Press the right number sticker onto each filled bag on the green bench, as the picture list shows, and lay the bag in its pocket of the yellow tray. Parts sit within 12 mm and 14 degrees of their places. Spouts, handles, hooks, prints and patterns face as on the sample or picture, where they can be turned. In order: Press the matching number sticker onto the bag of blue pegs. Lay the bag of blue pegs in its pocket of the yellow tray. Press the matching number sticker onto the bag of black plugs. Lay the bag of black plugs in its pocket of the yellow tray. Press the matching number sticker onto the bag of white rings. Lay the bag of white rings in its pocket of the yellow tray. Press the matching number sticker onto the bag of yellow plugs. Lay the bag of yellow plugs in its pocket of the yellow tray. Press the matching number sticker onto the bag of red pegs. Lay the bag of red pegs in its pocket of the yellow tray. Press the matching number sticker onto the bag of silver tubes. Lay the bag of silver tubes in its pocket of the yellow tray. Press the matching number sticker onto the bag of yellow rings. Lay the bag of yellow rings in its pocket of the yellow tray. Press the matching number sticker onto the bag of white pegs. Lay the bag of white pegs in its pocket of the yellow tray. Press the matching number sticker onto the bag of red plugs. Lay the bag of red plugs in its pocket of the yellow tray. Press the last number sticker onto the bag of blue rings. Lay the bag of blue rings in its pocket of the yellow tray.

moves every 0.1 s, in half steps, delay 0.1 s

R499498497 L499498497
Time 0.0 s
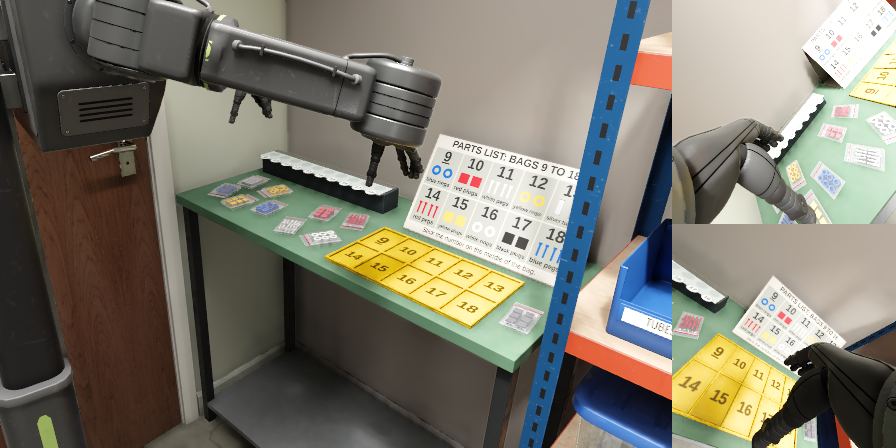C525 R526594510500600500581500559081t513490603i518589604m503590605r489590602l476588586e517537421 L449586585500600500419500441081t513510603i518411604m503411605r489410602l476412586e354547571

Rm500499500
Ri498500500m500484499r500491501l500498501
Ri496500500m500463488r500464495l502480506
Ri496500500m501453468r502446473l505455497
Ri497500500m502464463r502456456l506448473
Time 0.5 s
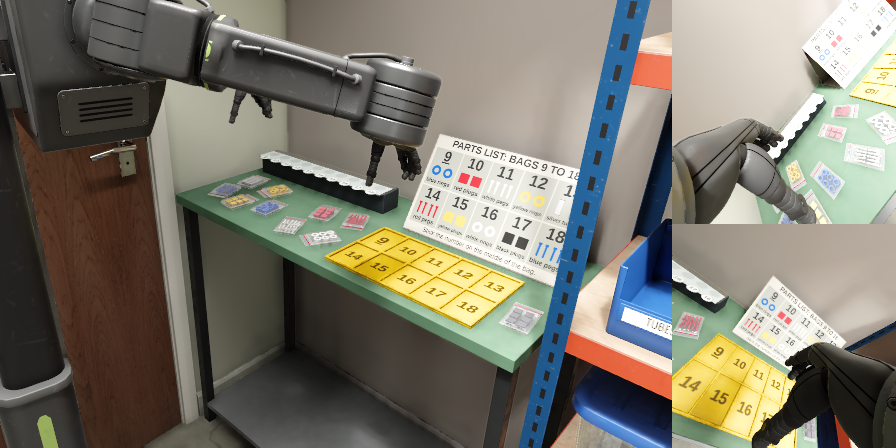C525 R526594510500600500581500559073t513490603i515589604m503562599r489566601l477576590e517537421 L449586585500600500419500441081t513510603i518411604m503411605r489410602l476412586e354547571

Rm501484473l503467461
Rm501496488l502489470
Rm500499494l500500486
Rm500500496r500501495l501501495
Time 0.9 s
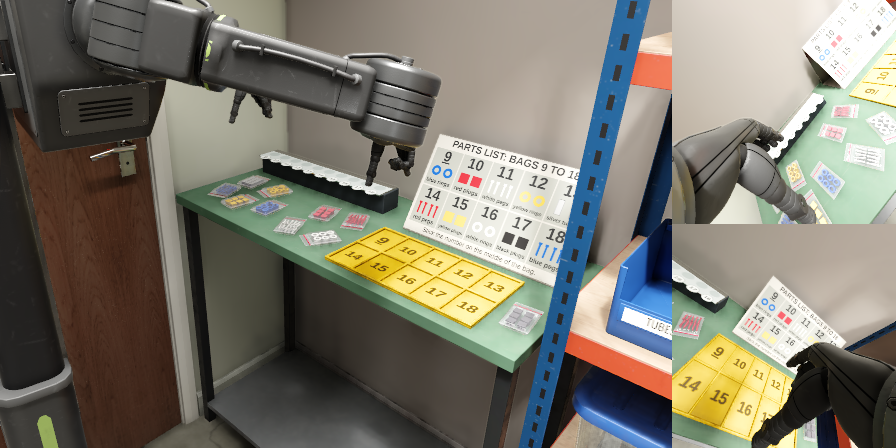C525 R526594510500600500581500559061t513489603i513589604m505537565r491533559l482532553e517537421 L449586585500600500419500441081t513510603i518411604m503411605r489410602l476412586e354547571

R498500495500502500500t500506501i500495501r500501496 L498502495
R498500489500504500500t500511501i500489501 L498508489
R499502480499508502500t500512501i500488501 L497520480
R497502471497514501500t500513500i500487500 L496532471
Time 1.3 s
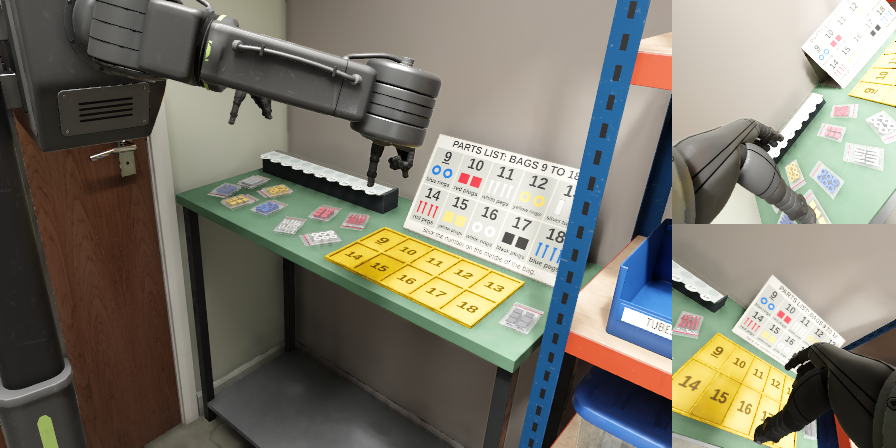C525 R526594510500600500581500558049t513497604i513580605m505537563r491534556l482533550e517537421 L449587584500600500419500441081t513510603i518411604m503411605r489410602l476412586e354547571

R495504460497520503500t500512500i500487500e501496485 L494546462499498502500
R495506449497524503500t500513500i500487500e503486480 L494560451
R494508439496530505500t500513500i500488500e506474479 L492574440497498501500
R494510428494536506500t500510500i500488500e506466477 L491586431497498501500
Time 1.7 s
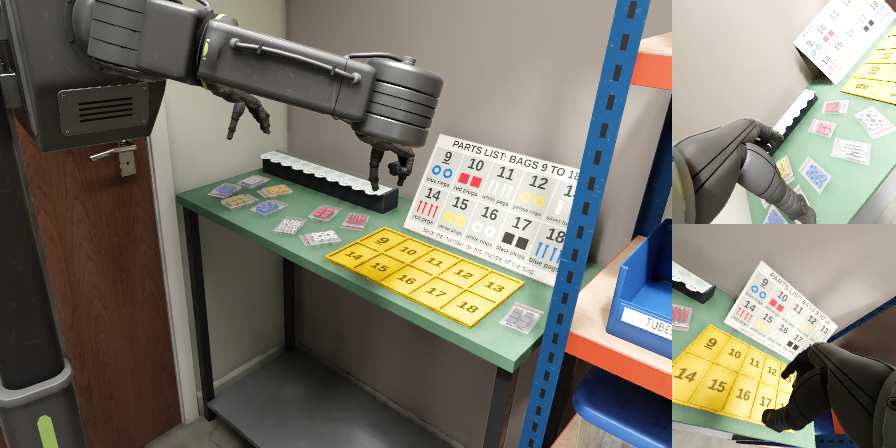C525 R526595503498600498588503548026t513512605i513565605m505537563r491534556l482533550e517537418 L448596577499600499420499440081t513510603i518411604m503411605r489410602l476412586e354551569

R492510421494540506500t500508500i500489500e506462477 L486596425497498503500
R492510416494542506500t500509500i500495500e506458472 L483602422
R492512414495544509500t500503500i500496500e504456476 L478606424497498501500
R493512413495544509500t500504500e503456473 L473608427497498501500
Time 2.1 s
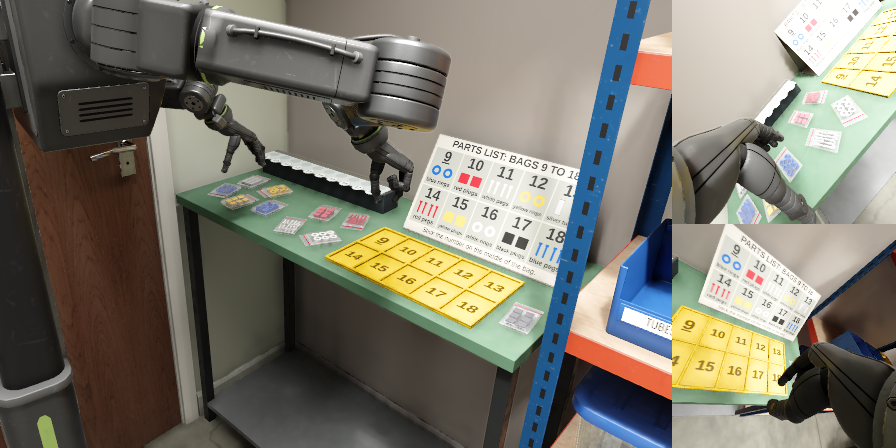C525 R524598487493600496597508522009t513524605i513554605m505537562r491534556l482533550e518529412 L446615563498600497421497439081t513510603i518411604m503410605r489410602l476412586e353562562

R493512413495544509500t500502499i500496499e501460475 L467610431497496501500
R493510413495544509500t501507498i501492498m500500498r500500498l500500498e499462468 L462610433
R493510413496544511500t500502500i500498500m501500500r500500499l500500499e497462467 L456612438499496502500
R493512413496544511500t500504499i500496499m500500499l500500499e496462464 L453612441499496502500
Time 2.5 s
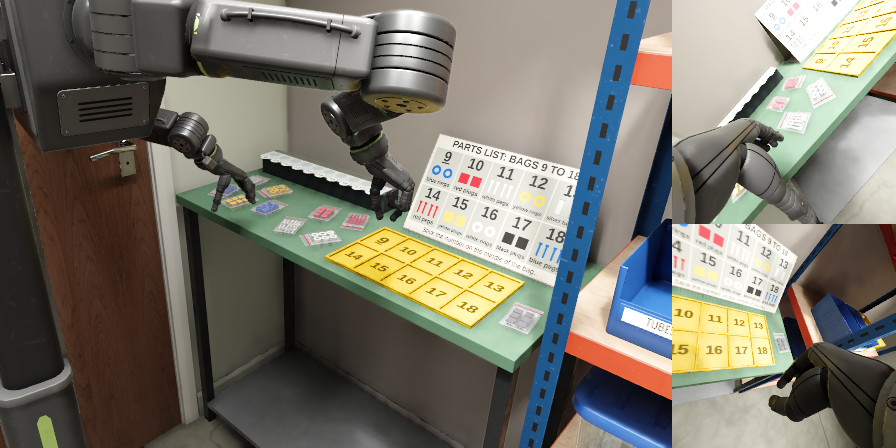C525 R523600474487599497599513499002t513528604i514548604m505537562r491534555l482533549e518523408 L440632553497600496422495438081t513510603i518411604m503410605r489410602l476412586e351569555

R493512413499544510500t500506498i501495498m500500497r500500498l500500498e492468468 L450612444
R492512414499544510500t499499501i499504501m500500501r500500501l500500501e490480456 L449612446498496499500
R490512414499544510500e485494446 L447612445498496499500
R491512412499544510500i499506502m500500502e482504438 L450612444498496499500
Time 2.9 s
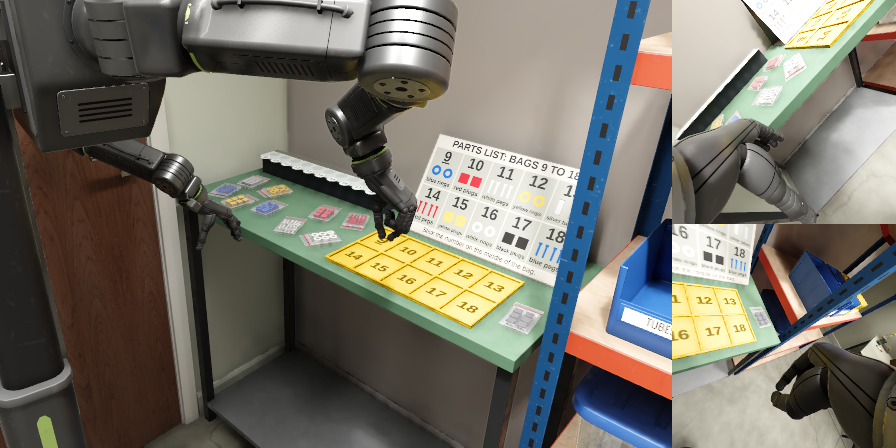C525 R522602459481598501594519473000t513530604i514548604m505537561r492533554l482533549e517518401 L432652543497600495423494436081t513510603i518411604m503410605r489410602l476412586e348575545

R491512412499544508500e475506434 L450612444499496502500e496524456
R491510412501544509500e472506430 L450612444499496502500e505534425
R490512414501544509500 L451612446499496502500e509536416
R490512414503544510500 L449612446e513538409
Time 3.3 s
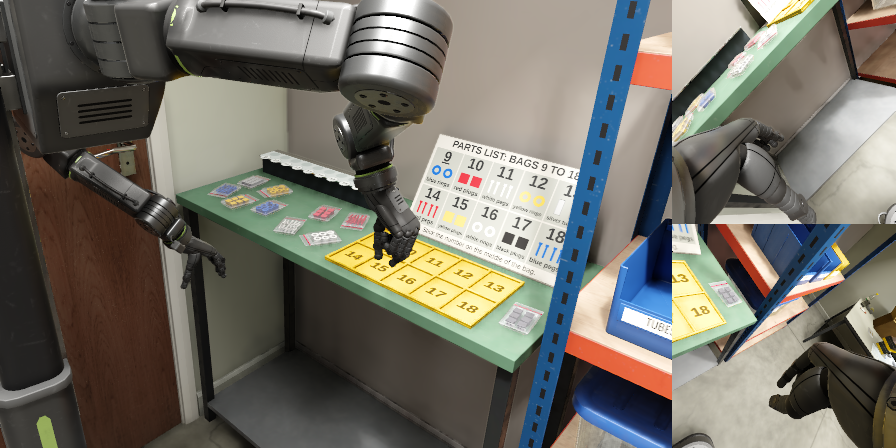C525 R520604443476597508581525447005t512527605i513551606m505537562r491533556l482533550e511519386 L423675532496600494425493434081t513510603i518411604m503410605r489410602l476412586e347583530

R490512414503542510500 L449610446500496500500e523536417
R490512414503542510500 L450608448500496500500
R490512414504542508500 L452602449498496499500
R490512416504542508500 L457592455497496501500
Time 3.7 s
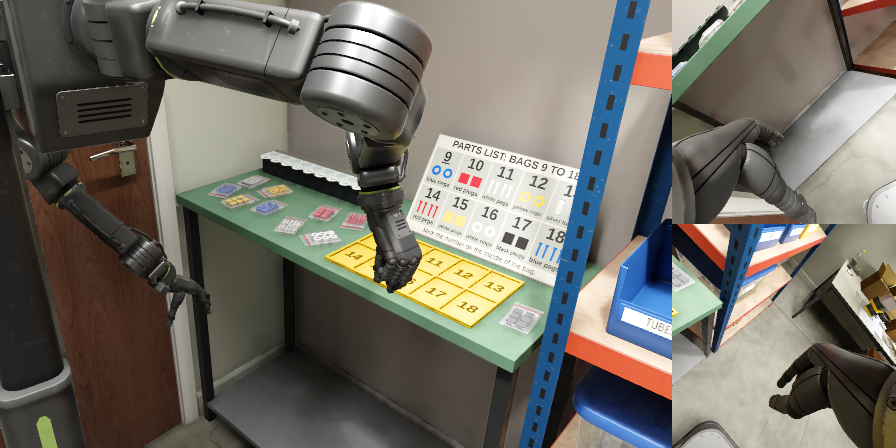C525 R519606429473595516565530430005t512527605i513551606m505537562r491533556l482533550e505520376 L416692524497600494426493433081t513510603i518411604m503410605r489410602l476412586e351588519

R490510422504540506500 L463576461
R491510431504534506500 L469562468499498502500
R491508442503530503500 L476548477
R492506452503524503500 L485534484
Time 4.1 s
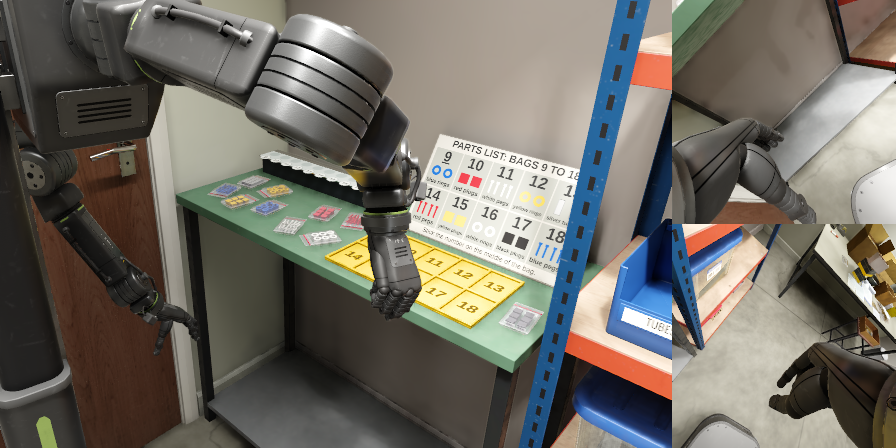C525 R518608415475593526545535418005t512527605i513551606m505537562r491533556l482533550e494522363 L409706517496600493428492431081t513510603i518411604m503410605r489410602l476412586e362593508

R494504464501518503500 L490520492
R496502475501512503500 L495510496
R496500486
R498500495500504500500
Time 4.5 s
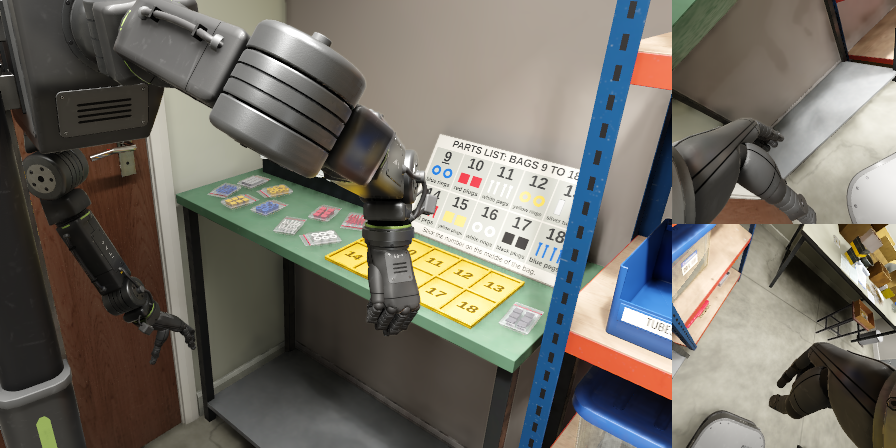C525 R517609410476593529537536414005t512527605i513551606m505537562r491533556l482533550e490523360 L408708516496600493428492431081t513510603i518411604m503410605r489410602l476412586e365594508

hold
R497498501
hold
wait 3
R495496502 L497500501
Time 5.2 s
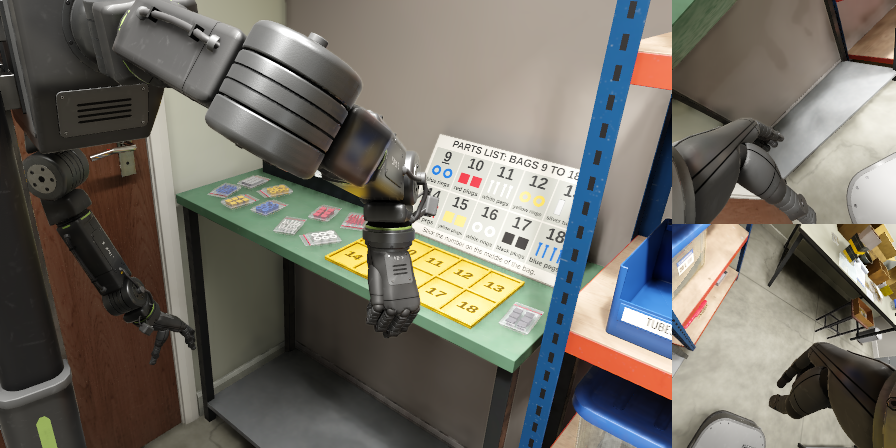C525 R517609409476593529536536414005t512527605i513551606m505537562r491533556l482533550e489523359 L408708516496600493428492431081t513510603i518411604m503410605r489410602l476412586e365594508

hold
hold
L497500501
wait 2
B500500501
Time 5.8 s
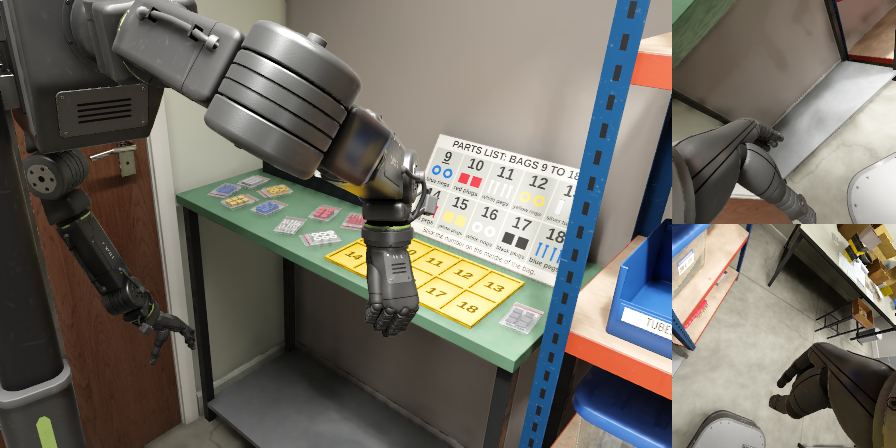C525 R517609410476593529536536414005t512527605i513551606m505537562r491533556l482533550e489523359 L408708516496600493428492431081t513510603i518411604m503410605r489410602l476412586e365594508

B503501506
B508502516
B513503527
B518505538
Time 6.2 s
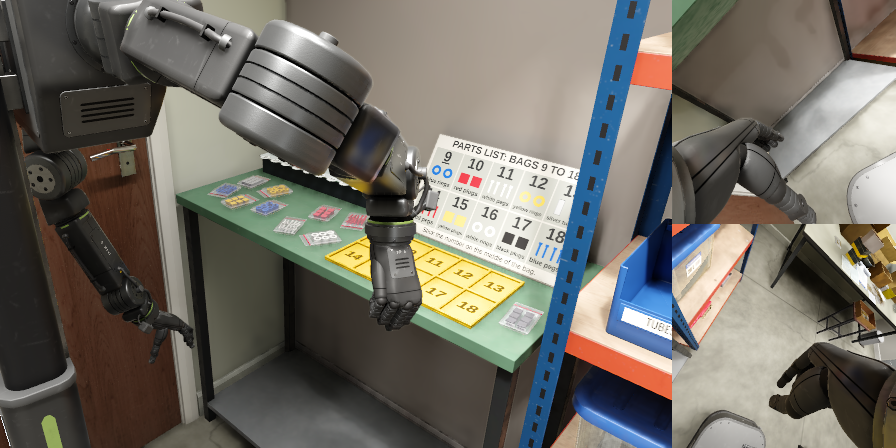C525 R519609414475593529539536415005t512527605i513551606m505537562r491533556l482533550e492523362 L407708518496600493430493429081t513510603i518411604m503410605r489410602l476412586e365594508

B522507547
B526508556
B529509563
B532510569
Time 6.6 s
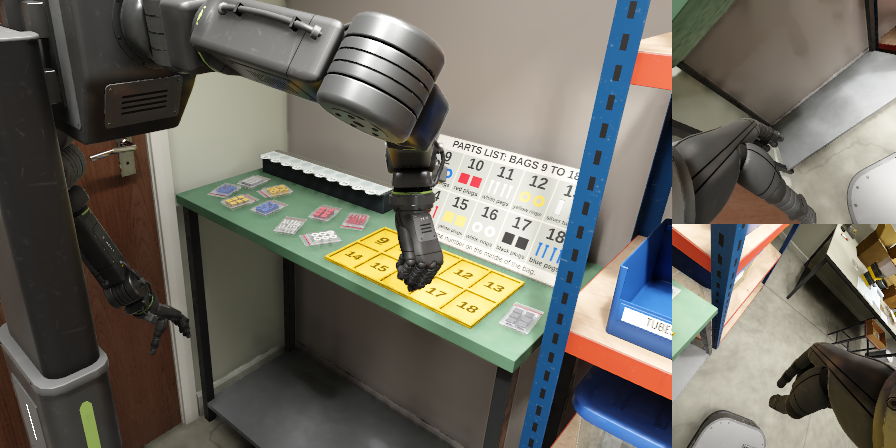C525 R530609442471593524551536422005t512527605i513551606m505537562r491533556l482533550e509523384 L403708527497600492441492419081t513510603i518411604m503410605r489410602l476412586e363594511

B534511574
B536512578
B536513579
B536512579
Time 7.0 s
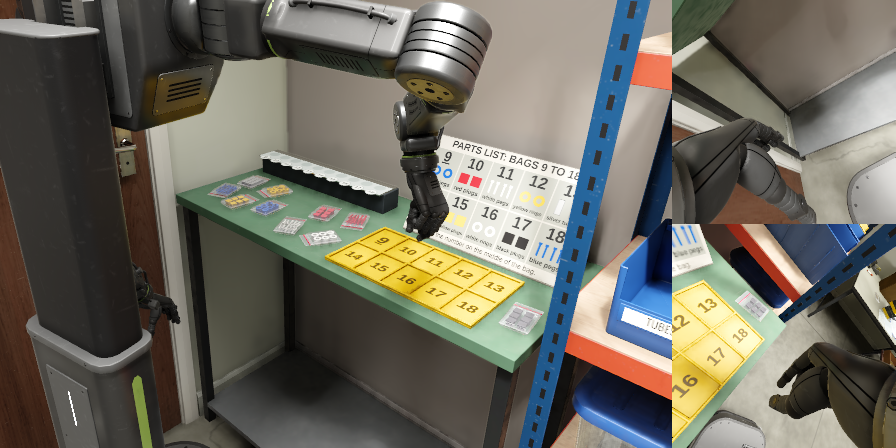C525 R537609486466593517567536435005t512527605i513551606m505537562r491533556l482533550e530523423 L395708540499600492461492408081t513510603i518411604m503410605r489410602l476412586e359594515

R496498501 B536512578
B535511575
B533511570
B530510565
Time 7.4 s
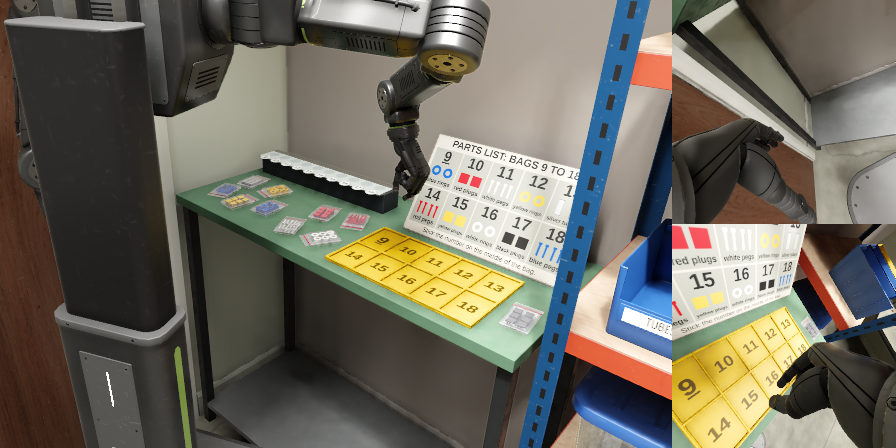C525 R533609536463593508581536454005t512527605i513551606m505537562r491533556l482533550e543523479 L382708552501600492486492401081t513510603i518411604m503410605r489410602l476412586e353594519

B526508558
B522507549
B518505539
L499498497 B514504530
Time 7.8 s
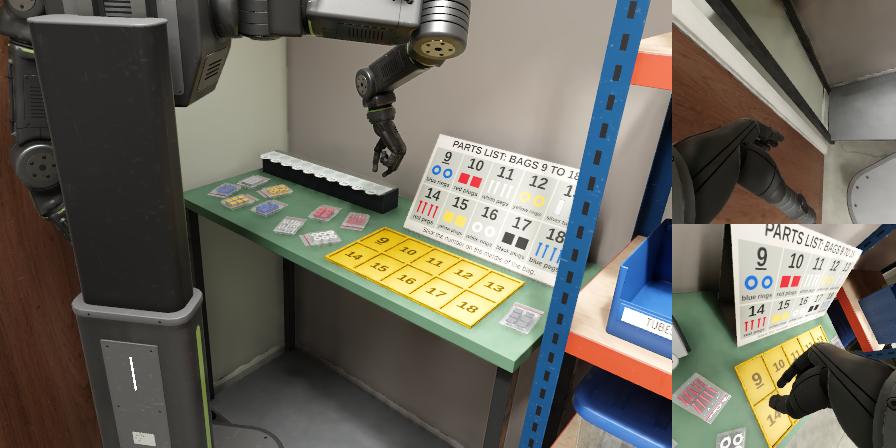C525 R526609562463593502587536466005t512527605i513551606m505537562r491533556l482533550e543523504 L373709557502600492500492400081t513510603i518411604m503410605r489410602l476412586e350594520

B509502519
B504501508
hold
hold
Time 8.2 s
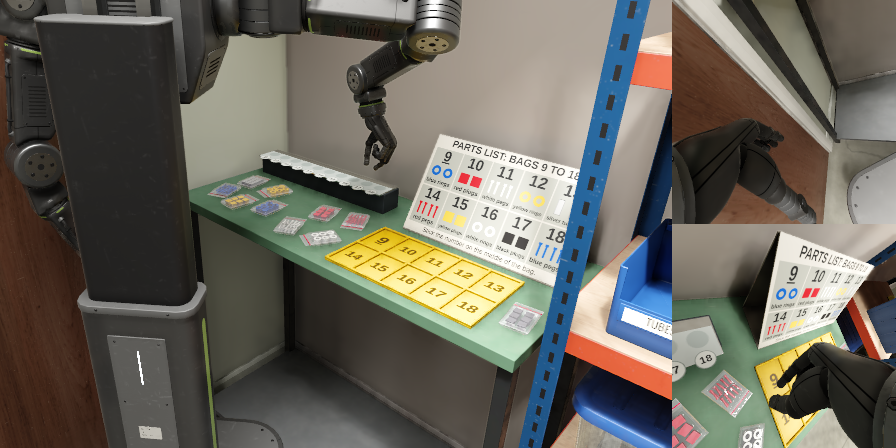C525 R522609571462593501588536470005t512527605i513551606m505537562r491533556l482533550e542523516 L370708558503600492505492400081t513510603i518411604m503410605r489410602l476412586e349594520

hold
hold
hold
R497502501 L498504499
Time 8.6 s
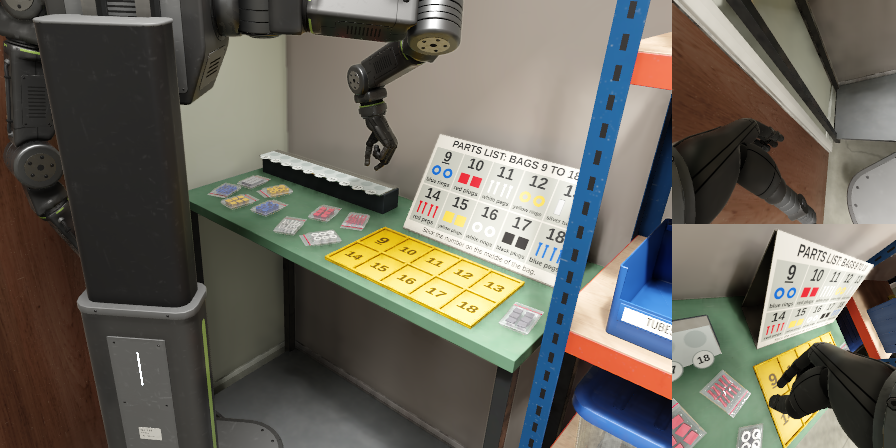C525 R523609571462593501588536470005t512527605i513551606m505537562r491533556l482533550e542523516 L371708558503600492504492400081t513510603i518411604m503410605r489410602l476412586e349594520

R498510499e500512500 L498512499e500512500
R499518497e500522500 L498520499e499520497
R497520497e501524498 L498520499e497522497
Le499514497
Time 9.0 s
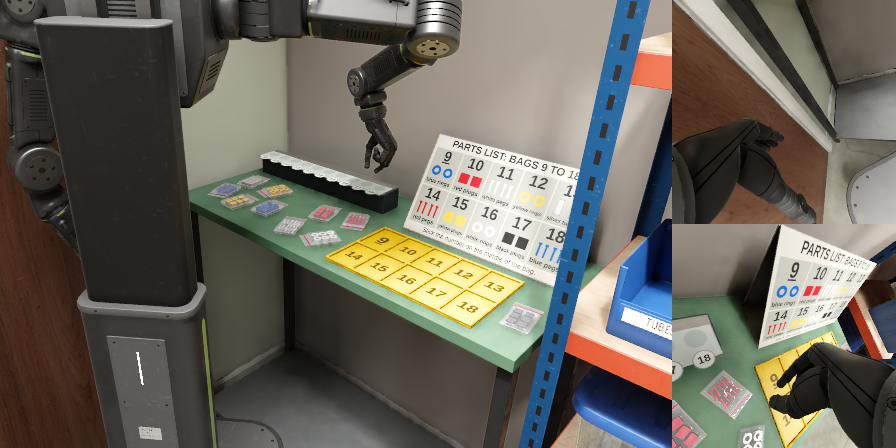C525 R523611571462593501588536470005t512527605i513551606m505537562r491533556l482533550e542524516 L370711558503600492505492400081t513510603i518411604m503410605r489410602l476412586e349595520

hold
hold
R499498508500506500500
R504500518499512502500
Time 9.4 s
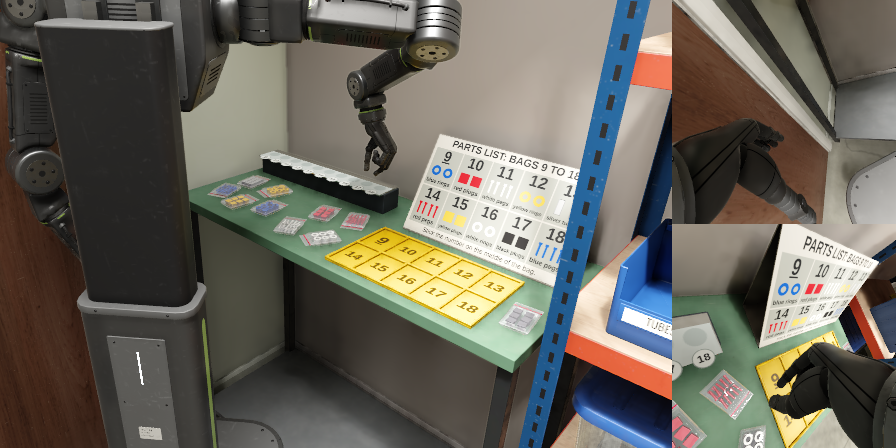C525 R522612571462593501588536470005t512527605i513551606m505537562r491533556l482533550e542526516 L370712558503600492505492400081t513510603i518411604m503410605r489410602l476412586e349597520

R508506537500522506500
R511516553499530508500
R513530566501540509500
R513542570503544510500e491504584
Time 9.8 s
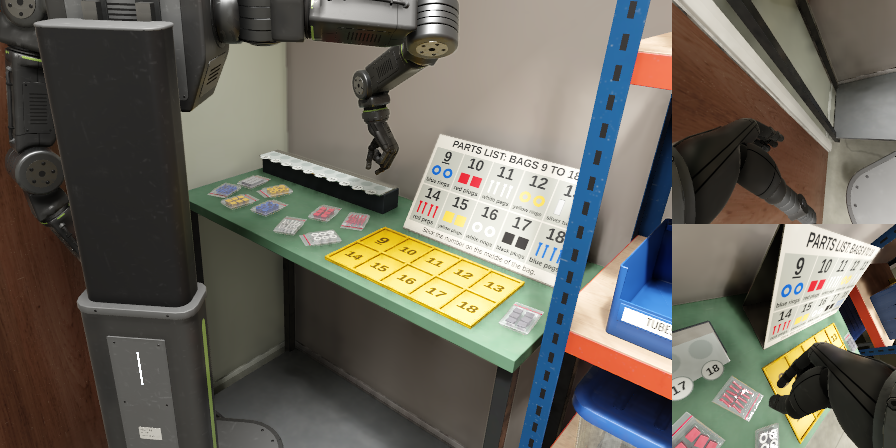C525 R524614578459591506582539458005t512527605i513551606m505537562r491533556l482533550e543525522 L371711558503600492505492400081t513510603i518411604m503410605r489410602l476412586e349597520

R513548566504542508500e489512573
R511548553504534506500e488518564
R506538536505524504500
R503526522504516501500
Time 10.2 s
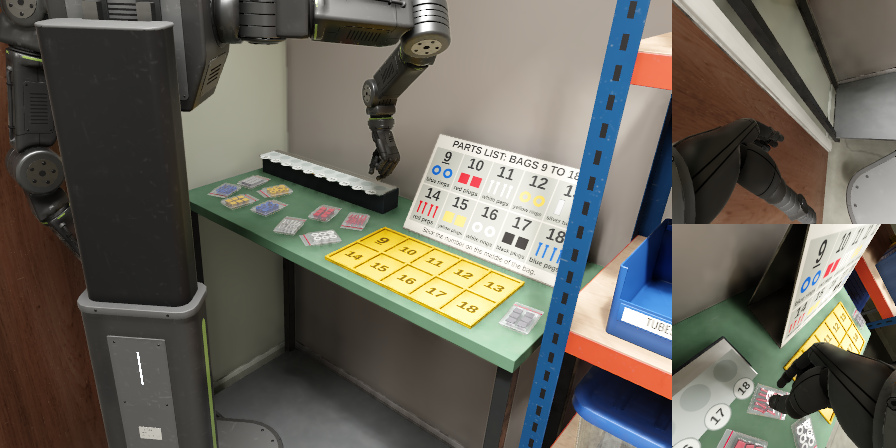C525 R527624590458589518567544440005t512527605i513551606m505537562r491533556l482533550e540528538 L371712558503600492505492400081t513510603i518411604m503410605r489410602l476412586e349597520

R500514511
R501506504503504499500e499508504
R499502502e500508494
Re501504498
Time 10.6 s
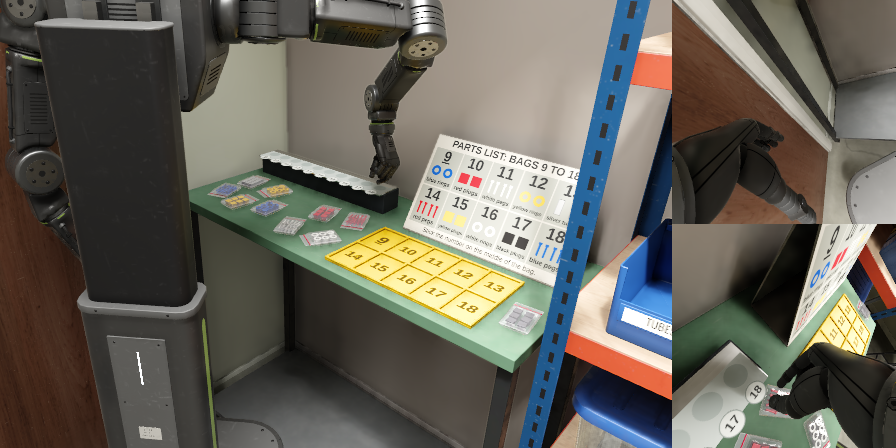C525 R527626592458588521564545438005t512527605i513551606m505537562r491533556l482533550e540529540 L371712558503600492504492400081t513510603i518411604m503410605r489410602l476412586e349597520

hold
hold
hold
R498508495503500503500
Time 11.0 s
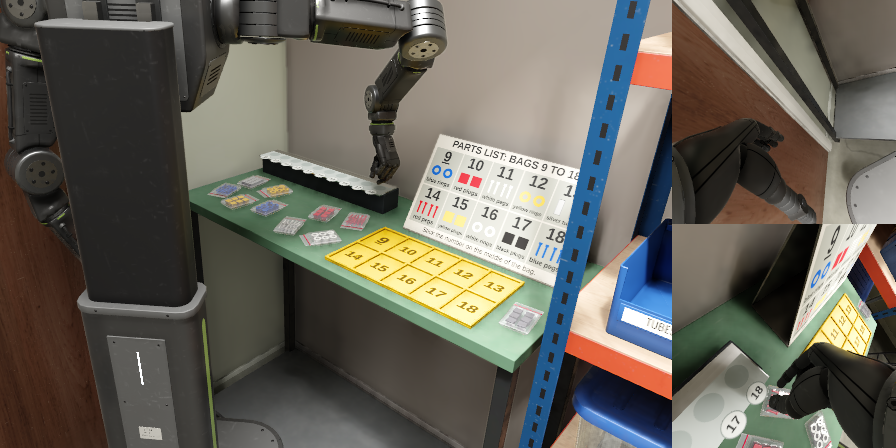C525 R527626592459589521564545438005t512527605i513551606m505537562r491533556l482533550e540529540 L371712558503600492504492400081t513510603i518411604m503410605r489410602l476412586e349597520

R498520493504502506500
R499532491506502508500
R498538493507502509500
R498538493508502507500
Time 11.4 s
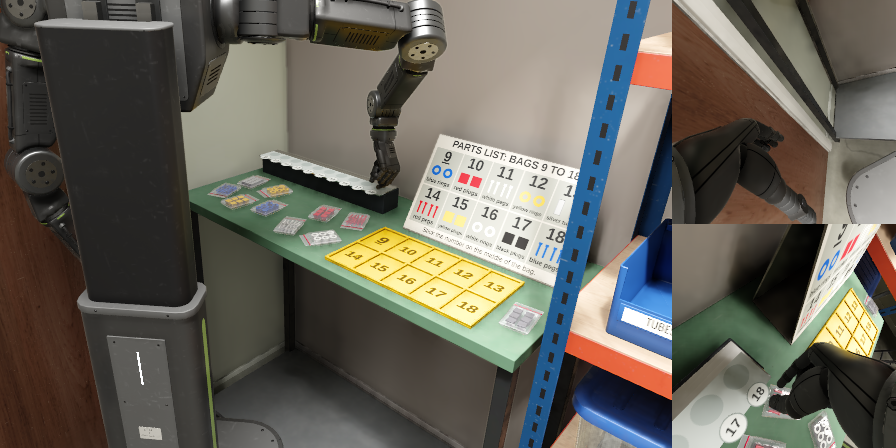C525 R527630591455586524562549439005t512527605i513551606m505537562r491533556l482533550e540530540 L370712558503600492504492400081t513510603i518411604m503410605r489410602l476412586e349597520

R497534497508502507500
R494524500506500506500
R492516504506500506500
R492508506505500504500
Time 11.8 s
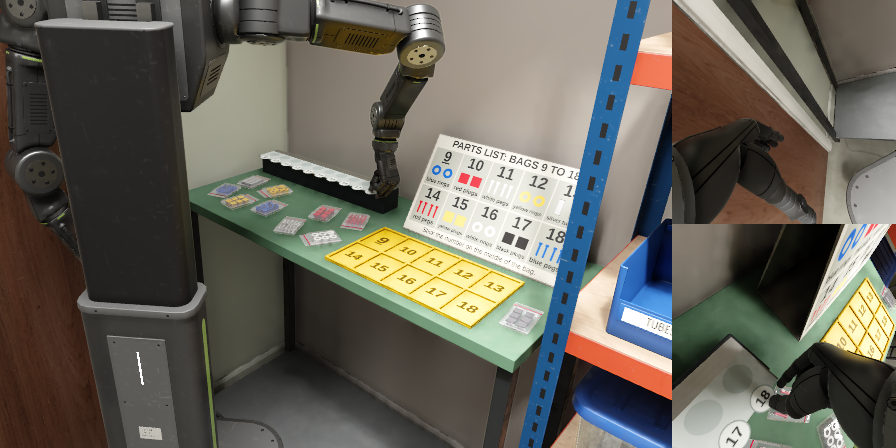C525 R526635591452583527559554440005t512527605i513551606m505537562r491533556l482533550e539532541 L371712558503600492504492400081t513510603i518411604m503410605r489410602l476412586e349597520

R494502506505500504500t500505500i500497500
Rt500507500i500495500
Ri500494500
Rt500502499i501493499
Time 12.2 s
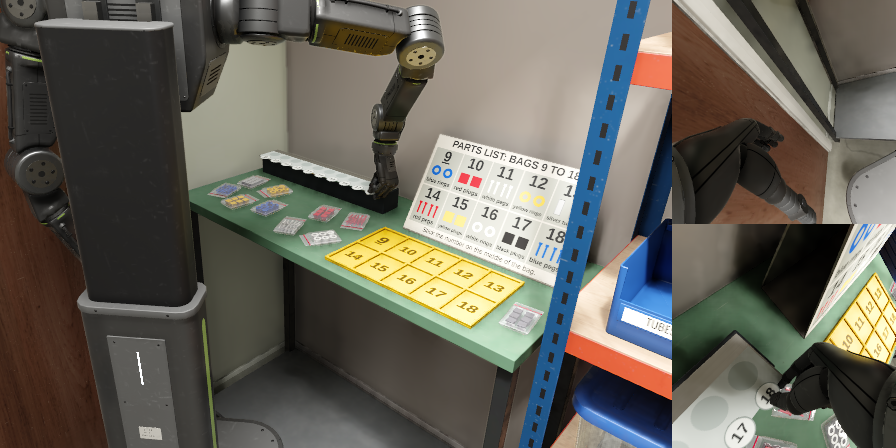C525 R526636592450581529558557442000t512531605i513550606m505537562r491533556l482533550e539533541 L371712558503600492504492400081t513510603i518411604m503410605r489410602l476412586e349597520

R496496499t501503499i501494499
R496494501t501508498i501493498m500500499r500500499l500500499
R496490501t502511497i502490496m500500497r500500497l501500498
R493482502t501510497
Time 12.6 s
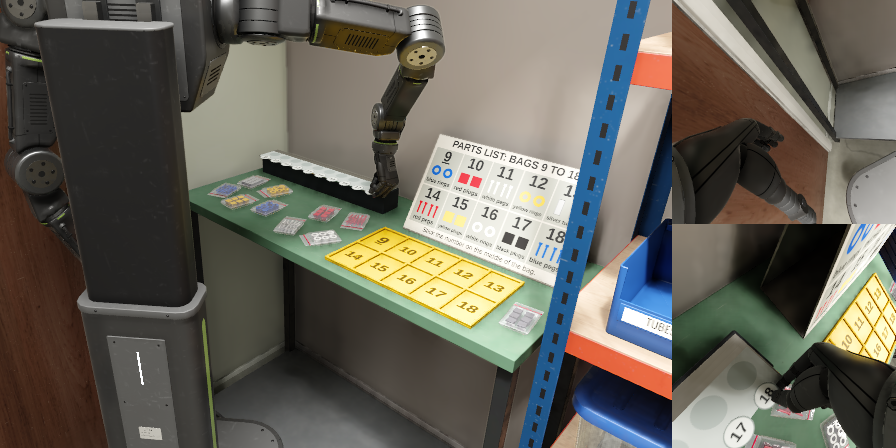C525 R526636592450581529558557442000t512534604i514546606m505537562r491533555l482533550e539533541 L371711558503600492504492400081t513510603i518411604m503410605r489410602l476412586e349597520

R494474504i502491496m500500497l501500498
R497462508497500497500m500500497r500500498l500500498
R499458510496498494500i501492497r500500498
R490466511495490496500t501506498i500495498m500500497r500500498l500500498
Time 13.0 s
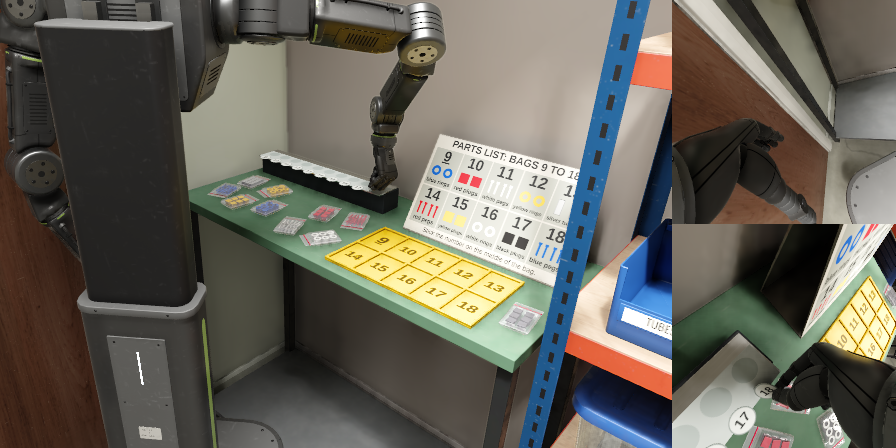C525 R525630594451582528559555441000t513535604i515544605m505537557r492533552l482533547e540531539 L370712558503600492505492400081t513510603i518411604m503410605r489410602l476412586e349597520

R477480511497478497500t501504499i500497499r500501498
R455490518498460499500m500500499l500501499
R436492524497442501500m500500501
R422494529497428501500r500501500
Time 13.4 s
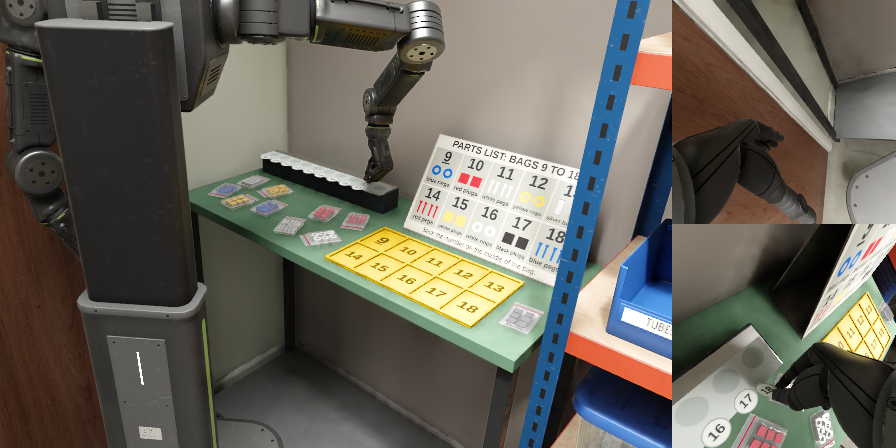C525 R521628596448583519568554450000t513535604i514545605m505537556r492534550l482534545e539531541 L371711558503600492504492400081t513510603i518411604m503410605r489410602l476412586e349597520

R415492529496422501500e478500562
R413492530496418499500
R413492530496418499500
R410492532498418499500
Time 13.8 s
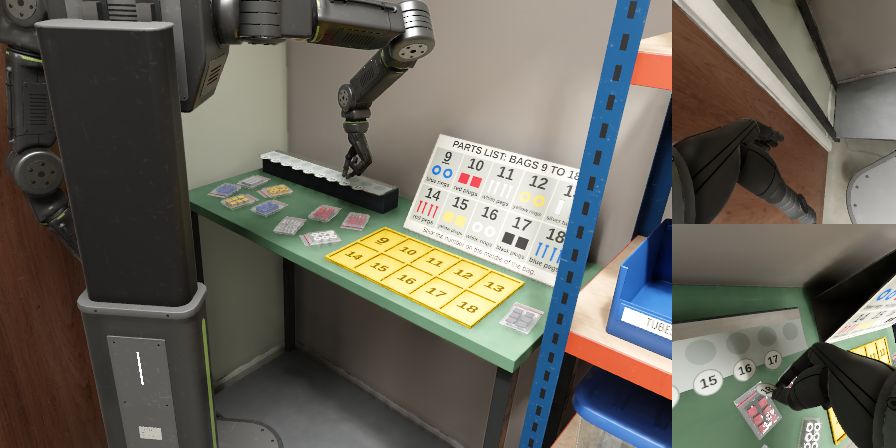C525 R504627601446583487584553491000t513535604i514545605m505537557r492535550l482534545e534531554 L370712558503600492505492400081t513510603i518411604m503410605r489410602l476412586e348597519

R410492532497418501500
R408492531498418499500
R408492531496418499500e449500573
R406492530497418497500e442496575
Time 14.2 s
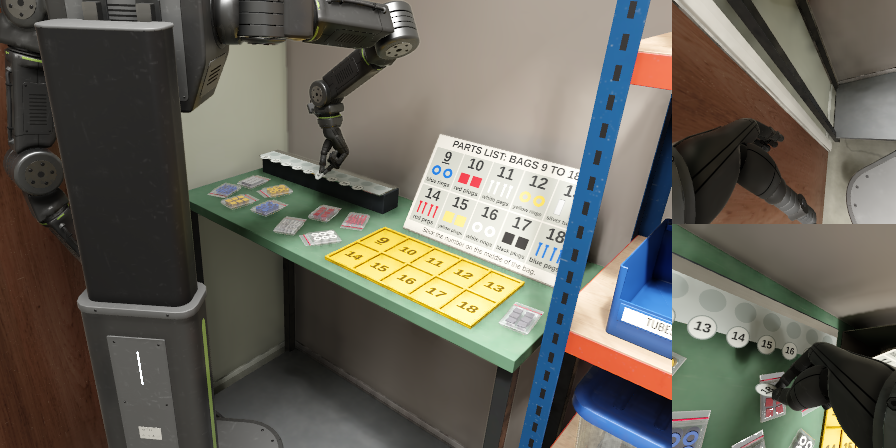C525 R491626605457583465580553527000t513535604i514545605m505537557r492535550l482534545e529532563 L370712558503600492505492400081t513510603i518411604m503410605r489410602l476412586e348597519

R406494530499418497500
R405498528499420497500
R406502526499420497500
R406506526499420497500
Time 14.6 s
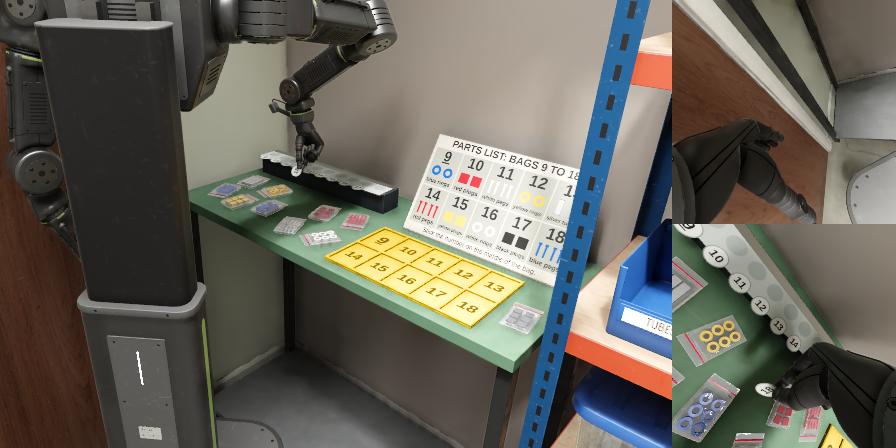C525 R474625611485583446555552565000t513535604i514545605m505537557r492535550l482534545e515533578 L370712558503600492505492400081t513510603i518411604m503410605r489410602l476412586e349597520

R406512526499418497500e420510557
R406514526499418497500e418512551
R407516524501418498500e418510545
R407516522501418498500t501506498i501496499e416512540
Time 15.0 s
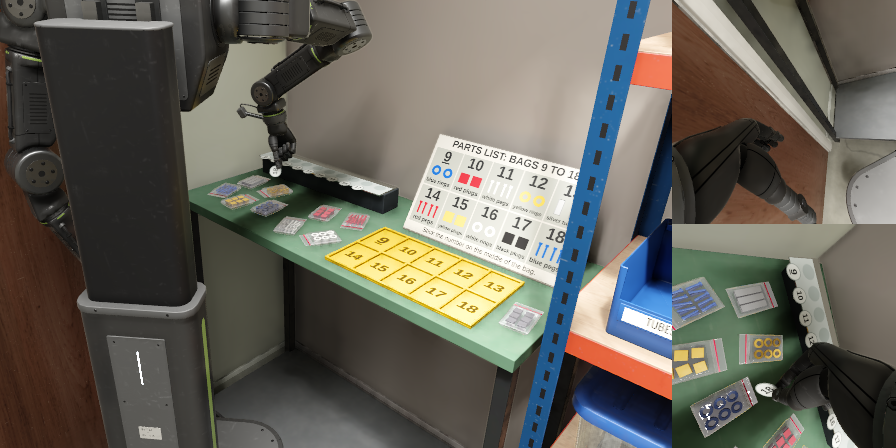C525 R458628616514582445518553583000t513535604i514545605m505537557r492535550l482534545e501535588 L370712558503600492504492400081t513510603i518411604m503410605r489410602l476412586e349597520

R407516522503418497500t501507497i501495498m500500499e415510536
R408516520503418497500t501508497i501493498r500500499l500500499
R408516520503418497500t501508497i501492497m500500498r500501498
R409516518503420499500m500500498l500501498e433538510
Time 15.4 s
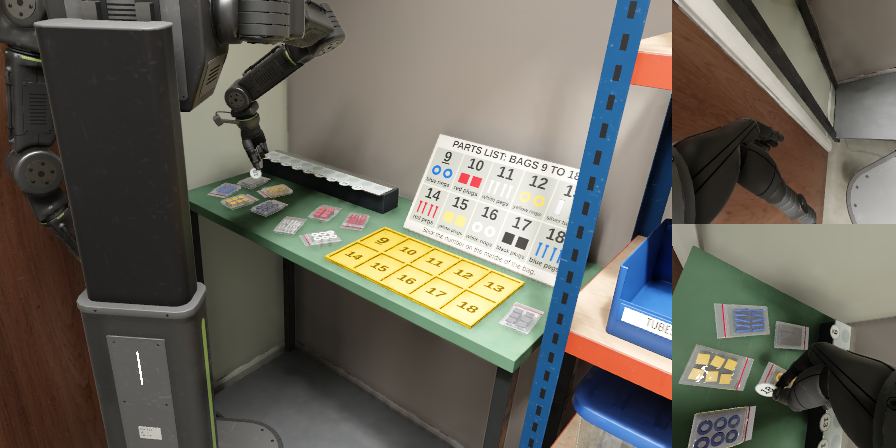C525 R445630620538582457482552583000t513536604i514545605m505537556r492535550l482534545e490536592 L370712558503600492504492400081t513510603i518411604m503410605r489410602l476412586e349597520

R410518519503420499500r500501498e442550501 L501500498
R415518518503422499500m500501498e446546498
R422516517503426499500
R438512514504440499500e458524498
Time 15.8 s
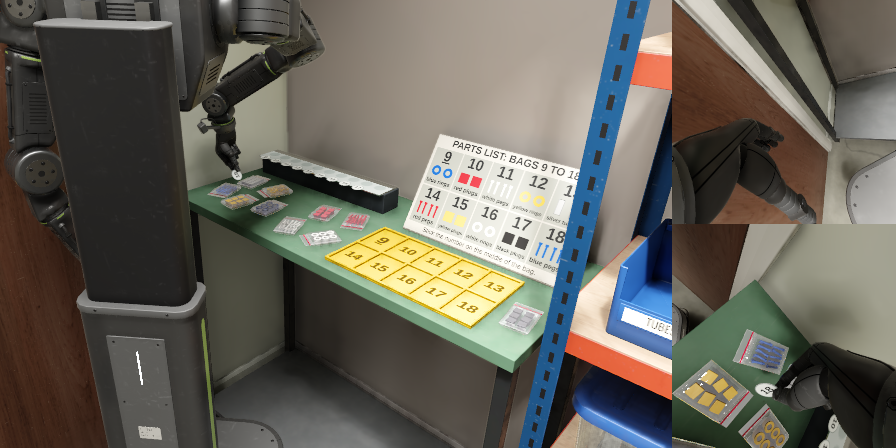C525 R430634624554582480446552566000t513536604i514544605m505538554r492536548l482535543e478543594 L370712558503600492505492400081t513510603i518411604m503410605r489410602l476412586e349597520

R457508508504458501500e476522496
R477504505502476501500e492522493
Ri500494498e497512497
Rt501504499i500497499m500499501
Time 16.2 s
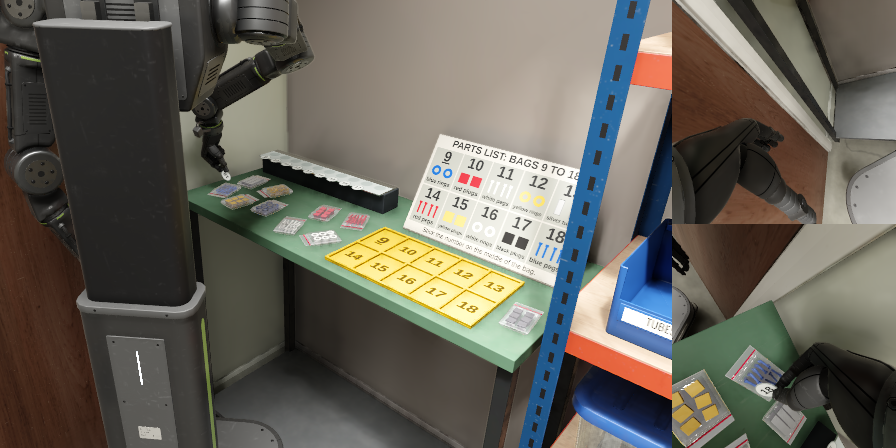C525 R422635626557582495431551551000t513536604i514544605m505538553r492536547l482535543e472547593 L370712558503600492504492400081t513510603i518411604m503410605r489410602l476412586e349597520

Rm500499502r500499502l501499501
Rm500499503l501499502
Rr500499502
hold
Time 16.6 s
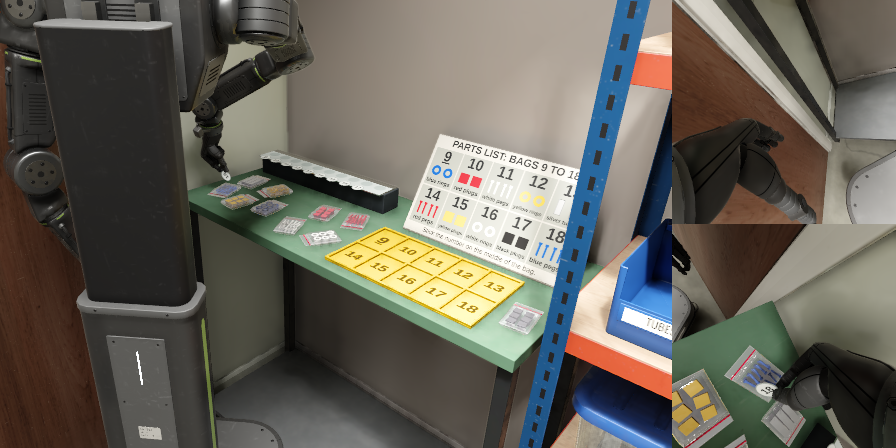C525 R422635626557582496431551551000t512536604i514545605m505537555r492535549l482534544e472548593 L370712558503600492504492400081t513510603i518411604m503410605r489410602l476412586e349597519

R503498497
R506498496
hold
hold
hold
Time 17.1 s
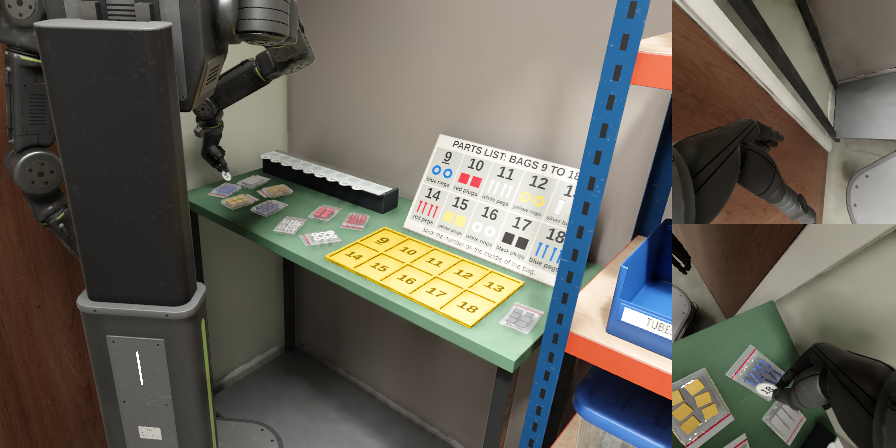C525 R423635626557582496431551551000t512536604i514545605m505537556r492535550l482534545e473548593 L370712558503600492504492400081t513510603i518411604m503410605r489410602l476412586e349597519

hold
R496510499498498493500
R492522499496498486500
R490532499496498486500
R492534499500498494500t501503499i500497499m500500501r500500501l500500501
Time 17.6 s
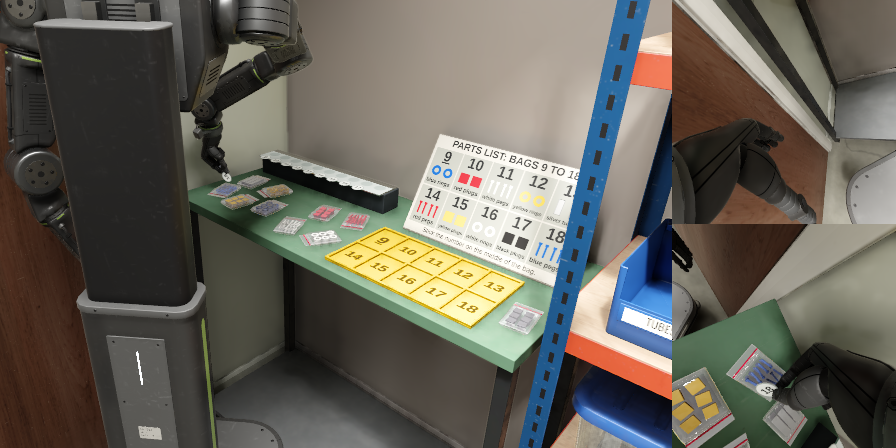C525 R422637626561579495433555550000t512536604i514545605m505537556r492535550l482534545e468550592 L370712558503600492504492400081t513510603i518411604m503410605r489410602l476412586e349597519

R496528499504498506500i500498499m500500502
R498524499507500515500t501502499r500500502l500499502
R502516501512500526500m500500502
R503514499515500535500
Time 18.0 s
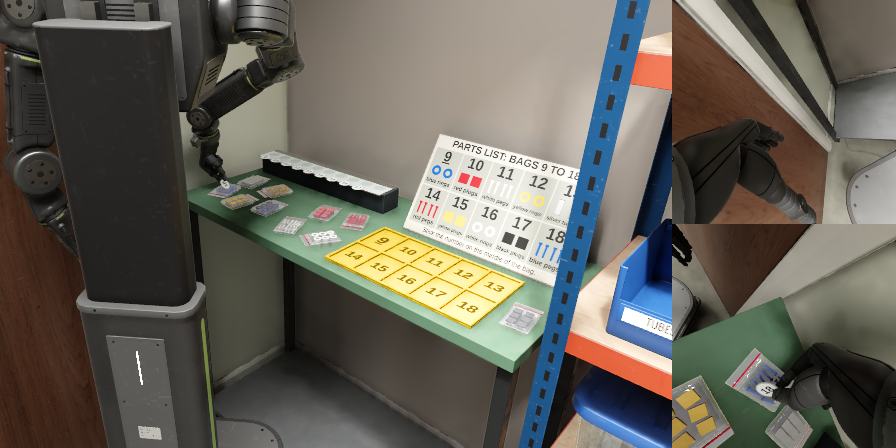C525 R421642627560580496432553550000t513536604i514545605m505537558r492535551l482534546e468552591 L370712558503600492504492400081t513510603i518411604m503410605r489410602l476412586e349597519

R506512496518500540500i500498500r500500501
R506510496519500543500t500502500m500500501l500500501
R506510494519500543500
R509512493517500542500
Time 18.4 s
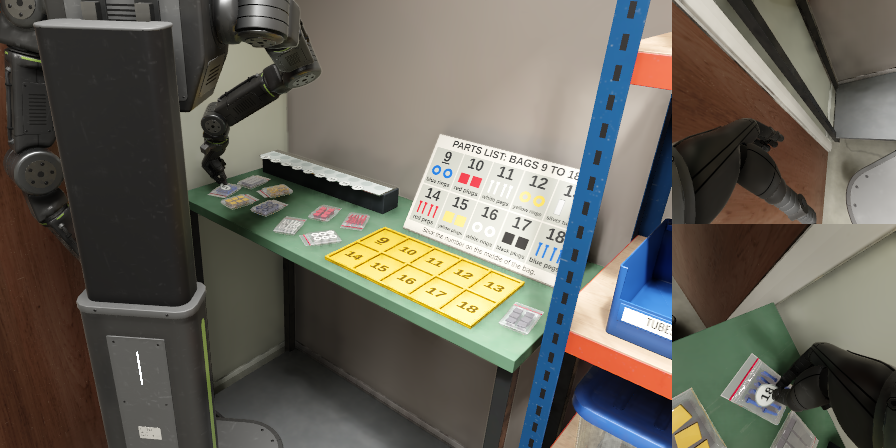C525 R421645627541591505422532554000t513535604i514545606m505537559r492535552l482533547e478555589 L370712558503600492504492400081t513510603i518411604m503410605r489410602l476412586e349597519

R509512493517500542500
R508512494516500540500
R510510495516500538500m500500501r500499501
R510512495514500537500i500499499
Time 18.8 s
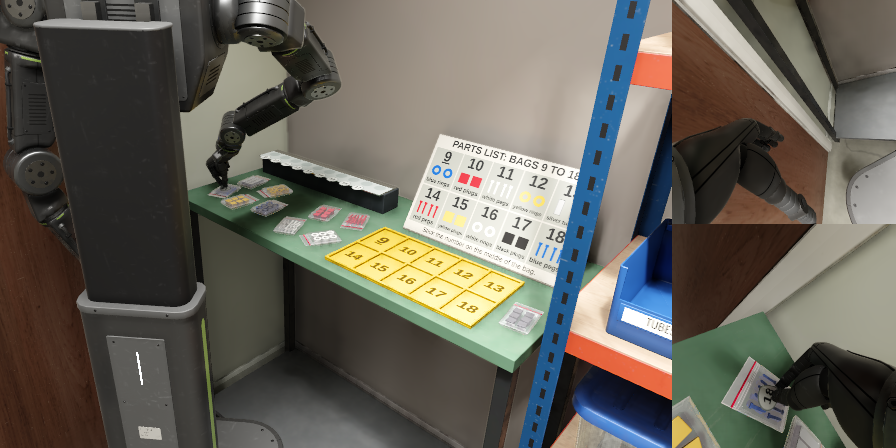C525 R421646626514598516417503556000t511535605i514545606m505537559r492535553l482533548e493562580 L370712558503600492504492400081t513510603i518411604m503410605r489410602l476412586e349597520

R510512497514500533500t501502499i500498499
R507514498511500527500t501500500
R502514501508500518500i500498500
R499512502t500498501i500499500
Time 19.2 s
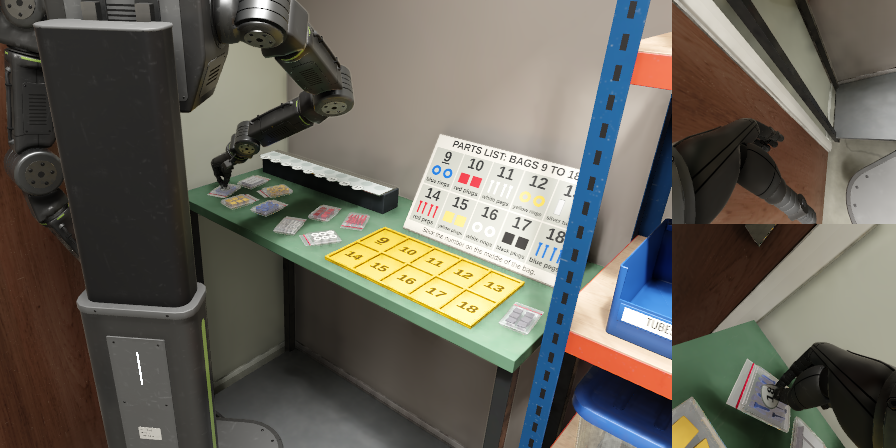C525 R422646626495597523419483556000t511537604i513547606m505537560r492534553l482533548e499569572 L371712558503600492504492400081t513510603i518411604m503410605r489410602l476412586e349597520

R497512503t500497501i500500499
R496512505i500499500
R494512506t501496501i500500499
R494508506t501492501i500503499
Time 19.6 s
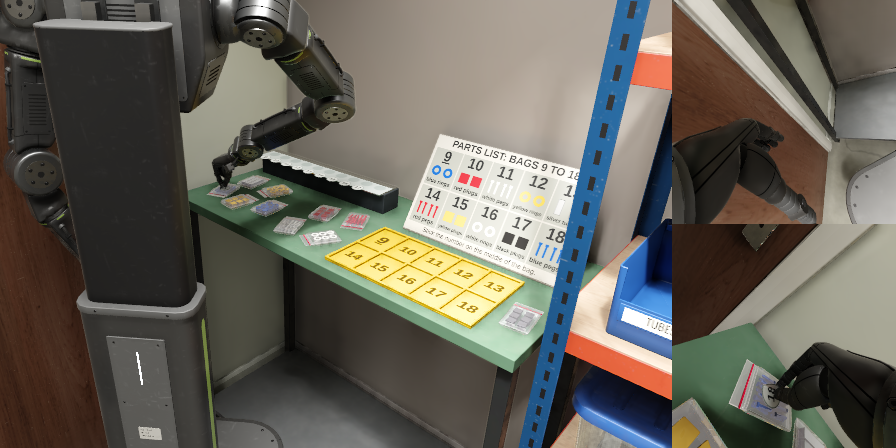C525 R421646626493597525419480555000t511537604i513548606m505537560r492534553l482533548e499570571 L370712558503600492504492400081t513510603i518411604m503410605r489410602l476412586e349597520

R494506504t502486501i500506498m500500501r500500501l500500501
R495504502t502492501i500501498
R493502502t502484502i499506498
R493502502t503478503i499510499m500500501r500500501l500500501
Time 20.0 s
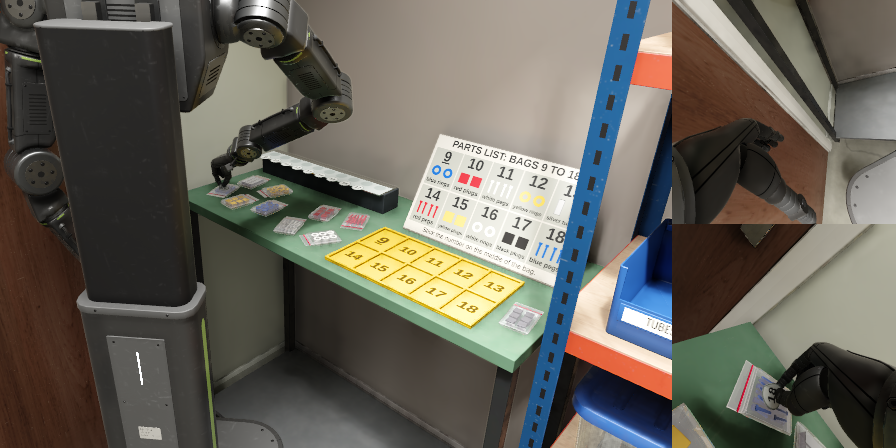C525 R420647627493597525419480555000t511536602i514549605m505537561r492534554l482533549e497570572 L370712558503600492505492400081t513510603i518411604m503410605r489410602l476412586e349597520

R493500502t504476503i499512499
R495502502t504476503i499511500
Rt504482502i500501502
Ri500496502
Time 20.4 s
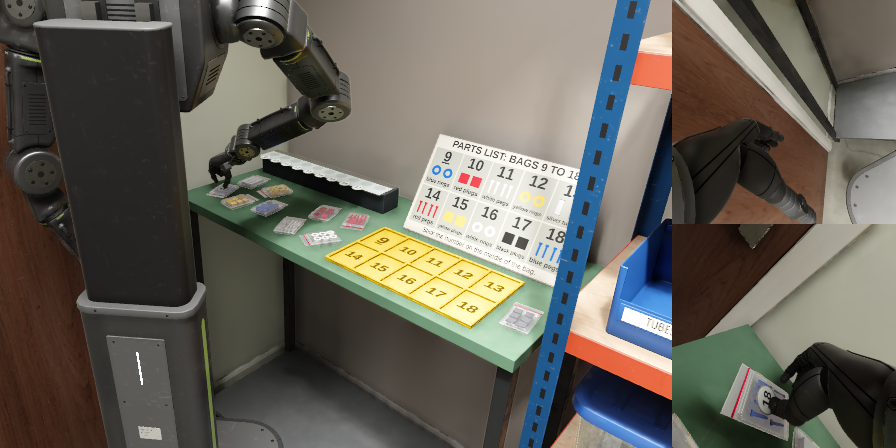C525 R419646628493597525419480555016t513520603i513560603m505537562r492534555l482533550e496570573 L370712558503600492504492400081t513510603i518411604m503410605r489410602l476412586e349597520

hold
Rt502490502
Rt502491502
Rt501492502
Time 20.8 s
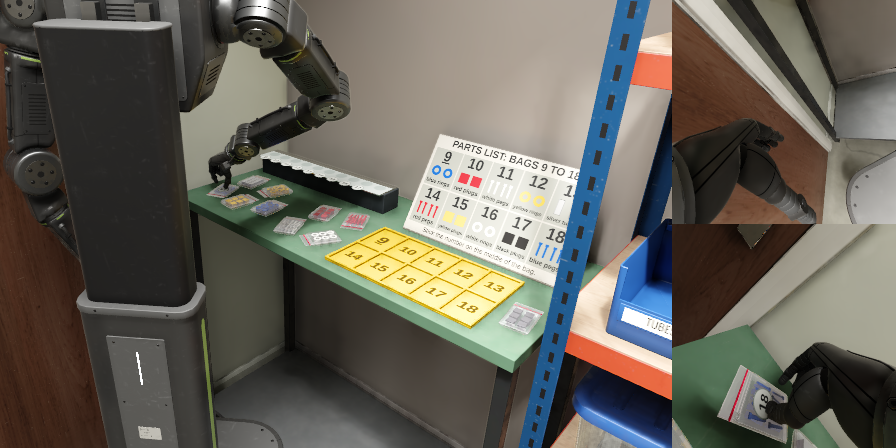C525 R419646628493597524419480555015t514519604i513556605m505537562r492534555l482533550e496569573 L370712558503600492504492400081t513510603i518411604m503410605r489410602l476412586e349597520

R501504498t501493502
R498492499t501494502e501492504 L500500500
R499486497t501494502
R504486489t501496501
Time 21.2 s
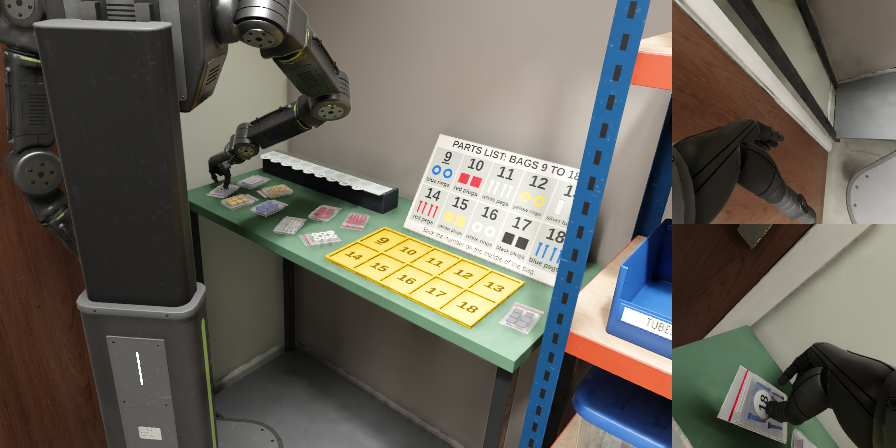C525 R419645628493597524419481555016t513518605i513556605m505537562r492534555l482533550e496569573 L370712558503600492504492400081t513510603i518411604m503410605r489410602l476412586e349597520

R509494482t499504500
R508510484t499508499
R503518491t499508499
R499516496t499506499
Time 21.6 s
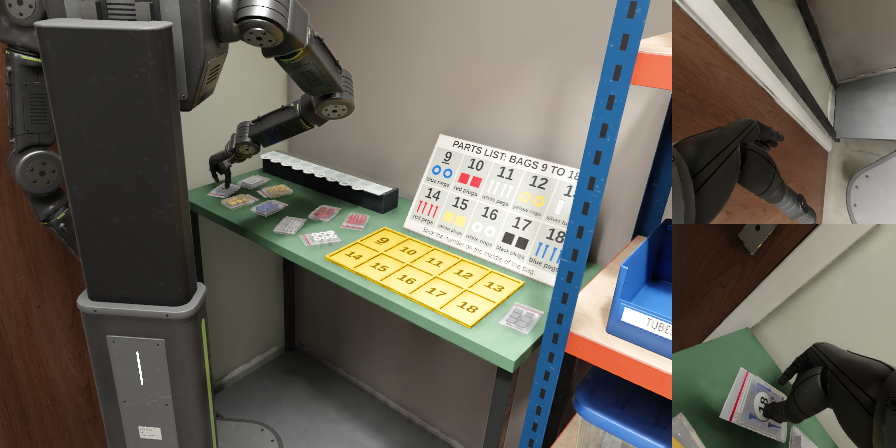C525 R420644626493597524419480555016t513517606i513556605m505537562r492534555l482533550e498569572 L370712558503600492505492400081t513510603i518411604m503410605r489410602l476412586e349597520

R495508502t501503499
R485496507t502502499
R481492510
R485500507
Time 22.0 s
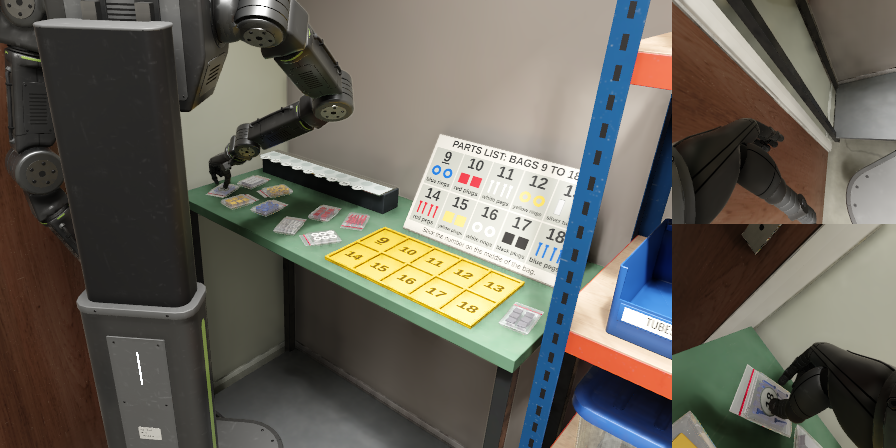C525 R419645626494597524419481555010t512524604i513556605m505537562r492534555l482533550e497569572 L370712558503600492504492400081t513510603i518411604m503410605r489410602l476412586e349597520

R493510502
R497512497t500499501
R496504499
R487490506
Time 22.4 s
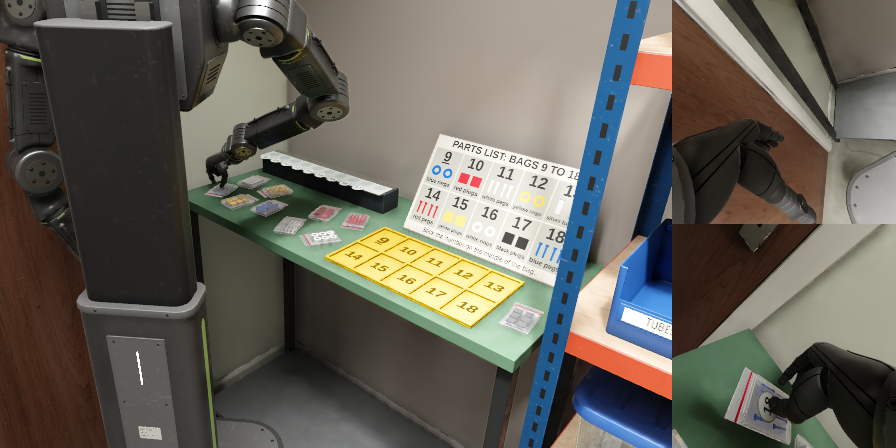C525 R417646627493597525419480555008t512526604i513556605m505537562r492534555l482533550e495570573 L370712558503600492505492400081t513510603i518411604m503410605r489410602l476412586e349597520

R482488508t501497501
R485500505t501498500
R494510500t500499500
R497512497
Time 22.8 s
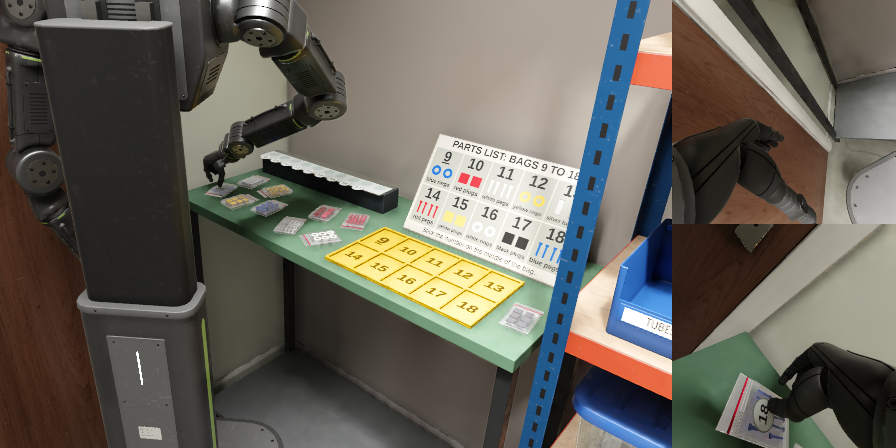C525 R414645628493597524419480555011t512523605i513556605m505537562r492534555l482533550e493570574 L370712558503600492505492400081t513510603i518411604m503410605r489410602l476412586e349597520

R501506498t501499500
R497492501
R504478499t502492501i500505500
R520466492t501485500i500510500
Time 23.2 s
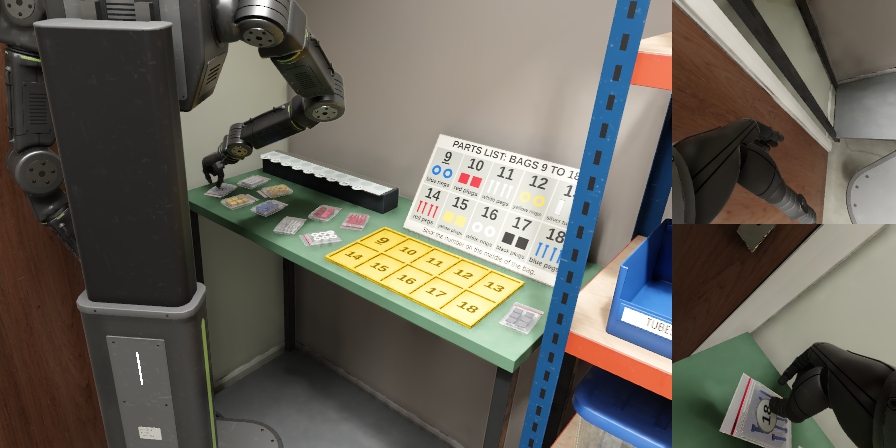C525 R414645628493597524419480555009t512524604i513556605m505537562r492534555l482533550e493570574 L370712558503600492504492400081t513510603i518411604m503410605r489410602l476412586e349597520

R530466487500498500500t500484500i500515500
R526478486501496496500t500484500i500516500
R517490489501492490500t500490500
R512496491502486482500
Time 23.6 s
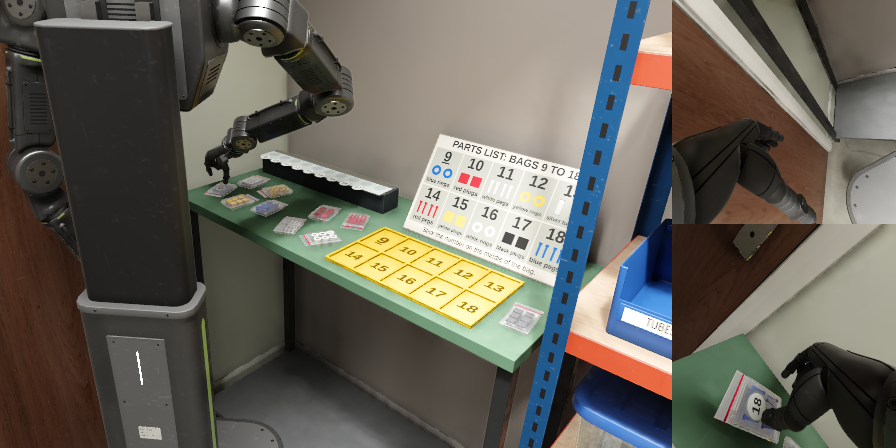C525 R418640627494597525419481555033t513508605i513571606m505537562r492534555l482533550e498567574 L370712558503600492504492400081t513510603i518411604m503410605r489410602l476412586e349597520

R512498491502482475500e492452540
R512498490504478472500e489448543
R513498488504480472500e489454536
R512496490504484478500e491468524
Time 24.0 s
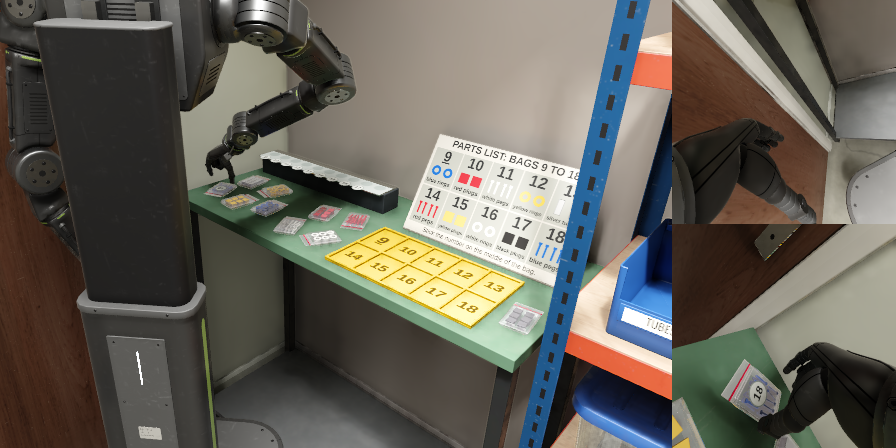C525 R420640626504596526412491546042t513502605i513576606m505537562r492534555l482533550e498560579 L370712558503600492504492400081t513510603i518411604m503410605r489410602l476412586e349597520

R509498493501490485500
R504498495501494492500
hold
hold
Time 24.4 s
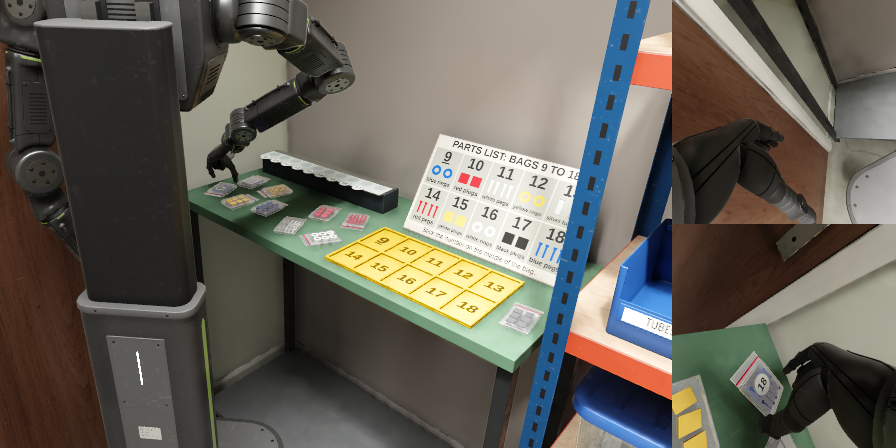C525 R422640624512595528408500539042t513502605i513576605m505537562r492534555l482533550e497556582 L370712558503600492505492400081t513510603i518411604m503410605r489410602l476412586e349597520

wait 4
R499498497
hold
hold
hold
R496508501
R490516503500498500500
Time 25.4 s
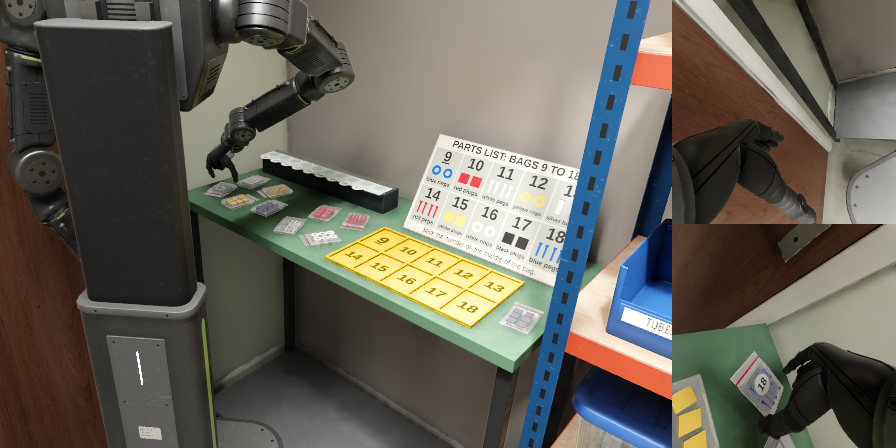C525 R422640624512595529408500539042t513502605i513576605m505537562r492534555l482533550e497555583 L370712558503600492504492400081t513510603i518411604m503410605r489410602l476412586e349597520

R485526507500496500500
R482532508500496500500
R485534505
R491532501500498500500
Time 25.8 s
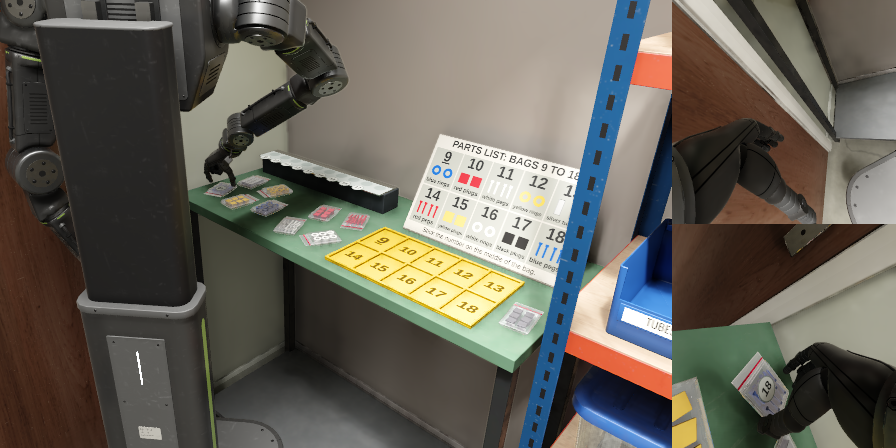C525 R419645626512595528407500537042t513502605i513576605m505537562r492534555l482533550e492559583 L370712558503600492504492400081t513510603i518411604m503410605r489410602l476412586e349597520

R498526499
R499520497t500503500i500498500
Rt500505500i500496500
R500506500i500496500
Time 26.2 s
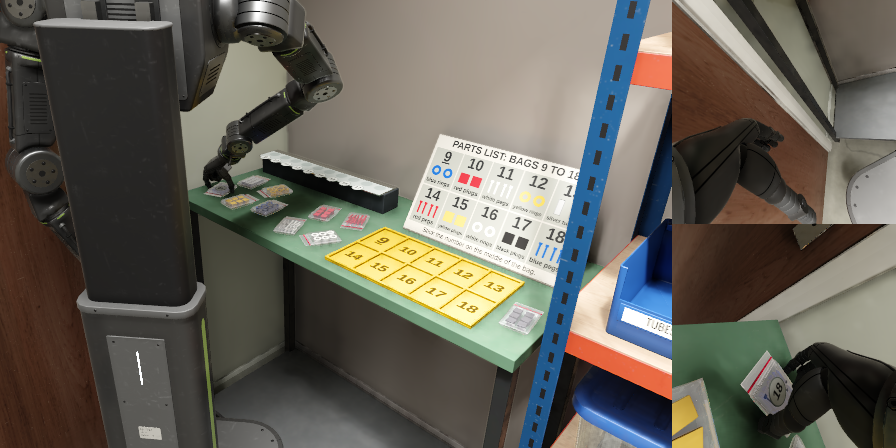C525 R419649626511595528407500536039t513504605i513574605m505537562r492534555l482533550e489561582 L370712558503600492504492400081t513510603i518411604m503410605r489410602l476412586e349597520

Rt500504500i500496500
R501500498t500504500i500496500
Ri500495500
Rt500504500
Rt500502500i500497500
Rt500505500i500495500m500500498r500501498l501500499
R501492498m500500497r500500497l501500498
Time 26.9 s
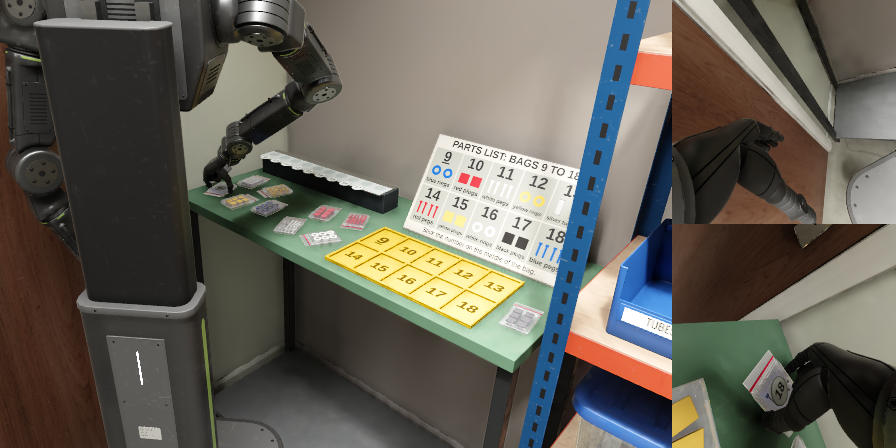C525 R419649626511595529407500536033t513508605i512571605m505537562r492534555l482533550e489562582 L370712558503600492504492400081t513510603i518411604m503410605r489410602l476412586e349597520

R501484498t500505500i501494500
R504468495500498500500t500505500m500500497r500500498l500500498
R513458488500494500500
R530458468500484500500
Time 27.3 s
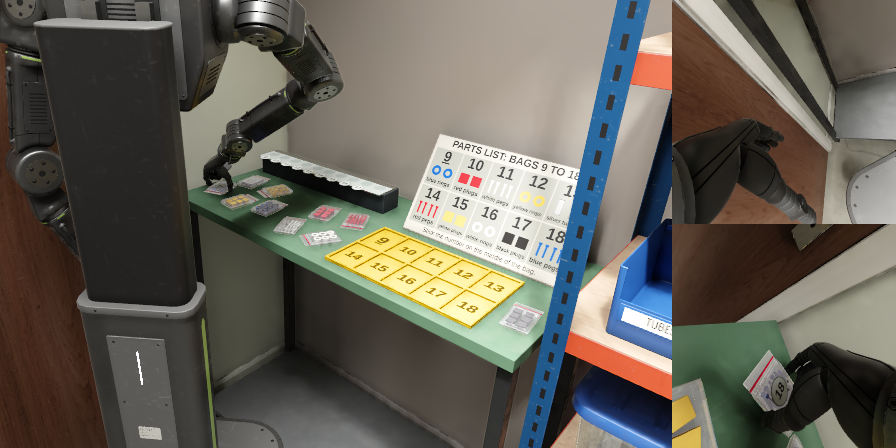C525 R419647626512595529407500536033t513508605i513570605m505537559r492534552l482533548e491560583 L370712558503600492504492400081t513510603i518411604m503410605r489410602l476412586e349597520

R552466449500472500500t500506500m500500499r499501499l500501499
R575478427500460500500
R590486413499452502500
R599490406499448502500
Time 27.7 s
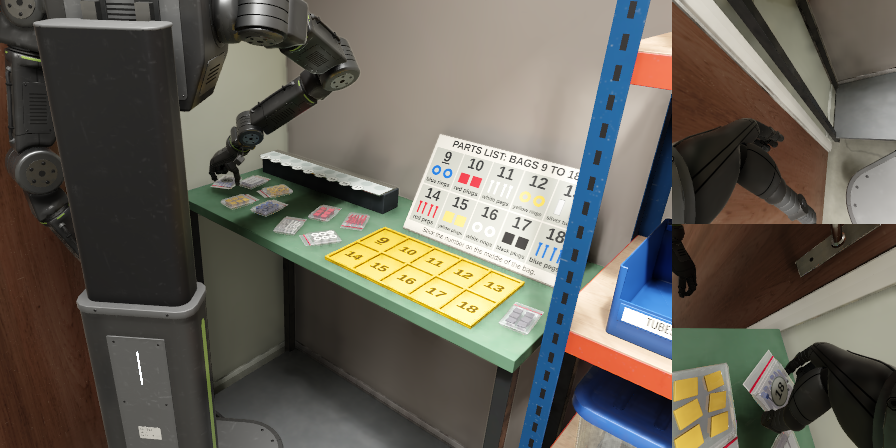C525 R426641619507595531403500522033t513509605i513570605m505537557r491535551l482534546e501553582 L370712558503600492504492400081t513510603i518411604m503410605r489410602l476412586e349597520

R601490402497446501500
R601490402498446499500
R598492403498448499500
R588492415498454499500
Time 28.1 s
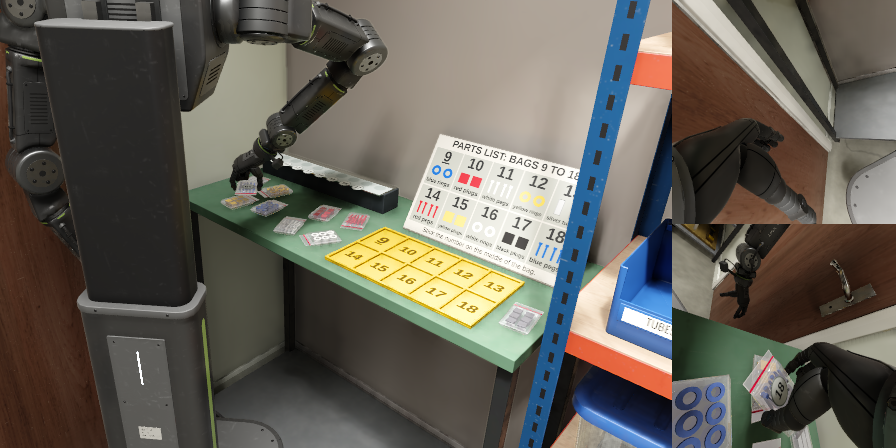C525 R446639601496595531401500487033t513509605i513570605m505537557r491535551l482534546e517539576 L370712558503600492504492400081t513510603i518411604m503410605r489410602l476412586e349597520

R575494427498460499500e533458480
R568494435498462499500e537472469
R574494429498458499500e548484449
R587494416499454497500e556488431
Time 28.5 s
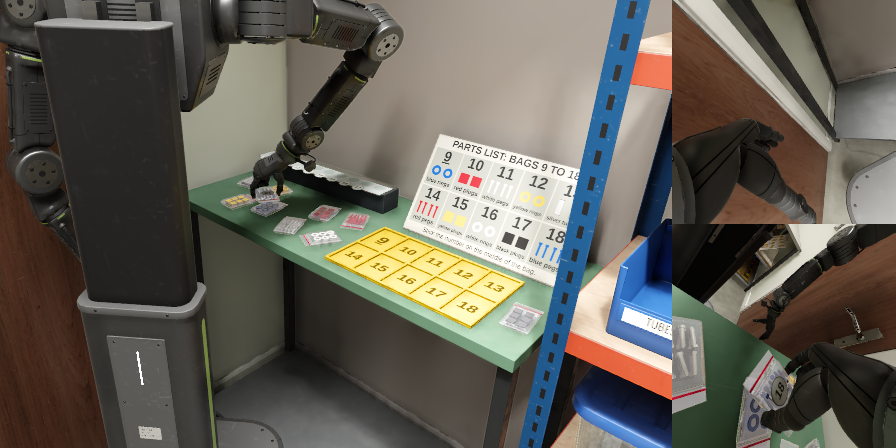C525 R458638588488595530407499463033t513509605i513570605m505537557r491535551l482534546e524534570 L370712558503600492504492400081t513510603i518411604m503410605r489410602l476412586e349597520

R597494407499450497500e559490419
R602492405499446497500t501505500r500500499e556486414
R602492405499444497500e548492413
R600492404499446497500e544494405
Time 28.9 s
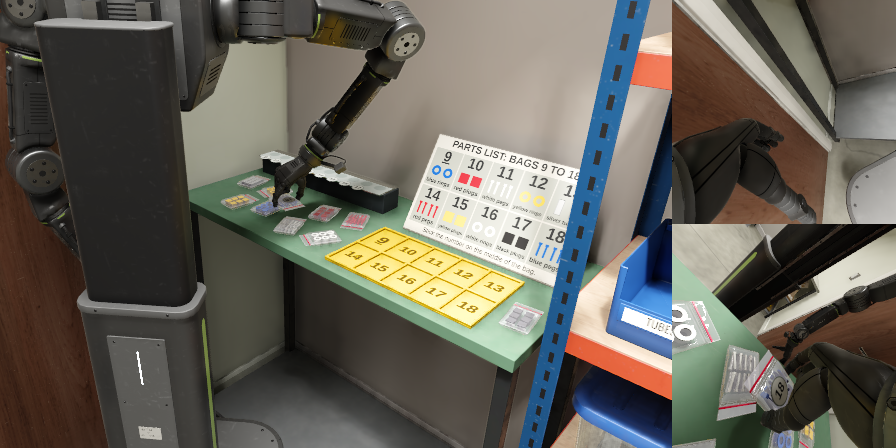C525 R473636575481595526419500441033t513509605i513570605m505537557r491535551l482534546e532532559 L371712558503600492504492400081t513510603i518411604m503410605r489410602l476412586e349597520

R600494404499446497500e538502399
R601496402499446497500e533502397
R603500403499446497500e523504404
R602502405499446497500e516502412
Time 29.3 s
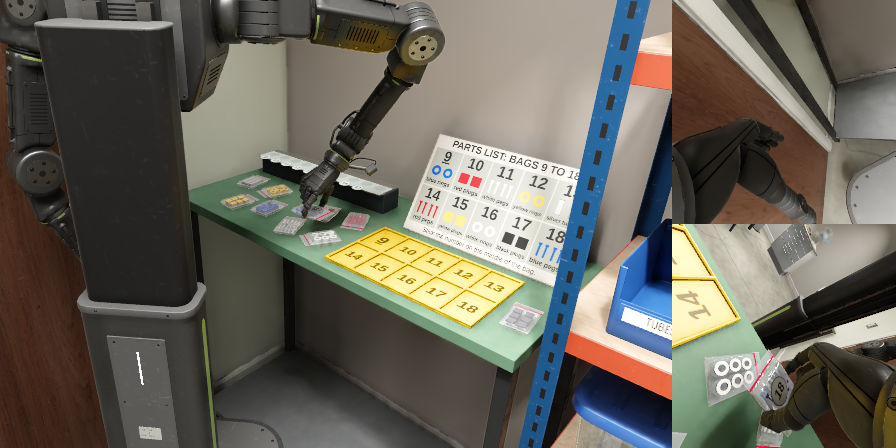C525 R492635556473595518446500416033t513508605i513570605m505537557r491535550l482534546e540531537 L371712558503600492504492400081t513510603i518411604m503410605r489410602l476412586e349597520

R600504404497446497500e510500423
R600506404497446497500e505498432
R600506404499444497500
R602506405499444497500
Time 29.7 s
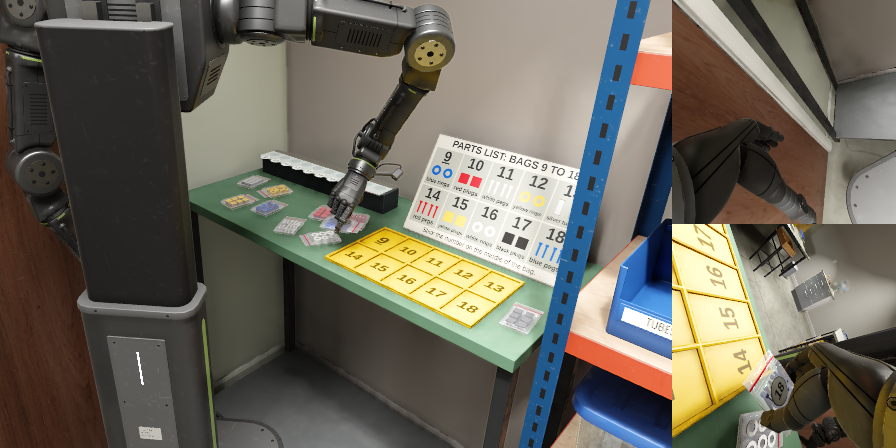C525 R507636542469595509471500404033t513508605i513570605m505537557r491535550l482534546e542531526 L371712558503600492504492400081t513510603i518411604m503410605r489410602l476412586e349597520

R600506404499446497500
R600506404499446497500
R598504403499446497500
R599504406499444497500
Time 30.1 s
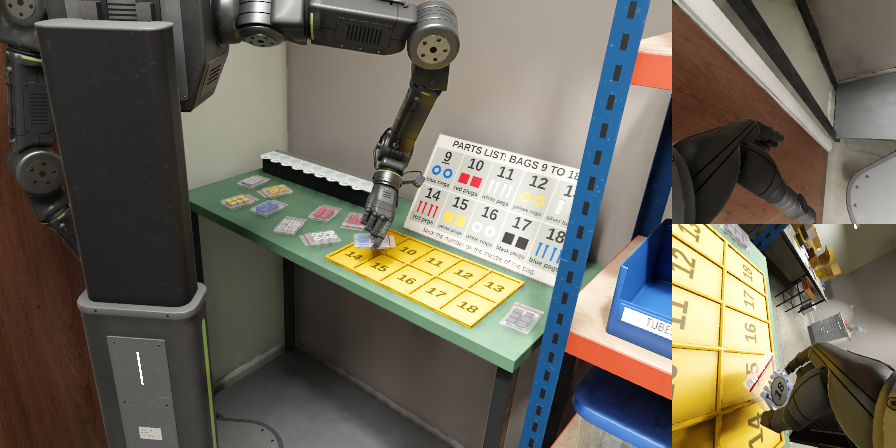C525 R527637523468595498508500400033t513508605i513570605m505537557r491535550l482534546e542528516 L371712558503600492505492400081t513510603i518411604m503410605r489410602l476412586e349597520

R597504405499444497500
R598504403499444497500
R598504403499446497500
R600504404499446497500
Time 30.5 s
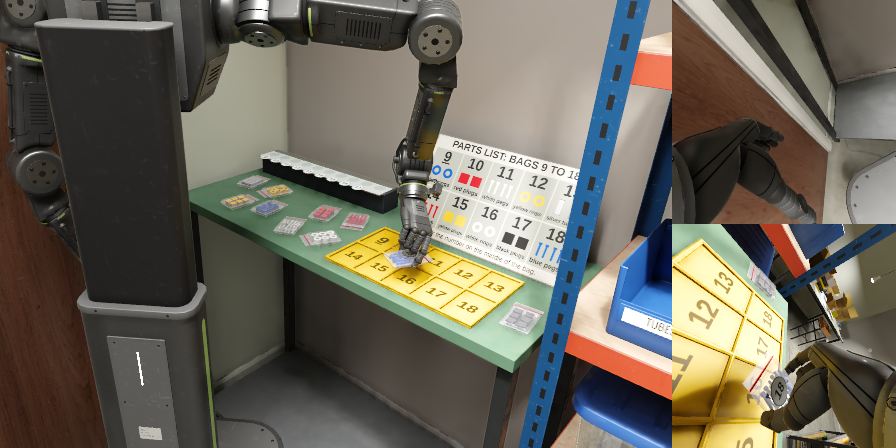C525 R544638506471595488539500408033t513508605i513570605m505537557r491535550l482534546e542525511 L371712558503600492505492400081t513510603i518411604m503410605r489410602l476412586e349597520

R597504407499446497500e503492497
R591504411501448498500e503498503
R575502427501458498500e504502508
R556500445499468497500
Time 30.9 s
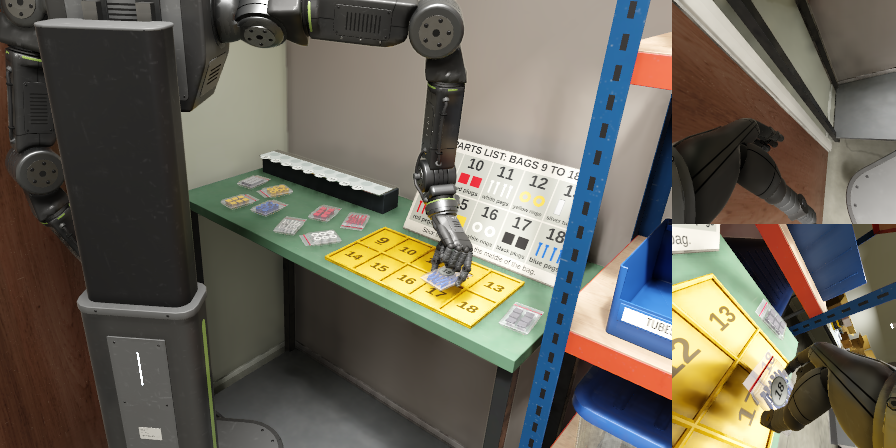C525 R560640491476595480565501424033t513508605i513570605m505537557r491535550l482534546e542524511 L371712558503600492504492400081t513510603i518411604m503410605r489410602l476412586e349597520

R532498469
R514498486
R504498495500496500500
R498498499500498500500
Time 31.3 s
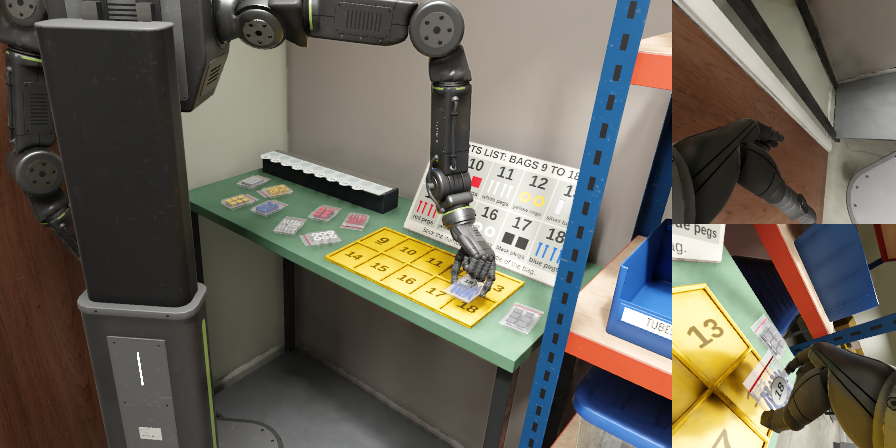C525 R566640485479595477573500432033t513508605i513570605m505537557r491535550l482534546e542525512 L371712558503600492504492400081t513510603i518411604m503410605r489410602l476412586e349597520

R498498499
R498500499
R498506499
R498514499
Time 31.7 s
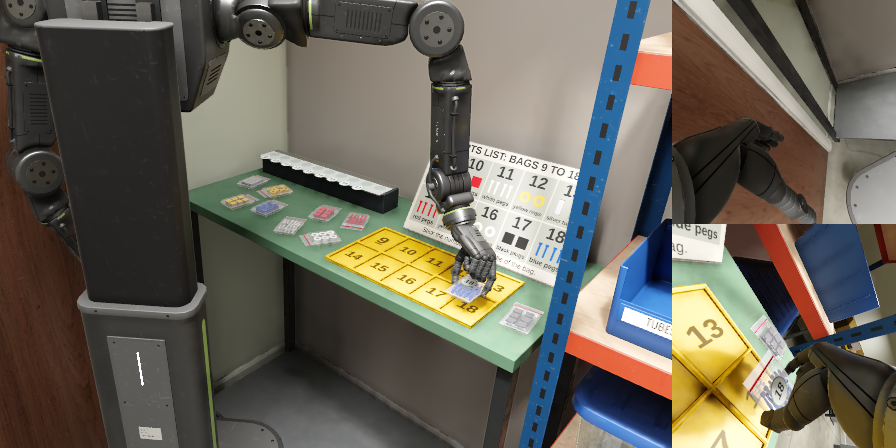C525 R566640485479595477574500432033t513508605i513570605m505537557r491535550l482534546e542525512 L370712558503600492504492400081t513510603i518411604m503410605r489410602l476412586e349597520

R498524499
R499532497500502500500
R496532499
R498528499
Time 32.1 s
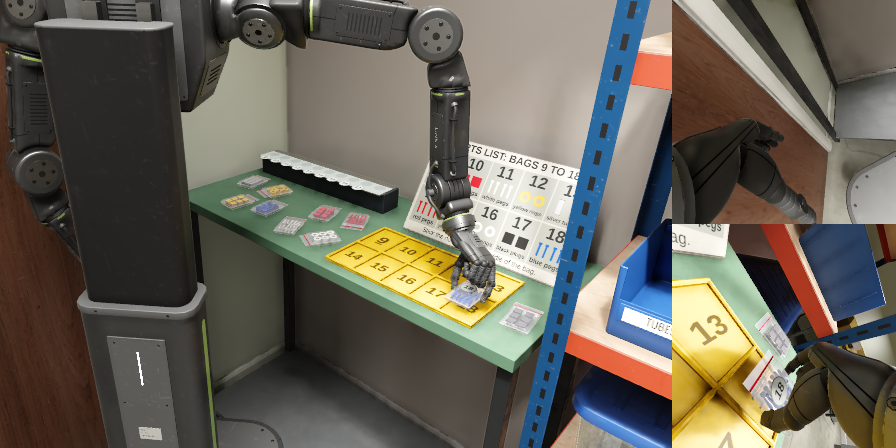C525 R566644485479595477573500432033t513508605i513570605m505537557r491535550l482534546e542529514 L371712558503600492504492400081t513510603i518411604m503410605r489410602l476412586e349597520

R498520499
R498514499
R498508499
hold
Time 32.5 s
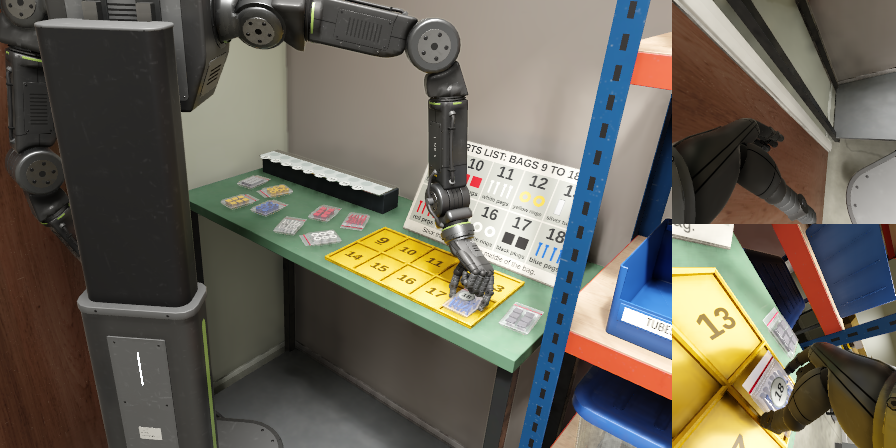C525 R566648485479595478573500432034t512507605i513569605m505537557r491535550l482534546e542533516 L370712558503600492505492400081t513510603i518411604m503410605r489410602l476412586e349597520

hold
hold
R498502499t501504500i500497500
R498500499t500501500i500499500
R498496499t500499500i500501500
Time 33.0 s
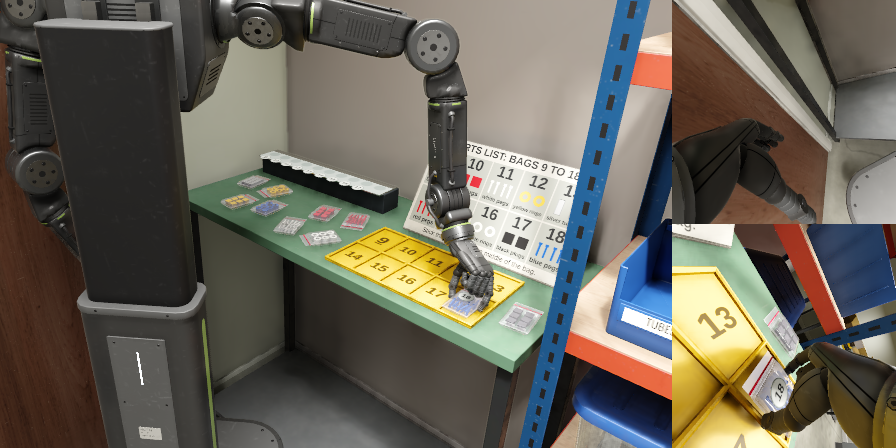C525 R566648485478595478573501431034t512507605i513569606m505537557r491535550l482534546e542533516 L370712558503600492504492400081t513510603i518411604m503410605r489410602l476412586e349597520

R498494499t500499500i500502500
R498488499t500498500i500502500
R497480501i500502500
R495468507i500503500m500500501r500500501l500500501
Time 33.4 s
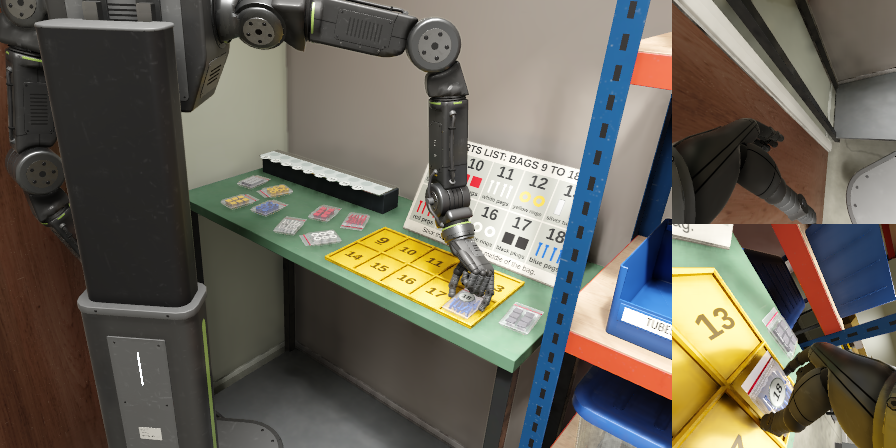C525 R566647484478595478573500432036t512505605i513571606m505537557r491535550l482534546e542533516 L371712558503600492504492400081t513510603i518411604m503410605r489410602l476412586e349597520

R490458516502500501500t501500500m500500503r500499502
R481454540506500502500m500500504r500499503
R473456565508500503500t501502500i500498500m500500504r500499504l501499503
R462460588509500505500t501508500i500492500m500500503
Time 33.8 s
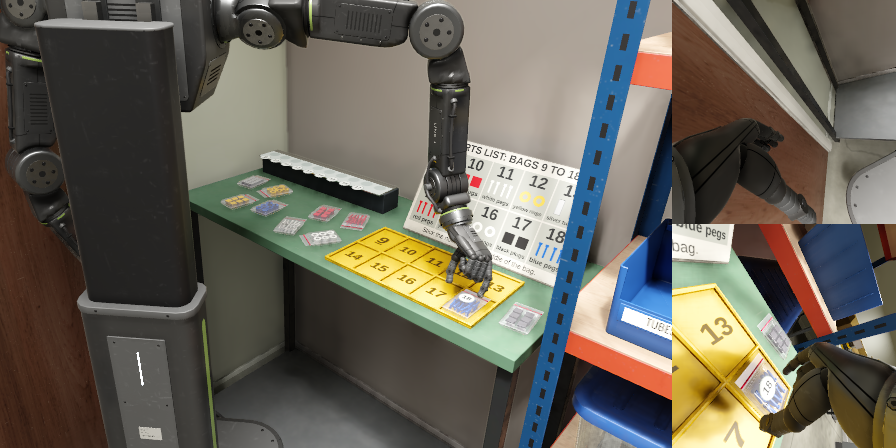C525 R564640489478595479573502432038t512505605i513574606m505537560r491534553l482534547e542525512 L371712558503600492505492400081t513510603i518411604m503410605r489410602l476412586e349597520

R457462603511502506500t500512500i499489500r500500502
R454464611513502507500t500511500i500489500
R453464615514502507500t500510500i500488500
R451466614514500507500t500509500i501488500
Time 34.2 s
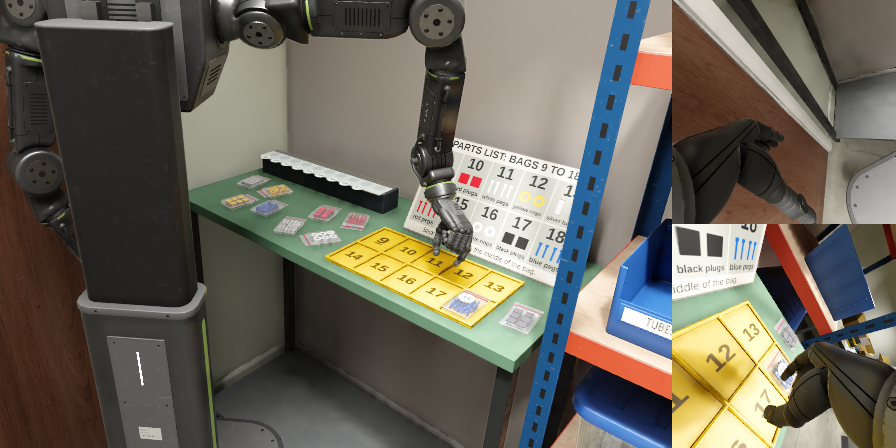C525 R557634507475596485572508431021t513516605i513562606m505537562r491533555l482533550e542519509 L370712558503600492505492400081t513510603i518411604m503410605r489410602l476412586e349597520

R451464614514500507500t500510500i500494500
R451464612514502507500t500501499i500497499
R451466612514502507500t500505499i500492498m500500499r500500499
R451470612513502507500t500502500i500498500m499500500r500501500
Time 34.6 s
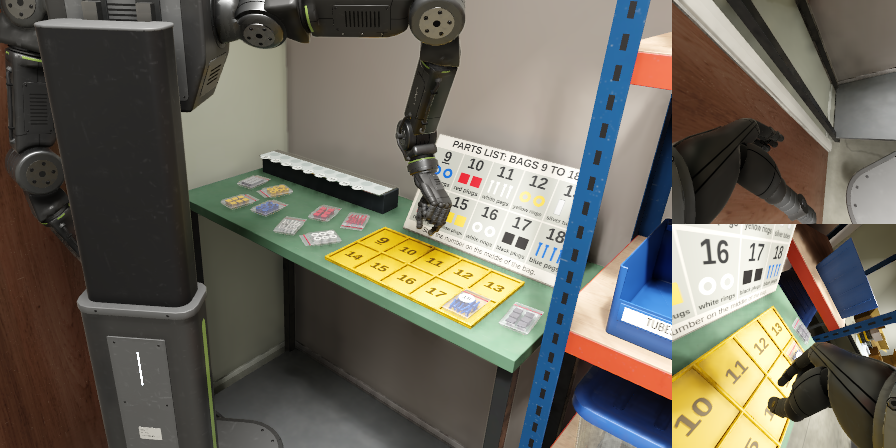C525 R549627527471596493571517432009t513524604i513553605m505537562r491533555l482533550e541517508 L371712558503600492504492400081t513510603i518411604m503410605r489410602l476412586e349597520

R451476614513502507500t500503500i500498500m500500499
R450484616514502507500t501507498i501495498m500500498r500500498l500500498
R452492617514502507500t500501500i500501500m500500501r500500501l500500501
R452498617514502507500m500500501r500500501
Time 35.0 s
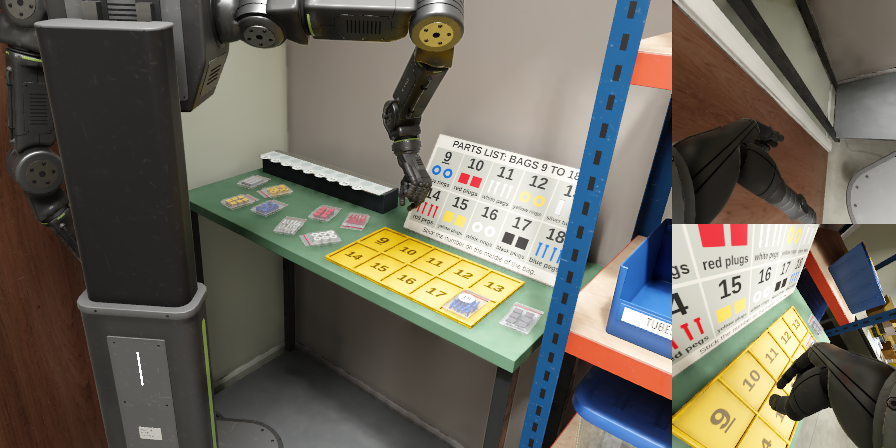C525 R539624550467594502570526433000t513529603i514547604m505537561r492534554l482533549e542521514 L371712558503600492504492400081t513510603i518411604m503410605r489410602l476412586e349597520

R452502617514502507500l500500501
R450502616514502507500
R450504616515502505500
R448504615515502505500i500501500
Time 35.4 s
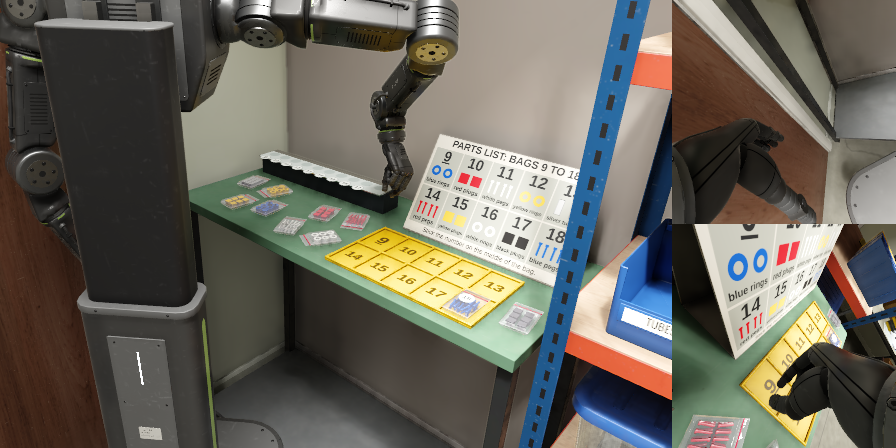C525 R531624571463592510568534435004t513527604i513551605m505537562r492534556l482533550e542530524 L371712558503600492504492400081t513510603i518411604m503410605r489410602l476412586e349597520

R450502616515502505500
R451502612513502507500e484536575
R456502605513502507500e481532570
R465502581511502504500
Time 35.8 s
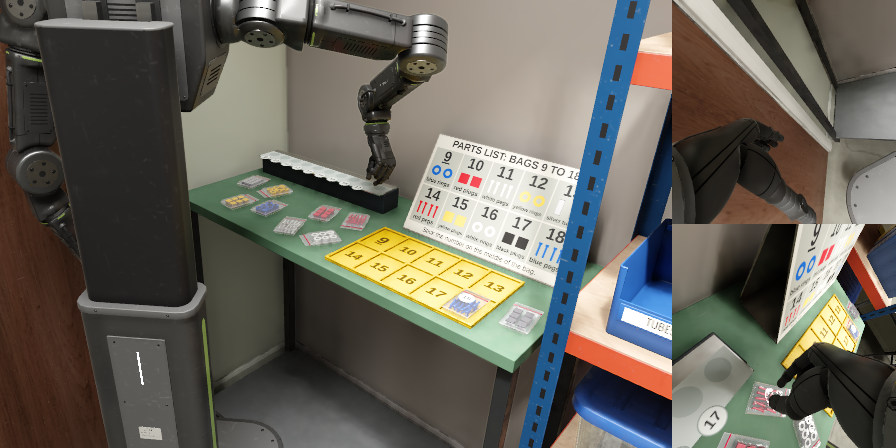C525 R523625589460590517566541436005t513527604i513551605m505537562r492534556l482533550e540535533 L371712558503600492505492400081t513510603i518411604m503410605r489410602l476412586e349597520

R474500554508502503500
R483498530
R491498514
hold
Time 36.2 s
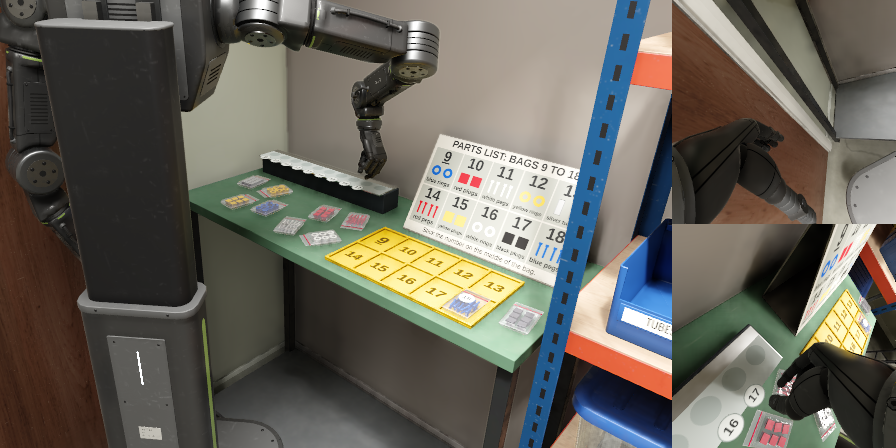C525 R519625599458589520564544437005t513527604i513552605m505537562r492534556l482533550e538539541 L371712558503600492505492400081t513510603i518411604m503410605r489410602l476412586e349597520

hold
hold
R497510497503500503500
R496522492507500505500
R497534490508502507500
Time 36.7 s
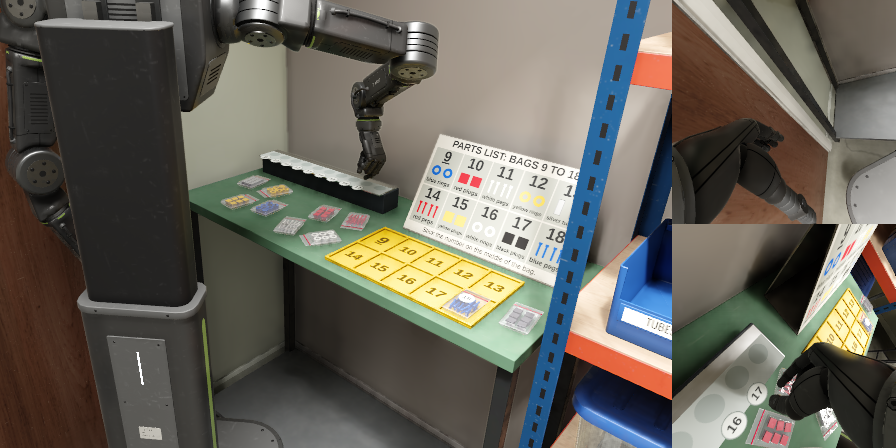C525 R519626599458588521564546438005t513527604i513552605m505537562r492534556l482533550e538539541 L371712558503600492505492400081t513510603i518411604m503410605r489410602l476412586e349597520

R497540490508502507500
R498540495507502509500
R497534497507500509500
R496524501508500507500
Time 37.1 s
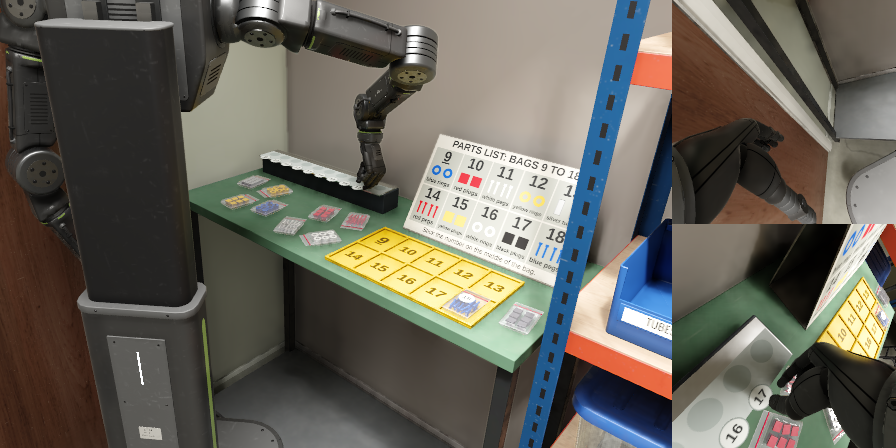C525 R519633599454585526561552439005t513527604i513552605m505537562r492534556l482533550e537541541 L371712558503600492505492400081t513510603i518411604m503410605r489410602l476412586e349597520

R492516504507500505500
R492508506505502504500
R492502506503502503500
hold
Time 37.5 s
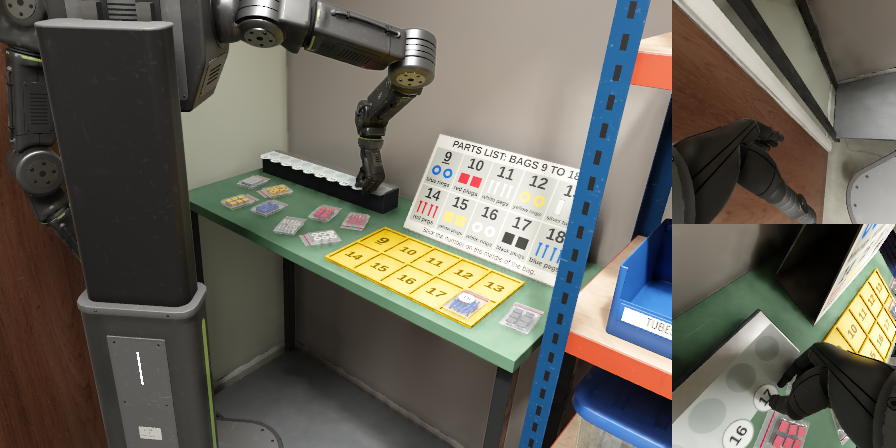C525 R518636599451582529558556441005t513527604i513552605m505537562r492534556l482533550e537543541 L370712558503600492504492400081t513510603i518411604m503410605r489410602l476412586e349597520

R497498501501500503500
R498498499
Rt500504500i500497500
hold
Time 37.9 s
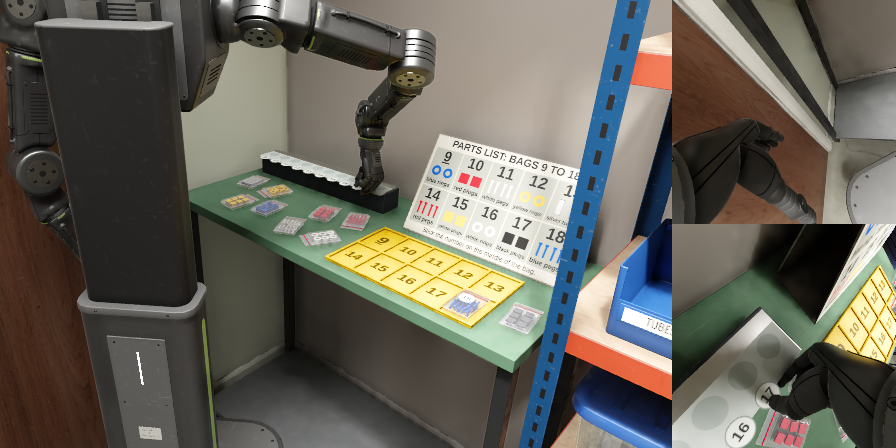C525 R517636600450581530558557441005t513527604i513552605m505537562r492534556l482533550e537543541 L371712558503600492504492400081t513510603i518411604m503410605r489410602l476412586e349597520

Rt499504500i500496500
Rt500504500i501496500
Rt500504500i501496500
Rt500504500i501495500
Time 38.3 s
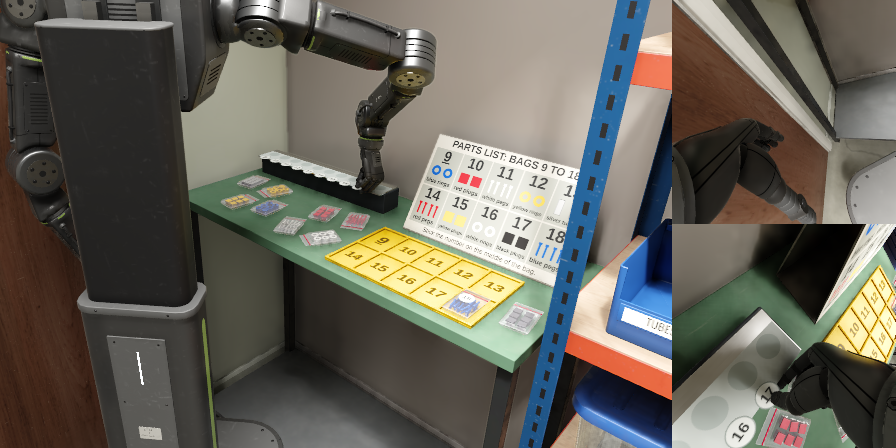C525 R517636600450581529558557441000t513532604i513549606m505537562r492534556l482533550e537543541 L371712558503600492504492400081t513510603i518411604m503410605r489410602l476412586e349597520

Rt500504500
Rt500503499i500496499r500500499
Rt500503498i500496498m500500498r500500498l500500498
Rt501506498i501494498m500500497
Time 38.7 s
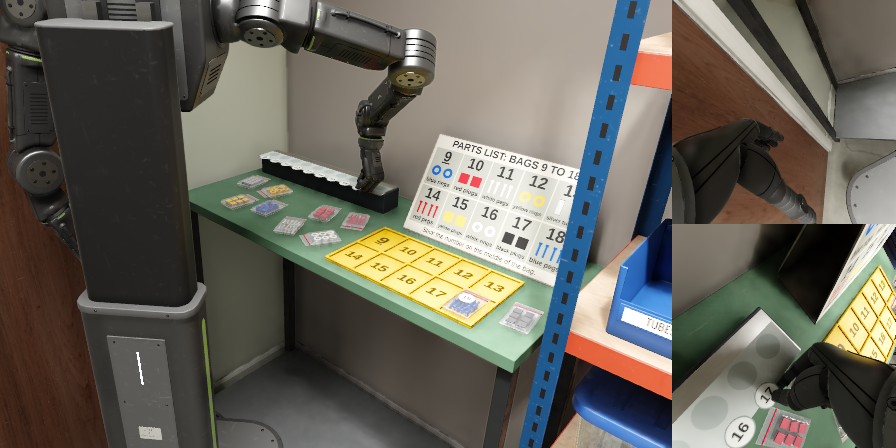C525 R517636600450581530558557441000t512534605i514546606m505537562r492534555l482533550e537543541 L371712558503600492505492400081t513510603i518411604m503410605r489410602l476412586e349597520

R498496499i501496499r500500497
R498492499m500500497l501500498
R496486501
R495480502r500501498
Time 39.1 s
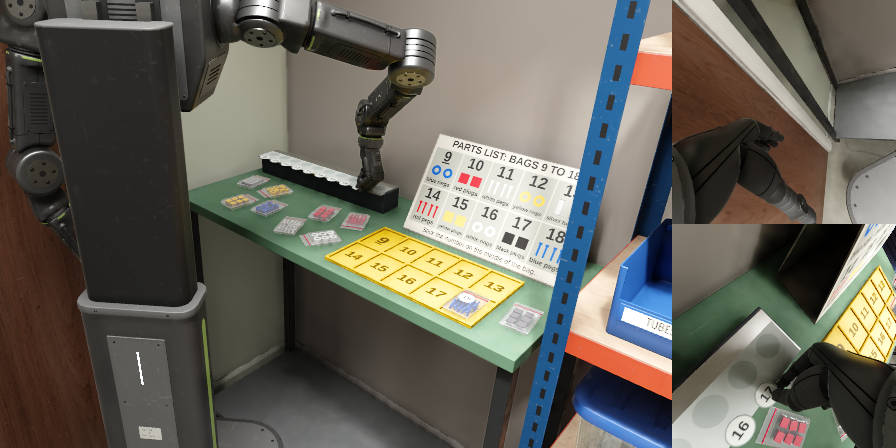C525 R517635600450581529558557441000t513535604i514545606m505537558r492534552l482533547e537543540 L371712558503600492505492400081t513510603i518411604m503410605r489410602l476412586e349597520

R494470504499500497500i500496499m500500499
R497458508498498495500
R499456502496498494500
R500464489496500494500
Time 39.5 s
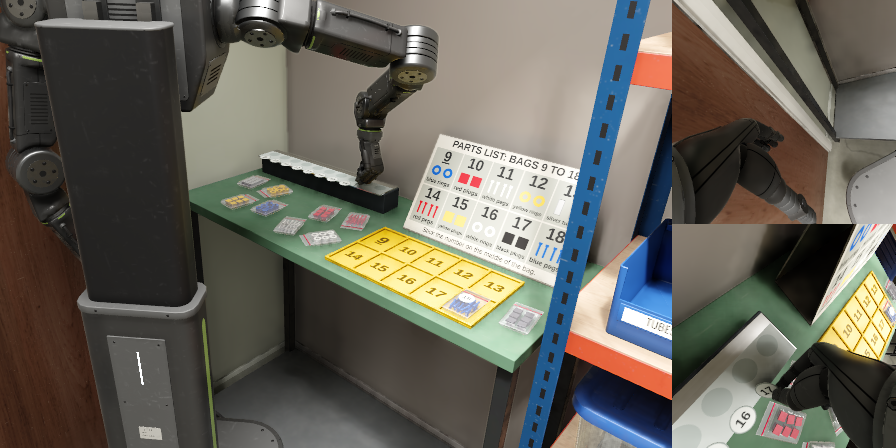C525 R517630601451582528559555441000t513535604i514545606m505537557r492535551l482533546e538541540 L371712558503600492505492400081t513510603i518411604m503410605r489410602l476412586e349597520

R501470468495500496500
R501466445495500496500
R503462427496498494500
R503464414494498494500
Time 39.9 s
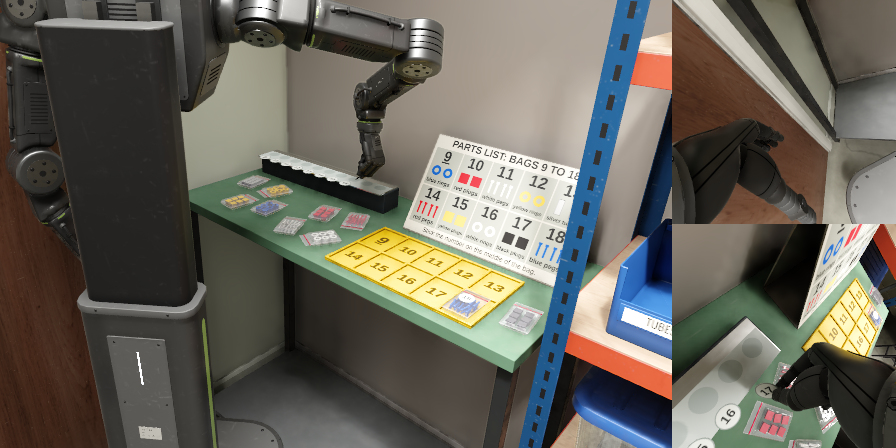C525 R518623593454585526561551440000t513535604i514545606m505537557r492535551l482533546e540536534 L371712558503600492505492400081t513510603i518411604m503410605r489410602l476412586e349597520

R501472409494498494500t501506498i501495498
R501482409494498494500i501494498m500500499r500500499l500501499
R501490420494498494500t501507497i501493497m500500498
R501496437t501508497i501492497r500501498l500501498
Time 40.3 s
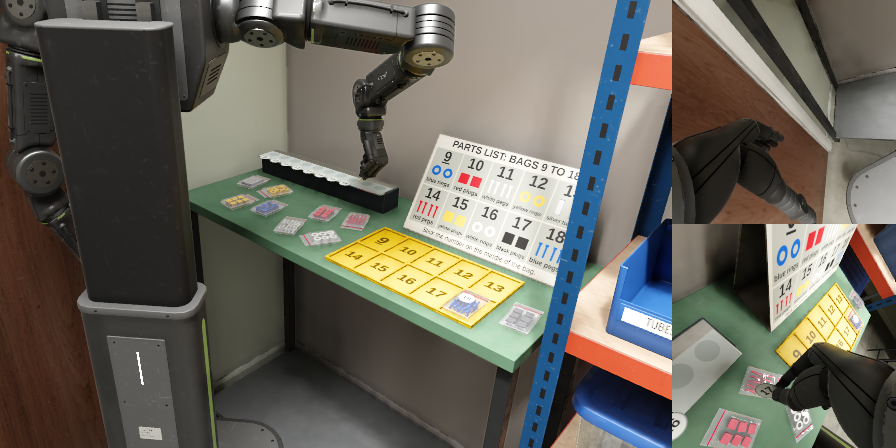C525 R518620580457587523563547439000t513535604i514544606m505537557r492535550l482534546e542530526 L371712558503600492504492400081t513510603i518411604m503410605r489410602l476412586e349597520

R500498460496500499500t501509497m500500498
Rt501508498i501493498m500501498r500501498l500500498
R498500493498500499500t501505499i501496499m500500499r500500499l500500499
Rt501504499m500500501r500499501l500500501
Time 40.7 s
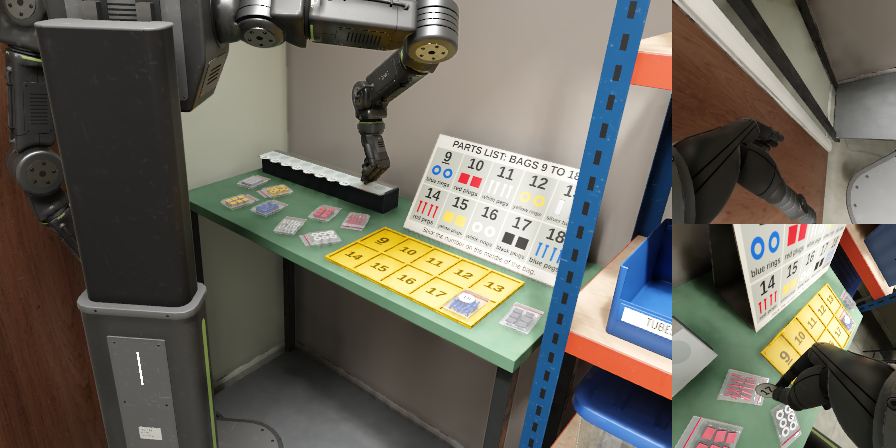C525 R519620573458588521564545438000t513536604i514545606m505538554r492536548l482534544e542527521 L371712558503600492505492400081t513510603i518411604m503410605r489410602l476412586e349597520

hold
Rm500500502
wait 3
R496498499
hold
hold
R498498499
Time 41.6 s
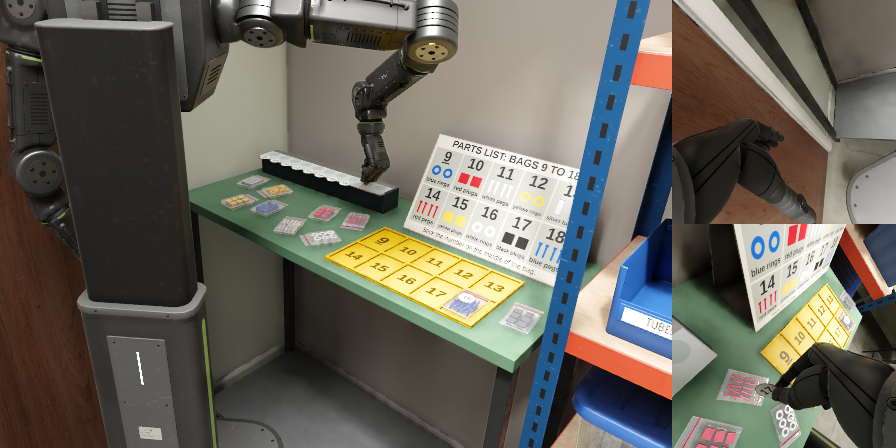C525 R519620573458588521564545438000t513535605i514545606m505537556r492535550l482534545e542527521 L371712558503600492504492400081t513510603i518411604m503410605r489410602l476412586e349597520

hold
B500500499
B499497491
B497493477
B495488460
B493484447
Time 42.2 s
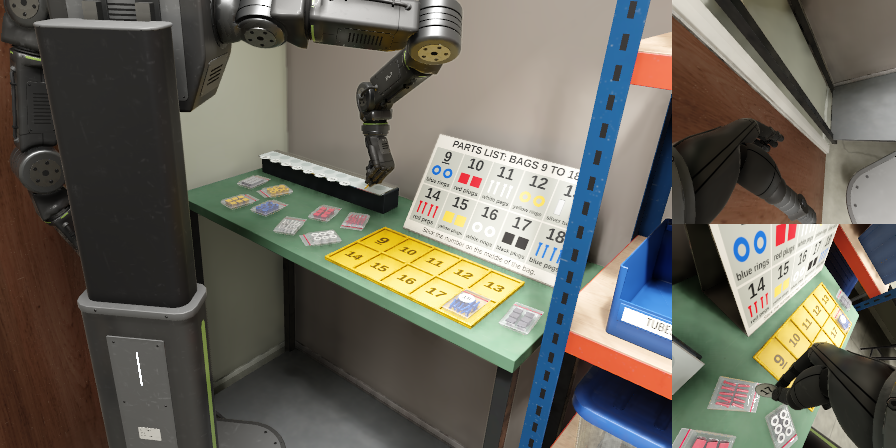C525 R523620568459589523561545435000t513535605i514545606m505537556r492535550l482534545e544527517 L374712559503600492500492400081t513510603i518411604m503410605r489410602l476412586e351597521

B491481437
B490480433
B491480433
B492482438
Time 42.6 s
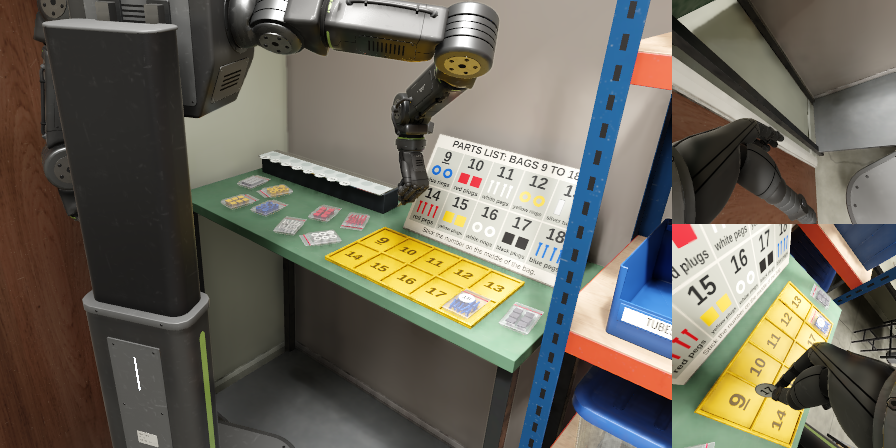C525 R541620540464588530548545425000t513535605i514545606m505537556r492535550l482534545e551527488 L393712560501600492481492402081t513510603i518411604m503410605r489410602l476412586e361597528

B493485446
B494488459
B496493475
hold
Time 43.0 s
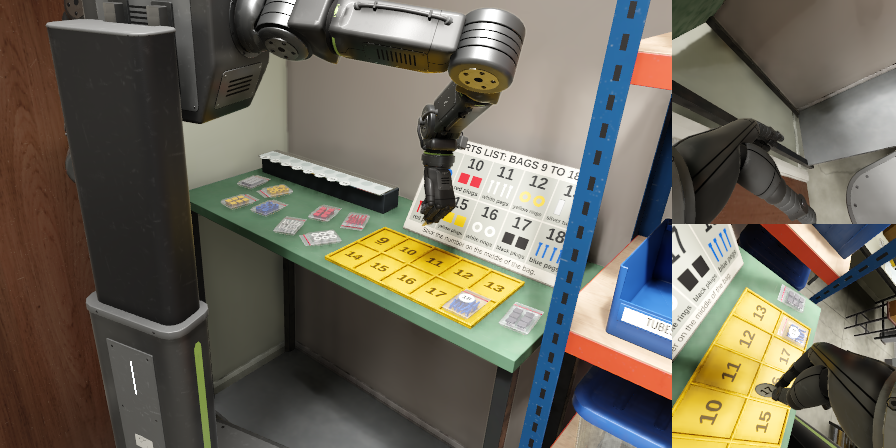C525 R550620517469588535536545419000t513535605i514545606m505537556r492535550l482534545e552527462 L407712559500600492467492406081t513510603i518411604m503410605r489410602l476412586e372597532

hold
hold
hold
hold
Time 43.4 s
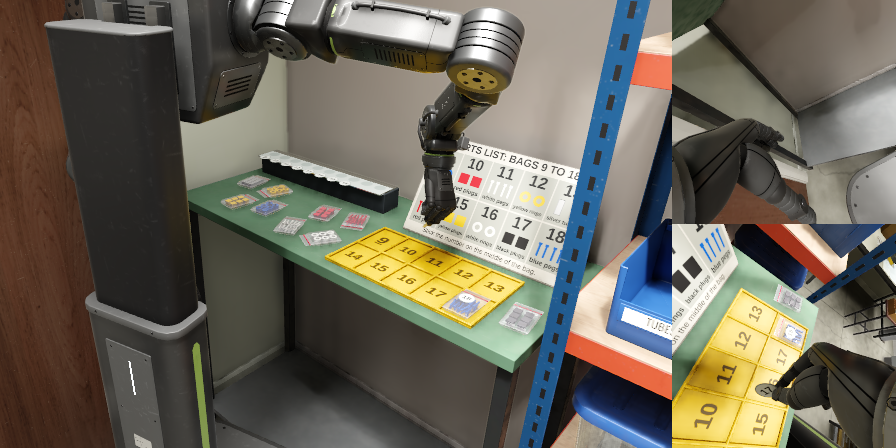C525 R549620517469588535536545418000t513535605i514545606m505537556r492535550l482534545e552527460 L407712559500600492466492406081t513510603i518411604m503410605r489410602l476412586e372597532

hold
hold
hold
Rt502505498m500500501r500500501l500499501
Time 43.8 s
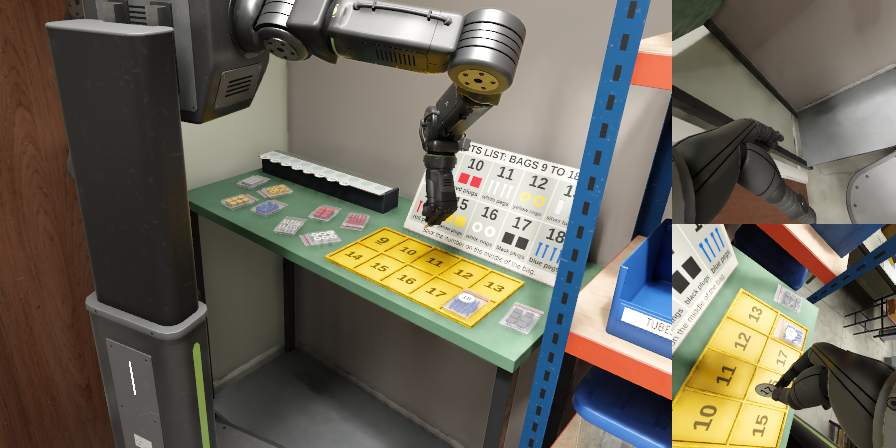C525 R550620516469588535536545418000t513535605i514545606m505537556r492535550l482534545e552527460 L407712559500600492466492406081t513510603i518411604m503410605r489410602l476412586e373597532

hold
hold
R508498488500498500500
R522498474499494502500
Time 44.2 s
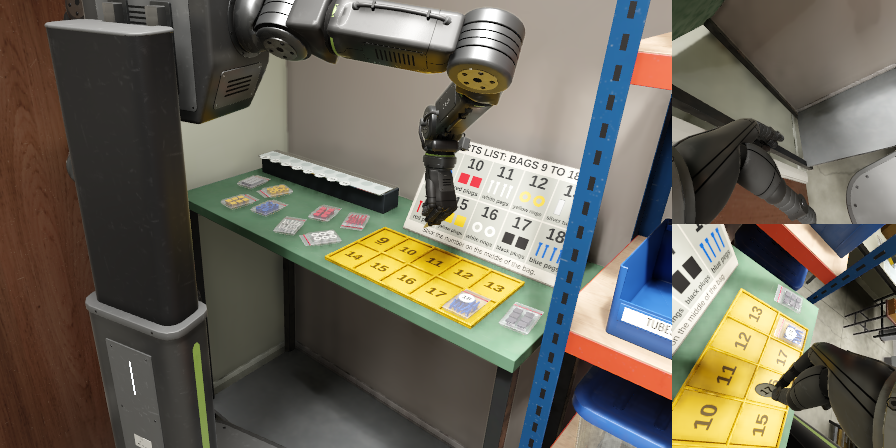C525 R550620516469588535536545418000t513535604i514544606m505537557r492535551l482533546e552527460 L407712559500600492466492406081t513510603i518411604m503410605r489410602l476412586e373597532

R543498452500488506500
R560498432499484508500
R574498418501480509500
R581502410501480509500
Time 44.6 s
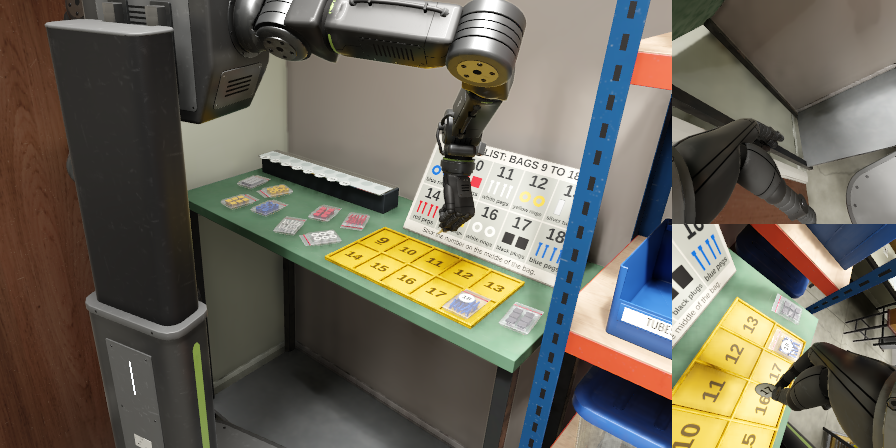C525 R560620506462587532541547422000t513535604i514544606m505537557r492535551l482533546e550522455 L407712559500600492466492406081t513510603i518411604m503410605r489410602l476412586e373597532

R583512411499478508500
R582524413499478508500
R579538416497478508500
R576550417497480508500t501506498i500495498m500500499
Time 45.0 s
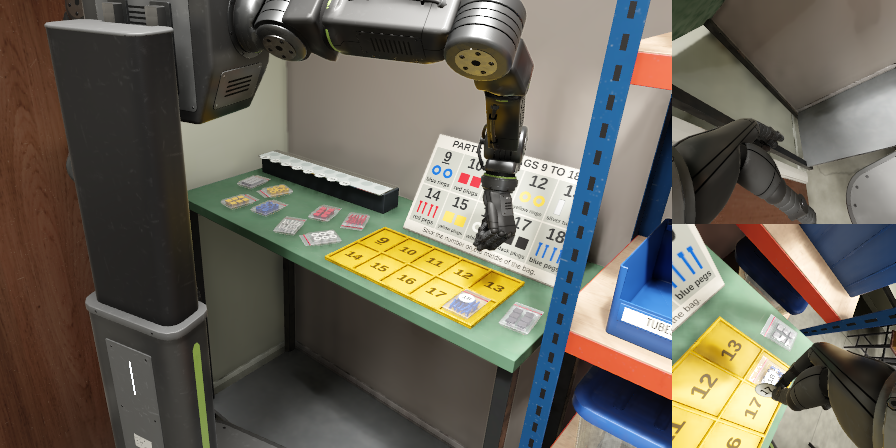C525 R574624490453584527548549427000t513535604i514544606m505537557r492535551l482533546e549521453 L407712559500600492466492406081t513510603i518411604m503410605r489410602l476412586e373597532

R573554420497480508500t502507498i501494498r500500499l501501499
R569552427497482508500t502508497i501493497m500500498
R553542440498486506500t502509497i501492497m500500498r500501498l500501498
R536530458499490502500m500500498
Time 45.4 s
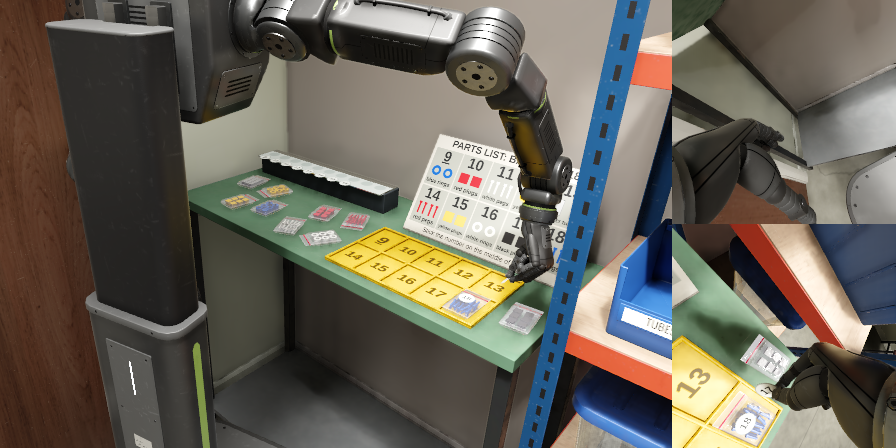C525 R586633477446582520552552432000t513536604i514544605m505537555r492535550l482534545e551529459 L407712559500600492466492406081t513510603i518411604m503410605r489410602l476412586e373597532

R519518477m500500498r500501498
Rl500500499
R499502497498498499500t502506498i501494498
Rt501504499i500496499m500500501r500500501l501500501
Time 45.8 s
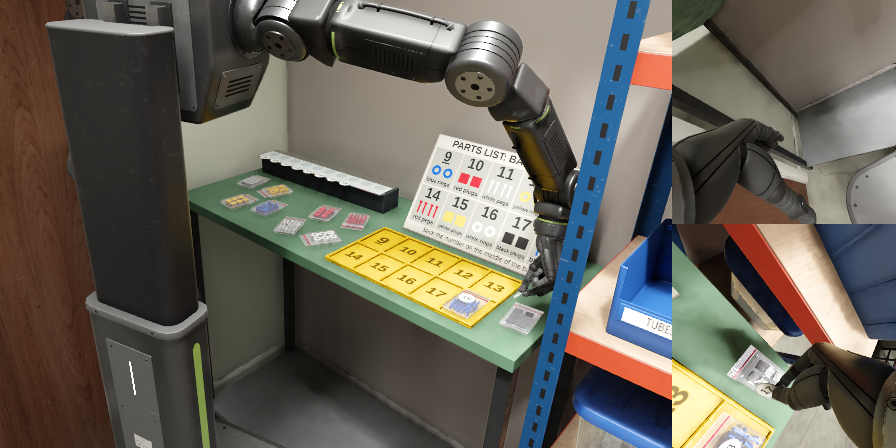C525 R589635474445582519554551433000t513536604i514545605m505537554r492536548l482535543e552532460 L407712559500600492466492406081t513510603i518411604m503410605r489410602l476412586e373597532

R497498501m500500502r500499502
hold
R498500499i501496498m500500502l500499501
R504510495502496507500
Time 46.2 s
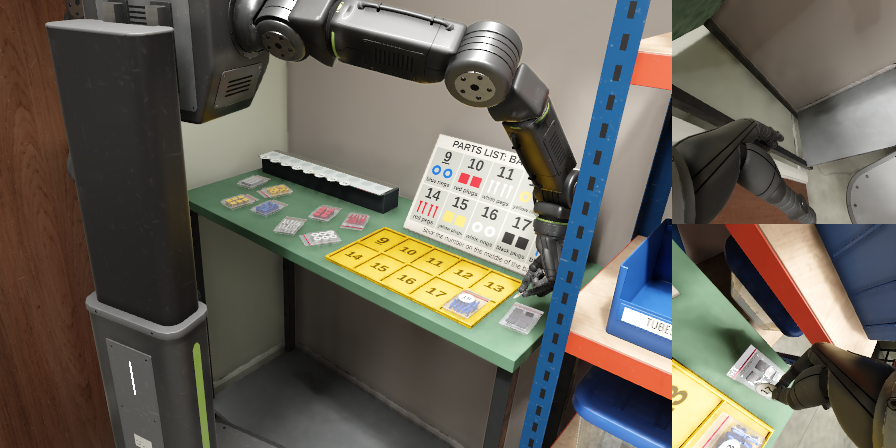C525 R589635474445582518554551433000t513535605i514545606m505537556r492535550l482534545e552532460 L407712559500600492466492406081t513510603i518411604m503410605r489410602l476412586e373597532

R509522493503492516500
R508530494504492514500t501504499r500500501l500500501
R505532498t501503499i500496499m500500501
R503528497495498496500t501502499i500497499r500500502l500500501
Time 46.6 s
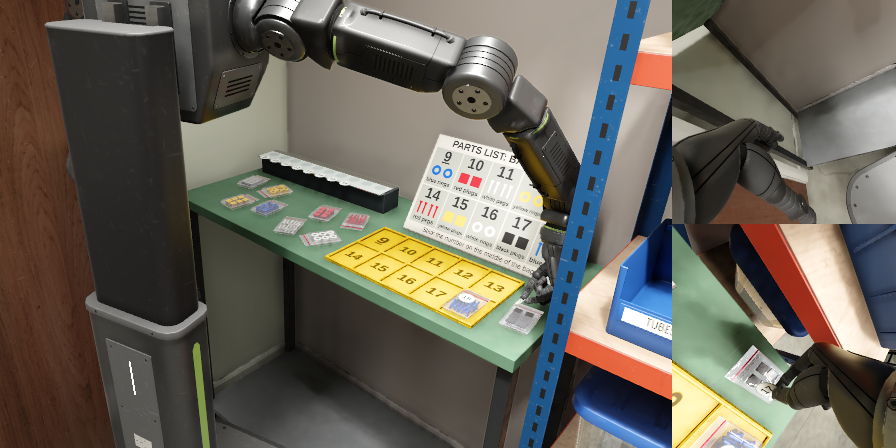C525 R590639473439577517553556436000t513536605i514545605m505537557r492535550l482534546e552537464 L407712559500600492466492406081t513510603i518411604m503410605r489410602l476412586e373597532

R501522496490500486500m500499502l500500501
R499516497483500477500
R496510499477500469500i500498500r500499501l500500501
R495510502474500465500t500502500m500500501
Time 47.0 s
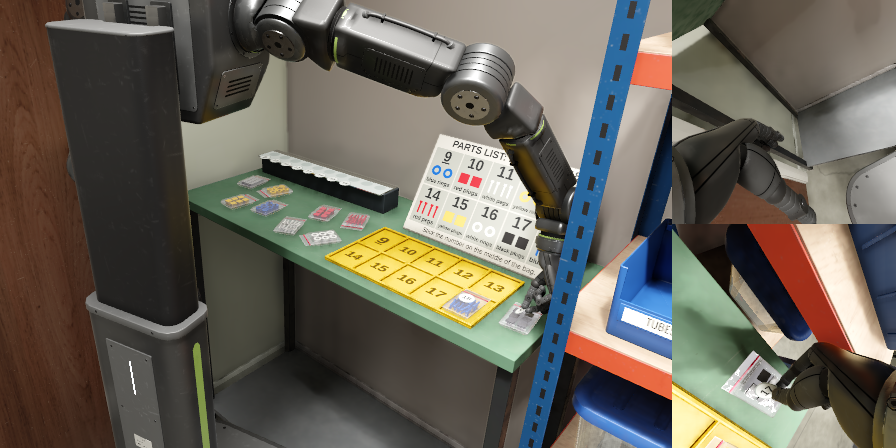C525 R591643472448585510558544432000t513535604i514545606m505536559r492535552l482534547e552539466 L407712559500600492466492406081t513510603i518411604m503410605r489410602l476412586e373597532

R494510504473500463500
R492510506473500463500l501500501
R492510506473500463500m500500501r500500501
R492510506475500463500e503510520
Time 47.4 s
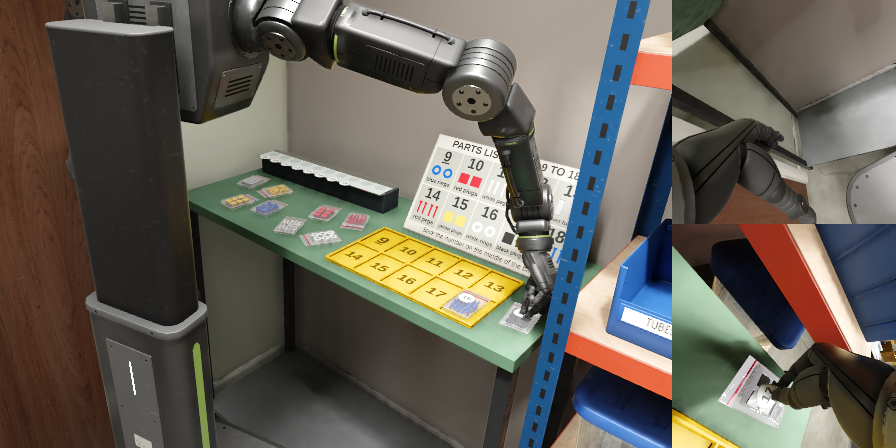C525 R591645472465594497565522427000t513535605i514545606m505536559r492534553l482534548e552538466 L407712559500600492466492406081t513510603i518411604m503410605r489410602l476412586e373597532

R492510506474500465500
R494508506475500468500
R492508506475500468500
R494510504478498471500t502502499
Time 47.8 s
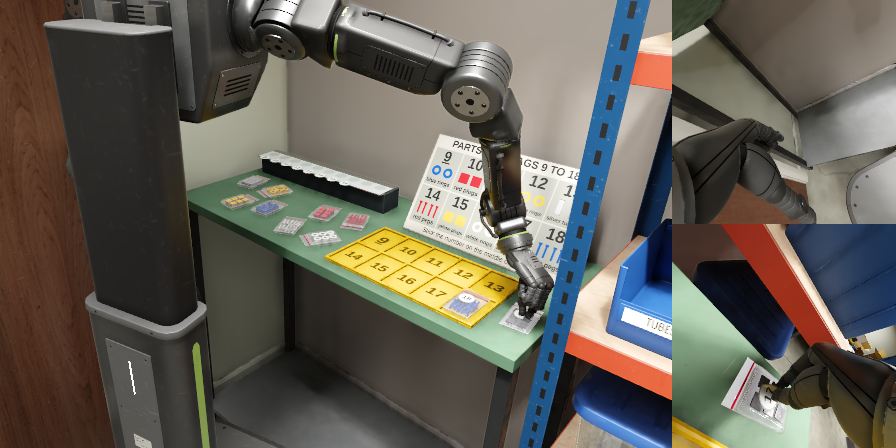C525 R590646473485597482567497426000t512535605i514546606m505536560r492534553l483534548e553540469 L407712559500600492466492406081t513510603i518411604m503410605r489410602l476412586e373597532

R497510501482500474500t501501499i500498499
R499510497486500485500t501500500i500499499
R502510494t501498501i500499500
R503508492t501496501i500501500
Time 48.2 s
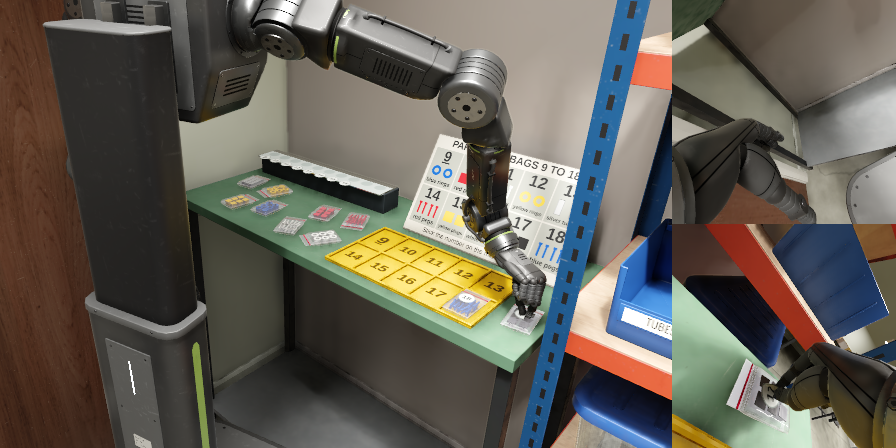C525 R590646473499596473566480427000t511537603i513548606m505536560r492534553l483534548e553543472 L407712559500600492466492406081t513510603i518411604m503410605r489410602l476412586e373597532

R503508491500500500500
R503508491t501495501i500501500
R501508490t501492501i499506500
R503508491t502488501i499510498m500500501r500500501l500500501
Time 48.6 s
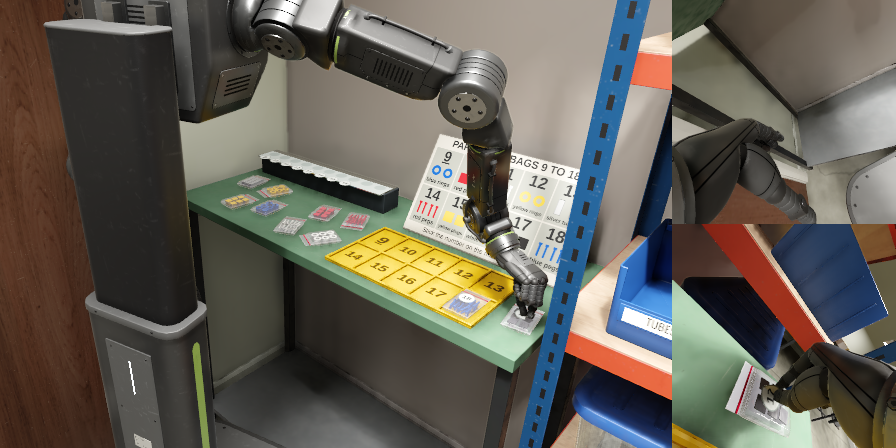C525 R591646473500596473566480427000t510535604i513547606m505536560r492534553l483534548e553543472 L407712559500600492466492406081t513510603i518411604m503410605r489410602l476412586e373597532

R504506489t503493501i500504498m500500502
R504504489t503486502i499509496r500500501
R503502491t504480503i499509499r500500501l500499501
R503504492t504480502i499505501
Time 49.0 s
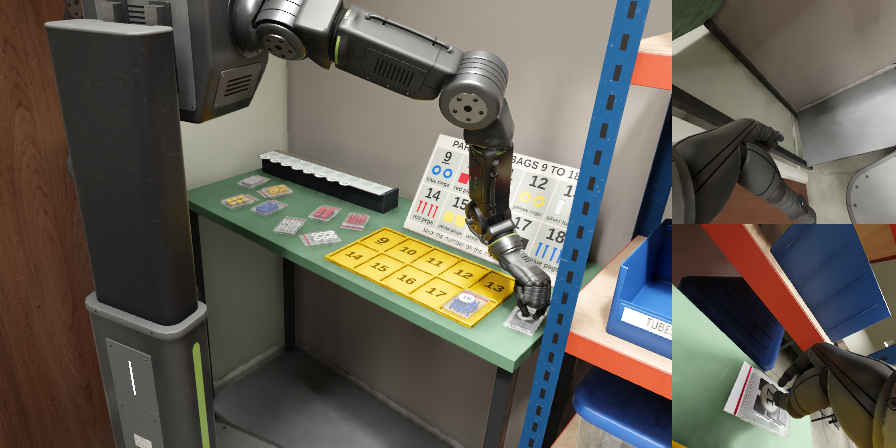C525 R592646471499596473566480427000t511532603i513554604m505536562r492534554l482534549e553543472 L407712559500600492466492406081t513510603i518411604m503410605r489410602l476412586e373597532

Rt504481502i500500502
R499506497t504482502
Rt504483502
Rt504483503
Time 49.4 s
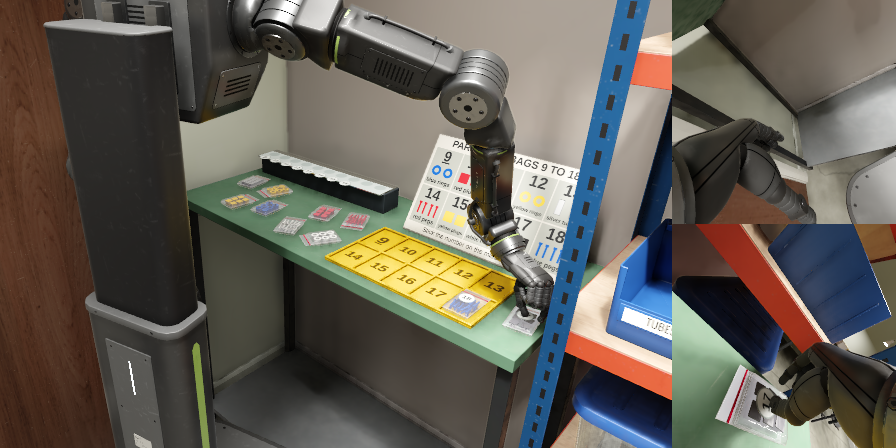C525 R593645470500596473566480427009t512525602i513556606m505536562r492534555l482533550e553543471 L407712559500600492466492406081t513510603i518411604m503410605r489410602l476412586e373597532

Rt504483503
hold
R497506501t504483503
R500498500
R502488501
R499488508t503487502
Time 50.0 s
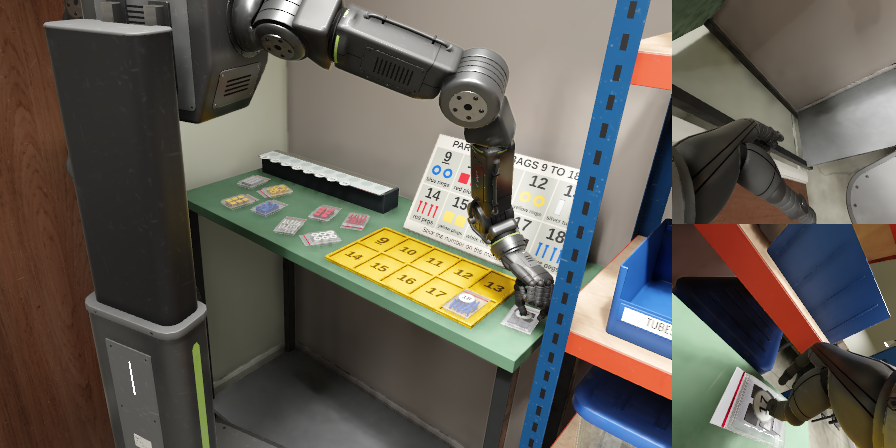C525 R593644470499596473566480427016t514518605i513556606m505536562r492534555l482533550e553542470 L407712559500600492466492406081t513510603i518411604m503410605r489410602l476412586e373597532

R494492517t502494501
R492504516t500500501
R492516510t498510500
R494518504t498512499
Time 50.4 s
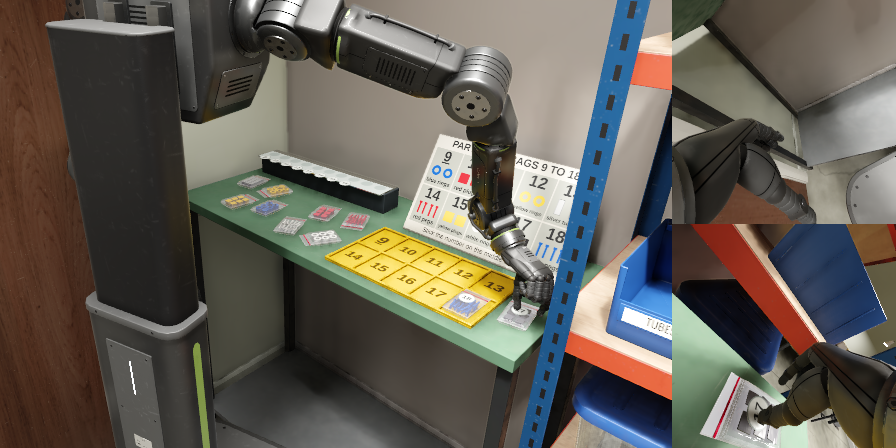C525 R593644473499596473566480427024t515509606i513556606m505536562r492534555l482533550e553542471 L407712559500600492466492406081t513510603i518411604m503410605r489410602l476412586e373597532

R499516497t498512498
R508504488t499510498
R517492483t501506498
R516496485
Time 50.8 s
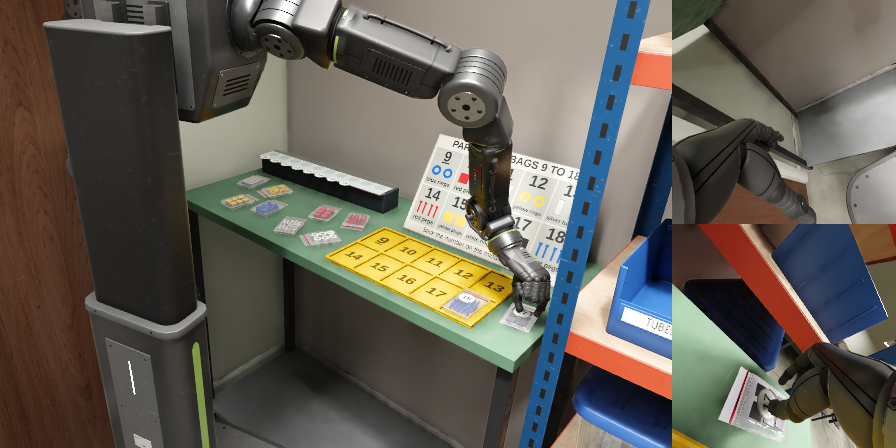C525 R593645473499596473566480427010t511524604i513556606m505536562r492534555l482533550e553543472 L407712559500600492466492406081t513510603i518411604m503410605r489410602l476412586e373597532

R507506492t501500500
R499512497t500497501
R496506499
R505496493t500496501
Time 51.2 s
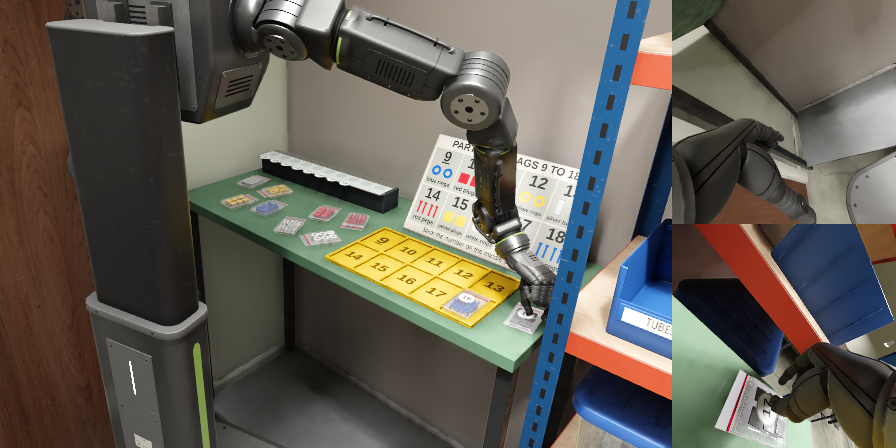C525 R595645472499596473566480427006t512527603i513556606m505536562r492534555l482533550e553544472 L407712559500600492466492406081t513510603i518411604m503410605r489410602l476412586e373597532

R514486486t500494502
R514494486t500494502
R507506492t500498501
R499512497t500501500
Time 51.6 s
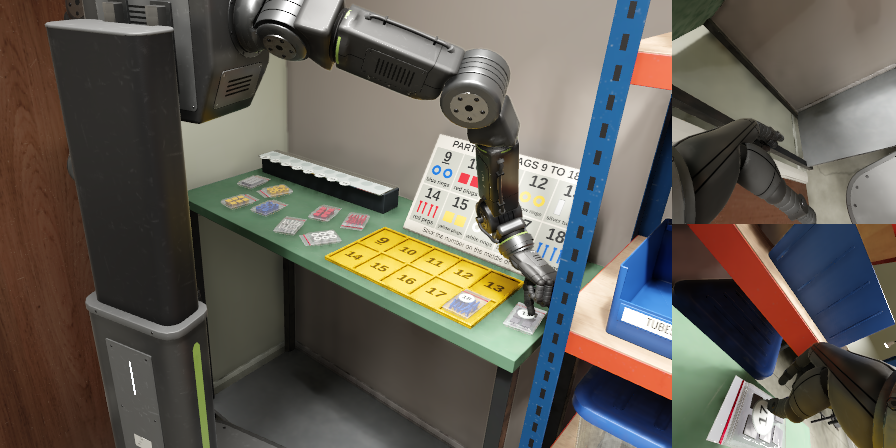C525 R597644470499596473566480427012t512522605i513556606m505536562r492534555l482533550e553543471 L407712559499600492466492406081t513510603i518411604m503410605r489410602l476412586e373597532

Rt501501499
R501498498
R501484496t502497500i500502500
R490472505t502490500i500507500
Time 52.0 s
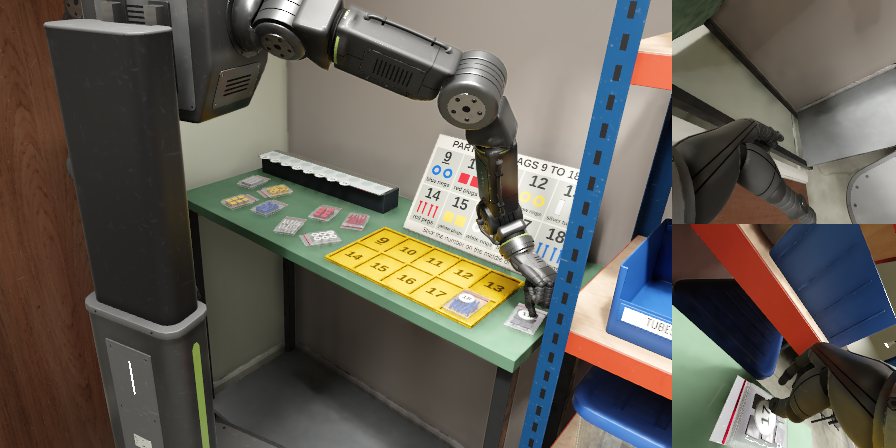C525 R597645470499596473566480427010t512524604i513556606m505536562r492534555l482533550e553544472 L407712559500600492466492406081t513510603i518411604m503410605r489410602l476412586e373597532

R474466514t500487500i500512500
R471472517503496499500t500484500i500516500
R476482513508492501500t499486500i500514500
R485492507516486502500t500491500
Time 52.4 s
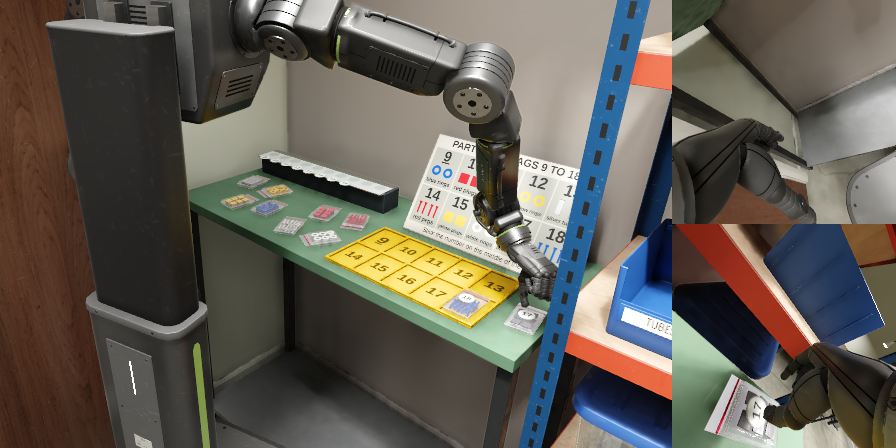C525 R594640472500596473567480428032t513509604i513570606m505536562r492534555l482533550e553539468 L407712559500600492466492406081t513510603i518411604m503410605r489410602l476412586e373597532

R487496506524480504500
R485498507528476506500
R482496508530476506500
R483496507526482505500
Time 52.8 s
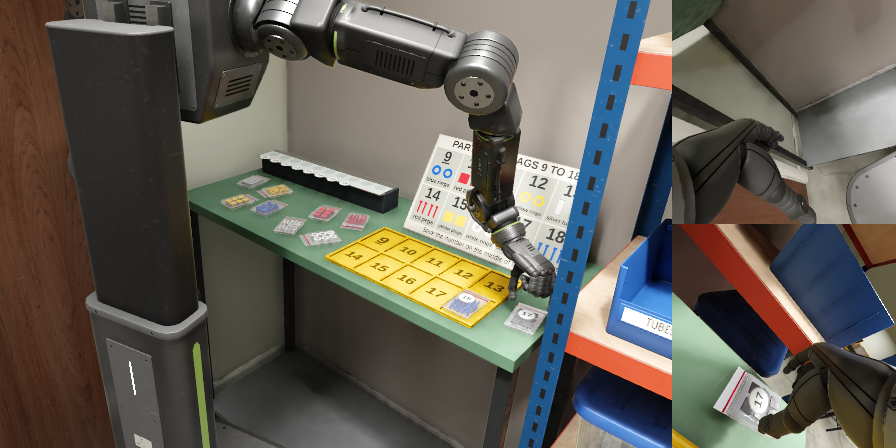C525 R592640473500599485574490433041t513502604i513576606m505536562r492534555l482533550e552535463 L407712559500600492466492406081t513510603i518411604m503410605r489410602l476412586e373597532

R488496504518486504500
R493496502510492501500
hold
hold
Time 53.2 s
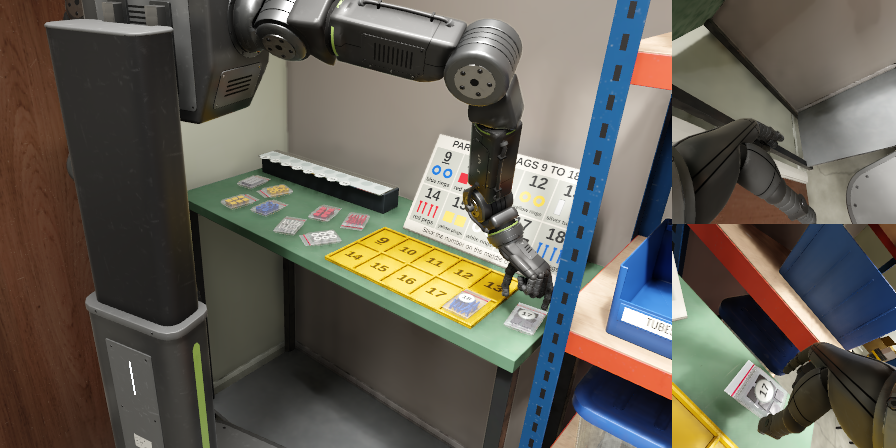C525 R590639475498600496580500440041t513502604i513576606m505536562r492534555l482533550e551531459 L407712559500600492466492406081t513510603i518411604m503410605r489410602l476412586e373597532

hold
R503512499500498500500
R507524498500496500500
R511538500500496500500
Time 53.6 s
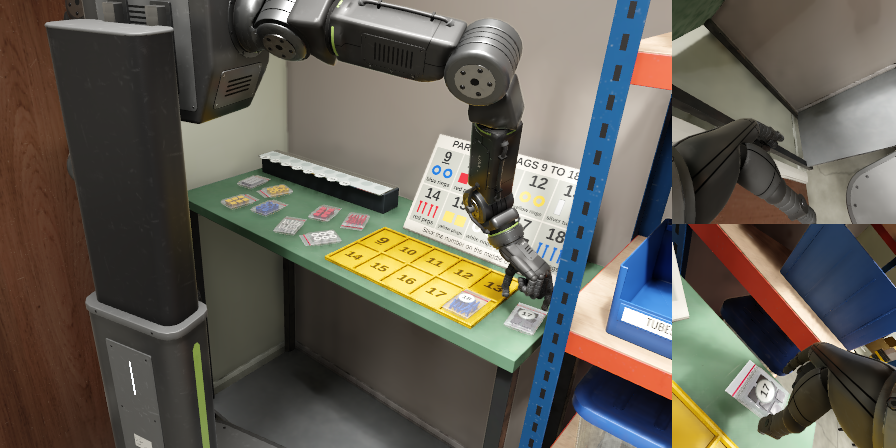C525 R590640475498600497581500441041t513502604i513576606m505536562r492534555l482533550e551531459 L407712559500600492466492406081t513510603i518411604m503410605r489410602l476412586e373597532

R509544499500496500500
R505540498
R501530498t500504500i500499500
R500516500t500506500i500496500
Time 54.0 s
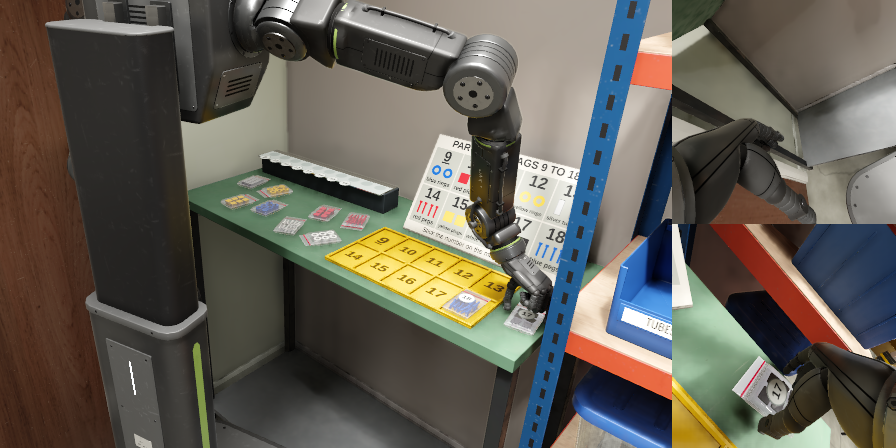C525 R592648474498600497582500443041t513503604i513576606m505536562r492534555l482533550e552537464 L407712559500600492466492406081t513510603i518411604m503410605r489410602l476412586e373597532

R498508499
Rt500505500i500496500
Ri500496500
Rt500503500
Rt500501500i500499500
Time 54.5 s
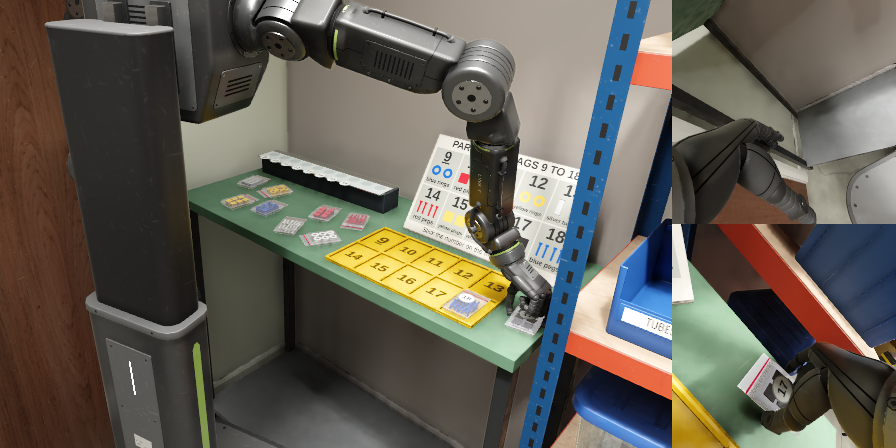C525 R592650474498600497582500443033t513509604i513572606m505536562r492534555l482533550e552538464 L407712559500600492466492406081t513510603i518411604m503410605r489410602l476412586e373597532

Rt500504500i500496500m500500499r500500499l500500499
R497498501m500500497r500500498l500500498
R497492501t500505500i500494500
R497482501m500500497r500500498l500500498
R495468502m500500498r499500498
R487458506t500505500m500500498l500501498
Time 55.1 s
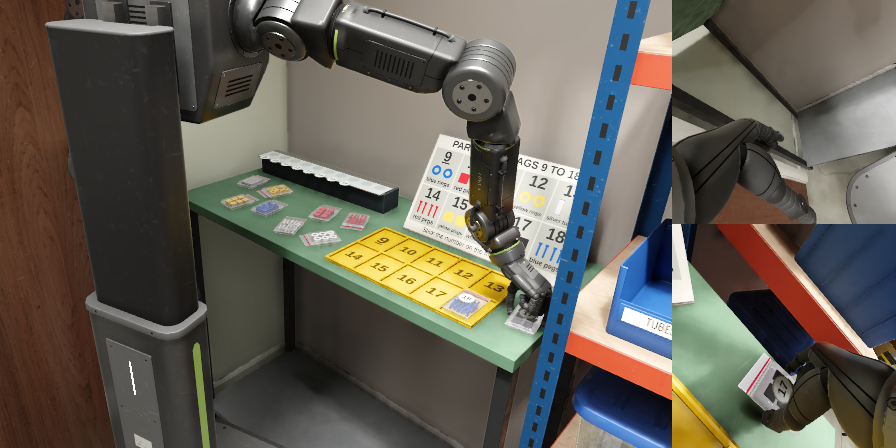C525 R592649474498600497582500443032t513509605i513572606m505536559r492534553l482533548e552537464 L407712559500600492466492406081t513510603i518411604m503410605r489410602l476412586e373597532

R467454516500502500500r500501498
R442458530500506500500
R418466545500508500500
R400474554500510500500
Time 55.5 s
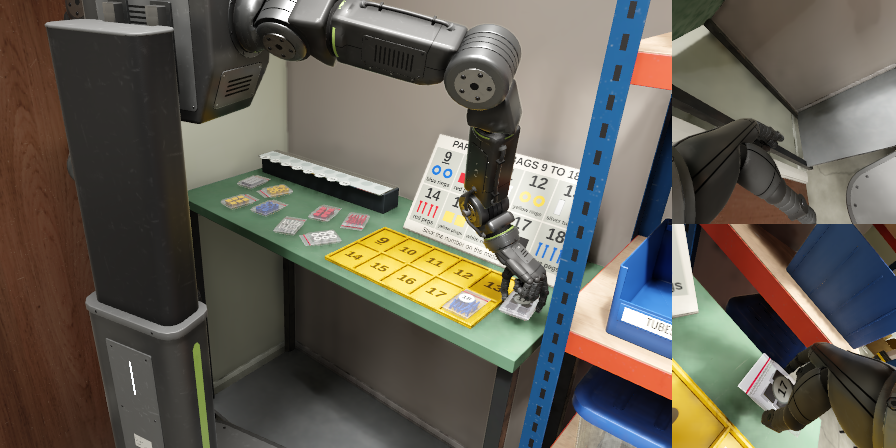C525 R587641477498600497581500442032t513509605i513572606m505536557r492535551l482534546e552532460 L407712559500600492466492406081t513510603i518411604m503410605r489410602l476412586e373597532

R391484561500510500500
R386494563500512500500
R389502562499512502500
R394508558499510502500e508538543
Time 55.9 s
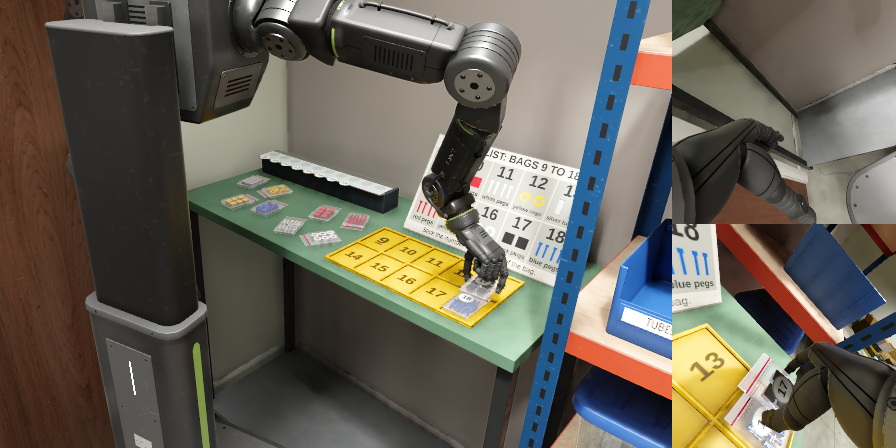C525 R567638488498600497577499436032t513509605i512572606m505536557r492535550l482534546e552534463 L407712559500600492466492406081t513510603i518411604m503410605r489410602l476412586e373597532

R416508546500508500500e507534541
R439506534500506500500e505526534
R466502518
hold
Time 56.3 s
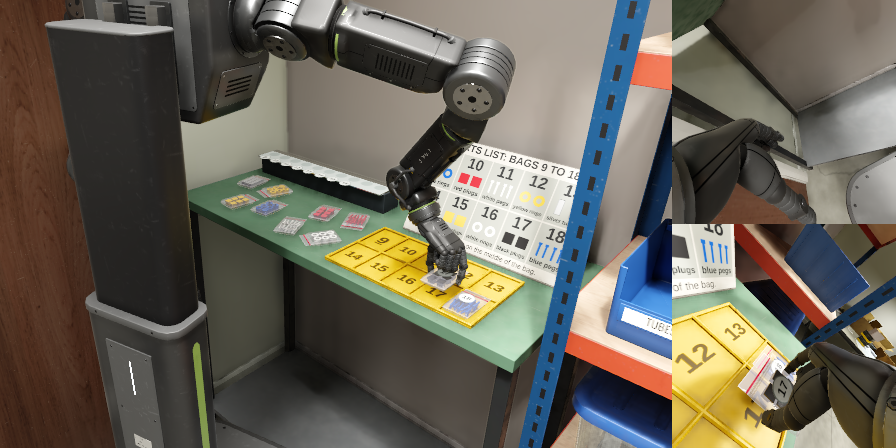C525 R554639495498600497574499433032t513509605i512572606m505536557r492535550l482534546e553539468 L407712559500600492466492406081t513510603i518411604m503410605r489410602l476412586e373597532

hold
hold
R498506499
R497516501502502501500
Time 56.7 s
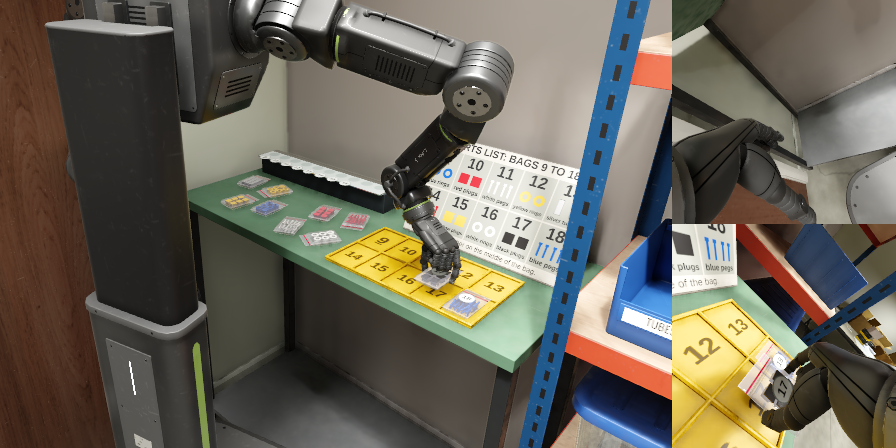C525 R553640496498600497574500432032t513509605i512572606m505536557r492535550l482534546e553540469 L407712559500600492466492406081t513510603i518411604m503410605r489410602l476412586e372597532

R496526501
R496532501500504500500
R496532499500504500500
R498528499
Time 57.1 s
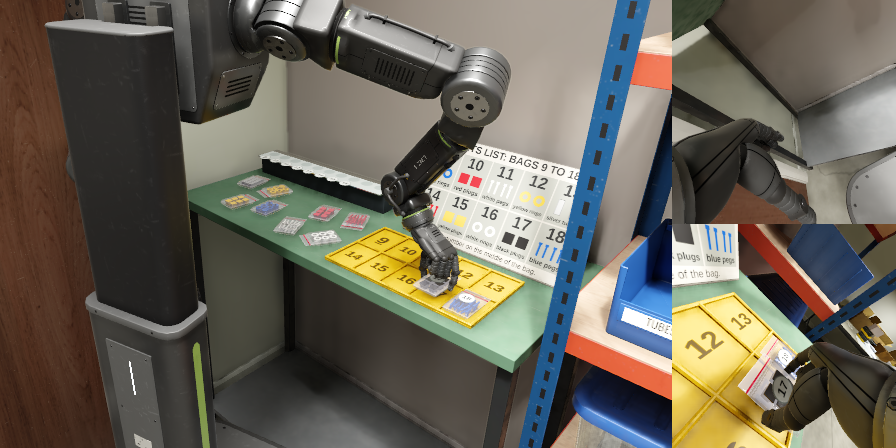C525 R552644497497600498572500431032t513509605i512572606m505536557r492535550l482534546e553542471 L407712559500600492466492406081t513510603i518411604m503410605r489410602l476412586e372597532

R498520499
R498512499
R498506499
hold
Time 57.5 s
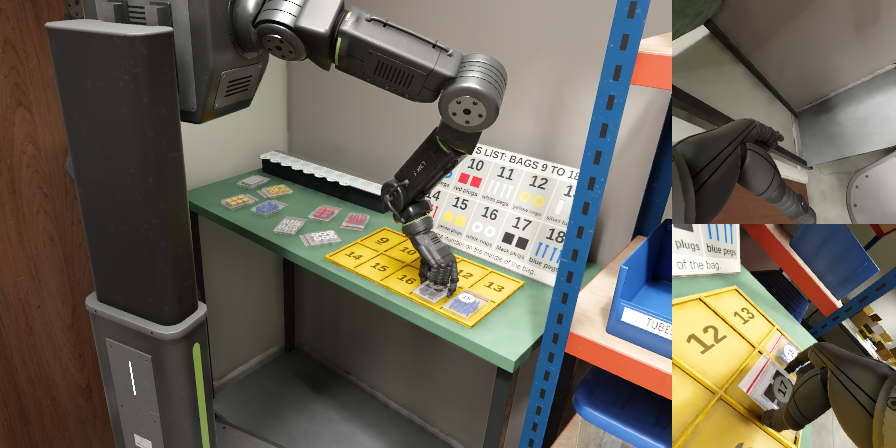C525 R552648497497600498572501430031t513510605i512571605m505536557r492535550l482534546e553545472 L407712559500600492466492406081t513510603i518411604m503410605r489410602l476412586e372597532

hold
R498502499t500503500i501496500
R498500499t500501500i500499500
R498496499t500499500i500501500
R498494499t500498500
R498488499t500497500i500502500
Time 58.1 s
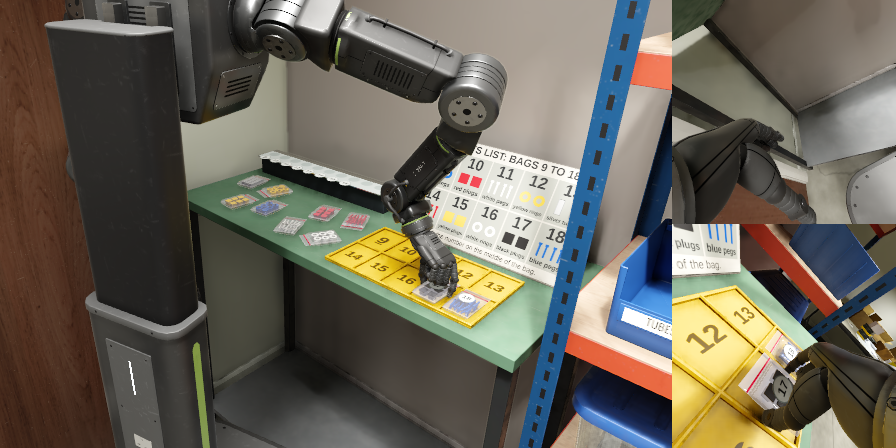C525 R552647497497600498572501430032t513509605i513572605m505536557r492535550l482534546e553544472 L407712559500600492466492406081t513510603i518411604m503410605r489410602l476412586e372597532

R497480501t500497500i500503500
R495468507
R491458520501500503500t500497500i500501500m500500501r500500501l500500501
R479454546502500505500i500499500m500500503r500499502e511474517
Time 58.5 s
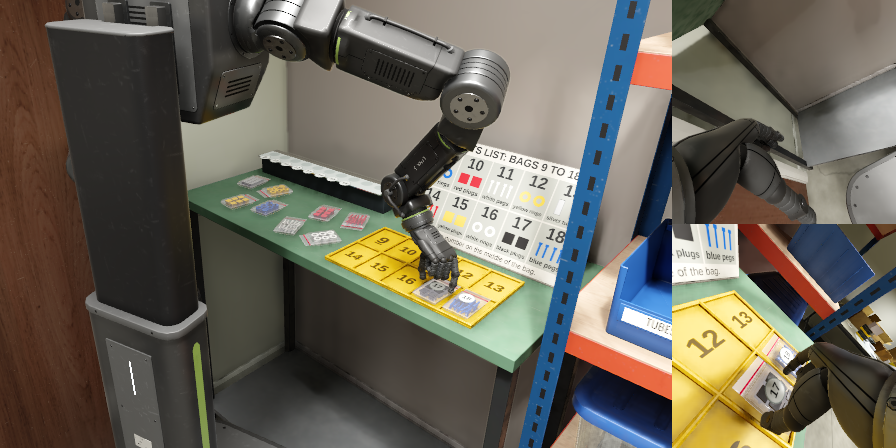C525 R552644497497600498572501430036t513507605i513575605m505536557r492535550l482534546e553543471 L407712559500600492466492406081t513510603i518411604m503410605r489410602l476412586e372597532

R470454572506500508500t500503500i500498500m500500505r500499505l500499504e517472548
R461456597507500509500t500510500i500492500e519474579
R459458609507500511500t500511500i500488500e516474591
R456460616507500511500t500511500i500488500e513474596
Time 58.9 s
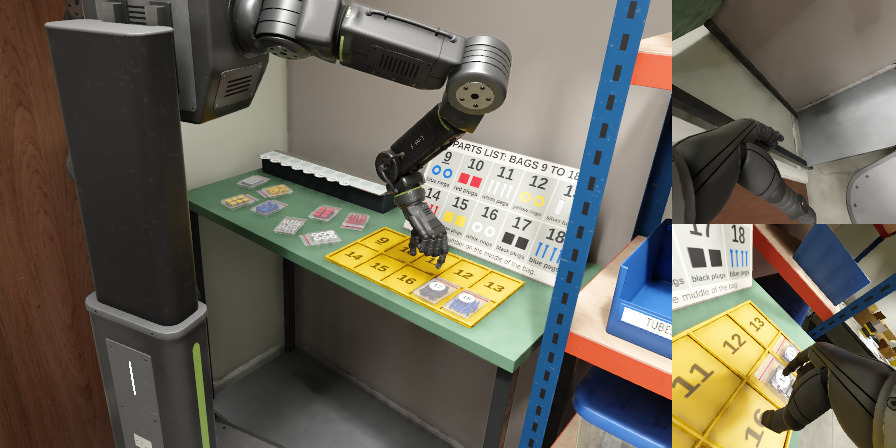C525 R546635513491600502572508431026t513513605i513567605m505536562r492534555l482533550e556538482 L407712559500600492466492406081t513510603i518411604m503410605r489410602l476412586e373597532

R456460618506500513500t500509500i500488500e505482593
R454460617508500513500t500509500i500488500e500482589
R454462617508498513500t500508500i500494500e495478592
R453462619508498513500t500504500i500495500e489468602
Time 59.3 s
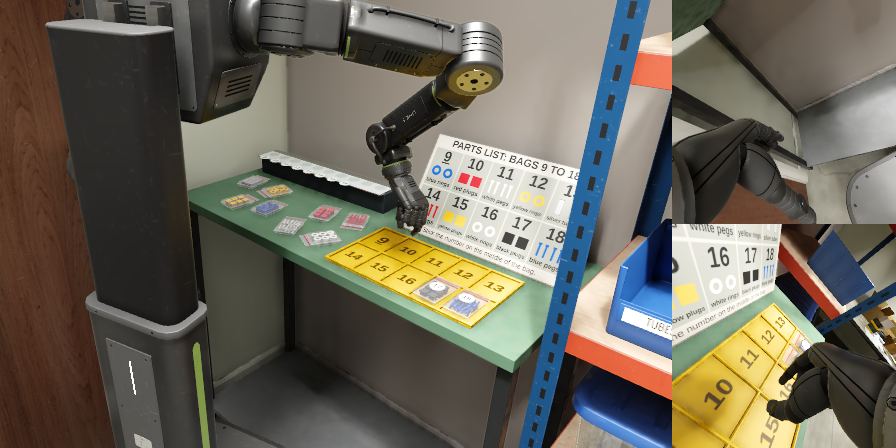C525 R538629534484598506571516431009t513524605i513554606m505536562r492534555l482533550e556534498 L407712559500600492466492406081t513510603i518411604m503410605r489410602l476412586e372597532

R453464619508498513500t500499500e482466604
R453472619508500513500t500504498i501493498m500500499r500500499l501500499e475476599
R453482619510500514500t500502500i500499500m500500501r499500500l501500500e470476597
R453492621510500514500i500501500e462490595
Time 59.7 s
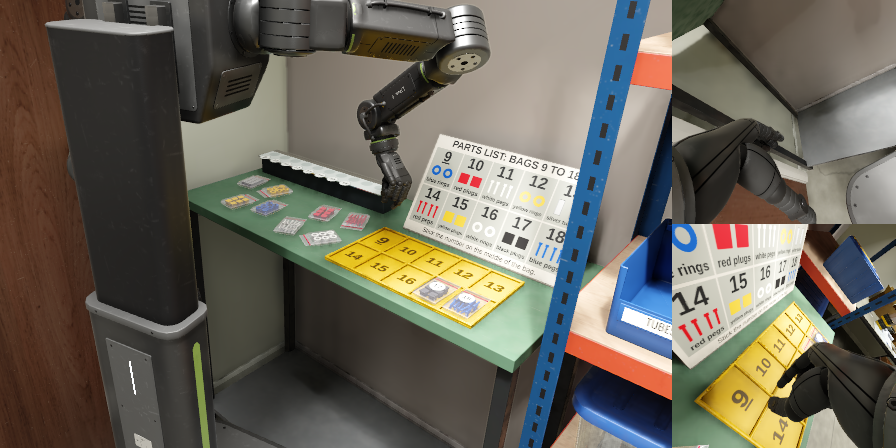C525 R530624555476597510570525432003t513527604i513549605m505536562r492534555l482533549e552529516 L407712559500600492466492406081t513510603i518411604m503410605r489410602l476412586e373597532

R452498623510498512500m500500501
R452500623510498512500
R452502623510498512500
R453504621510500514500
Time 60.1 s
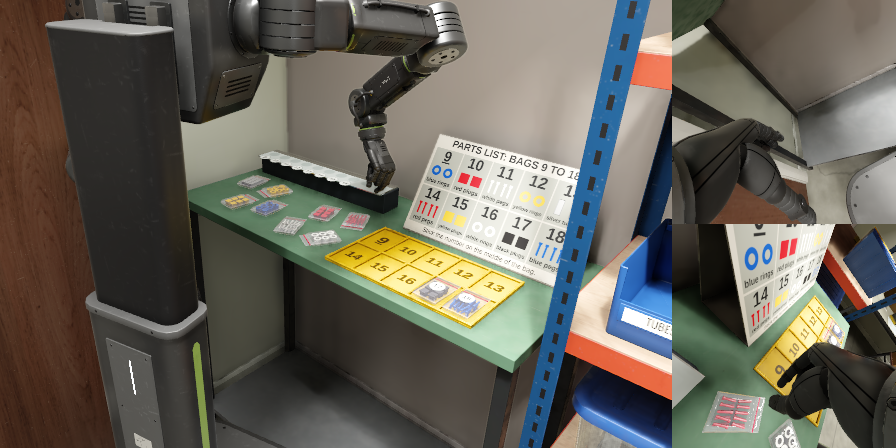C525 R523624574469594515568532434005t513527605i513552605m505536563r491534555l482533550e546530528 L407712559500600492466492406081t513510603i518411604m503410605r489410602l476412586e372597532

R453504621510500514500
R454504617510498512500
R457504610509498512500
R466504583507498509500
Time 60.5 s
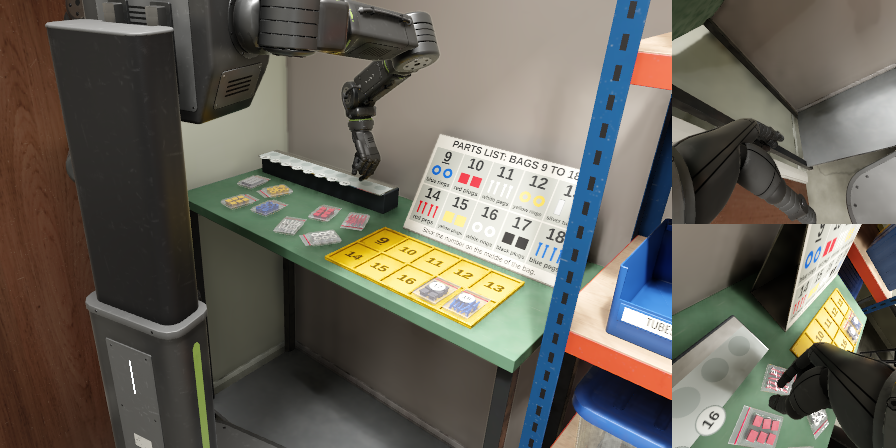C525 R514624596462590519566541437005t513527605i513552605m505536563r491534555l482533550e536535540 L407712559500600492466492406081t513510603i518411604m503410605r489410602l476412586e372597532

R476502555506500506500
R487500529
R495500513
hold
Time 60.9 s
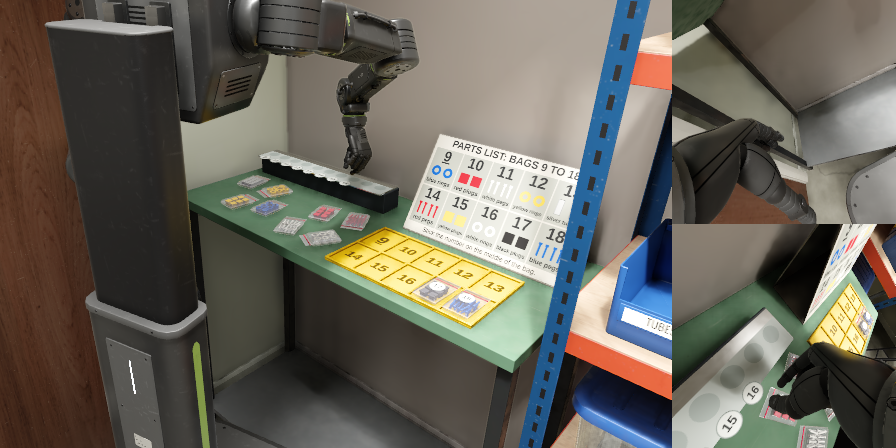C525 R510625606458588521564545438005t513527605i513552605m505536563r491534555l482533550e527539547 L407712559500600492466492406081t513510603i518411604m503410605r489410602l476412586e372597532

R500500500
hold
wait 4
R501498496
hold
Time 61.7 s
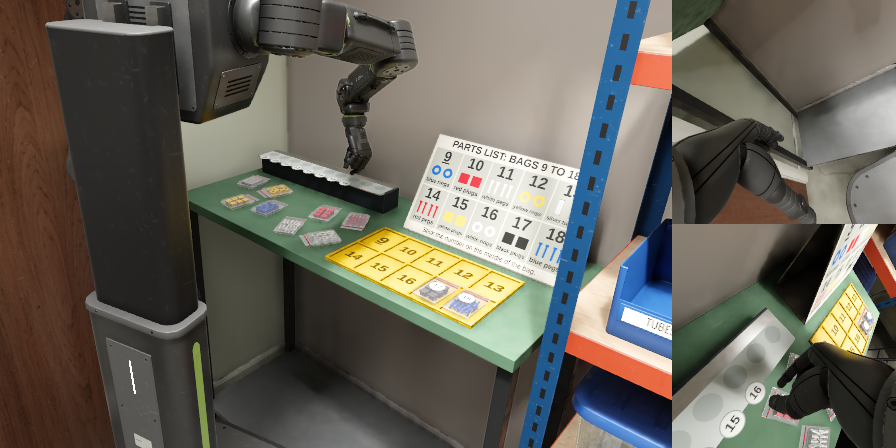C525 R510625606458588521564545438005t513527605i513552605m505536563r491534555l482533550e527539547 L407712559500600492466492406081t513510603i518411604m503410605r489410602l476412586e372597532

hold
hold
R499512497503500503500
R499524496506500506500
R500536494507502509500
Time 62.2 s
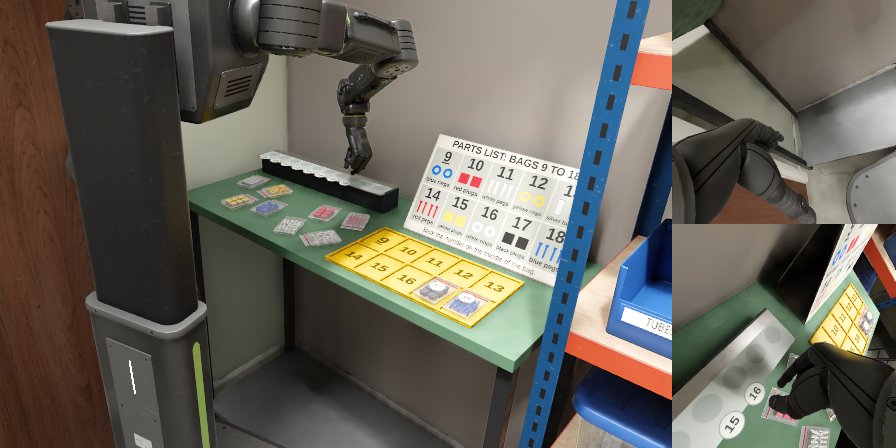C525 R510625606458588522564546438005t513527605i513552605m505536563r491534555l482533550e528539547 L407712559500600492466492406081t513510603i518411604m503410605r489410602l476412586e372597532

R500540494507502509500
R498540493507502509500
R498536495508502507500
R496526499506500506500
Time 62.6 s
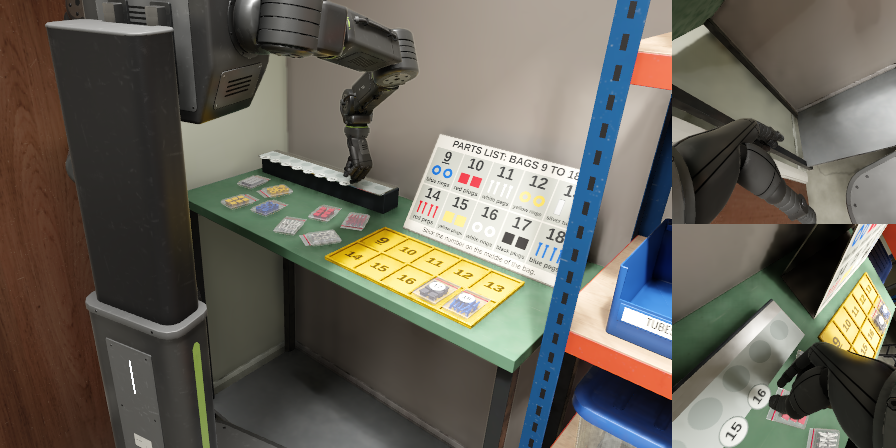C525 R510632606453585526561552440005t513527605i513552605m505536563r491534555l482533550e528544545 L407712559500600492466492406081t513510603i518411604m503410605r489410602l476412586e372597532

R495516502505500504500
R494508506505500504500
R494502506505502504500t500504500i500497500
Rt500506500i500495500
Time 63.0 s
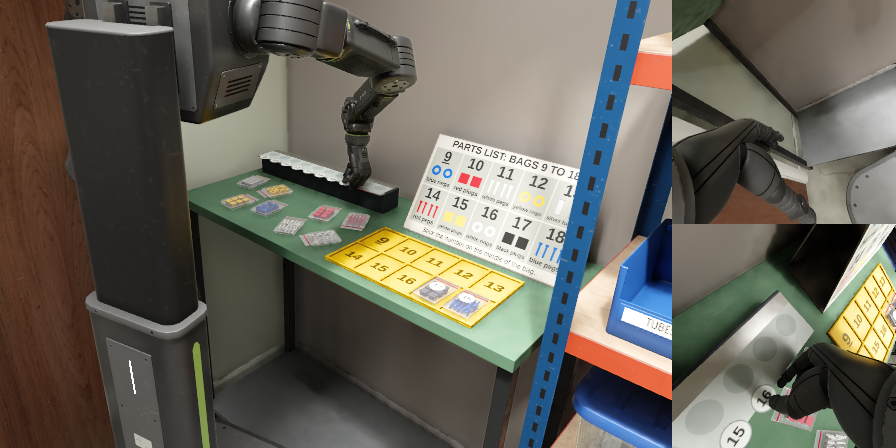C525 R509636606451582529559556441005t513527605i513552605m505536563r491534555l482533550e527547544 L407712559500600492466492406081t513510603i518411604m503410605r489410602l476412586e372597532

Rt500506500
Rt500506500i501494500
Rt500506500i501494500
R498494499t500503499i500497499
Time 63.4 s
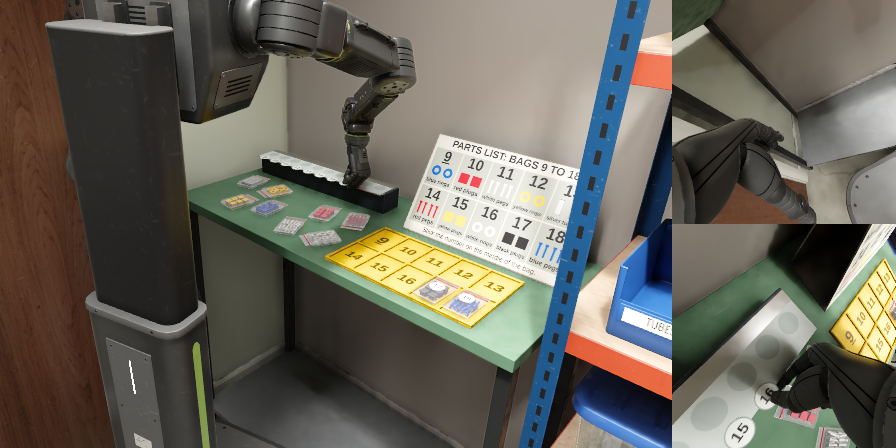C525 R509636607450581530558557442000t513533605i513548606m505536563r491534555l482533550e527547544 L407712559500600492466492406081t513510603i518411604m503410605r489410602l476412586e372597532

R498490499t501505498i501495498m500500498r500500498l500500499
R496482501i501496497m500500497l500500498
R497474503t501510497i501495498r500500497
R498464506497498497500t501509498m500500497l501500498
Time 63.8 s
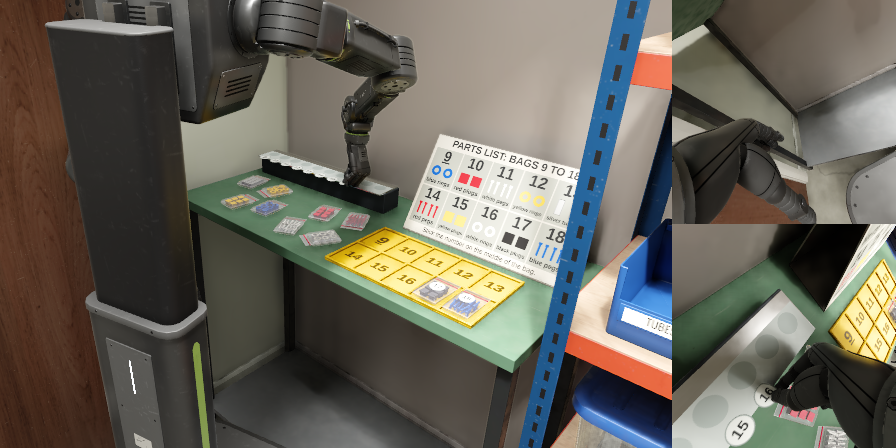C525 R509635607450581530558557442000t513534605i514543606m505536561r491534554l482533549e528546544 L407712559500600492466492406081t513510603i518411604m503410605r489410602l476412586e372597532

R499458508495500496500r500501498
R499466504494504500500t501506499i501493498m500500498l500501499
R498480495494512506500
R497492484493524519500
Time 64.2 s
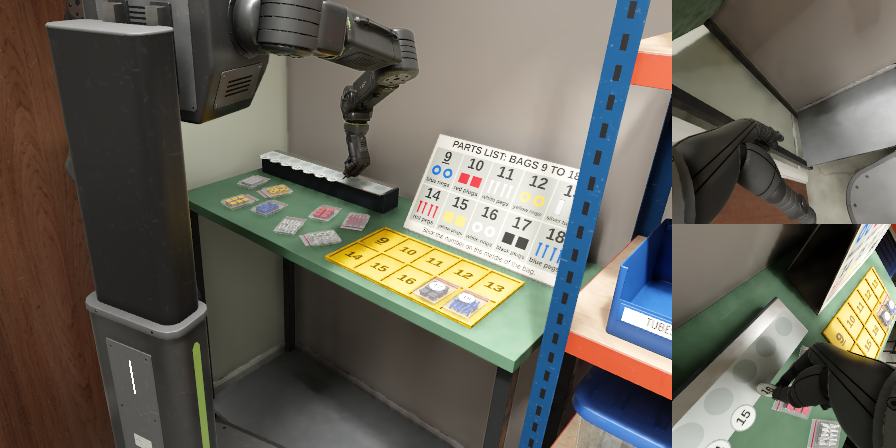C525 R509628609451582529558555440000t512536605i514545606m506536558r491534552l482533547e528543545 L407712559500600492466492406081t513510603i518411604m503410605r489410602l476412586e372597532

R495496473494538530500
R494498464495548538500
R493496459499556544500
R493498455505558546500t501507497i501492497r500500499l500500499
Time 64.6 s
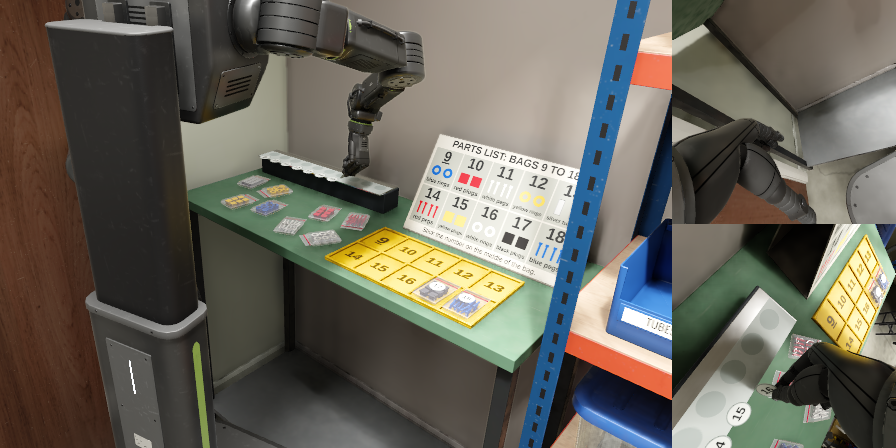C525 R508627605446576536537560429000t512536605i514545606m506536558r491534552l482534547e532544541 L407712559500600492466492406081t513510603i518411604m503410605r489410602l476412586e372597532

R491496454512560545500t501508497i501491497m500501499e560518409
R489496454513560541500t502509497i502490497m500501498r500501498l501500498e554516407
R487496453513560536500t502510497l501501498e547514409
R486498455508562532500t502511496i502489496m500500498r500501498
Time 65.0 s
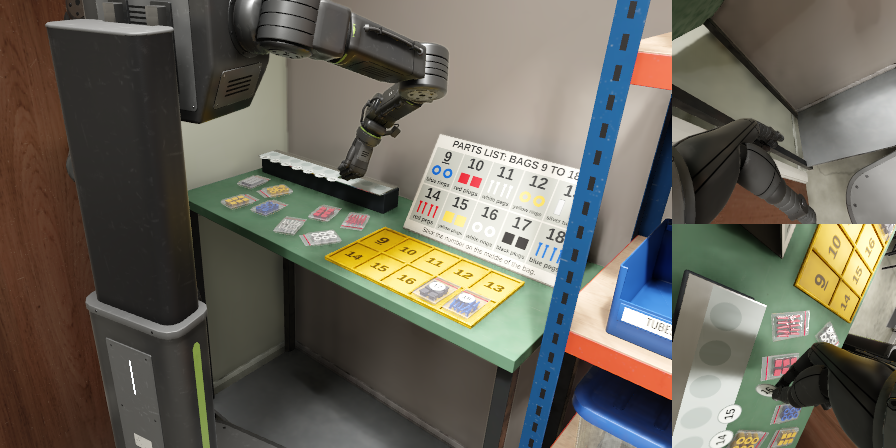C525 R506626598446557562488567427000t513536605i514544606m506537556r491535550l482534545e544548522 L407712559500600492466492406081t513510603i518411604m503410605r489410602l476412586e373597532

R486498457498562529500m500500498r500501498
R485498459489564530500m500500498l500500499
R482498460482566532500t502510497i501491497r500501498
R484498460481566536500t501507498i500494498r500500499
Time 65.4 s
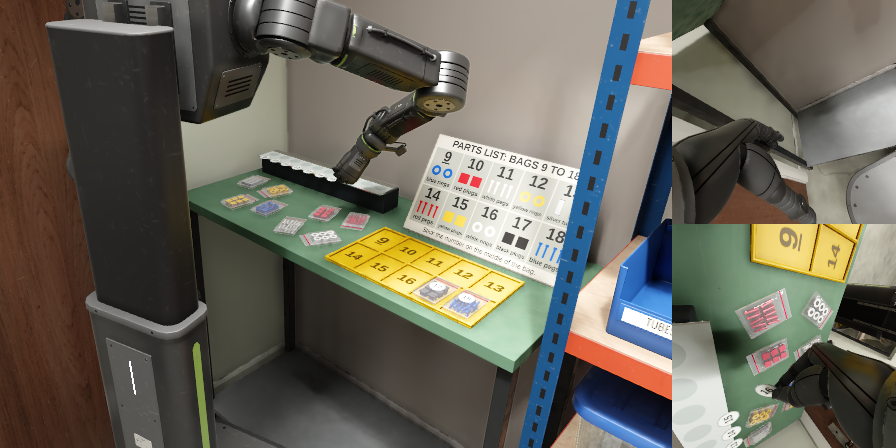C525 R505626592461550577455563437000t513536605i514544606m506537554r492536548l482535544e548549513 L407712559500600492466492406081t513510603i518411604m503410605r489410602l476412586e372597532

R482498460480566538500m500500501r500499501l500500501
R484498460484568539500t502507498m500500502r500499502
R484500462487568538500i501495498m500500503r500499502l500499502
R483500464489570532500
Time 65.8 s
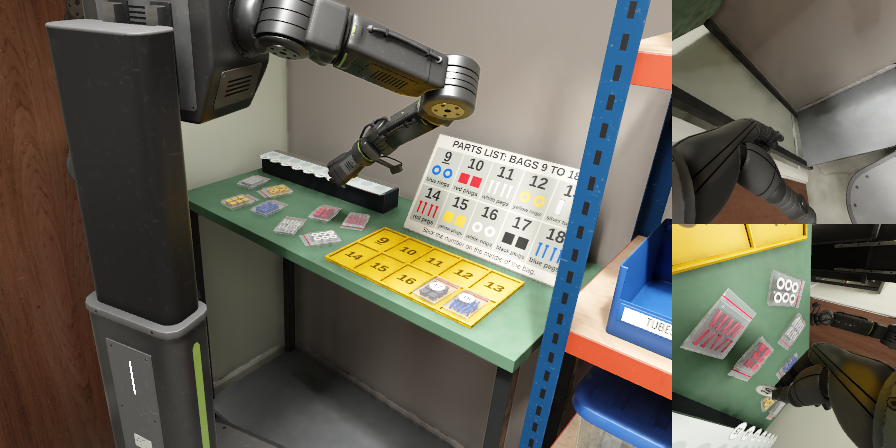C525 R503626585483554583421542456000t512535605i514544606m506537555r492535549l482535544e551550504 L407712559500600492466492406081t513510603i518411604m503410605r489410602l476412586e372597532

R477500464485570529500
R478498467481570525500e508418573
R484498469476572521500t502510497r500500501e500422583
R492504468469572516500t502511496i501495498e494454557
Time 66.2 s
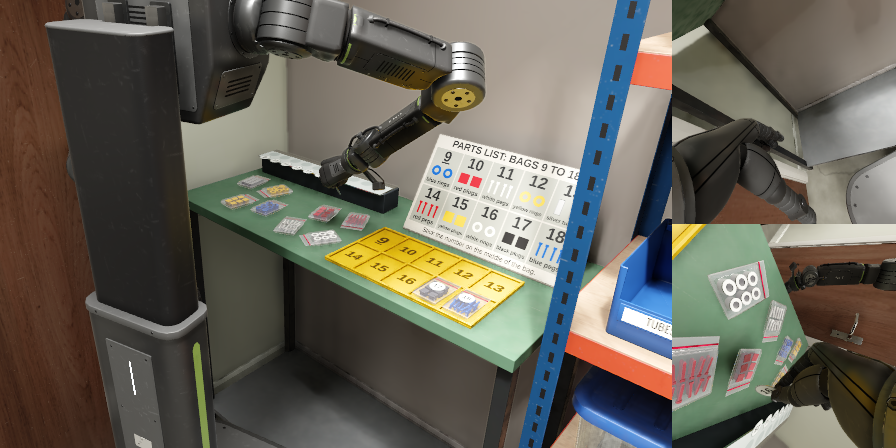C525 R499626579510561578402521497000t513535605i514543605m506537557r492535550l482534545e553539510 L407712559500600492466492406081t513510603i518411604m503410605r489410602l476412586e373597532

R494508464465572515500t502512496i501494498m500500499r500500499e496488524
R490508462465570520500i501493498m500500498r500501498l501501499e498516495
R487506464469568523500t502511496e499536474
R488506468473568522500t502508498i500496499e496546469
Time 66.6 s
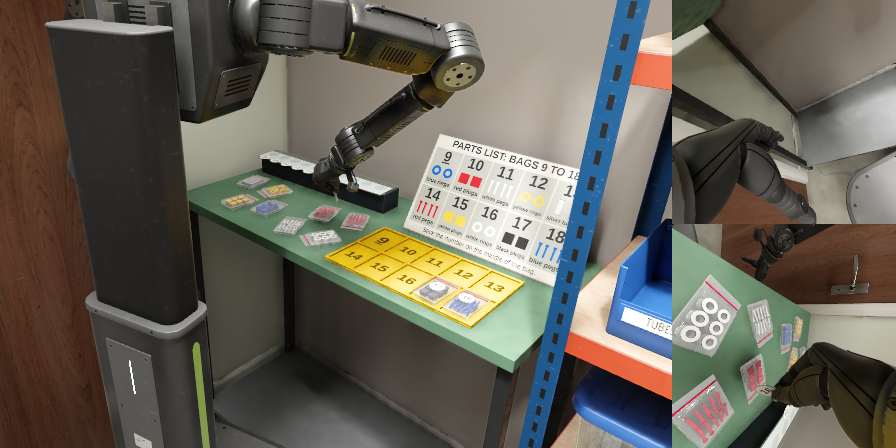C525 R499628572532577555407513535000t513535605i514543606m506537555r492535549l482534545e552540511 L407712559500600492466492406081t513510603i518411604m503410605r489410602l476412586e373597532

R488508468474566518500m500500501r500500501e494540481
R486510467473566510500l500500501e488536504
R485512469470566502500t502508497
R485512469466568494500
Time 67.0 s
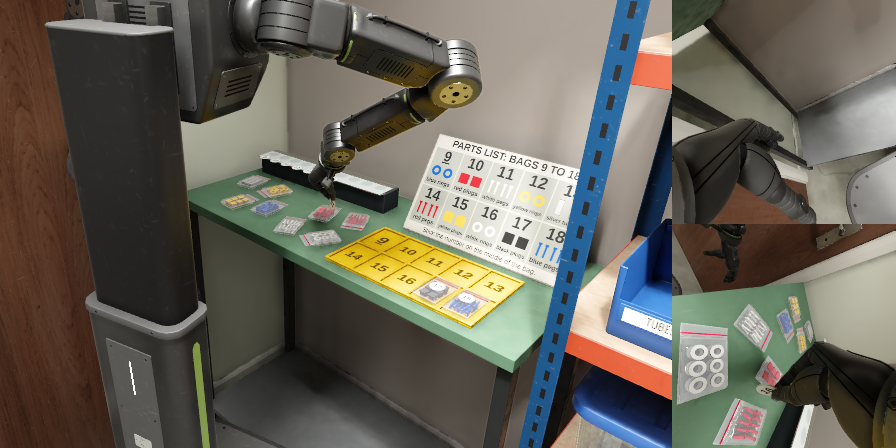C525 R498630567539587530424512564000t513536605i514544606m506537556r492535549l482534545e551545509 L407712559500600492466492406081t513510603i518411604m503410605r489410602l476412586e373597532

R485512469463568491500
R486514467460568492500t502509497i501493498e466522560
R488514468462568495500t502510497i501492498e465520556
R490512473465562498500t502511496i501491497m500500499r500500499l500500499e471514545
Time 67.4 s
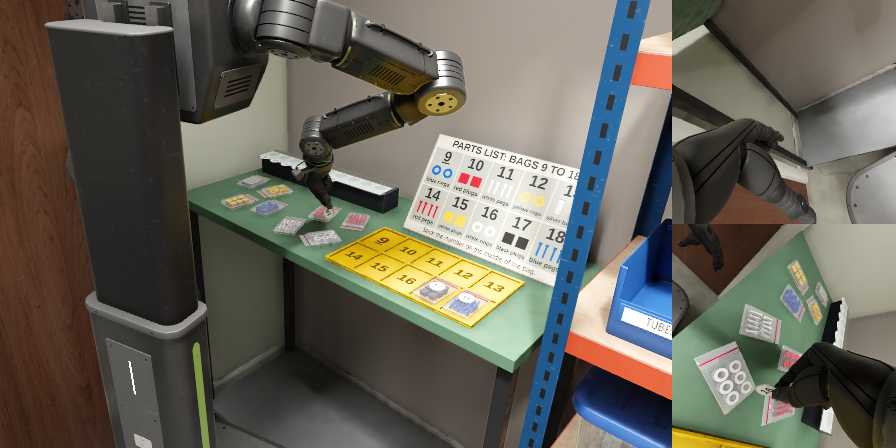C525 R496633559547588487460534585000t513536605i514544606m506537556r492535550l482534545e545551519 L407712559500600492466492406081t513510603i518411604m503410605r489410602l476412586e373597532

R492512476468556501500t502512496e476508536
R493508483476542502500i502490496m500500498r500500498l500500498e483500530
R496506488482530502500t502509497i501492497e489494524
R498502493491516501500t502508498i501493498e495494515
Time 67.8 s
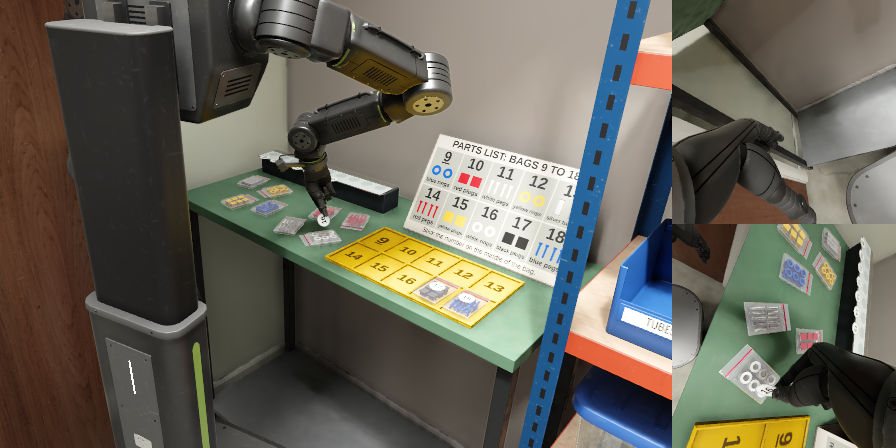C525 R494634555538583458488549586000t513536605i514544606m506537555r492535548l482534544e542552525 L407712559500600492466492406081t513510603i518411604m503410605r489410602l476412586e373597532

Rt502506498i501494498m500500501r500500501l501500501
Rm500500502r500500502
Rl500500502
Rt502509497i501496499m500500502
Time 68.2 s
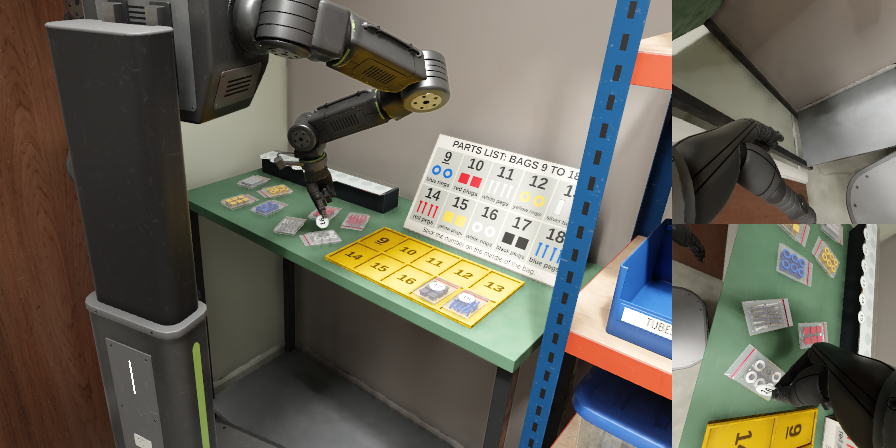C525 R494635554535582454492552585000t513535605i514543605m506537555r492535549l482534544e541551526 L407712559500600492466492406081t513510603i518411604m503410605r489410602l476412586e372597532

hold
hold
hold
R500500500
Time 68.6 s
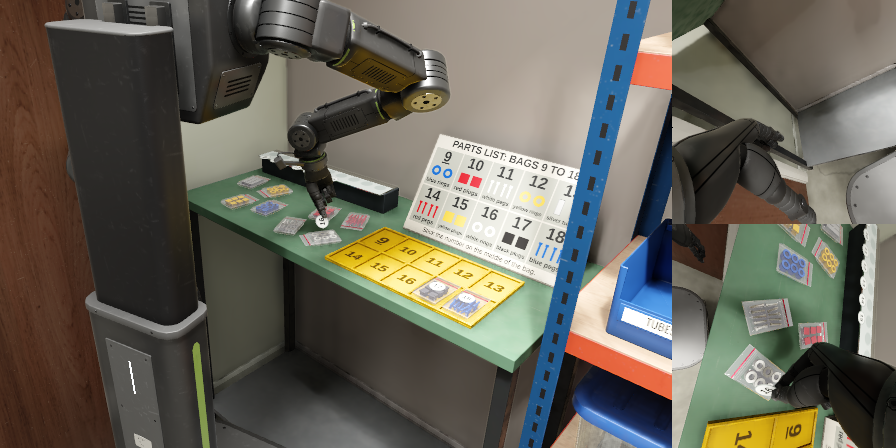C525 R494635554535582454492552585000t513536605i514544606m506537557r492535550l482534545e541551526 L407712559500600492466492406081t513510603i518411604m503410605r489410602l476412586e372597532

hold
hold
hold
R495512502493500495500e484498526
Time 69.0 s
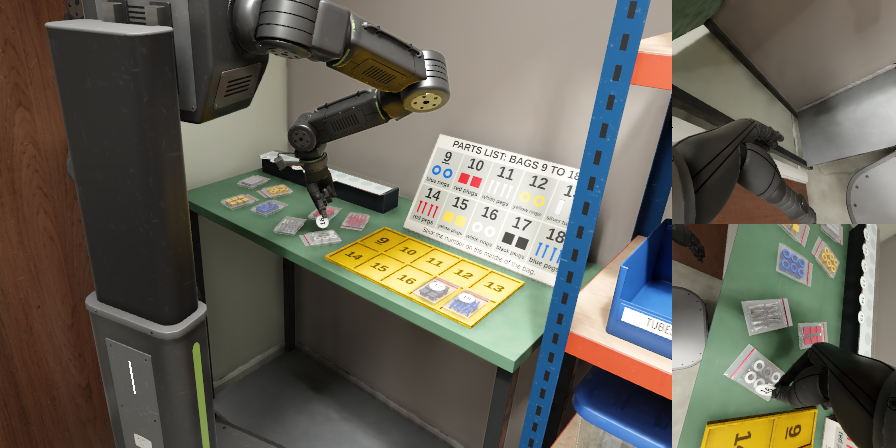C525 R494635554535582454492552585000t513536605i514544606m506537557r492535550l482534546e541551526 L407712559500600492466492406081t513510603i518411604m503410605r489410602l476412586e372597532

R491524507487498493500e471496547
R492532510487498493500e467502544
R495532509495498496500t501507498r500499501l501499501
R497528503506500502500t501506498
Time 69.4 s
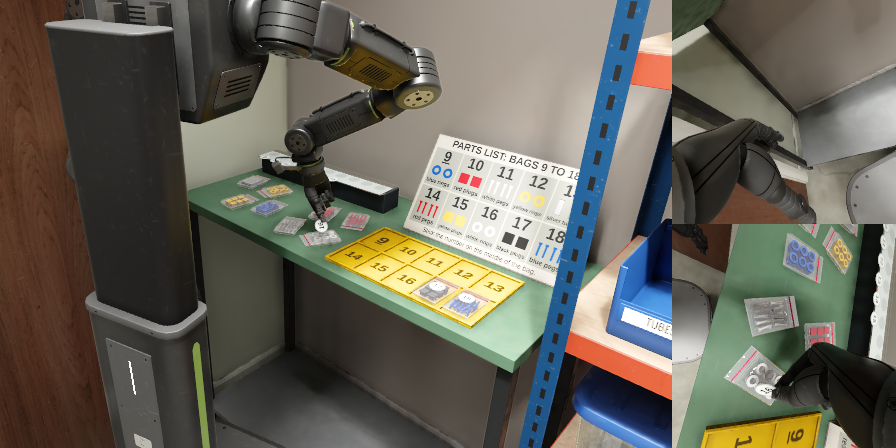C525 R493639556538578450493557582000t513536605i514544606m506537557r492535550l482534546e538551531 L407712559500600492466492406081t513510603i518411604m503410605r489410602l476412586e372597532

R498522499515500505500m500499501r500499501
R501516498526500509500t500505499i500496499r500500501l500500501
R499514497536500513500m500500502r500500501
R501512498542500513500r500500501e529522436
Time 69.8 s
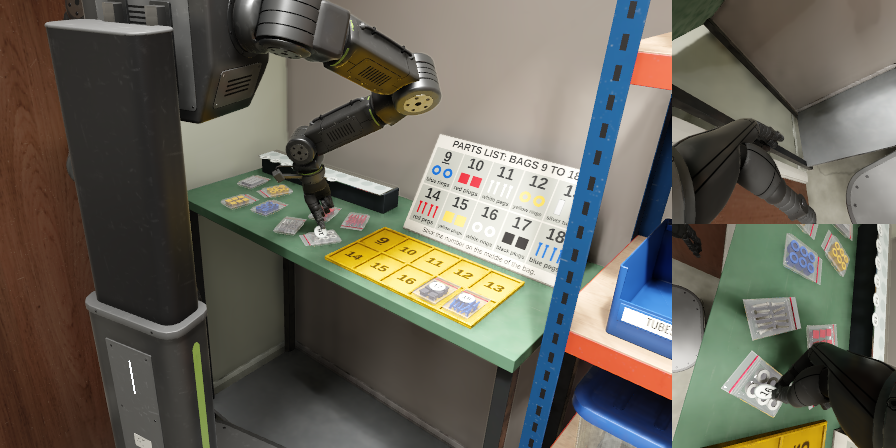C525 R493643556534585460490546589000t513535605i514544606m506537558r492534552l482533547e539554527 L407712559500600492466492406081t513510603i518411604m503410605r489410602l476412586e373597532

R500510494544500514500r500500501l500500501e527524429
R501510492546500514500t501505498m500500501e526522427
R501512490545500516500r500500501
R501510490543500515500
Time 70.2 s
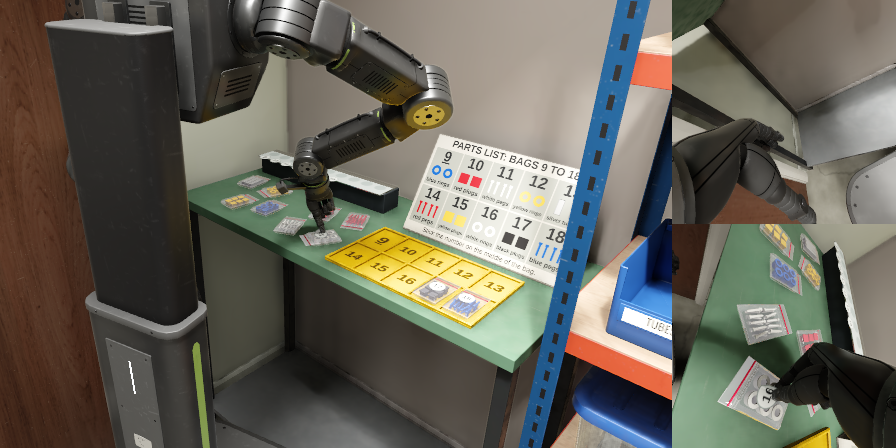C525 R493645557528594481488523597000t512535605i514544606m506537559r492534552l482533548e542557518 L407712559500600492466492406081t513510603i518411604m503410605r489410602l476412586e373597532

R502510488540500514500i500497499
R504508489538500513500
R503508491538500513500
R503508492534500512500
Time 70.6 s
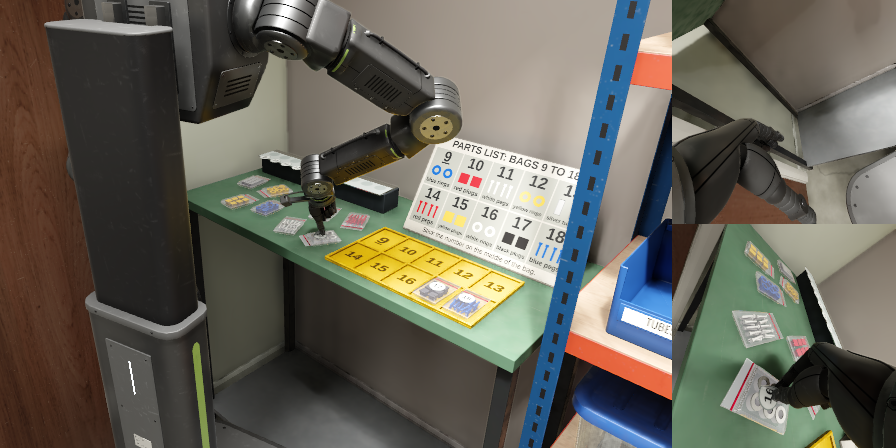C525 R493646556519598505487498599000t512535605i514544606m506537560r492534553l482533548e545560506 L407712559500600492466492406081t513510603i518411604m503410605r489410602l476412586e373597532

R500508494530498511500t501503499i500497499
Rt501500500i500499500
R502508501509500503500t501499500i500499500
R500508506t501497500i500501500
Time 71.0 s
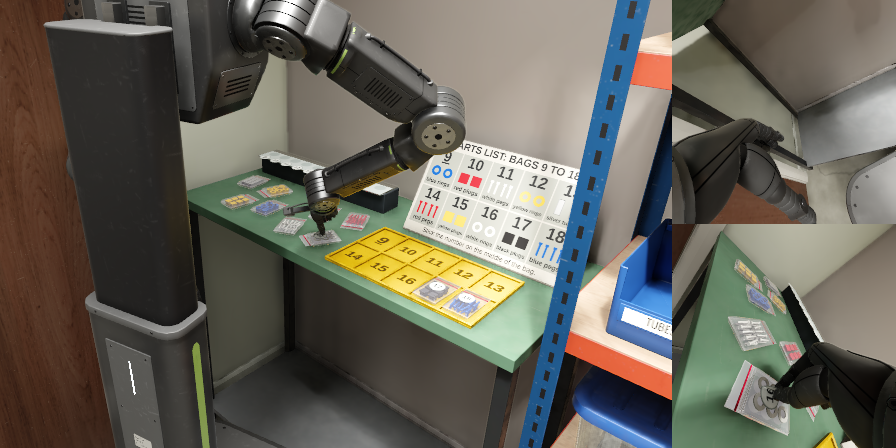C525 R493646555513597520487482597000t511537604i513546606m506537560r492534553l482533548e545563498 L407712559500600492466492406081t513510603i518411604m503410605r489410602l476412586e373597532

R499506508t501498501i500499500
R501506509t501497501i500501500
R501506509t501494501i499504500
R501506509t502487500i499510499m500500501r500500501l500500501
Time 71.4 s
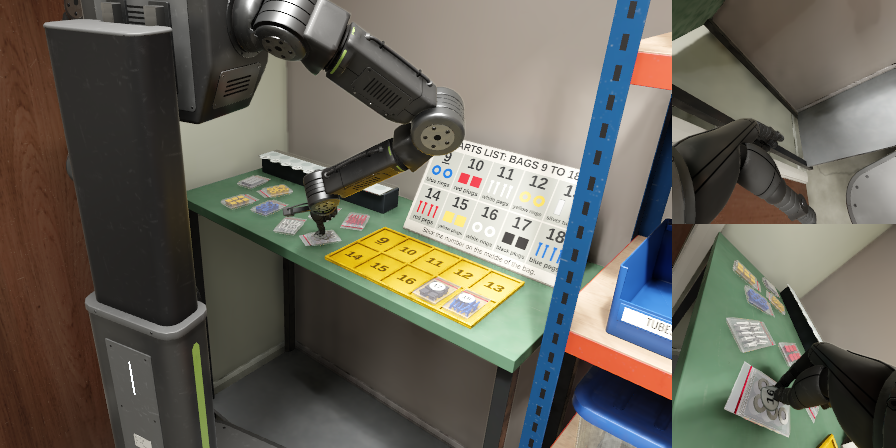C525 R493646556513597521487481597000t510536604i513547606m506537560r492534553l482533548e545563498 L407712559500600492466492406081t513510603i518411604m503410605r489410602l476412586e373597532

R499504510t503492501i500502499m500500502
R499502510t503485501i499507498r500500501
R499500508t504480502i499510498r500500501l500500501
R500500506t505478502i499512499m500500501
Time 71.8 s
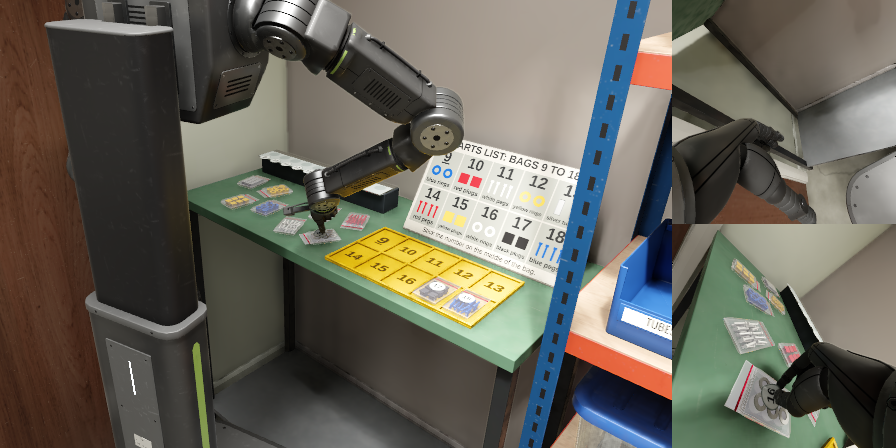C525 R493646558513597521487481597001t512531602i513553604m506537562r492534554l482533549e545563499 L407712559500600492466492406081t513510603i518411604m503410605r489410602l476412586e373597532

R499502504t504479502i499505501r500499501
Ri500499502l501499501
hold
Rt502490502i500497501
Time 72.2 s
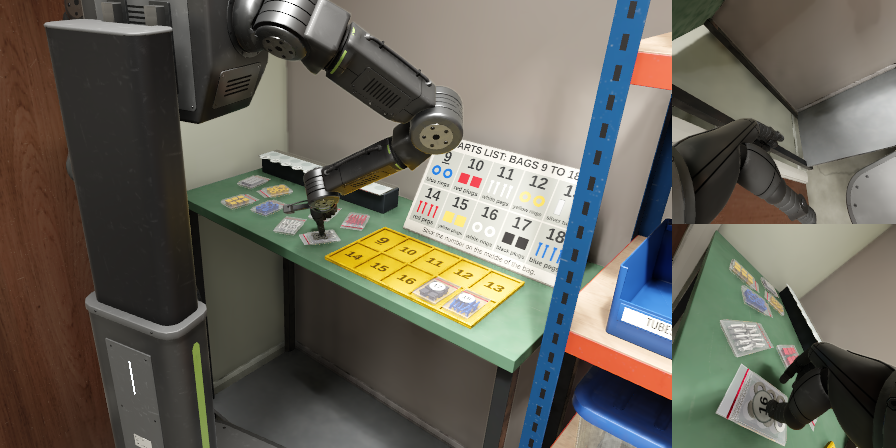C525 R493646559513597521487481597015t513519603i512558605m506537562r492534555l482533550e545563499 L407712559500600492466492406081t513510603i518411604m503410605r489410602l476412586e373597532

Rt502492502i500498500
Rt502493503
hold
R501502498t501494502
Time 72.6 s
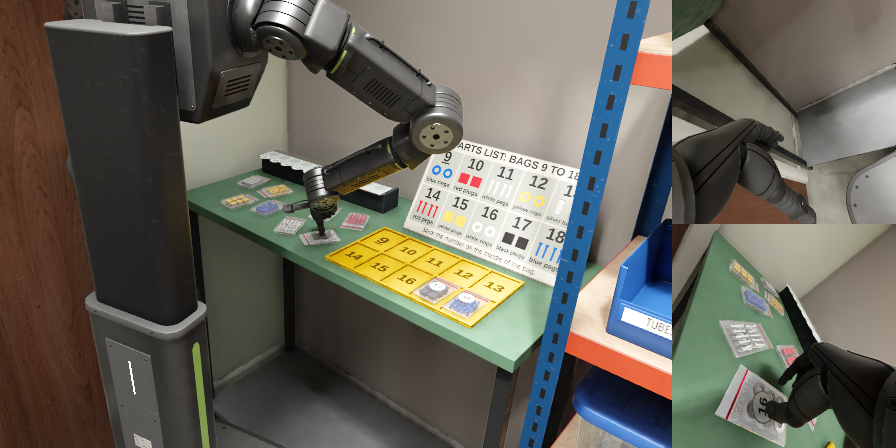C525 R492645559513597521487481597014t513520604i513556605m506537562r492533555l482532550e545563500 L407712559500600492466492406081t513510603i518411604m503410605r489410602l476412586e373597532

R499492502t501494502e502494507
R498486499t501495501
R493486489
R492494480t499504500
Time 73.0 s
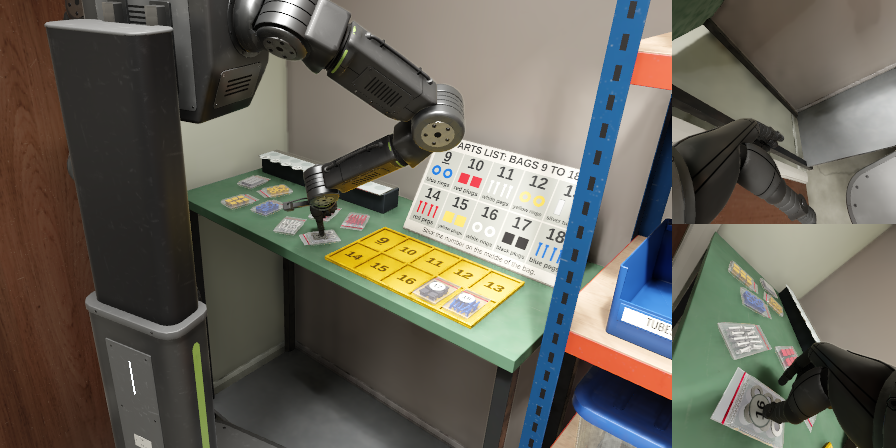C525 R492644559513597520487481597019t514515606i513556605m506537562r492533555l482532550e545562500 L407712559500600492466492406081t513510603i518411604m503410605r489410602l476412586e373597532

R493508483t499507499
R495516490t499507499
R497516497t499505499
R499508502
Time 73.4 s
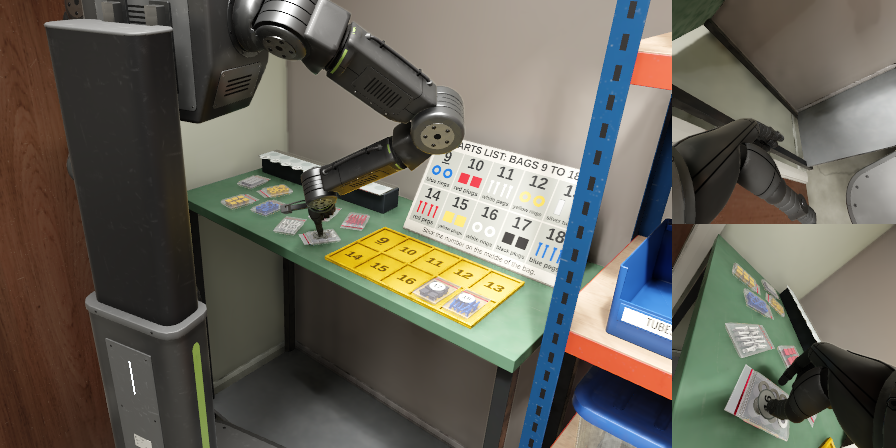C525 R491645556513597521487481597011t511523605i513556605m506537562r492533555l482532550e545563499 L407712559500600492466492406081t513510603i518411604m503410605r489410602l476412586e373597532

R497494514
R496490522t502500500
R495500520
R495510509
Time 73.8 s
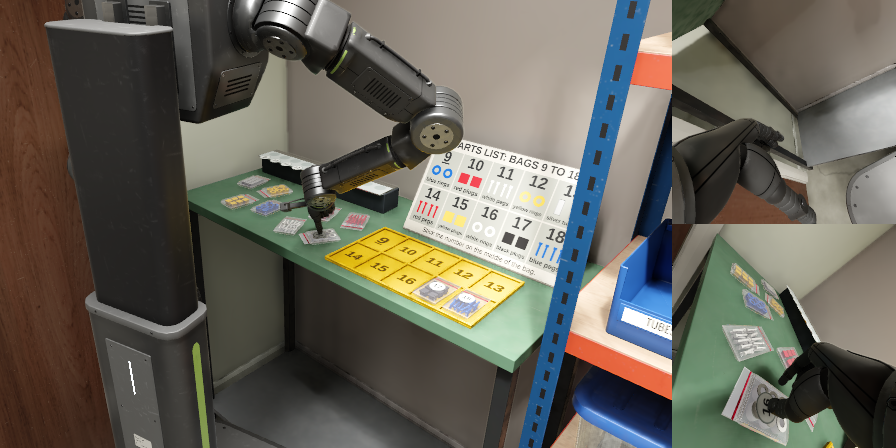C525 R491644559513597521487481597010t513523604i513556605m506537562r492533555l482532550e544563500 L407712559500600492466492406081t513510603i518411604m503410605r489410602l476412586e373597532

R496514499
R497506501t500499500
R496492511e499498515
R493488519t502496501e500496519
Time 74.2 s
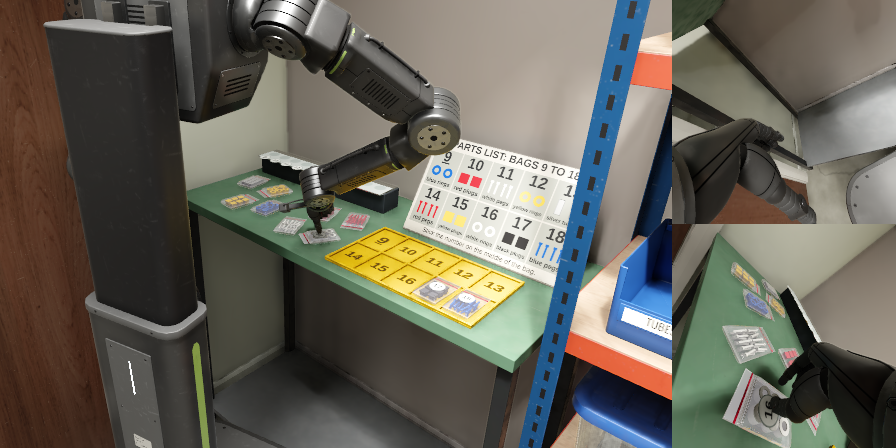C525 R490645559513597521487481597008t511525604i513556605m506537562r492533555l482532550e544564501 L407712559500600492466492406081t513510603i518411604m503410605r489410602l476412586e373597532

R495498515
R495510507t501499500
R497514501
R498506499
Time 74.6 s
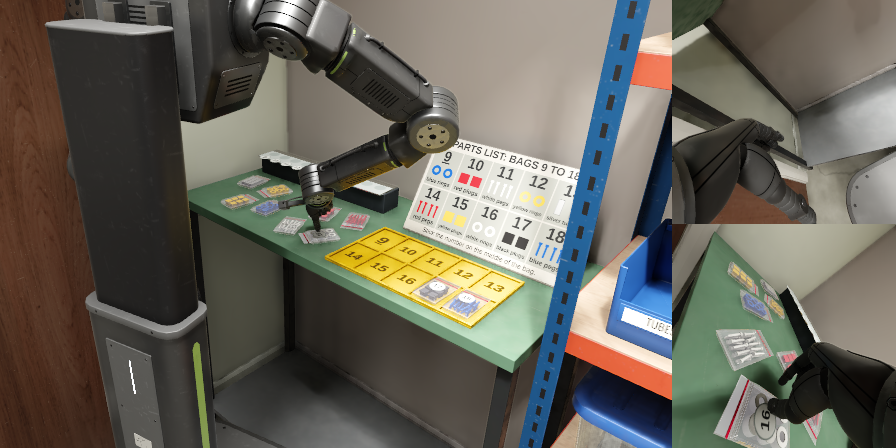C525 R490645562513597521487481597010t512524604i513556605m506537562r492533555l482532550e543564503 L407712559500600492466492406081t513510603i518411604m503410605r489410602l476412586e373597532

R499492502t501499501
R501478498t501493501i500505500
R506468483t501487501i500511500
R511466470t500484500i500515500
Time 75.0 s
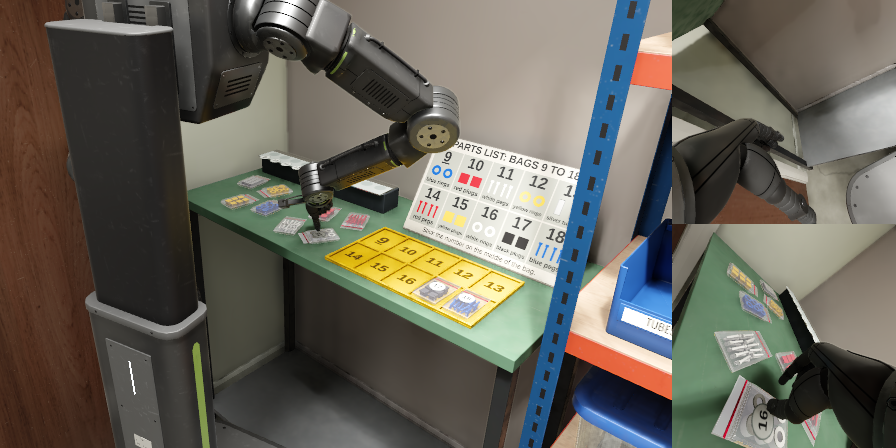C525 R490643562513597521487481597014t513521605i513558605m506537562r492533555l482532550e544564503 L407712559500600492466492406081t513510603i518411604m503410605r489410602l476412586e373597532

R508478471496496499500t500484500i500516500
R506488479492492497500
R503496486487484495500e513474511
R503496486480480495500
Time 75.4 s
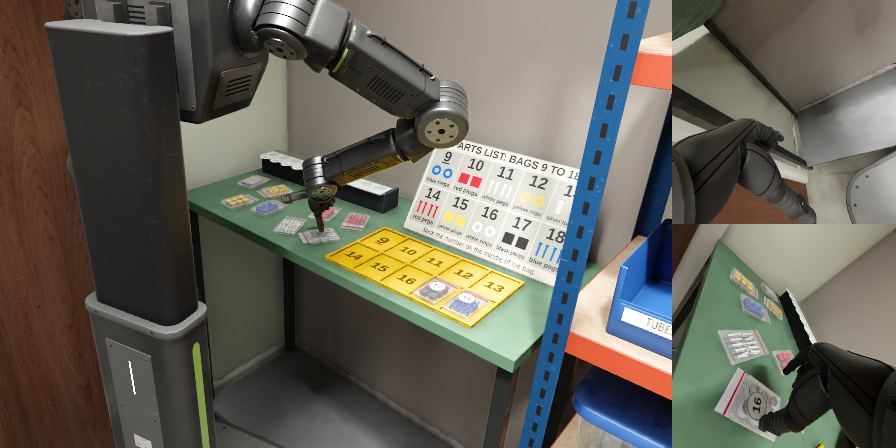C525 R491640557514597518484484597040t513504605i513575606m506537562r492533555l482532550e547560499 L407712559500600492466492406081t513510603i518411604m503410605r489410602l476412586e373597532

R503498484479476494500
R504498482479478494500
R501498485483482494500
R500498489489488496500
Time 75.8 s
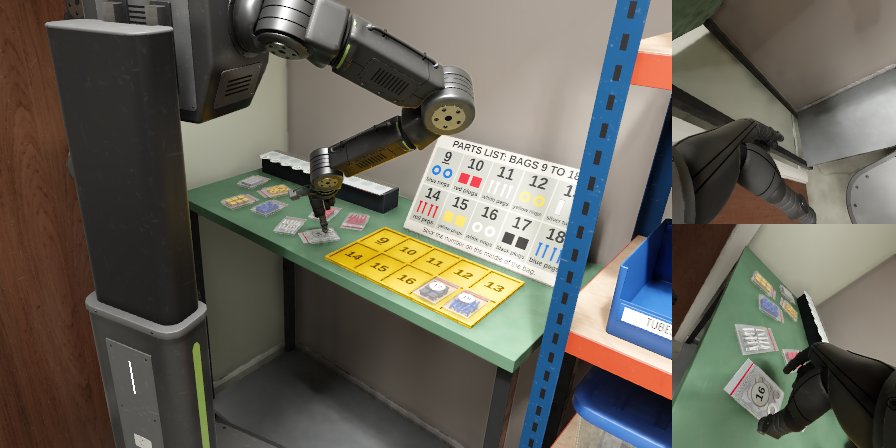C525 R492640554515599508471496596042t513502605i513576605m506537562r492533555l482532550e549555502 L407712559500600492466492406081t513510603i518411604m503410605r489410602l476412586e373597532

hold
R499498497
hold
hold
R497510503
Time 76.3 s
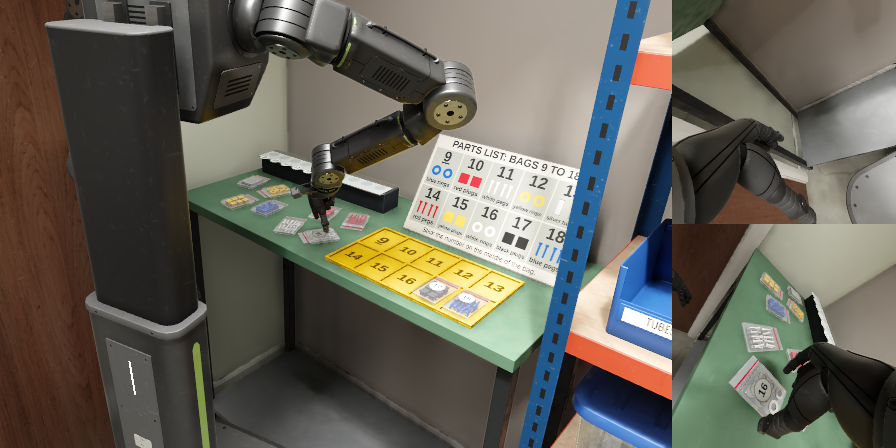C525 R492639554516599506467500594042t513502605i513576605m506537562r492533555l482532550e550553504 L407712559500600492466492406081t513510603i518411604m503410605r489410602l476412586e373597532

R496524511500502500500
R493538514
R493544514500504500500
R495538507
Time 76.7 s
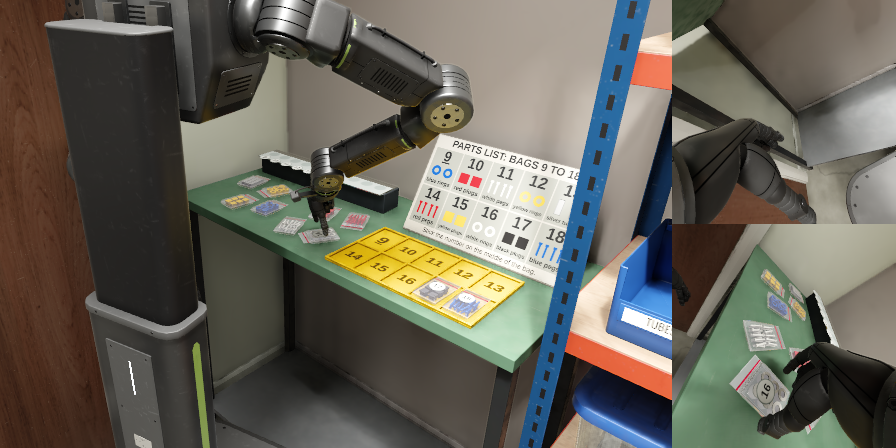C525 R492643555516599505468500595042t513502605i513576605m506537562r492533555l482532550e548555505 L407712559500600492466492406081t513510603i518411604m503410605r489410602l476412586e373597532

R497528503t500502500i500498500e489516513
R498518499t500504500i500496500e492508510
Ri500496500
Rt500504500i500496500
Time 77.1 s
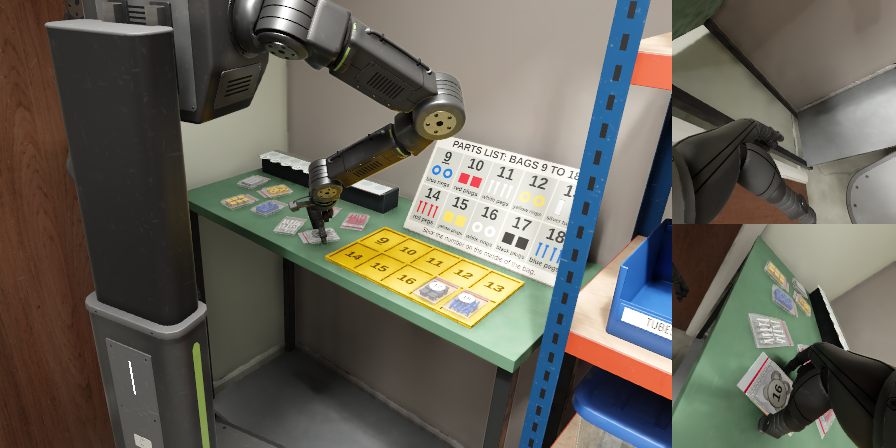C525 R491649556516599505469500595039t513504605i513574605m506537562r492533555l482532550e546559507 L407712559500600492466492406081t513510603i518411604m503410605r489410602l476412586e373597532

R501500498i500496500
Rt500503500i500496500
Rt500499500i500500499
Rt500503500i500496500m500500499l500501499
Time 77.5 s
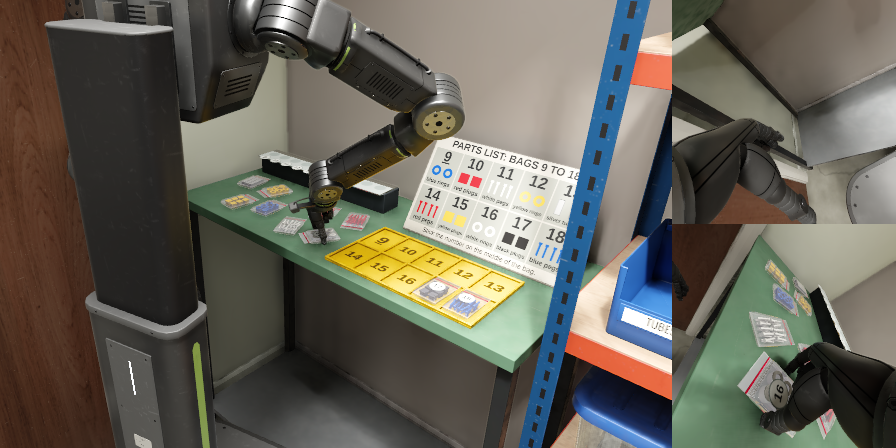C525 R492649556516599505469500595034t513507605i513570605m506537562r492533555l482532550e546559507 L407712559500600492466492406081t513510603i518411604m503410605r489410602l476412586e373597532

Rt500504500i500495500m500500497r500500498l500500498
R498494499t500506500i500494500
R498486499m500500497r500500497l500500498
R498476499501498498500t500506500m500500497l500500498
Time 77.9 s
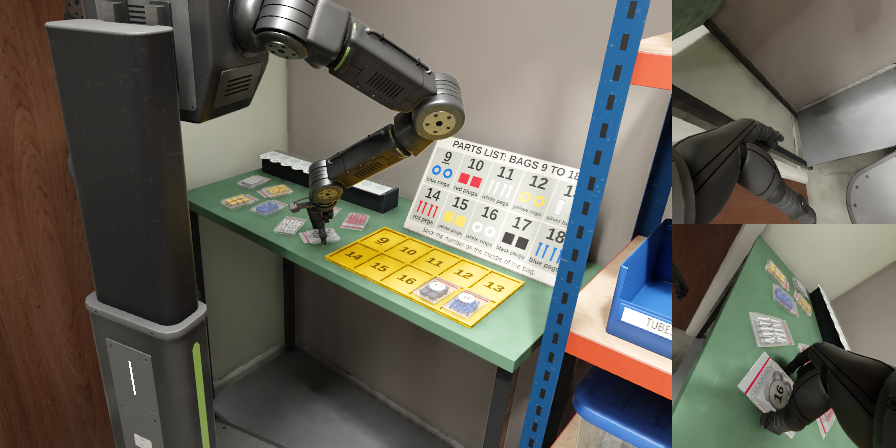C525 R492648556516599505469500595033t513507605i512569605m506537559r492533553l482533548e546558507 L407712559500600492466492406081t513510603i518411604m503410605r489410602l476412586e373597532

R497466497501494498500
R496462494504482495500r500501498l500501498
R497464490506470494500e517476483
R496472486512452490500e518478473
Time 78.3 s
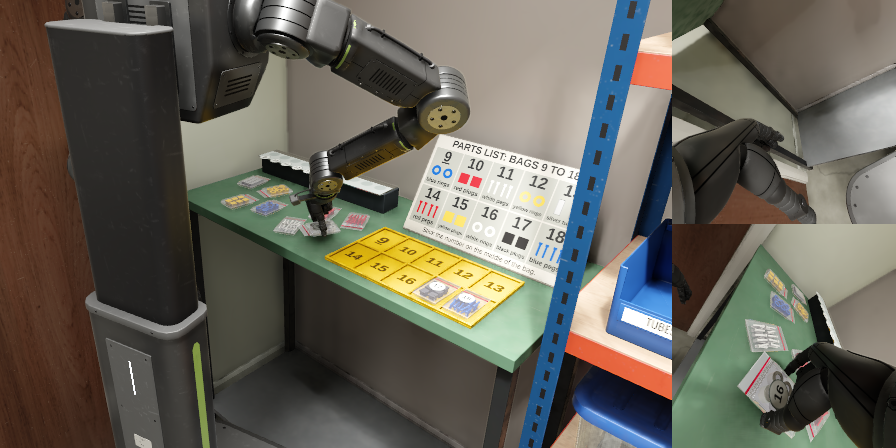C525 R491643556517598507463500593033t513507605i512569605m506537557r492534551l482533546e547556507 L407712559500600492466492406081t513510603i518411604m503410605r489410602l476412586e373597532

R495478483515440488500e517478470
R494484481519430488500e516480461
R494488481520426490500
R497490480522424491500
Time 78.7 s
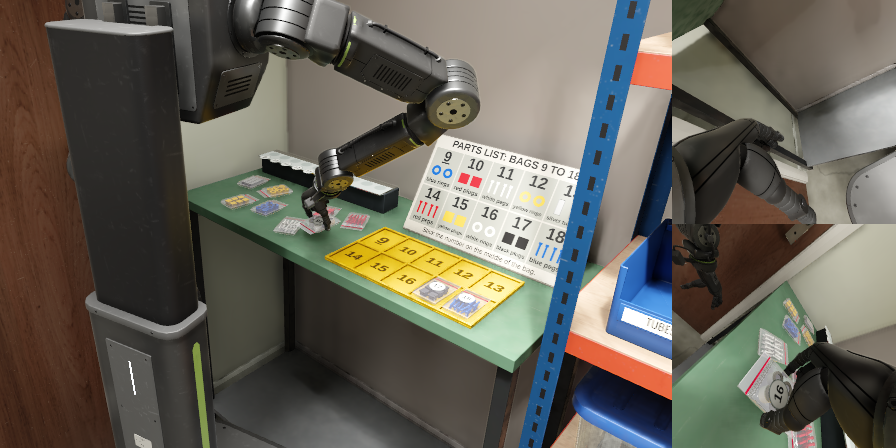C525 R491639554519595523432495573033t513507605i512569605m506537557r492534550l482534546e550552502 L407712559500600492466492406081t513510603i518411604m503410605r489410602l476412586e373597532

R499490478522424493500
R503492473520424492500
R504492470516424491500
R508494465515424488500
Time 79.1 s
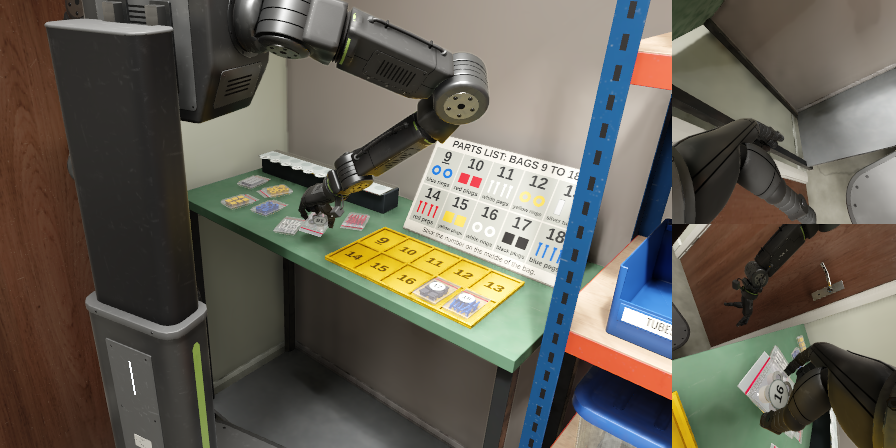C525 R491638550506590543405493529033t513507605i512569605m506537557r492534550l482534546e553547495 L407712559500600492466492406081t513510603i518411604m503410605r489410602l476412586e373597532

R512494462514426484500
R515494459515426482500
R515494457515424482500e509472499
R517496457516424485500e507482486
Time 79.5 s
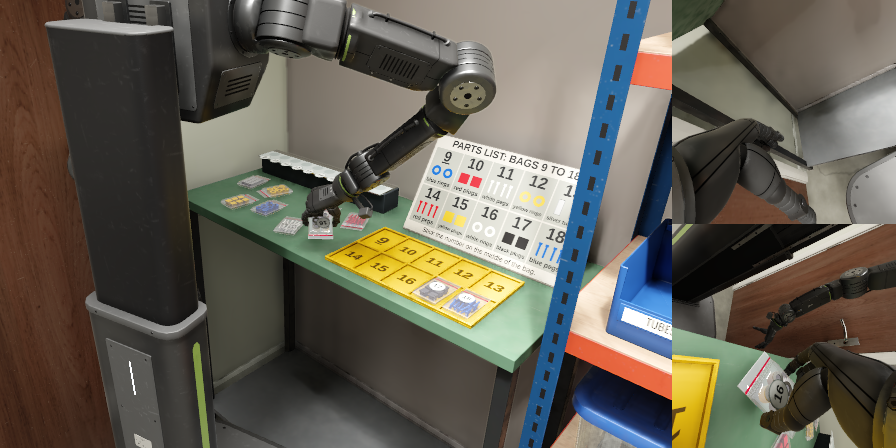C525 R493636544493585552401502483033t513507605i512569605m506537557r492534550l482534546e555542494 L407712559500600492466492406081t513510603i518411604m503410605r489410602l476412586e373597532

R520498456516424485500e503496473
R526498456514424486500e503498469
R531498456510422484500e502496484
R540498455504422482500e501494490
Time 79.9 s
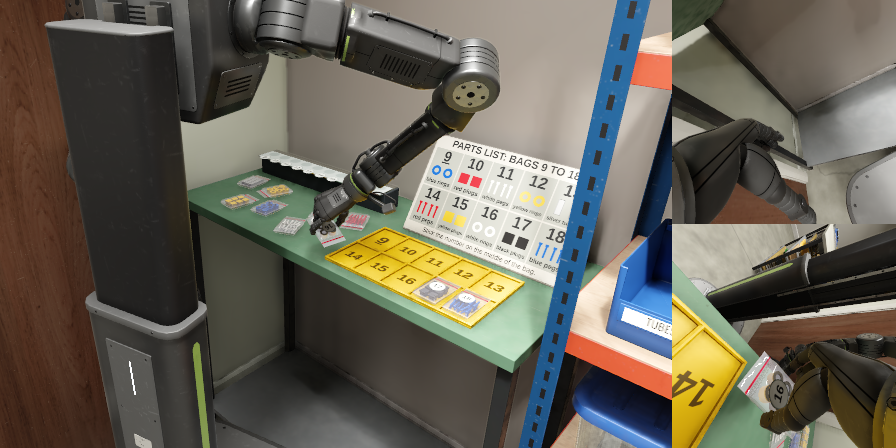C525 R497636536475582552420513441033t513507605i512569605m506537557r492534550l482534546e555541490 L407712559500600492466492406081t513510603i518411604m503410605r489410602l476412586e373597532

R545500457503422480500e501494496
R550500456502424477500
R550502456504424478500
R550502456504424478500e502494494
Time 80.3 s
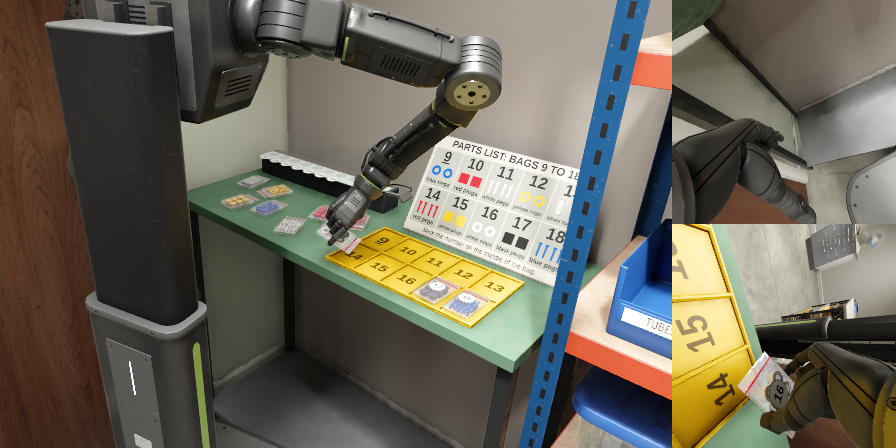C525 R504636529465584541452522415033t513507605i512569605m506537557r492534550l482534546e556540489 L407712559500600492466492406081t513510603i518411604m503410605r489410602l476412586e373597532

R552502455503424480500e502494494
R557502459499426480500
R562502463495428479500
R567504467489428477500
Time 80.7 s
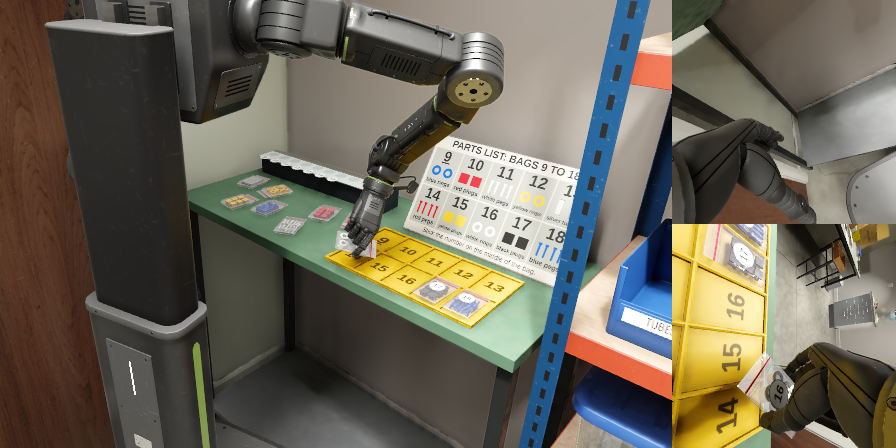C525 R514637520460588525498526404033t513507605i512569605m506537557r492534550l482534546e556539488 L407712559500600492466492406081t513510603i518411604m503410605r489410602l476412586e373597532

R571506468483430475500
R575506469483430471500
R574506471484430469500
R567504473488434468500e499498527
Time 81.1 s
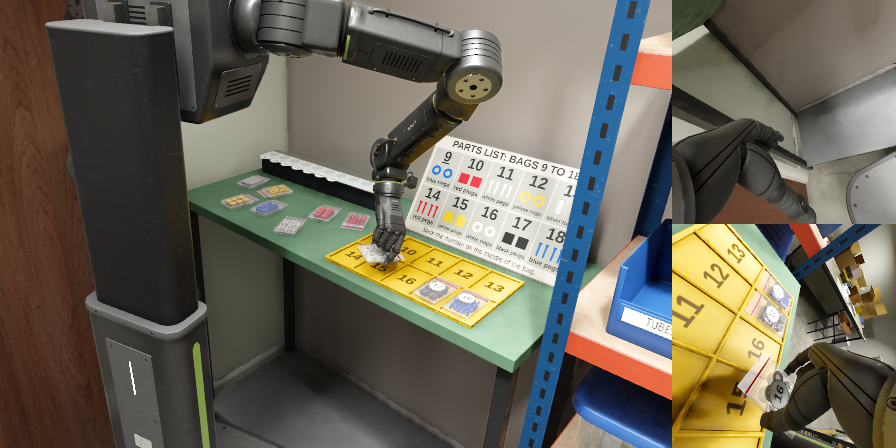C525 R527638514468595501542515410033t513507605i512569605m506537557r492534550l482534546e556538492 L407712559500600492466492406081t513510603i518411604m503410605r489410602l476412586e373597532

R557504476493442472500e500496519
R541504481495456477500
R528502487497470484500
R513500492499484491500
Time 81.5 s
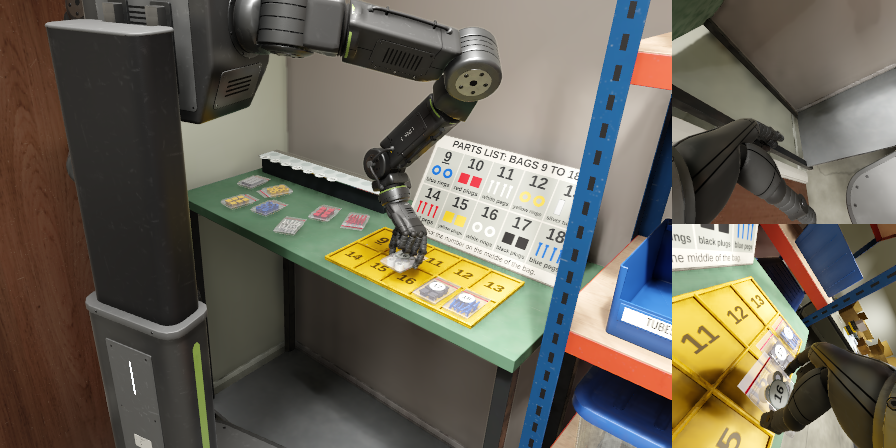C525 R539639509486598488571502430033t513507605i512569605m506537557r492534550l482534546e556538496 L407712559500600492466492406081t513510603i518411604m503410605r489410602l476412586e373597532

hold
hold
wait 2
Rt499506500i501495500
R496500499
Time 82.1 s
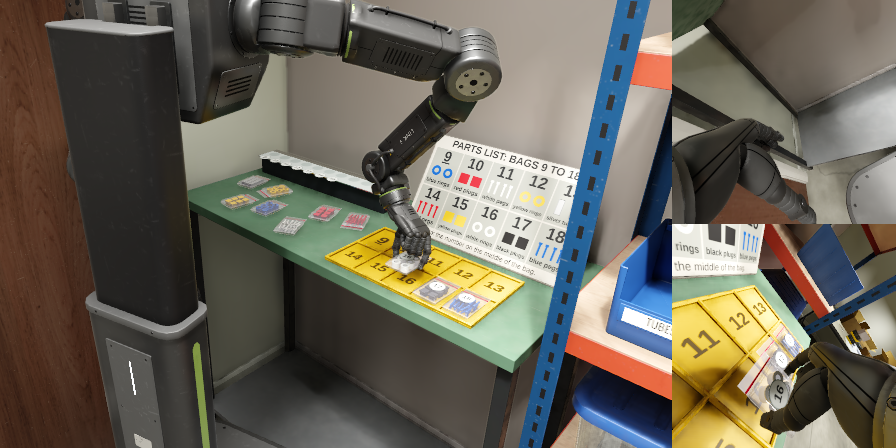C525 R540639509488598488573500432033t513507605i512569605m506537557r492534550l482534546e556538496 L407712559500600492466492406081t513510603i518411604m503410605r489410602l476412586e373597532

hold
hold
R496498499
hold
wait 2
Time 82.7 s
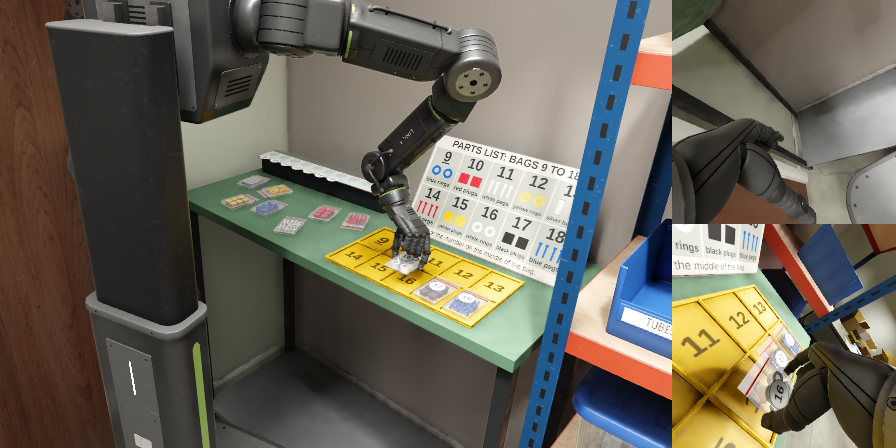C525 R539639509488598488573500432033t512507605i513569605m506537557r492534550l482534546e556538496 L407712559500600492466492406081t513510603i518411604m503410605r489410602l476412586e373597532

R499506497500502500500
R499516497500504500500
R499526497500506500500t501505500
R499532497500506500500
R499532496500506500500
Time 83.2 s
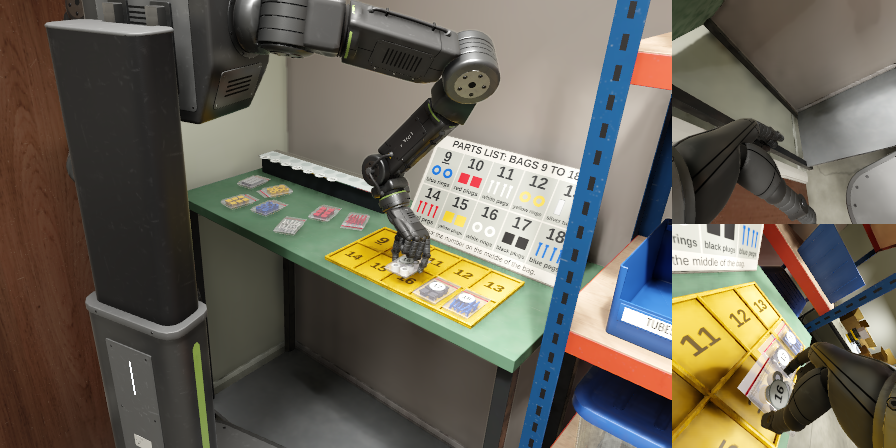C525 R539642509487598488572500431033t512507605i513569605m506537557r492534550l482534546e555539497 L407712559500600492466492406081t513510603i518411604m503410605r489410602l476412586e373597532

R499528497
R499520497
R498512499
R498506499
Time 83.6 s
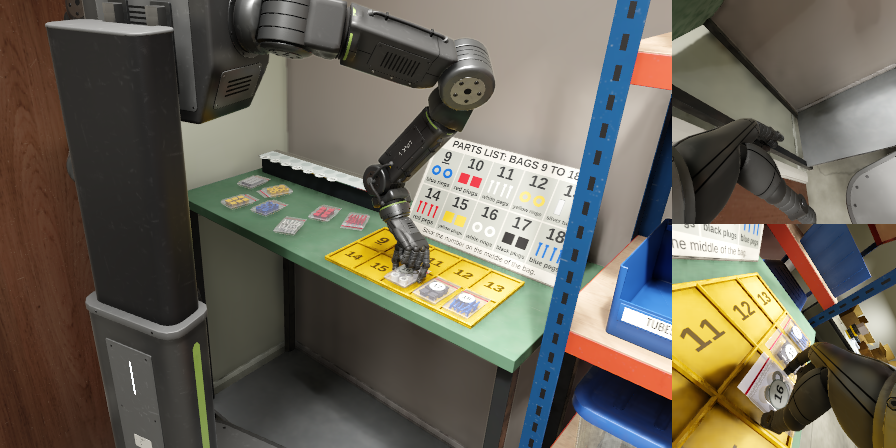C525 R539647508487598488570500429033t512507605i513569605m506537557r492534550l482534546e554543499 L407712559500600492466492406081t513510603i518411604m503410605r489410602l476412586e373597532

hold
hold
R498500499t501504500i500497500
R498498499t500501500i500499500
R498496499t500499500i500501500
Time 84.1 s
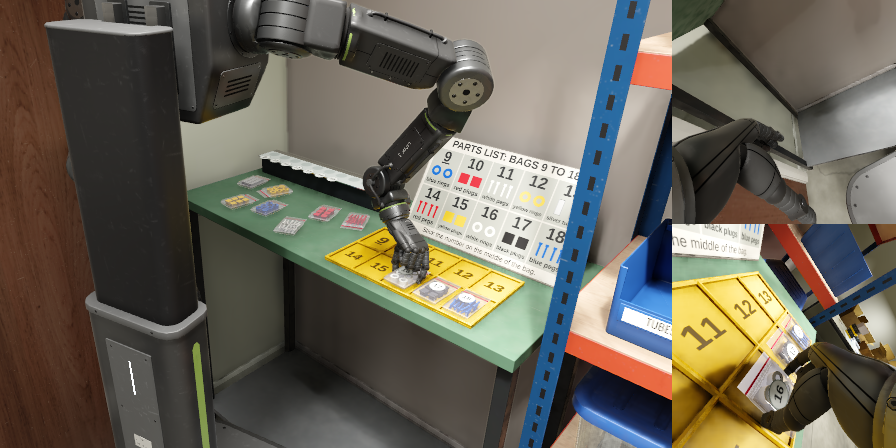C525 R539648508487598488570500429033t512507605i513569605m506537557r492534550l482534546e554543499 L407712559500600492466492406081t513510603i518411604m503410605r489410602l476412586e373597532

R498494499t500498500i500502500
R498488499t500498500i500502500
R498484499t500498500i500503500
R497474503501504498500t500498500i500502500
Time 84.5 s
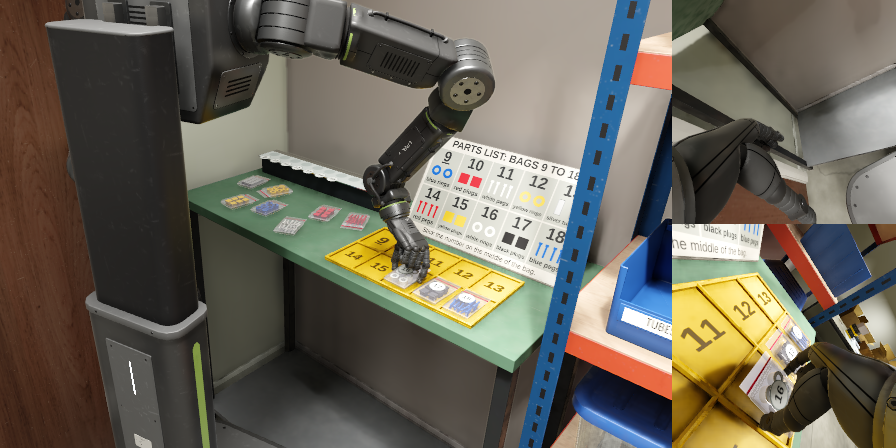C525 R539646509487598488570501429036t512505605i513571605m506537557r492534550l482534546e554542498 L407712559500600492466492406081t513510603i518411604m503410605r489410602l476412586e373597532

R495466509501512498500t500499500i500503500m500500502r500500502l500500501
R489460524500526500500m500500503r500499502
R482458538500542500500t501502500i500497500m500500505r500499505l500499504
R476462555500560500500t501508500i500490500
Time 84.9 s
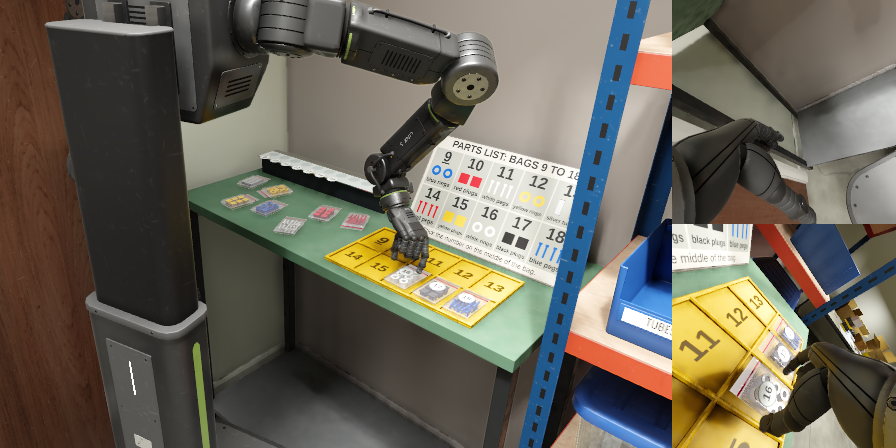C525 R538641511486599490563500422038t512504605i513574605m506537559r492534552l482534547e555540497 L407712559500600492466492406081t513510603i518411604m503410605r489410602l476412586e373597532

R469466568500572500500t500511500i500488500e497488539
R467470575499580502500t500510500i500488500e495484549
R465470579500584500500t500510500i500488500
R465470579500584500500t500509500i500492500e495486538
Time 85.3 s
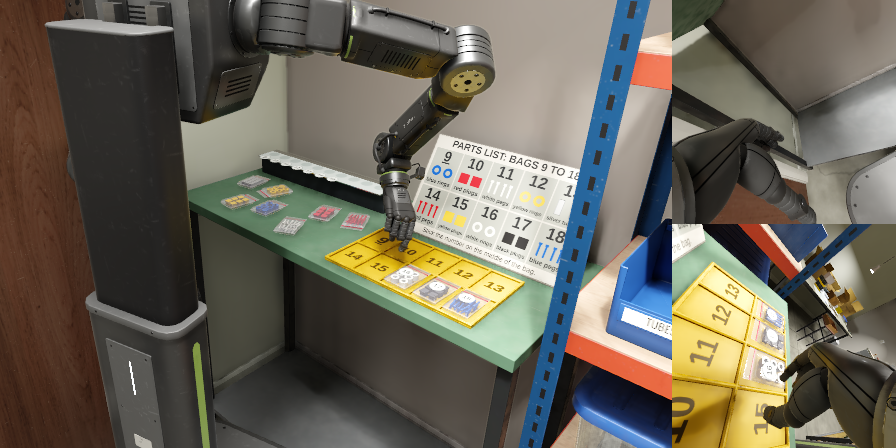C525 R533634525483599497518500402019t513516605i513558605m506537562r492533556l482533550e555537504 L407712559500600492466492406081t513510603i518411604m503410605r489410602l476412586e373597532

R465470579500584500500t500510500i500495500e495486532
R465470579502586501500t500502499i500496499e496490524
R465470579502586501500t500506498i501491498m500500498r500500498l500500499
R465472579502586501500t500503500i500499500m499500500r500501500l500500501
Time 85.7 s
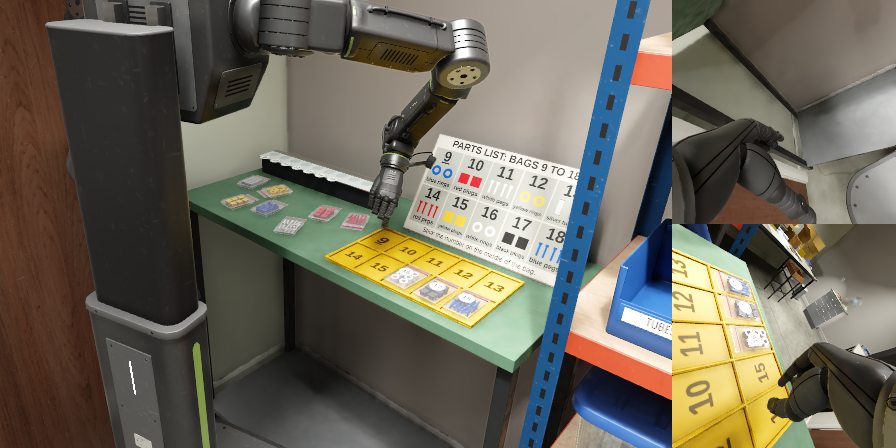C525 R527629539485599506467500406008t513524604i513551605m506537562r492533555l482533550e554535509 L407712559500600492466492406081t513510603i518411604m503410605r489410602l476412586e373597532

R464472578502586501500t500503500i500499500l501500500
R464472578499586502500t500499501i500503501m500500501l500500501
R464472578499584502500t500501500i500500501
R465472579501584503500t500505499i500495499m500500499r499500499l500500499
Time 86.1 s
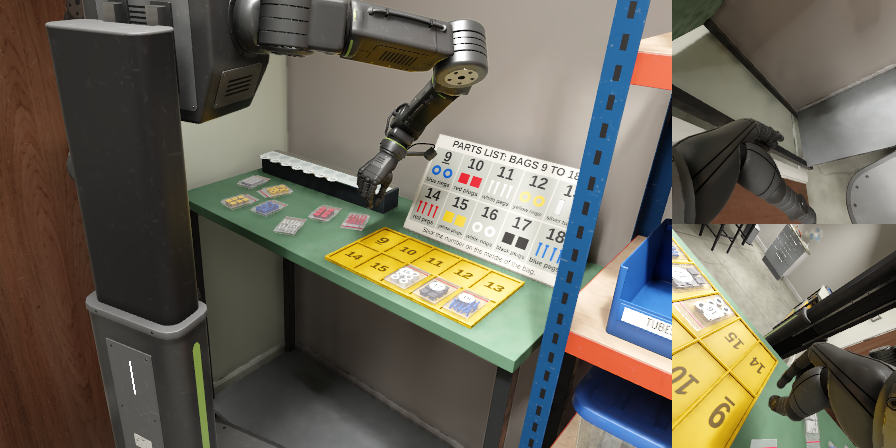C525 R521624554489599512425500434006t513526604i513551605m505537562r492534556l482533550e553536509 L407712559500600492466492406081t513510603i518411604m503410605r489410602l476412586e373597532

R465474581501584503500t500501500i500501500m500500501r499500500l501500500
R464480583501582509500
R463486585500578517500m500500501
R464494589503574529500
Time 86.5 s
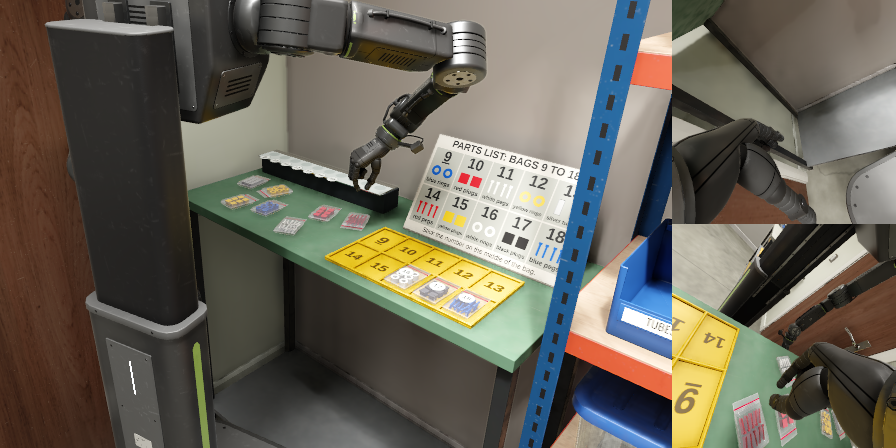C525 R516621567493598516404497472004t513527604i513551605m505537563r491534555l483533550e553536509 L407712559500600492466492406081t513510603i518411604m503410605r489410602l476412586e373597532

R463502591506572536500
R463508593513570541500
R463510593518570540500
R461510592524572540500
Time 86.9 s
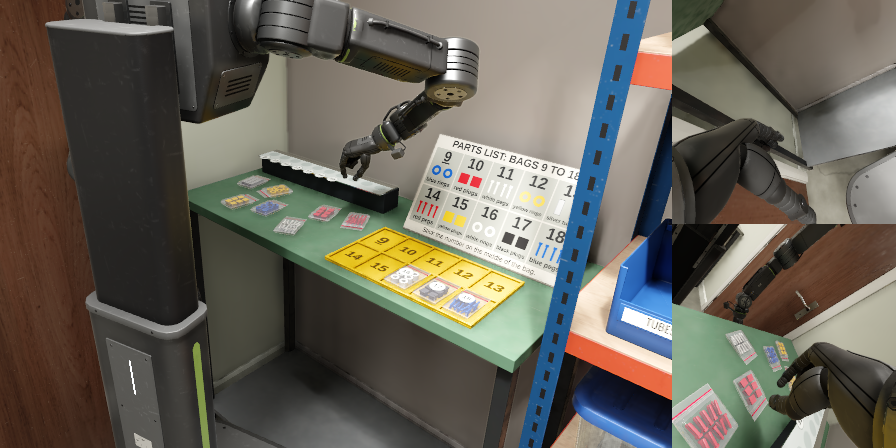C525 R509621583480595525404476514005t513527604i513552605m505537563r491534556l483533550e551543511 L407712559500600492466492406081t513510603i518411604m503410605r489410602l476412586e373597532

R461512590527572537500
R462512582527566533500
R469512570525558526500
R476508549519544517500
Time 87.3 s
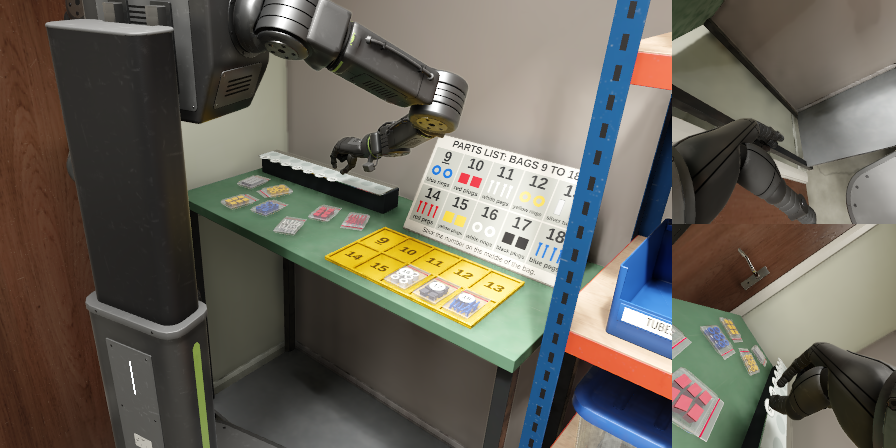C525 R502622600474584547425452545005t513527604i513552605m505537563r491534556l483533550e546557509 L407712559500600492466492406081t513510603i518411604m503410605r489410602l476412586e373597532

R485506531514530509500
R490504516509518503500
R493502508506510502500
hold
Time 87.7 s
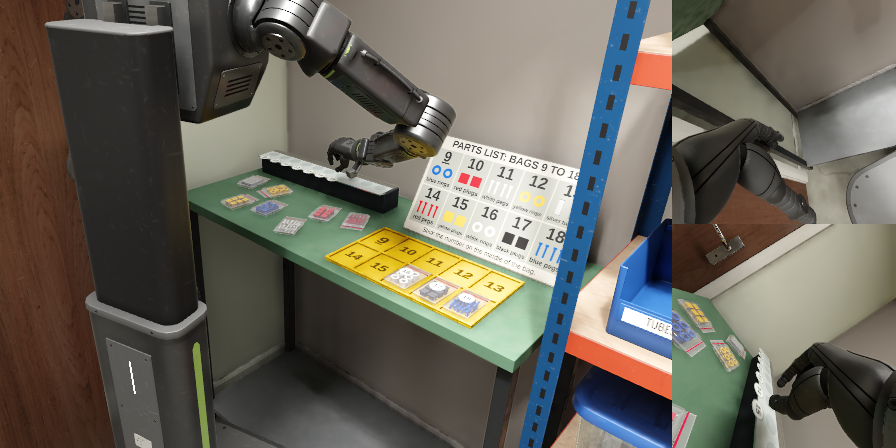C525 R500623606478579557437444553005t513527604i513552605m505537563r491534556l483533550e540567506 L407712559500600492466492406081t513510603i518411604m503410605r489410602l476412586e373597532

hold
hold
R498510499504500501500
R499524502507498505500
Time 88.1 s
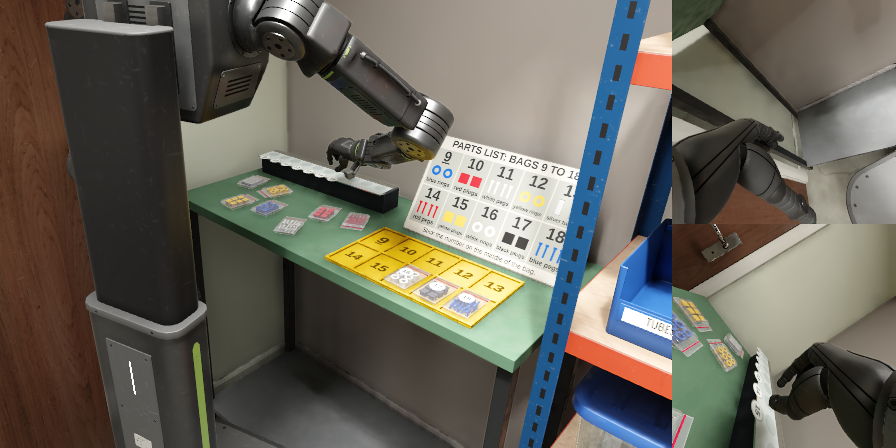C525 R500623607479578558438443554005t513527604i513552605m505537563r491534556l483533550e539568506 L407712559500600492466492406081t513510603i518411604m503410605r489410602l476412586e373597532

R500538506509500510500
R500544513510500512500
R500546519509500512500
R500540523507500509500
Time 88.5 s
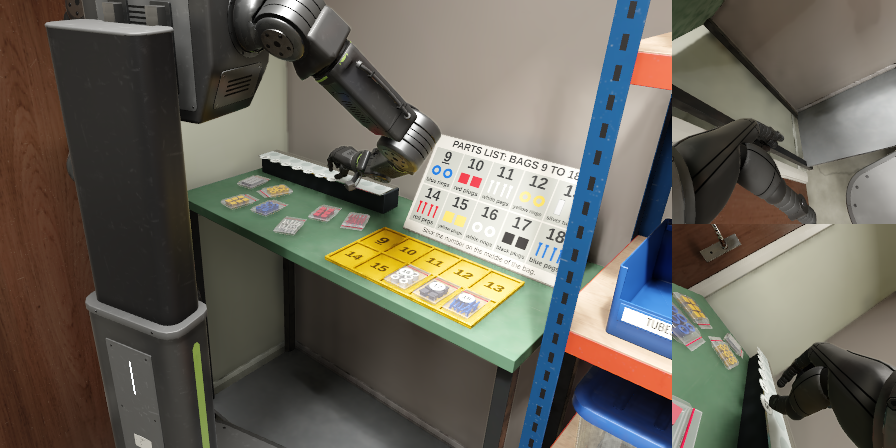C525 R500630609473573563442436550005t513527604i513552605m505537563r491534556l483533550e531576508 L407712559500600492466492406081t513510603i518411604m503410605r489410602l476412586e373597532

R499532525506500506500
R498524523505502504500
R500514517
R500508511502502501500
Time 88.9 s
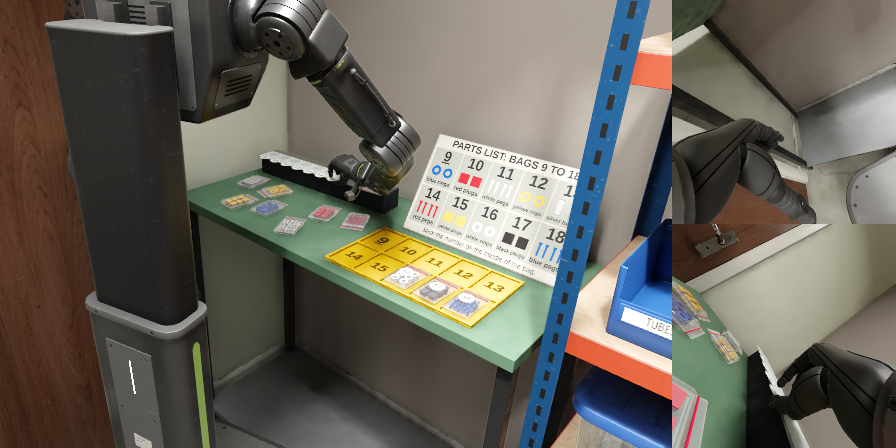C525 R500635613471570565444432548005t513527604i513552605m505537563r491534556l483533550e525579514 L407712559500600492466492406081t513510603i518411604m503410605r489410602l476412586e373597532

hold
R499500502
hold
R498498499t500503500i500498500
Rt500505500i500495500
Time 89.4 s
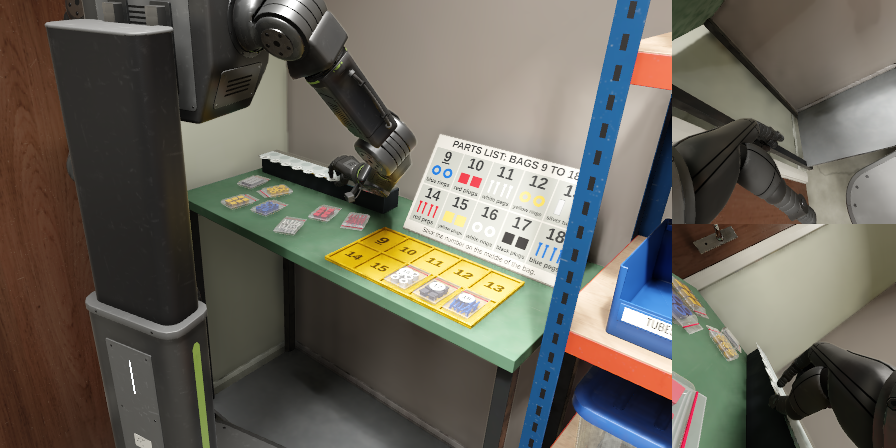C525 R500636614471570565444432548005t513527604i513552605m505537563r491534556l483533550e524579515 L407712559500600492466492406081t513510603i518411604m503410605r489410602l476412586e373597532

hold
Ri500495500
Rt500499500i501495500
Ri501495500
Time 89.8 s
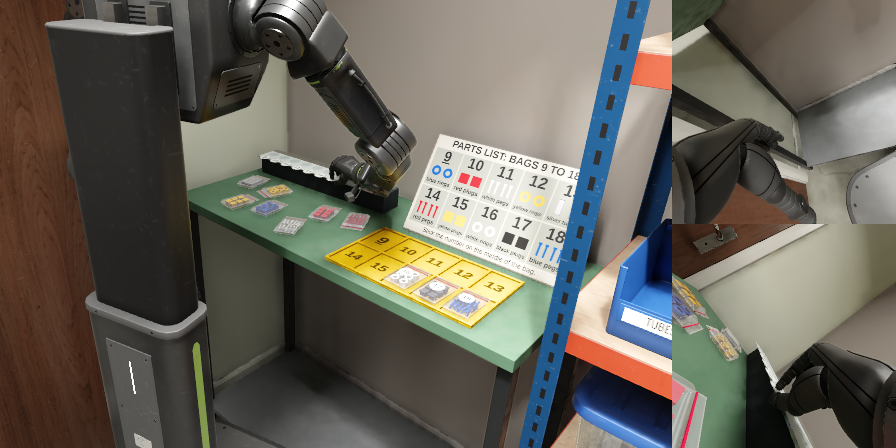C525 R500636614471570565444432548000t513530605i513547606m505537563r491534556l483533550e524579515 L407712559500600492466492406081t513510603i518411604m503410605r489410602l476412586e373597532

Rt500505498i501497498m500500499
R498494499t500508498i501495498m500500497r500500498l500500498
R498490499t500506498i500499498
R496482501t500505499i500498499m500500497r500500497l500500498
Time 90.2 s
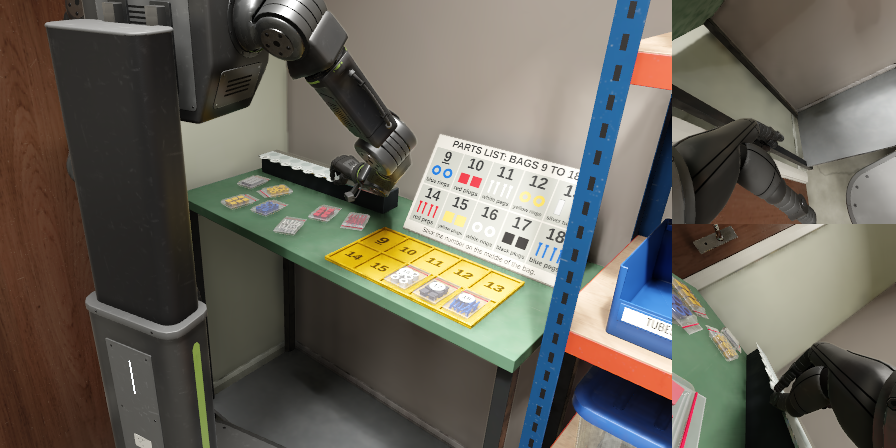C525 R500635614471570565444432548000t513532604i514543605m505537561r491534555l482533549e524579515 L407712559500600492466492406081t513510603i518411604m503410605r489410602l476412586e373597532

R493474502m500500497l500500498
R489462500499498497500t499506499r500500498
R486462497496500494500t499503499i500497499r500501498l500501499
R474468495495502496500t500503499l500501499
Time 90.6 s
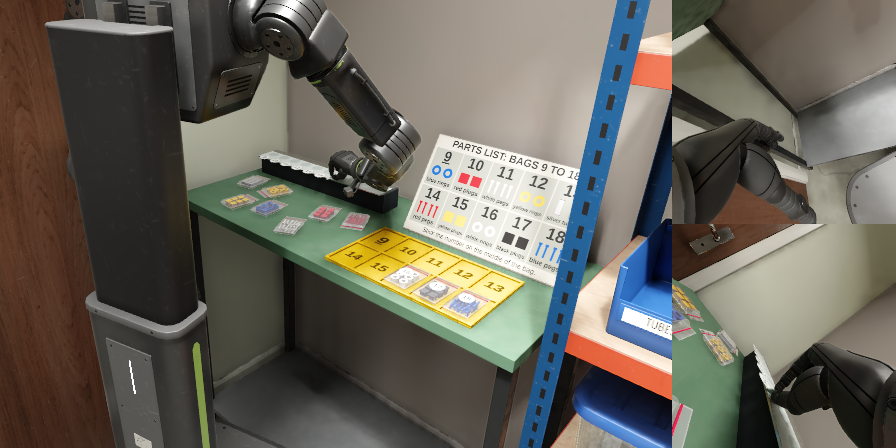C525 R499631615471571565444433548000t513533604i514543605m505537558r491534552l482533547e528577513 L407712559500600492466492406081t513510603i518411604m503410605r489410602l476412586e373597532

R460480492495504496500
R430488488494508498500
R401490486492512499500
R378488484489514500500t501503499
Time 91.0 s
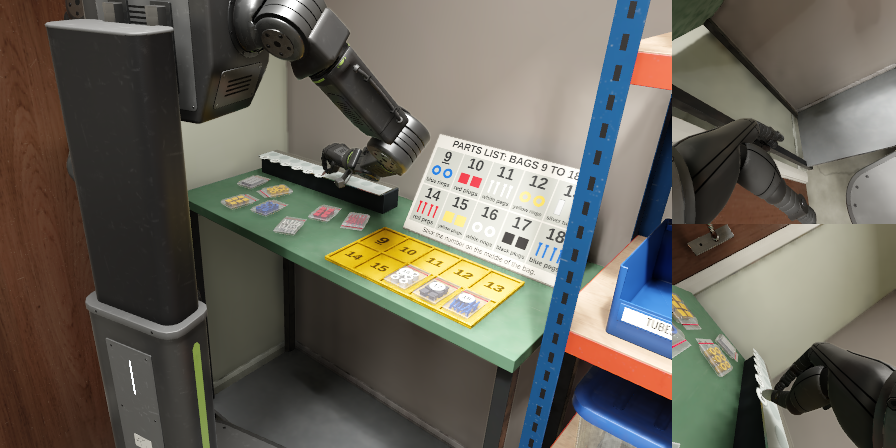C525 R491628613475574563444436553000t513533604i514543604m505537558r491535551l482534546e529578509 L407712559500600492466492406081t513510603i518411604m503410605r489410602l476412586e373597532

R368490483489516500500
R364496481489518500500
R366504482489518500500
R368516483489518500500
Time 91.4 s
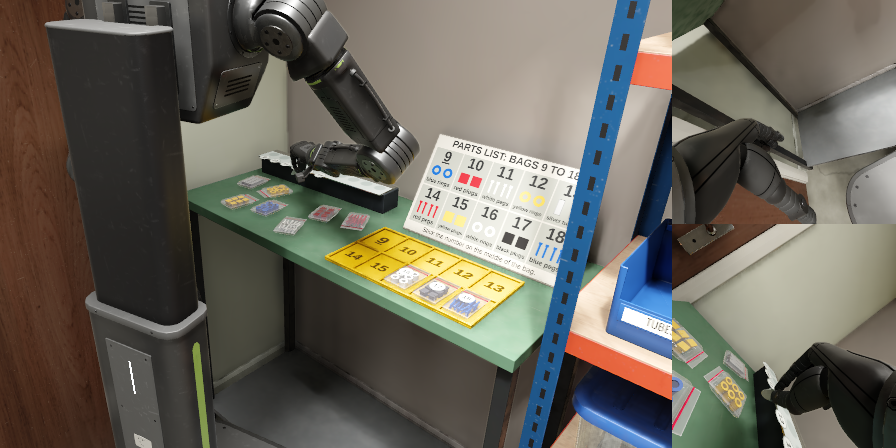C525 R468627611481578560450440562000t513533604i514543604m505537557r491535551l482534546e520585508 L407712559500600492466492406081t513510603i518411604m503410605r489410602l476412586e373597532

R368526483489516500500
R372530484490516503500
R380530485490516503500
R405524487491514501500
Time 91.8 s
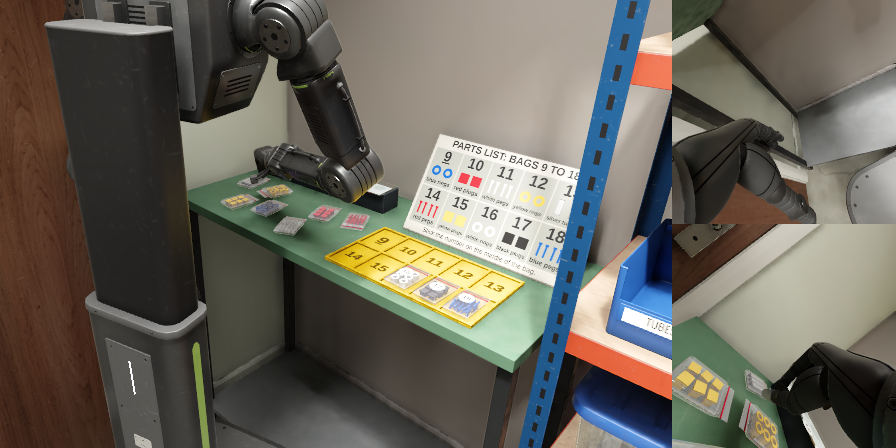C525 R446631608486581557457444571000t513533604i514543604m505537557r491535551l482534546e500594506 L407712559500600492466492406081t513510603i518411604m503410605r489410602l476412586e373597532

R434516489494510500500
R465508492
R485504495
hold
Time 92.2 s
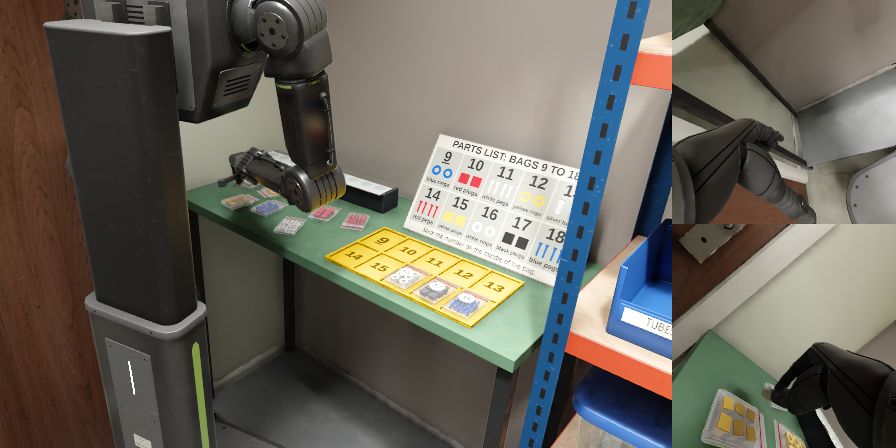C525 R435635606489583554461446575000t513533604i514543604m505537557r491535551l482534546e490596504 L407712559500600492466492406081t513510603i518411604m503410605r489410602l476412586e373597532

hold
R501498498
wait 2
R503498499
Re508498503
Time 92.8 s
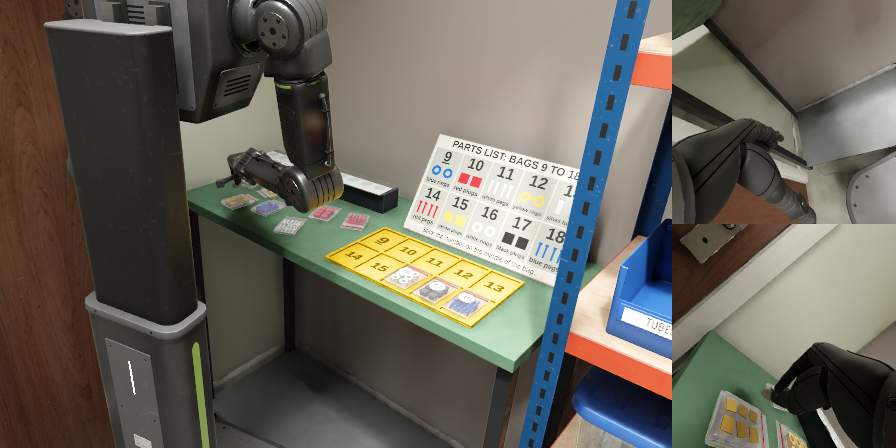C525 R434635606489583554461446575000t513533604i514543604m505537557r491535551l482534546e489596504 L407712559500600492466492406081t513510603i518411604m503410605r489410602l476412586e373597532

R503498497
hold
hold
hold
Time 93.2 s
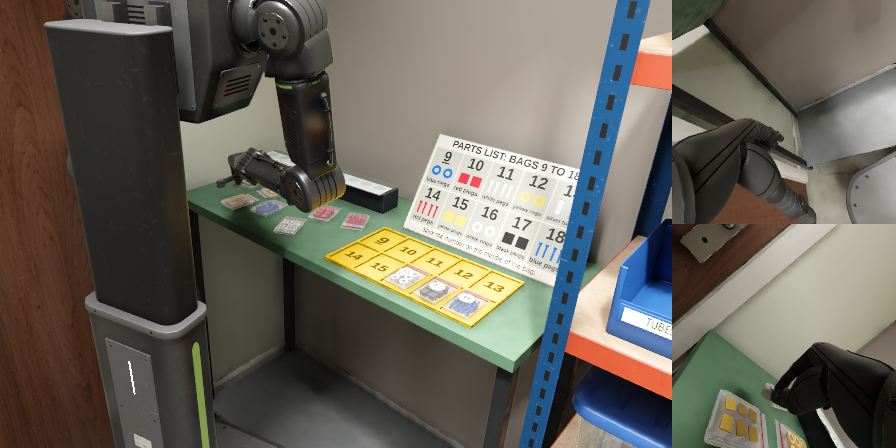C525 R435634606489583554461446575000t513533604i514543604m505537557r491535551l482534546e490596505 L407712559500600492466492406081t513510603i518411604m503410605r489410602l476412586e373597532

R503508497506500506500
R507522492511500510500
R508532490
R504536489t501502499i500498499
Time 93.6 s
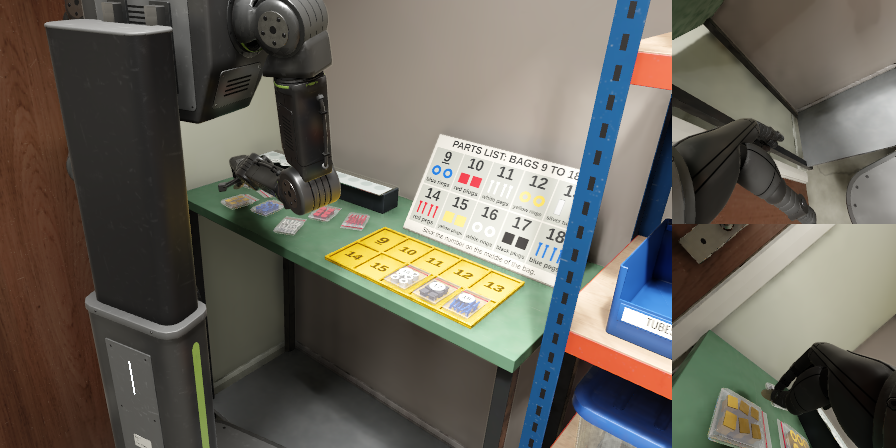C525 R435637606486581557463442573000t513533604i514543604m505537557r491535551l482534546e488597502 L407712559500600492466492406081t513510603i518411604m503410605r489410602l476412586e373597532

R502530494497500497500t500502500i500499500
R501524496489500490500t500501500m500500501r500500501
R503516499479500482500l501500501
R503514499473500475500
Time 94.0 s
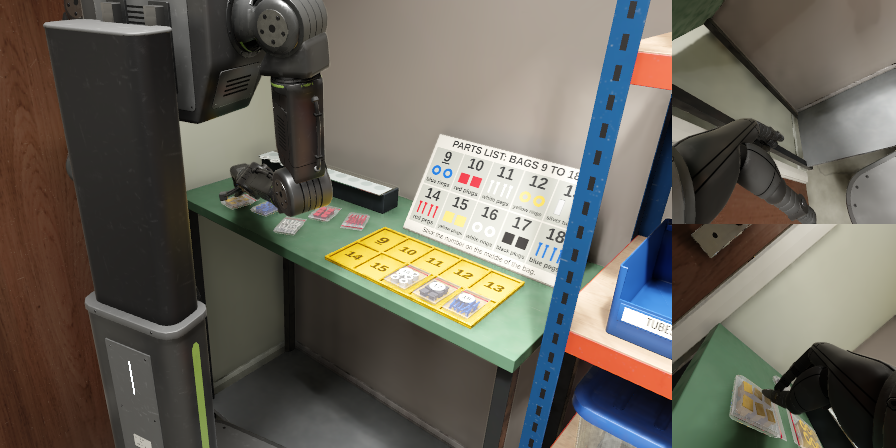C525 R436642605490584553461447575000t513532604i514543605m505537558r491535552l482534546e487597503 L407712559500600492466492406081t513510603i518411604m503410605r489410602l476412586e373597532

R500512500468500471500m500500501e550476573
R498514499466500469500r500499501l500499501e532472577
R497512503465500468500m500500501
R494512504465500468500
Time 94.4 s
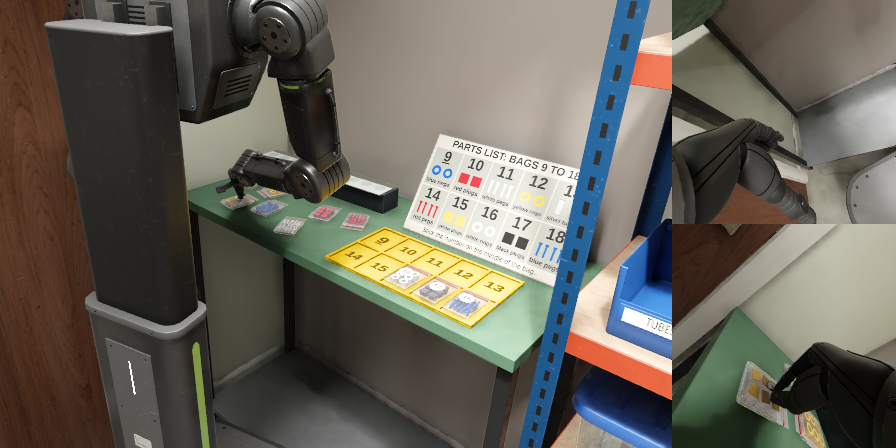C525 R436645605503592539455467583000t513532604i514543605m505537559r492534552l482533547e493594512 L407712559500600492466492406081t513510603i518411604m503410605r489410602l476412586e373597532

R495510502466500469500i500499500
R495510502468500471500i500499500m500500501
R495508502468500471500i500499500e474472561
R497510503467500473500r500500501e474464567
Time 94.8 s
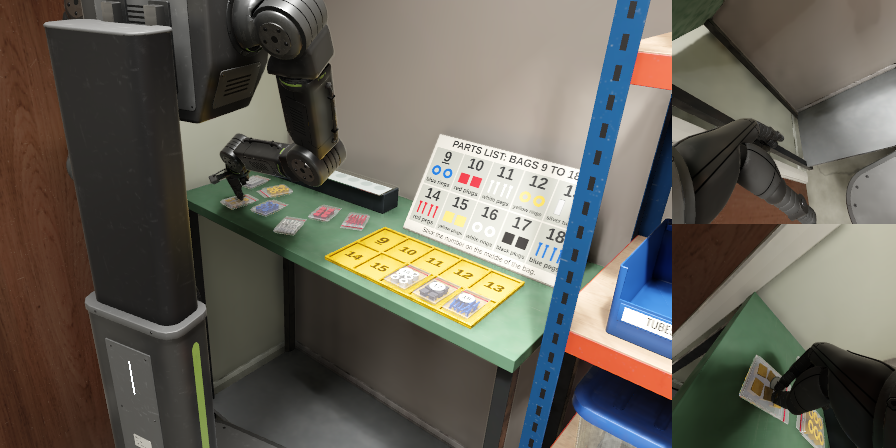C525 R435646605523596518451495587000t512532604i514543605m505537560r492534553l482533548e489588526 L407712559500600492466492406081t513510603i518411604m503410605r489410602l476412586e373597532

R497512503468500471500e471458570
R499512502468500471500e465458564
R503512499478500479500t500501500r500500499e472470543
R506510496t500501500i499502501r500500499
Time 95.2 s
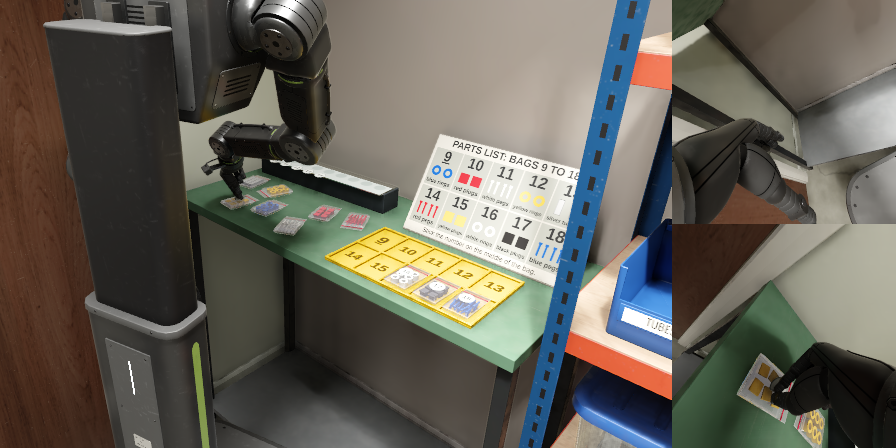C525 R435646606537593503451517586000t512531605i514541605m505537560r492534554l482533548e486582535 L407712559500600492466492406081t513510603i518411604m503410605r489410602l476412586e373597532

R507510492t500500499i499504501
R508508490t501502500i500503501
R510508491t501501499i500504500
R507506492t500497500i498510501
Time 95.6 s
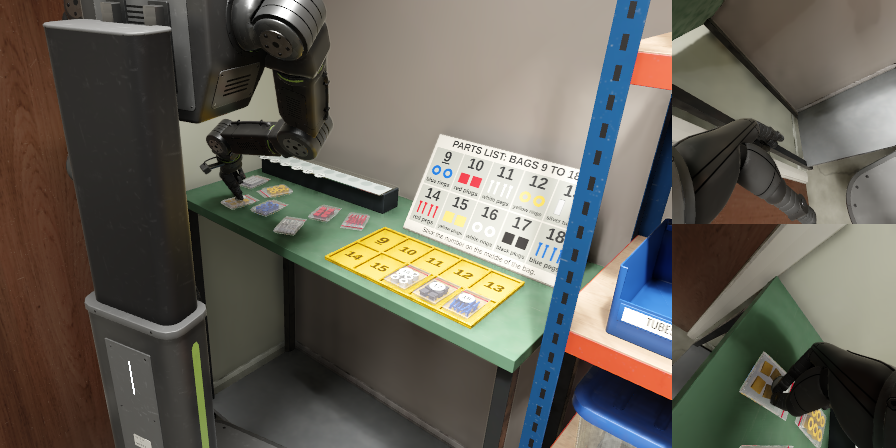C525 R436646605539592500452521585000t512530605i515540604m505537560r492534553l482533548e485581538 L407712559500600492466492406081t513510603i518411604m503410605r489410602l476412586e373597532

R507506492t501496500i498516500m500500501r500500501l500500501
R507506492t500504500i498510500
R507506492t501500500i498516498
R507504492t500495500i498520499m500500501r500500501l500500501
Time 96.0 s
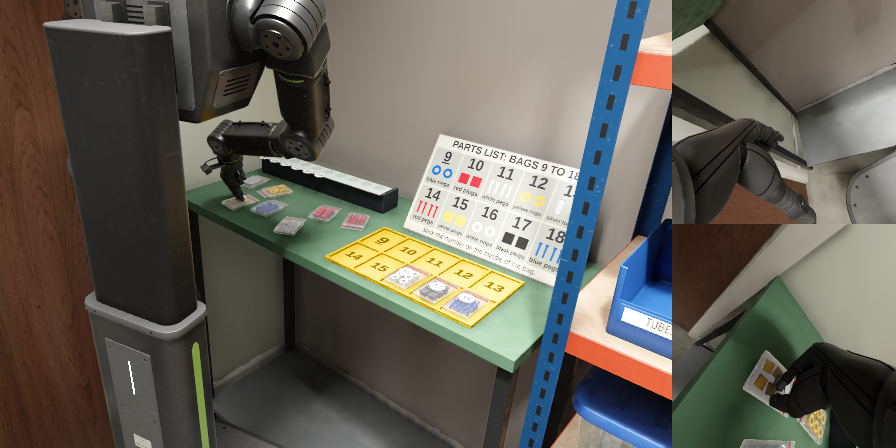C525 R436646604539592500452521585000t512529605i514546603m505537561r492534554l482533549e485581537 L407712559500600492466492406081t513510603i518411604m503410605r489410602l476412586e373597532

Ri498520500r500500501
R505502493i498518501r500500501l501500501
Ri498513502r500500501
Ri499508503
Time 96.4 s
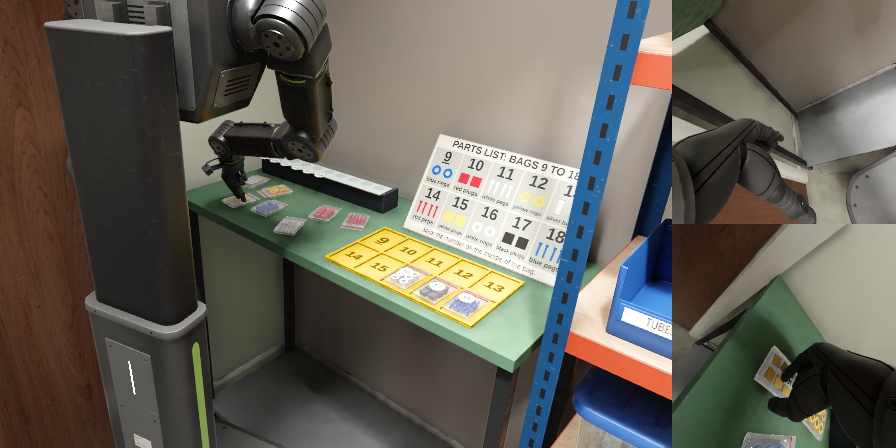C525 R437646603539592500452521585014t512523605i512563602m505537562r492534555l482533550e487581536 L407712559500600492466492406081t513510603i518411604m503410605r489410602l476412586e373597532

Ri499505503
Ri500503503m500500501
Ri500501502
Ri500500502
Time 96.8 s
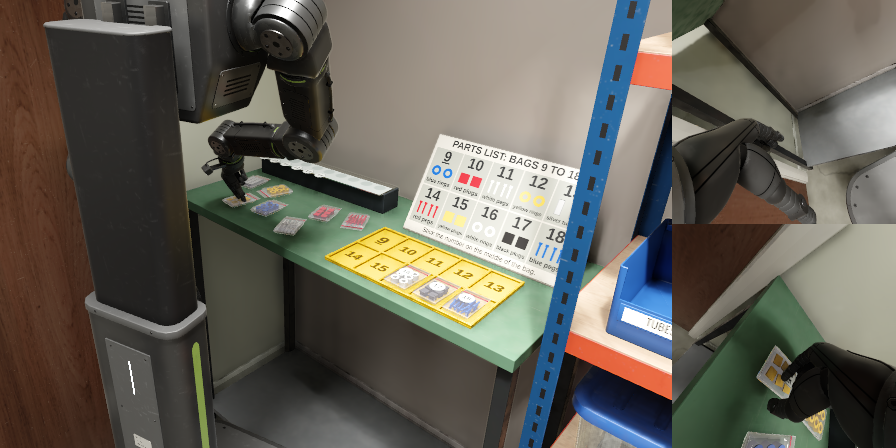C525 R437646602539592500452520585014t512523605i512563605m505537562r492534555l482533550e487581536 L407712559500600492466492406081t513510603i518411604m503410605r489410602l476412586e373597532

R503502499i500499501
R506492496i500498501
R504484501i501497501
R494484521i501496500
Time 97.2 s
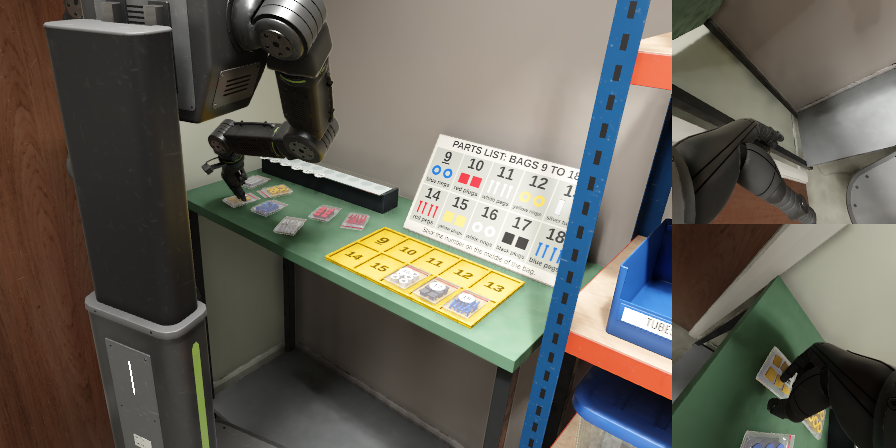C525 R437645602539592500452521585014t512523605i512562606m505537562r492534555l482533550e487582536 L407712559500600492466492406081t513510603i518411604m503410605r489410602l476412586e373597532

R484490533i501495499
R486506527500500500500
R492516512
R497516501
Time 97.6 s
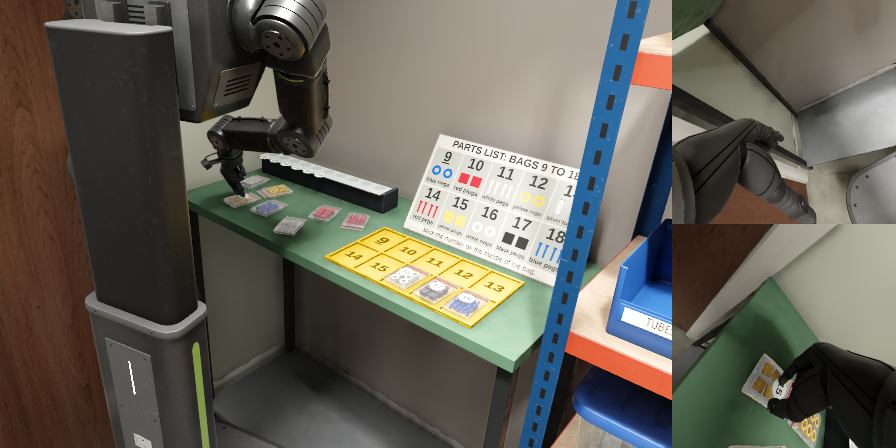C525 R435645607539592499452521585011t512523605i513556606m505537563r492534555l482533550e483580539 L407712559500600492466492406081t513510603i518411604m503410605r489410602l476412586e373597532

R505506493
R512492485
R515488482
R514498486
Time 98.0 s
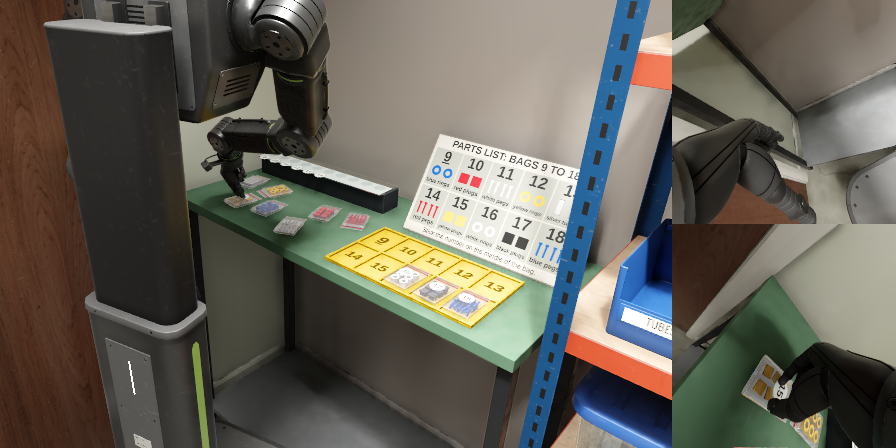C525 R436645606539592500452521585011t512523605i513556606m505537563r492534555l482533550e484580538 L407712559500600492466492406081t513510603i518411604m503410605r489410602l476412586e373597532

R505510491
R501514496
R502506494
R511492487
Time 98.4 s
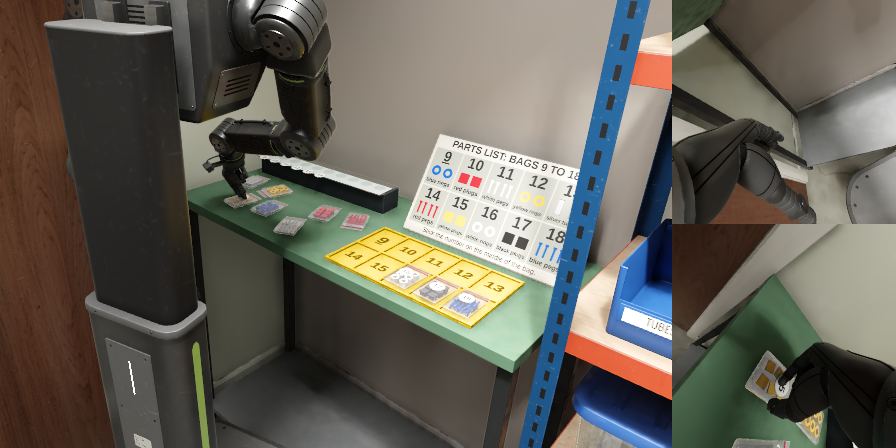C525 R437645605539592500452520585010t512523605i513554605m505537563r492534555l482533550e485581537 L407712559500600492466492406081t513510603i518411604m503410605r489410602l476412586e373597532

R517488483
R513498488
R507510492
R499514496
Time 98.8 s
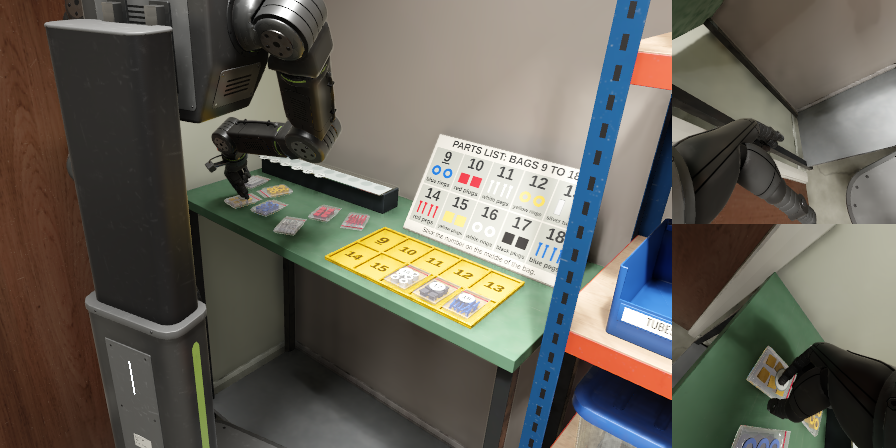C525 R439645604539592500452521585011t512523605i513556606m505537563r492534555l482533550e488581536 L407712559500600492466492406081t513510603i518411604m503410605r489410602l476412586e373597532

R499506496
R503492492
R505480493t500496500i500506500e515494505
R501468498t500490500i500512500e514488514
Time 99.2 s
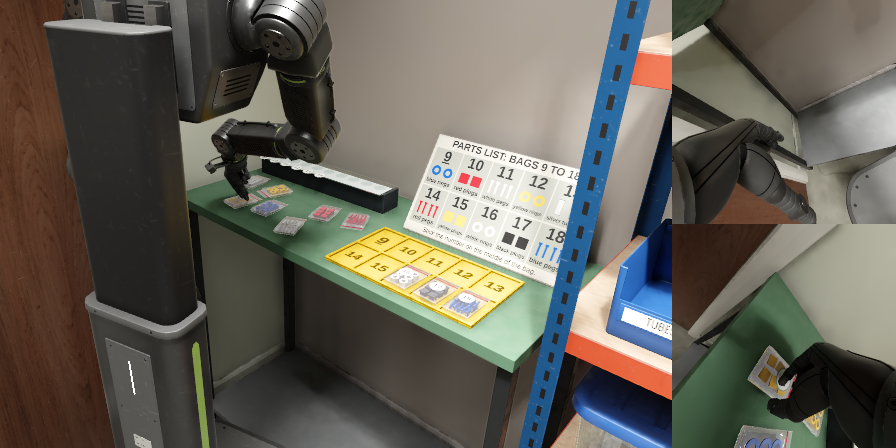C525 R439644603539592500452521585012t512522605i513556605m505537563r492534555l482533550e489582536 L407712559500600492466492406081t513510603i518411604m503410605r489410602l476412586e373597532

R495466502499500502500t500485500i500515500e512482521
R495476502500498506500t500483500i500516500e513484517
R494488504500494511500e519488511
R496496505500490519500e525494501
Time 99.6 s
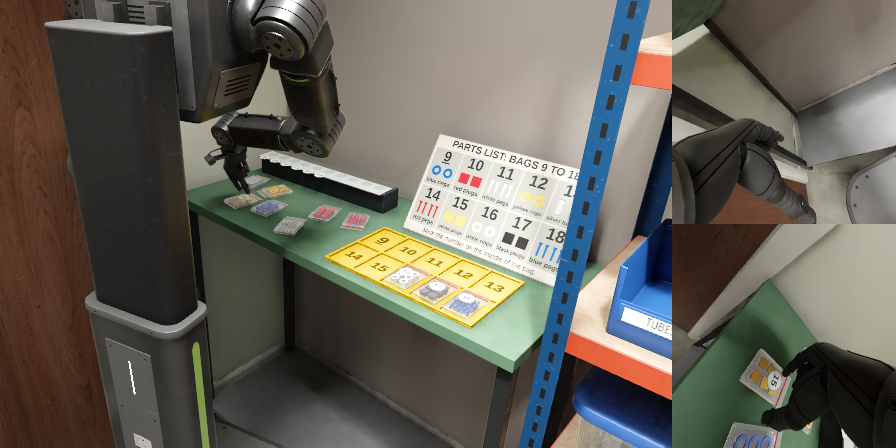C525 R438640604537593500451520585036t512507605i513573606m505537563r492534555l482533550e491579538 L407712559500600492466492406081t513510603i518411604m503410605r489410602l476412586e373597532

R498498506501488528500
R497496508499486532500
R497496508499484533500
R497496509499482533500
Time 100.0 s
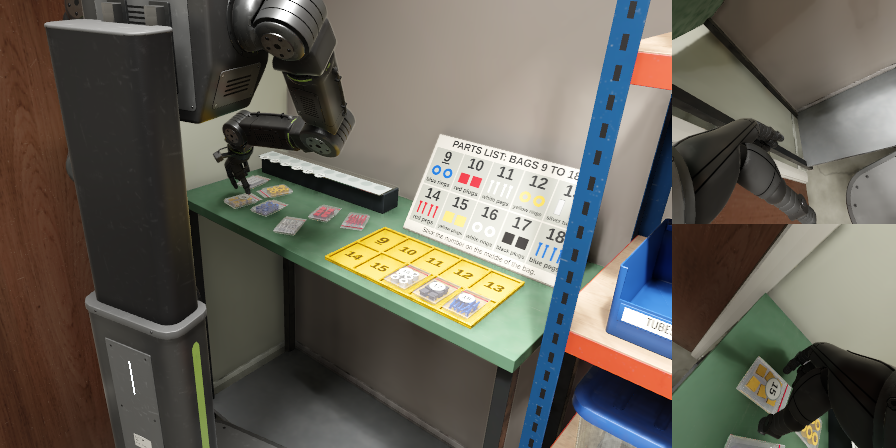C525 R437640605522597502442512581042t512502605i513576605m505537563r492534555l482533550e496579538 L407712559500600492466492406081t513510603i518411604m503410605r489410602l476412586e373597532

R499496508499484532500
R498498506499486525500
R499498504498492516500
hold
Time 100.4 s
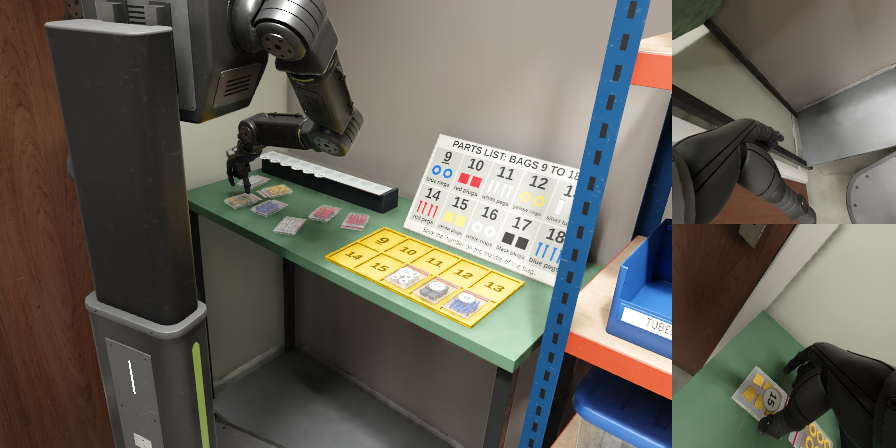C525 R436640607505600502434502575042t512502605i513576605m505537563r492534555l482533550e500578537 L407712559500600492466492406081t513510603i518411604m503410605r489410602l476412586e373597532

hold
R501498498
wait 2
R504510501
R507524505500502500500
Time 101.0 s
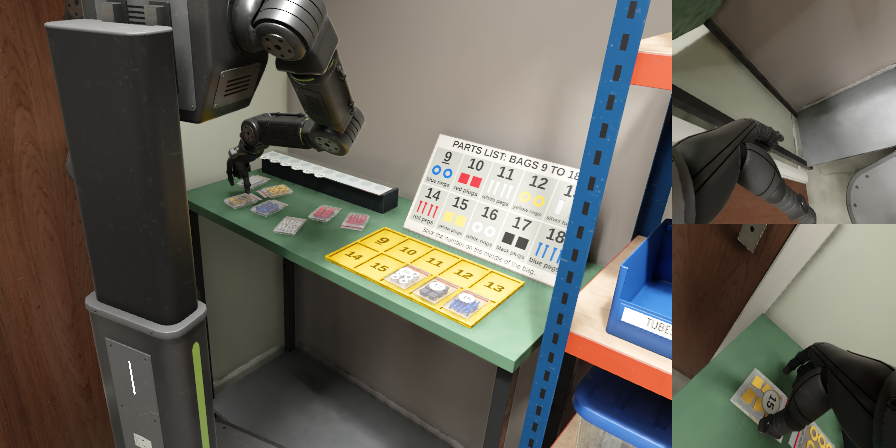C525 R436639607503600502433501574042t512502605i513576605m505537563r492534555l482533550e501578537 L407712559500600492466492406081t513510603i518411604m503410605r489410602l476412586e373597532

R509538505500504500500
R509544505
R508540503
R504530501502502501500t500501500i500497500
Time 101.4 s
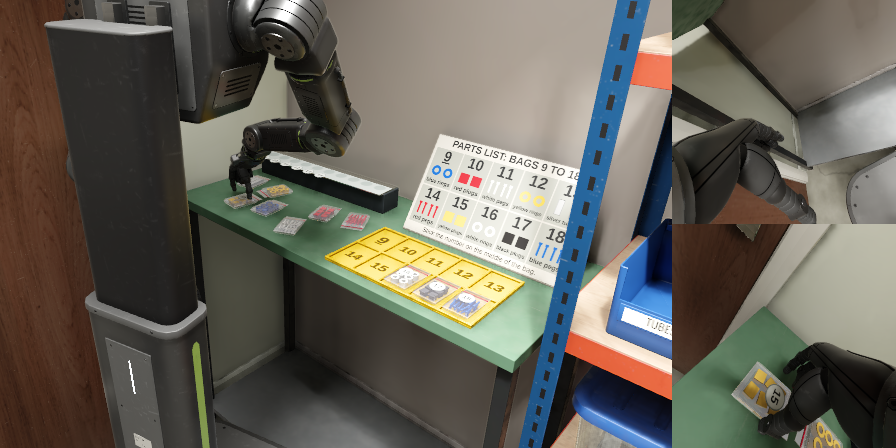C525 R437646609503600501434501575042t512502605i513576605m505537563r492534555l482533550e497579537 L407712559500600492466492406081t513510603i518411604m503410605r489410602l476412586e373597532

R501516498t500503500i500495500
R501508498i500495500
Rt500503500i500495500
Rt500503500i500495500
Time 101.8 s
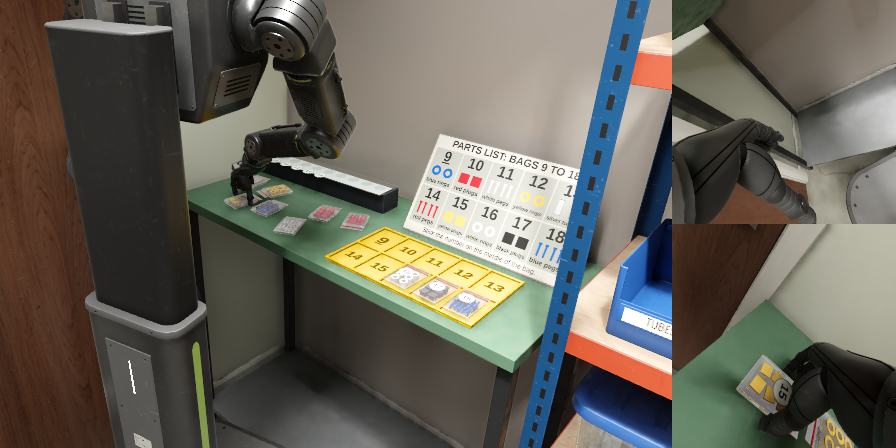C525 R437649609503600502435500576037t512504605i513572605m505537563r492534555l482533550e496579537 L407712559500600492466492406081t513510603i518411604m503410605r489410602l476412586e373597532

Ri500495500
Rt500499500i500499500
Rt500504500i500495500m500500498r500500499l500500499
Ri500496500m500500497r500500498l500500498
R501492498t500506500i500495500
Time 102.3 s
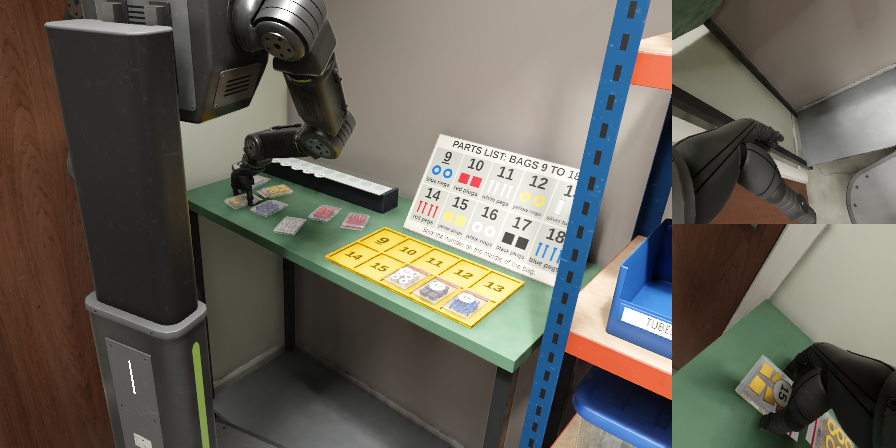C525 R437649609503600502435500576034t512505605i513568605m505537561r492534554l482533549e496580537 L407712559500600492466492406081t513510603i518411604m503410605r489410602l476412586e373597532

R501482498m500500497r500500498l500500498
R504468495m500500497r500500498
R508458488r500500498l500501498e532490499
R525458473500498500500i501495500m500500498r500501498
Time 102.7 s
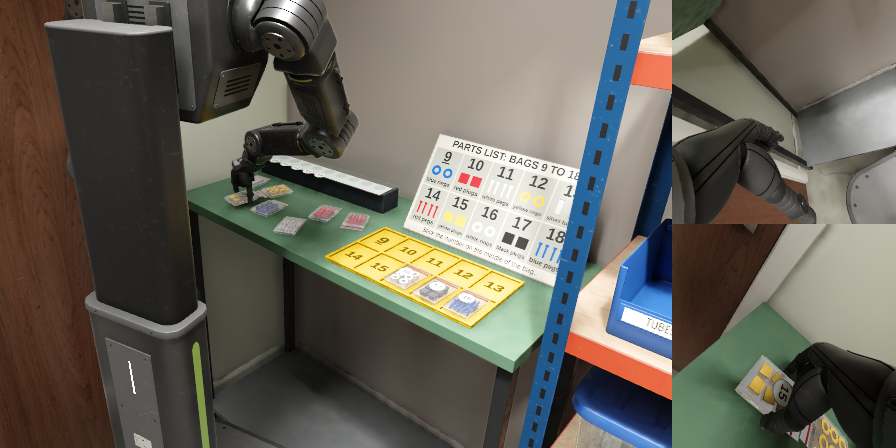C525 R438645608503600502435500576034t512506605i512568606m505537558r492534552l482533547e499579536 L407712559500600492466492406081t513510603i518411604m503410605r489410602l476412586e373597532

R544464454
R567474432
R581480416500498500500
R590484409500496500500
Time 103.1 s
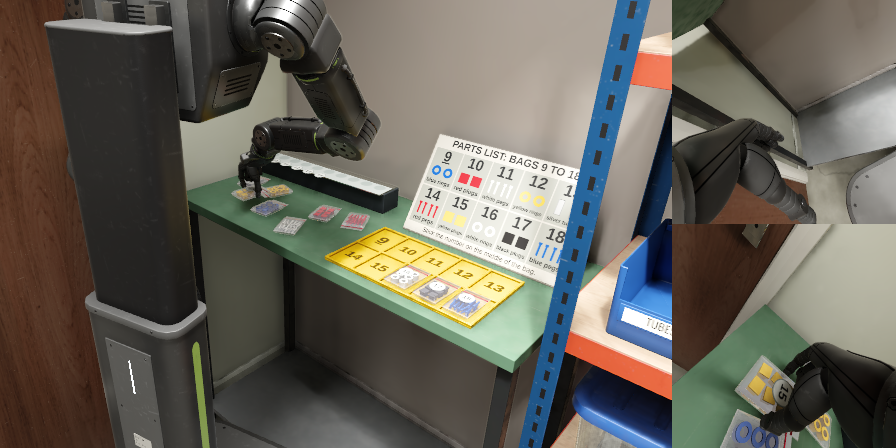C525 R448640599503600503434500575034t512506605i513568606m505537556r492535551l482534546e513579529 L407712559500600492466492406081t513510603i518411604m503410605r489410602l476412586e373597532

R591486405497496501500
R593486406497496501500
R591488405498496499500
R591486405498496499500
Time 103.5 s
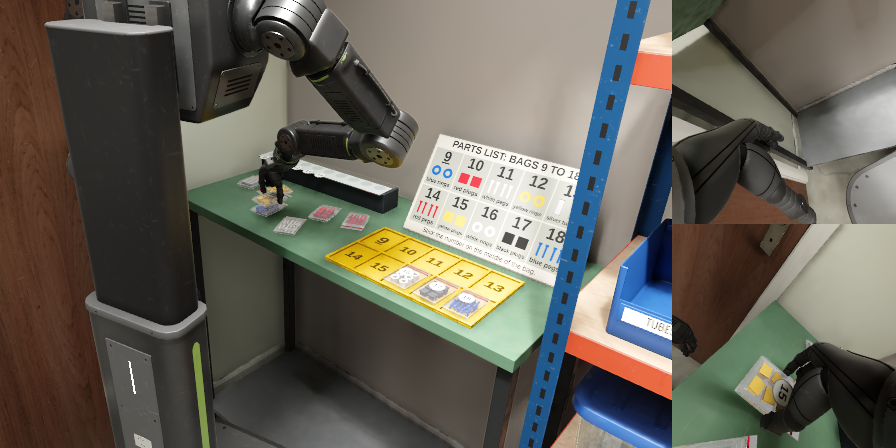C525 R462637585503600502433500574034t512506605i513568606m505537556r492535551l482534546e526577517 L407712559500600492466492406081t513510603i518411604m503410605r489410602l476412586e373597532

R590488407498496499500e580450414
R590490407e573442414
R590492407499496502500
R590498407
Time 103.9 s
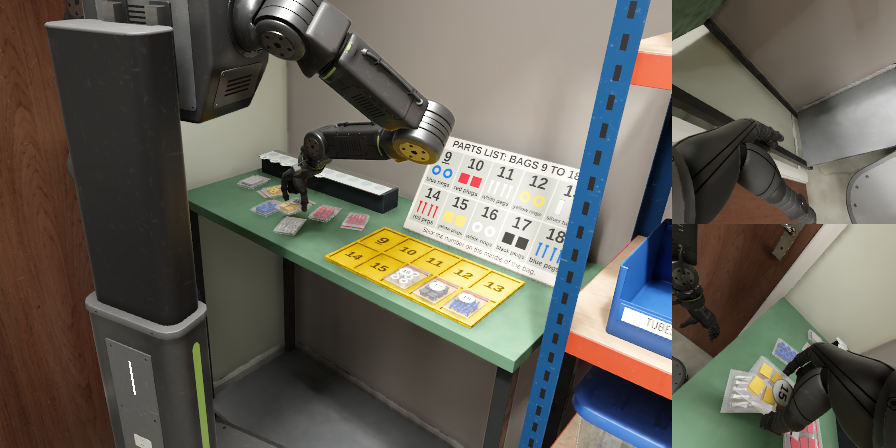C525 R478635569503600502431500573034t512506605i513568606m505537556r492535551l482534546e540569502 L407712559500600492466492406081t513510603i518411604m503410605r489410602l476412586e373597532

R590504407498496499500
R591508405498496499500
R590508407
R590508407500498500500
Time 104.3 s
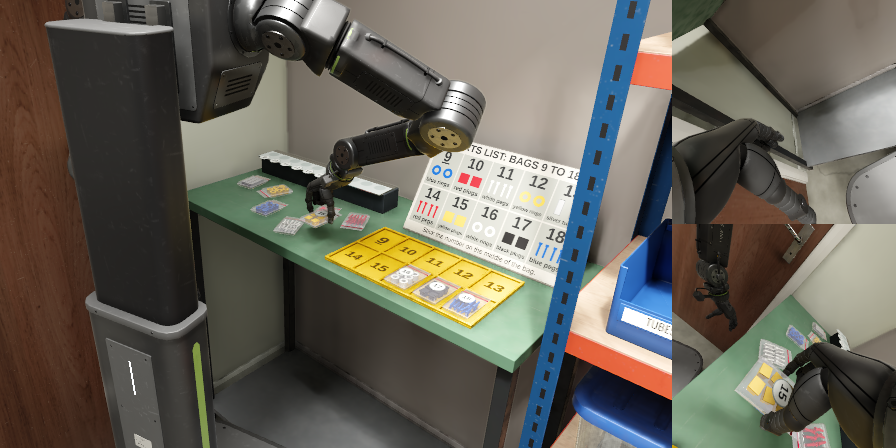C525 R494636553503600502429500571034t512506605i513568606m505537556r492535551l482534546e549558487 L407712559500600492466492406081t513510603i518411604m503410605r489410602l476412586e373597532

R590508409500496500500
R590510409
R589510411498496499500
R587508412t502505500i500495499
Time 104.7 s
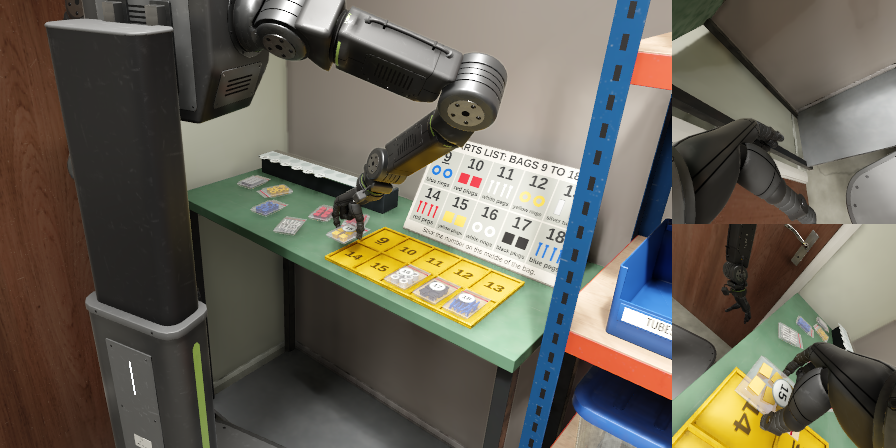C525 R512638535502600502428500569034t512506605i513568606m505537556r492535551l482534546e553542473 L407712559500600492466492406081t513510603i518411604m503410605r489410602l476412586e373597532

R583508417
R564506434500498500500
R547504453
R524500475t499505500
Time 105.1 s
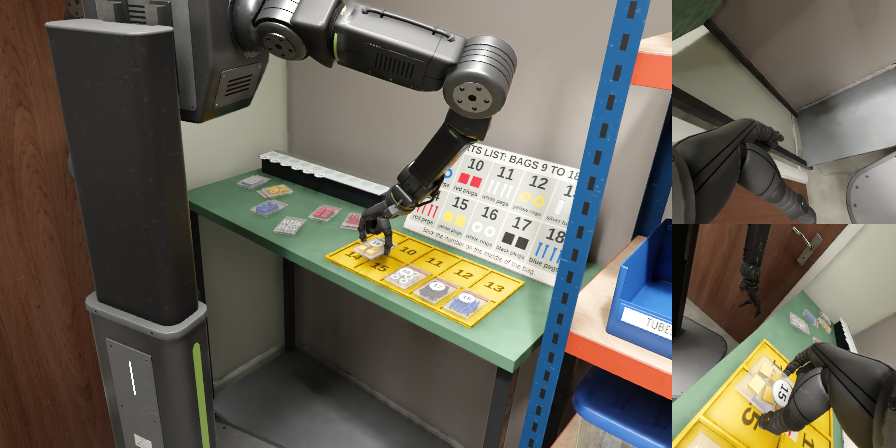C525 R525639522502600502427500568034t514506605i513568605m505537556r492535551l482534546e552536464 L407712559500600492466492406081t513510603i518411604m503410605r489410602l476412586e373597532

hold
hold
R498500499
hold
hold
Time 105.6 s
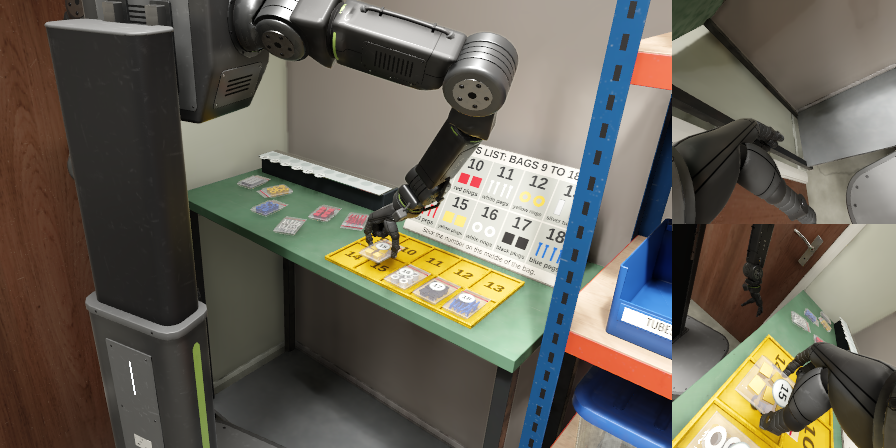C525 R526639521502600502427500568034t513506605i513568605m505537556r492535551l482534546e552536463 L407712559500600492466492406081t513510603i518411604m503410605r489410602l476412586e373597532

R496506501
R495516502
R493526502
R493534502501502498500
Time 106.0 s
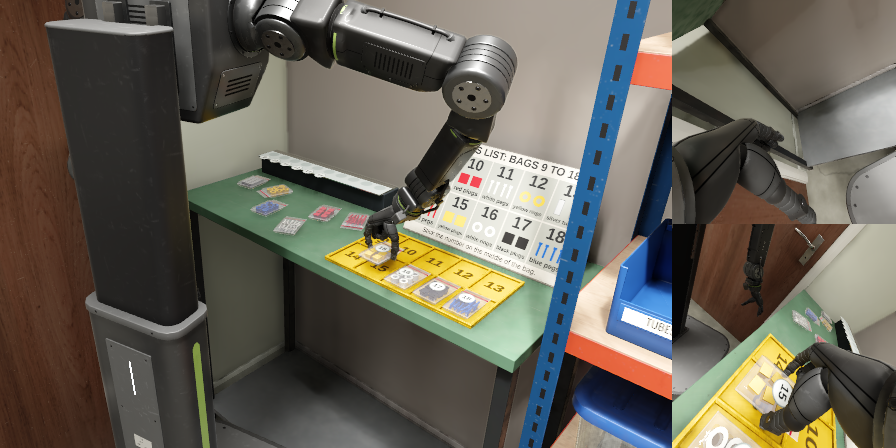C525 R526641521502600502427500568034t513506605i513568605m505537556r492535551l482534546e552537464 L407712559500600492466492406081t513510603i518411604m503410605r489410602l476412586e373597532

R493532502
R496528501
R497520501
R498514499
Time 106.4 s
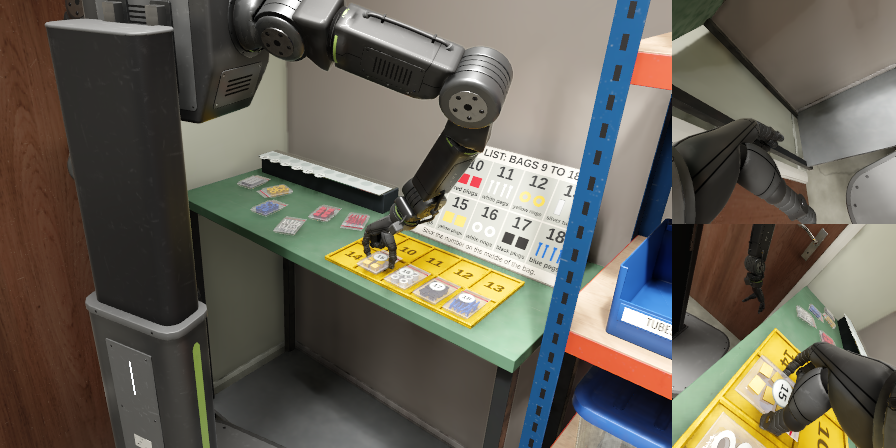C525 R525647521503600502428500569034t513506605i513568605m505537556r492535551l482534546e552541466 L407712559500600492466492406081t513510603i518411604m503410605r489410602l476412586e373597532

hold
hold
hold
R497504501t500504500i500496500
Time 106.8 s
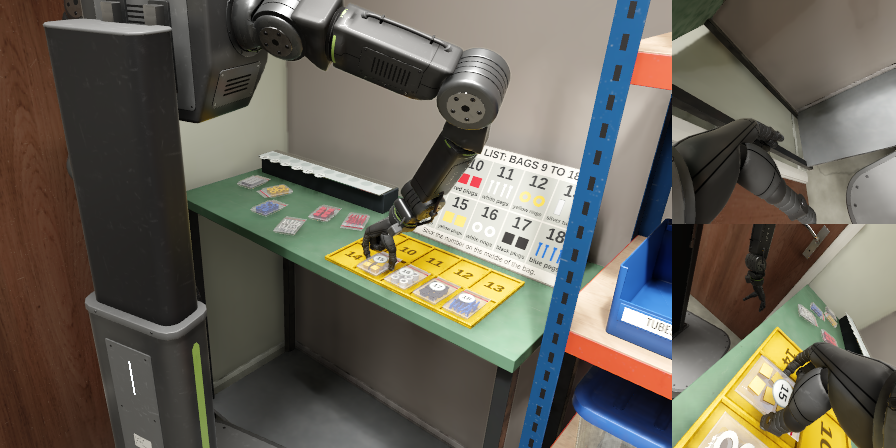C525 R525647521504600502428502569034t512506605i513568605m505537556r492535551l482534546e552542467 L407712559500600492466492406081t513510603i518411604m503410605r489410602l476412586e373597532

R497502501501500503500t500501500i500499500
R497498501t500499500i500501500
R497496501t500498500i500501500
R497494501t500497500i500502500
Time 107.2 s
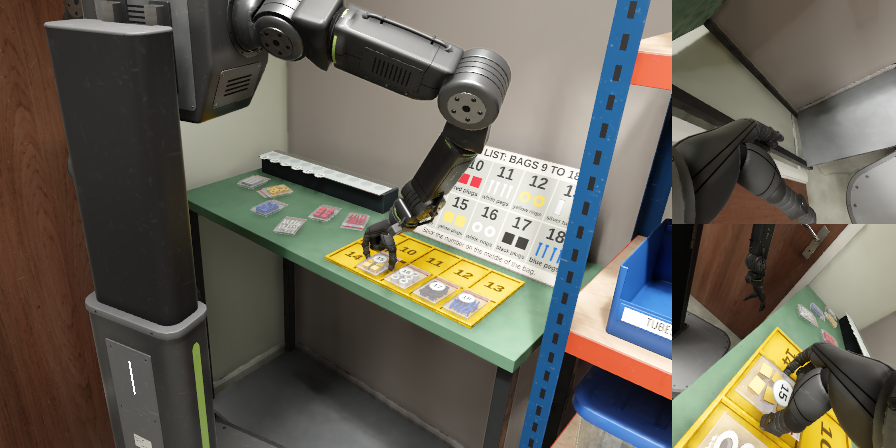C525 R525647521503600502428501569035t512505604i513569605m505537556r492535551l482534546e552542466 L407712559500600492466492406081t513510603i518411604m503410605r489410602l476412586e373597532

R497492501t500497500i500502500
R497478501i500503500m500500501r500500501
R497462501t500501500i500504500m500500503r500500502l500500501
R498440499m500500504l500500502
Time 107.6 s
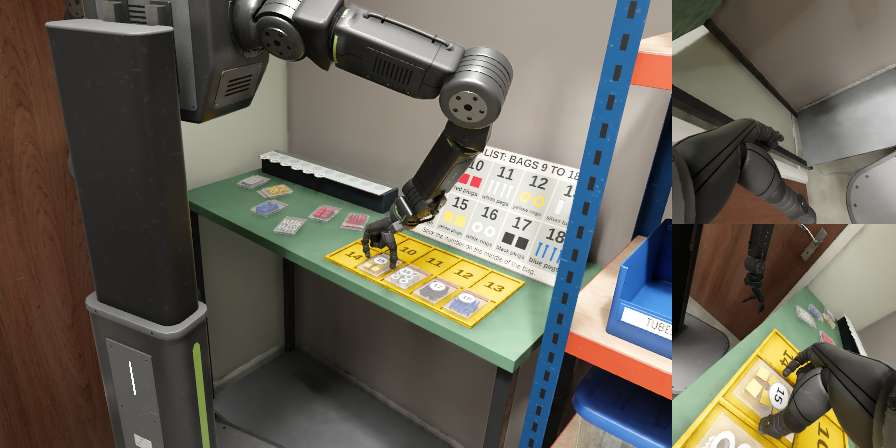C525 R525645522503600502428500569039t512502604i513572605m505537557r492534551l482534546e552541466 L407712559500600492466492406081t513510603i518411604m503410605r489410602l476412586e373597532

R496426499t501500500i500504500m500500504r500500502l500500502
R498414499t500499500m500500503r500500502
R496410499t500499500l500500501
R498424499r500500502l500500501
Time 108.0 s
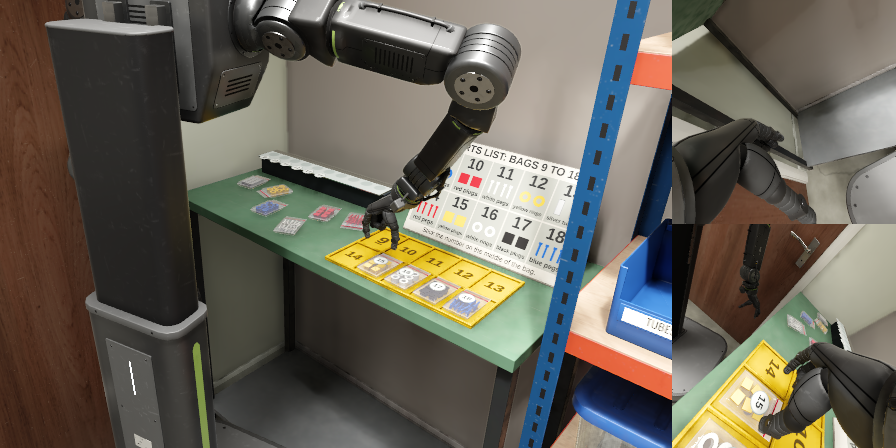C525 R525630521503600502428500569041t512502604i512576605m505537562r492534554l482534548e552530459 L407712559500600492466492406081t513510603i518411604m503410605r489410602l476412586e373597532

R497444501
R497468501
Rr500499501l501499501
hold
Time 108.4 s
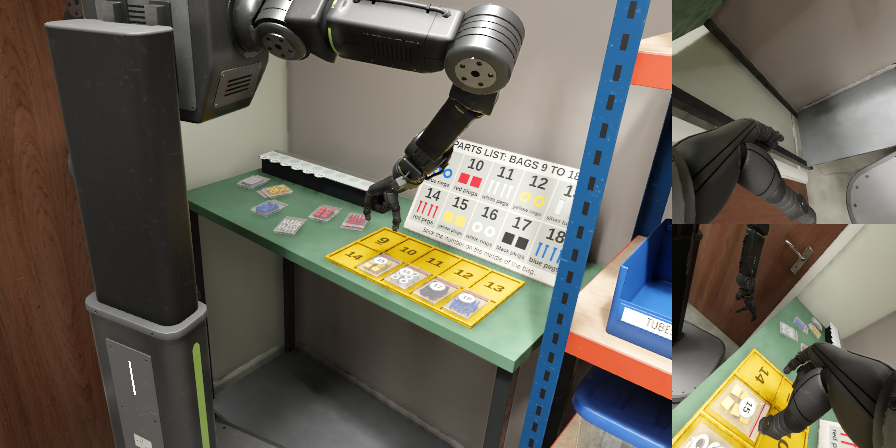C525 R525623522503600502428500569042t512502604i512576605m505537562r492534555l482534549e551526456 L407712559500600492466492406081t513510603i518411604m503410605r489410602l476412586e373597532

hold
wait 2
R496500501
R493500502
hold
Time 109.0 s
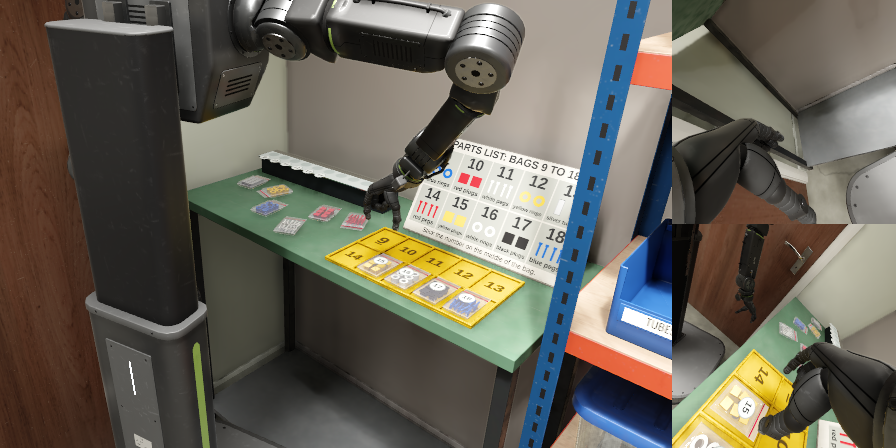C525 R525623522502600502428500569042t512502604i512576605m505537562r492533556l482533550e551526456 L407712559500600492466492406081t513510603i518411604m503410605r489410602l476412586e373597532

hold
hold
hold
B500500503
B500499513
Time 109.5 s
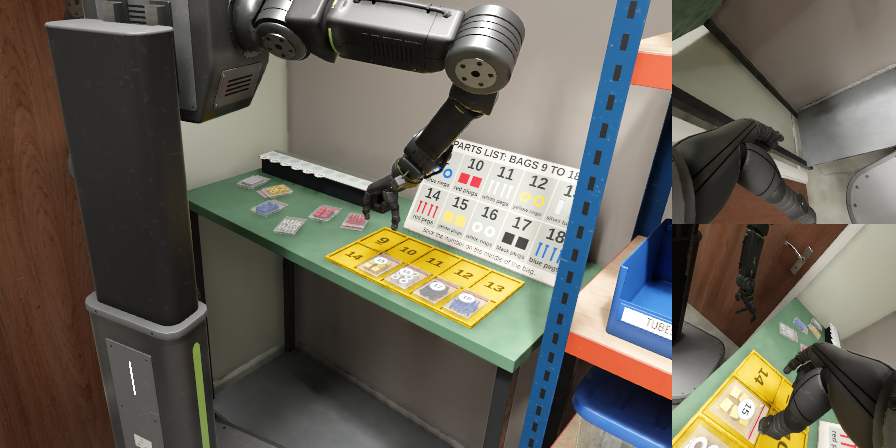C525 R525623522502600502428500569042t512502604i512576605m505537562r492533556l482533550e551526456 L407712559500600492466492406081t513510603i518411604m503410605r489410602l476412586e373597532

B499499527
B498498540
B498497551
B498496561
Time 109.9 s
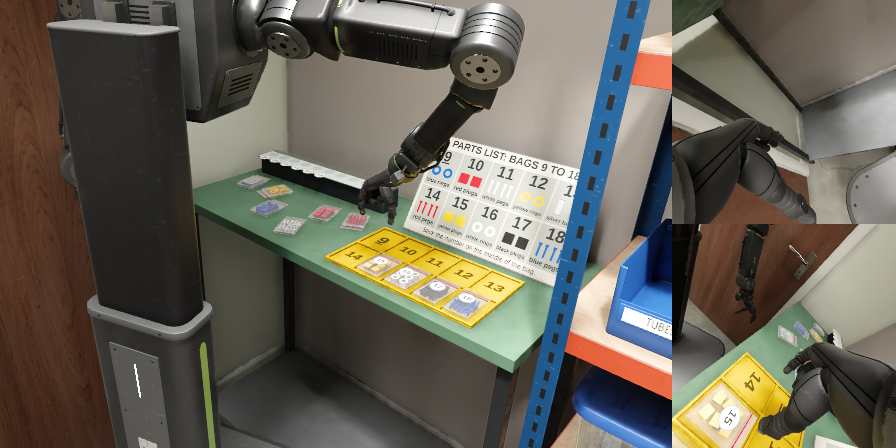C525 R522623530502600502422500562042t512502604i512576605m505537562r492533556l482533550e554526465 L402712556500600492475492403081t513510603i518411604m503410605r489410602l476412586e371597527

B498497569
B498497573
B497496574
B497496573
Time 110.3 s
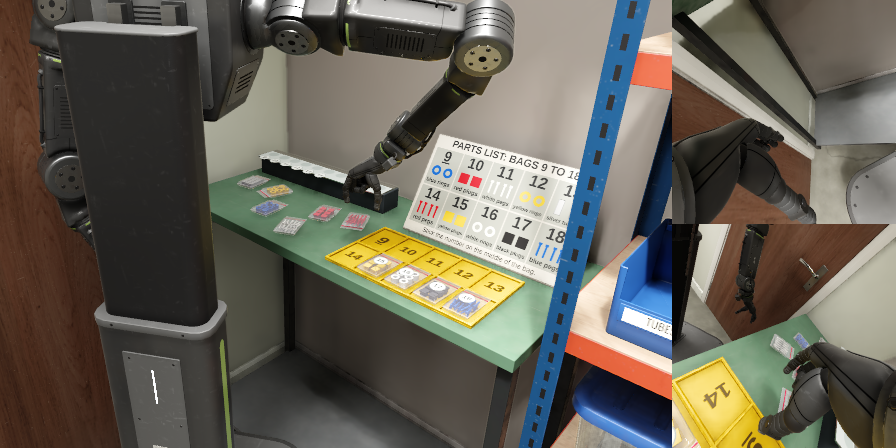C525 R514623548502600503410500544042t512502604i512576605m505537562r492533556l482533550e558526490 L391712548502600492496492400081t513510603i518411604m503410605r489410602l476412586e367597514

B498496569
B498497562
B498497553
B499498542
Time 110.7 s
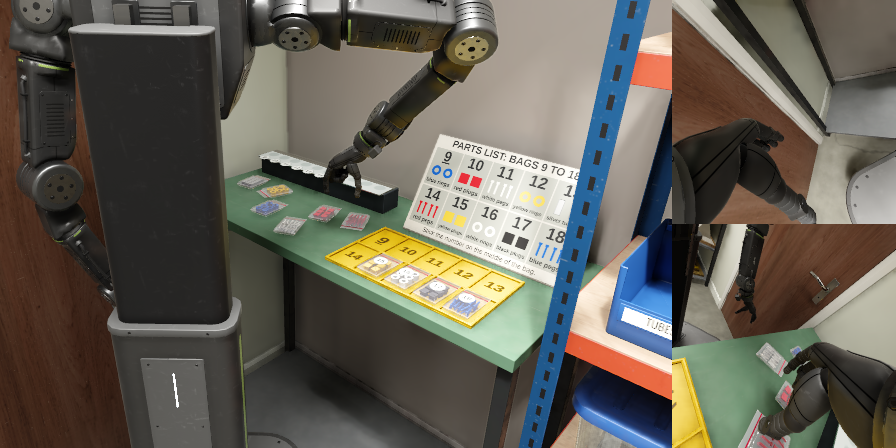C525 R502623564501600503403500524042t512502604i512576605m505537562r492533556l482533550e557526520 L382712537504600493517492402081t513510603i518411604m503410605r489410602l476412586e365597497

B499498529
B499499515
hold
hold
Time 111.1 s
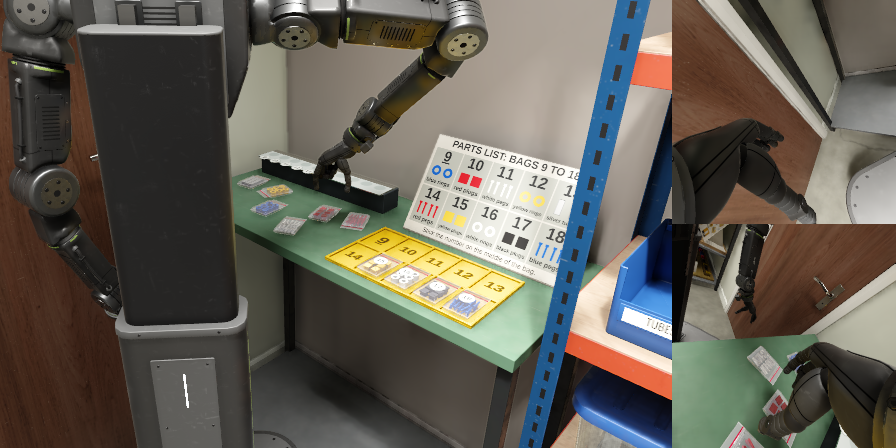C525 R498623568501600503402500518042t512502604i512576605m505537562r492533556l482533550e556526527 L380712534504600493523492403081t513510603i518411604m503410605r489410602l476412586e366597494

hold
hold
R496498501496504499500t500503500i500496500
R494498504489510496500t500509500i500491500
R491496507479522494500t500512500i500488500
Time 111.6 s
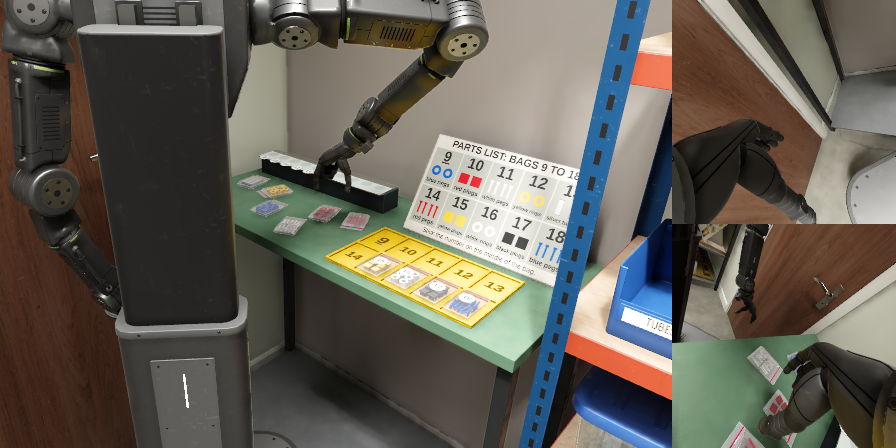C525 R498623568501600503402500519041t512503604i512576605m505537562r492533556l482533550e556526527 L380712534504600493523492403081t513510603i518411604m503410605r489410602l476412586e366597494

R487496512469532493500t500511500i500488500
R484494515459542496500t500509500i500488500
R483494519452550498500t500508500i500488500
R483494519449556501500t500509500i500495500
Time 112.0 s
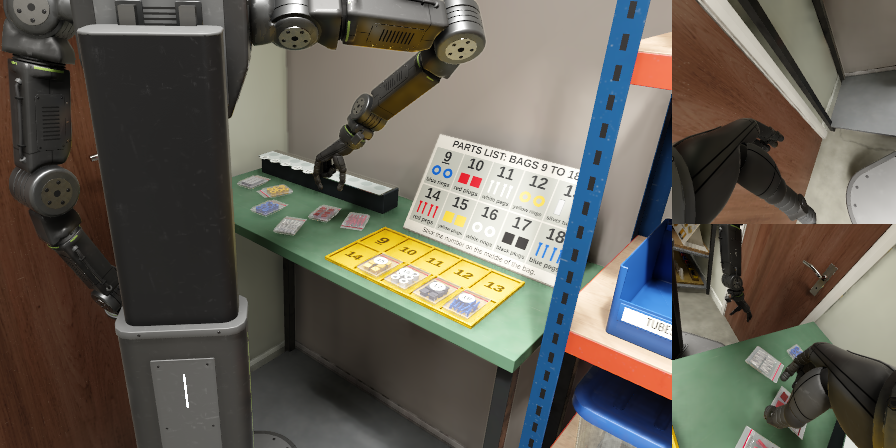C525 R496622569503598482408509538019t512517604i512559605m505537562r492533556l482533550e555529531 L380712534504600493523492403081t513510603i518411604m503410605r489410602l476412586e366597494

R483496519448558503500t500509500i500494500
R483496519448560503500t501502499i501495499r500500499
R484496520451562502500t501500500i500498500
R485496524452564498500t500501500i500499500
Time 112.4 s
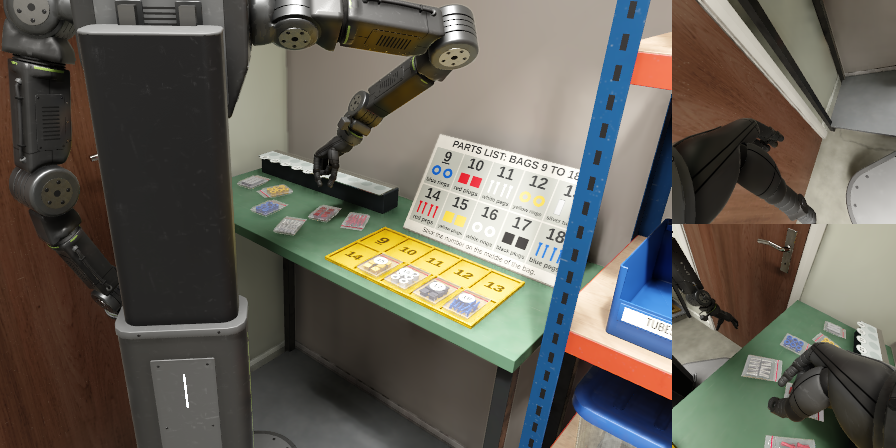C525 R493622572490587453425525562008t513524604i513552605m505537562r492533556l482533550e553533536 L380712535504600493523492403081t513510603i518411604m503410605r489410602l476412586e366597494

R486498527456566493500t500506499i500496499m500500499
R485498531456566486500t500501500i500499500m500500501
R486500533454564481500t500501500i500499500
R486500533452564481500t500504499i501496499m500500499r500501499l500500499
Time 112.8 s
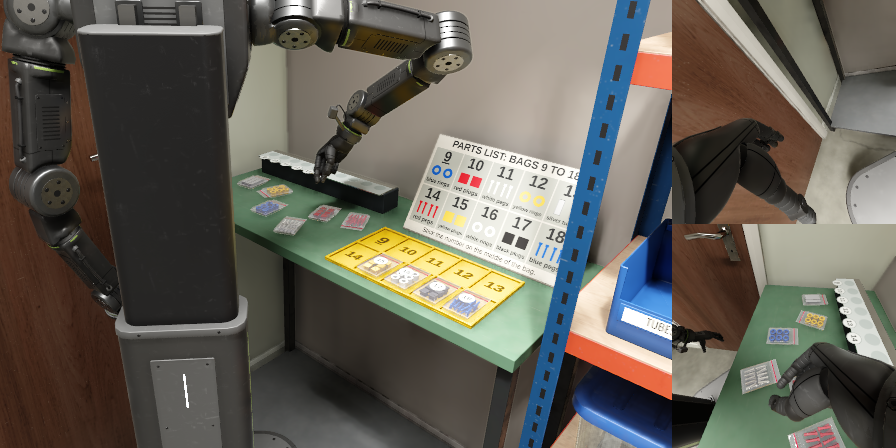C525 R490621577471573438455547576004t513526604i513550605m505537562r492533555l482533550e552536540 L380712534504600493523492403081t513510603i518411604m503410605r489410602l476412586e366597494

R488500534451564483500t500501500i500502500m499500500r500500501l500500501
R490500535455564484500m500499500r500500501l500500501
R492500535461566484500i499504501m500500501e488504528
R494500536469568480500
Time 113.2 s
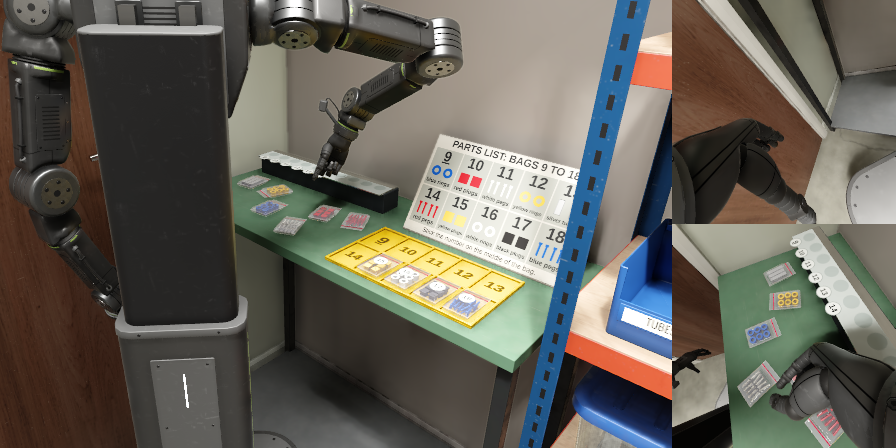C525 R488621583453558433490572569003t513528604i513551605m505536562r492534556l482533550e549539545 L380712535504600493523492403081t513510603i518411604m503410605r489410602l476412586e366597494

R495500537475570474500
R497500539477570469500
R498500542475570463500
R500502542470568466500
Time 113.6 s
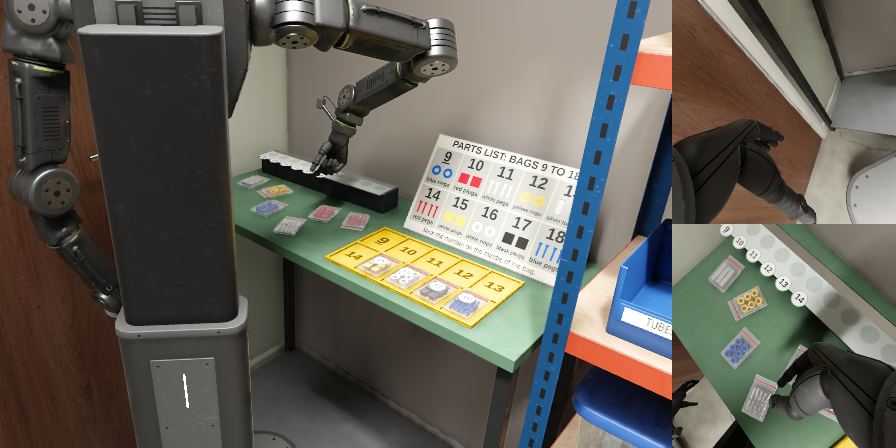C525 R487621589438556445523580555005t513527604i513552605m505537563r492534556l482533550e548539548 L380712535504600493523492403081t513510603i518411604m503410605r489410602l476412586e366597494

R501502545468568470500
R501504545468570476500
R504502544471572479500
R508502543480572478500
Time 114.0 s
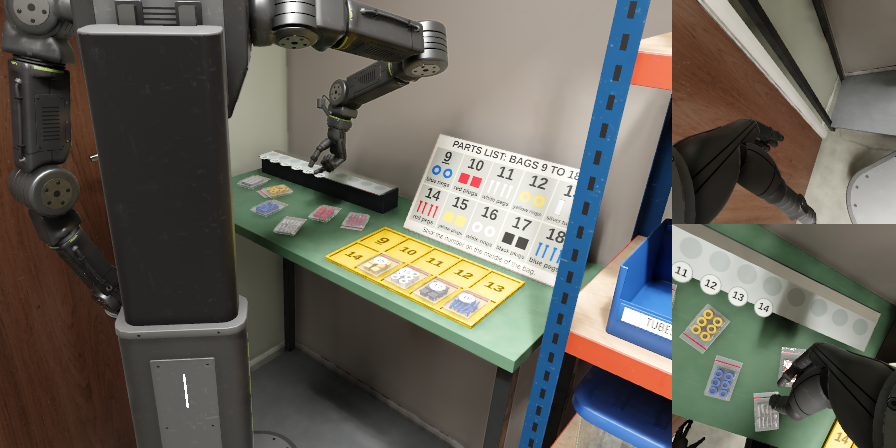C525 R487622599428560465557580518005t513527604i513552605m505537563r492534556l482533550e543541555 L380712535504600493523492403081t513510603i518411604m503410605r489410602l476412586e366597493

R510502544488572474500
R512502545494574468500e482500526
R511504546498574465500e478498531
R511504546496574463500
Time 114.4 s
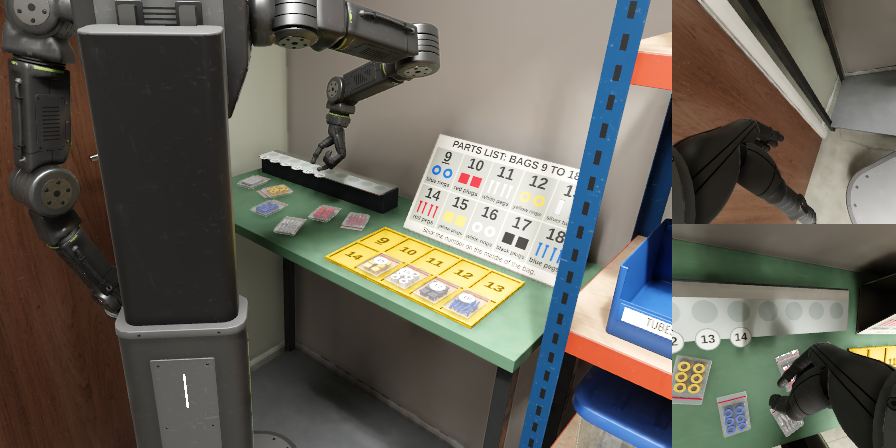C525 R489623607427568488569572488005t513527604i513552605m505537563r492534556l482533550e541541558 L380712534504600493523492403081t513510603i518411604m503410605r489410602l476412586e366597494

R511504546494572462500
R510502544493566466500
R507502539492556469500e460494547
R504500529493542478500e463488544
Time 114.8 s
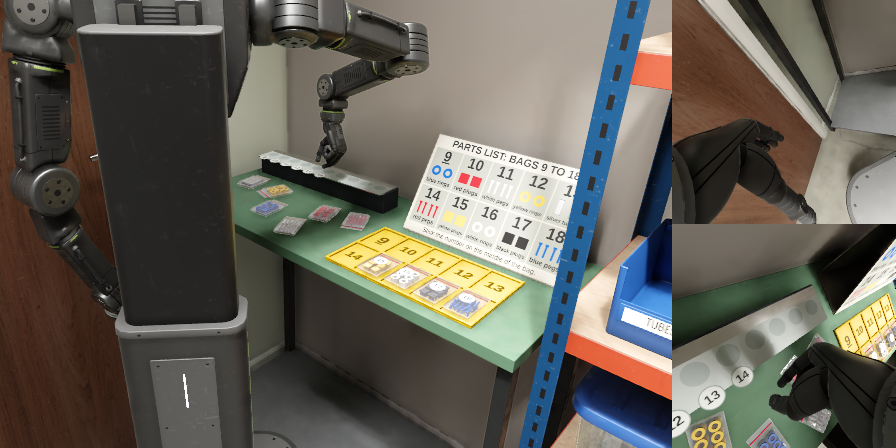C525 R492624617447583516569553452005t513527604i513552605m505537563r492534556l482533550e534542566 L380712535504600493523492403081t513510603i518411604m503410605r489410602l476412586e366597494

R504500518495528485500e473486533
R501498509497514490500e482490521
R501498503499508496500e492492510
hold
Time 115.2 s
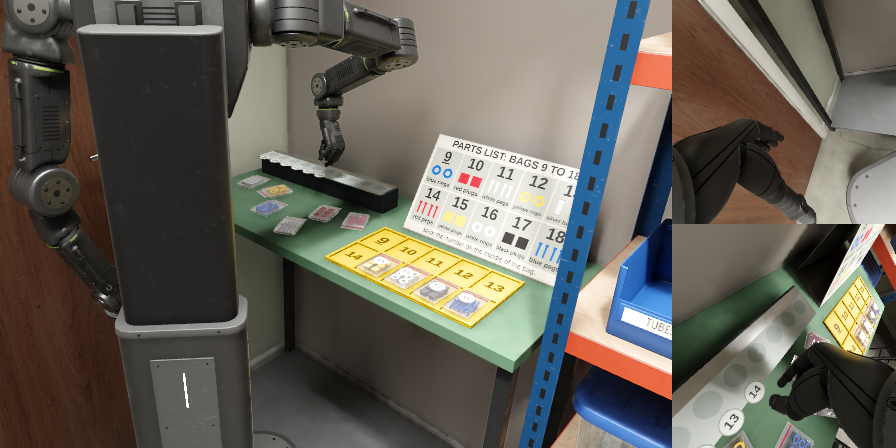C525 R493625621458588521565545439005t513527604i513552605m505537563r492534556l482533550e531540571 L380712535504600493523492403081t513510603i518411604m503410605r489410602l476412586e366597493

hold
hold
R498512495501500503500
R496526492504500506500
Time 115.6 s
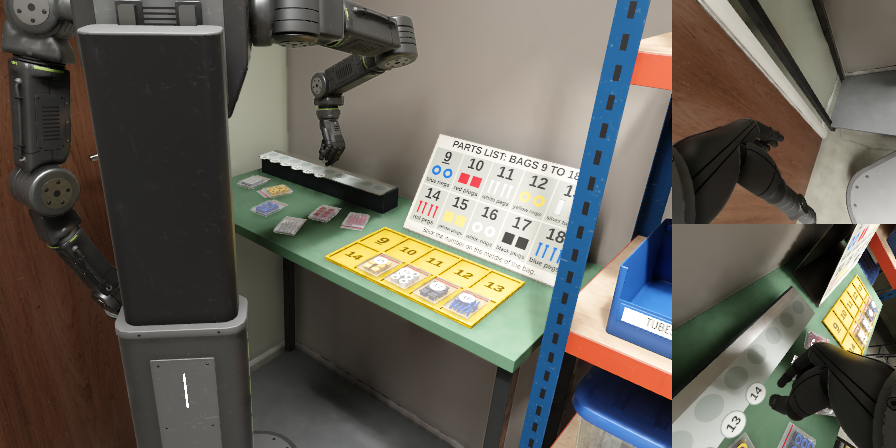C525 R493625621458588521564546438005t513527604i513552605m505537563r492534556l482533550e531539571 L380712535504600493523492403081t513510603i518411604m503410605r489410602l476412586e366597494

R496538492506500506500
R498540493508502507500
R498538495508502507500
R498534495507502509500
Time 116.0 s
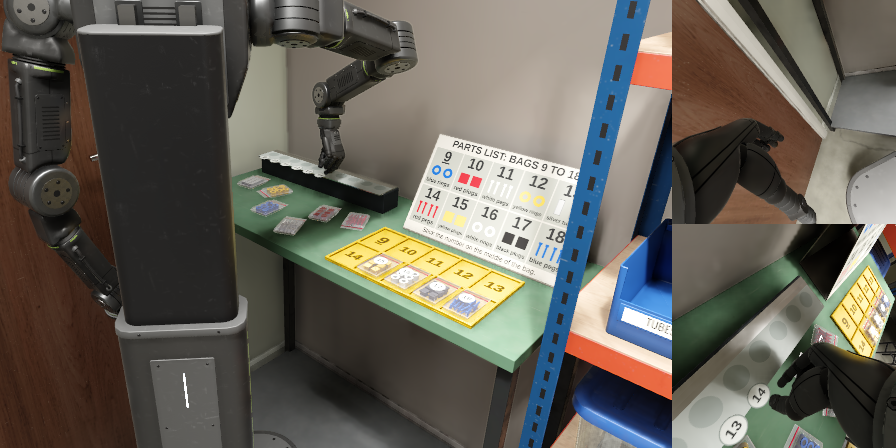C525 R493631620454586525562550439005t513527604i513552605m505537563r492534556l482533550e531542570 L380712535504600493523492403081t513510603i518411604m503410605r489410602l476412586e366597494

R496526501508500507500
R495518502506500506500
R494508506505500504500
R494502504503502503500t500501500i501497500
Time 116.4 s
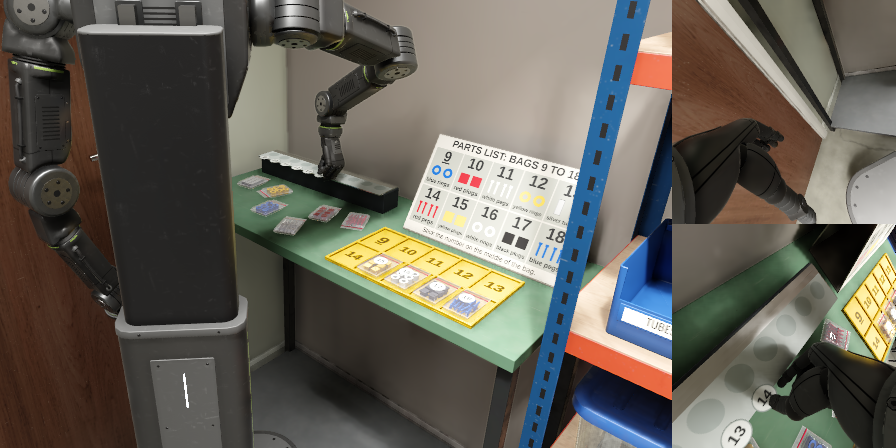C525 R492636621451582528559555441005t513527604i513552605m505537563r492534556l482533550e531545569 L380712535504600493523492403081t513510603i518411604m503410605r489410602l476412586e366597494

R495498502503502503500t500504500i501495500
Ri501495500
Ri501494500
Rt500503501i500499500
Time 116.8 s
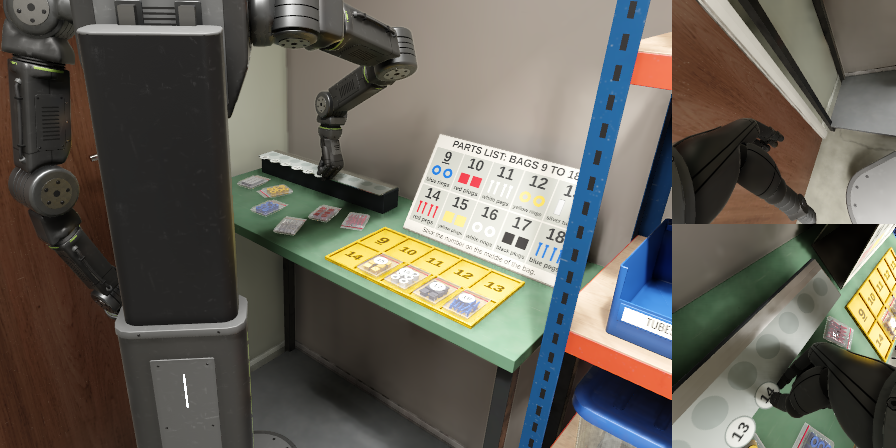C525 R491636621450581530558557442000t513530604i514549606m505537563r492534556l482533550e531545569 L380712534504600493523492403081t513510603i518411604m503410605r489410602l476412586e366597494

Rt500503500
Rt500504500
R498494499t500502499i500497499
R498490499t500505498i501492498m500500498r500500498l500500499
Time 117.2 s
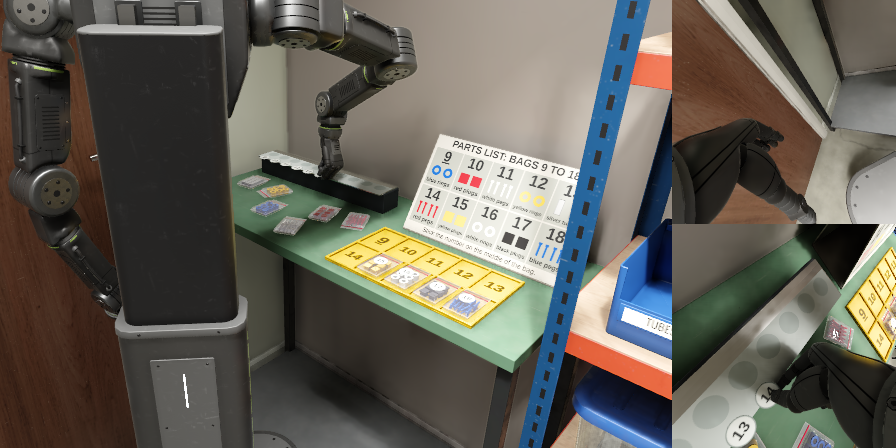C525 R491636622450581530558557442000t513534604i513548606m505537563r492534556l482533550e531545569 L380712535504600493523492403081t513510603i518411604m503410605r489410602l476412586e366597494

R497482501t500503499i501494498m500500497l500500498
R497474501r500500497
R498462506497498497500m500500497l500500498
R500456506496496494500t500503499r500500498l500500498e498476512
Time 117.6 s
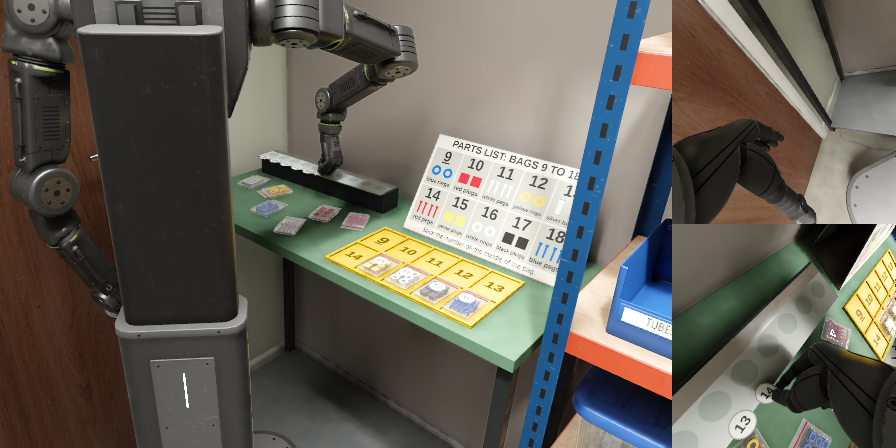C525 R491632622450582529558557442000t513535604i514545605m505537559r492534553l482533548e531544569 L380712535504600493523492403081t513510603i518411604m503410605r489410602l476412586e366597494

R503466503496490494500i500496499m500500498r500500498
R506482496497478497500t501504499m500500498l500501498
R510494483498458499500r500501498
R515496476497440501500
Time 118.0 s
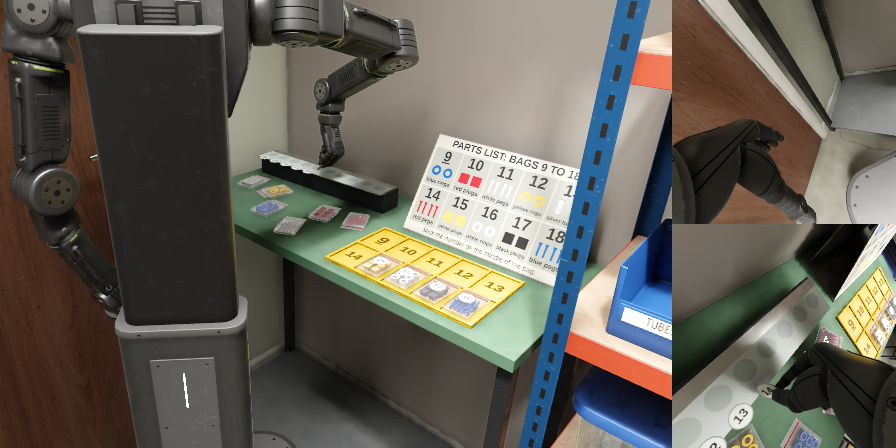C525 R492628622450583523564554446000t513535604i514545605m505537557r492534551l482533546e531541570 L380712535504600493523492403081t513510603i518411604m503410605r489410602l476412586e366597494

R519496471497426501500t501505498i501495498m500500499
R520494469497420501500i501494498l500500499
R518494468498416499500t501506498i501493498m500500498r499501499
R516496467498416499500t501507497i501492497r499501498l500501498e511488493
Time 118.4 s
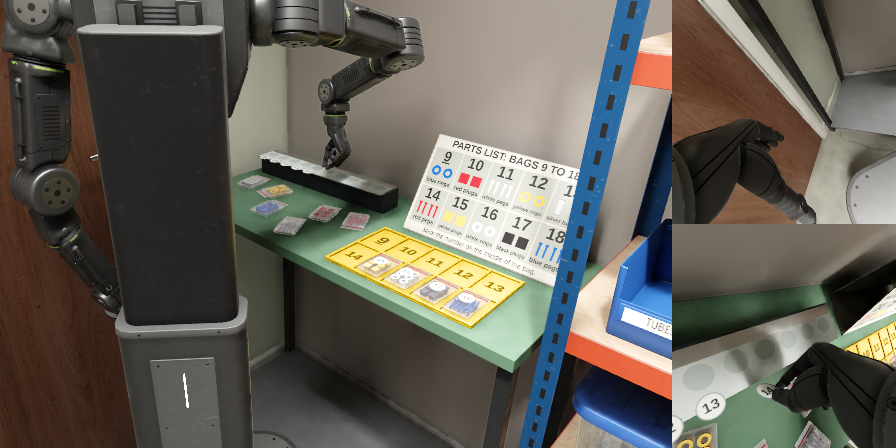C525 R495627617444583498581554477000t513535604i514544605m505537556r492535550l482534545e534540568 L380712534504600493523492403081t513510603i518411604m503410605r489410602l476412586e366597494

R517496466496416499500m500500498e511486493
R517496466496416499500t501508497m500501498r500501498e512486491
R517496466496416499500e512488490
R515496465498416499500l500500499
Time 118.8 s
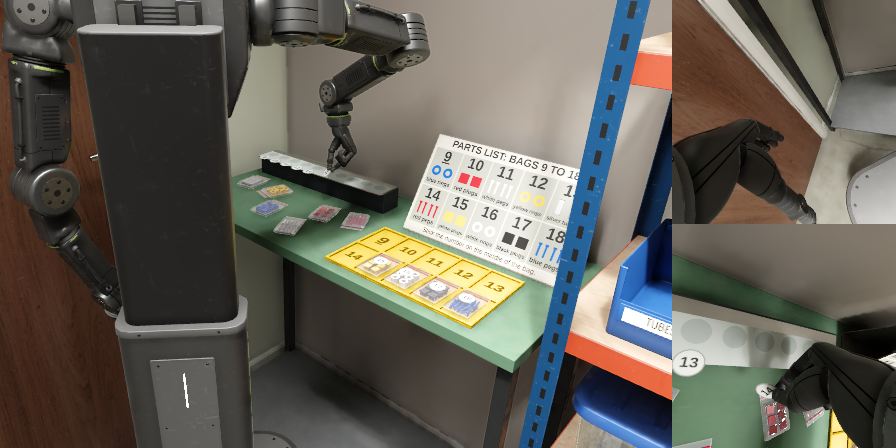C525 R498627611453583470582553519000t513535604i514544605m505538554r491536548l482535544e536538566 L380712535504600493523492403081t513510603i518411604m503410605r489410602l476412586e366597494

R513496464498416499500
R513496464499416497500
R513498464499416497500
R513502462499416497500
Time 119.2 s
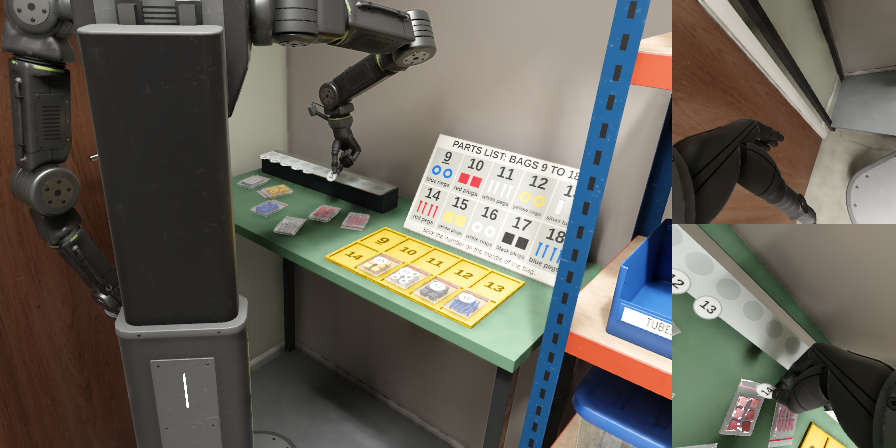C525 R502626603478583449559553561000t513535604i514544605m505538553r491536547l481535543e539536562 L380712535504600493523492403081t513510603i518411604m503410605r489410602l476412586e366597494

R512506462499416497500
R512510460499416497500e514492484
R512512460499416496500e514490484
R512512460499416496500e515492482
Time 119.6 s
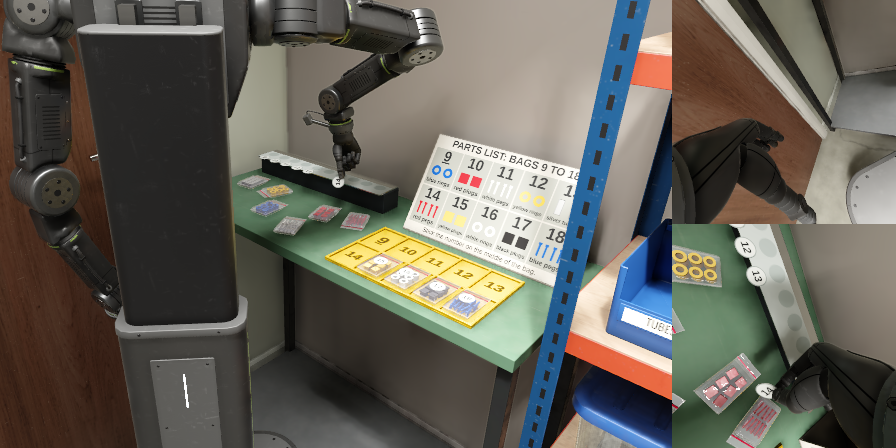C525 R506628597508583445523553582000t513535604i514544605m505538553r491536547l481535543e542535559 L380712535504600493523492403081t513510603i518411604m503410605r489410602l476412586e366597494

R513512458501416498500e517494476
R511514457501418498500
R514514456501418498500
R514514456501416498500
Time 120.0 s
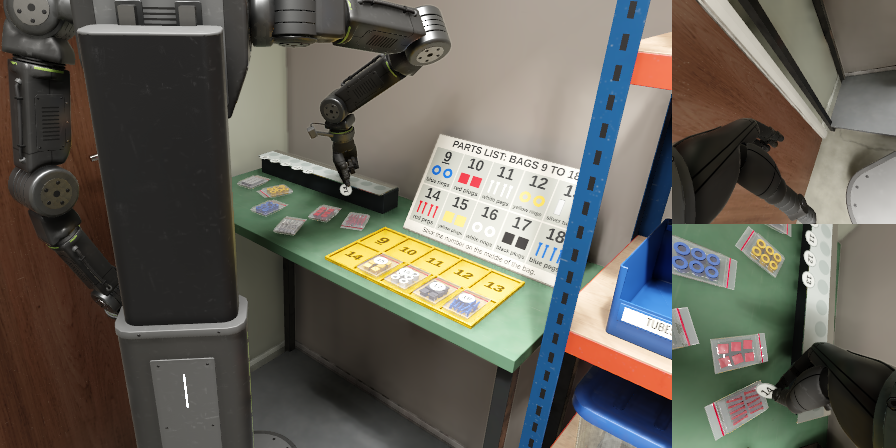C525 R509630591532583454486552584000t513535604i514544605m505538553r491536547l481535543e544534556 L380712535504600493523492403081t513510603i518411604m503410605r489410602l476412586e366597493

R514512456501416498500
R514512454501416498500
R516512455503420497500
R515512457503424499500
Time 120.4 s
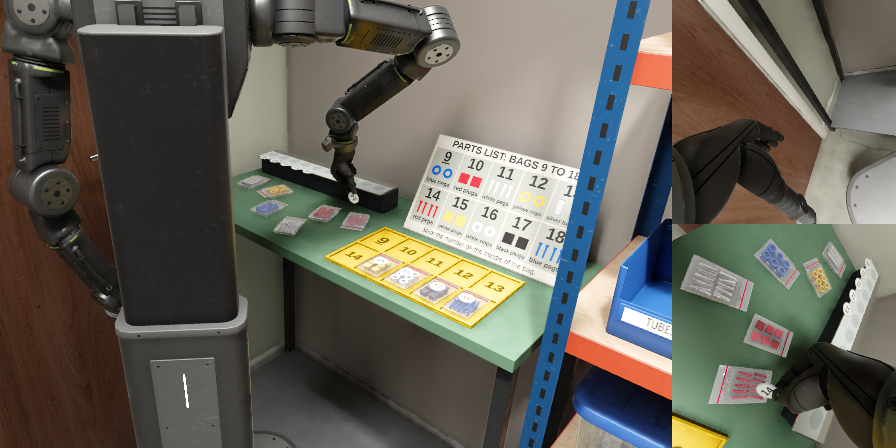C525 R512633584551582476447552567000t513535604i514544605m505538553r491536547l481535543e548533550 L380712535504600493523492403081t513510603i518411604m503410605r489410602l476412586e366597493

R512510466503440499500
R509506476500458500500
R503502486500476500500
hold
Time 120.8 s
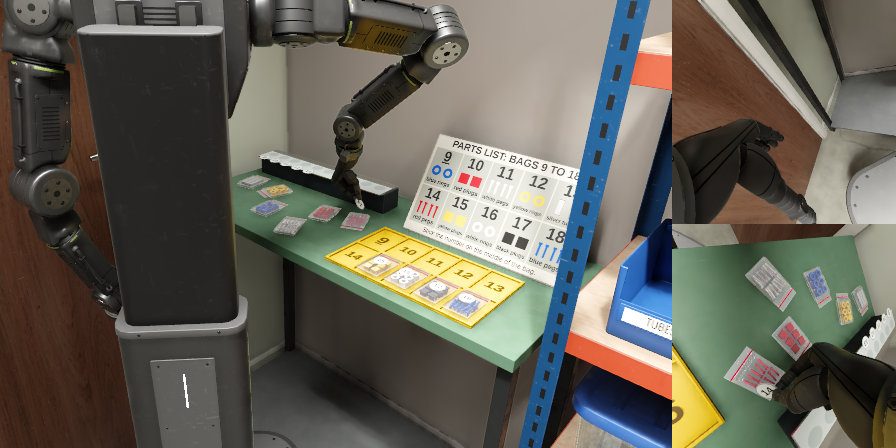C525 R515634579557582497427552544000t513535604i514544605m505538553r491536547l481535543e551532544 L380712534504600493523492403081t513510603i518411604m503410605r489410602l476412586e366597493

hold
hold
R492512499498502493500t501506498i501494498e490516516
R487524500496502486500t501504499i500496499l501500501
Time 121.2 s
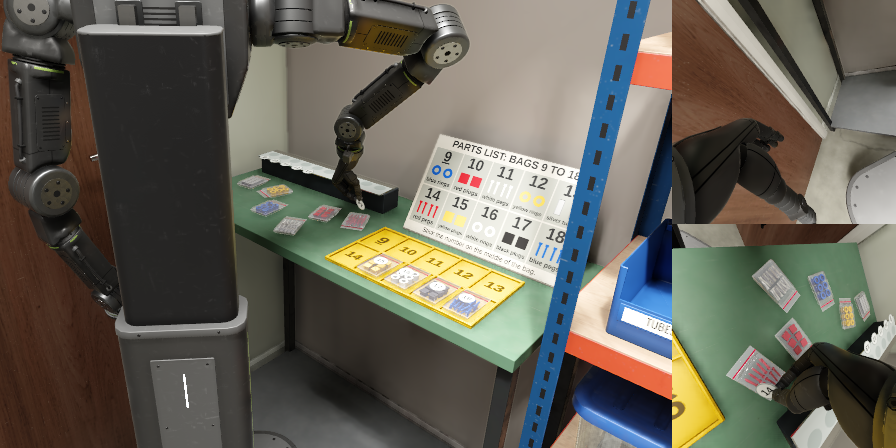C525 R515635579557582498426552543000t513535604i514544605m505538553r491536547l481535543e551532544 L380712535504600493523492403081t513510603i518411604m503410605r489410602l476412586e366597493

R487532500496500488500t501503499i500497499m500499501r500499501
R489532500i500498499m500499503r500499502l501499502
R493528502501500504500t501502499r500499503l500499502
R494524498505500515500t501502500i500499500m500500503l500499502
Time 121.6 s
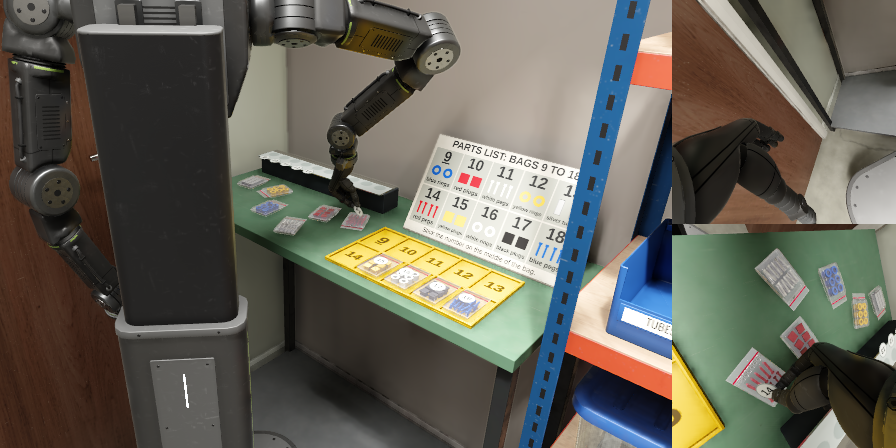C525 R513641580561579496429557542000t513535604i514544605m505537555r492535549l482534545e547537549 L380712535504600493523492403081t513510603i518411604m503410605r489410602l476412586e366597494

R496516499510500527500t501501500m500500503r500499502l500500502
R499512497513500536500r500499502
R501510496512500543500l501500502
R505510498514500545500m500500501
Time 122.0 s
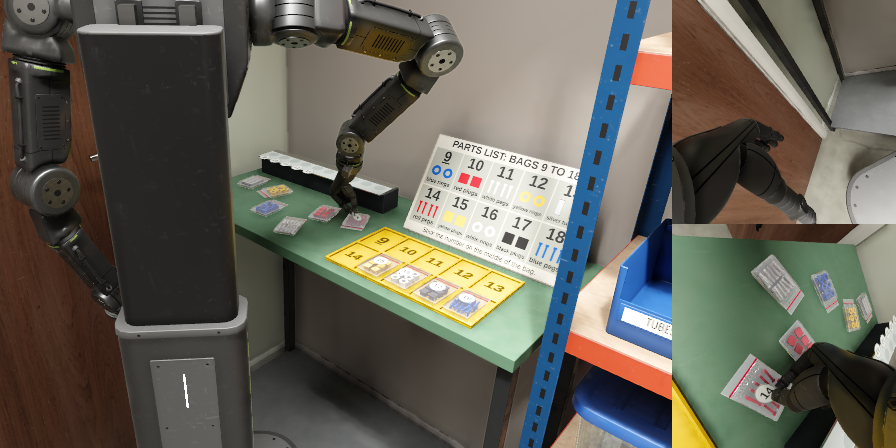C525 R512644580548588500422543545000t513534604i514545606m505537558r492534552l482534546e549537546 L380712535504600493523492403081t513510603i518411604m503410605r489410602l476412586e366597494

R508510496514500545500t500501500m500500501r500500501
R508510496514500543500
R506508494512500543500m500500501
R506508494511500540500
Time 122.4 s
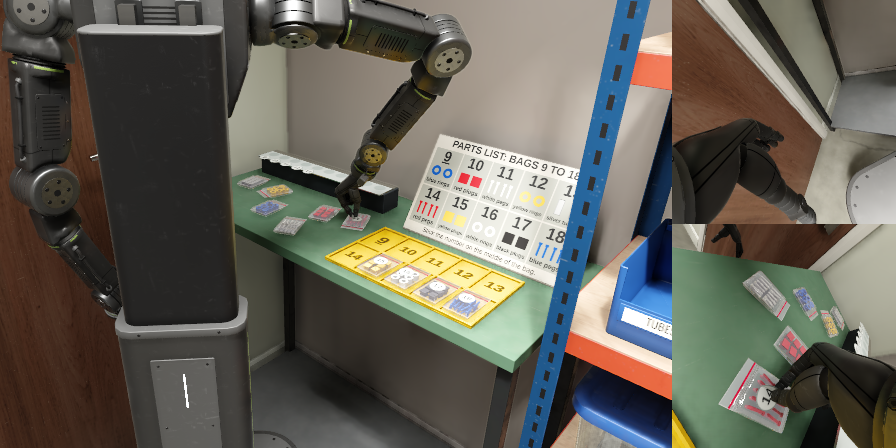C525 R512646580520598509413513548000t513533605i514544605m505537559r492534553l482534548e552537538 L380712534504600493523492403081t513510603i518411604m503410605r489410602l476412586e366597494

R508508494512500538500
R510506497512500538500
R507506498511500534500r500500501
R504506499509500529500i500499500
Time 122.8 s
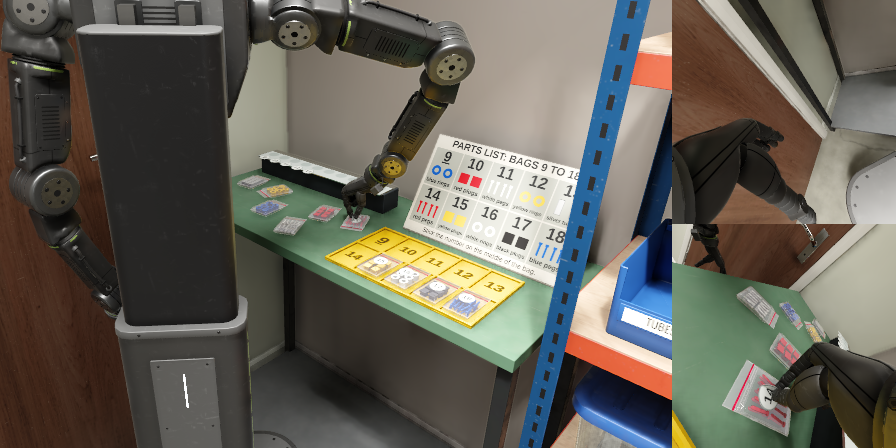C525 R513646579499599514412492548000t513535604i514545606m505537560r492534553l482534548e553539534 L380712534504600493523492403081t513510603i518411604m503410605r489410602l476412586e366597494

R499506502506500519500t500499500i500499500r499500500
Ri500500499r500500499
R492506504t500497500i500501499
Rt500499501i500499500
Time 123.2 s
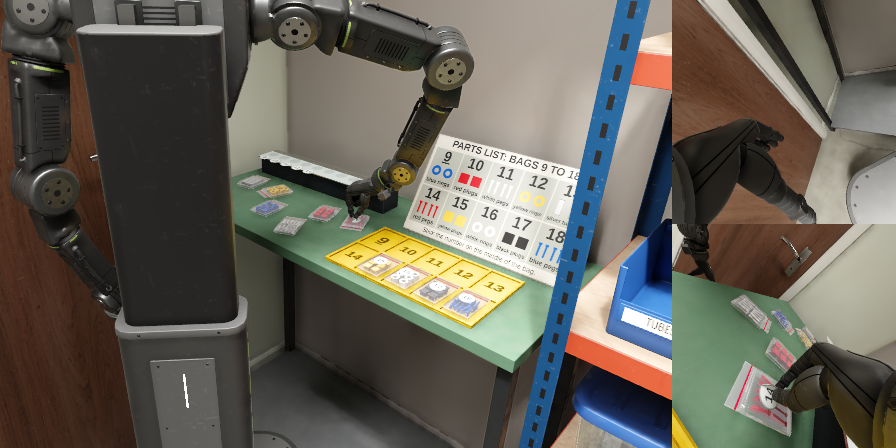C525 R513646579488598518414481547000t513536603i513547606m505537560r492534553l482534548e552541534 L380712534504600493523492403081t513510603i518411604m503410605r489410602l476412586e366597494

R490504503t500497501i500499500
R492504504t501494501i500502500
R492504506t501489500i499509499m500500501r500500501l500500501
R492504506t501495501i500503499r500500502
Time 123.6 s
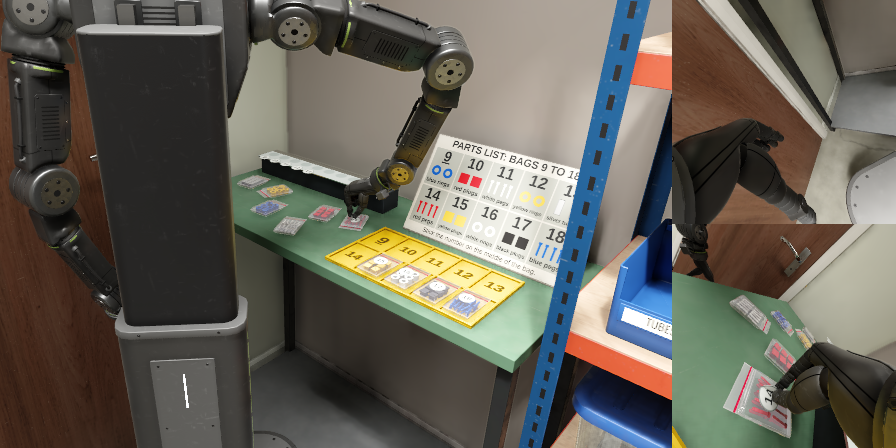C525 R512646580488598518414481547000t512533603i514547606m505537560r492534553l482534548e552541534 L380712534504600493523492403081t513510603i518411604m503410605r489410602l476412586e366597494

R490502505t501489501i499509497m500500501
R490502503t501483502i499512497m500500501l500500501
R491502501t501483501i499507500m500500501r500500501
R493502502t501484501i500502501m500500501
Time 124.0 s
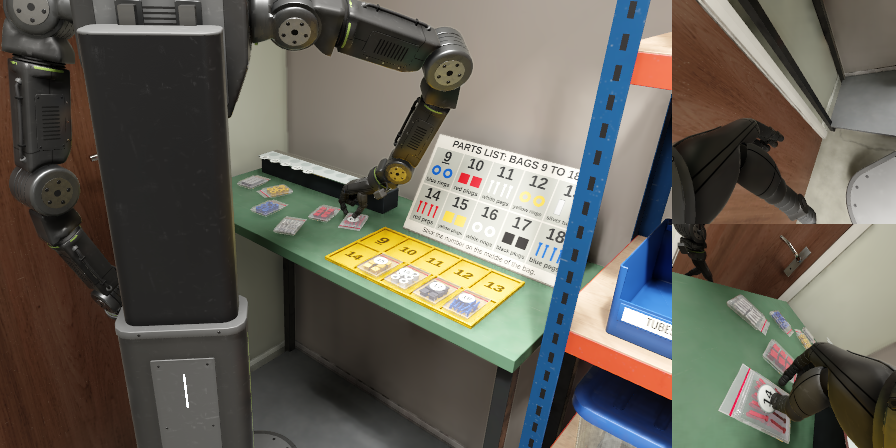C525 R511646581488598518414481547010t513525603i513558603m505537561r492534555l482534549e552542534 L380712534504600493523492403081t513510603i518411604m503410605r489410602l476412586e366597494

Rt501487502i500498502l500499501
Rm500500501
hold
hold
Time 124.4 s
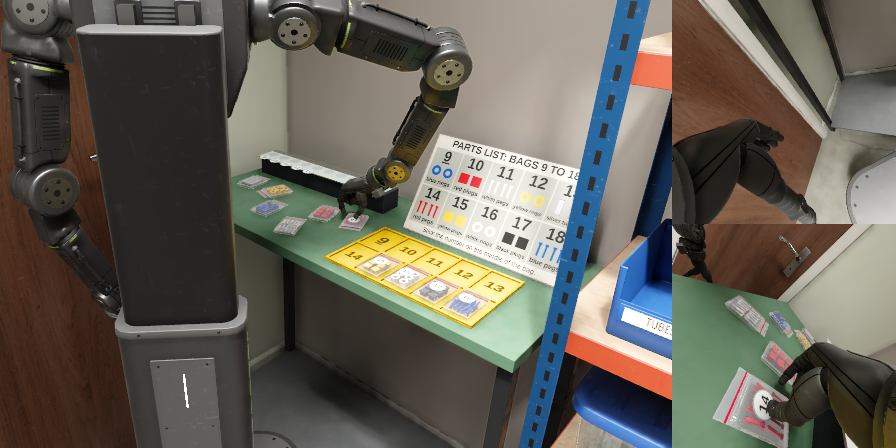C525 R510645581488598518414481547014t513520604i513556605m505537562r492534555l482533550e552542534 L380712534504600493523492403081t513510603i518411604m503410605r489410602l476412586e366597494

Rt501493502
hold
R498502499t501494502
R496492501t501494501
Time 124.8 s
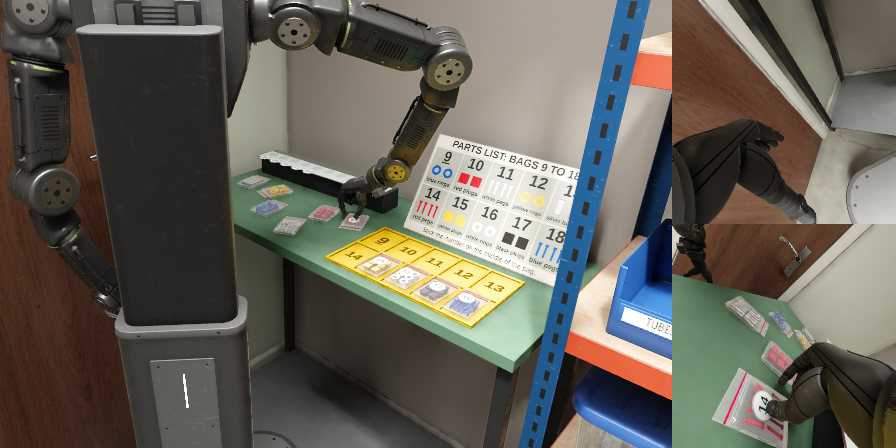C525 R510645581489598518414482547014t513520605i513556605m505537562r492534555l482533550e552541534 L380712534504600493523492403081t513510603i518411604m503410605r489410602l476412586e366597494

R499484497t501495501
R504484489
R508492484t500505499
R505508485t499507499
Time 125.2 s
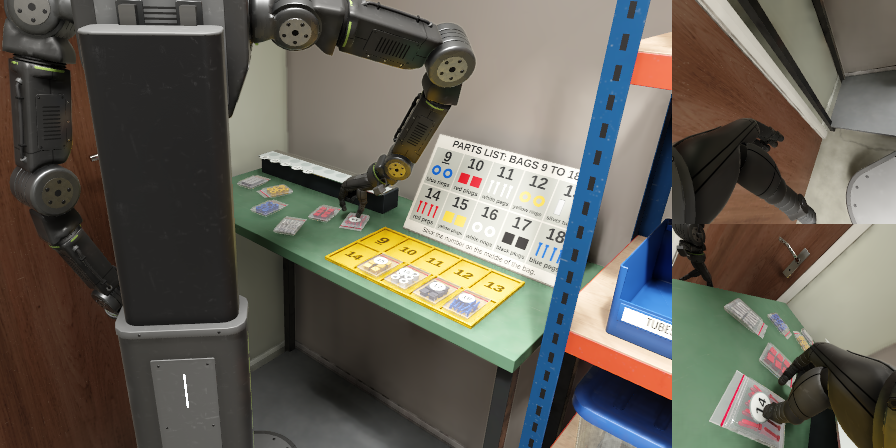C525 R511643580489598518414481547018t513516606i513556605m505537562r492534555l482533550e553539533 L380712535504600493523492403081t513510603i518411604m503410605r489410602l476412586e366597494

R503518491t499507499
R499516497
R494506500
R483494505
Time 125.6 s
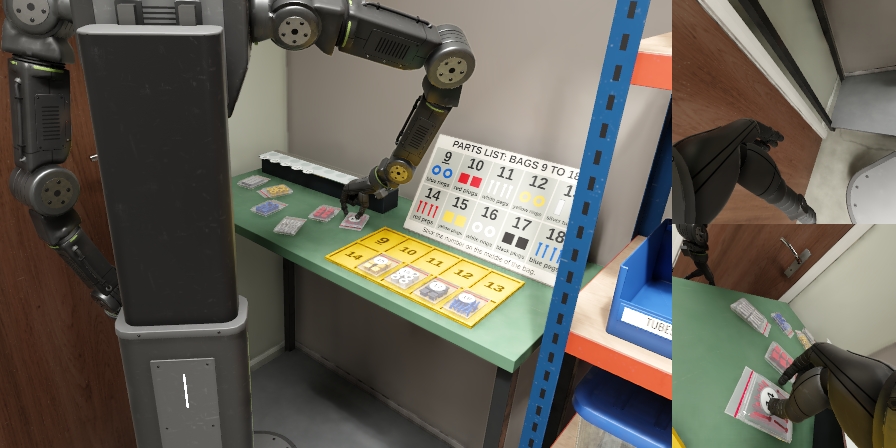C525 R511645578489598518414482547010t512523604i513556605m505537562r492534555l482533550e553540533 L380712534504600493523492403081t513510603i518411604m503410605r489410602l476412586e366597494

R478488507t501500500
R481498506
R489510502
R494514498
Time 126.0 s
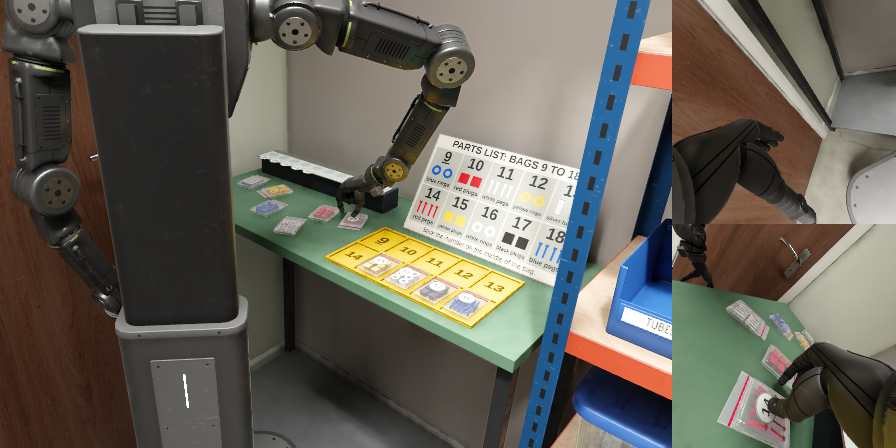C525 R509645580488598518414481547010t512524604i513556605m505537562r492534555l482533550e552541533 L380712535504600493523492403081t513510603i518411604m503410605r489410602l476412586e366597494

R494504498t500499500
R486492504
R481488506
R483498505t502498501
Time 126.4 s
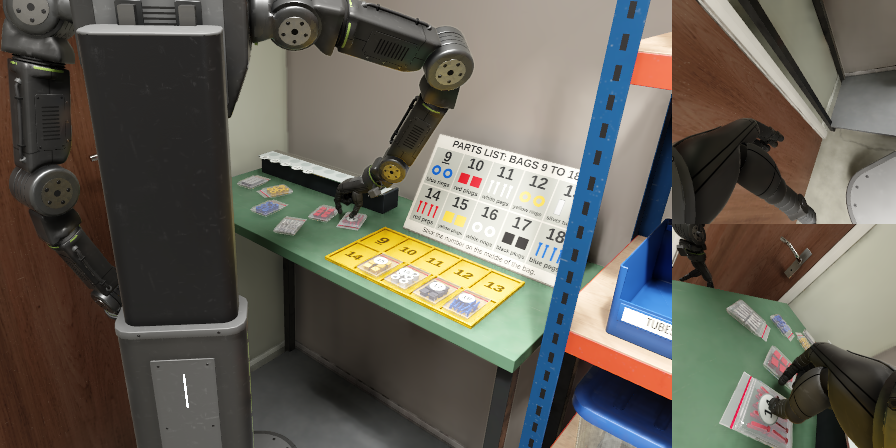C525 R507645580489598518414482547010t512523604i513556605m505537562r492534555l482533550e552541534 L380712534504600493523492403081t513510603i518411604m503410605r489410602l476412586e366597494

R491510501t501499500
R496512499
R498504499
R494492500t500499501
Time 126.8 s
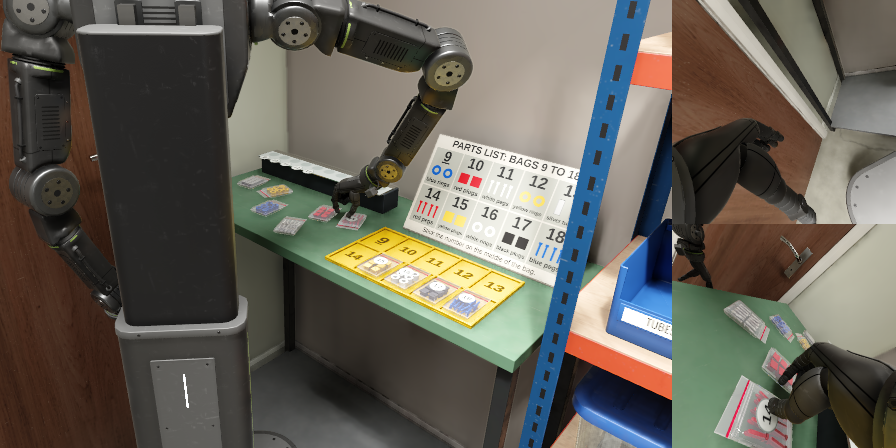C525 R506645580489598518414482547010t512524604i513556605m505537562r492534555l482533550e552542534 L380712534504600493523492403081t513510603i518411604m503410605r489410602l476412586e366597494

R500480500t501494501i500505500
R516468497t501487500i500510500
R529466491t500484500i500515500
R525476490499496496500t500484500i500516500
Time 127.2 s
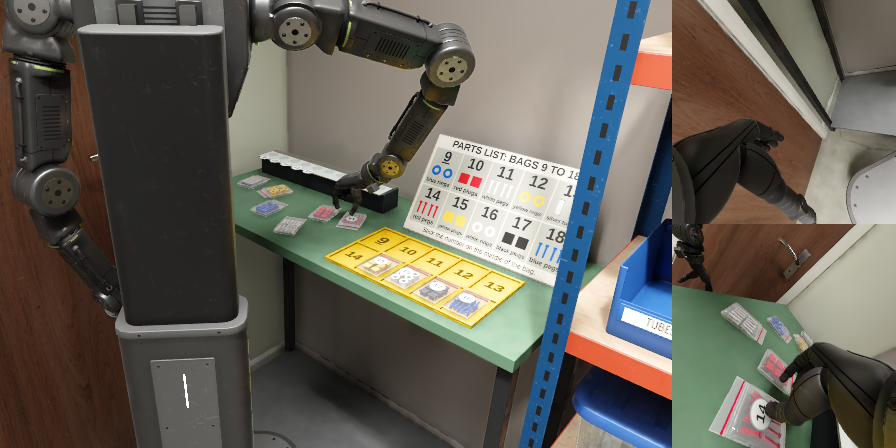C525 R507642580489598518414482547022t513515605i513563606m505537562r492534555l482533550e553540533 L380712535504600493523492403081t513510603i518411604m503410605r489410602l476412586e366597494

R516488491499492491500
R511496493499484485500
R511498493499480480500
R513496492500476477500
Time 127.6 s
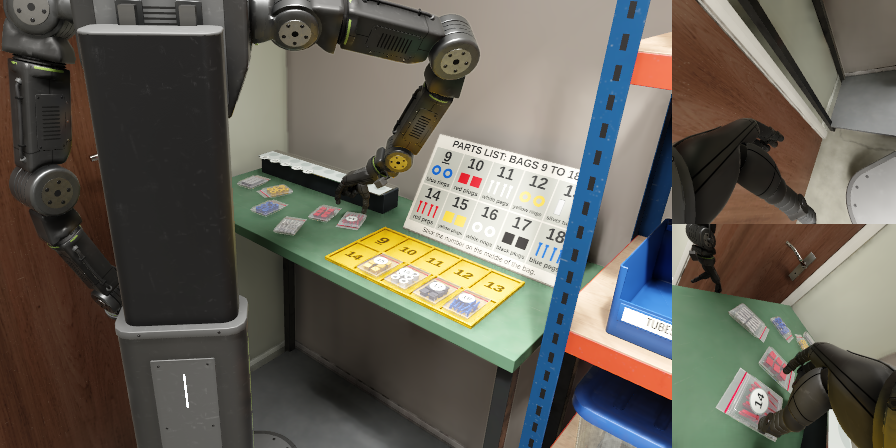C525 R511640579495598516409488540042t513502605i513576606m505537562r492534555l482533550e554535532 L380712534504600493523492403081t513510603i518411604m503410605r489410602l476412586e366597494

R513496492499478478500
R511496493500482483500
R506498494500488487500
hold
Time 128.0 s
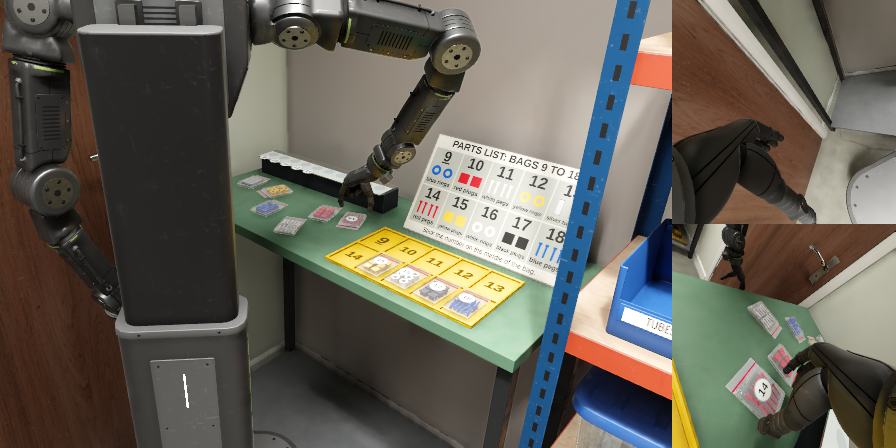C525 R514639578503599516405498530042t513502605i513576606m505537562r492534555l482533550e554533533 L380712534504600493523492403081t513510603i518411604m503410605r489410602l476412586e366597494

hold
hold
hold
R494510500500502500500
R487522502
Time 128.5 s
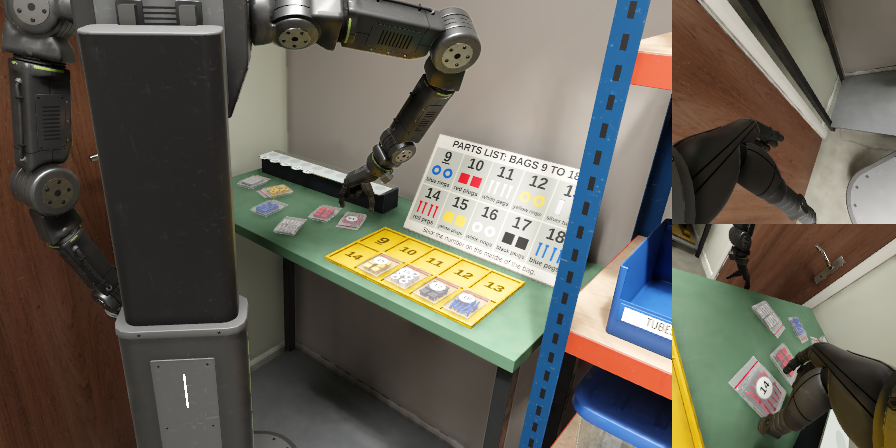C525 R514639578505599516404500529042t513502605i513576606m505537562r492534555l482533550e554533533 L380712534504600493523492403081t513510603i518411604m503410605r489410602l476412586e366597494

R484536503500502500500
R484544503500502500500
R489540500
R494530498t500501500i500498500
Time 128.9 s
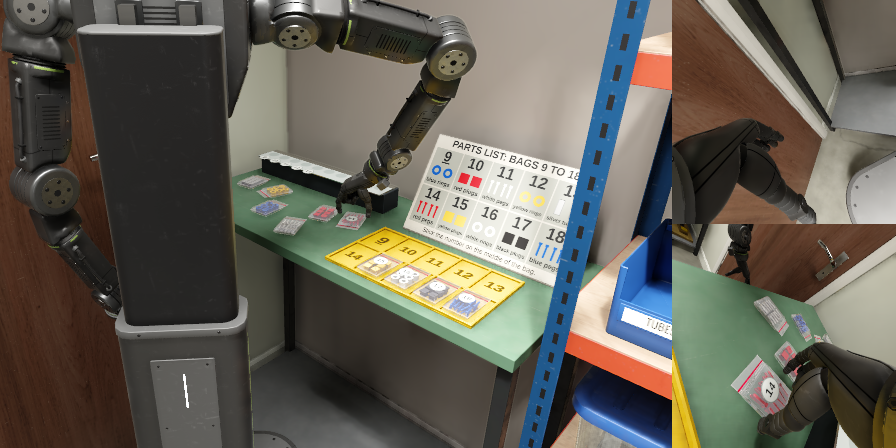C525 R512646578505599516405500530042t513502605i513576606m505537562r492534555l482533550e552539536 L380712535504600493523492403081t513510603i518411604m503410605r489410602l476412586e366597494

R496516499t500503500i500496500
R498508499t500503500
Rt500503500i500496500
Rt500503500i500496500
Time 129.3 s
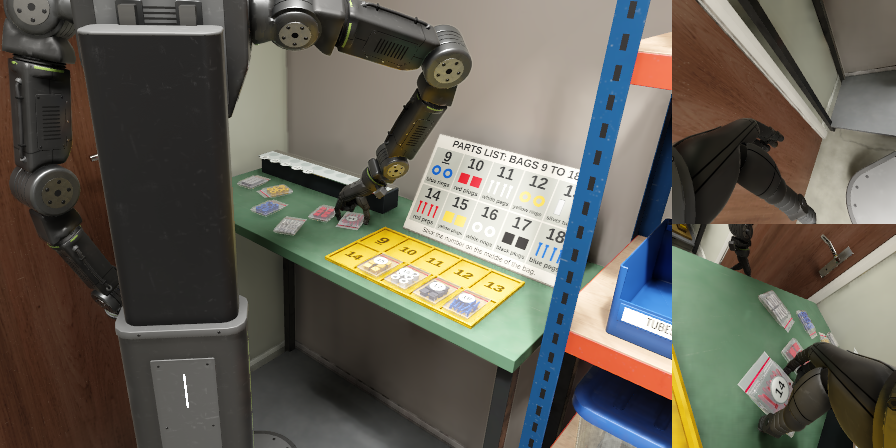C525 R512649578505599516405500530038t513504605i513573606m505537562r492534555l482533550e551541536 L380712534504600493523492403081t513510603i518411604m503410605r489410602l476412586e366597494

Rt500503500i500496500
Rt500503500i500496500
Rt499500500i500499500
Rt500504500i500495500m500500498r500500499l500500499
R499490497m500500497r500500497l501500498
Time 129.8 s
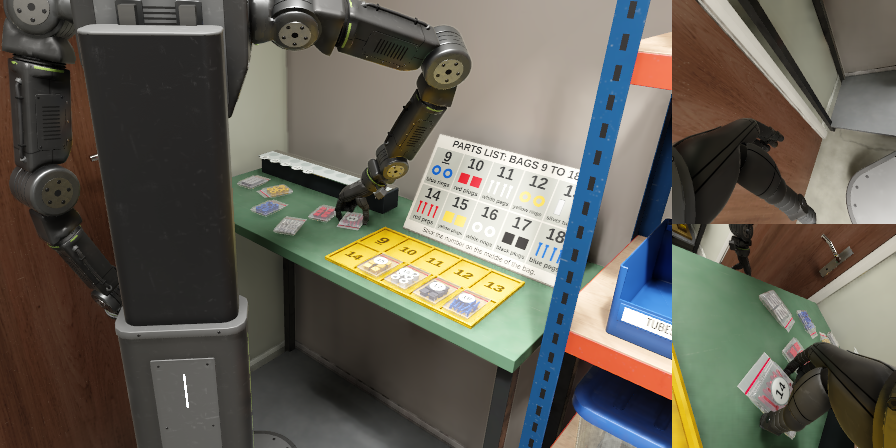C525 R512649578505599516405500530035t513506605i513570606m505537562r492534555l482533550e551541536 L380712535504600493523492403081t513510603i518411604m503410605r489410602l476412586e366597494

R499482497
R498470495500498500500t500506500i500495500m500500497l501500498
R498460493500494500500r500500498l500500498
R498458487500478500500m500500497
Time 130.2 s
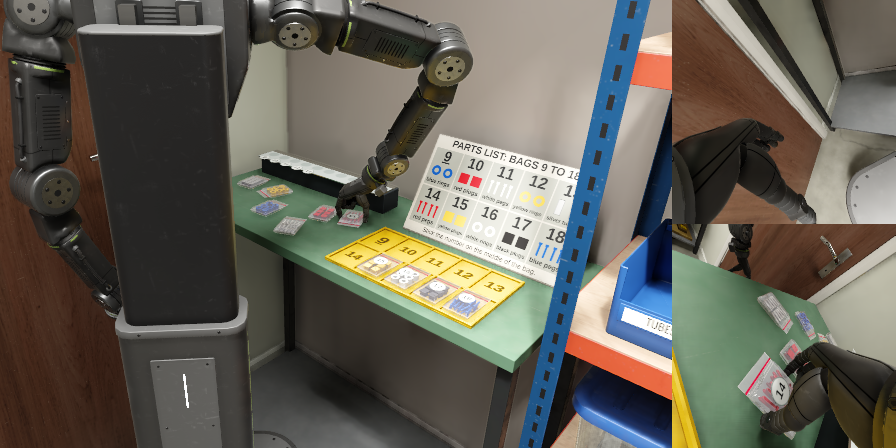C525 R512647578505599516405500530034t513507605i512569606m505537559r492534553l483533548e552539536 L380712535504600493523492403081t513510603i518411604m503410605r489410602l476412586e366597494

R500464477500460500500r500501498l500501499
R499476466500442500500
R502486458500430500500
R502490454500422500500
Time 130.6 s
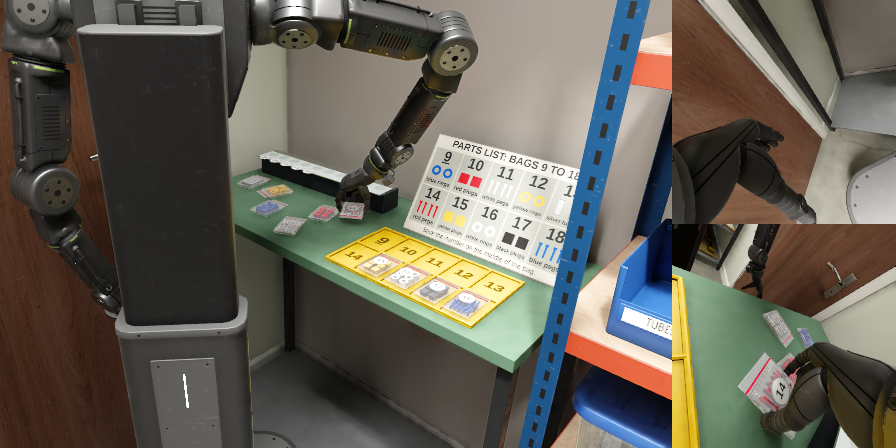C525 R512640575501598517401500510033t512507605i512569606m505537556r492534551l482533546e554534535 L380712534504600493523492403081t513510603i518411604m503410605r489410602l476412586e366597494

R502490454500420500500
R500490451498418499500
R500492453499418497500
R500492453499418497500
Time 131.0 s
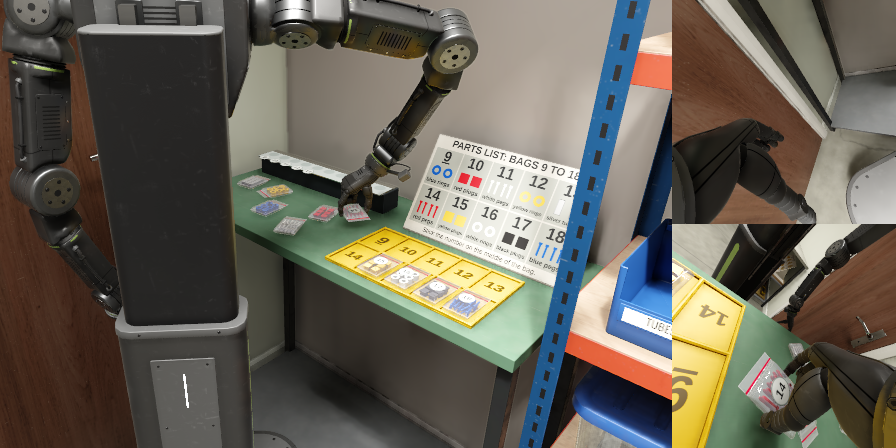C525 R512639567493598517407500464033t513507605i512569606m505537556r492535550l482534546e553533535 L380712535504600493523492403081t513510603i518411604m503410605r489410602l476412586e366597494

R500492453500418500500
R501492456500418500500
R499494455500418500500
R499496455498418499500e491506524
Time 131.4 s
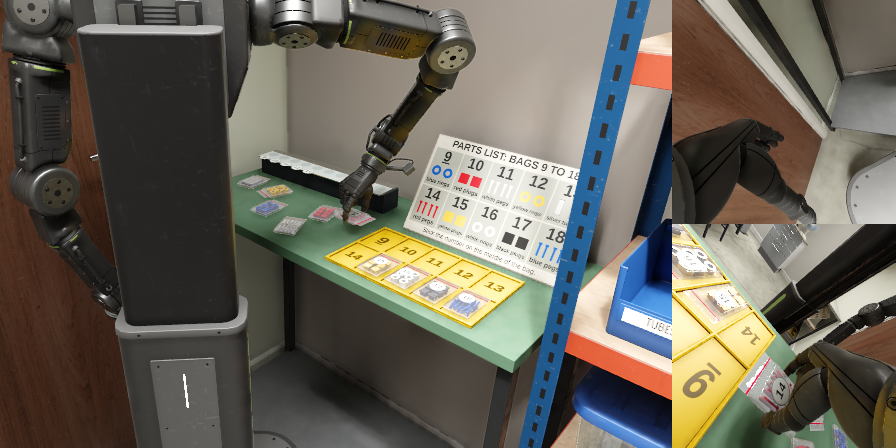C525 R512638559487598512435500424033t513507605i512569606m505537556r492535550l482534546e553534537 L380712535504600493523492403081t513510603i518411604m503410605r489410602l476412586e366597494

R497500454498418499500e491506526
R497502454498418499500e491506524
R497502454500418500500e489510524
R497502454500420500500
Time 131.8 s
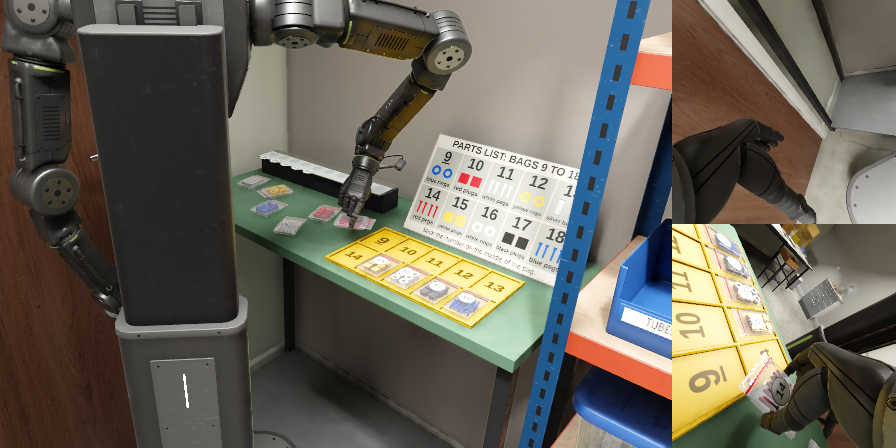C525 R512638550483598503485500401033t513507605i512569606m505537556r492535550l482534546e551535542 L380712535504600493523492403081t513510603i518411604m503410605r489410602l476412586e366597494

R497502454500420500500
R497504454498420499500
R497504454498420499500
R496504456500422500500
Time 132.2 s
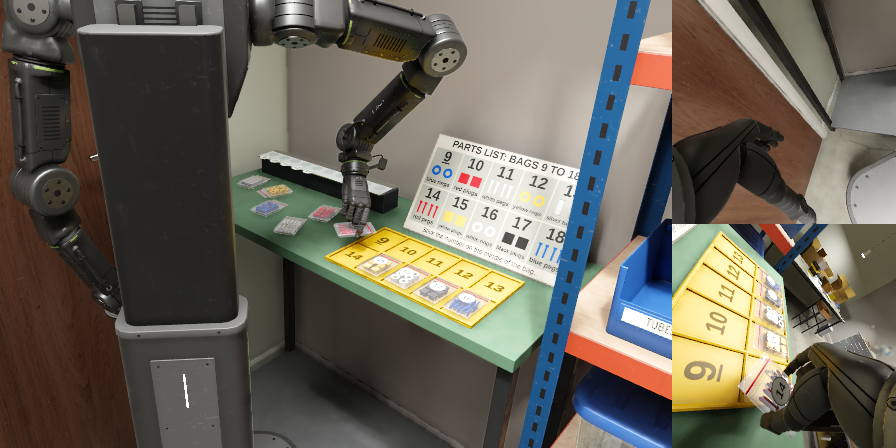C525 R512638543483598496528500404033t512507605i512569606m505537556r492535550l482534546e550537544 L380712534504600493523492403081t513510603i518411604m503410605r489410602l476412586e366597494

R498502459500428500500
R497502467501442498500
R498500476501458498500
R498500487
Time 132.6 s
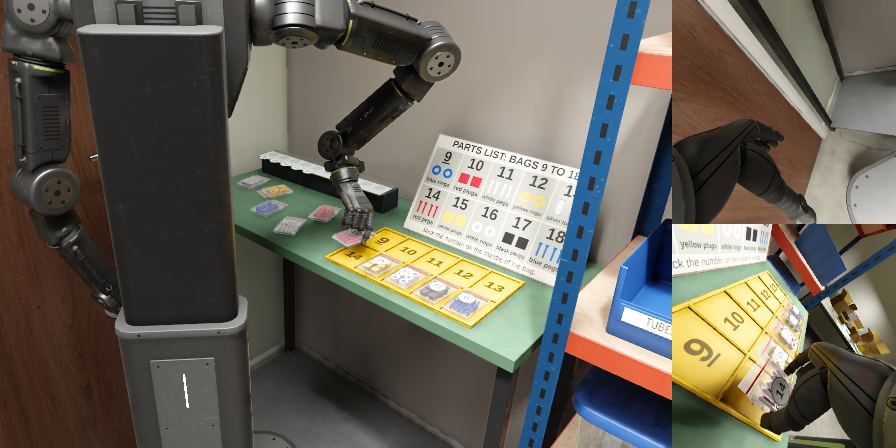C525 R512639535487598488569500427033t512507605i512569606m505537556r492535550l482534546e547541548 L380712534504600493523492403081t513510603i518411604m503410605r489410602l476412586e366597494

R498500493500490500500
hold
hold
hold
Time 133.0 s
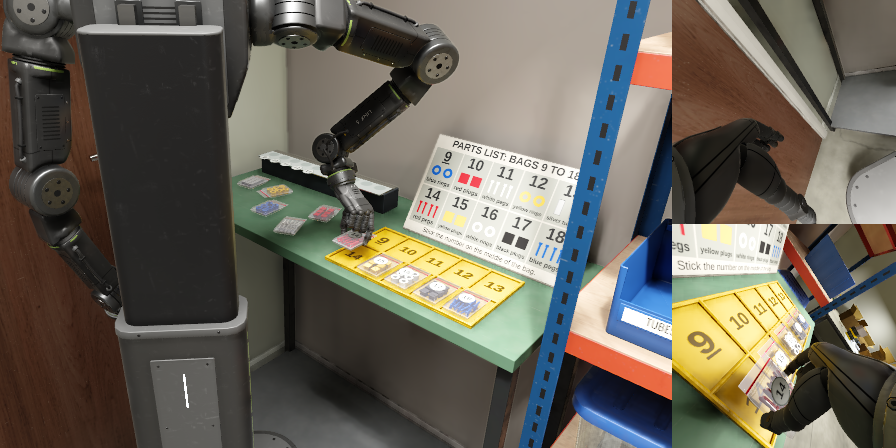C525 R512639534488598487574500432033t512507605i512569606m505537556r492535550l482534546e547542548 L380712534504600493523492403081t513510603i518411604m503410605r489410602l476412586e366597494

R499506497
R501516496500502500500
R501526496
R501534496
R499532496e485518518
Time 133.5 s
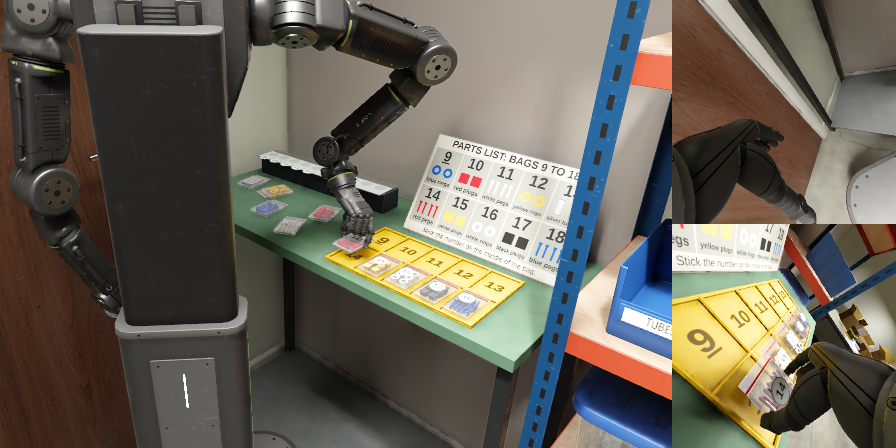C525 R513642534488598487573500432033t512507605i512569606m505537556r492535550l482534546e546543549 L380712534504600493523492403081t513510603i518411604m503410605r489410602l476412586e366597494

R499528497
R498520499
R498512499
R501506498
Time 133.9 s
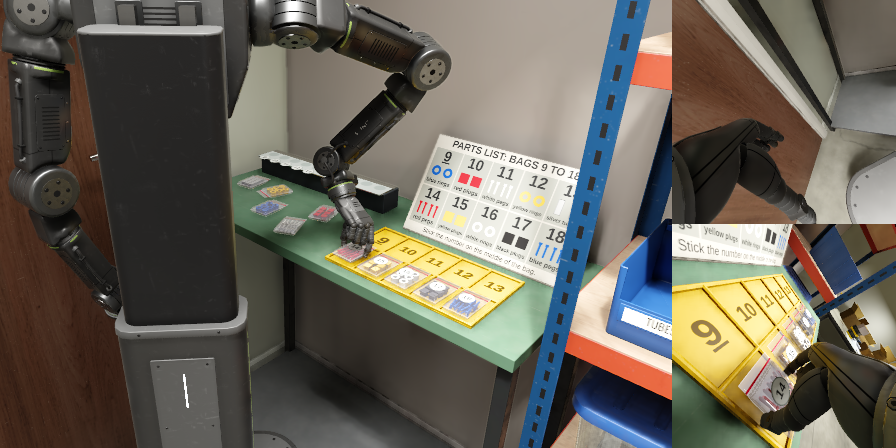C525 R513647534488598487573500432033t512507605i512569606m505537556r492535550l482534546e543546552 L380712535504600493523492403081t513510603i518411604m503410605r489410602l476412586e366597494

hold
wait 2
R499500497t500503500i500498500
R499498497t500501500i501500500
R499496497t500499500i500501500
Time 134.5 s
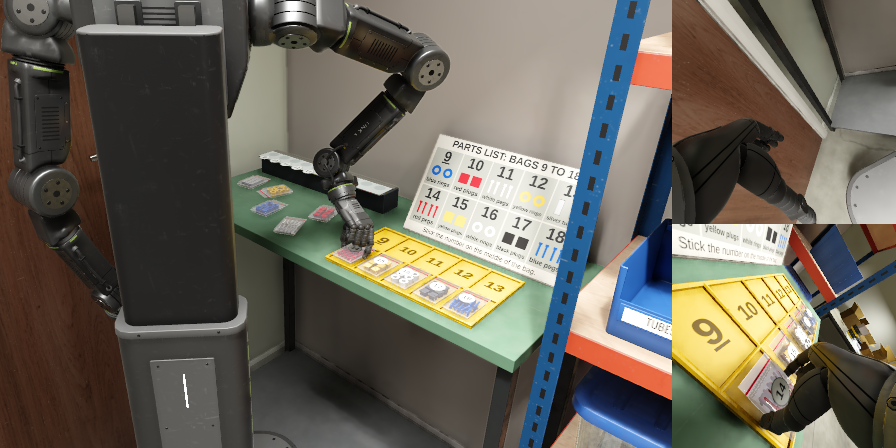C525 R513647534488598487573500432033t512507605i512568606m505537556r492535550l482534546e544546552 L380712535504600493523492403081t513510603i518411604m503410605r489410602l476412586e366597494

R499492497t500498500i500502500
R498488499t500498500i500503500
R500480500500502500500t500498500
R498468506498508499500i500503500m500500501r500500501
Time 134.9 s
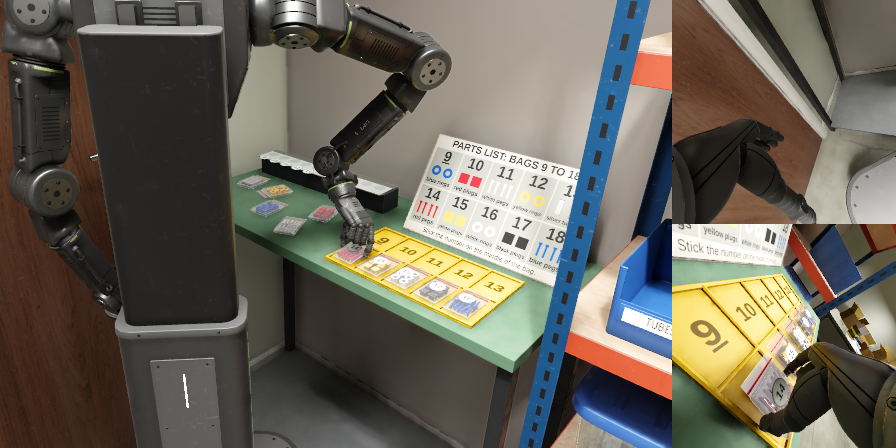C525 R513646534488598487573500432037t512504605i512571606m505537556r492535550l482534546e544545551 L380712534504600493523492403081t513510603i518411604m503410605r489410602l476412586e366597494

R493458513496516499500t501500500i500503500m500500503r500500502l500500501
R487454531495532496500t500501500m500500504r500499503
R482456551491550495500t500502500i500499500m500500505r500499504l500499504
R476460566487566495500t500507500i500492500l500499503
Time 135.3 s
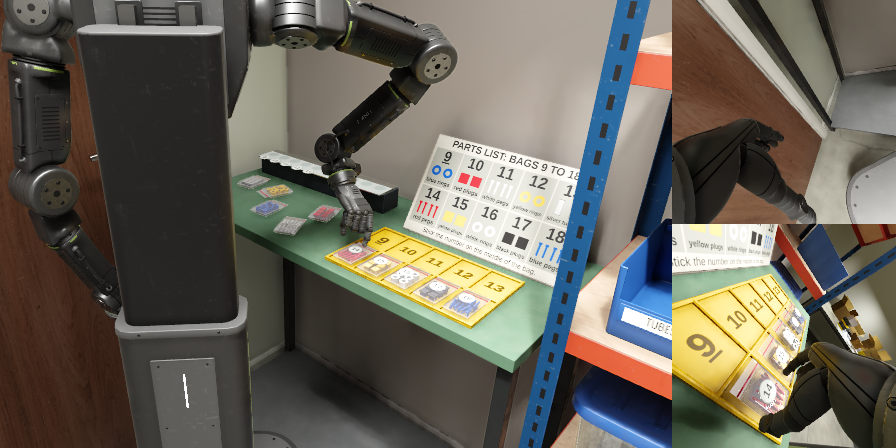C525 R512639537488598487564498423039t512504605i512573606m505537560r492534553l482534547e546542549 L380712534504600493523492403081t513510603i518411604m503410605r489410602l476412586e366597494

R473464575484578497500t500511500i500490500
R471464581484582498500t500510500i500490500
R471466581483584500500t500510500i500488500
R471464581484584503500t500509500i500488500
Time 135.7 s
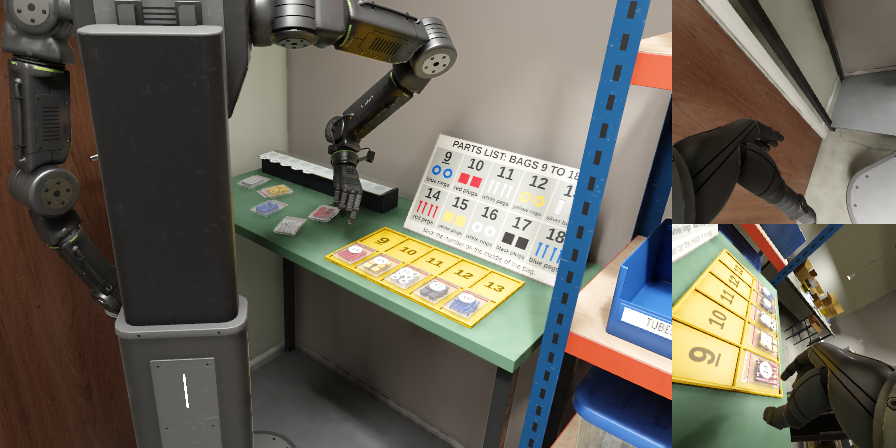C525 R507632552482597484517487402021t512515605i512561606m505537562r492534555l482533550e546539551 L380712535504600493523492403081t513510603i518411604m503410605r489410602l476412586e366597494

R471466581483584505500t500510500i500493500
R472466579485584507500t501502499i501495499e497494508
R472466579487584508500t501506498i502491497m500500499r500500499l500500499
R474468578488584510500t500503500i500498500m499500500r499500500l501500500
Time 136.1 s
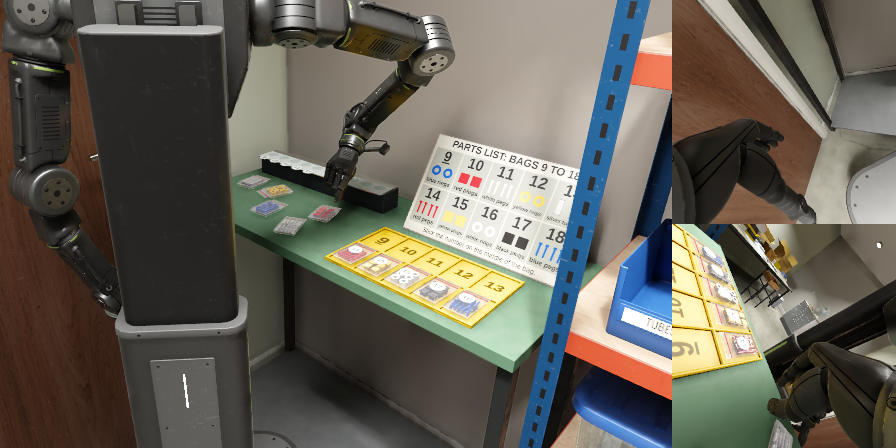C525 R502627565473595486473478406010t513522604i513553605m505537562r492534555l482533550e546538551 L380712535504600493523492403081t513510603i518411604m503410605r489410602l476412586e366597494

R475470576488584510500t500502500i500498500
R473478575489584513500t500505499i500496499m500500498r500501499l500501499
R473486575491584514500t500501500i500502500m500500501r500500501l500500501
R474496573495584515500t500501500i500501500m500500501r500500501l500500501
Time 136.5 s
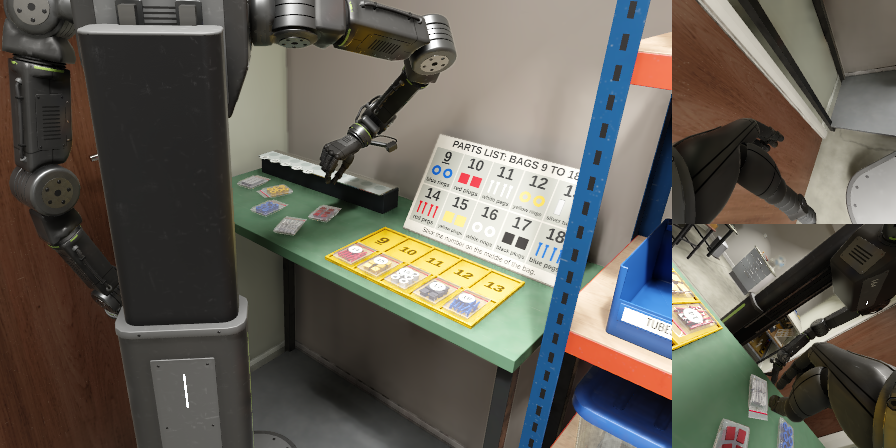C525 R496622581460592497430468437002t513528603i514547604m505537561r492534555l482533549e547538550 L380712535504600493523492403081t513510603i518411604m503410605r489410602l476412586e366597494

R474502573497584516500t500504499i500497499m500500499r500500499l500500499
R473504571498584516500t500506498i501493498m500500497r500500497l501500498
R471504570500584517500
R471504570502584518500t500497502i499506502m500500502r500500502l500500501
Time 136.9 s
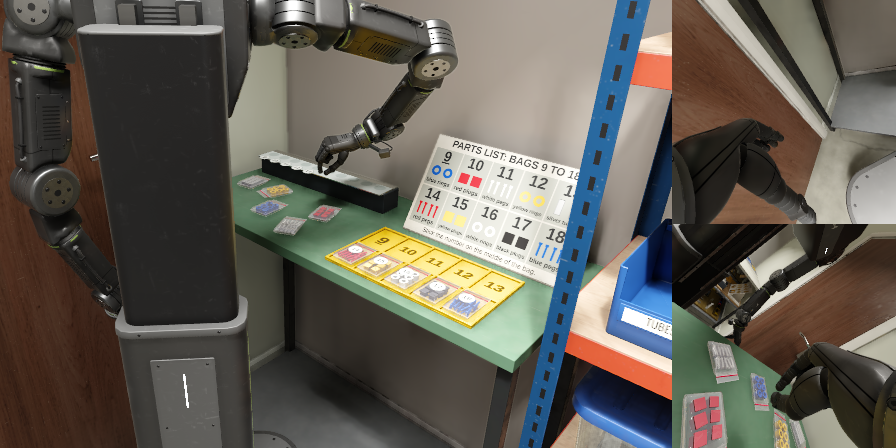C525 R491622595455588517412458479000t513532602i514544603m505537560r492534553l483533548e548540547 L380712535504600493523492403081t513510603i518411604m503410605r489410602l476412586e366597494

R468504571503584516500m500500502r500500502
R468504571505584515500
R469504570508584513500m500500501
R468506567508582513500t500499500e492556469
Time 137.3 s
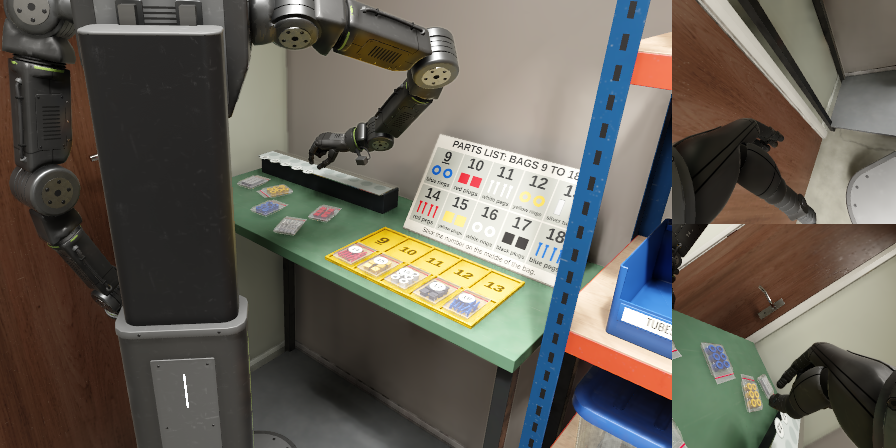C525 R487622608459583538415450517004t513527605i513551605m505537562r492534555l482533550e548543544 L380712535504600493523492403081t513510603i518411604m503410605r489410602l476412586e366597494

R468506559509576512500i500501500
R476508543506560506500
R484506526505542504500
R492504512504524501500
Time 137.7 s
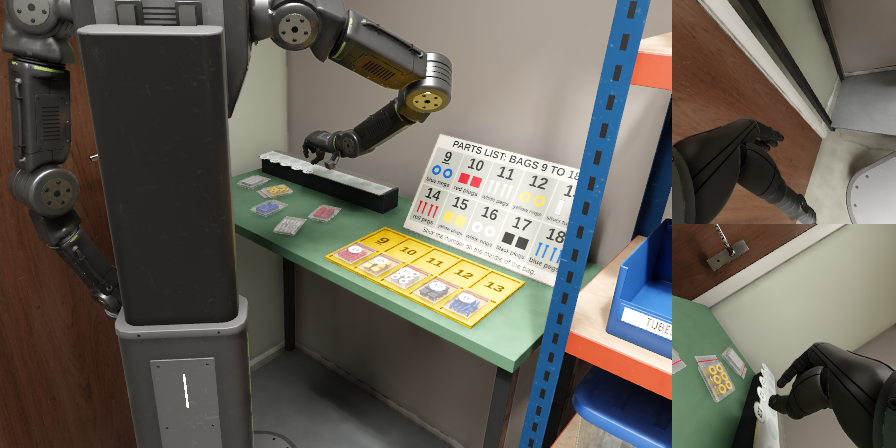C525 R483623620474579556433444548005t513527605i513551605m505537563r492534555l482533550e546554539 L380712535504600493523492403081t513510603i518411604m503410605r489410602l476412586e366597494

R494502504502512501500
hold
hold
hold
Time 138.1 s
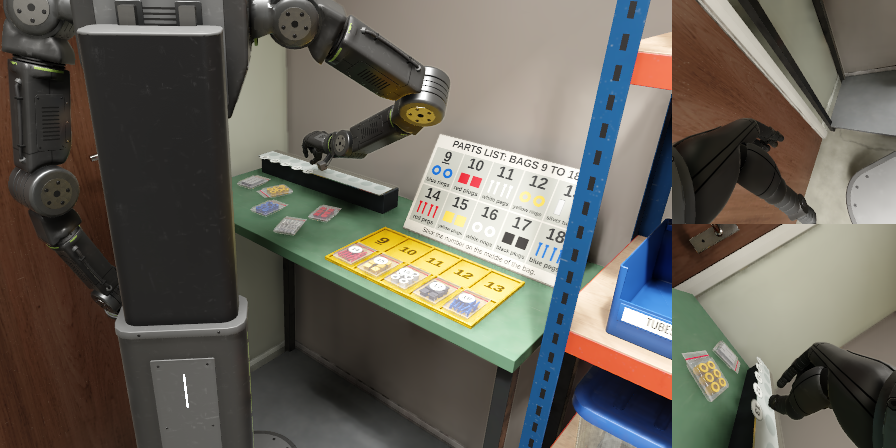C525 R483623621478578558437443553005t513527605i513551605m505537563r492534555l482533550e544560535 L380712534504600493523492403081t513510603i518411604m503410605r489410602l476412586e366597494

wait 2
R498508499503502503500
R497520503506502506500
R497534508509502510500
R498542512511500510500
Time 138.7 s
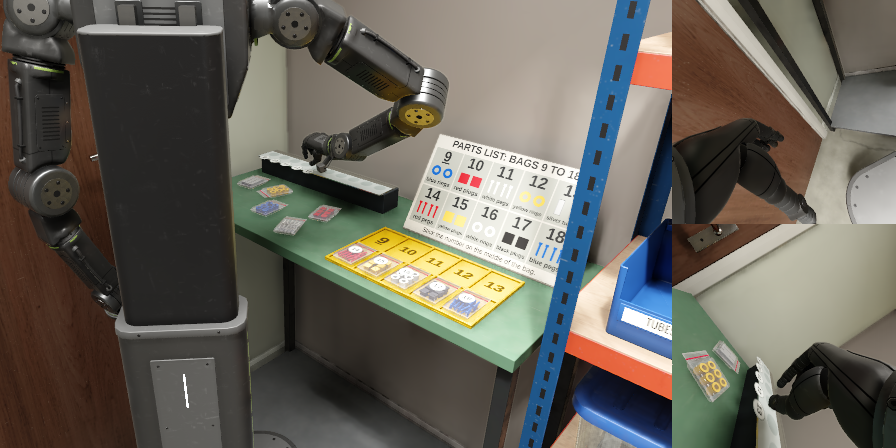C525 R482625621477577560438441552005t513527605i513551605m505537563r492534555l482533550e543562535 L380712534504600493523492403081t513510603i518411604m503410605r489410602l476412586e366597494

R500544519509500510500
R500540523507498509500
R499532525506500506500
R498522523504500506500
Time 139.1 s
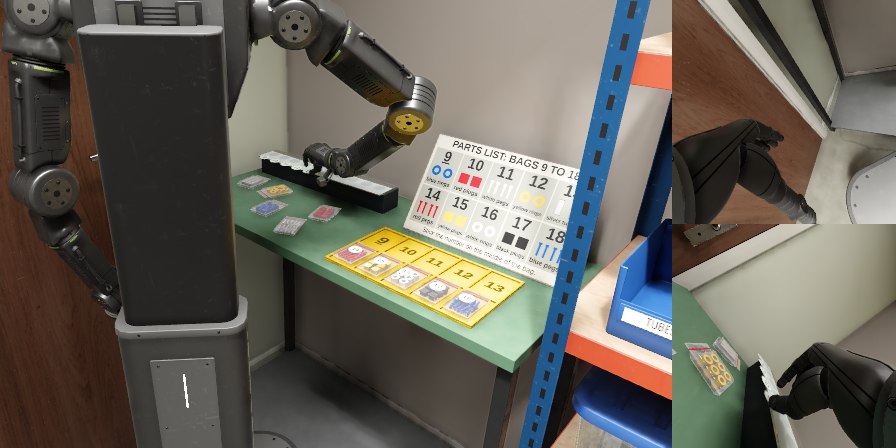C525 R482633625471571564443434548005t513527605i513551605m505537563r492534555l482533550e536567541 L380712535504600493523492403081t513510603i518411604m503410605r489410602l476412586e366597493

R498514516503500503500
R499506510
hold
R499500502
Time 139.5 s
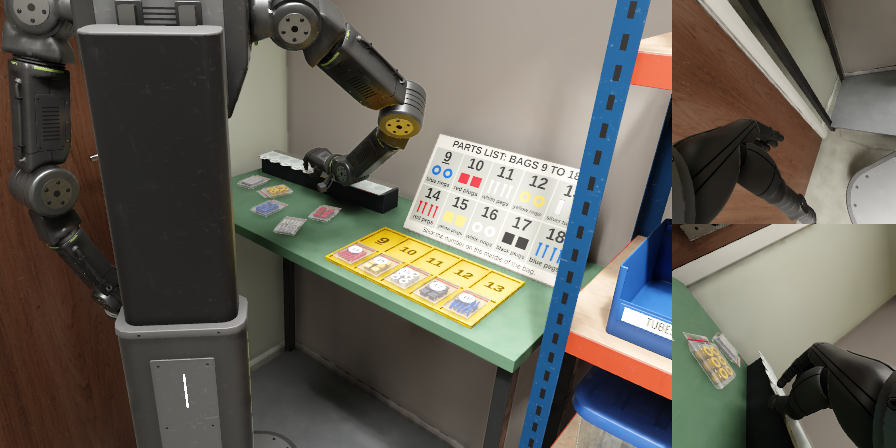C525 R482635628470570565444432547005t513527605i513551605m505537563r492534555l482533550e534569543 L380712535504600493523492403081t513510603i518411604m503410605r489410602l476412586e366597493

hold
Rt499506500i500495500
hold
Rt500506500i501495500
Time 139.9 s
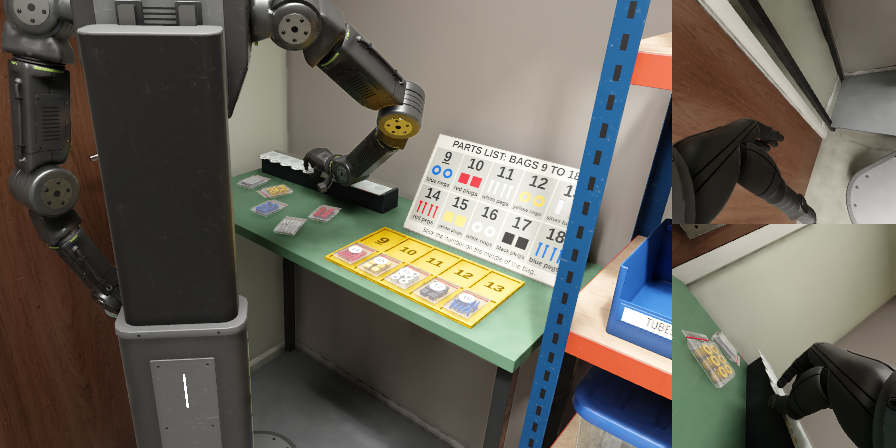C525 R482636629470570565444432547004t513527605i513551606m505537563r492534555l482533550e534569543 L380712535504600493523492403081t513510603i518411604m503410605r489410602l476412586e366597494

Rt500507500i501494500
R499494497t500504499
R498490499t500506498i500495498m500500499
R496486501t500507497i501494497m500500497r500500498l501500498
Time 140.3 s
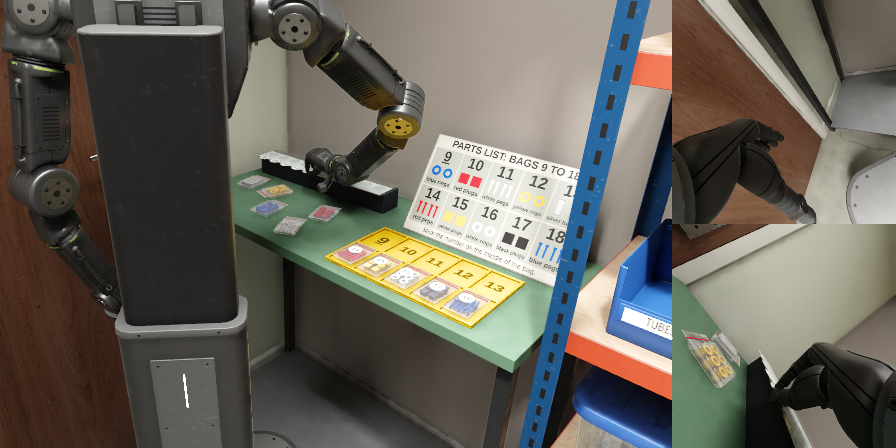C525 R482635629470570565444432547000t513533605i514544606m505537563r492534555l482533550e534569543 L380712535504600493523492403081t513510603i518411604m503410605r489410602l476412586e366597493

R496478501i501496498
R494468500501500498500i501496498m500500497r500500497
R491460497498500495500i501494498m500500497l500500498
R484464498494500494500t500504498i500496498r500500498
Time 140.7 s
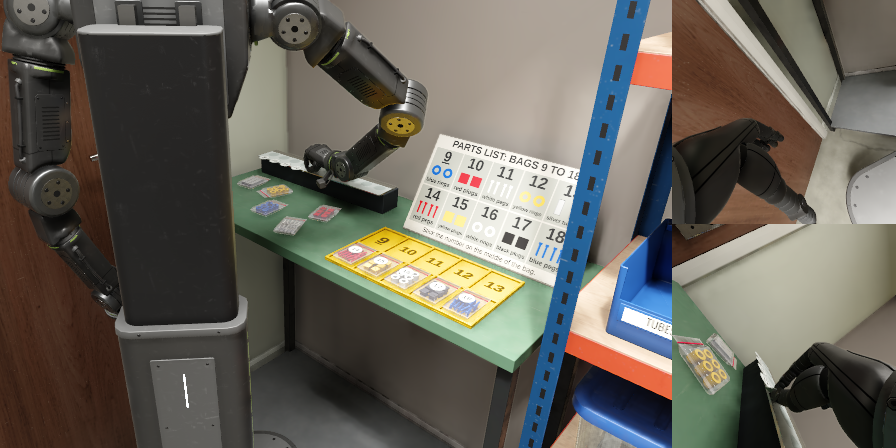C525 R481632629471570565443432547000t513534604i514544605m505537559r492534553l482533548e536567542 L380712534504600493523492403081t513510603i518411604m503410605r489410602l476412586e366597493

R474474501491498495500t500502499i500498499m500500497r500500498l500500498
R460484511488496498500m500500499r500501499l500501499
R439488521482494498500r500501499
R417492530477496498500
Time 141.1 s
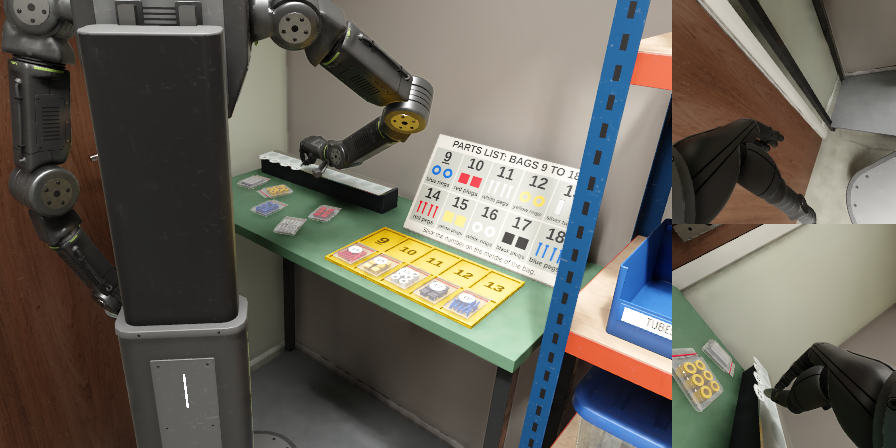C525 R477628630472575560441437550000t513533604i514543604m505537556r492534551l482534546e536567543 L380712534504600493523492403081t513510603i518411604m503410605r489410602l476412586e366597494

R397498538477498498500
R386506540482502498500t501504499i501497499
R381516541488506498500t501505499i501496499
R390526535494510500500t501506498i501495498m500500499r500501499l500500499
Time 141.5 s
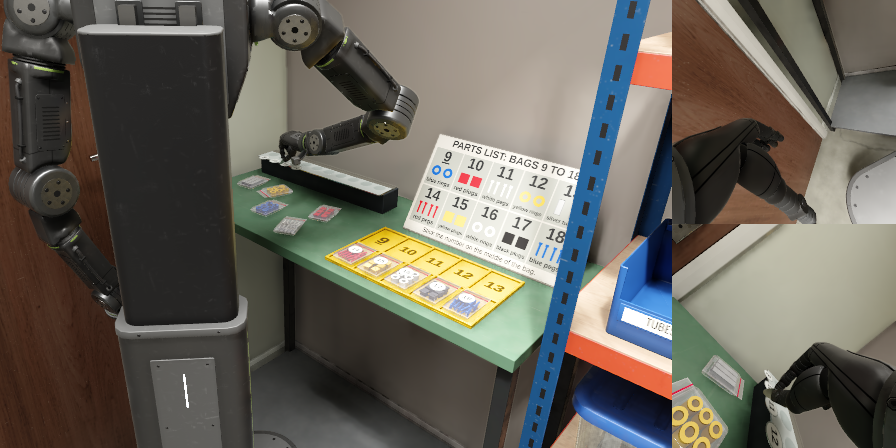C525 R459628637472582550440444557000t513534604i514543605m505537557r492534550l482534546e522578547 L380712535504600493523492403081t513510603i518411604m503410605r489410602l476412586e366597493

R402530531497512501500i501494498m500500498
R421528525500512500500t501507497i501493497r500501498l500501498
R441520517500510500500m500500498
R465514509m500501498r500501498
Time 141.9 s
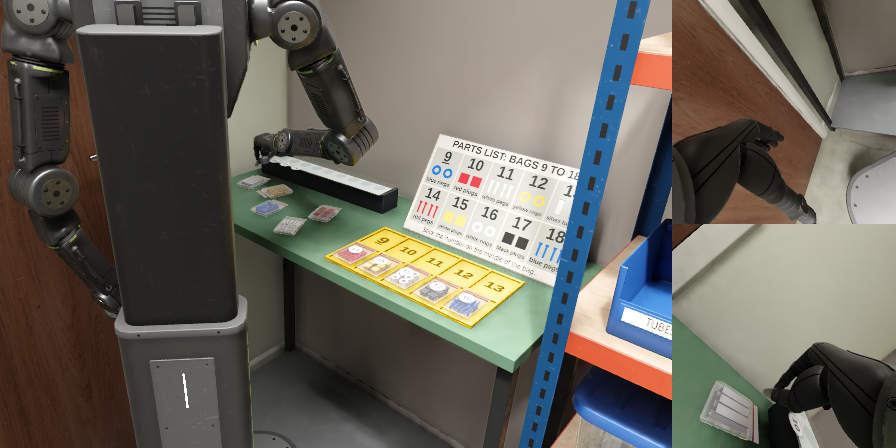C525 R444632642474583550443445562000t514534604i515543605m505537555r492535549l482534545e506587546 L379712535504600493523492403081t513510603i518411604m503410605r489410602l476412586e366597493

R482506502t501506498i501495498l500500499
R494500500501502498500t501503499i500498499m501500500
Rm500499502r500499501l501499501
R501500498m500499503r500499502l501499502
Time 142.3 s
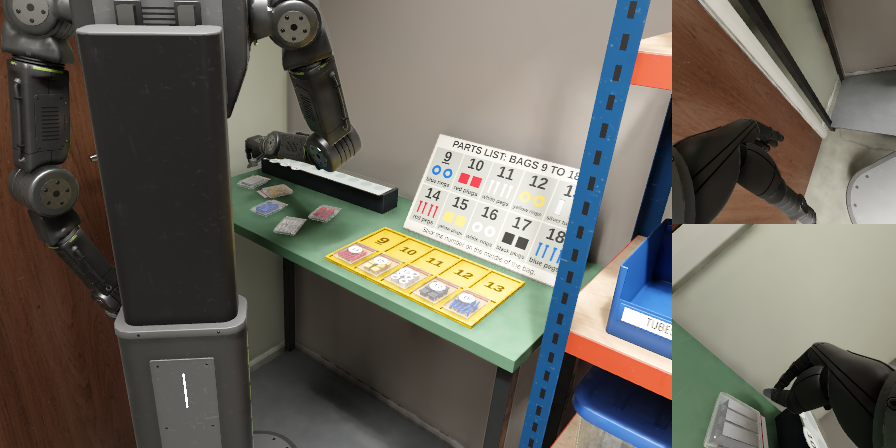C525 R439634643476583550445446563000t514534604i515543604m505538553r492536548l482535543e499590546 L380712535504600493523492403081t513510603i518411604m503410605r489410602l476412586e366597493

hold
R496504499502498505500
R499514497507498511500
R508528496509500512500
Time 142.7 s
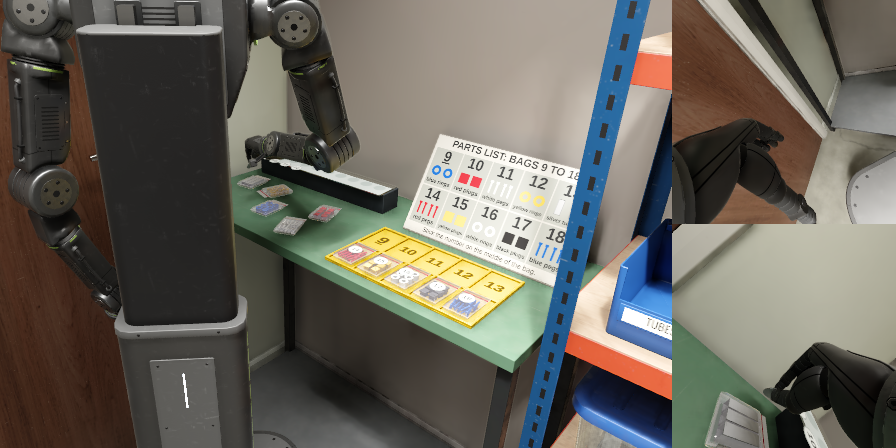C525 R439635643475582551445445563000t514534604i514543604m505537556r492535550l482534545e500589547 L379712534504600493523492403081t513510603i518411604m503410605r489410602l476412586e366597493

R514536496t500502500i500499500m500500501r500499501l500500501
R511532498500502500500r500499502
R506526496494500492500m500500502l500500502
R499516497488500481500t500501500i500499500
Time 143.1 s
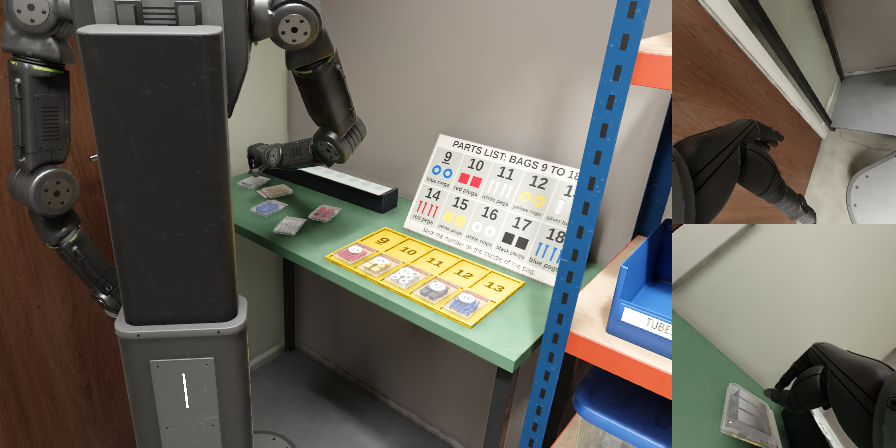C525 R440640643472580553448441561000t514533604i514544605m505537557r492534551l482534546e502586551 L380712535504600493523492403081t513510603i518411604m503410605r489410602l476412586e366597493

R497512497482500472500r500500501e437534463
R499512497476500466500m500500501e415538459
R501514498475500463500m500500501r500500501
R500516500474500461500l500499501
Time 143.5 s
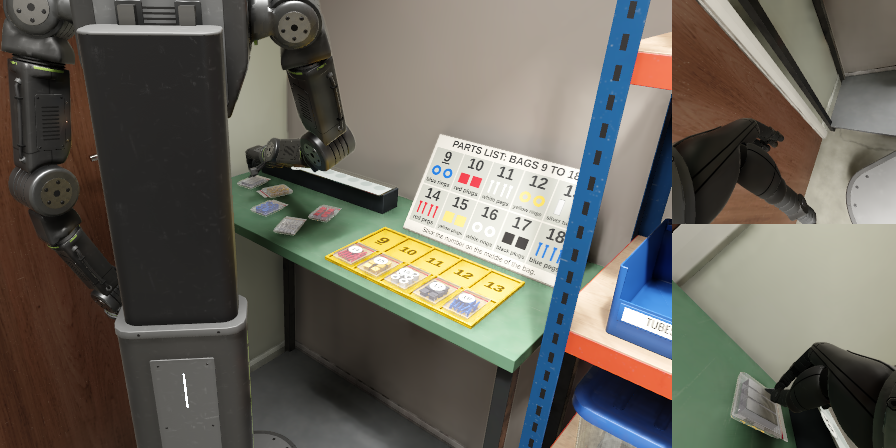C525 R440643643484587546440454566000t513533605i514544605m505537558r492534552l482534547e494591546 L380712534504600493523492403081t513510603i518411604m503410605r489410602l476412586e366597494

R497514503474502461500m500500501
R495512502474502461500e452490527
R495510502475502463500i500500499r500500501e469482538
R495508502477500464500i500499500e481476546
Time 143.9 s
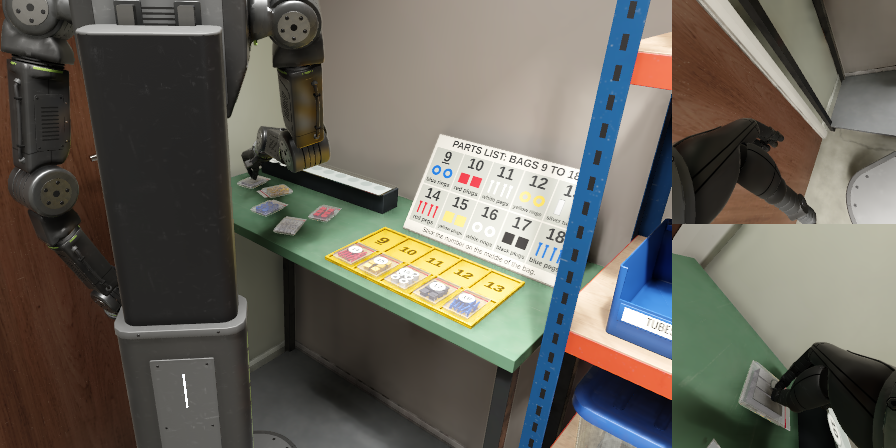C525 R440646643505595531433480571000t513534604i514545605m505537560r492534553l482533548e482592547 L379712534504600493523492403081t513510603i518411604m503410605r489410602l476412586e366597494

R495508502478500467500e481474548
R495508502477500464500
R497508501475500463500
R501508498479500469500t500501500
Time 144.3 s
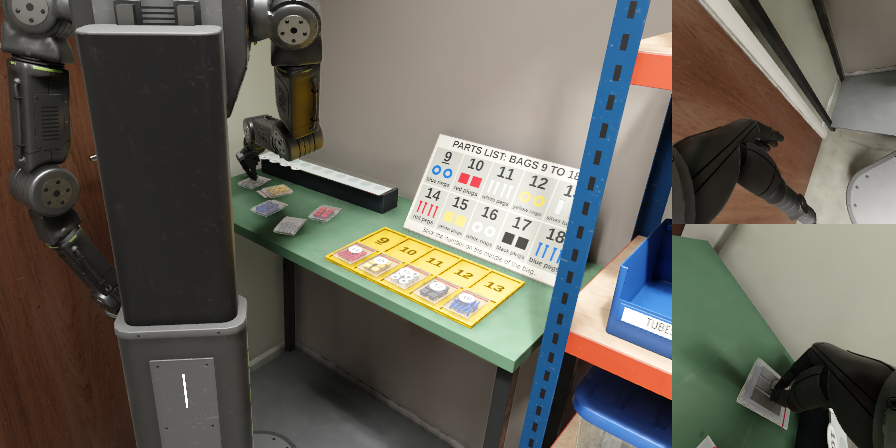C525 R439646643525595518431504572000t514532605i514543605m505537560r492534553l482533548e478587555 L379712534504600493523492403081t513510603i518411604m503410605r489410602l476412586e366597494

R503506497488500481500
R506506494494500492500t500500499i500502500
R507506492t499500499i499504500
R507504492t499502499i499503500
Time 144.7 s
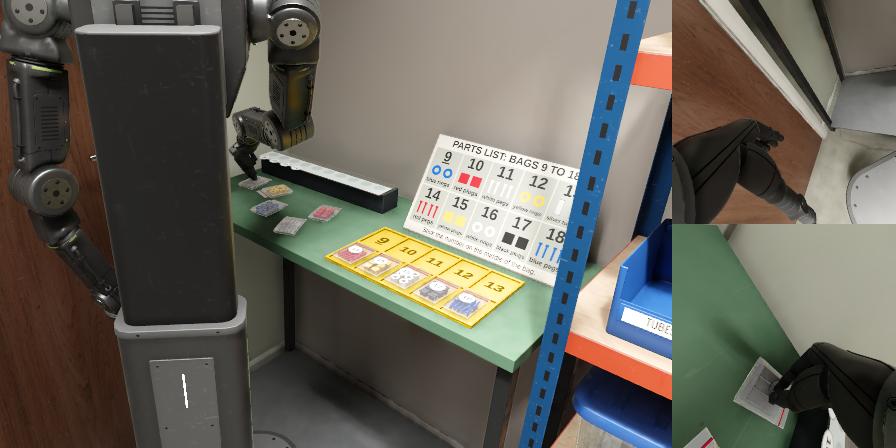C525 R440646643538592509433520572000t514530606i514541604m505537560r492534553l482533548e474584560 L379712535504600493523492403081t513510603i518411604m503410605r489410602l476412586e366597494

R507504492t499501499i499504501
R506504494t499496500i498510502
R507504492t498494500i498513502m500500501r500500501l500500501
R507502492t498495499i498514502m500500502
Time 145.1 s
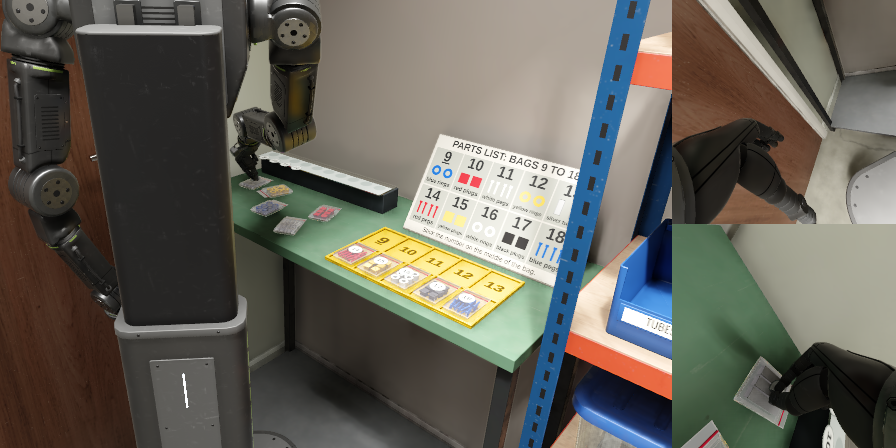C525 R441646642538592509433521571000t514528605i514543604m505537560r492534553l482533548e475585559 L379712534504600493523492403081t513510603i518411604m503410605r489410602l476412586e366597494

R507502492t498493499i498518502r500500501l500500501
R506502494t498492499i498520502r500500501
R506504494t499496500i498517502m500500501l501500501
R504504495t500501500i498514501
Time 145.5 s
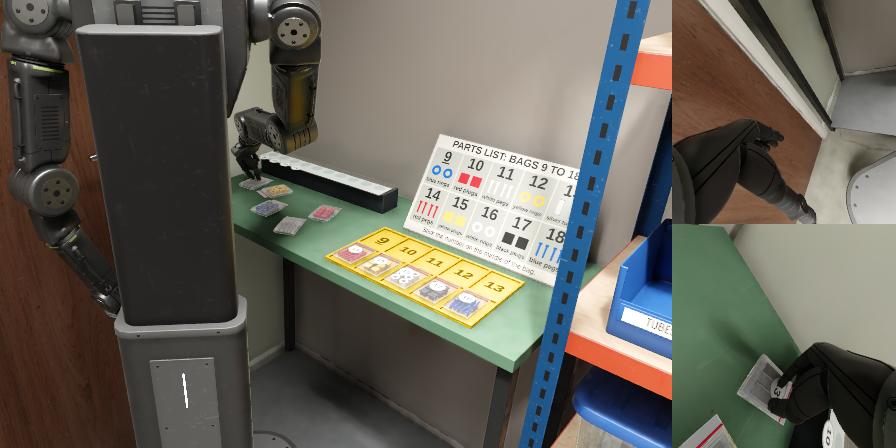C525 R441646641538592509433521572011t512522604i513553604m505537562r492534555l482533549e476585558 L379712534504600493523492403081t513510603i518411604m503410605r489410602l476412586e366597494

Ri499511501
Ri499509501
Ri500506501
Ri500505502
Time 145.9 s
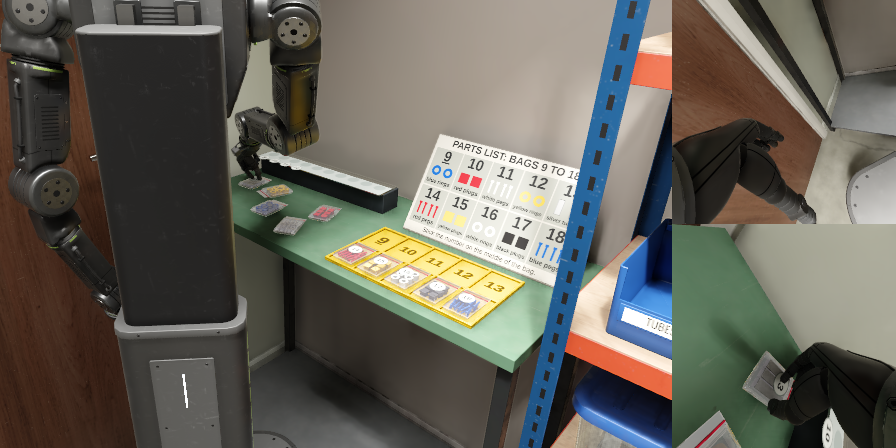C525 R442645641538592509433520572014t512522604i512560604m505537562r492534555l483533550e476586558 L379712534504600493523492403081t513510603i518411604m503410605r489410602l476412586e366597494

Ri500504502
R503506499i500503502
R505498498i500503501
R506488496i500502501
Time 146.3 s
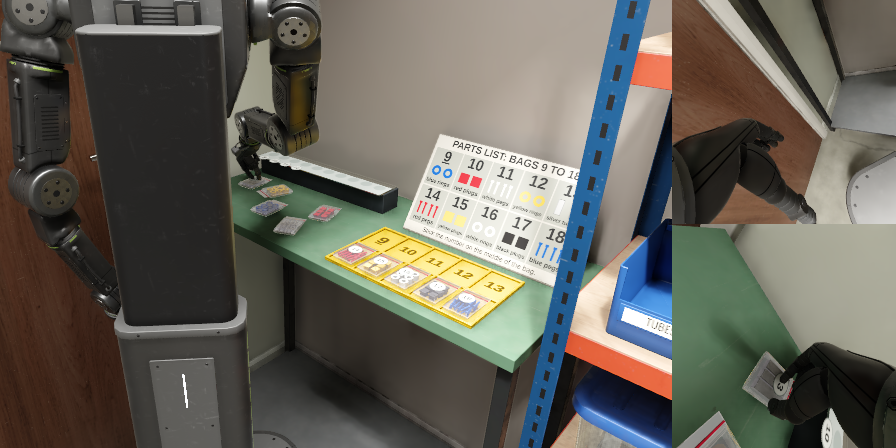C525 R442645641538592510433520572013t512523604i512560606m505537562r492534555l483533550e476586558 L379712534504600493523492403081t513510603i518411604m503410605r489410602l476412586e366597494

R499484508i500501500
R487486523i500497500
R484498522i500495499
R489514513i500495499
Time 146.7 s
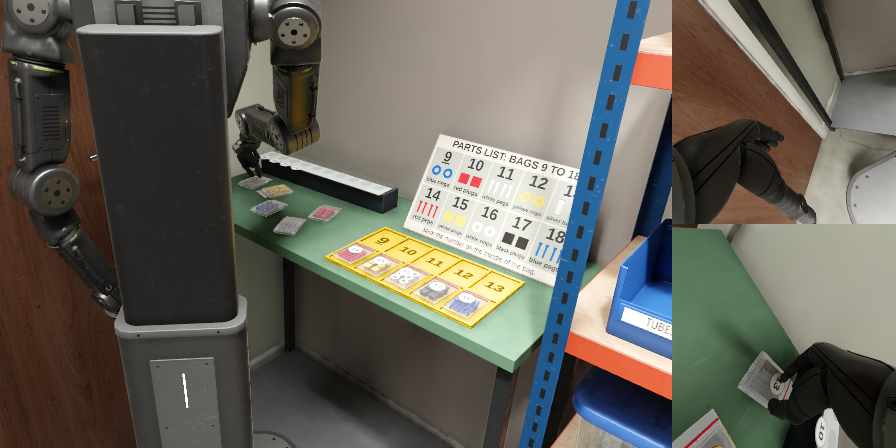C525 R442643643538592509433521571014t512523604i512561606m505537562r492534555l483533550e476585559 L380712535504600493523492403081t513510603i518411604m503410605r489410602l476412586e366597494

R497518503
hold
R509498493i500499500
R517486487
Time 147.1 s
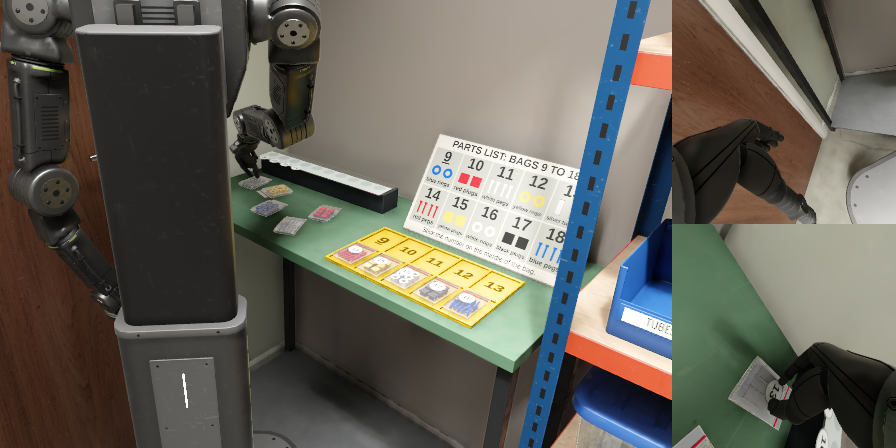C525 R440645645538592509433520571011t512523604i512555605m505537562r492534555l483533550e474583561 L379712534504600493523492403081t513510603i518411604m503410605r489410602l476412586e366597494

R517492487
R510506491
R504514495
hold
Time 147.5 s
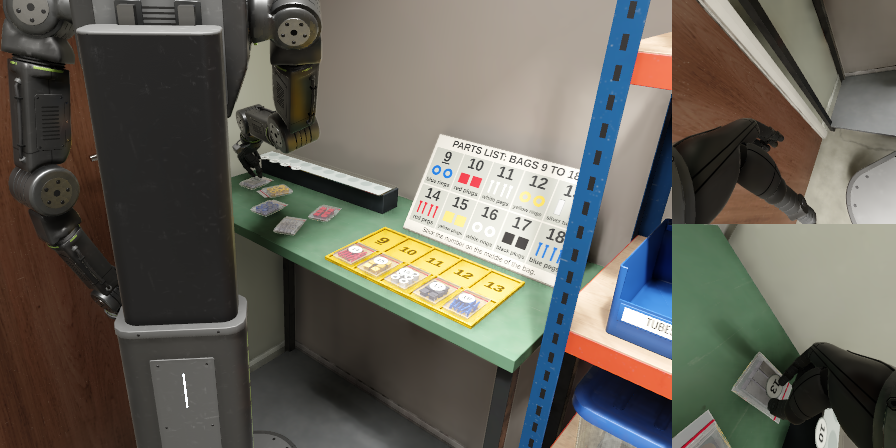C525 R442645643538592509433520571010t512523604i513555605m505537562r492534555l483533550e476585559 L380712535504600493523492403081t513510603i518411604m503410605r489410602l476412586e366597494

R507498492i500501500
R515488486i500502500
R517492487i500502500
R512506491
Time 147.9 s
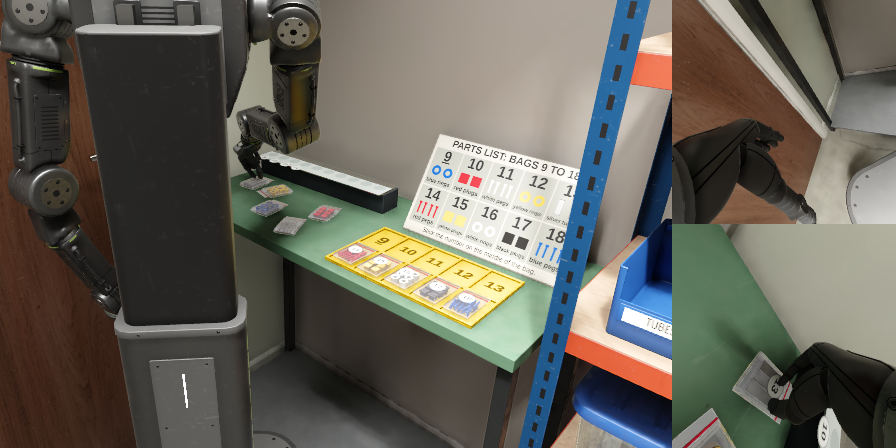C525 R443644642538592509433520571011t512523604i513555605m505537562r492534555l483533550e478586558 L379712535504600493523492403081t513510603i518411604m503410605r489410602l476412586e366597494

R506512496
R501510498
R503498497
R506486496t500497500i500504501e515500501
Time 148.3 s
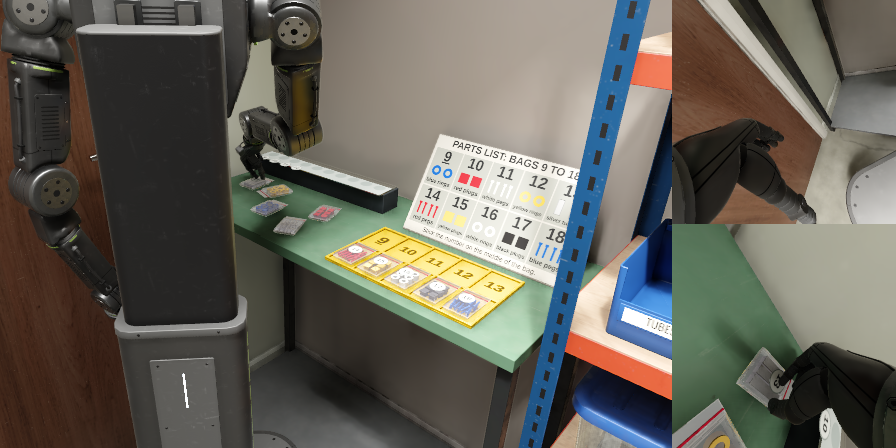C525 R444645641538592510433520571010t512523604i513555605m505537562r492534555l483533550e478586558 L379712534504600493523492403081t513510603i518411604m503410605r489410602l476412586e366597494

R503474497t500491501i500511501e518498504
R496464501t500486500i500515500
R491470501502498501500t500483500i500517500
R493482502506492502500e513498505
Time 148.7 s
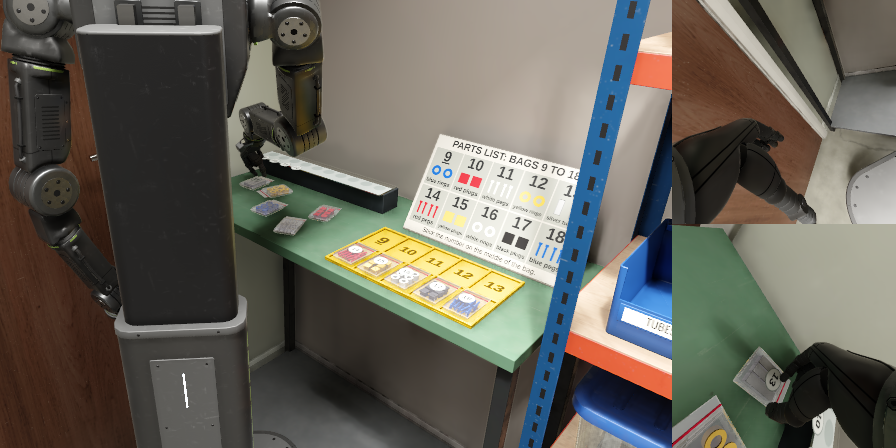C525 R444641641538592509433520571027t512513605i513567606m505537562r492534555l483533550e481586558 L380712535504600493523492403081t513510603i518411604m503410605r489410602l476412586e366597494

R491492501513486505500e528500499
R490496503519478507500e534502493
R490498503524474509500e534506487
R488498504526472511500
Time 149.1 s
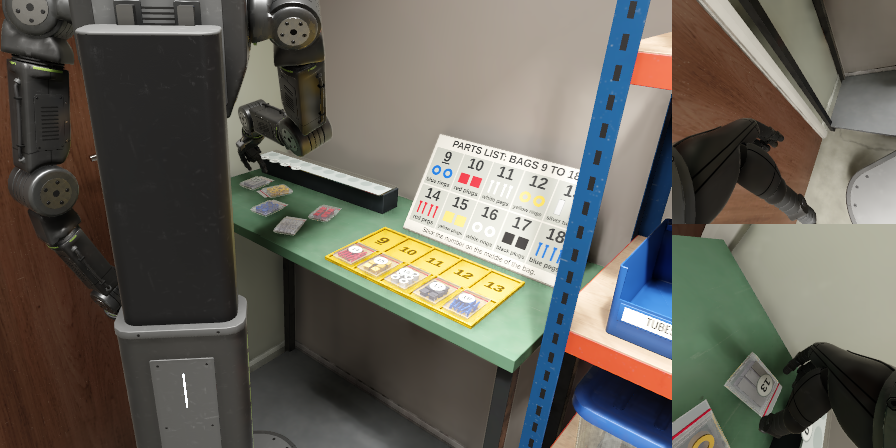C525 R443640642535592518428515567040t512503604i513576606m505537562r492534555l483533550e484586558 L379712534504600493523492403081t513510603i518411604m503410605r489410602l476412586e366597494

R490498503522478510500
R493498502516484508500
R496498501509490505500
R498500499
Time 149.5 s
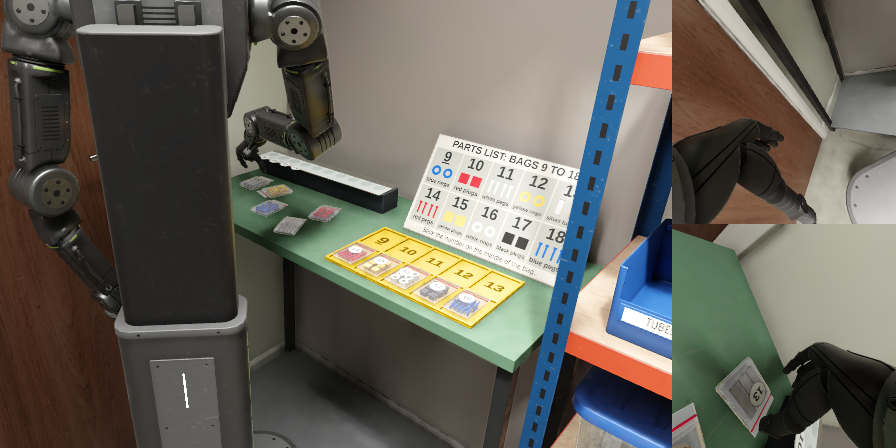C525 R441639644527590534418502558041t512503604i513576606m505537562r492534555l483533550e489587555 L380712534504600493523492403081t513510603i518411604m503410605r489410602l476412586e366597494

hold
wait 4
R503498499
hold
hold
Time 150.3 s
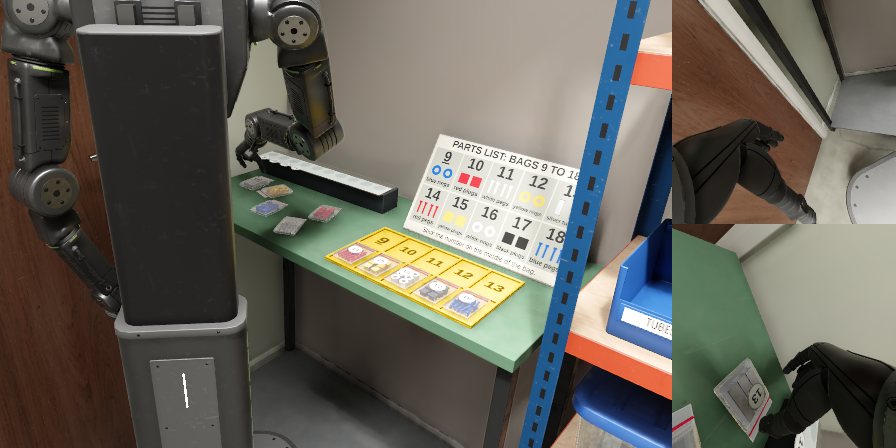C525 R440639644525590536417500556041t512503604i513576606m505537562r492534555l483533550e490587555 L379712535504600493523492403081t513510603i518411604m503410605r489410602l476412586e366597494

hold
R505510493500504500500
R508524490500508500500
R511538487500510500500
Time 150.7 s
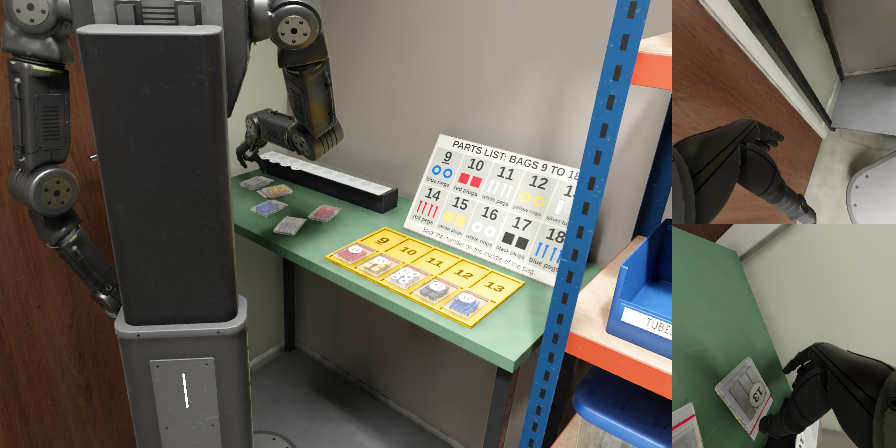C525 R441641643525590536418500558041t512503604i513576606m505537562r492534555l483533550e489587554 L379712535504600493523492403081t513510603i518411604m503410605r489410602l476412586e366597494

R510544489500510500500
R507540492
R501530496t501504500i500498500
R501518498t501506500i500496500
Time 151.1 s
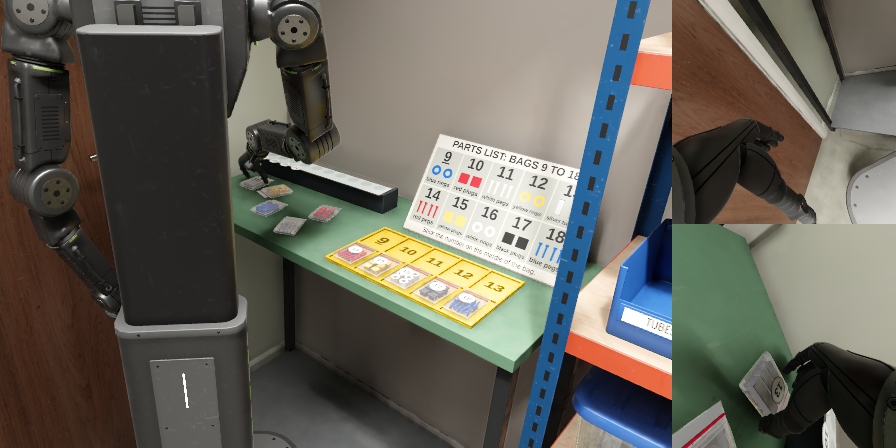C525 R442648642527590534421500561040t512504604i513576606m505537562r492534555l483533550e487588553 L379712534504600493523492403081t513510603i518411604m503410605r489410602l476412586e366597494

R501508498t500506500
Rt500505500i500496500
Ri500496500
Rt500501500i500499500
Rt500504500i500495500m500500498r500500499l500500499
Rm500500497r500500497l500500498
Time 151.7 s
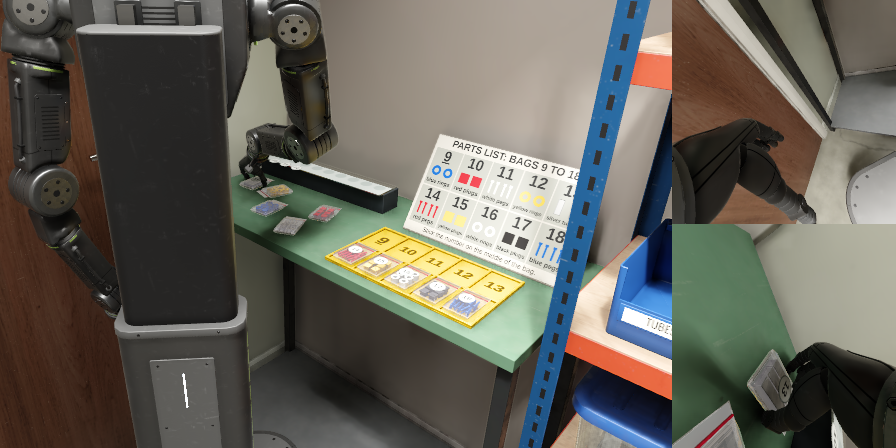C525 R442649642527590534421500561033t513509604i512571605m505537561r492534554l482533549e487588553 L379712535504600493523492403081t513510603i518411604m503410605r489410602l476412586e366597494

Rt500505500i500494500
R501494498t500506500m500500497l500500498
R501486498r499500498l500500498
R504474495m500500497
R510464491497500501500r500501498l500501499
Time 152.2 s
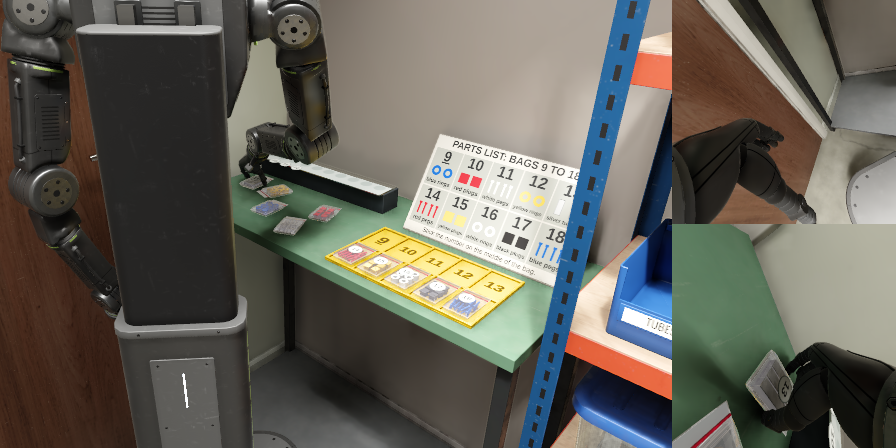C525 R443647642527590534421500561032t512509605i512571605m505537558r491534551l482533547e487588553 L379712535504600493523492403081t513510603i518411604m503410605r489410602l476412586e366597494

R523460476491500501500
R539462461484500503500
R561468441478502503500
R580476424471502504500
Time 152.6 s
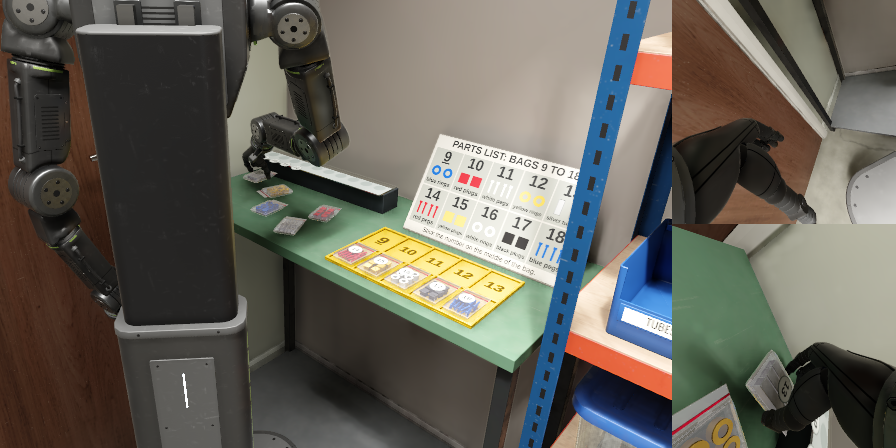C525 R447642638526592529421503561032t512509605i512571605m505537556r492535550l482534546e493589551 L379712535504600493523492403081t513510603i518411604m503410605r489410602l476412586e366597494

R592482414466504505500
R596484409464504506500
R597486405464504506500
R597488405464506506500
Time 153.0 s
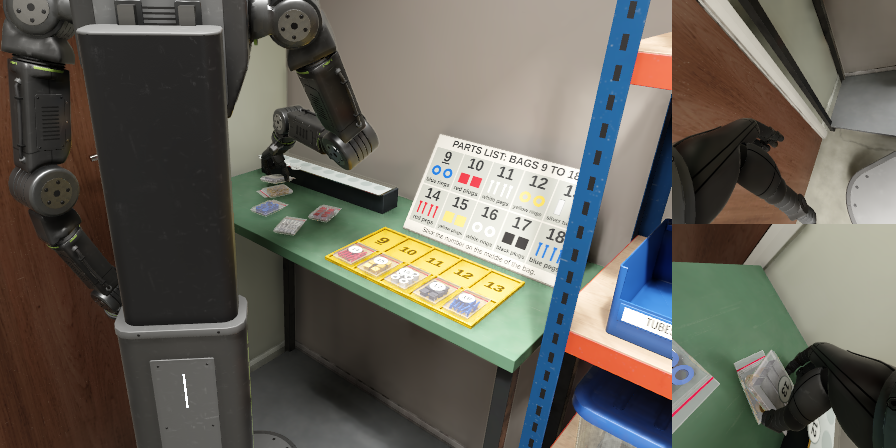C525 R463639623523597510422512561032t512509605i512571605m505537556r492535550l482534546e508587544 L380712534504600493523492403081t513510603i518411604m503410605r489410602l476412586e366597494

R599488406466506507500
R599490406469506508500
R600490404475506510500
R598492403481506512500
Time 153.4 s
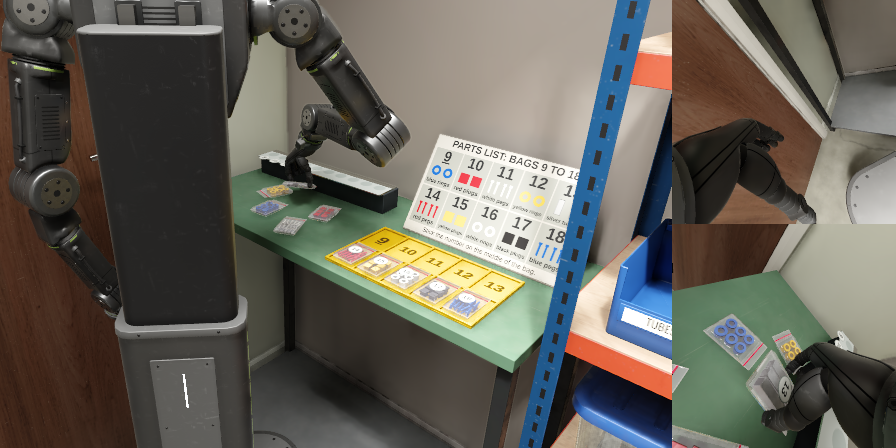C525 R480637606519598491423520561032t512509605i512571605m505537556r492535550l482534546e524582534 L380712535504600493523492403081t513510603i518411604m503410605r489410602l476412586e366597494

R599492401485506514500e579440420
R601492402486506514500e574432418
R601492402486504514500
R600492404487504512500
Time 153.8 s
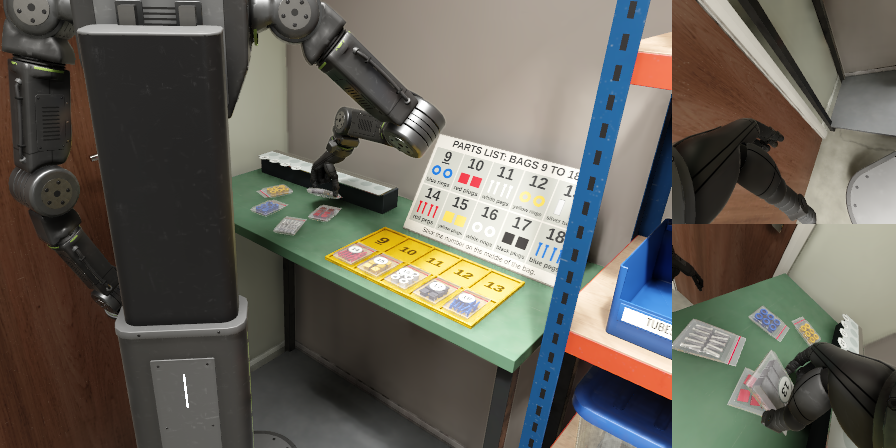C525 R497636589510598482424519562032t512509605i512571605m505537556r492535550l482534546e538572520 L380712534504600493523492403081t513510603i518411604m503410605r489410602l476412586e366597494

R597494405492504512500
R596496405496506511500e533428420
R596500403501506509500e516442408
R597500401507506505500e498460399
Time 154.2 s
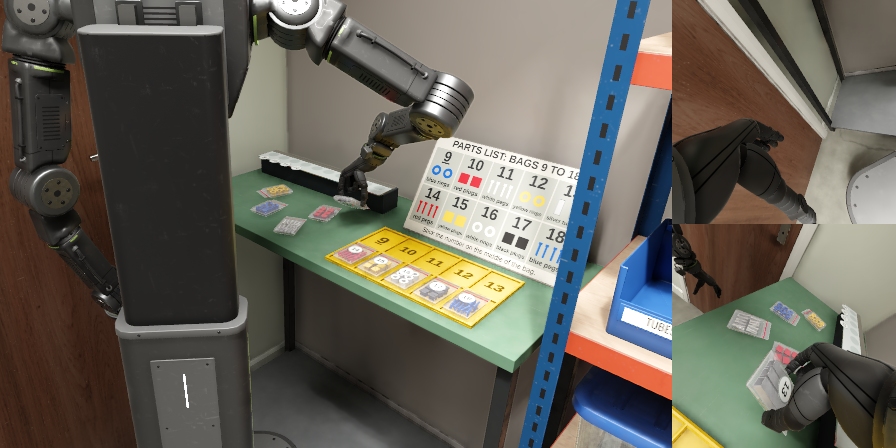C525 R516635570501598478424515563032t512509605i512571605m505537556r492535550l482534546e548556503 L380712534504600493523492403081t513510603i518411604m503410605r489410602l476412586e366597494

R598500399510506501500e475482387
R600502400513506500500e446512379
R600502398513506498500e424536386
R598504397515506499500e412550403
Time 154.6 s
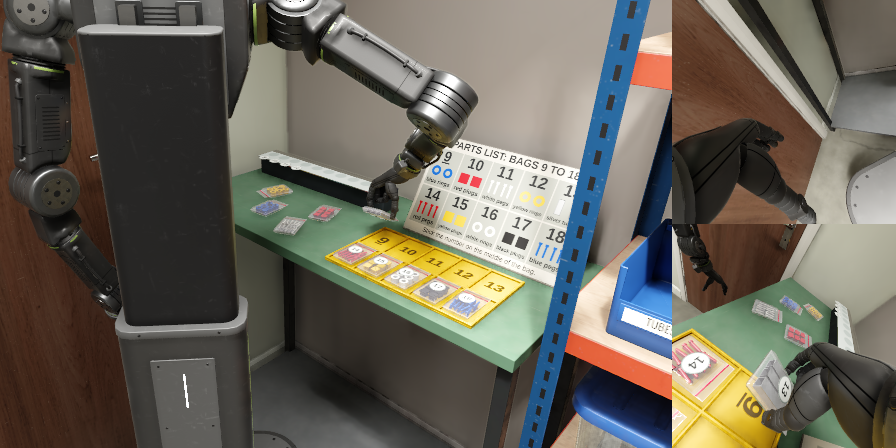C525 R533635554499599486426509567032t512509605i512571605m505537556r492535550l482534546e540556482 L380712534504600493523492403081t513510603i518411604m503410605r489410602l476412586e366597494

R595506396516504497500e417542422
R592508397517504493500e436524441
R592510397521502488500
R592510397524500481500
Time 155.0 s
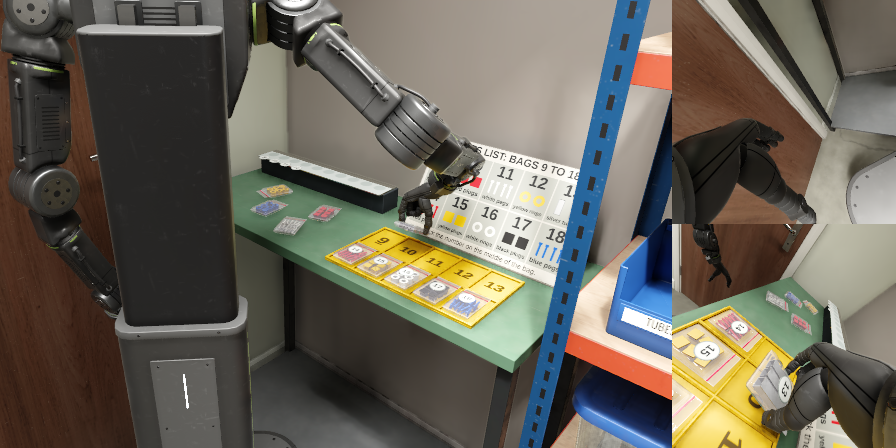C525 R550636536501600497428503569032t512509605i512571605m505537556r492535550l482534546e528561471 L380712534504600493523492403081t513510603i518411604m503410605r489410602l476412586e366597494

R592510397527498478500
R592510397528498474500
R590512396529498472500
R589514400529498472500e492508499
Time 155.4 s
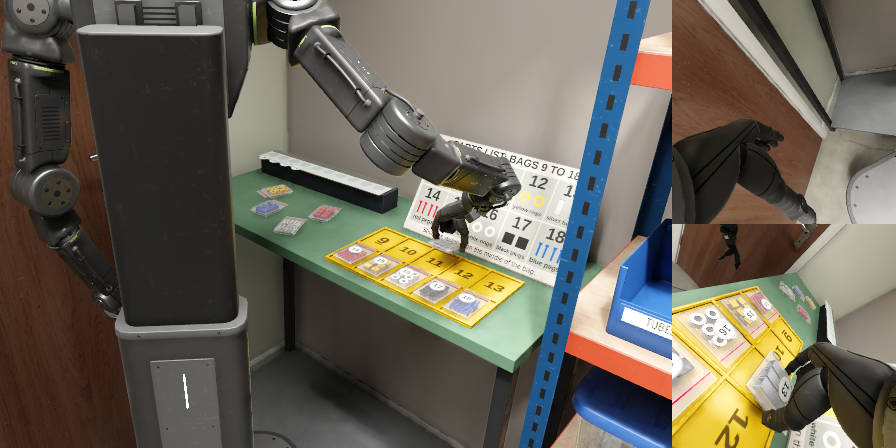C525 R565637521513598512427501569032t512509605i512571605m505537556r492535550l482534546e524561467 L380712534504600493523492403081t513510603i518411604m503410605r489410602l476412586e366597494

R582514408526498475500e505508510
R573512420523498478500e515510522
R553508440519498483500e517510525
R534506459513500488500
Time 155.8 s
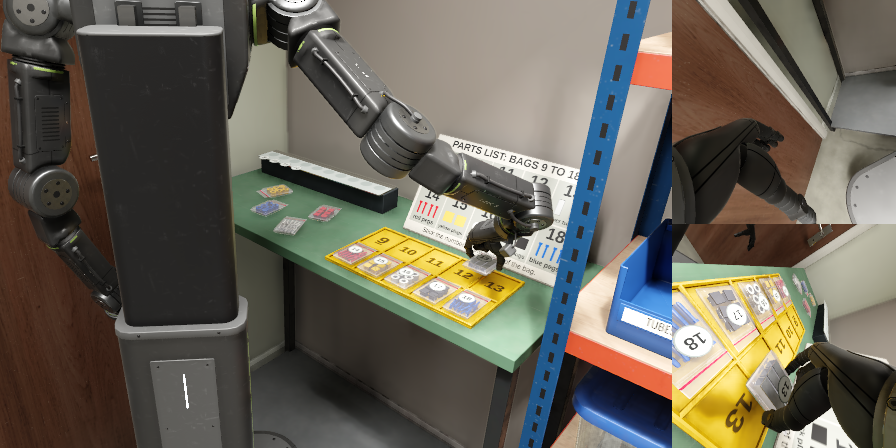C525 R580639506526592528426500568032t512509605i512571605m505537556r492535550l482534546e524563468 L380712534504600493523492403081t513510603i518411604m503410605r489410602l476412586e366597493

R516504478
hold
hold
hold
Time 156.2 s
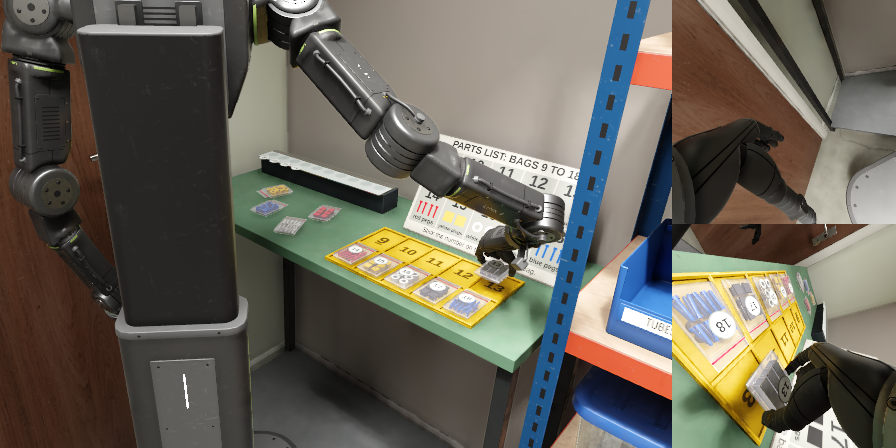C525 R584639502530590532427500568032t512509605i512571605m505537556r492535550l482534546e526564471 L380712534504600493523492403081t513510603i518411604m503410605r489410602l476412586e366597494

hold
hold
R495500502
hold
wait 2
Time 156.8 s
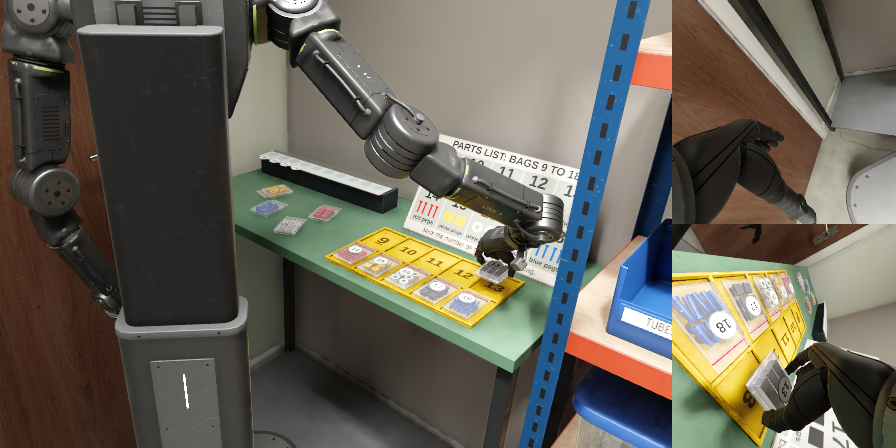C525 R584640503530590532427500568032t512509605i512571605m505537556r492535550l482534546e526564471 L380712534504600493523492403081t513510603i518411604m503410605r489410602l476412586e366597494

hold
R497506501
R497514501
R497526501500498500500
R497532501
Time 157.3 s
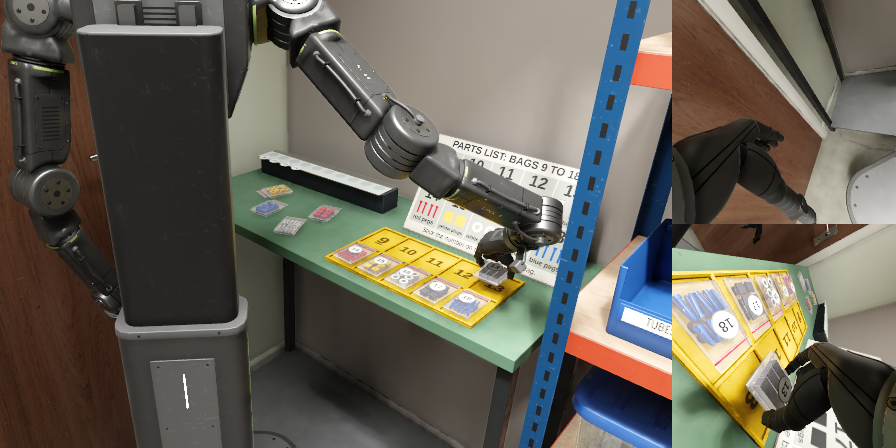C525 R584642503529590532426500568032t512509605i512571605m505537556r492535550l482534546e526565472 L380712534504600493523492403081t513510603i518411604m503410605r489410602l476412586e366597494

R497532501
R497526501
R498518499
R499512502
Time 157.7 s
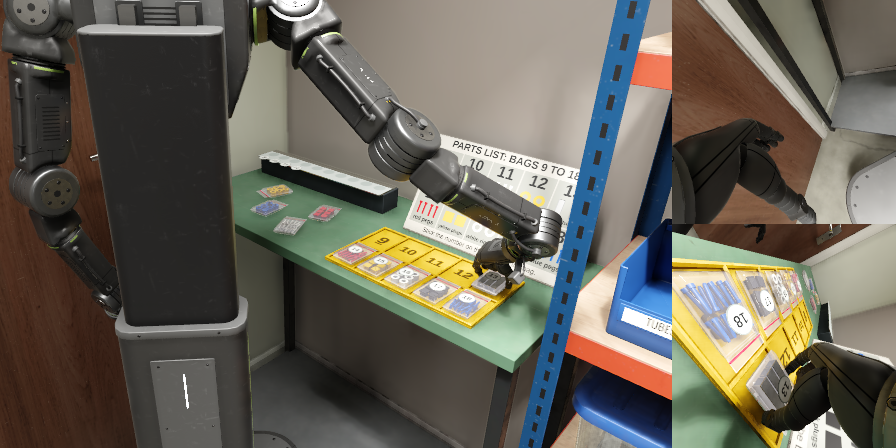C525 R583647503529590533426500567032t512509605i512571605m505537556r492535550l482534546e528567476 L380712534504600493523492403081t513510603i518411604m503410605r489410602l476412586e366597494

hold
hold
R497502501
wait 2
R497500501t500503500i501498500
R497498501t501500500i501500500
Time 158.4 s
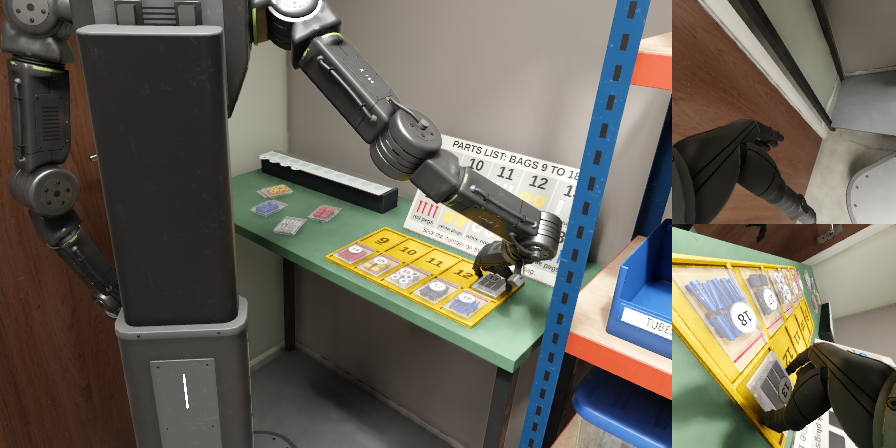C525 R584648503529590533426500567032t512509605i512571605m505537556r492535550l482534546e529568478 L380712534504600493523492403081t513510603i518411604m503410605r489410602l476412586e366597494

R497496501t500499500i500501500
R497492501t500498500i500502500
R497488501t500497500i500503500
R497484501i500503500
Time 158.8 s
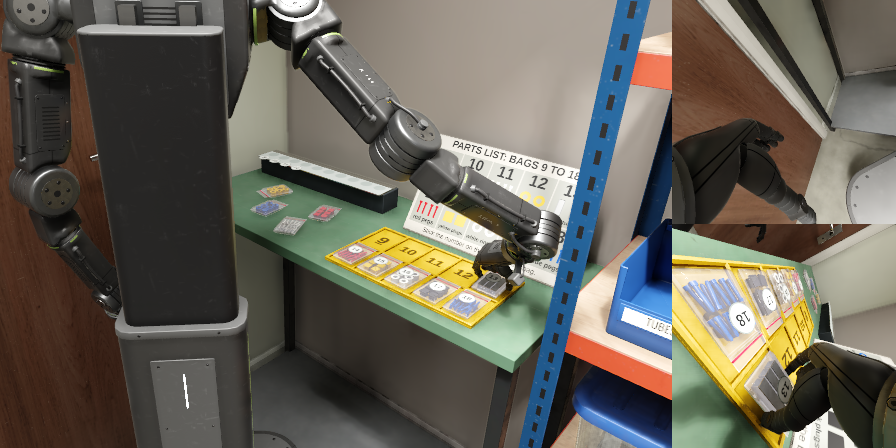C525 R583647503529590532426500567035t512507605i512572605m505537556r492535550l482534546e528568477 L380712534504600493523492403081t513510603i518411604m503410605r489410602l476412586e366597494

R494474506498502499500t500498500m500500501r500500501
R488466515496506499500m500500503r500499502l500500501
R474460531491516497500m500500504r500498503l500499502
R458456551486526497500t501502500i501497500m500500505r500499504l500499504
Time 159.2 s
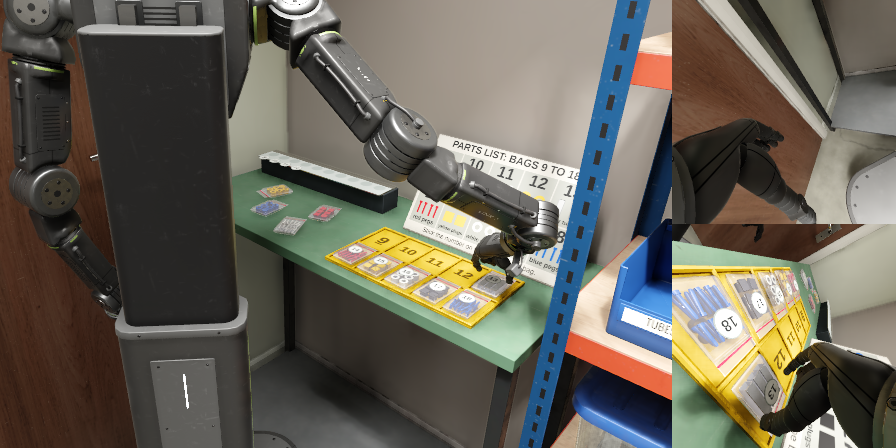C525 R583643504530591530428501569038t512505605i512574605m505537558r492534552l482534547e525566472 L380712534504600493523492403081t513510603i518411604m503410605r489410602l476412586e366597494

R437458575480536497500t501508500i501492500e430488435
R422462593475544499500t500511500i500488500e425508454
R417464608472550501500t500510500i500488500e428530481
R417466613472554501500t500510500i500488500e449536501
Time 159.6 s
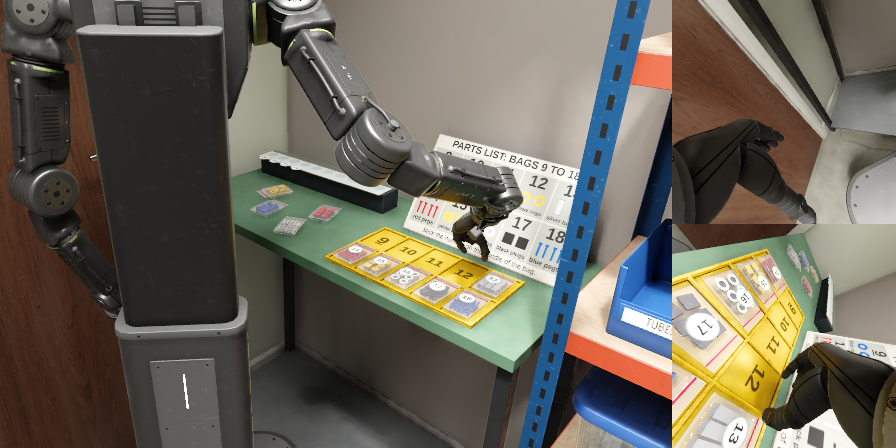C525 R570636518536593506447515584023t513515605i512563605m505537562r492534555l482533550e511566461 L380712534504600493523492403081t513510603i518411604m503410605r489410602l476412586e366597493

R417466613473556503500t500509500i501489500e472536518
R419466613473558505500t500510500i500494500e494542536
R420466612473558510500t500504500i500495500e518542551
R422468610473560510500t500504500i500498500e550530562
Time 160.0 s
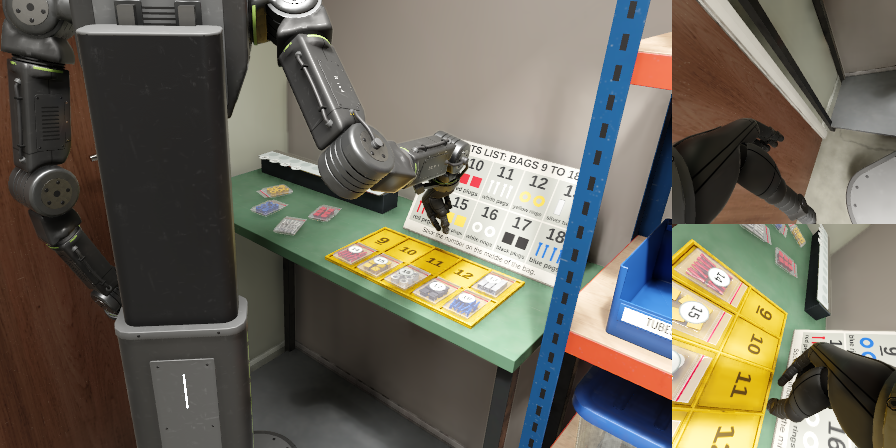C525 R557631534532593482473528592009t513524605i513554605m505537562r492534555l482533550e508571463 L380712534504600493523492403081t513510603i518411604m503410605r489410602l476412586e366597494

R421470608474562512500t500503499i501494499l500500499e576516574
R422472606476564513500t500502500i500499500l501500500e599496584
R422476606483568511500e628464594
R423484604488572510500e645432611
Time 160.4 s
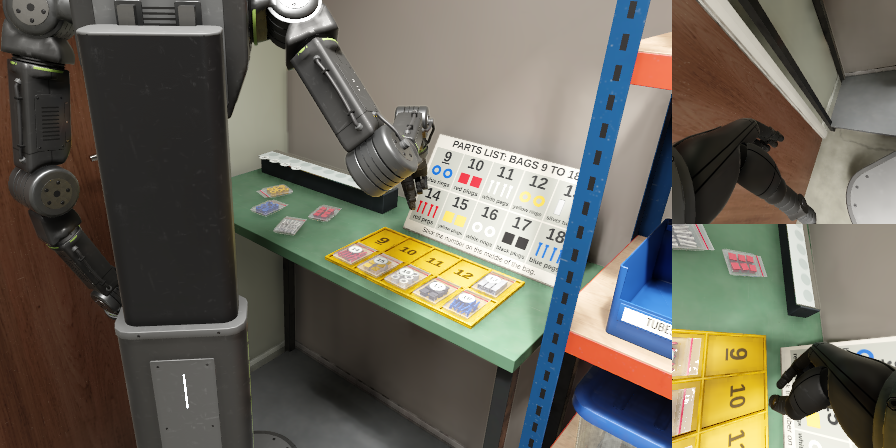C525 R543626553514590459505541591004t513527604i513550605m505537562r492534555l482533550e519574476 L380712534504600493523492403081t513510603i518411604m503410605r489410602l476412586e366597494

R421492603495578507500i500501500e641416633
R419496601498582506500e619414655
R418500600501584504500e589418672
R420500599501584503500e558426678
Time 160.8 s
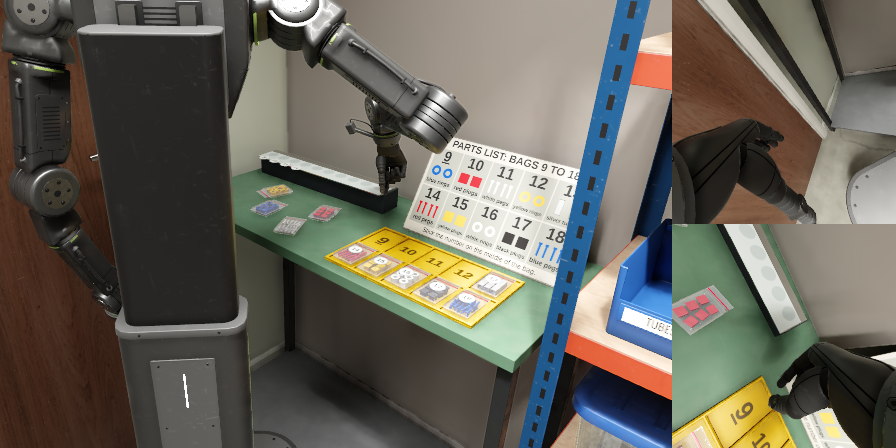C525 R526624573488588455547545575005t513527605i513551605m505537562r492534555l483533550e546559506 L380712534504600493523492403081t513510603i518411604m503410605r489410602l476412586e366597494

R429498592502578501500e530438666
R439496582500572500500e508450645
R444496573501568503500e492458629
R442496573501566503500e480464620
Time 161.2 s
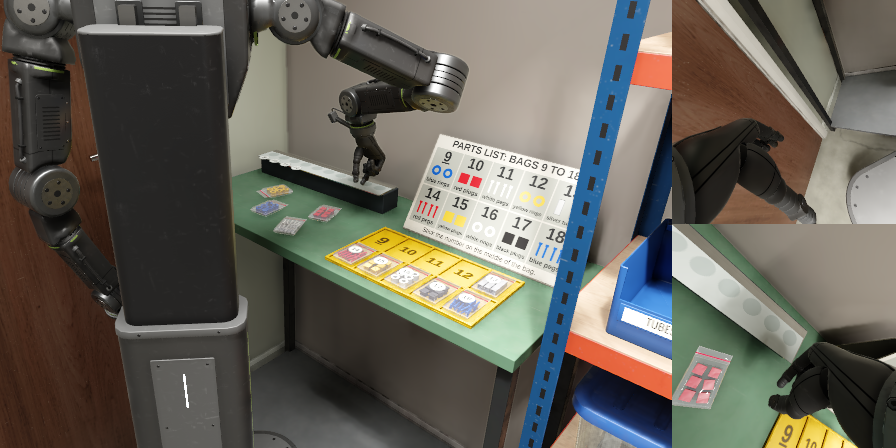C525 R514625589470588464575545548005t513527605i513551605m505537562r492534555l483533550e549550533 L380712535504600493523492403081t513510603i518411604m503410605r489410602l476412586e366597494

R442498573502566501500e472470615
R433498580500568500500e458476617
R428496589500574500500e443484618
R421494597501580498500e432486614
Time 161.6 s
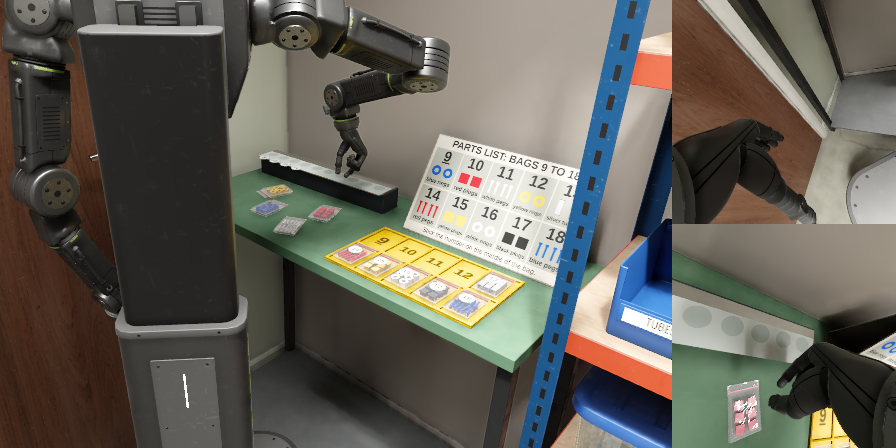C525 R504625601459588477587546518005t513527605i513551605m505537562r492534555l483533550e545547548 L380712535504600493523492403081t513510603i518411604m503410605r489410602l476412586e366597493

R418496598501582498500e421494608
R416496599501582498500e412498598
R413496596501582498500e404500591
R417496589502578501500e405492581
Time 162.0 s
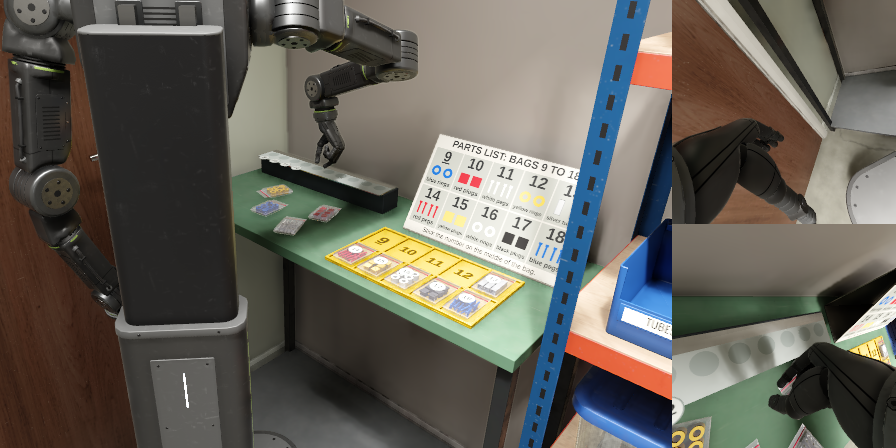C525 R488625621453588502584545469005t513527605i513551605m505537562r492534555l483533550e528546571 L380712535504600493523492403081t513510603i518411604m503410605r489410602l476412586e366597494

R425498579502570501500e407488571
R444496561503554499500e424488553
R462496542503536499500e445490536
R479498522503522499500e467492520
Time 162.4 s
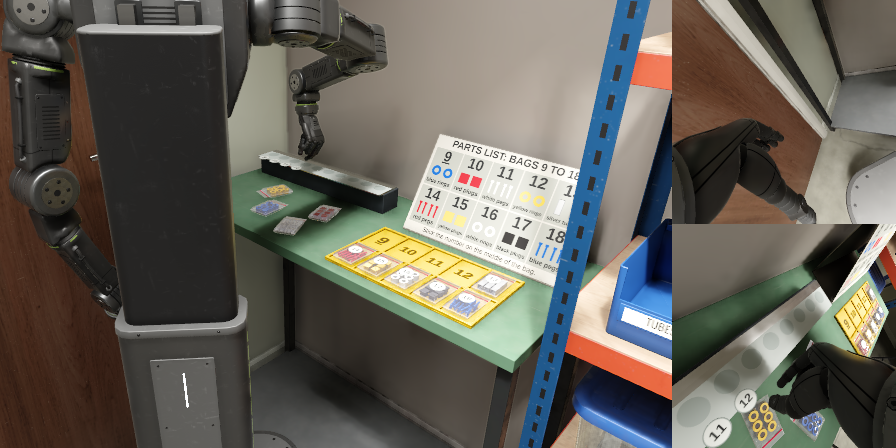C525 R478625633457588517569545443005t513527605i513551605m505537562r492534555l483533550e516544580 L380712535504600493523492403081t513510603i518411604m503410605r489410602l476412586e366597494

R490498511e481492512
R494498504500506500500e487494508
hold
hold
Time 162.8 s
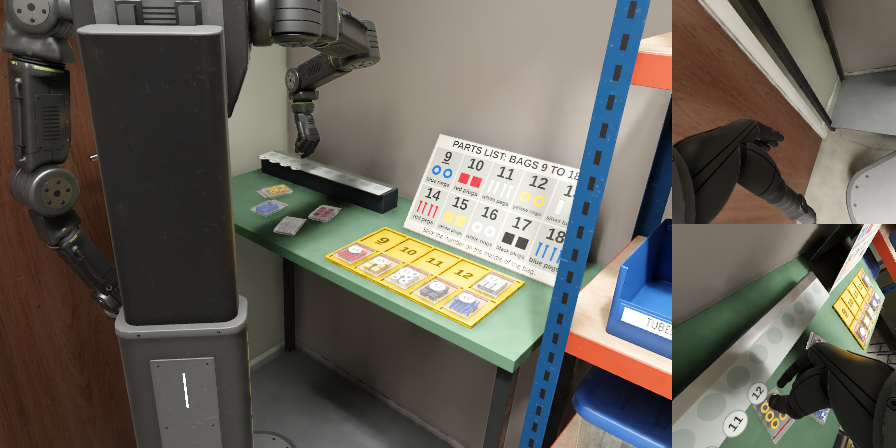C525 R476625636458588521565545439005t513527605i513551605m505537562r492534555l483533550e511543583 L380712534504600493523492403081t513510603i518411604m503410605r489410602l476412586e366597493

hold
hold
R501498496
R502498494
R502498494
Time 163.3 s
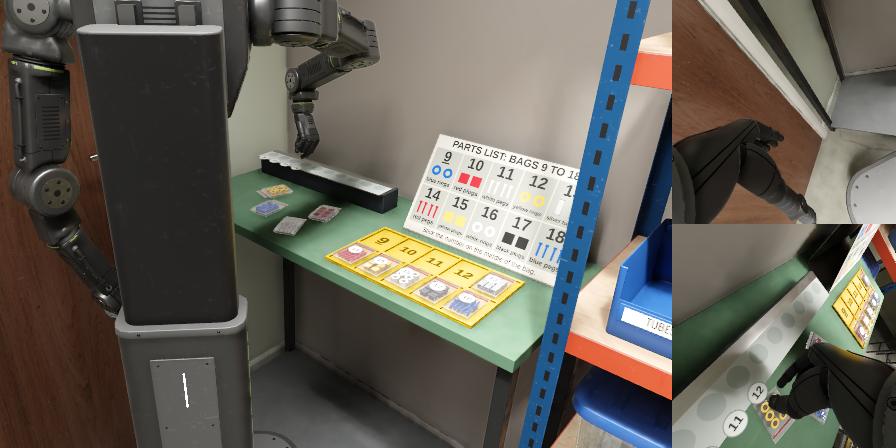C525 R476625636458589521565545438005t513527605i513551605m505537562r492534555l483533550e511543583 L380712535504600493523492403081t513510603i518411604m503410605r489410602l476412586e366597494

hold
R499498496
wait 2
R499500497
R498510495503500503500e500500500
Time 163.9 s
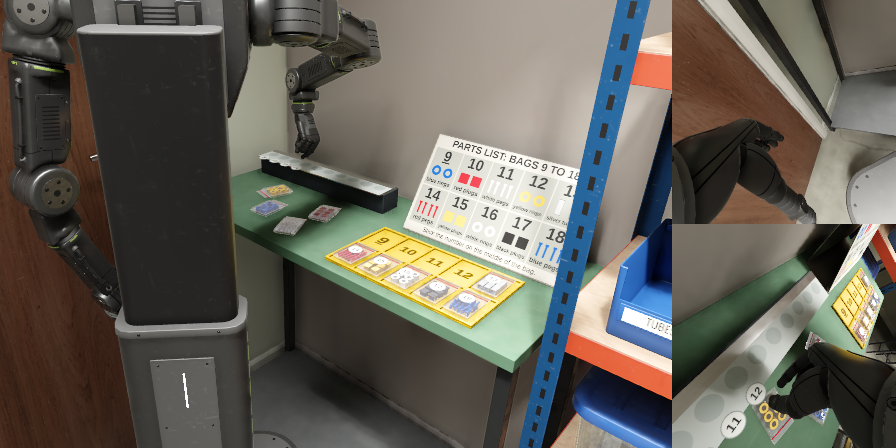C525 R476625635458589521565545438005t513527605i513551605m505537562r492534555l483533550e512543582 L380712535504600493523492403081t513510603i518411604m503410605r489410602l476412586e366597494

R496524492506500506500e503500499
R497536490507500509500e503508497
R499540491507500509500
R498538493507502509500
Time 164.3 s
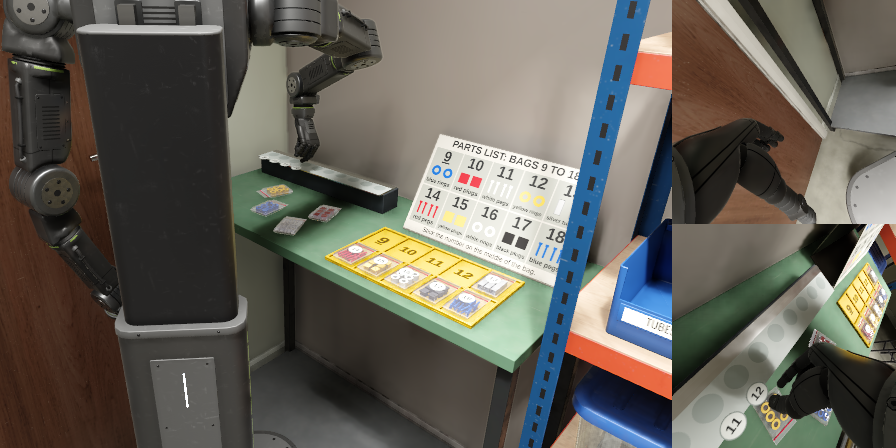C525 R475628635456587523563548440005t513527605i513551605m505537562r492534555l483533550e512543582 L380712535504600493523492403081t513510603i518411604m503410605r489410602l476412586e366597494

R499534497507502509500
R497526501506502506500
R495518502504500506500
R492508506505500504500
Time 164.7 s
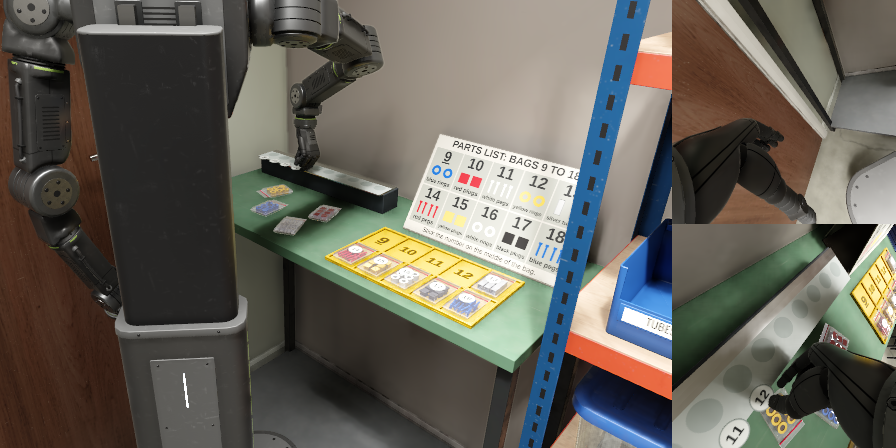C525 R475634635452583527560554441005t513527605i513551605m505537562r492534555l483533550e513546581 L380712535504600493523492403081t513510603i518411604m503410605r489410602l476412586e366597493

R494502504505500504500t500504500i500497500
Rt500506500i501495500
Rt500506500
Rt500506500i501494500
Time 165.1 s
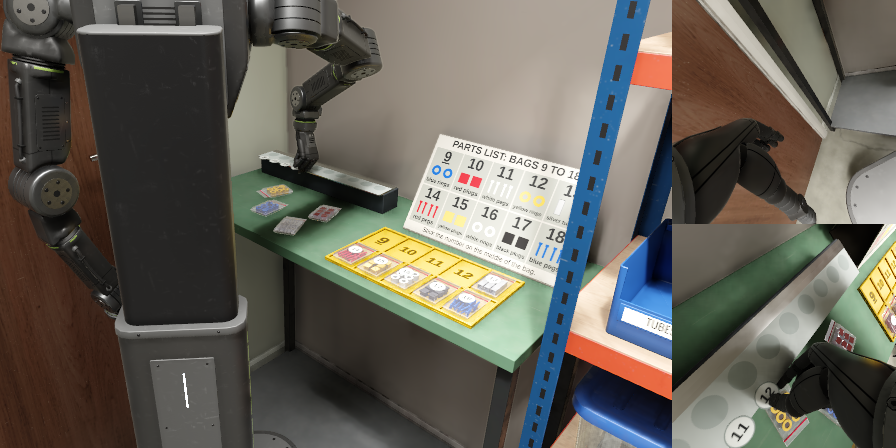C525 R474636636450581529559557442000t513531605i513549606m505537562r492534555l483533550e512547580 L380712535504600493523492403081t513510603i518411604m503410605r489410602l476412586e366597493

R498498499t500504499i500498499
R497494501t500507498i501493498m500500499l500500499
R497488501t500507497i501493497m500500497r500500498l500500498
R497482501t500504499i500495499
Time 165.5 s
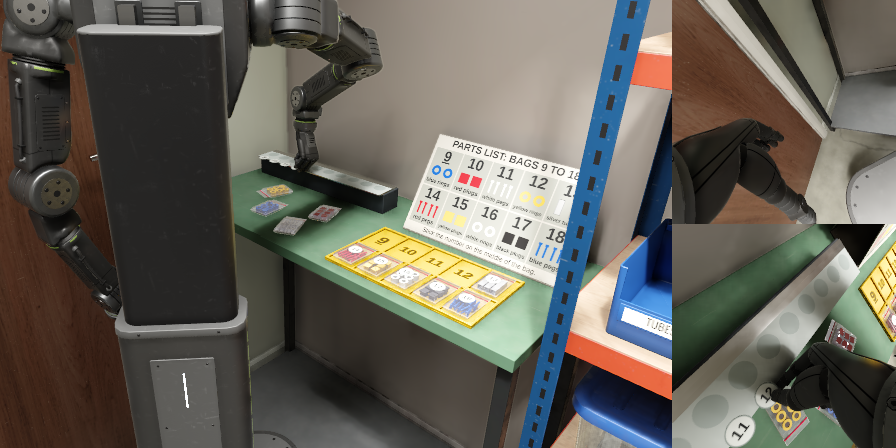C525 R474635636450581529559557442000t513535605i514546605m505537562r492534555l483533550e512547581 L380712535504600493523492403081t513510603i518411604m503410605r489410602l476412586e366597493

R497474501m500500497r500500497l500500498
R499464504497500497500t501503499i501496499m500500497
R499458508496498494500l500501498
R498466506495490496500
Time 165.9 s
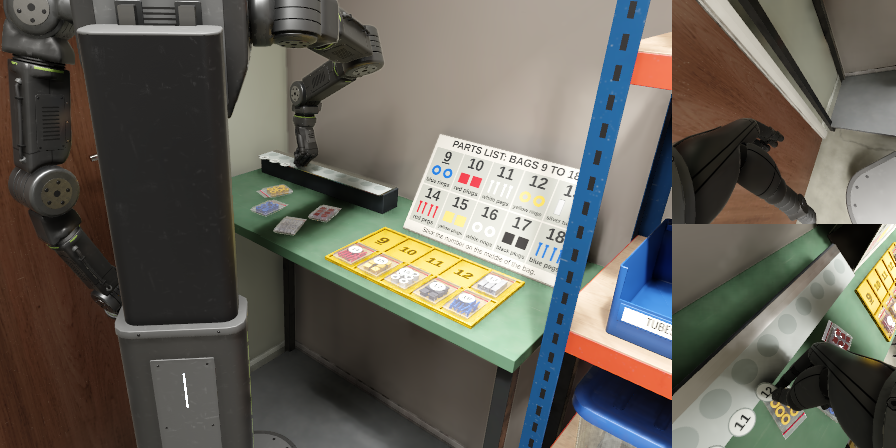C525 R474632637450582529559557442000t512535605i514544605m505537558r492534552l482533548e513545581 L380712535504600493523492403081t513510603i518411604m503410605r489410602l476412586e366597493

R496482501496478499500t501505499i500497499r499501499
R492494497498456499500
R489500494498438499500
R487500493497424501500
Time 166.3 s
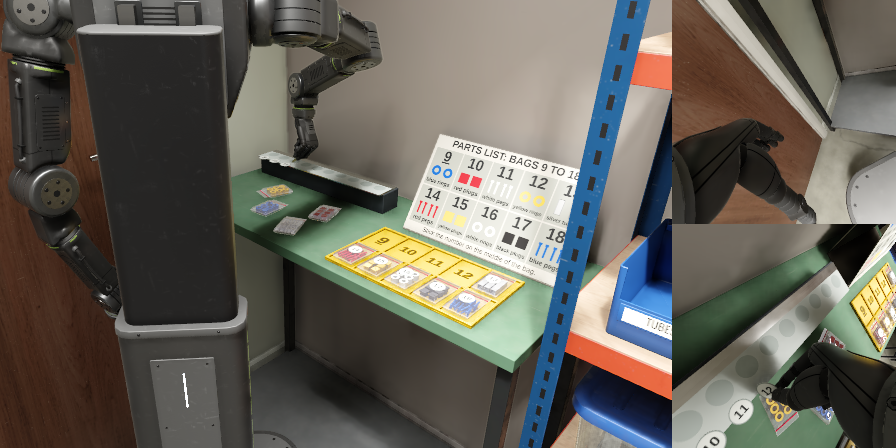C525 R473628637448583521567554449000t513535605i514544605m505537557r491534551l482534546e512544582 L380712535504600493523492403081t513510603i518411604m503410605r489410602l476412586e366597493

R486500491496418501500
R484500492496416501500
R482500491496416499500
R481500493498414499500
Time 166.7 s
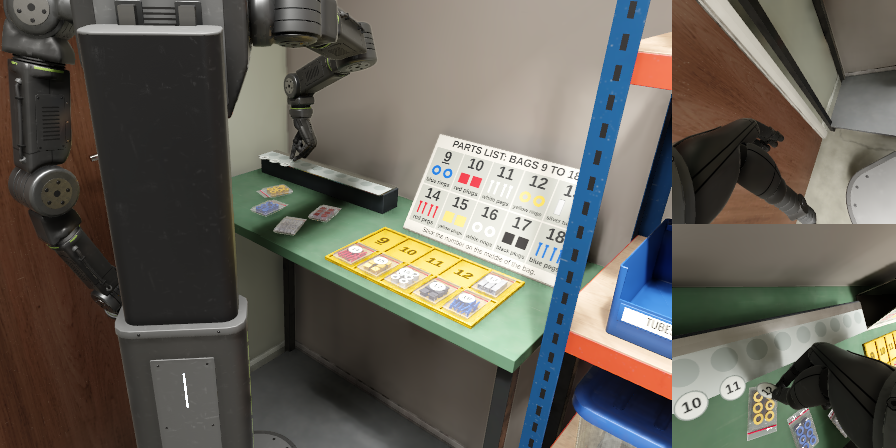C525 R470628635445583489584554489000t513535605i514545605m505537557r491534551l482534546e508544584 L380712535504600493523492403081t513510603i518411604m503410605r489410602l476412586e366597493

R480500491498414499500e474494512
R482500491498414499500
R480502491497414497500t501506498i501495498m500500499r500501499l500500499
R480504491497414497500t501505498
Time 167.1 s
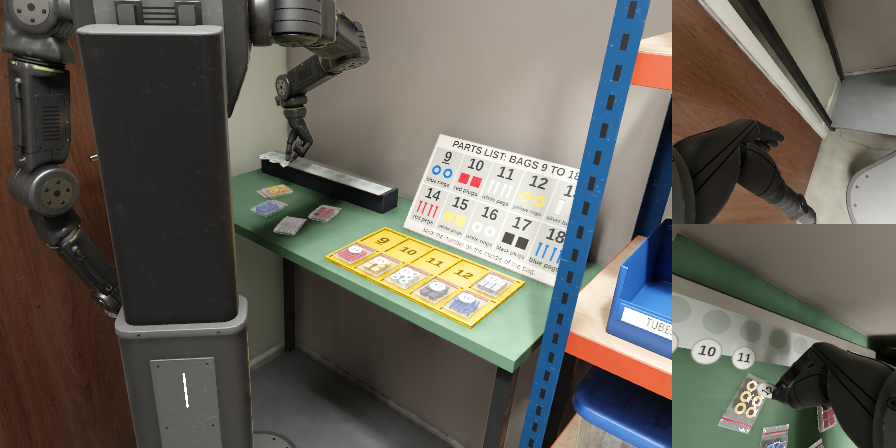C525 R467628633459583462579553531000t513535605i514545605m505537557r491534551l482534546e504544585 L380712535504600493523492403081t513510603i518411604m503410605r489410602l476412586e366597493

R478508490499414497500t501506498
R479510488499414497500t501504498m500500499r500500499
R478512486499414497500t501505498e481498506
R478510486499414497500t501506498i501494498e480496508
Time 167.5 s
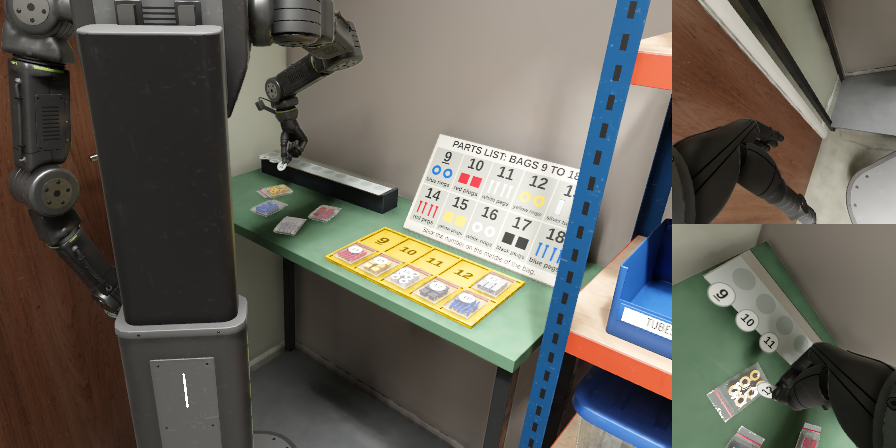C525 R465630631482583447557553563000t513535604i514545605m505537556r491535550l482534545e501544586 L380712535504600493523492403081t513510603i518411604m503410605r489410602l476412586e366597493

R478510486499416496500t501508497i501493497m500500499r500501499l500501499
R478512484499416496500t501507498i501494498
R478512484501416496500t501507497
R478512484501416498500t501505499i501496499
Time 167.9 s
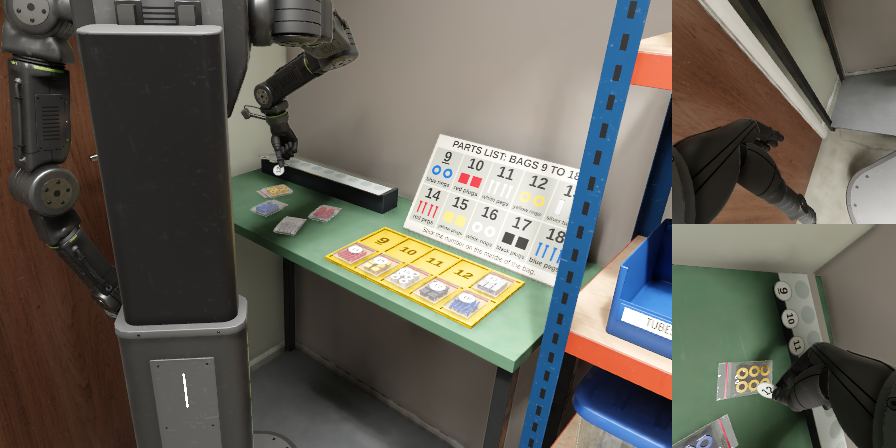C525 R462632629516582446515552584000t513536604i514545605m506537555r491536549l482535544e498544587 L379712535504600493523492403081t513510603i518411604m503410605r489410602l476412586e366597493

R481510483501422498500t501503499i500497499m500500501r500499500e497496501
R486508486501438498500r500499501l501499501e497494501
R489506490501456498500m500500502e495494502
R494502494500476500500r500500501
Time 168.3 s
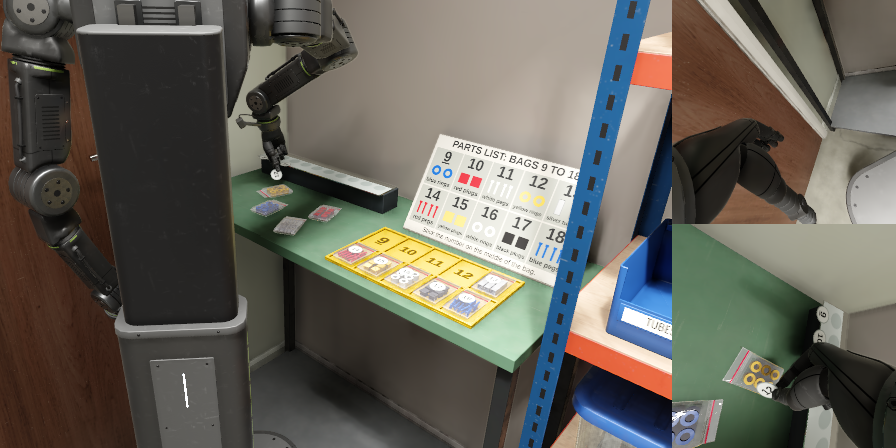C525 R459634627539582458478552583000t513535604i514545605m506537556r492535549l482534545e497543587 L380712534504600493523492403081t513510603i518411604m503410605r489410602l476412586e366597494

R498500495500490500500
hold
hold
R497510501495500496500
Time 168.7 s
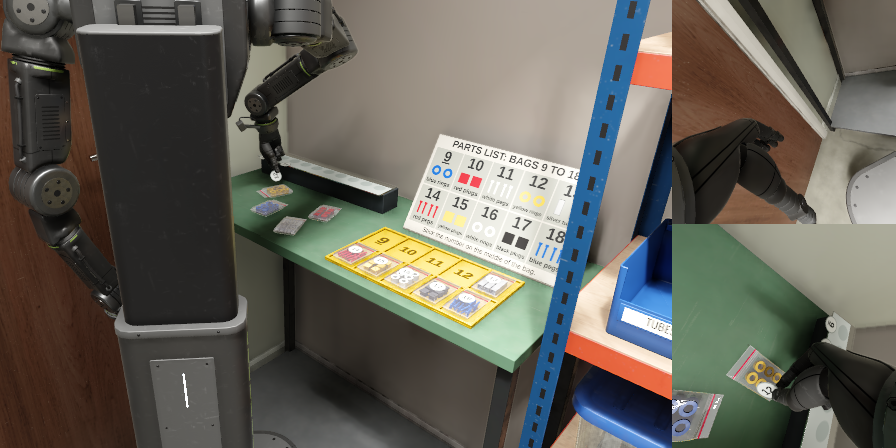C525 R459634626542582461472552581000t513535604i514545605m506537557r492535550l482534545e497543588 L380712535504600493523492403081t513510603i518411604m503410605r489410602l476412586e366597494

R494524504490500492500
R494532504490500492500
R495534502
R499528502506500502500t501503499i501498499m500500501r500500501l500500501
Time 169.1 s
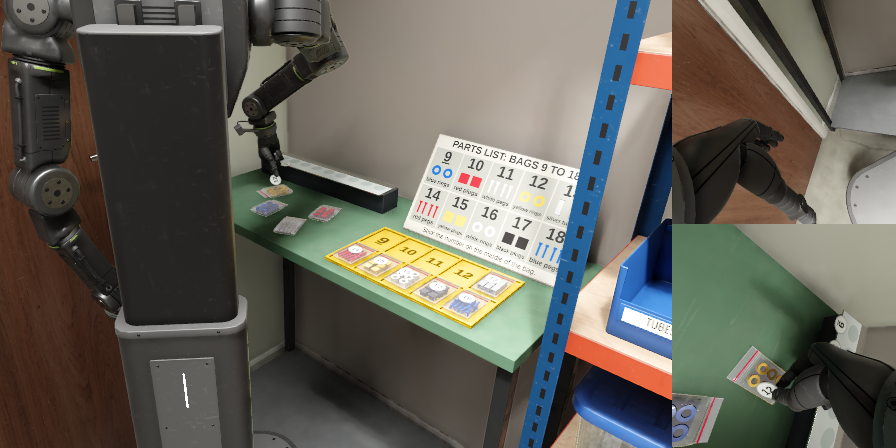C525 R458638627545579457474557578000t513535604i514545605m506537557r492535550l482534545e492546587 L379712535504600493523492403081t513510603i518411604m503410605r489410602l476412586e366597494

R499524502514500507500i500499499
R502516501524500515500t500502499r500499502l500500502
R501512498533500520500m500500501
R502510494538500524500i500498500
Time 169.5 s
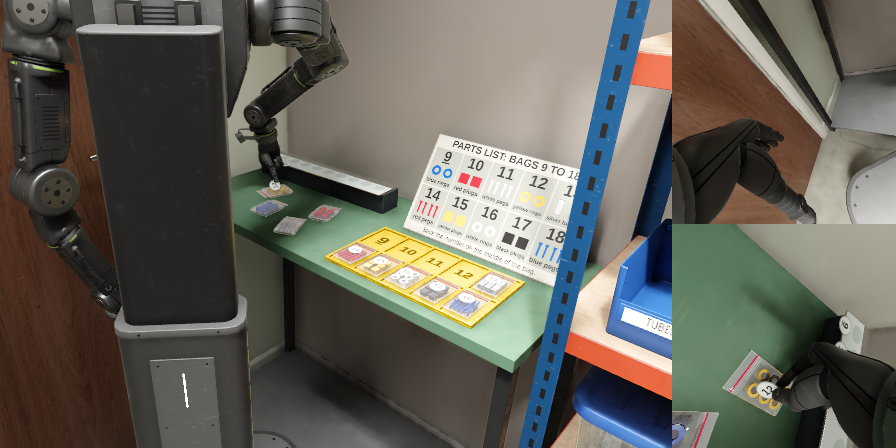C525 R458643628539586467471545584000t513535604i514545605m506537558r492534552l482534547e495548586 L380712535504600493523492403081t513510603i518411604m503410605r489410602l476412586e366597494

R503510492540500525500t501501500m500500501r500500501
R503512491537498526500m500500501
R504512489537498526500e554518475
R503510491536500525500i500499500l500499501
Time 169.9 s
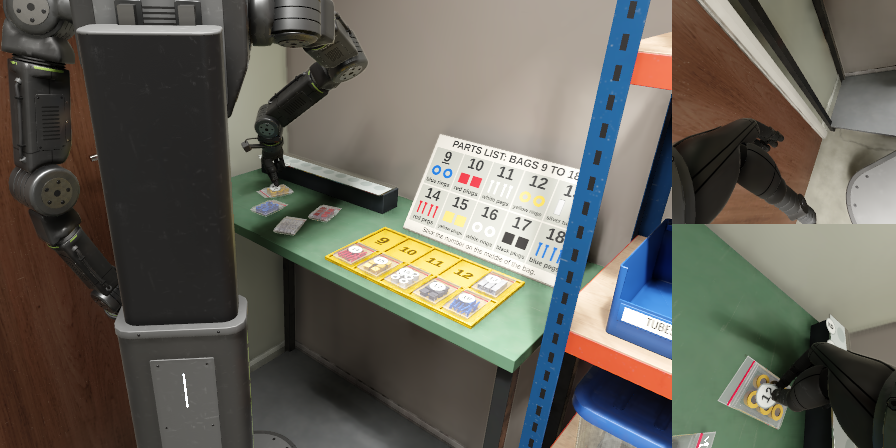C525 R458645628526596489465520592000t513534604i514545605m506537559r492534553l482534547e505550582 L380712535504600493523492403081t513510603i518411604m503410605r489410602l476412586e366597494

R503508491536500524500m500500501
R503508491534500523500
R505506491535500521500
R505506493531500520500
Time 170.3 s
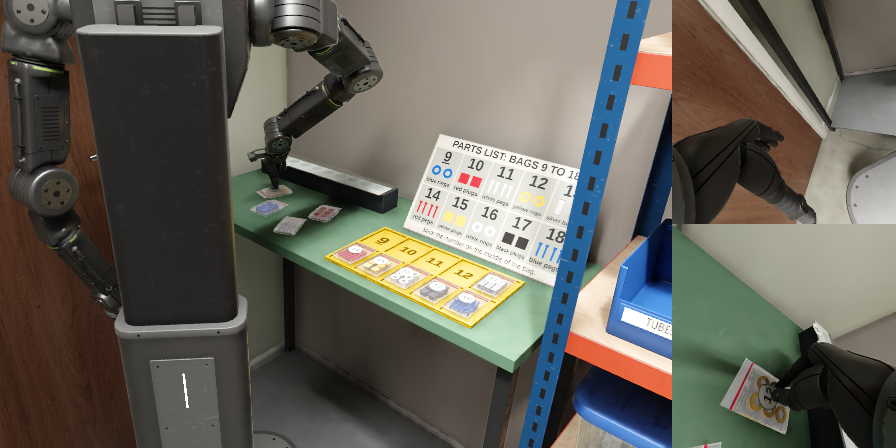C525 R458646627512599509464495593000t513535604i514545606m506537560r492534553l482533548e514556576 L380712534504600493523492403081t513510603i518411604m503410605r489410602l476412586e366597493

R504506495526500516500
R503506499517500510500t501500500i500499500
R501506503t500498501i500499500
R500506506t500497500i500501499
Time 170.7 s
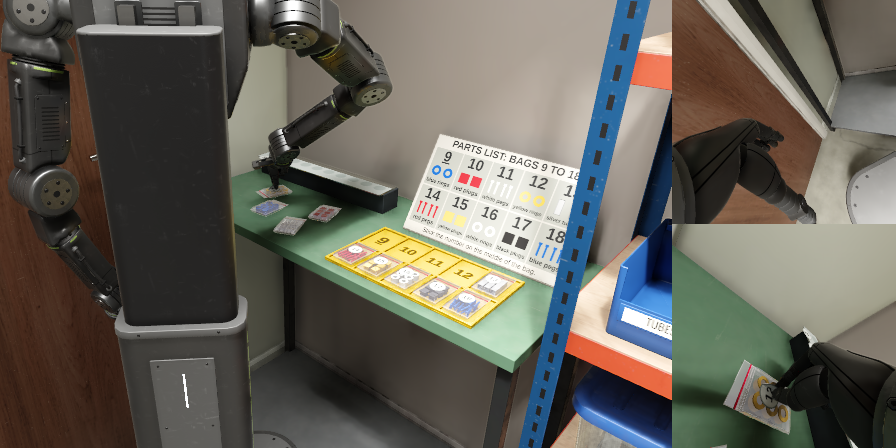C525 R458646627504598521465482592000t512536604i513546606m506537560r492534553l482533548e517560571 L380712534504600493523492403081t513510603i518411604m503410605r489410602l476412586e366597493

R500506506t500499500i500499499
R497504508t500498500i500500499
Rt501493501i500503500
R499502508t501488501i499507499m500500501r500500501l500500501
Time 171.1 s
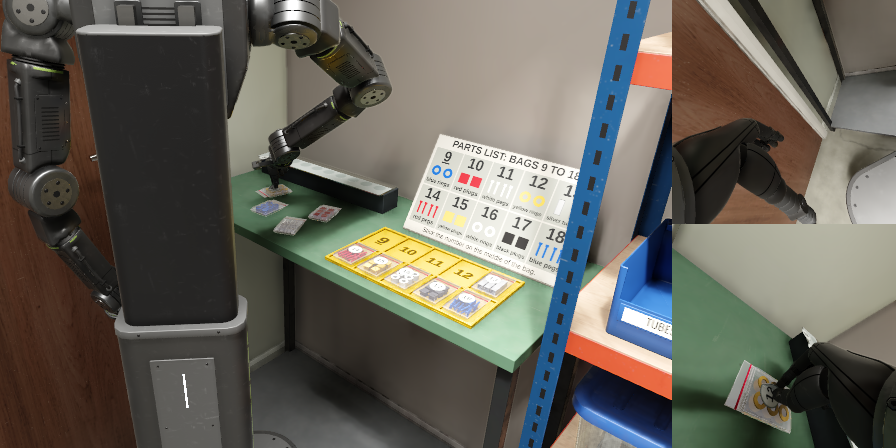C525 R458646628504598522465481592000t512536603i513548606m506537560r492534553l482533548e517560571 L380712535504600493523492403081t513510603i518411604m503410605r489410602l476412586e366597493

R499502508t501490502i500504500
R499500508t501483502i499509499m500500501r500500502
R498500506t502480502i499510499m500500501l501500501
R499502504t501481502i499505500
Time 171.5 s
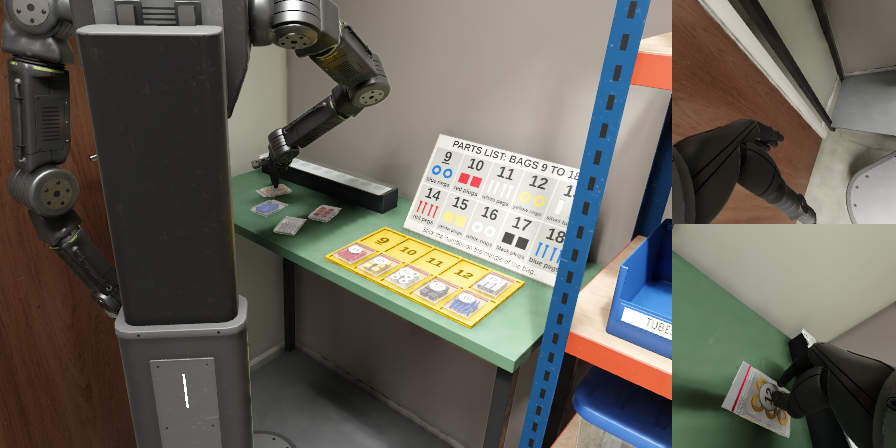C525 R457646630504598522465481592006t512528603i513556605m506537561r492534555l482533549e516560572 L379712535504600493523492403081t513510603i518411604m503410605r489410602l476412586e366597493

R499502504t502483502i500500501
Rm500500501
hold
Rt501489501
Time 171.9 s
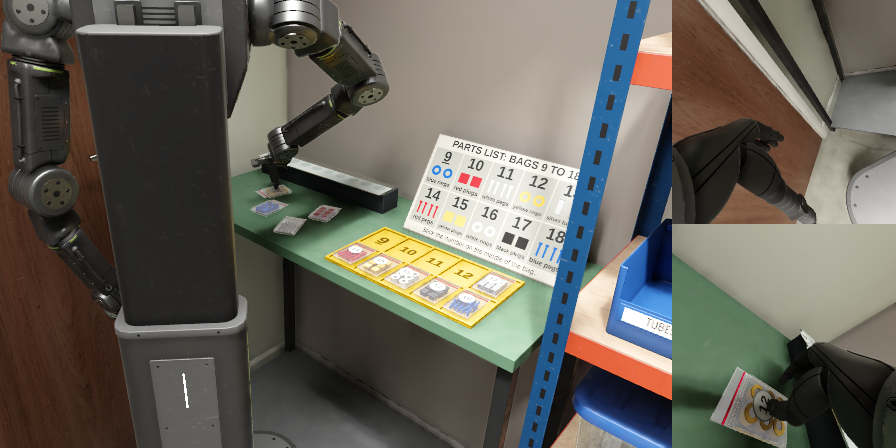C525 R457645631504598522465481592013t513521604i513557606m506537562r492534555l482533550e516560572 L379712534504600493523492403081t513510603i518411604m503410605r489410602l476412586e366597493

hold
Rt501490502
R501504496t501491502
R501494498t501492502
R498486499e502486507
R496484492t501495501
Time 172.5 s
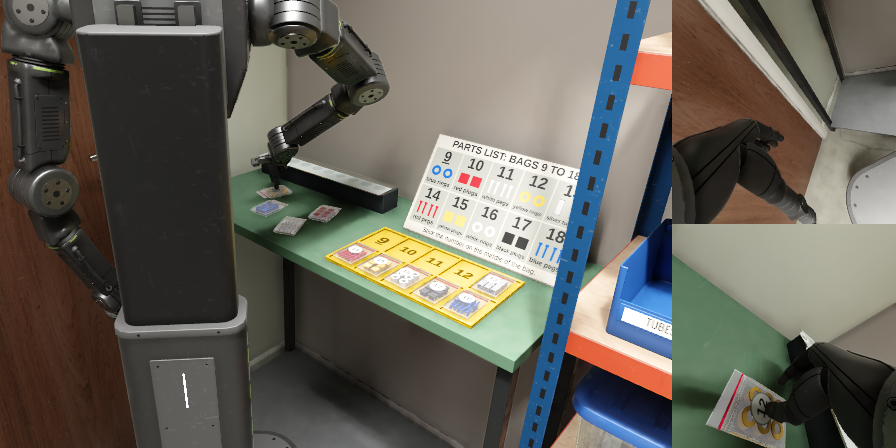C525 R457645630504598521465481592018t513516605i513556606m506537562r492534555l482533550e516560572 L380712535504600493523492403081t513510603i518411604m503410605r489410602l476412586e366597493

R495488483t500504500
R496502482t499508499
R500516487t499509499
R500518494
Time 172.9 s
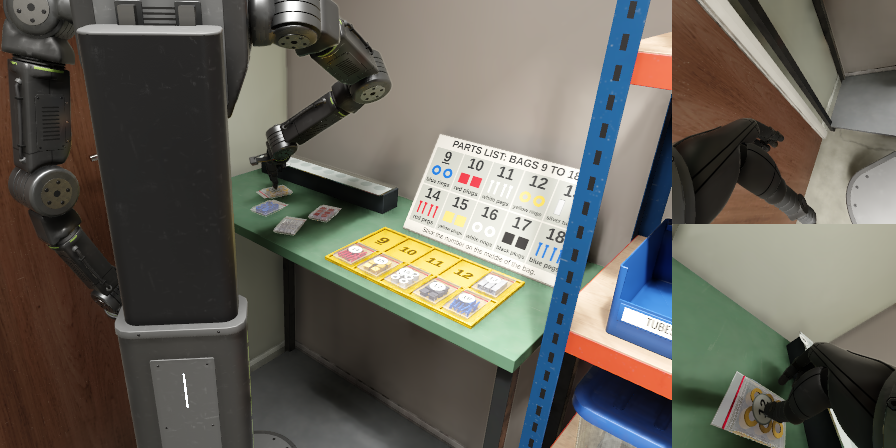C525 R456644628504598522465481592014t513520605i513556606m506537562r492534555l482533550e517559572 L380712534504600493523492403081t513510603i518411604m503410605r489410602l476412586e366597493

R500510500
R495496509
R490488517t501500500
R490494517
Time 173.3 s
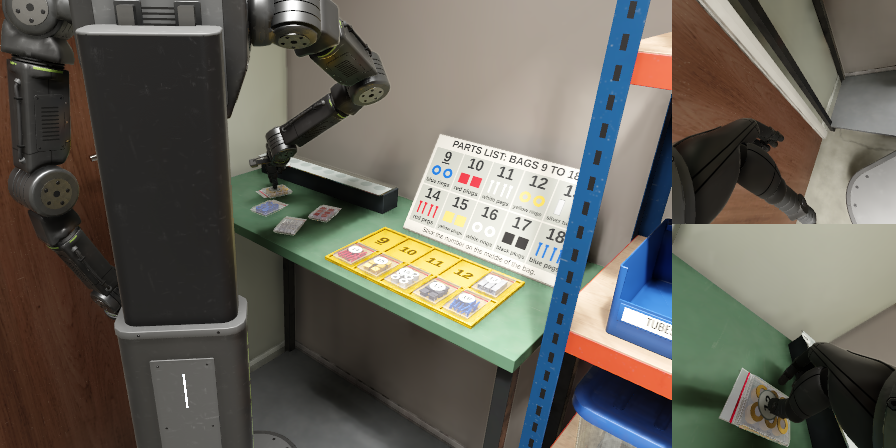C525 R456645629504598521465481592011t512523605i513556606m506537562r492534555l482533550e516559572 L380712534504600493523492403081t513510603i518411604m503410605r489410602l476412586e366597494

R493508508
R498512499
R499506497
R494494506
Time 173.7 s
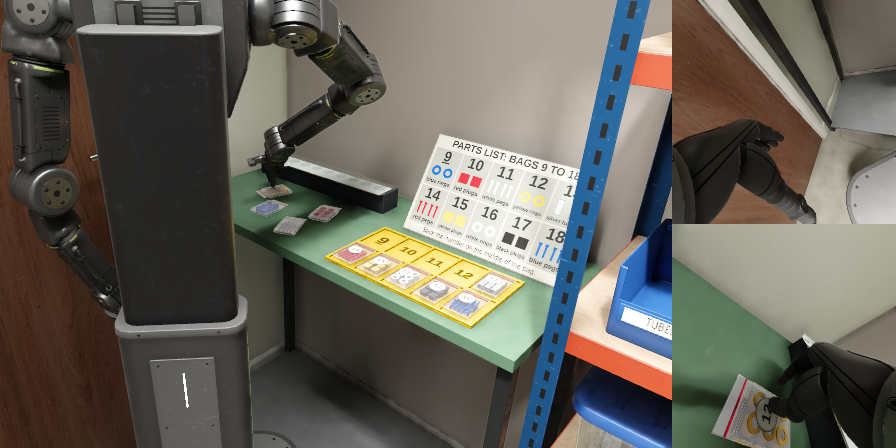C525 R455645631504598522465481592009t512525604i513556606m506537562r492534555l482533550e514560573 L380712534504600493523492403081t513510603i518411604m503410605r489410602l476412586e366597493

R490486516t501497501
R490494516
R494508506t500499500
R496512499
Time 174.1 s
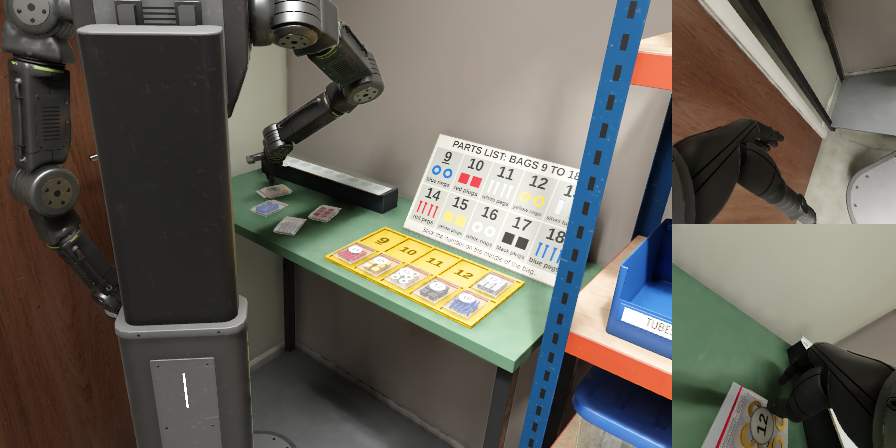C525 R453645633504598521465481592011t513523605i513556606m506537562r492534555l482533550e513560574 L380712535504600493523492403081t513510603i518411604m503410605r489410602l476412586e366597493

hold
R500494500e498492506
R500480500t500496501i500502500
R508468490t500490500i500508500
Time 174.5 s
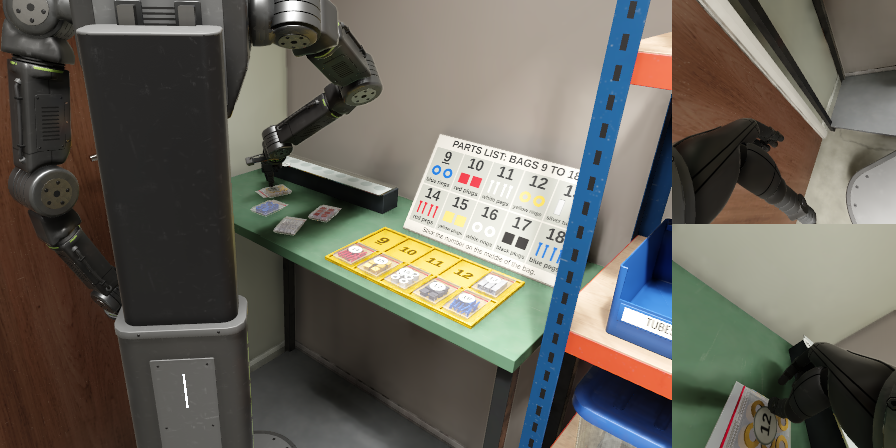C525 R453645633504598522465481592011t513523604i513556606m506537562r492534555l482533550e512560574 L380712534504600493523492403081t513510603i518411604m503410605r489410602l476412586e366597493

R517464476t500486500i500513500
R518474473498496499500t500483500i500517500
R514484479495494496500t500487500i500513500
R507494486490486492500
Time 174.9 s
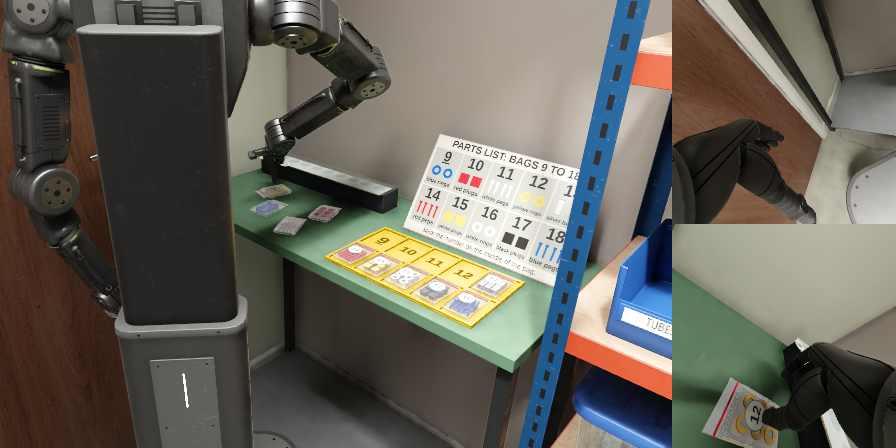C525 R456640630505598521464482591037t512506605i513573606m506537563r492534555l482533550e517556574 L380712534504600493523492403081t513510603i518411604m503410605r489410602l476412586e366597494

R505498485486482486500
R506498483483478483500
R506496483483476483500
R505496485486480486500
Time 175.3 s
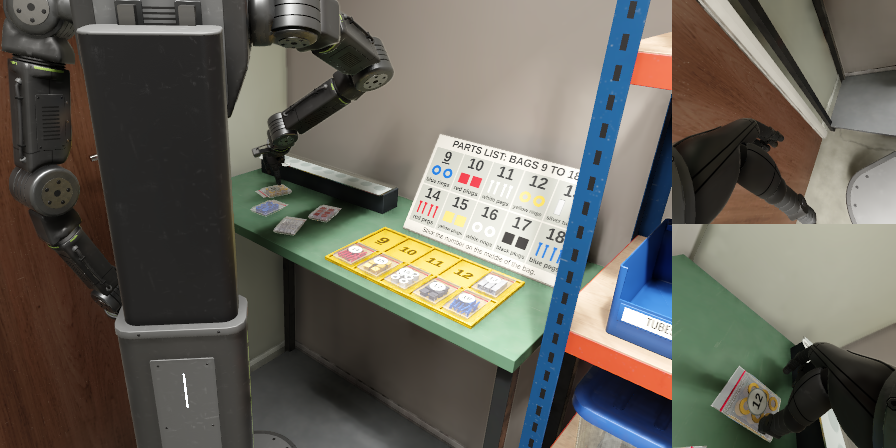C525 R457639627511599513452494587041t512503605i513576606m506537563r492534555l482533550e518550576 L380712535504600493523492403081t513510603i518411604m503410605r489410602l476412586e366597494

R504496489491486490500
Re493482513
hold
hold
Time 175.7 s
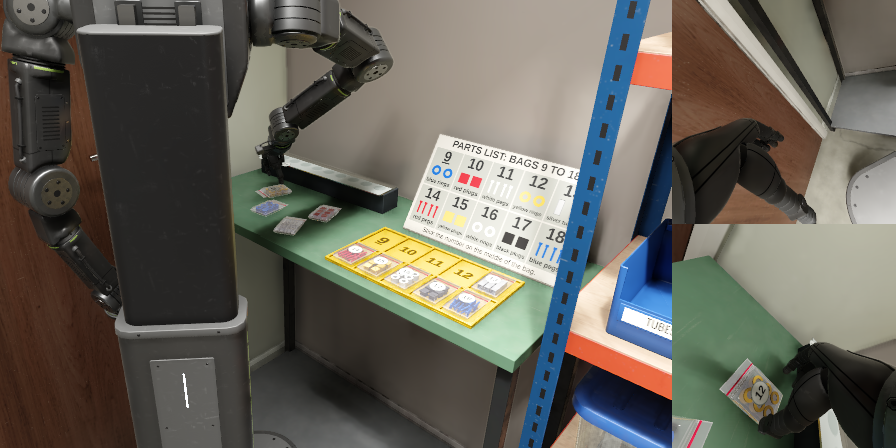C525 R458639626515598510446500584041t512502605i513576606m506537563r492534555l482533550e517547578 L380712535504600493523492403081t513510603i518411604m503410605r489410602l476412586e366597493

hold
hold
R497512497
R494524498
R494538498
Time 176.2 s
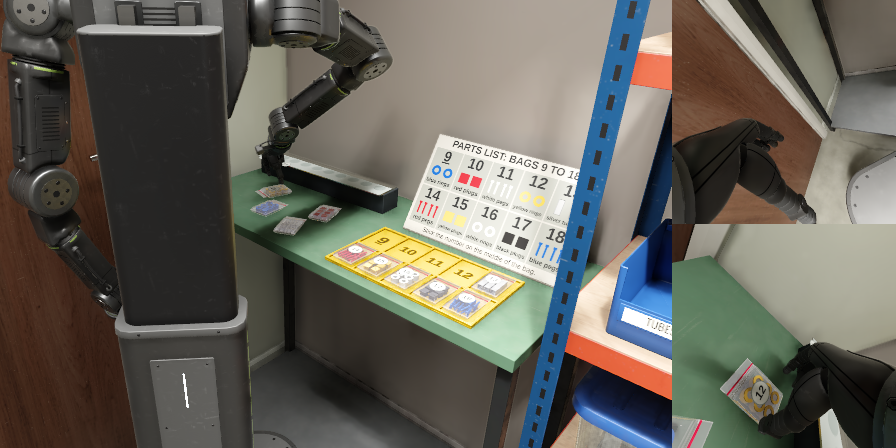C525 R458640626515598509446500584041t512502605i513576606m506537563r492534555l482533550e516547579 L380712535504600493523492403081t513510603i518411604m503410605r489410602l476412586e366597493

R494544498
R496540499500498500500
R499530497t500502500i500499500
R501516498t500504500i500497500
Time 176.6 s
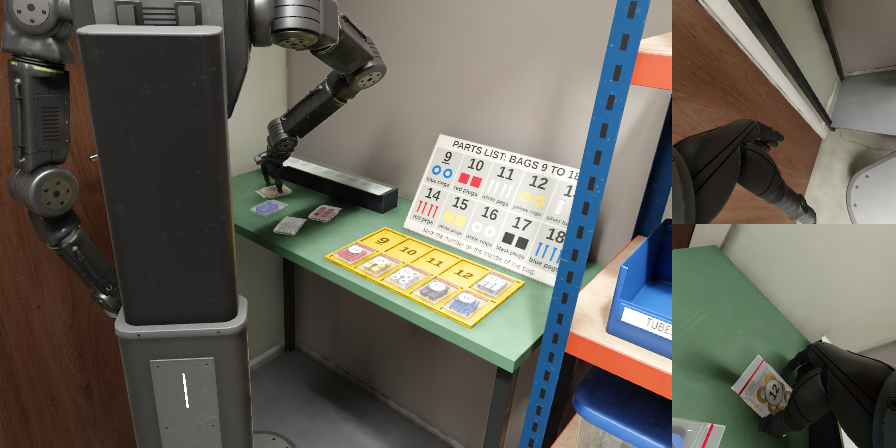C525 R457647626515598509446500584041t512502605i513576606m506537563r492534555l482533550e513552578 L380712535504600493523492403081t513510603i518411604m503410605r489410602l476412586e366597493

R501508498t500504500
Rt500504500i500497500
Rt500503500i500497500
Rt500503500i500497500
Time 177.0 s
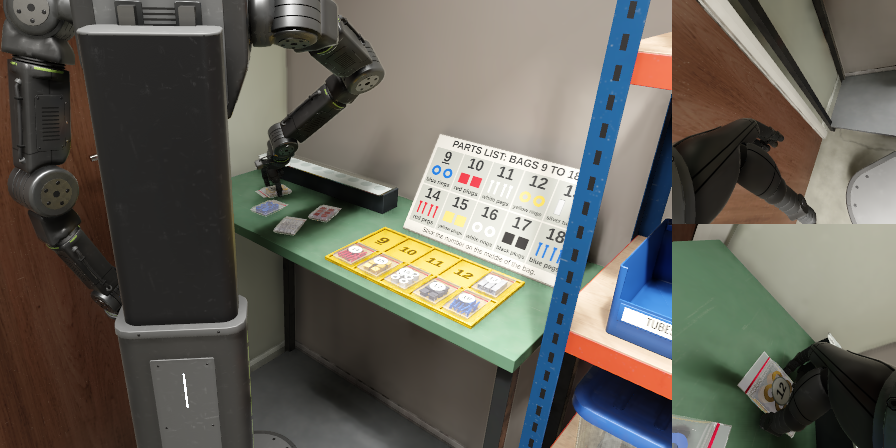C525 R457649626515598509445500584035t512507605i513573606m506537563r492534555l482533550e512554578 L380712535504600493523492403081t513510603i518411604m503410605r489410602l476412586e366597493

Rt500503500i499497500
Rt501501500i500499500
Rt500504500i500496500m500500498r500500499l500500499
R499490497m500500497r500500497l500500498
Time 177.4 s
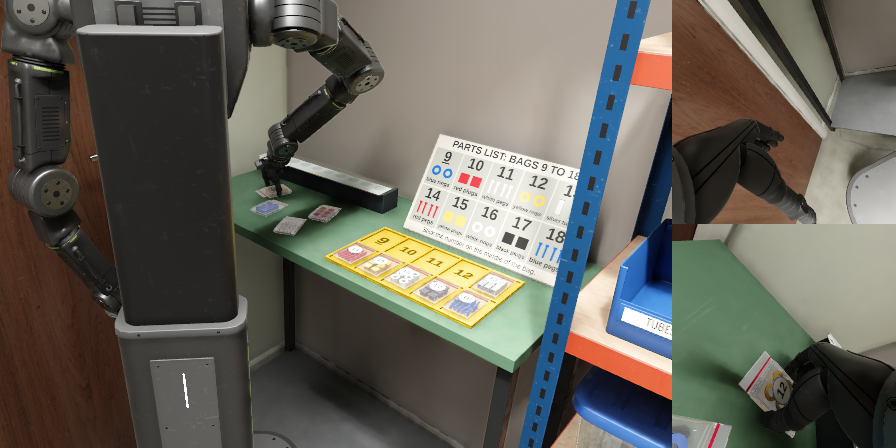C525 R457649626515598509446500584034t513508605i512572606m506537562r492534555l482533550e512554577 L380712535504600493523492403081t513510603i518411604m503410605r489410602l476412586e366597493

R501482498t500505500i501495500
R504468495500496500500m500500497l500500498
R511458487500490500500r500500498l500500498
R531458466500474500500i500495500m500500497
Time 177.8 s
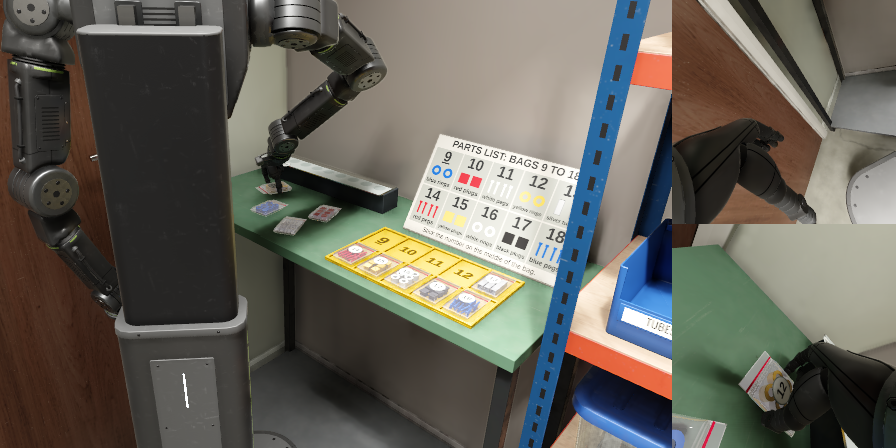C525 R457646626514598510444500583033t512509605i513571606m506537559r492534552l482533547e514552578 L380712535504600493523492403081t513510603i518411604m503410605r489410602l476412586e366597493

R553466447500456500500r500501498l500501499e570446476
R577476426500436500500
R592482410500424500500
R599486401498416499500
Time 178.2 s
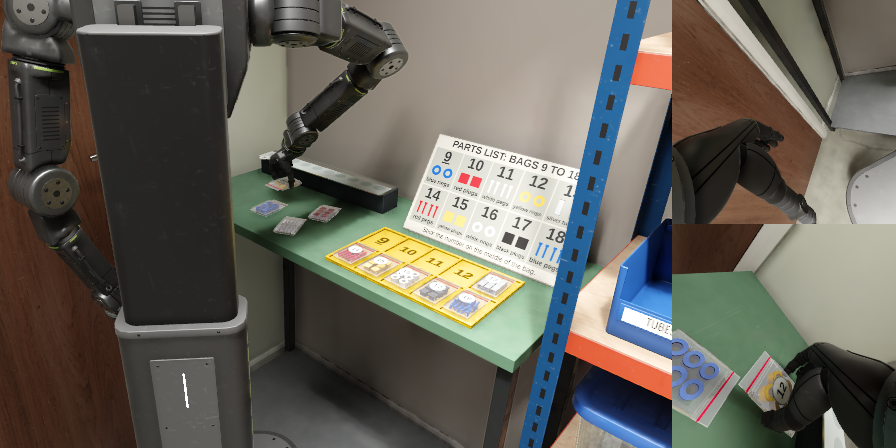C525 R467640617512598514424500565033t512508605i513571606m506537556r492535550l482534546e525544574 L380712534504600493523492403081t513510603i518411604m503410605r489410602l476412586e366597493

R600488398498414499500
R600488398497414501500
R600488400497414501500
R601488400497414501500e548466443
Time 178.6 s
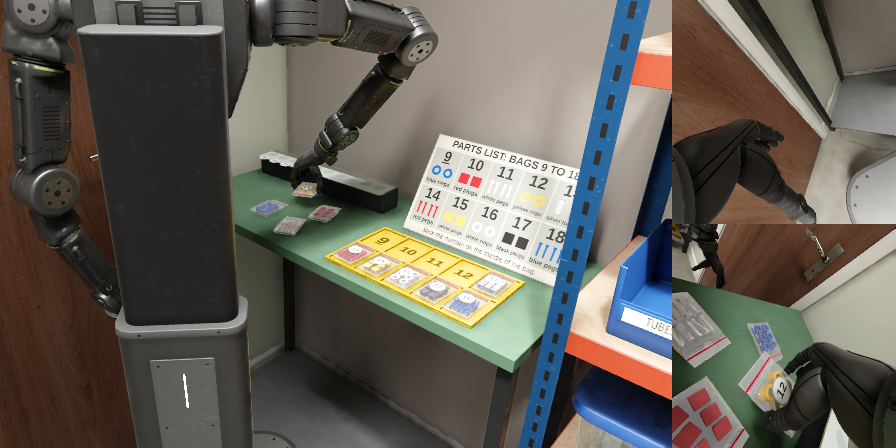C525 R486637598502598518401500513033t512508605i513571606m506537556r492535550l482534546e540533562 L380712535504600493523492403081t513510603i518411604m503410605r489410602l476412586e366597493

R601490400498414499500e547482434
R604492399499414497500e545492427
R604492399499414497500e538500429
R604492399497412497500e532502435
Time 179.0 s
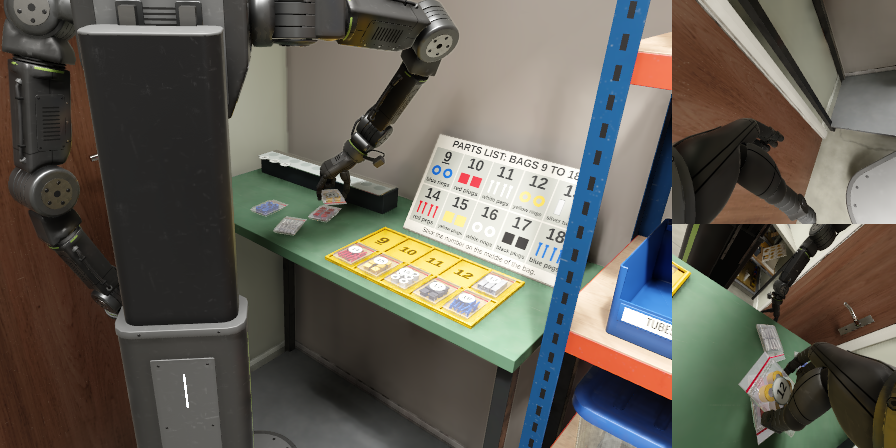C525 R501636583493598518405499468033t512508605i513571606m506537556r492535550l482534546e547531553 L380712535504600493523492403081t513510603i518411604m503410605r489410602l476412586e366597493

R603494401497412497500e526504439 Le501498504
R603498401497414497500e520504443
R604502403499414497500e516500455
R603506403499414497500e513498458
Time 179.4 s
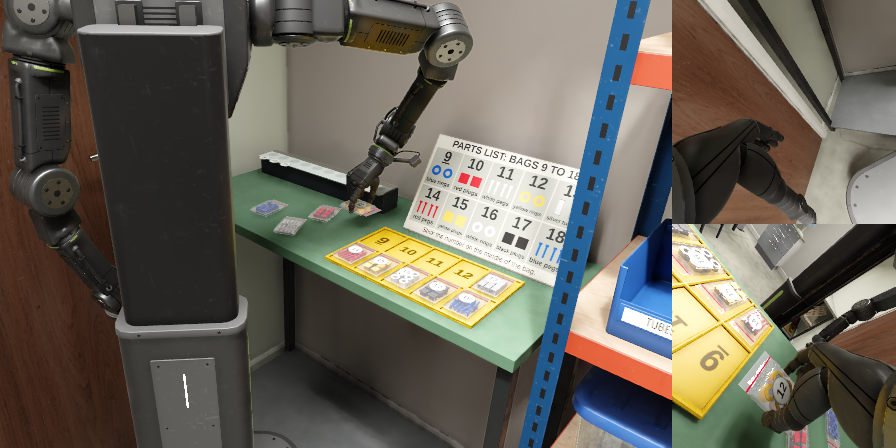C525 R521635564485598511438500421033t512508605i513571606m506537556r492535550l482534546e553531539 L380712534504600493523492403081t513510603i518411604m503410605r489410602l476412586e366597494

R603508403499414497500
R601508402499414497500
R601506402499412497500
R599506401499412497500
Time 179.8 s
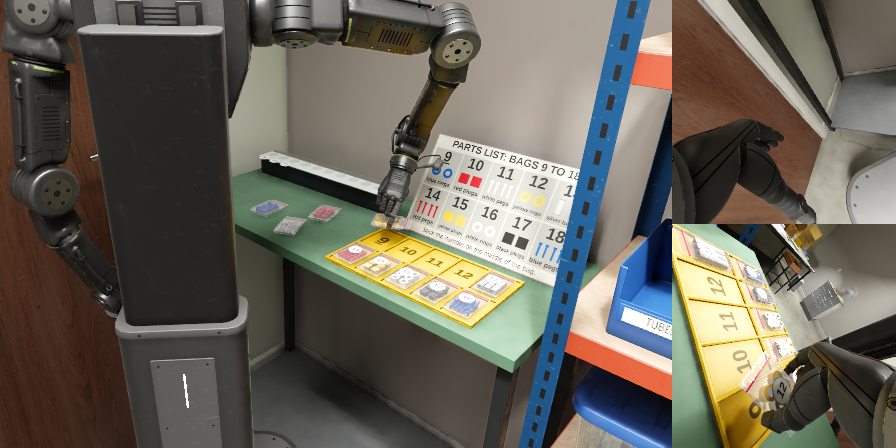C525 R536636549482598504479501402033t512508605i513571606m506537556r492535550l482534546e554531534 L380712534504600493523492403081t513510603i518411604m503410605r489410602l476412586e366597494

R598506403499412497500
R598506403499414497500
R598506403499414497500
R595506406499416497500
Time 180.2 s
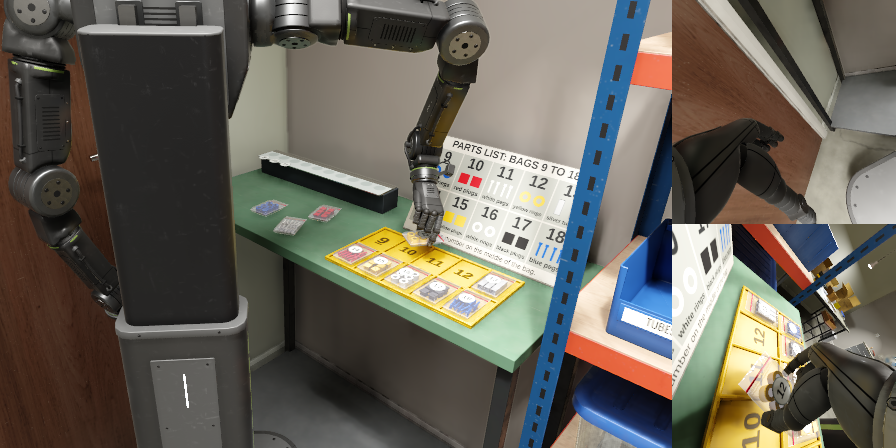C525 R555638530483598494536501407033t512508605i513571606m506537556r492535550l482534546e556527525 L380712534504600493523492403081t513510603i518411604m503410605r489410602l476412586e366597494

R589506411499420497500
R572504430501436498500e505482480
R550502448501454498500
R529500472501474498500
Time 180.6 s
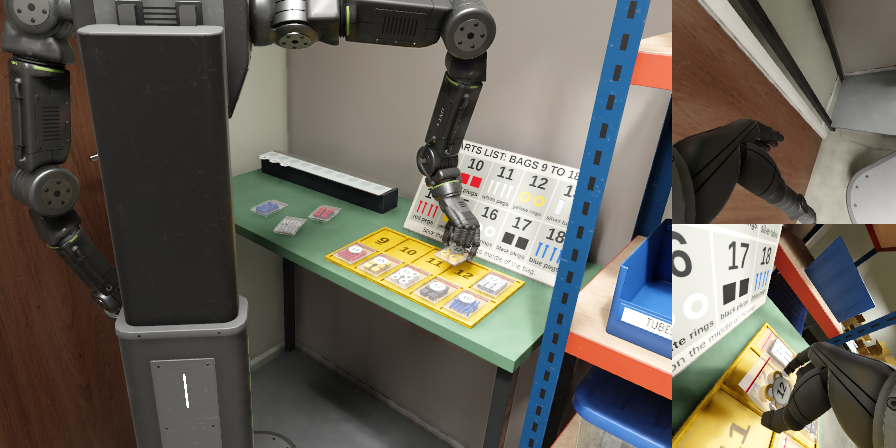C525 R569639517487598488570501428033t512508605i513571606m506537556r492535550l482534546e557524520 L380712534504600493523492403081t513510603i518411604m503410605r489410602l476412586e366597494

hold
hold
R499498497
hold
R498500499
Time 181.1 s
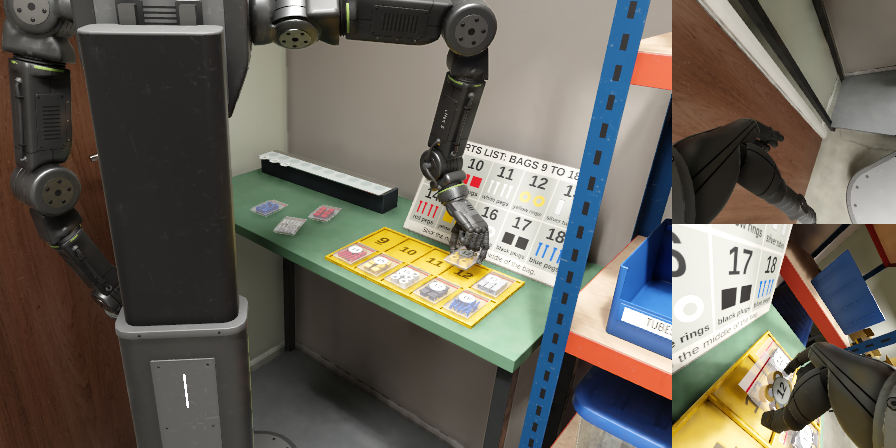C525 R571639516488599488573500432033t512508605i513571606m506537556r492535550l482534546e557523520 L380712534504600493523492403081t513510603i518411604m503410605r489410602l476412586e366597494

R498506499
R497514501
R497526501
R499534502
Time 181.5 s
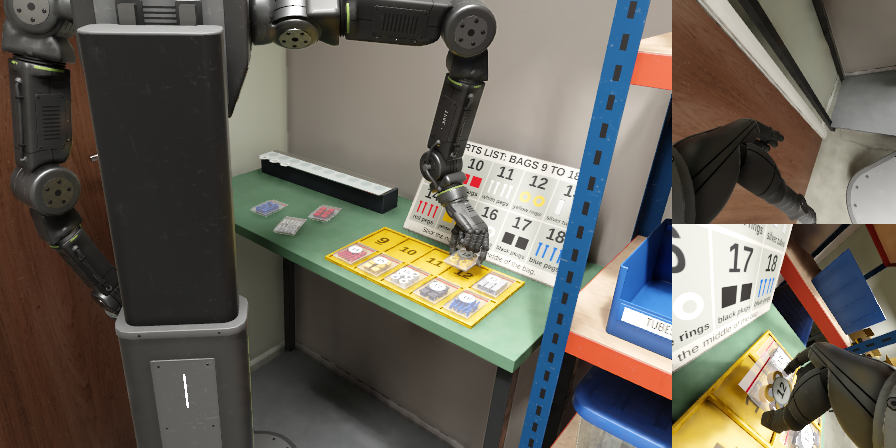C525 R571641516488598488573500432033t512508605i513571606m506537556r492535550l482534546e557525522 L380712534504600493523492403081t513510603i518411604m503410605r489410602l476412586e366597494

R499534502
R498528499
R496518499
R498512499
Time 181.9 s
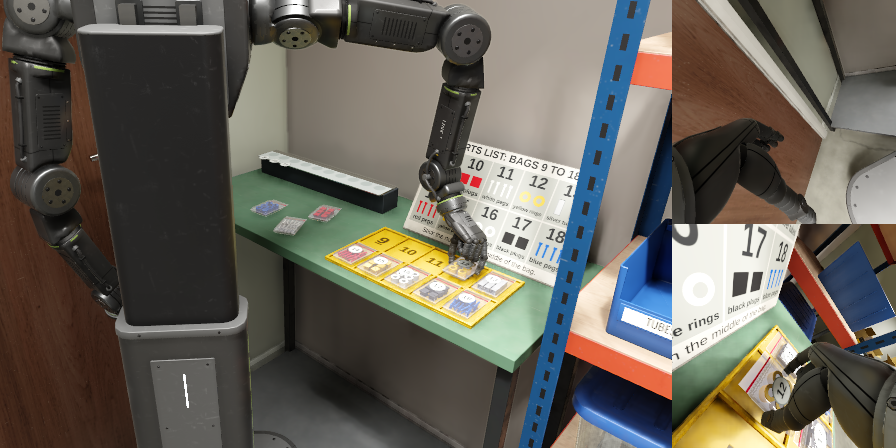C525 R571646516488598488573500432033t512508605i513571606m506537556r492535550l482534546e556529526 L380712534504600493523492403081t513510603i518411604m503410605r489410602l476412586e366597494

hold
hold
hold
R498500499t500503500i500496500
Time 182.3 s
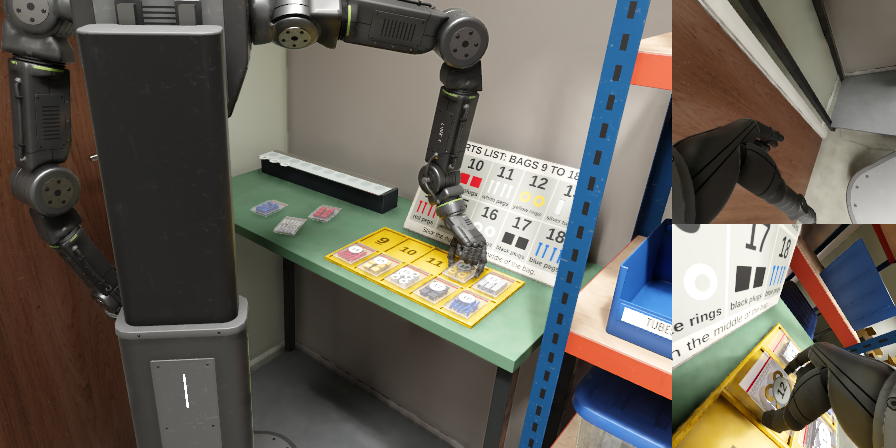C525 R571647516488599488573500432032t512509605i513571606m506537556r492535550l482534546e556531527 L380712534504600493523492403081t513510603i518411604m503410605r489410602l476412586e366597494

R498498499t500501500i500499500
R498496499t500499500i500501500
R498494499t500498500i500502500
R498488499t500498500i500503500
R497484501t500498500
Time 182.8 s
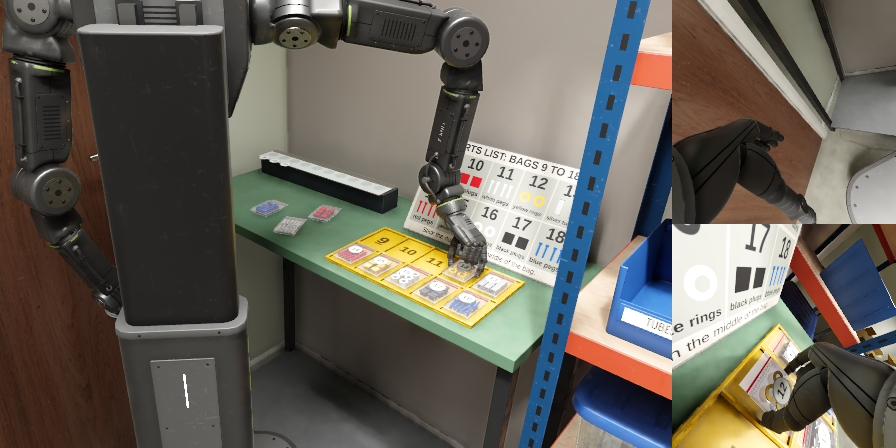C525 R571647516488599488573500432034t512508605i513572606m506537556r492535550l482534546e556530526 L380712534504600493523492403081t513510603i518411604m503410605r489410602l476412586e366597494

R492474506500504500500
R487466512500512500500t500498500m500500503r500500502l500500501
R474460527500526500500t501498500m500500504r500498503
R459458545500540500500t501502500i500498500m500500505r500499505l500499504
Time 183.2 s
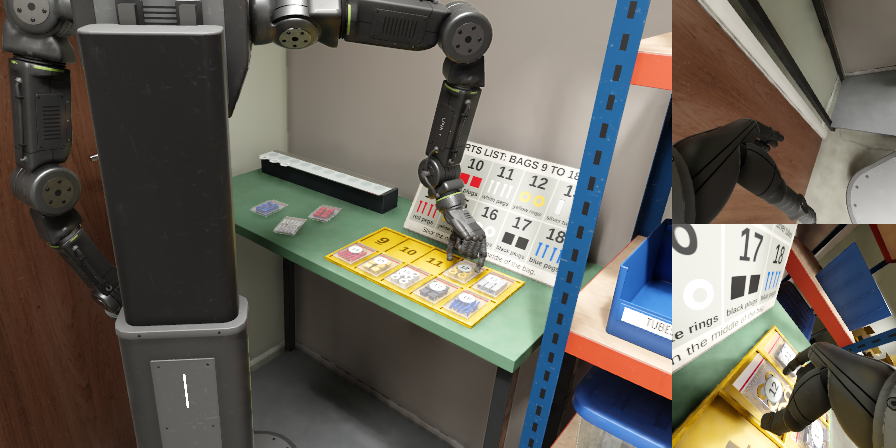C525 R569642517488599488571500429037t512506605i513574606m506537558r492535551l482534547e557526523 L380712534504600493523492403081t513510603i518411604m503410605r489410602l476412586e366597494

R439462565500558500500t501509500i500493500
R426466582500572500500t500511500i500489500
R416470591499580502500t500510500i500489500
R413472596499584502500t500509500i500488500
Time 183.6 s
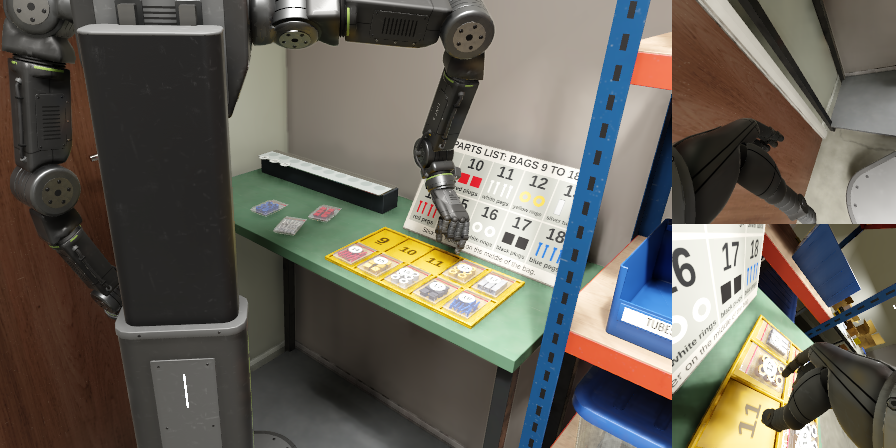C525 R561637527485599492547500412027t513512605i513567606m506537562r492534555l482533550e557525523 L380712534504600493523492403081t513510603i518411604m503410605r489410602l476412586e366597494

R411472596499584502500t500509500i500488500
R411472596499586502500t500509500i500493500
R411472596499586502500t500504500i500495500
R411472596499586502500t500504500
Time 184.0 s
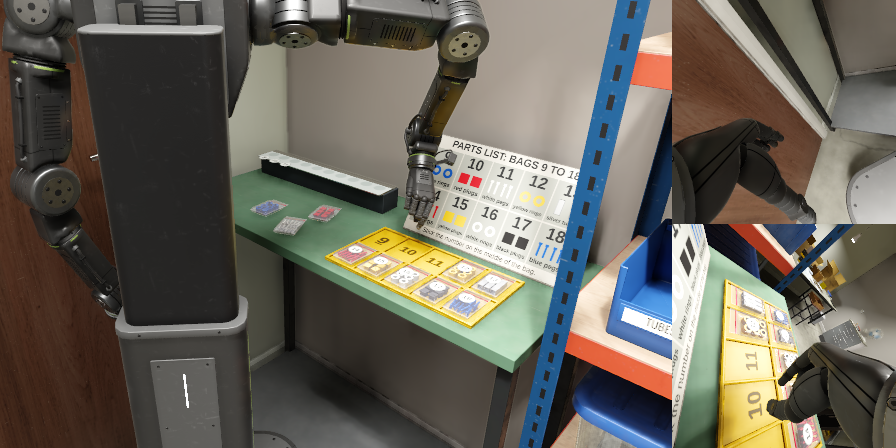C525 R546632544483599500499500400010t513523605i513554606m506537562r492534556l482533550e556527527 L380712534504600493523492403081t513510603i518411604m503410605r489410602l476412586e366597494

R411472596500586500500t500504499i501494499r500500499l501500499
R411472596502586501500t500502500i500499500r499500500l501500500
R411472596502586501500i500501500
R410472597501586503500
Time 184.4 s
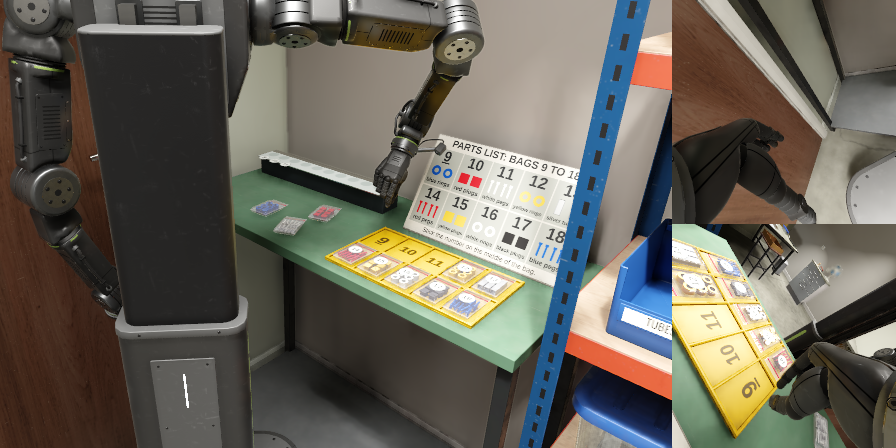C525 R531627561486599508450500414004t513527604i513549605m506537562r492534555l482533550e555528531 L380712534504600493523492403081t513510603i518411604m503410605r489410602l476412586e366597494

R411472596501586503500
R409474595501584503500r501500500
R410478597500582506500
R410482597500578513500
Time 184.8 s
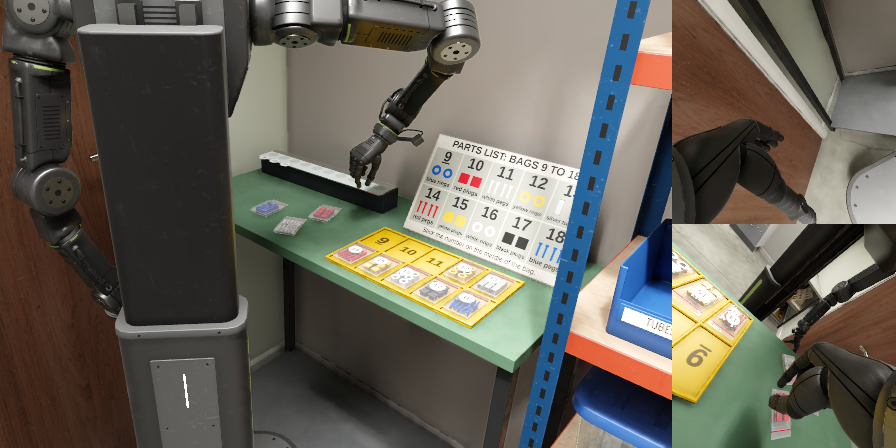C525 R516623578492599515414500449005t513527605i513552606m506537562r491534555l482533550e554529534 L380712534504600493523492403081t513510603i518411604m503410605r489410602l476412586e366597494

R409488599500572523500
R409496599504568529500
R411502600507564534500
R409506599511562536500
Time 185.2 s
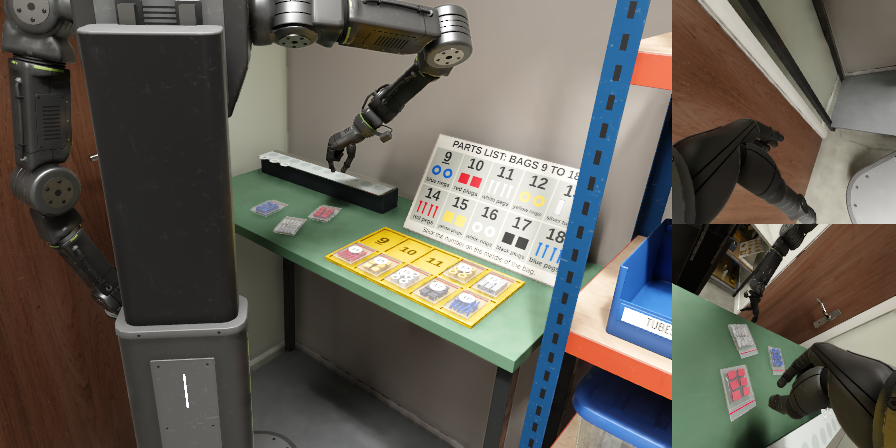C525 R500620595488598518401490490005t513527605i513552606m506537562r492534556l482533550e552533540 L380712535504600493523492403081t513510603i518411604m503410605r489410602l476412586e366597494

R409508599514560537500
R408508597517560536500
R408510597522562533500
R410510593523562531500
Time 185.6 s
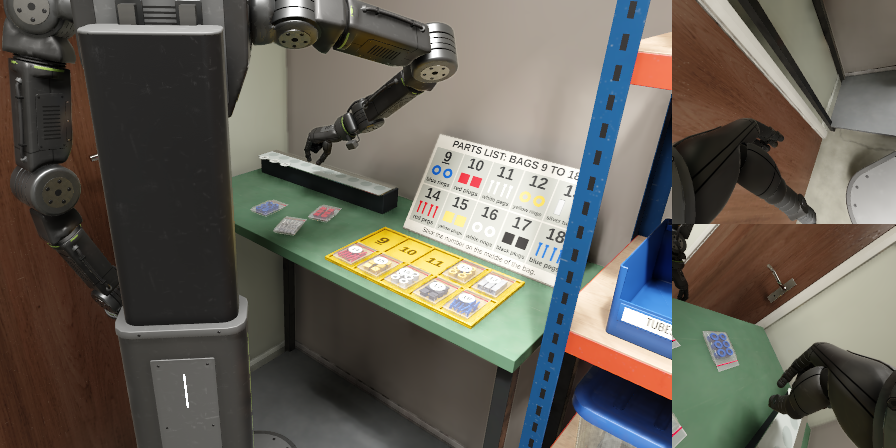C525 R482621616475591534410465527005t513527605i513552606m506537562r492534556l482533550e545547547 L380712535504600493523492403081t513510603i518411604m503410605r489410602l476412586e366597494

R417512585522558527500
R431510573520552522500
R451508553515542516500
R470508532511530510500
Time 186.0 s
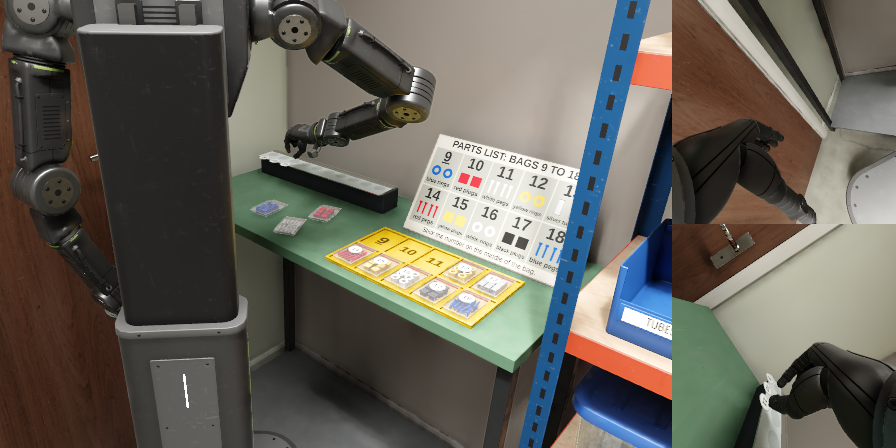C525 R469622630474582551427449546005t513527605i513552606m506537562r492534556l482533550e537565544 L380712535504600493523492403081t513510603i518411604m503410605r489410602l476412586e366597494

R484506515507518505500
R491504507
R495502502502504501500
R497500501502502501500
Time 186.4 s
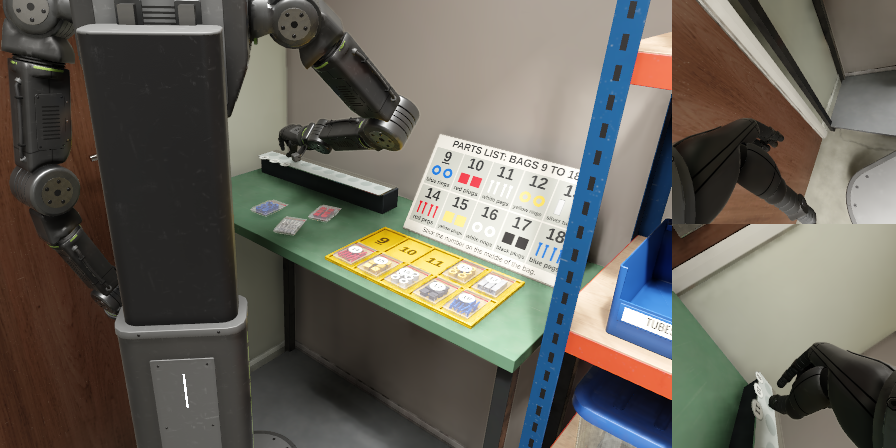C525 R465623635478579558436443552005t513527605i513552606m506537562r492534556l482533550e529576540 L380712535504600493523492403081t513510603i518411604m503410605r489410602l476412586e366597494

hold
R499498497
hold
R499500497
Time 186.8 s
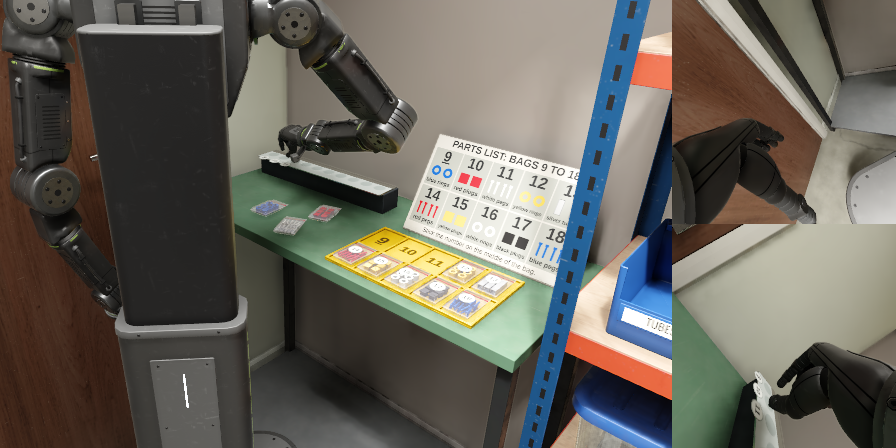C525 R465623635478578558437443553005t513527605i513552606m506537562r492534556l482533550e528577540 L380712535504600493523492403081t513510603i518411604m503410605r489410602l476412586e366597494

R498508499503500503500
R499520502506500506500
R500534506507500509500
R500544511509500512500
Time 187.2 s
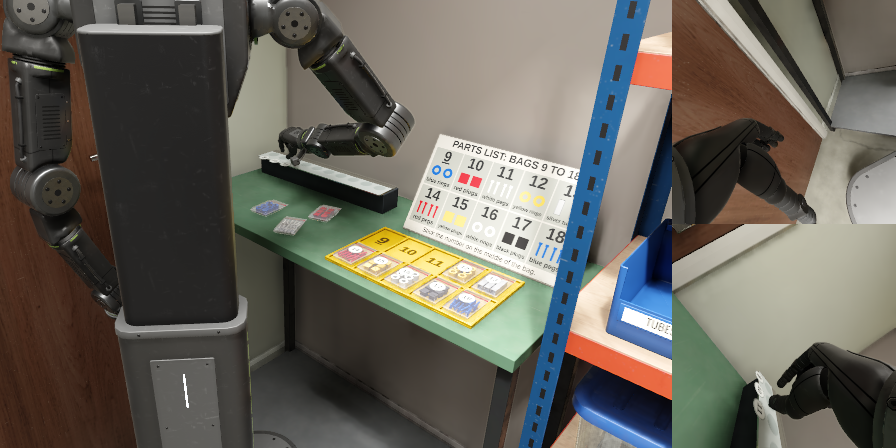C525 R465626636476576560439440551005t513527605i513552606m506537562r492534556l482533550e525580539 L380712535504600493523492403081t513510603i518411604m503410605r489410602l476412586e366597494

R500544517509500512500
R501540522509500510500
R499530525508500507500
R500524523
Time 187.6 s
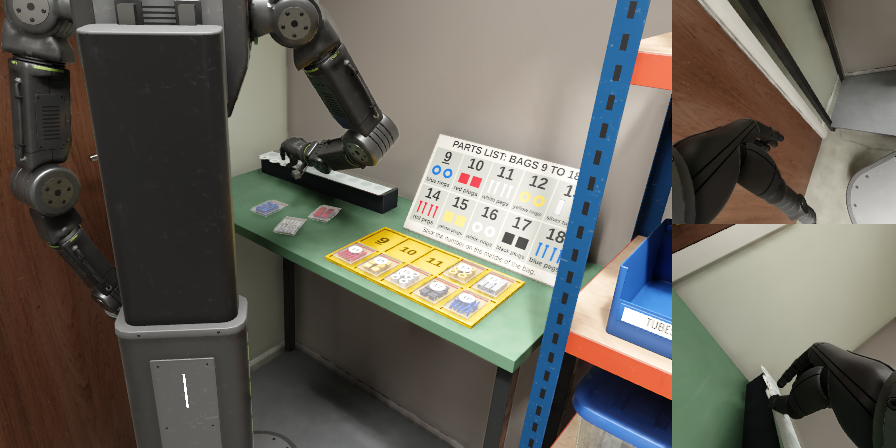C525 R465633639471571564442434548005t513527605i513552606m506537562r492534556l482533550e518584540 L380712535504600493523492403081t513510603i518411604m503410605r489410602l476412586e366597494

R498514516503502503500
R499508510
R501502504
hold
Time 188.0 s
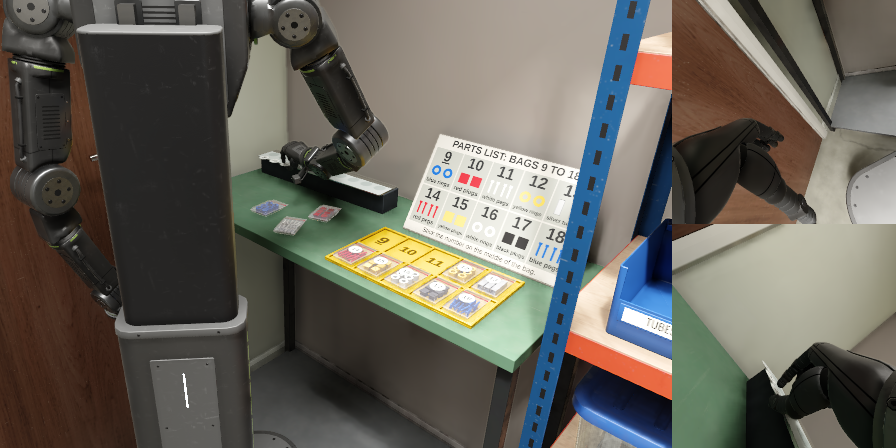C525 R465636643470570565444432547005t513527605i513552606m506537562r492534556l482533550e513585543 L380712535504600493523492403081t513510603i518411604m503410605r489410602l476412586e366597494

hold
Rt500504500i501496500
Rt500506500i501494500
Rt500506500i501494500
Rt499501499i500494499
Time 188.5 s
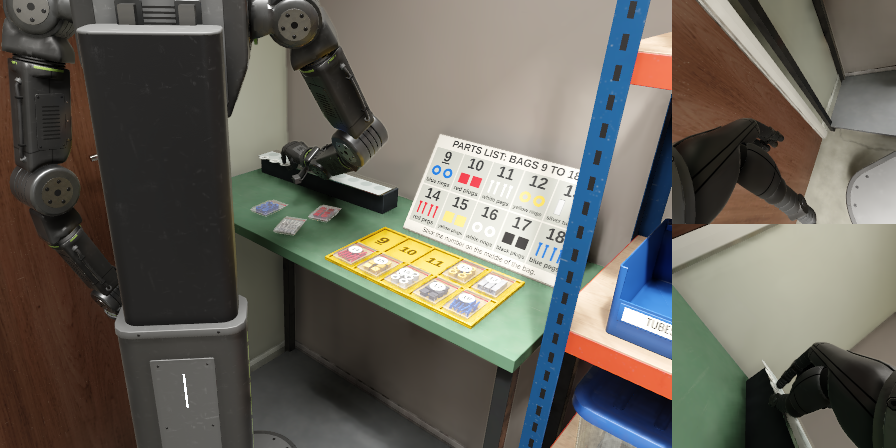C525 R465636643470570565444432547000t513530605i514548606m506537562r492534556l482533550e513585543 L380712535504600493523492403081t513510603i518411604m503410605r489410602l476412586e366597494

Rt499504499
R498494499t500509497i501492497m500500499r500500498l500500498
R498488499t500507498i501495498m500500497
R496482501t500505499i501496499r500500497l500500498
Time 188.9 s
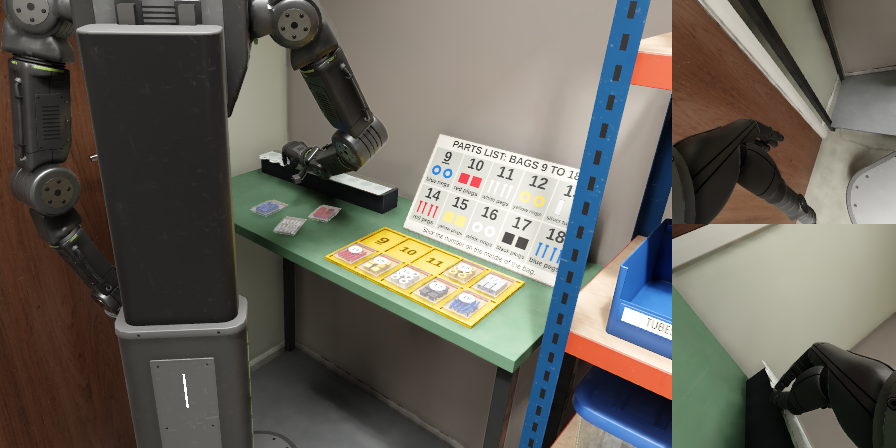C525 R465635643470570565444432547000t513533604i514544605m506537562r492534555l482533550e513585543 L380712535504600493523492403081t513510603i518411604m503410605r489410602l476412586e366597494

R494472500m500500497l500500498
R492462497497500497500t499507498m500500498r499500498
R490460492496498494500t500504499
R492470480496498494500r500501499l500501499
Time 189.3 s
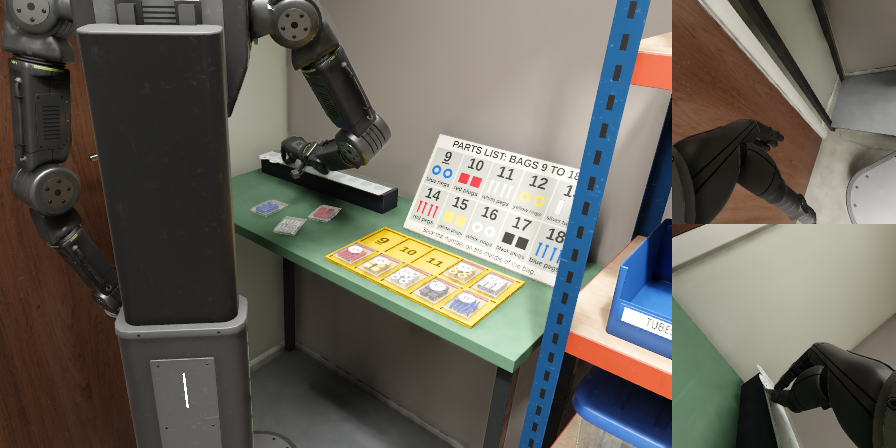C525 R464631643471570565444432547000t513533605i514543605m506537558r492534552l482533547e515584543 L380712535504600493523492403081t513510603i518411604m503410605r489410602l476412586e366597494

R498482463495496496500i500496498r500501499
R507488432494494498500t500505498
R511490404494490500500
R514488384492488499500
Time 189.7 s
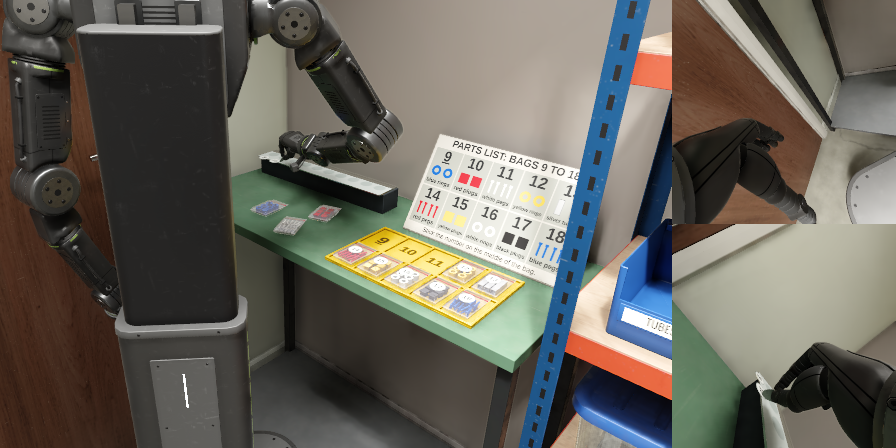C525 R464627635471573561440436548000t513533604i514543605m506537558r492535551l482534546e524581536 L380712535504600493523492403081t513510603i518411604m503410605r489410602l476412586e366597494

R515488374492488499500t501505499i501494499m500500499
R515490369492486499500t501506498i501493498r500500499l500500499
R515496369490486499500t501507498m500500498
R514506371490486499500t501508497i501492497m500500498r500501498l500500498
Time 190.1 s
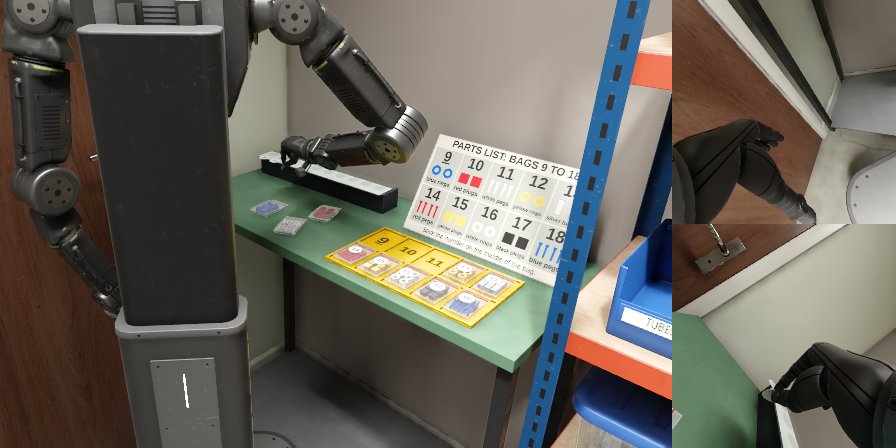C525 R467626614467577556437439547000t513533605i514542605m506537557r492535550l482534546e535575522 L380712534504600493523492403081t513510603i518411604m503410605r489410602l476412586e366597494

R514516371490488499500t501510497m500500498l500501498
R514524371492488499500m500500498r500501498
R516528372492488499500t501509497r500501498
R514530378492488499500i502491496m500501498
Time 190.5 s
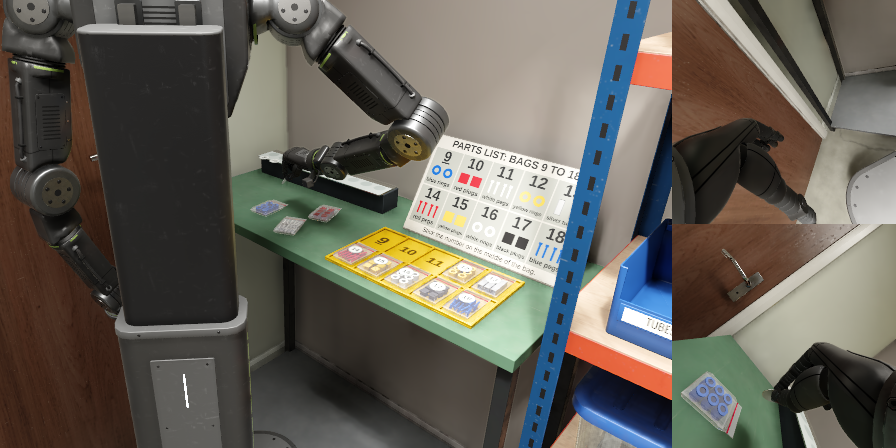C525 R470628591465580549433442546000t513534605i514543605m506537554r492536548l481535544e540569508 L380712534504600493523492403081t513510603i518411604m503410605r489410602l476412586e366597494

R513530386491488497500
R511524409492490497500
R506518434
R504510465
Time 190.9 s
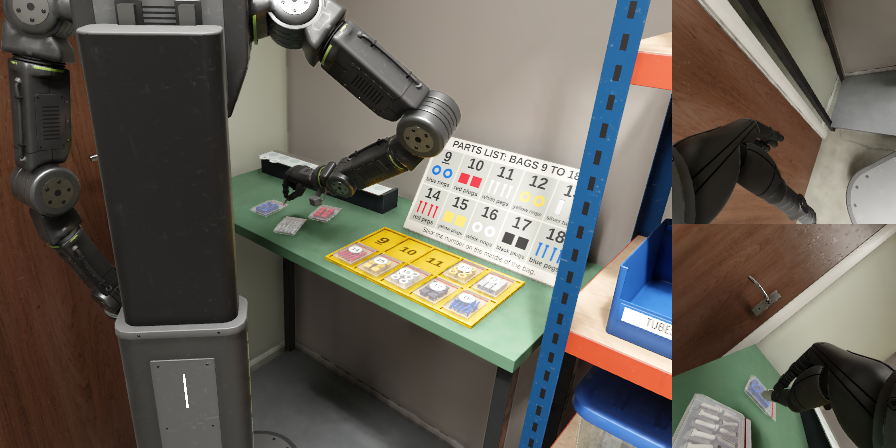C525 R472633572463582542429445544000t513534604i515542605m506538553r492536547l481535543e542564499 L380712534504600493523492403081t513510603i518411604m503410605r489410602l476412586e366597494

R502504484498498499500t501505498i500494498
R499500496t502504499i500496499m500499502r500499501l501500501
Rm500499503r500499502l501499502
Rm500499503
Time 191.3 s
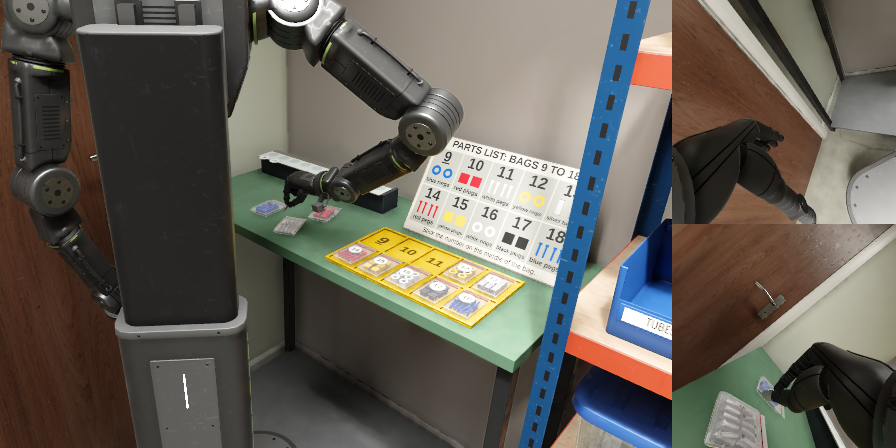C525 R472634569462583541428446544000t513534604i514543605m506538553r492536548l482535544e542563498 L380712534504600493523492403081t513510603i518411604m503410605r489410602l476412586e366597494

Rm500500502r500499502
hold
R497500501
hold
hold
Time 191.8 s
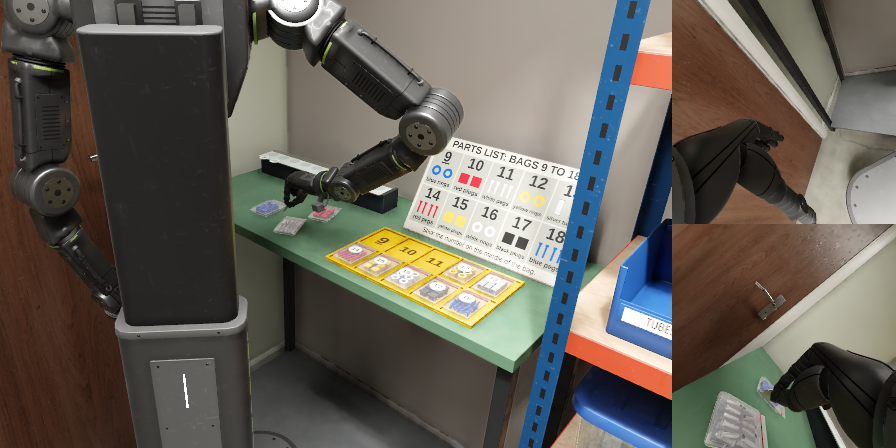C525 R472634569462583541428446544000t514533605i515542605m506537556r492534550l482534545e542563499 L380712534504600493523492403081t513510603i518411604m503410605r489410602l476412586e366597494

hold
R503512499502500507500
R507524498504500514500
R509534499
R505534498t501504499i500497499m500500501l500500501
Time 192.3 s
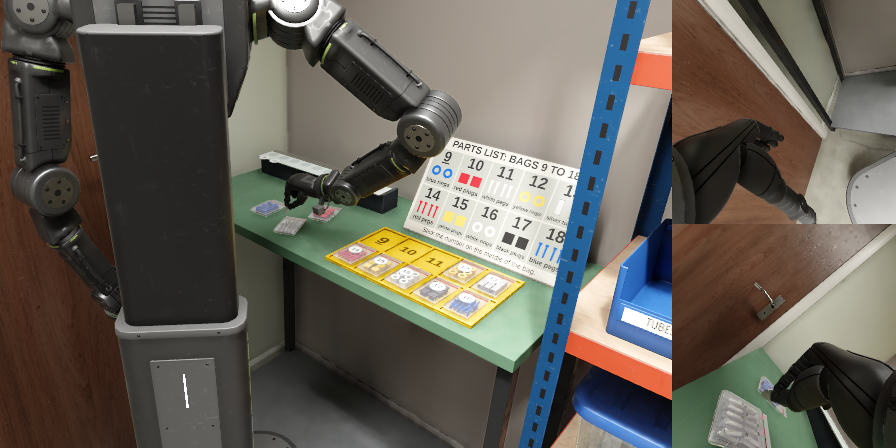C525 R473636569459581542430443543000t514533605i515542605m506537556r492534550l482534545e541565499 L380712534504600493523492403081t513510603i518411604m503410605r489410602l476412586e366597494

R503530499499500496500i500498499r500500501
R501524498495500485500t500503499m500499502
R500518500493500472500r500500501l500500501
R500514500490500462500t500502499i500498499r500500501
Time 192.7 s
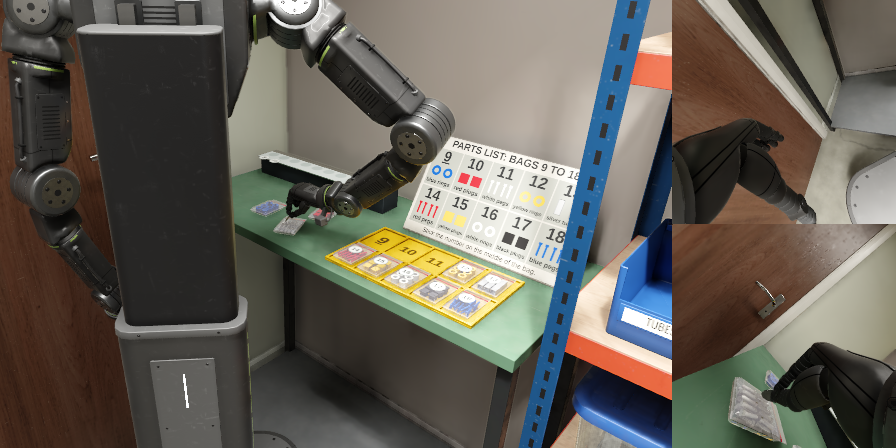C525 R474642569461582541429445544000t513533605i514543605m506537558r492534551l482534546e539568500 L380712534504600493523492403081t513510603i518411604m503410605r489410602l476412586e366597494

R497512501488500457500m500500501r500500501
R496510501486500457500i500499499r500500501l501499501
R491510501486500457500i500499500
R490510503486500457500m500500501r500500501
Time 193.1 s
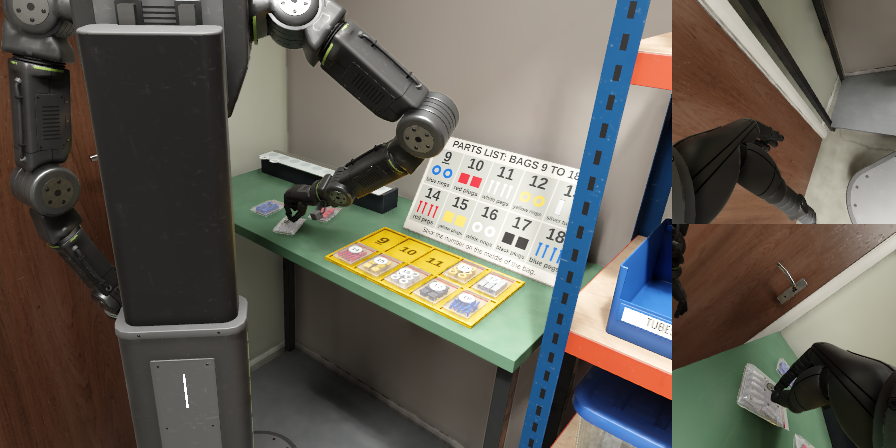C525 R474644569480591536419464546000t513533604i514543605m506536559r492534552l482534547e542565503 L380712534504600493523492403081t513510603i518411604m503410605r489410602l476412586e366597494

R490510503488500457500
R493510502488500457500
R494508500489500460500
R494506500489500460500
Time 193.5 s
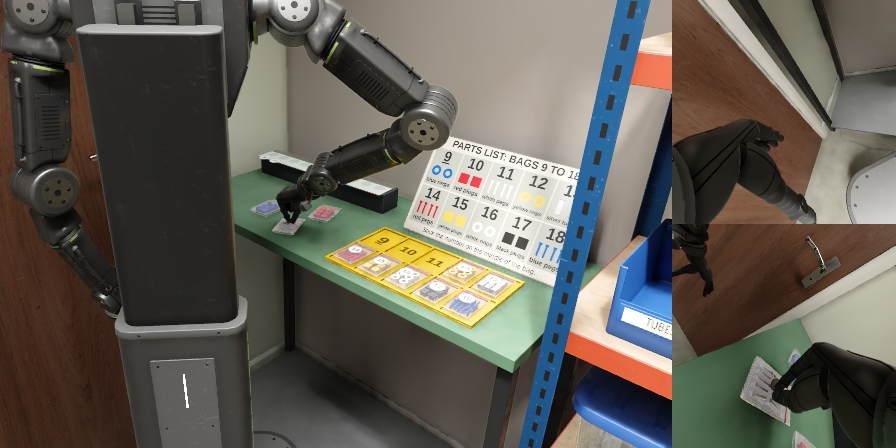C525 R473646569507596528413492549000t512534604i514544606m506536560r492534553l483533548e543566514 L380712534504600493523492403081t513510603i518411604m503410605r489410602l476412586e366597494

R496508501487500459500e483526541
R498510499487500459500e478530537
R501510498489500471500t500501500i500500499
R506510496t499500500i500501501
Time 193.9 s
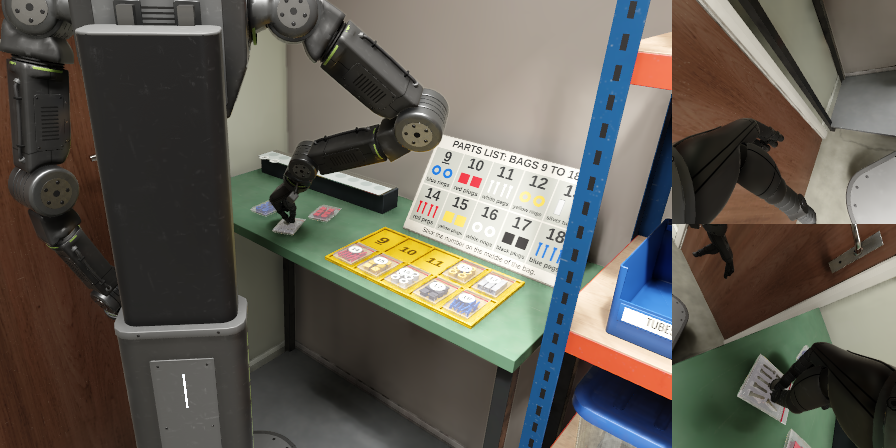C525 R472646570527594523414513548000t513533605i514543605m506536560r492534553l483533548e541569519 L380712534504600493523492403081t513510603i518411604m503410605r489410602l476412586e366597494

R508510494t499500500i499503501
R511508493i499502501
R511508493t500499499i500503500
R510508495t499496499i499506500
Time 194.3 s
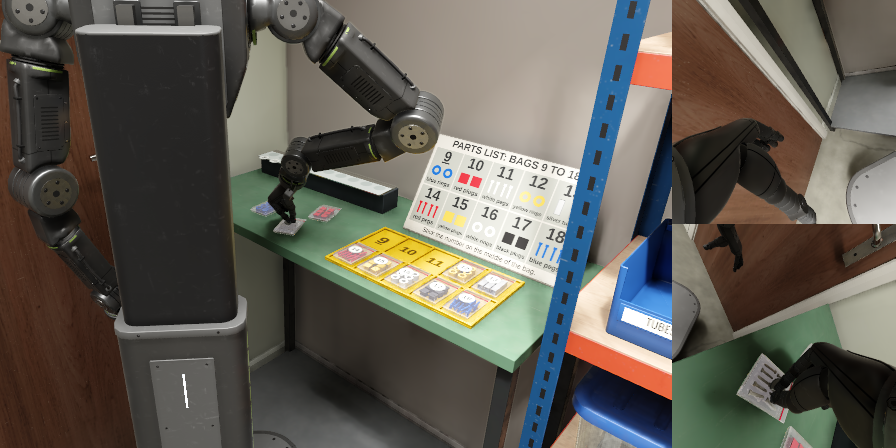C525 R473646569533592521415520548000t513532605i514544606m506536560r492534553l483533548e540569520 L379712534504600493523492403081t513510603i518411604m503410605r489410602l476412586e366597494

R510508495t500492499i499512499m500500501r500500501l500500501
R510506495t500498500i499509500m500500502
Rt499494500i498517498r500500501l500500501
R508504496t499494500i498519498r500500501l500500501
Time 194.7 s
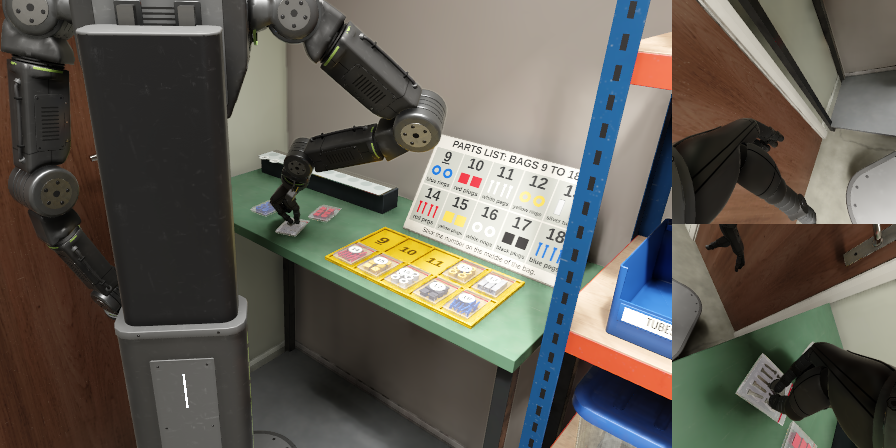C525 R475646568534592520415521548002t513526604i514547604m506536561r492534554l482533549e541568520 L380712534504600493523492403081t513510603i518411604m503410605r489410602l476412586e366597494

R507504498t500496500i498519499l500500501
R505502498t500499500i498515501r500500501
Ri499510502
Ri499507503m500500501
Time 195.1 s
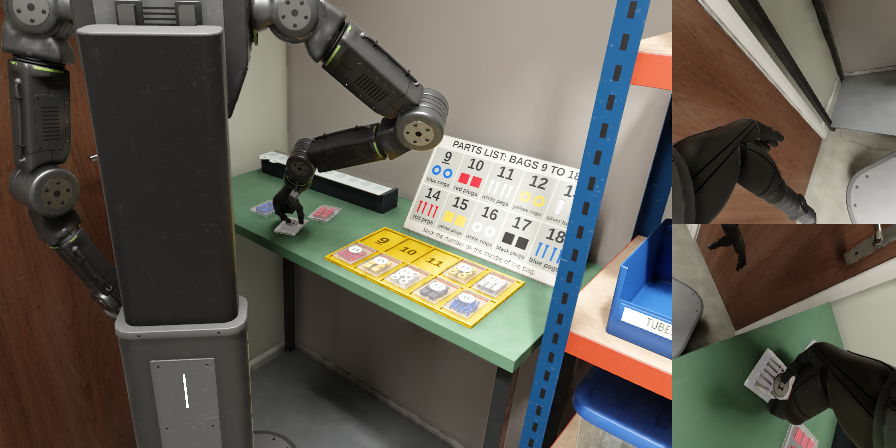C525 R476646568534592520415521548013t512522604i512560602m506536562r492534555l482533550e541568520 L380712534504600493523492403081t513510603i518411604m503410605r489410602l476412586e366597494

Ri499506503
Ri499505503
Ri500504503
Ri500503503
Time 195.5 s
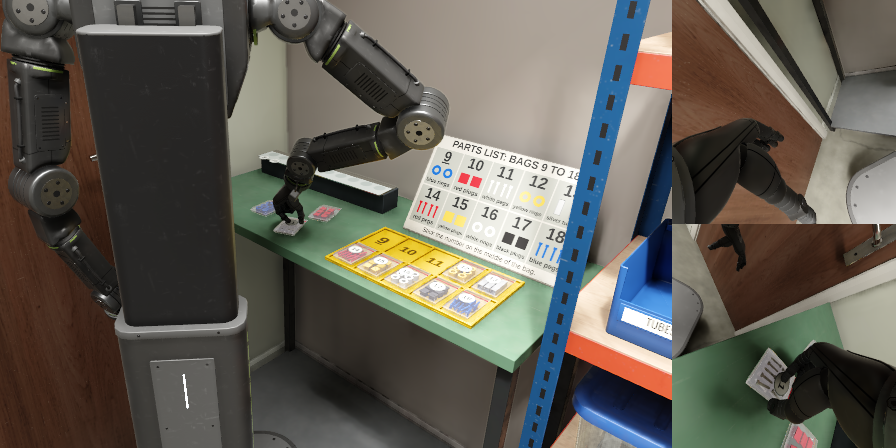C525 R476645567533592520415520548013t512523604i512560604m506536562r492534555l482533550e542567519 L380712534504600493523492403081t513510603i518411604m503410605r489410602l476412586e366597494

R502502501i500503502
R504492499i500503502
R500486506i500502501
R481486517i501500500
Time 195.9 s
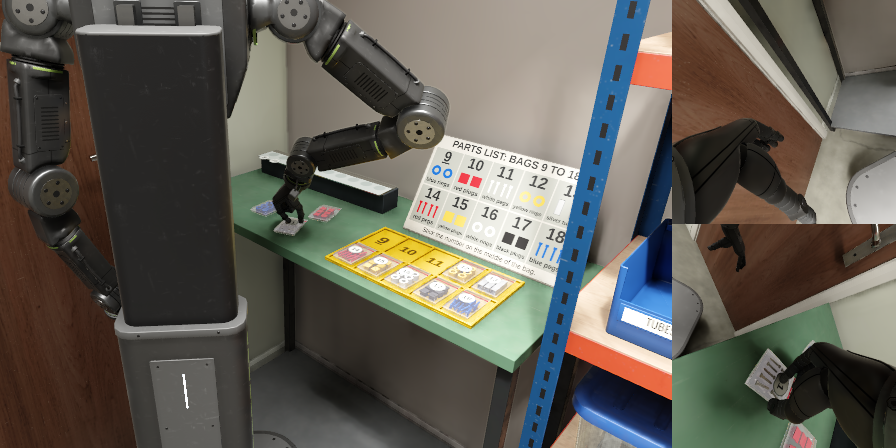C525 R476645567534592520415521548013t512523604i512561606m506536562r492534555l482533550e542567520 L380712534504600493523492403081t513510603i518411604m503410605r489410602l476412586e366597494

R471494522i500495499
R476510515i500495499
R487518506i500496499
R496516501
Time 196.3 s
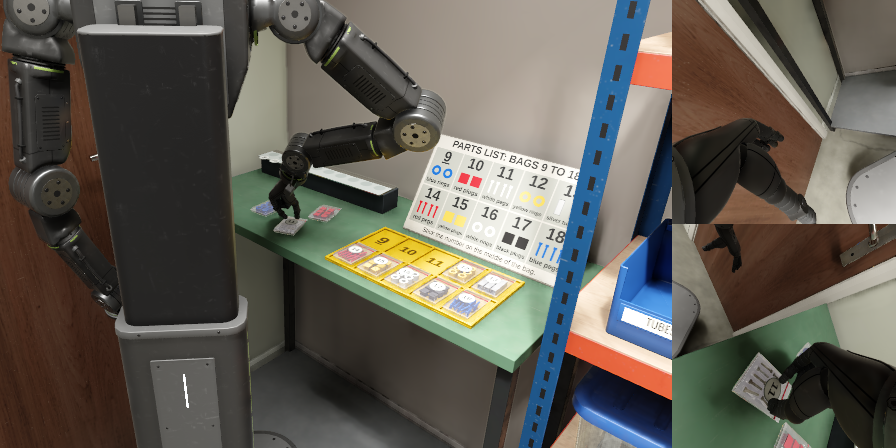C525 R473644570534592520415521548012t512523604i512558606m506536562r492534555l482533550e540569521 L380712534504600493523492403081t513510603i518411604m503410605r489410602l476412586e366597494

R504504499
R515490495i500501500
R519486494
R515498495
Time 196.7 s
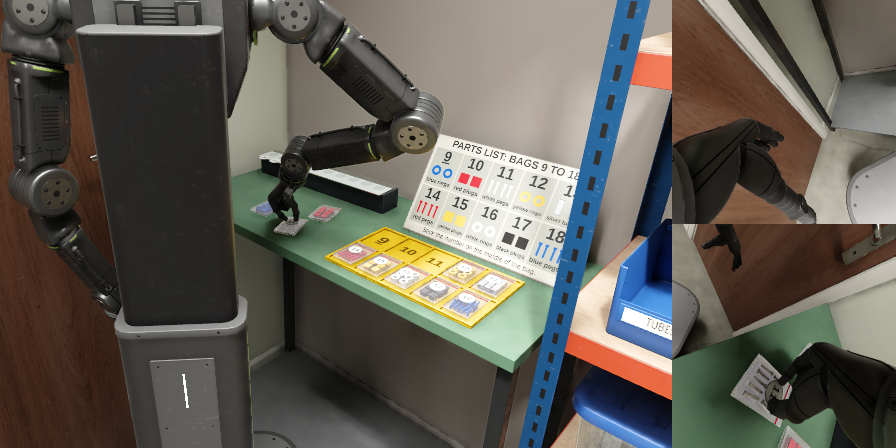C525 R474645570534592520415521548011t512523604i513556605m506536563r492534555l482533550e541569521 L380712534504600493523492403081t513510603i518411604m503410605r489410602l476412586e366597494

R505512498
R501514498
R503504497
R513490494
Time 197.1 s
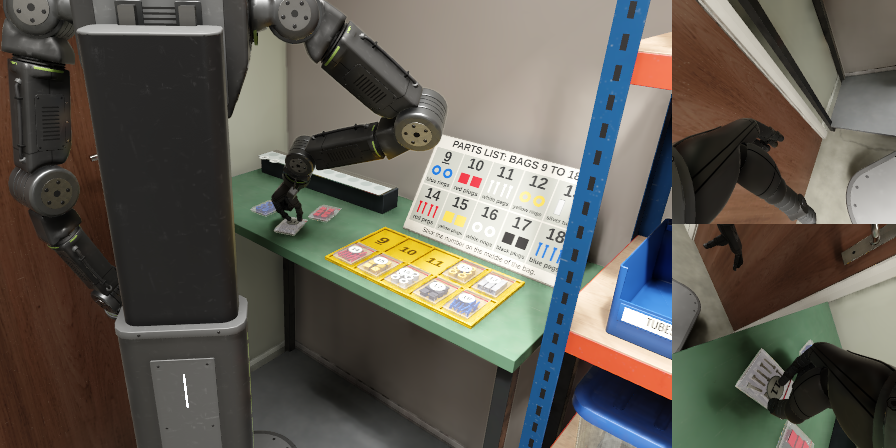C525 R475645570533592520415520548010t512523604i513554605m506536563r492534555l482533550e541568521 L380712534504600493523492403081t513510603i518411604m503410605r489410602l476412586e366597494

R519488494
R515500495
R506512496
R501514498
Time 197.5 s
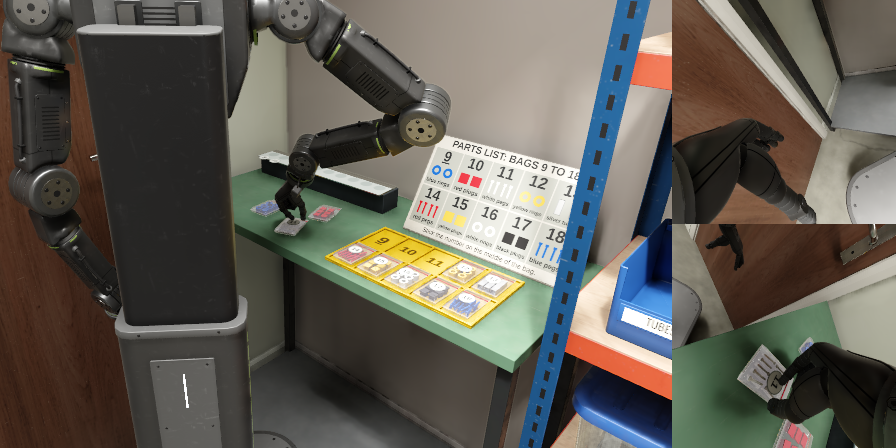C525 R477644569533592520415520548011t512523604i513556605m506536563r492534555l482533550e543566520 L380712534504600493523492403081t513510603i518411604m503410605r489410602l476412586e366597494

R501504498
R503490497
R503478497t500494500i500509501
R498468499t500489500i500514500
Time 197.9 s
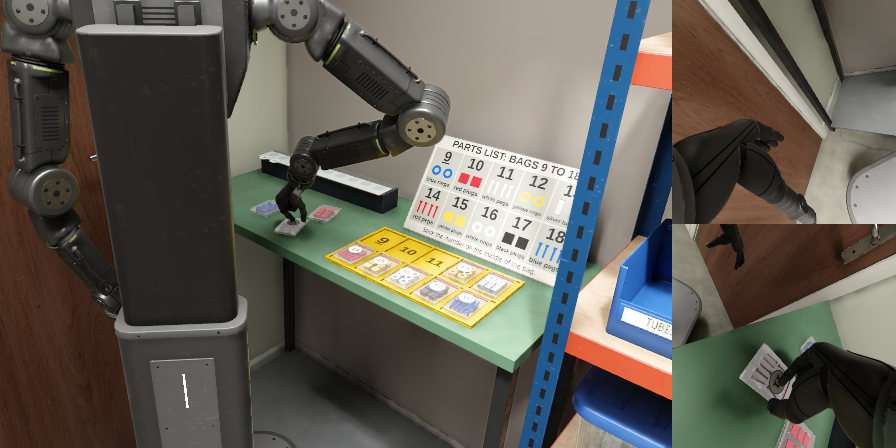C525 R478645569533592520415520548010t512523604i513555605m506536563r492534555l482533550e543566520 L379712534504600493523492403081t513510603i518411604m503410605r489410602l476412586e366597494

R492468499502498501500t500484500i500516500
R490478499504494501500t500484500i500514500
R490490499509488505500t500489500
R487496500515482512500
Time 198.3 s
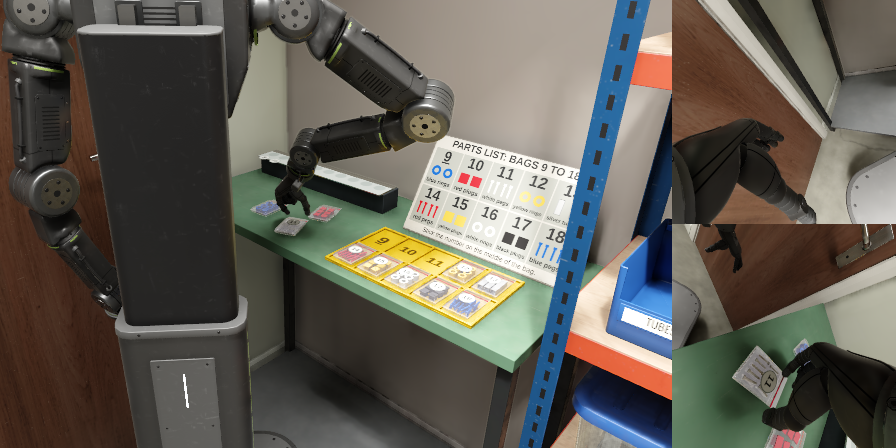C525 R477640569533592521414520547034t512508605i513572605m506536563r492534555l482533550e544564521 L380712534504600493523492403081t513510603i518411604m503410605r489410602l476412586e366597494

R487498502518476515500
R487498502521474518500
R487498502520474516500
R489500500514480514500
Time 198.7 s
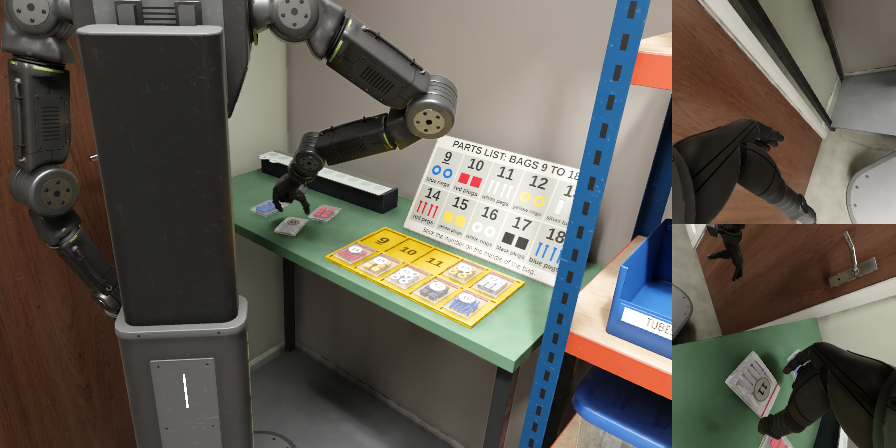C525 R474639570520591536407507536041t512502604i513576605m506536563r492534555l482533550e546561519 L380712534504600493523492403081t513510603i518411604m503410605r489410602l476412586e366597494

R492500499509486510500
hold
hold
hold
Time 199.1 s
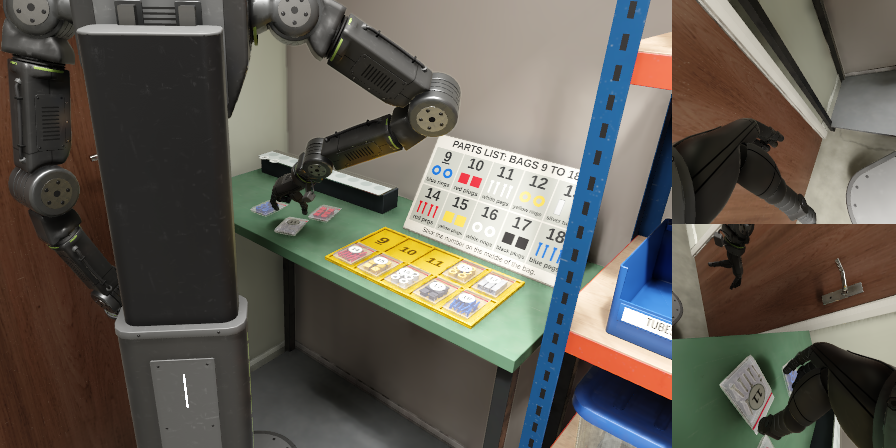C525 R473639570512590542404500528041t512502604i513576605m506536563r492534555l482533550e546560518 L380712534504600493523492403081t513510603i518411604m503410605r489410602l476412586e366597494

hold
R499510497500504500500
R501524496500506500500
R501538496500506500500
R501544496501506498500
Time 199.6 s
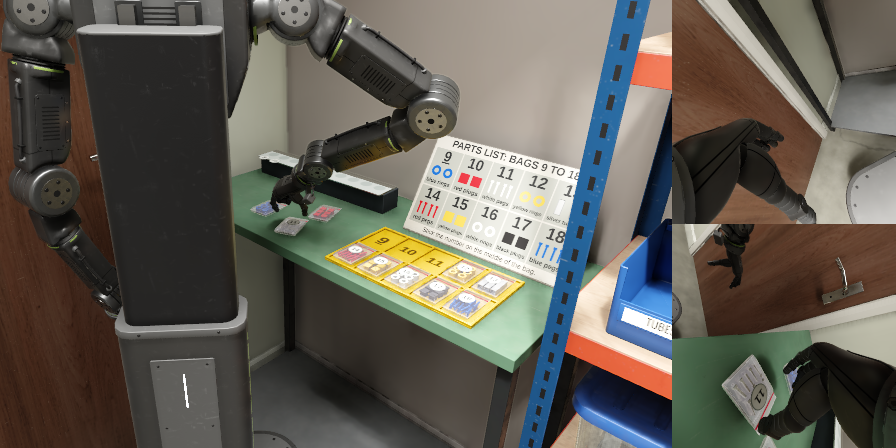C525 R473642570513590542405500530041t512502604i513576605m506536563r492534555l482533550e545563516 L380712534504600493523492403081t513510603i518411604m503410605r489410602l476412586e366597494

R499540497
R499530497t500503500i500498500
R498518499t500505500i500496500
Ri500496500
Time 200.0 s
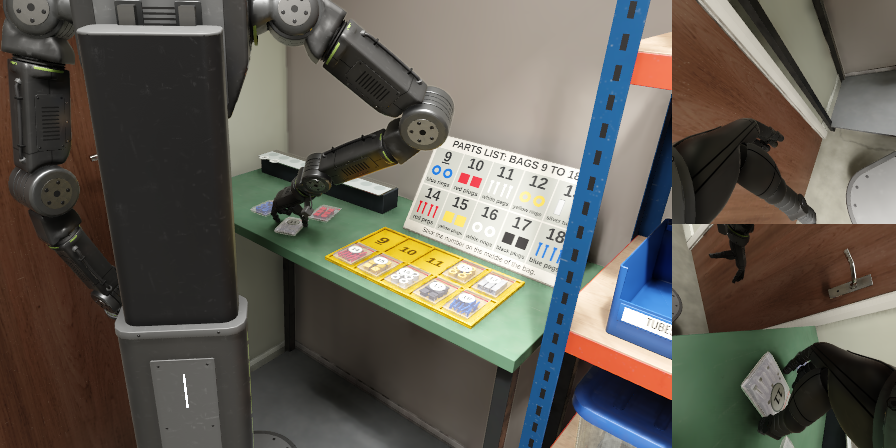C525 R473648570514590542405500532041t512503604i513576605m506536563r492534555l482533550e542566514 L380712534504600493523492403081t513510603i518411604m503410605r489410602l476412586e366597494

Rt500504500i500496500
Rt500504500i500495500
hold
Rt500501500i500498500
Rt500504500i500495500m500500498r500500499l500500499
Rm500500497r500500498l500500498
R501494498t501506500
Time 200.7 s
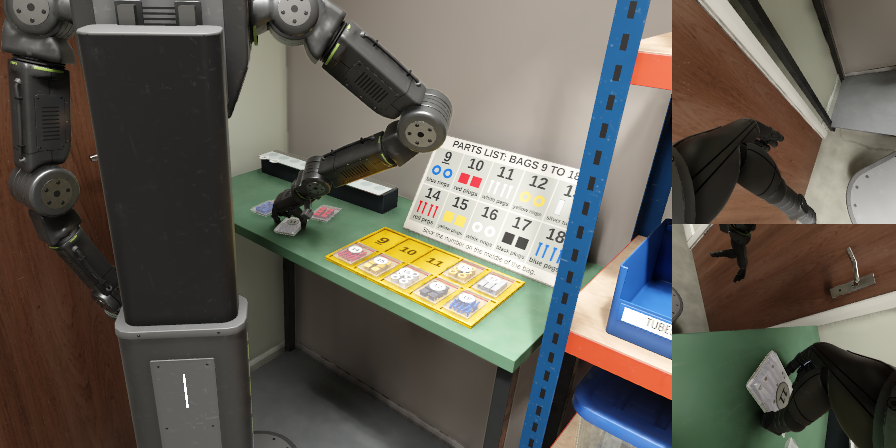C525 R473649570514590542405500532033t512507604i513570605m506536562r492534555l482533550e542567514 L380712534504600493523492403081t513510603i518411604m503410605r489410602l476412586e366597494

R501488498i501495500m500500497r500500498l501500498
R501476496m500500497r500500498
R506466496503502503500t500506500r500500498l500501498
R522460487508502507500
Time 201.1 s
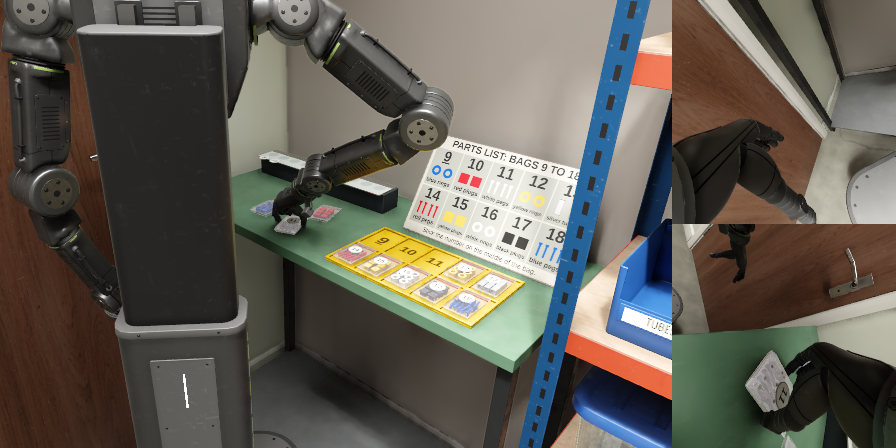C525 R474647570514590542405500532033t513508605i513570606m506537558r492534552l483533547e543566514 L380712534504600493523492403081t513510603i518411604m503410605r489410602l476412586e366597494

R539460480514506514500
R559462466524508521500
R581470457531512526500
R606478442532514524500e392500262
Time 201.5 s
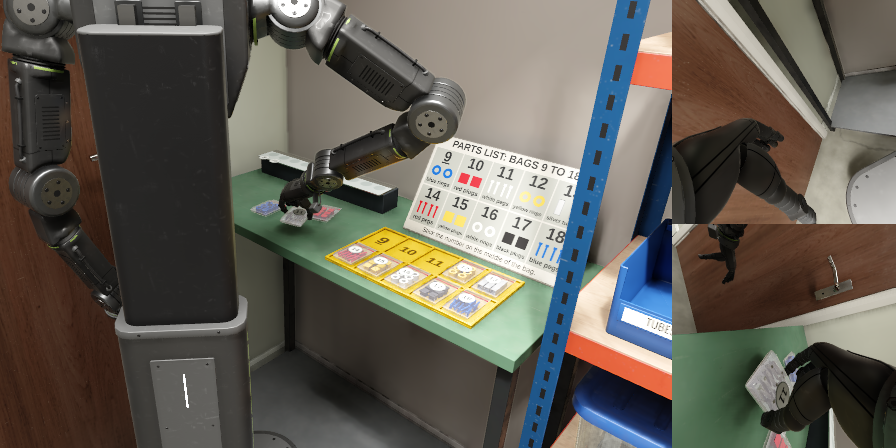C525 R480639567507586550407487535033t513508605i513570606m506536557r492534551l482534546e544560495 L380712535504600493523492403081t513510603i518411604m503410605r489410602l476412586e366597494

R624486432530516517500
R627490424526516511500
R621492429523516508500
R616492437518516504500
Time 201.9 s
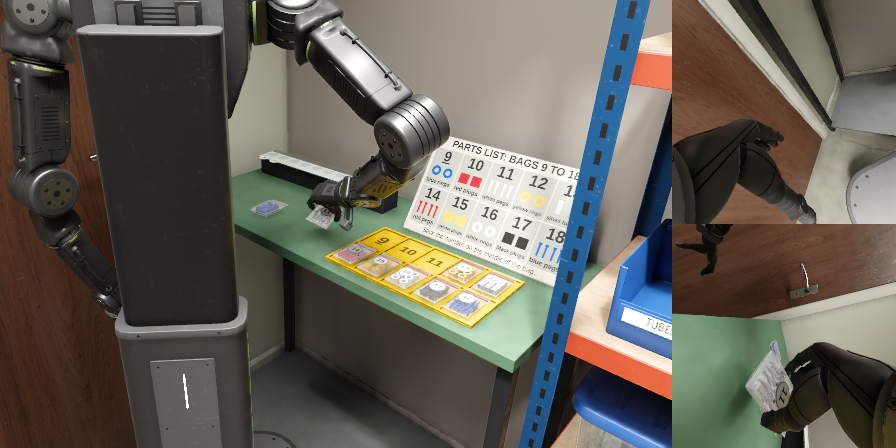C525 R497636558501578562412471538033t513508605i513570606m506536557r492534551l482534546e527560468 L380712534504600493523492403081t513510603i518411604m503410605r489410602l476412586e366597494

R614496441510516501500
R614498443503516497500
R612502442496516492500
R609504443487516489500e506476489
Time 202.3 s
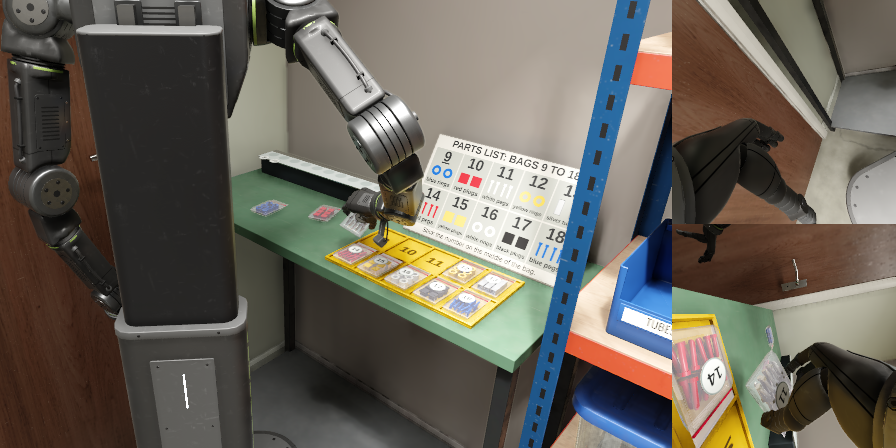C525 R520635546507574567417467544033t513508605i513570606m506536557r492534551l482534546e518557459 L380712534504600493523492403081t513510603i518411604m503410605r489410602l476412586e366597494

R609506445479516486500e503482491
R610508448469518485500e499488491
R607510449463520485500e498494495
R600512453460520486500e503496499
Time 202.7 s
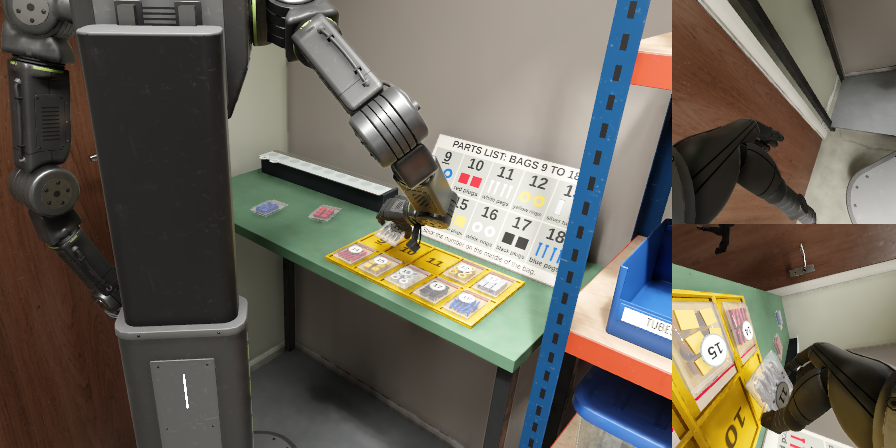C525 R539637536518581556419480555033t513508605i513570606m506536557r492534551l482534546e519555458 L380712534504600493523492403081t513510603i518411604m503410605r489410602l476412586e366597494

R587512459464520489500e509496503
R566510468471516492500e513496507
R545506480479512494500e511494506
R525502490e506494502
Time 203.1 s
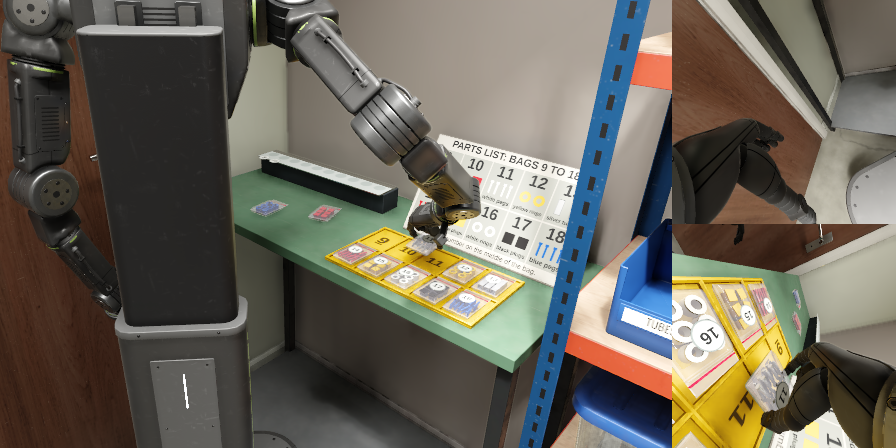C525 R554639529528589536425497566033t513508605i513570606m506536557r492534551l482534546e521554459 L380712534504600493523492403081t513510603i518411604m503410605r489410602l476412586e366597494

R510500497494504498500e502498501
hold
hold
hold
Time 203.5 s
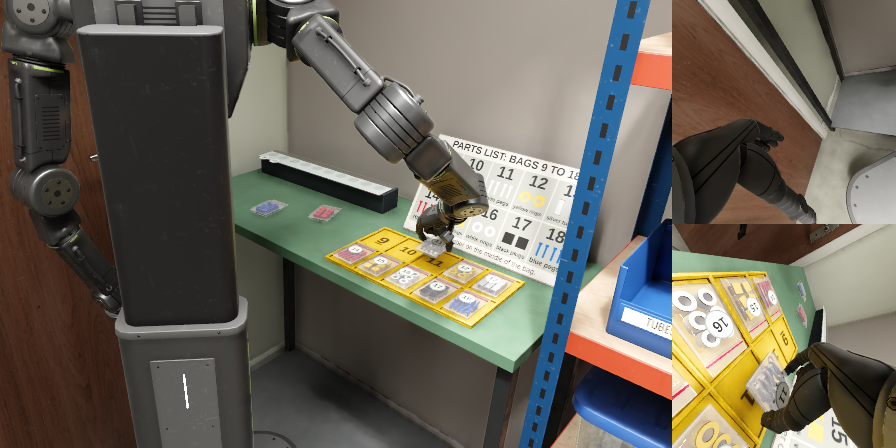C525 R557639528530590532426500568033t513508605i513570606m506536557r492534551l482534546e521554459 L380712534504600493523492403081t513510603i518411604m503410605r489410602l476412586e366597494

hold
hold
R497500501
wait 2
R497506501
R497516503e492520506
R495526502e482536508
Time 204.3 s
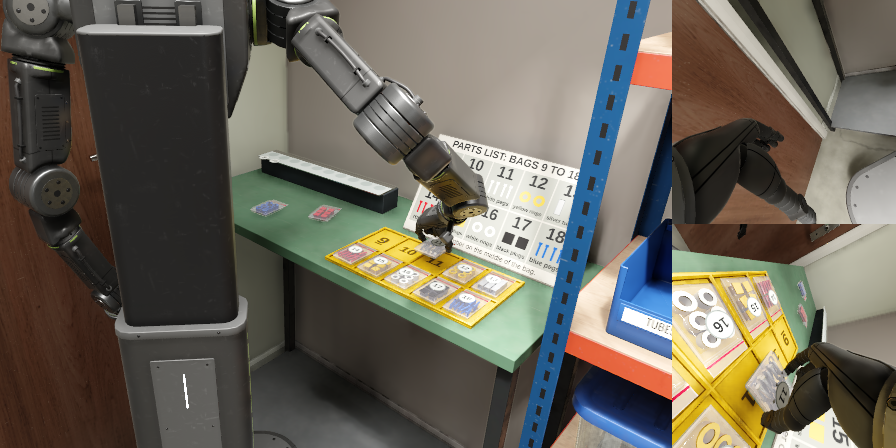C525 R556640528530590532426500568033t513508605i513570606m506536557r492534551l482534546e521555460 L380712534504600493523492403081t513510603i518411604m503410605r489410602l476412586e366597494

R494534504e476546513
R495532502e478542513
R497528501e483534513
R497520501e490524511
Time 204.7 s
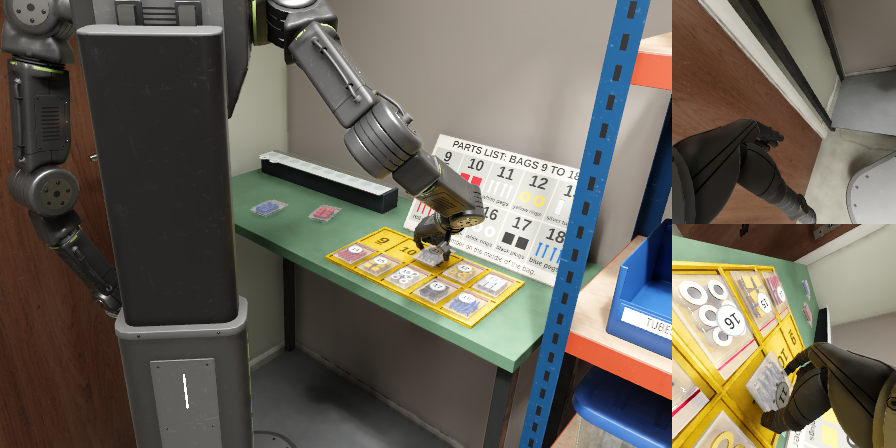C525 R556646528530590533426500568033t513508605i513570606m506536557r492534551l482534546e517562462 L380712534504600493523492403081t513510603i518411604m503410605r489410602l476412586e366597494

R497514501
R497508501
Rt501505500i500495500r499501499
hold
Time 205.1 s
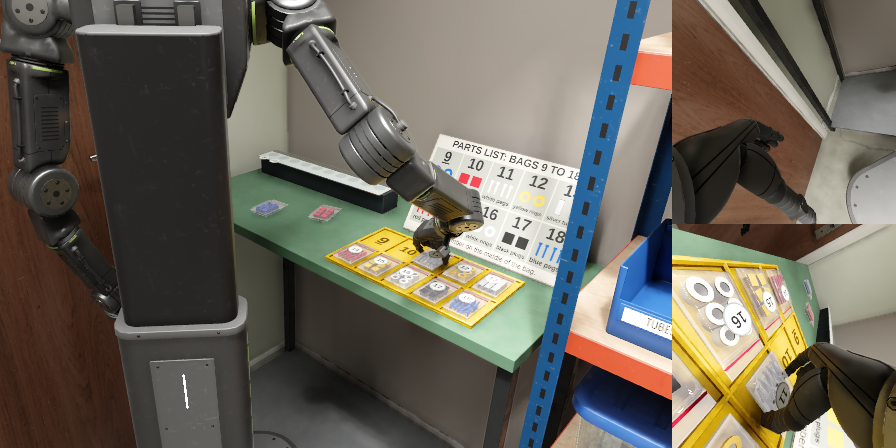C525 R556647528530590533426499568033t513508605i512569605m506536557r492534551l482534546e516564462 L380712534504600493523492403081t513510603i518411604m503410605r489410602l476412586e366597494

hold
hold
R501504503t500503500i501498500
R501502503t499500500i501500500
R501498503t500499500i500501500
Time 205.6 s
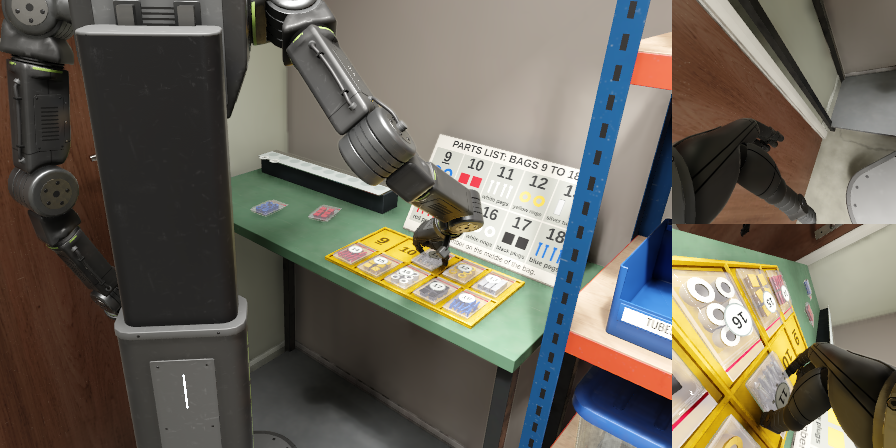C525 R555647528529590533426499568033t513507605i511569605m506536557r491535550l482534546e516564463 L380712534504600493523492403081t513510603i518411604m503410605r489410602l476412586e366597494

R501496503t500498500i500502500
R499490502t500498500i500503500
R497484501t500498500
R494474506t500499500i500503500m500500502r500500501l500500501e493492489
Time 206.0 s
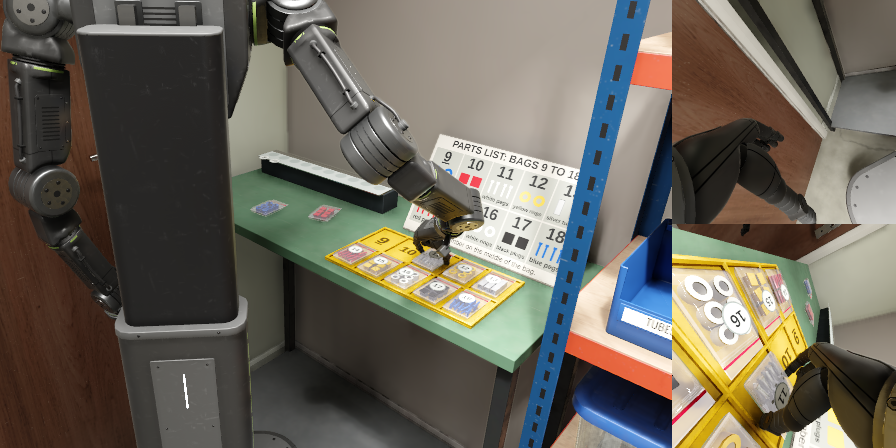C525 R556647528530590532426500568037t513505605i511572605m506536557r491535550l482534546e516563462 L380712534504600493523492403081t513510603i518411604m503410605r489410602l476412586e366597494

R486466514i501502500m500500503r500499503l500499502e483498488
R471460532m500500504e472508488
R455456550t500502500i502497500m499500504r500499504l501499503e464518494
R437460571t500508500i501491500e457532502
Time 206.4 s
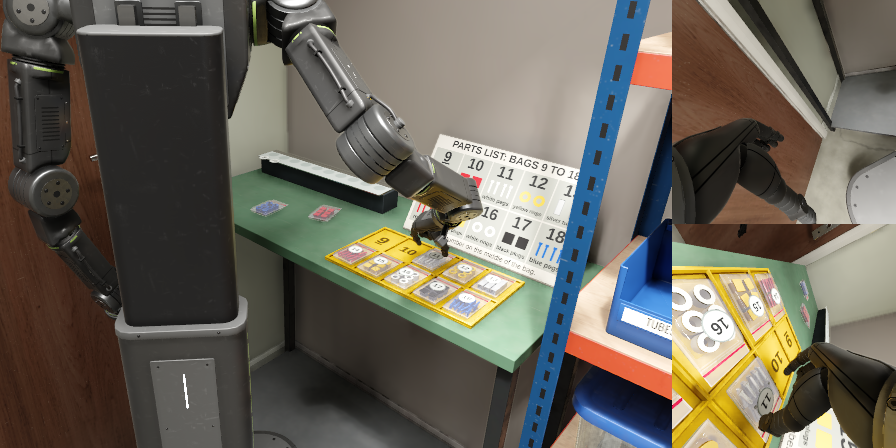C525 R554642530530590532426500568038t513504605i512574605m506536560r491534553l482533547e514563460 L380712534504600493523492403081t513510603i518411604m503410605r489410602l476412586e366597494

R424464588500498500500t499511500i500487500e469532510
R416468599t500510500i500487500l500500501e486528516
R412468603t500509500i500488500e499524521
R411468602t500509500i500490500e505528527
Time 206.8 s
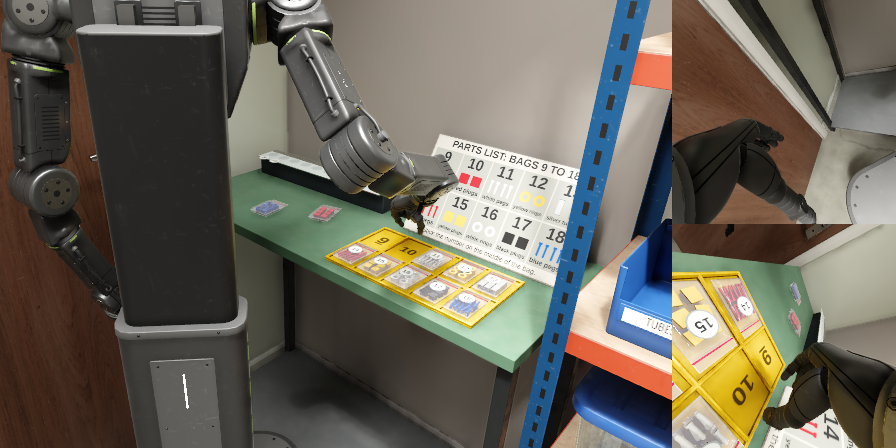C525 R540635546530590532426501567021t513515605i513560605m505536563r491534555l482533550e509568462 L380712534504600493523492403081t513510603i518411604m503410605r489410602l476412586e366597494

R411468602t500510500i500495500e504536536
R411470602502498501500t500502500e500546547
R411470602t500505498i501493498m500500499r500500499l500500499
R411470602t500502500i500498500m501500500r501500500l501500500
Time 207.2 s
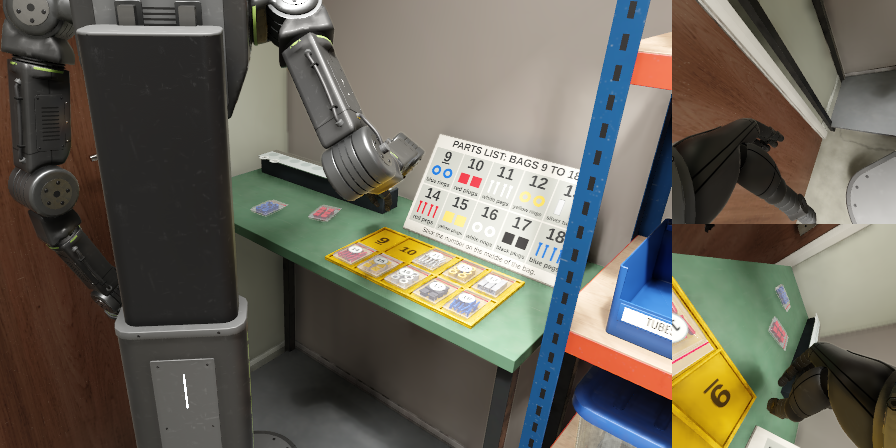C525 R524630564530590532425500567010t513523605i513554605m505536563r491534555l482532550e509576469 L380712534504600493523492403081t513510603i518411604m503410605r489410602l476412586e366597494

R411468602500498500500t500504499i500498499e497556575
R411468602t500506499i500497499m500500498r500500499l500501499e495554585
R412468603499498502500t500501500i500501500m499500500r499500500l500501500e488554593
R413472601502498505500t500501500i500500501e476554598
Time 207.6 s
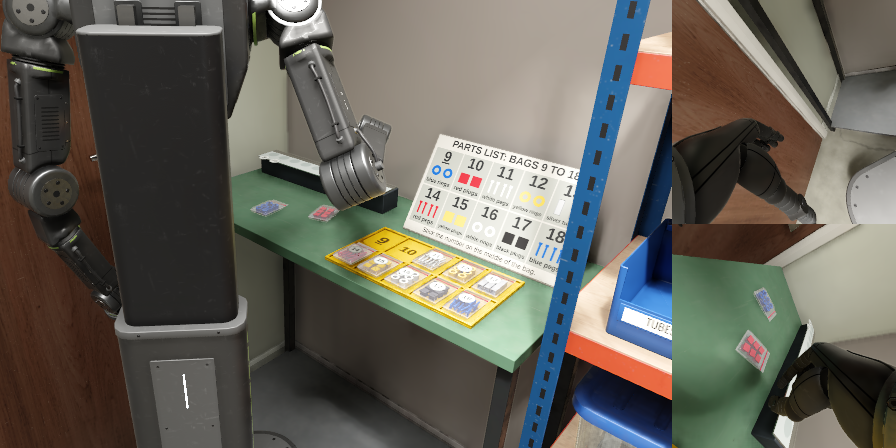C525 R509624582529590532425501566002t513528604i513549604m505536561r492534555l482533549e507586484 L380712534504600493523492403081t513510603i518411604m503410605r489410602l476412586e366597494

R413476601506498508500t500504499i500496499m500500499r500500499l500500499e469550599
R411484600509498516500t501507498i501493498m500500497r500500497l500500498e463542593
R411492600513498524500t500498501i500503501m500500501r500500501l500499501e464534589
R413498601515498529500i499506502l500500501e471524581
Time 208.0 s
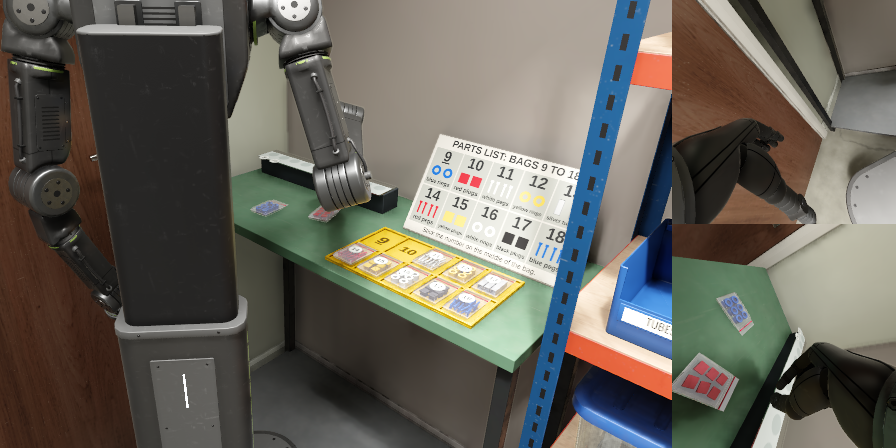C525 R493621600524591535425494565000t513532603i514545603m505536560r492534553l482533548e501594501 L380712534504600493523492403081t513510603i518411604m503410605r489410602l476412586e366597494

R413504601518498532500m500500502r500500502e490514577
R414506599521496535500l500500501e497508575
R414508599521496537500e488506576
R416508599520496539500e480504580
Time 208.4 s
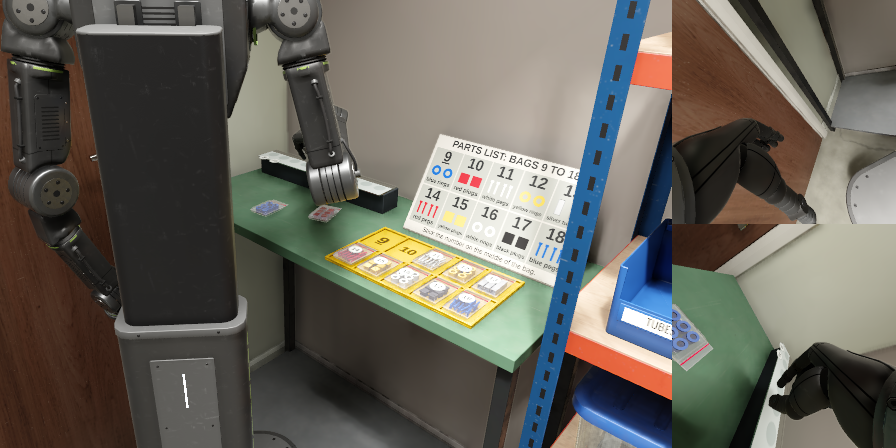C525 R477621618506589545426473562005t513527605i513552605m505536562r491534555l482533550e498596515 L380712534504600493523492403081t513510603i518411604m503410605r489410602l476412586e366597494

R416508598521496537500e491496584
R423508590520496535500e497492580
R436508577517496529500
R455506556513498522500
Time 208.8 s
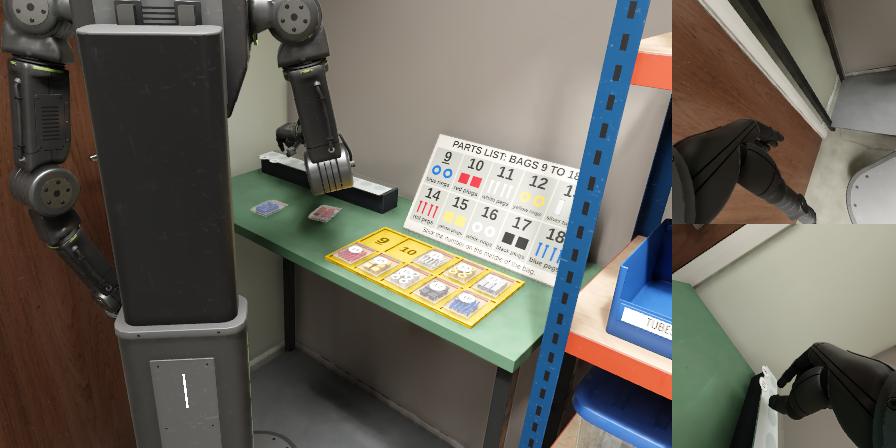C525 R464622634488584553432454557005t513527605i513552605m505536562r492534555l482533550e497596526 L379712535504600493523492403081t513510603i518411604m503410605r489410602l476412586e366597494

R470504536510500514500
R483502517506500508500
R493500508502500505500
hold
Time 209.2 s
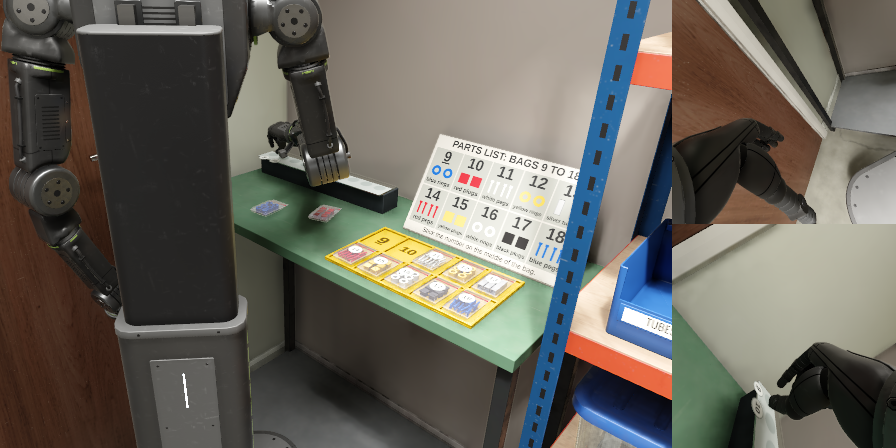C525 R457623642479579558437444553005t513527605i513552605m505536562r492534555l482533550e494595533 L380712535504600493523492403081t513510603i518411604m503410605r489410602l476412586e366597494

hold
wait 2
R499498497
hold
R499504497502500501500
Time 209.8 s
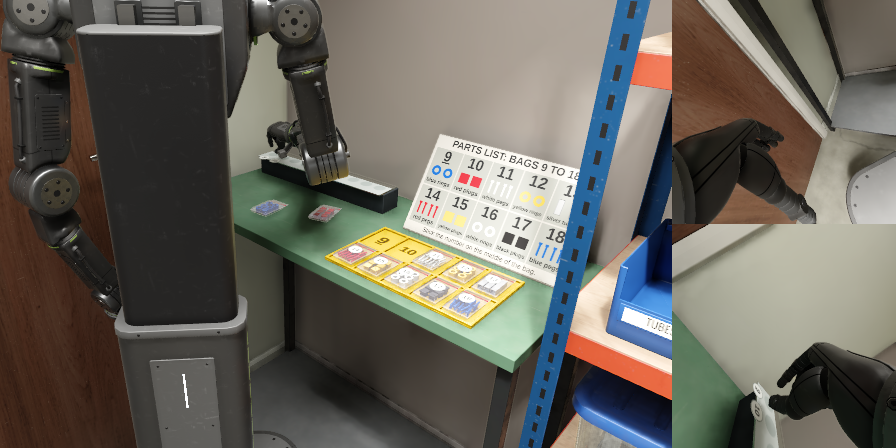C525 R456623643478578558437443553005t513527605i513552605m505536562r492534555l482533550e494595534 L380712535504600493523492403081t513510603i518411604m503410605r489410602l476412586e366597494

R501514496505500504500
R503528499506500508500
R502540505509500512500
R504544514509500512500e482498521
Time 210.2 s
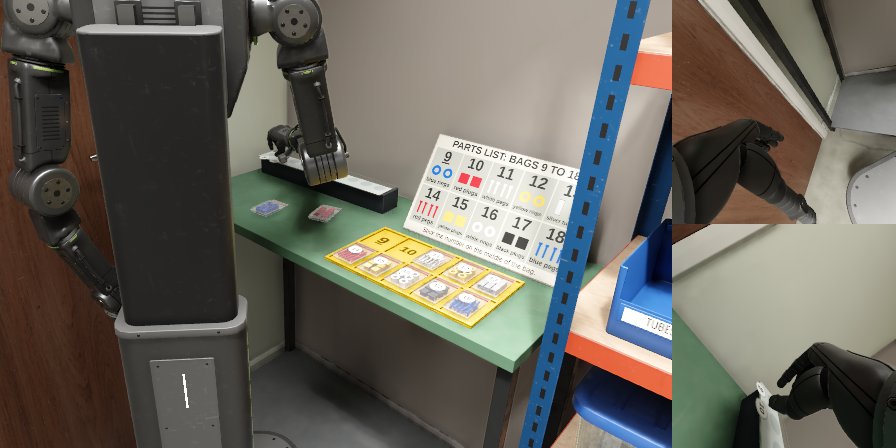C525 R456626643475576560439440551005t513527605i513552605m505536562r492534555l482533550e494595534 L380712535504600493523492403081t513510603i518411604m503410605r489410602l476412586e366597494

R503542522509502510500e476494532
R504536525508502507500
R502526524506500506500
R500518519505500504500
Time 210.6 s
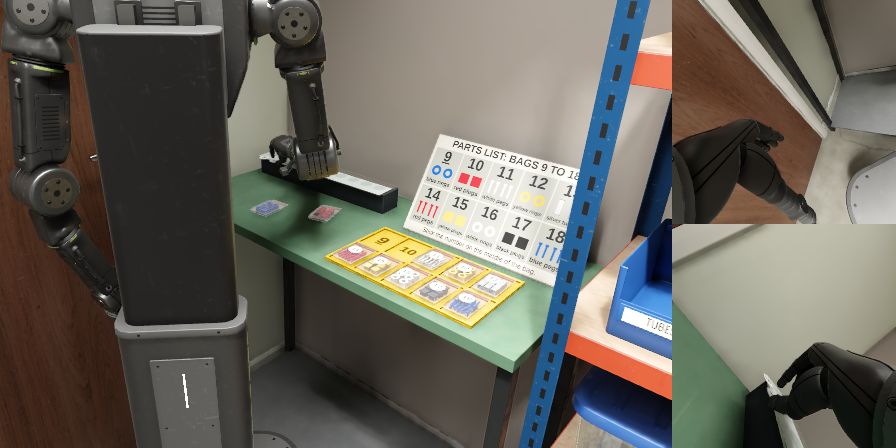C525 R457634647471571564443433548005t513527605i513552605m505536562r492534555l482533550e489594539 L380712535504600493523492403081t513510603i518411604m503410605r489410602l476412586e366597494

R499510515
R499504508
hold
hold
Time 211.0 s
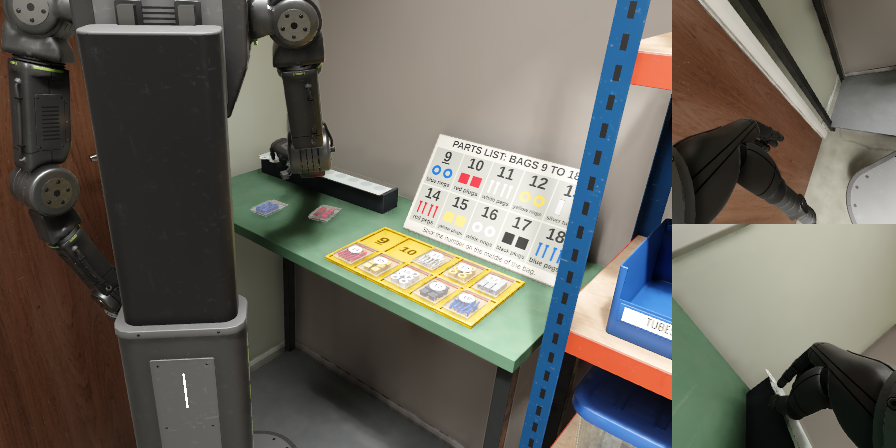C525 R456636650470570565444432547005t513527605i513552605m505536562r492534555l482533550e486593544 L380712535504600493523492403081t513510603i518411604m503410605r489410602l476412586e366597494

hold
Rt500506500i501495500
hold
Rt500506500i501494500
Rt499500500i500494500
R500496500t499501499
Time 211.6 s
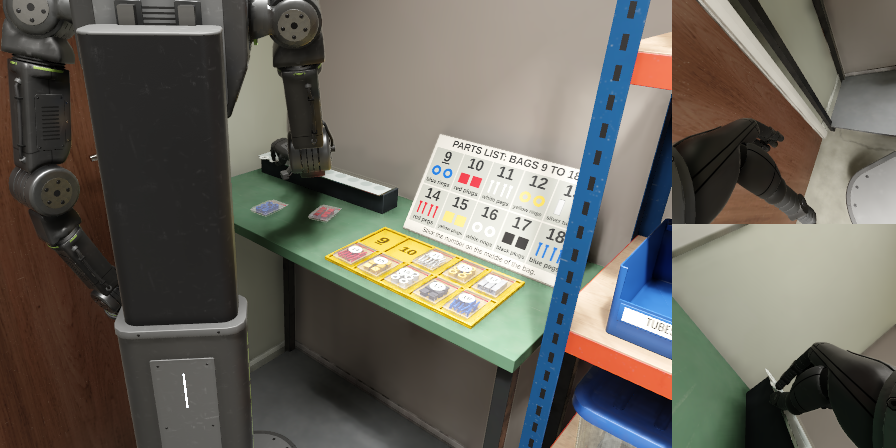C525 R457636650470570565444432547000t513532605i514546606m505536562r492534555l482533550e486593544 L380712534504600493523492403081t513510603i518411604m503410605r489410602l476412586e366597494

R498492499t500507498i501495498l501500499
R498486499i501495498m500500498r500500498l501500498e516500497
R497478501i501497499m500500497e523500495
R496468501498500499500r500500497l500500498e534498495
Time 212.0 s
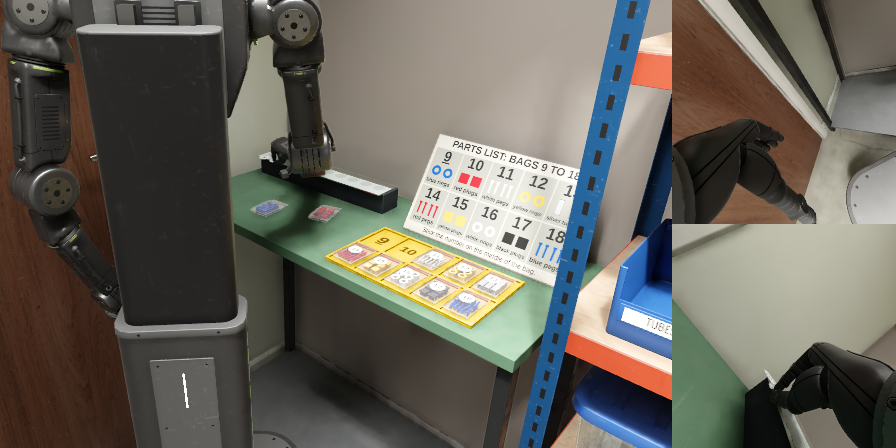C525 R456635650470570565444432547000t513532605i514543605m505536562r492534555l482533550e487593544 L380712535504600493523492403081t513510603i518411604m503410605r489410602l476412586e366597494

R492458497497500497500t499507498i500497499m500500497l500500498e551494495
R493462489496500494500t499504499r500500498e560492492
R501470479497498497500r500501498l500501499
R517474466496498499500t500504499l500501499
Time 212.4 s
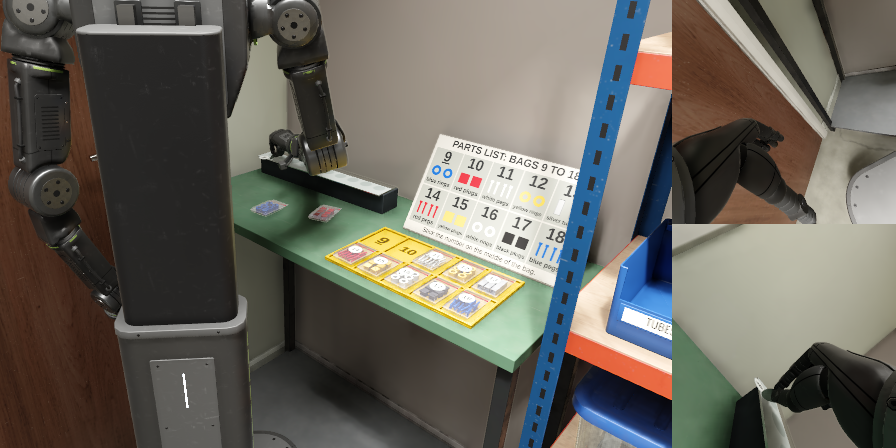C525 R455628650472572564442435549000t513533605i514543605m505536558r492534552l482533547e497592542 L380712535504600493523492403081t513510603i518411604m503410605r489410602l476412586e366597494

R531470448496496501500
R544462429494496500500
R555454411492496499500t501505498i501495498
R561452401492494499500t501506498i501494498m500501499
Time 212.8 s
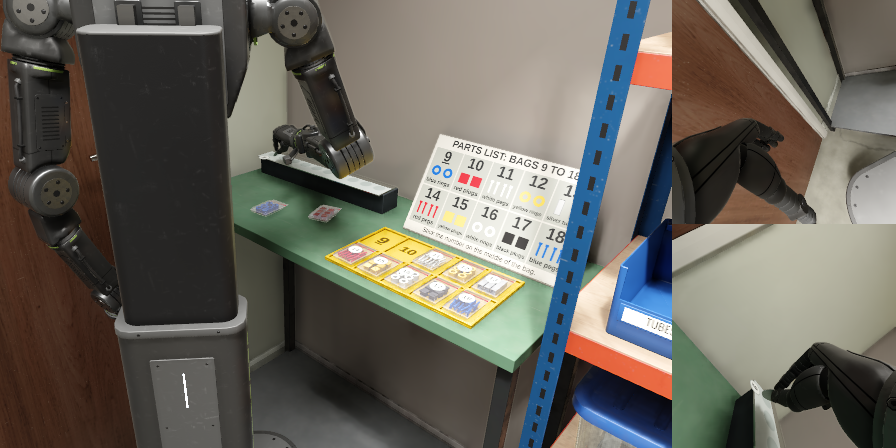C525 R461623640472574561441436550000t513533605i514543605m505536558r492534551l482534546e514588534 L379712535504600493523492403081t513510603i518411604m503410605r489410602l476412586e366597494

R562454397492494499500t501507498i501493497m500501498r500501499l500500499e611442427
R562466397492494499500r500501498l500501498
R562484399492494499500t501508497i502492496m500500498
R559510400492494499500m500500498r500501498l500501498
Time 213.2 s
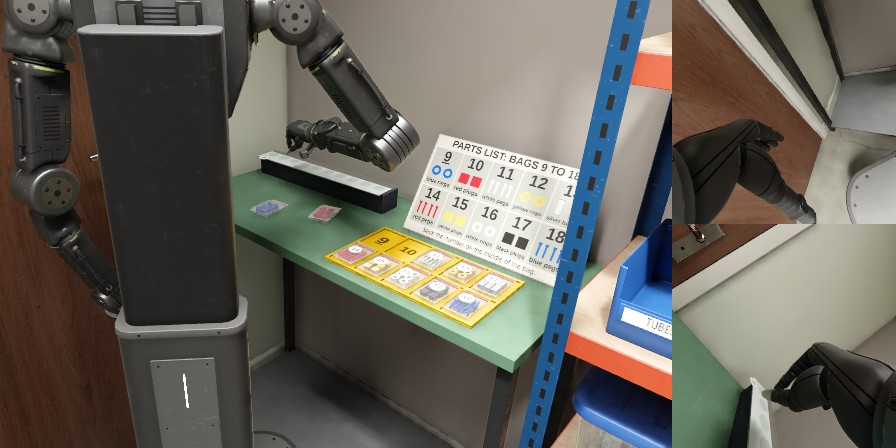C525 R472616623471577556439440552000t513534605i514543605m505537556r492535549l482534545e531579520 L380712534504600493523492403081t513510603i518411604m503410605r489410602l476412586e366597494

R560534403492494499500m500500498r500501498
R561552405492496499500m500501498
R561564405492496499500i500492497
R558564408492496499500e468508418
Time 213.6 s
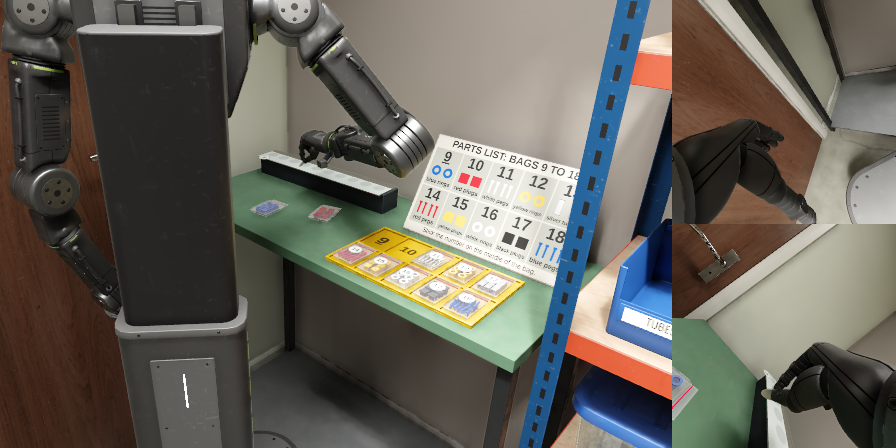C525 R481621608469580552437442552000t514534604i515543604m505538554r492536547l481535543e531578507 L380712534504600493523492403081t513510603i518411604m503410605r489410602l476412586e366597494

R554560415492496499500
R546550431
R533538450496498499500
R519522471496500499500
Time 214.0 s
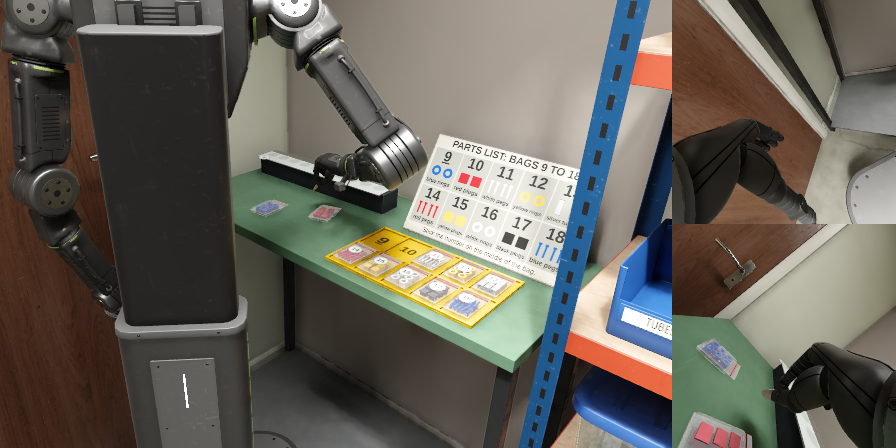C525 R491631593468582547436445553000t513534604i514542605m505538553r492536547l481535543e526579494 L380712534504600493523492403081t513510603i518411604m503410605r489410602l476412586e366597494

R509510486t501505498i501495498
Rt501503499i501497499m500499502r500499501l501499501
Rm500499503r500499502l501499502
hold
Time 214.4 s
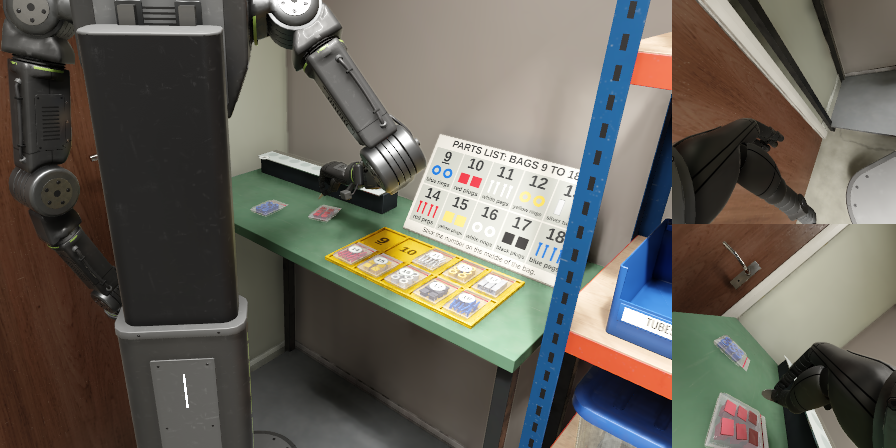C525 R493634589468583546436446554000t513533604i514542605m505538553r492536547l482535543e525579492 L380712534504600493523492403081t513510603i518411604m503410605r489410602l476412586e366597494

Rm500500502r500499502
hold
hold
R499500497
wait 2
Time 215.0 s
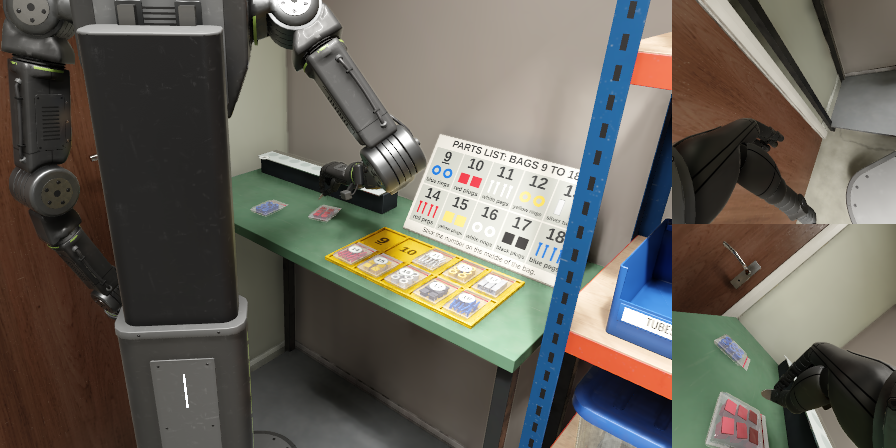C525 R493634589469583546436446554000t514533604i515543605m505537557r492534550l482534545e526579492 L380712534504600493523492403081t513510603i518411604m503410605r489410602l476412586e366597494

R500498500
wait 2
R504512499504500506500
R507524498506500513500
R507532498506500513500
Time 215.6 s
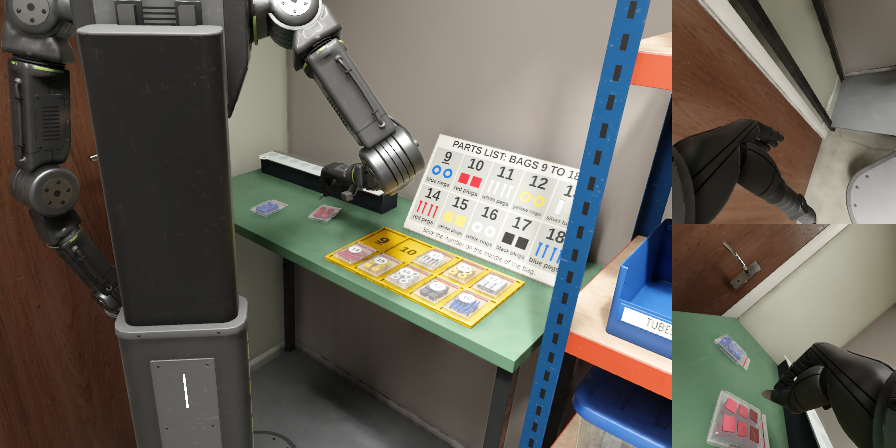C525 R494636589466581547438443553000t514533604i515543605m505537557r492534550l482534545e523581492 L380712534504600493523492403081t513510603i518411604m503410605r489410602l476412586e366597494

R503532499i499498499m500499501r500500501l500500501
R503530499498500495500t500503500
R503524499493500485500i500499500m500500502
R503518499487500472500t500502500r500500501l500499501
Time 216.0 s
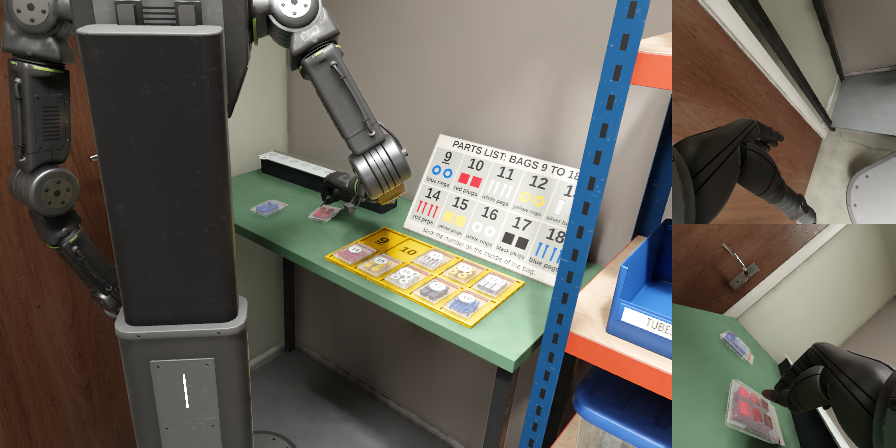C525 R495641589465581548438442553000t513533605i514543605m505536557r492534551l482534546e520583494 L380712534504600493523492403081t513510603i518411604m503410605r489410602l476412586e366597494

R499514497483500464500t500502499i500499500
R496512501481500459500m500500501r500500501l500499501e570452523
R494512500481500459500r500500501e583440547
R493510502482500460500l501500501e585434566
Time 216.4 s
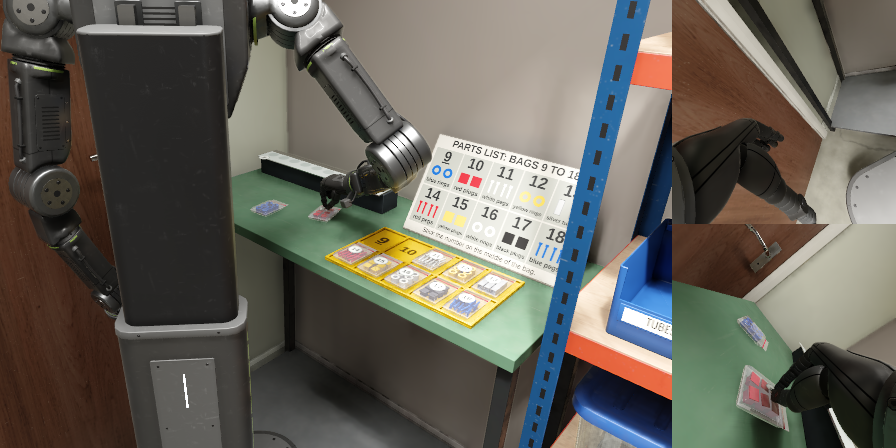C525 R495645589486592537427465559000t513533604i514544605m505537559r492534552l482533547e532576498 L380712534504600493523492403081t513510603i518411604m503410605r489410602l476412586e366597494

R491508501484498462500m500500501r500500501e556454556
R490506503485498465500t500501500e506498524
R490508503483500464500e466536494
R494508504484502462500
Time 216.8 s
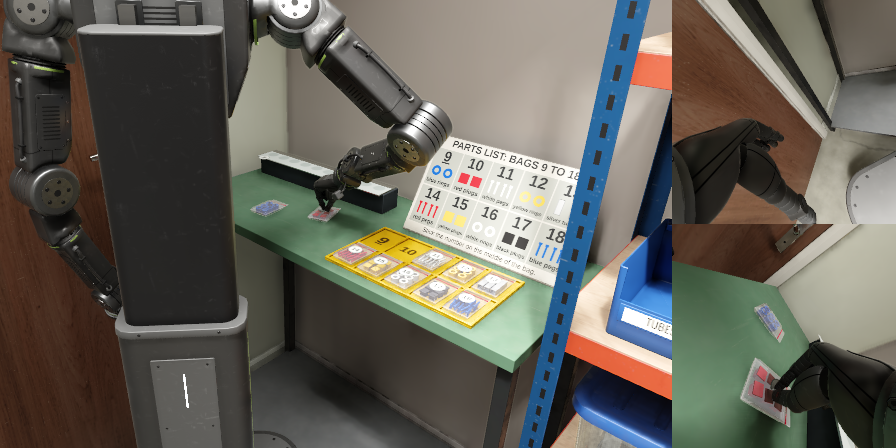C525 R494646589506596528421488559000t512534604i514544606m505537560r492534553l483533548e536572504 L380712534504600493523492403081t513510603i518411604m503410605r489410602l476412586e366597494

R495506502482502462500
R497506503482502462500
R499506502481502459500
R502506501485502469500t500501500i500501500
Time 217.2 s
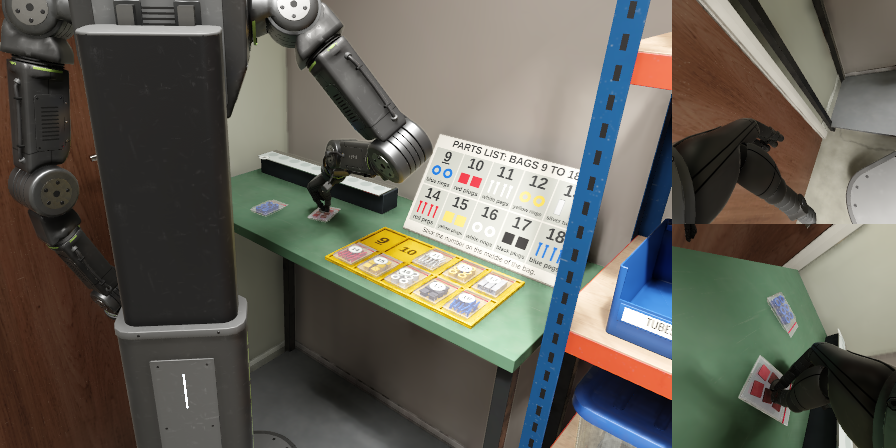C525 R494646589525595520421509560000t513533605i514543605m505537560r492534553l483533548e530579503 L379712534504600493523492403081t513510603i518411604m503410605r489410602l476412586e366597494

Rt500501499
R506504496t500500499i500503500
R506504494t500501500i500502501
R507504492t499500500
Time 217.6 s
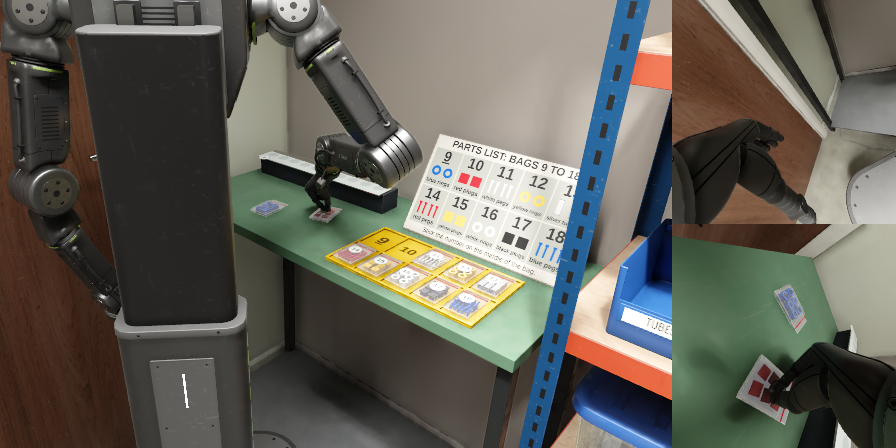C525 R494646589535592516422520560000t513531605i514543605m505537560r492534553l483533548e526582504 L379712534504600493523492403081t513510603i518411604m503410605r489410602l476412586e366597494

R507504492t499498500i499505501
R507504492t499493499i498511500m500500501r500500501l500500501
R508504494498500499500t500499499i499508500
R508502494t499495499i498512500m500500501r500500501l500500501
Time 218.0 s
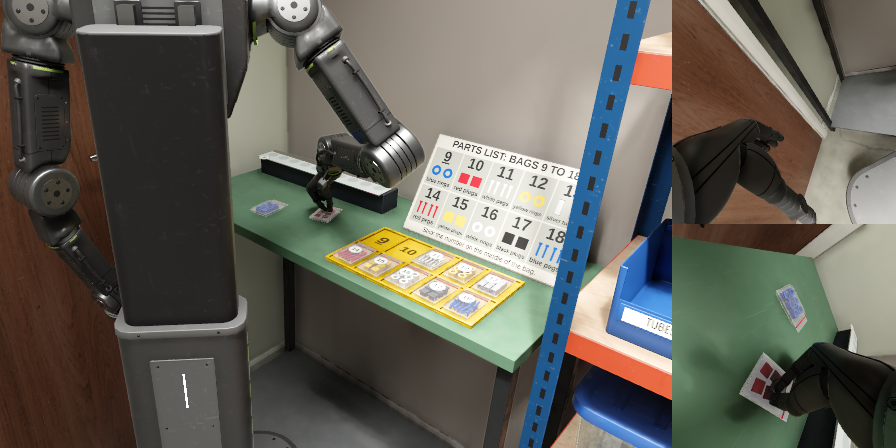C525 R495646588535592516422520560000t513529605i514545604m505537560r492534554l482533548e527582504 L380712534504600493523492403081t513510603i518411604m503410605r489410602l476412586e366597494

R508502494t499492500i498516501m500500501r500500501l500500501
R506502494t499494500i498516501l500500501
R506502494t500497500i498513501m500500501
R504504495i499510501r500499501
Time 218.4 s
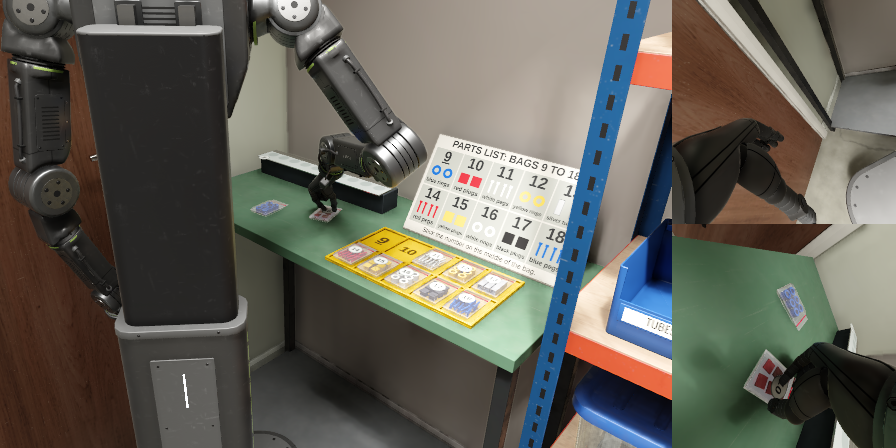C525 R497646587536592516422520560012t512522604i512558604m505537562r492534555l482533550e528581503 L380712534504600493523492403081t513510603i518411604m503410605r489410602l476412586e366597494

Rt500501500i499507501
hold
Ri499505502
Ri500504502
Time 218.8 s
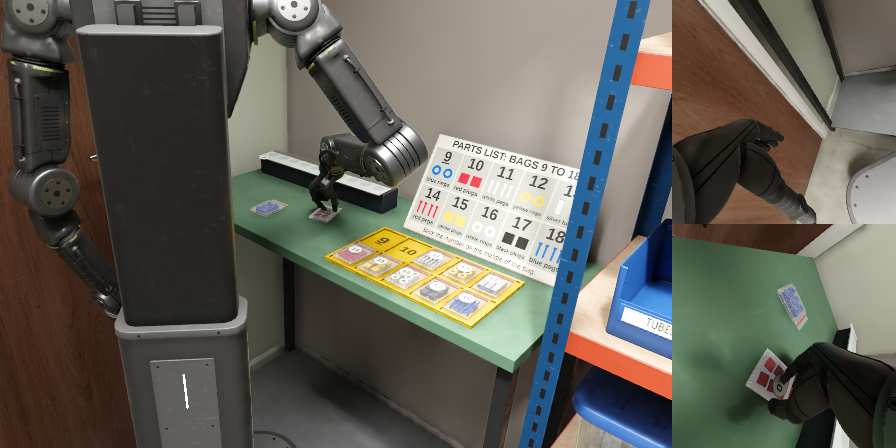C525 R497646587536592516422520560012t512523604i512559604m505537562r492533555l482533550e528580503 L380712534504600493523492403081t513510603i518411604m503410605r489410602l476412586e366597494

Ri500503502
R501502498
R503492497i500503501e508494501
R502484501i500502501e509494503
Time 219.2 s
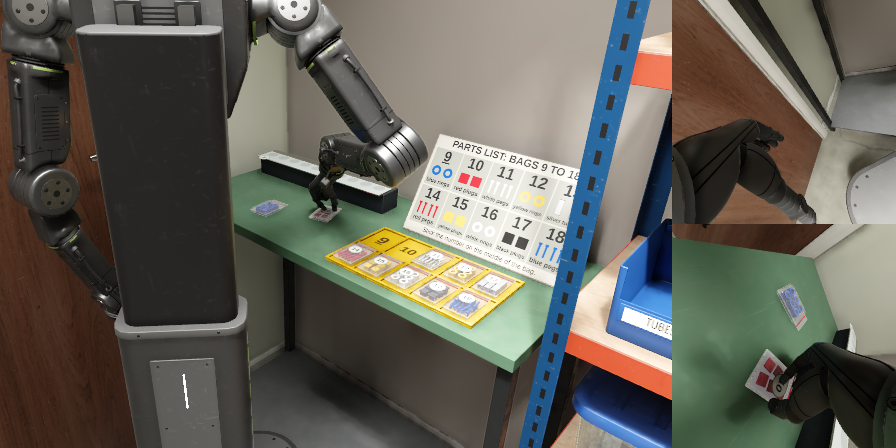C525 R497645587536592516422520560013t512523604i512560606m505537562r492533556l482533550e528580503 L380712534504600493523492403081t513510603i518411604m503410605r489410602l476412586e366597494

R486484514e497506516
R474492525i500496499e483518524
R476508519i500495499e480520520
R488518510e485514512
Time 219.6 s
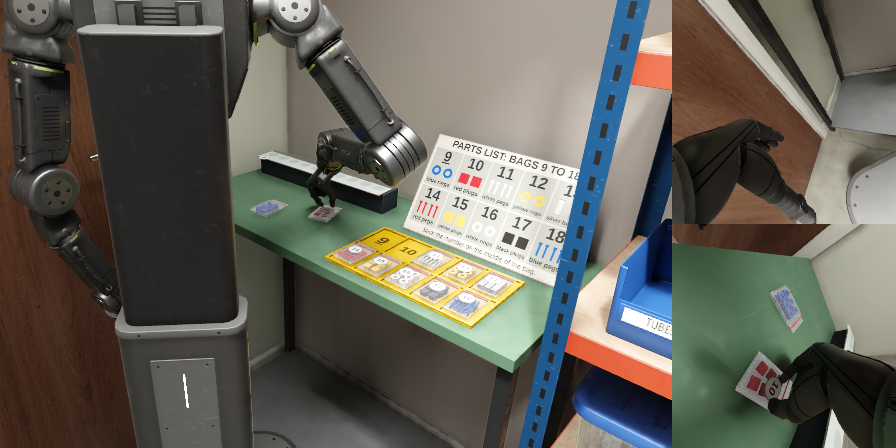C525 R495643590536592515422520560012t512523604i512559606m505537562r492533555l482533550e528581505 L380712534504600493523492403081t513510603i518411604m503410605r489410602l476412586e366597494

R497516503e492506506
R503506499e497500501
R512492491e510492495
R517486489e516486491
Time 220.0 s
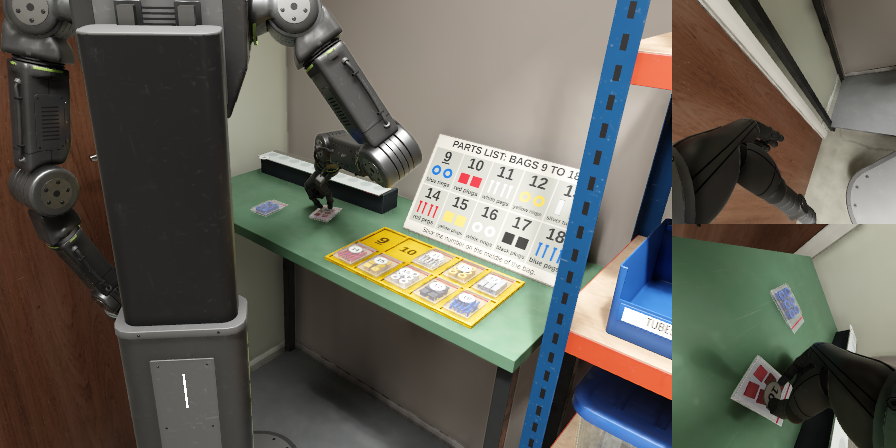C525 R494645590536592515422520560011t512523604i512556605m505537562r492533556l482533550e526582506 L380712534504600493523492403081t513510603i518411604m503410605r489410602l476412586e366597494

R513496492e511490493
R506510496e501498498
R501514498
R503506497
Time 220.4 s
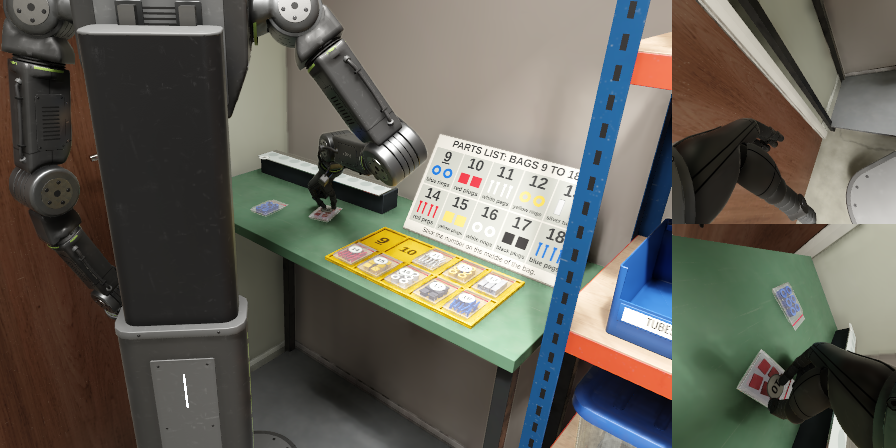C525 R496645590535592515422520560010t512523604i513555605m505537562r492533555l482533550e527581505 L380712534504600493523492403081t513510603i518411604m503410605r489410602l476412586e366597494

R511492493i500501500
R519488490
R515496493
R508510494
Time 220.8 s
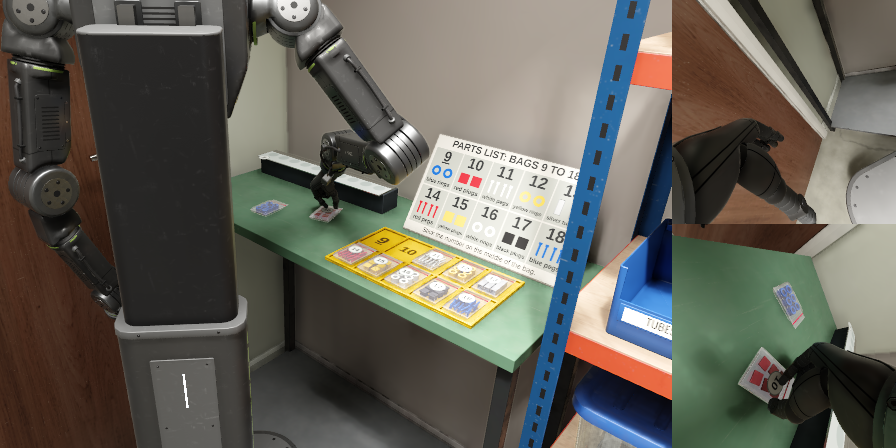C525 R498644589535592515422520560011t512523604i513556605m505537562r492533556l482533550e529580504 L380712535504600493523492403081t513510603i518411604m503410605r489410602l476412586e366597494

R501514498
R498506499
R501492496
R503480497t500495500i500507501
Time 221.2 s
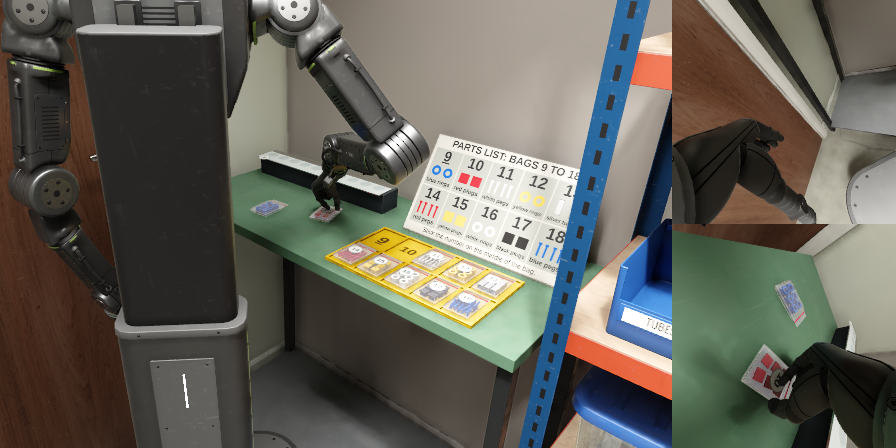C525 R499645588535592515422520560010t512523604i513554605m505537562r492533556l482533550e529580504 L380712534504600493523492403081t513510603i518411604m503410605r489410602l476412586e366597494

R498468499t500489500i500513500e513490500
R493466502t501485500i500516500e511490504
R491476501499498504500t501484500i500516500
R490486503499492510500i500510500
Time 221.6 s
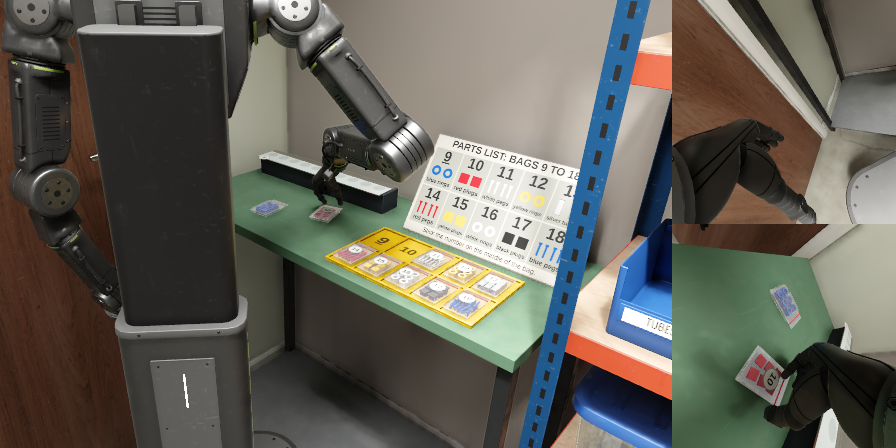C525 R498640588535592515422520560032t513509604i513571605m505537562r492533555l482533550e531578504 L380712534504600493523492403081t513510603i518411604m503410605r489410602l476412586e366597494

R490496505498486518500t500493500
R487498506497480527500
R489496507496476530500
R489496507496478530500
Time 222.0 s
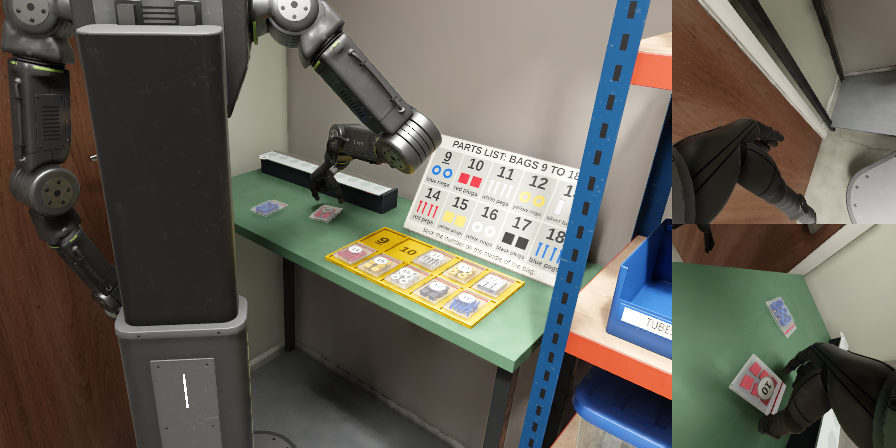C525 R496640589523596516416512552042t513502604i513576605m505537562r492533556l482533550e534575506 L380712534504600493523492403081t513510603i518411604m503410605r489410602l476412586e366597494

R491496507496482524500
R494496504498488516500
R495498502499492510500
R498498499
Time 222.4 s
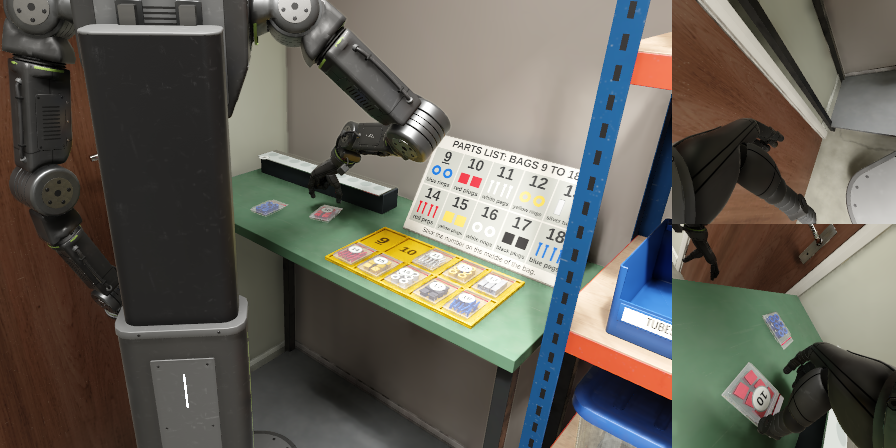C525 R494639591508598516410501543042t513502604i513576605m505537562r492533556l482533550e539571512 L380712535504600493523492403081t513510603i518411604m503410605r489410602l476412586e366597494

hold
hold
hold
R499512497e499502502
R501526498e495506502
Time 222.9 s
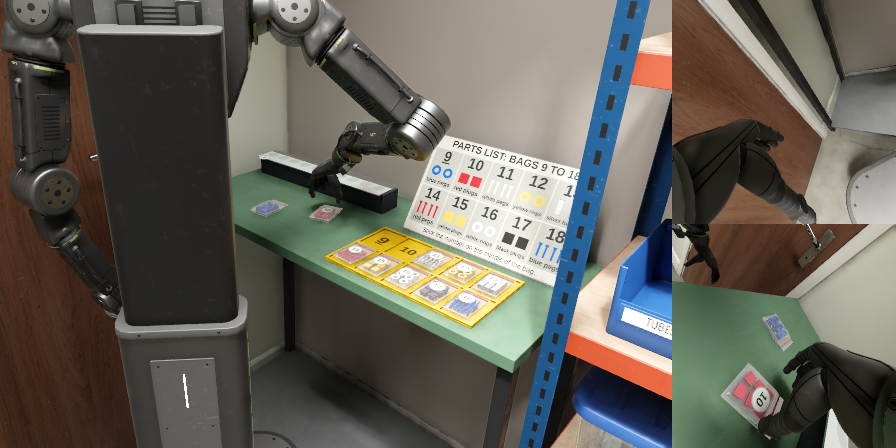C525 R494640590507599515409500542042t513502604i513576605m505537562r492533556l482533550e539571512 L380712534504600493523492403081t513510603i518411604m503410605r489410602l476412586e366597494

R501540496e490514505
R501544498
R501540498
R501528498t500503500i500497500
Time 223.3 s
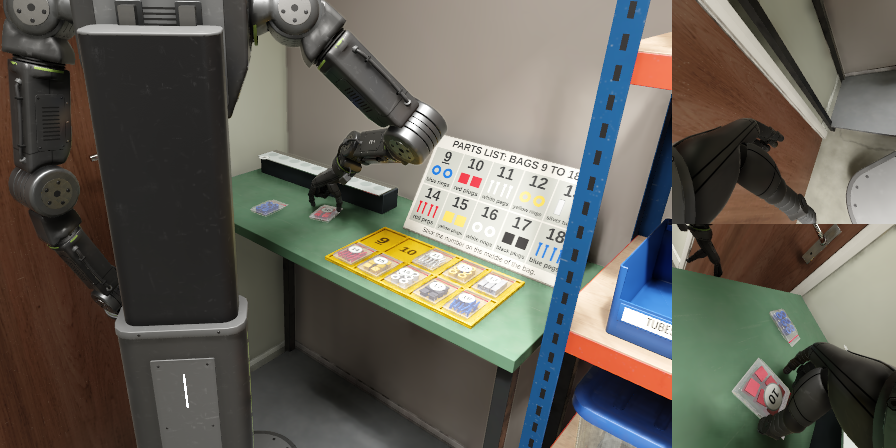C525 R495647590507599515409500542042t513502604i513576605m505537562r492533556l482533550e537573513 L380712534504600493523492403081t513510603i518411604m503410605r489410602l476412586e366597493

R499516497t500505500i500495500
R500508500t500505500i500495500
Rt500504500i500495500
Rt500504500i500495500
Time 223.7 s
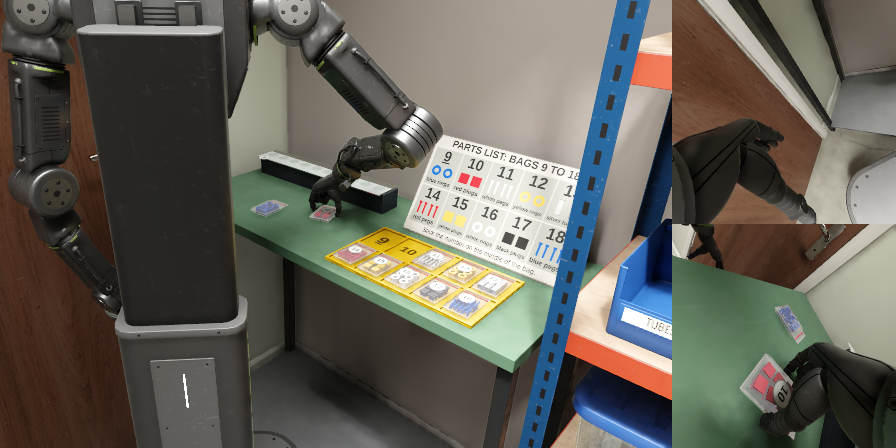C525 R495649590507599515409500542035t513506604i513571605m505537562r492533556l482533550e536574513 L380712534504600493523492403081t513510603i518411604m503410605r489410602l476412586e366597493

Rt500499500i500499500
Rt500503500i500496500m500500499r500500499
Rt500505500i500495500m500500497r500500498l500500498
R499498497t500506500i500494500r500500497
R499492497t500506500m500500497
R499482497m500500497r500500498l500500498
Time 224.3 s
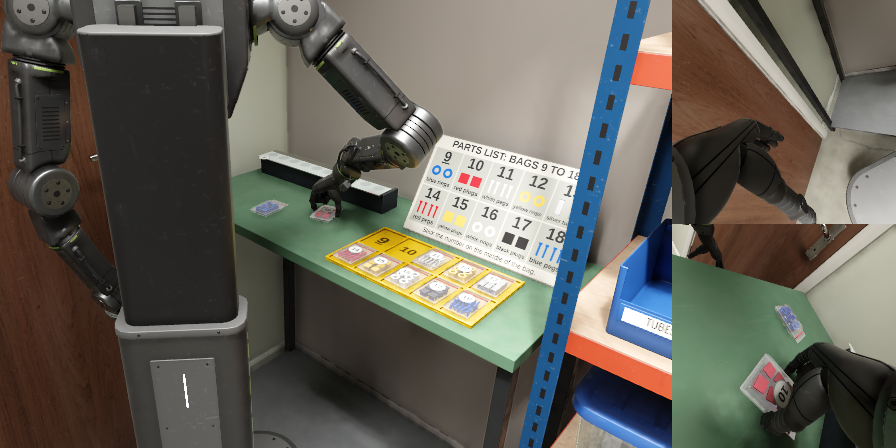C525 R495649590507599515409500542033t513507604i512569605m505537560r492533554l482533548e536575513 L380712534504600493523492403081t513510603i518411604m503410605r489410602l476412586e366597493

R501468496r500501498
R508458490500502500500l500501498
R525458471500506500500
R545460452500510500500
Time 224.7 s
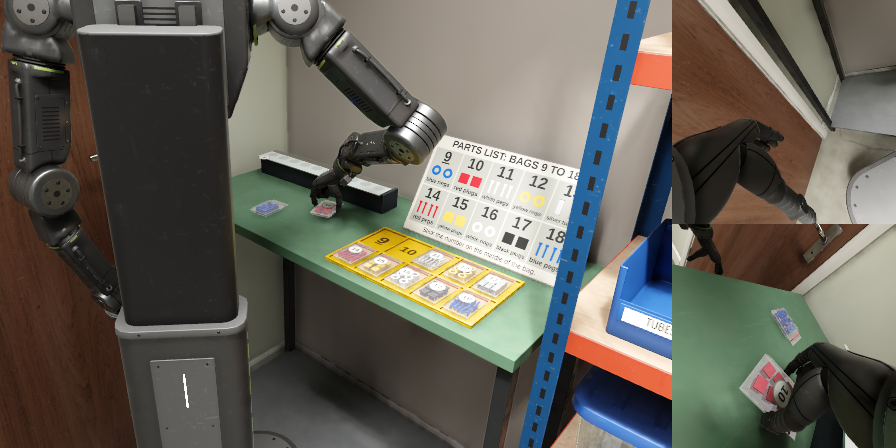C525 R496644589507599515410500543033t513507604i512569605m505537557r492534551l482534546e539570511 L380712534504600493523492403081t513510603i518411604m503410605r489410602l476412586e366597493

R563468429500512500500
R579472416500514500500
R586478408500516500500
R589482406501516498500
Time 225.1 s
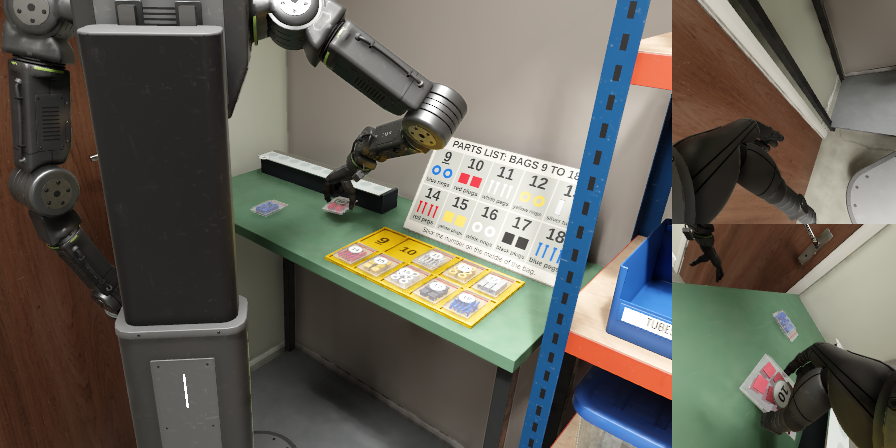C525 R505639579508599515412500548033t513507604i512569605m505537557r492534551l482534546e545560502 L380712534504600493523492403081t513510603i518411604m503410605r489410602l476412586e366597493

R589488406501516498500e481462393
R591496405499518497500e446500379
R594504404499518497500e417528375
R593510401499518497500e405540392
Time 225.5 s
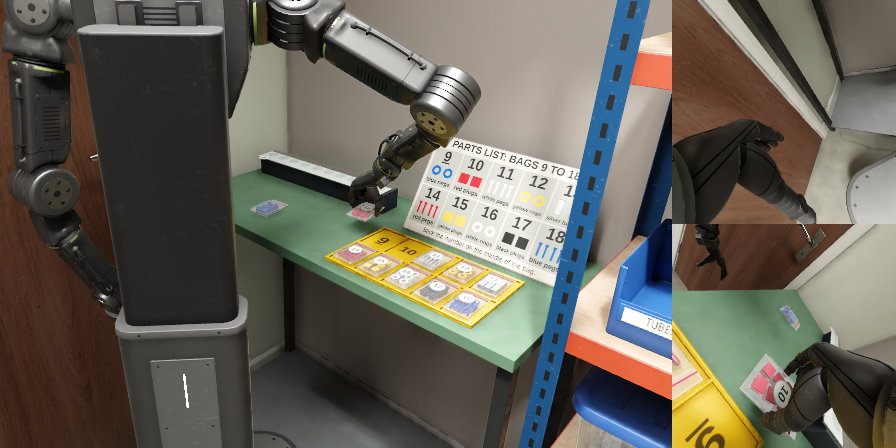C525 R521636563509599514418499557033t513507604i512569605m505537557r492534551l482534546e544552485 L380712534504600493523492403081t513510603i518411604m503410605r489410602l476412586e366597493

R589514404500516500500e403548414
R583514411500516500500e408550437
R566512428500514500500e424544462
R544508448498510499500e443536480
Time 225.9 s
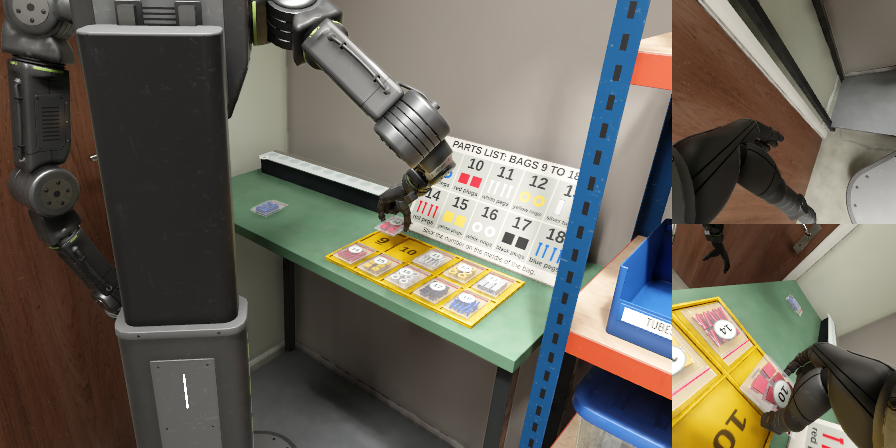C525 R539638545511598514424499565033t513507604i512569605m505537557r492534551l482534546e524562467 L380712534504600493523492403081t513510603i518411604m503410605r489410602l476412586e366597494

R523506472
R508504488
hold
hold
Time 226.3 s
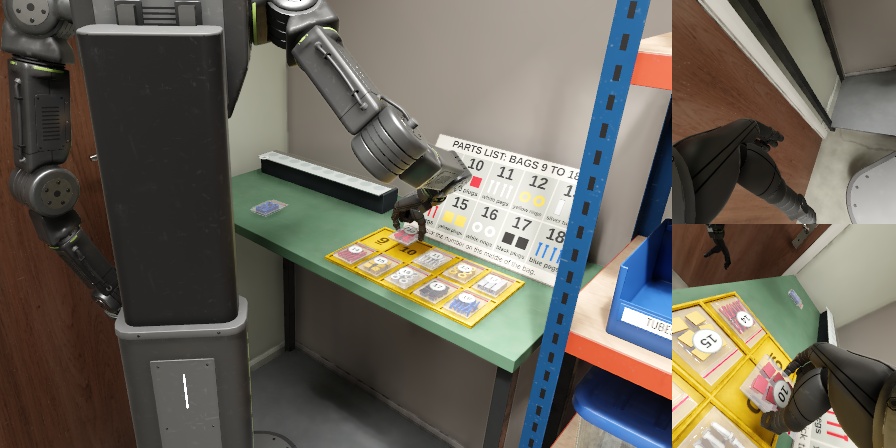C525 R543639540511599513426500568033t513507604i512569605m505537557r492534551l482534546e521564466 L380712534504600493523492403081t513510603i518411604m503410605r489410602l476412586e366597494

hold
R497506501
R497516501500496500500
R497526503500494500500
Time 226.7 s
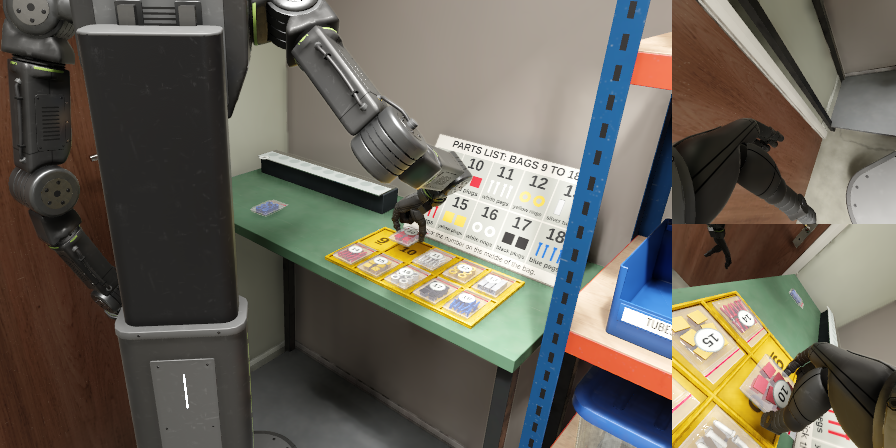C525 R543640540511599512426500567033t513507604i512569605m505537557r492534551l482534546e521565467 L380712534504600493523492403081t513510603i518411604m503410605r489410602l476412586e366597494

R497534503500492500500
R497532503501494498500
R497528501501496498500
R497520501
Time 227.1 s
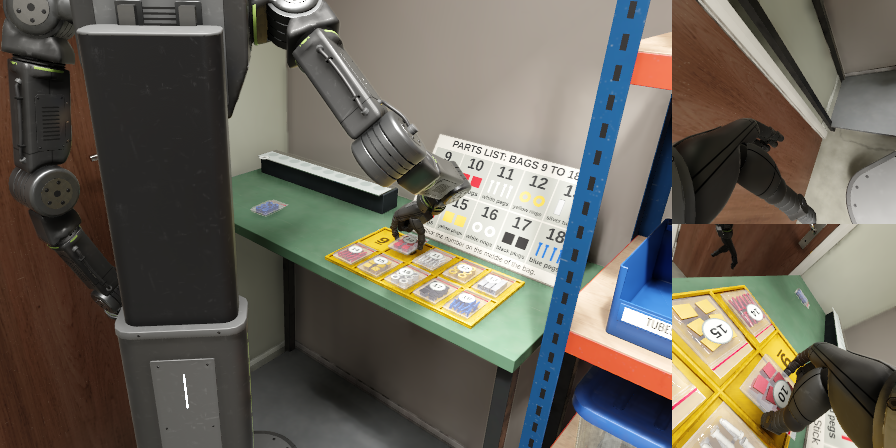C525 R543646541511598513423500564033t513507604i512569605m505537557r492534551l482534546e521568469 L380712534504600493523492403081t513510603i518411604m503410605r489410602l476412586e366597494

R498514499
hold
hold
hold
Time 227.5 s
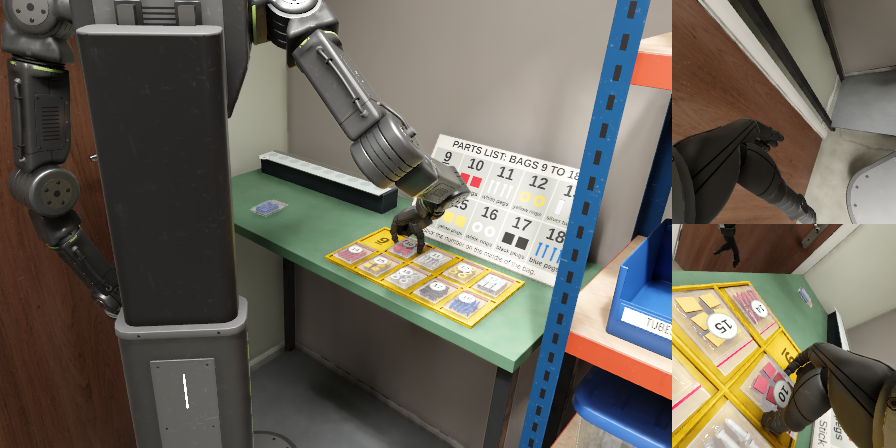C525 R543648541511598513423500564033t512508604i512569605m505537557r492534551l482534546e521568470 L380712534504600493523492403081t513510603i518411604m503410605r489410602l476412586e366597494

R499500502t500502500i501497500
R499498502t501500500i501500500
R500496500t500499500i500501500
R500492500t500498500i500502500
R498488499t500497500i500503500
R497480501t500497500i500503500
R491468507m500500501
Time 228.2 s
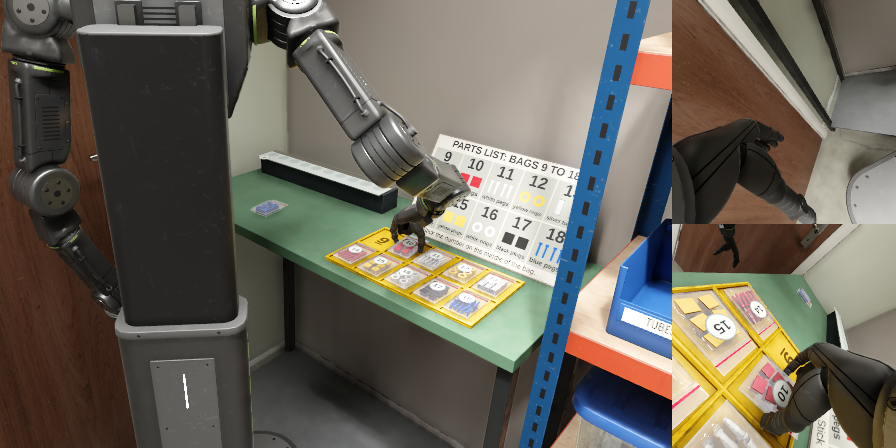C525 R543647541511598513423500564036t512506604i512571605m505537557r492534551l482534546e521568470 L380712534504600493523492403081t513510603i518411604m503410605r489410602l476412586e366597494

R483458517501500503500t500499500m500500503r500500502l500499502
R465454538505500504500m500500504r500499502
R447456560508500507500t500503500i500497500m500500504r500499504l500499504
R429460581512500508500t500509500i500492500
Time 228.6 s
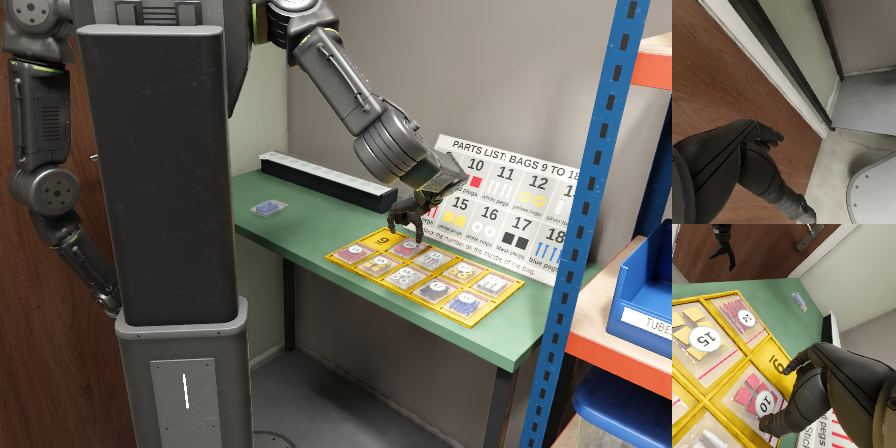C525 R541640543510598514423499564039t512504604i512574605m505537559r492534552l482533547e522565468 L380712534504600493523492403081t513510603i518411604m503410605r489410602l476412586e366597494

R418464592513500511500t500512500i500488500e496528524
R414466599513500511500t500511500i500488500e495536532
R411466600513500511500t500510500i500488500
R414464599514500509500t500509500i500489500
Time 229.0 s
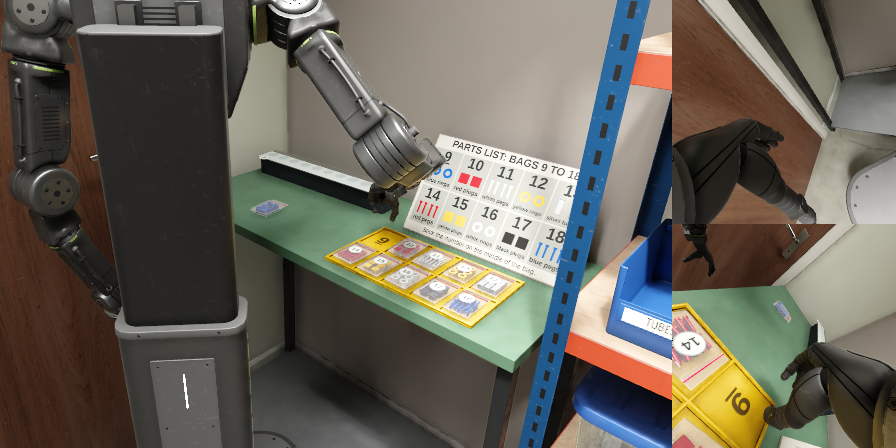C525 R525633561504598522424489564021t512516604i512561605m505537562r492533555l482533550e521571473 L380712534504600493523492403081t513510603i518411604m503410605r489410602l476412586e366597494

R412464598516500510500t500509500i500494500
R414464599516500510500t500501499i500496499
R412466598515500512500t500505499i501492498m500500499r499501499l501500499
R414468599513500511500t500503500i500499500m500500501r499500500l501500500
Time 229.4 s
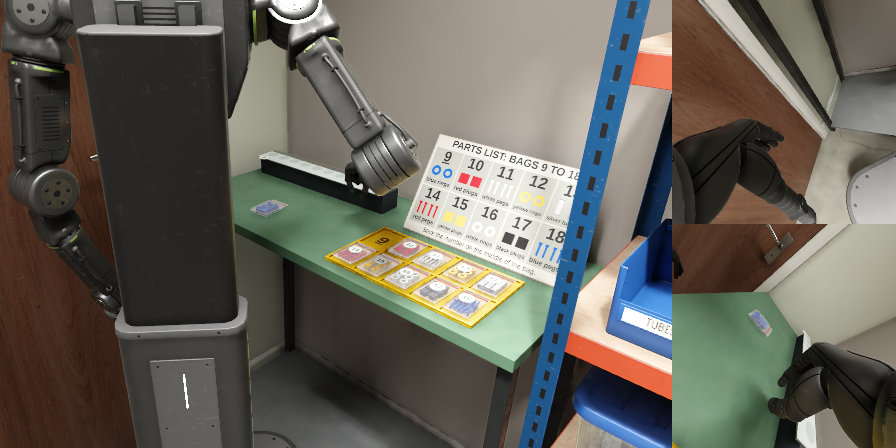C525 R510627578499596530425480563009t512523604i513552605m505537562r492533555l482533550e521578483 L380712534504600493523492403081t513510603i518411604m503410605r489410602l476412586e366597494

R411470600513502511500t500502500i500498500m500499500
R411476600513502511500t500499501i499503501m500500501r500500501l500500501
R411484600515502512500t500501500i500499500
R411492600516500510500t500501500i500502500
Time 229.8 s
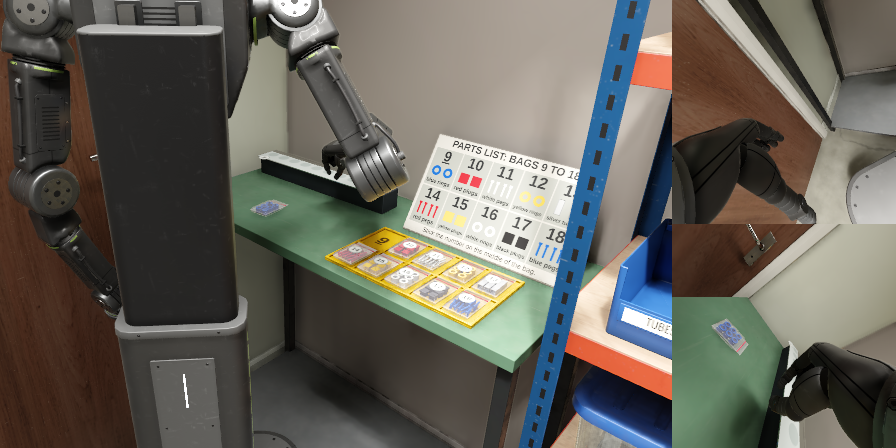C525 R495622596493593537427470561006t512525604i513551605m505537562r491534555l482533550e516587496 L380712534504600493523492403081t513510603i518411604m503410605r489410602l476412586e366597494

R411498602516502510500i500501500
R409502601514502509500
R409504601513502511500
R409504601515502512500
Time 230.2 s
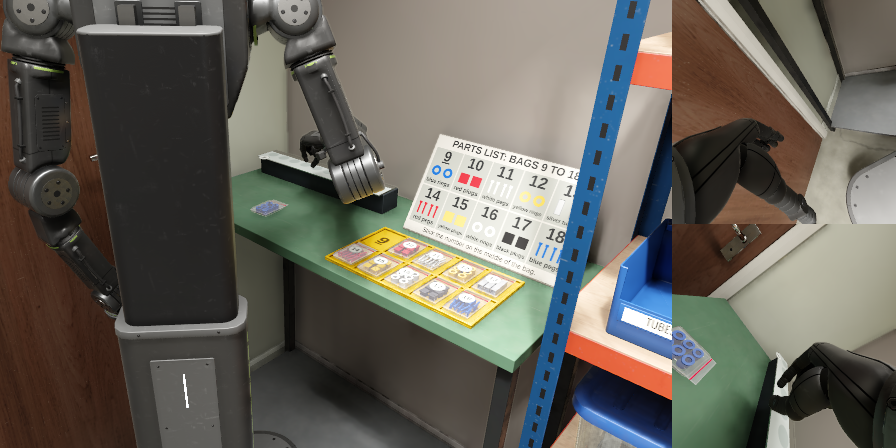C525 R481622612489589544429462560005t513526604i513551605m505537563r492534556l482533550e509592507 L380712534504600493523492403081t513510603i518411604m503410605r489410602l476412586e366597494

R409504601515502512500
R409504599516502510500
R409504599514502509500e458498593
R413504596514502509500e478488596
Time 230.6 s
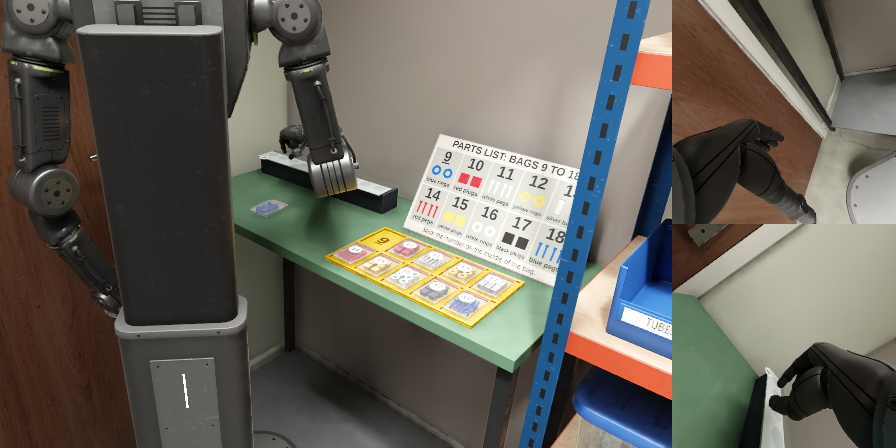C525 R465623630483584551433452557005t513527604i513552605m505537563r492534556l482533550e497596523 L380712535504600493523492403081t513510603i518411604m503410605r489410602l476412586e366597494

R419504590512502508500e485480595
R439502570510502508500e483482572
R459502545e490484552
R477502524505500504500e499490532
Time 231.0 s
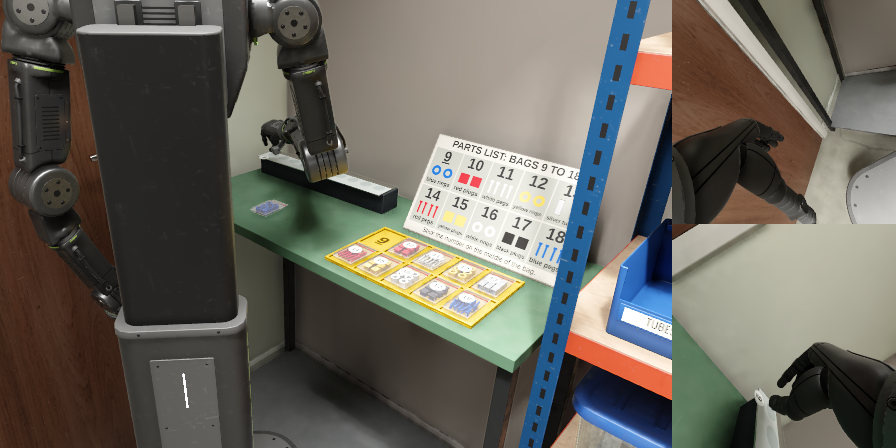C525 R451623646479580557436445554005t513527604i513552605m505537563r492534556l482533550e493594539 L380712535504600493523492403081t513510603i518411604m503410605r489410602l476412586e366597494

R488500510e508492520
Re507496511
hold
hold
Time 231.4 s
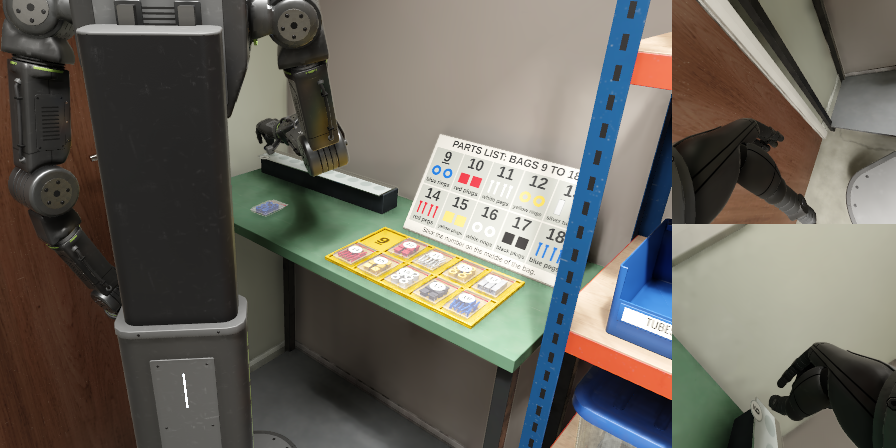C525 R448623650478578559437443552005t513527604i513552605m505537563r492534556l482533550e493592543 L380712534504600493523492403081t513510603i518411604m503410605r489410602l476412586e366597494

hold
hold
hold
R501500496
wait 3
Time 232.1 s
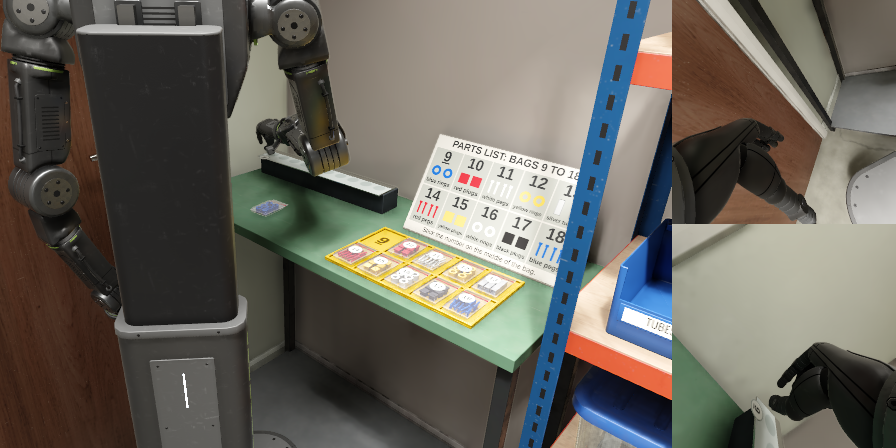C525 R448623650478578559437443552005t513527604i513552605m505537563r492534556l482533550e494592543 L380712535504600493523492403081t513510603i518411604m503410605r489410602l476412586e366597494

R499508497503500503500
R500520500504500506500
R502534507507500509500
R504542512509500510500
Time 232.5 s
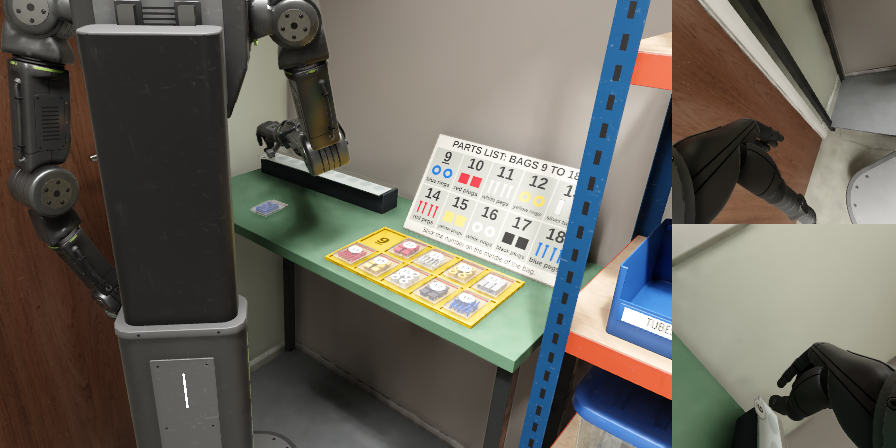C525 R448626650476577560438440551005t513527604i513552605m505537563r492534556l482533550e494592543 L380712535504600493523492403081t513510603i518411604m503410605r489410602l476412586e366597494

R503544520509500510500
R502540524509502510500
R499532525508502507500
R499522521506500506500
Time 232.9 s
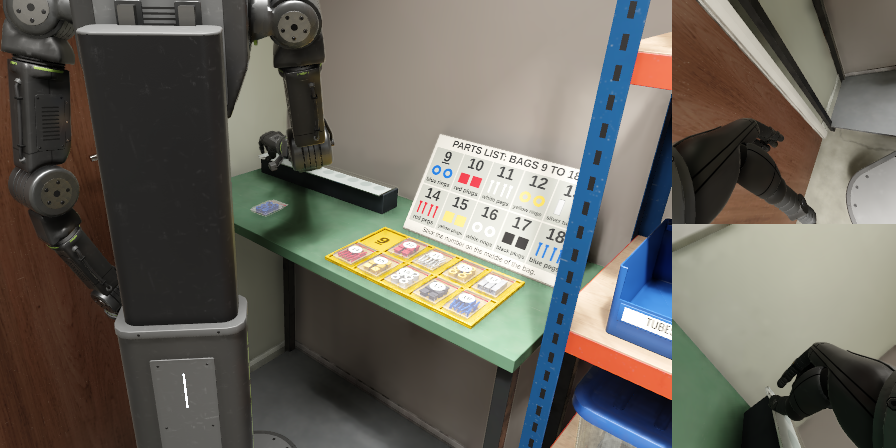C525 R448634655471571564443433548005t513527604i513552605m505537563r492534556l482533550e483591548 L379712535504600493523492403081t513510603i518411604m503410605r489410602l476412586e366597494

R498512516503500503500
R500506511
hold
hold
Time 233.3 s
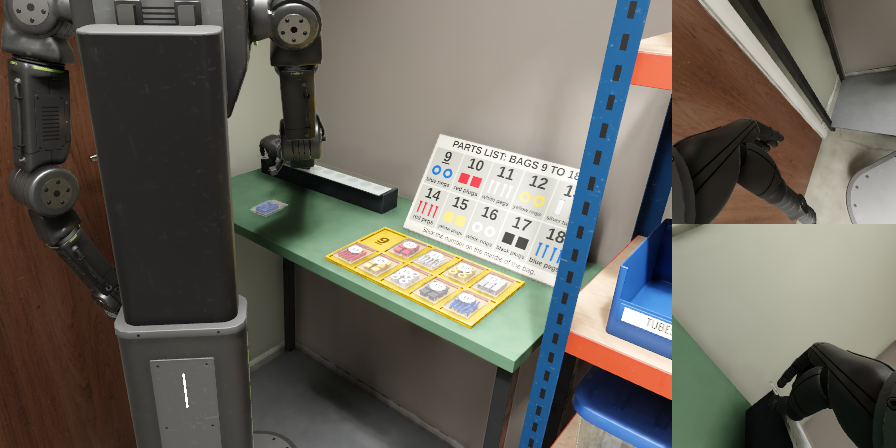C525 R448636657470570565444432547005t513527604i513552605m505537563r492534556l482533550e481589552 L380712535504600493523492403081t513510603i518411604m503410605r489410602l476412586e366597494

hold
Rt500502500i500498500
Rt500504500i501496500
Rt500504500i501496500
Rt499504500i500495500
Rt499499500i500496500
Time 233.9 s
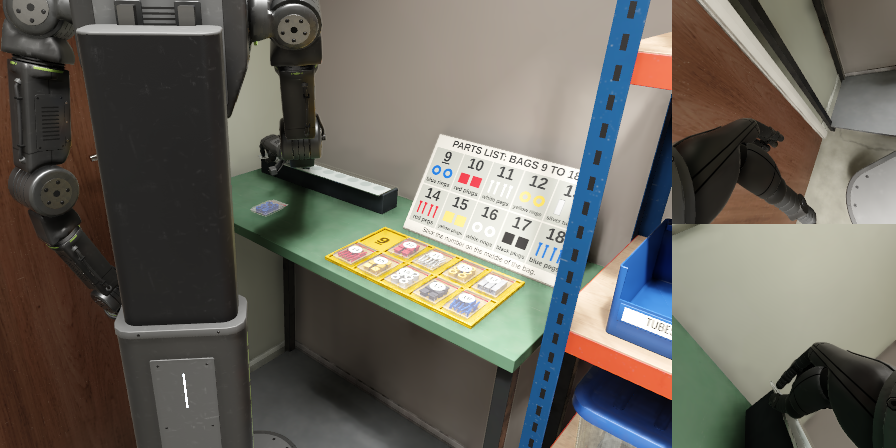C525 R448636657470570565444432547001t513529605i514548605m505537563r492534556l482533550e481589553 L379712535504600493523492403081t513510603i518411604m503410605r489410602l476412586e366597494

Ri500495500
Rt499503499i500498499
R498496499t500509498i501494498m500500498r500500498l500500498
R498490499t500511498i501492497m500500497
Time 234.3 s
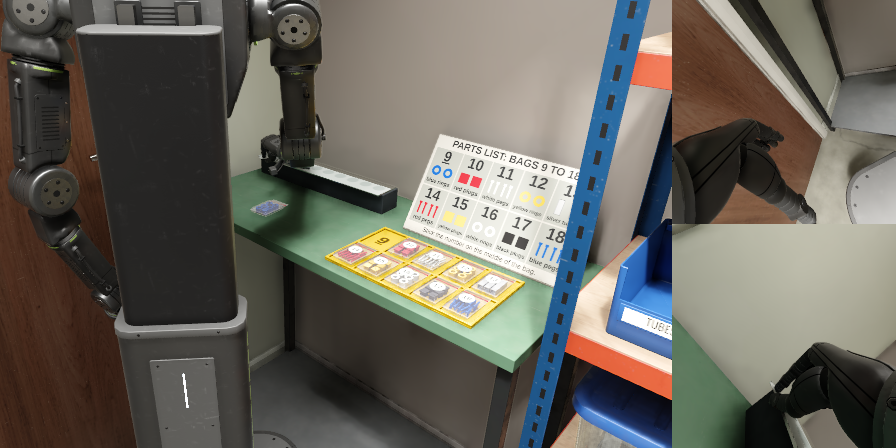C525 R448636657470570565444432547000t513530604i514543606m505537563r492534556l482533550e481589553 L379712535504600493523492403081t513510603i518411604m503410605r489410602l476412586e366597494

R497482501t500506499i500498499r500500497l501500498
R496474501t500508498i500499499m500500497l501500498
R493464502499500497500r500500498
R492458497496500494500t500510497m500500497r500501498
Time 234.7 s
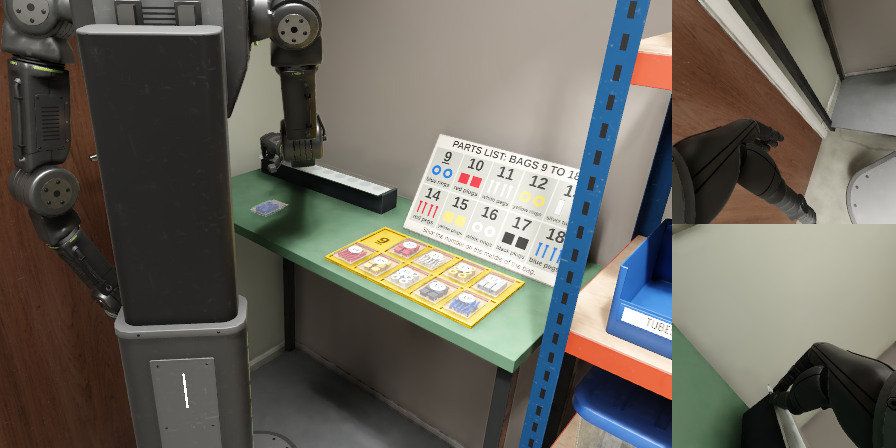C525 R447633658470570565444432547000t513531605i515538604m505537559r492534553l482533548e482590552 L379712535504600493523492403081t513510603i518411604m503410605r489410602l476412586e366597493

R493468495t500507498i500501500l500501499e535502491
Rt502508498i500498499m500500499e523500495
R499494497
hold
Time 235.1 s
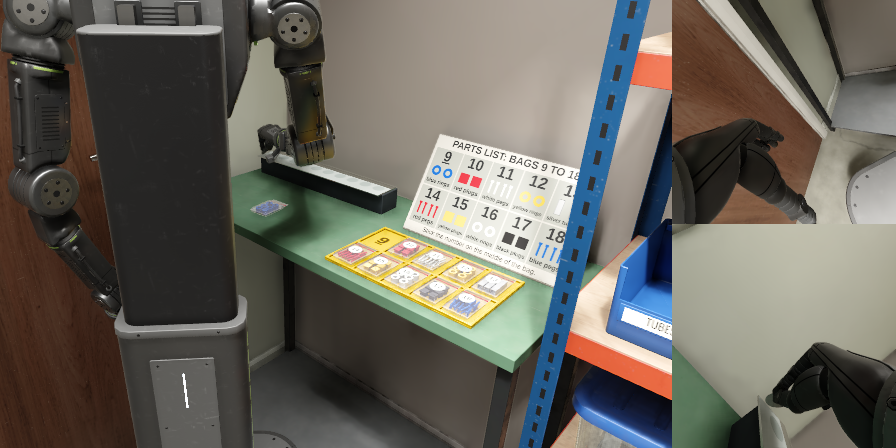C525 R446628657472572563442435549000t510534604i515537603m505537557r492535551l482534546e487590550 L380712534504600493523492403081t513510603i518411604m503410605r489410602l476412586e366597493

hold
Rt504509498i500498499
R506498496501502498500t505510498r500500499l500500499
R521496488502506494500t505511497i501496498m500500499e526502486
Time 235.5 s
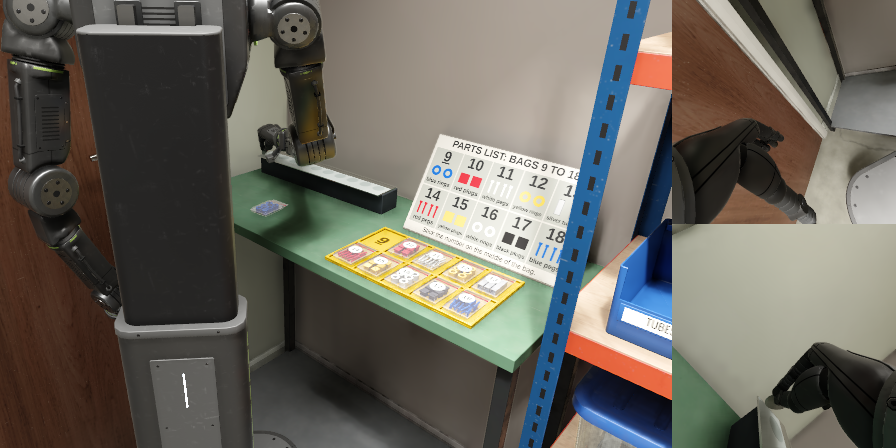C525 R446628657472572563442435549000t508533604i515537603m505537557r492535551l482534546e487590550 L379712535504600493523492403081t513510603i518411604m503410605r489410602l476412586e366597493

R540492476504510489500r500501498l500501498e557504471
R549492452507512486500t506512497i501495498m500500498e591502454
R542496417507512487500t505508498i500498499m500500499e618494438
R524506373500510494500t505510498i500494498e635482425
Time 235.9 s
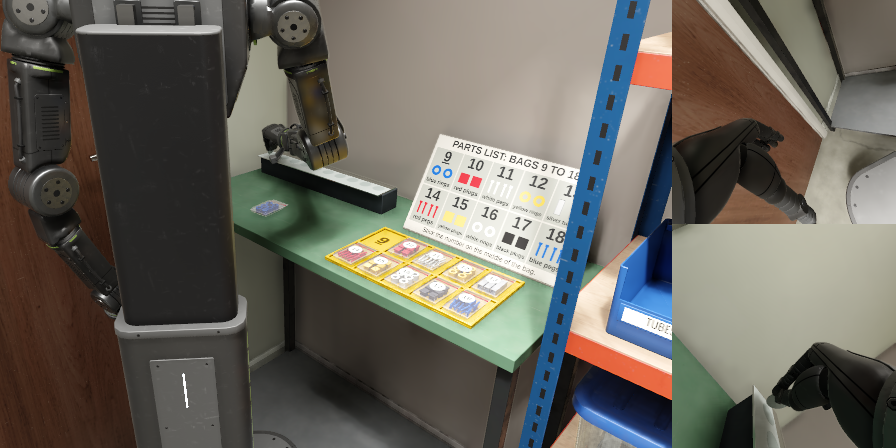C525 R453627653481572567441437550000t508536604i515538604m505537555r492535549l482535544e501590543 L379712535504600493523492403081t513510603i518411604m503410605r489410602l476412586e366597494

R508520329491506501500e640466418
R497528293482504508500e633450418
R498530280474502514500t506511497i501494497e617440427
R501528294469504515500e597440441
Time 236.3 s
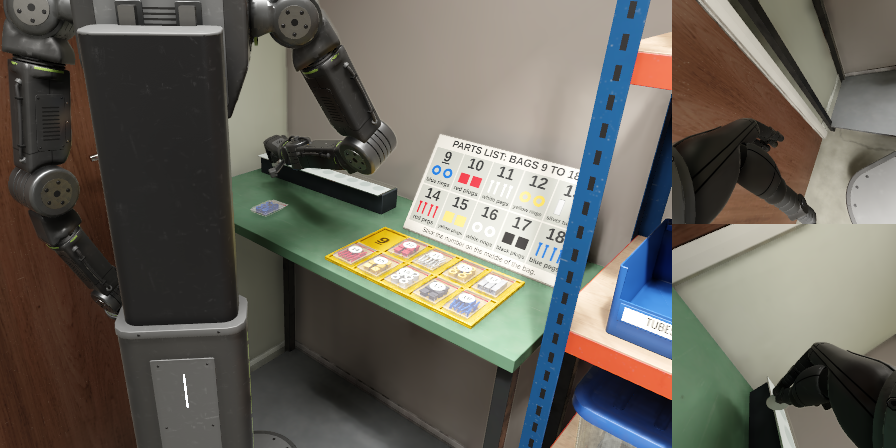C525 R455631623484575564443440557000t507536605i515538604m505537555r492535549l482535544e525583530 L380712534504600493523492403081t513510603i518411604m503410605r489410602l476412586e366597494

R507520339473504511500e570450459
R507512398482504508500e542466479
Rt506508498i501495498e518482492
Rt506510497i501493497l500499501
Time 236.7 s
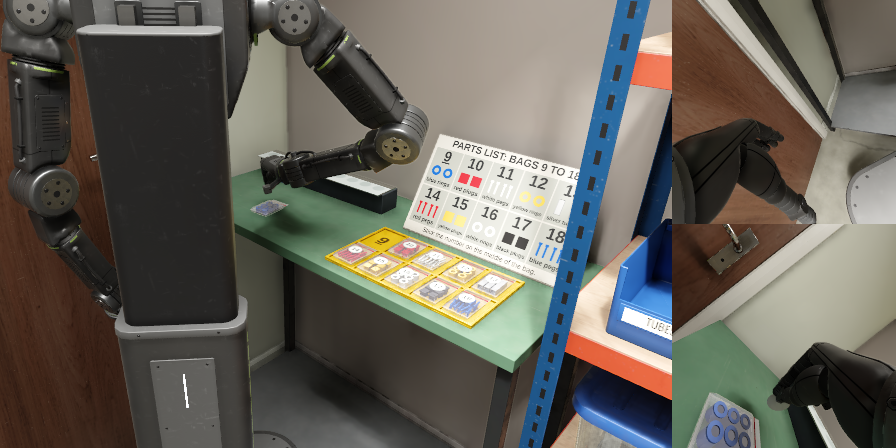C525 R456634597480582553449445566000t507537605i515538604m505537555r492535549l482535544e534576524 L380712534504600493523492403081t513510603i518411604m503410605r489410602l476412586e366597494

R499500497498498499500t506509498i501494498
Rt506507498i501495498
Rt506506499m500500501r500500501
Rt506508498i501494498
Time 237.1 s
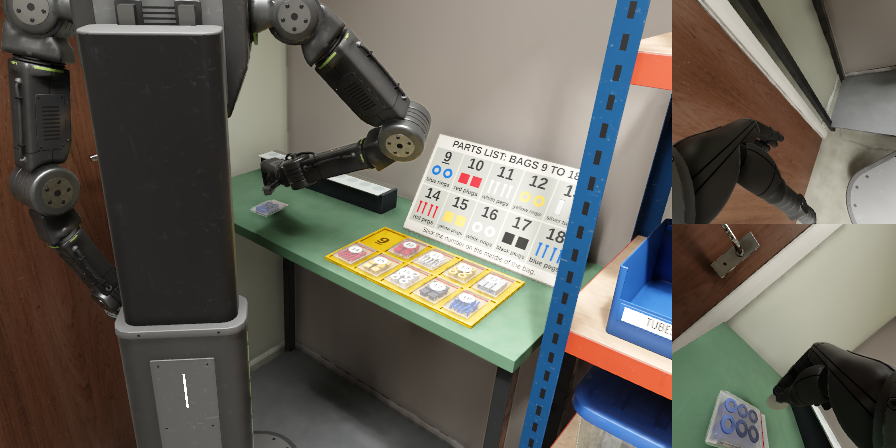C525 R456634596479583552449446567000t507536605i515538604m505537555r492535549l482534545e534575524 L380712535504600493523492403081t513510603i518411604m503410605r489410602l476412586e366597494

R501502498501500503500t506510497i501493497
R501508498504500506500m500500499r500500499
R503516497506500508500m500500499r500500499
R506522496507500509500l501501499
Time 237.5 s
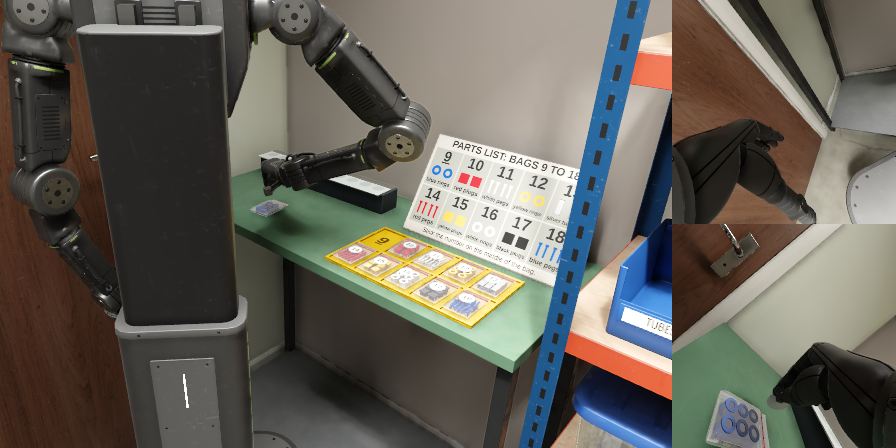C525 R456635596478582553450444566000t507537604i515538604m505537555r492535549l482534545e533576523 L380712534504600493523492403081t513510603i518411604m503410605r489410602l476412586e366597494

R506524494509502510500
R505522493509500510500e488514487
R503518492507500509500m500500501r500500501l500500501
R501510496t506508498i501494498
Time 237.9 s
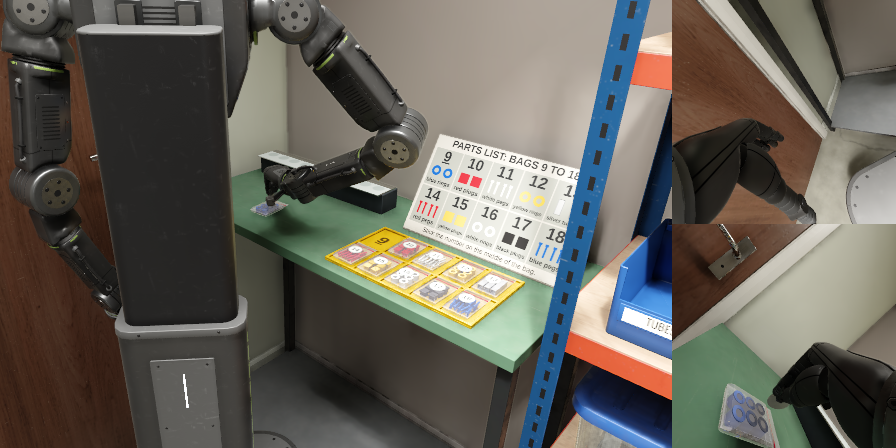C525 R457639596473578557453438563000t507537604i515538604m505537555r492535549l482535544e531579521 L380712534504600493523492403081t513510603i518411604m503410605r489410602l476412586e366597494

R498502499t506502500i500501500m500499503r500499502l501499502
R497496503t506493500i499510501m500500505r500499504l501499503
R496494505t506490500i498517502m500500505r500500503l500499502
R496492505t504491500m500500504r500500503
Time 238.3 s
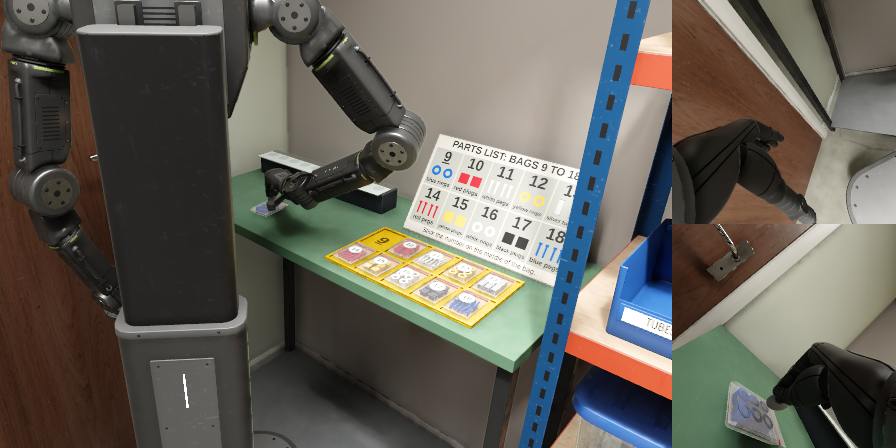C525 R457640596472577558455436562000t508534605i515540605m505536558r492534551l483534547e531579521 L380712534504600493523492403081t513510603i518411604m503410605r489410602l476412586e366597494

R496494505t502494500i499507500l500500501
R494494504t501496500
Rr500500501l500500501
Rl500500501
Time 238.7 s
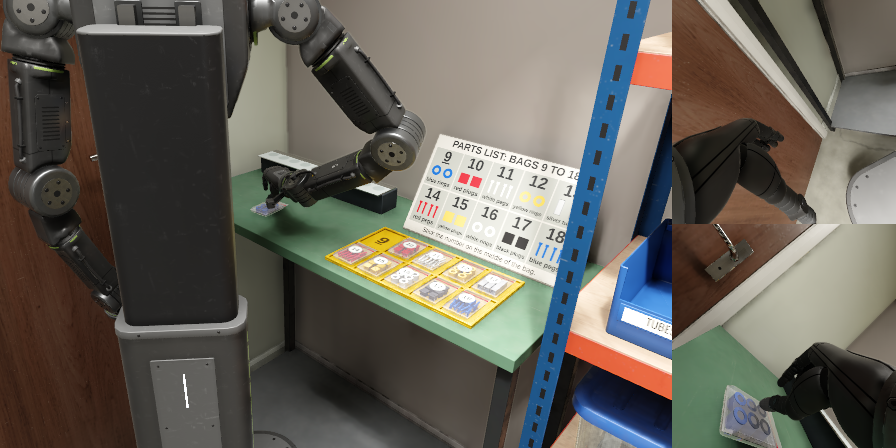C525 R456639597472577558455436562006t513525605i513552605m505536562r492534554l482533548e531579521 L380712534504600493523492403081t513510603i518411604m503410605r489410602l476412586e366597494

Rr500499501l500500501
hold
Rl500500501
Rt500501499
hold
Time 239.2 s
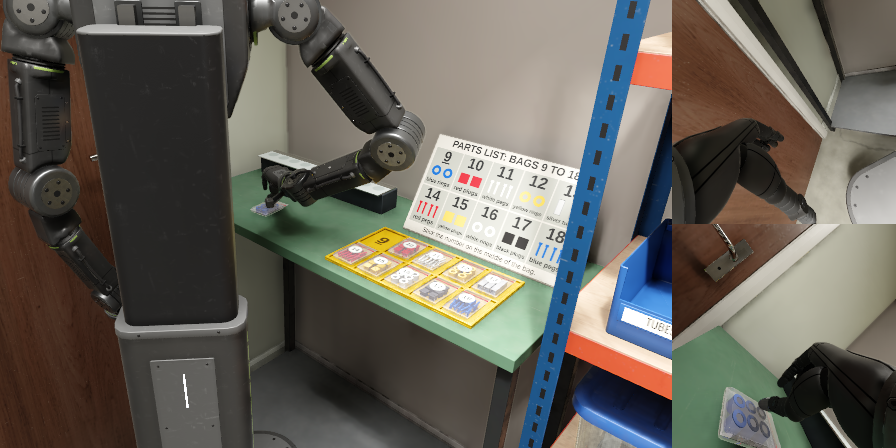C525 R456639597472577558455436562007t513525605i513552605m505536562r492534555l482533550e531579521 L380712534504600493523492403081t513510603i518411604m503410605r489410602l476412586e366597494

R501498498t499500500i500497500
R501496498t499498500i500496500
R501496496t500498501
R501498496i500496500
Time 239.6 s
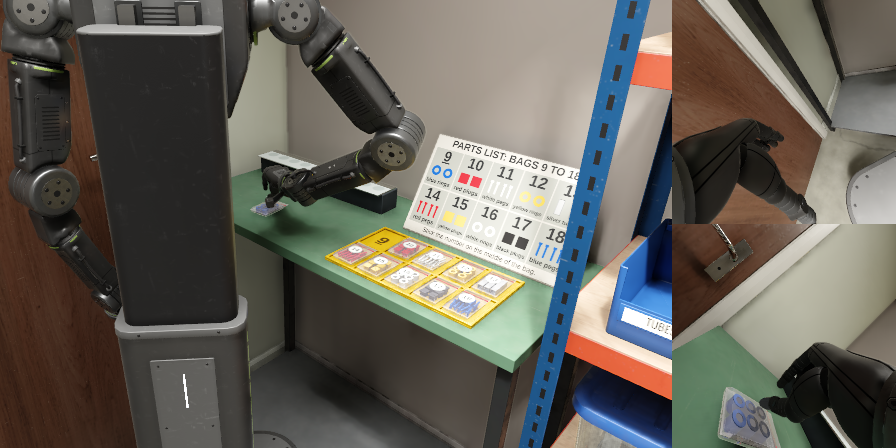C525 R456638597472577558454436562006t512525604i513550605m505536562r492534555l482533550e531579521 L380712534504600493523492403081t513510603i518411604m503410605r489410602l476412586e366597494

R501500496i500496500
R501502496i500496500
R502502494i501496500
R502502494t500504499i500498499
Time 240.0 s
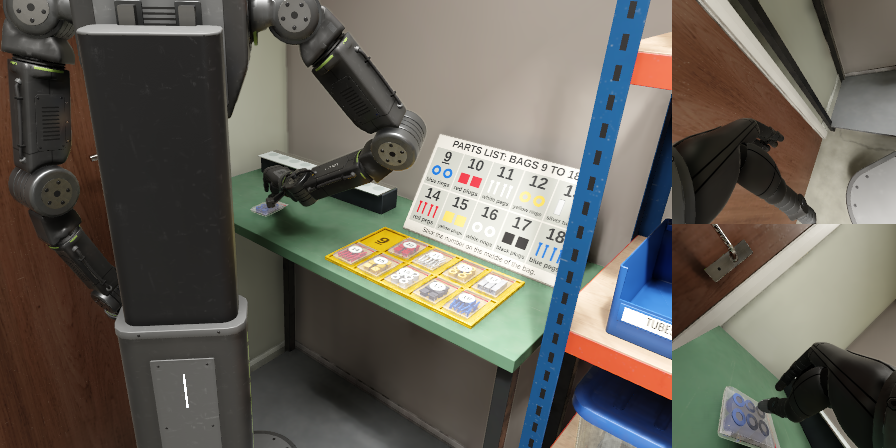C525 R457638596472577558454436562005t513523605i514545605m505536562r492534555l482533550e531579521 L380712534504600493523492403081t513510603i518411604m503410605r489410602l476412586e366597494

R501502496t500506499i500497499m500500498r500500498l500500498
Rt500507499i500497499m500500497
Rr500500497
Rm500500498l500500498
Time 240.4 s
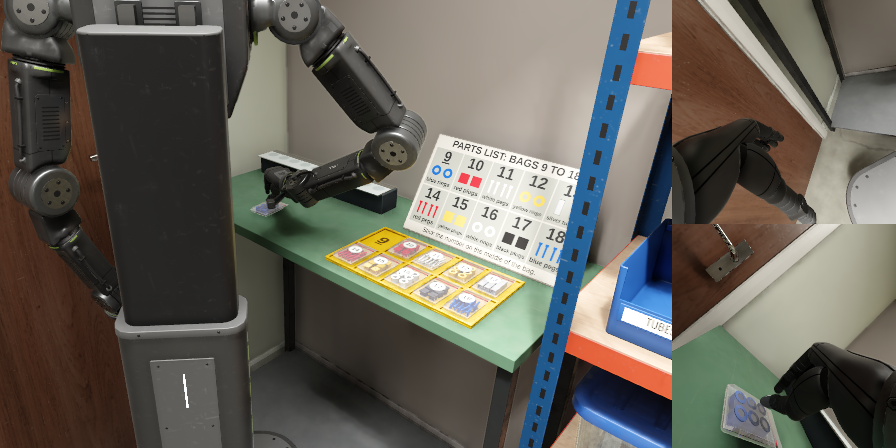C525 R457639596472577558454436562000t513528604i514542605m505537560r492534554l482533549e531579521 L380712534504600493523492403081t513510603i518411604m503410605r489410602l476412586e366597494

Rt500502499i500498499m500500498r500501498
hold
hold
Rt500502500i500499500
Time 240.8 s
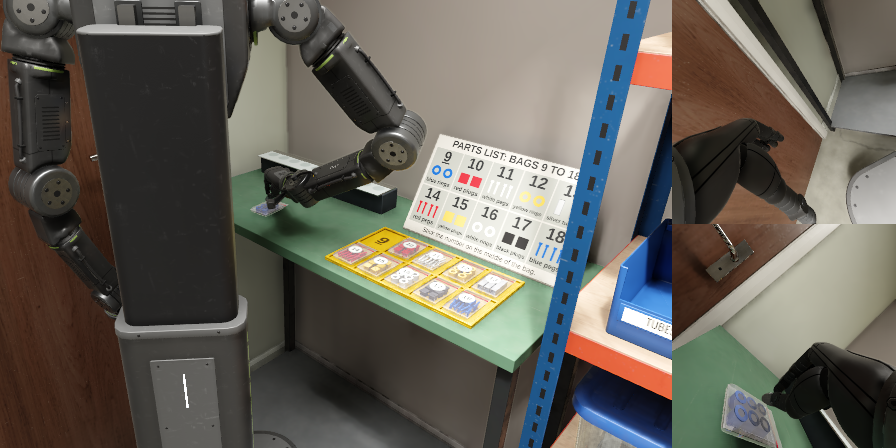C525 R457639596472577558454436562000t513530603i514541604m505537558r492534551l482533547e531579521 L380712534504600493523492403081t513510603i518411604m503410605r489410602l476412586e366597494

hold
R498500499
Ri500498499
hold
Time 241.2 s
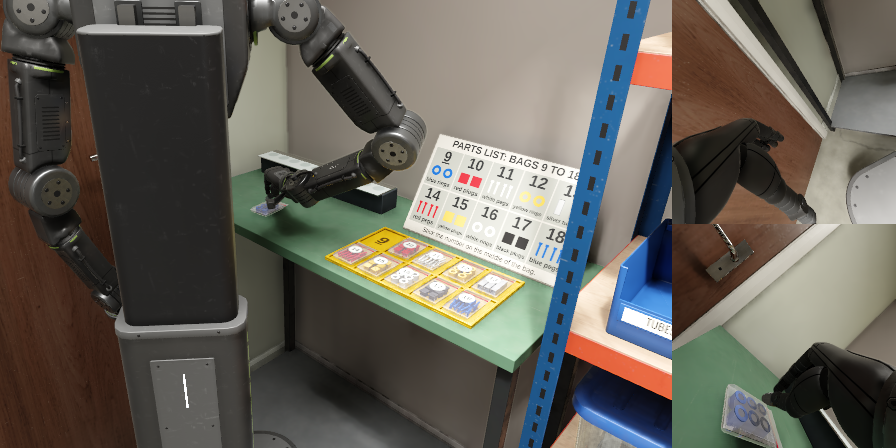C525 R457639596472577558454436562000t513531604i514541605m505537558r492534551l482533547e531579521 L380712534504600493523492403081t513510603i518411604m503410605r489410602l476412586e366597494

Rt500502499
hold
hold
R498502499494498498500t500501500i500499500
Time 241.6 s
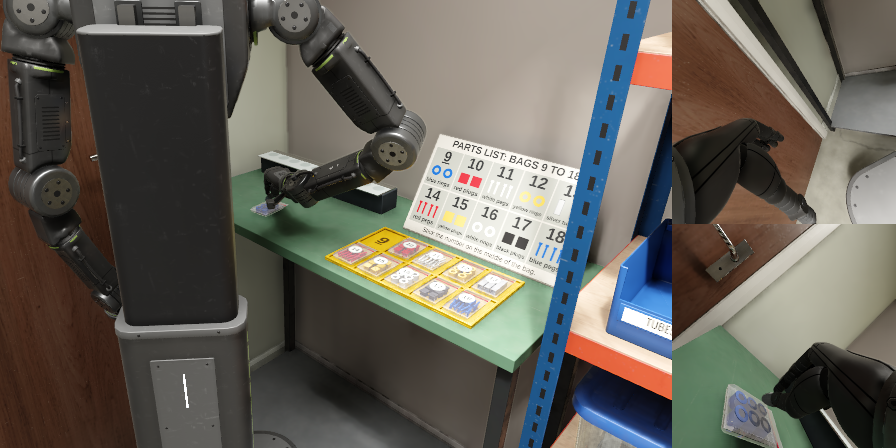C525 R457639596472577558454436562000t513531604i514541604m505537558r492534551l482533547e531579521 L380712534504600493523492403081t513510603i518411604m503410605r489410602l476412586e366597494

R496506501488494498500
R498512499484496492500i500500501m500500501
R500514500483498488500r500500501l501500501
R499514497482500479500
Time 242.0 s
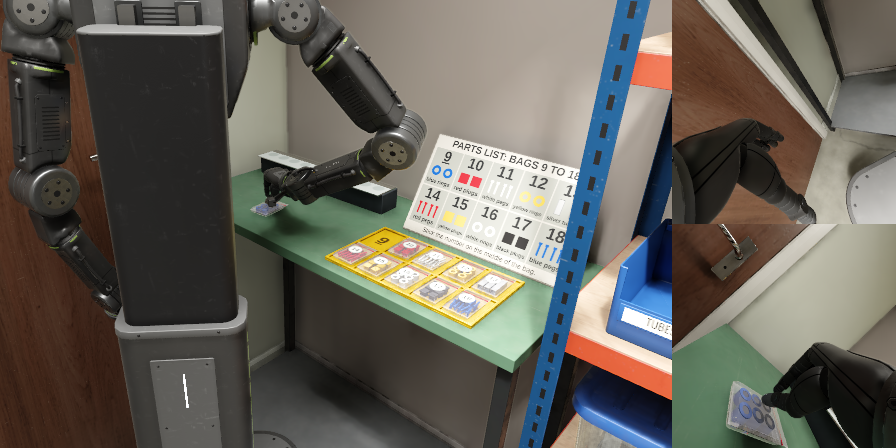C525 R457641596473581552452442566000t513531604i514541605m505536558r492534551l482533547e531579521 L380712534504600493523492403081t513510603i518411604m503410605r489410602l476412586e366597494

R496512499478498471500t500502500i500498499m500500501
R496512501474498465500t500503500
R496514501470498464500m500500501r500500501
R496516501471500462500
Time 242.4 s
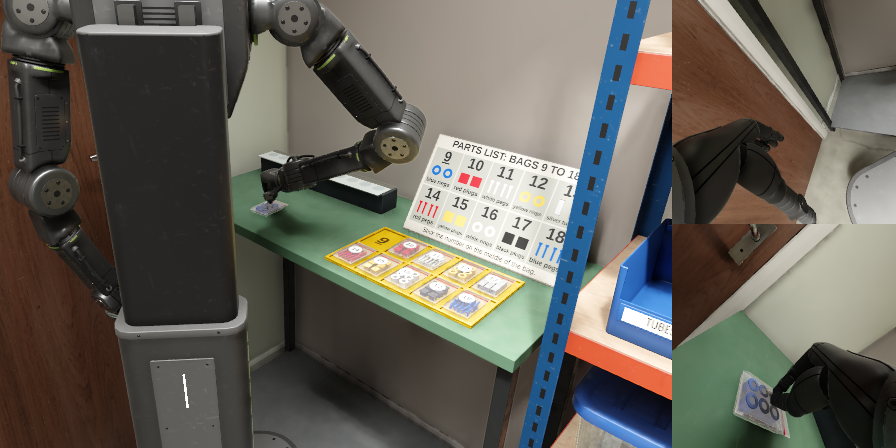C525 R457644596490592539442463572000t512530605i515537603m505536559r492534552l483533548e532576530 L380712534504600493523492403081t513510603i518411604m503410605r489410602l476412586e366597494

R495516502471500462500t501504499i500503501m500500501l500500501
R493512502470500464500
R493510502472500465500
R496508501479500476500
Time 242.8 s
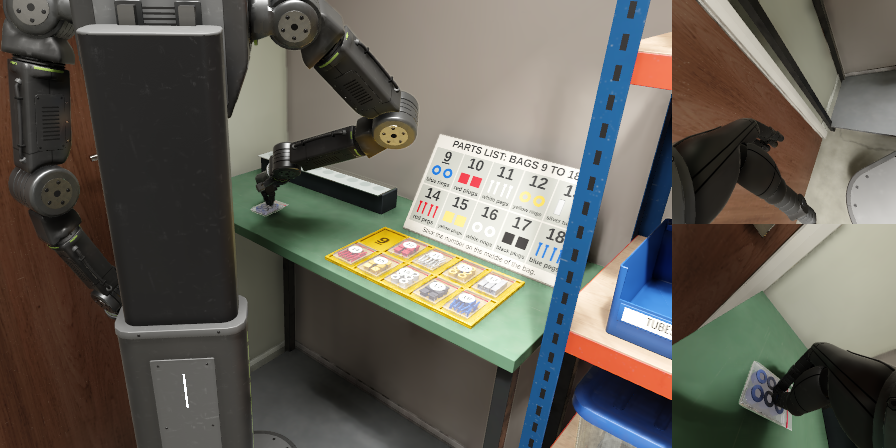C525 R456646596510597523437489577000t511532604i515539604m505536560r492534553l482533548e530574543 L380712534504600493523492403081t513510603i518411604m503410605r489410602l476412586e366597494

R498504499
R501502498495500496500
hold
R501502498500500500500
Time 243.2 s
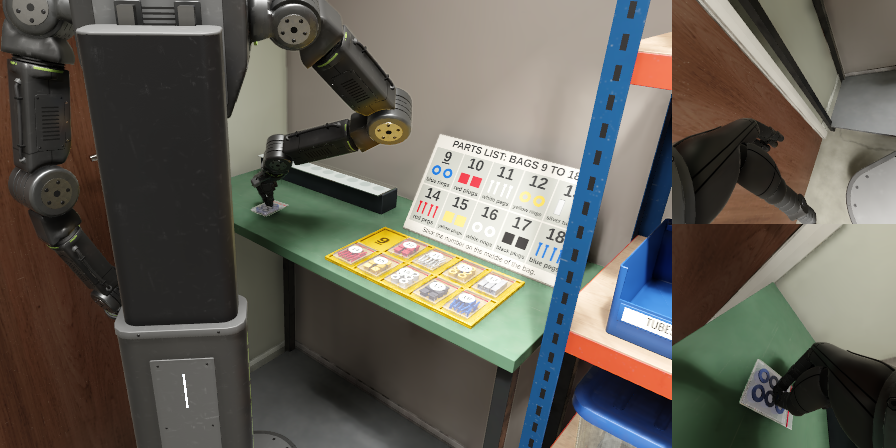C525 R456646596516597518436497577000t510532604i515540604m505536560r492534553l482533548e528573545 L380712535504600493523492403081t513510603i518411604m503410605r489410602l476412586e366597494

hold
hold
R501500498500500500500t502502500
hold
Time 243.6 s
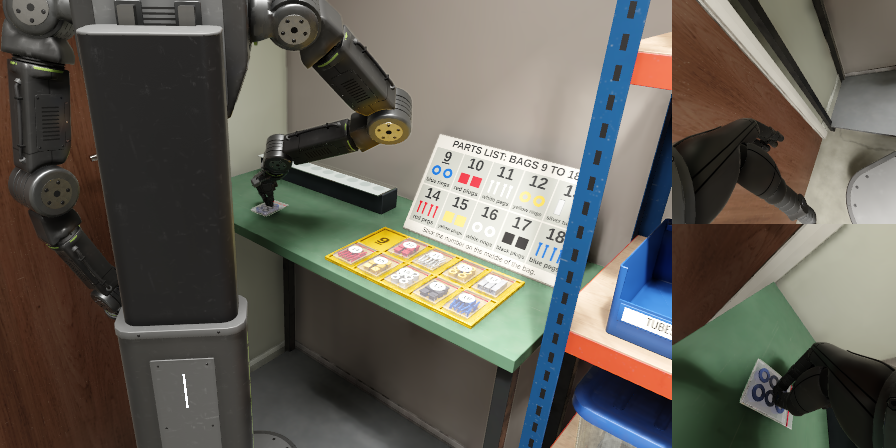C525 R456646596517597518436497577000t510532604i515540604m505536560r492534553l482533548e528573546 L380712534504600493523492403081t513510603i518411604m503410605r489410602l476412586e366597494

Ri500501500
hold
R498500499m500500501r500499501
hold
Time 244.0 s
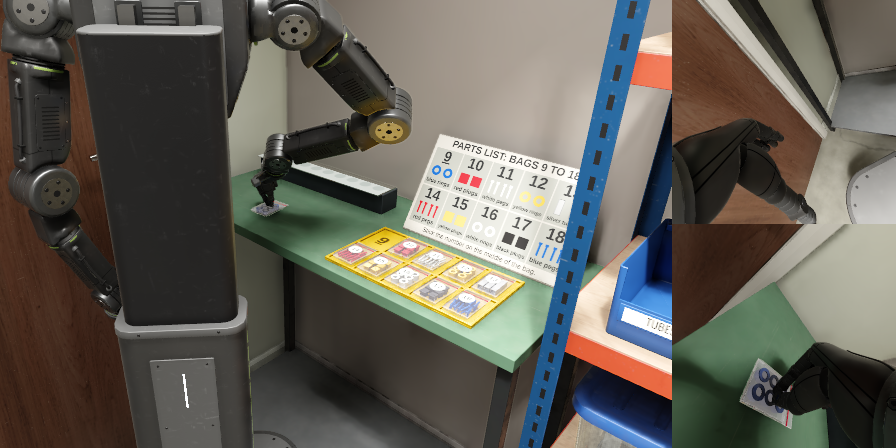C525 R456646596517597518436497577000t510531604i515540604m505536560r492534553l482533548e528573546 L380712534504600493523492403081t513510603i518411604m503410605r489410602l476412586e366597494

Ri499502500
Rl500500501
hold
hold
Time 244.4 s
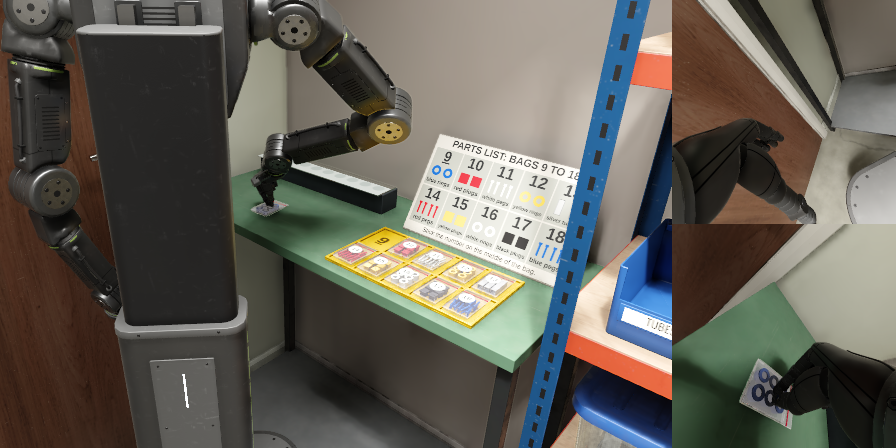C525 R456646596517597518436497577000t510531605i515540604m505536561r492533554l482533549e528573546 L380712534504600493523492403081t513510603i518411604m503410605r489410602l476412586e366597494

hold
hold
hold
hold
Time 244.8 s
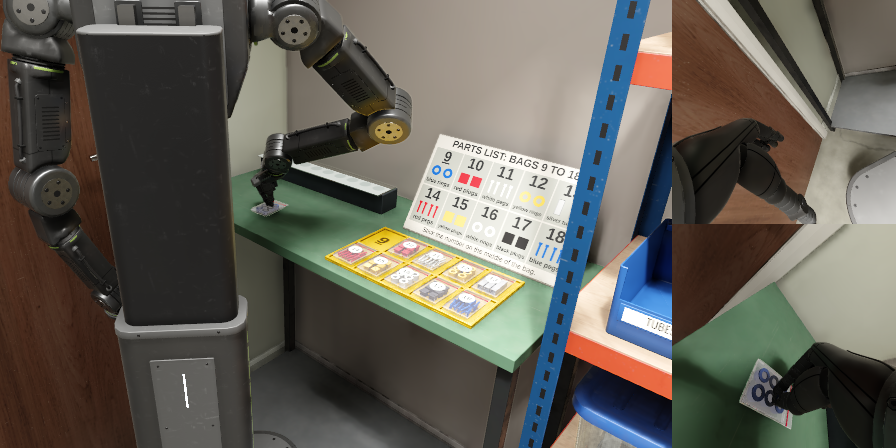C525 R456646596517597518436497577000t510531605i515540604m505536561r492533554l482533549e528573546 L380712534504600493523492403081t513510603i518411604m503410605r489410602l476412586e366597494

hold
Rt502502499
hold
hold
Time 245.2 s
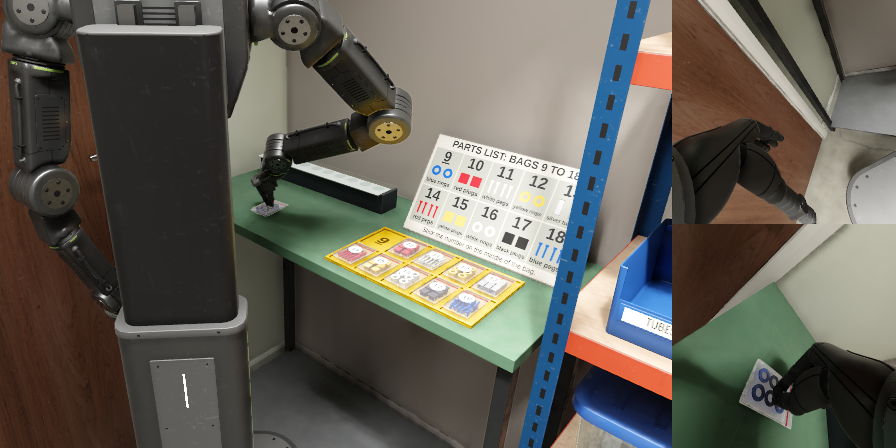C525 R456646596517597518436497577000t510531604i515539604m505536561r492533554l482533549e528573546 L380712534504600493523492403081t513510603i518411604m503410605r489410602l476412586e366597494

Rt502503499i500502500
Rl500500499
Rt502503500
hold
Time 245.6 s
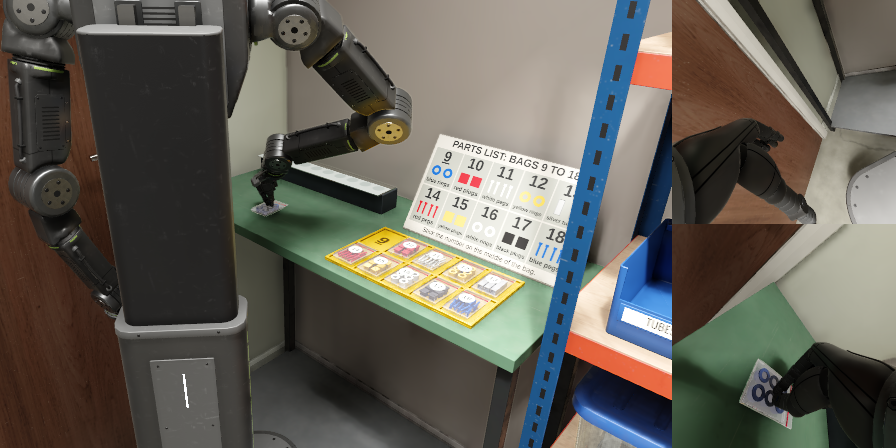C525 R456646596517597518436497577000t510531604i515539604m505536561r492533554l482533549e528573546 L380712534504600493523492403081t513510603i518411604m503410605r489410602l476412586e366597494

Rm500500499
hold
Rm500501500
Rm500500501
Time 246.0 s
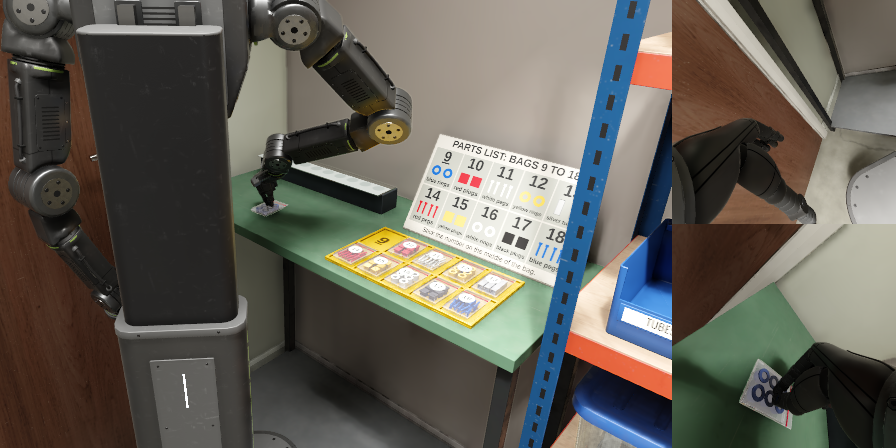C525 R456646596517597518436497577000t510531605i515539604m505537560r492533554l482533549e528573546 L380712534504600493523492403081t513510603i518411604m503410605r489410602l476412586e366597494

Rl500500501
hold
hold
hold
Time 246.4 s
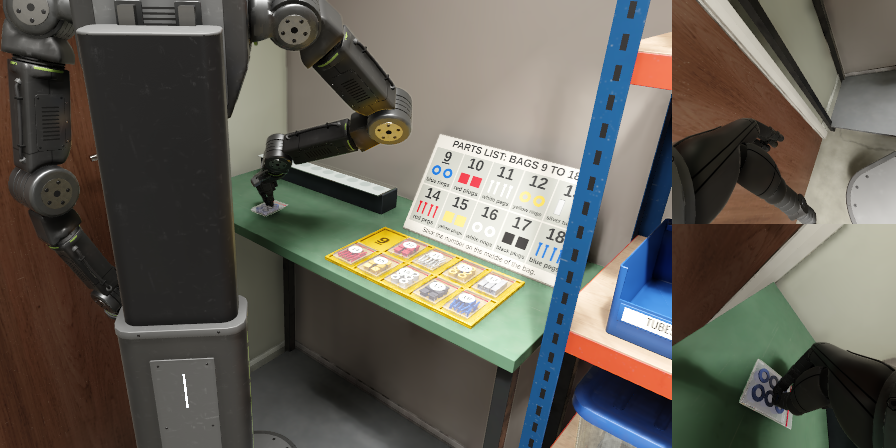C525 R456646596517597518436497577000t510531605i515539604m505537561r492533554l482533549e528573546 L380712534504600493523492403081t513510603i518411604m503410605r489410602l476412586e366597494

hold
hold
hold
hold
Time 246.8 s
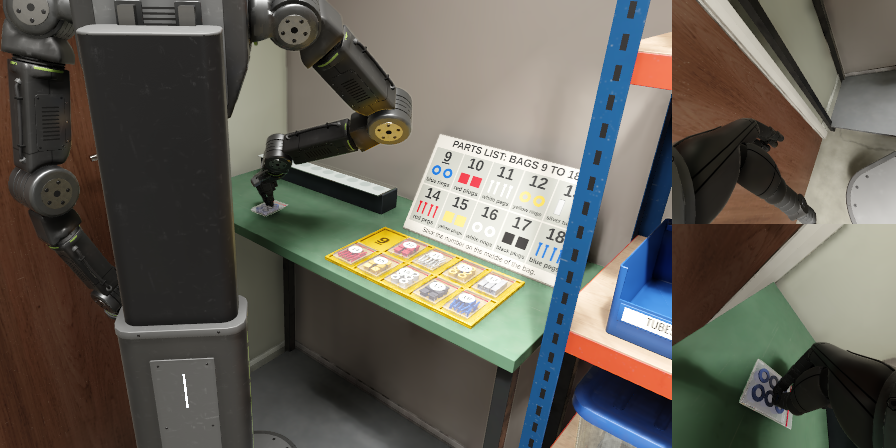C525 R456646596517597518436497577000t510531605i515539604m505537561r492533554l482533549e528573546 L380712534504600493523492403081t513510603i518411604m503410605r489410602l476412586e366597494

hold
hold
hold
hold
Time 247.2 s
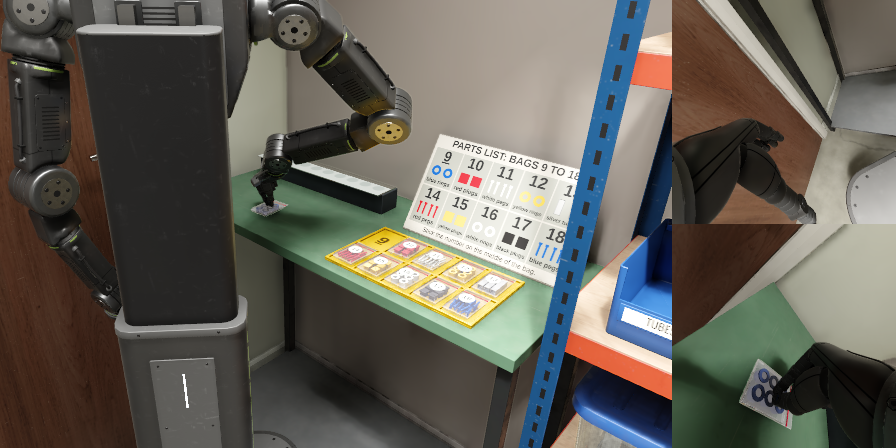C525 R456646596517597518436497577000t510531604i515539604m505537561r492533554l482533549e528573546 L380712534504600493523492403081t513510603i518411604m503410605r489410602l476412586e366597494

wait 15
Rt503503499i500501500
hold
hold
Rt503504500
hold
Rt502503500
Ri499503501
hold
Rr500500501
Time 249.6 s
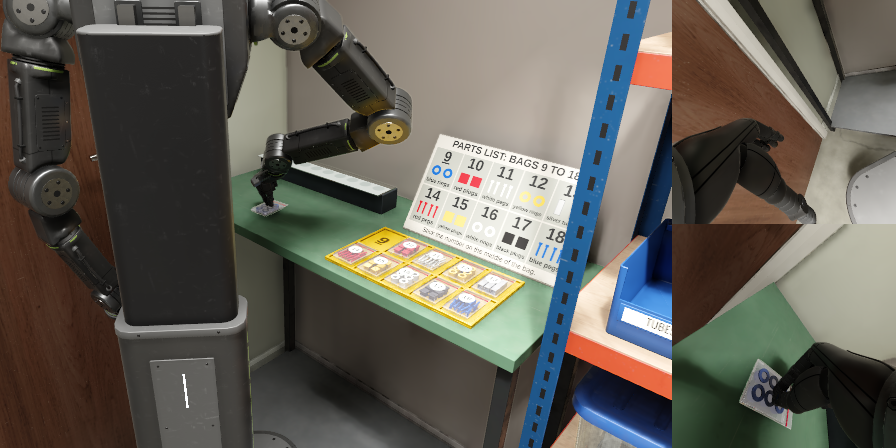C525 R456646596517597518436497577000t510531605i515540604m505537561r492533554l482533549e528573546 L380712534504600493523492403081t513510603i518411604m503410605r489410602l476412586e366597494

Rt502504499i500499500
Rr499500500
R500498500t502502499i500499500
R500492500t502498500i499505501m500500501
R499482502t502494500i498510501r500500501
R499472504t502494500i498513501
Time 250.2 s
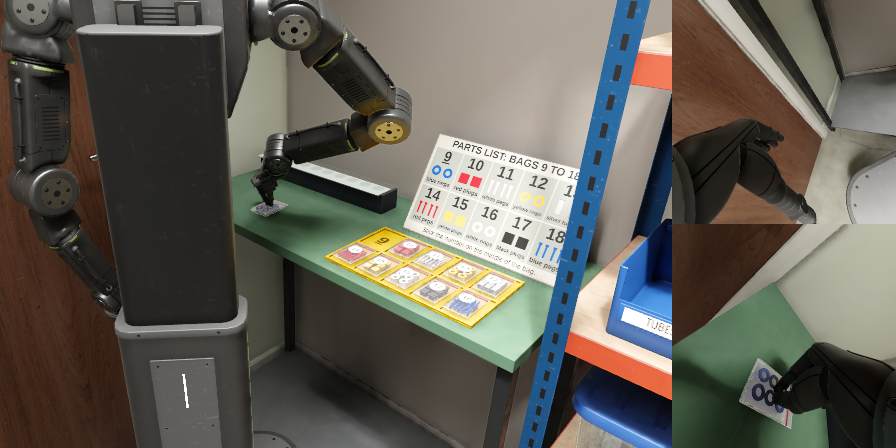C525 R456646596517597518436497577000t511532604i514542605m505536561r491533555l482533549e528573546 L380712535504600493523492403081t513510603i518411604m503410605r489410602l476412586e366597494

R498472516499498504500i499511501
R498476535496496505500i500504499
R497484556494494506500
R496492571491494507500
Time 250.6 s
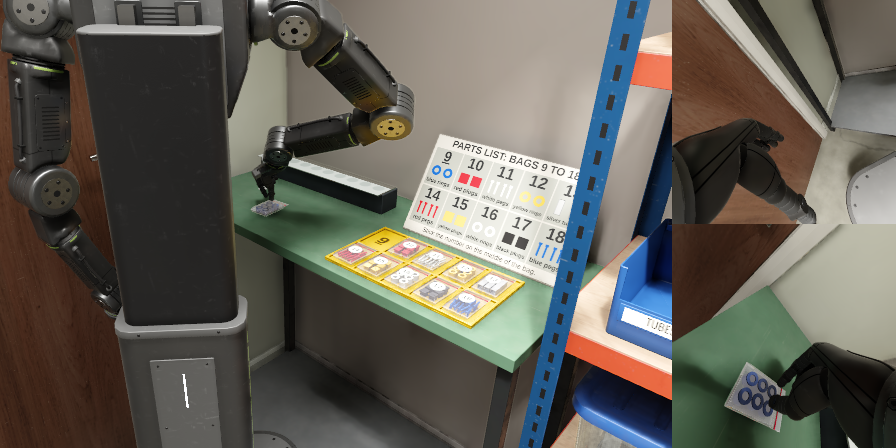C525 R456641600514598517435497576006t513526604i513553606m505537562r491533555l482533549e529570549 L380712534504600493523492403081t513510603i518411604m503410605r489410602l476412586e366597494

R493498578490492509500
R495498581490492509500
R495498581490492509500
R495496581490492509500
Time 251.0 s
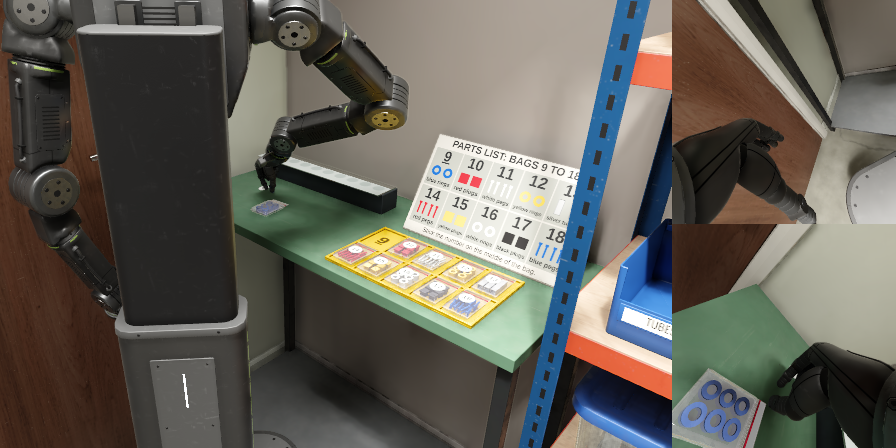C525 R455641612510599512432498573006t513526604i513552606m505537562r491533556l482533550e527568556 L380712535504600493523492403081t513510603i518411604m503410605r489410602l476412586e366597494

R495496581491492507500e464466566
R495498581491492507500
R495498579491492507500
R496500577491494507500
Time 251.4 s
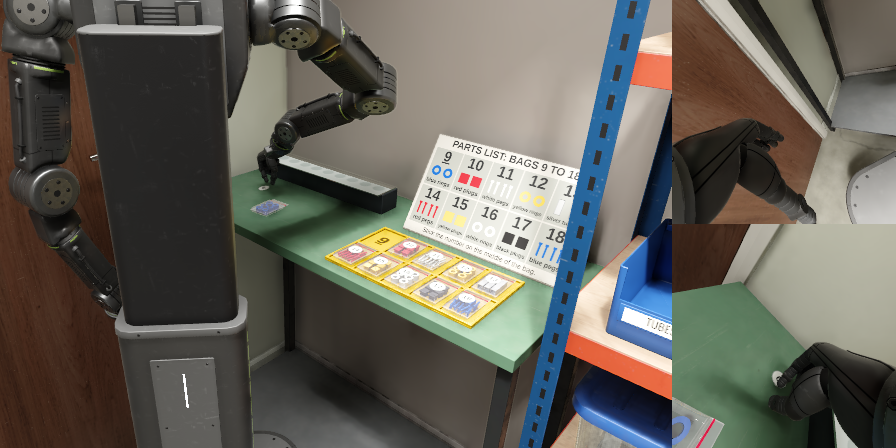C525 R454641626504600506428499570006t513526604i513552606m505537562r491533556l482533550e520563567 L380712535504600493523492403081t513510603i518411604m503410605r489410602l476412586e366597494

R495502566493494508500
R497510550
R498514529497498503500
R500516511
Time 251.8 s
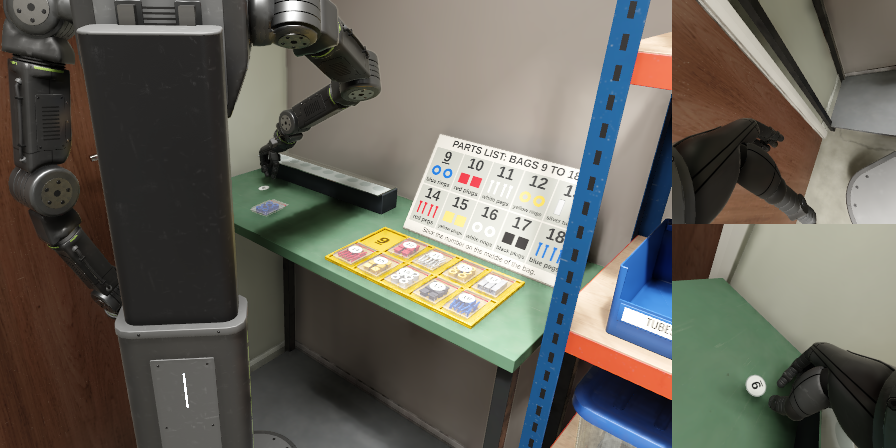C525 R453643639500600501426499567006t513526604i513552606m505537562r491533556l482533550e510559576 L380712535504600493523492403081t513510603i518411604m503410605r489410602l476412586e366597493

R500512500
hold
hold
hold
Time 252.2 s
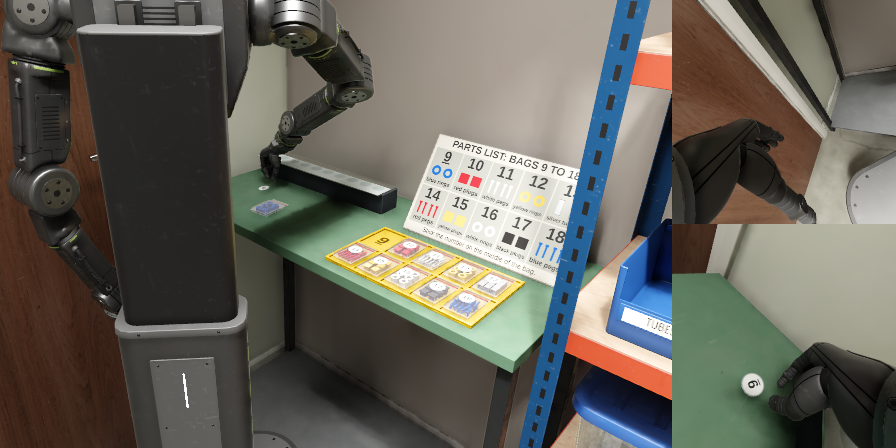C525 R453645640499600500425500567006t513526604i513552606m505537562r491533556l482533550e509560576 L380712534504600493523492403081t513510603i518411604m503410605r489410602l476412586e366597493

R499498497
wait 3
R499498496
hold
hold
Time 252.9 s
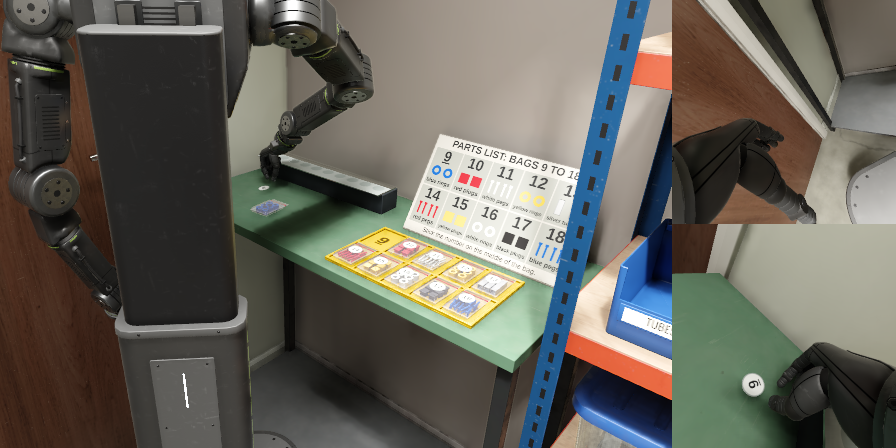C525 R453645640500600500425500567006t513526604i513552606m505537562r491533556l482533550e509560576 L380712535504600493523492403081t513510603i518411604m503410605r489410602l476412586e366597494

hold
R501494492501508498500
R502492482502516494500
R501488468503528492500
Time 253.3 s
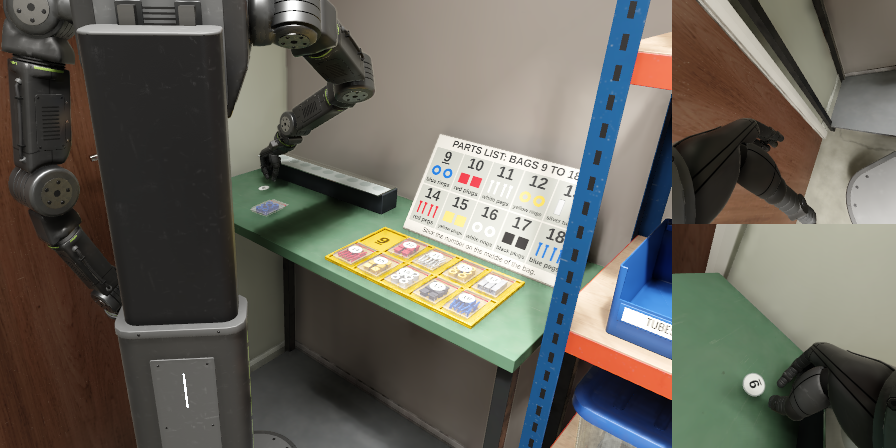C525 R453645639500600500427500568006t513526604i513552606m505537562r491533556l482533550e509560576 L380712535504600493523492403081t513510603i518411604m503410605r489410602l476412586e366597494

R502482458504540489500e533514472
R502476452505550485500e531528462
R505472451508558484500e522532463
R505472451507562481500
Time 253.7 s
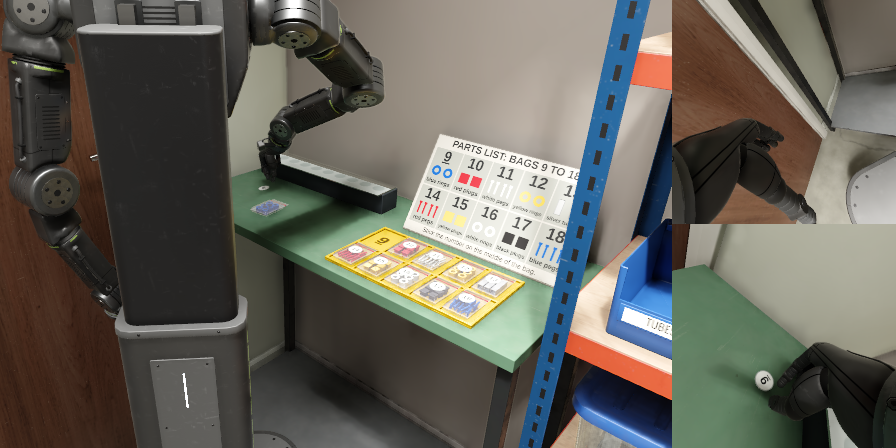C525 R454642632508600501445504584006t513526604i513552606m505537562r491533556l482533550e515561572 L380712534504600493523492403081t513510603i518411604m503410605r489410602l476412586e366597494

R504472448504564482500
R504474446500562481500
R504474446499562480500
R504478453498552482500
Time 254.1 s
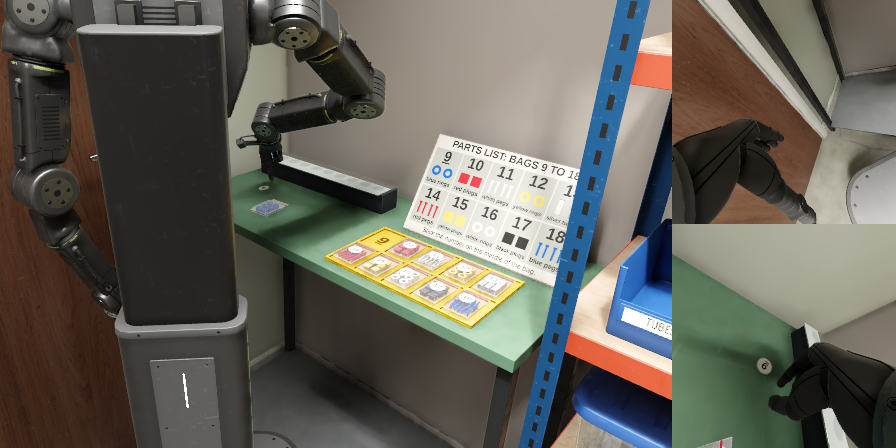C525 R455636622519598497485506599006t513526604i513552606m505537562r491533556l482533549e515568567 L380712535504600493523492403081t513510603i518411604m503410605r489410602l476412586e366597494

R491482461496538488500e470488530
R491488467494530492500e468422578
R499490472495528490500e457384602
R512488472494534487500e440368602
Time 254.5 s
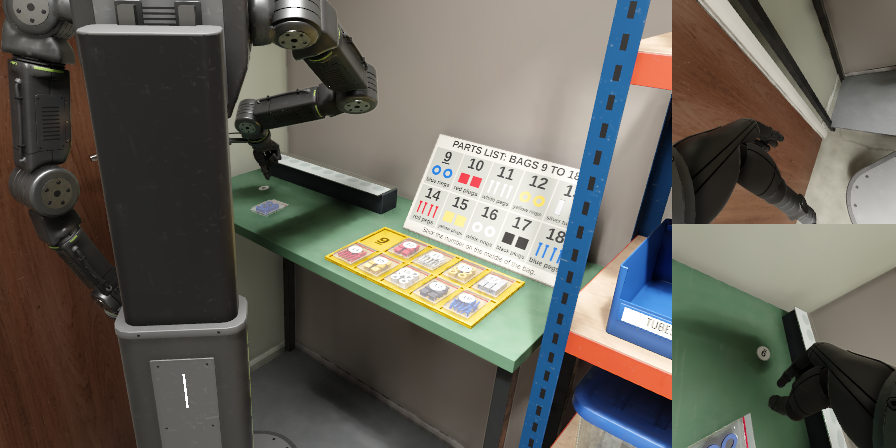C525 R454634615524597491507508599006t513526604i513552606m505537562r491533556l482533549e509559576 L380712534504600493523492403081t513510603i518411604m503410605r489410602l476412586e366597494

R517482464490546486500e415368591
R517476457489554483500e402376573
R516472455487558483500e403398552
R514474460489552483500e420422533
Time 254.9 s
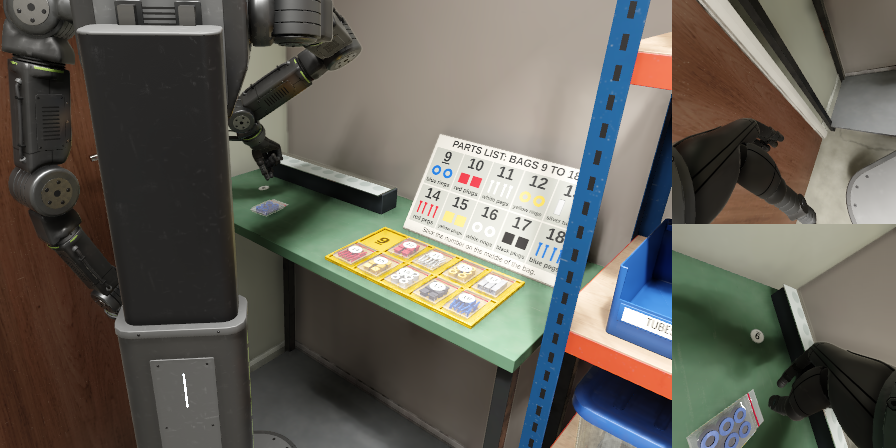C525 R456632609526594480531511594006t513526604i513552606m505537562r491533556l482533550e499543587 L379712535504600493523492403081t513510603i518411604m503410605r489410602l476412586e366597493

R511480468490542488500e440450519
R507486479493528491500e465474509
R504492489e482486504
R502496494
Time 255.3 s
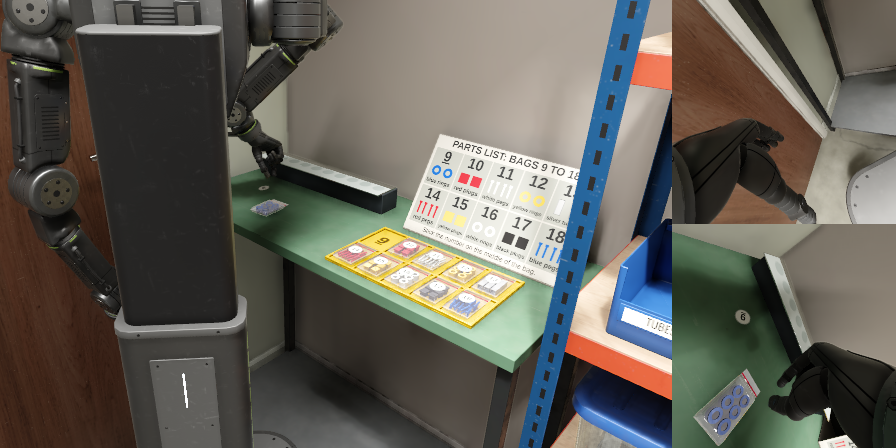C525 R458628604527592470553512584006t513526604i513552606m505537562r491533556l482533550e488533591 L379712534504600493523492403081t513510603i518411604m503410605r489410602l476412586e366597493

hold
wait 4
R503500499
hold
hold
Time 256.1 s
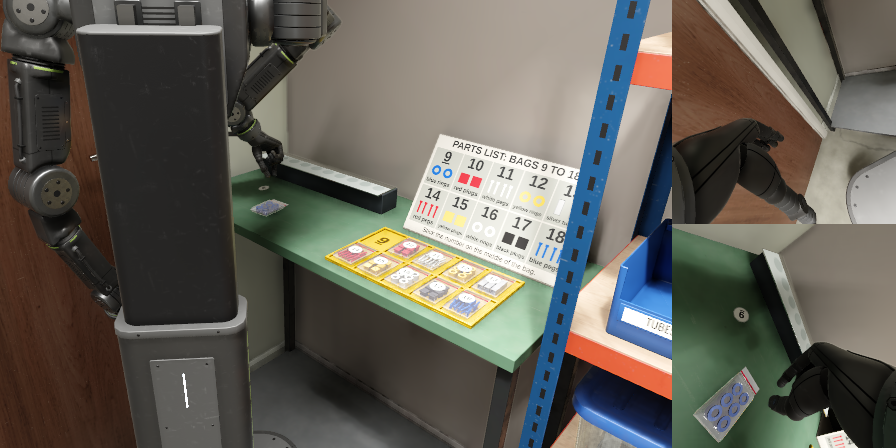C525 R458628603527591469554513583006t513526604i513552606m505537562r491533556l482533549e487532592 L379712535504600493523492403081t513510603i518411604m503410605r489410602l476412586e366597493

R501500498
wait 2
B503503500
B511511501
B521520502
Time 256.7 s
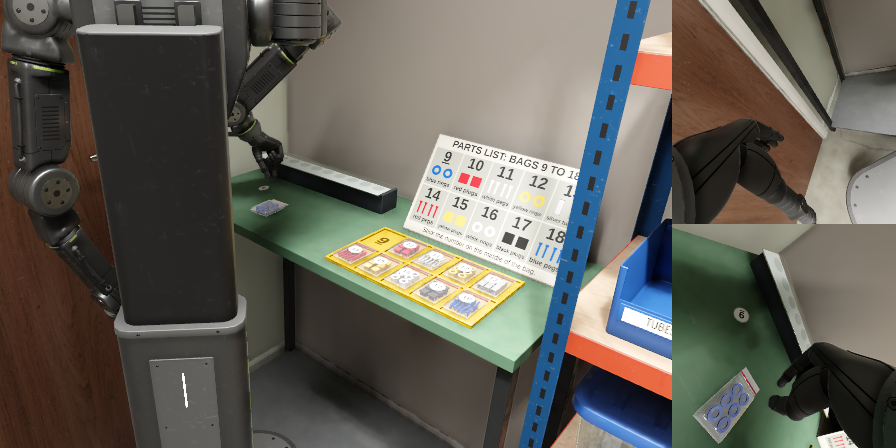C525 R457628604527591469554513583006t513526604i513552606m505537562r491533556l482533549e487532592 L379712535504600493523492403081t513510603i518411604m503410605r489410602l476412586e366597494

B528526503
B527525503
B518517502
hold
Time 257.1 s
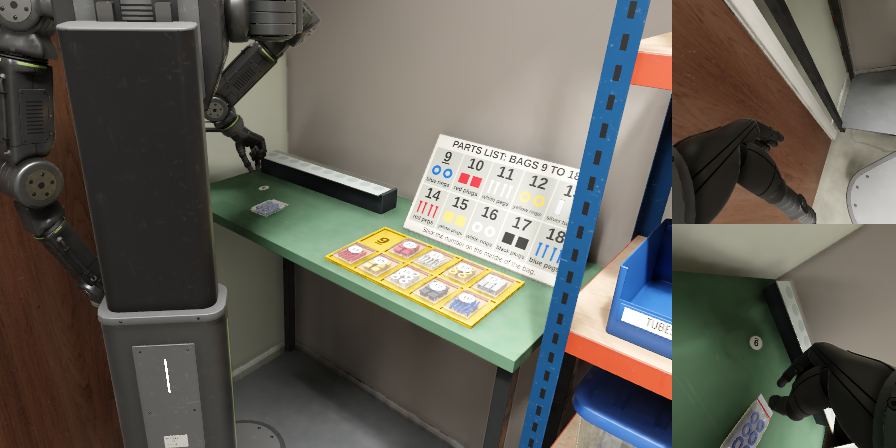C525 R442629616528591468553513584006t513526604i513552606m505537562r491533556l482533549e473532603 L365712546505600492524491403081t513510603i518411604m503410605r489410602l476412586e353597504

hold
R515494486501500503500
hold
hold
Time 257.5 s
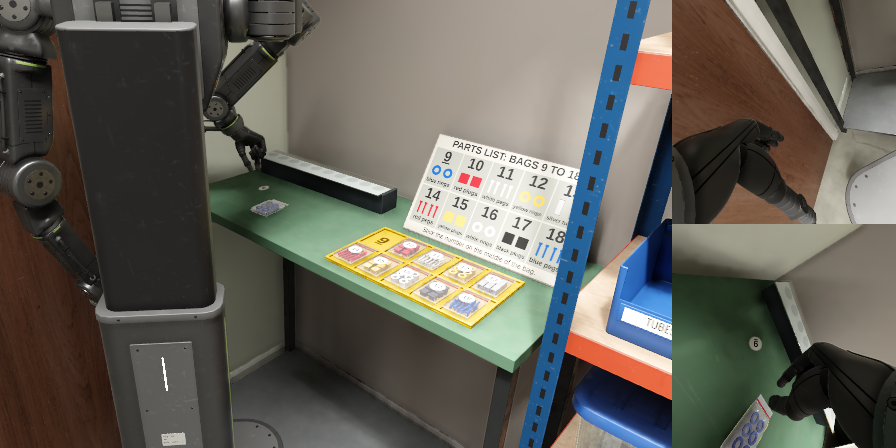C525 R445628613527591469553513584006t513526604i513552606m505537562r491533556l482533549e474532603 L367711544504600493524493403081t513510603i518411604m503410605r489410602l476412586e353597504

hold
hold
hold
hold
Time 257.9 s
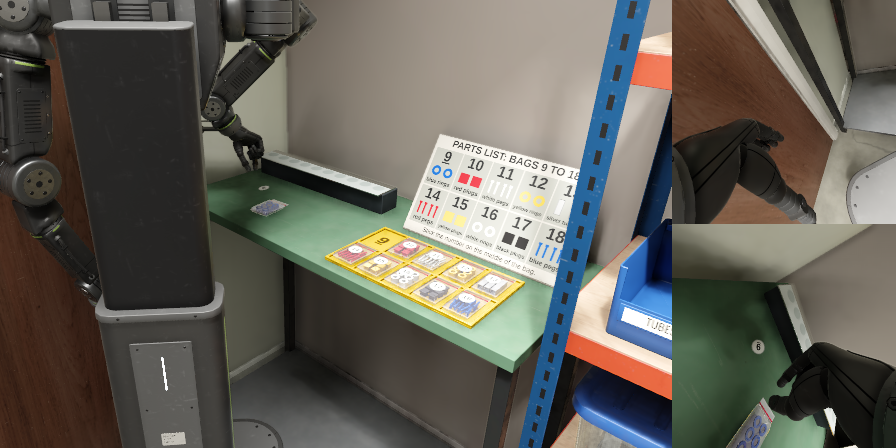C525 R443629615527591469553513584006t513526604i513552606m505537562r491533556l482533549e473532603 L366712545504600493524492403081t513510603i518411604m503410605r489410602l476412586e353597504

hold
hold
hold
hold
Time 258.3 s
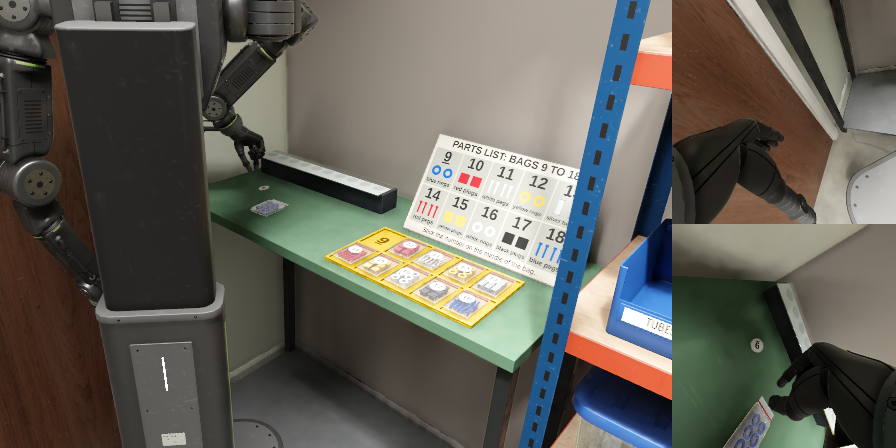C525 R444628615527591469553513584006t513526604i513552606m505537562r491533556l482533549e474532603 L366712545504600493524492403081t513510603i518411604m503410605r489410602l476412586e353597504

Rt499497501i499505501
Rt500486502i499516502
Rt500474501i499528500
Rt500469498i500530497
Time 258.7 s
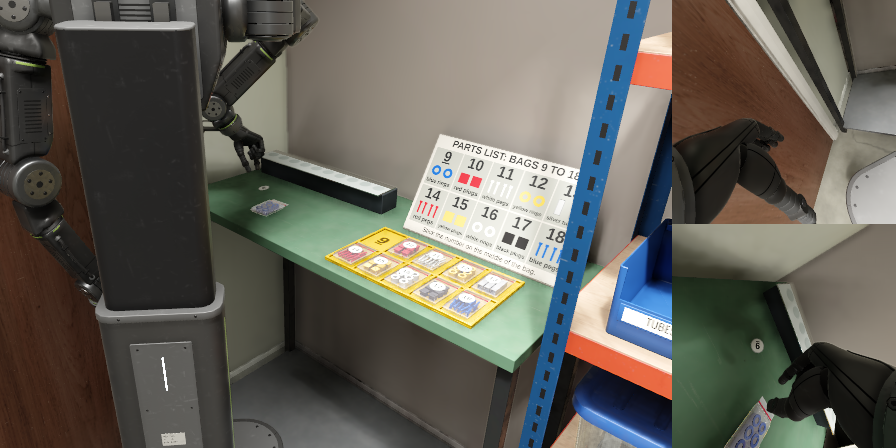C525 R444628614527591469553513584018t512518606i512562608m505537562r491533556l482533549e474532603 L366712545504600493524492403081t513510603i518411604m503410605r489410602l476412586e353597504

Rt500476497i501521496
Rt500486497i501511497
hold
hold
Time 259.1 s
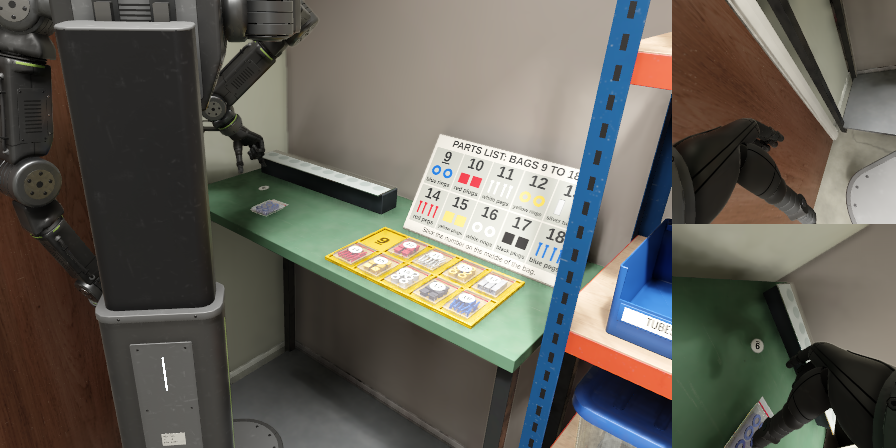C525 R444628615527591469553513584059t512491604i513588604m505537562r491533556l482533549e474532603 L366712545504600493524492403081t513510603i518411604m503410605r489410602l476412586e353597504

hold
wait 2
R501502503501504503500t500508501i499491500
R504504506500510506500t500512497i499484492e502494501
R507510515500520511500t500515491i500483488e502492501
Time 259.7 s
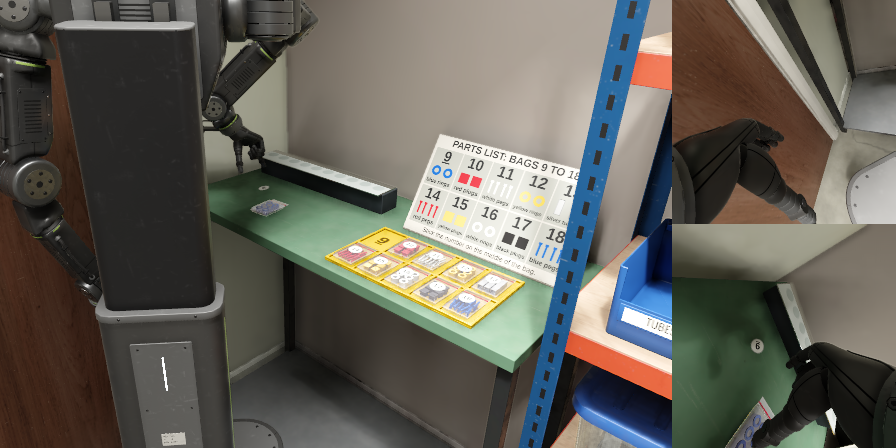C525 R444629615525592468555513582049t513496604i512579603m505537562r491533556l482533549e474532603 L366712545504600493524492403081t513510603i518411604m503410605r489410602l476412586e353597504

R511514523501528515500t500513487i501489488e506498500
R511520527502534518500t500510489i501491494
R513522528503536520500t500509494i500497498
R513522528505538521500t500503498i500496500
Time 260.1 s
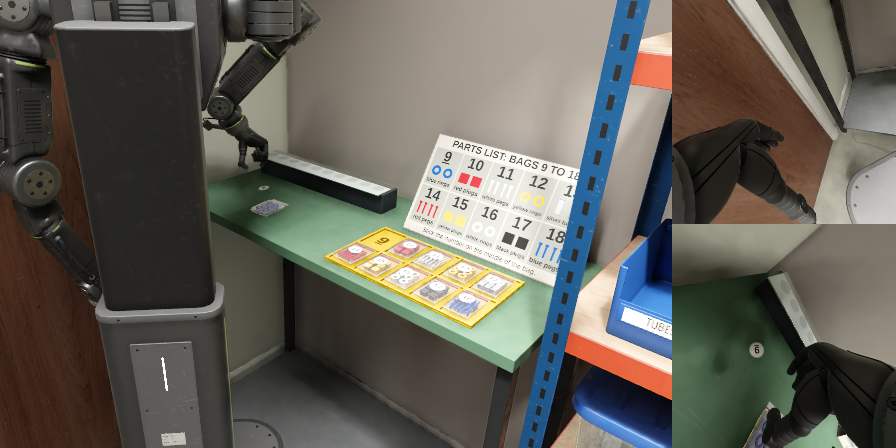C525 R445632619512593466566518573028t513510592i513566592m505537562r491533556l482533549e475532603 L366712545504600493524492403081t513510603i518411604m503410605r489410602l476412586e353597504

R515522529506538519500t500503500i500499500e536528489
R515522529508538520500i500496499m500500499r500501499
R515522529508540518500i500499500m500500501r500501500
R513522528510540519500i500498500m500500501
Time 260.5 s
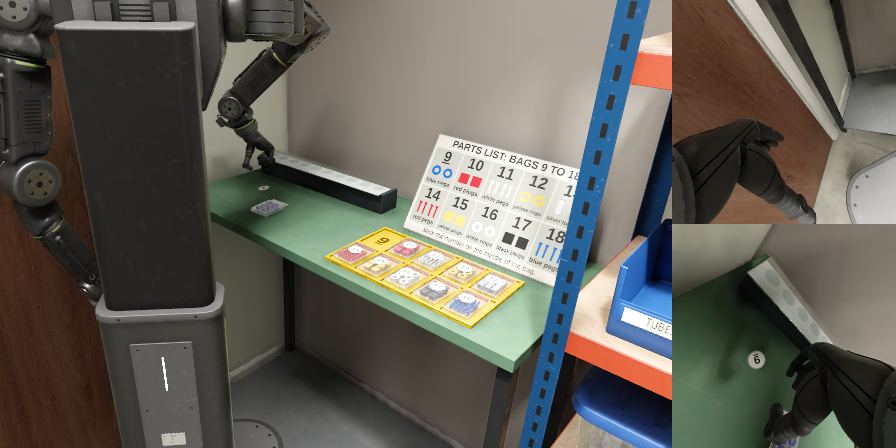C525 R447636624493595468579525557023t513514591i514563591m505537562r491534555l482533549e481536601 L366712545504600493524492403081t513510603i518411604m503410605r489410602l476412586e353597504

R513522528510540519500t501503499i501496499m500500499r500500499l500500499
R513522530510540519500t501500499i500501500m500500499r500499500l500500501
R511522527511540517500m499500500
R512522526512540515500t500499500m500500501r500500501
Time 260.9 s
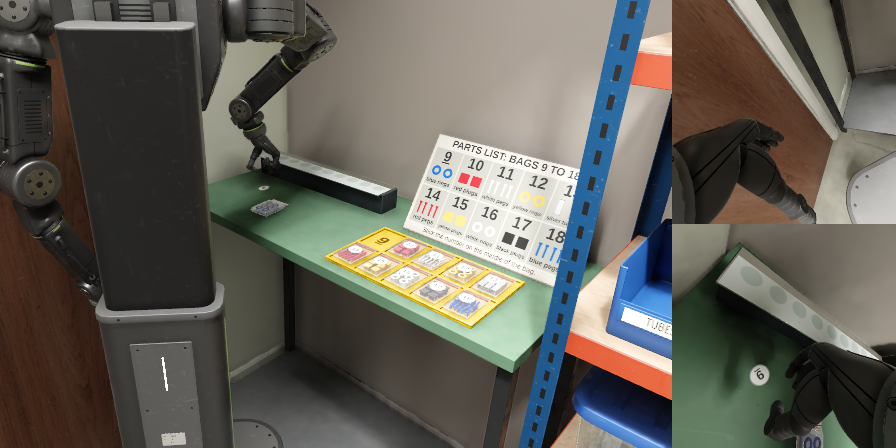C525 R449640630476594478587531538021t514516590i514562591m505537562r492534555l482533550e485540599 L366712545504600493524492403081t513510603i518411604m503410605r489410602l476412586e353597504

R511520523512538515500
R508516518510530512500
R506510513508520507500
R502504505505510504500
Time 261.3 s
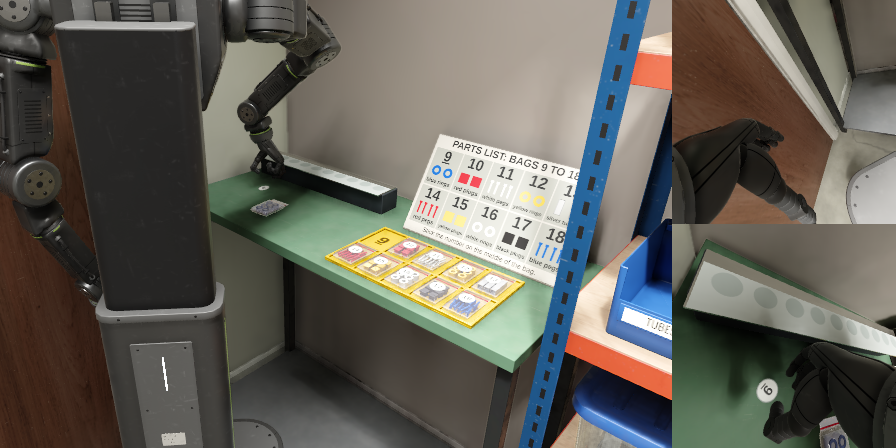C525 R450643635465593490591537521023t513515590i514564591m505537563r492534556l482533550e487544598 L366712545504600493524492403081t513510603i518411604m503410605r489410602l476412586e353597504

hold
R501500498502502501500
hold
hold
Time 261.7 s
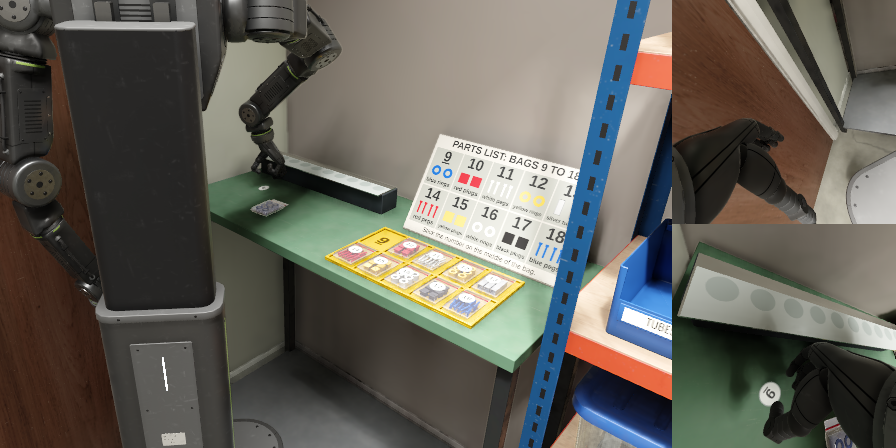C525 R450644635463593493591537518023t513515590i514564591m505537563r492534556l482533550e488545597 L366712545504600493524492403081t513510603i518411604m503410605r489410602l476412586e353597504

R499502497501500496500
R497506497501500492500
R495514496503500484500
R495520496504502476500
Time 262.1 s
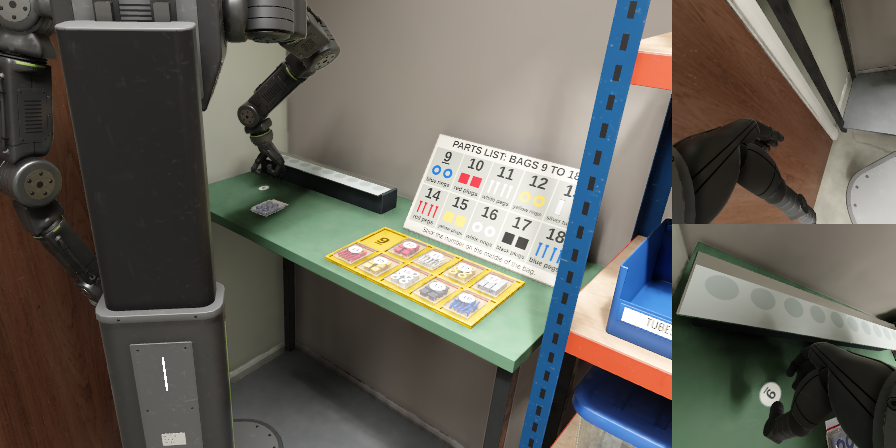C525 R450645635466594493592535518023t513515590i514564591m505537563r492534556l482533550e487545597 L366712545504600493524492403081t513510603i518411604m503410605r489410602l476412586e353597504

R494524494506502472500
R494524494506502472500
R494522494506502479500
R495518496503502484500
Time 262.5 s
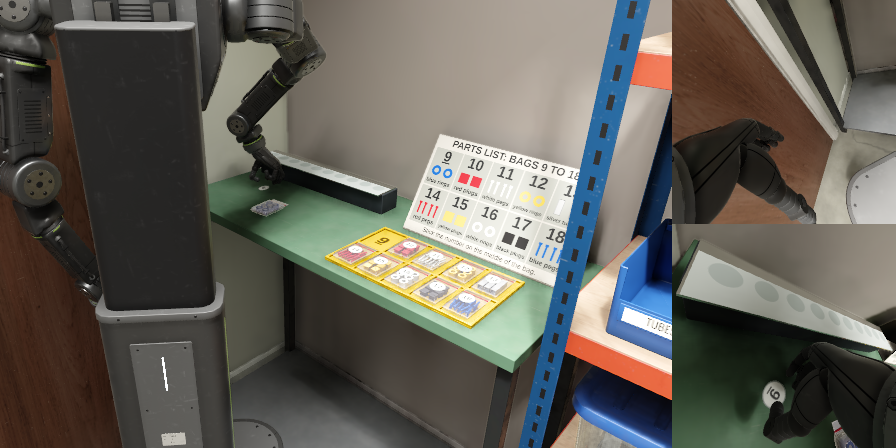C525 R450649635481598496596519518023t513515590i514564591m505537563r492534556l482533550e479549598 L366712545504600493524492403081t513510603i518411604m503410605r489410602l476412586e353597504

R497514497
R501512498
hold
R501504498
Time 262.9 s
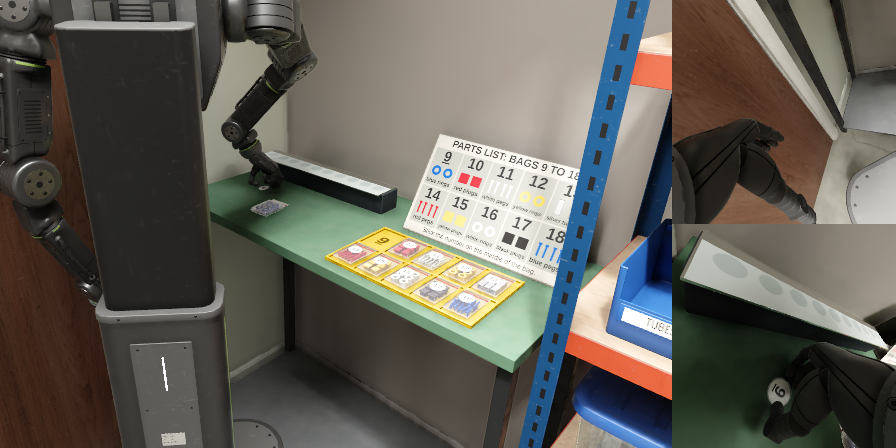C525 R449652635486599497597514518023t513515590i514564591m505537563r492534556l482533550e474553597 L366712545504600493524492403081t513510603i518411604m503410605r489410602l476412586e353597504

hold
hold
R501494498
R499488497501500498500
R496480499501500496500
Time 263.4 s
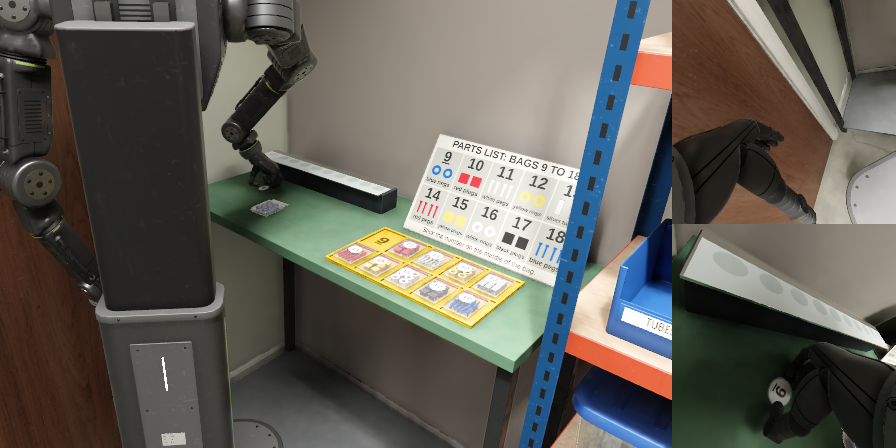C525 R449652635486599497597514518023t513515590i514564591m505537563r492534556l482533550e474553597 L366712545504600493524492403081t513510603i518411604m503410605r489410602l476412586e353597504

R491476497502500494500
R479476494501500490500
R470482494503500486500
R470488494503500486500
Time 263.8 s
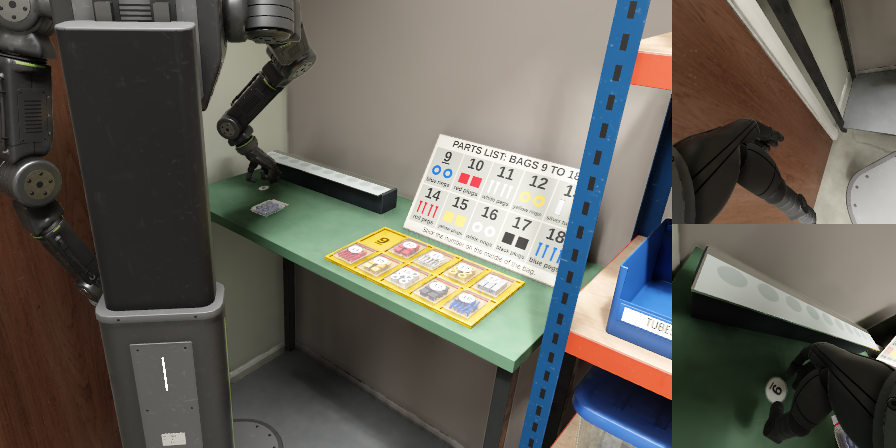C525 R447648634491600498598509518023t513515590i514564591m505537563r492534556l482533550e471551598 L366712545504600493524492403081t513510603i518411604m503410605r489410602l476412586e353597504

R477490494502500488500
R487494495
hold
hold
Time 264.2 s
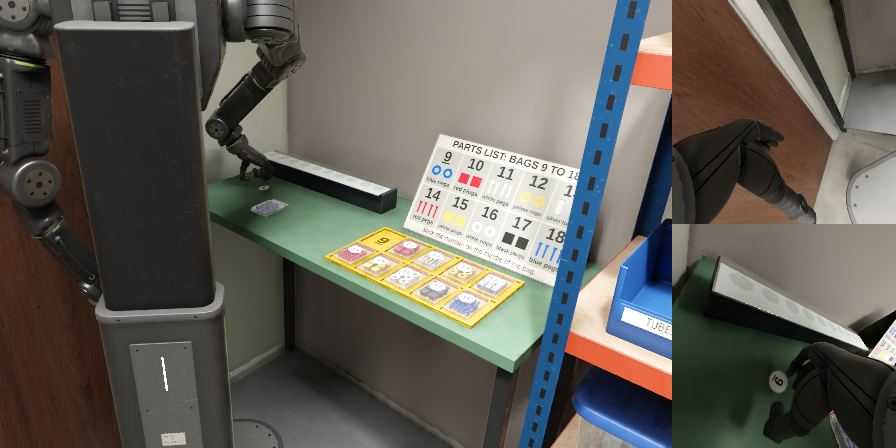C525 R444647634497600499598503518023t513515590i514564591m505537563r492534556l482533550e467552598 L366712545504600493524492403081t513510603i518411604m503410605r489410602l476412586e353597504

hold
Rt500500501i500501502
Rt501496507i499506508
Rt501488513i499515513
Rt499480512i499519510
Rt500479506i500515505
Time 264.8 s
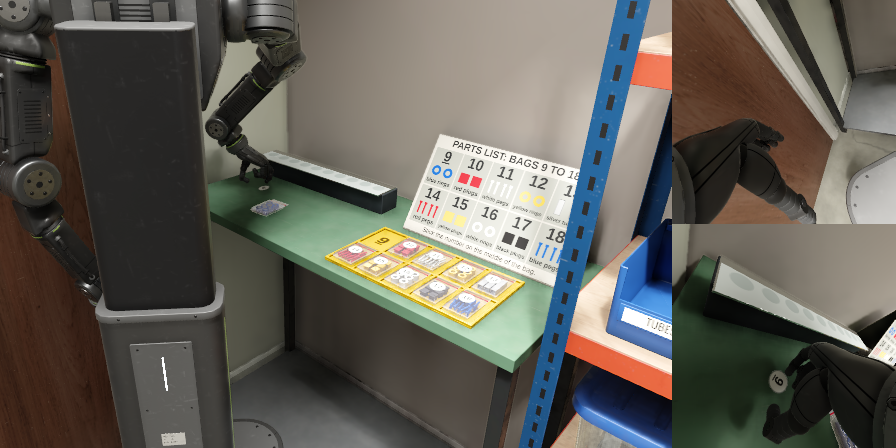C525 R444647634497600499598503518036t514507601i512576603m505537563r492534556l482533550e467552598 L366712545504600493524492403081t513510603i518411604m503410605r489410602l476412586e353597504

Rt499487501
Ri501503500
Rt499498499i501503499
hold
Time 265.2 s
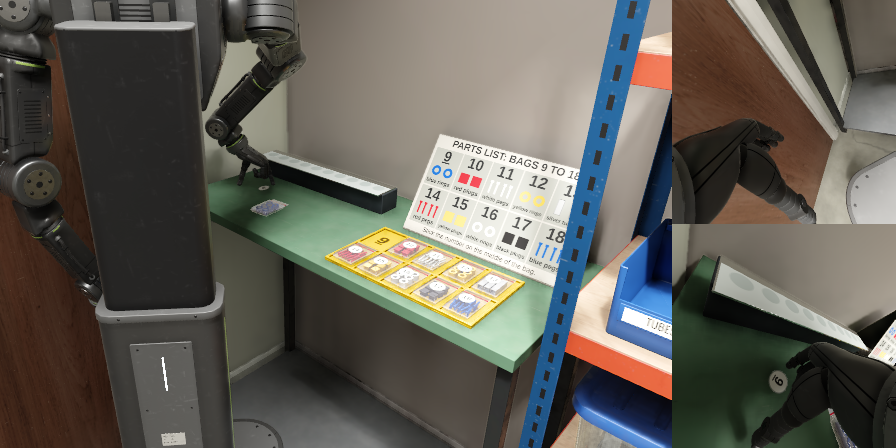C525 R444647634497600499598503518059t513491604i513588604m505537563r492534556l482533550e467552598 L366712545504600493524492403081t513510603i518411604m503410605r489410602l476412586e353597504

hold
R499502497
R499504497
R496508499
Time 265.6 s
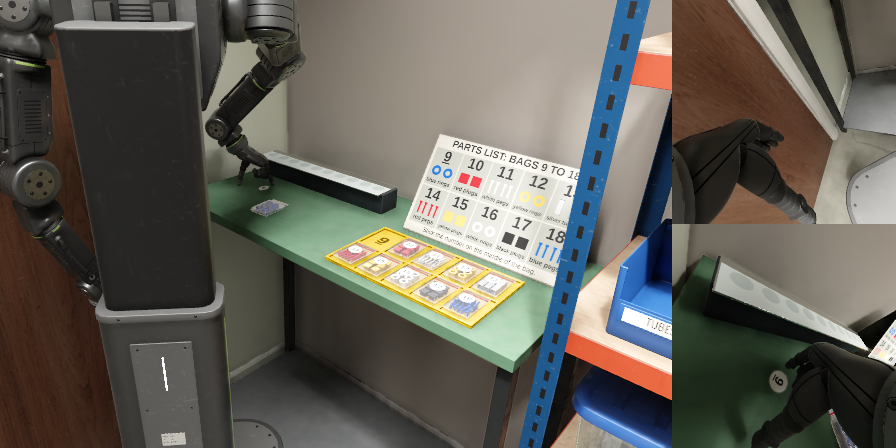C525 R443648634497600499598503518059t513490603i513586605m505537563r492534556l482533550e467552598 L366712545504600493524492403081t513510603i518411604m503410605r489410602l476412586e353597504

R496510499
R499510497
R499508497
hold
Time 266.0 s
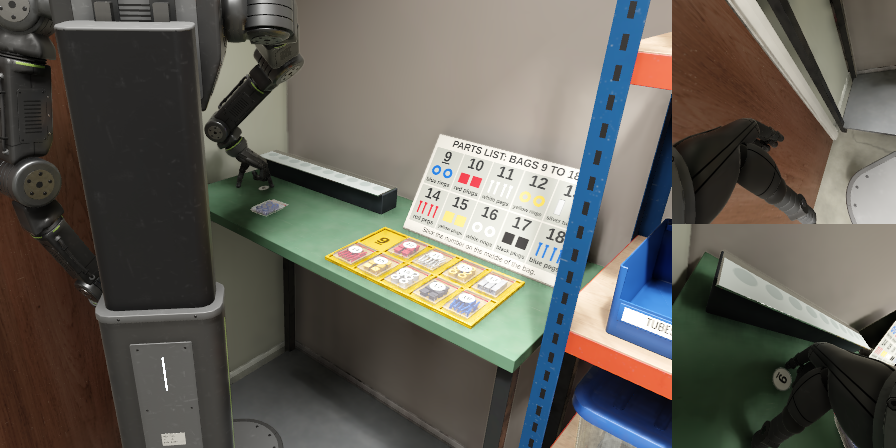C525 R443649634497600499598503518059t513490603i513586605m505537563r492534556l482533550e465553597 L366712545504600493524492403081t513510603i518411604m503410605r489410602l476412586e353597504

hold
hold
hold
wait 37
R519496500499500504500e515488505
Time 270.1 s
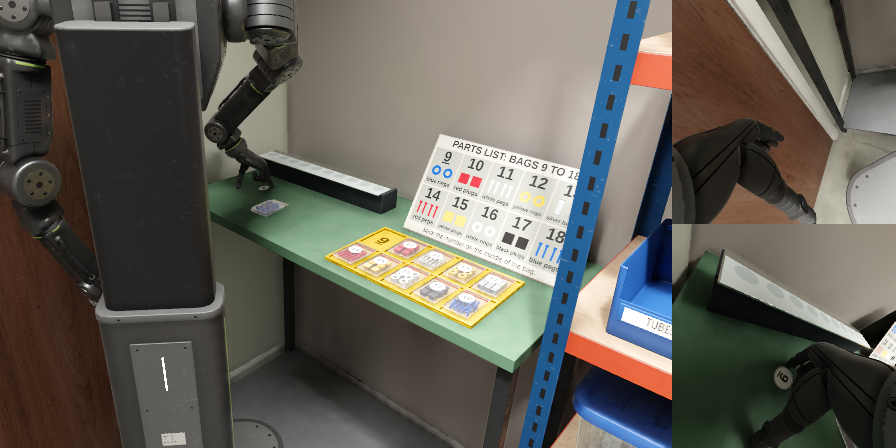C525 R443650634497600499598503518060t513490603i513588604m505537563r492534556l482533550e465554597 L366712545504600493524492403081t513510603i518411604m503410605r489410602l476412586e353597504

R535492504499500508500t500508502i500497501
R539492503499500510500t500514501i500491501
R529494502t500516501i500488501
R517496500t500512500i500490500
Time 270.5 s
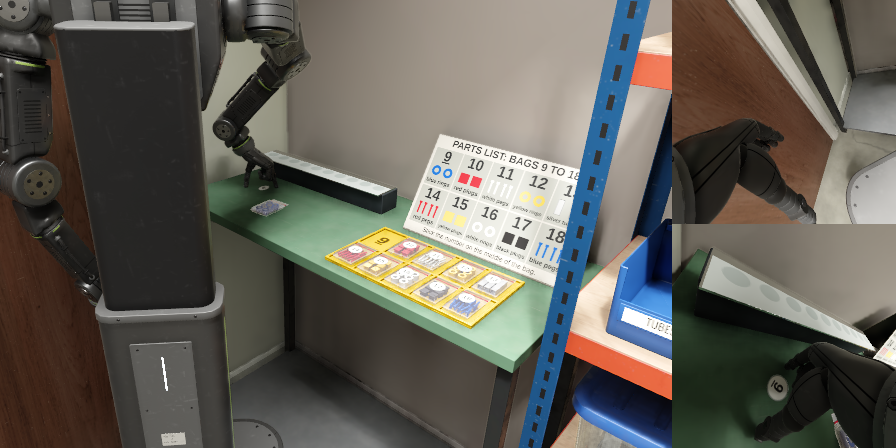C525 R448649634493600499598508518047t513499605i513581606m505537563r492534556l482533550e470551598 L366712545504600493524492403081t513510603i518411604m503410605r489410602l476412586e353597504

Rt500505500
Rt500505500i500493499
Rt500506500i500499500l501500499
Rt500511499i500495500m500500498r500500498l501500498
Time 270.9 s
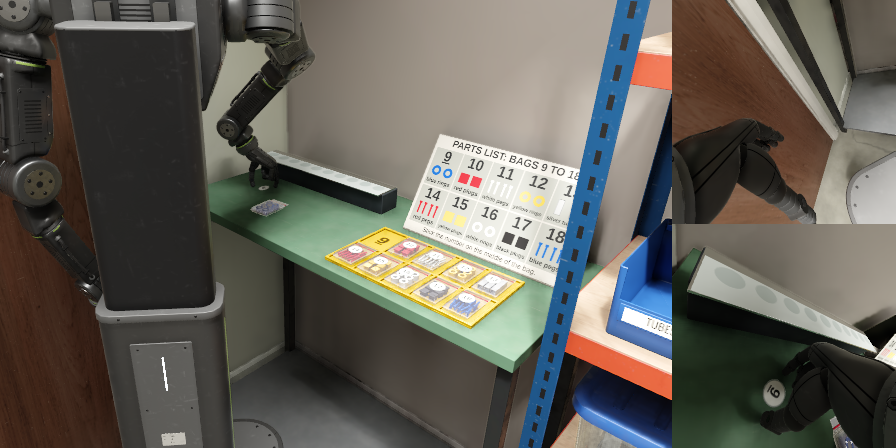C525 R449649635492600498598508518033t513509604i513571606m505537563r492534556l482533550e472551598 L366712545504600493524492403081t513510603i518411604m503410605r489410602l476412586e353597504

Rt500501500m500500499r500500499l500499500
R499500497t500501500i500495500
R496502499t500496501i500499500m500500501r500500501l500500501
R494504498t500497500
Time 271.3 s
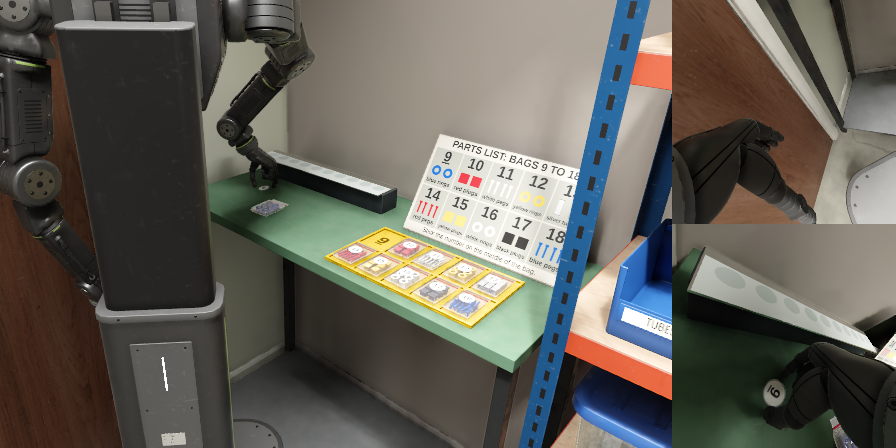C525 R449649635492600498598508518026t513513604i513567606m505537562r492534555l482532550e472551598 L366712545504600493524492403081t513510603i518411604m503410605r489410602l476412586e353597504

R494504498
R497504497
Ri499500500
Ri499499500
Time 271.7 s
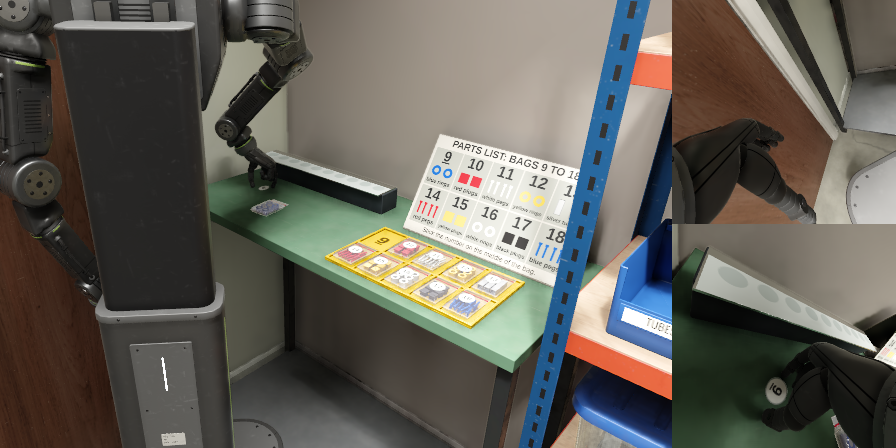C525 R448649635492600499598508518030t513510604i513569605m505537562r492534555l482533550e471551598 L366712545504600493524492403081t513510603i518411604m503410605r489410602l476412586e353597504

hold
Ri500498500
Rt500497500i500502500
R499498496t500491500i500508500
R499494496t500488500i500514499
R501494498499500502500i500515499
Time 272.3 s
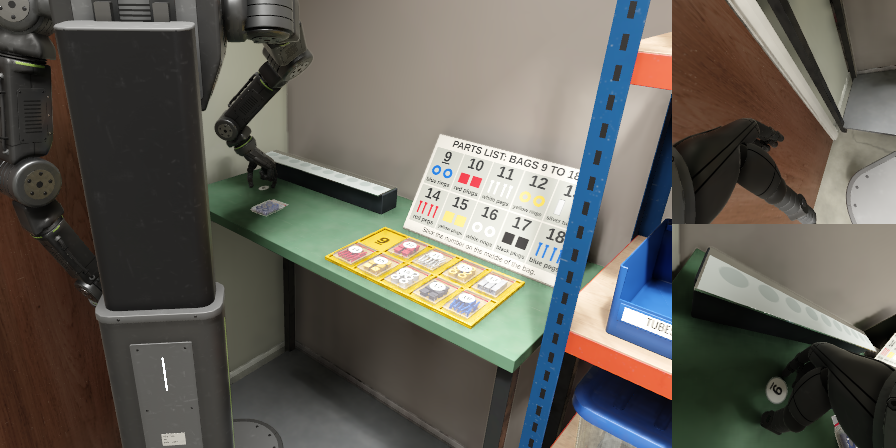C525 R448649634492600498598508518041t513503604i512576605m505537562r492534555l482533550e471551598 L366712545504600493524492403081t513510603i518411604m503410605r489410602l476412586e353597504

Ri500508499
Ri500500501
Ri500497501
hold
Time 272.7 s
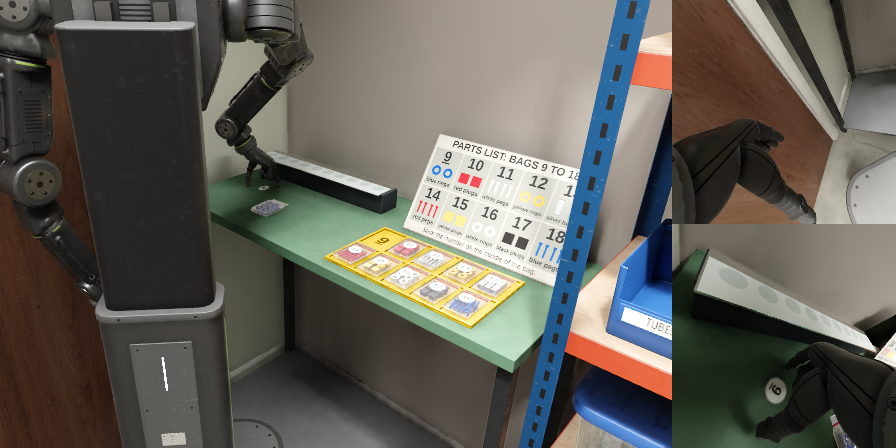C525 R448648634492600498598509518049t513498604i513583605m505537562r492534555l482533550e471551598 L366712545504600493524492403081t513510603i518411604m503410605r489410602l476412586e353597504

Ri500498500
R495500496501500498500
R491500497501500496500
R487500495502500494500
R485500495
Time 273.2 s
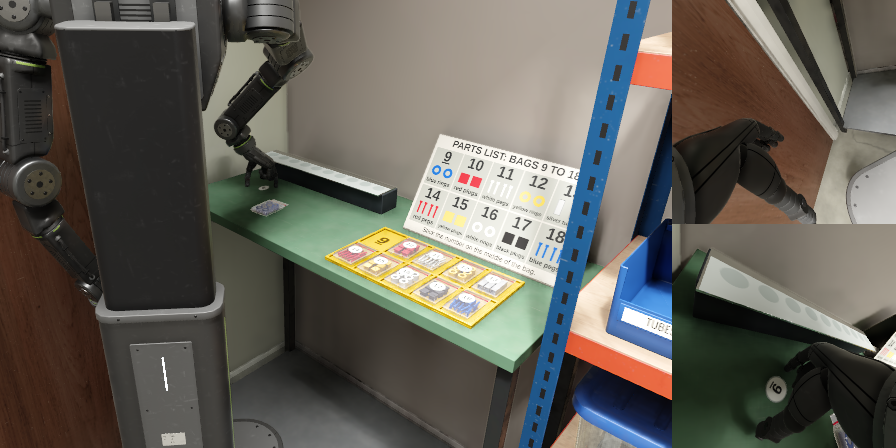C525 R447648634493600499598507518048t513498604i513580605m505537562r492534555l482533550e470551598 L366712545504600493524492403081t513510603i518411604m503410605r489410602l476412586e353597504

R487502495501500496500
R491504497
R496504499
R499504497
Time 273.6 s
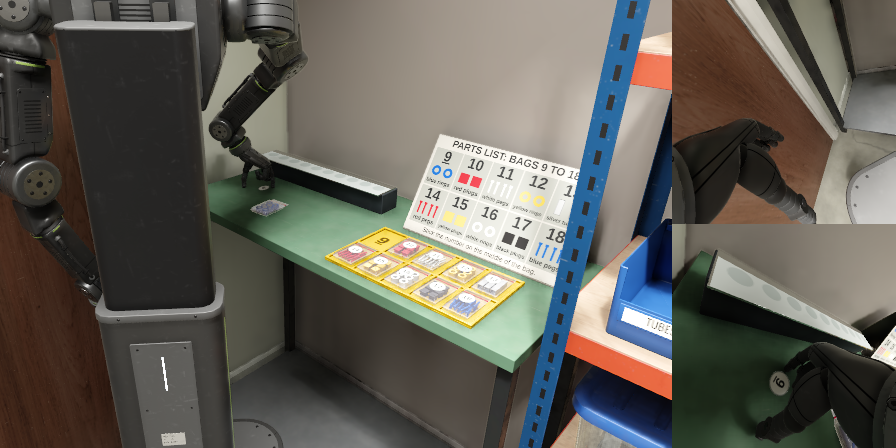C525 R445649634495600499598505518048t513498604i513580605m505537562r492534555l482533550e468552598 L366712545504600493524492403081t513510603i518411604m503410605r489410602l476412586e353597504

hold
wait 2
R499500497
R499498497
R497498497
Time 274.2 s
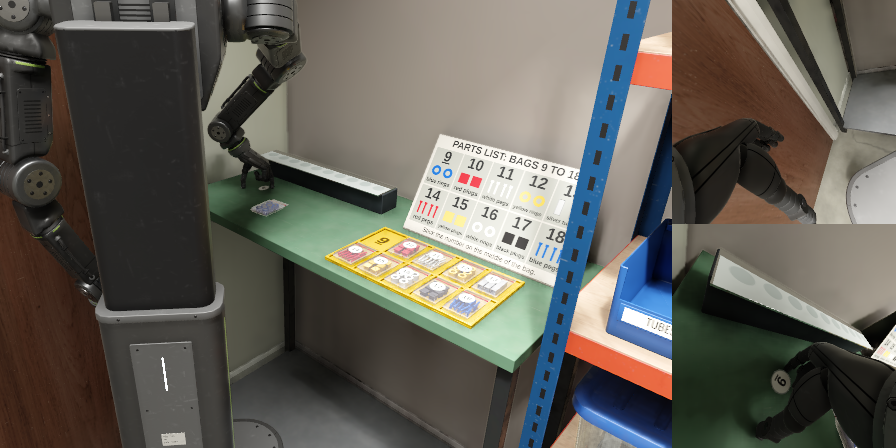C525 R444649634495600499598505518048t513498604i513581605m505537562r492534555l482533550e467553597 L366712545504600493524492403081t513510603i518411604m503410605r489410602l476412586e353597504

hold
R496498499
hold
hold
R501498498499500502500
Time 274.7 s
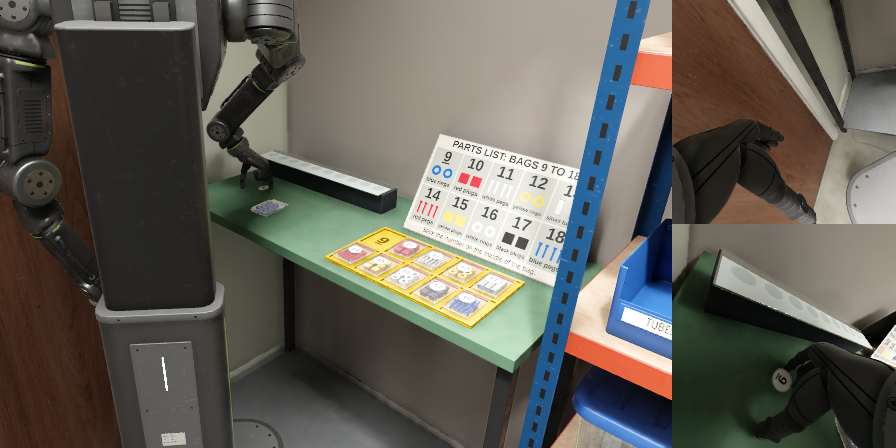C525 R444649634495600499598505518048t513498604i513581605m505537562r492534555l482533550e467553597 L366712545504600493524492403081t513510603i518411604m503410605r489410602l476412586e353597504

R503496499497500508500
R504492499497500516500
R504490499497500520500
R504490499496500522500
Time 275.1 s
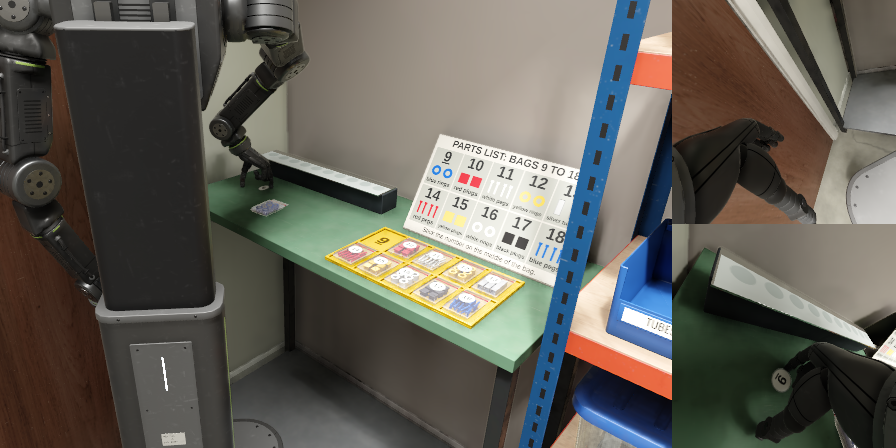C525 R444649634490599498598511518048t513498604i513581605m505537562r492534555l482533550e469552598 L366712545504600493524492403081t513510603i518411604m503410605r489410602l476412586e353597504

R503492497
R501496496499500508500
hold
hold
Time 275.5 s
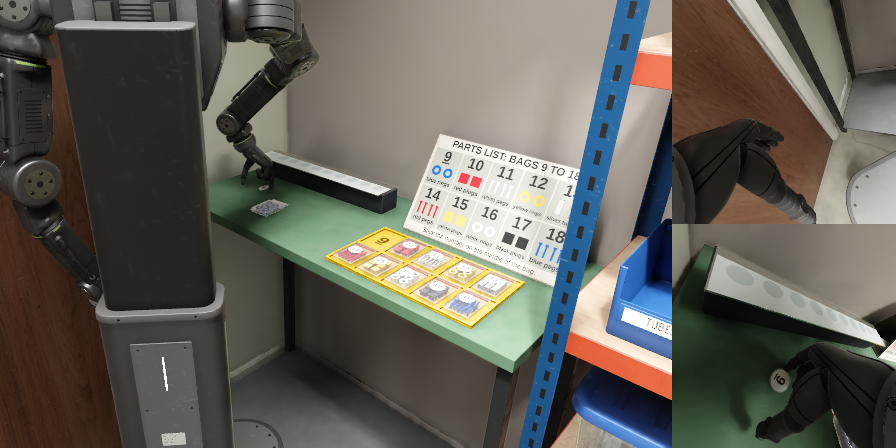C525 R444648634482598497597519518048t513498604i513581605m505537562r492534555l482533550e474550598 L366712545504600493524492403081t513510603i518411604m503410605r489410602l476412586e353597504

hold
hold
R501498498
R501498498499500502500
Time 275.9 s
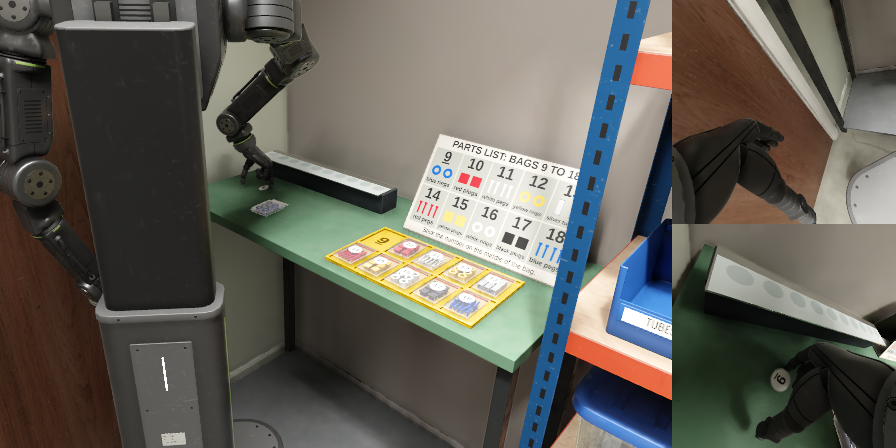C525 R444648634481598497597519518048t513498604i513581605m505537562r492534555l482533550e475550598 L366712545504600493524492403081t513510603i518411604m503410605r489410602l476412586e353597504

R503494499499500510500e514490503
R504492499498500518500
R506490500496500524500
R506488500494500528500
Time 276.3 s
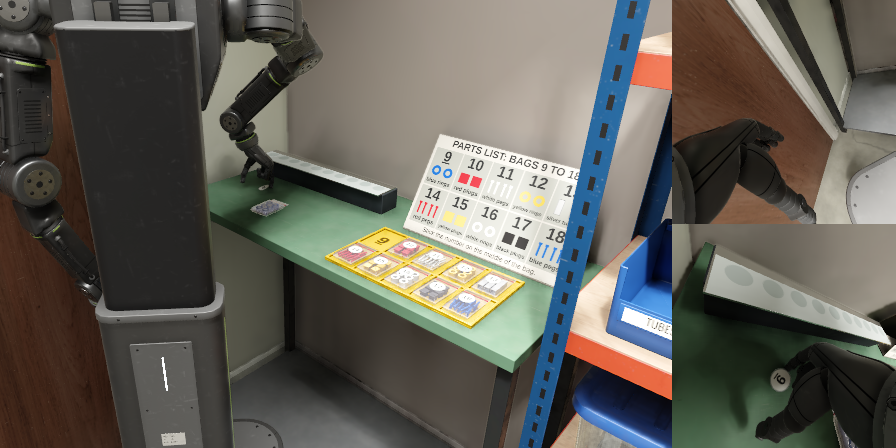C525 R444647634473596495595528517048t513498604i513581605m505537562r492534555l482533550e479548598 L366712545504600493524492403081t513510603i518411604m503410605r489410602l476412586e353597504

R508488501494500528500
R507490498494500530500
R507490498496500528500
R507492498496500528500
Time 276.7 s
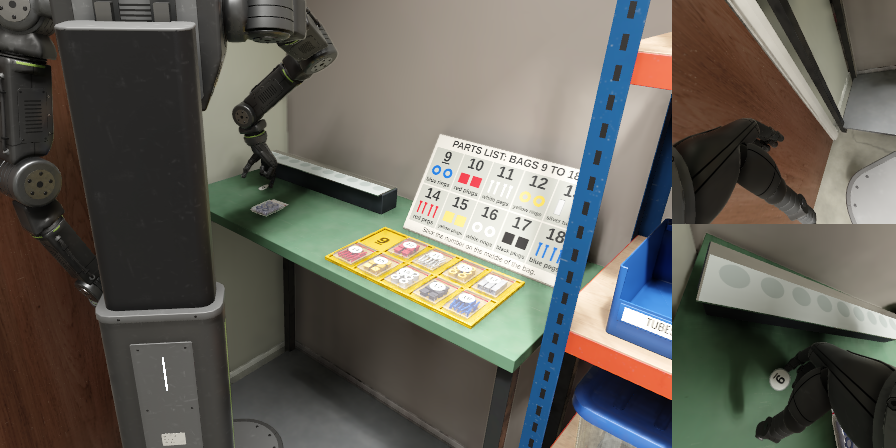C525 R445645634457590492588544516048t513498604i513581605m505537562r492534555l482533550e488547597 L366712545504600493524492403081t513510603i518411604m503410605r489410602l476412586e353597504

hold
R503496499499500510500
hold
hold
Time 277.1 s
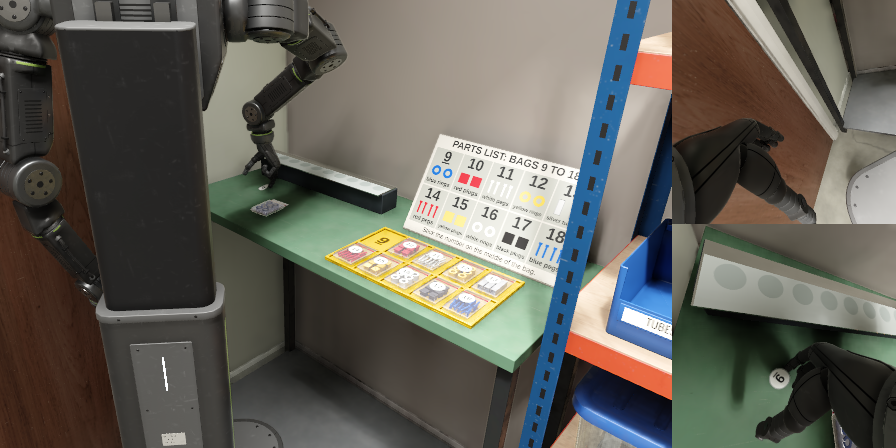C525 R445644634450586491584551516048t513498604i513581605m505537562r492534555l482533550e491547595 L366712545504600493524492403081t513510603i518411604m503410605r489410602l476412586e353597504

hold
hold
hold
Rt500503500i500498500
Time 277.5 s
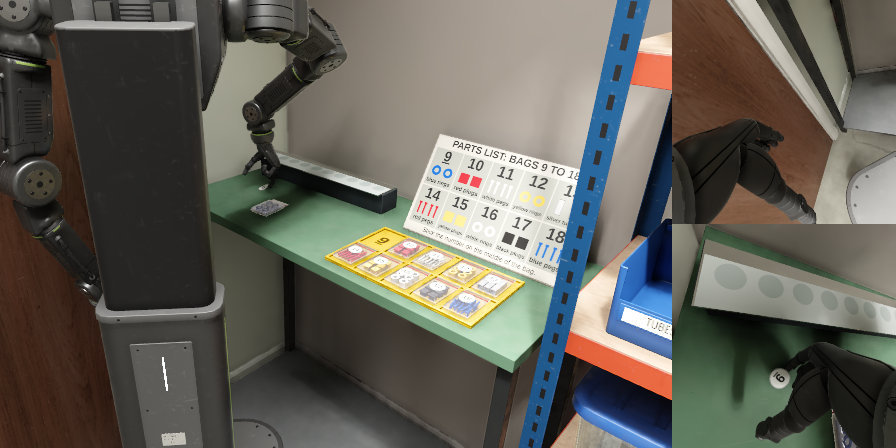C525 R445644634449586491584551515048t513498604i513581605m505537562r492534555l482533550e492547595 L366712545504600493524492403081t513510603i518411604m503410605r489410602l476412586e353597504

Rt500508501i500493501m500500499r500500499l500500499
R503500499t500503500i500496500m500500501r500501500l501500500
R504500499t500504500i500496500m500500499r500500499
R504502499t500500499i500501499m500500501r500500501
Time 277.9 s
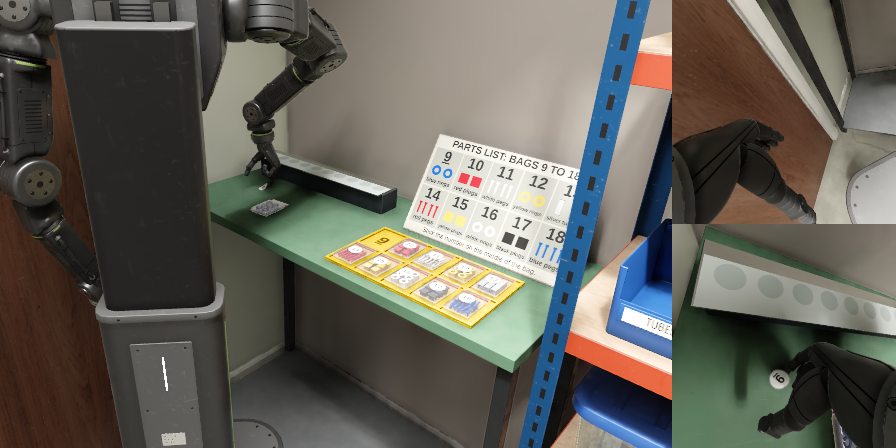C525 R445644634449586491584551515041t513503605i513575606m505537562r492534555l482533550e492547595 L366712545504600493524492403081t513510603i518411604m503410605r489410602l476412586e353597504

R504502499t500501500i500500499
R505502498t500506500i500494500m500500499r500500499l500500499
R505500498t500501500i500498500m500500499r500499500l499500500
R505500498t500506500i500494500r500500499l500500499
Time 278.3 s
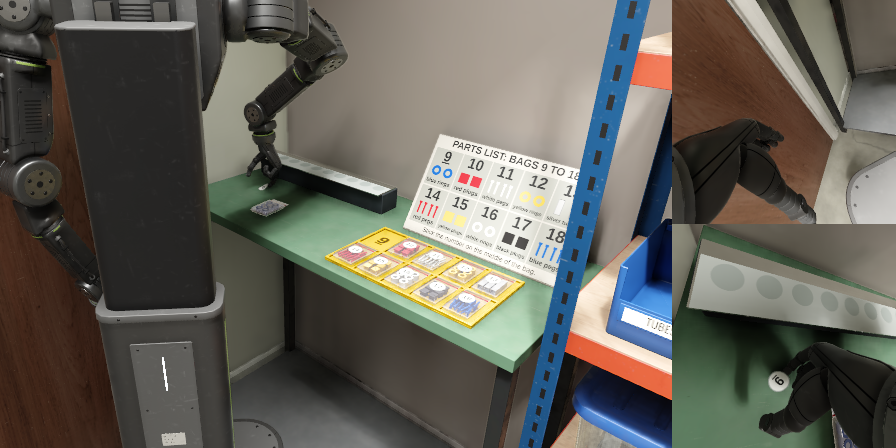C525 R446645634449586491584551515036t513506604i513573605m505537562r492534555l483533550e492547595 L366712545504600493524492403081t513510603i518411604m503410605r489410602l476412586e353597504

R504500499t500501500i500499500m500500501r500500501l500500501
R504502499i500498500
R504502499t500506500i500493500m500500499r500500499l500500499
R504502499t500504500i500496500m500500501r500501500l501500500
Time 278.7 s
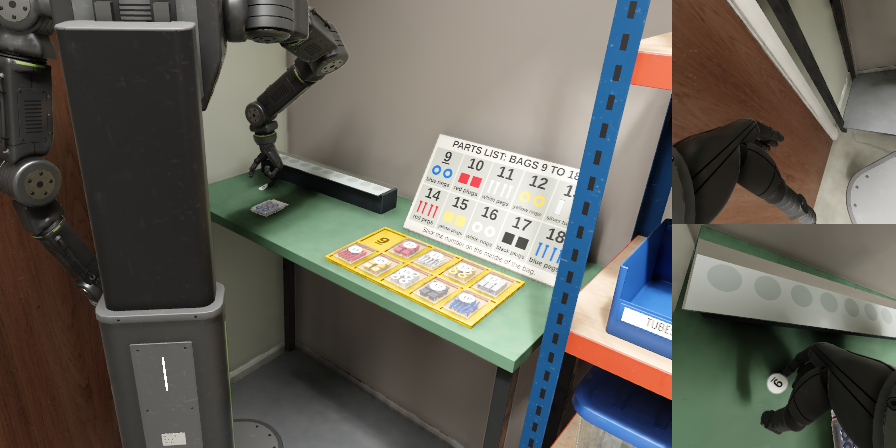C525 R447645634449586491584551516031t513509605i513569605m505537562r492534555l482533550e492548595 L366712545504600493524492403081t513510603i518411604m503410605r489410602l476412586e353597504

Rt500504500i500496500m500500499r500500499l500500499
R503500499t499500500i500501500m500500501r500500501l500500501
R503500497
R503500497i500501500
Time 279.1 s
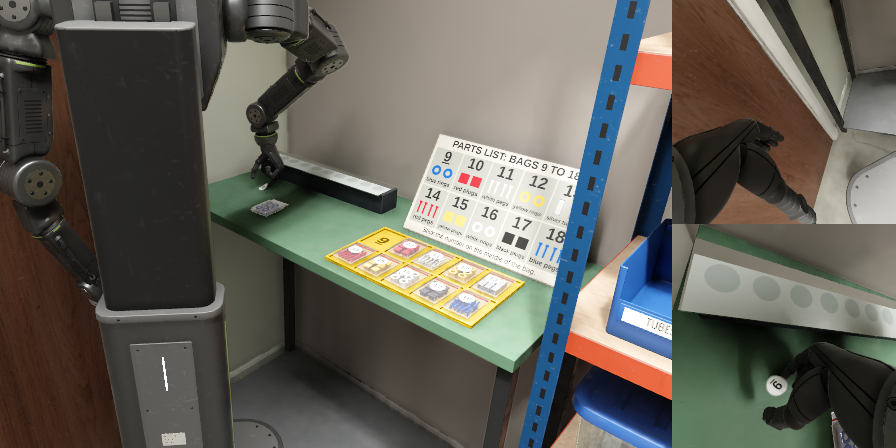C525 R448645635449586491584551515027t512512605i513566605m505537562r492534555l482533550e492548595 L366712545504600493524492403081t513510603i518411604m503410605r489410602l476412586e353597504

hold
hold
Rt501500500
hold
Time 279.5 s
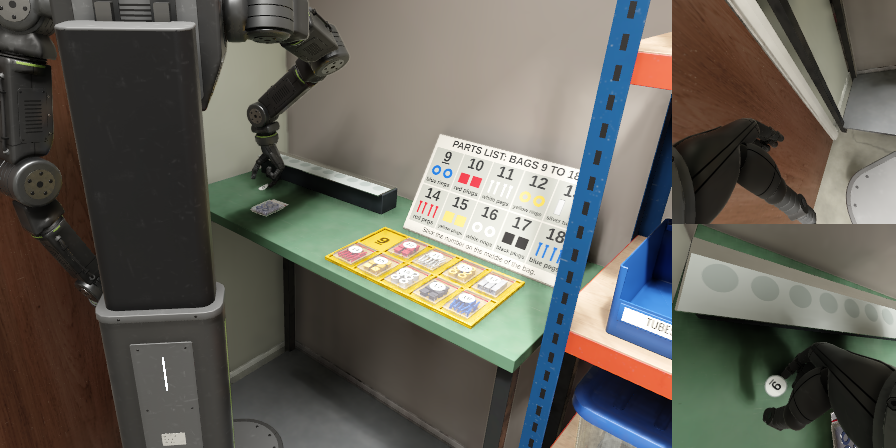C525 R448646635449586491584551515027t513512605i513567605m505537563r492534556l482533550e493548595 L366712545504600493524492403081t513510603i518411604m503410605r489410602l476412586e353597504

hold
R498500499
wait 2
R496500499
hold
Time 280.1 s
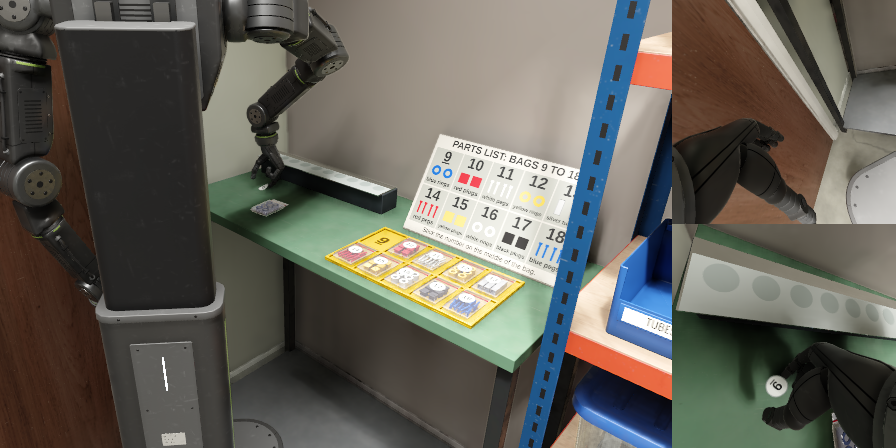C525 R448646635449586491584551515027t513512605i513567605m505537563r492534556l482533550e492548595 L366712545504600493524492403081t513510603i518411604m503410605r489410602l476412586e353597504

hold
hold
Rt500502500i500498500
R501500498499500502500t500505500i500495500m500500499r500500499l500500499
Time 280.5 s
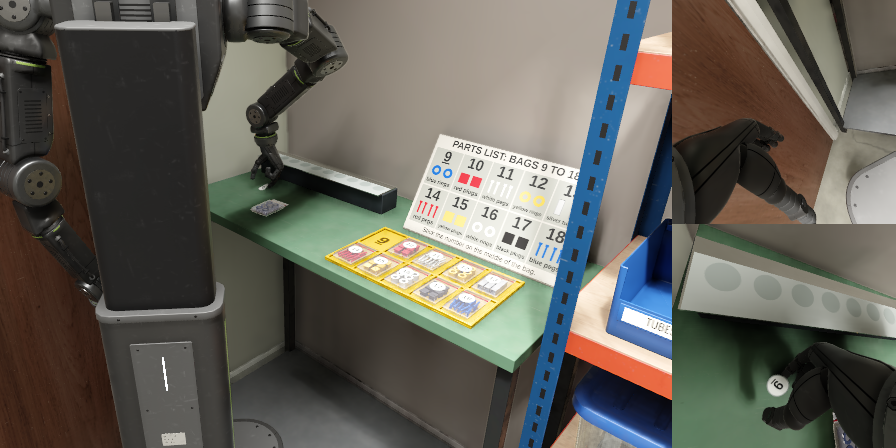C525 R448646635449586491584551515027t513512605i513566605m505537563r492534556l482533550e492548595 L366712545504600493524492403081t513510603i518411604m503410605r489410602l476412586e353597504

R503500499t500502500i500498500m500500499r500500499
R504502499499500504500t500503500i500497500
Rt500507499i501493499m500500499r500500499
R503500499501500504500t500504500i500495500m500500501r500500501
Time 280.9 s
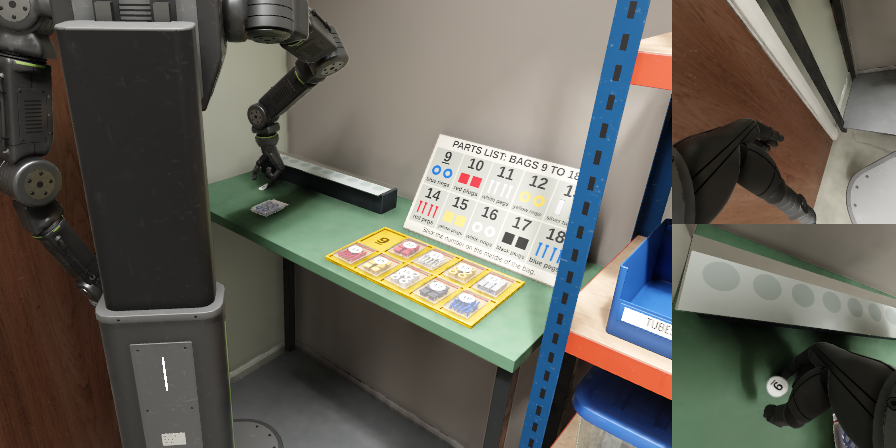C525 R448646635448585490584553515020t513517604i513562605m505537562r492534555l482533550e493549594 L366712545504600493524492403081t513510603i518411604m503410605r489410602l476412586e353597504

R503500499t500501500i500499500m500500501r500500501
R505502498t500504499i500496499m500500499r499500500
R505502498499500502500t500501500i500499500m500500501r499500500l500500501
R504502499499500504500m500500501r500501500
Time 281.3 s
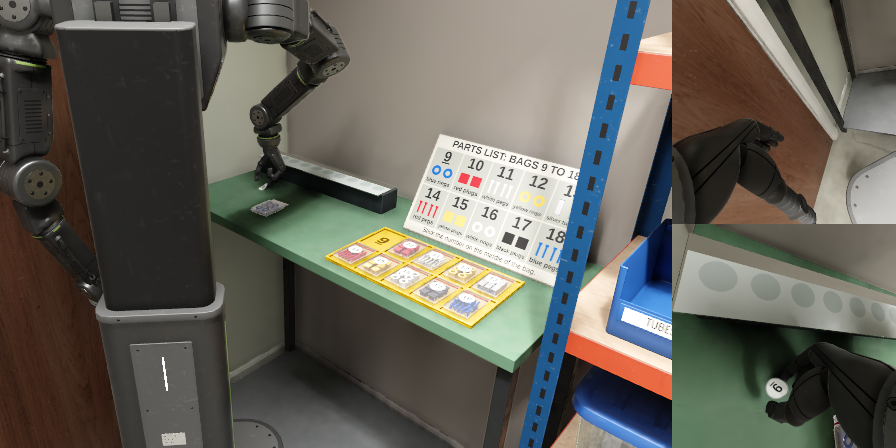C525 R449647635447584490583554515013t513521604i513557605m505536561r491534555l482533550e493549594 L366712545504600493524492403081t513510603i518411604m503410605r489410602l476412586e353597504

R504502499t500504499i500496499m500500499r500500499l501500499
R504502499t500503500i500497500m500501500r501500500l501500500
R505502498499500502500t500503500m499500500e499496502
Rt500502501i500499501m500500501r500500501
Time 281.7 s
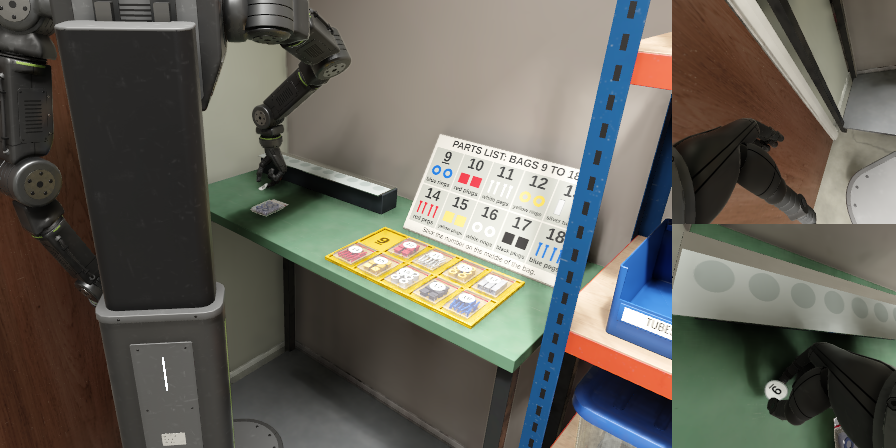C525 R449647635445583490582556515010t513523604i513555605m505537562r492534555l482533550e494549594 L366712545504600493524492403081t513510603i518411604m503410605r489410602l476412586e353597504

R503500499499500502500t500503501i500497501
R503500499t500503499i500497499r499500500
Rt500501500i500498500
Rt499500500
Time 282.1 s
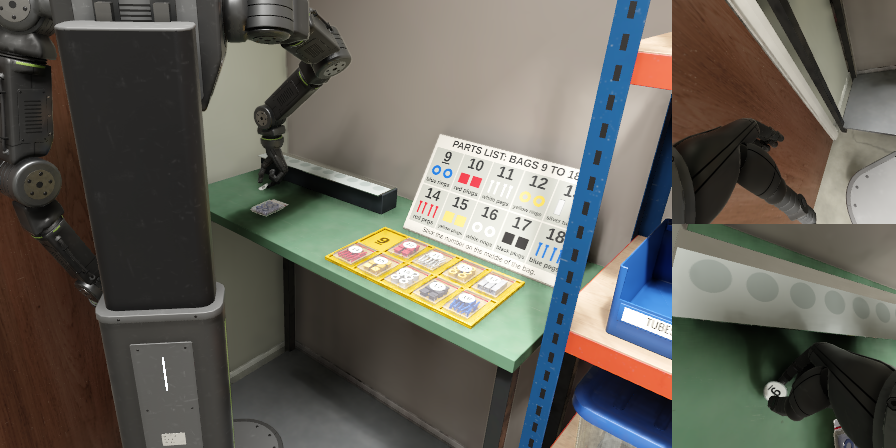C525 R450648635445583489581556515006t513526604i513553605m505537562r491534556l482533550e494549594 L366712545504600493524492403081t513510603i518411604m503410605r489410602l476412586e353597504

hold
hold
hold
R501498498501500503500t500503500i500497500
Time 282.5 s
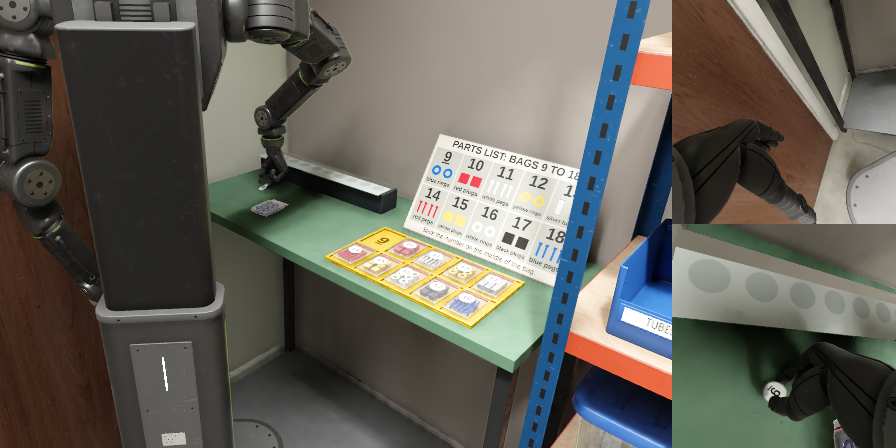C525 R450648635445583489581556515007t512525604i513553606m505537562r491534556l482533550e494549594 L366712545504600493524492403081t513510603i518411604m503410605r489410602l476412586e353597504

Rt500505500i500494500
R504500499t500505500
R504502499t500505500i501494500
R504502499t500505500i501494500
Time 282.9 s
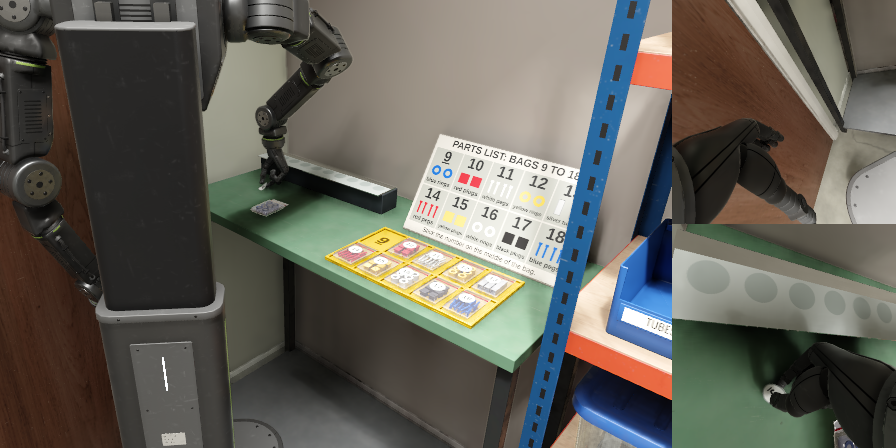C525 R451648635444582490581557515000t513531605i513547606m505537562r491534556l482533550e495549593 L366712545504600493524492403081t513510603i518411604m503410605r489410602l476412586e353597504

R505502498t500505500i501494499
R505502498t500505500
R505502498t501504498i501494498
R503500499t501509496i501491497m500500498r500500498l500500498
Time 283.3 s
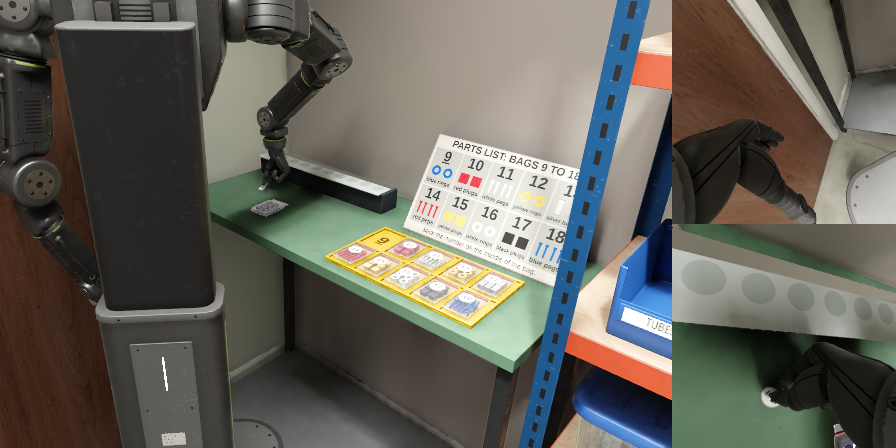C525 R451648635444582490581557515000t513533605i514543605m505537562r491534556l482533550e495549593 L366712545504600493524492403081t513510603i518411604m503410605r489410602l476412586e353597504

Rt501510496m500500497
Rt501513496i502491497r501500497l501500498
Rm500500497l501500498
Rt501512497m500500497r500500498
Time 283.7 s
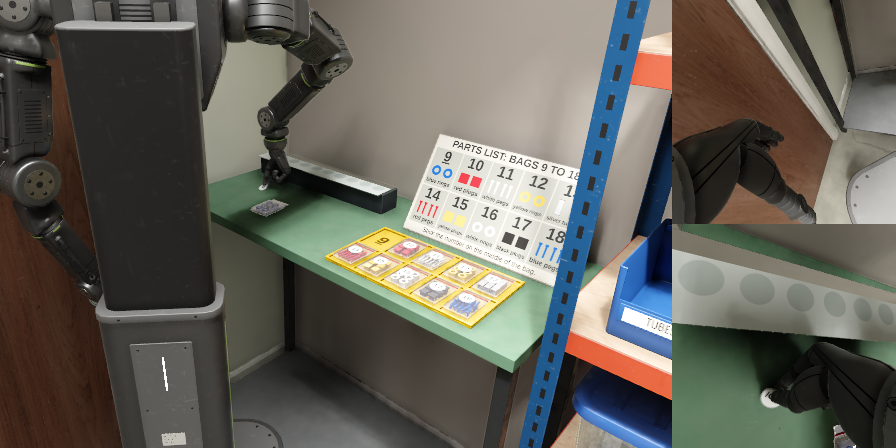C525 R452648635444582490581557515000t513534605i515542605m505537559r492534553l483533548e495550593 L366712545504600493524492403081t513510603i518411604m503410605r489410602l476412586e353597504

Rr500500498l500500498
Ri500490496m500500497r500500498l500500498
hold
R499496497t502509497i500492497m500500498r500500498l500501498
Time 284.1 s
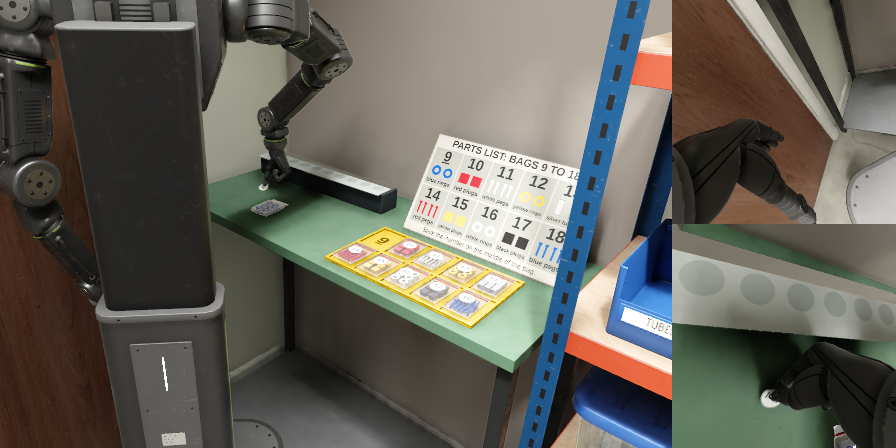C525 R452648635444582490581557515000t512534605i515542605m505537556r492533551l482533545e495550593 L366712545504600493524492403081t513510603i518411604m503410605r489410602l476412586e353597504

R497492497m500501498r500501498
R495488496t502508497i501493497m500501499
R492484497
R492480497t502508497i501494498m500500501r499501500
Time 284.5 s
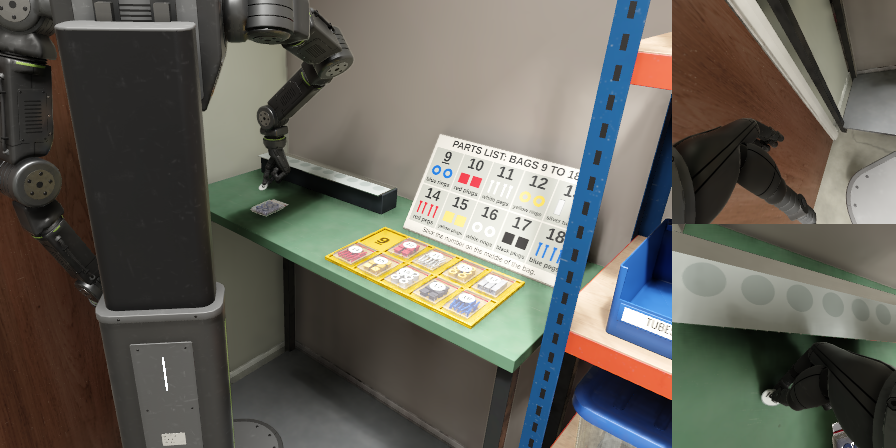C525 R451647635444582490581557515000t512533605i514541605m505538554r492534549l482534544e495549593 L366712545504600493524492403081t513510603i518411604m503410605r489410602l476412586e353597504

R492478497l500500501
R492478497i501496499
R493478495m500500501r500500501
hold
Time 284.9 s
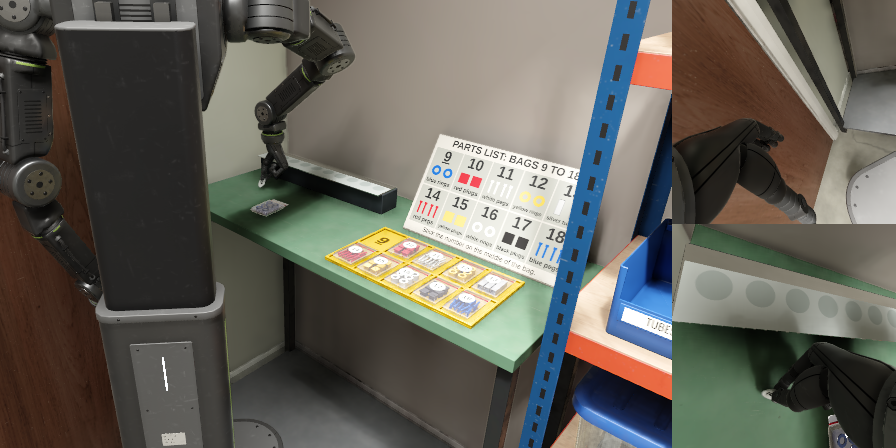C525 R450643635444582490581557515000t512534605i515542605m505538555r491535549l482534545e496547594 L366712545504600493524492403081t513510603i518411604m503410605r489410602l476412586e353597504

hold
R498496499t502507498i500494498
hold
hold
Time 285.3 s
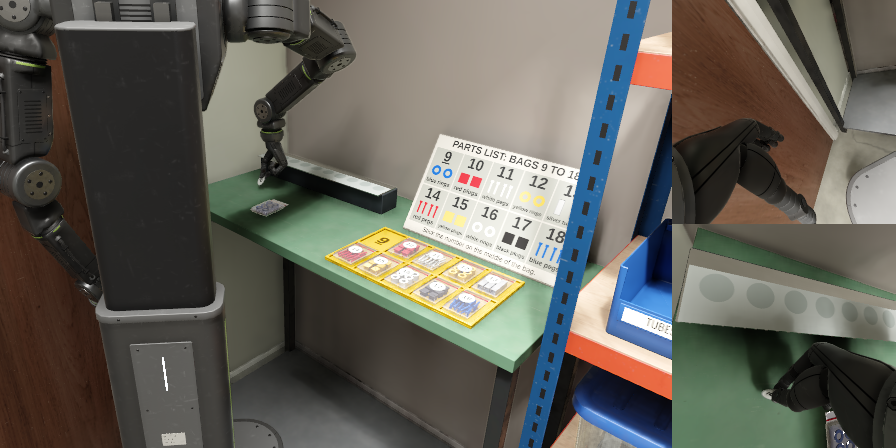C525 R449642635444582490581557515000t512533605i514542605m505538556r492535550l482534545e497546594 L366712545504600493524492403081t513510603i518411604m503410605r489410602l476412586e353597504

hold
hold
R502498494500494500500
R501496492498488499500
R503492486498478499500
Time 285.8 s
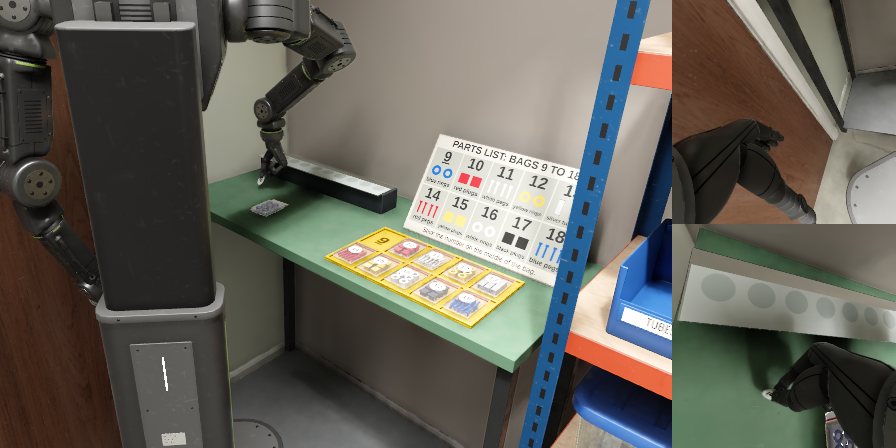C525 R450642635444582488580557517000t512533605i514542605m505538556r492535550l482534545e497546594 L366712545504600493524492403081t513510603i518411604m503410605r489410602l476412586e353597504

R503488480498468499500
R503486473498456499500
R504484470497448497500e513480498
R506482466497444497500e513478500
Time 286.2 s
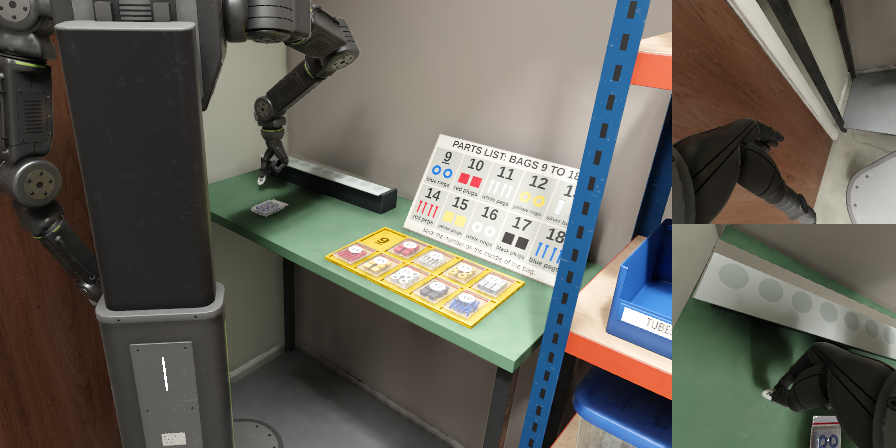C525 R450640630449582474574557535000t512533605i514542605m505538556r492535550l482534545e499544593 L366712545504600493524492403081t513510603i518411604m503410605r489410602l476412586e353597504

R506482466497444497500e513476500
R504482465497444497500t503508497i501495498m500499501
R503482467499444497500
R504482465499444497500
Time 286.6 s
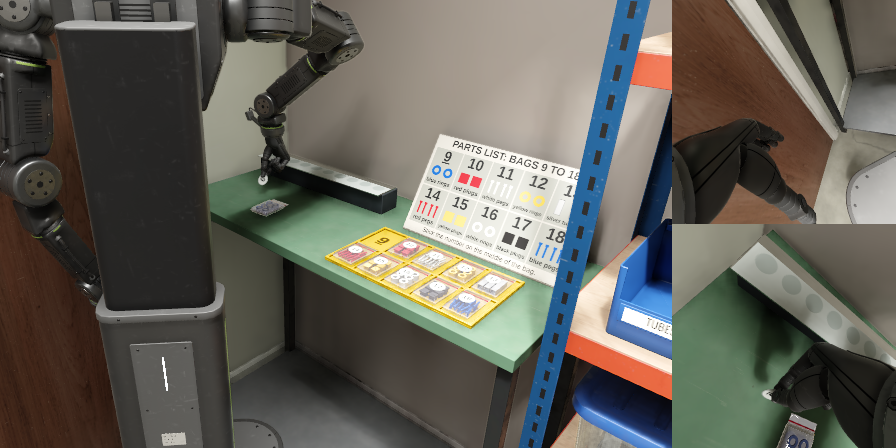C525 R452638625461583460562556555000t512533605i514541605m505537556r492535550l482534545e501541593 L366712545504600493524492403081t513510603i518411604m503410605r489410602l476412586e353597504

R504482465499444497500
R504484465497444497500
R502486465498444495500e501482504
R502490465499444496500
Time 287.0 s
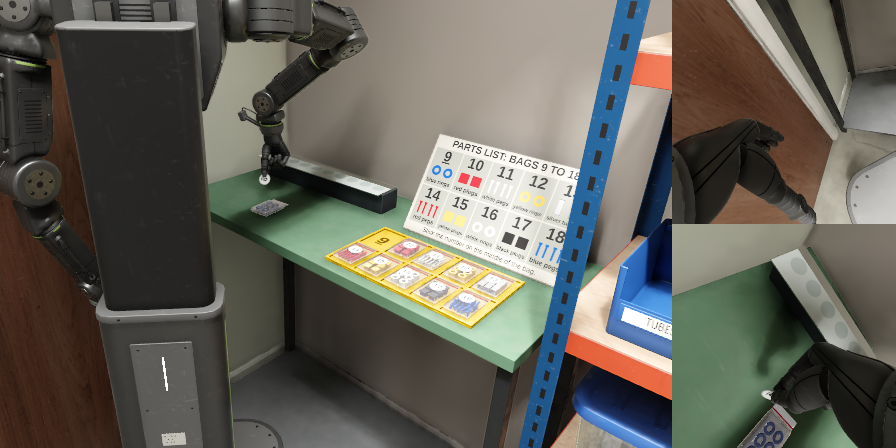C525 R453635619478583448541556572000t512532605i515541605m505537556r492535550l482534545e503538593 L366712545504600493524492403081t513510603i518411604m503410605r489410602l476412586e353597504

R503492463499444496500e507492498
R503496463499444497500e514506490
R503498463499444497500e512506491
R503500463501444496500e506502496
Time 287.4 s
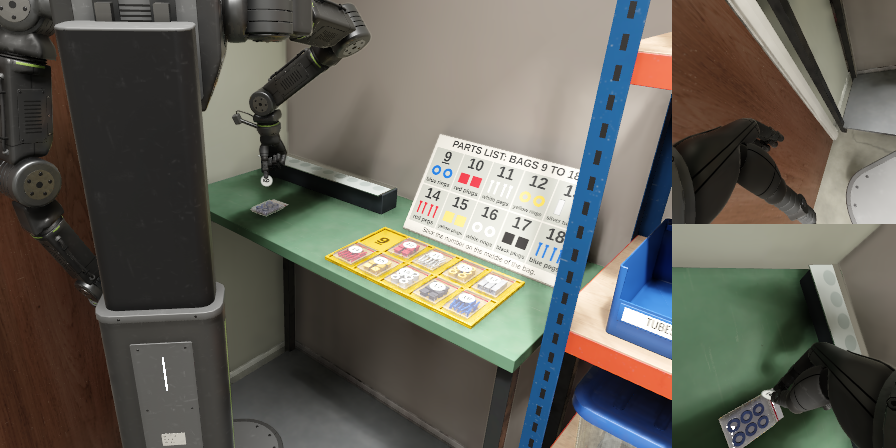C525 R454634613499583444516555582000t512532605i515541605m505537556r492535550l482534545e504537593 L366712545504600493524492403081t513510603i518411604m503410605r489410602l476412586e353597503

R503500463501444496500
R503500463501444496500e508504494
R503500461501444496500e512508491
R503500461501444498500
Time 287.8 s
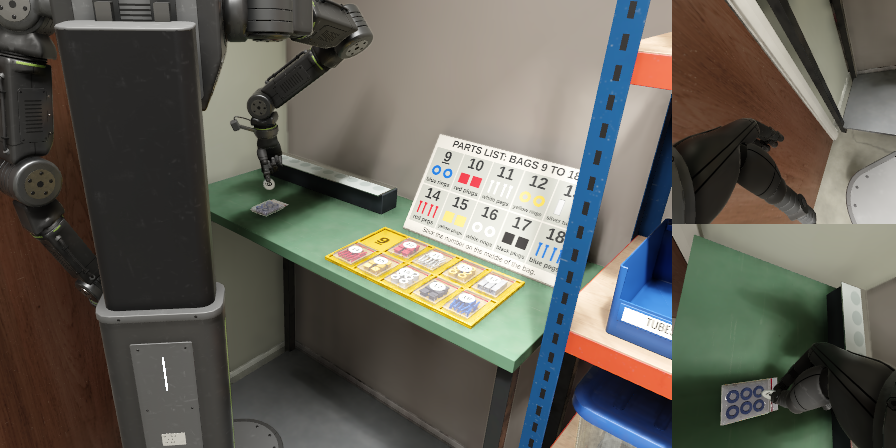C525 R455634607520583448488555583000t512532605i515541605m505537556r492535550l482534545e506537592 L366712545504600493524492403081t513510603i518411604m503410605r489410602l476412586e353597504

R503500461501446498500e512510490
R503500463501450498500e513514488
R503500467501456496500
R503500473501466498500
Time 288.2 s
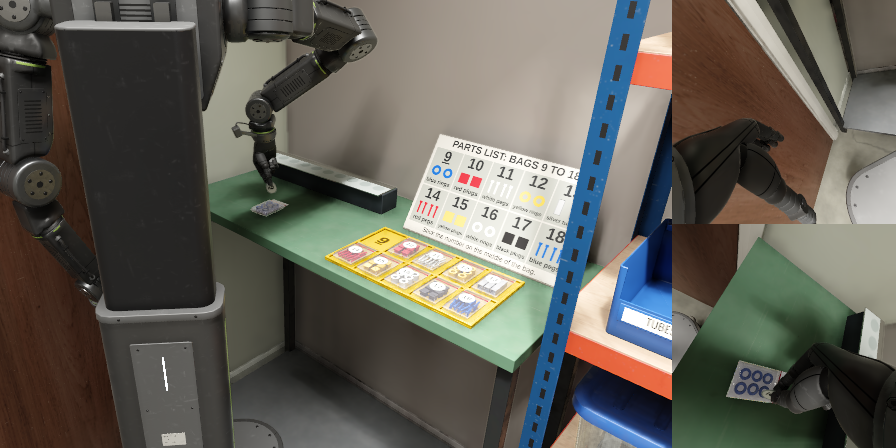C525 R457634601536583458463554575000t512532605i515541605m505537556r492535550l482534545e508538590 L366712545504600493524492403081t513510603i518411604m503410605r489410602l476412586e353597504

R502500484503478499500
R500500489500488500500
hold
hold
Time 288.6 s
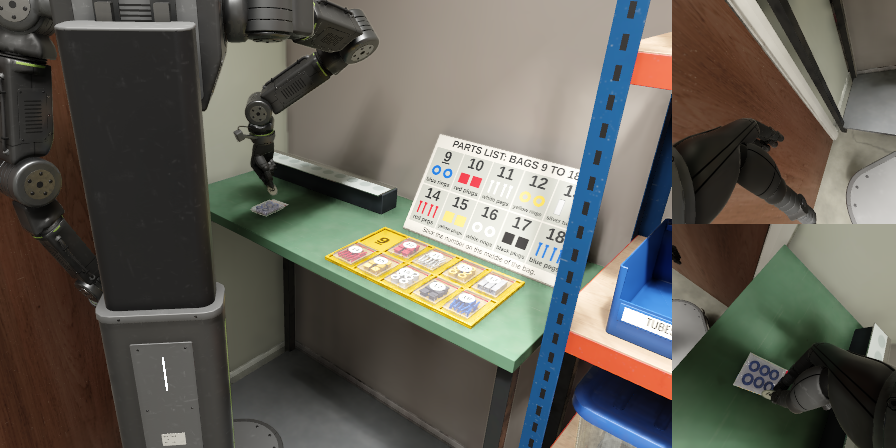C525 R457635598542583464454554570000t512532605i515541605m505537556r492535550l482534545e509539589 L366712545504600493524492403081t513510603i518411604m503410605r489410602l476412586e353597504

hold
R495512502496500494500t502508498i500497499
R490522503493500489500t502507498r500500501l500500501
R490522503493500489500i500498499m500500501
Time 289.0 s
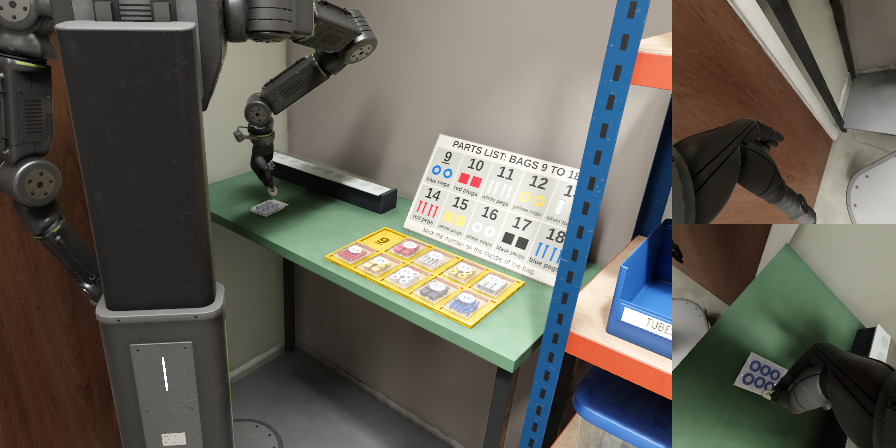C525 R457636598544581462455557569000t512533605i514541605m505537556r492535550l482534545e506540591 L366712545504600493524492403081t513510603i518411604m503410605r489410602l476412586e353597504

Rt501506498r500500502l501500502
Rt501506499m500500502
Rt501505499l501499501
Ri500499500m500500502r500499501
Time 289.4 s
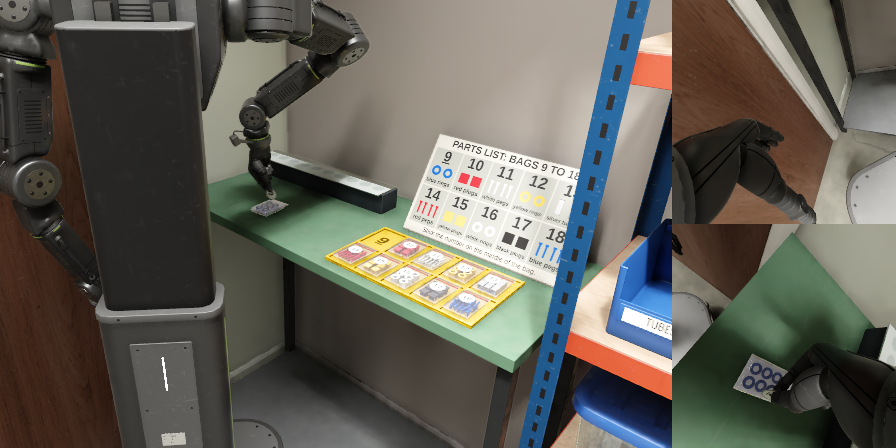C525 R456638599547579460457560568000t512532605i514541605m505536558r492535552l482534547e504541592 L366712545504600493524492403081t513510603i518411604m503410605r489410602l476412586e353597504

Rl500499501
Rl500500501
R498500499r500500501
R497510497500492500500
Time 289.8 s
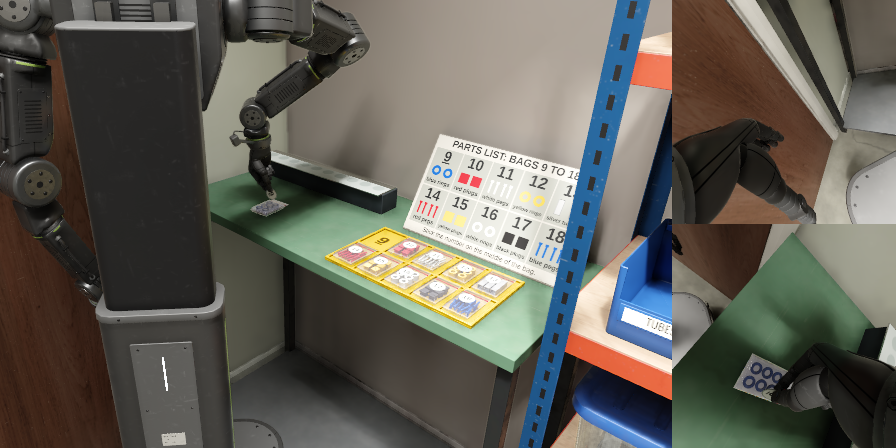C525 R456638599547579460457559568000t512533605i514542605m505537559r492534553l482533548e504541592 L366712545504600493524492403081t513510603i518411604m503410605r489410602l476412586e353597504

R497522497502486501500
R497526497506488506500m500500501
R496522499510494512500
R498516499518498521500
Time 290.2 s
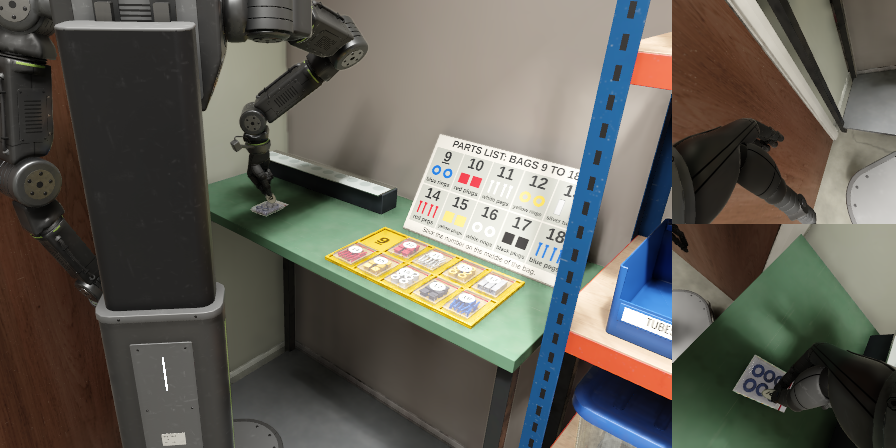C525 R455642599547581466451556567000t512533605i514543605m505536560r492534553l482533548e504544591 L366712545504600493524492403081t513510603i518411604m503410605r489410602l476412586e353597504

R501512498523500530500
R503510497528500535500
R505510493526500535500
R504506495518500526500
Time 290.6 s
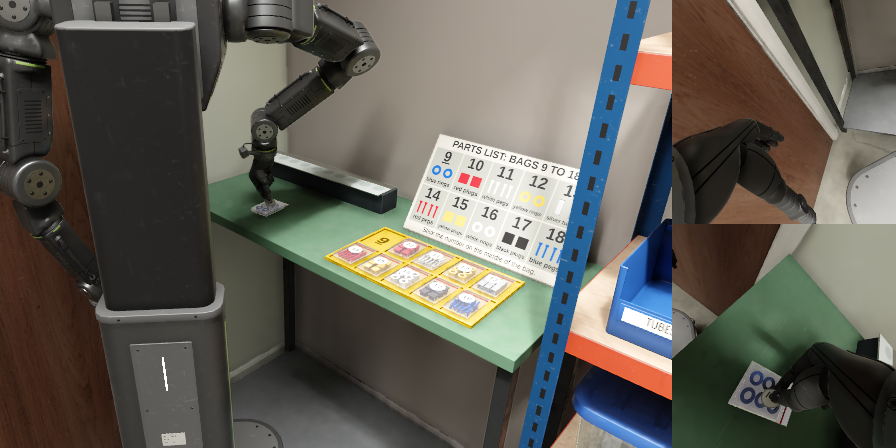C525 R455644599533592477443539572000t512533605i514543605m505536560r492534553l482533548e510546586 L366712545504600493524492403081t513510603i518411604m503410605r489410602l476412586e353597504

R501502496
R499500497
hold
hold
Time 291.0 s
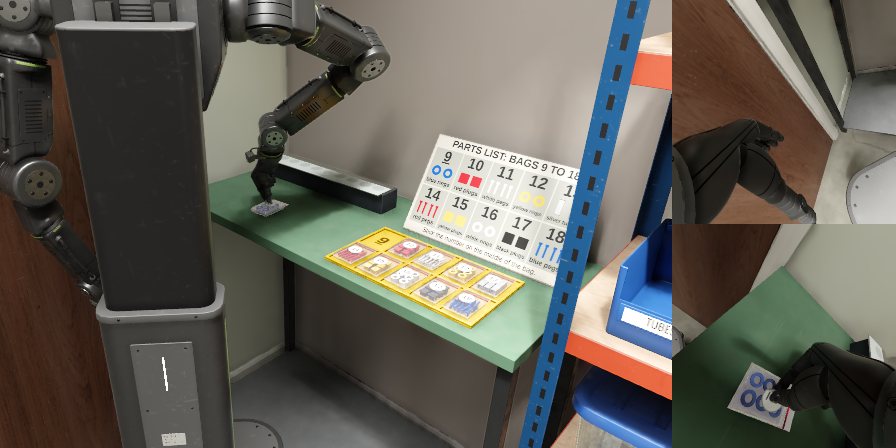C525 R455645599525595482440529574000t512533605i514543605m505536560r492534553l482533548e515547581 L366712545504600493524492403081t513510603i518411604m503410605r489410602l476412586e353597504

R501504496510500512500
R505508493519500524500
R507508492525500532500
R508506490527500533500
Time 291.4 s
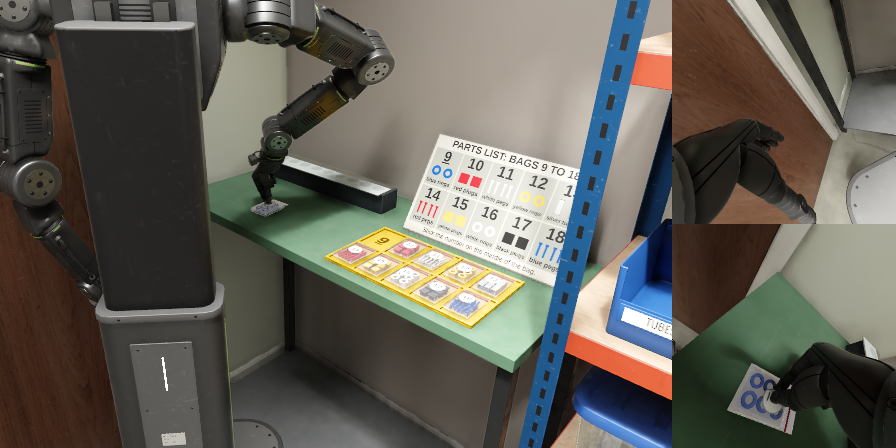C525 R455646599517598489438519576000t512533605i514542605m505537560r492534553l482533548e518549578 L366712545504600493524492403081t513510603i518411604m503410605r489410602l476412586e353597504

R509506493527500533500
R507508492525500532500
R506510494522500529500
R506512496519500524500t501502500
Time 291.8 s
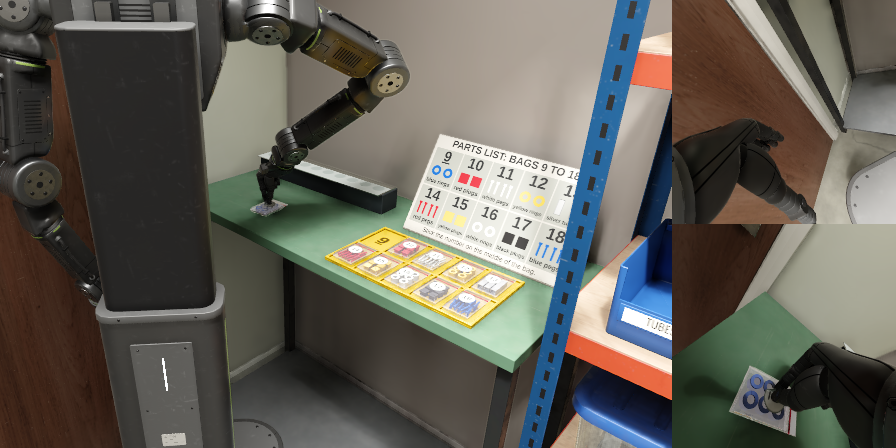C525 R456645598495600505437493577000t512535604i514544606m505537560r492534553l482533548e527554563 L366712545504600493524492403081t513510603i518411604m503410605r489410602l476412586e353597504

R503512499514498515500t501500500i500499500
Rt500499500i500499500
R496512505t500497500i500501500
Rt500498501i500499500
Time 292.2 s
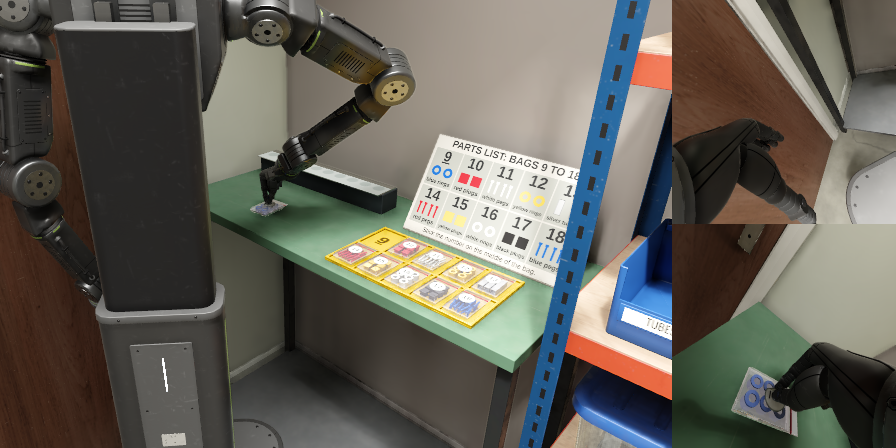C525 R456645598488599511437484576000t512535604i514545606m505537560r492534553l482533548e528556559 L366712545504600493524492403081t513510603i518411604m503410605r489410602l476412586e353597504

R495510509t500497501i500499500
R495510509t501493501i500503500
R495510509t501487500i499510499m500500501r500500501l500500501
R493510508t501493501i500504499
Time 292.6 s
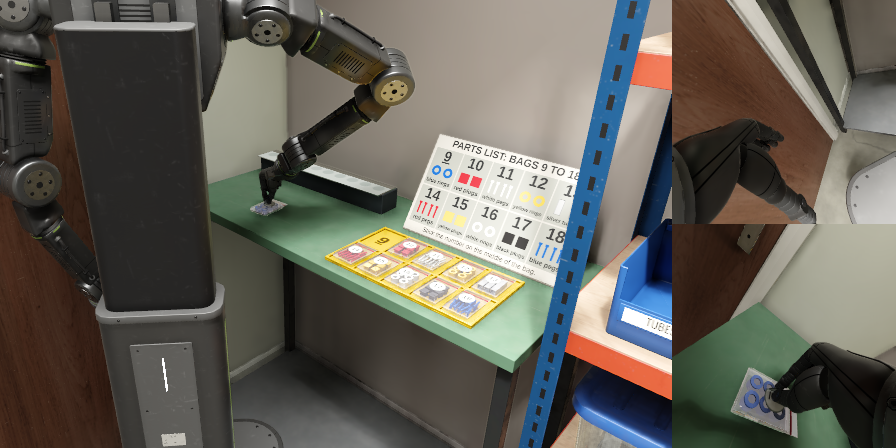C525 R455645599488599511437484576000t512534604i514546606m505537560r492534553l482533548e528556559 L366712545504600493524492403081t513510603i518411604m503410605r489410602l476412586e353597504

R493508508t501487501i499509497m500500501r500500501
R494504506t502480502i499512497m500500501r500500501l500500501
R494504506t501477503i498513498
R494502504t501475504i498511499r500500501
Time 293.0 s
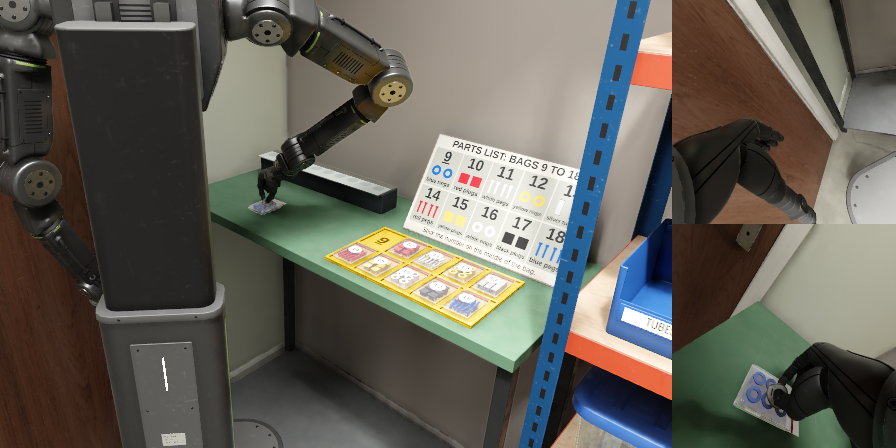C525 R454646600488599511437484576006t513528602i513557603m505536562r492534555l482533550e527556560 L366712545504600493524492403081t513510603i518411604m503410605r489410602l476412586e353597504

Rt500493503i500504502
Rt499502501i500497502m500500499r500500499l501500499
Ri501496502
Rt499504500
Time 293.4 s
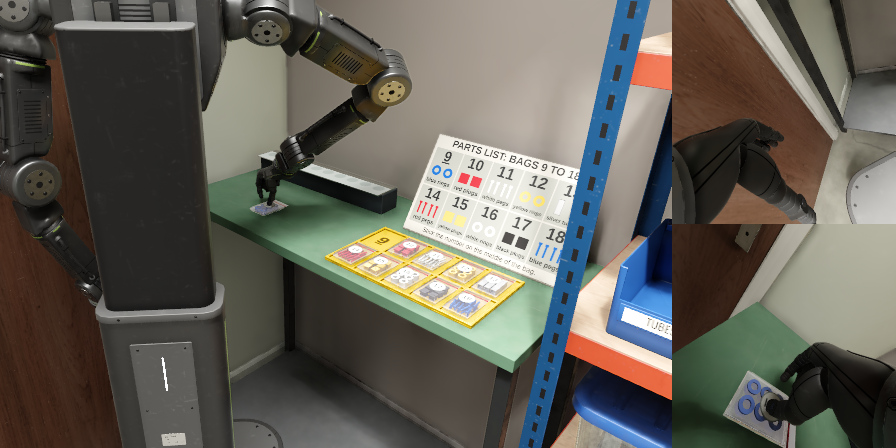C525 R454646600488599511437484576013t513522604i512560605m505536561r492534554l482533549e527556560 L366712545504600493524492403081t513510603i518411604m503410605r489410602l476412586e353597504

Rm500500499
Ri500499500
R496498501e497496508
R495486502
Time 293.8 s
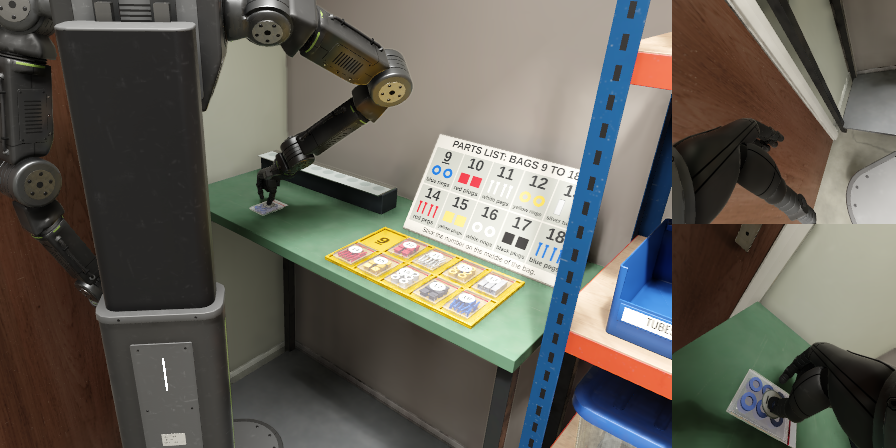C525 R454646600488599511437484576010t513524604i513558605m506536560r492534554l483533549e527556560 L366712545504600493524492403081t513510603i518411604m503410605r489410602l476412586e353597504

R497480503
R504482499i500499500
R510494495
R508510494t500499500m500500502r500500501l500500501
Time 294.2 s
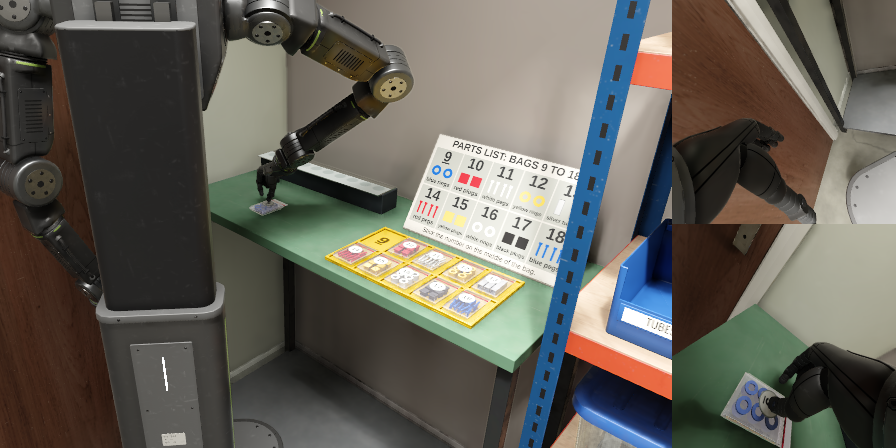C525 R454643601488599511437484576010t512525604i513558605m506536560r492534554l483533549e528554561 L366712545504600493524492403081t513510603i518411604m503410605r489410602l476412586e353597504

R504520495t500501500i500499500m500500501
R501516498t500498500i500498500m500500502
R495504502
R486488510
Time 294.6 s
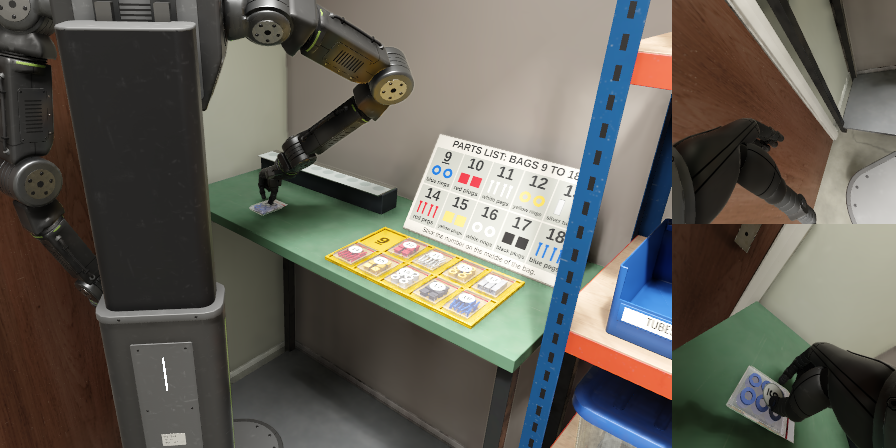C525 R455645600488599511437484576008t513526604i513556605m506536562r492534555l482533550e528555560 L366712545504600493524492403081t513510603i518411604m503410605r489410602l476412586e353597504

R483486513t500497501
R487498508
R493512502
R496514499t500501500
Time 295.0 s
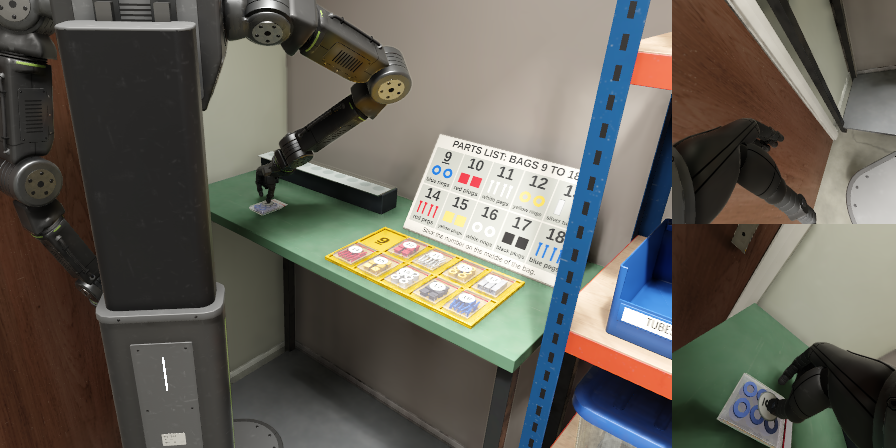C525 R453645602488599511437484576011t512522605i513556605m506536562r492534555l482533550e526556562 L366712545504600493524492403081t513510603i518411604m503410605r489410602l476412586e353597504

R496502501
R487490508
R483488513t501500500
R486500510
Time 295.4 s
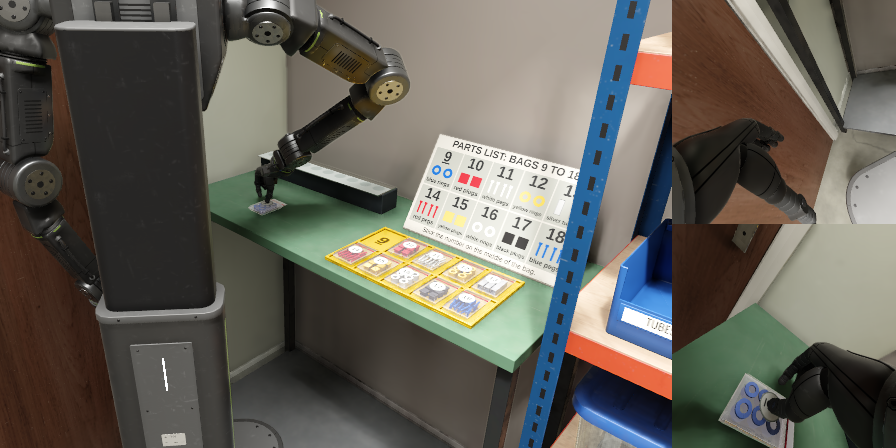C525 R452644603488599511437484576010t512523605i513556605m506536562r492534555l482533550e526556563 L367712545504600493524492403081t513510603i518411604m503410605r489410602l476412586e353597504

R493512502
R498514499
R499502497
R497490501
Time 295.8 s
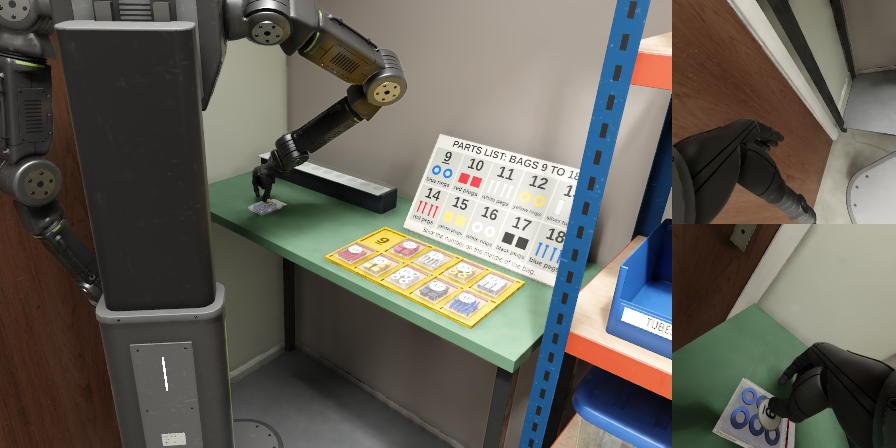C525 R451645604488599511437484576009t512525604i513556605m506536562r492534555l482533550e525557563 L366712545504600493524492403081t513510603i518411604m503410605r489410602l476412586e353597504

R503476499t500492500i499505500
R517466489t500486500i499511500
R524468481t500483500i499516500
R520478480499496496500t500484500i500516500
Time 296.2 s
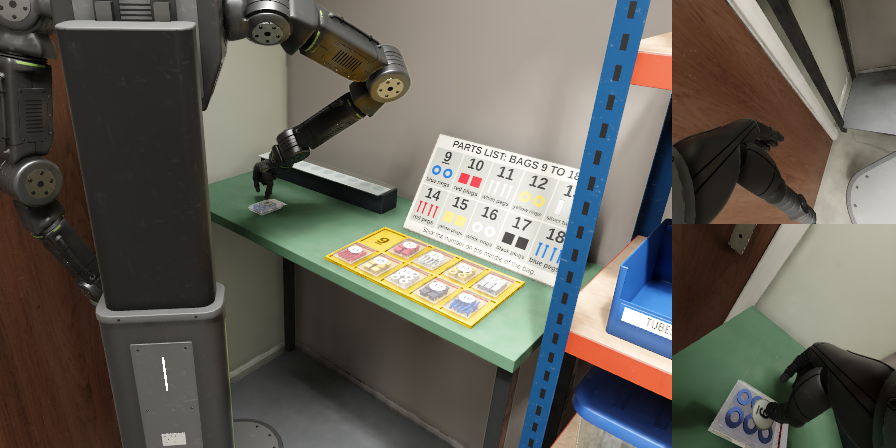C525 R452641603488599511437484576022t512515604i512563605m506536562r492534555l482533550e526555563 L366712545504600493524492403081t513510603i518411604m503410605r489410602l476412586e353597504

R512488483500490489500t500490500
R507494486501484479500e498476523
R506496483503478473500e494476530
R507498481504476472500
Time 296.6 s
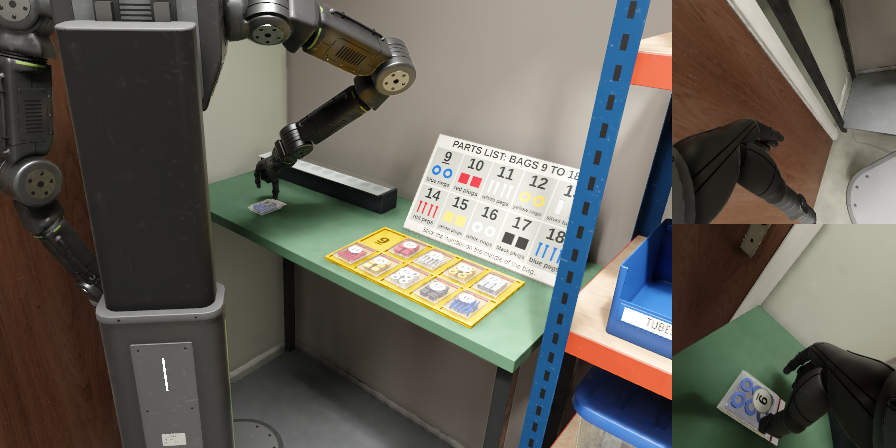C525 R455639600497599511430490571041t512502604i512576605m506536562r492534555l482533550e528550564 L366712545504600493524492403081t513510603i518411604m503410605r489410602l476412586e353597504

R507498481503476473500
R505498485504480478500
R502496488502486484500
R500498494501494492500
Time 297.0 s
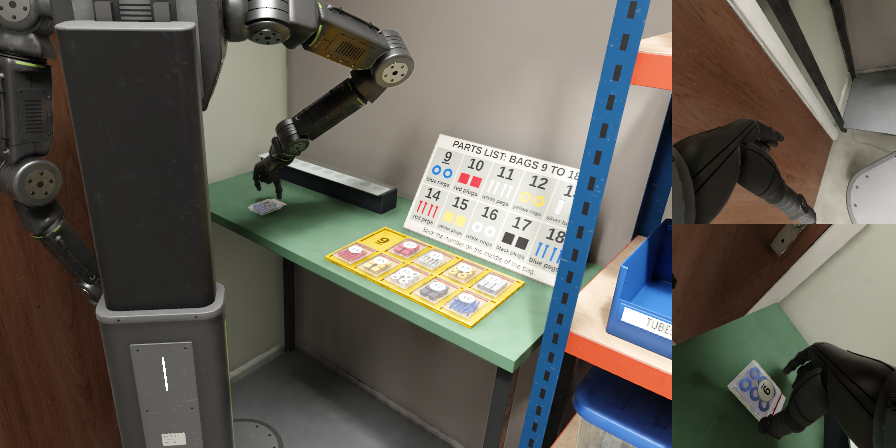C525 R457639598508599513421498562041t512502604i512576605m506536562r492534555l482533550e528547567 L366712545504600493524492403081t513510603i518411604m503410605r489410602l476412586e353597504

hold
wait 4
R497498497
hold
hold
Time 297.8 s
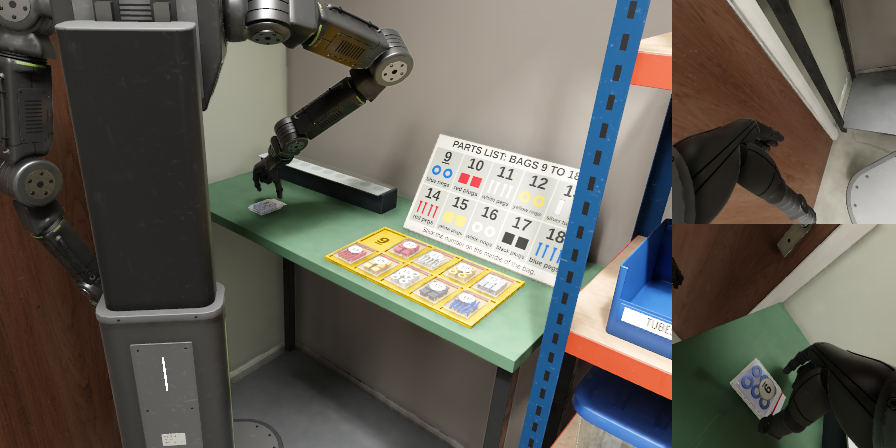C525 R457639598510599514420500561041t512502604i512576605m506536562r492534555l482533550e527547568 L366712545504600493524492403081t513510603i518411604m503410605r489410602l476412586e353597504

hold
R496512501500506500500
R494524506500512500500
R491538507500516500500
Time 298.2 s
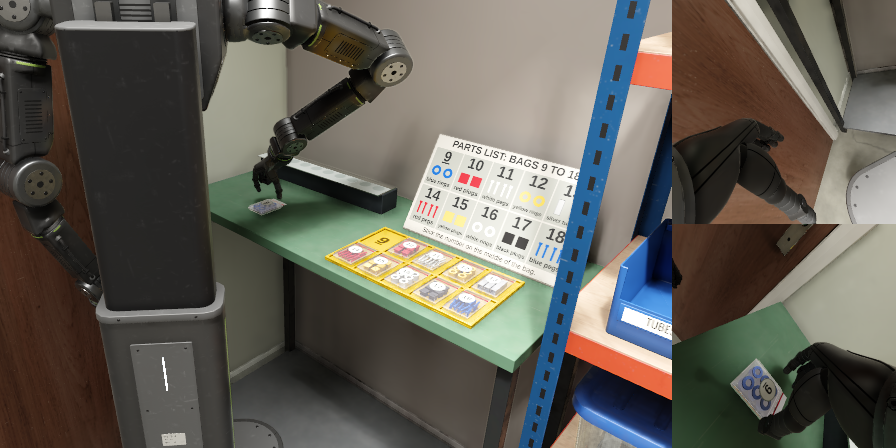C525 R456641598511599513422500563041t512502604i512576605m506536562r492534555l482533550e526549568 L366712545504600493524492403081t513510603i518411604m503410605r489410602l476412586e353597504

R491544507500516500500
R492540504
R495530502t500503500i500497500
R498518499t500505500i500495500
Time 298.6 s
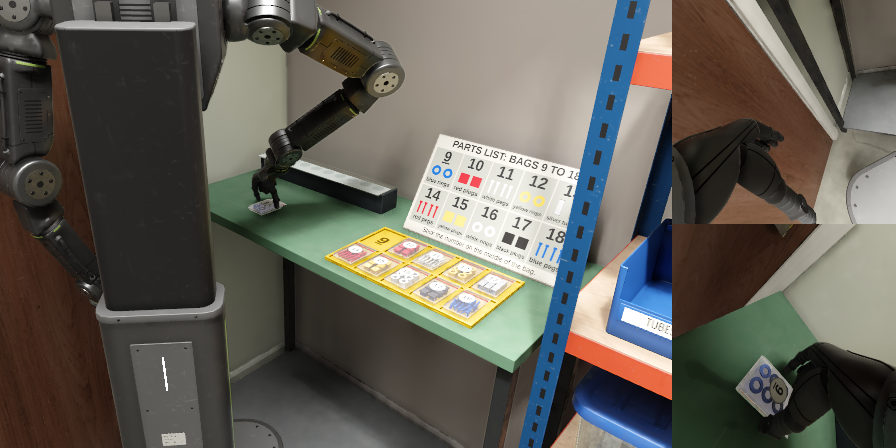C525 R455648599512599512427500568041t512503604i512576605m506536562r492534555l482533550e523554569 L366712545504600493524492403081t513510603i518411604m503410605r489410602l476412586e353597504

hold
Rt500504500i500495500
Rt500504500i500495500
Ri500495500
Ri500496500m500500499
Rt501504500i501495500m500500498r500500498l500500498
Rt501505500i501494500m500500497
R501492498m500500497r500500497l500500498
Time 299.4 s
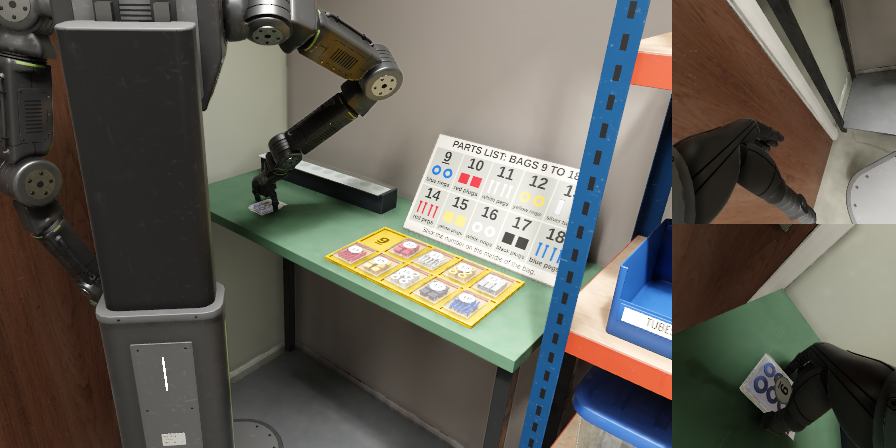C525 R455649599512599512427500568033t512507604i512570605m506536562r492534555l482533549e522555569 L366712545504600493524492403081t513510603i518411604m503410605r489410602l476412586e353597504

R501484498t500506500m500500497l500500498
R503470497
R507460492m500500498r500501498l500501498
R528458480e533464480
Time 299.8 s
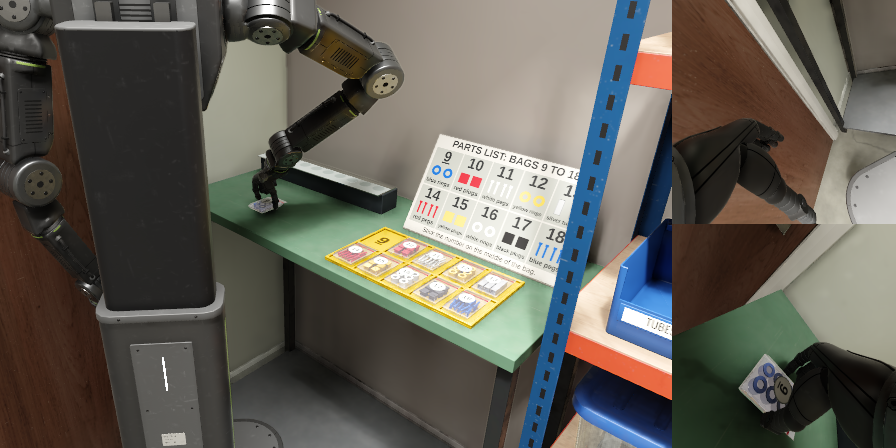C525 R455647599512599512427500568033t513507605i513569606m506536558r492534552l482533547e523554569 L366712545504600493524492403081t513510603i518411604m503410605r489410602l476412586e353597504

R548462466e542458464
R575470450e554452443
R591474441
R602478434
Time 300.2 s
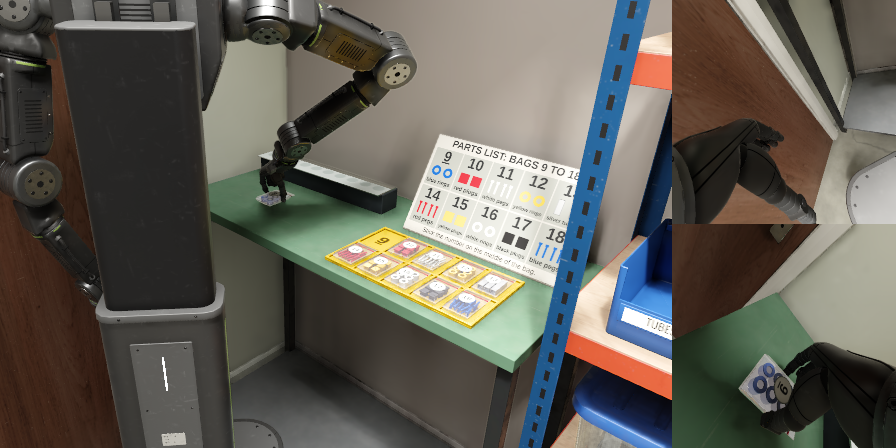C525 R463640595512599513427500568033t513507605i513569606m506536557r492535550l482534545e530547563 L366712545504600493524492403081t513510603i518411604m503410605r489410602l476412586e353597504

R605480431
R605482431
R605484431
R605490431
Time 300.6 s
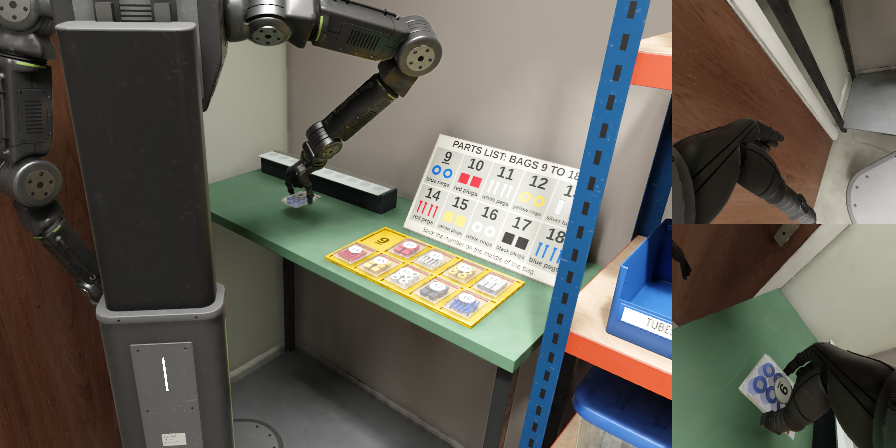C525 R483636582511599513427500568033t513507605i513569606m506536557r492535550l482534545e541534544 L367712545504600493524492403081t513510603i518411604m503410605r489410602l476412586e353597504

R605496431
R607504432501500498500
R607510432
R605512433
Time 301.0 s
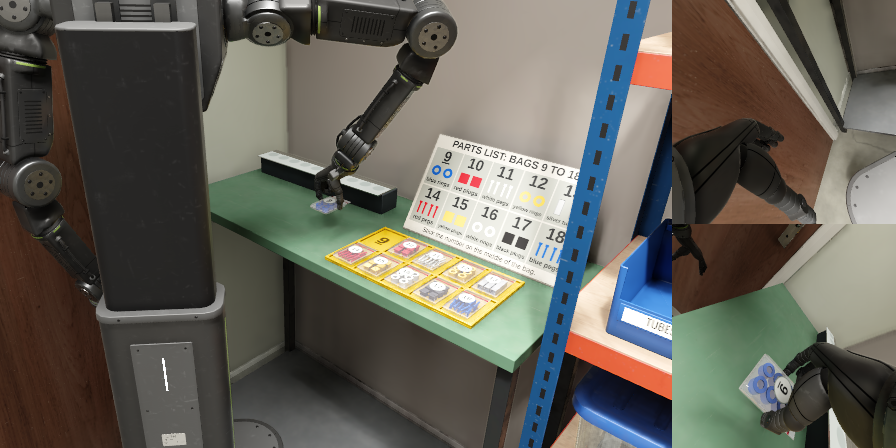C525 R502636570512598513427500568033t513507605i513569606m506536557r492535550l482534545e544525534 L367712545504600493524492403081t513510603i518411604m503410605r489410602l476412586e353597504

R603512431
R600510434
R592510437
R573508450
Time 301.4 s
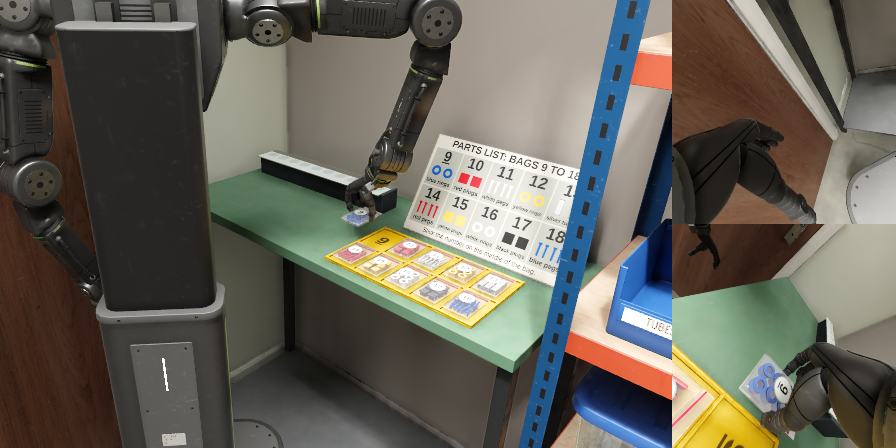C525 R519638560512598513427500568033t513507605i513569606m506536557r492535550l482534545e544522532 L367712545504600493524492403081t513510603i518411604m503410605r489410602l476412586e353597504

R551506463498498499500
R528502480
hold
R501498498500500500500
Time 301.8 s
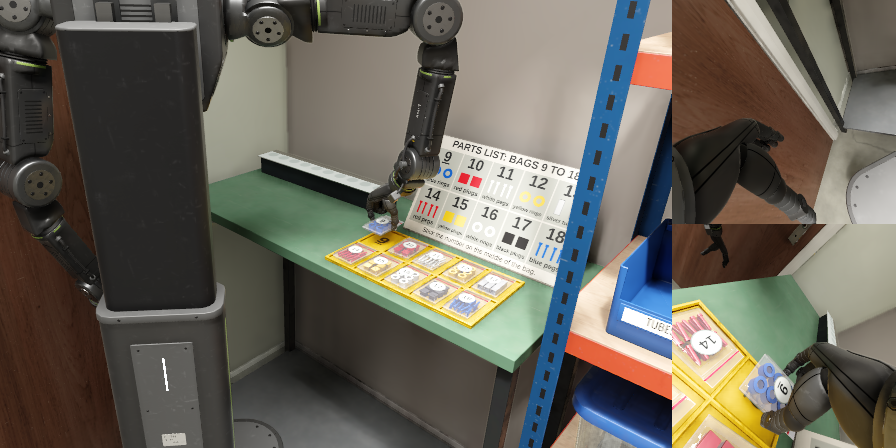C525 R530639553512598513426500568033t513507605i513569606m506536557r492535550l482534545e544522532 L367712545504600493524492403081t513510603i518411604m503410605r489410602l476412586e353597504

hold
hold
R497508501
R497516501
R497528501
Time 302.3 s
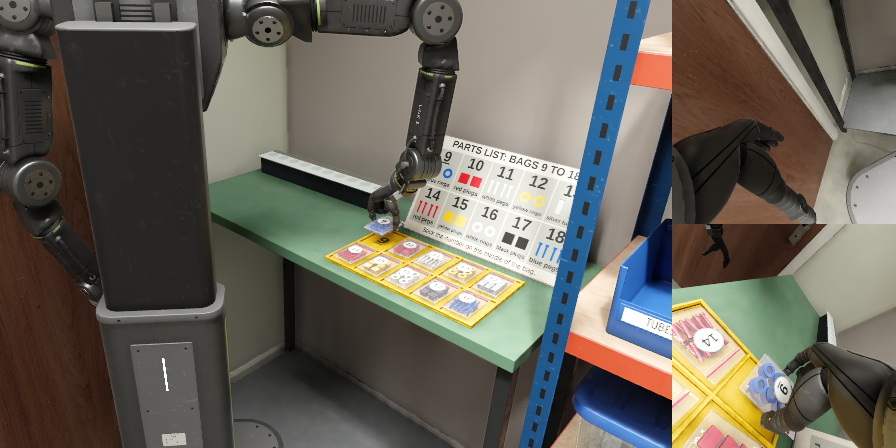C525 R530639553512598513426500568033t513507605i513569606m506536557r492535550l482534545e544522532 L366712545504600493524492403081t513510603i518411604m503410605r489410602l476412586e353597504

R497534501
R497534501
R498528499
R498518499
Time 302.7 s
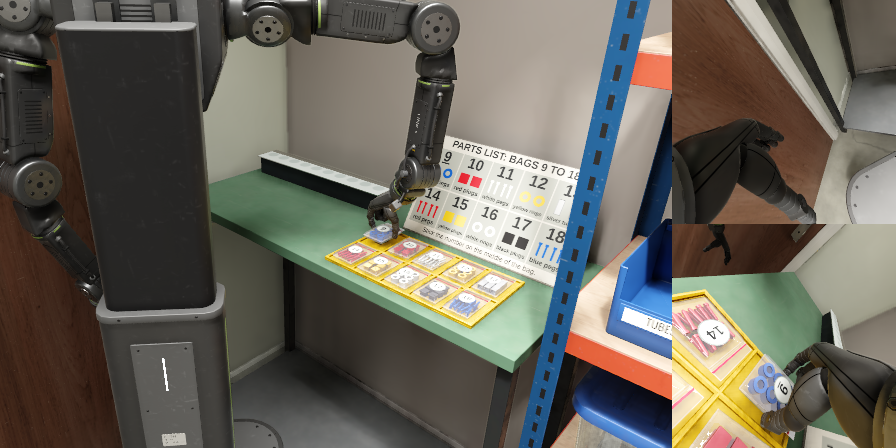C525 R530645553511599513426500568033t513507605i513569606m506536557r492535550l482534545e543528535 L367712545504600493524492403081t513510603i518411604m503410605r489410602l476412586e353597504

R498512499
R498506499
hold
Rt502506500
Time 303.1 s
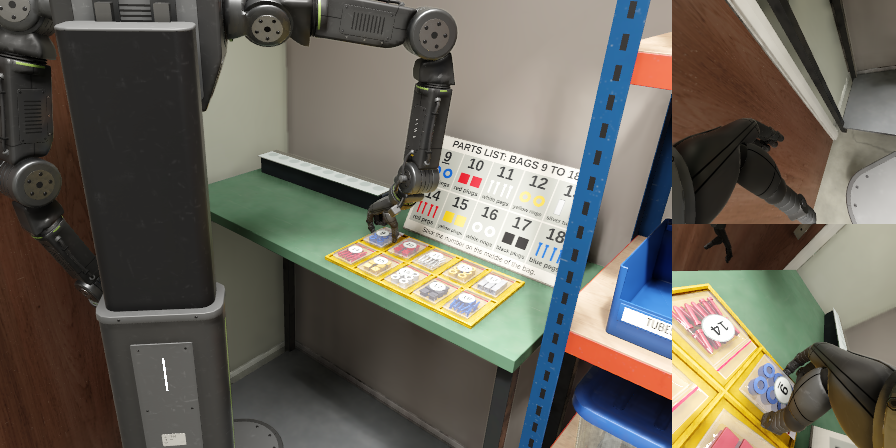C525 R530647553512598513426500568033t512507604i513569606m506536557r492535550l482534545e543530536 L366712545504600493524492403081t513510603i518411604m503410605r489410602l476412586e353597504

hold
hold
R500502500t502503500i500497500
Rt499500500i500499500
R500498500t500499500i500501500
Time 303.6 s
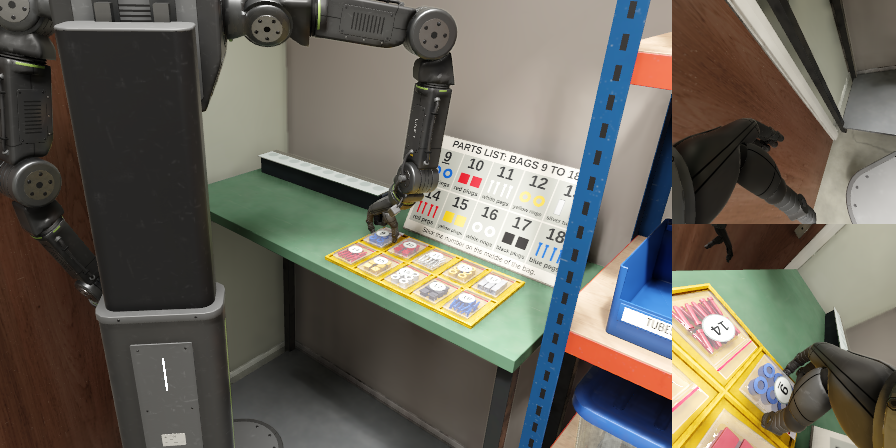C525 R530647553512598512426501568033t512507604i513570606m506536557r492535550l482534545e543530536 L366712545504600493524492403081t513510603i518411604m503410605r489410602l476412586e353597504

R500496500t500498500i500502500
R500494500t500497500i500502500
R496488499i500502500
R493472495t500499500i500502500m500500502r500500501l500500501
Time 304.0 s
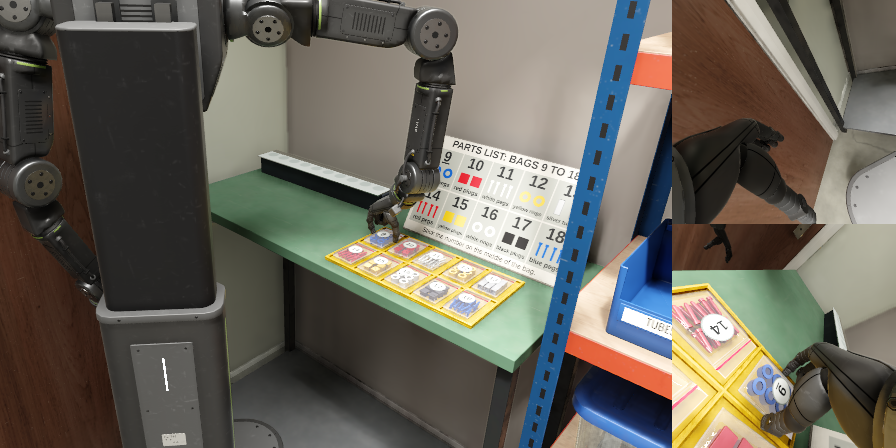C525 R530646553512598513426500568037t511505604i513572606m506536557r492535550l482534545e543529536 L367712545504600493524492403081t513510603i518411604m503410605r489410602l476412586e353597504

R488454492t501500500i500502500m500500503r500500502
R480434480m500500504
R468422465t501498500i500503500m500500503r500500502l500500501
R457412453t501492500i500509500m500500502l500500501
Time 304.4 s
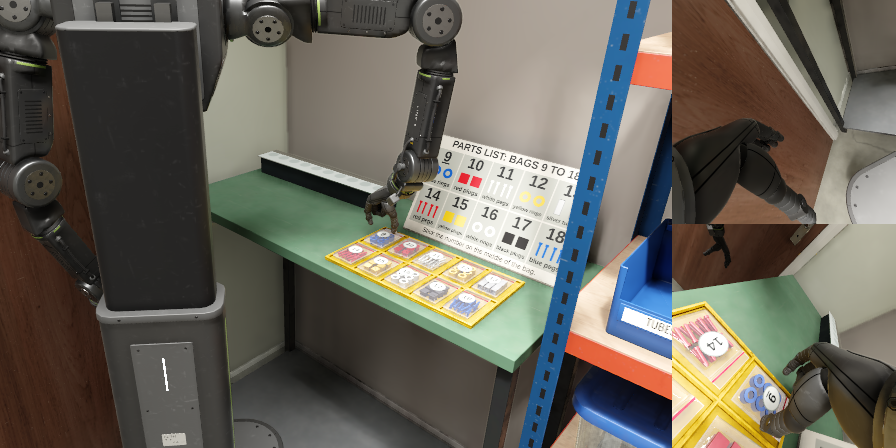C525 R527637550512598513427500568039t512504604i513574606m506536561r492535552l482534547e544519530 L367712545504600493524492403081t513510603i518411604m503410605r489410602l476412586e353597504

R448408443t500487500i500513499m500500502r500500502l500500501
R446408443t500487499i500512498l500500501e487410448
R447412445r500499502l501499503e481418451
R458430457
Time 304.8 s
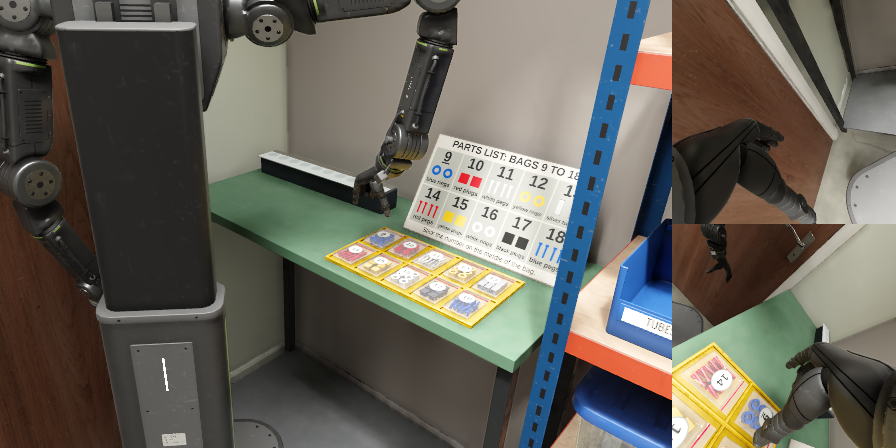C525 R520623542512598513426500568059t512491604i513588604m506536562r492535554l482534548e543508524 L366712545504600493524492403081t513510603i518411604m503410605r489410602l476412586e353597504

R469450468
R483472481
hold
hold
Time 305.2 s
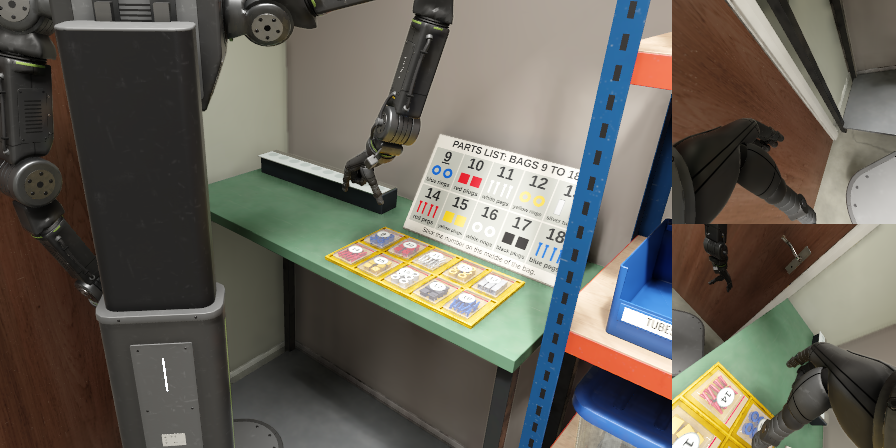C525 R515614536512598513426500568061t512489603i513589604m506536563r492534555l482533550e540498519 L366712545504600493524492403081t513510603i518411604m503410605r489410602l476412586e353597504

R498500499
hold
hold
hold
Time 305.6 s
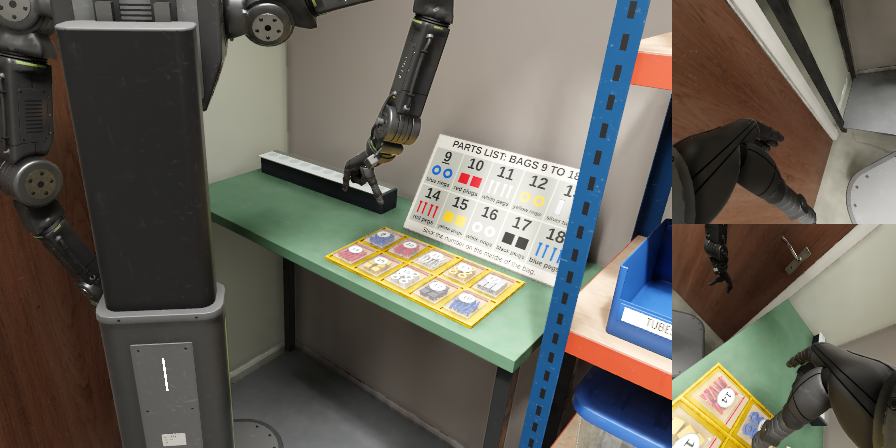C525 R515614536512598513426500568061t512489603i513589604m506536563r492534555l482533550e540498519 L367712545504600493524492403081t513510603i518411604m503410605r489410602l476412586e353597504

hold
hold
hold
hold
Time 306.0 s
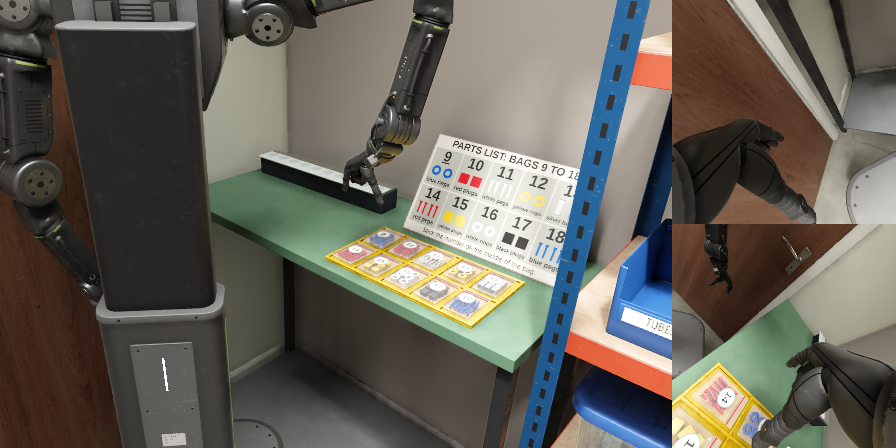C525 R515614536512598513426500568061t512489603i513589604m506536563r492534555l482533550e540498519 L367712545504600493524492403081t513510603i518411604m503410605r489410602l476412586e353597504

hold
hold
hold
hold
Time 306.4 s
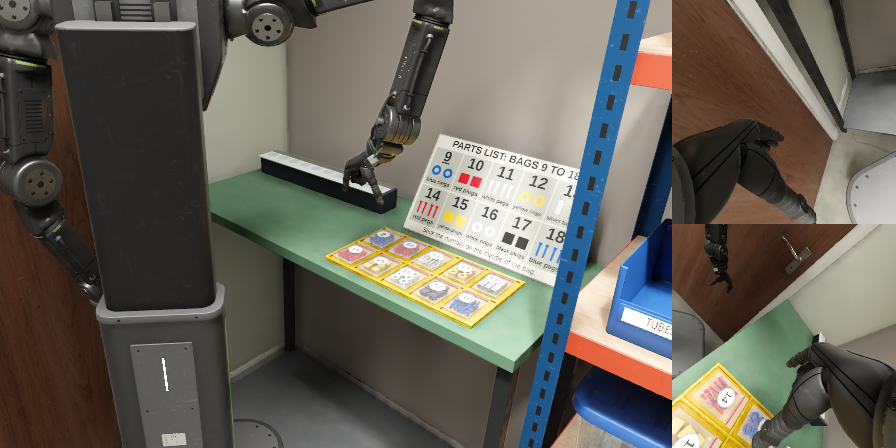C525 R515614536512598513426500568061t512489603i513589604m506536563r492534555l482533550e540498519 L367712545504600493524492403081t513510603i518411604m503410605r489410602l476412586e353597504

done
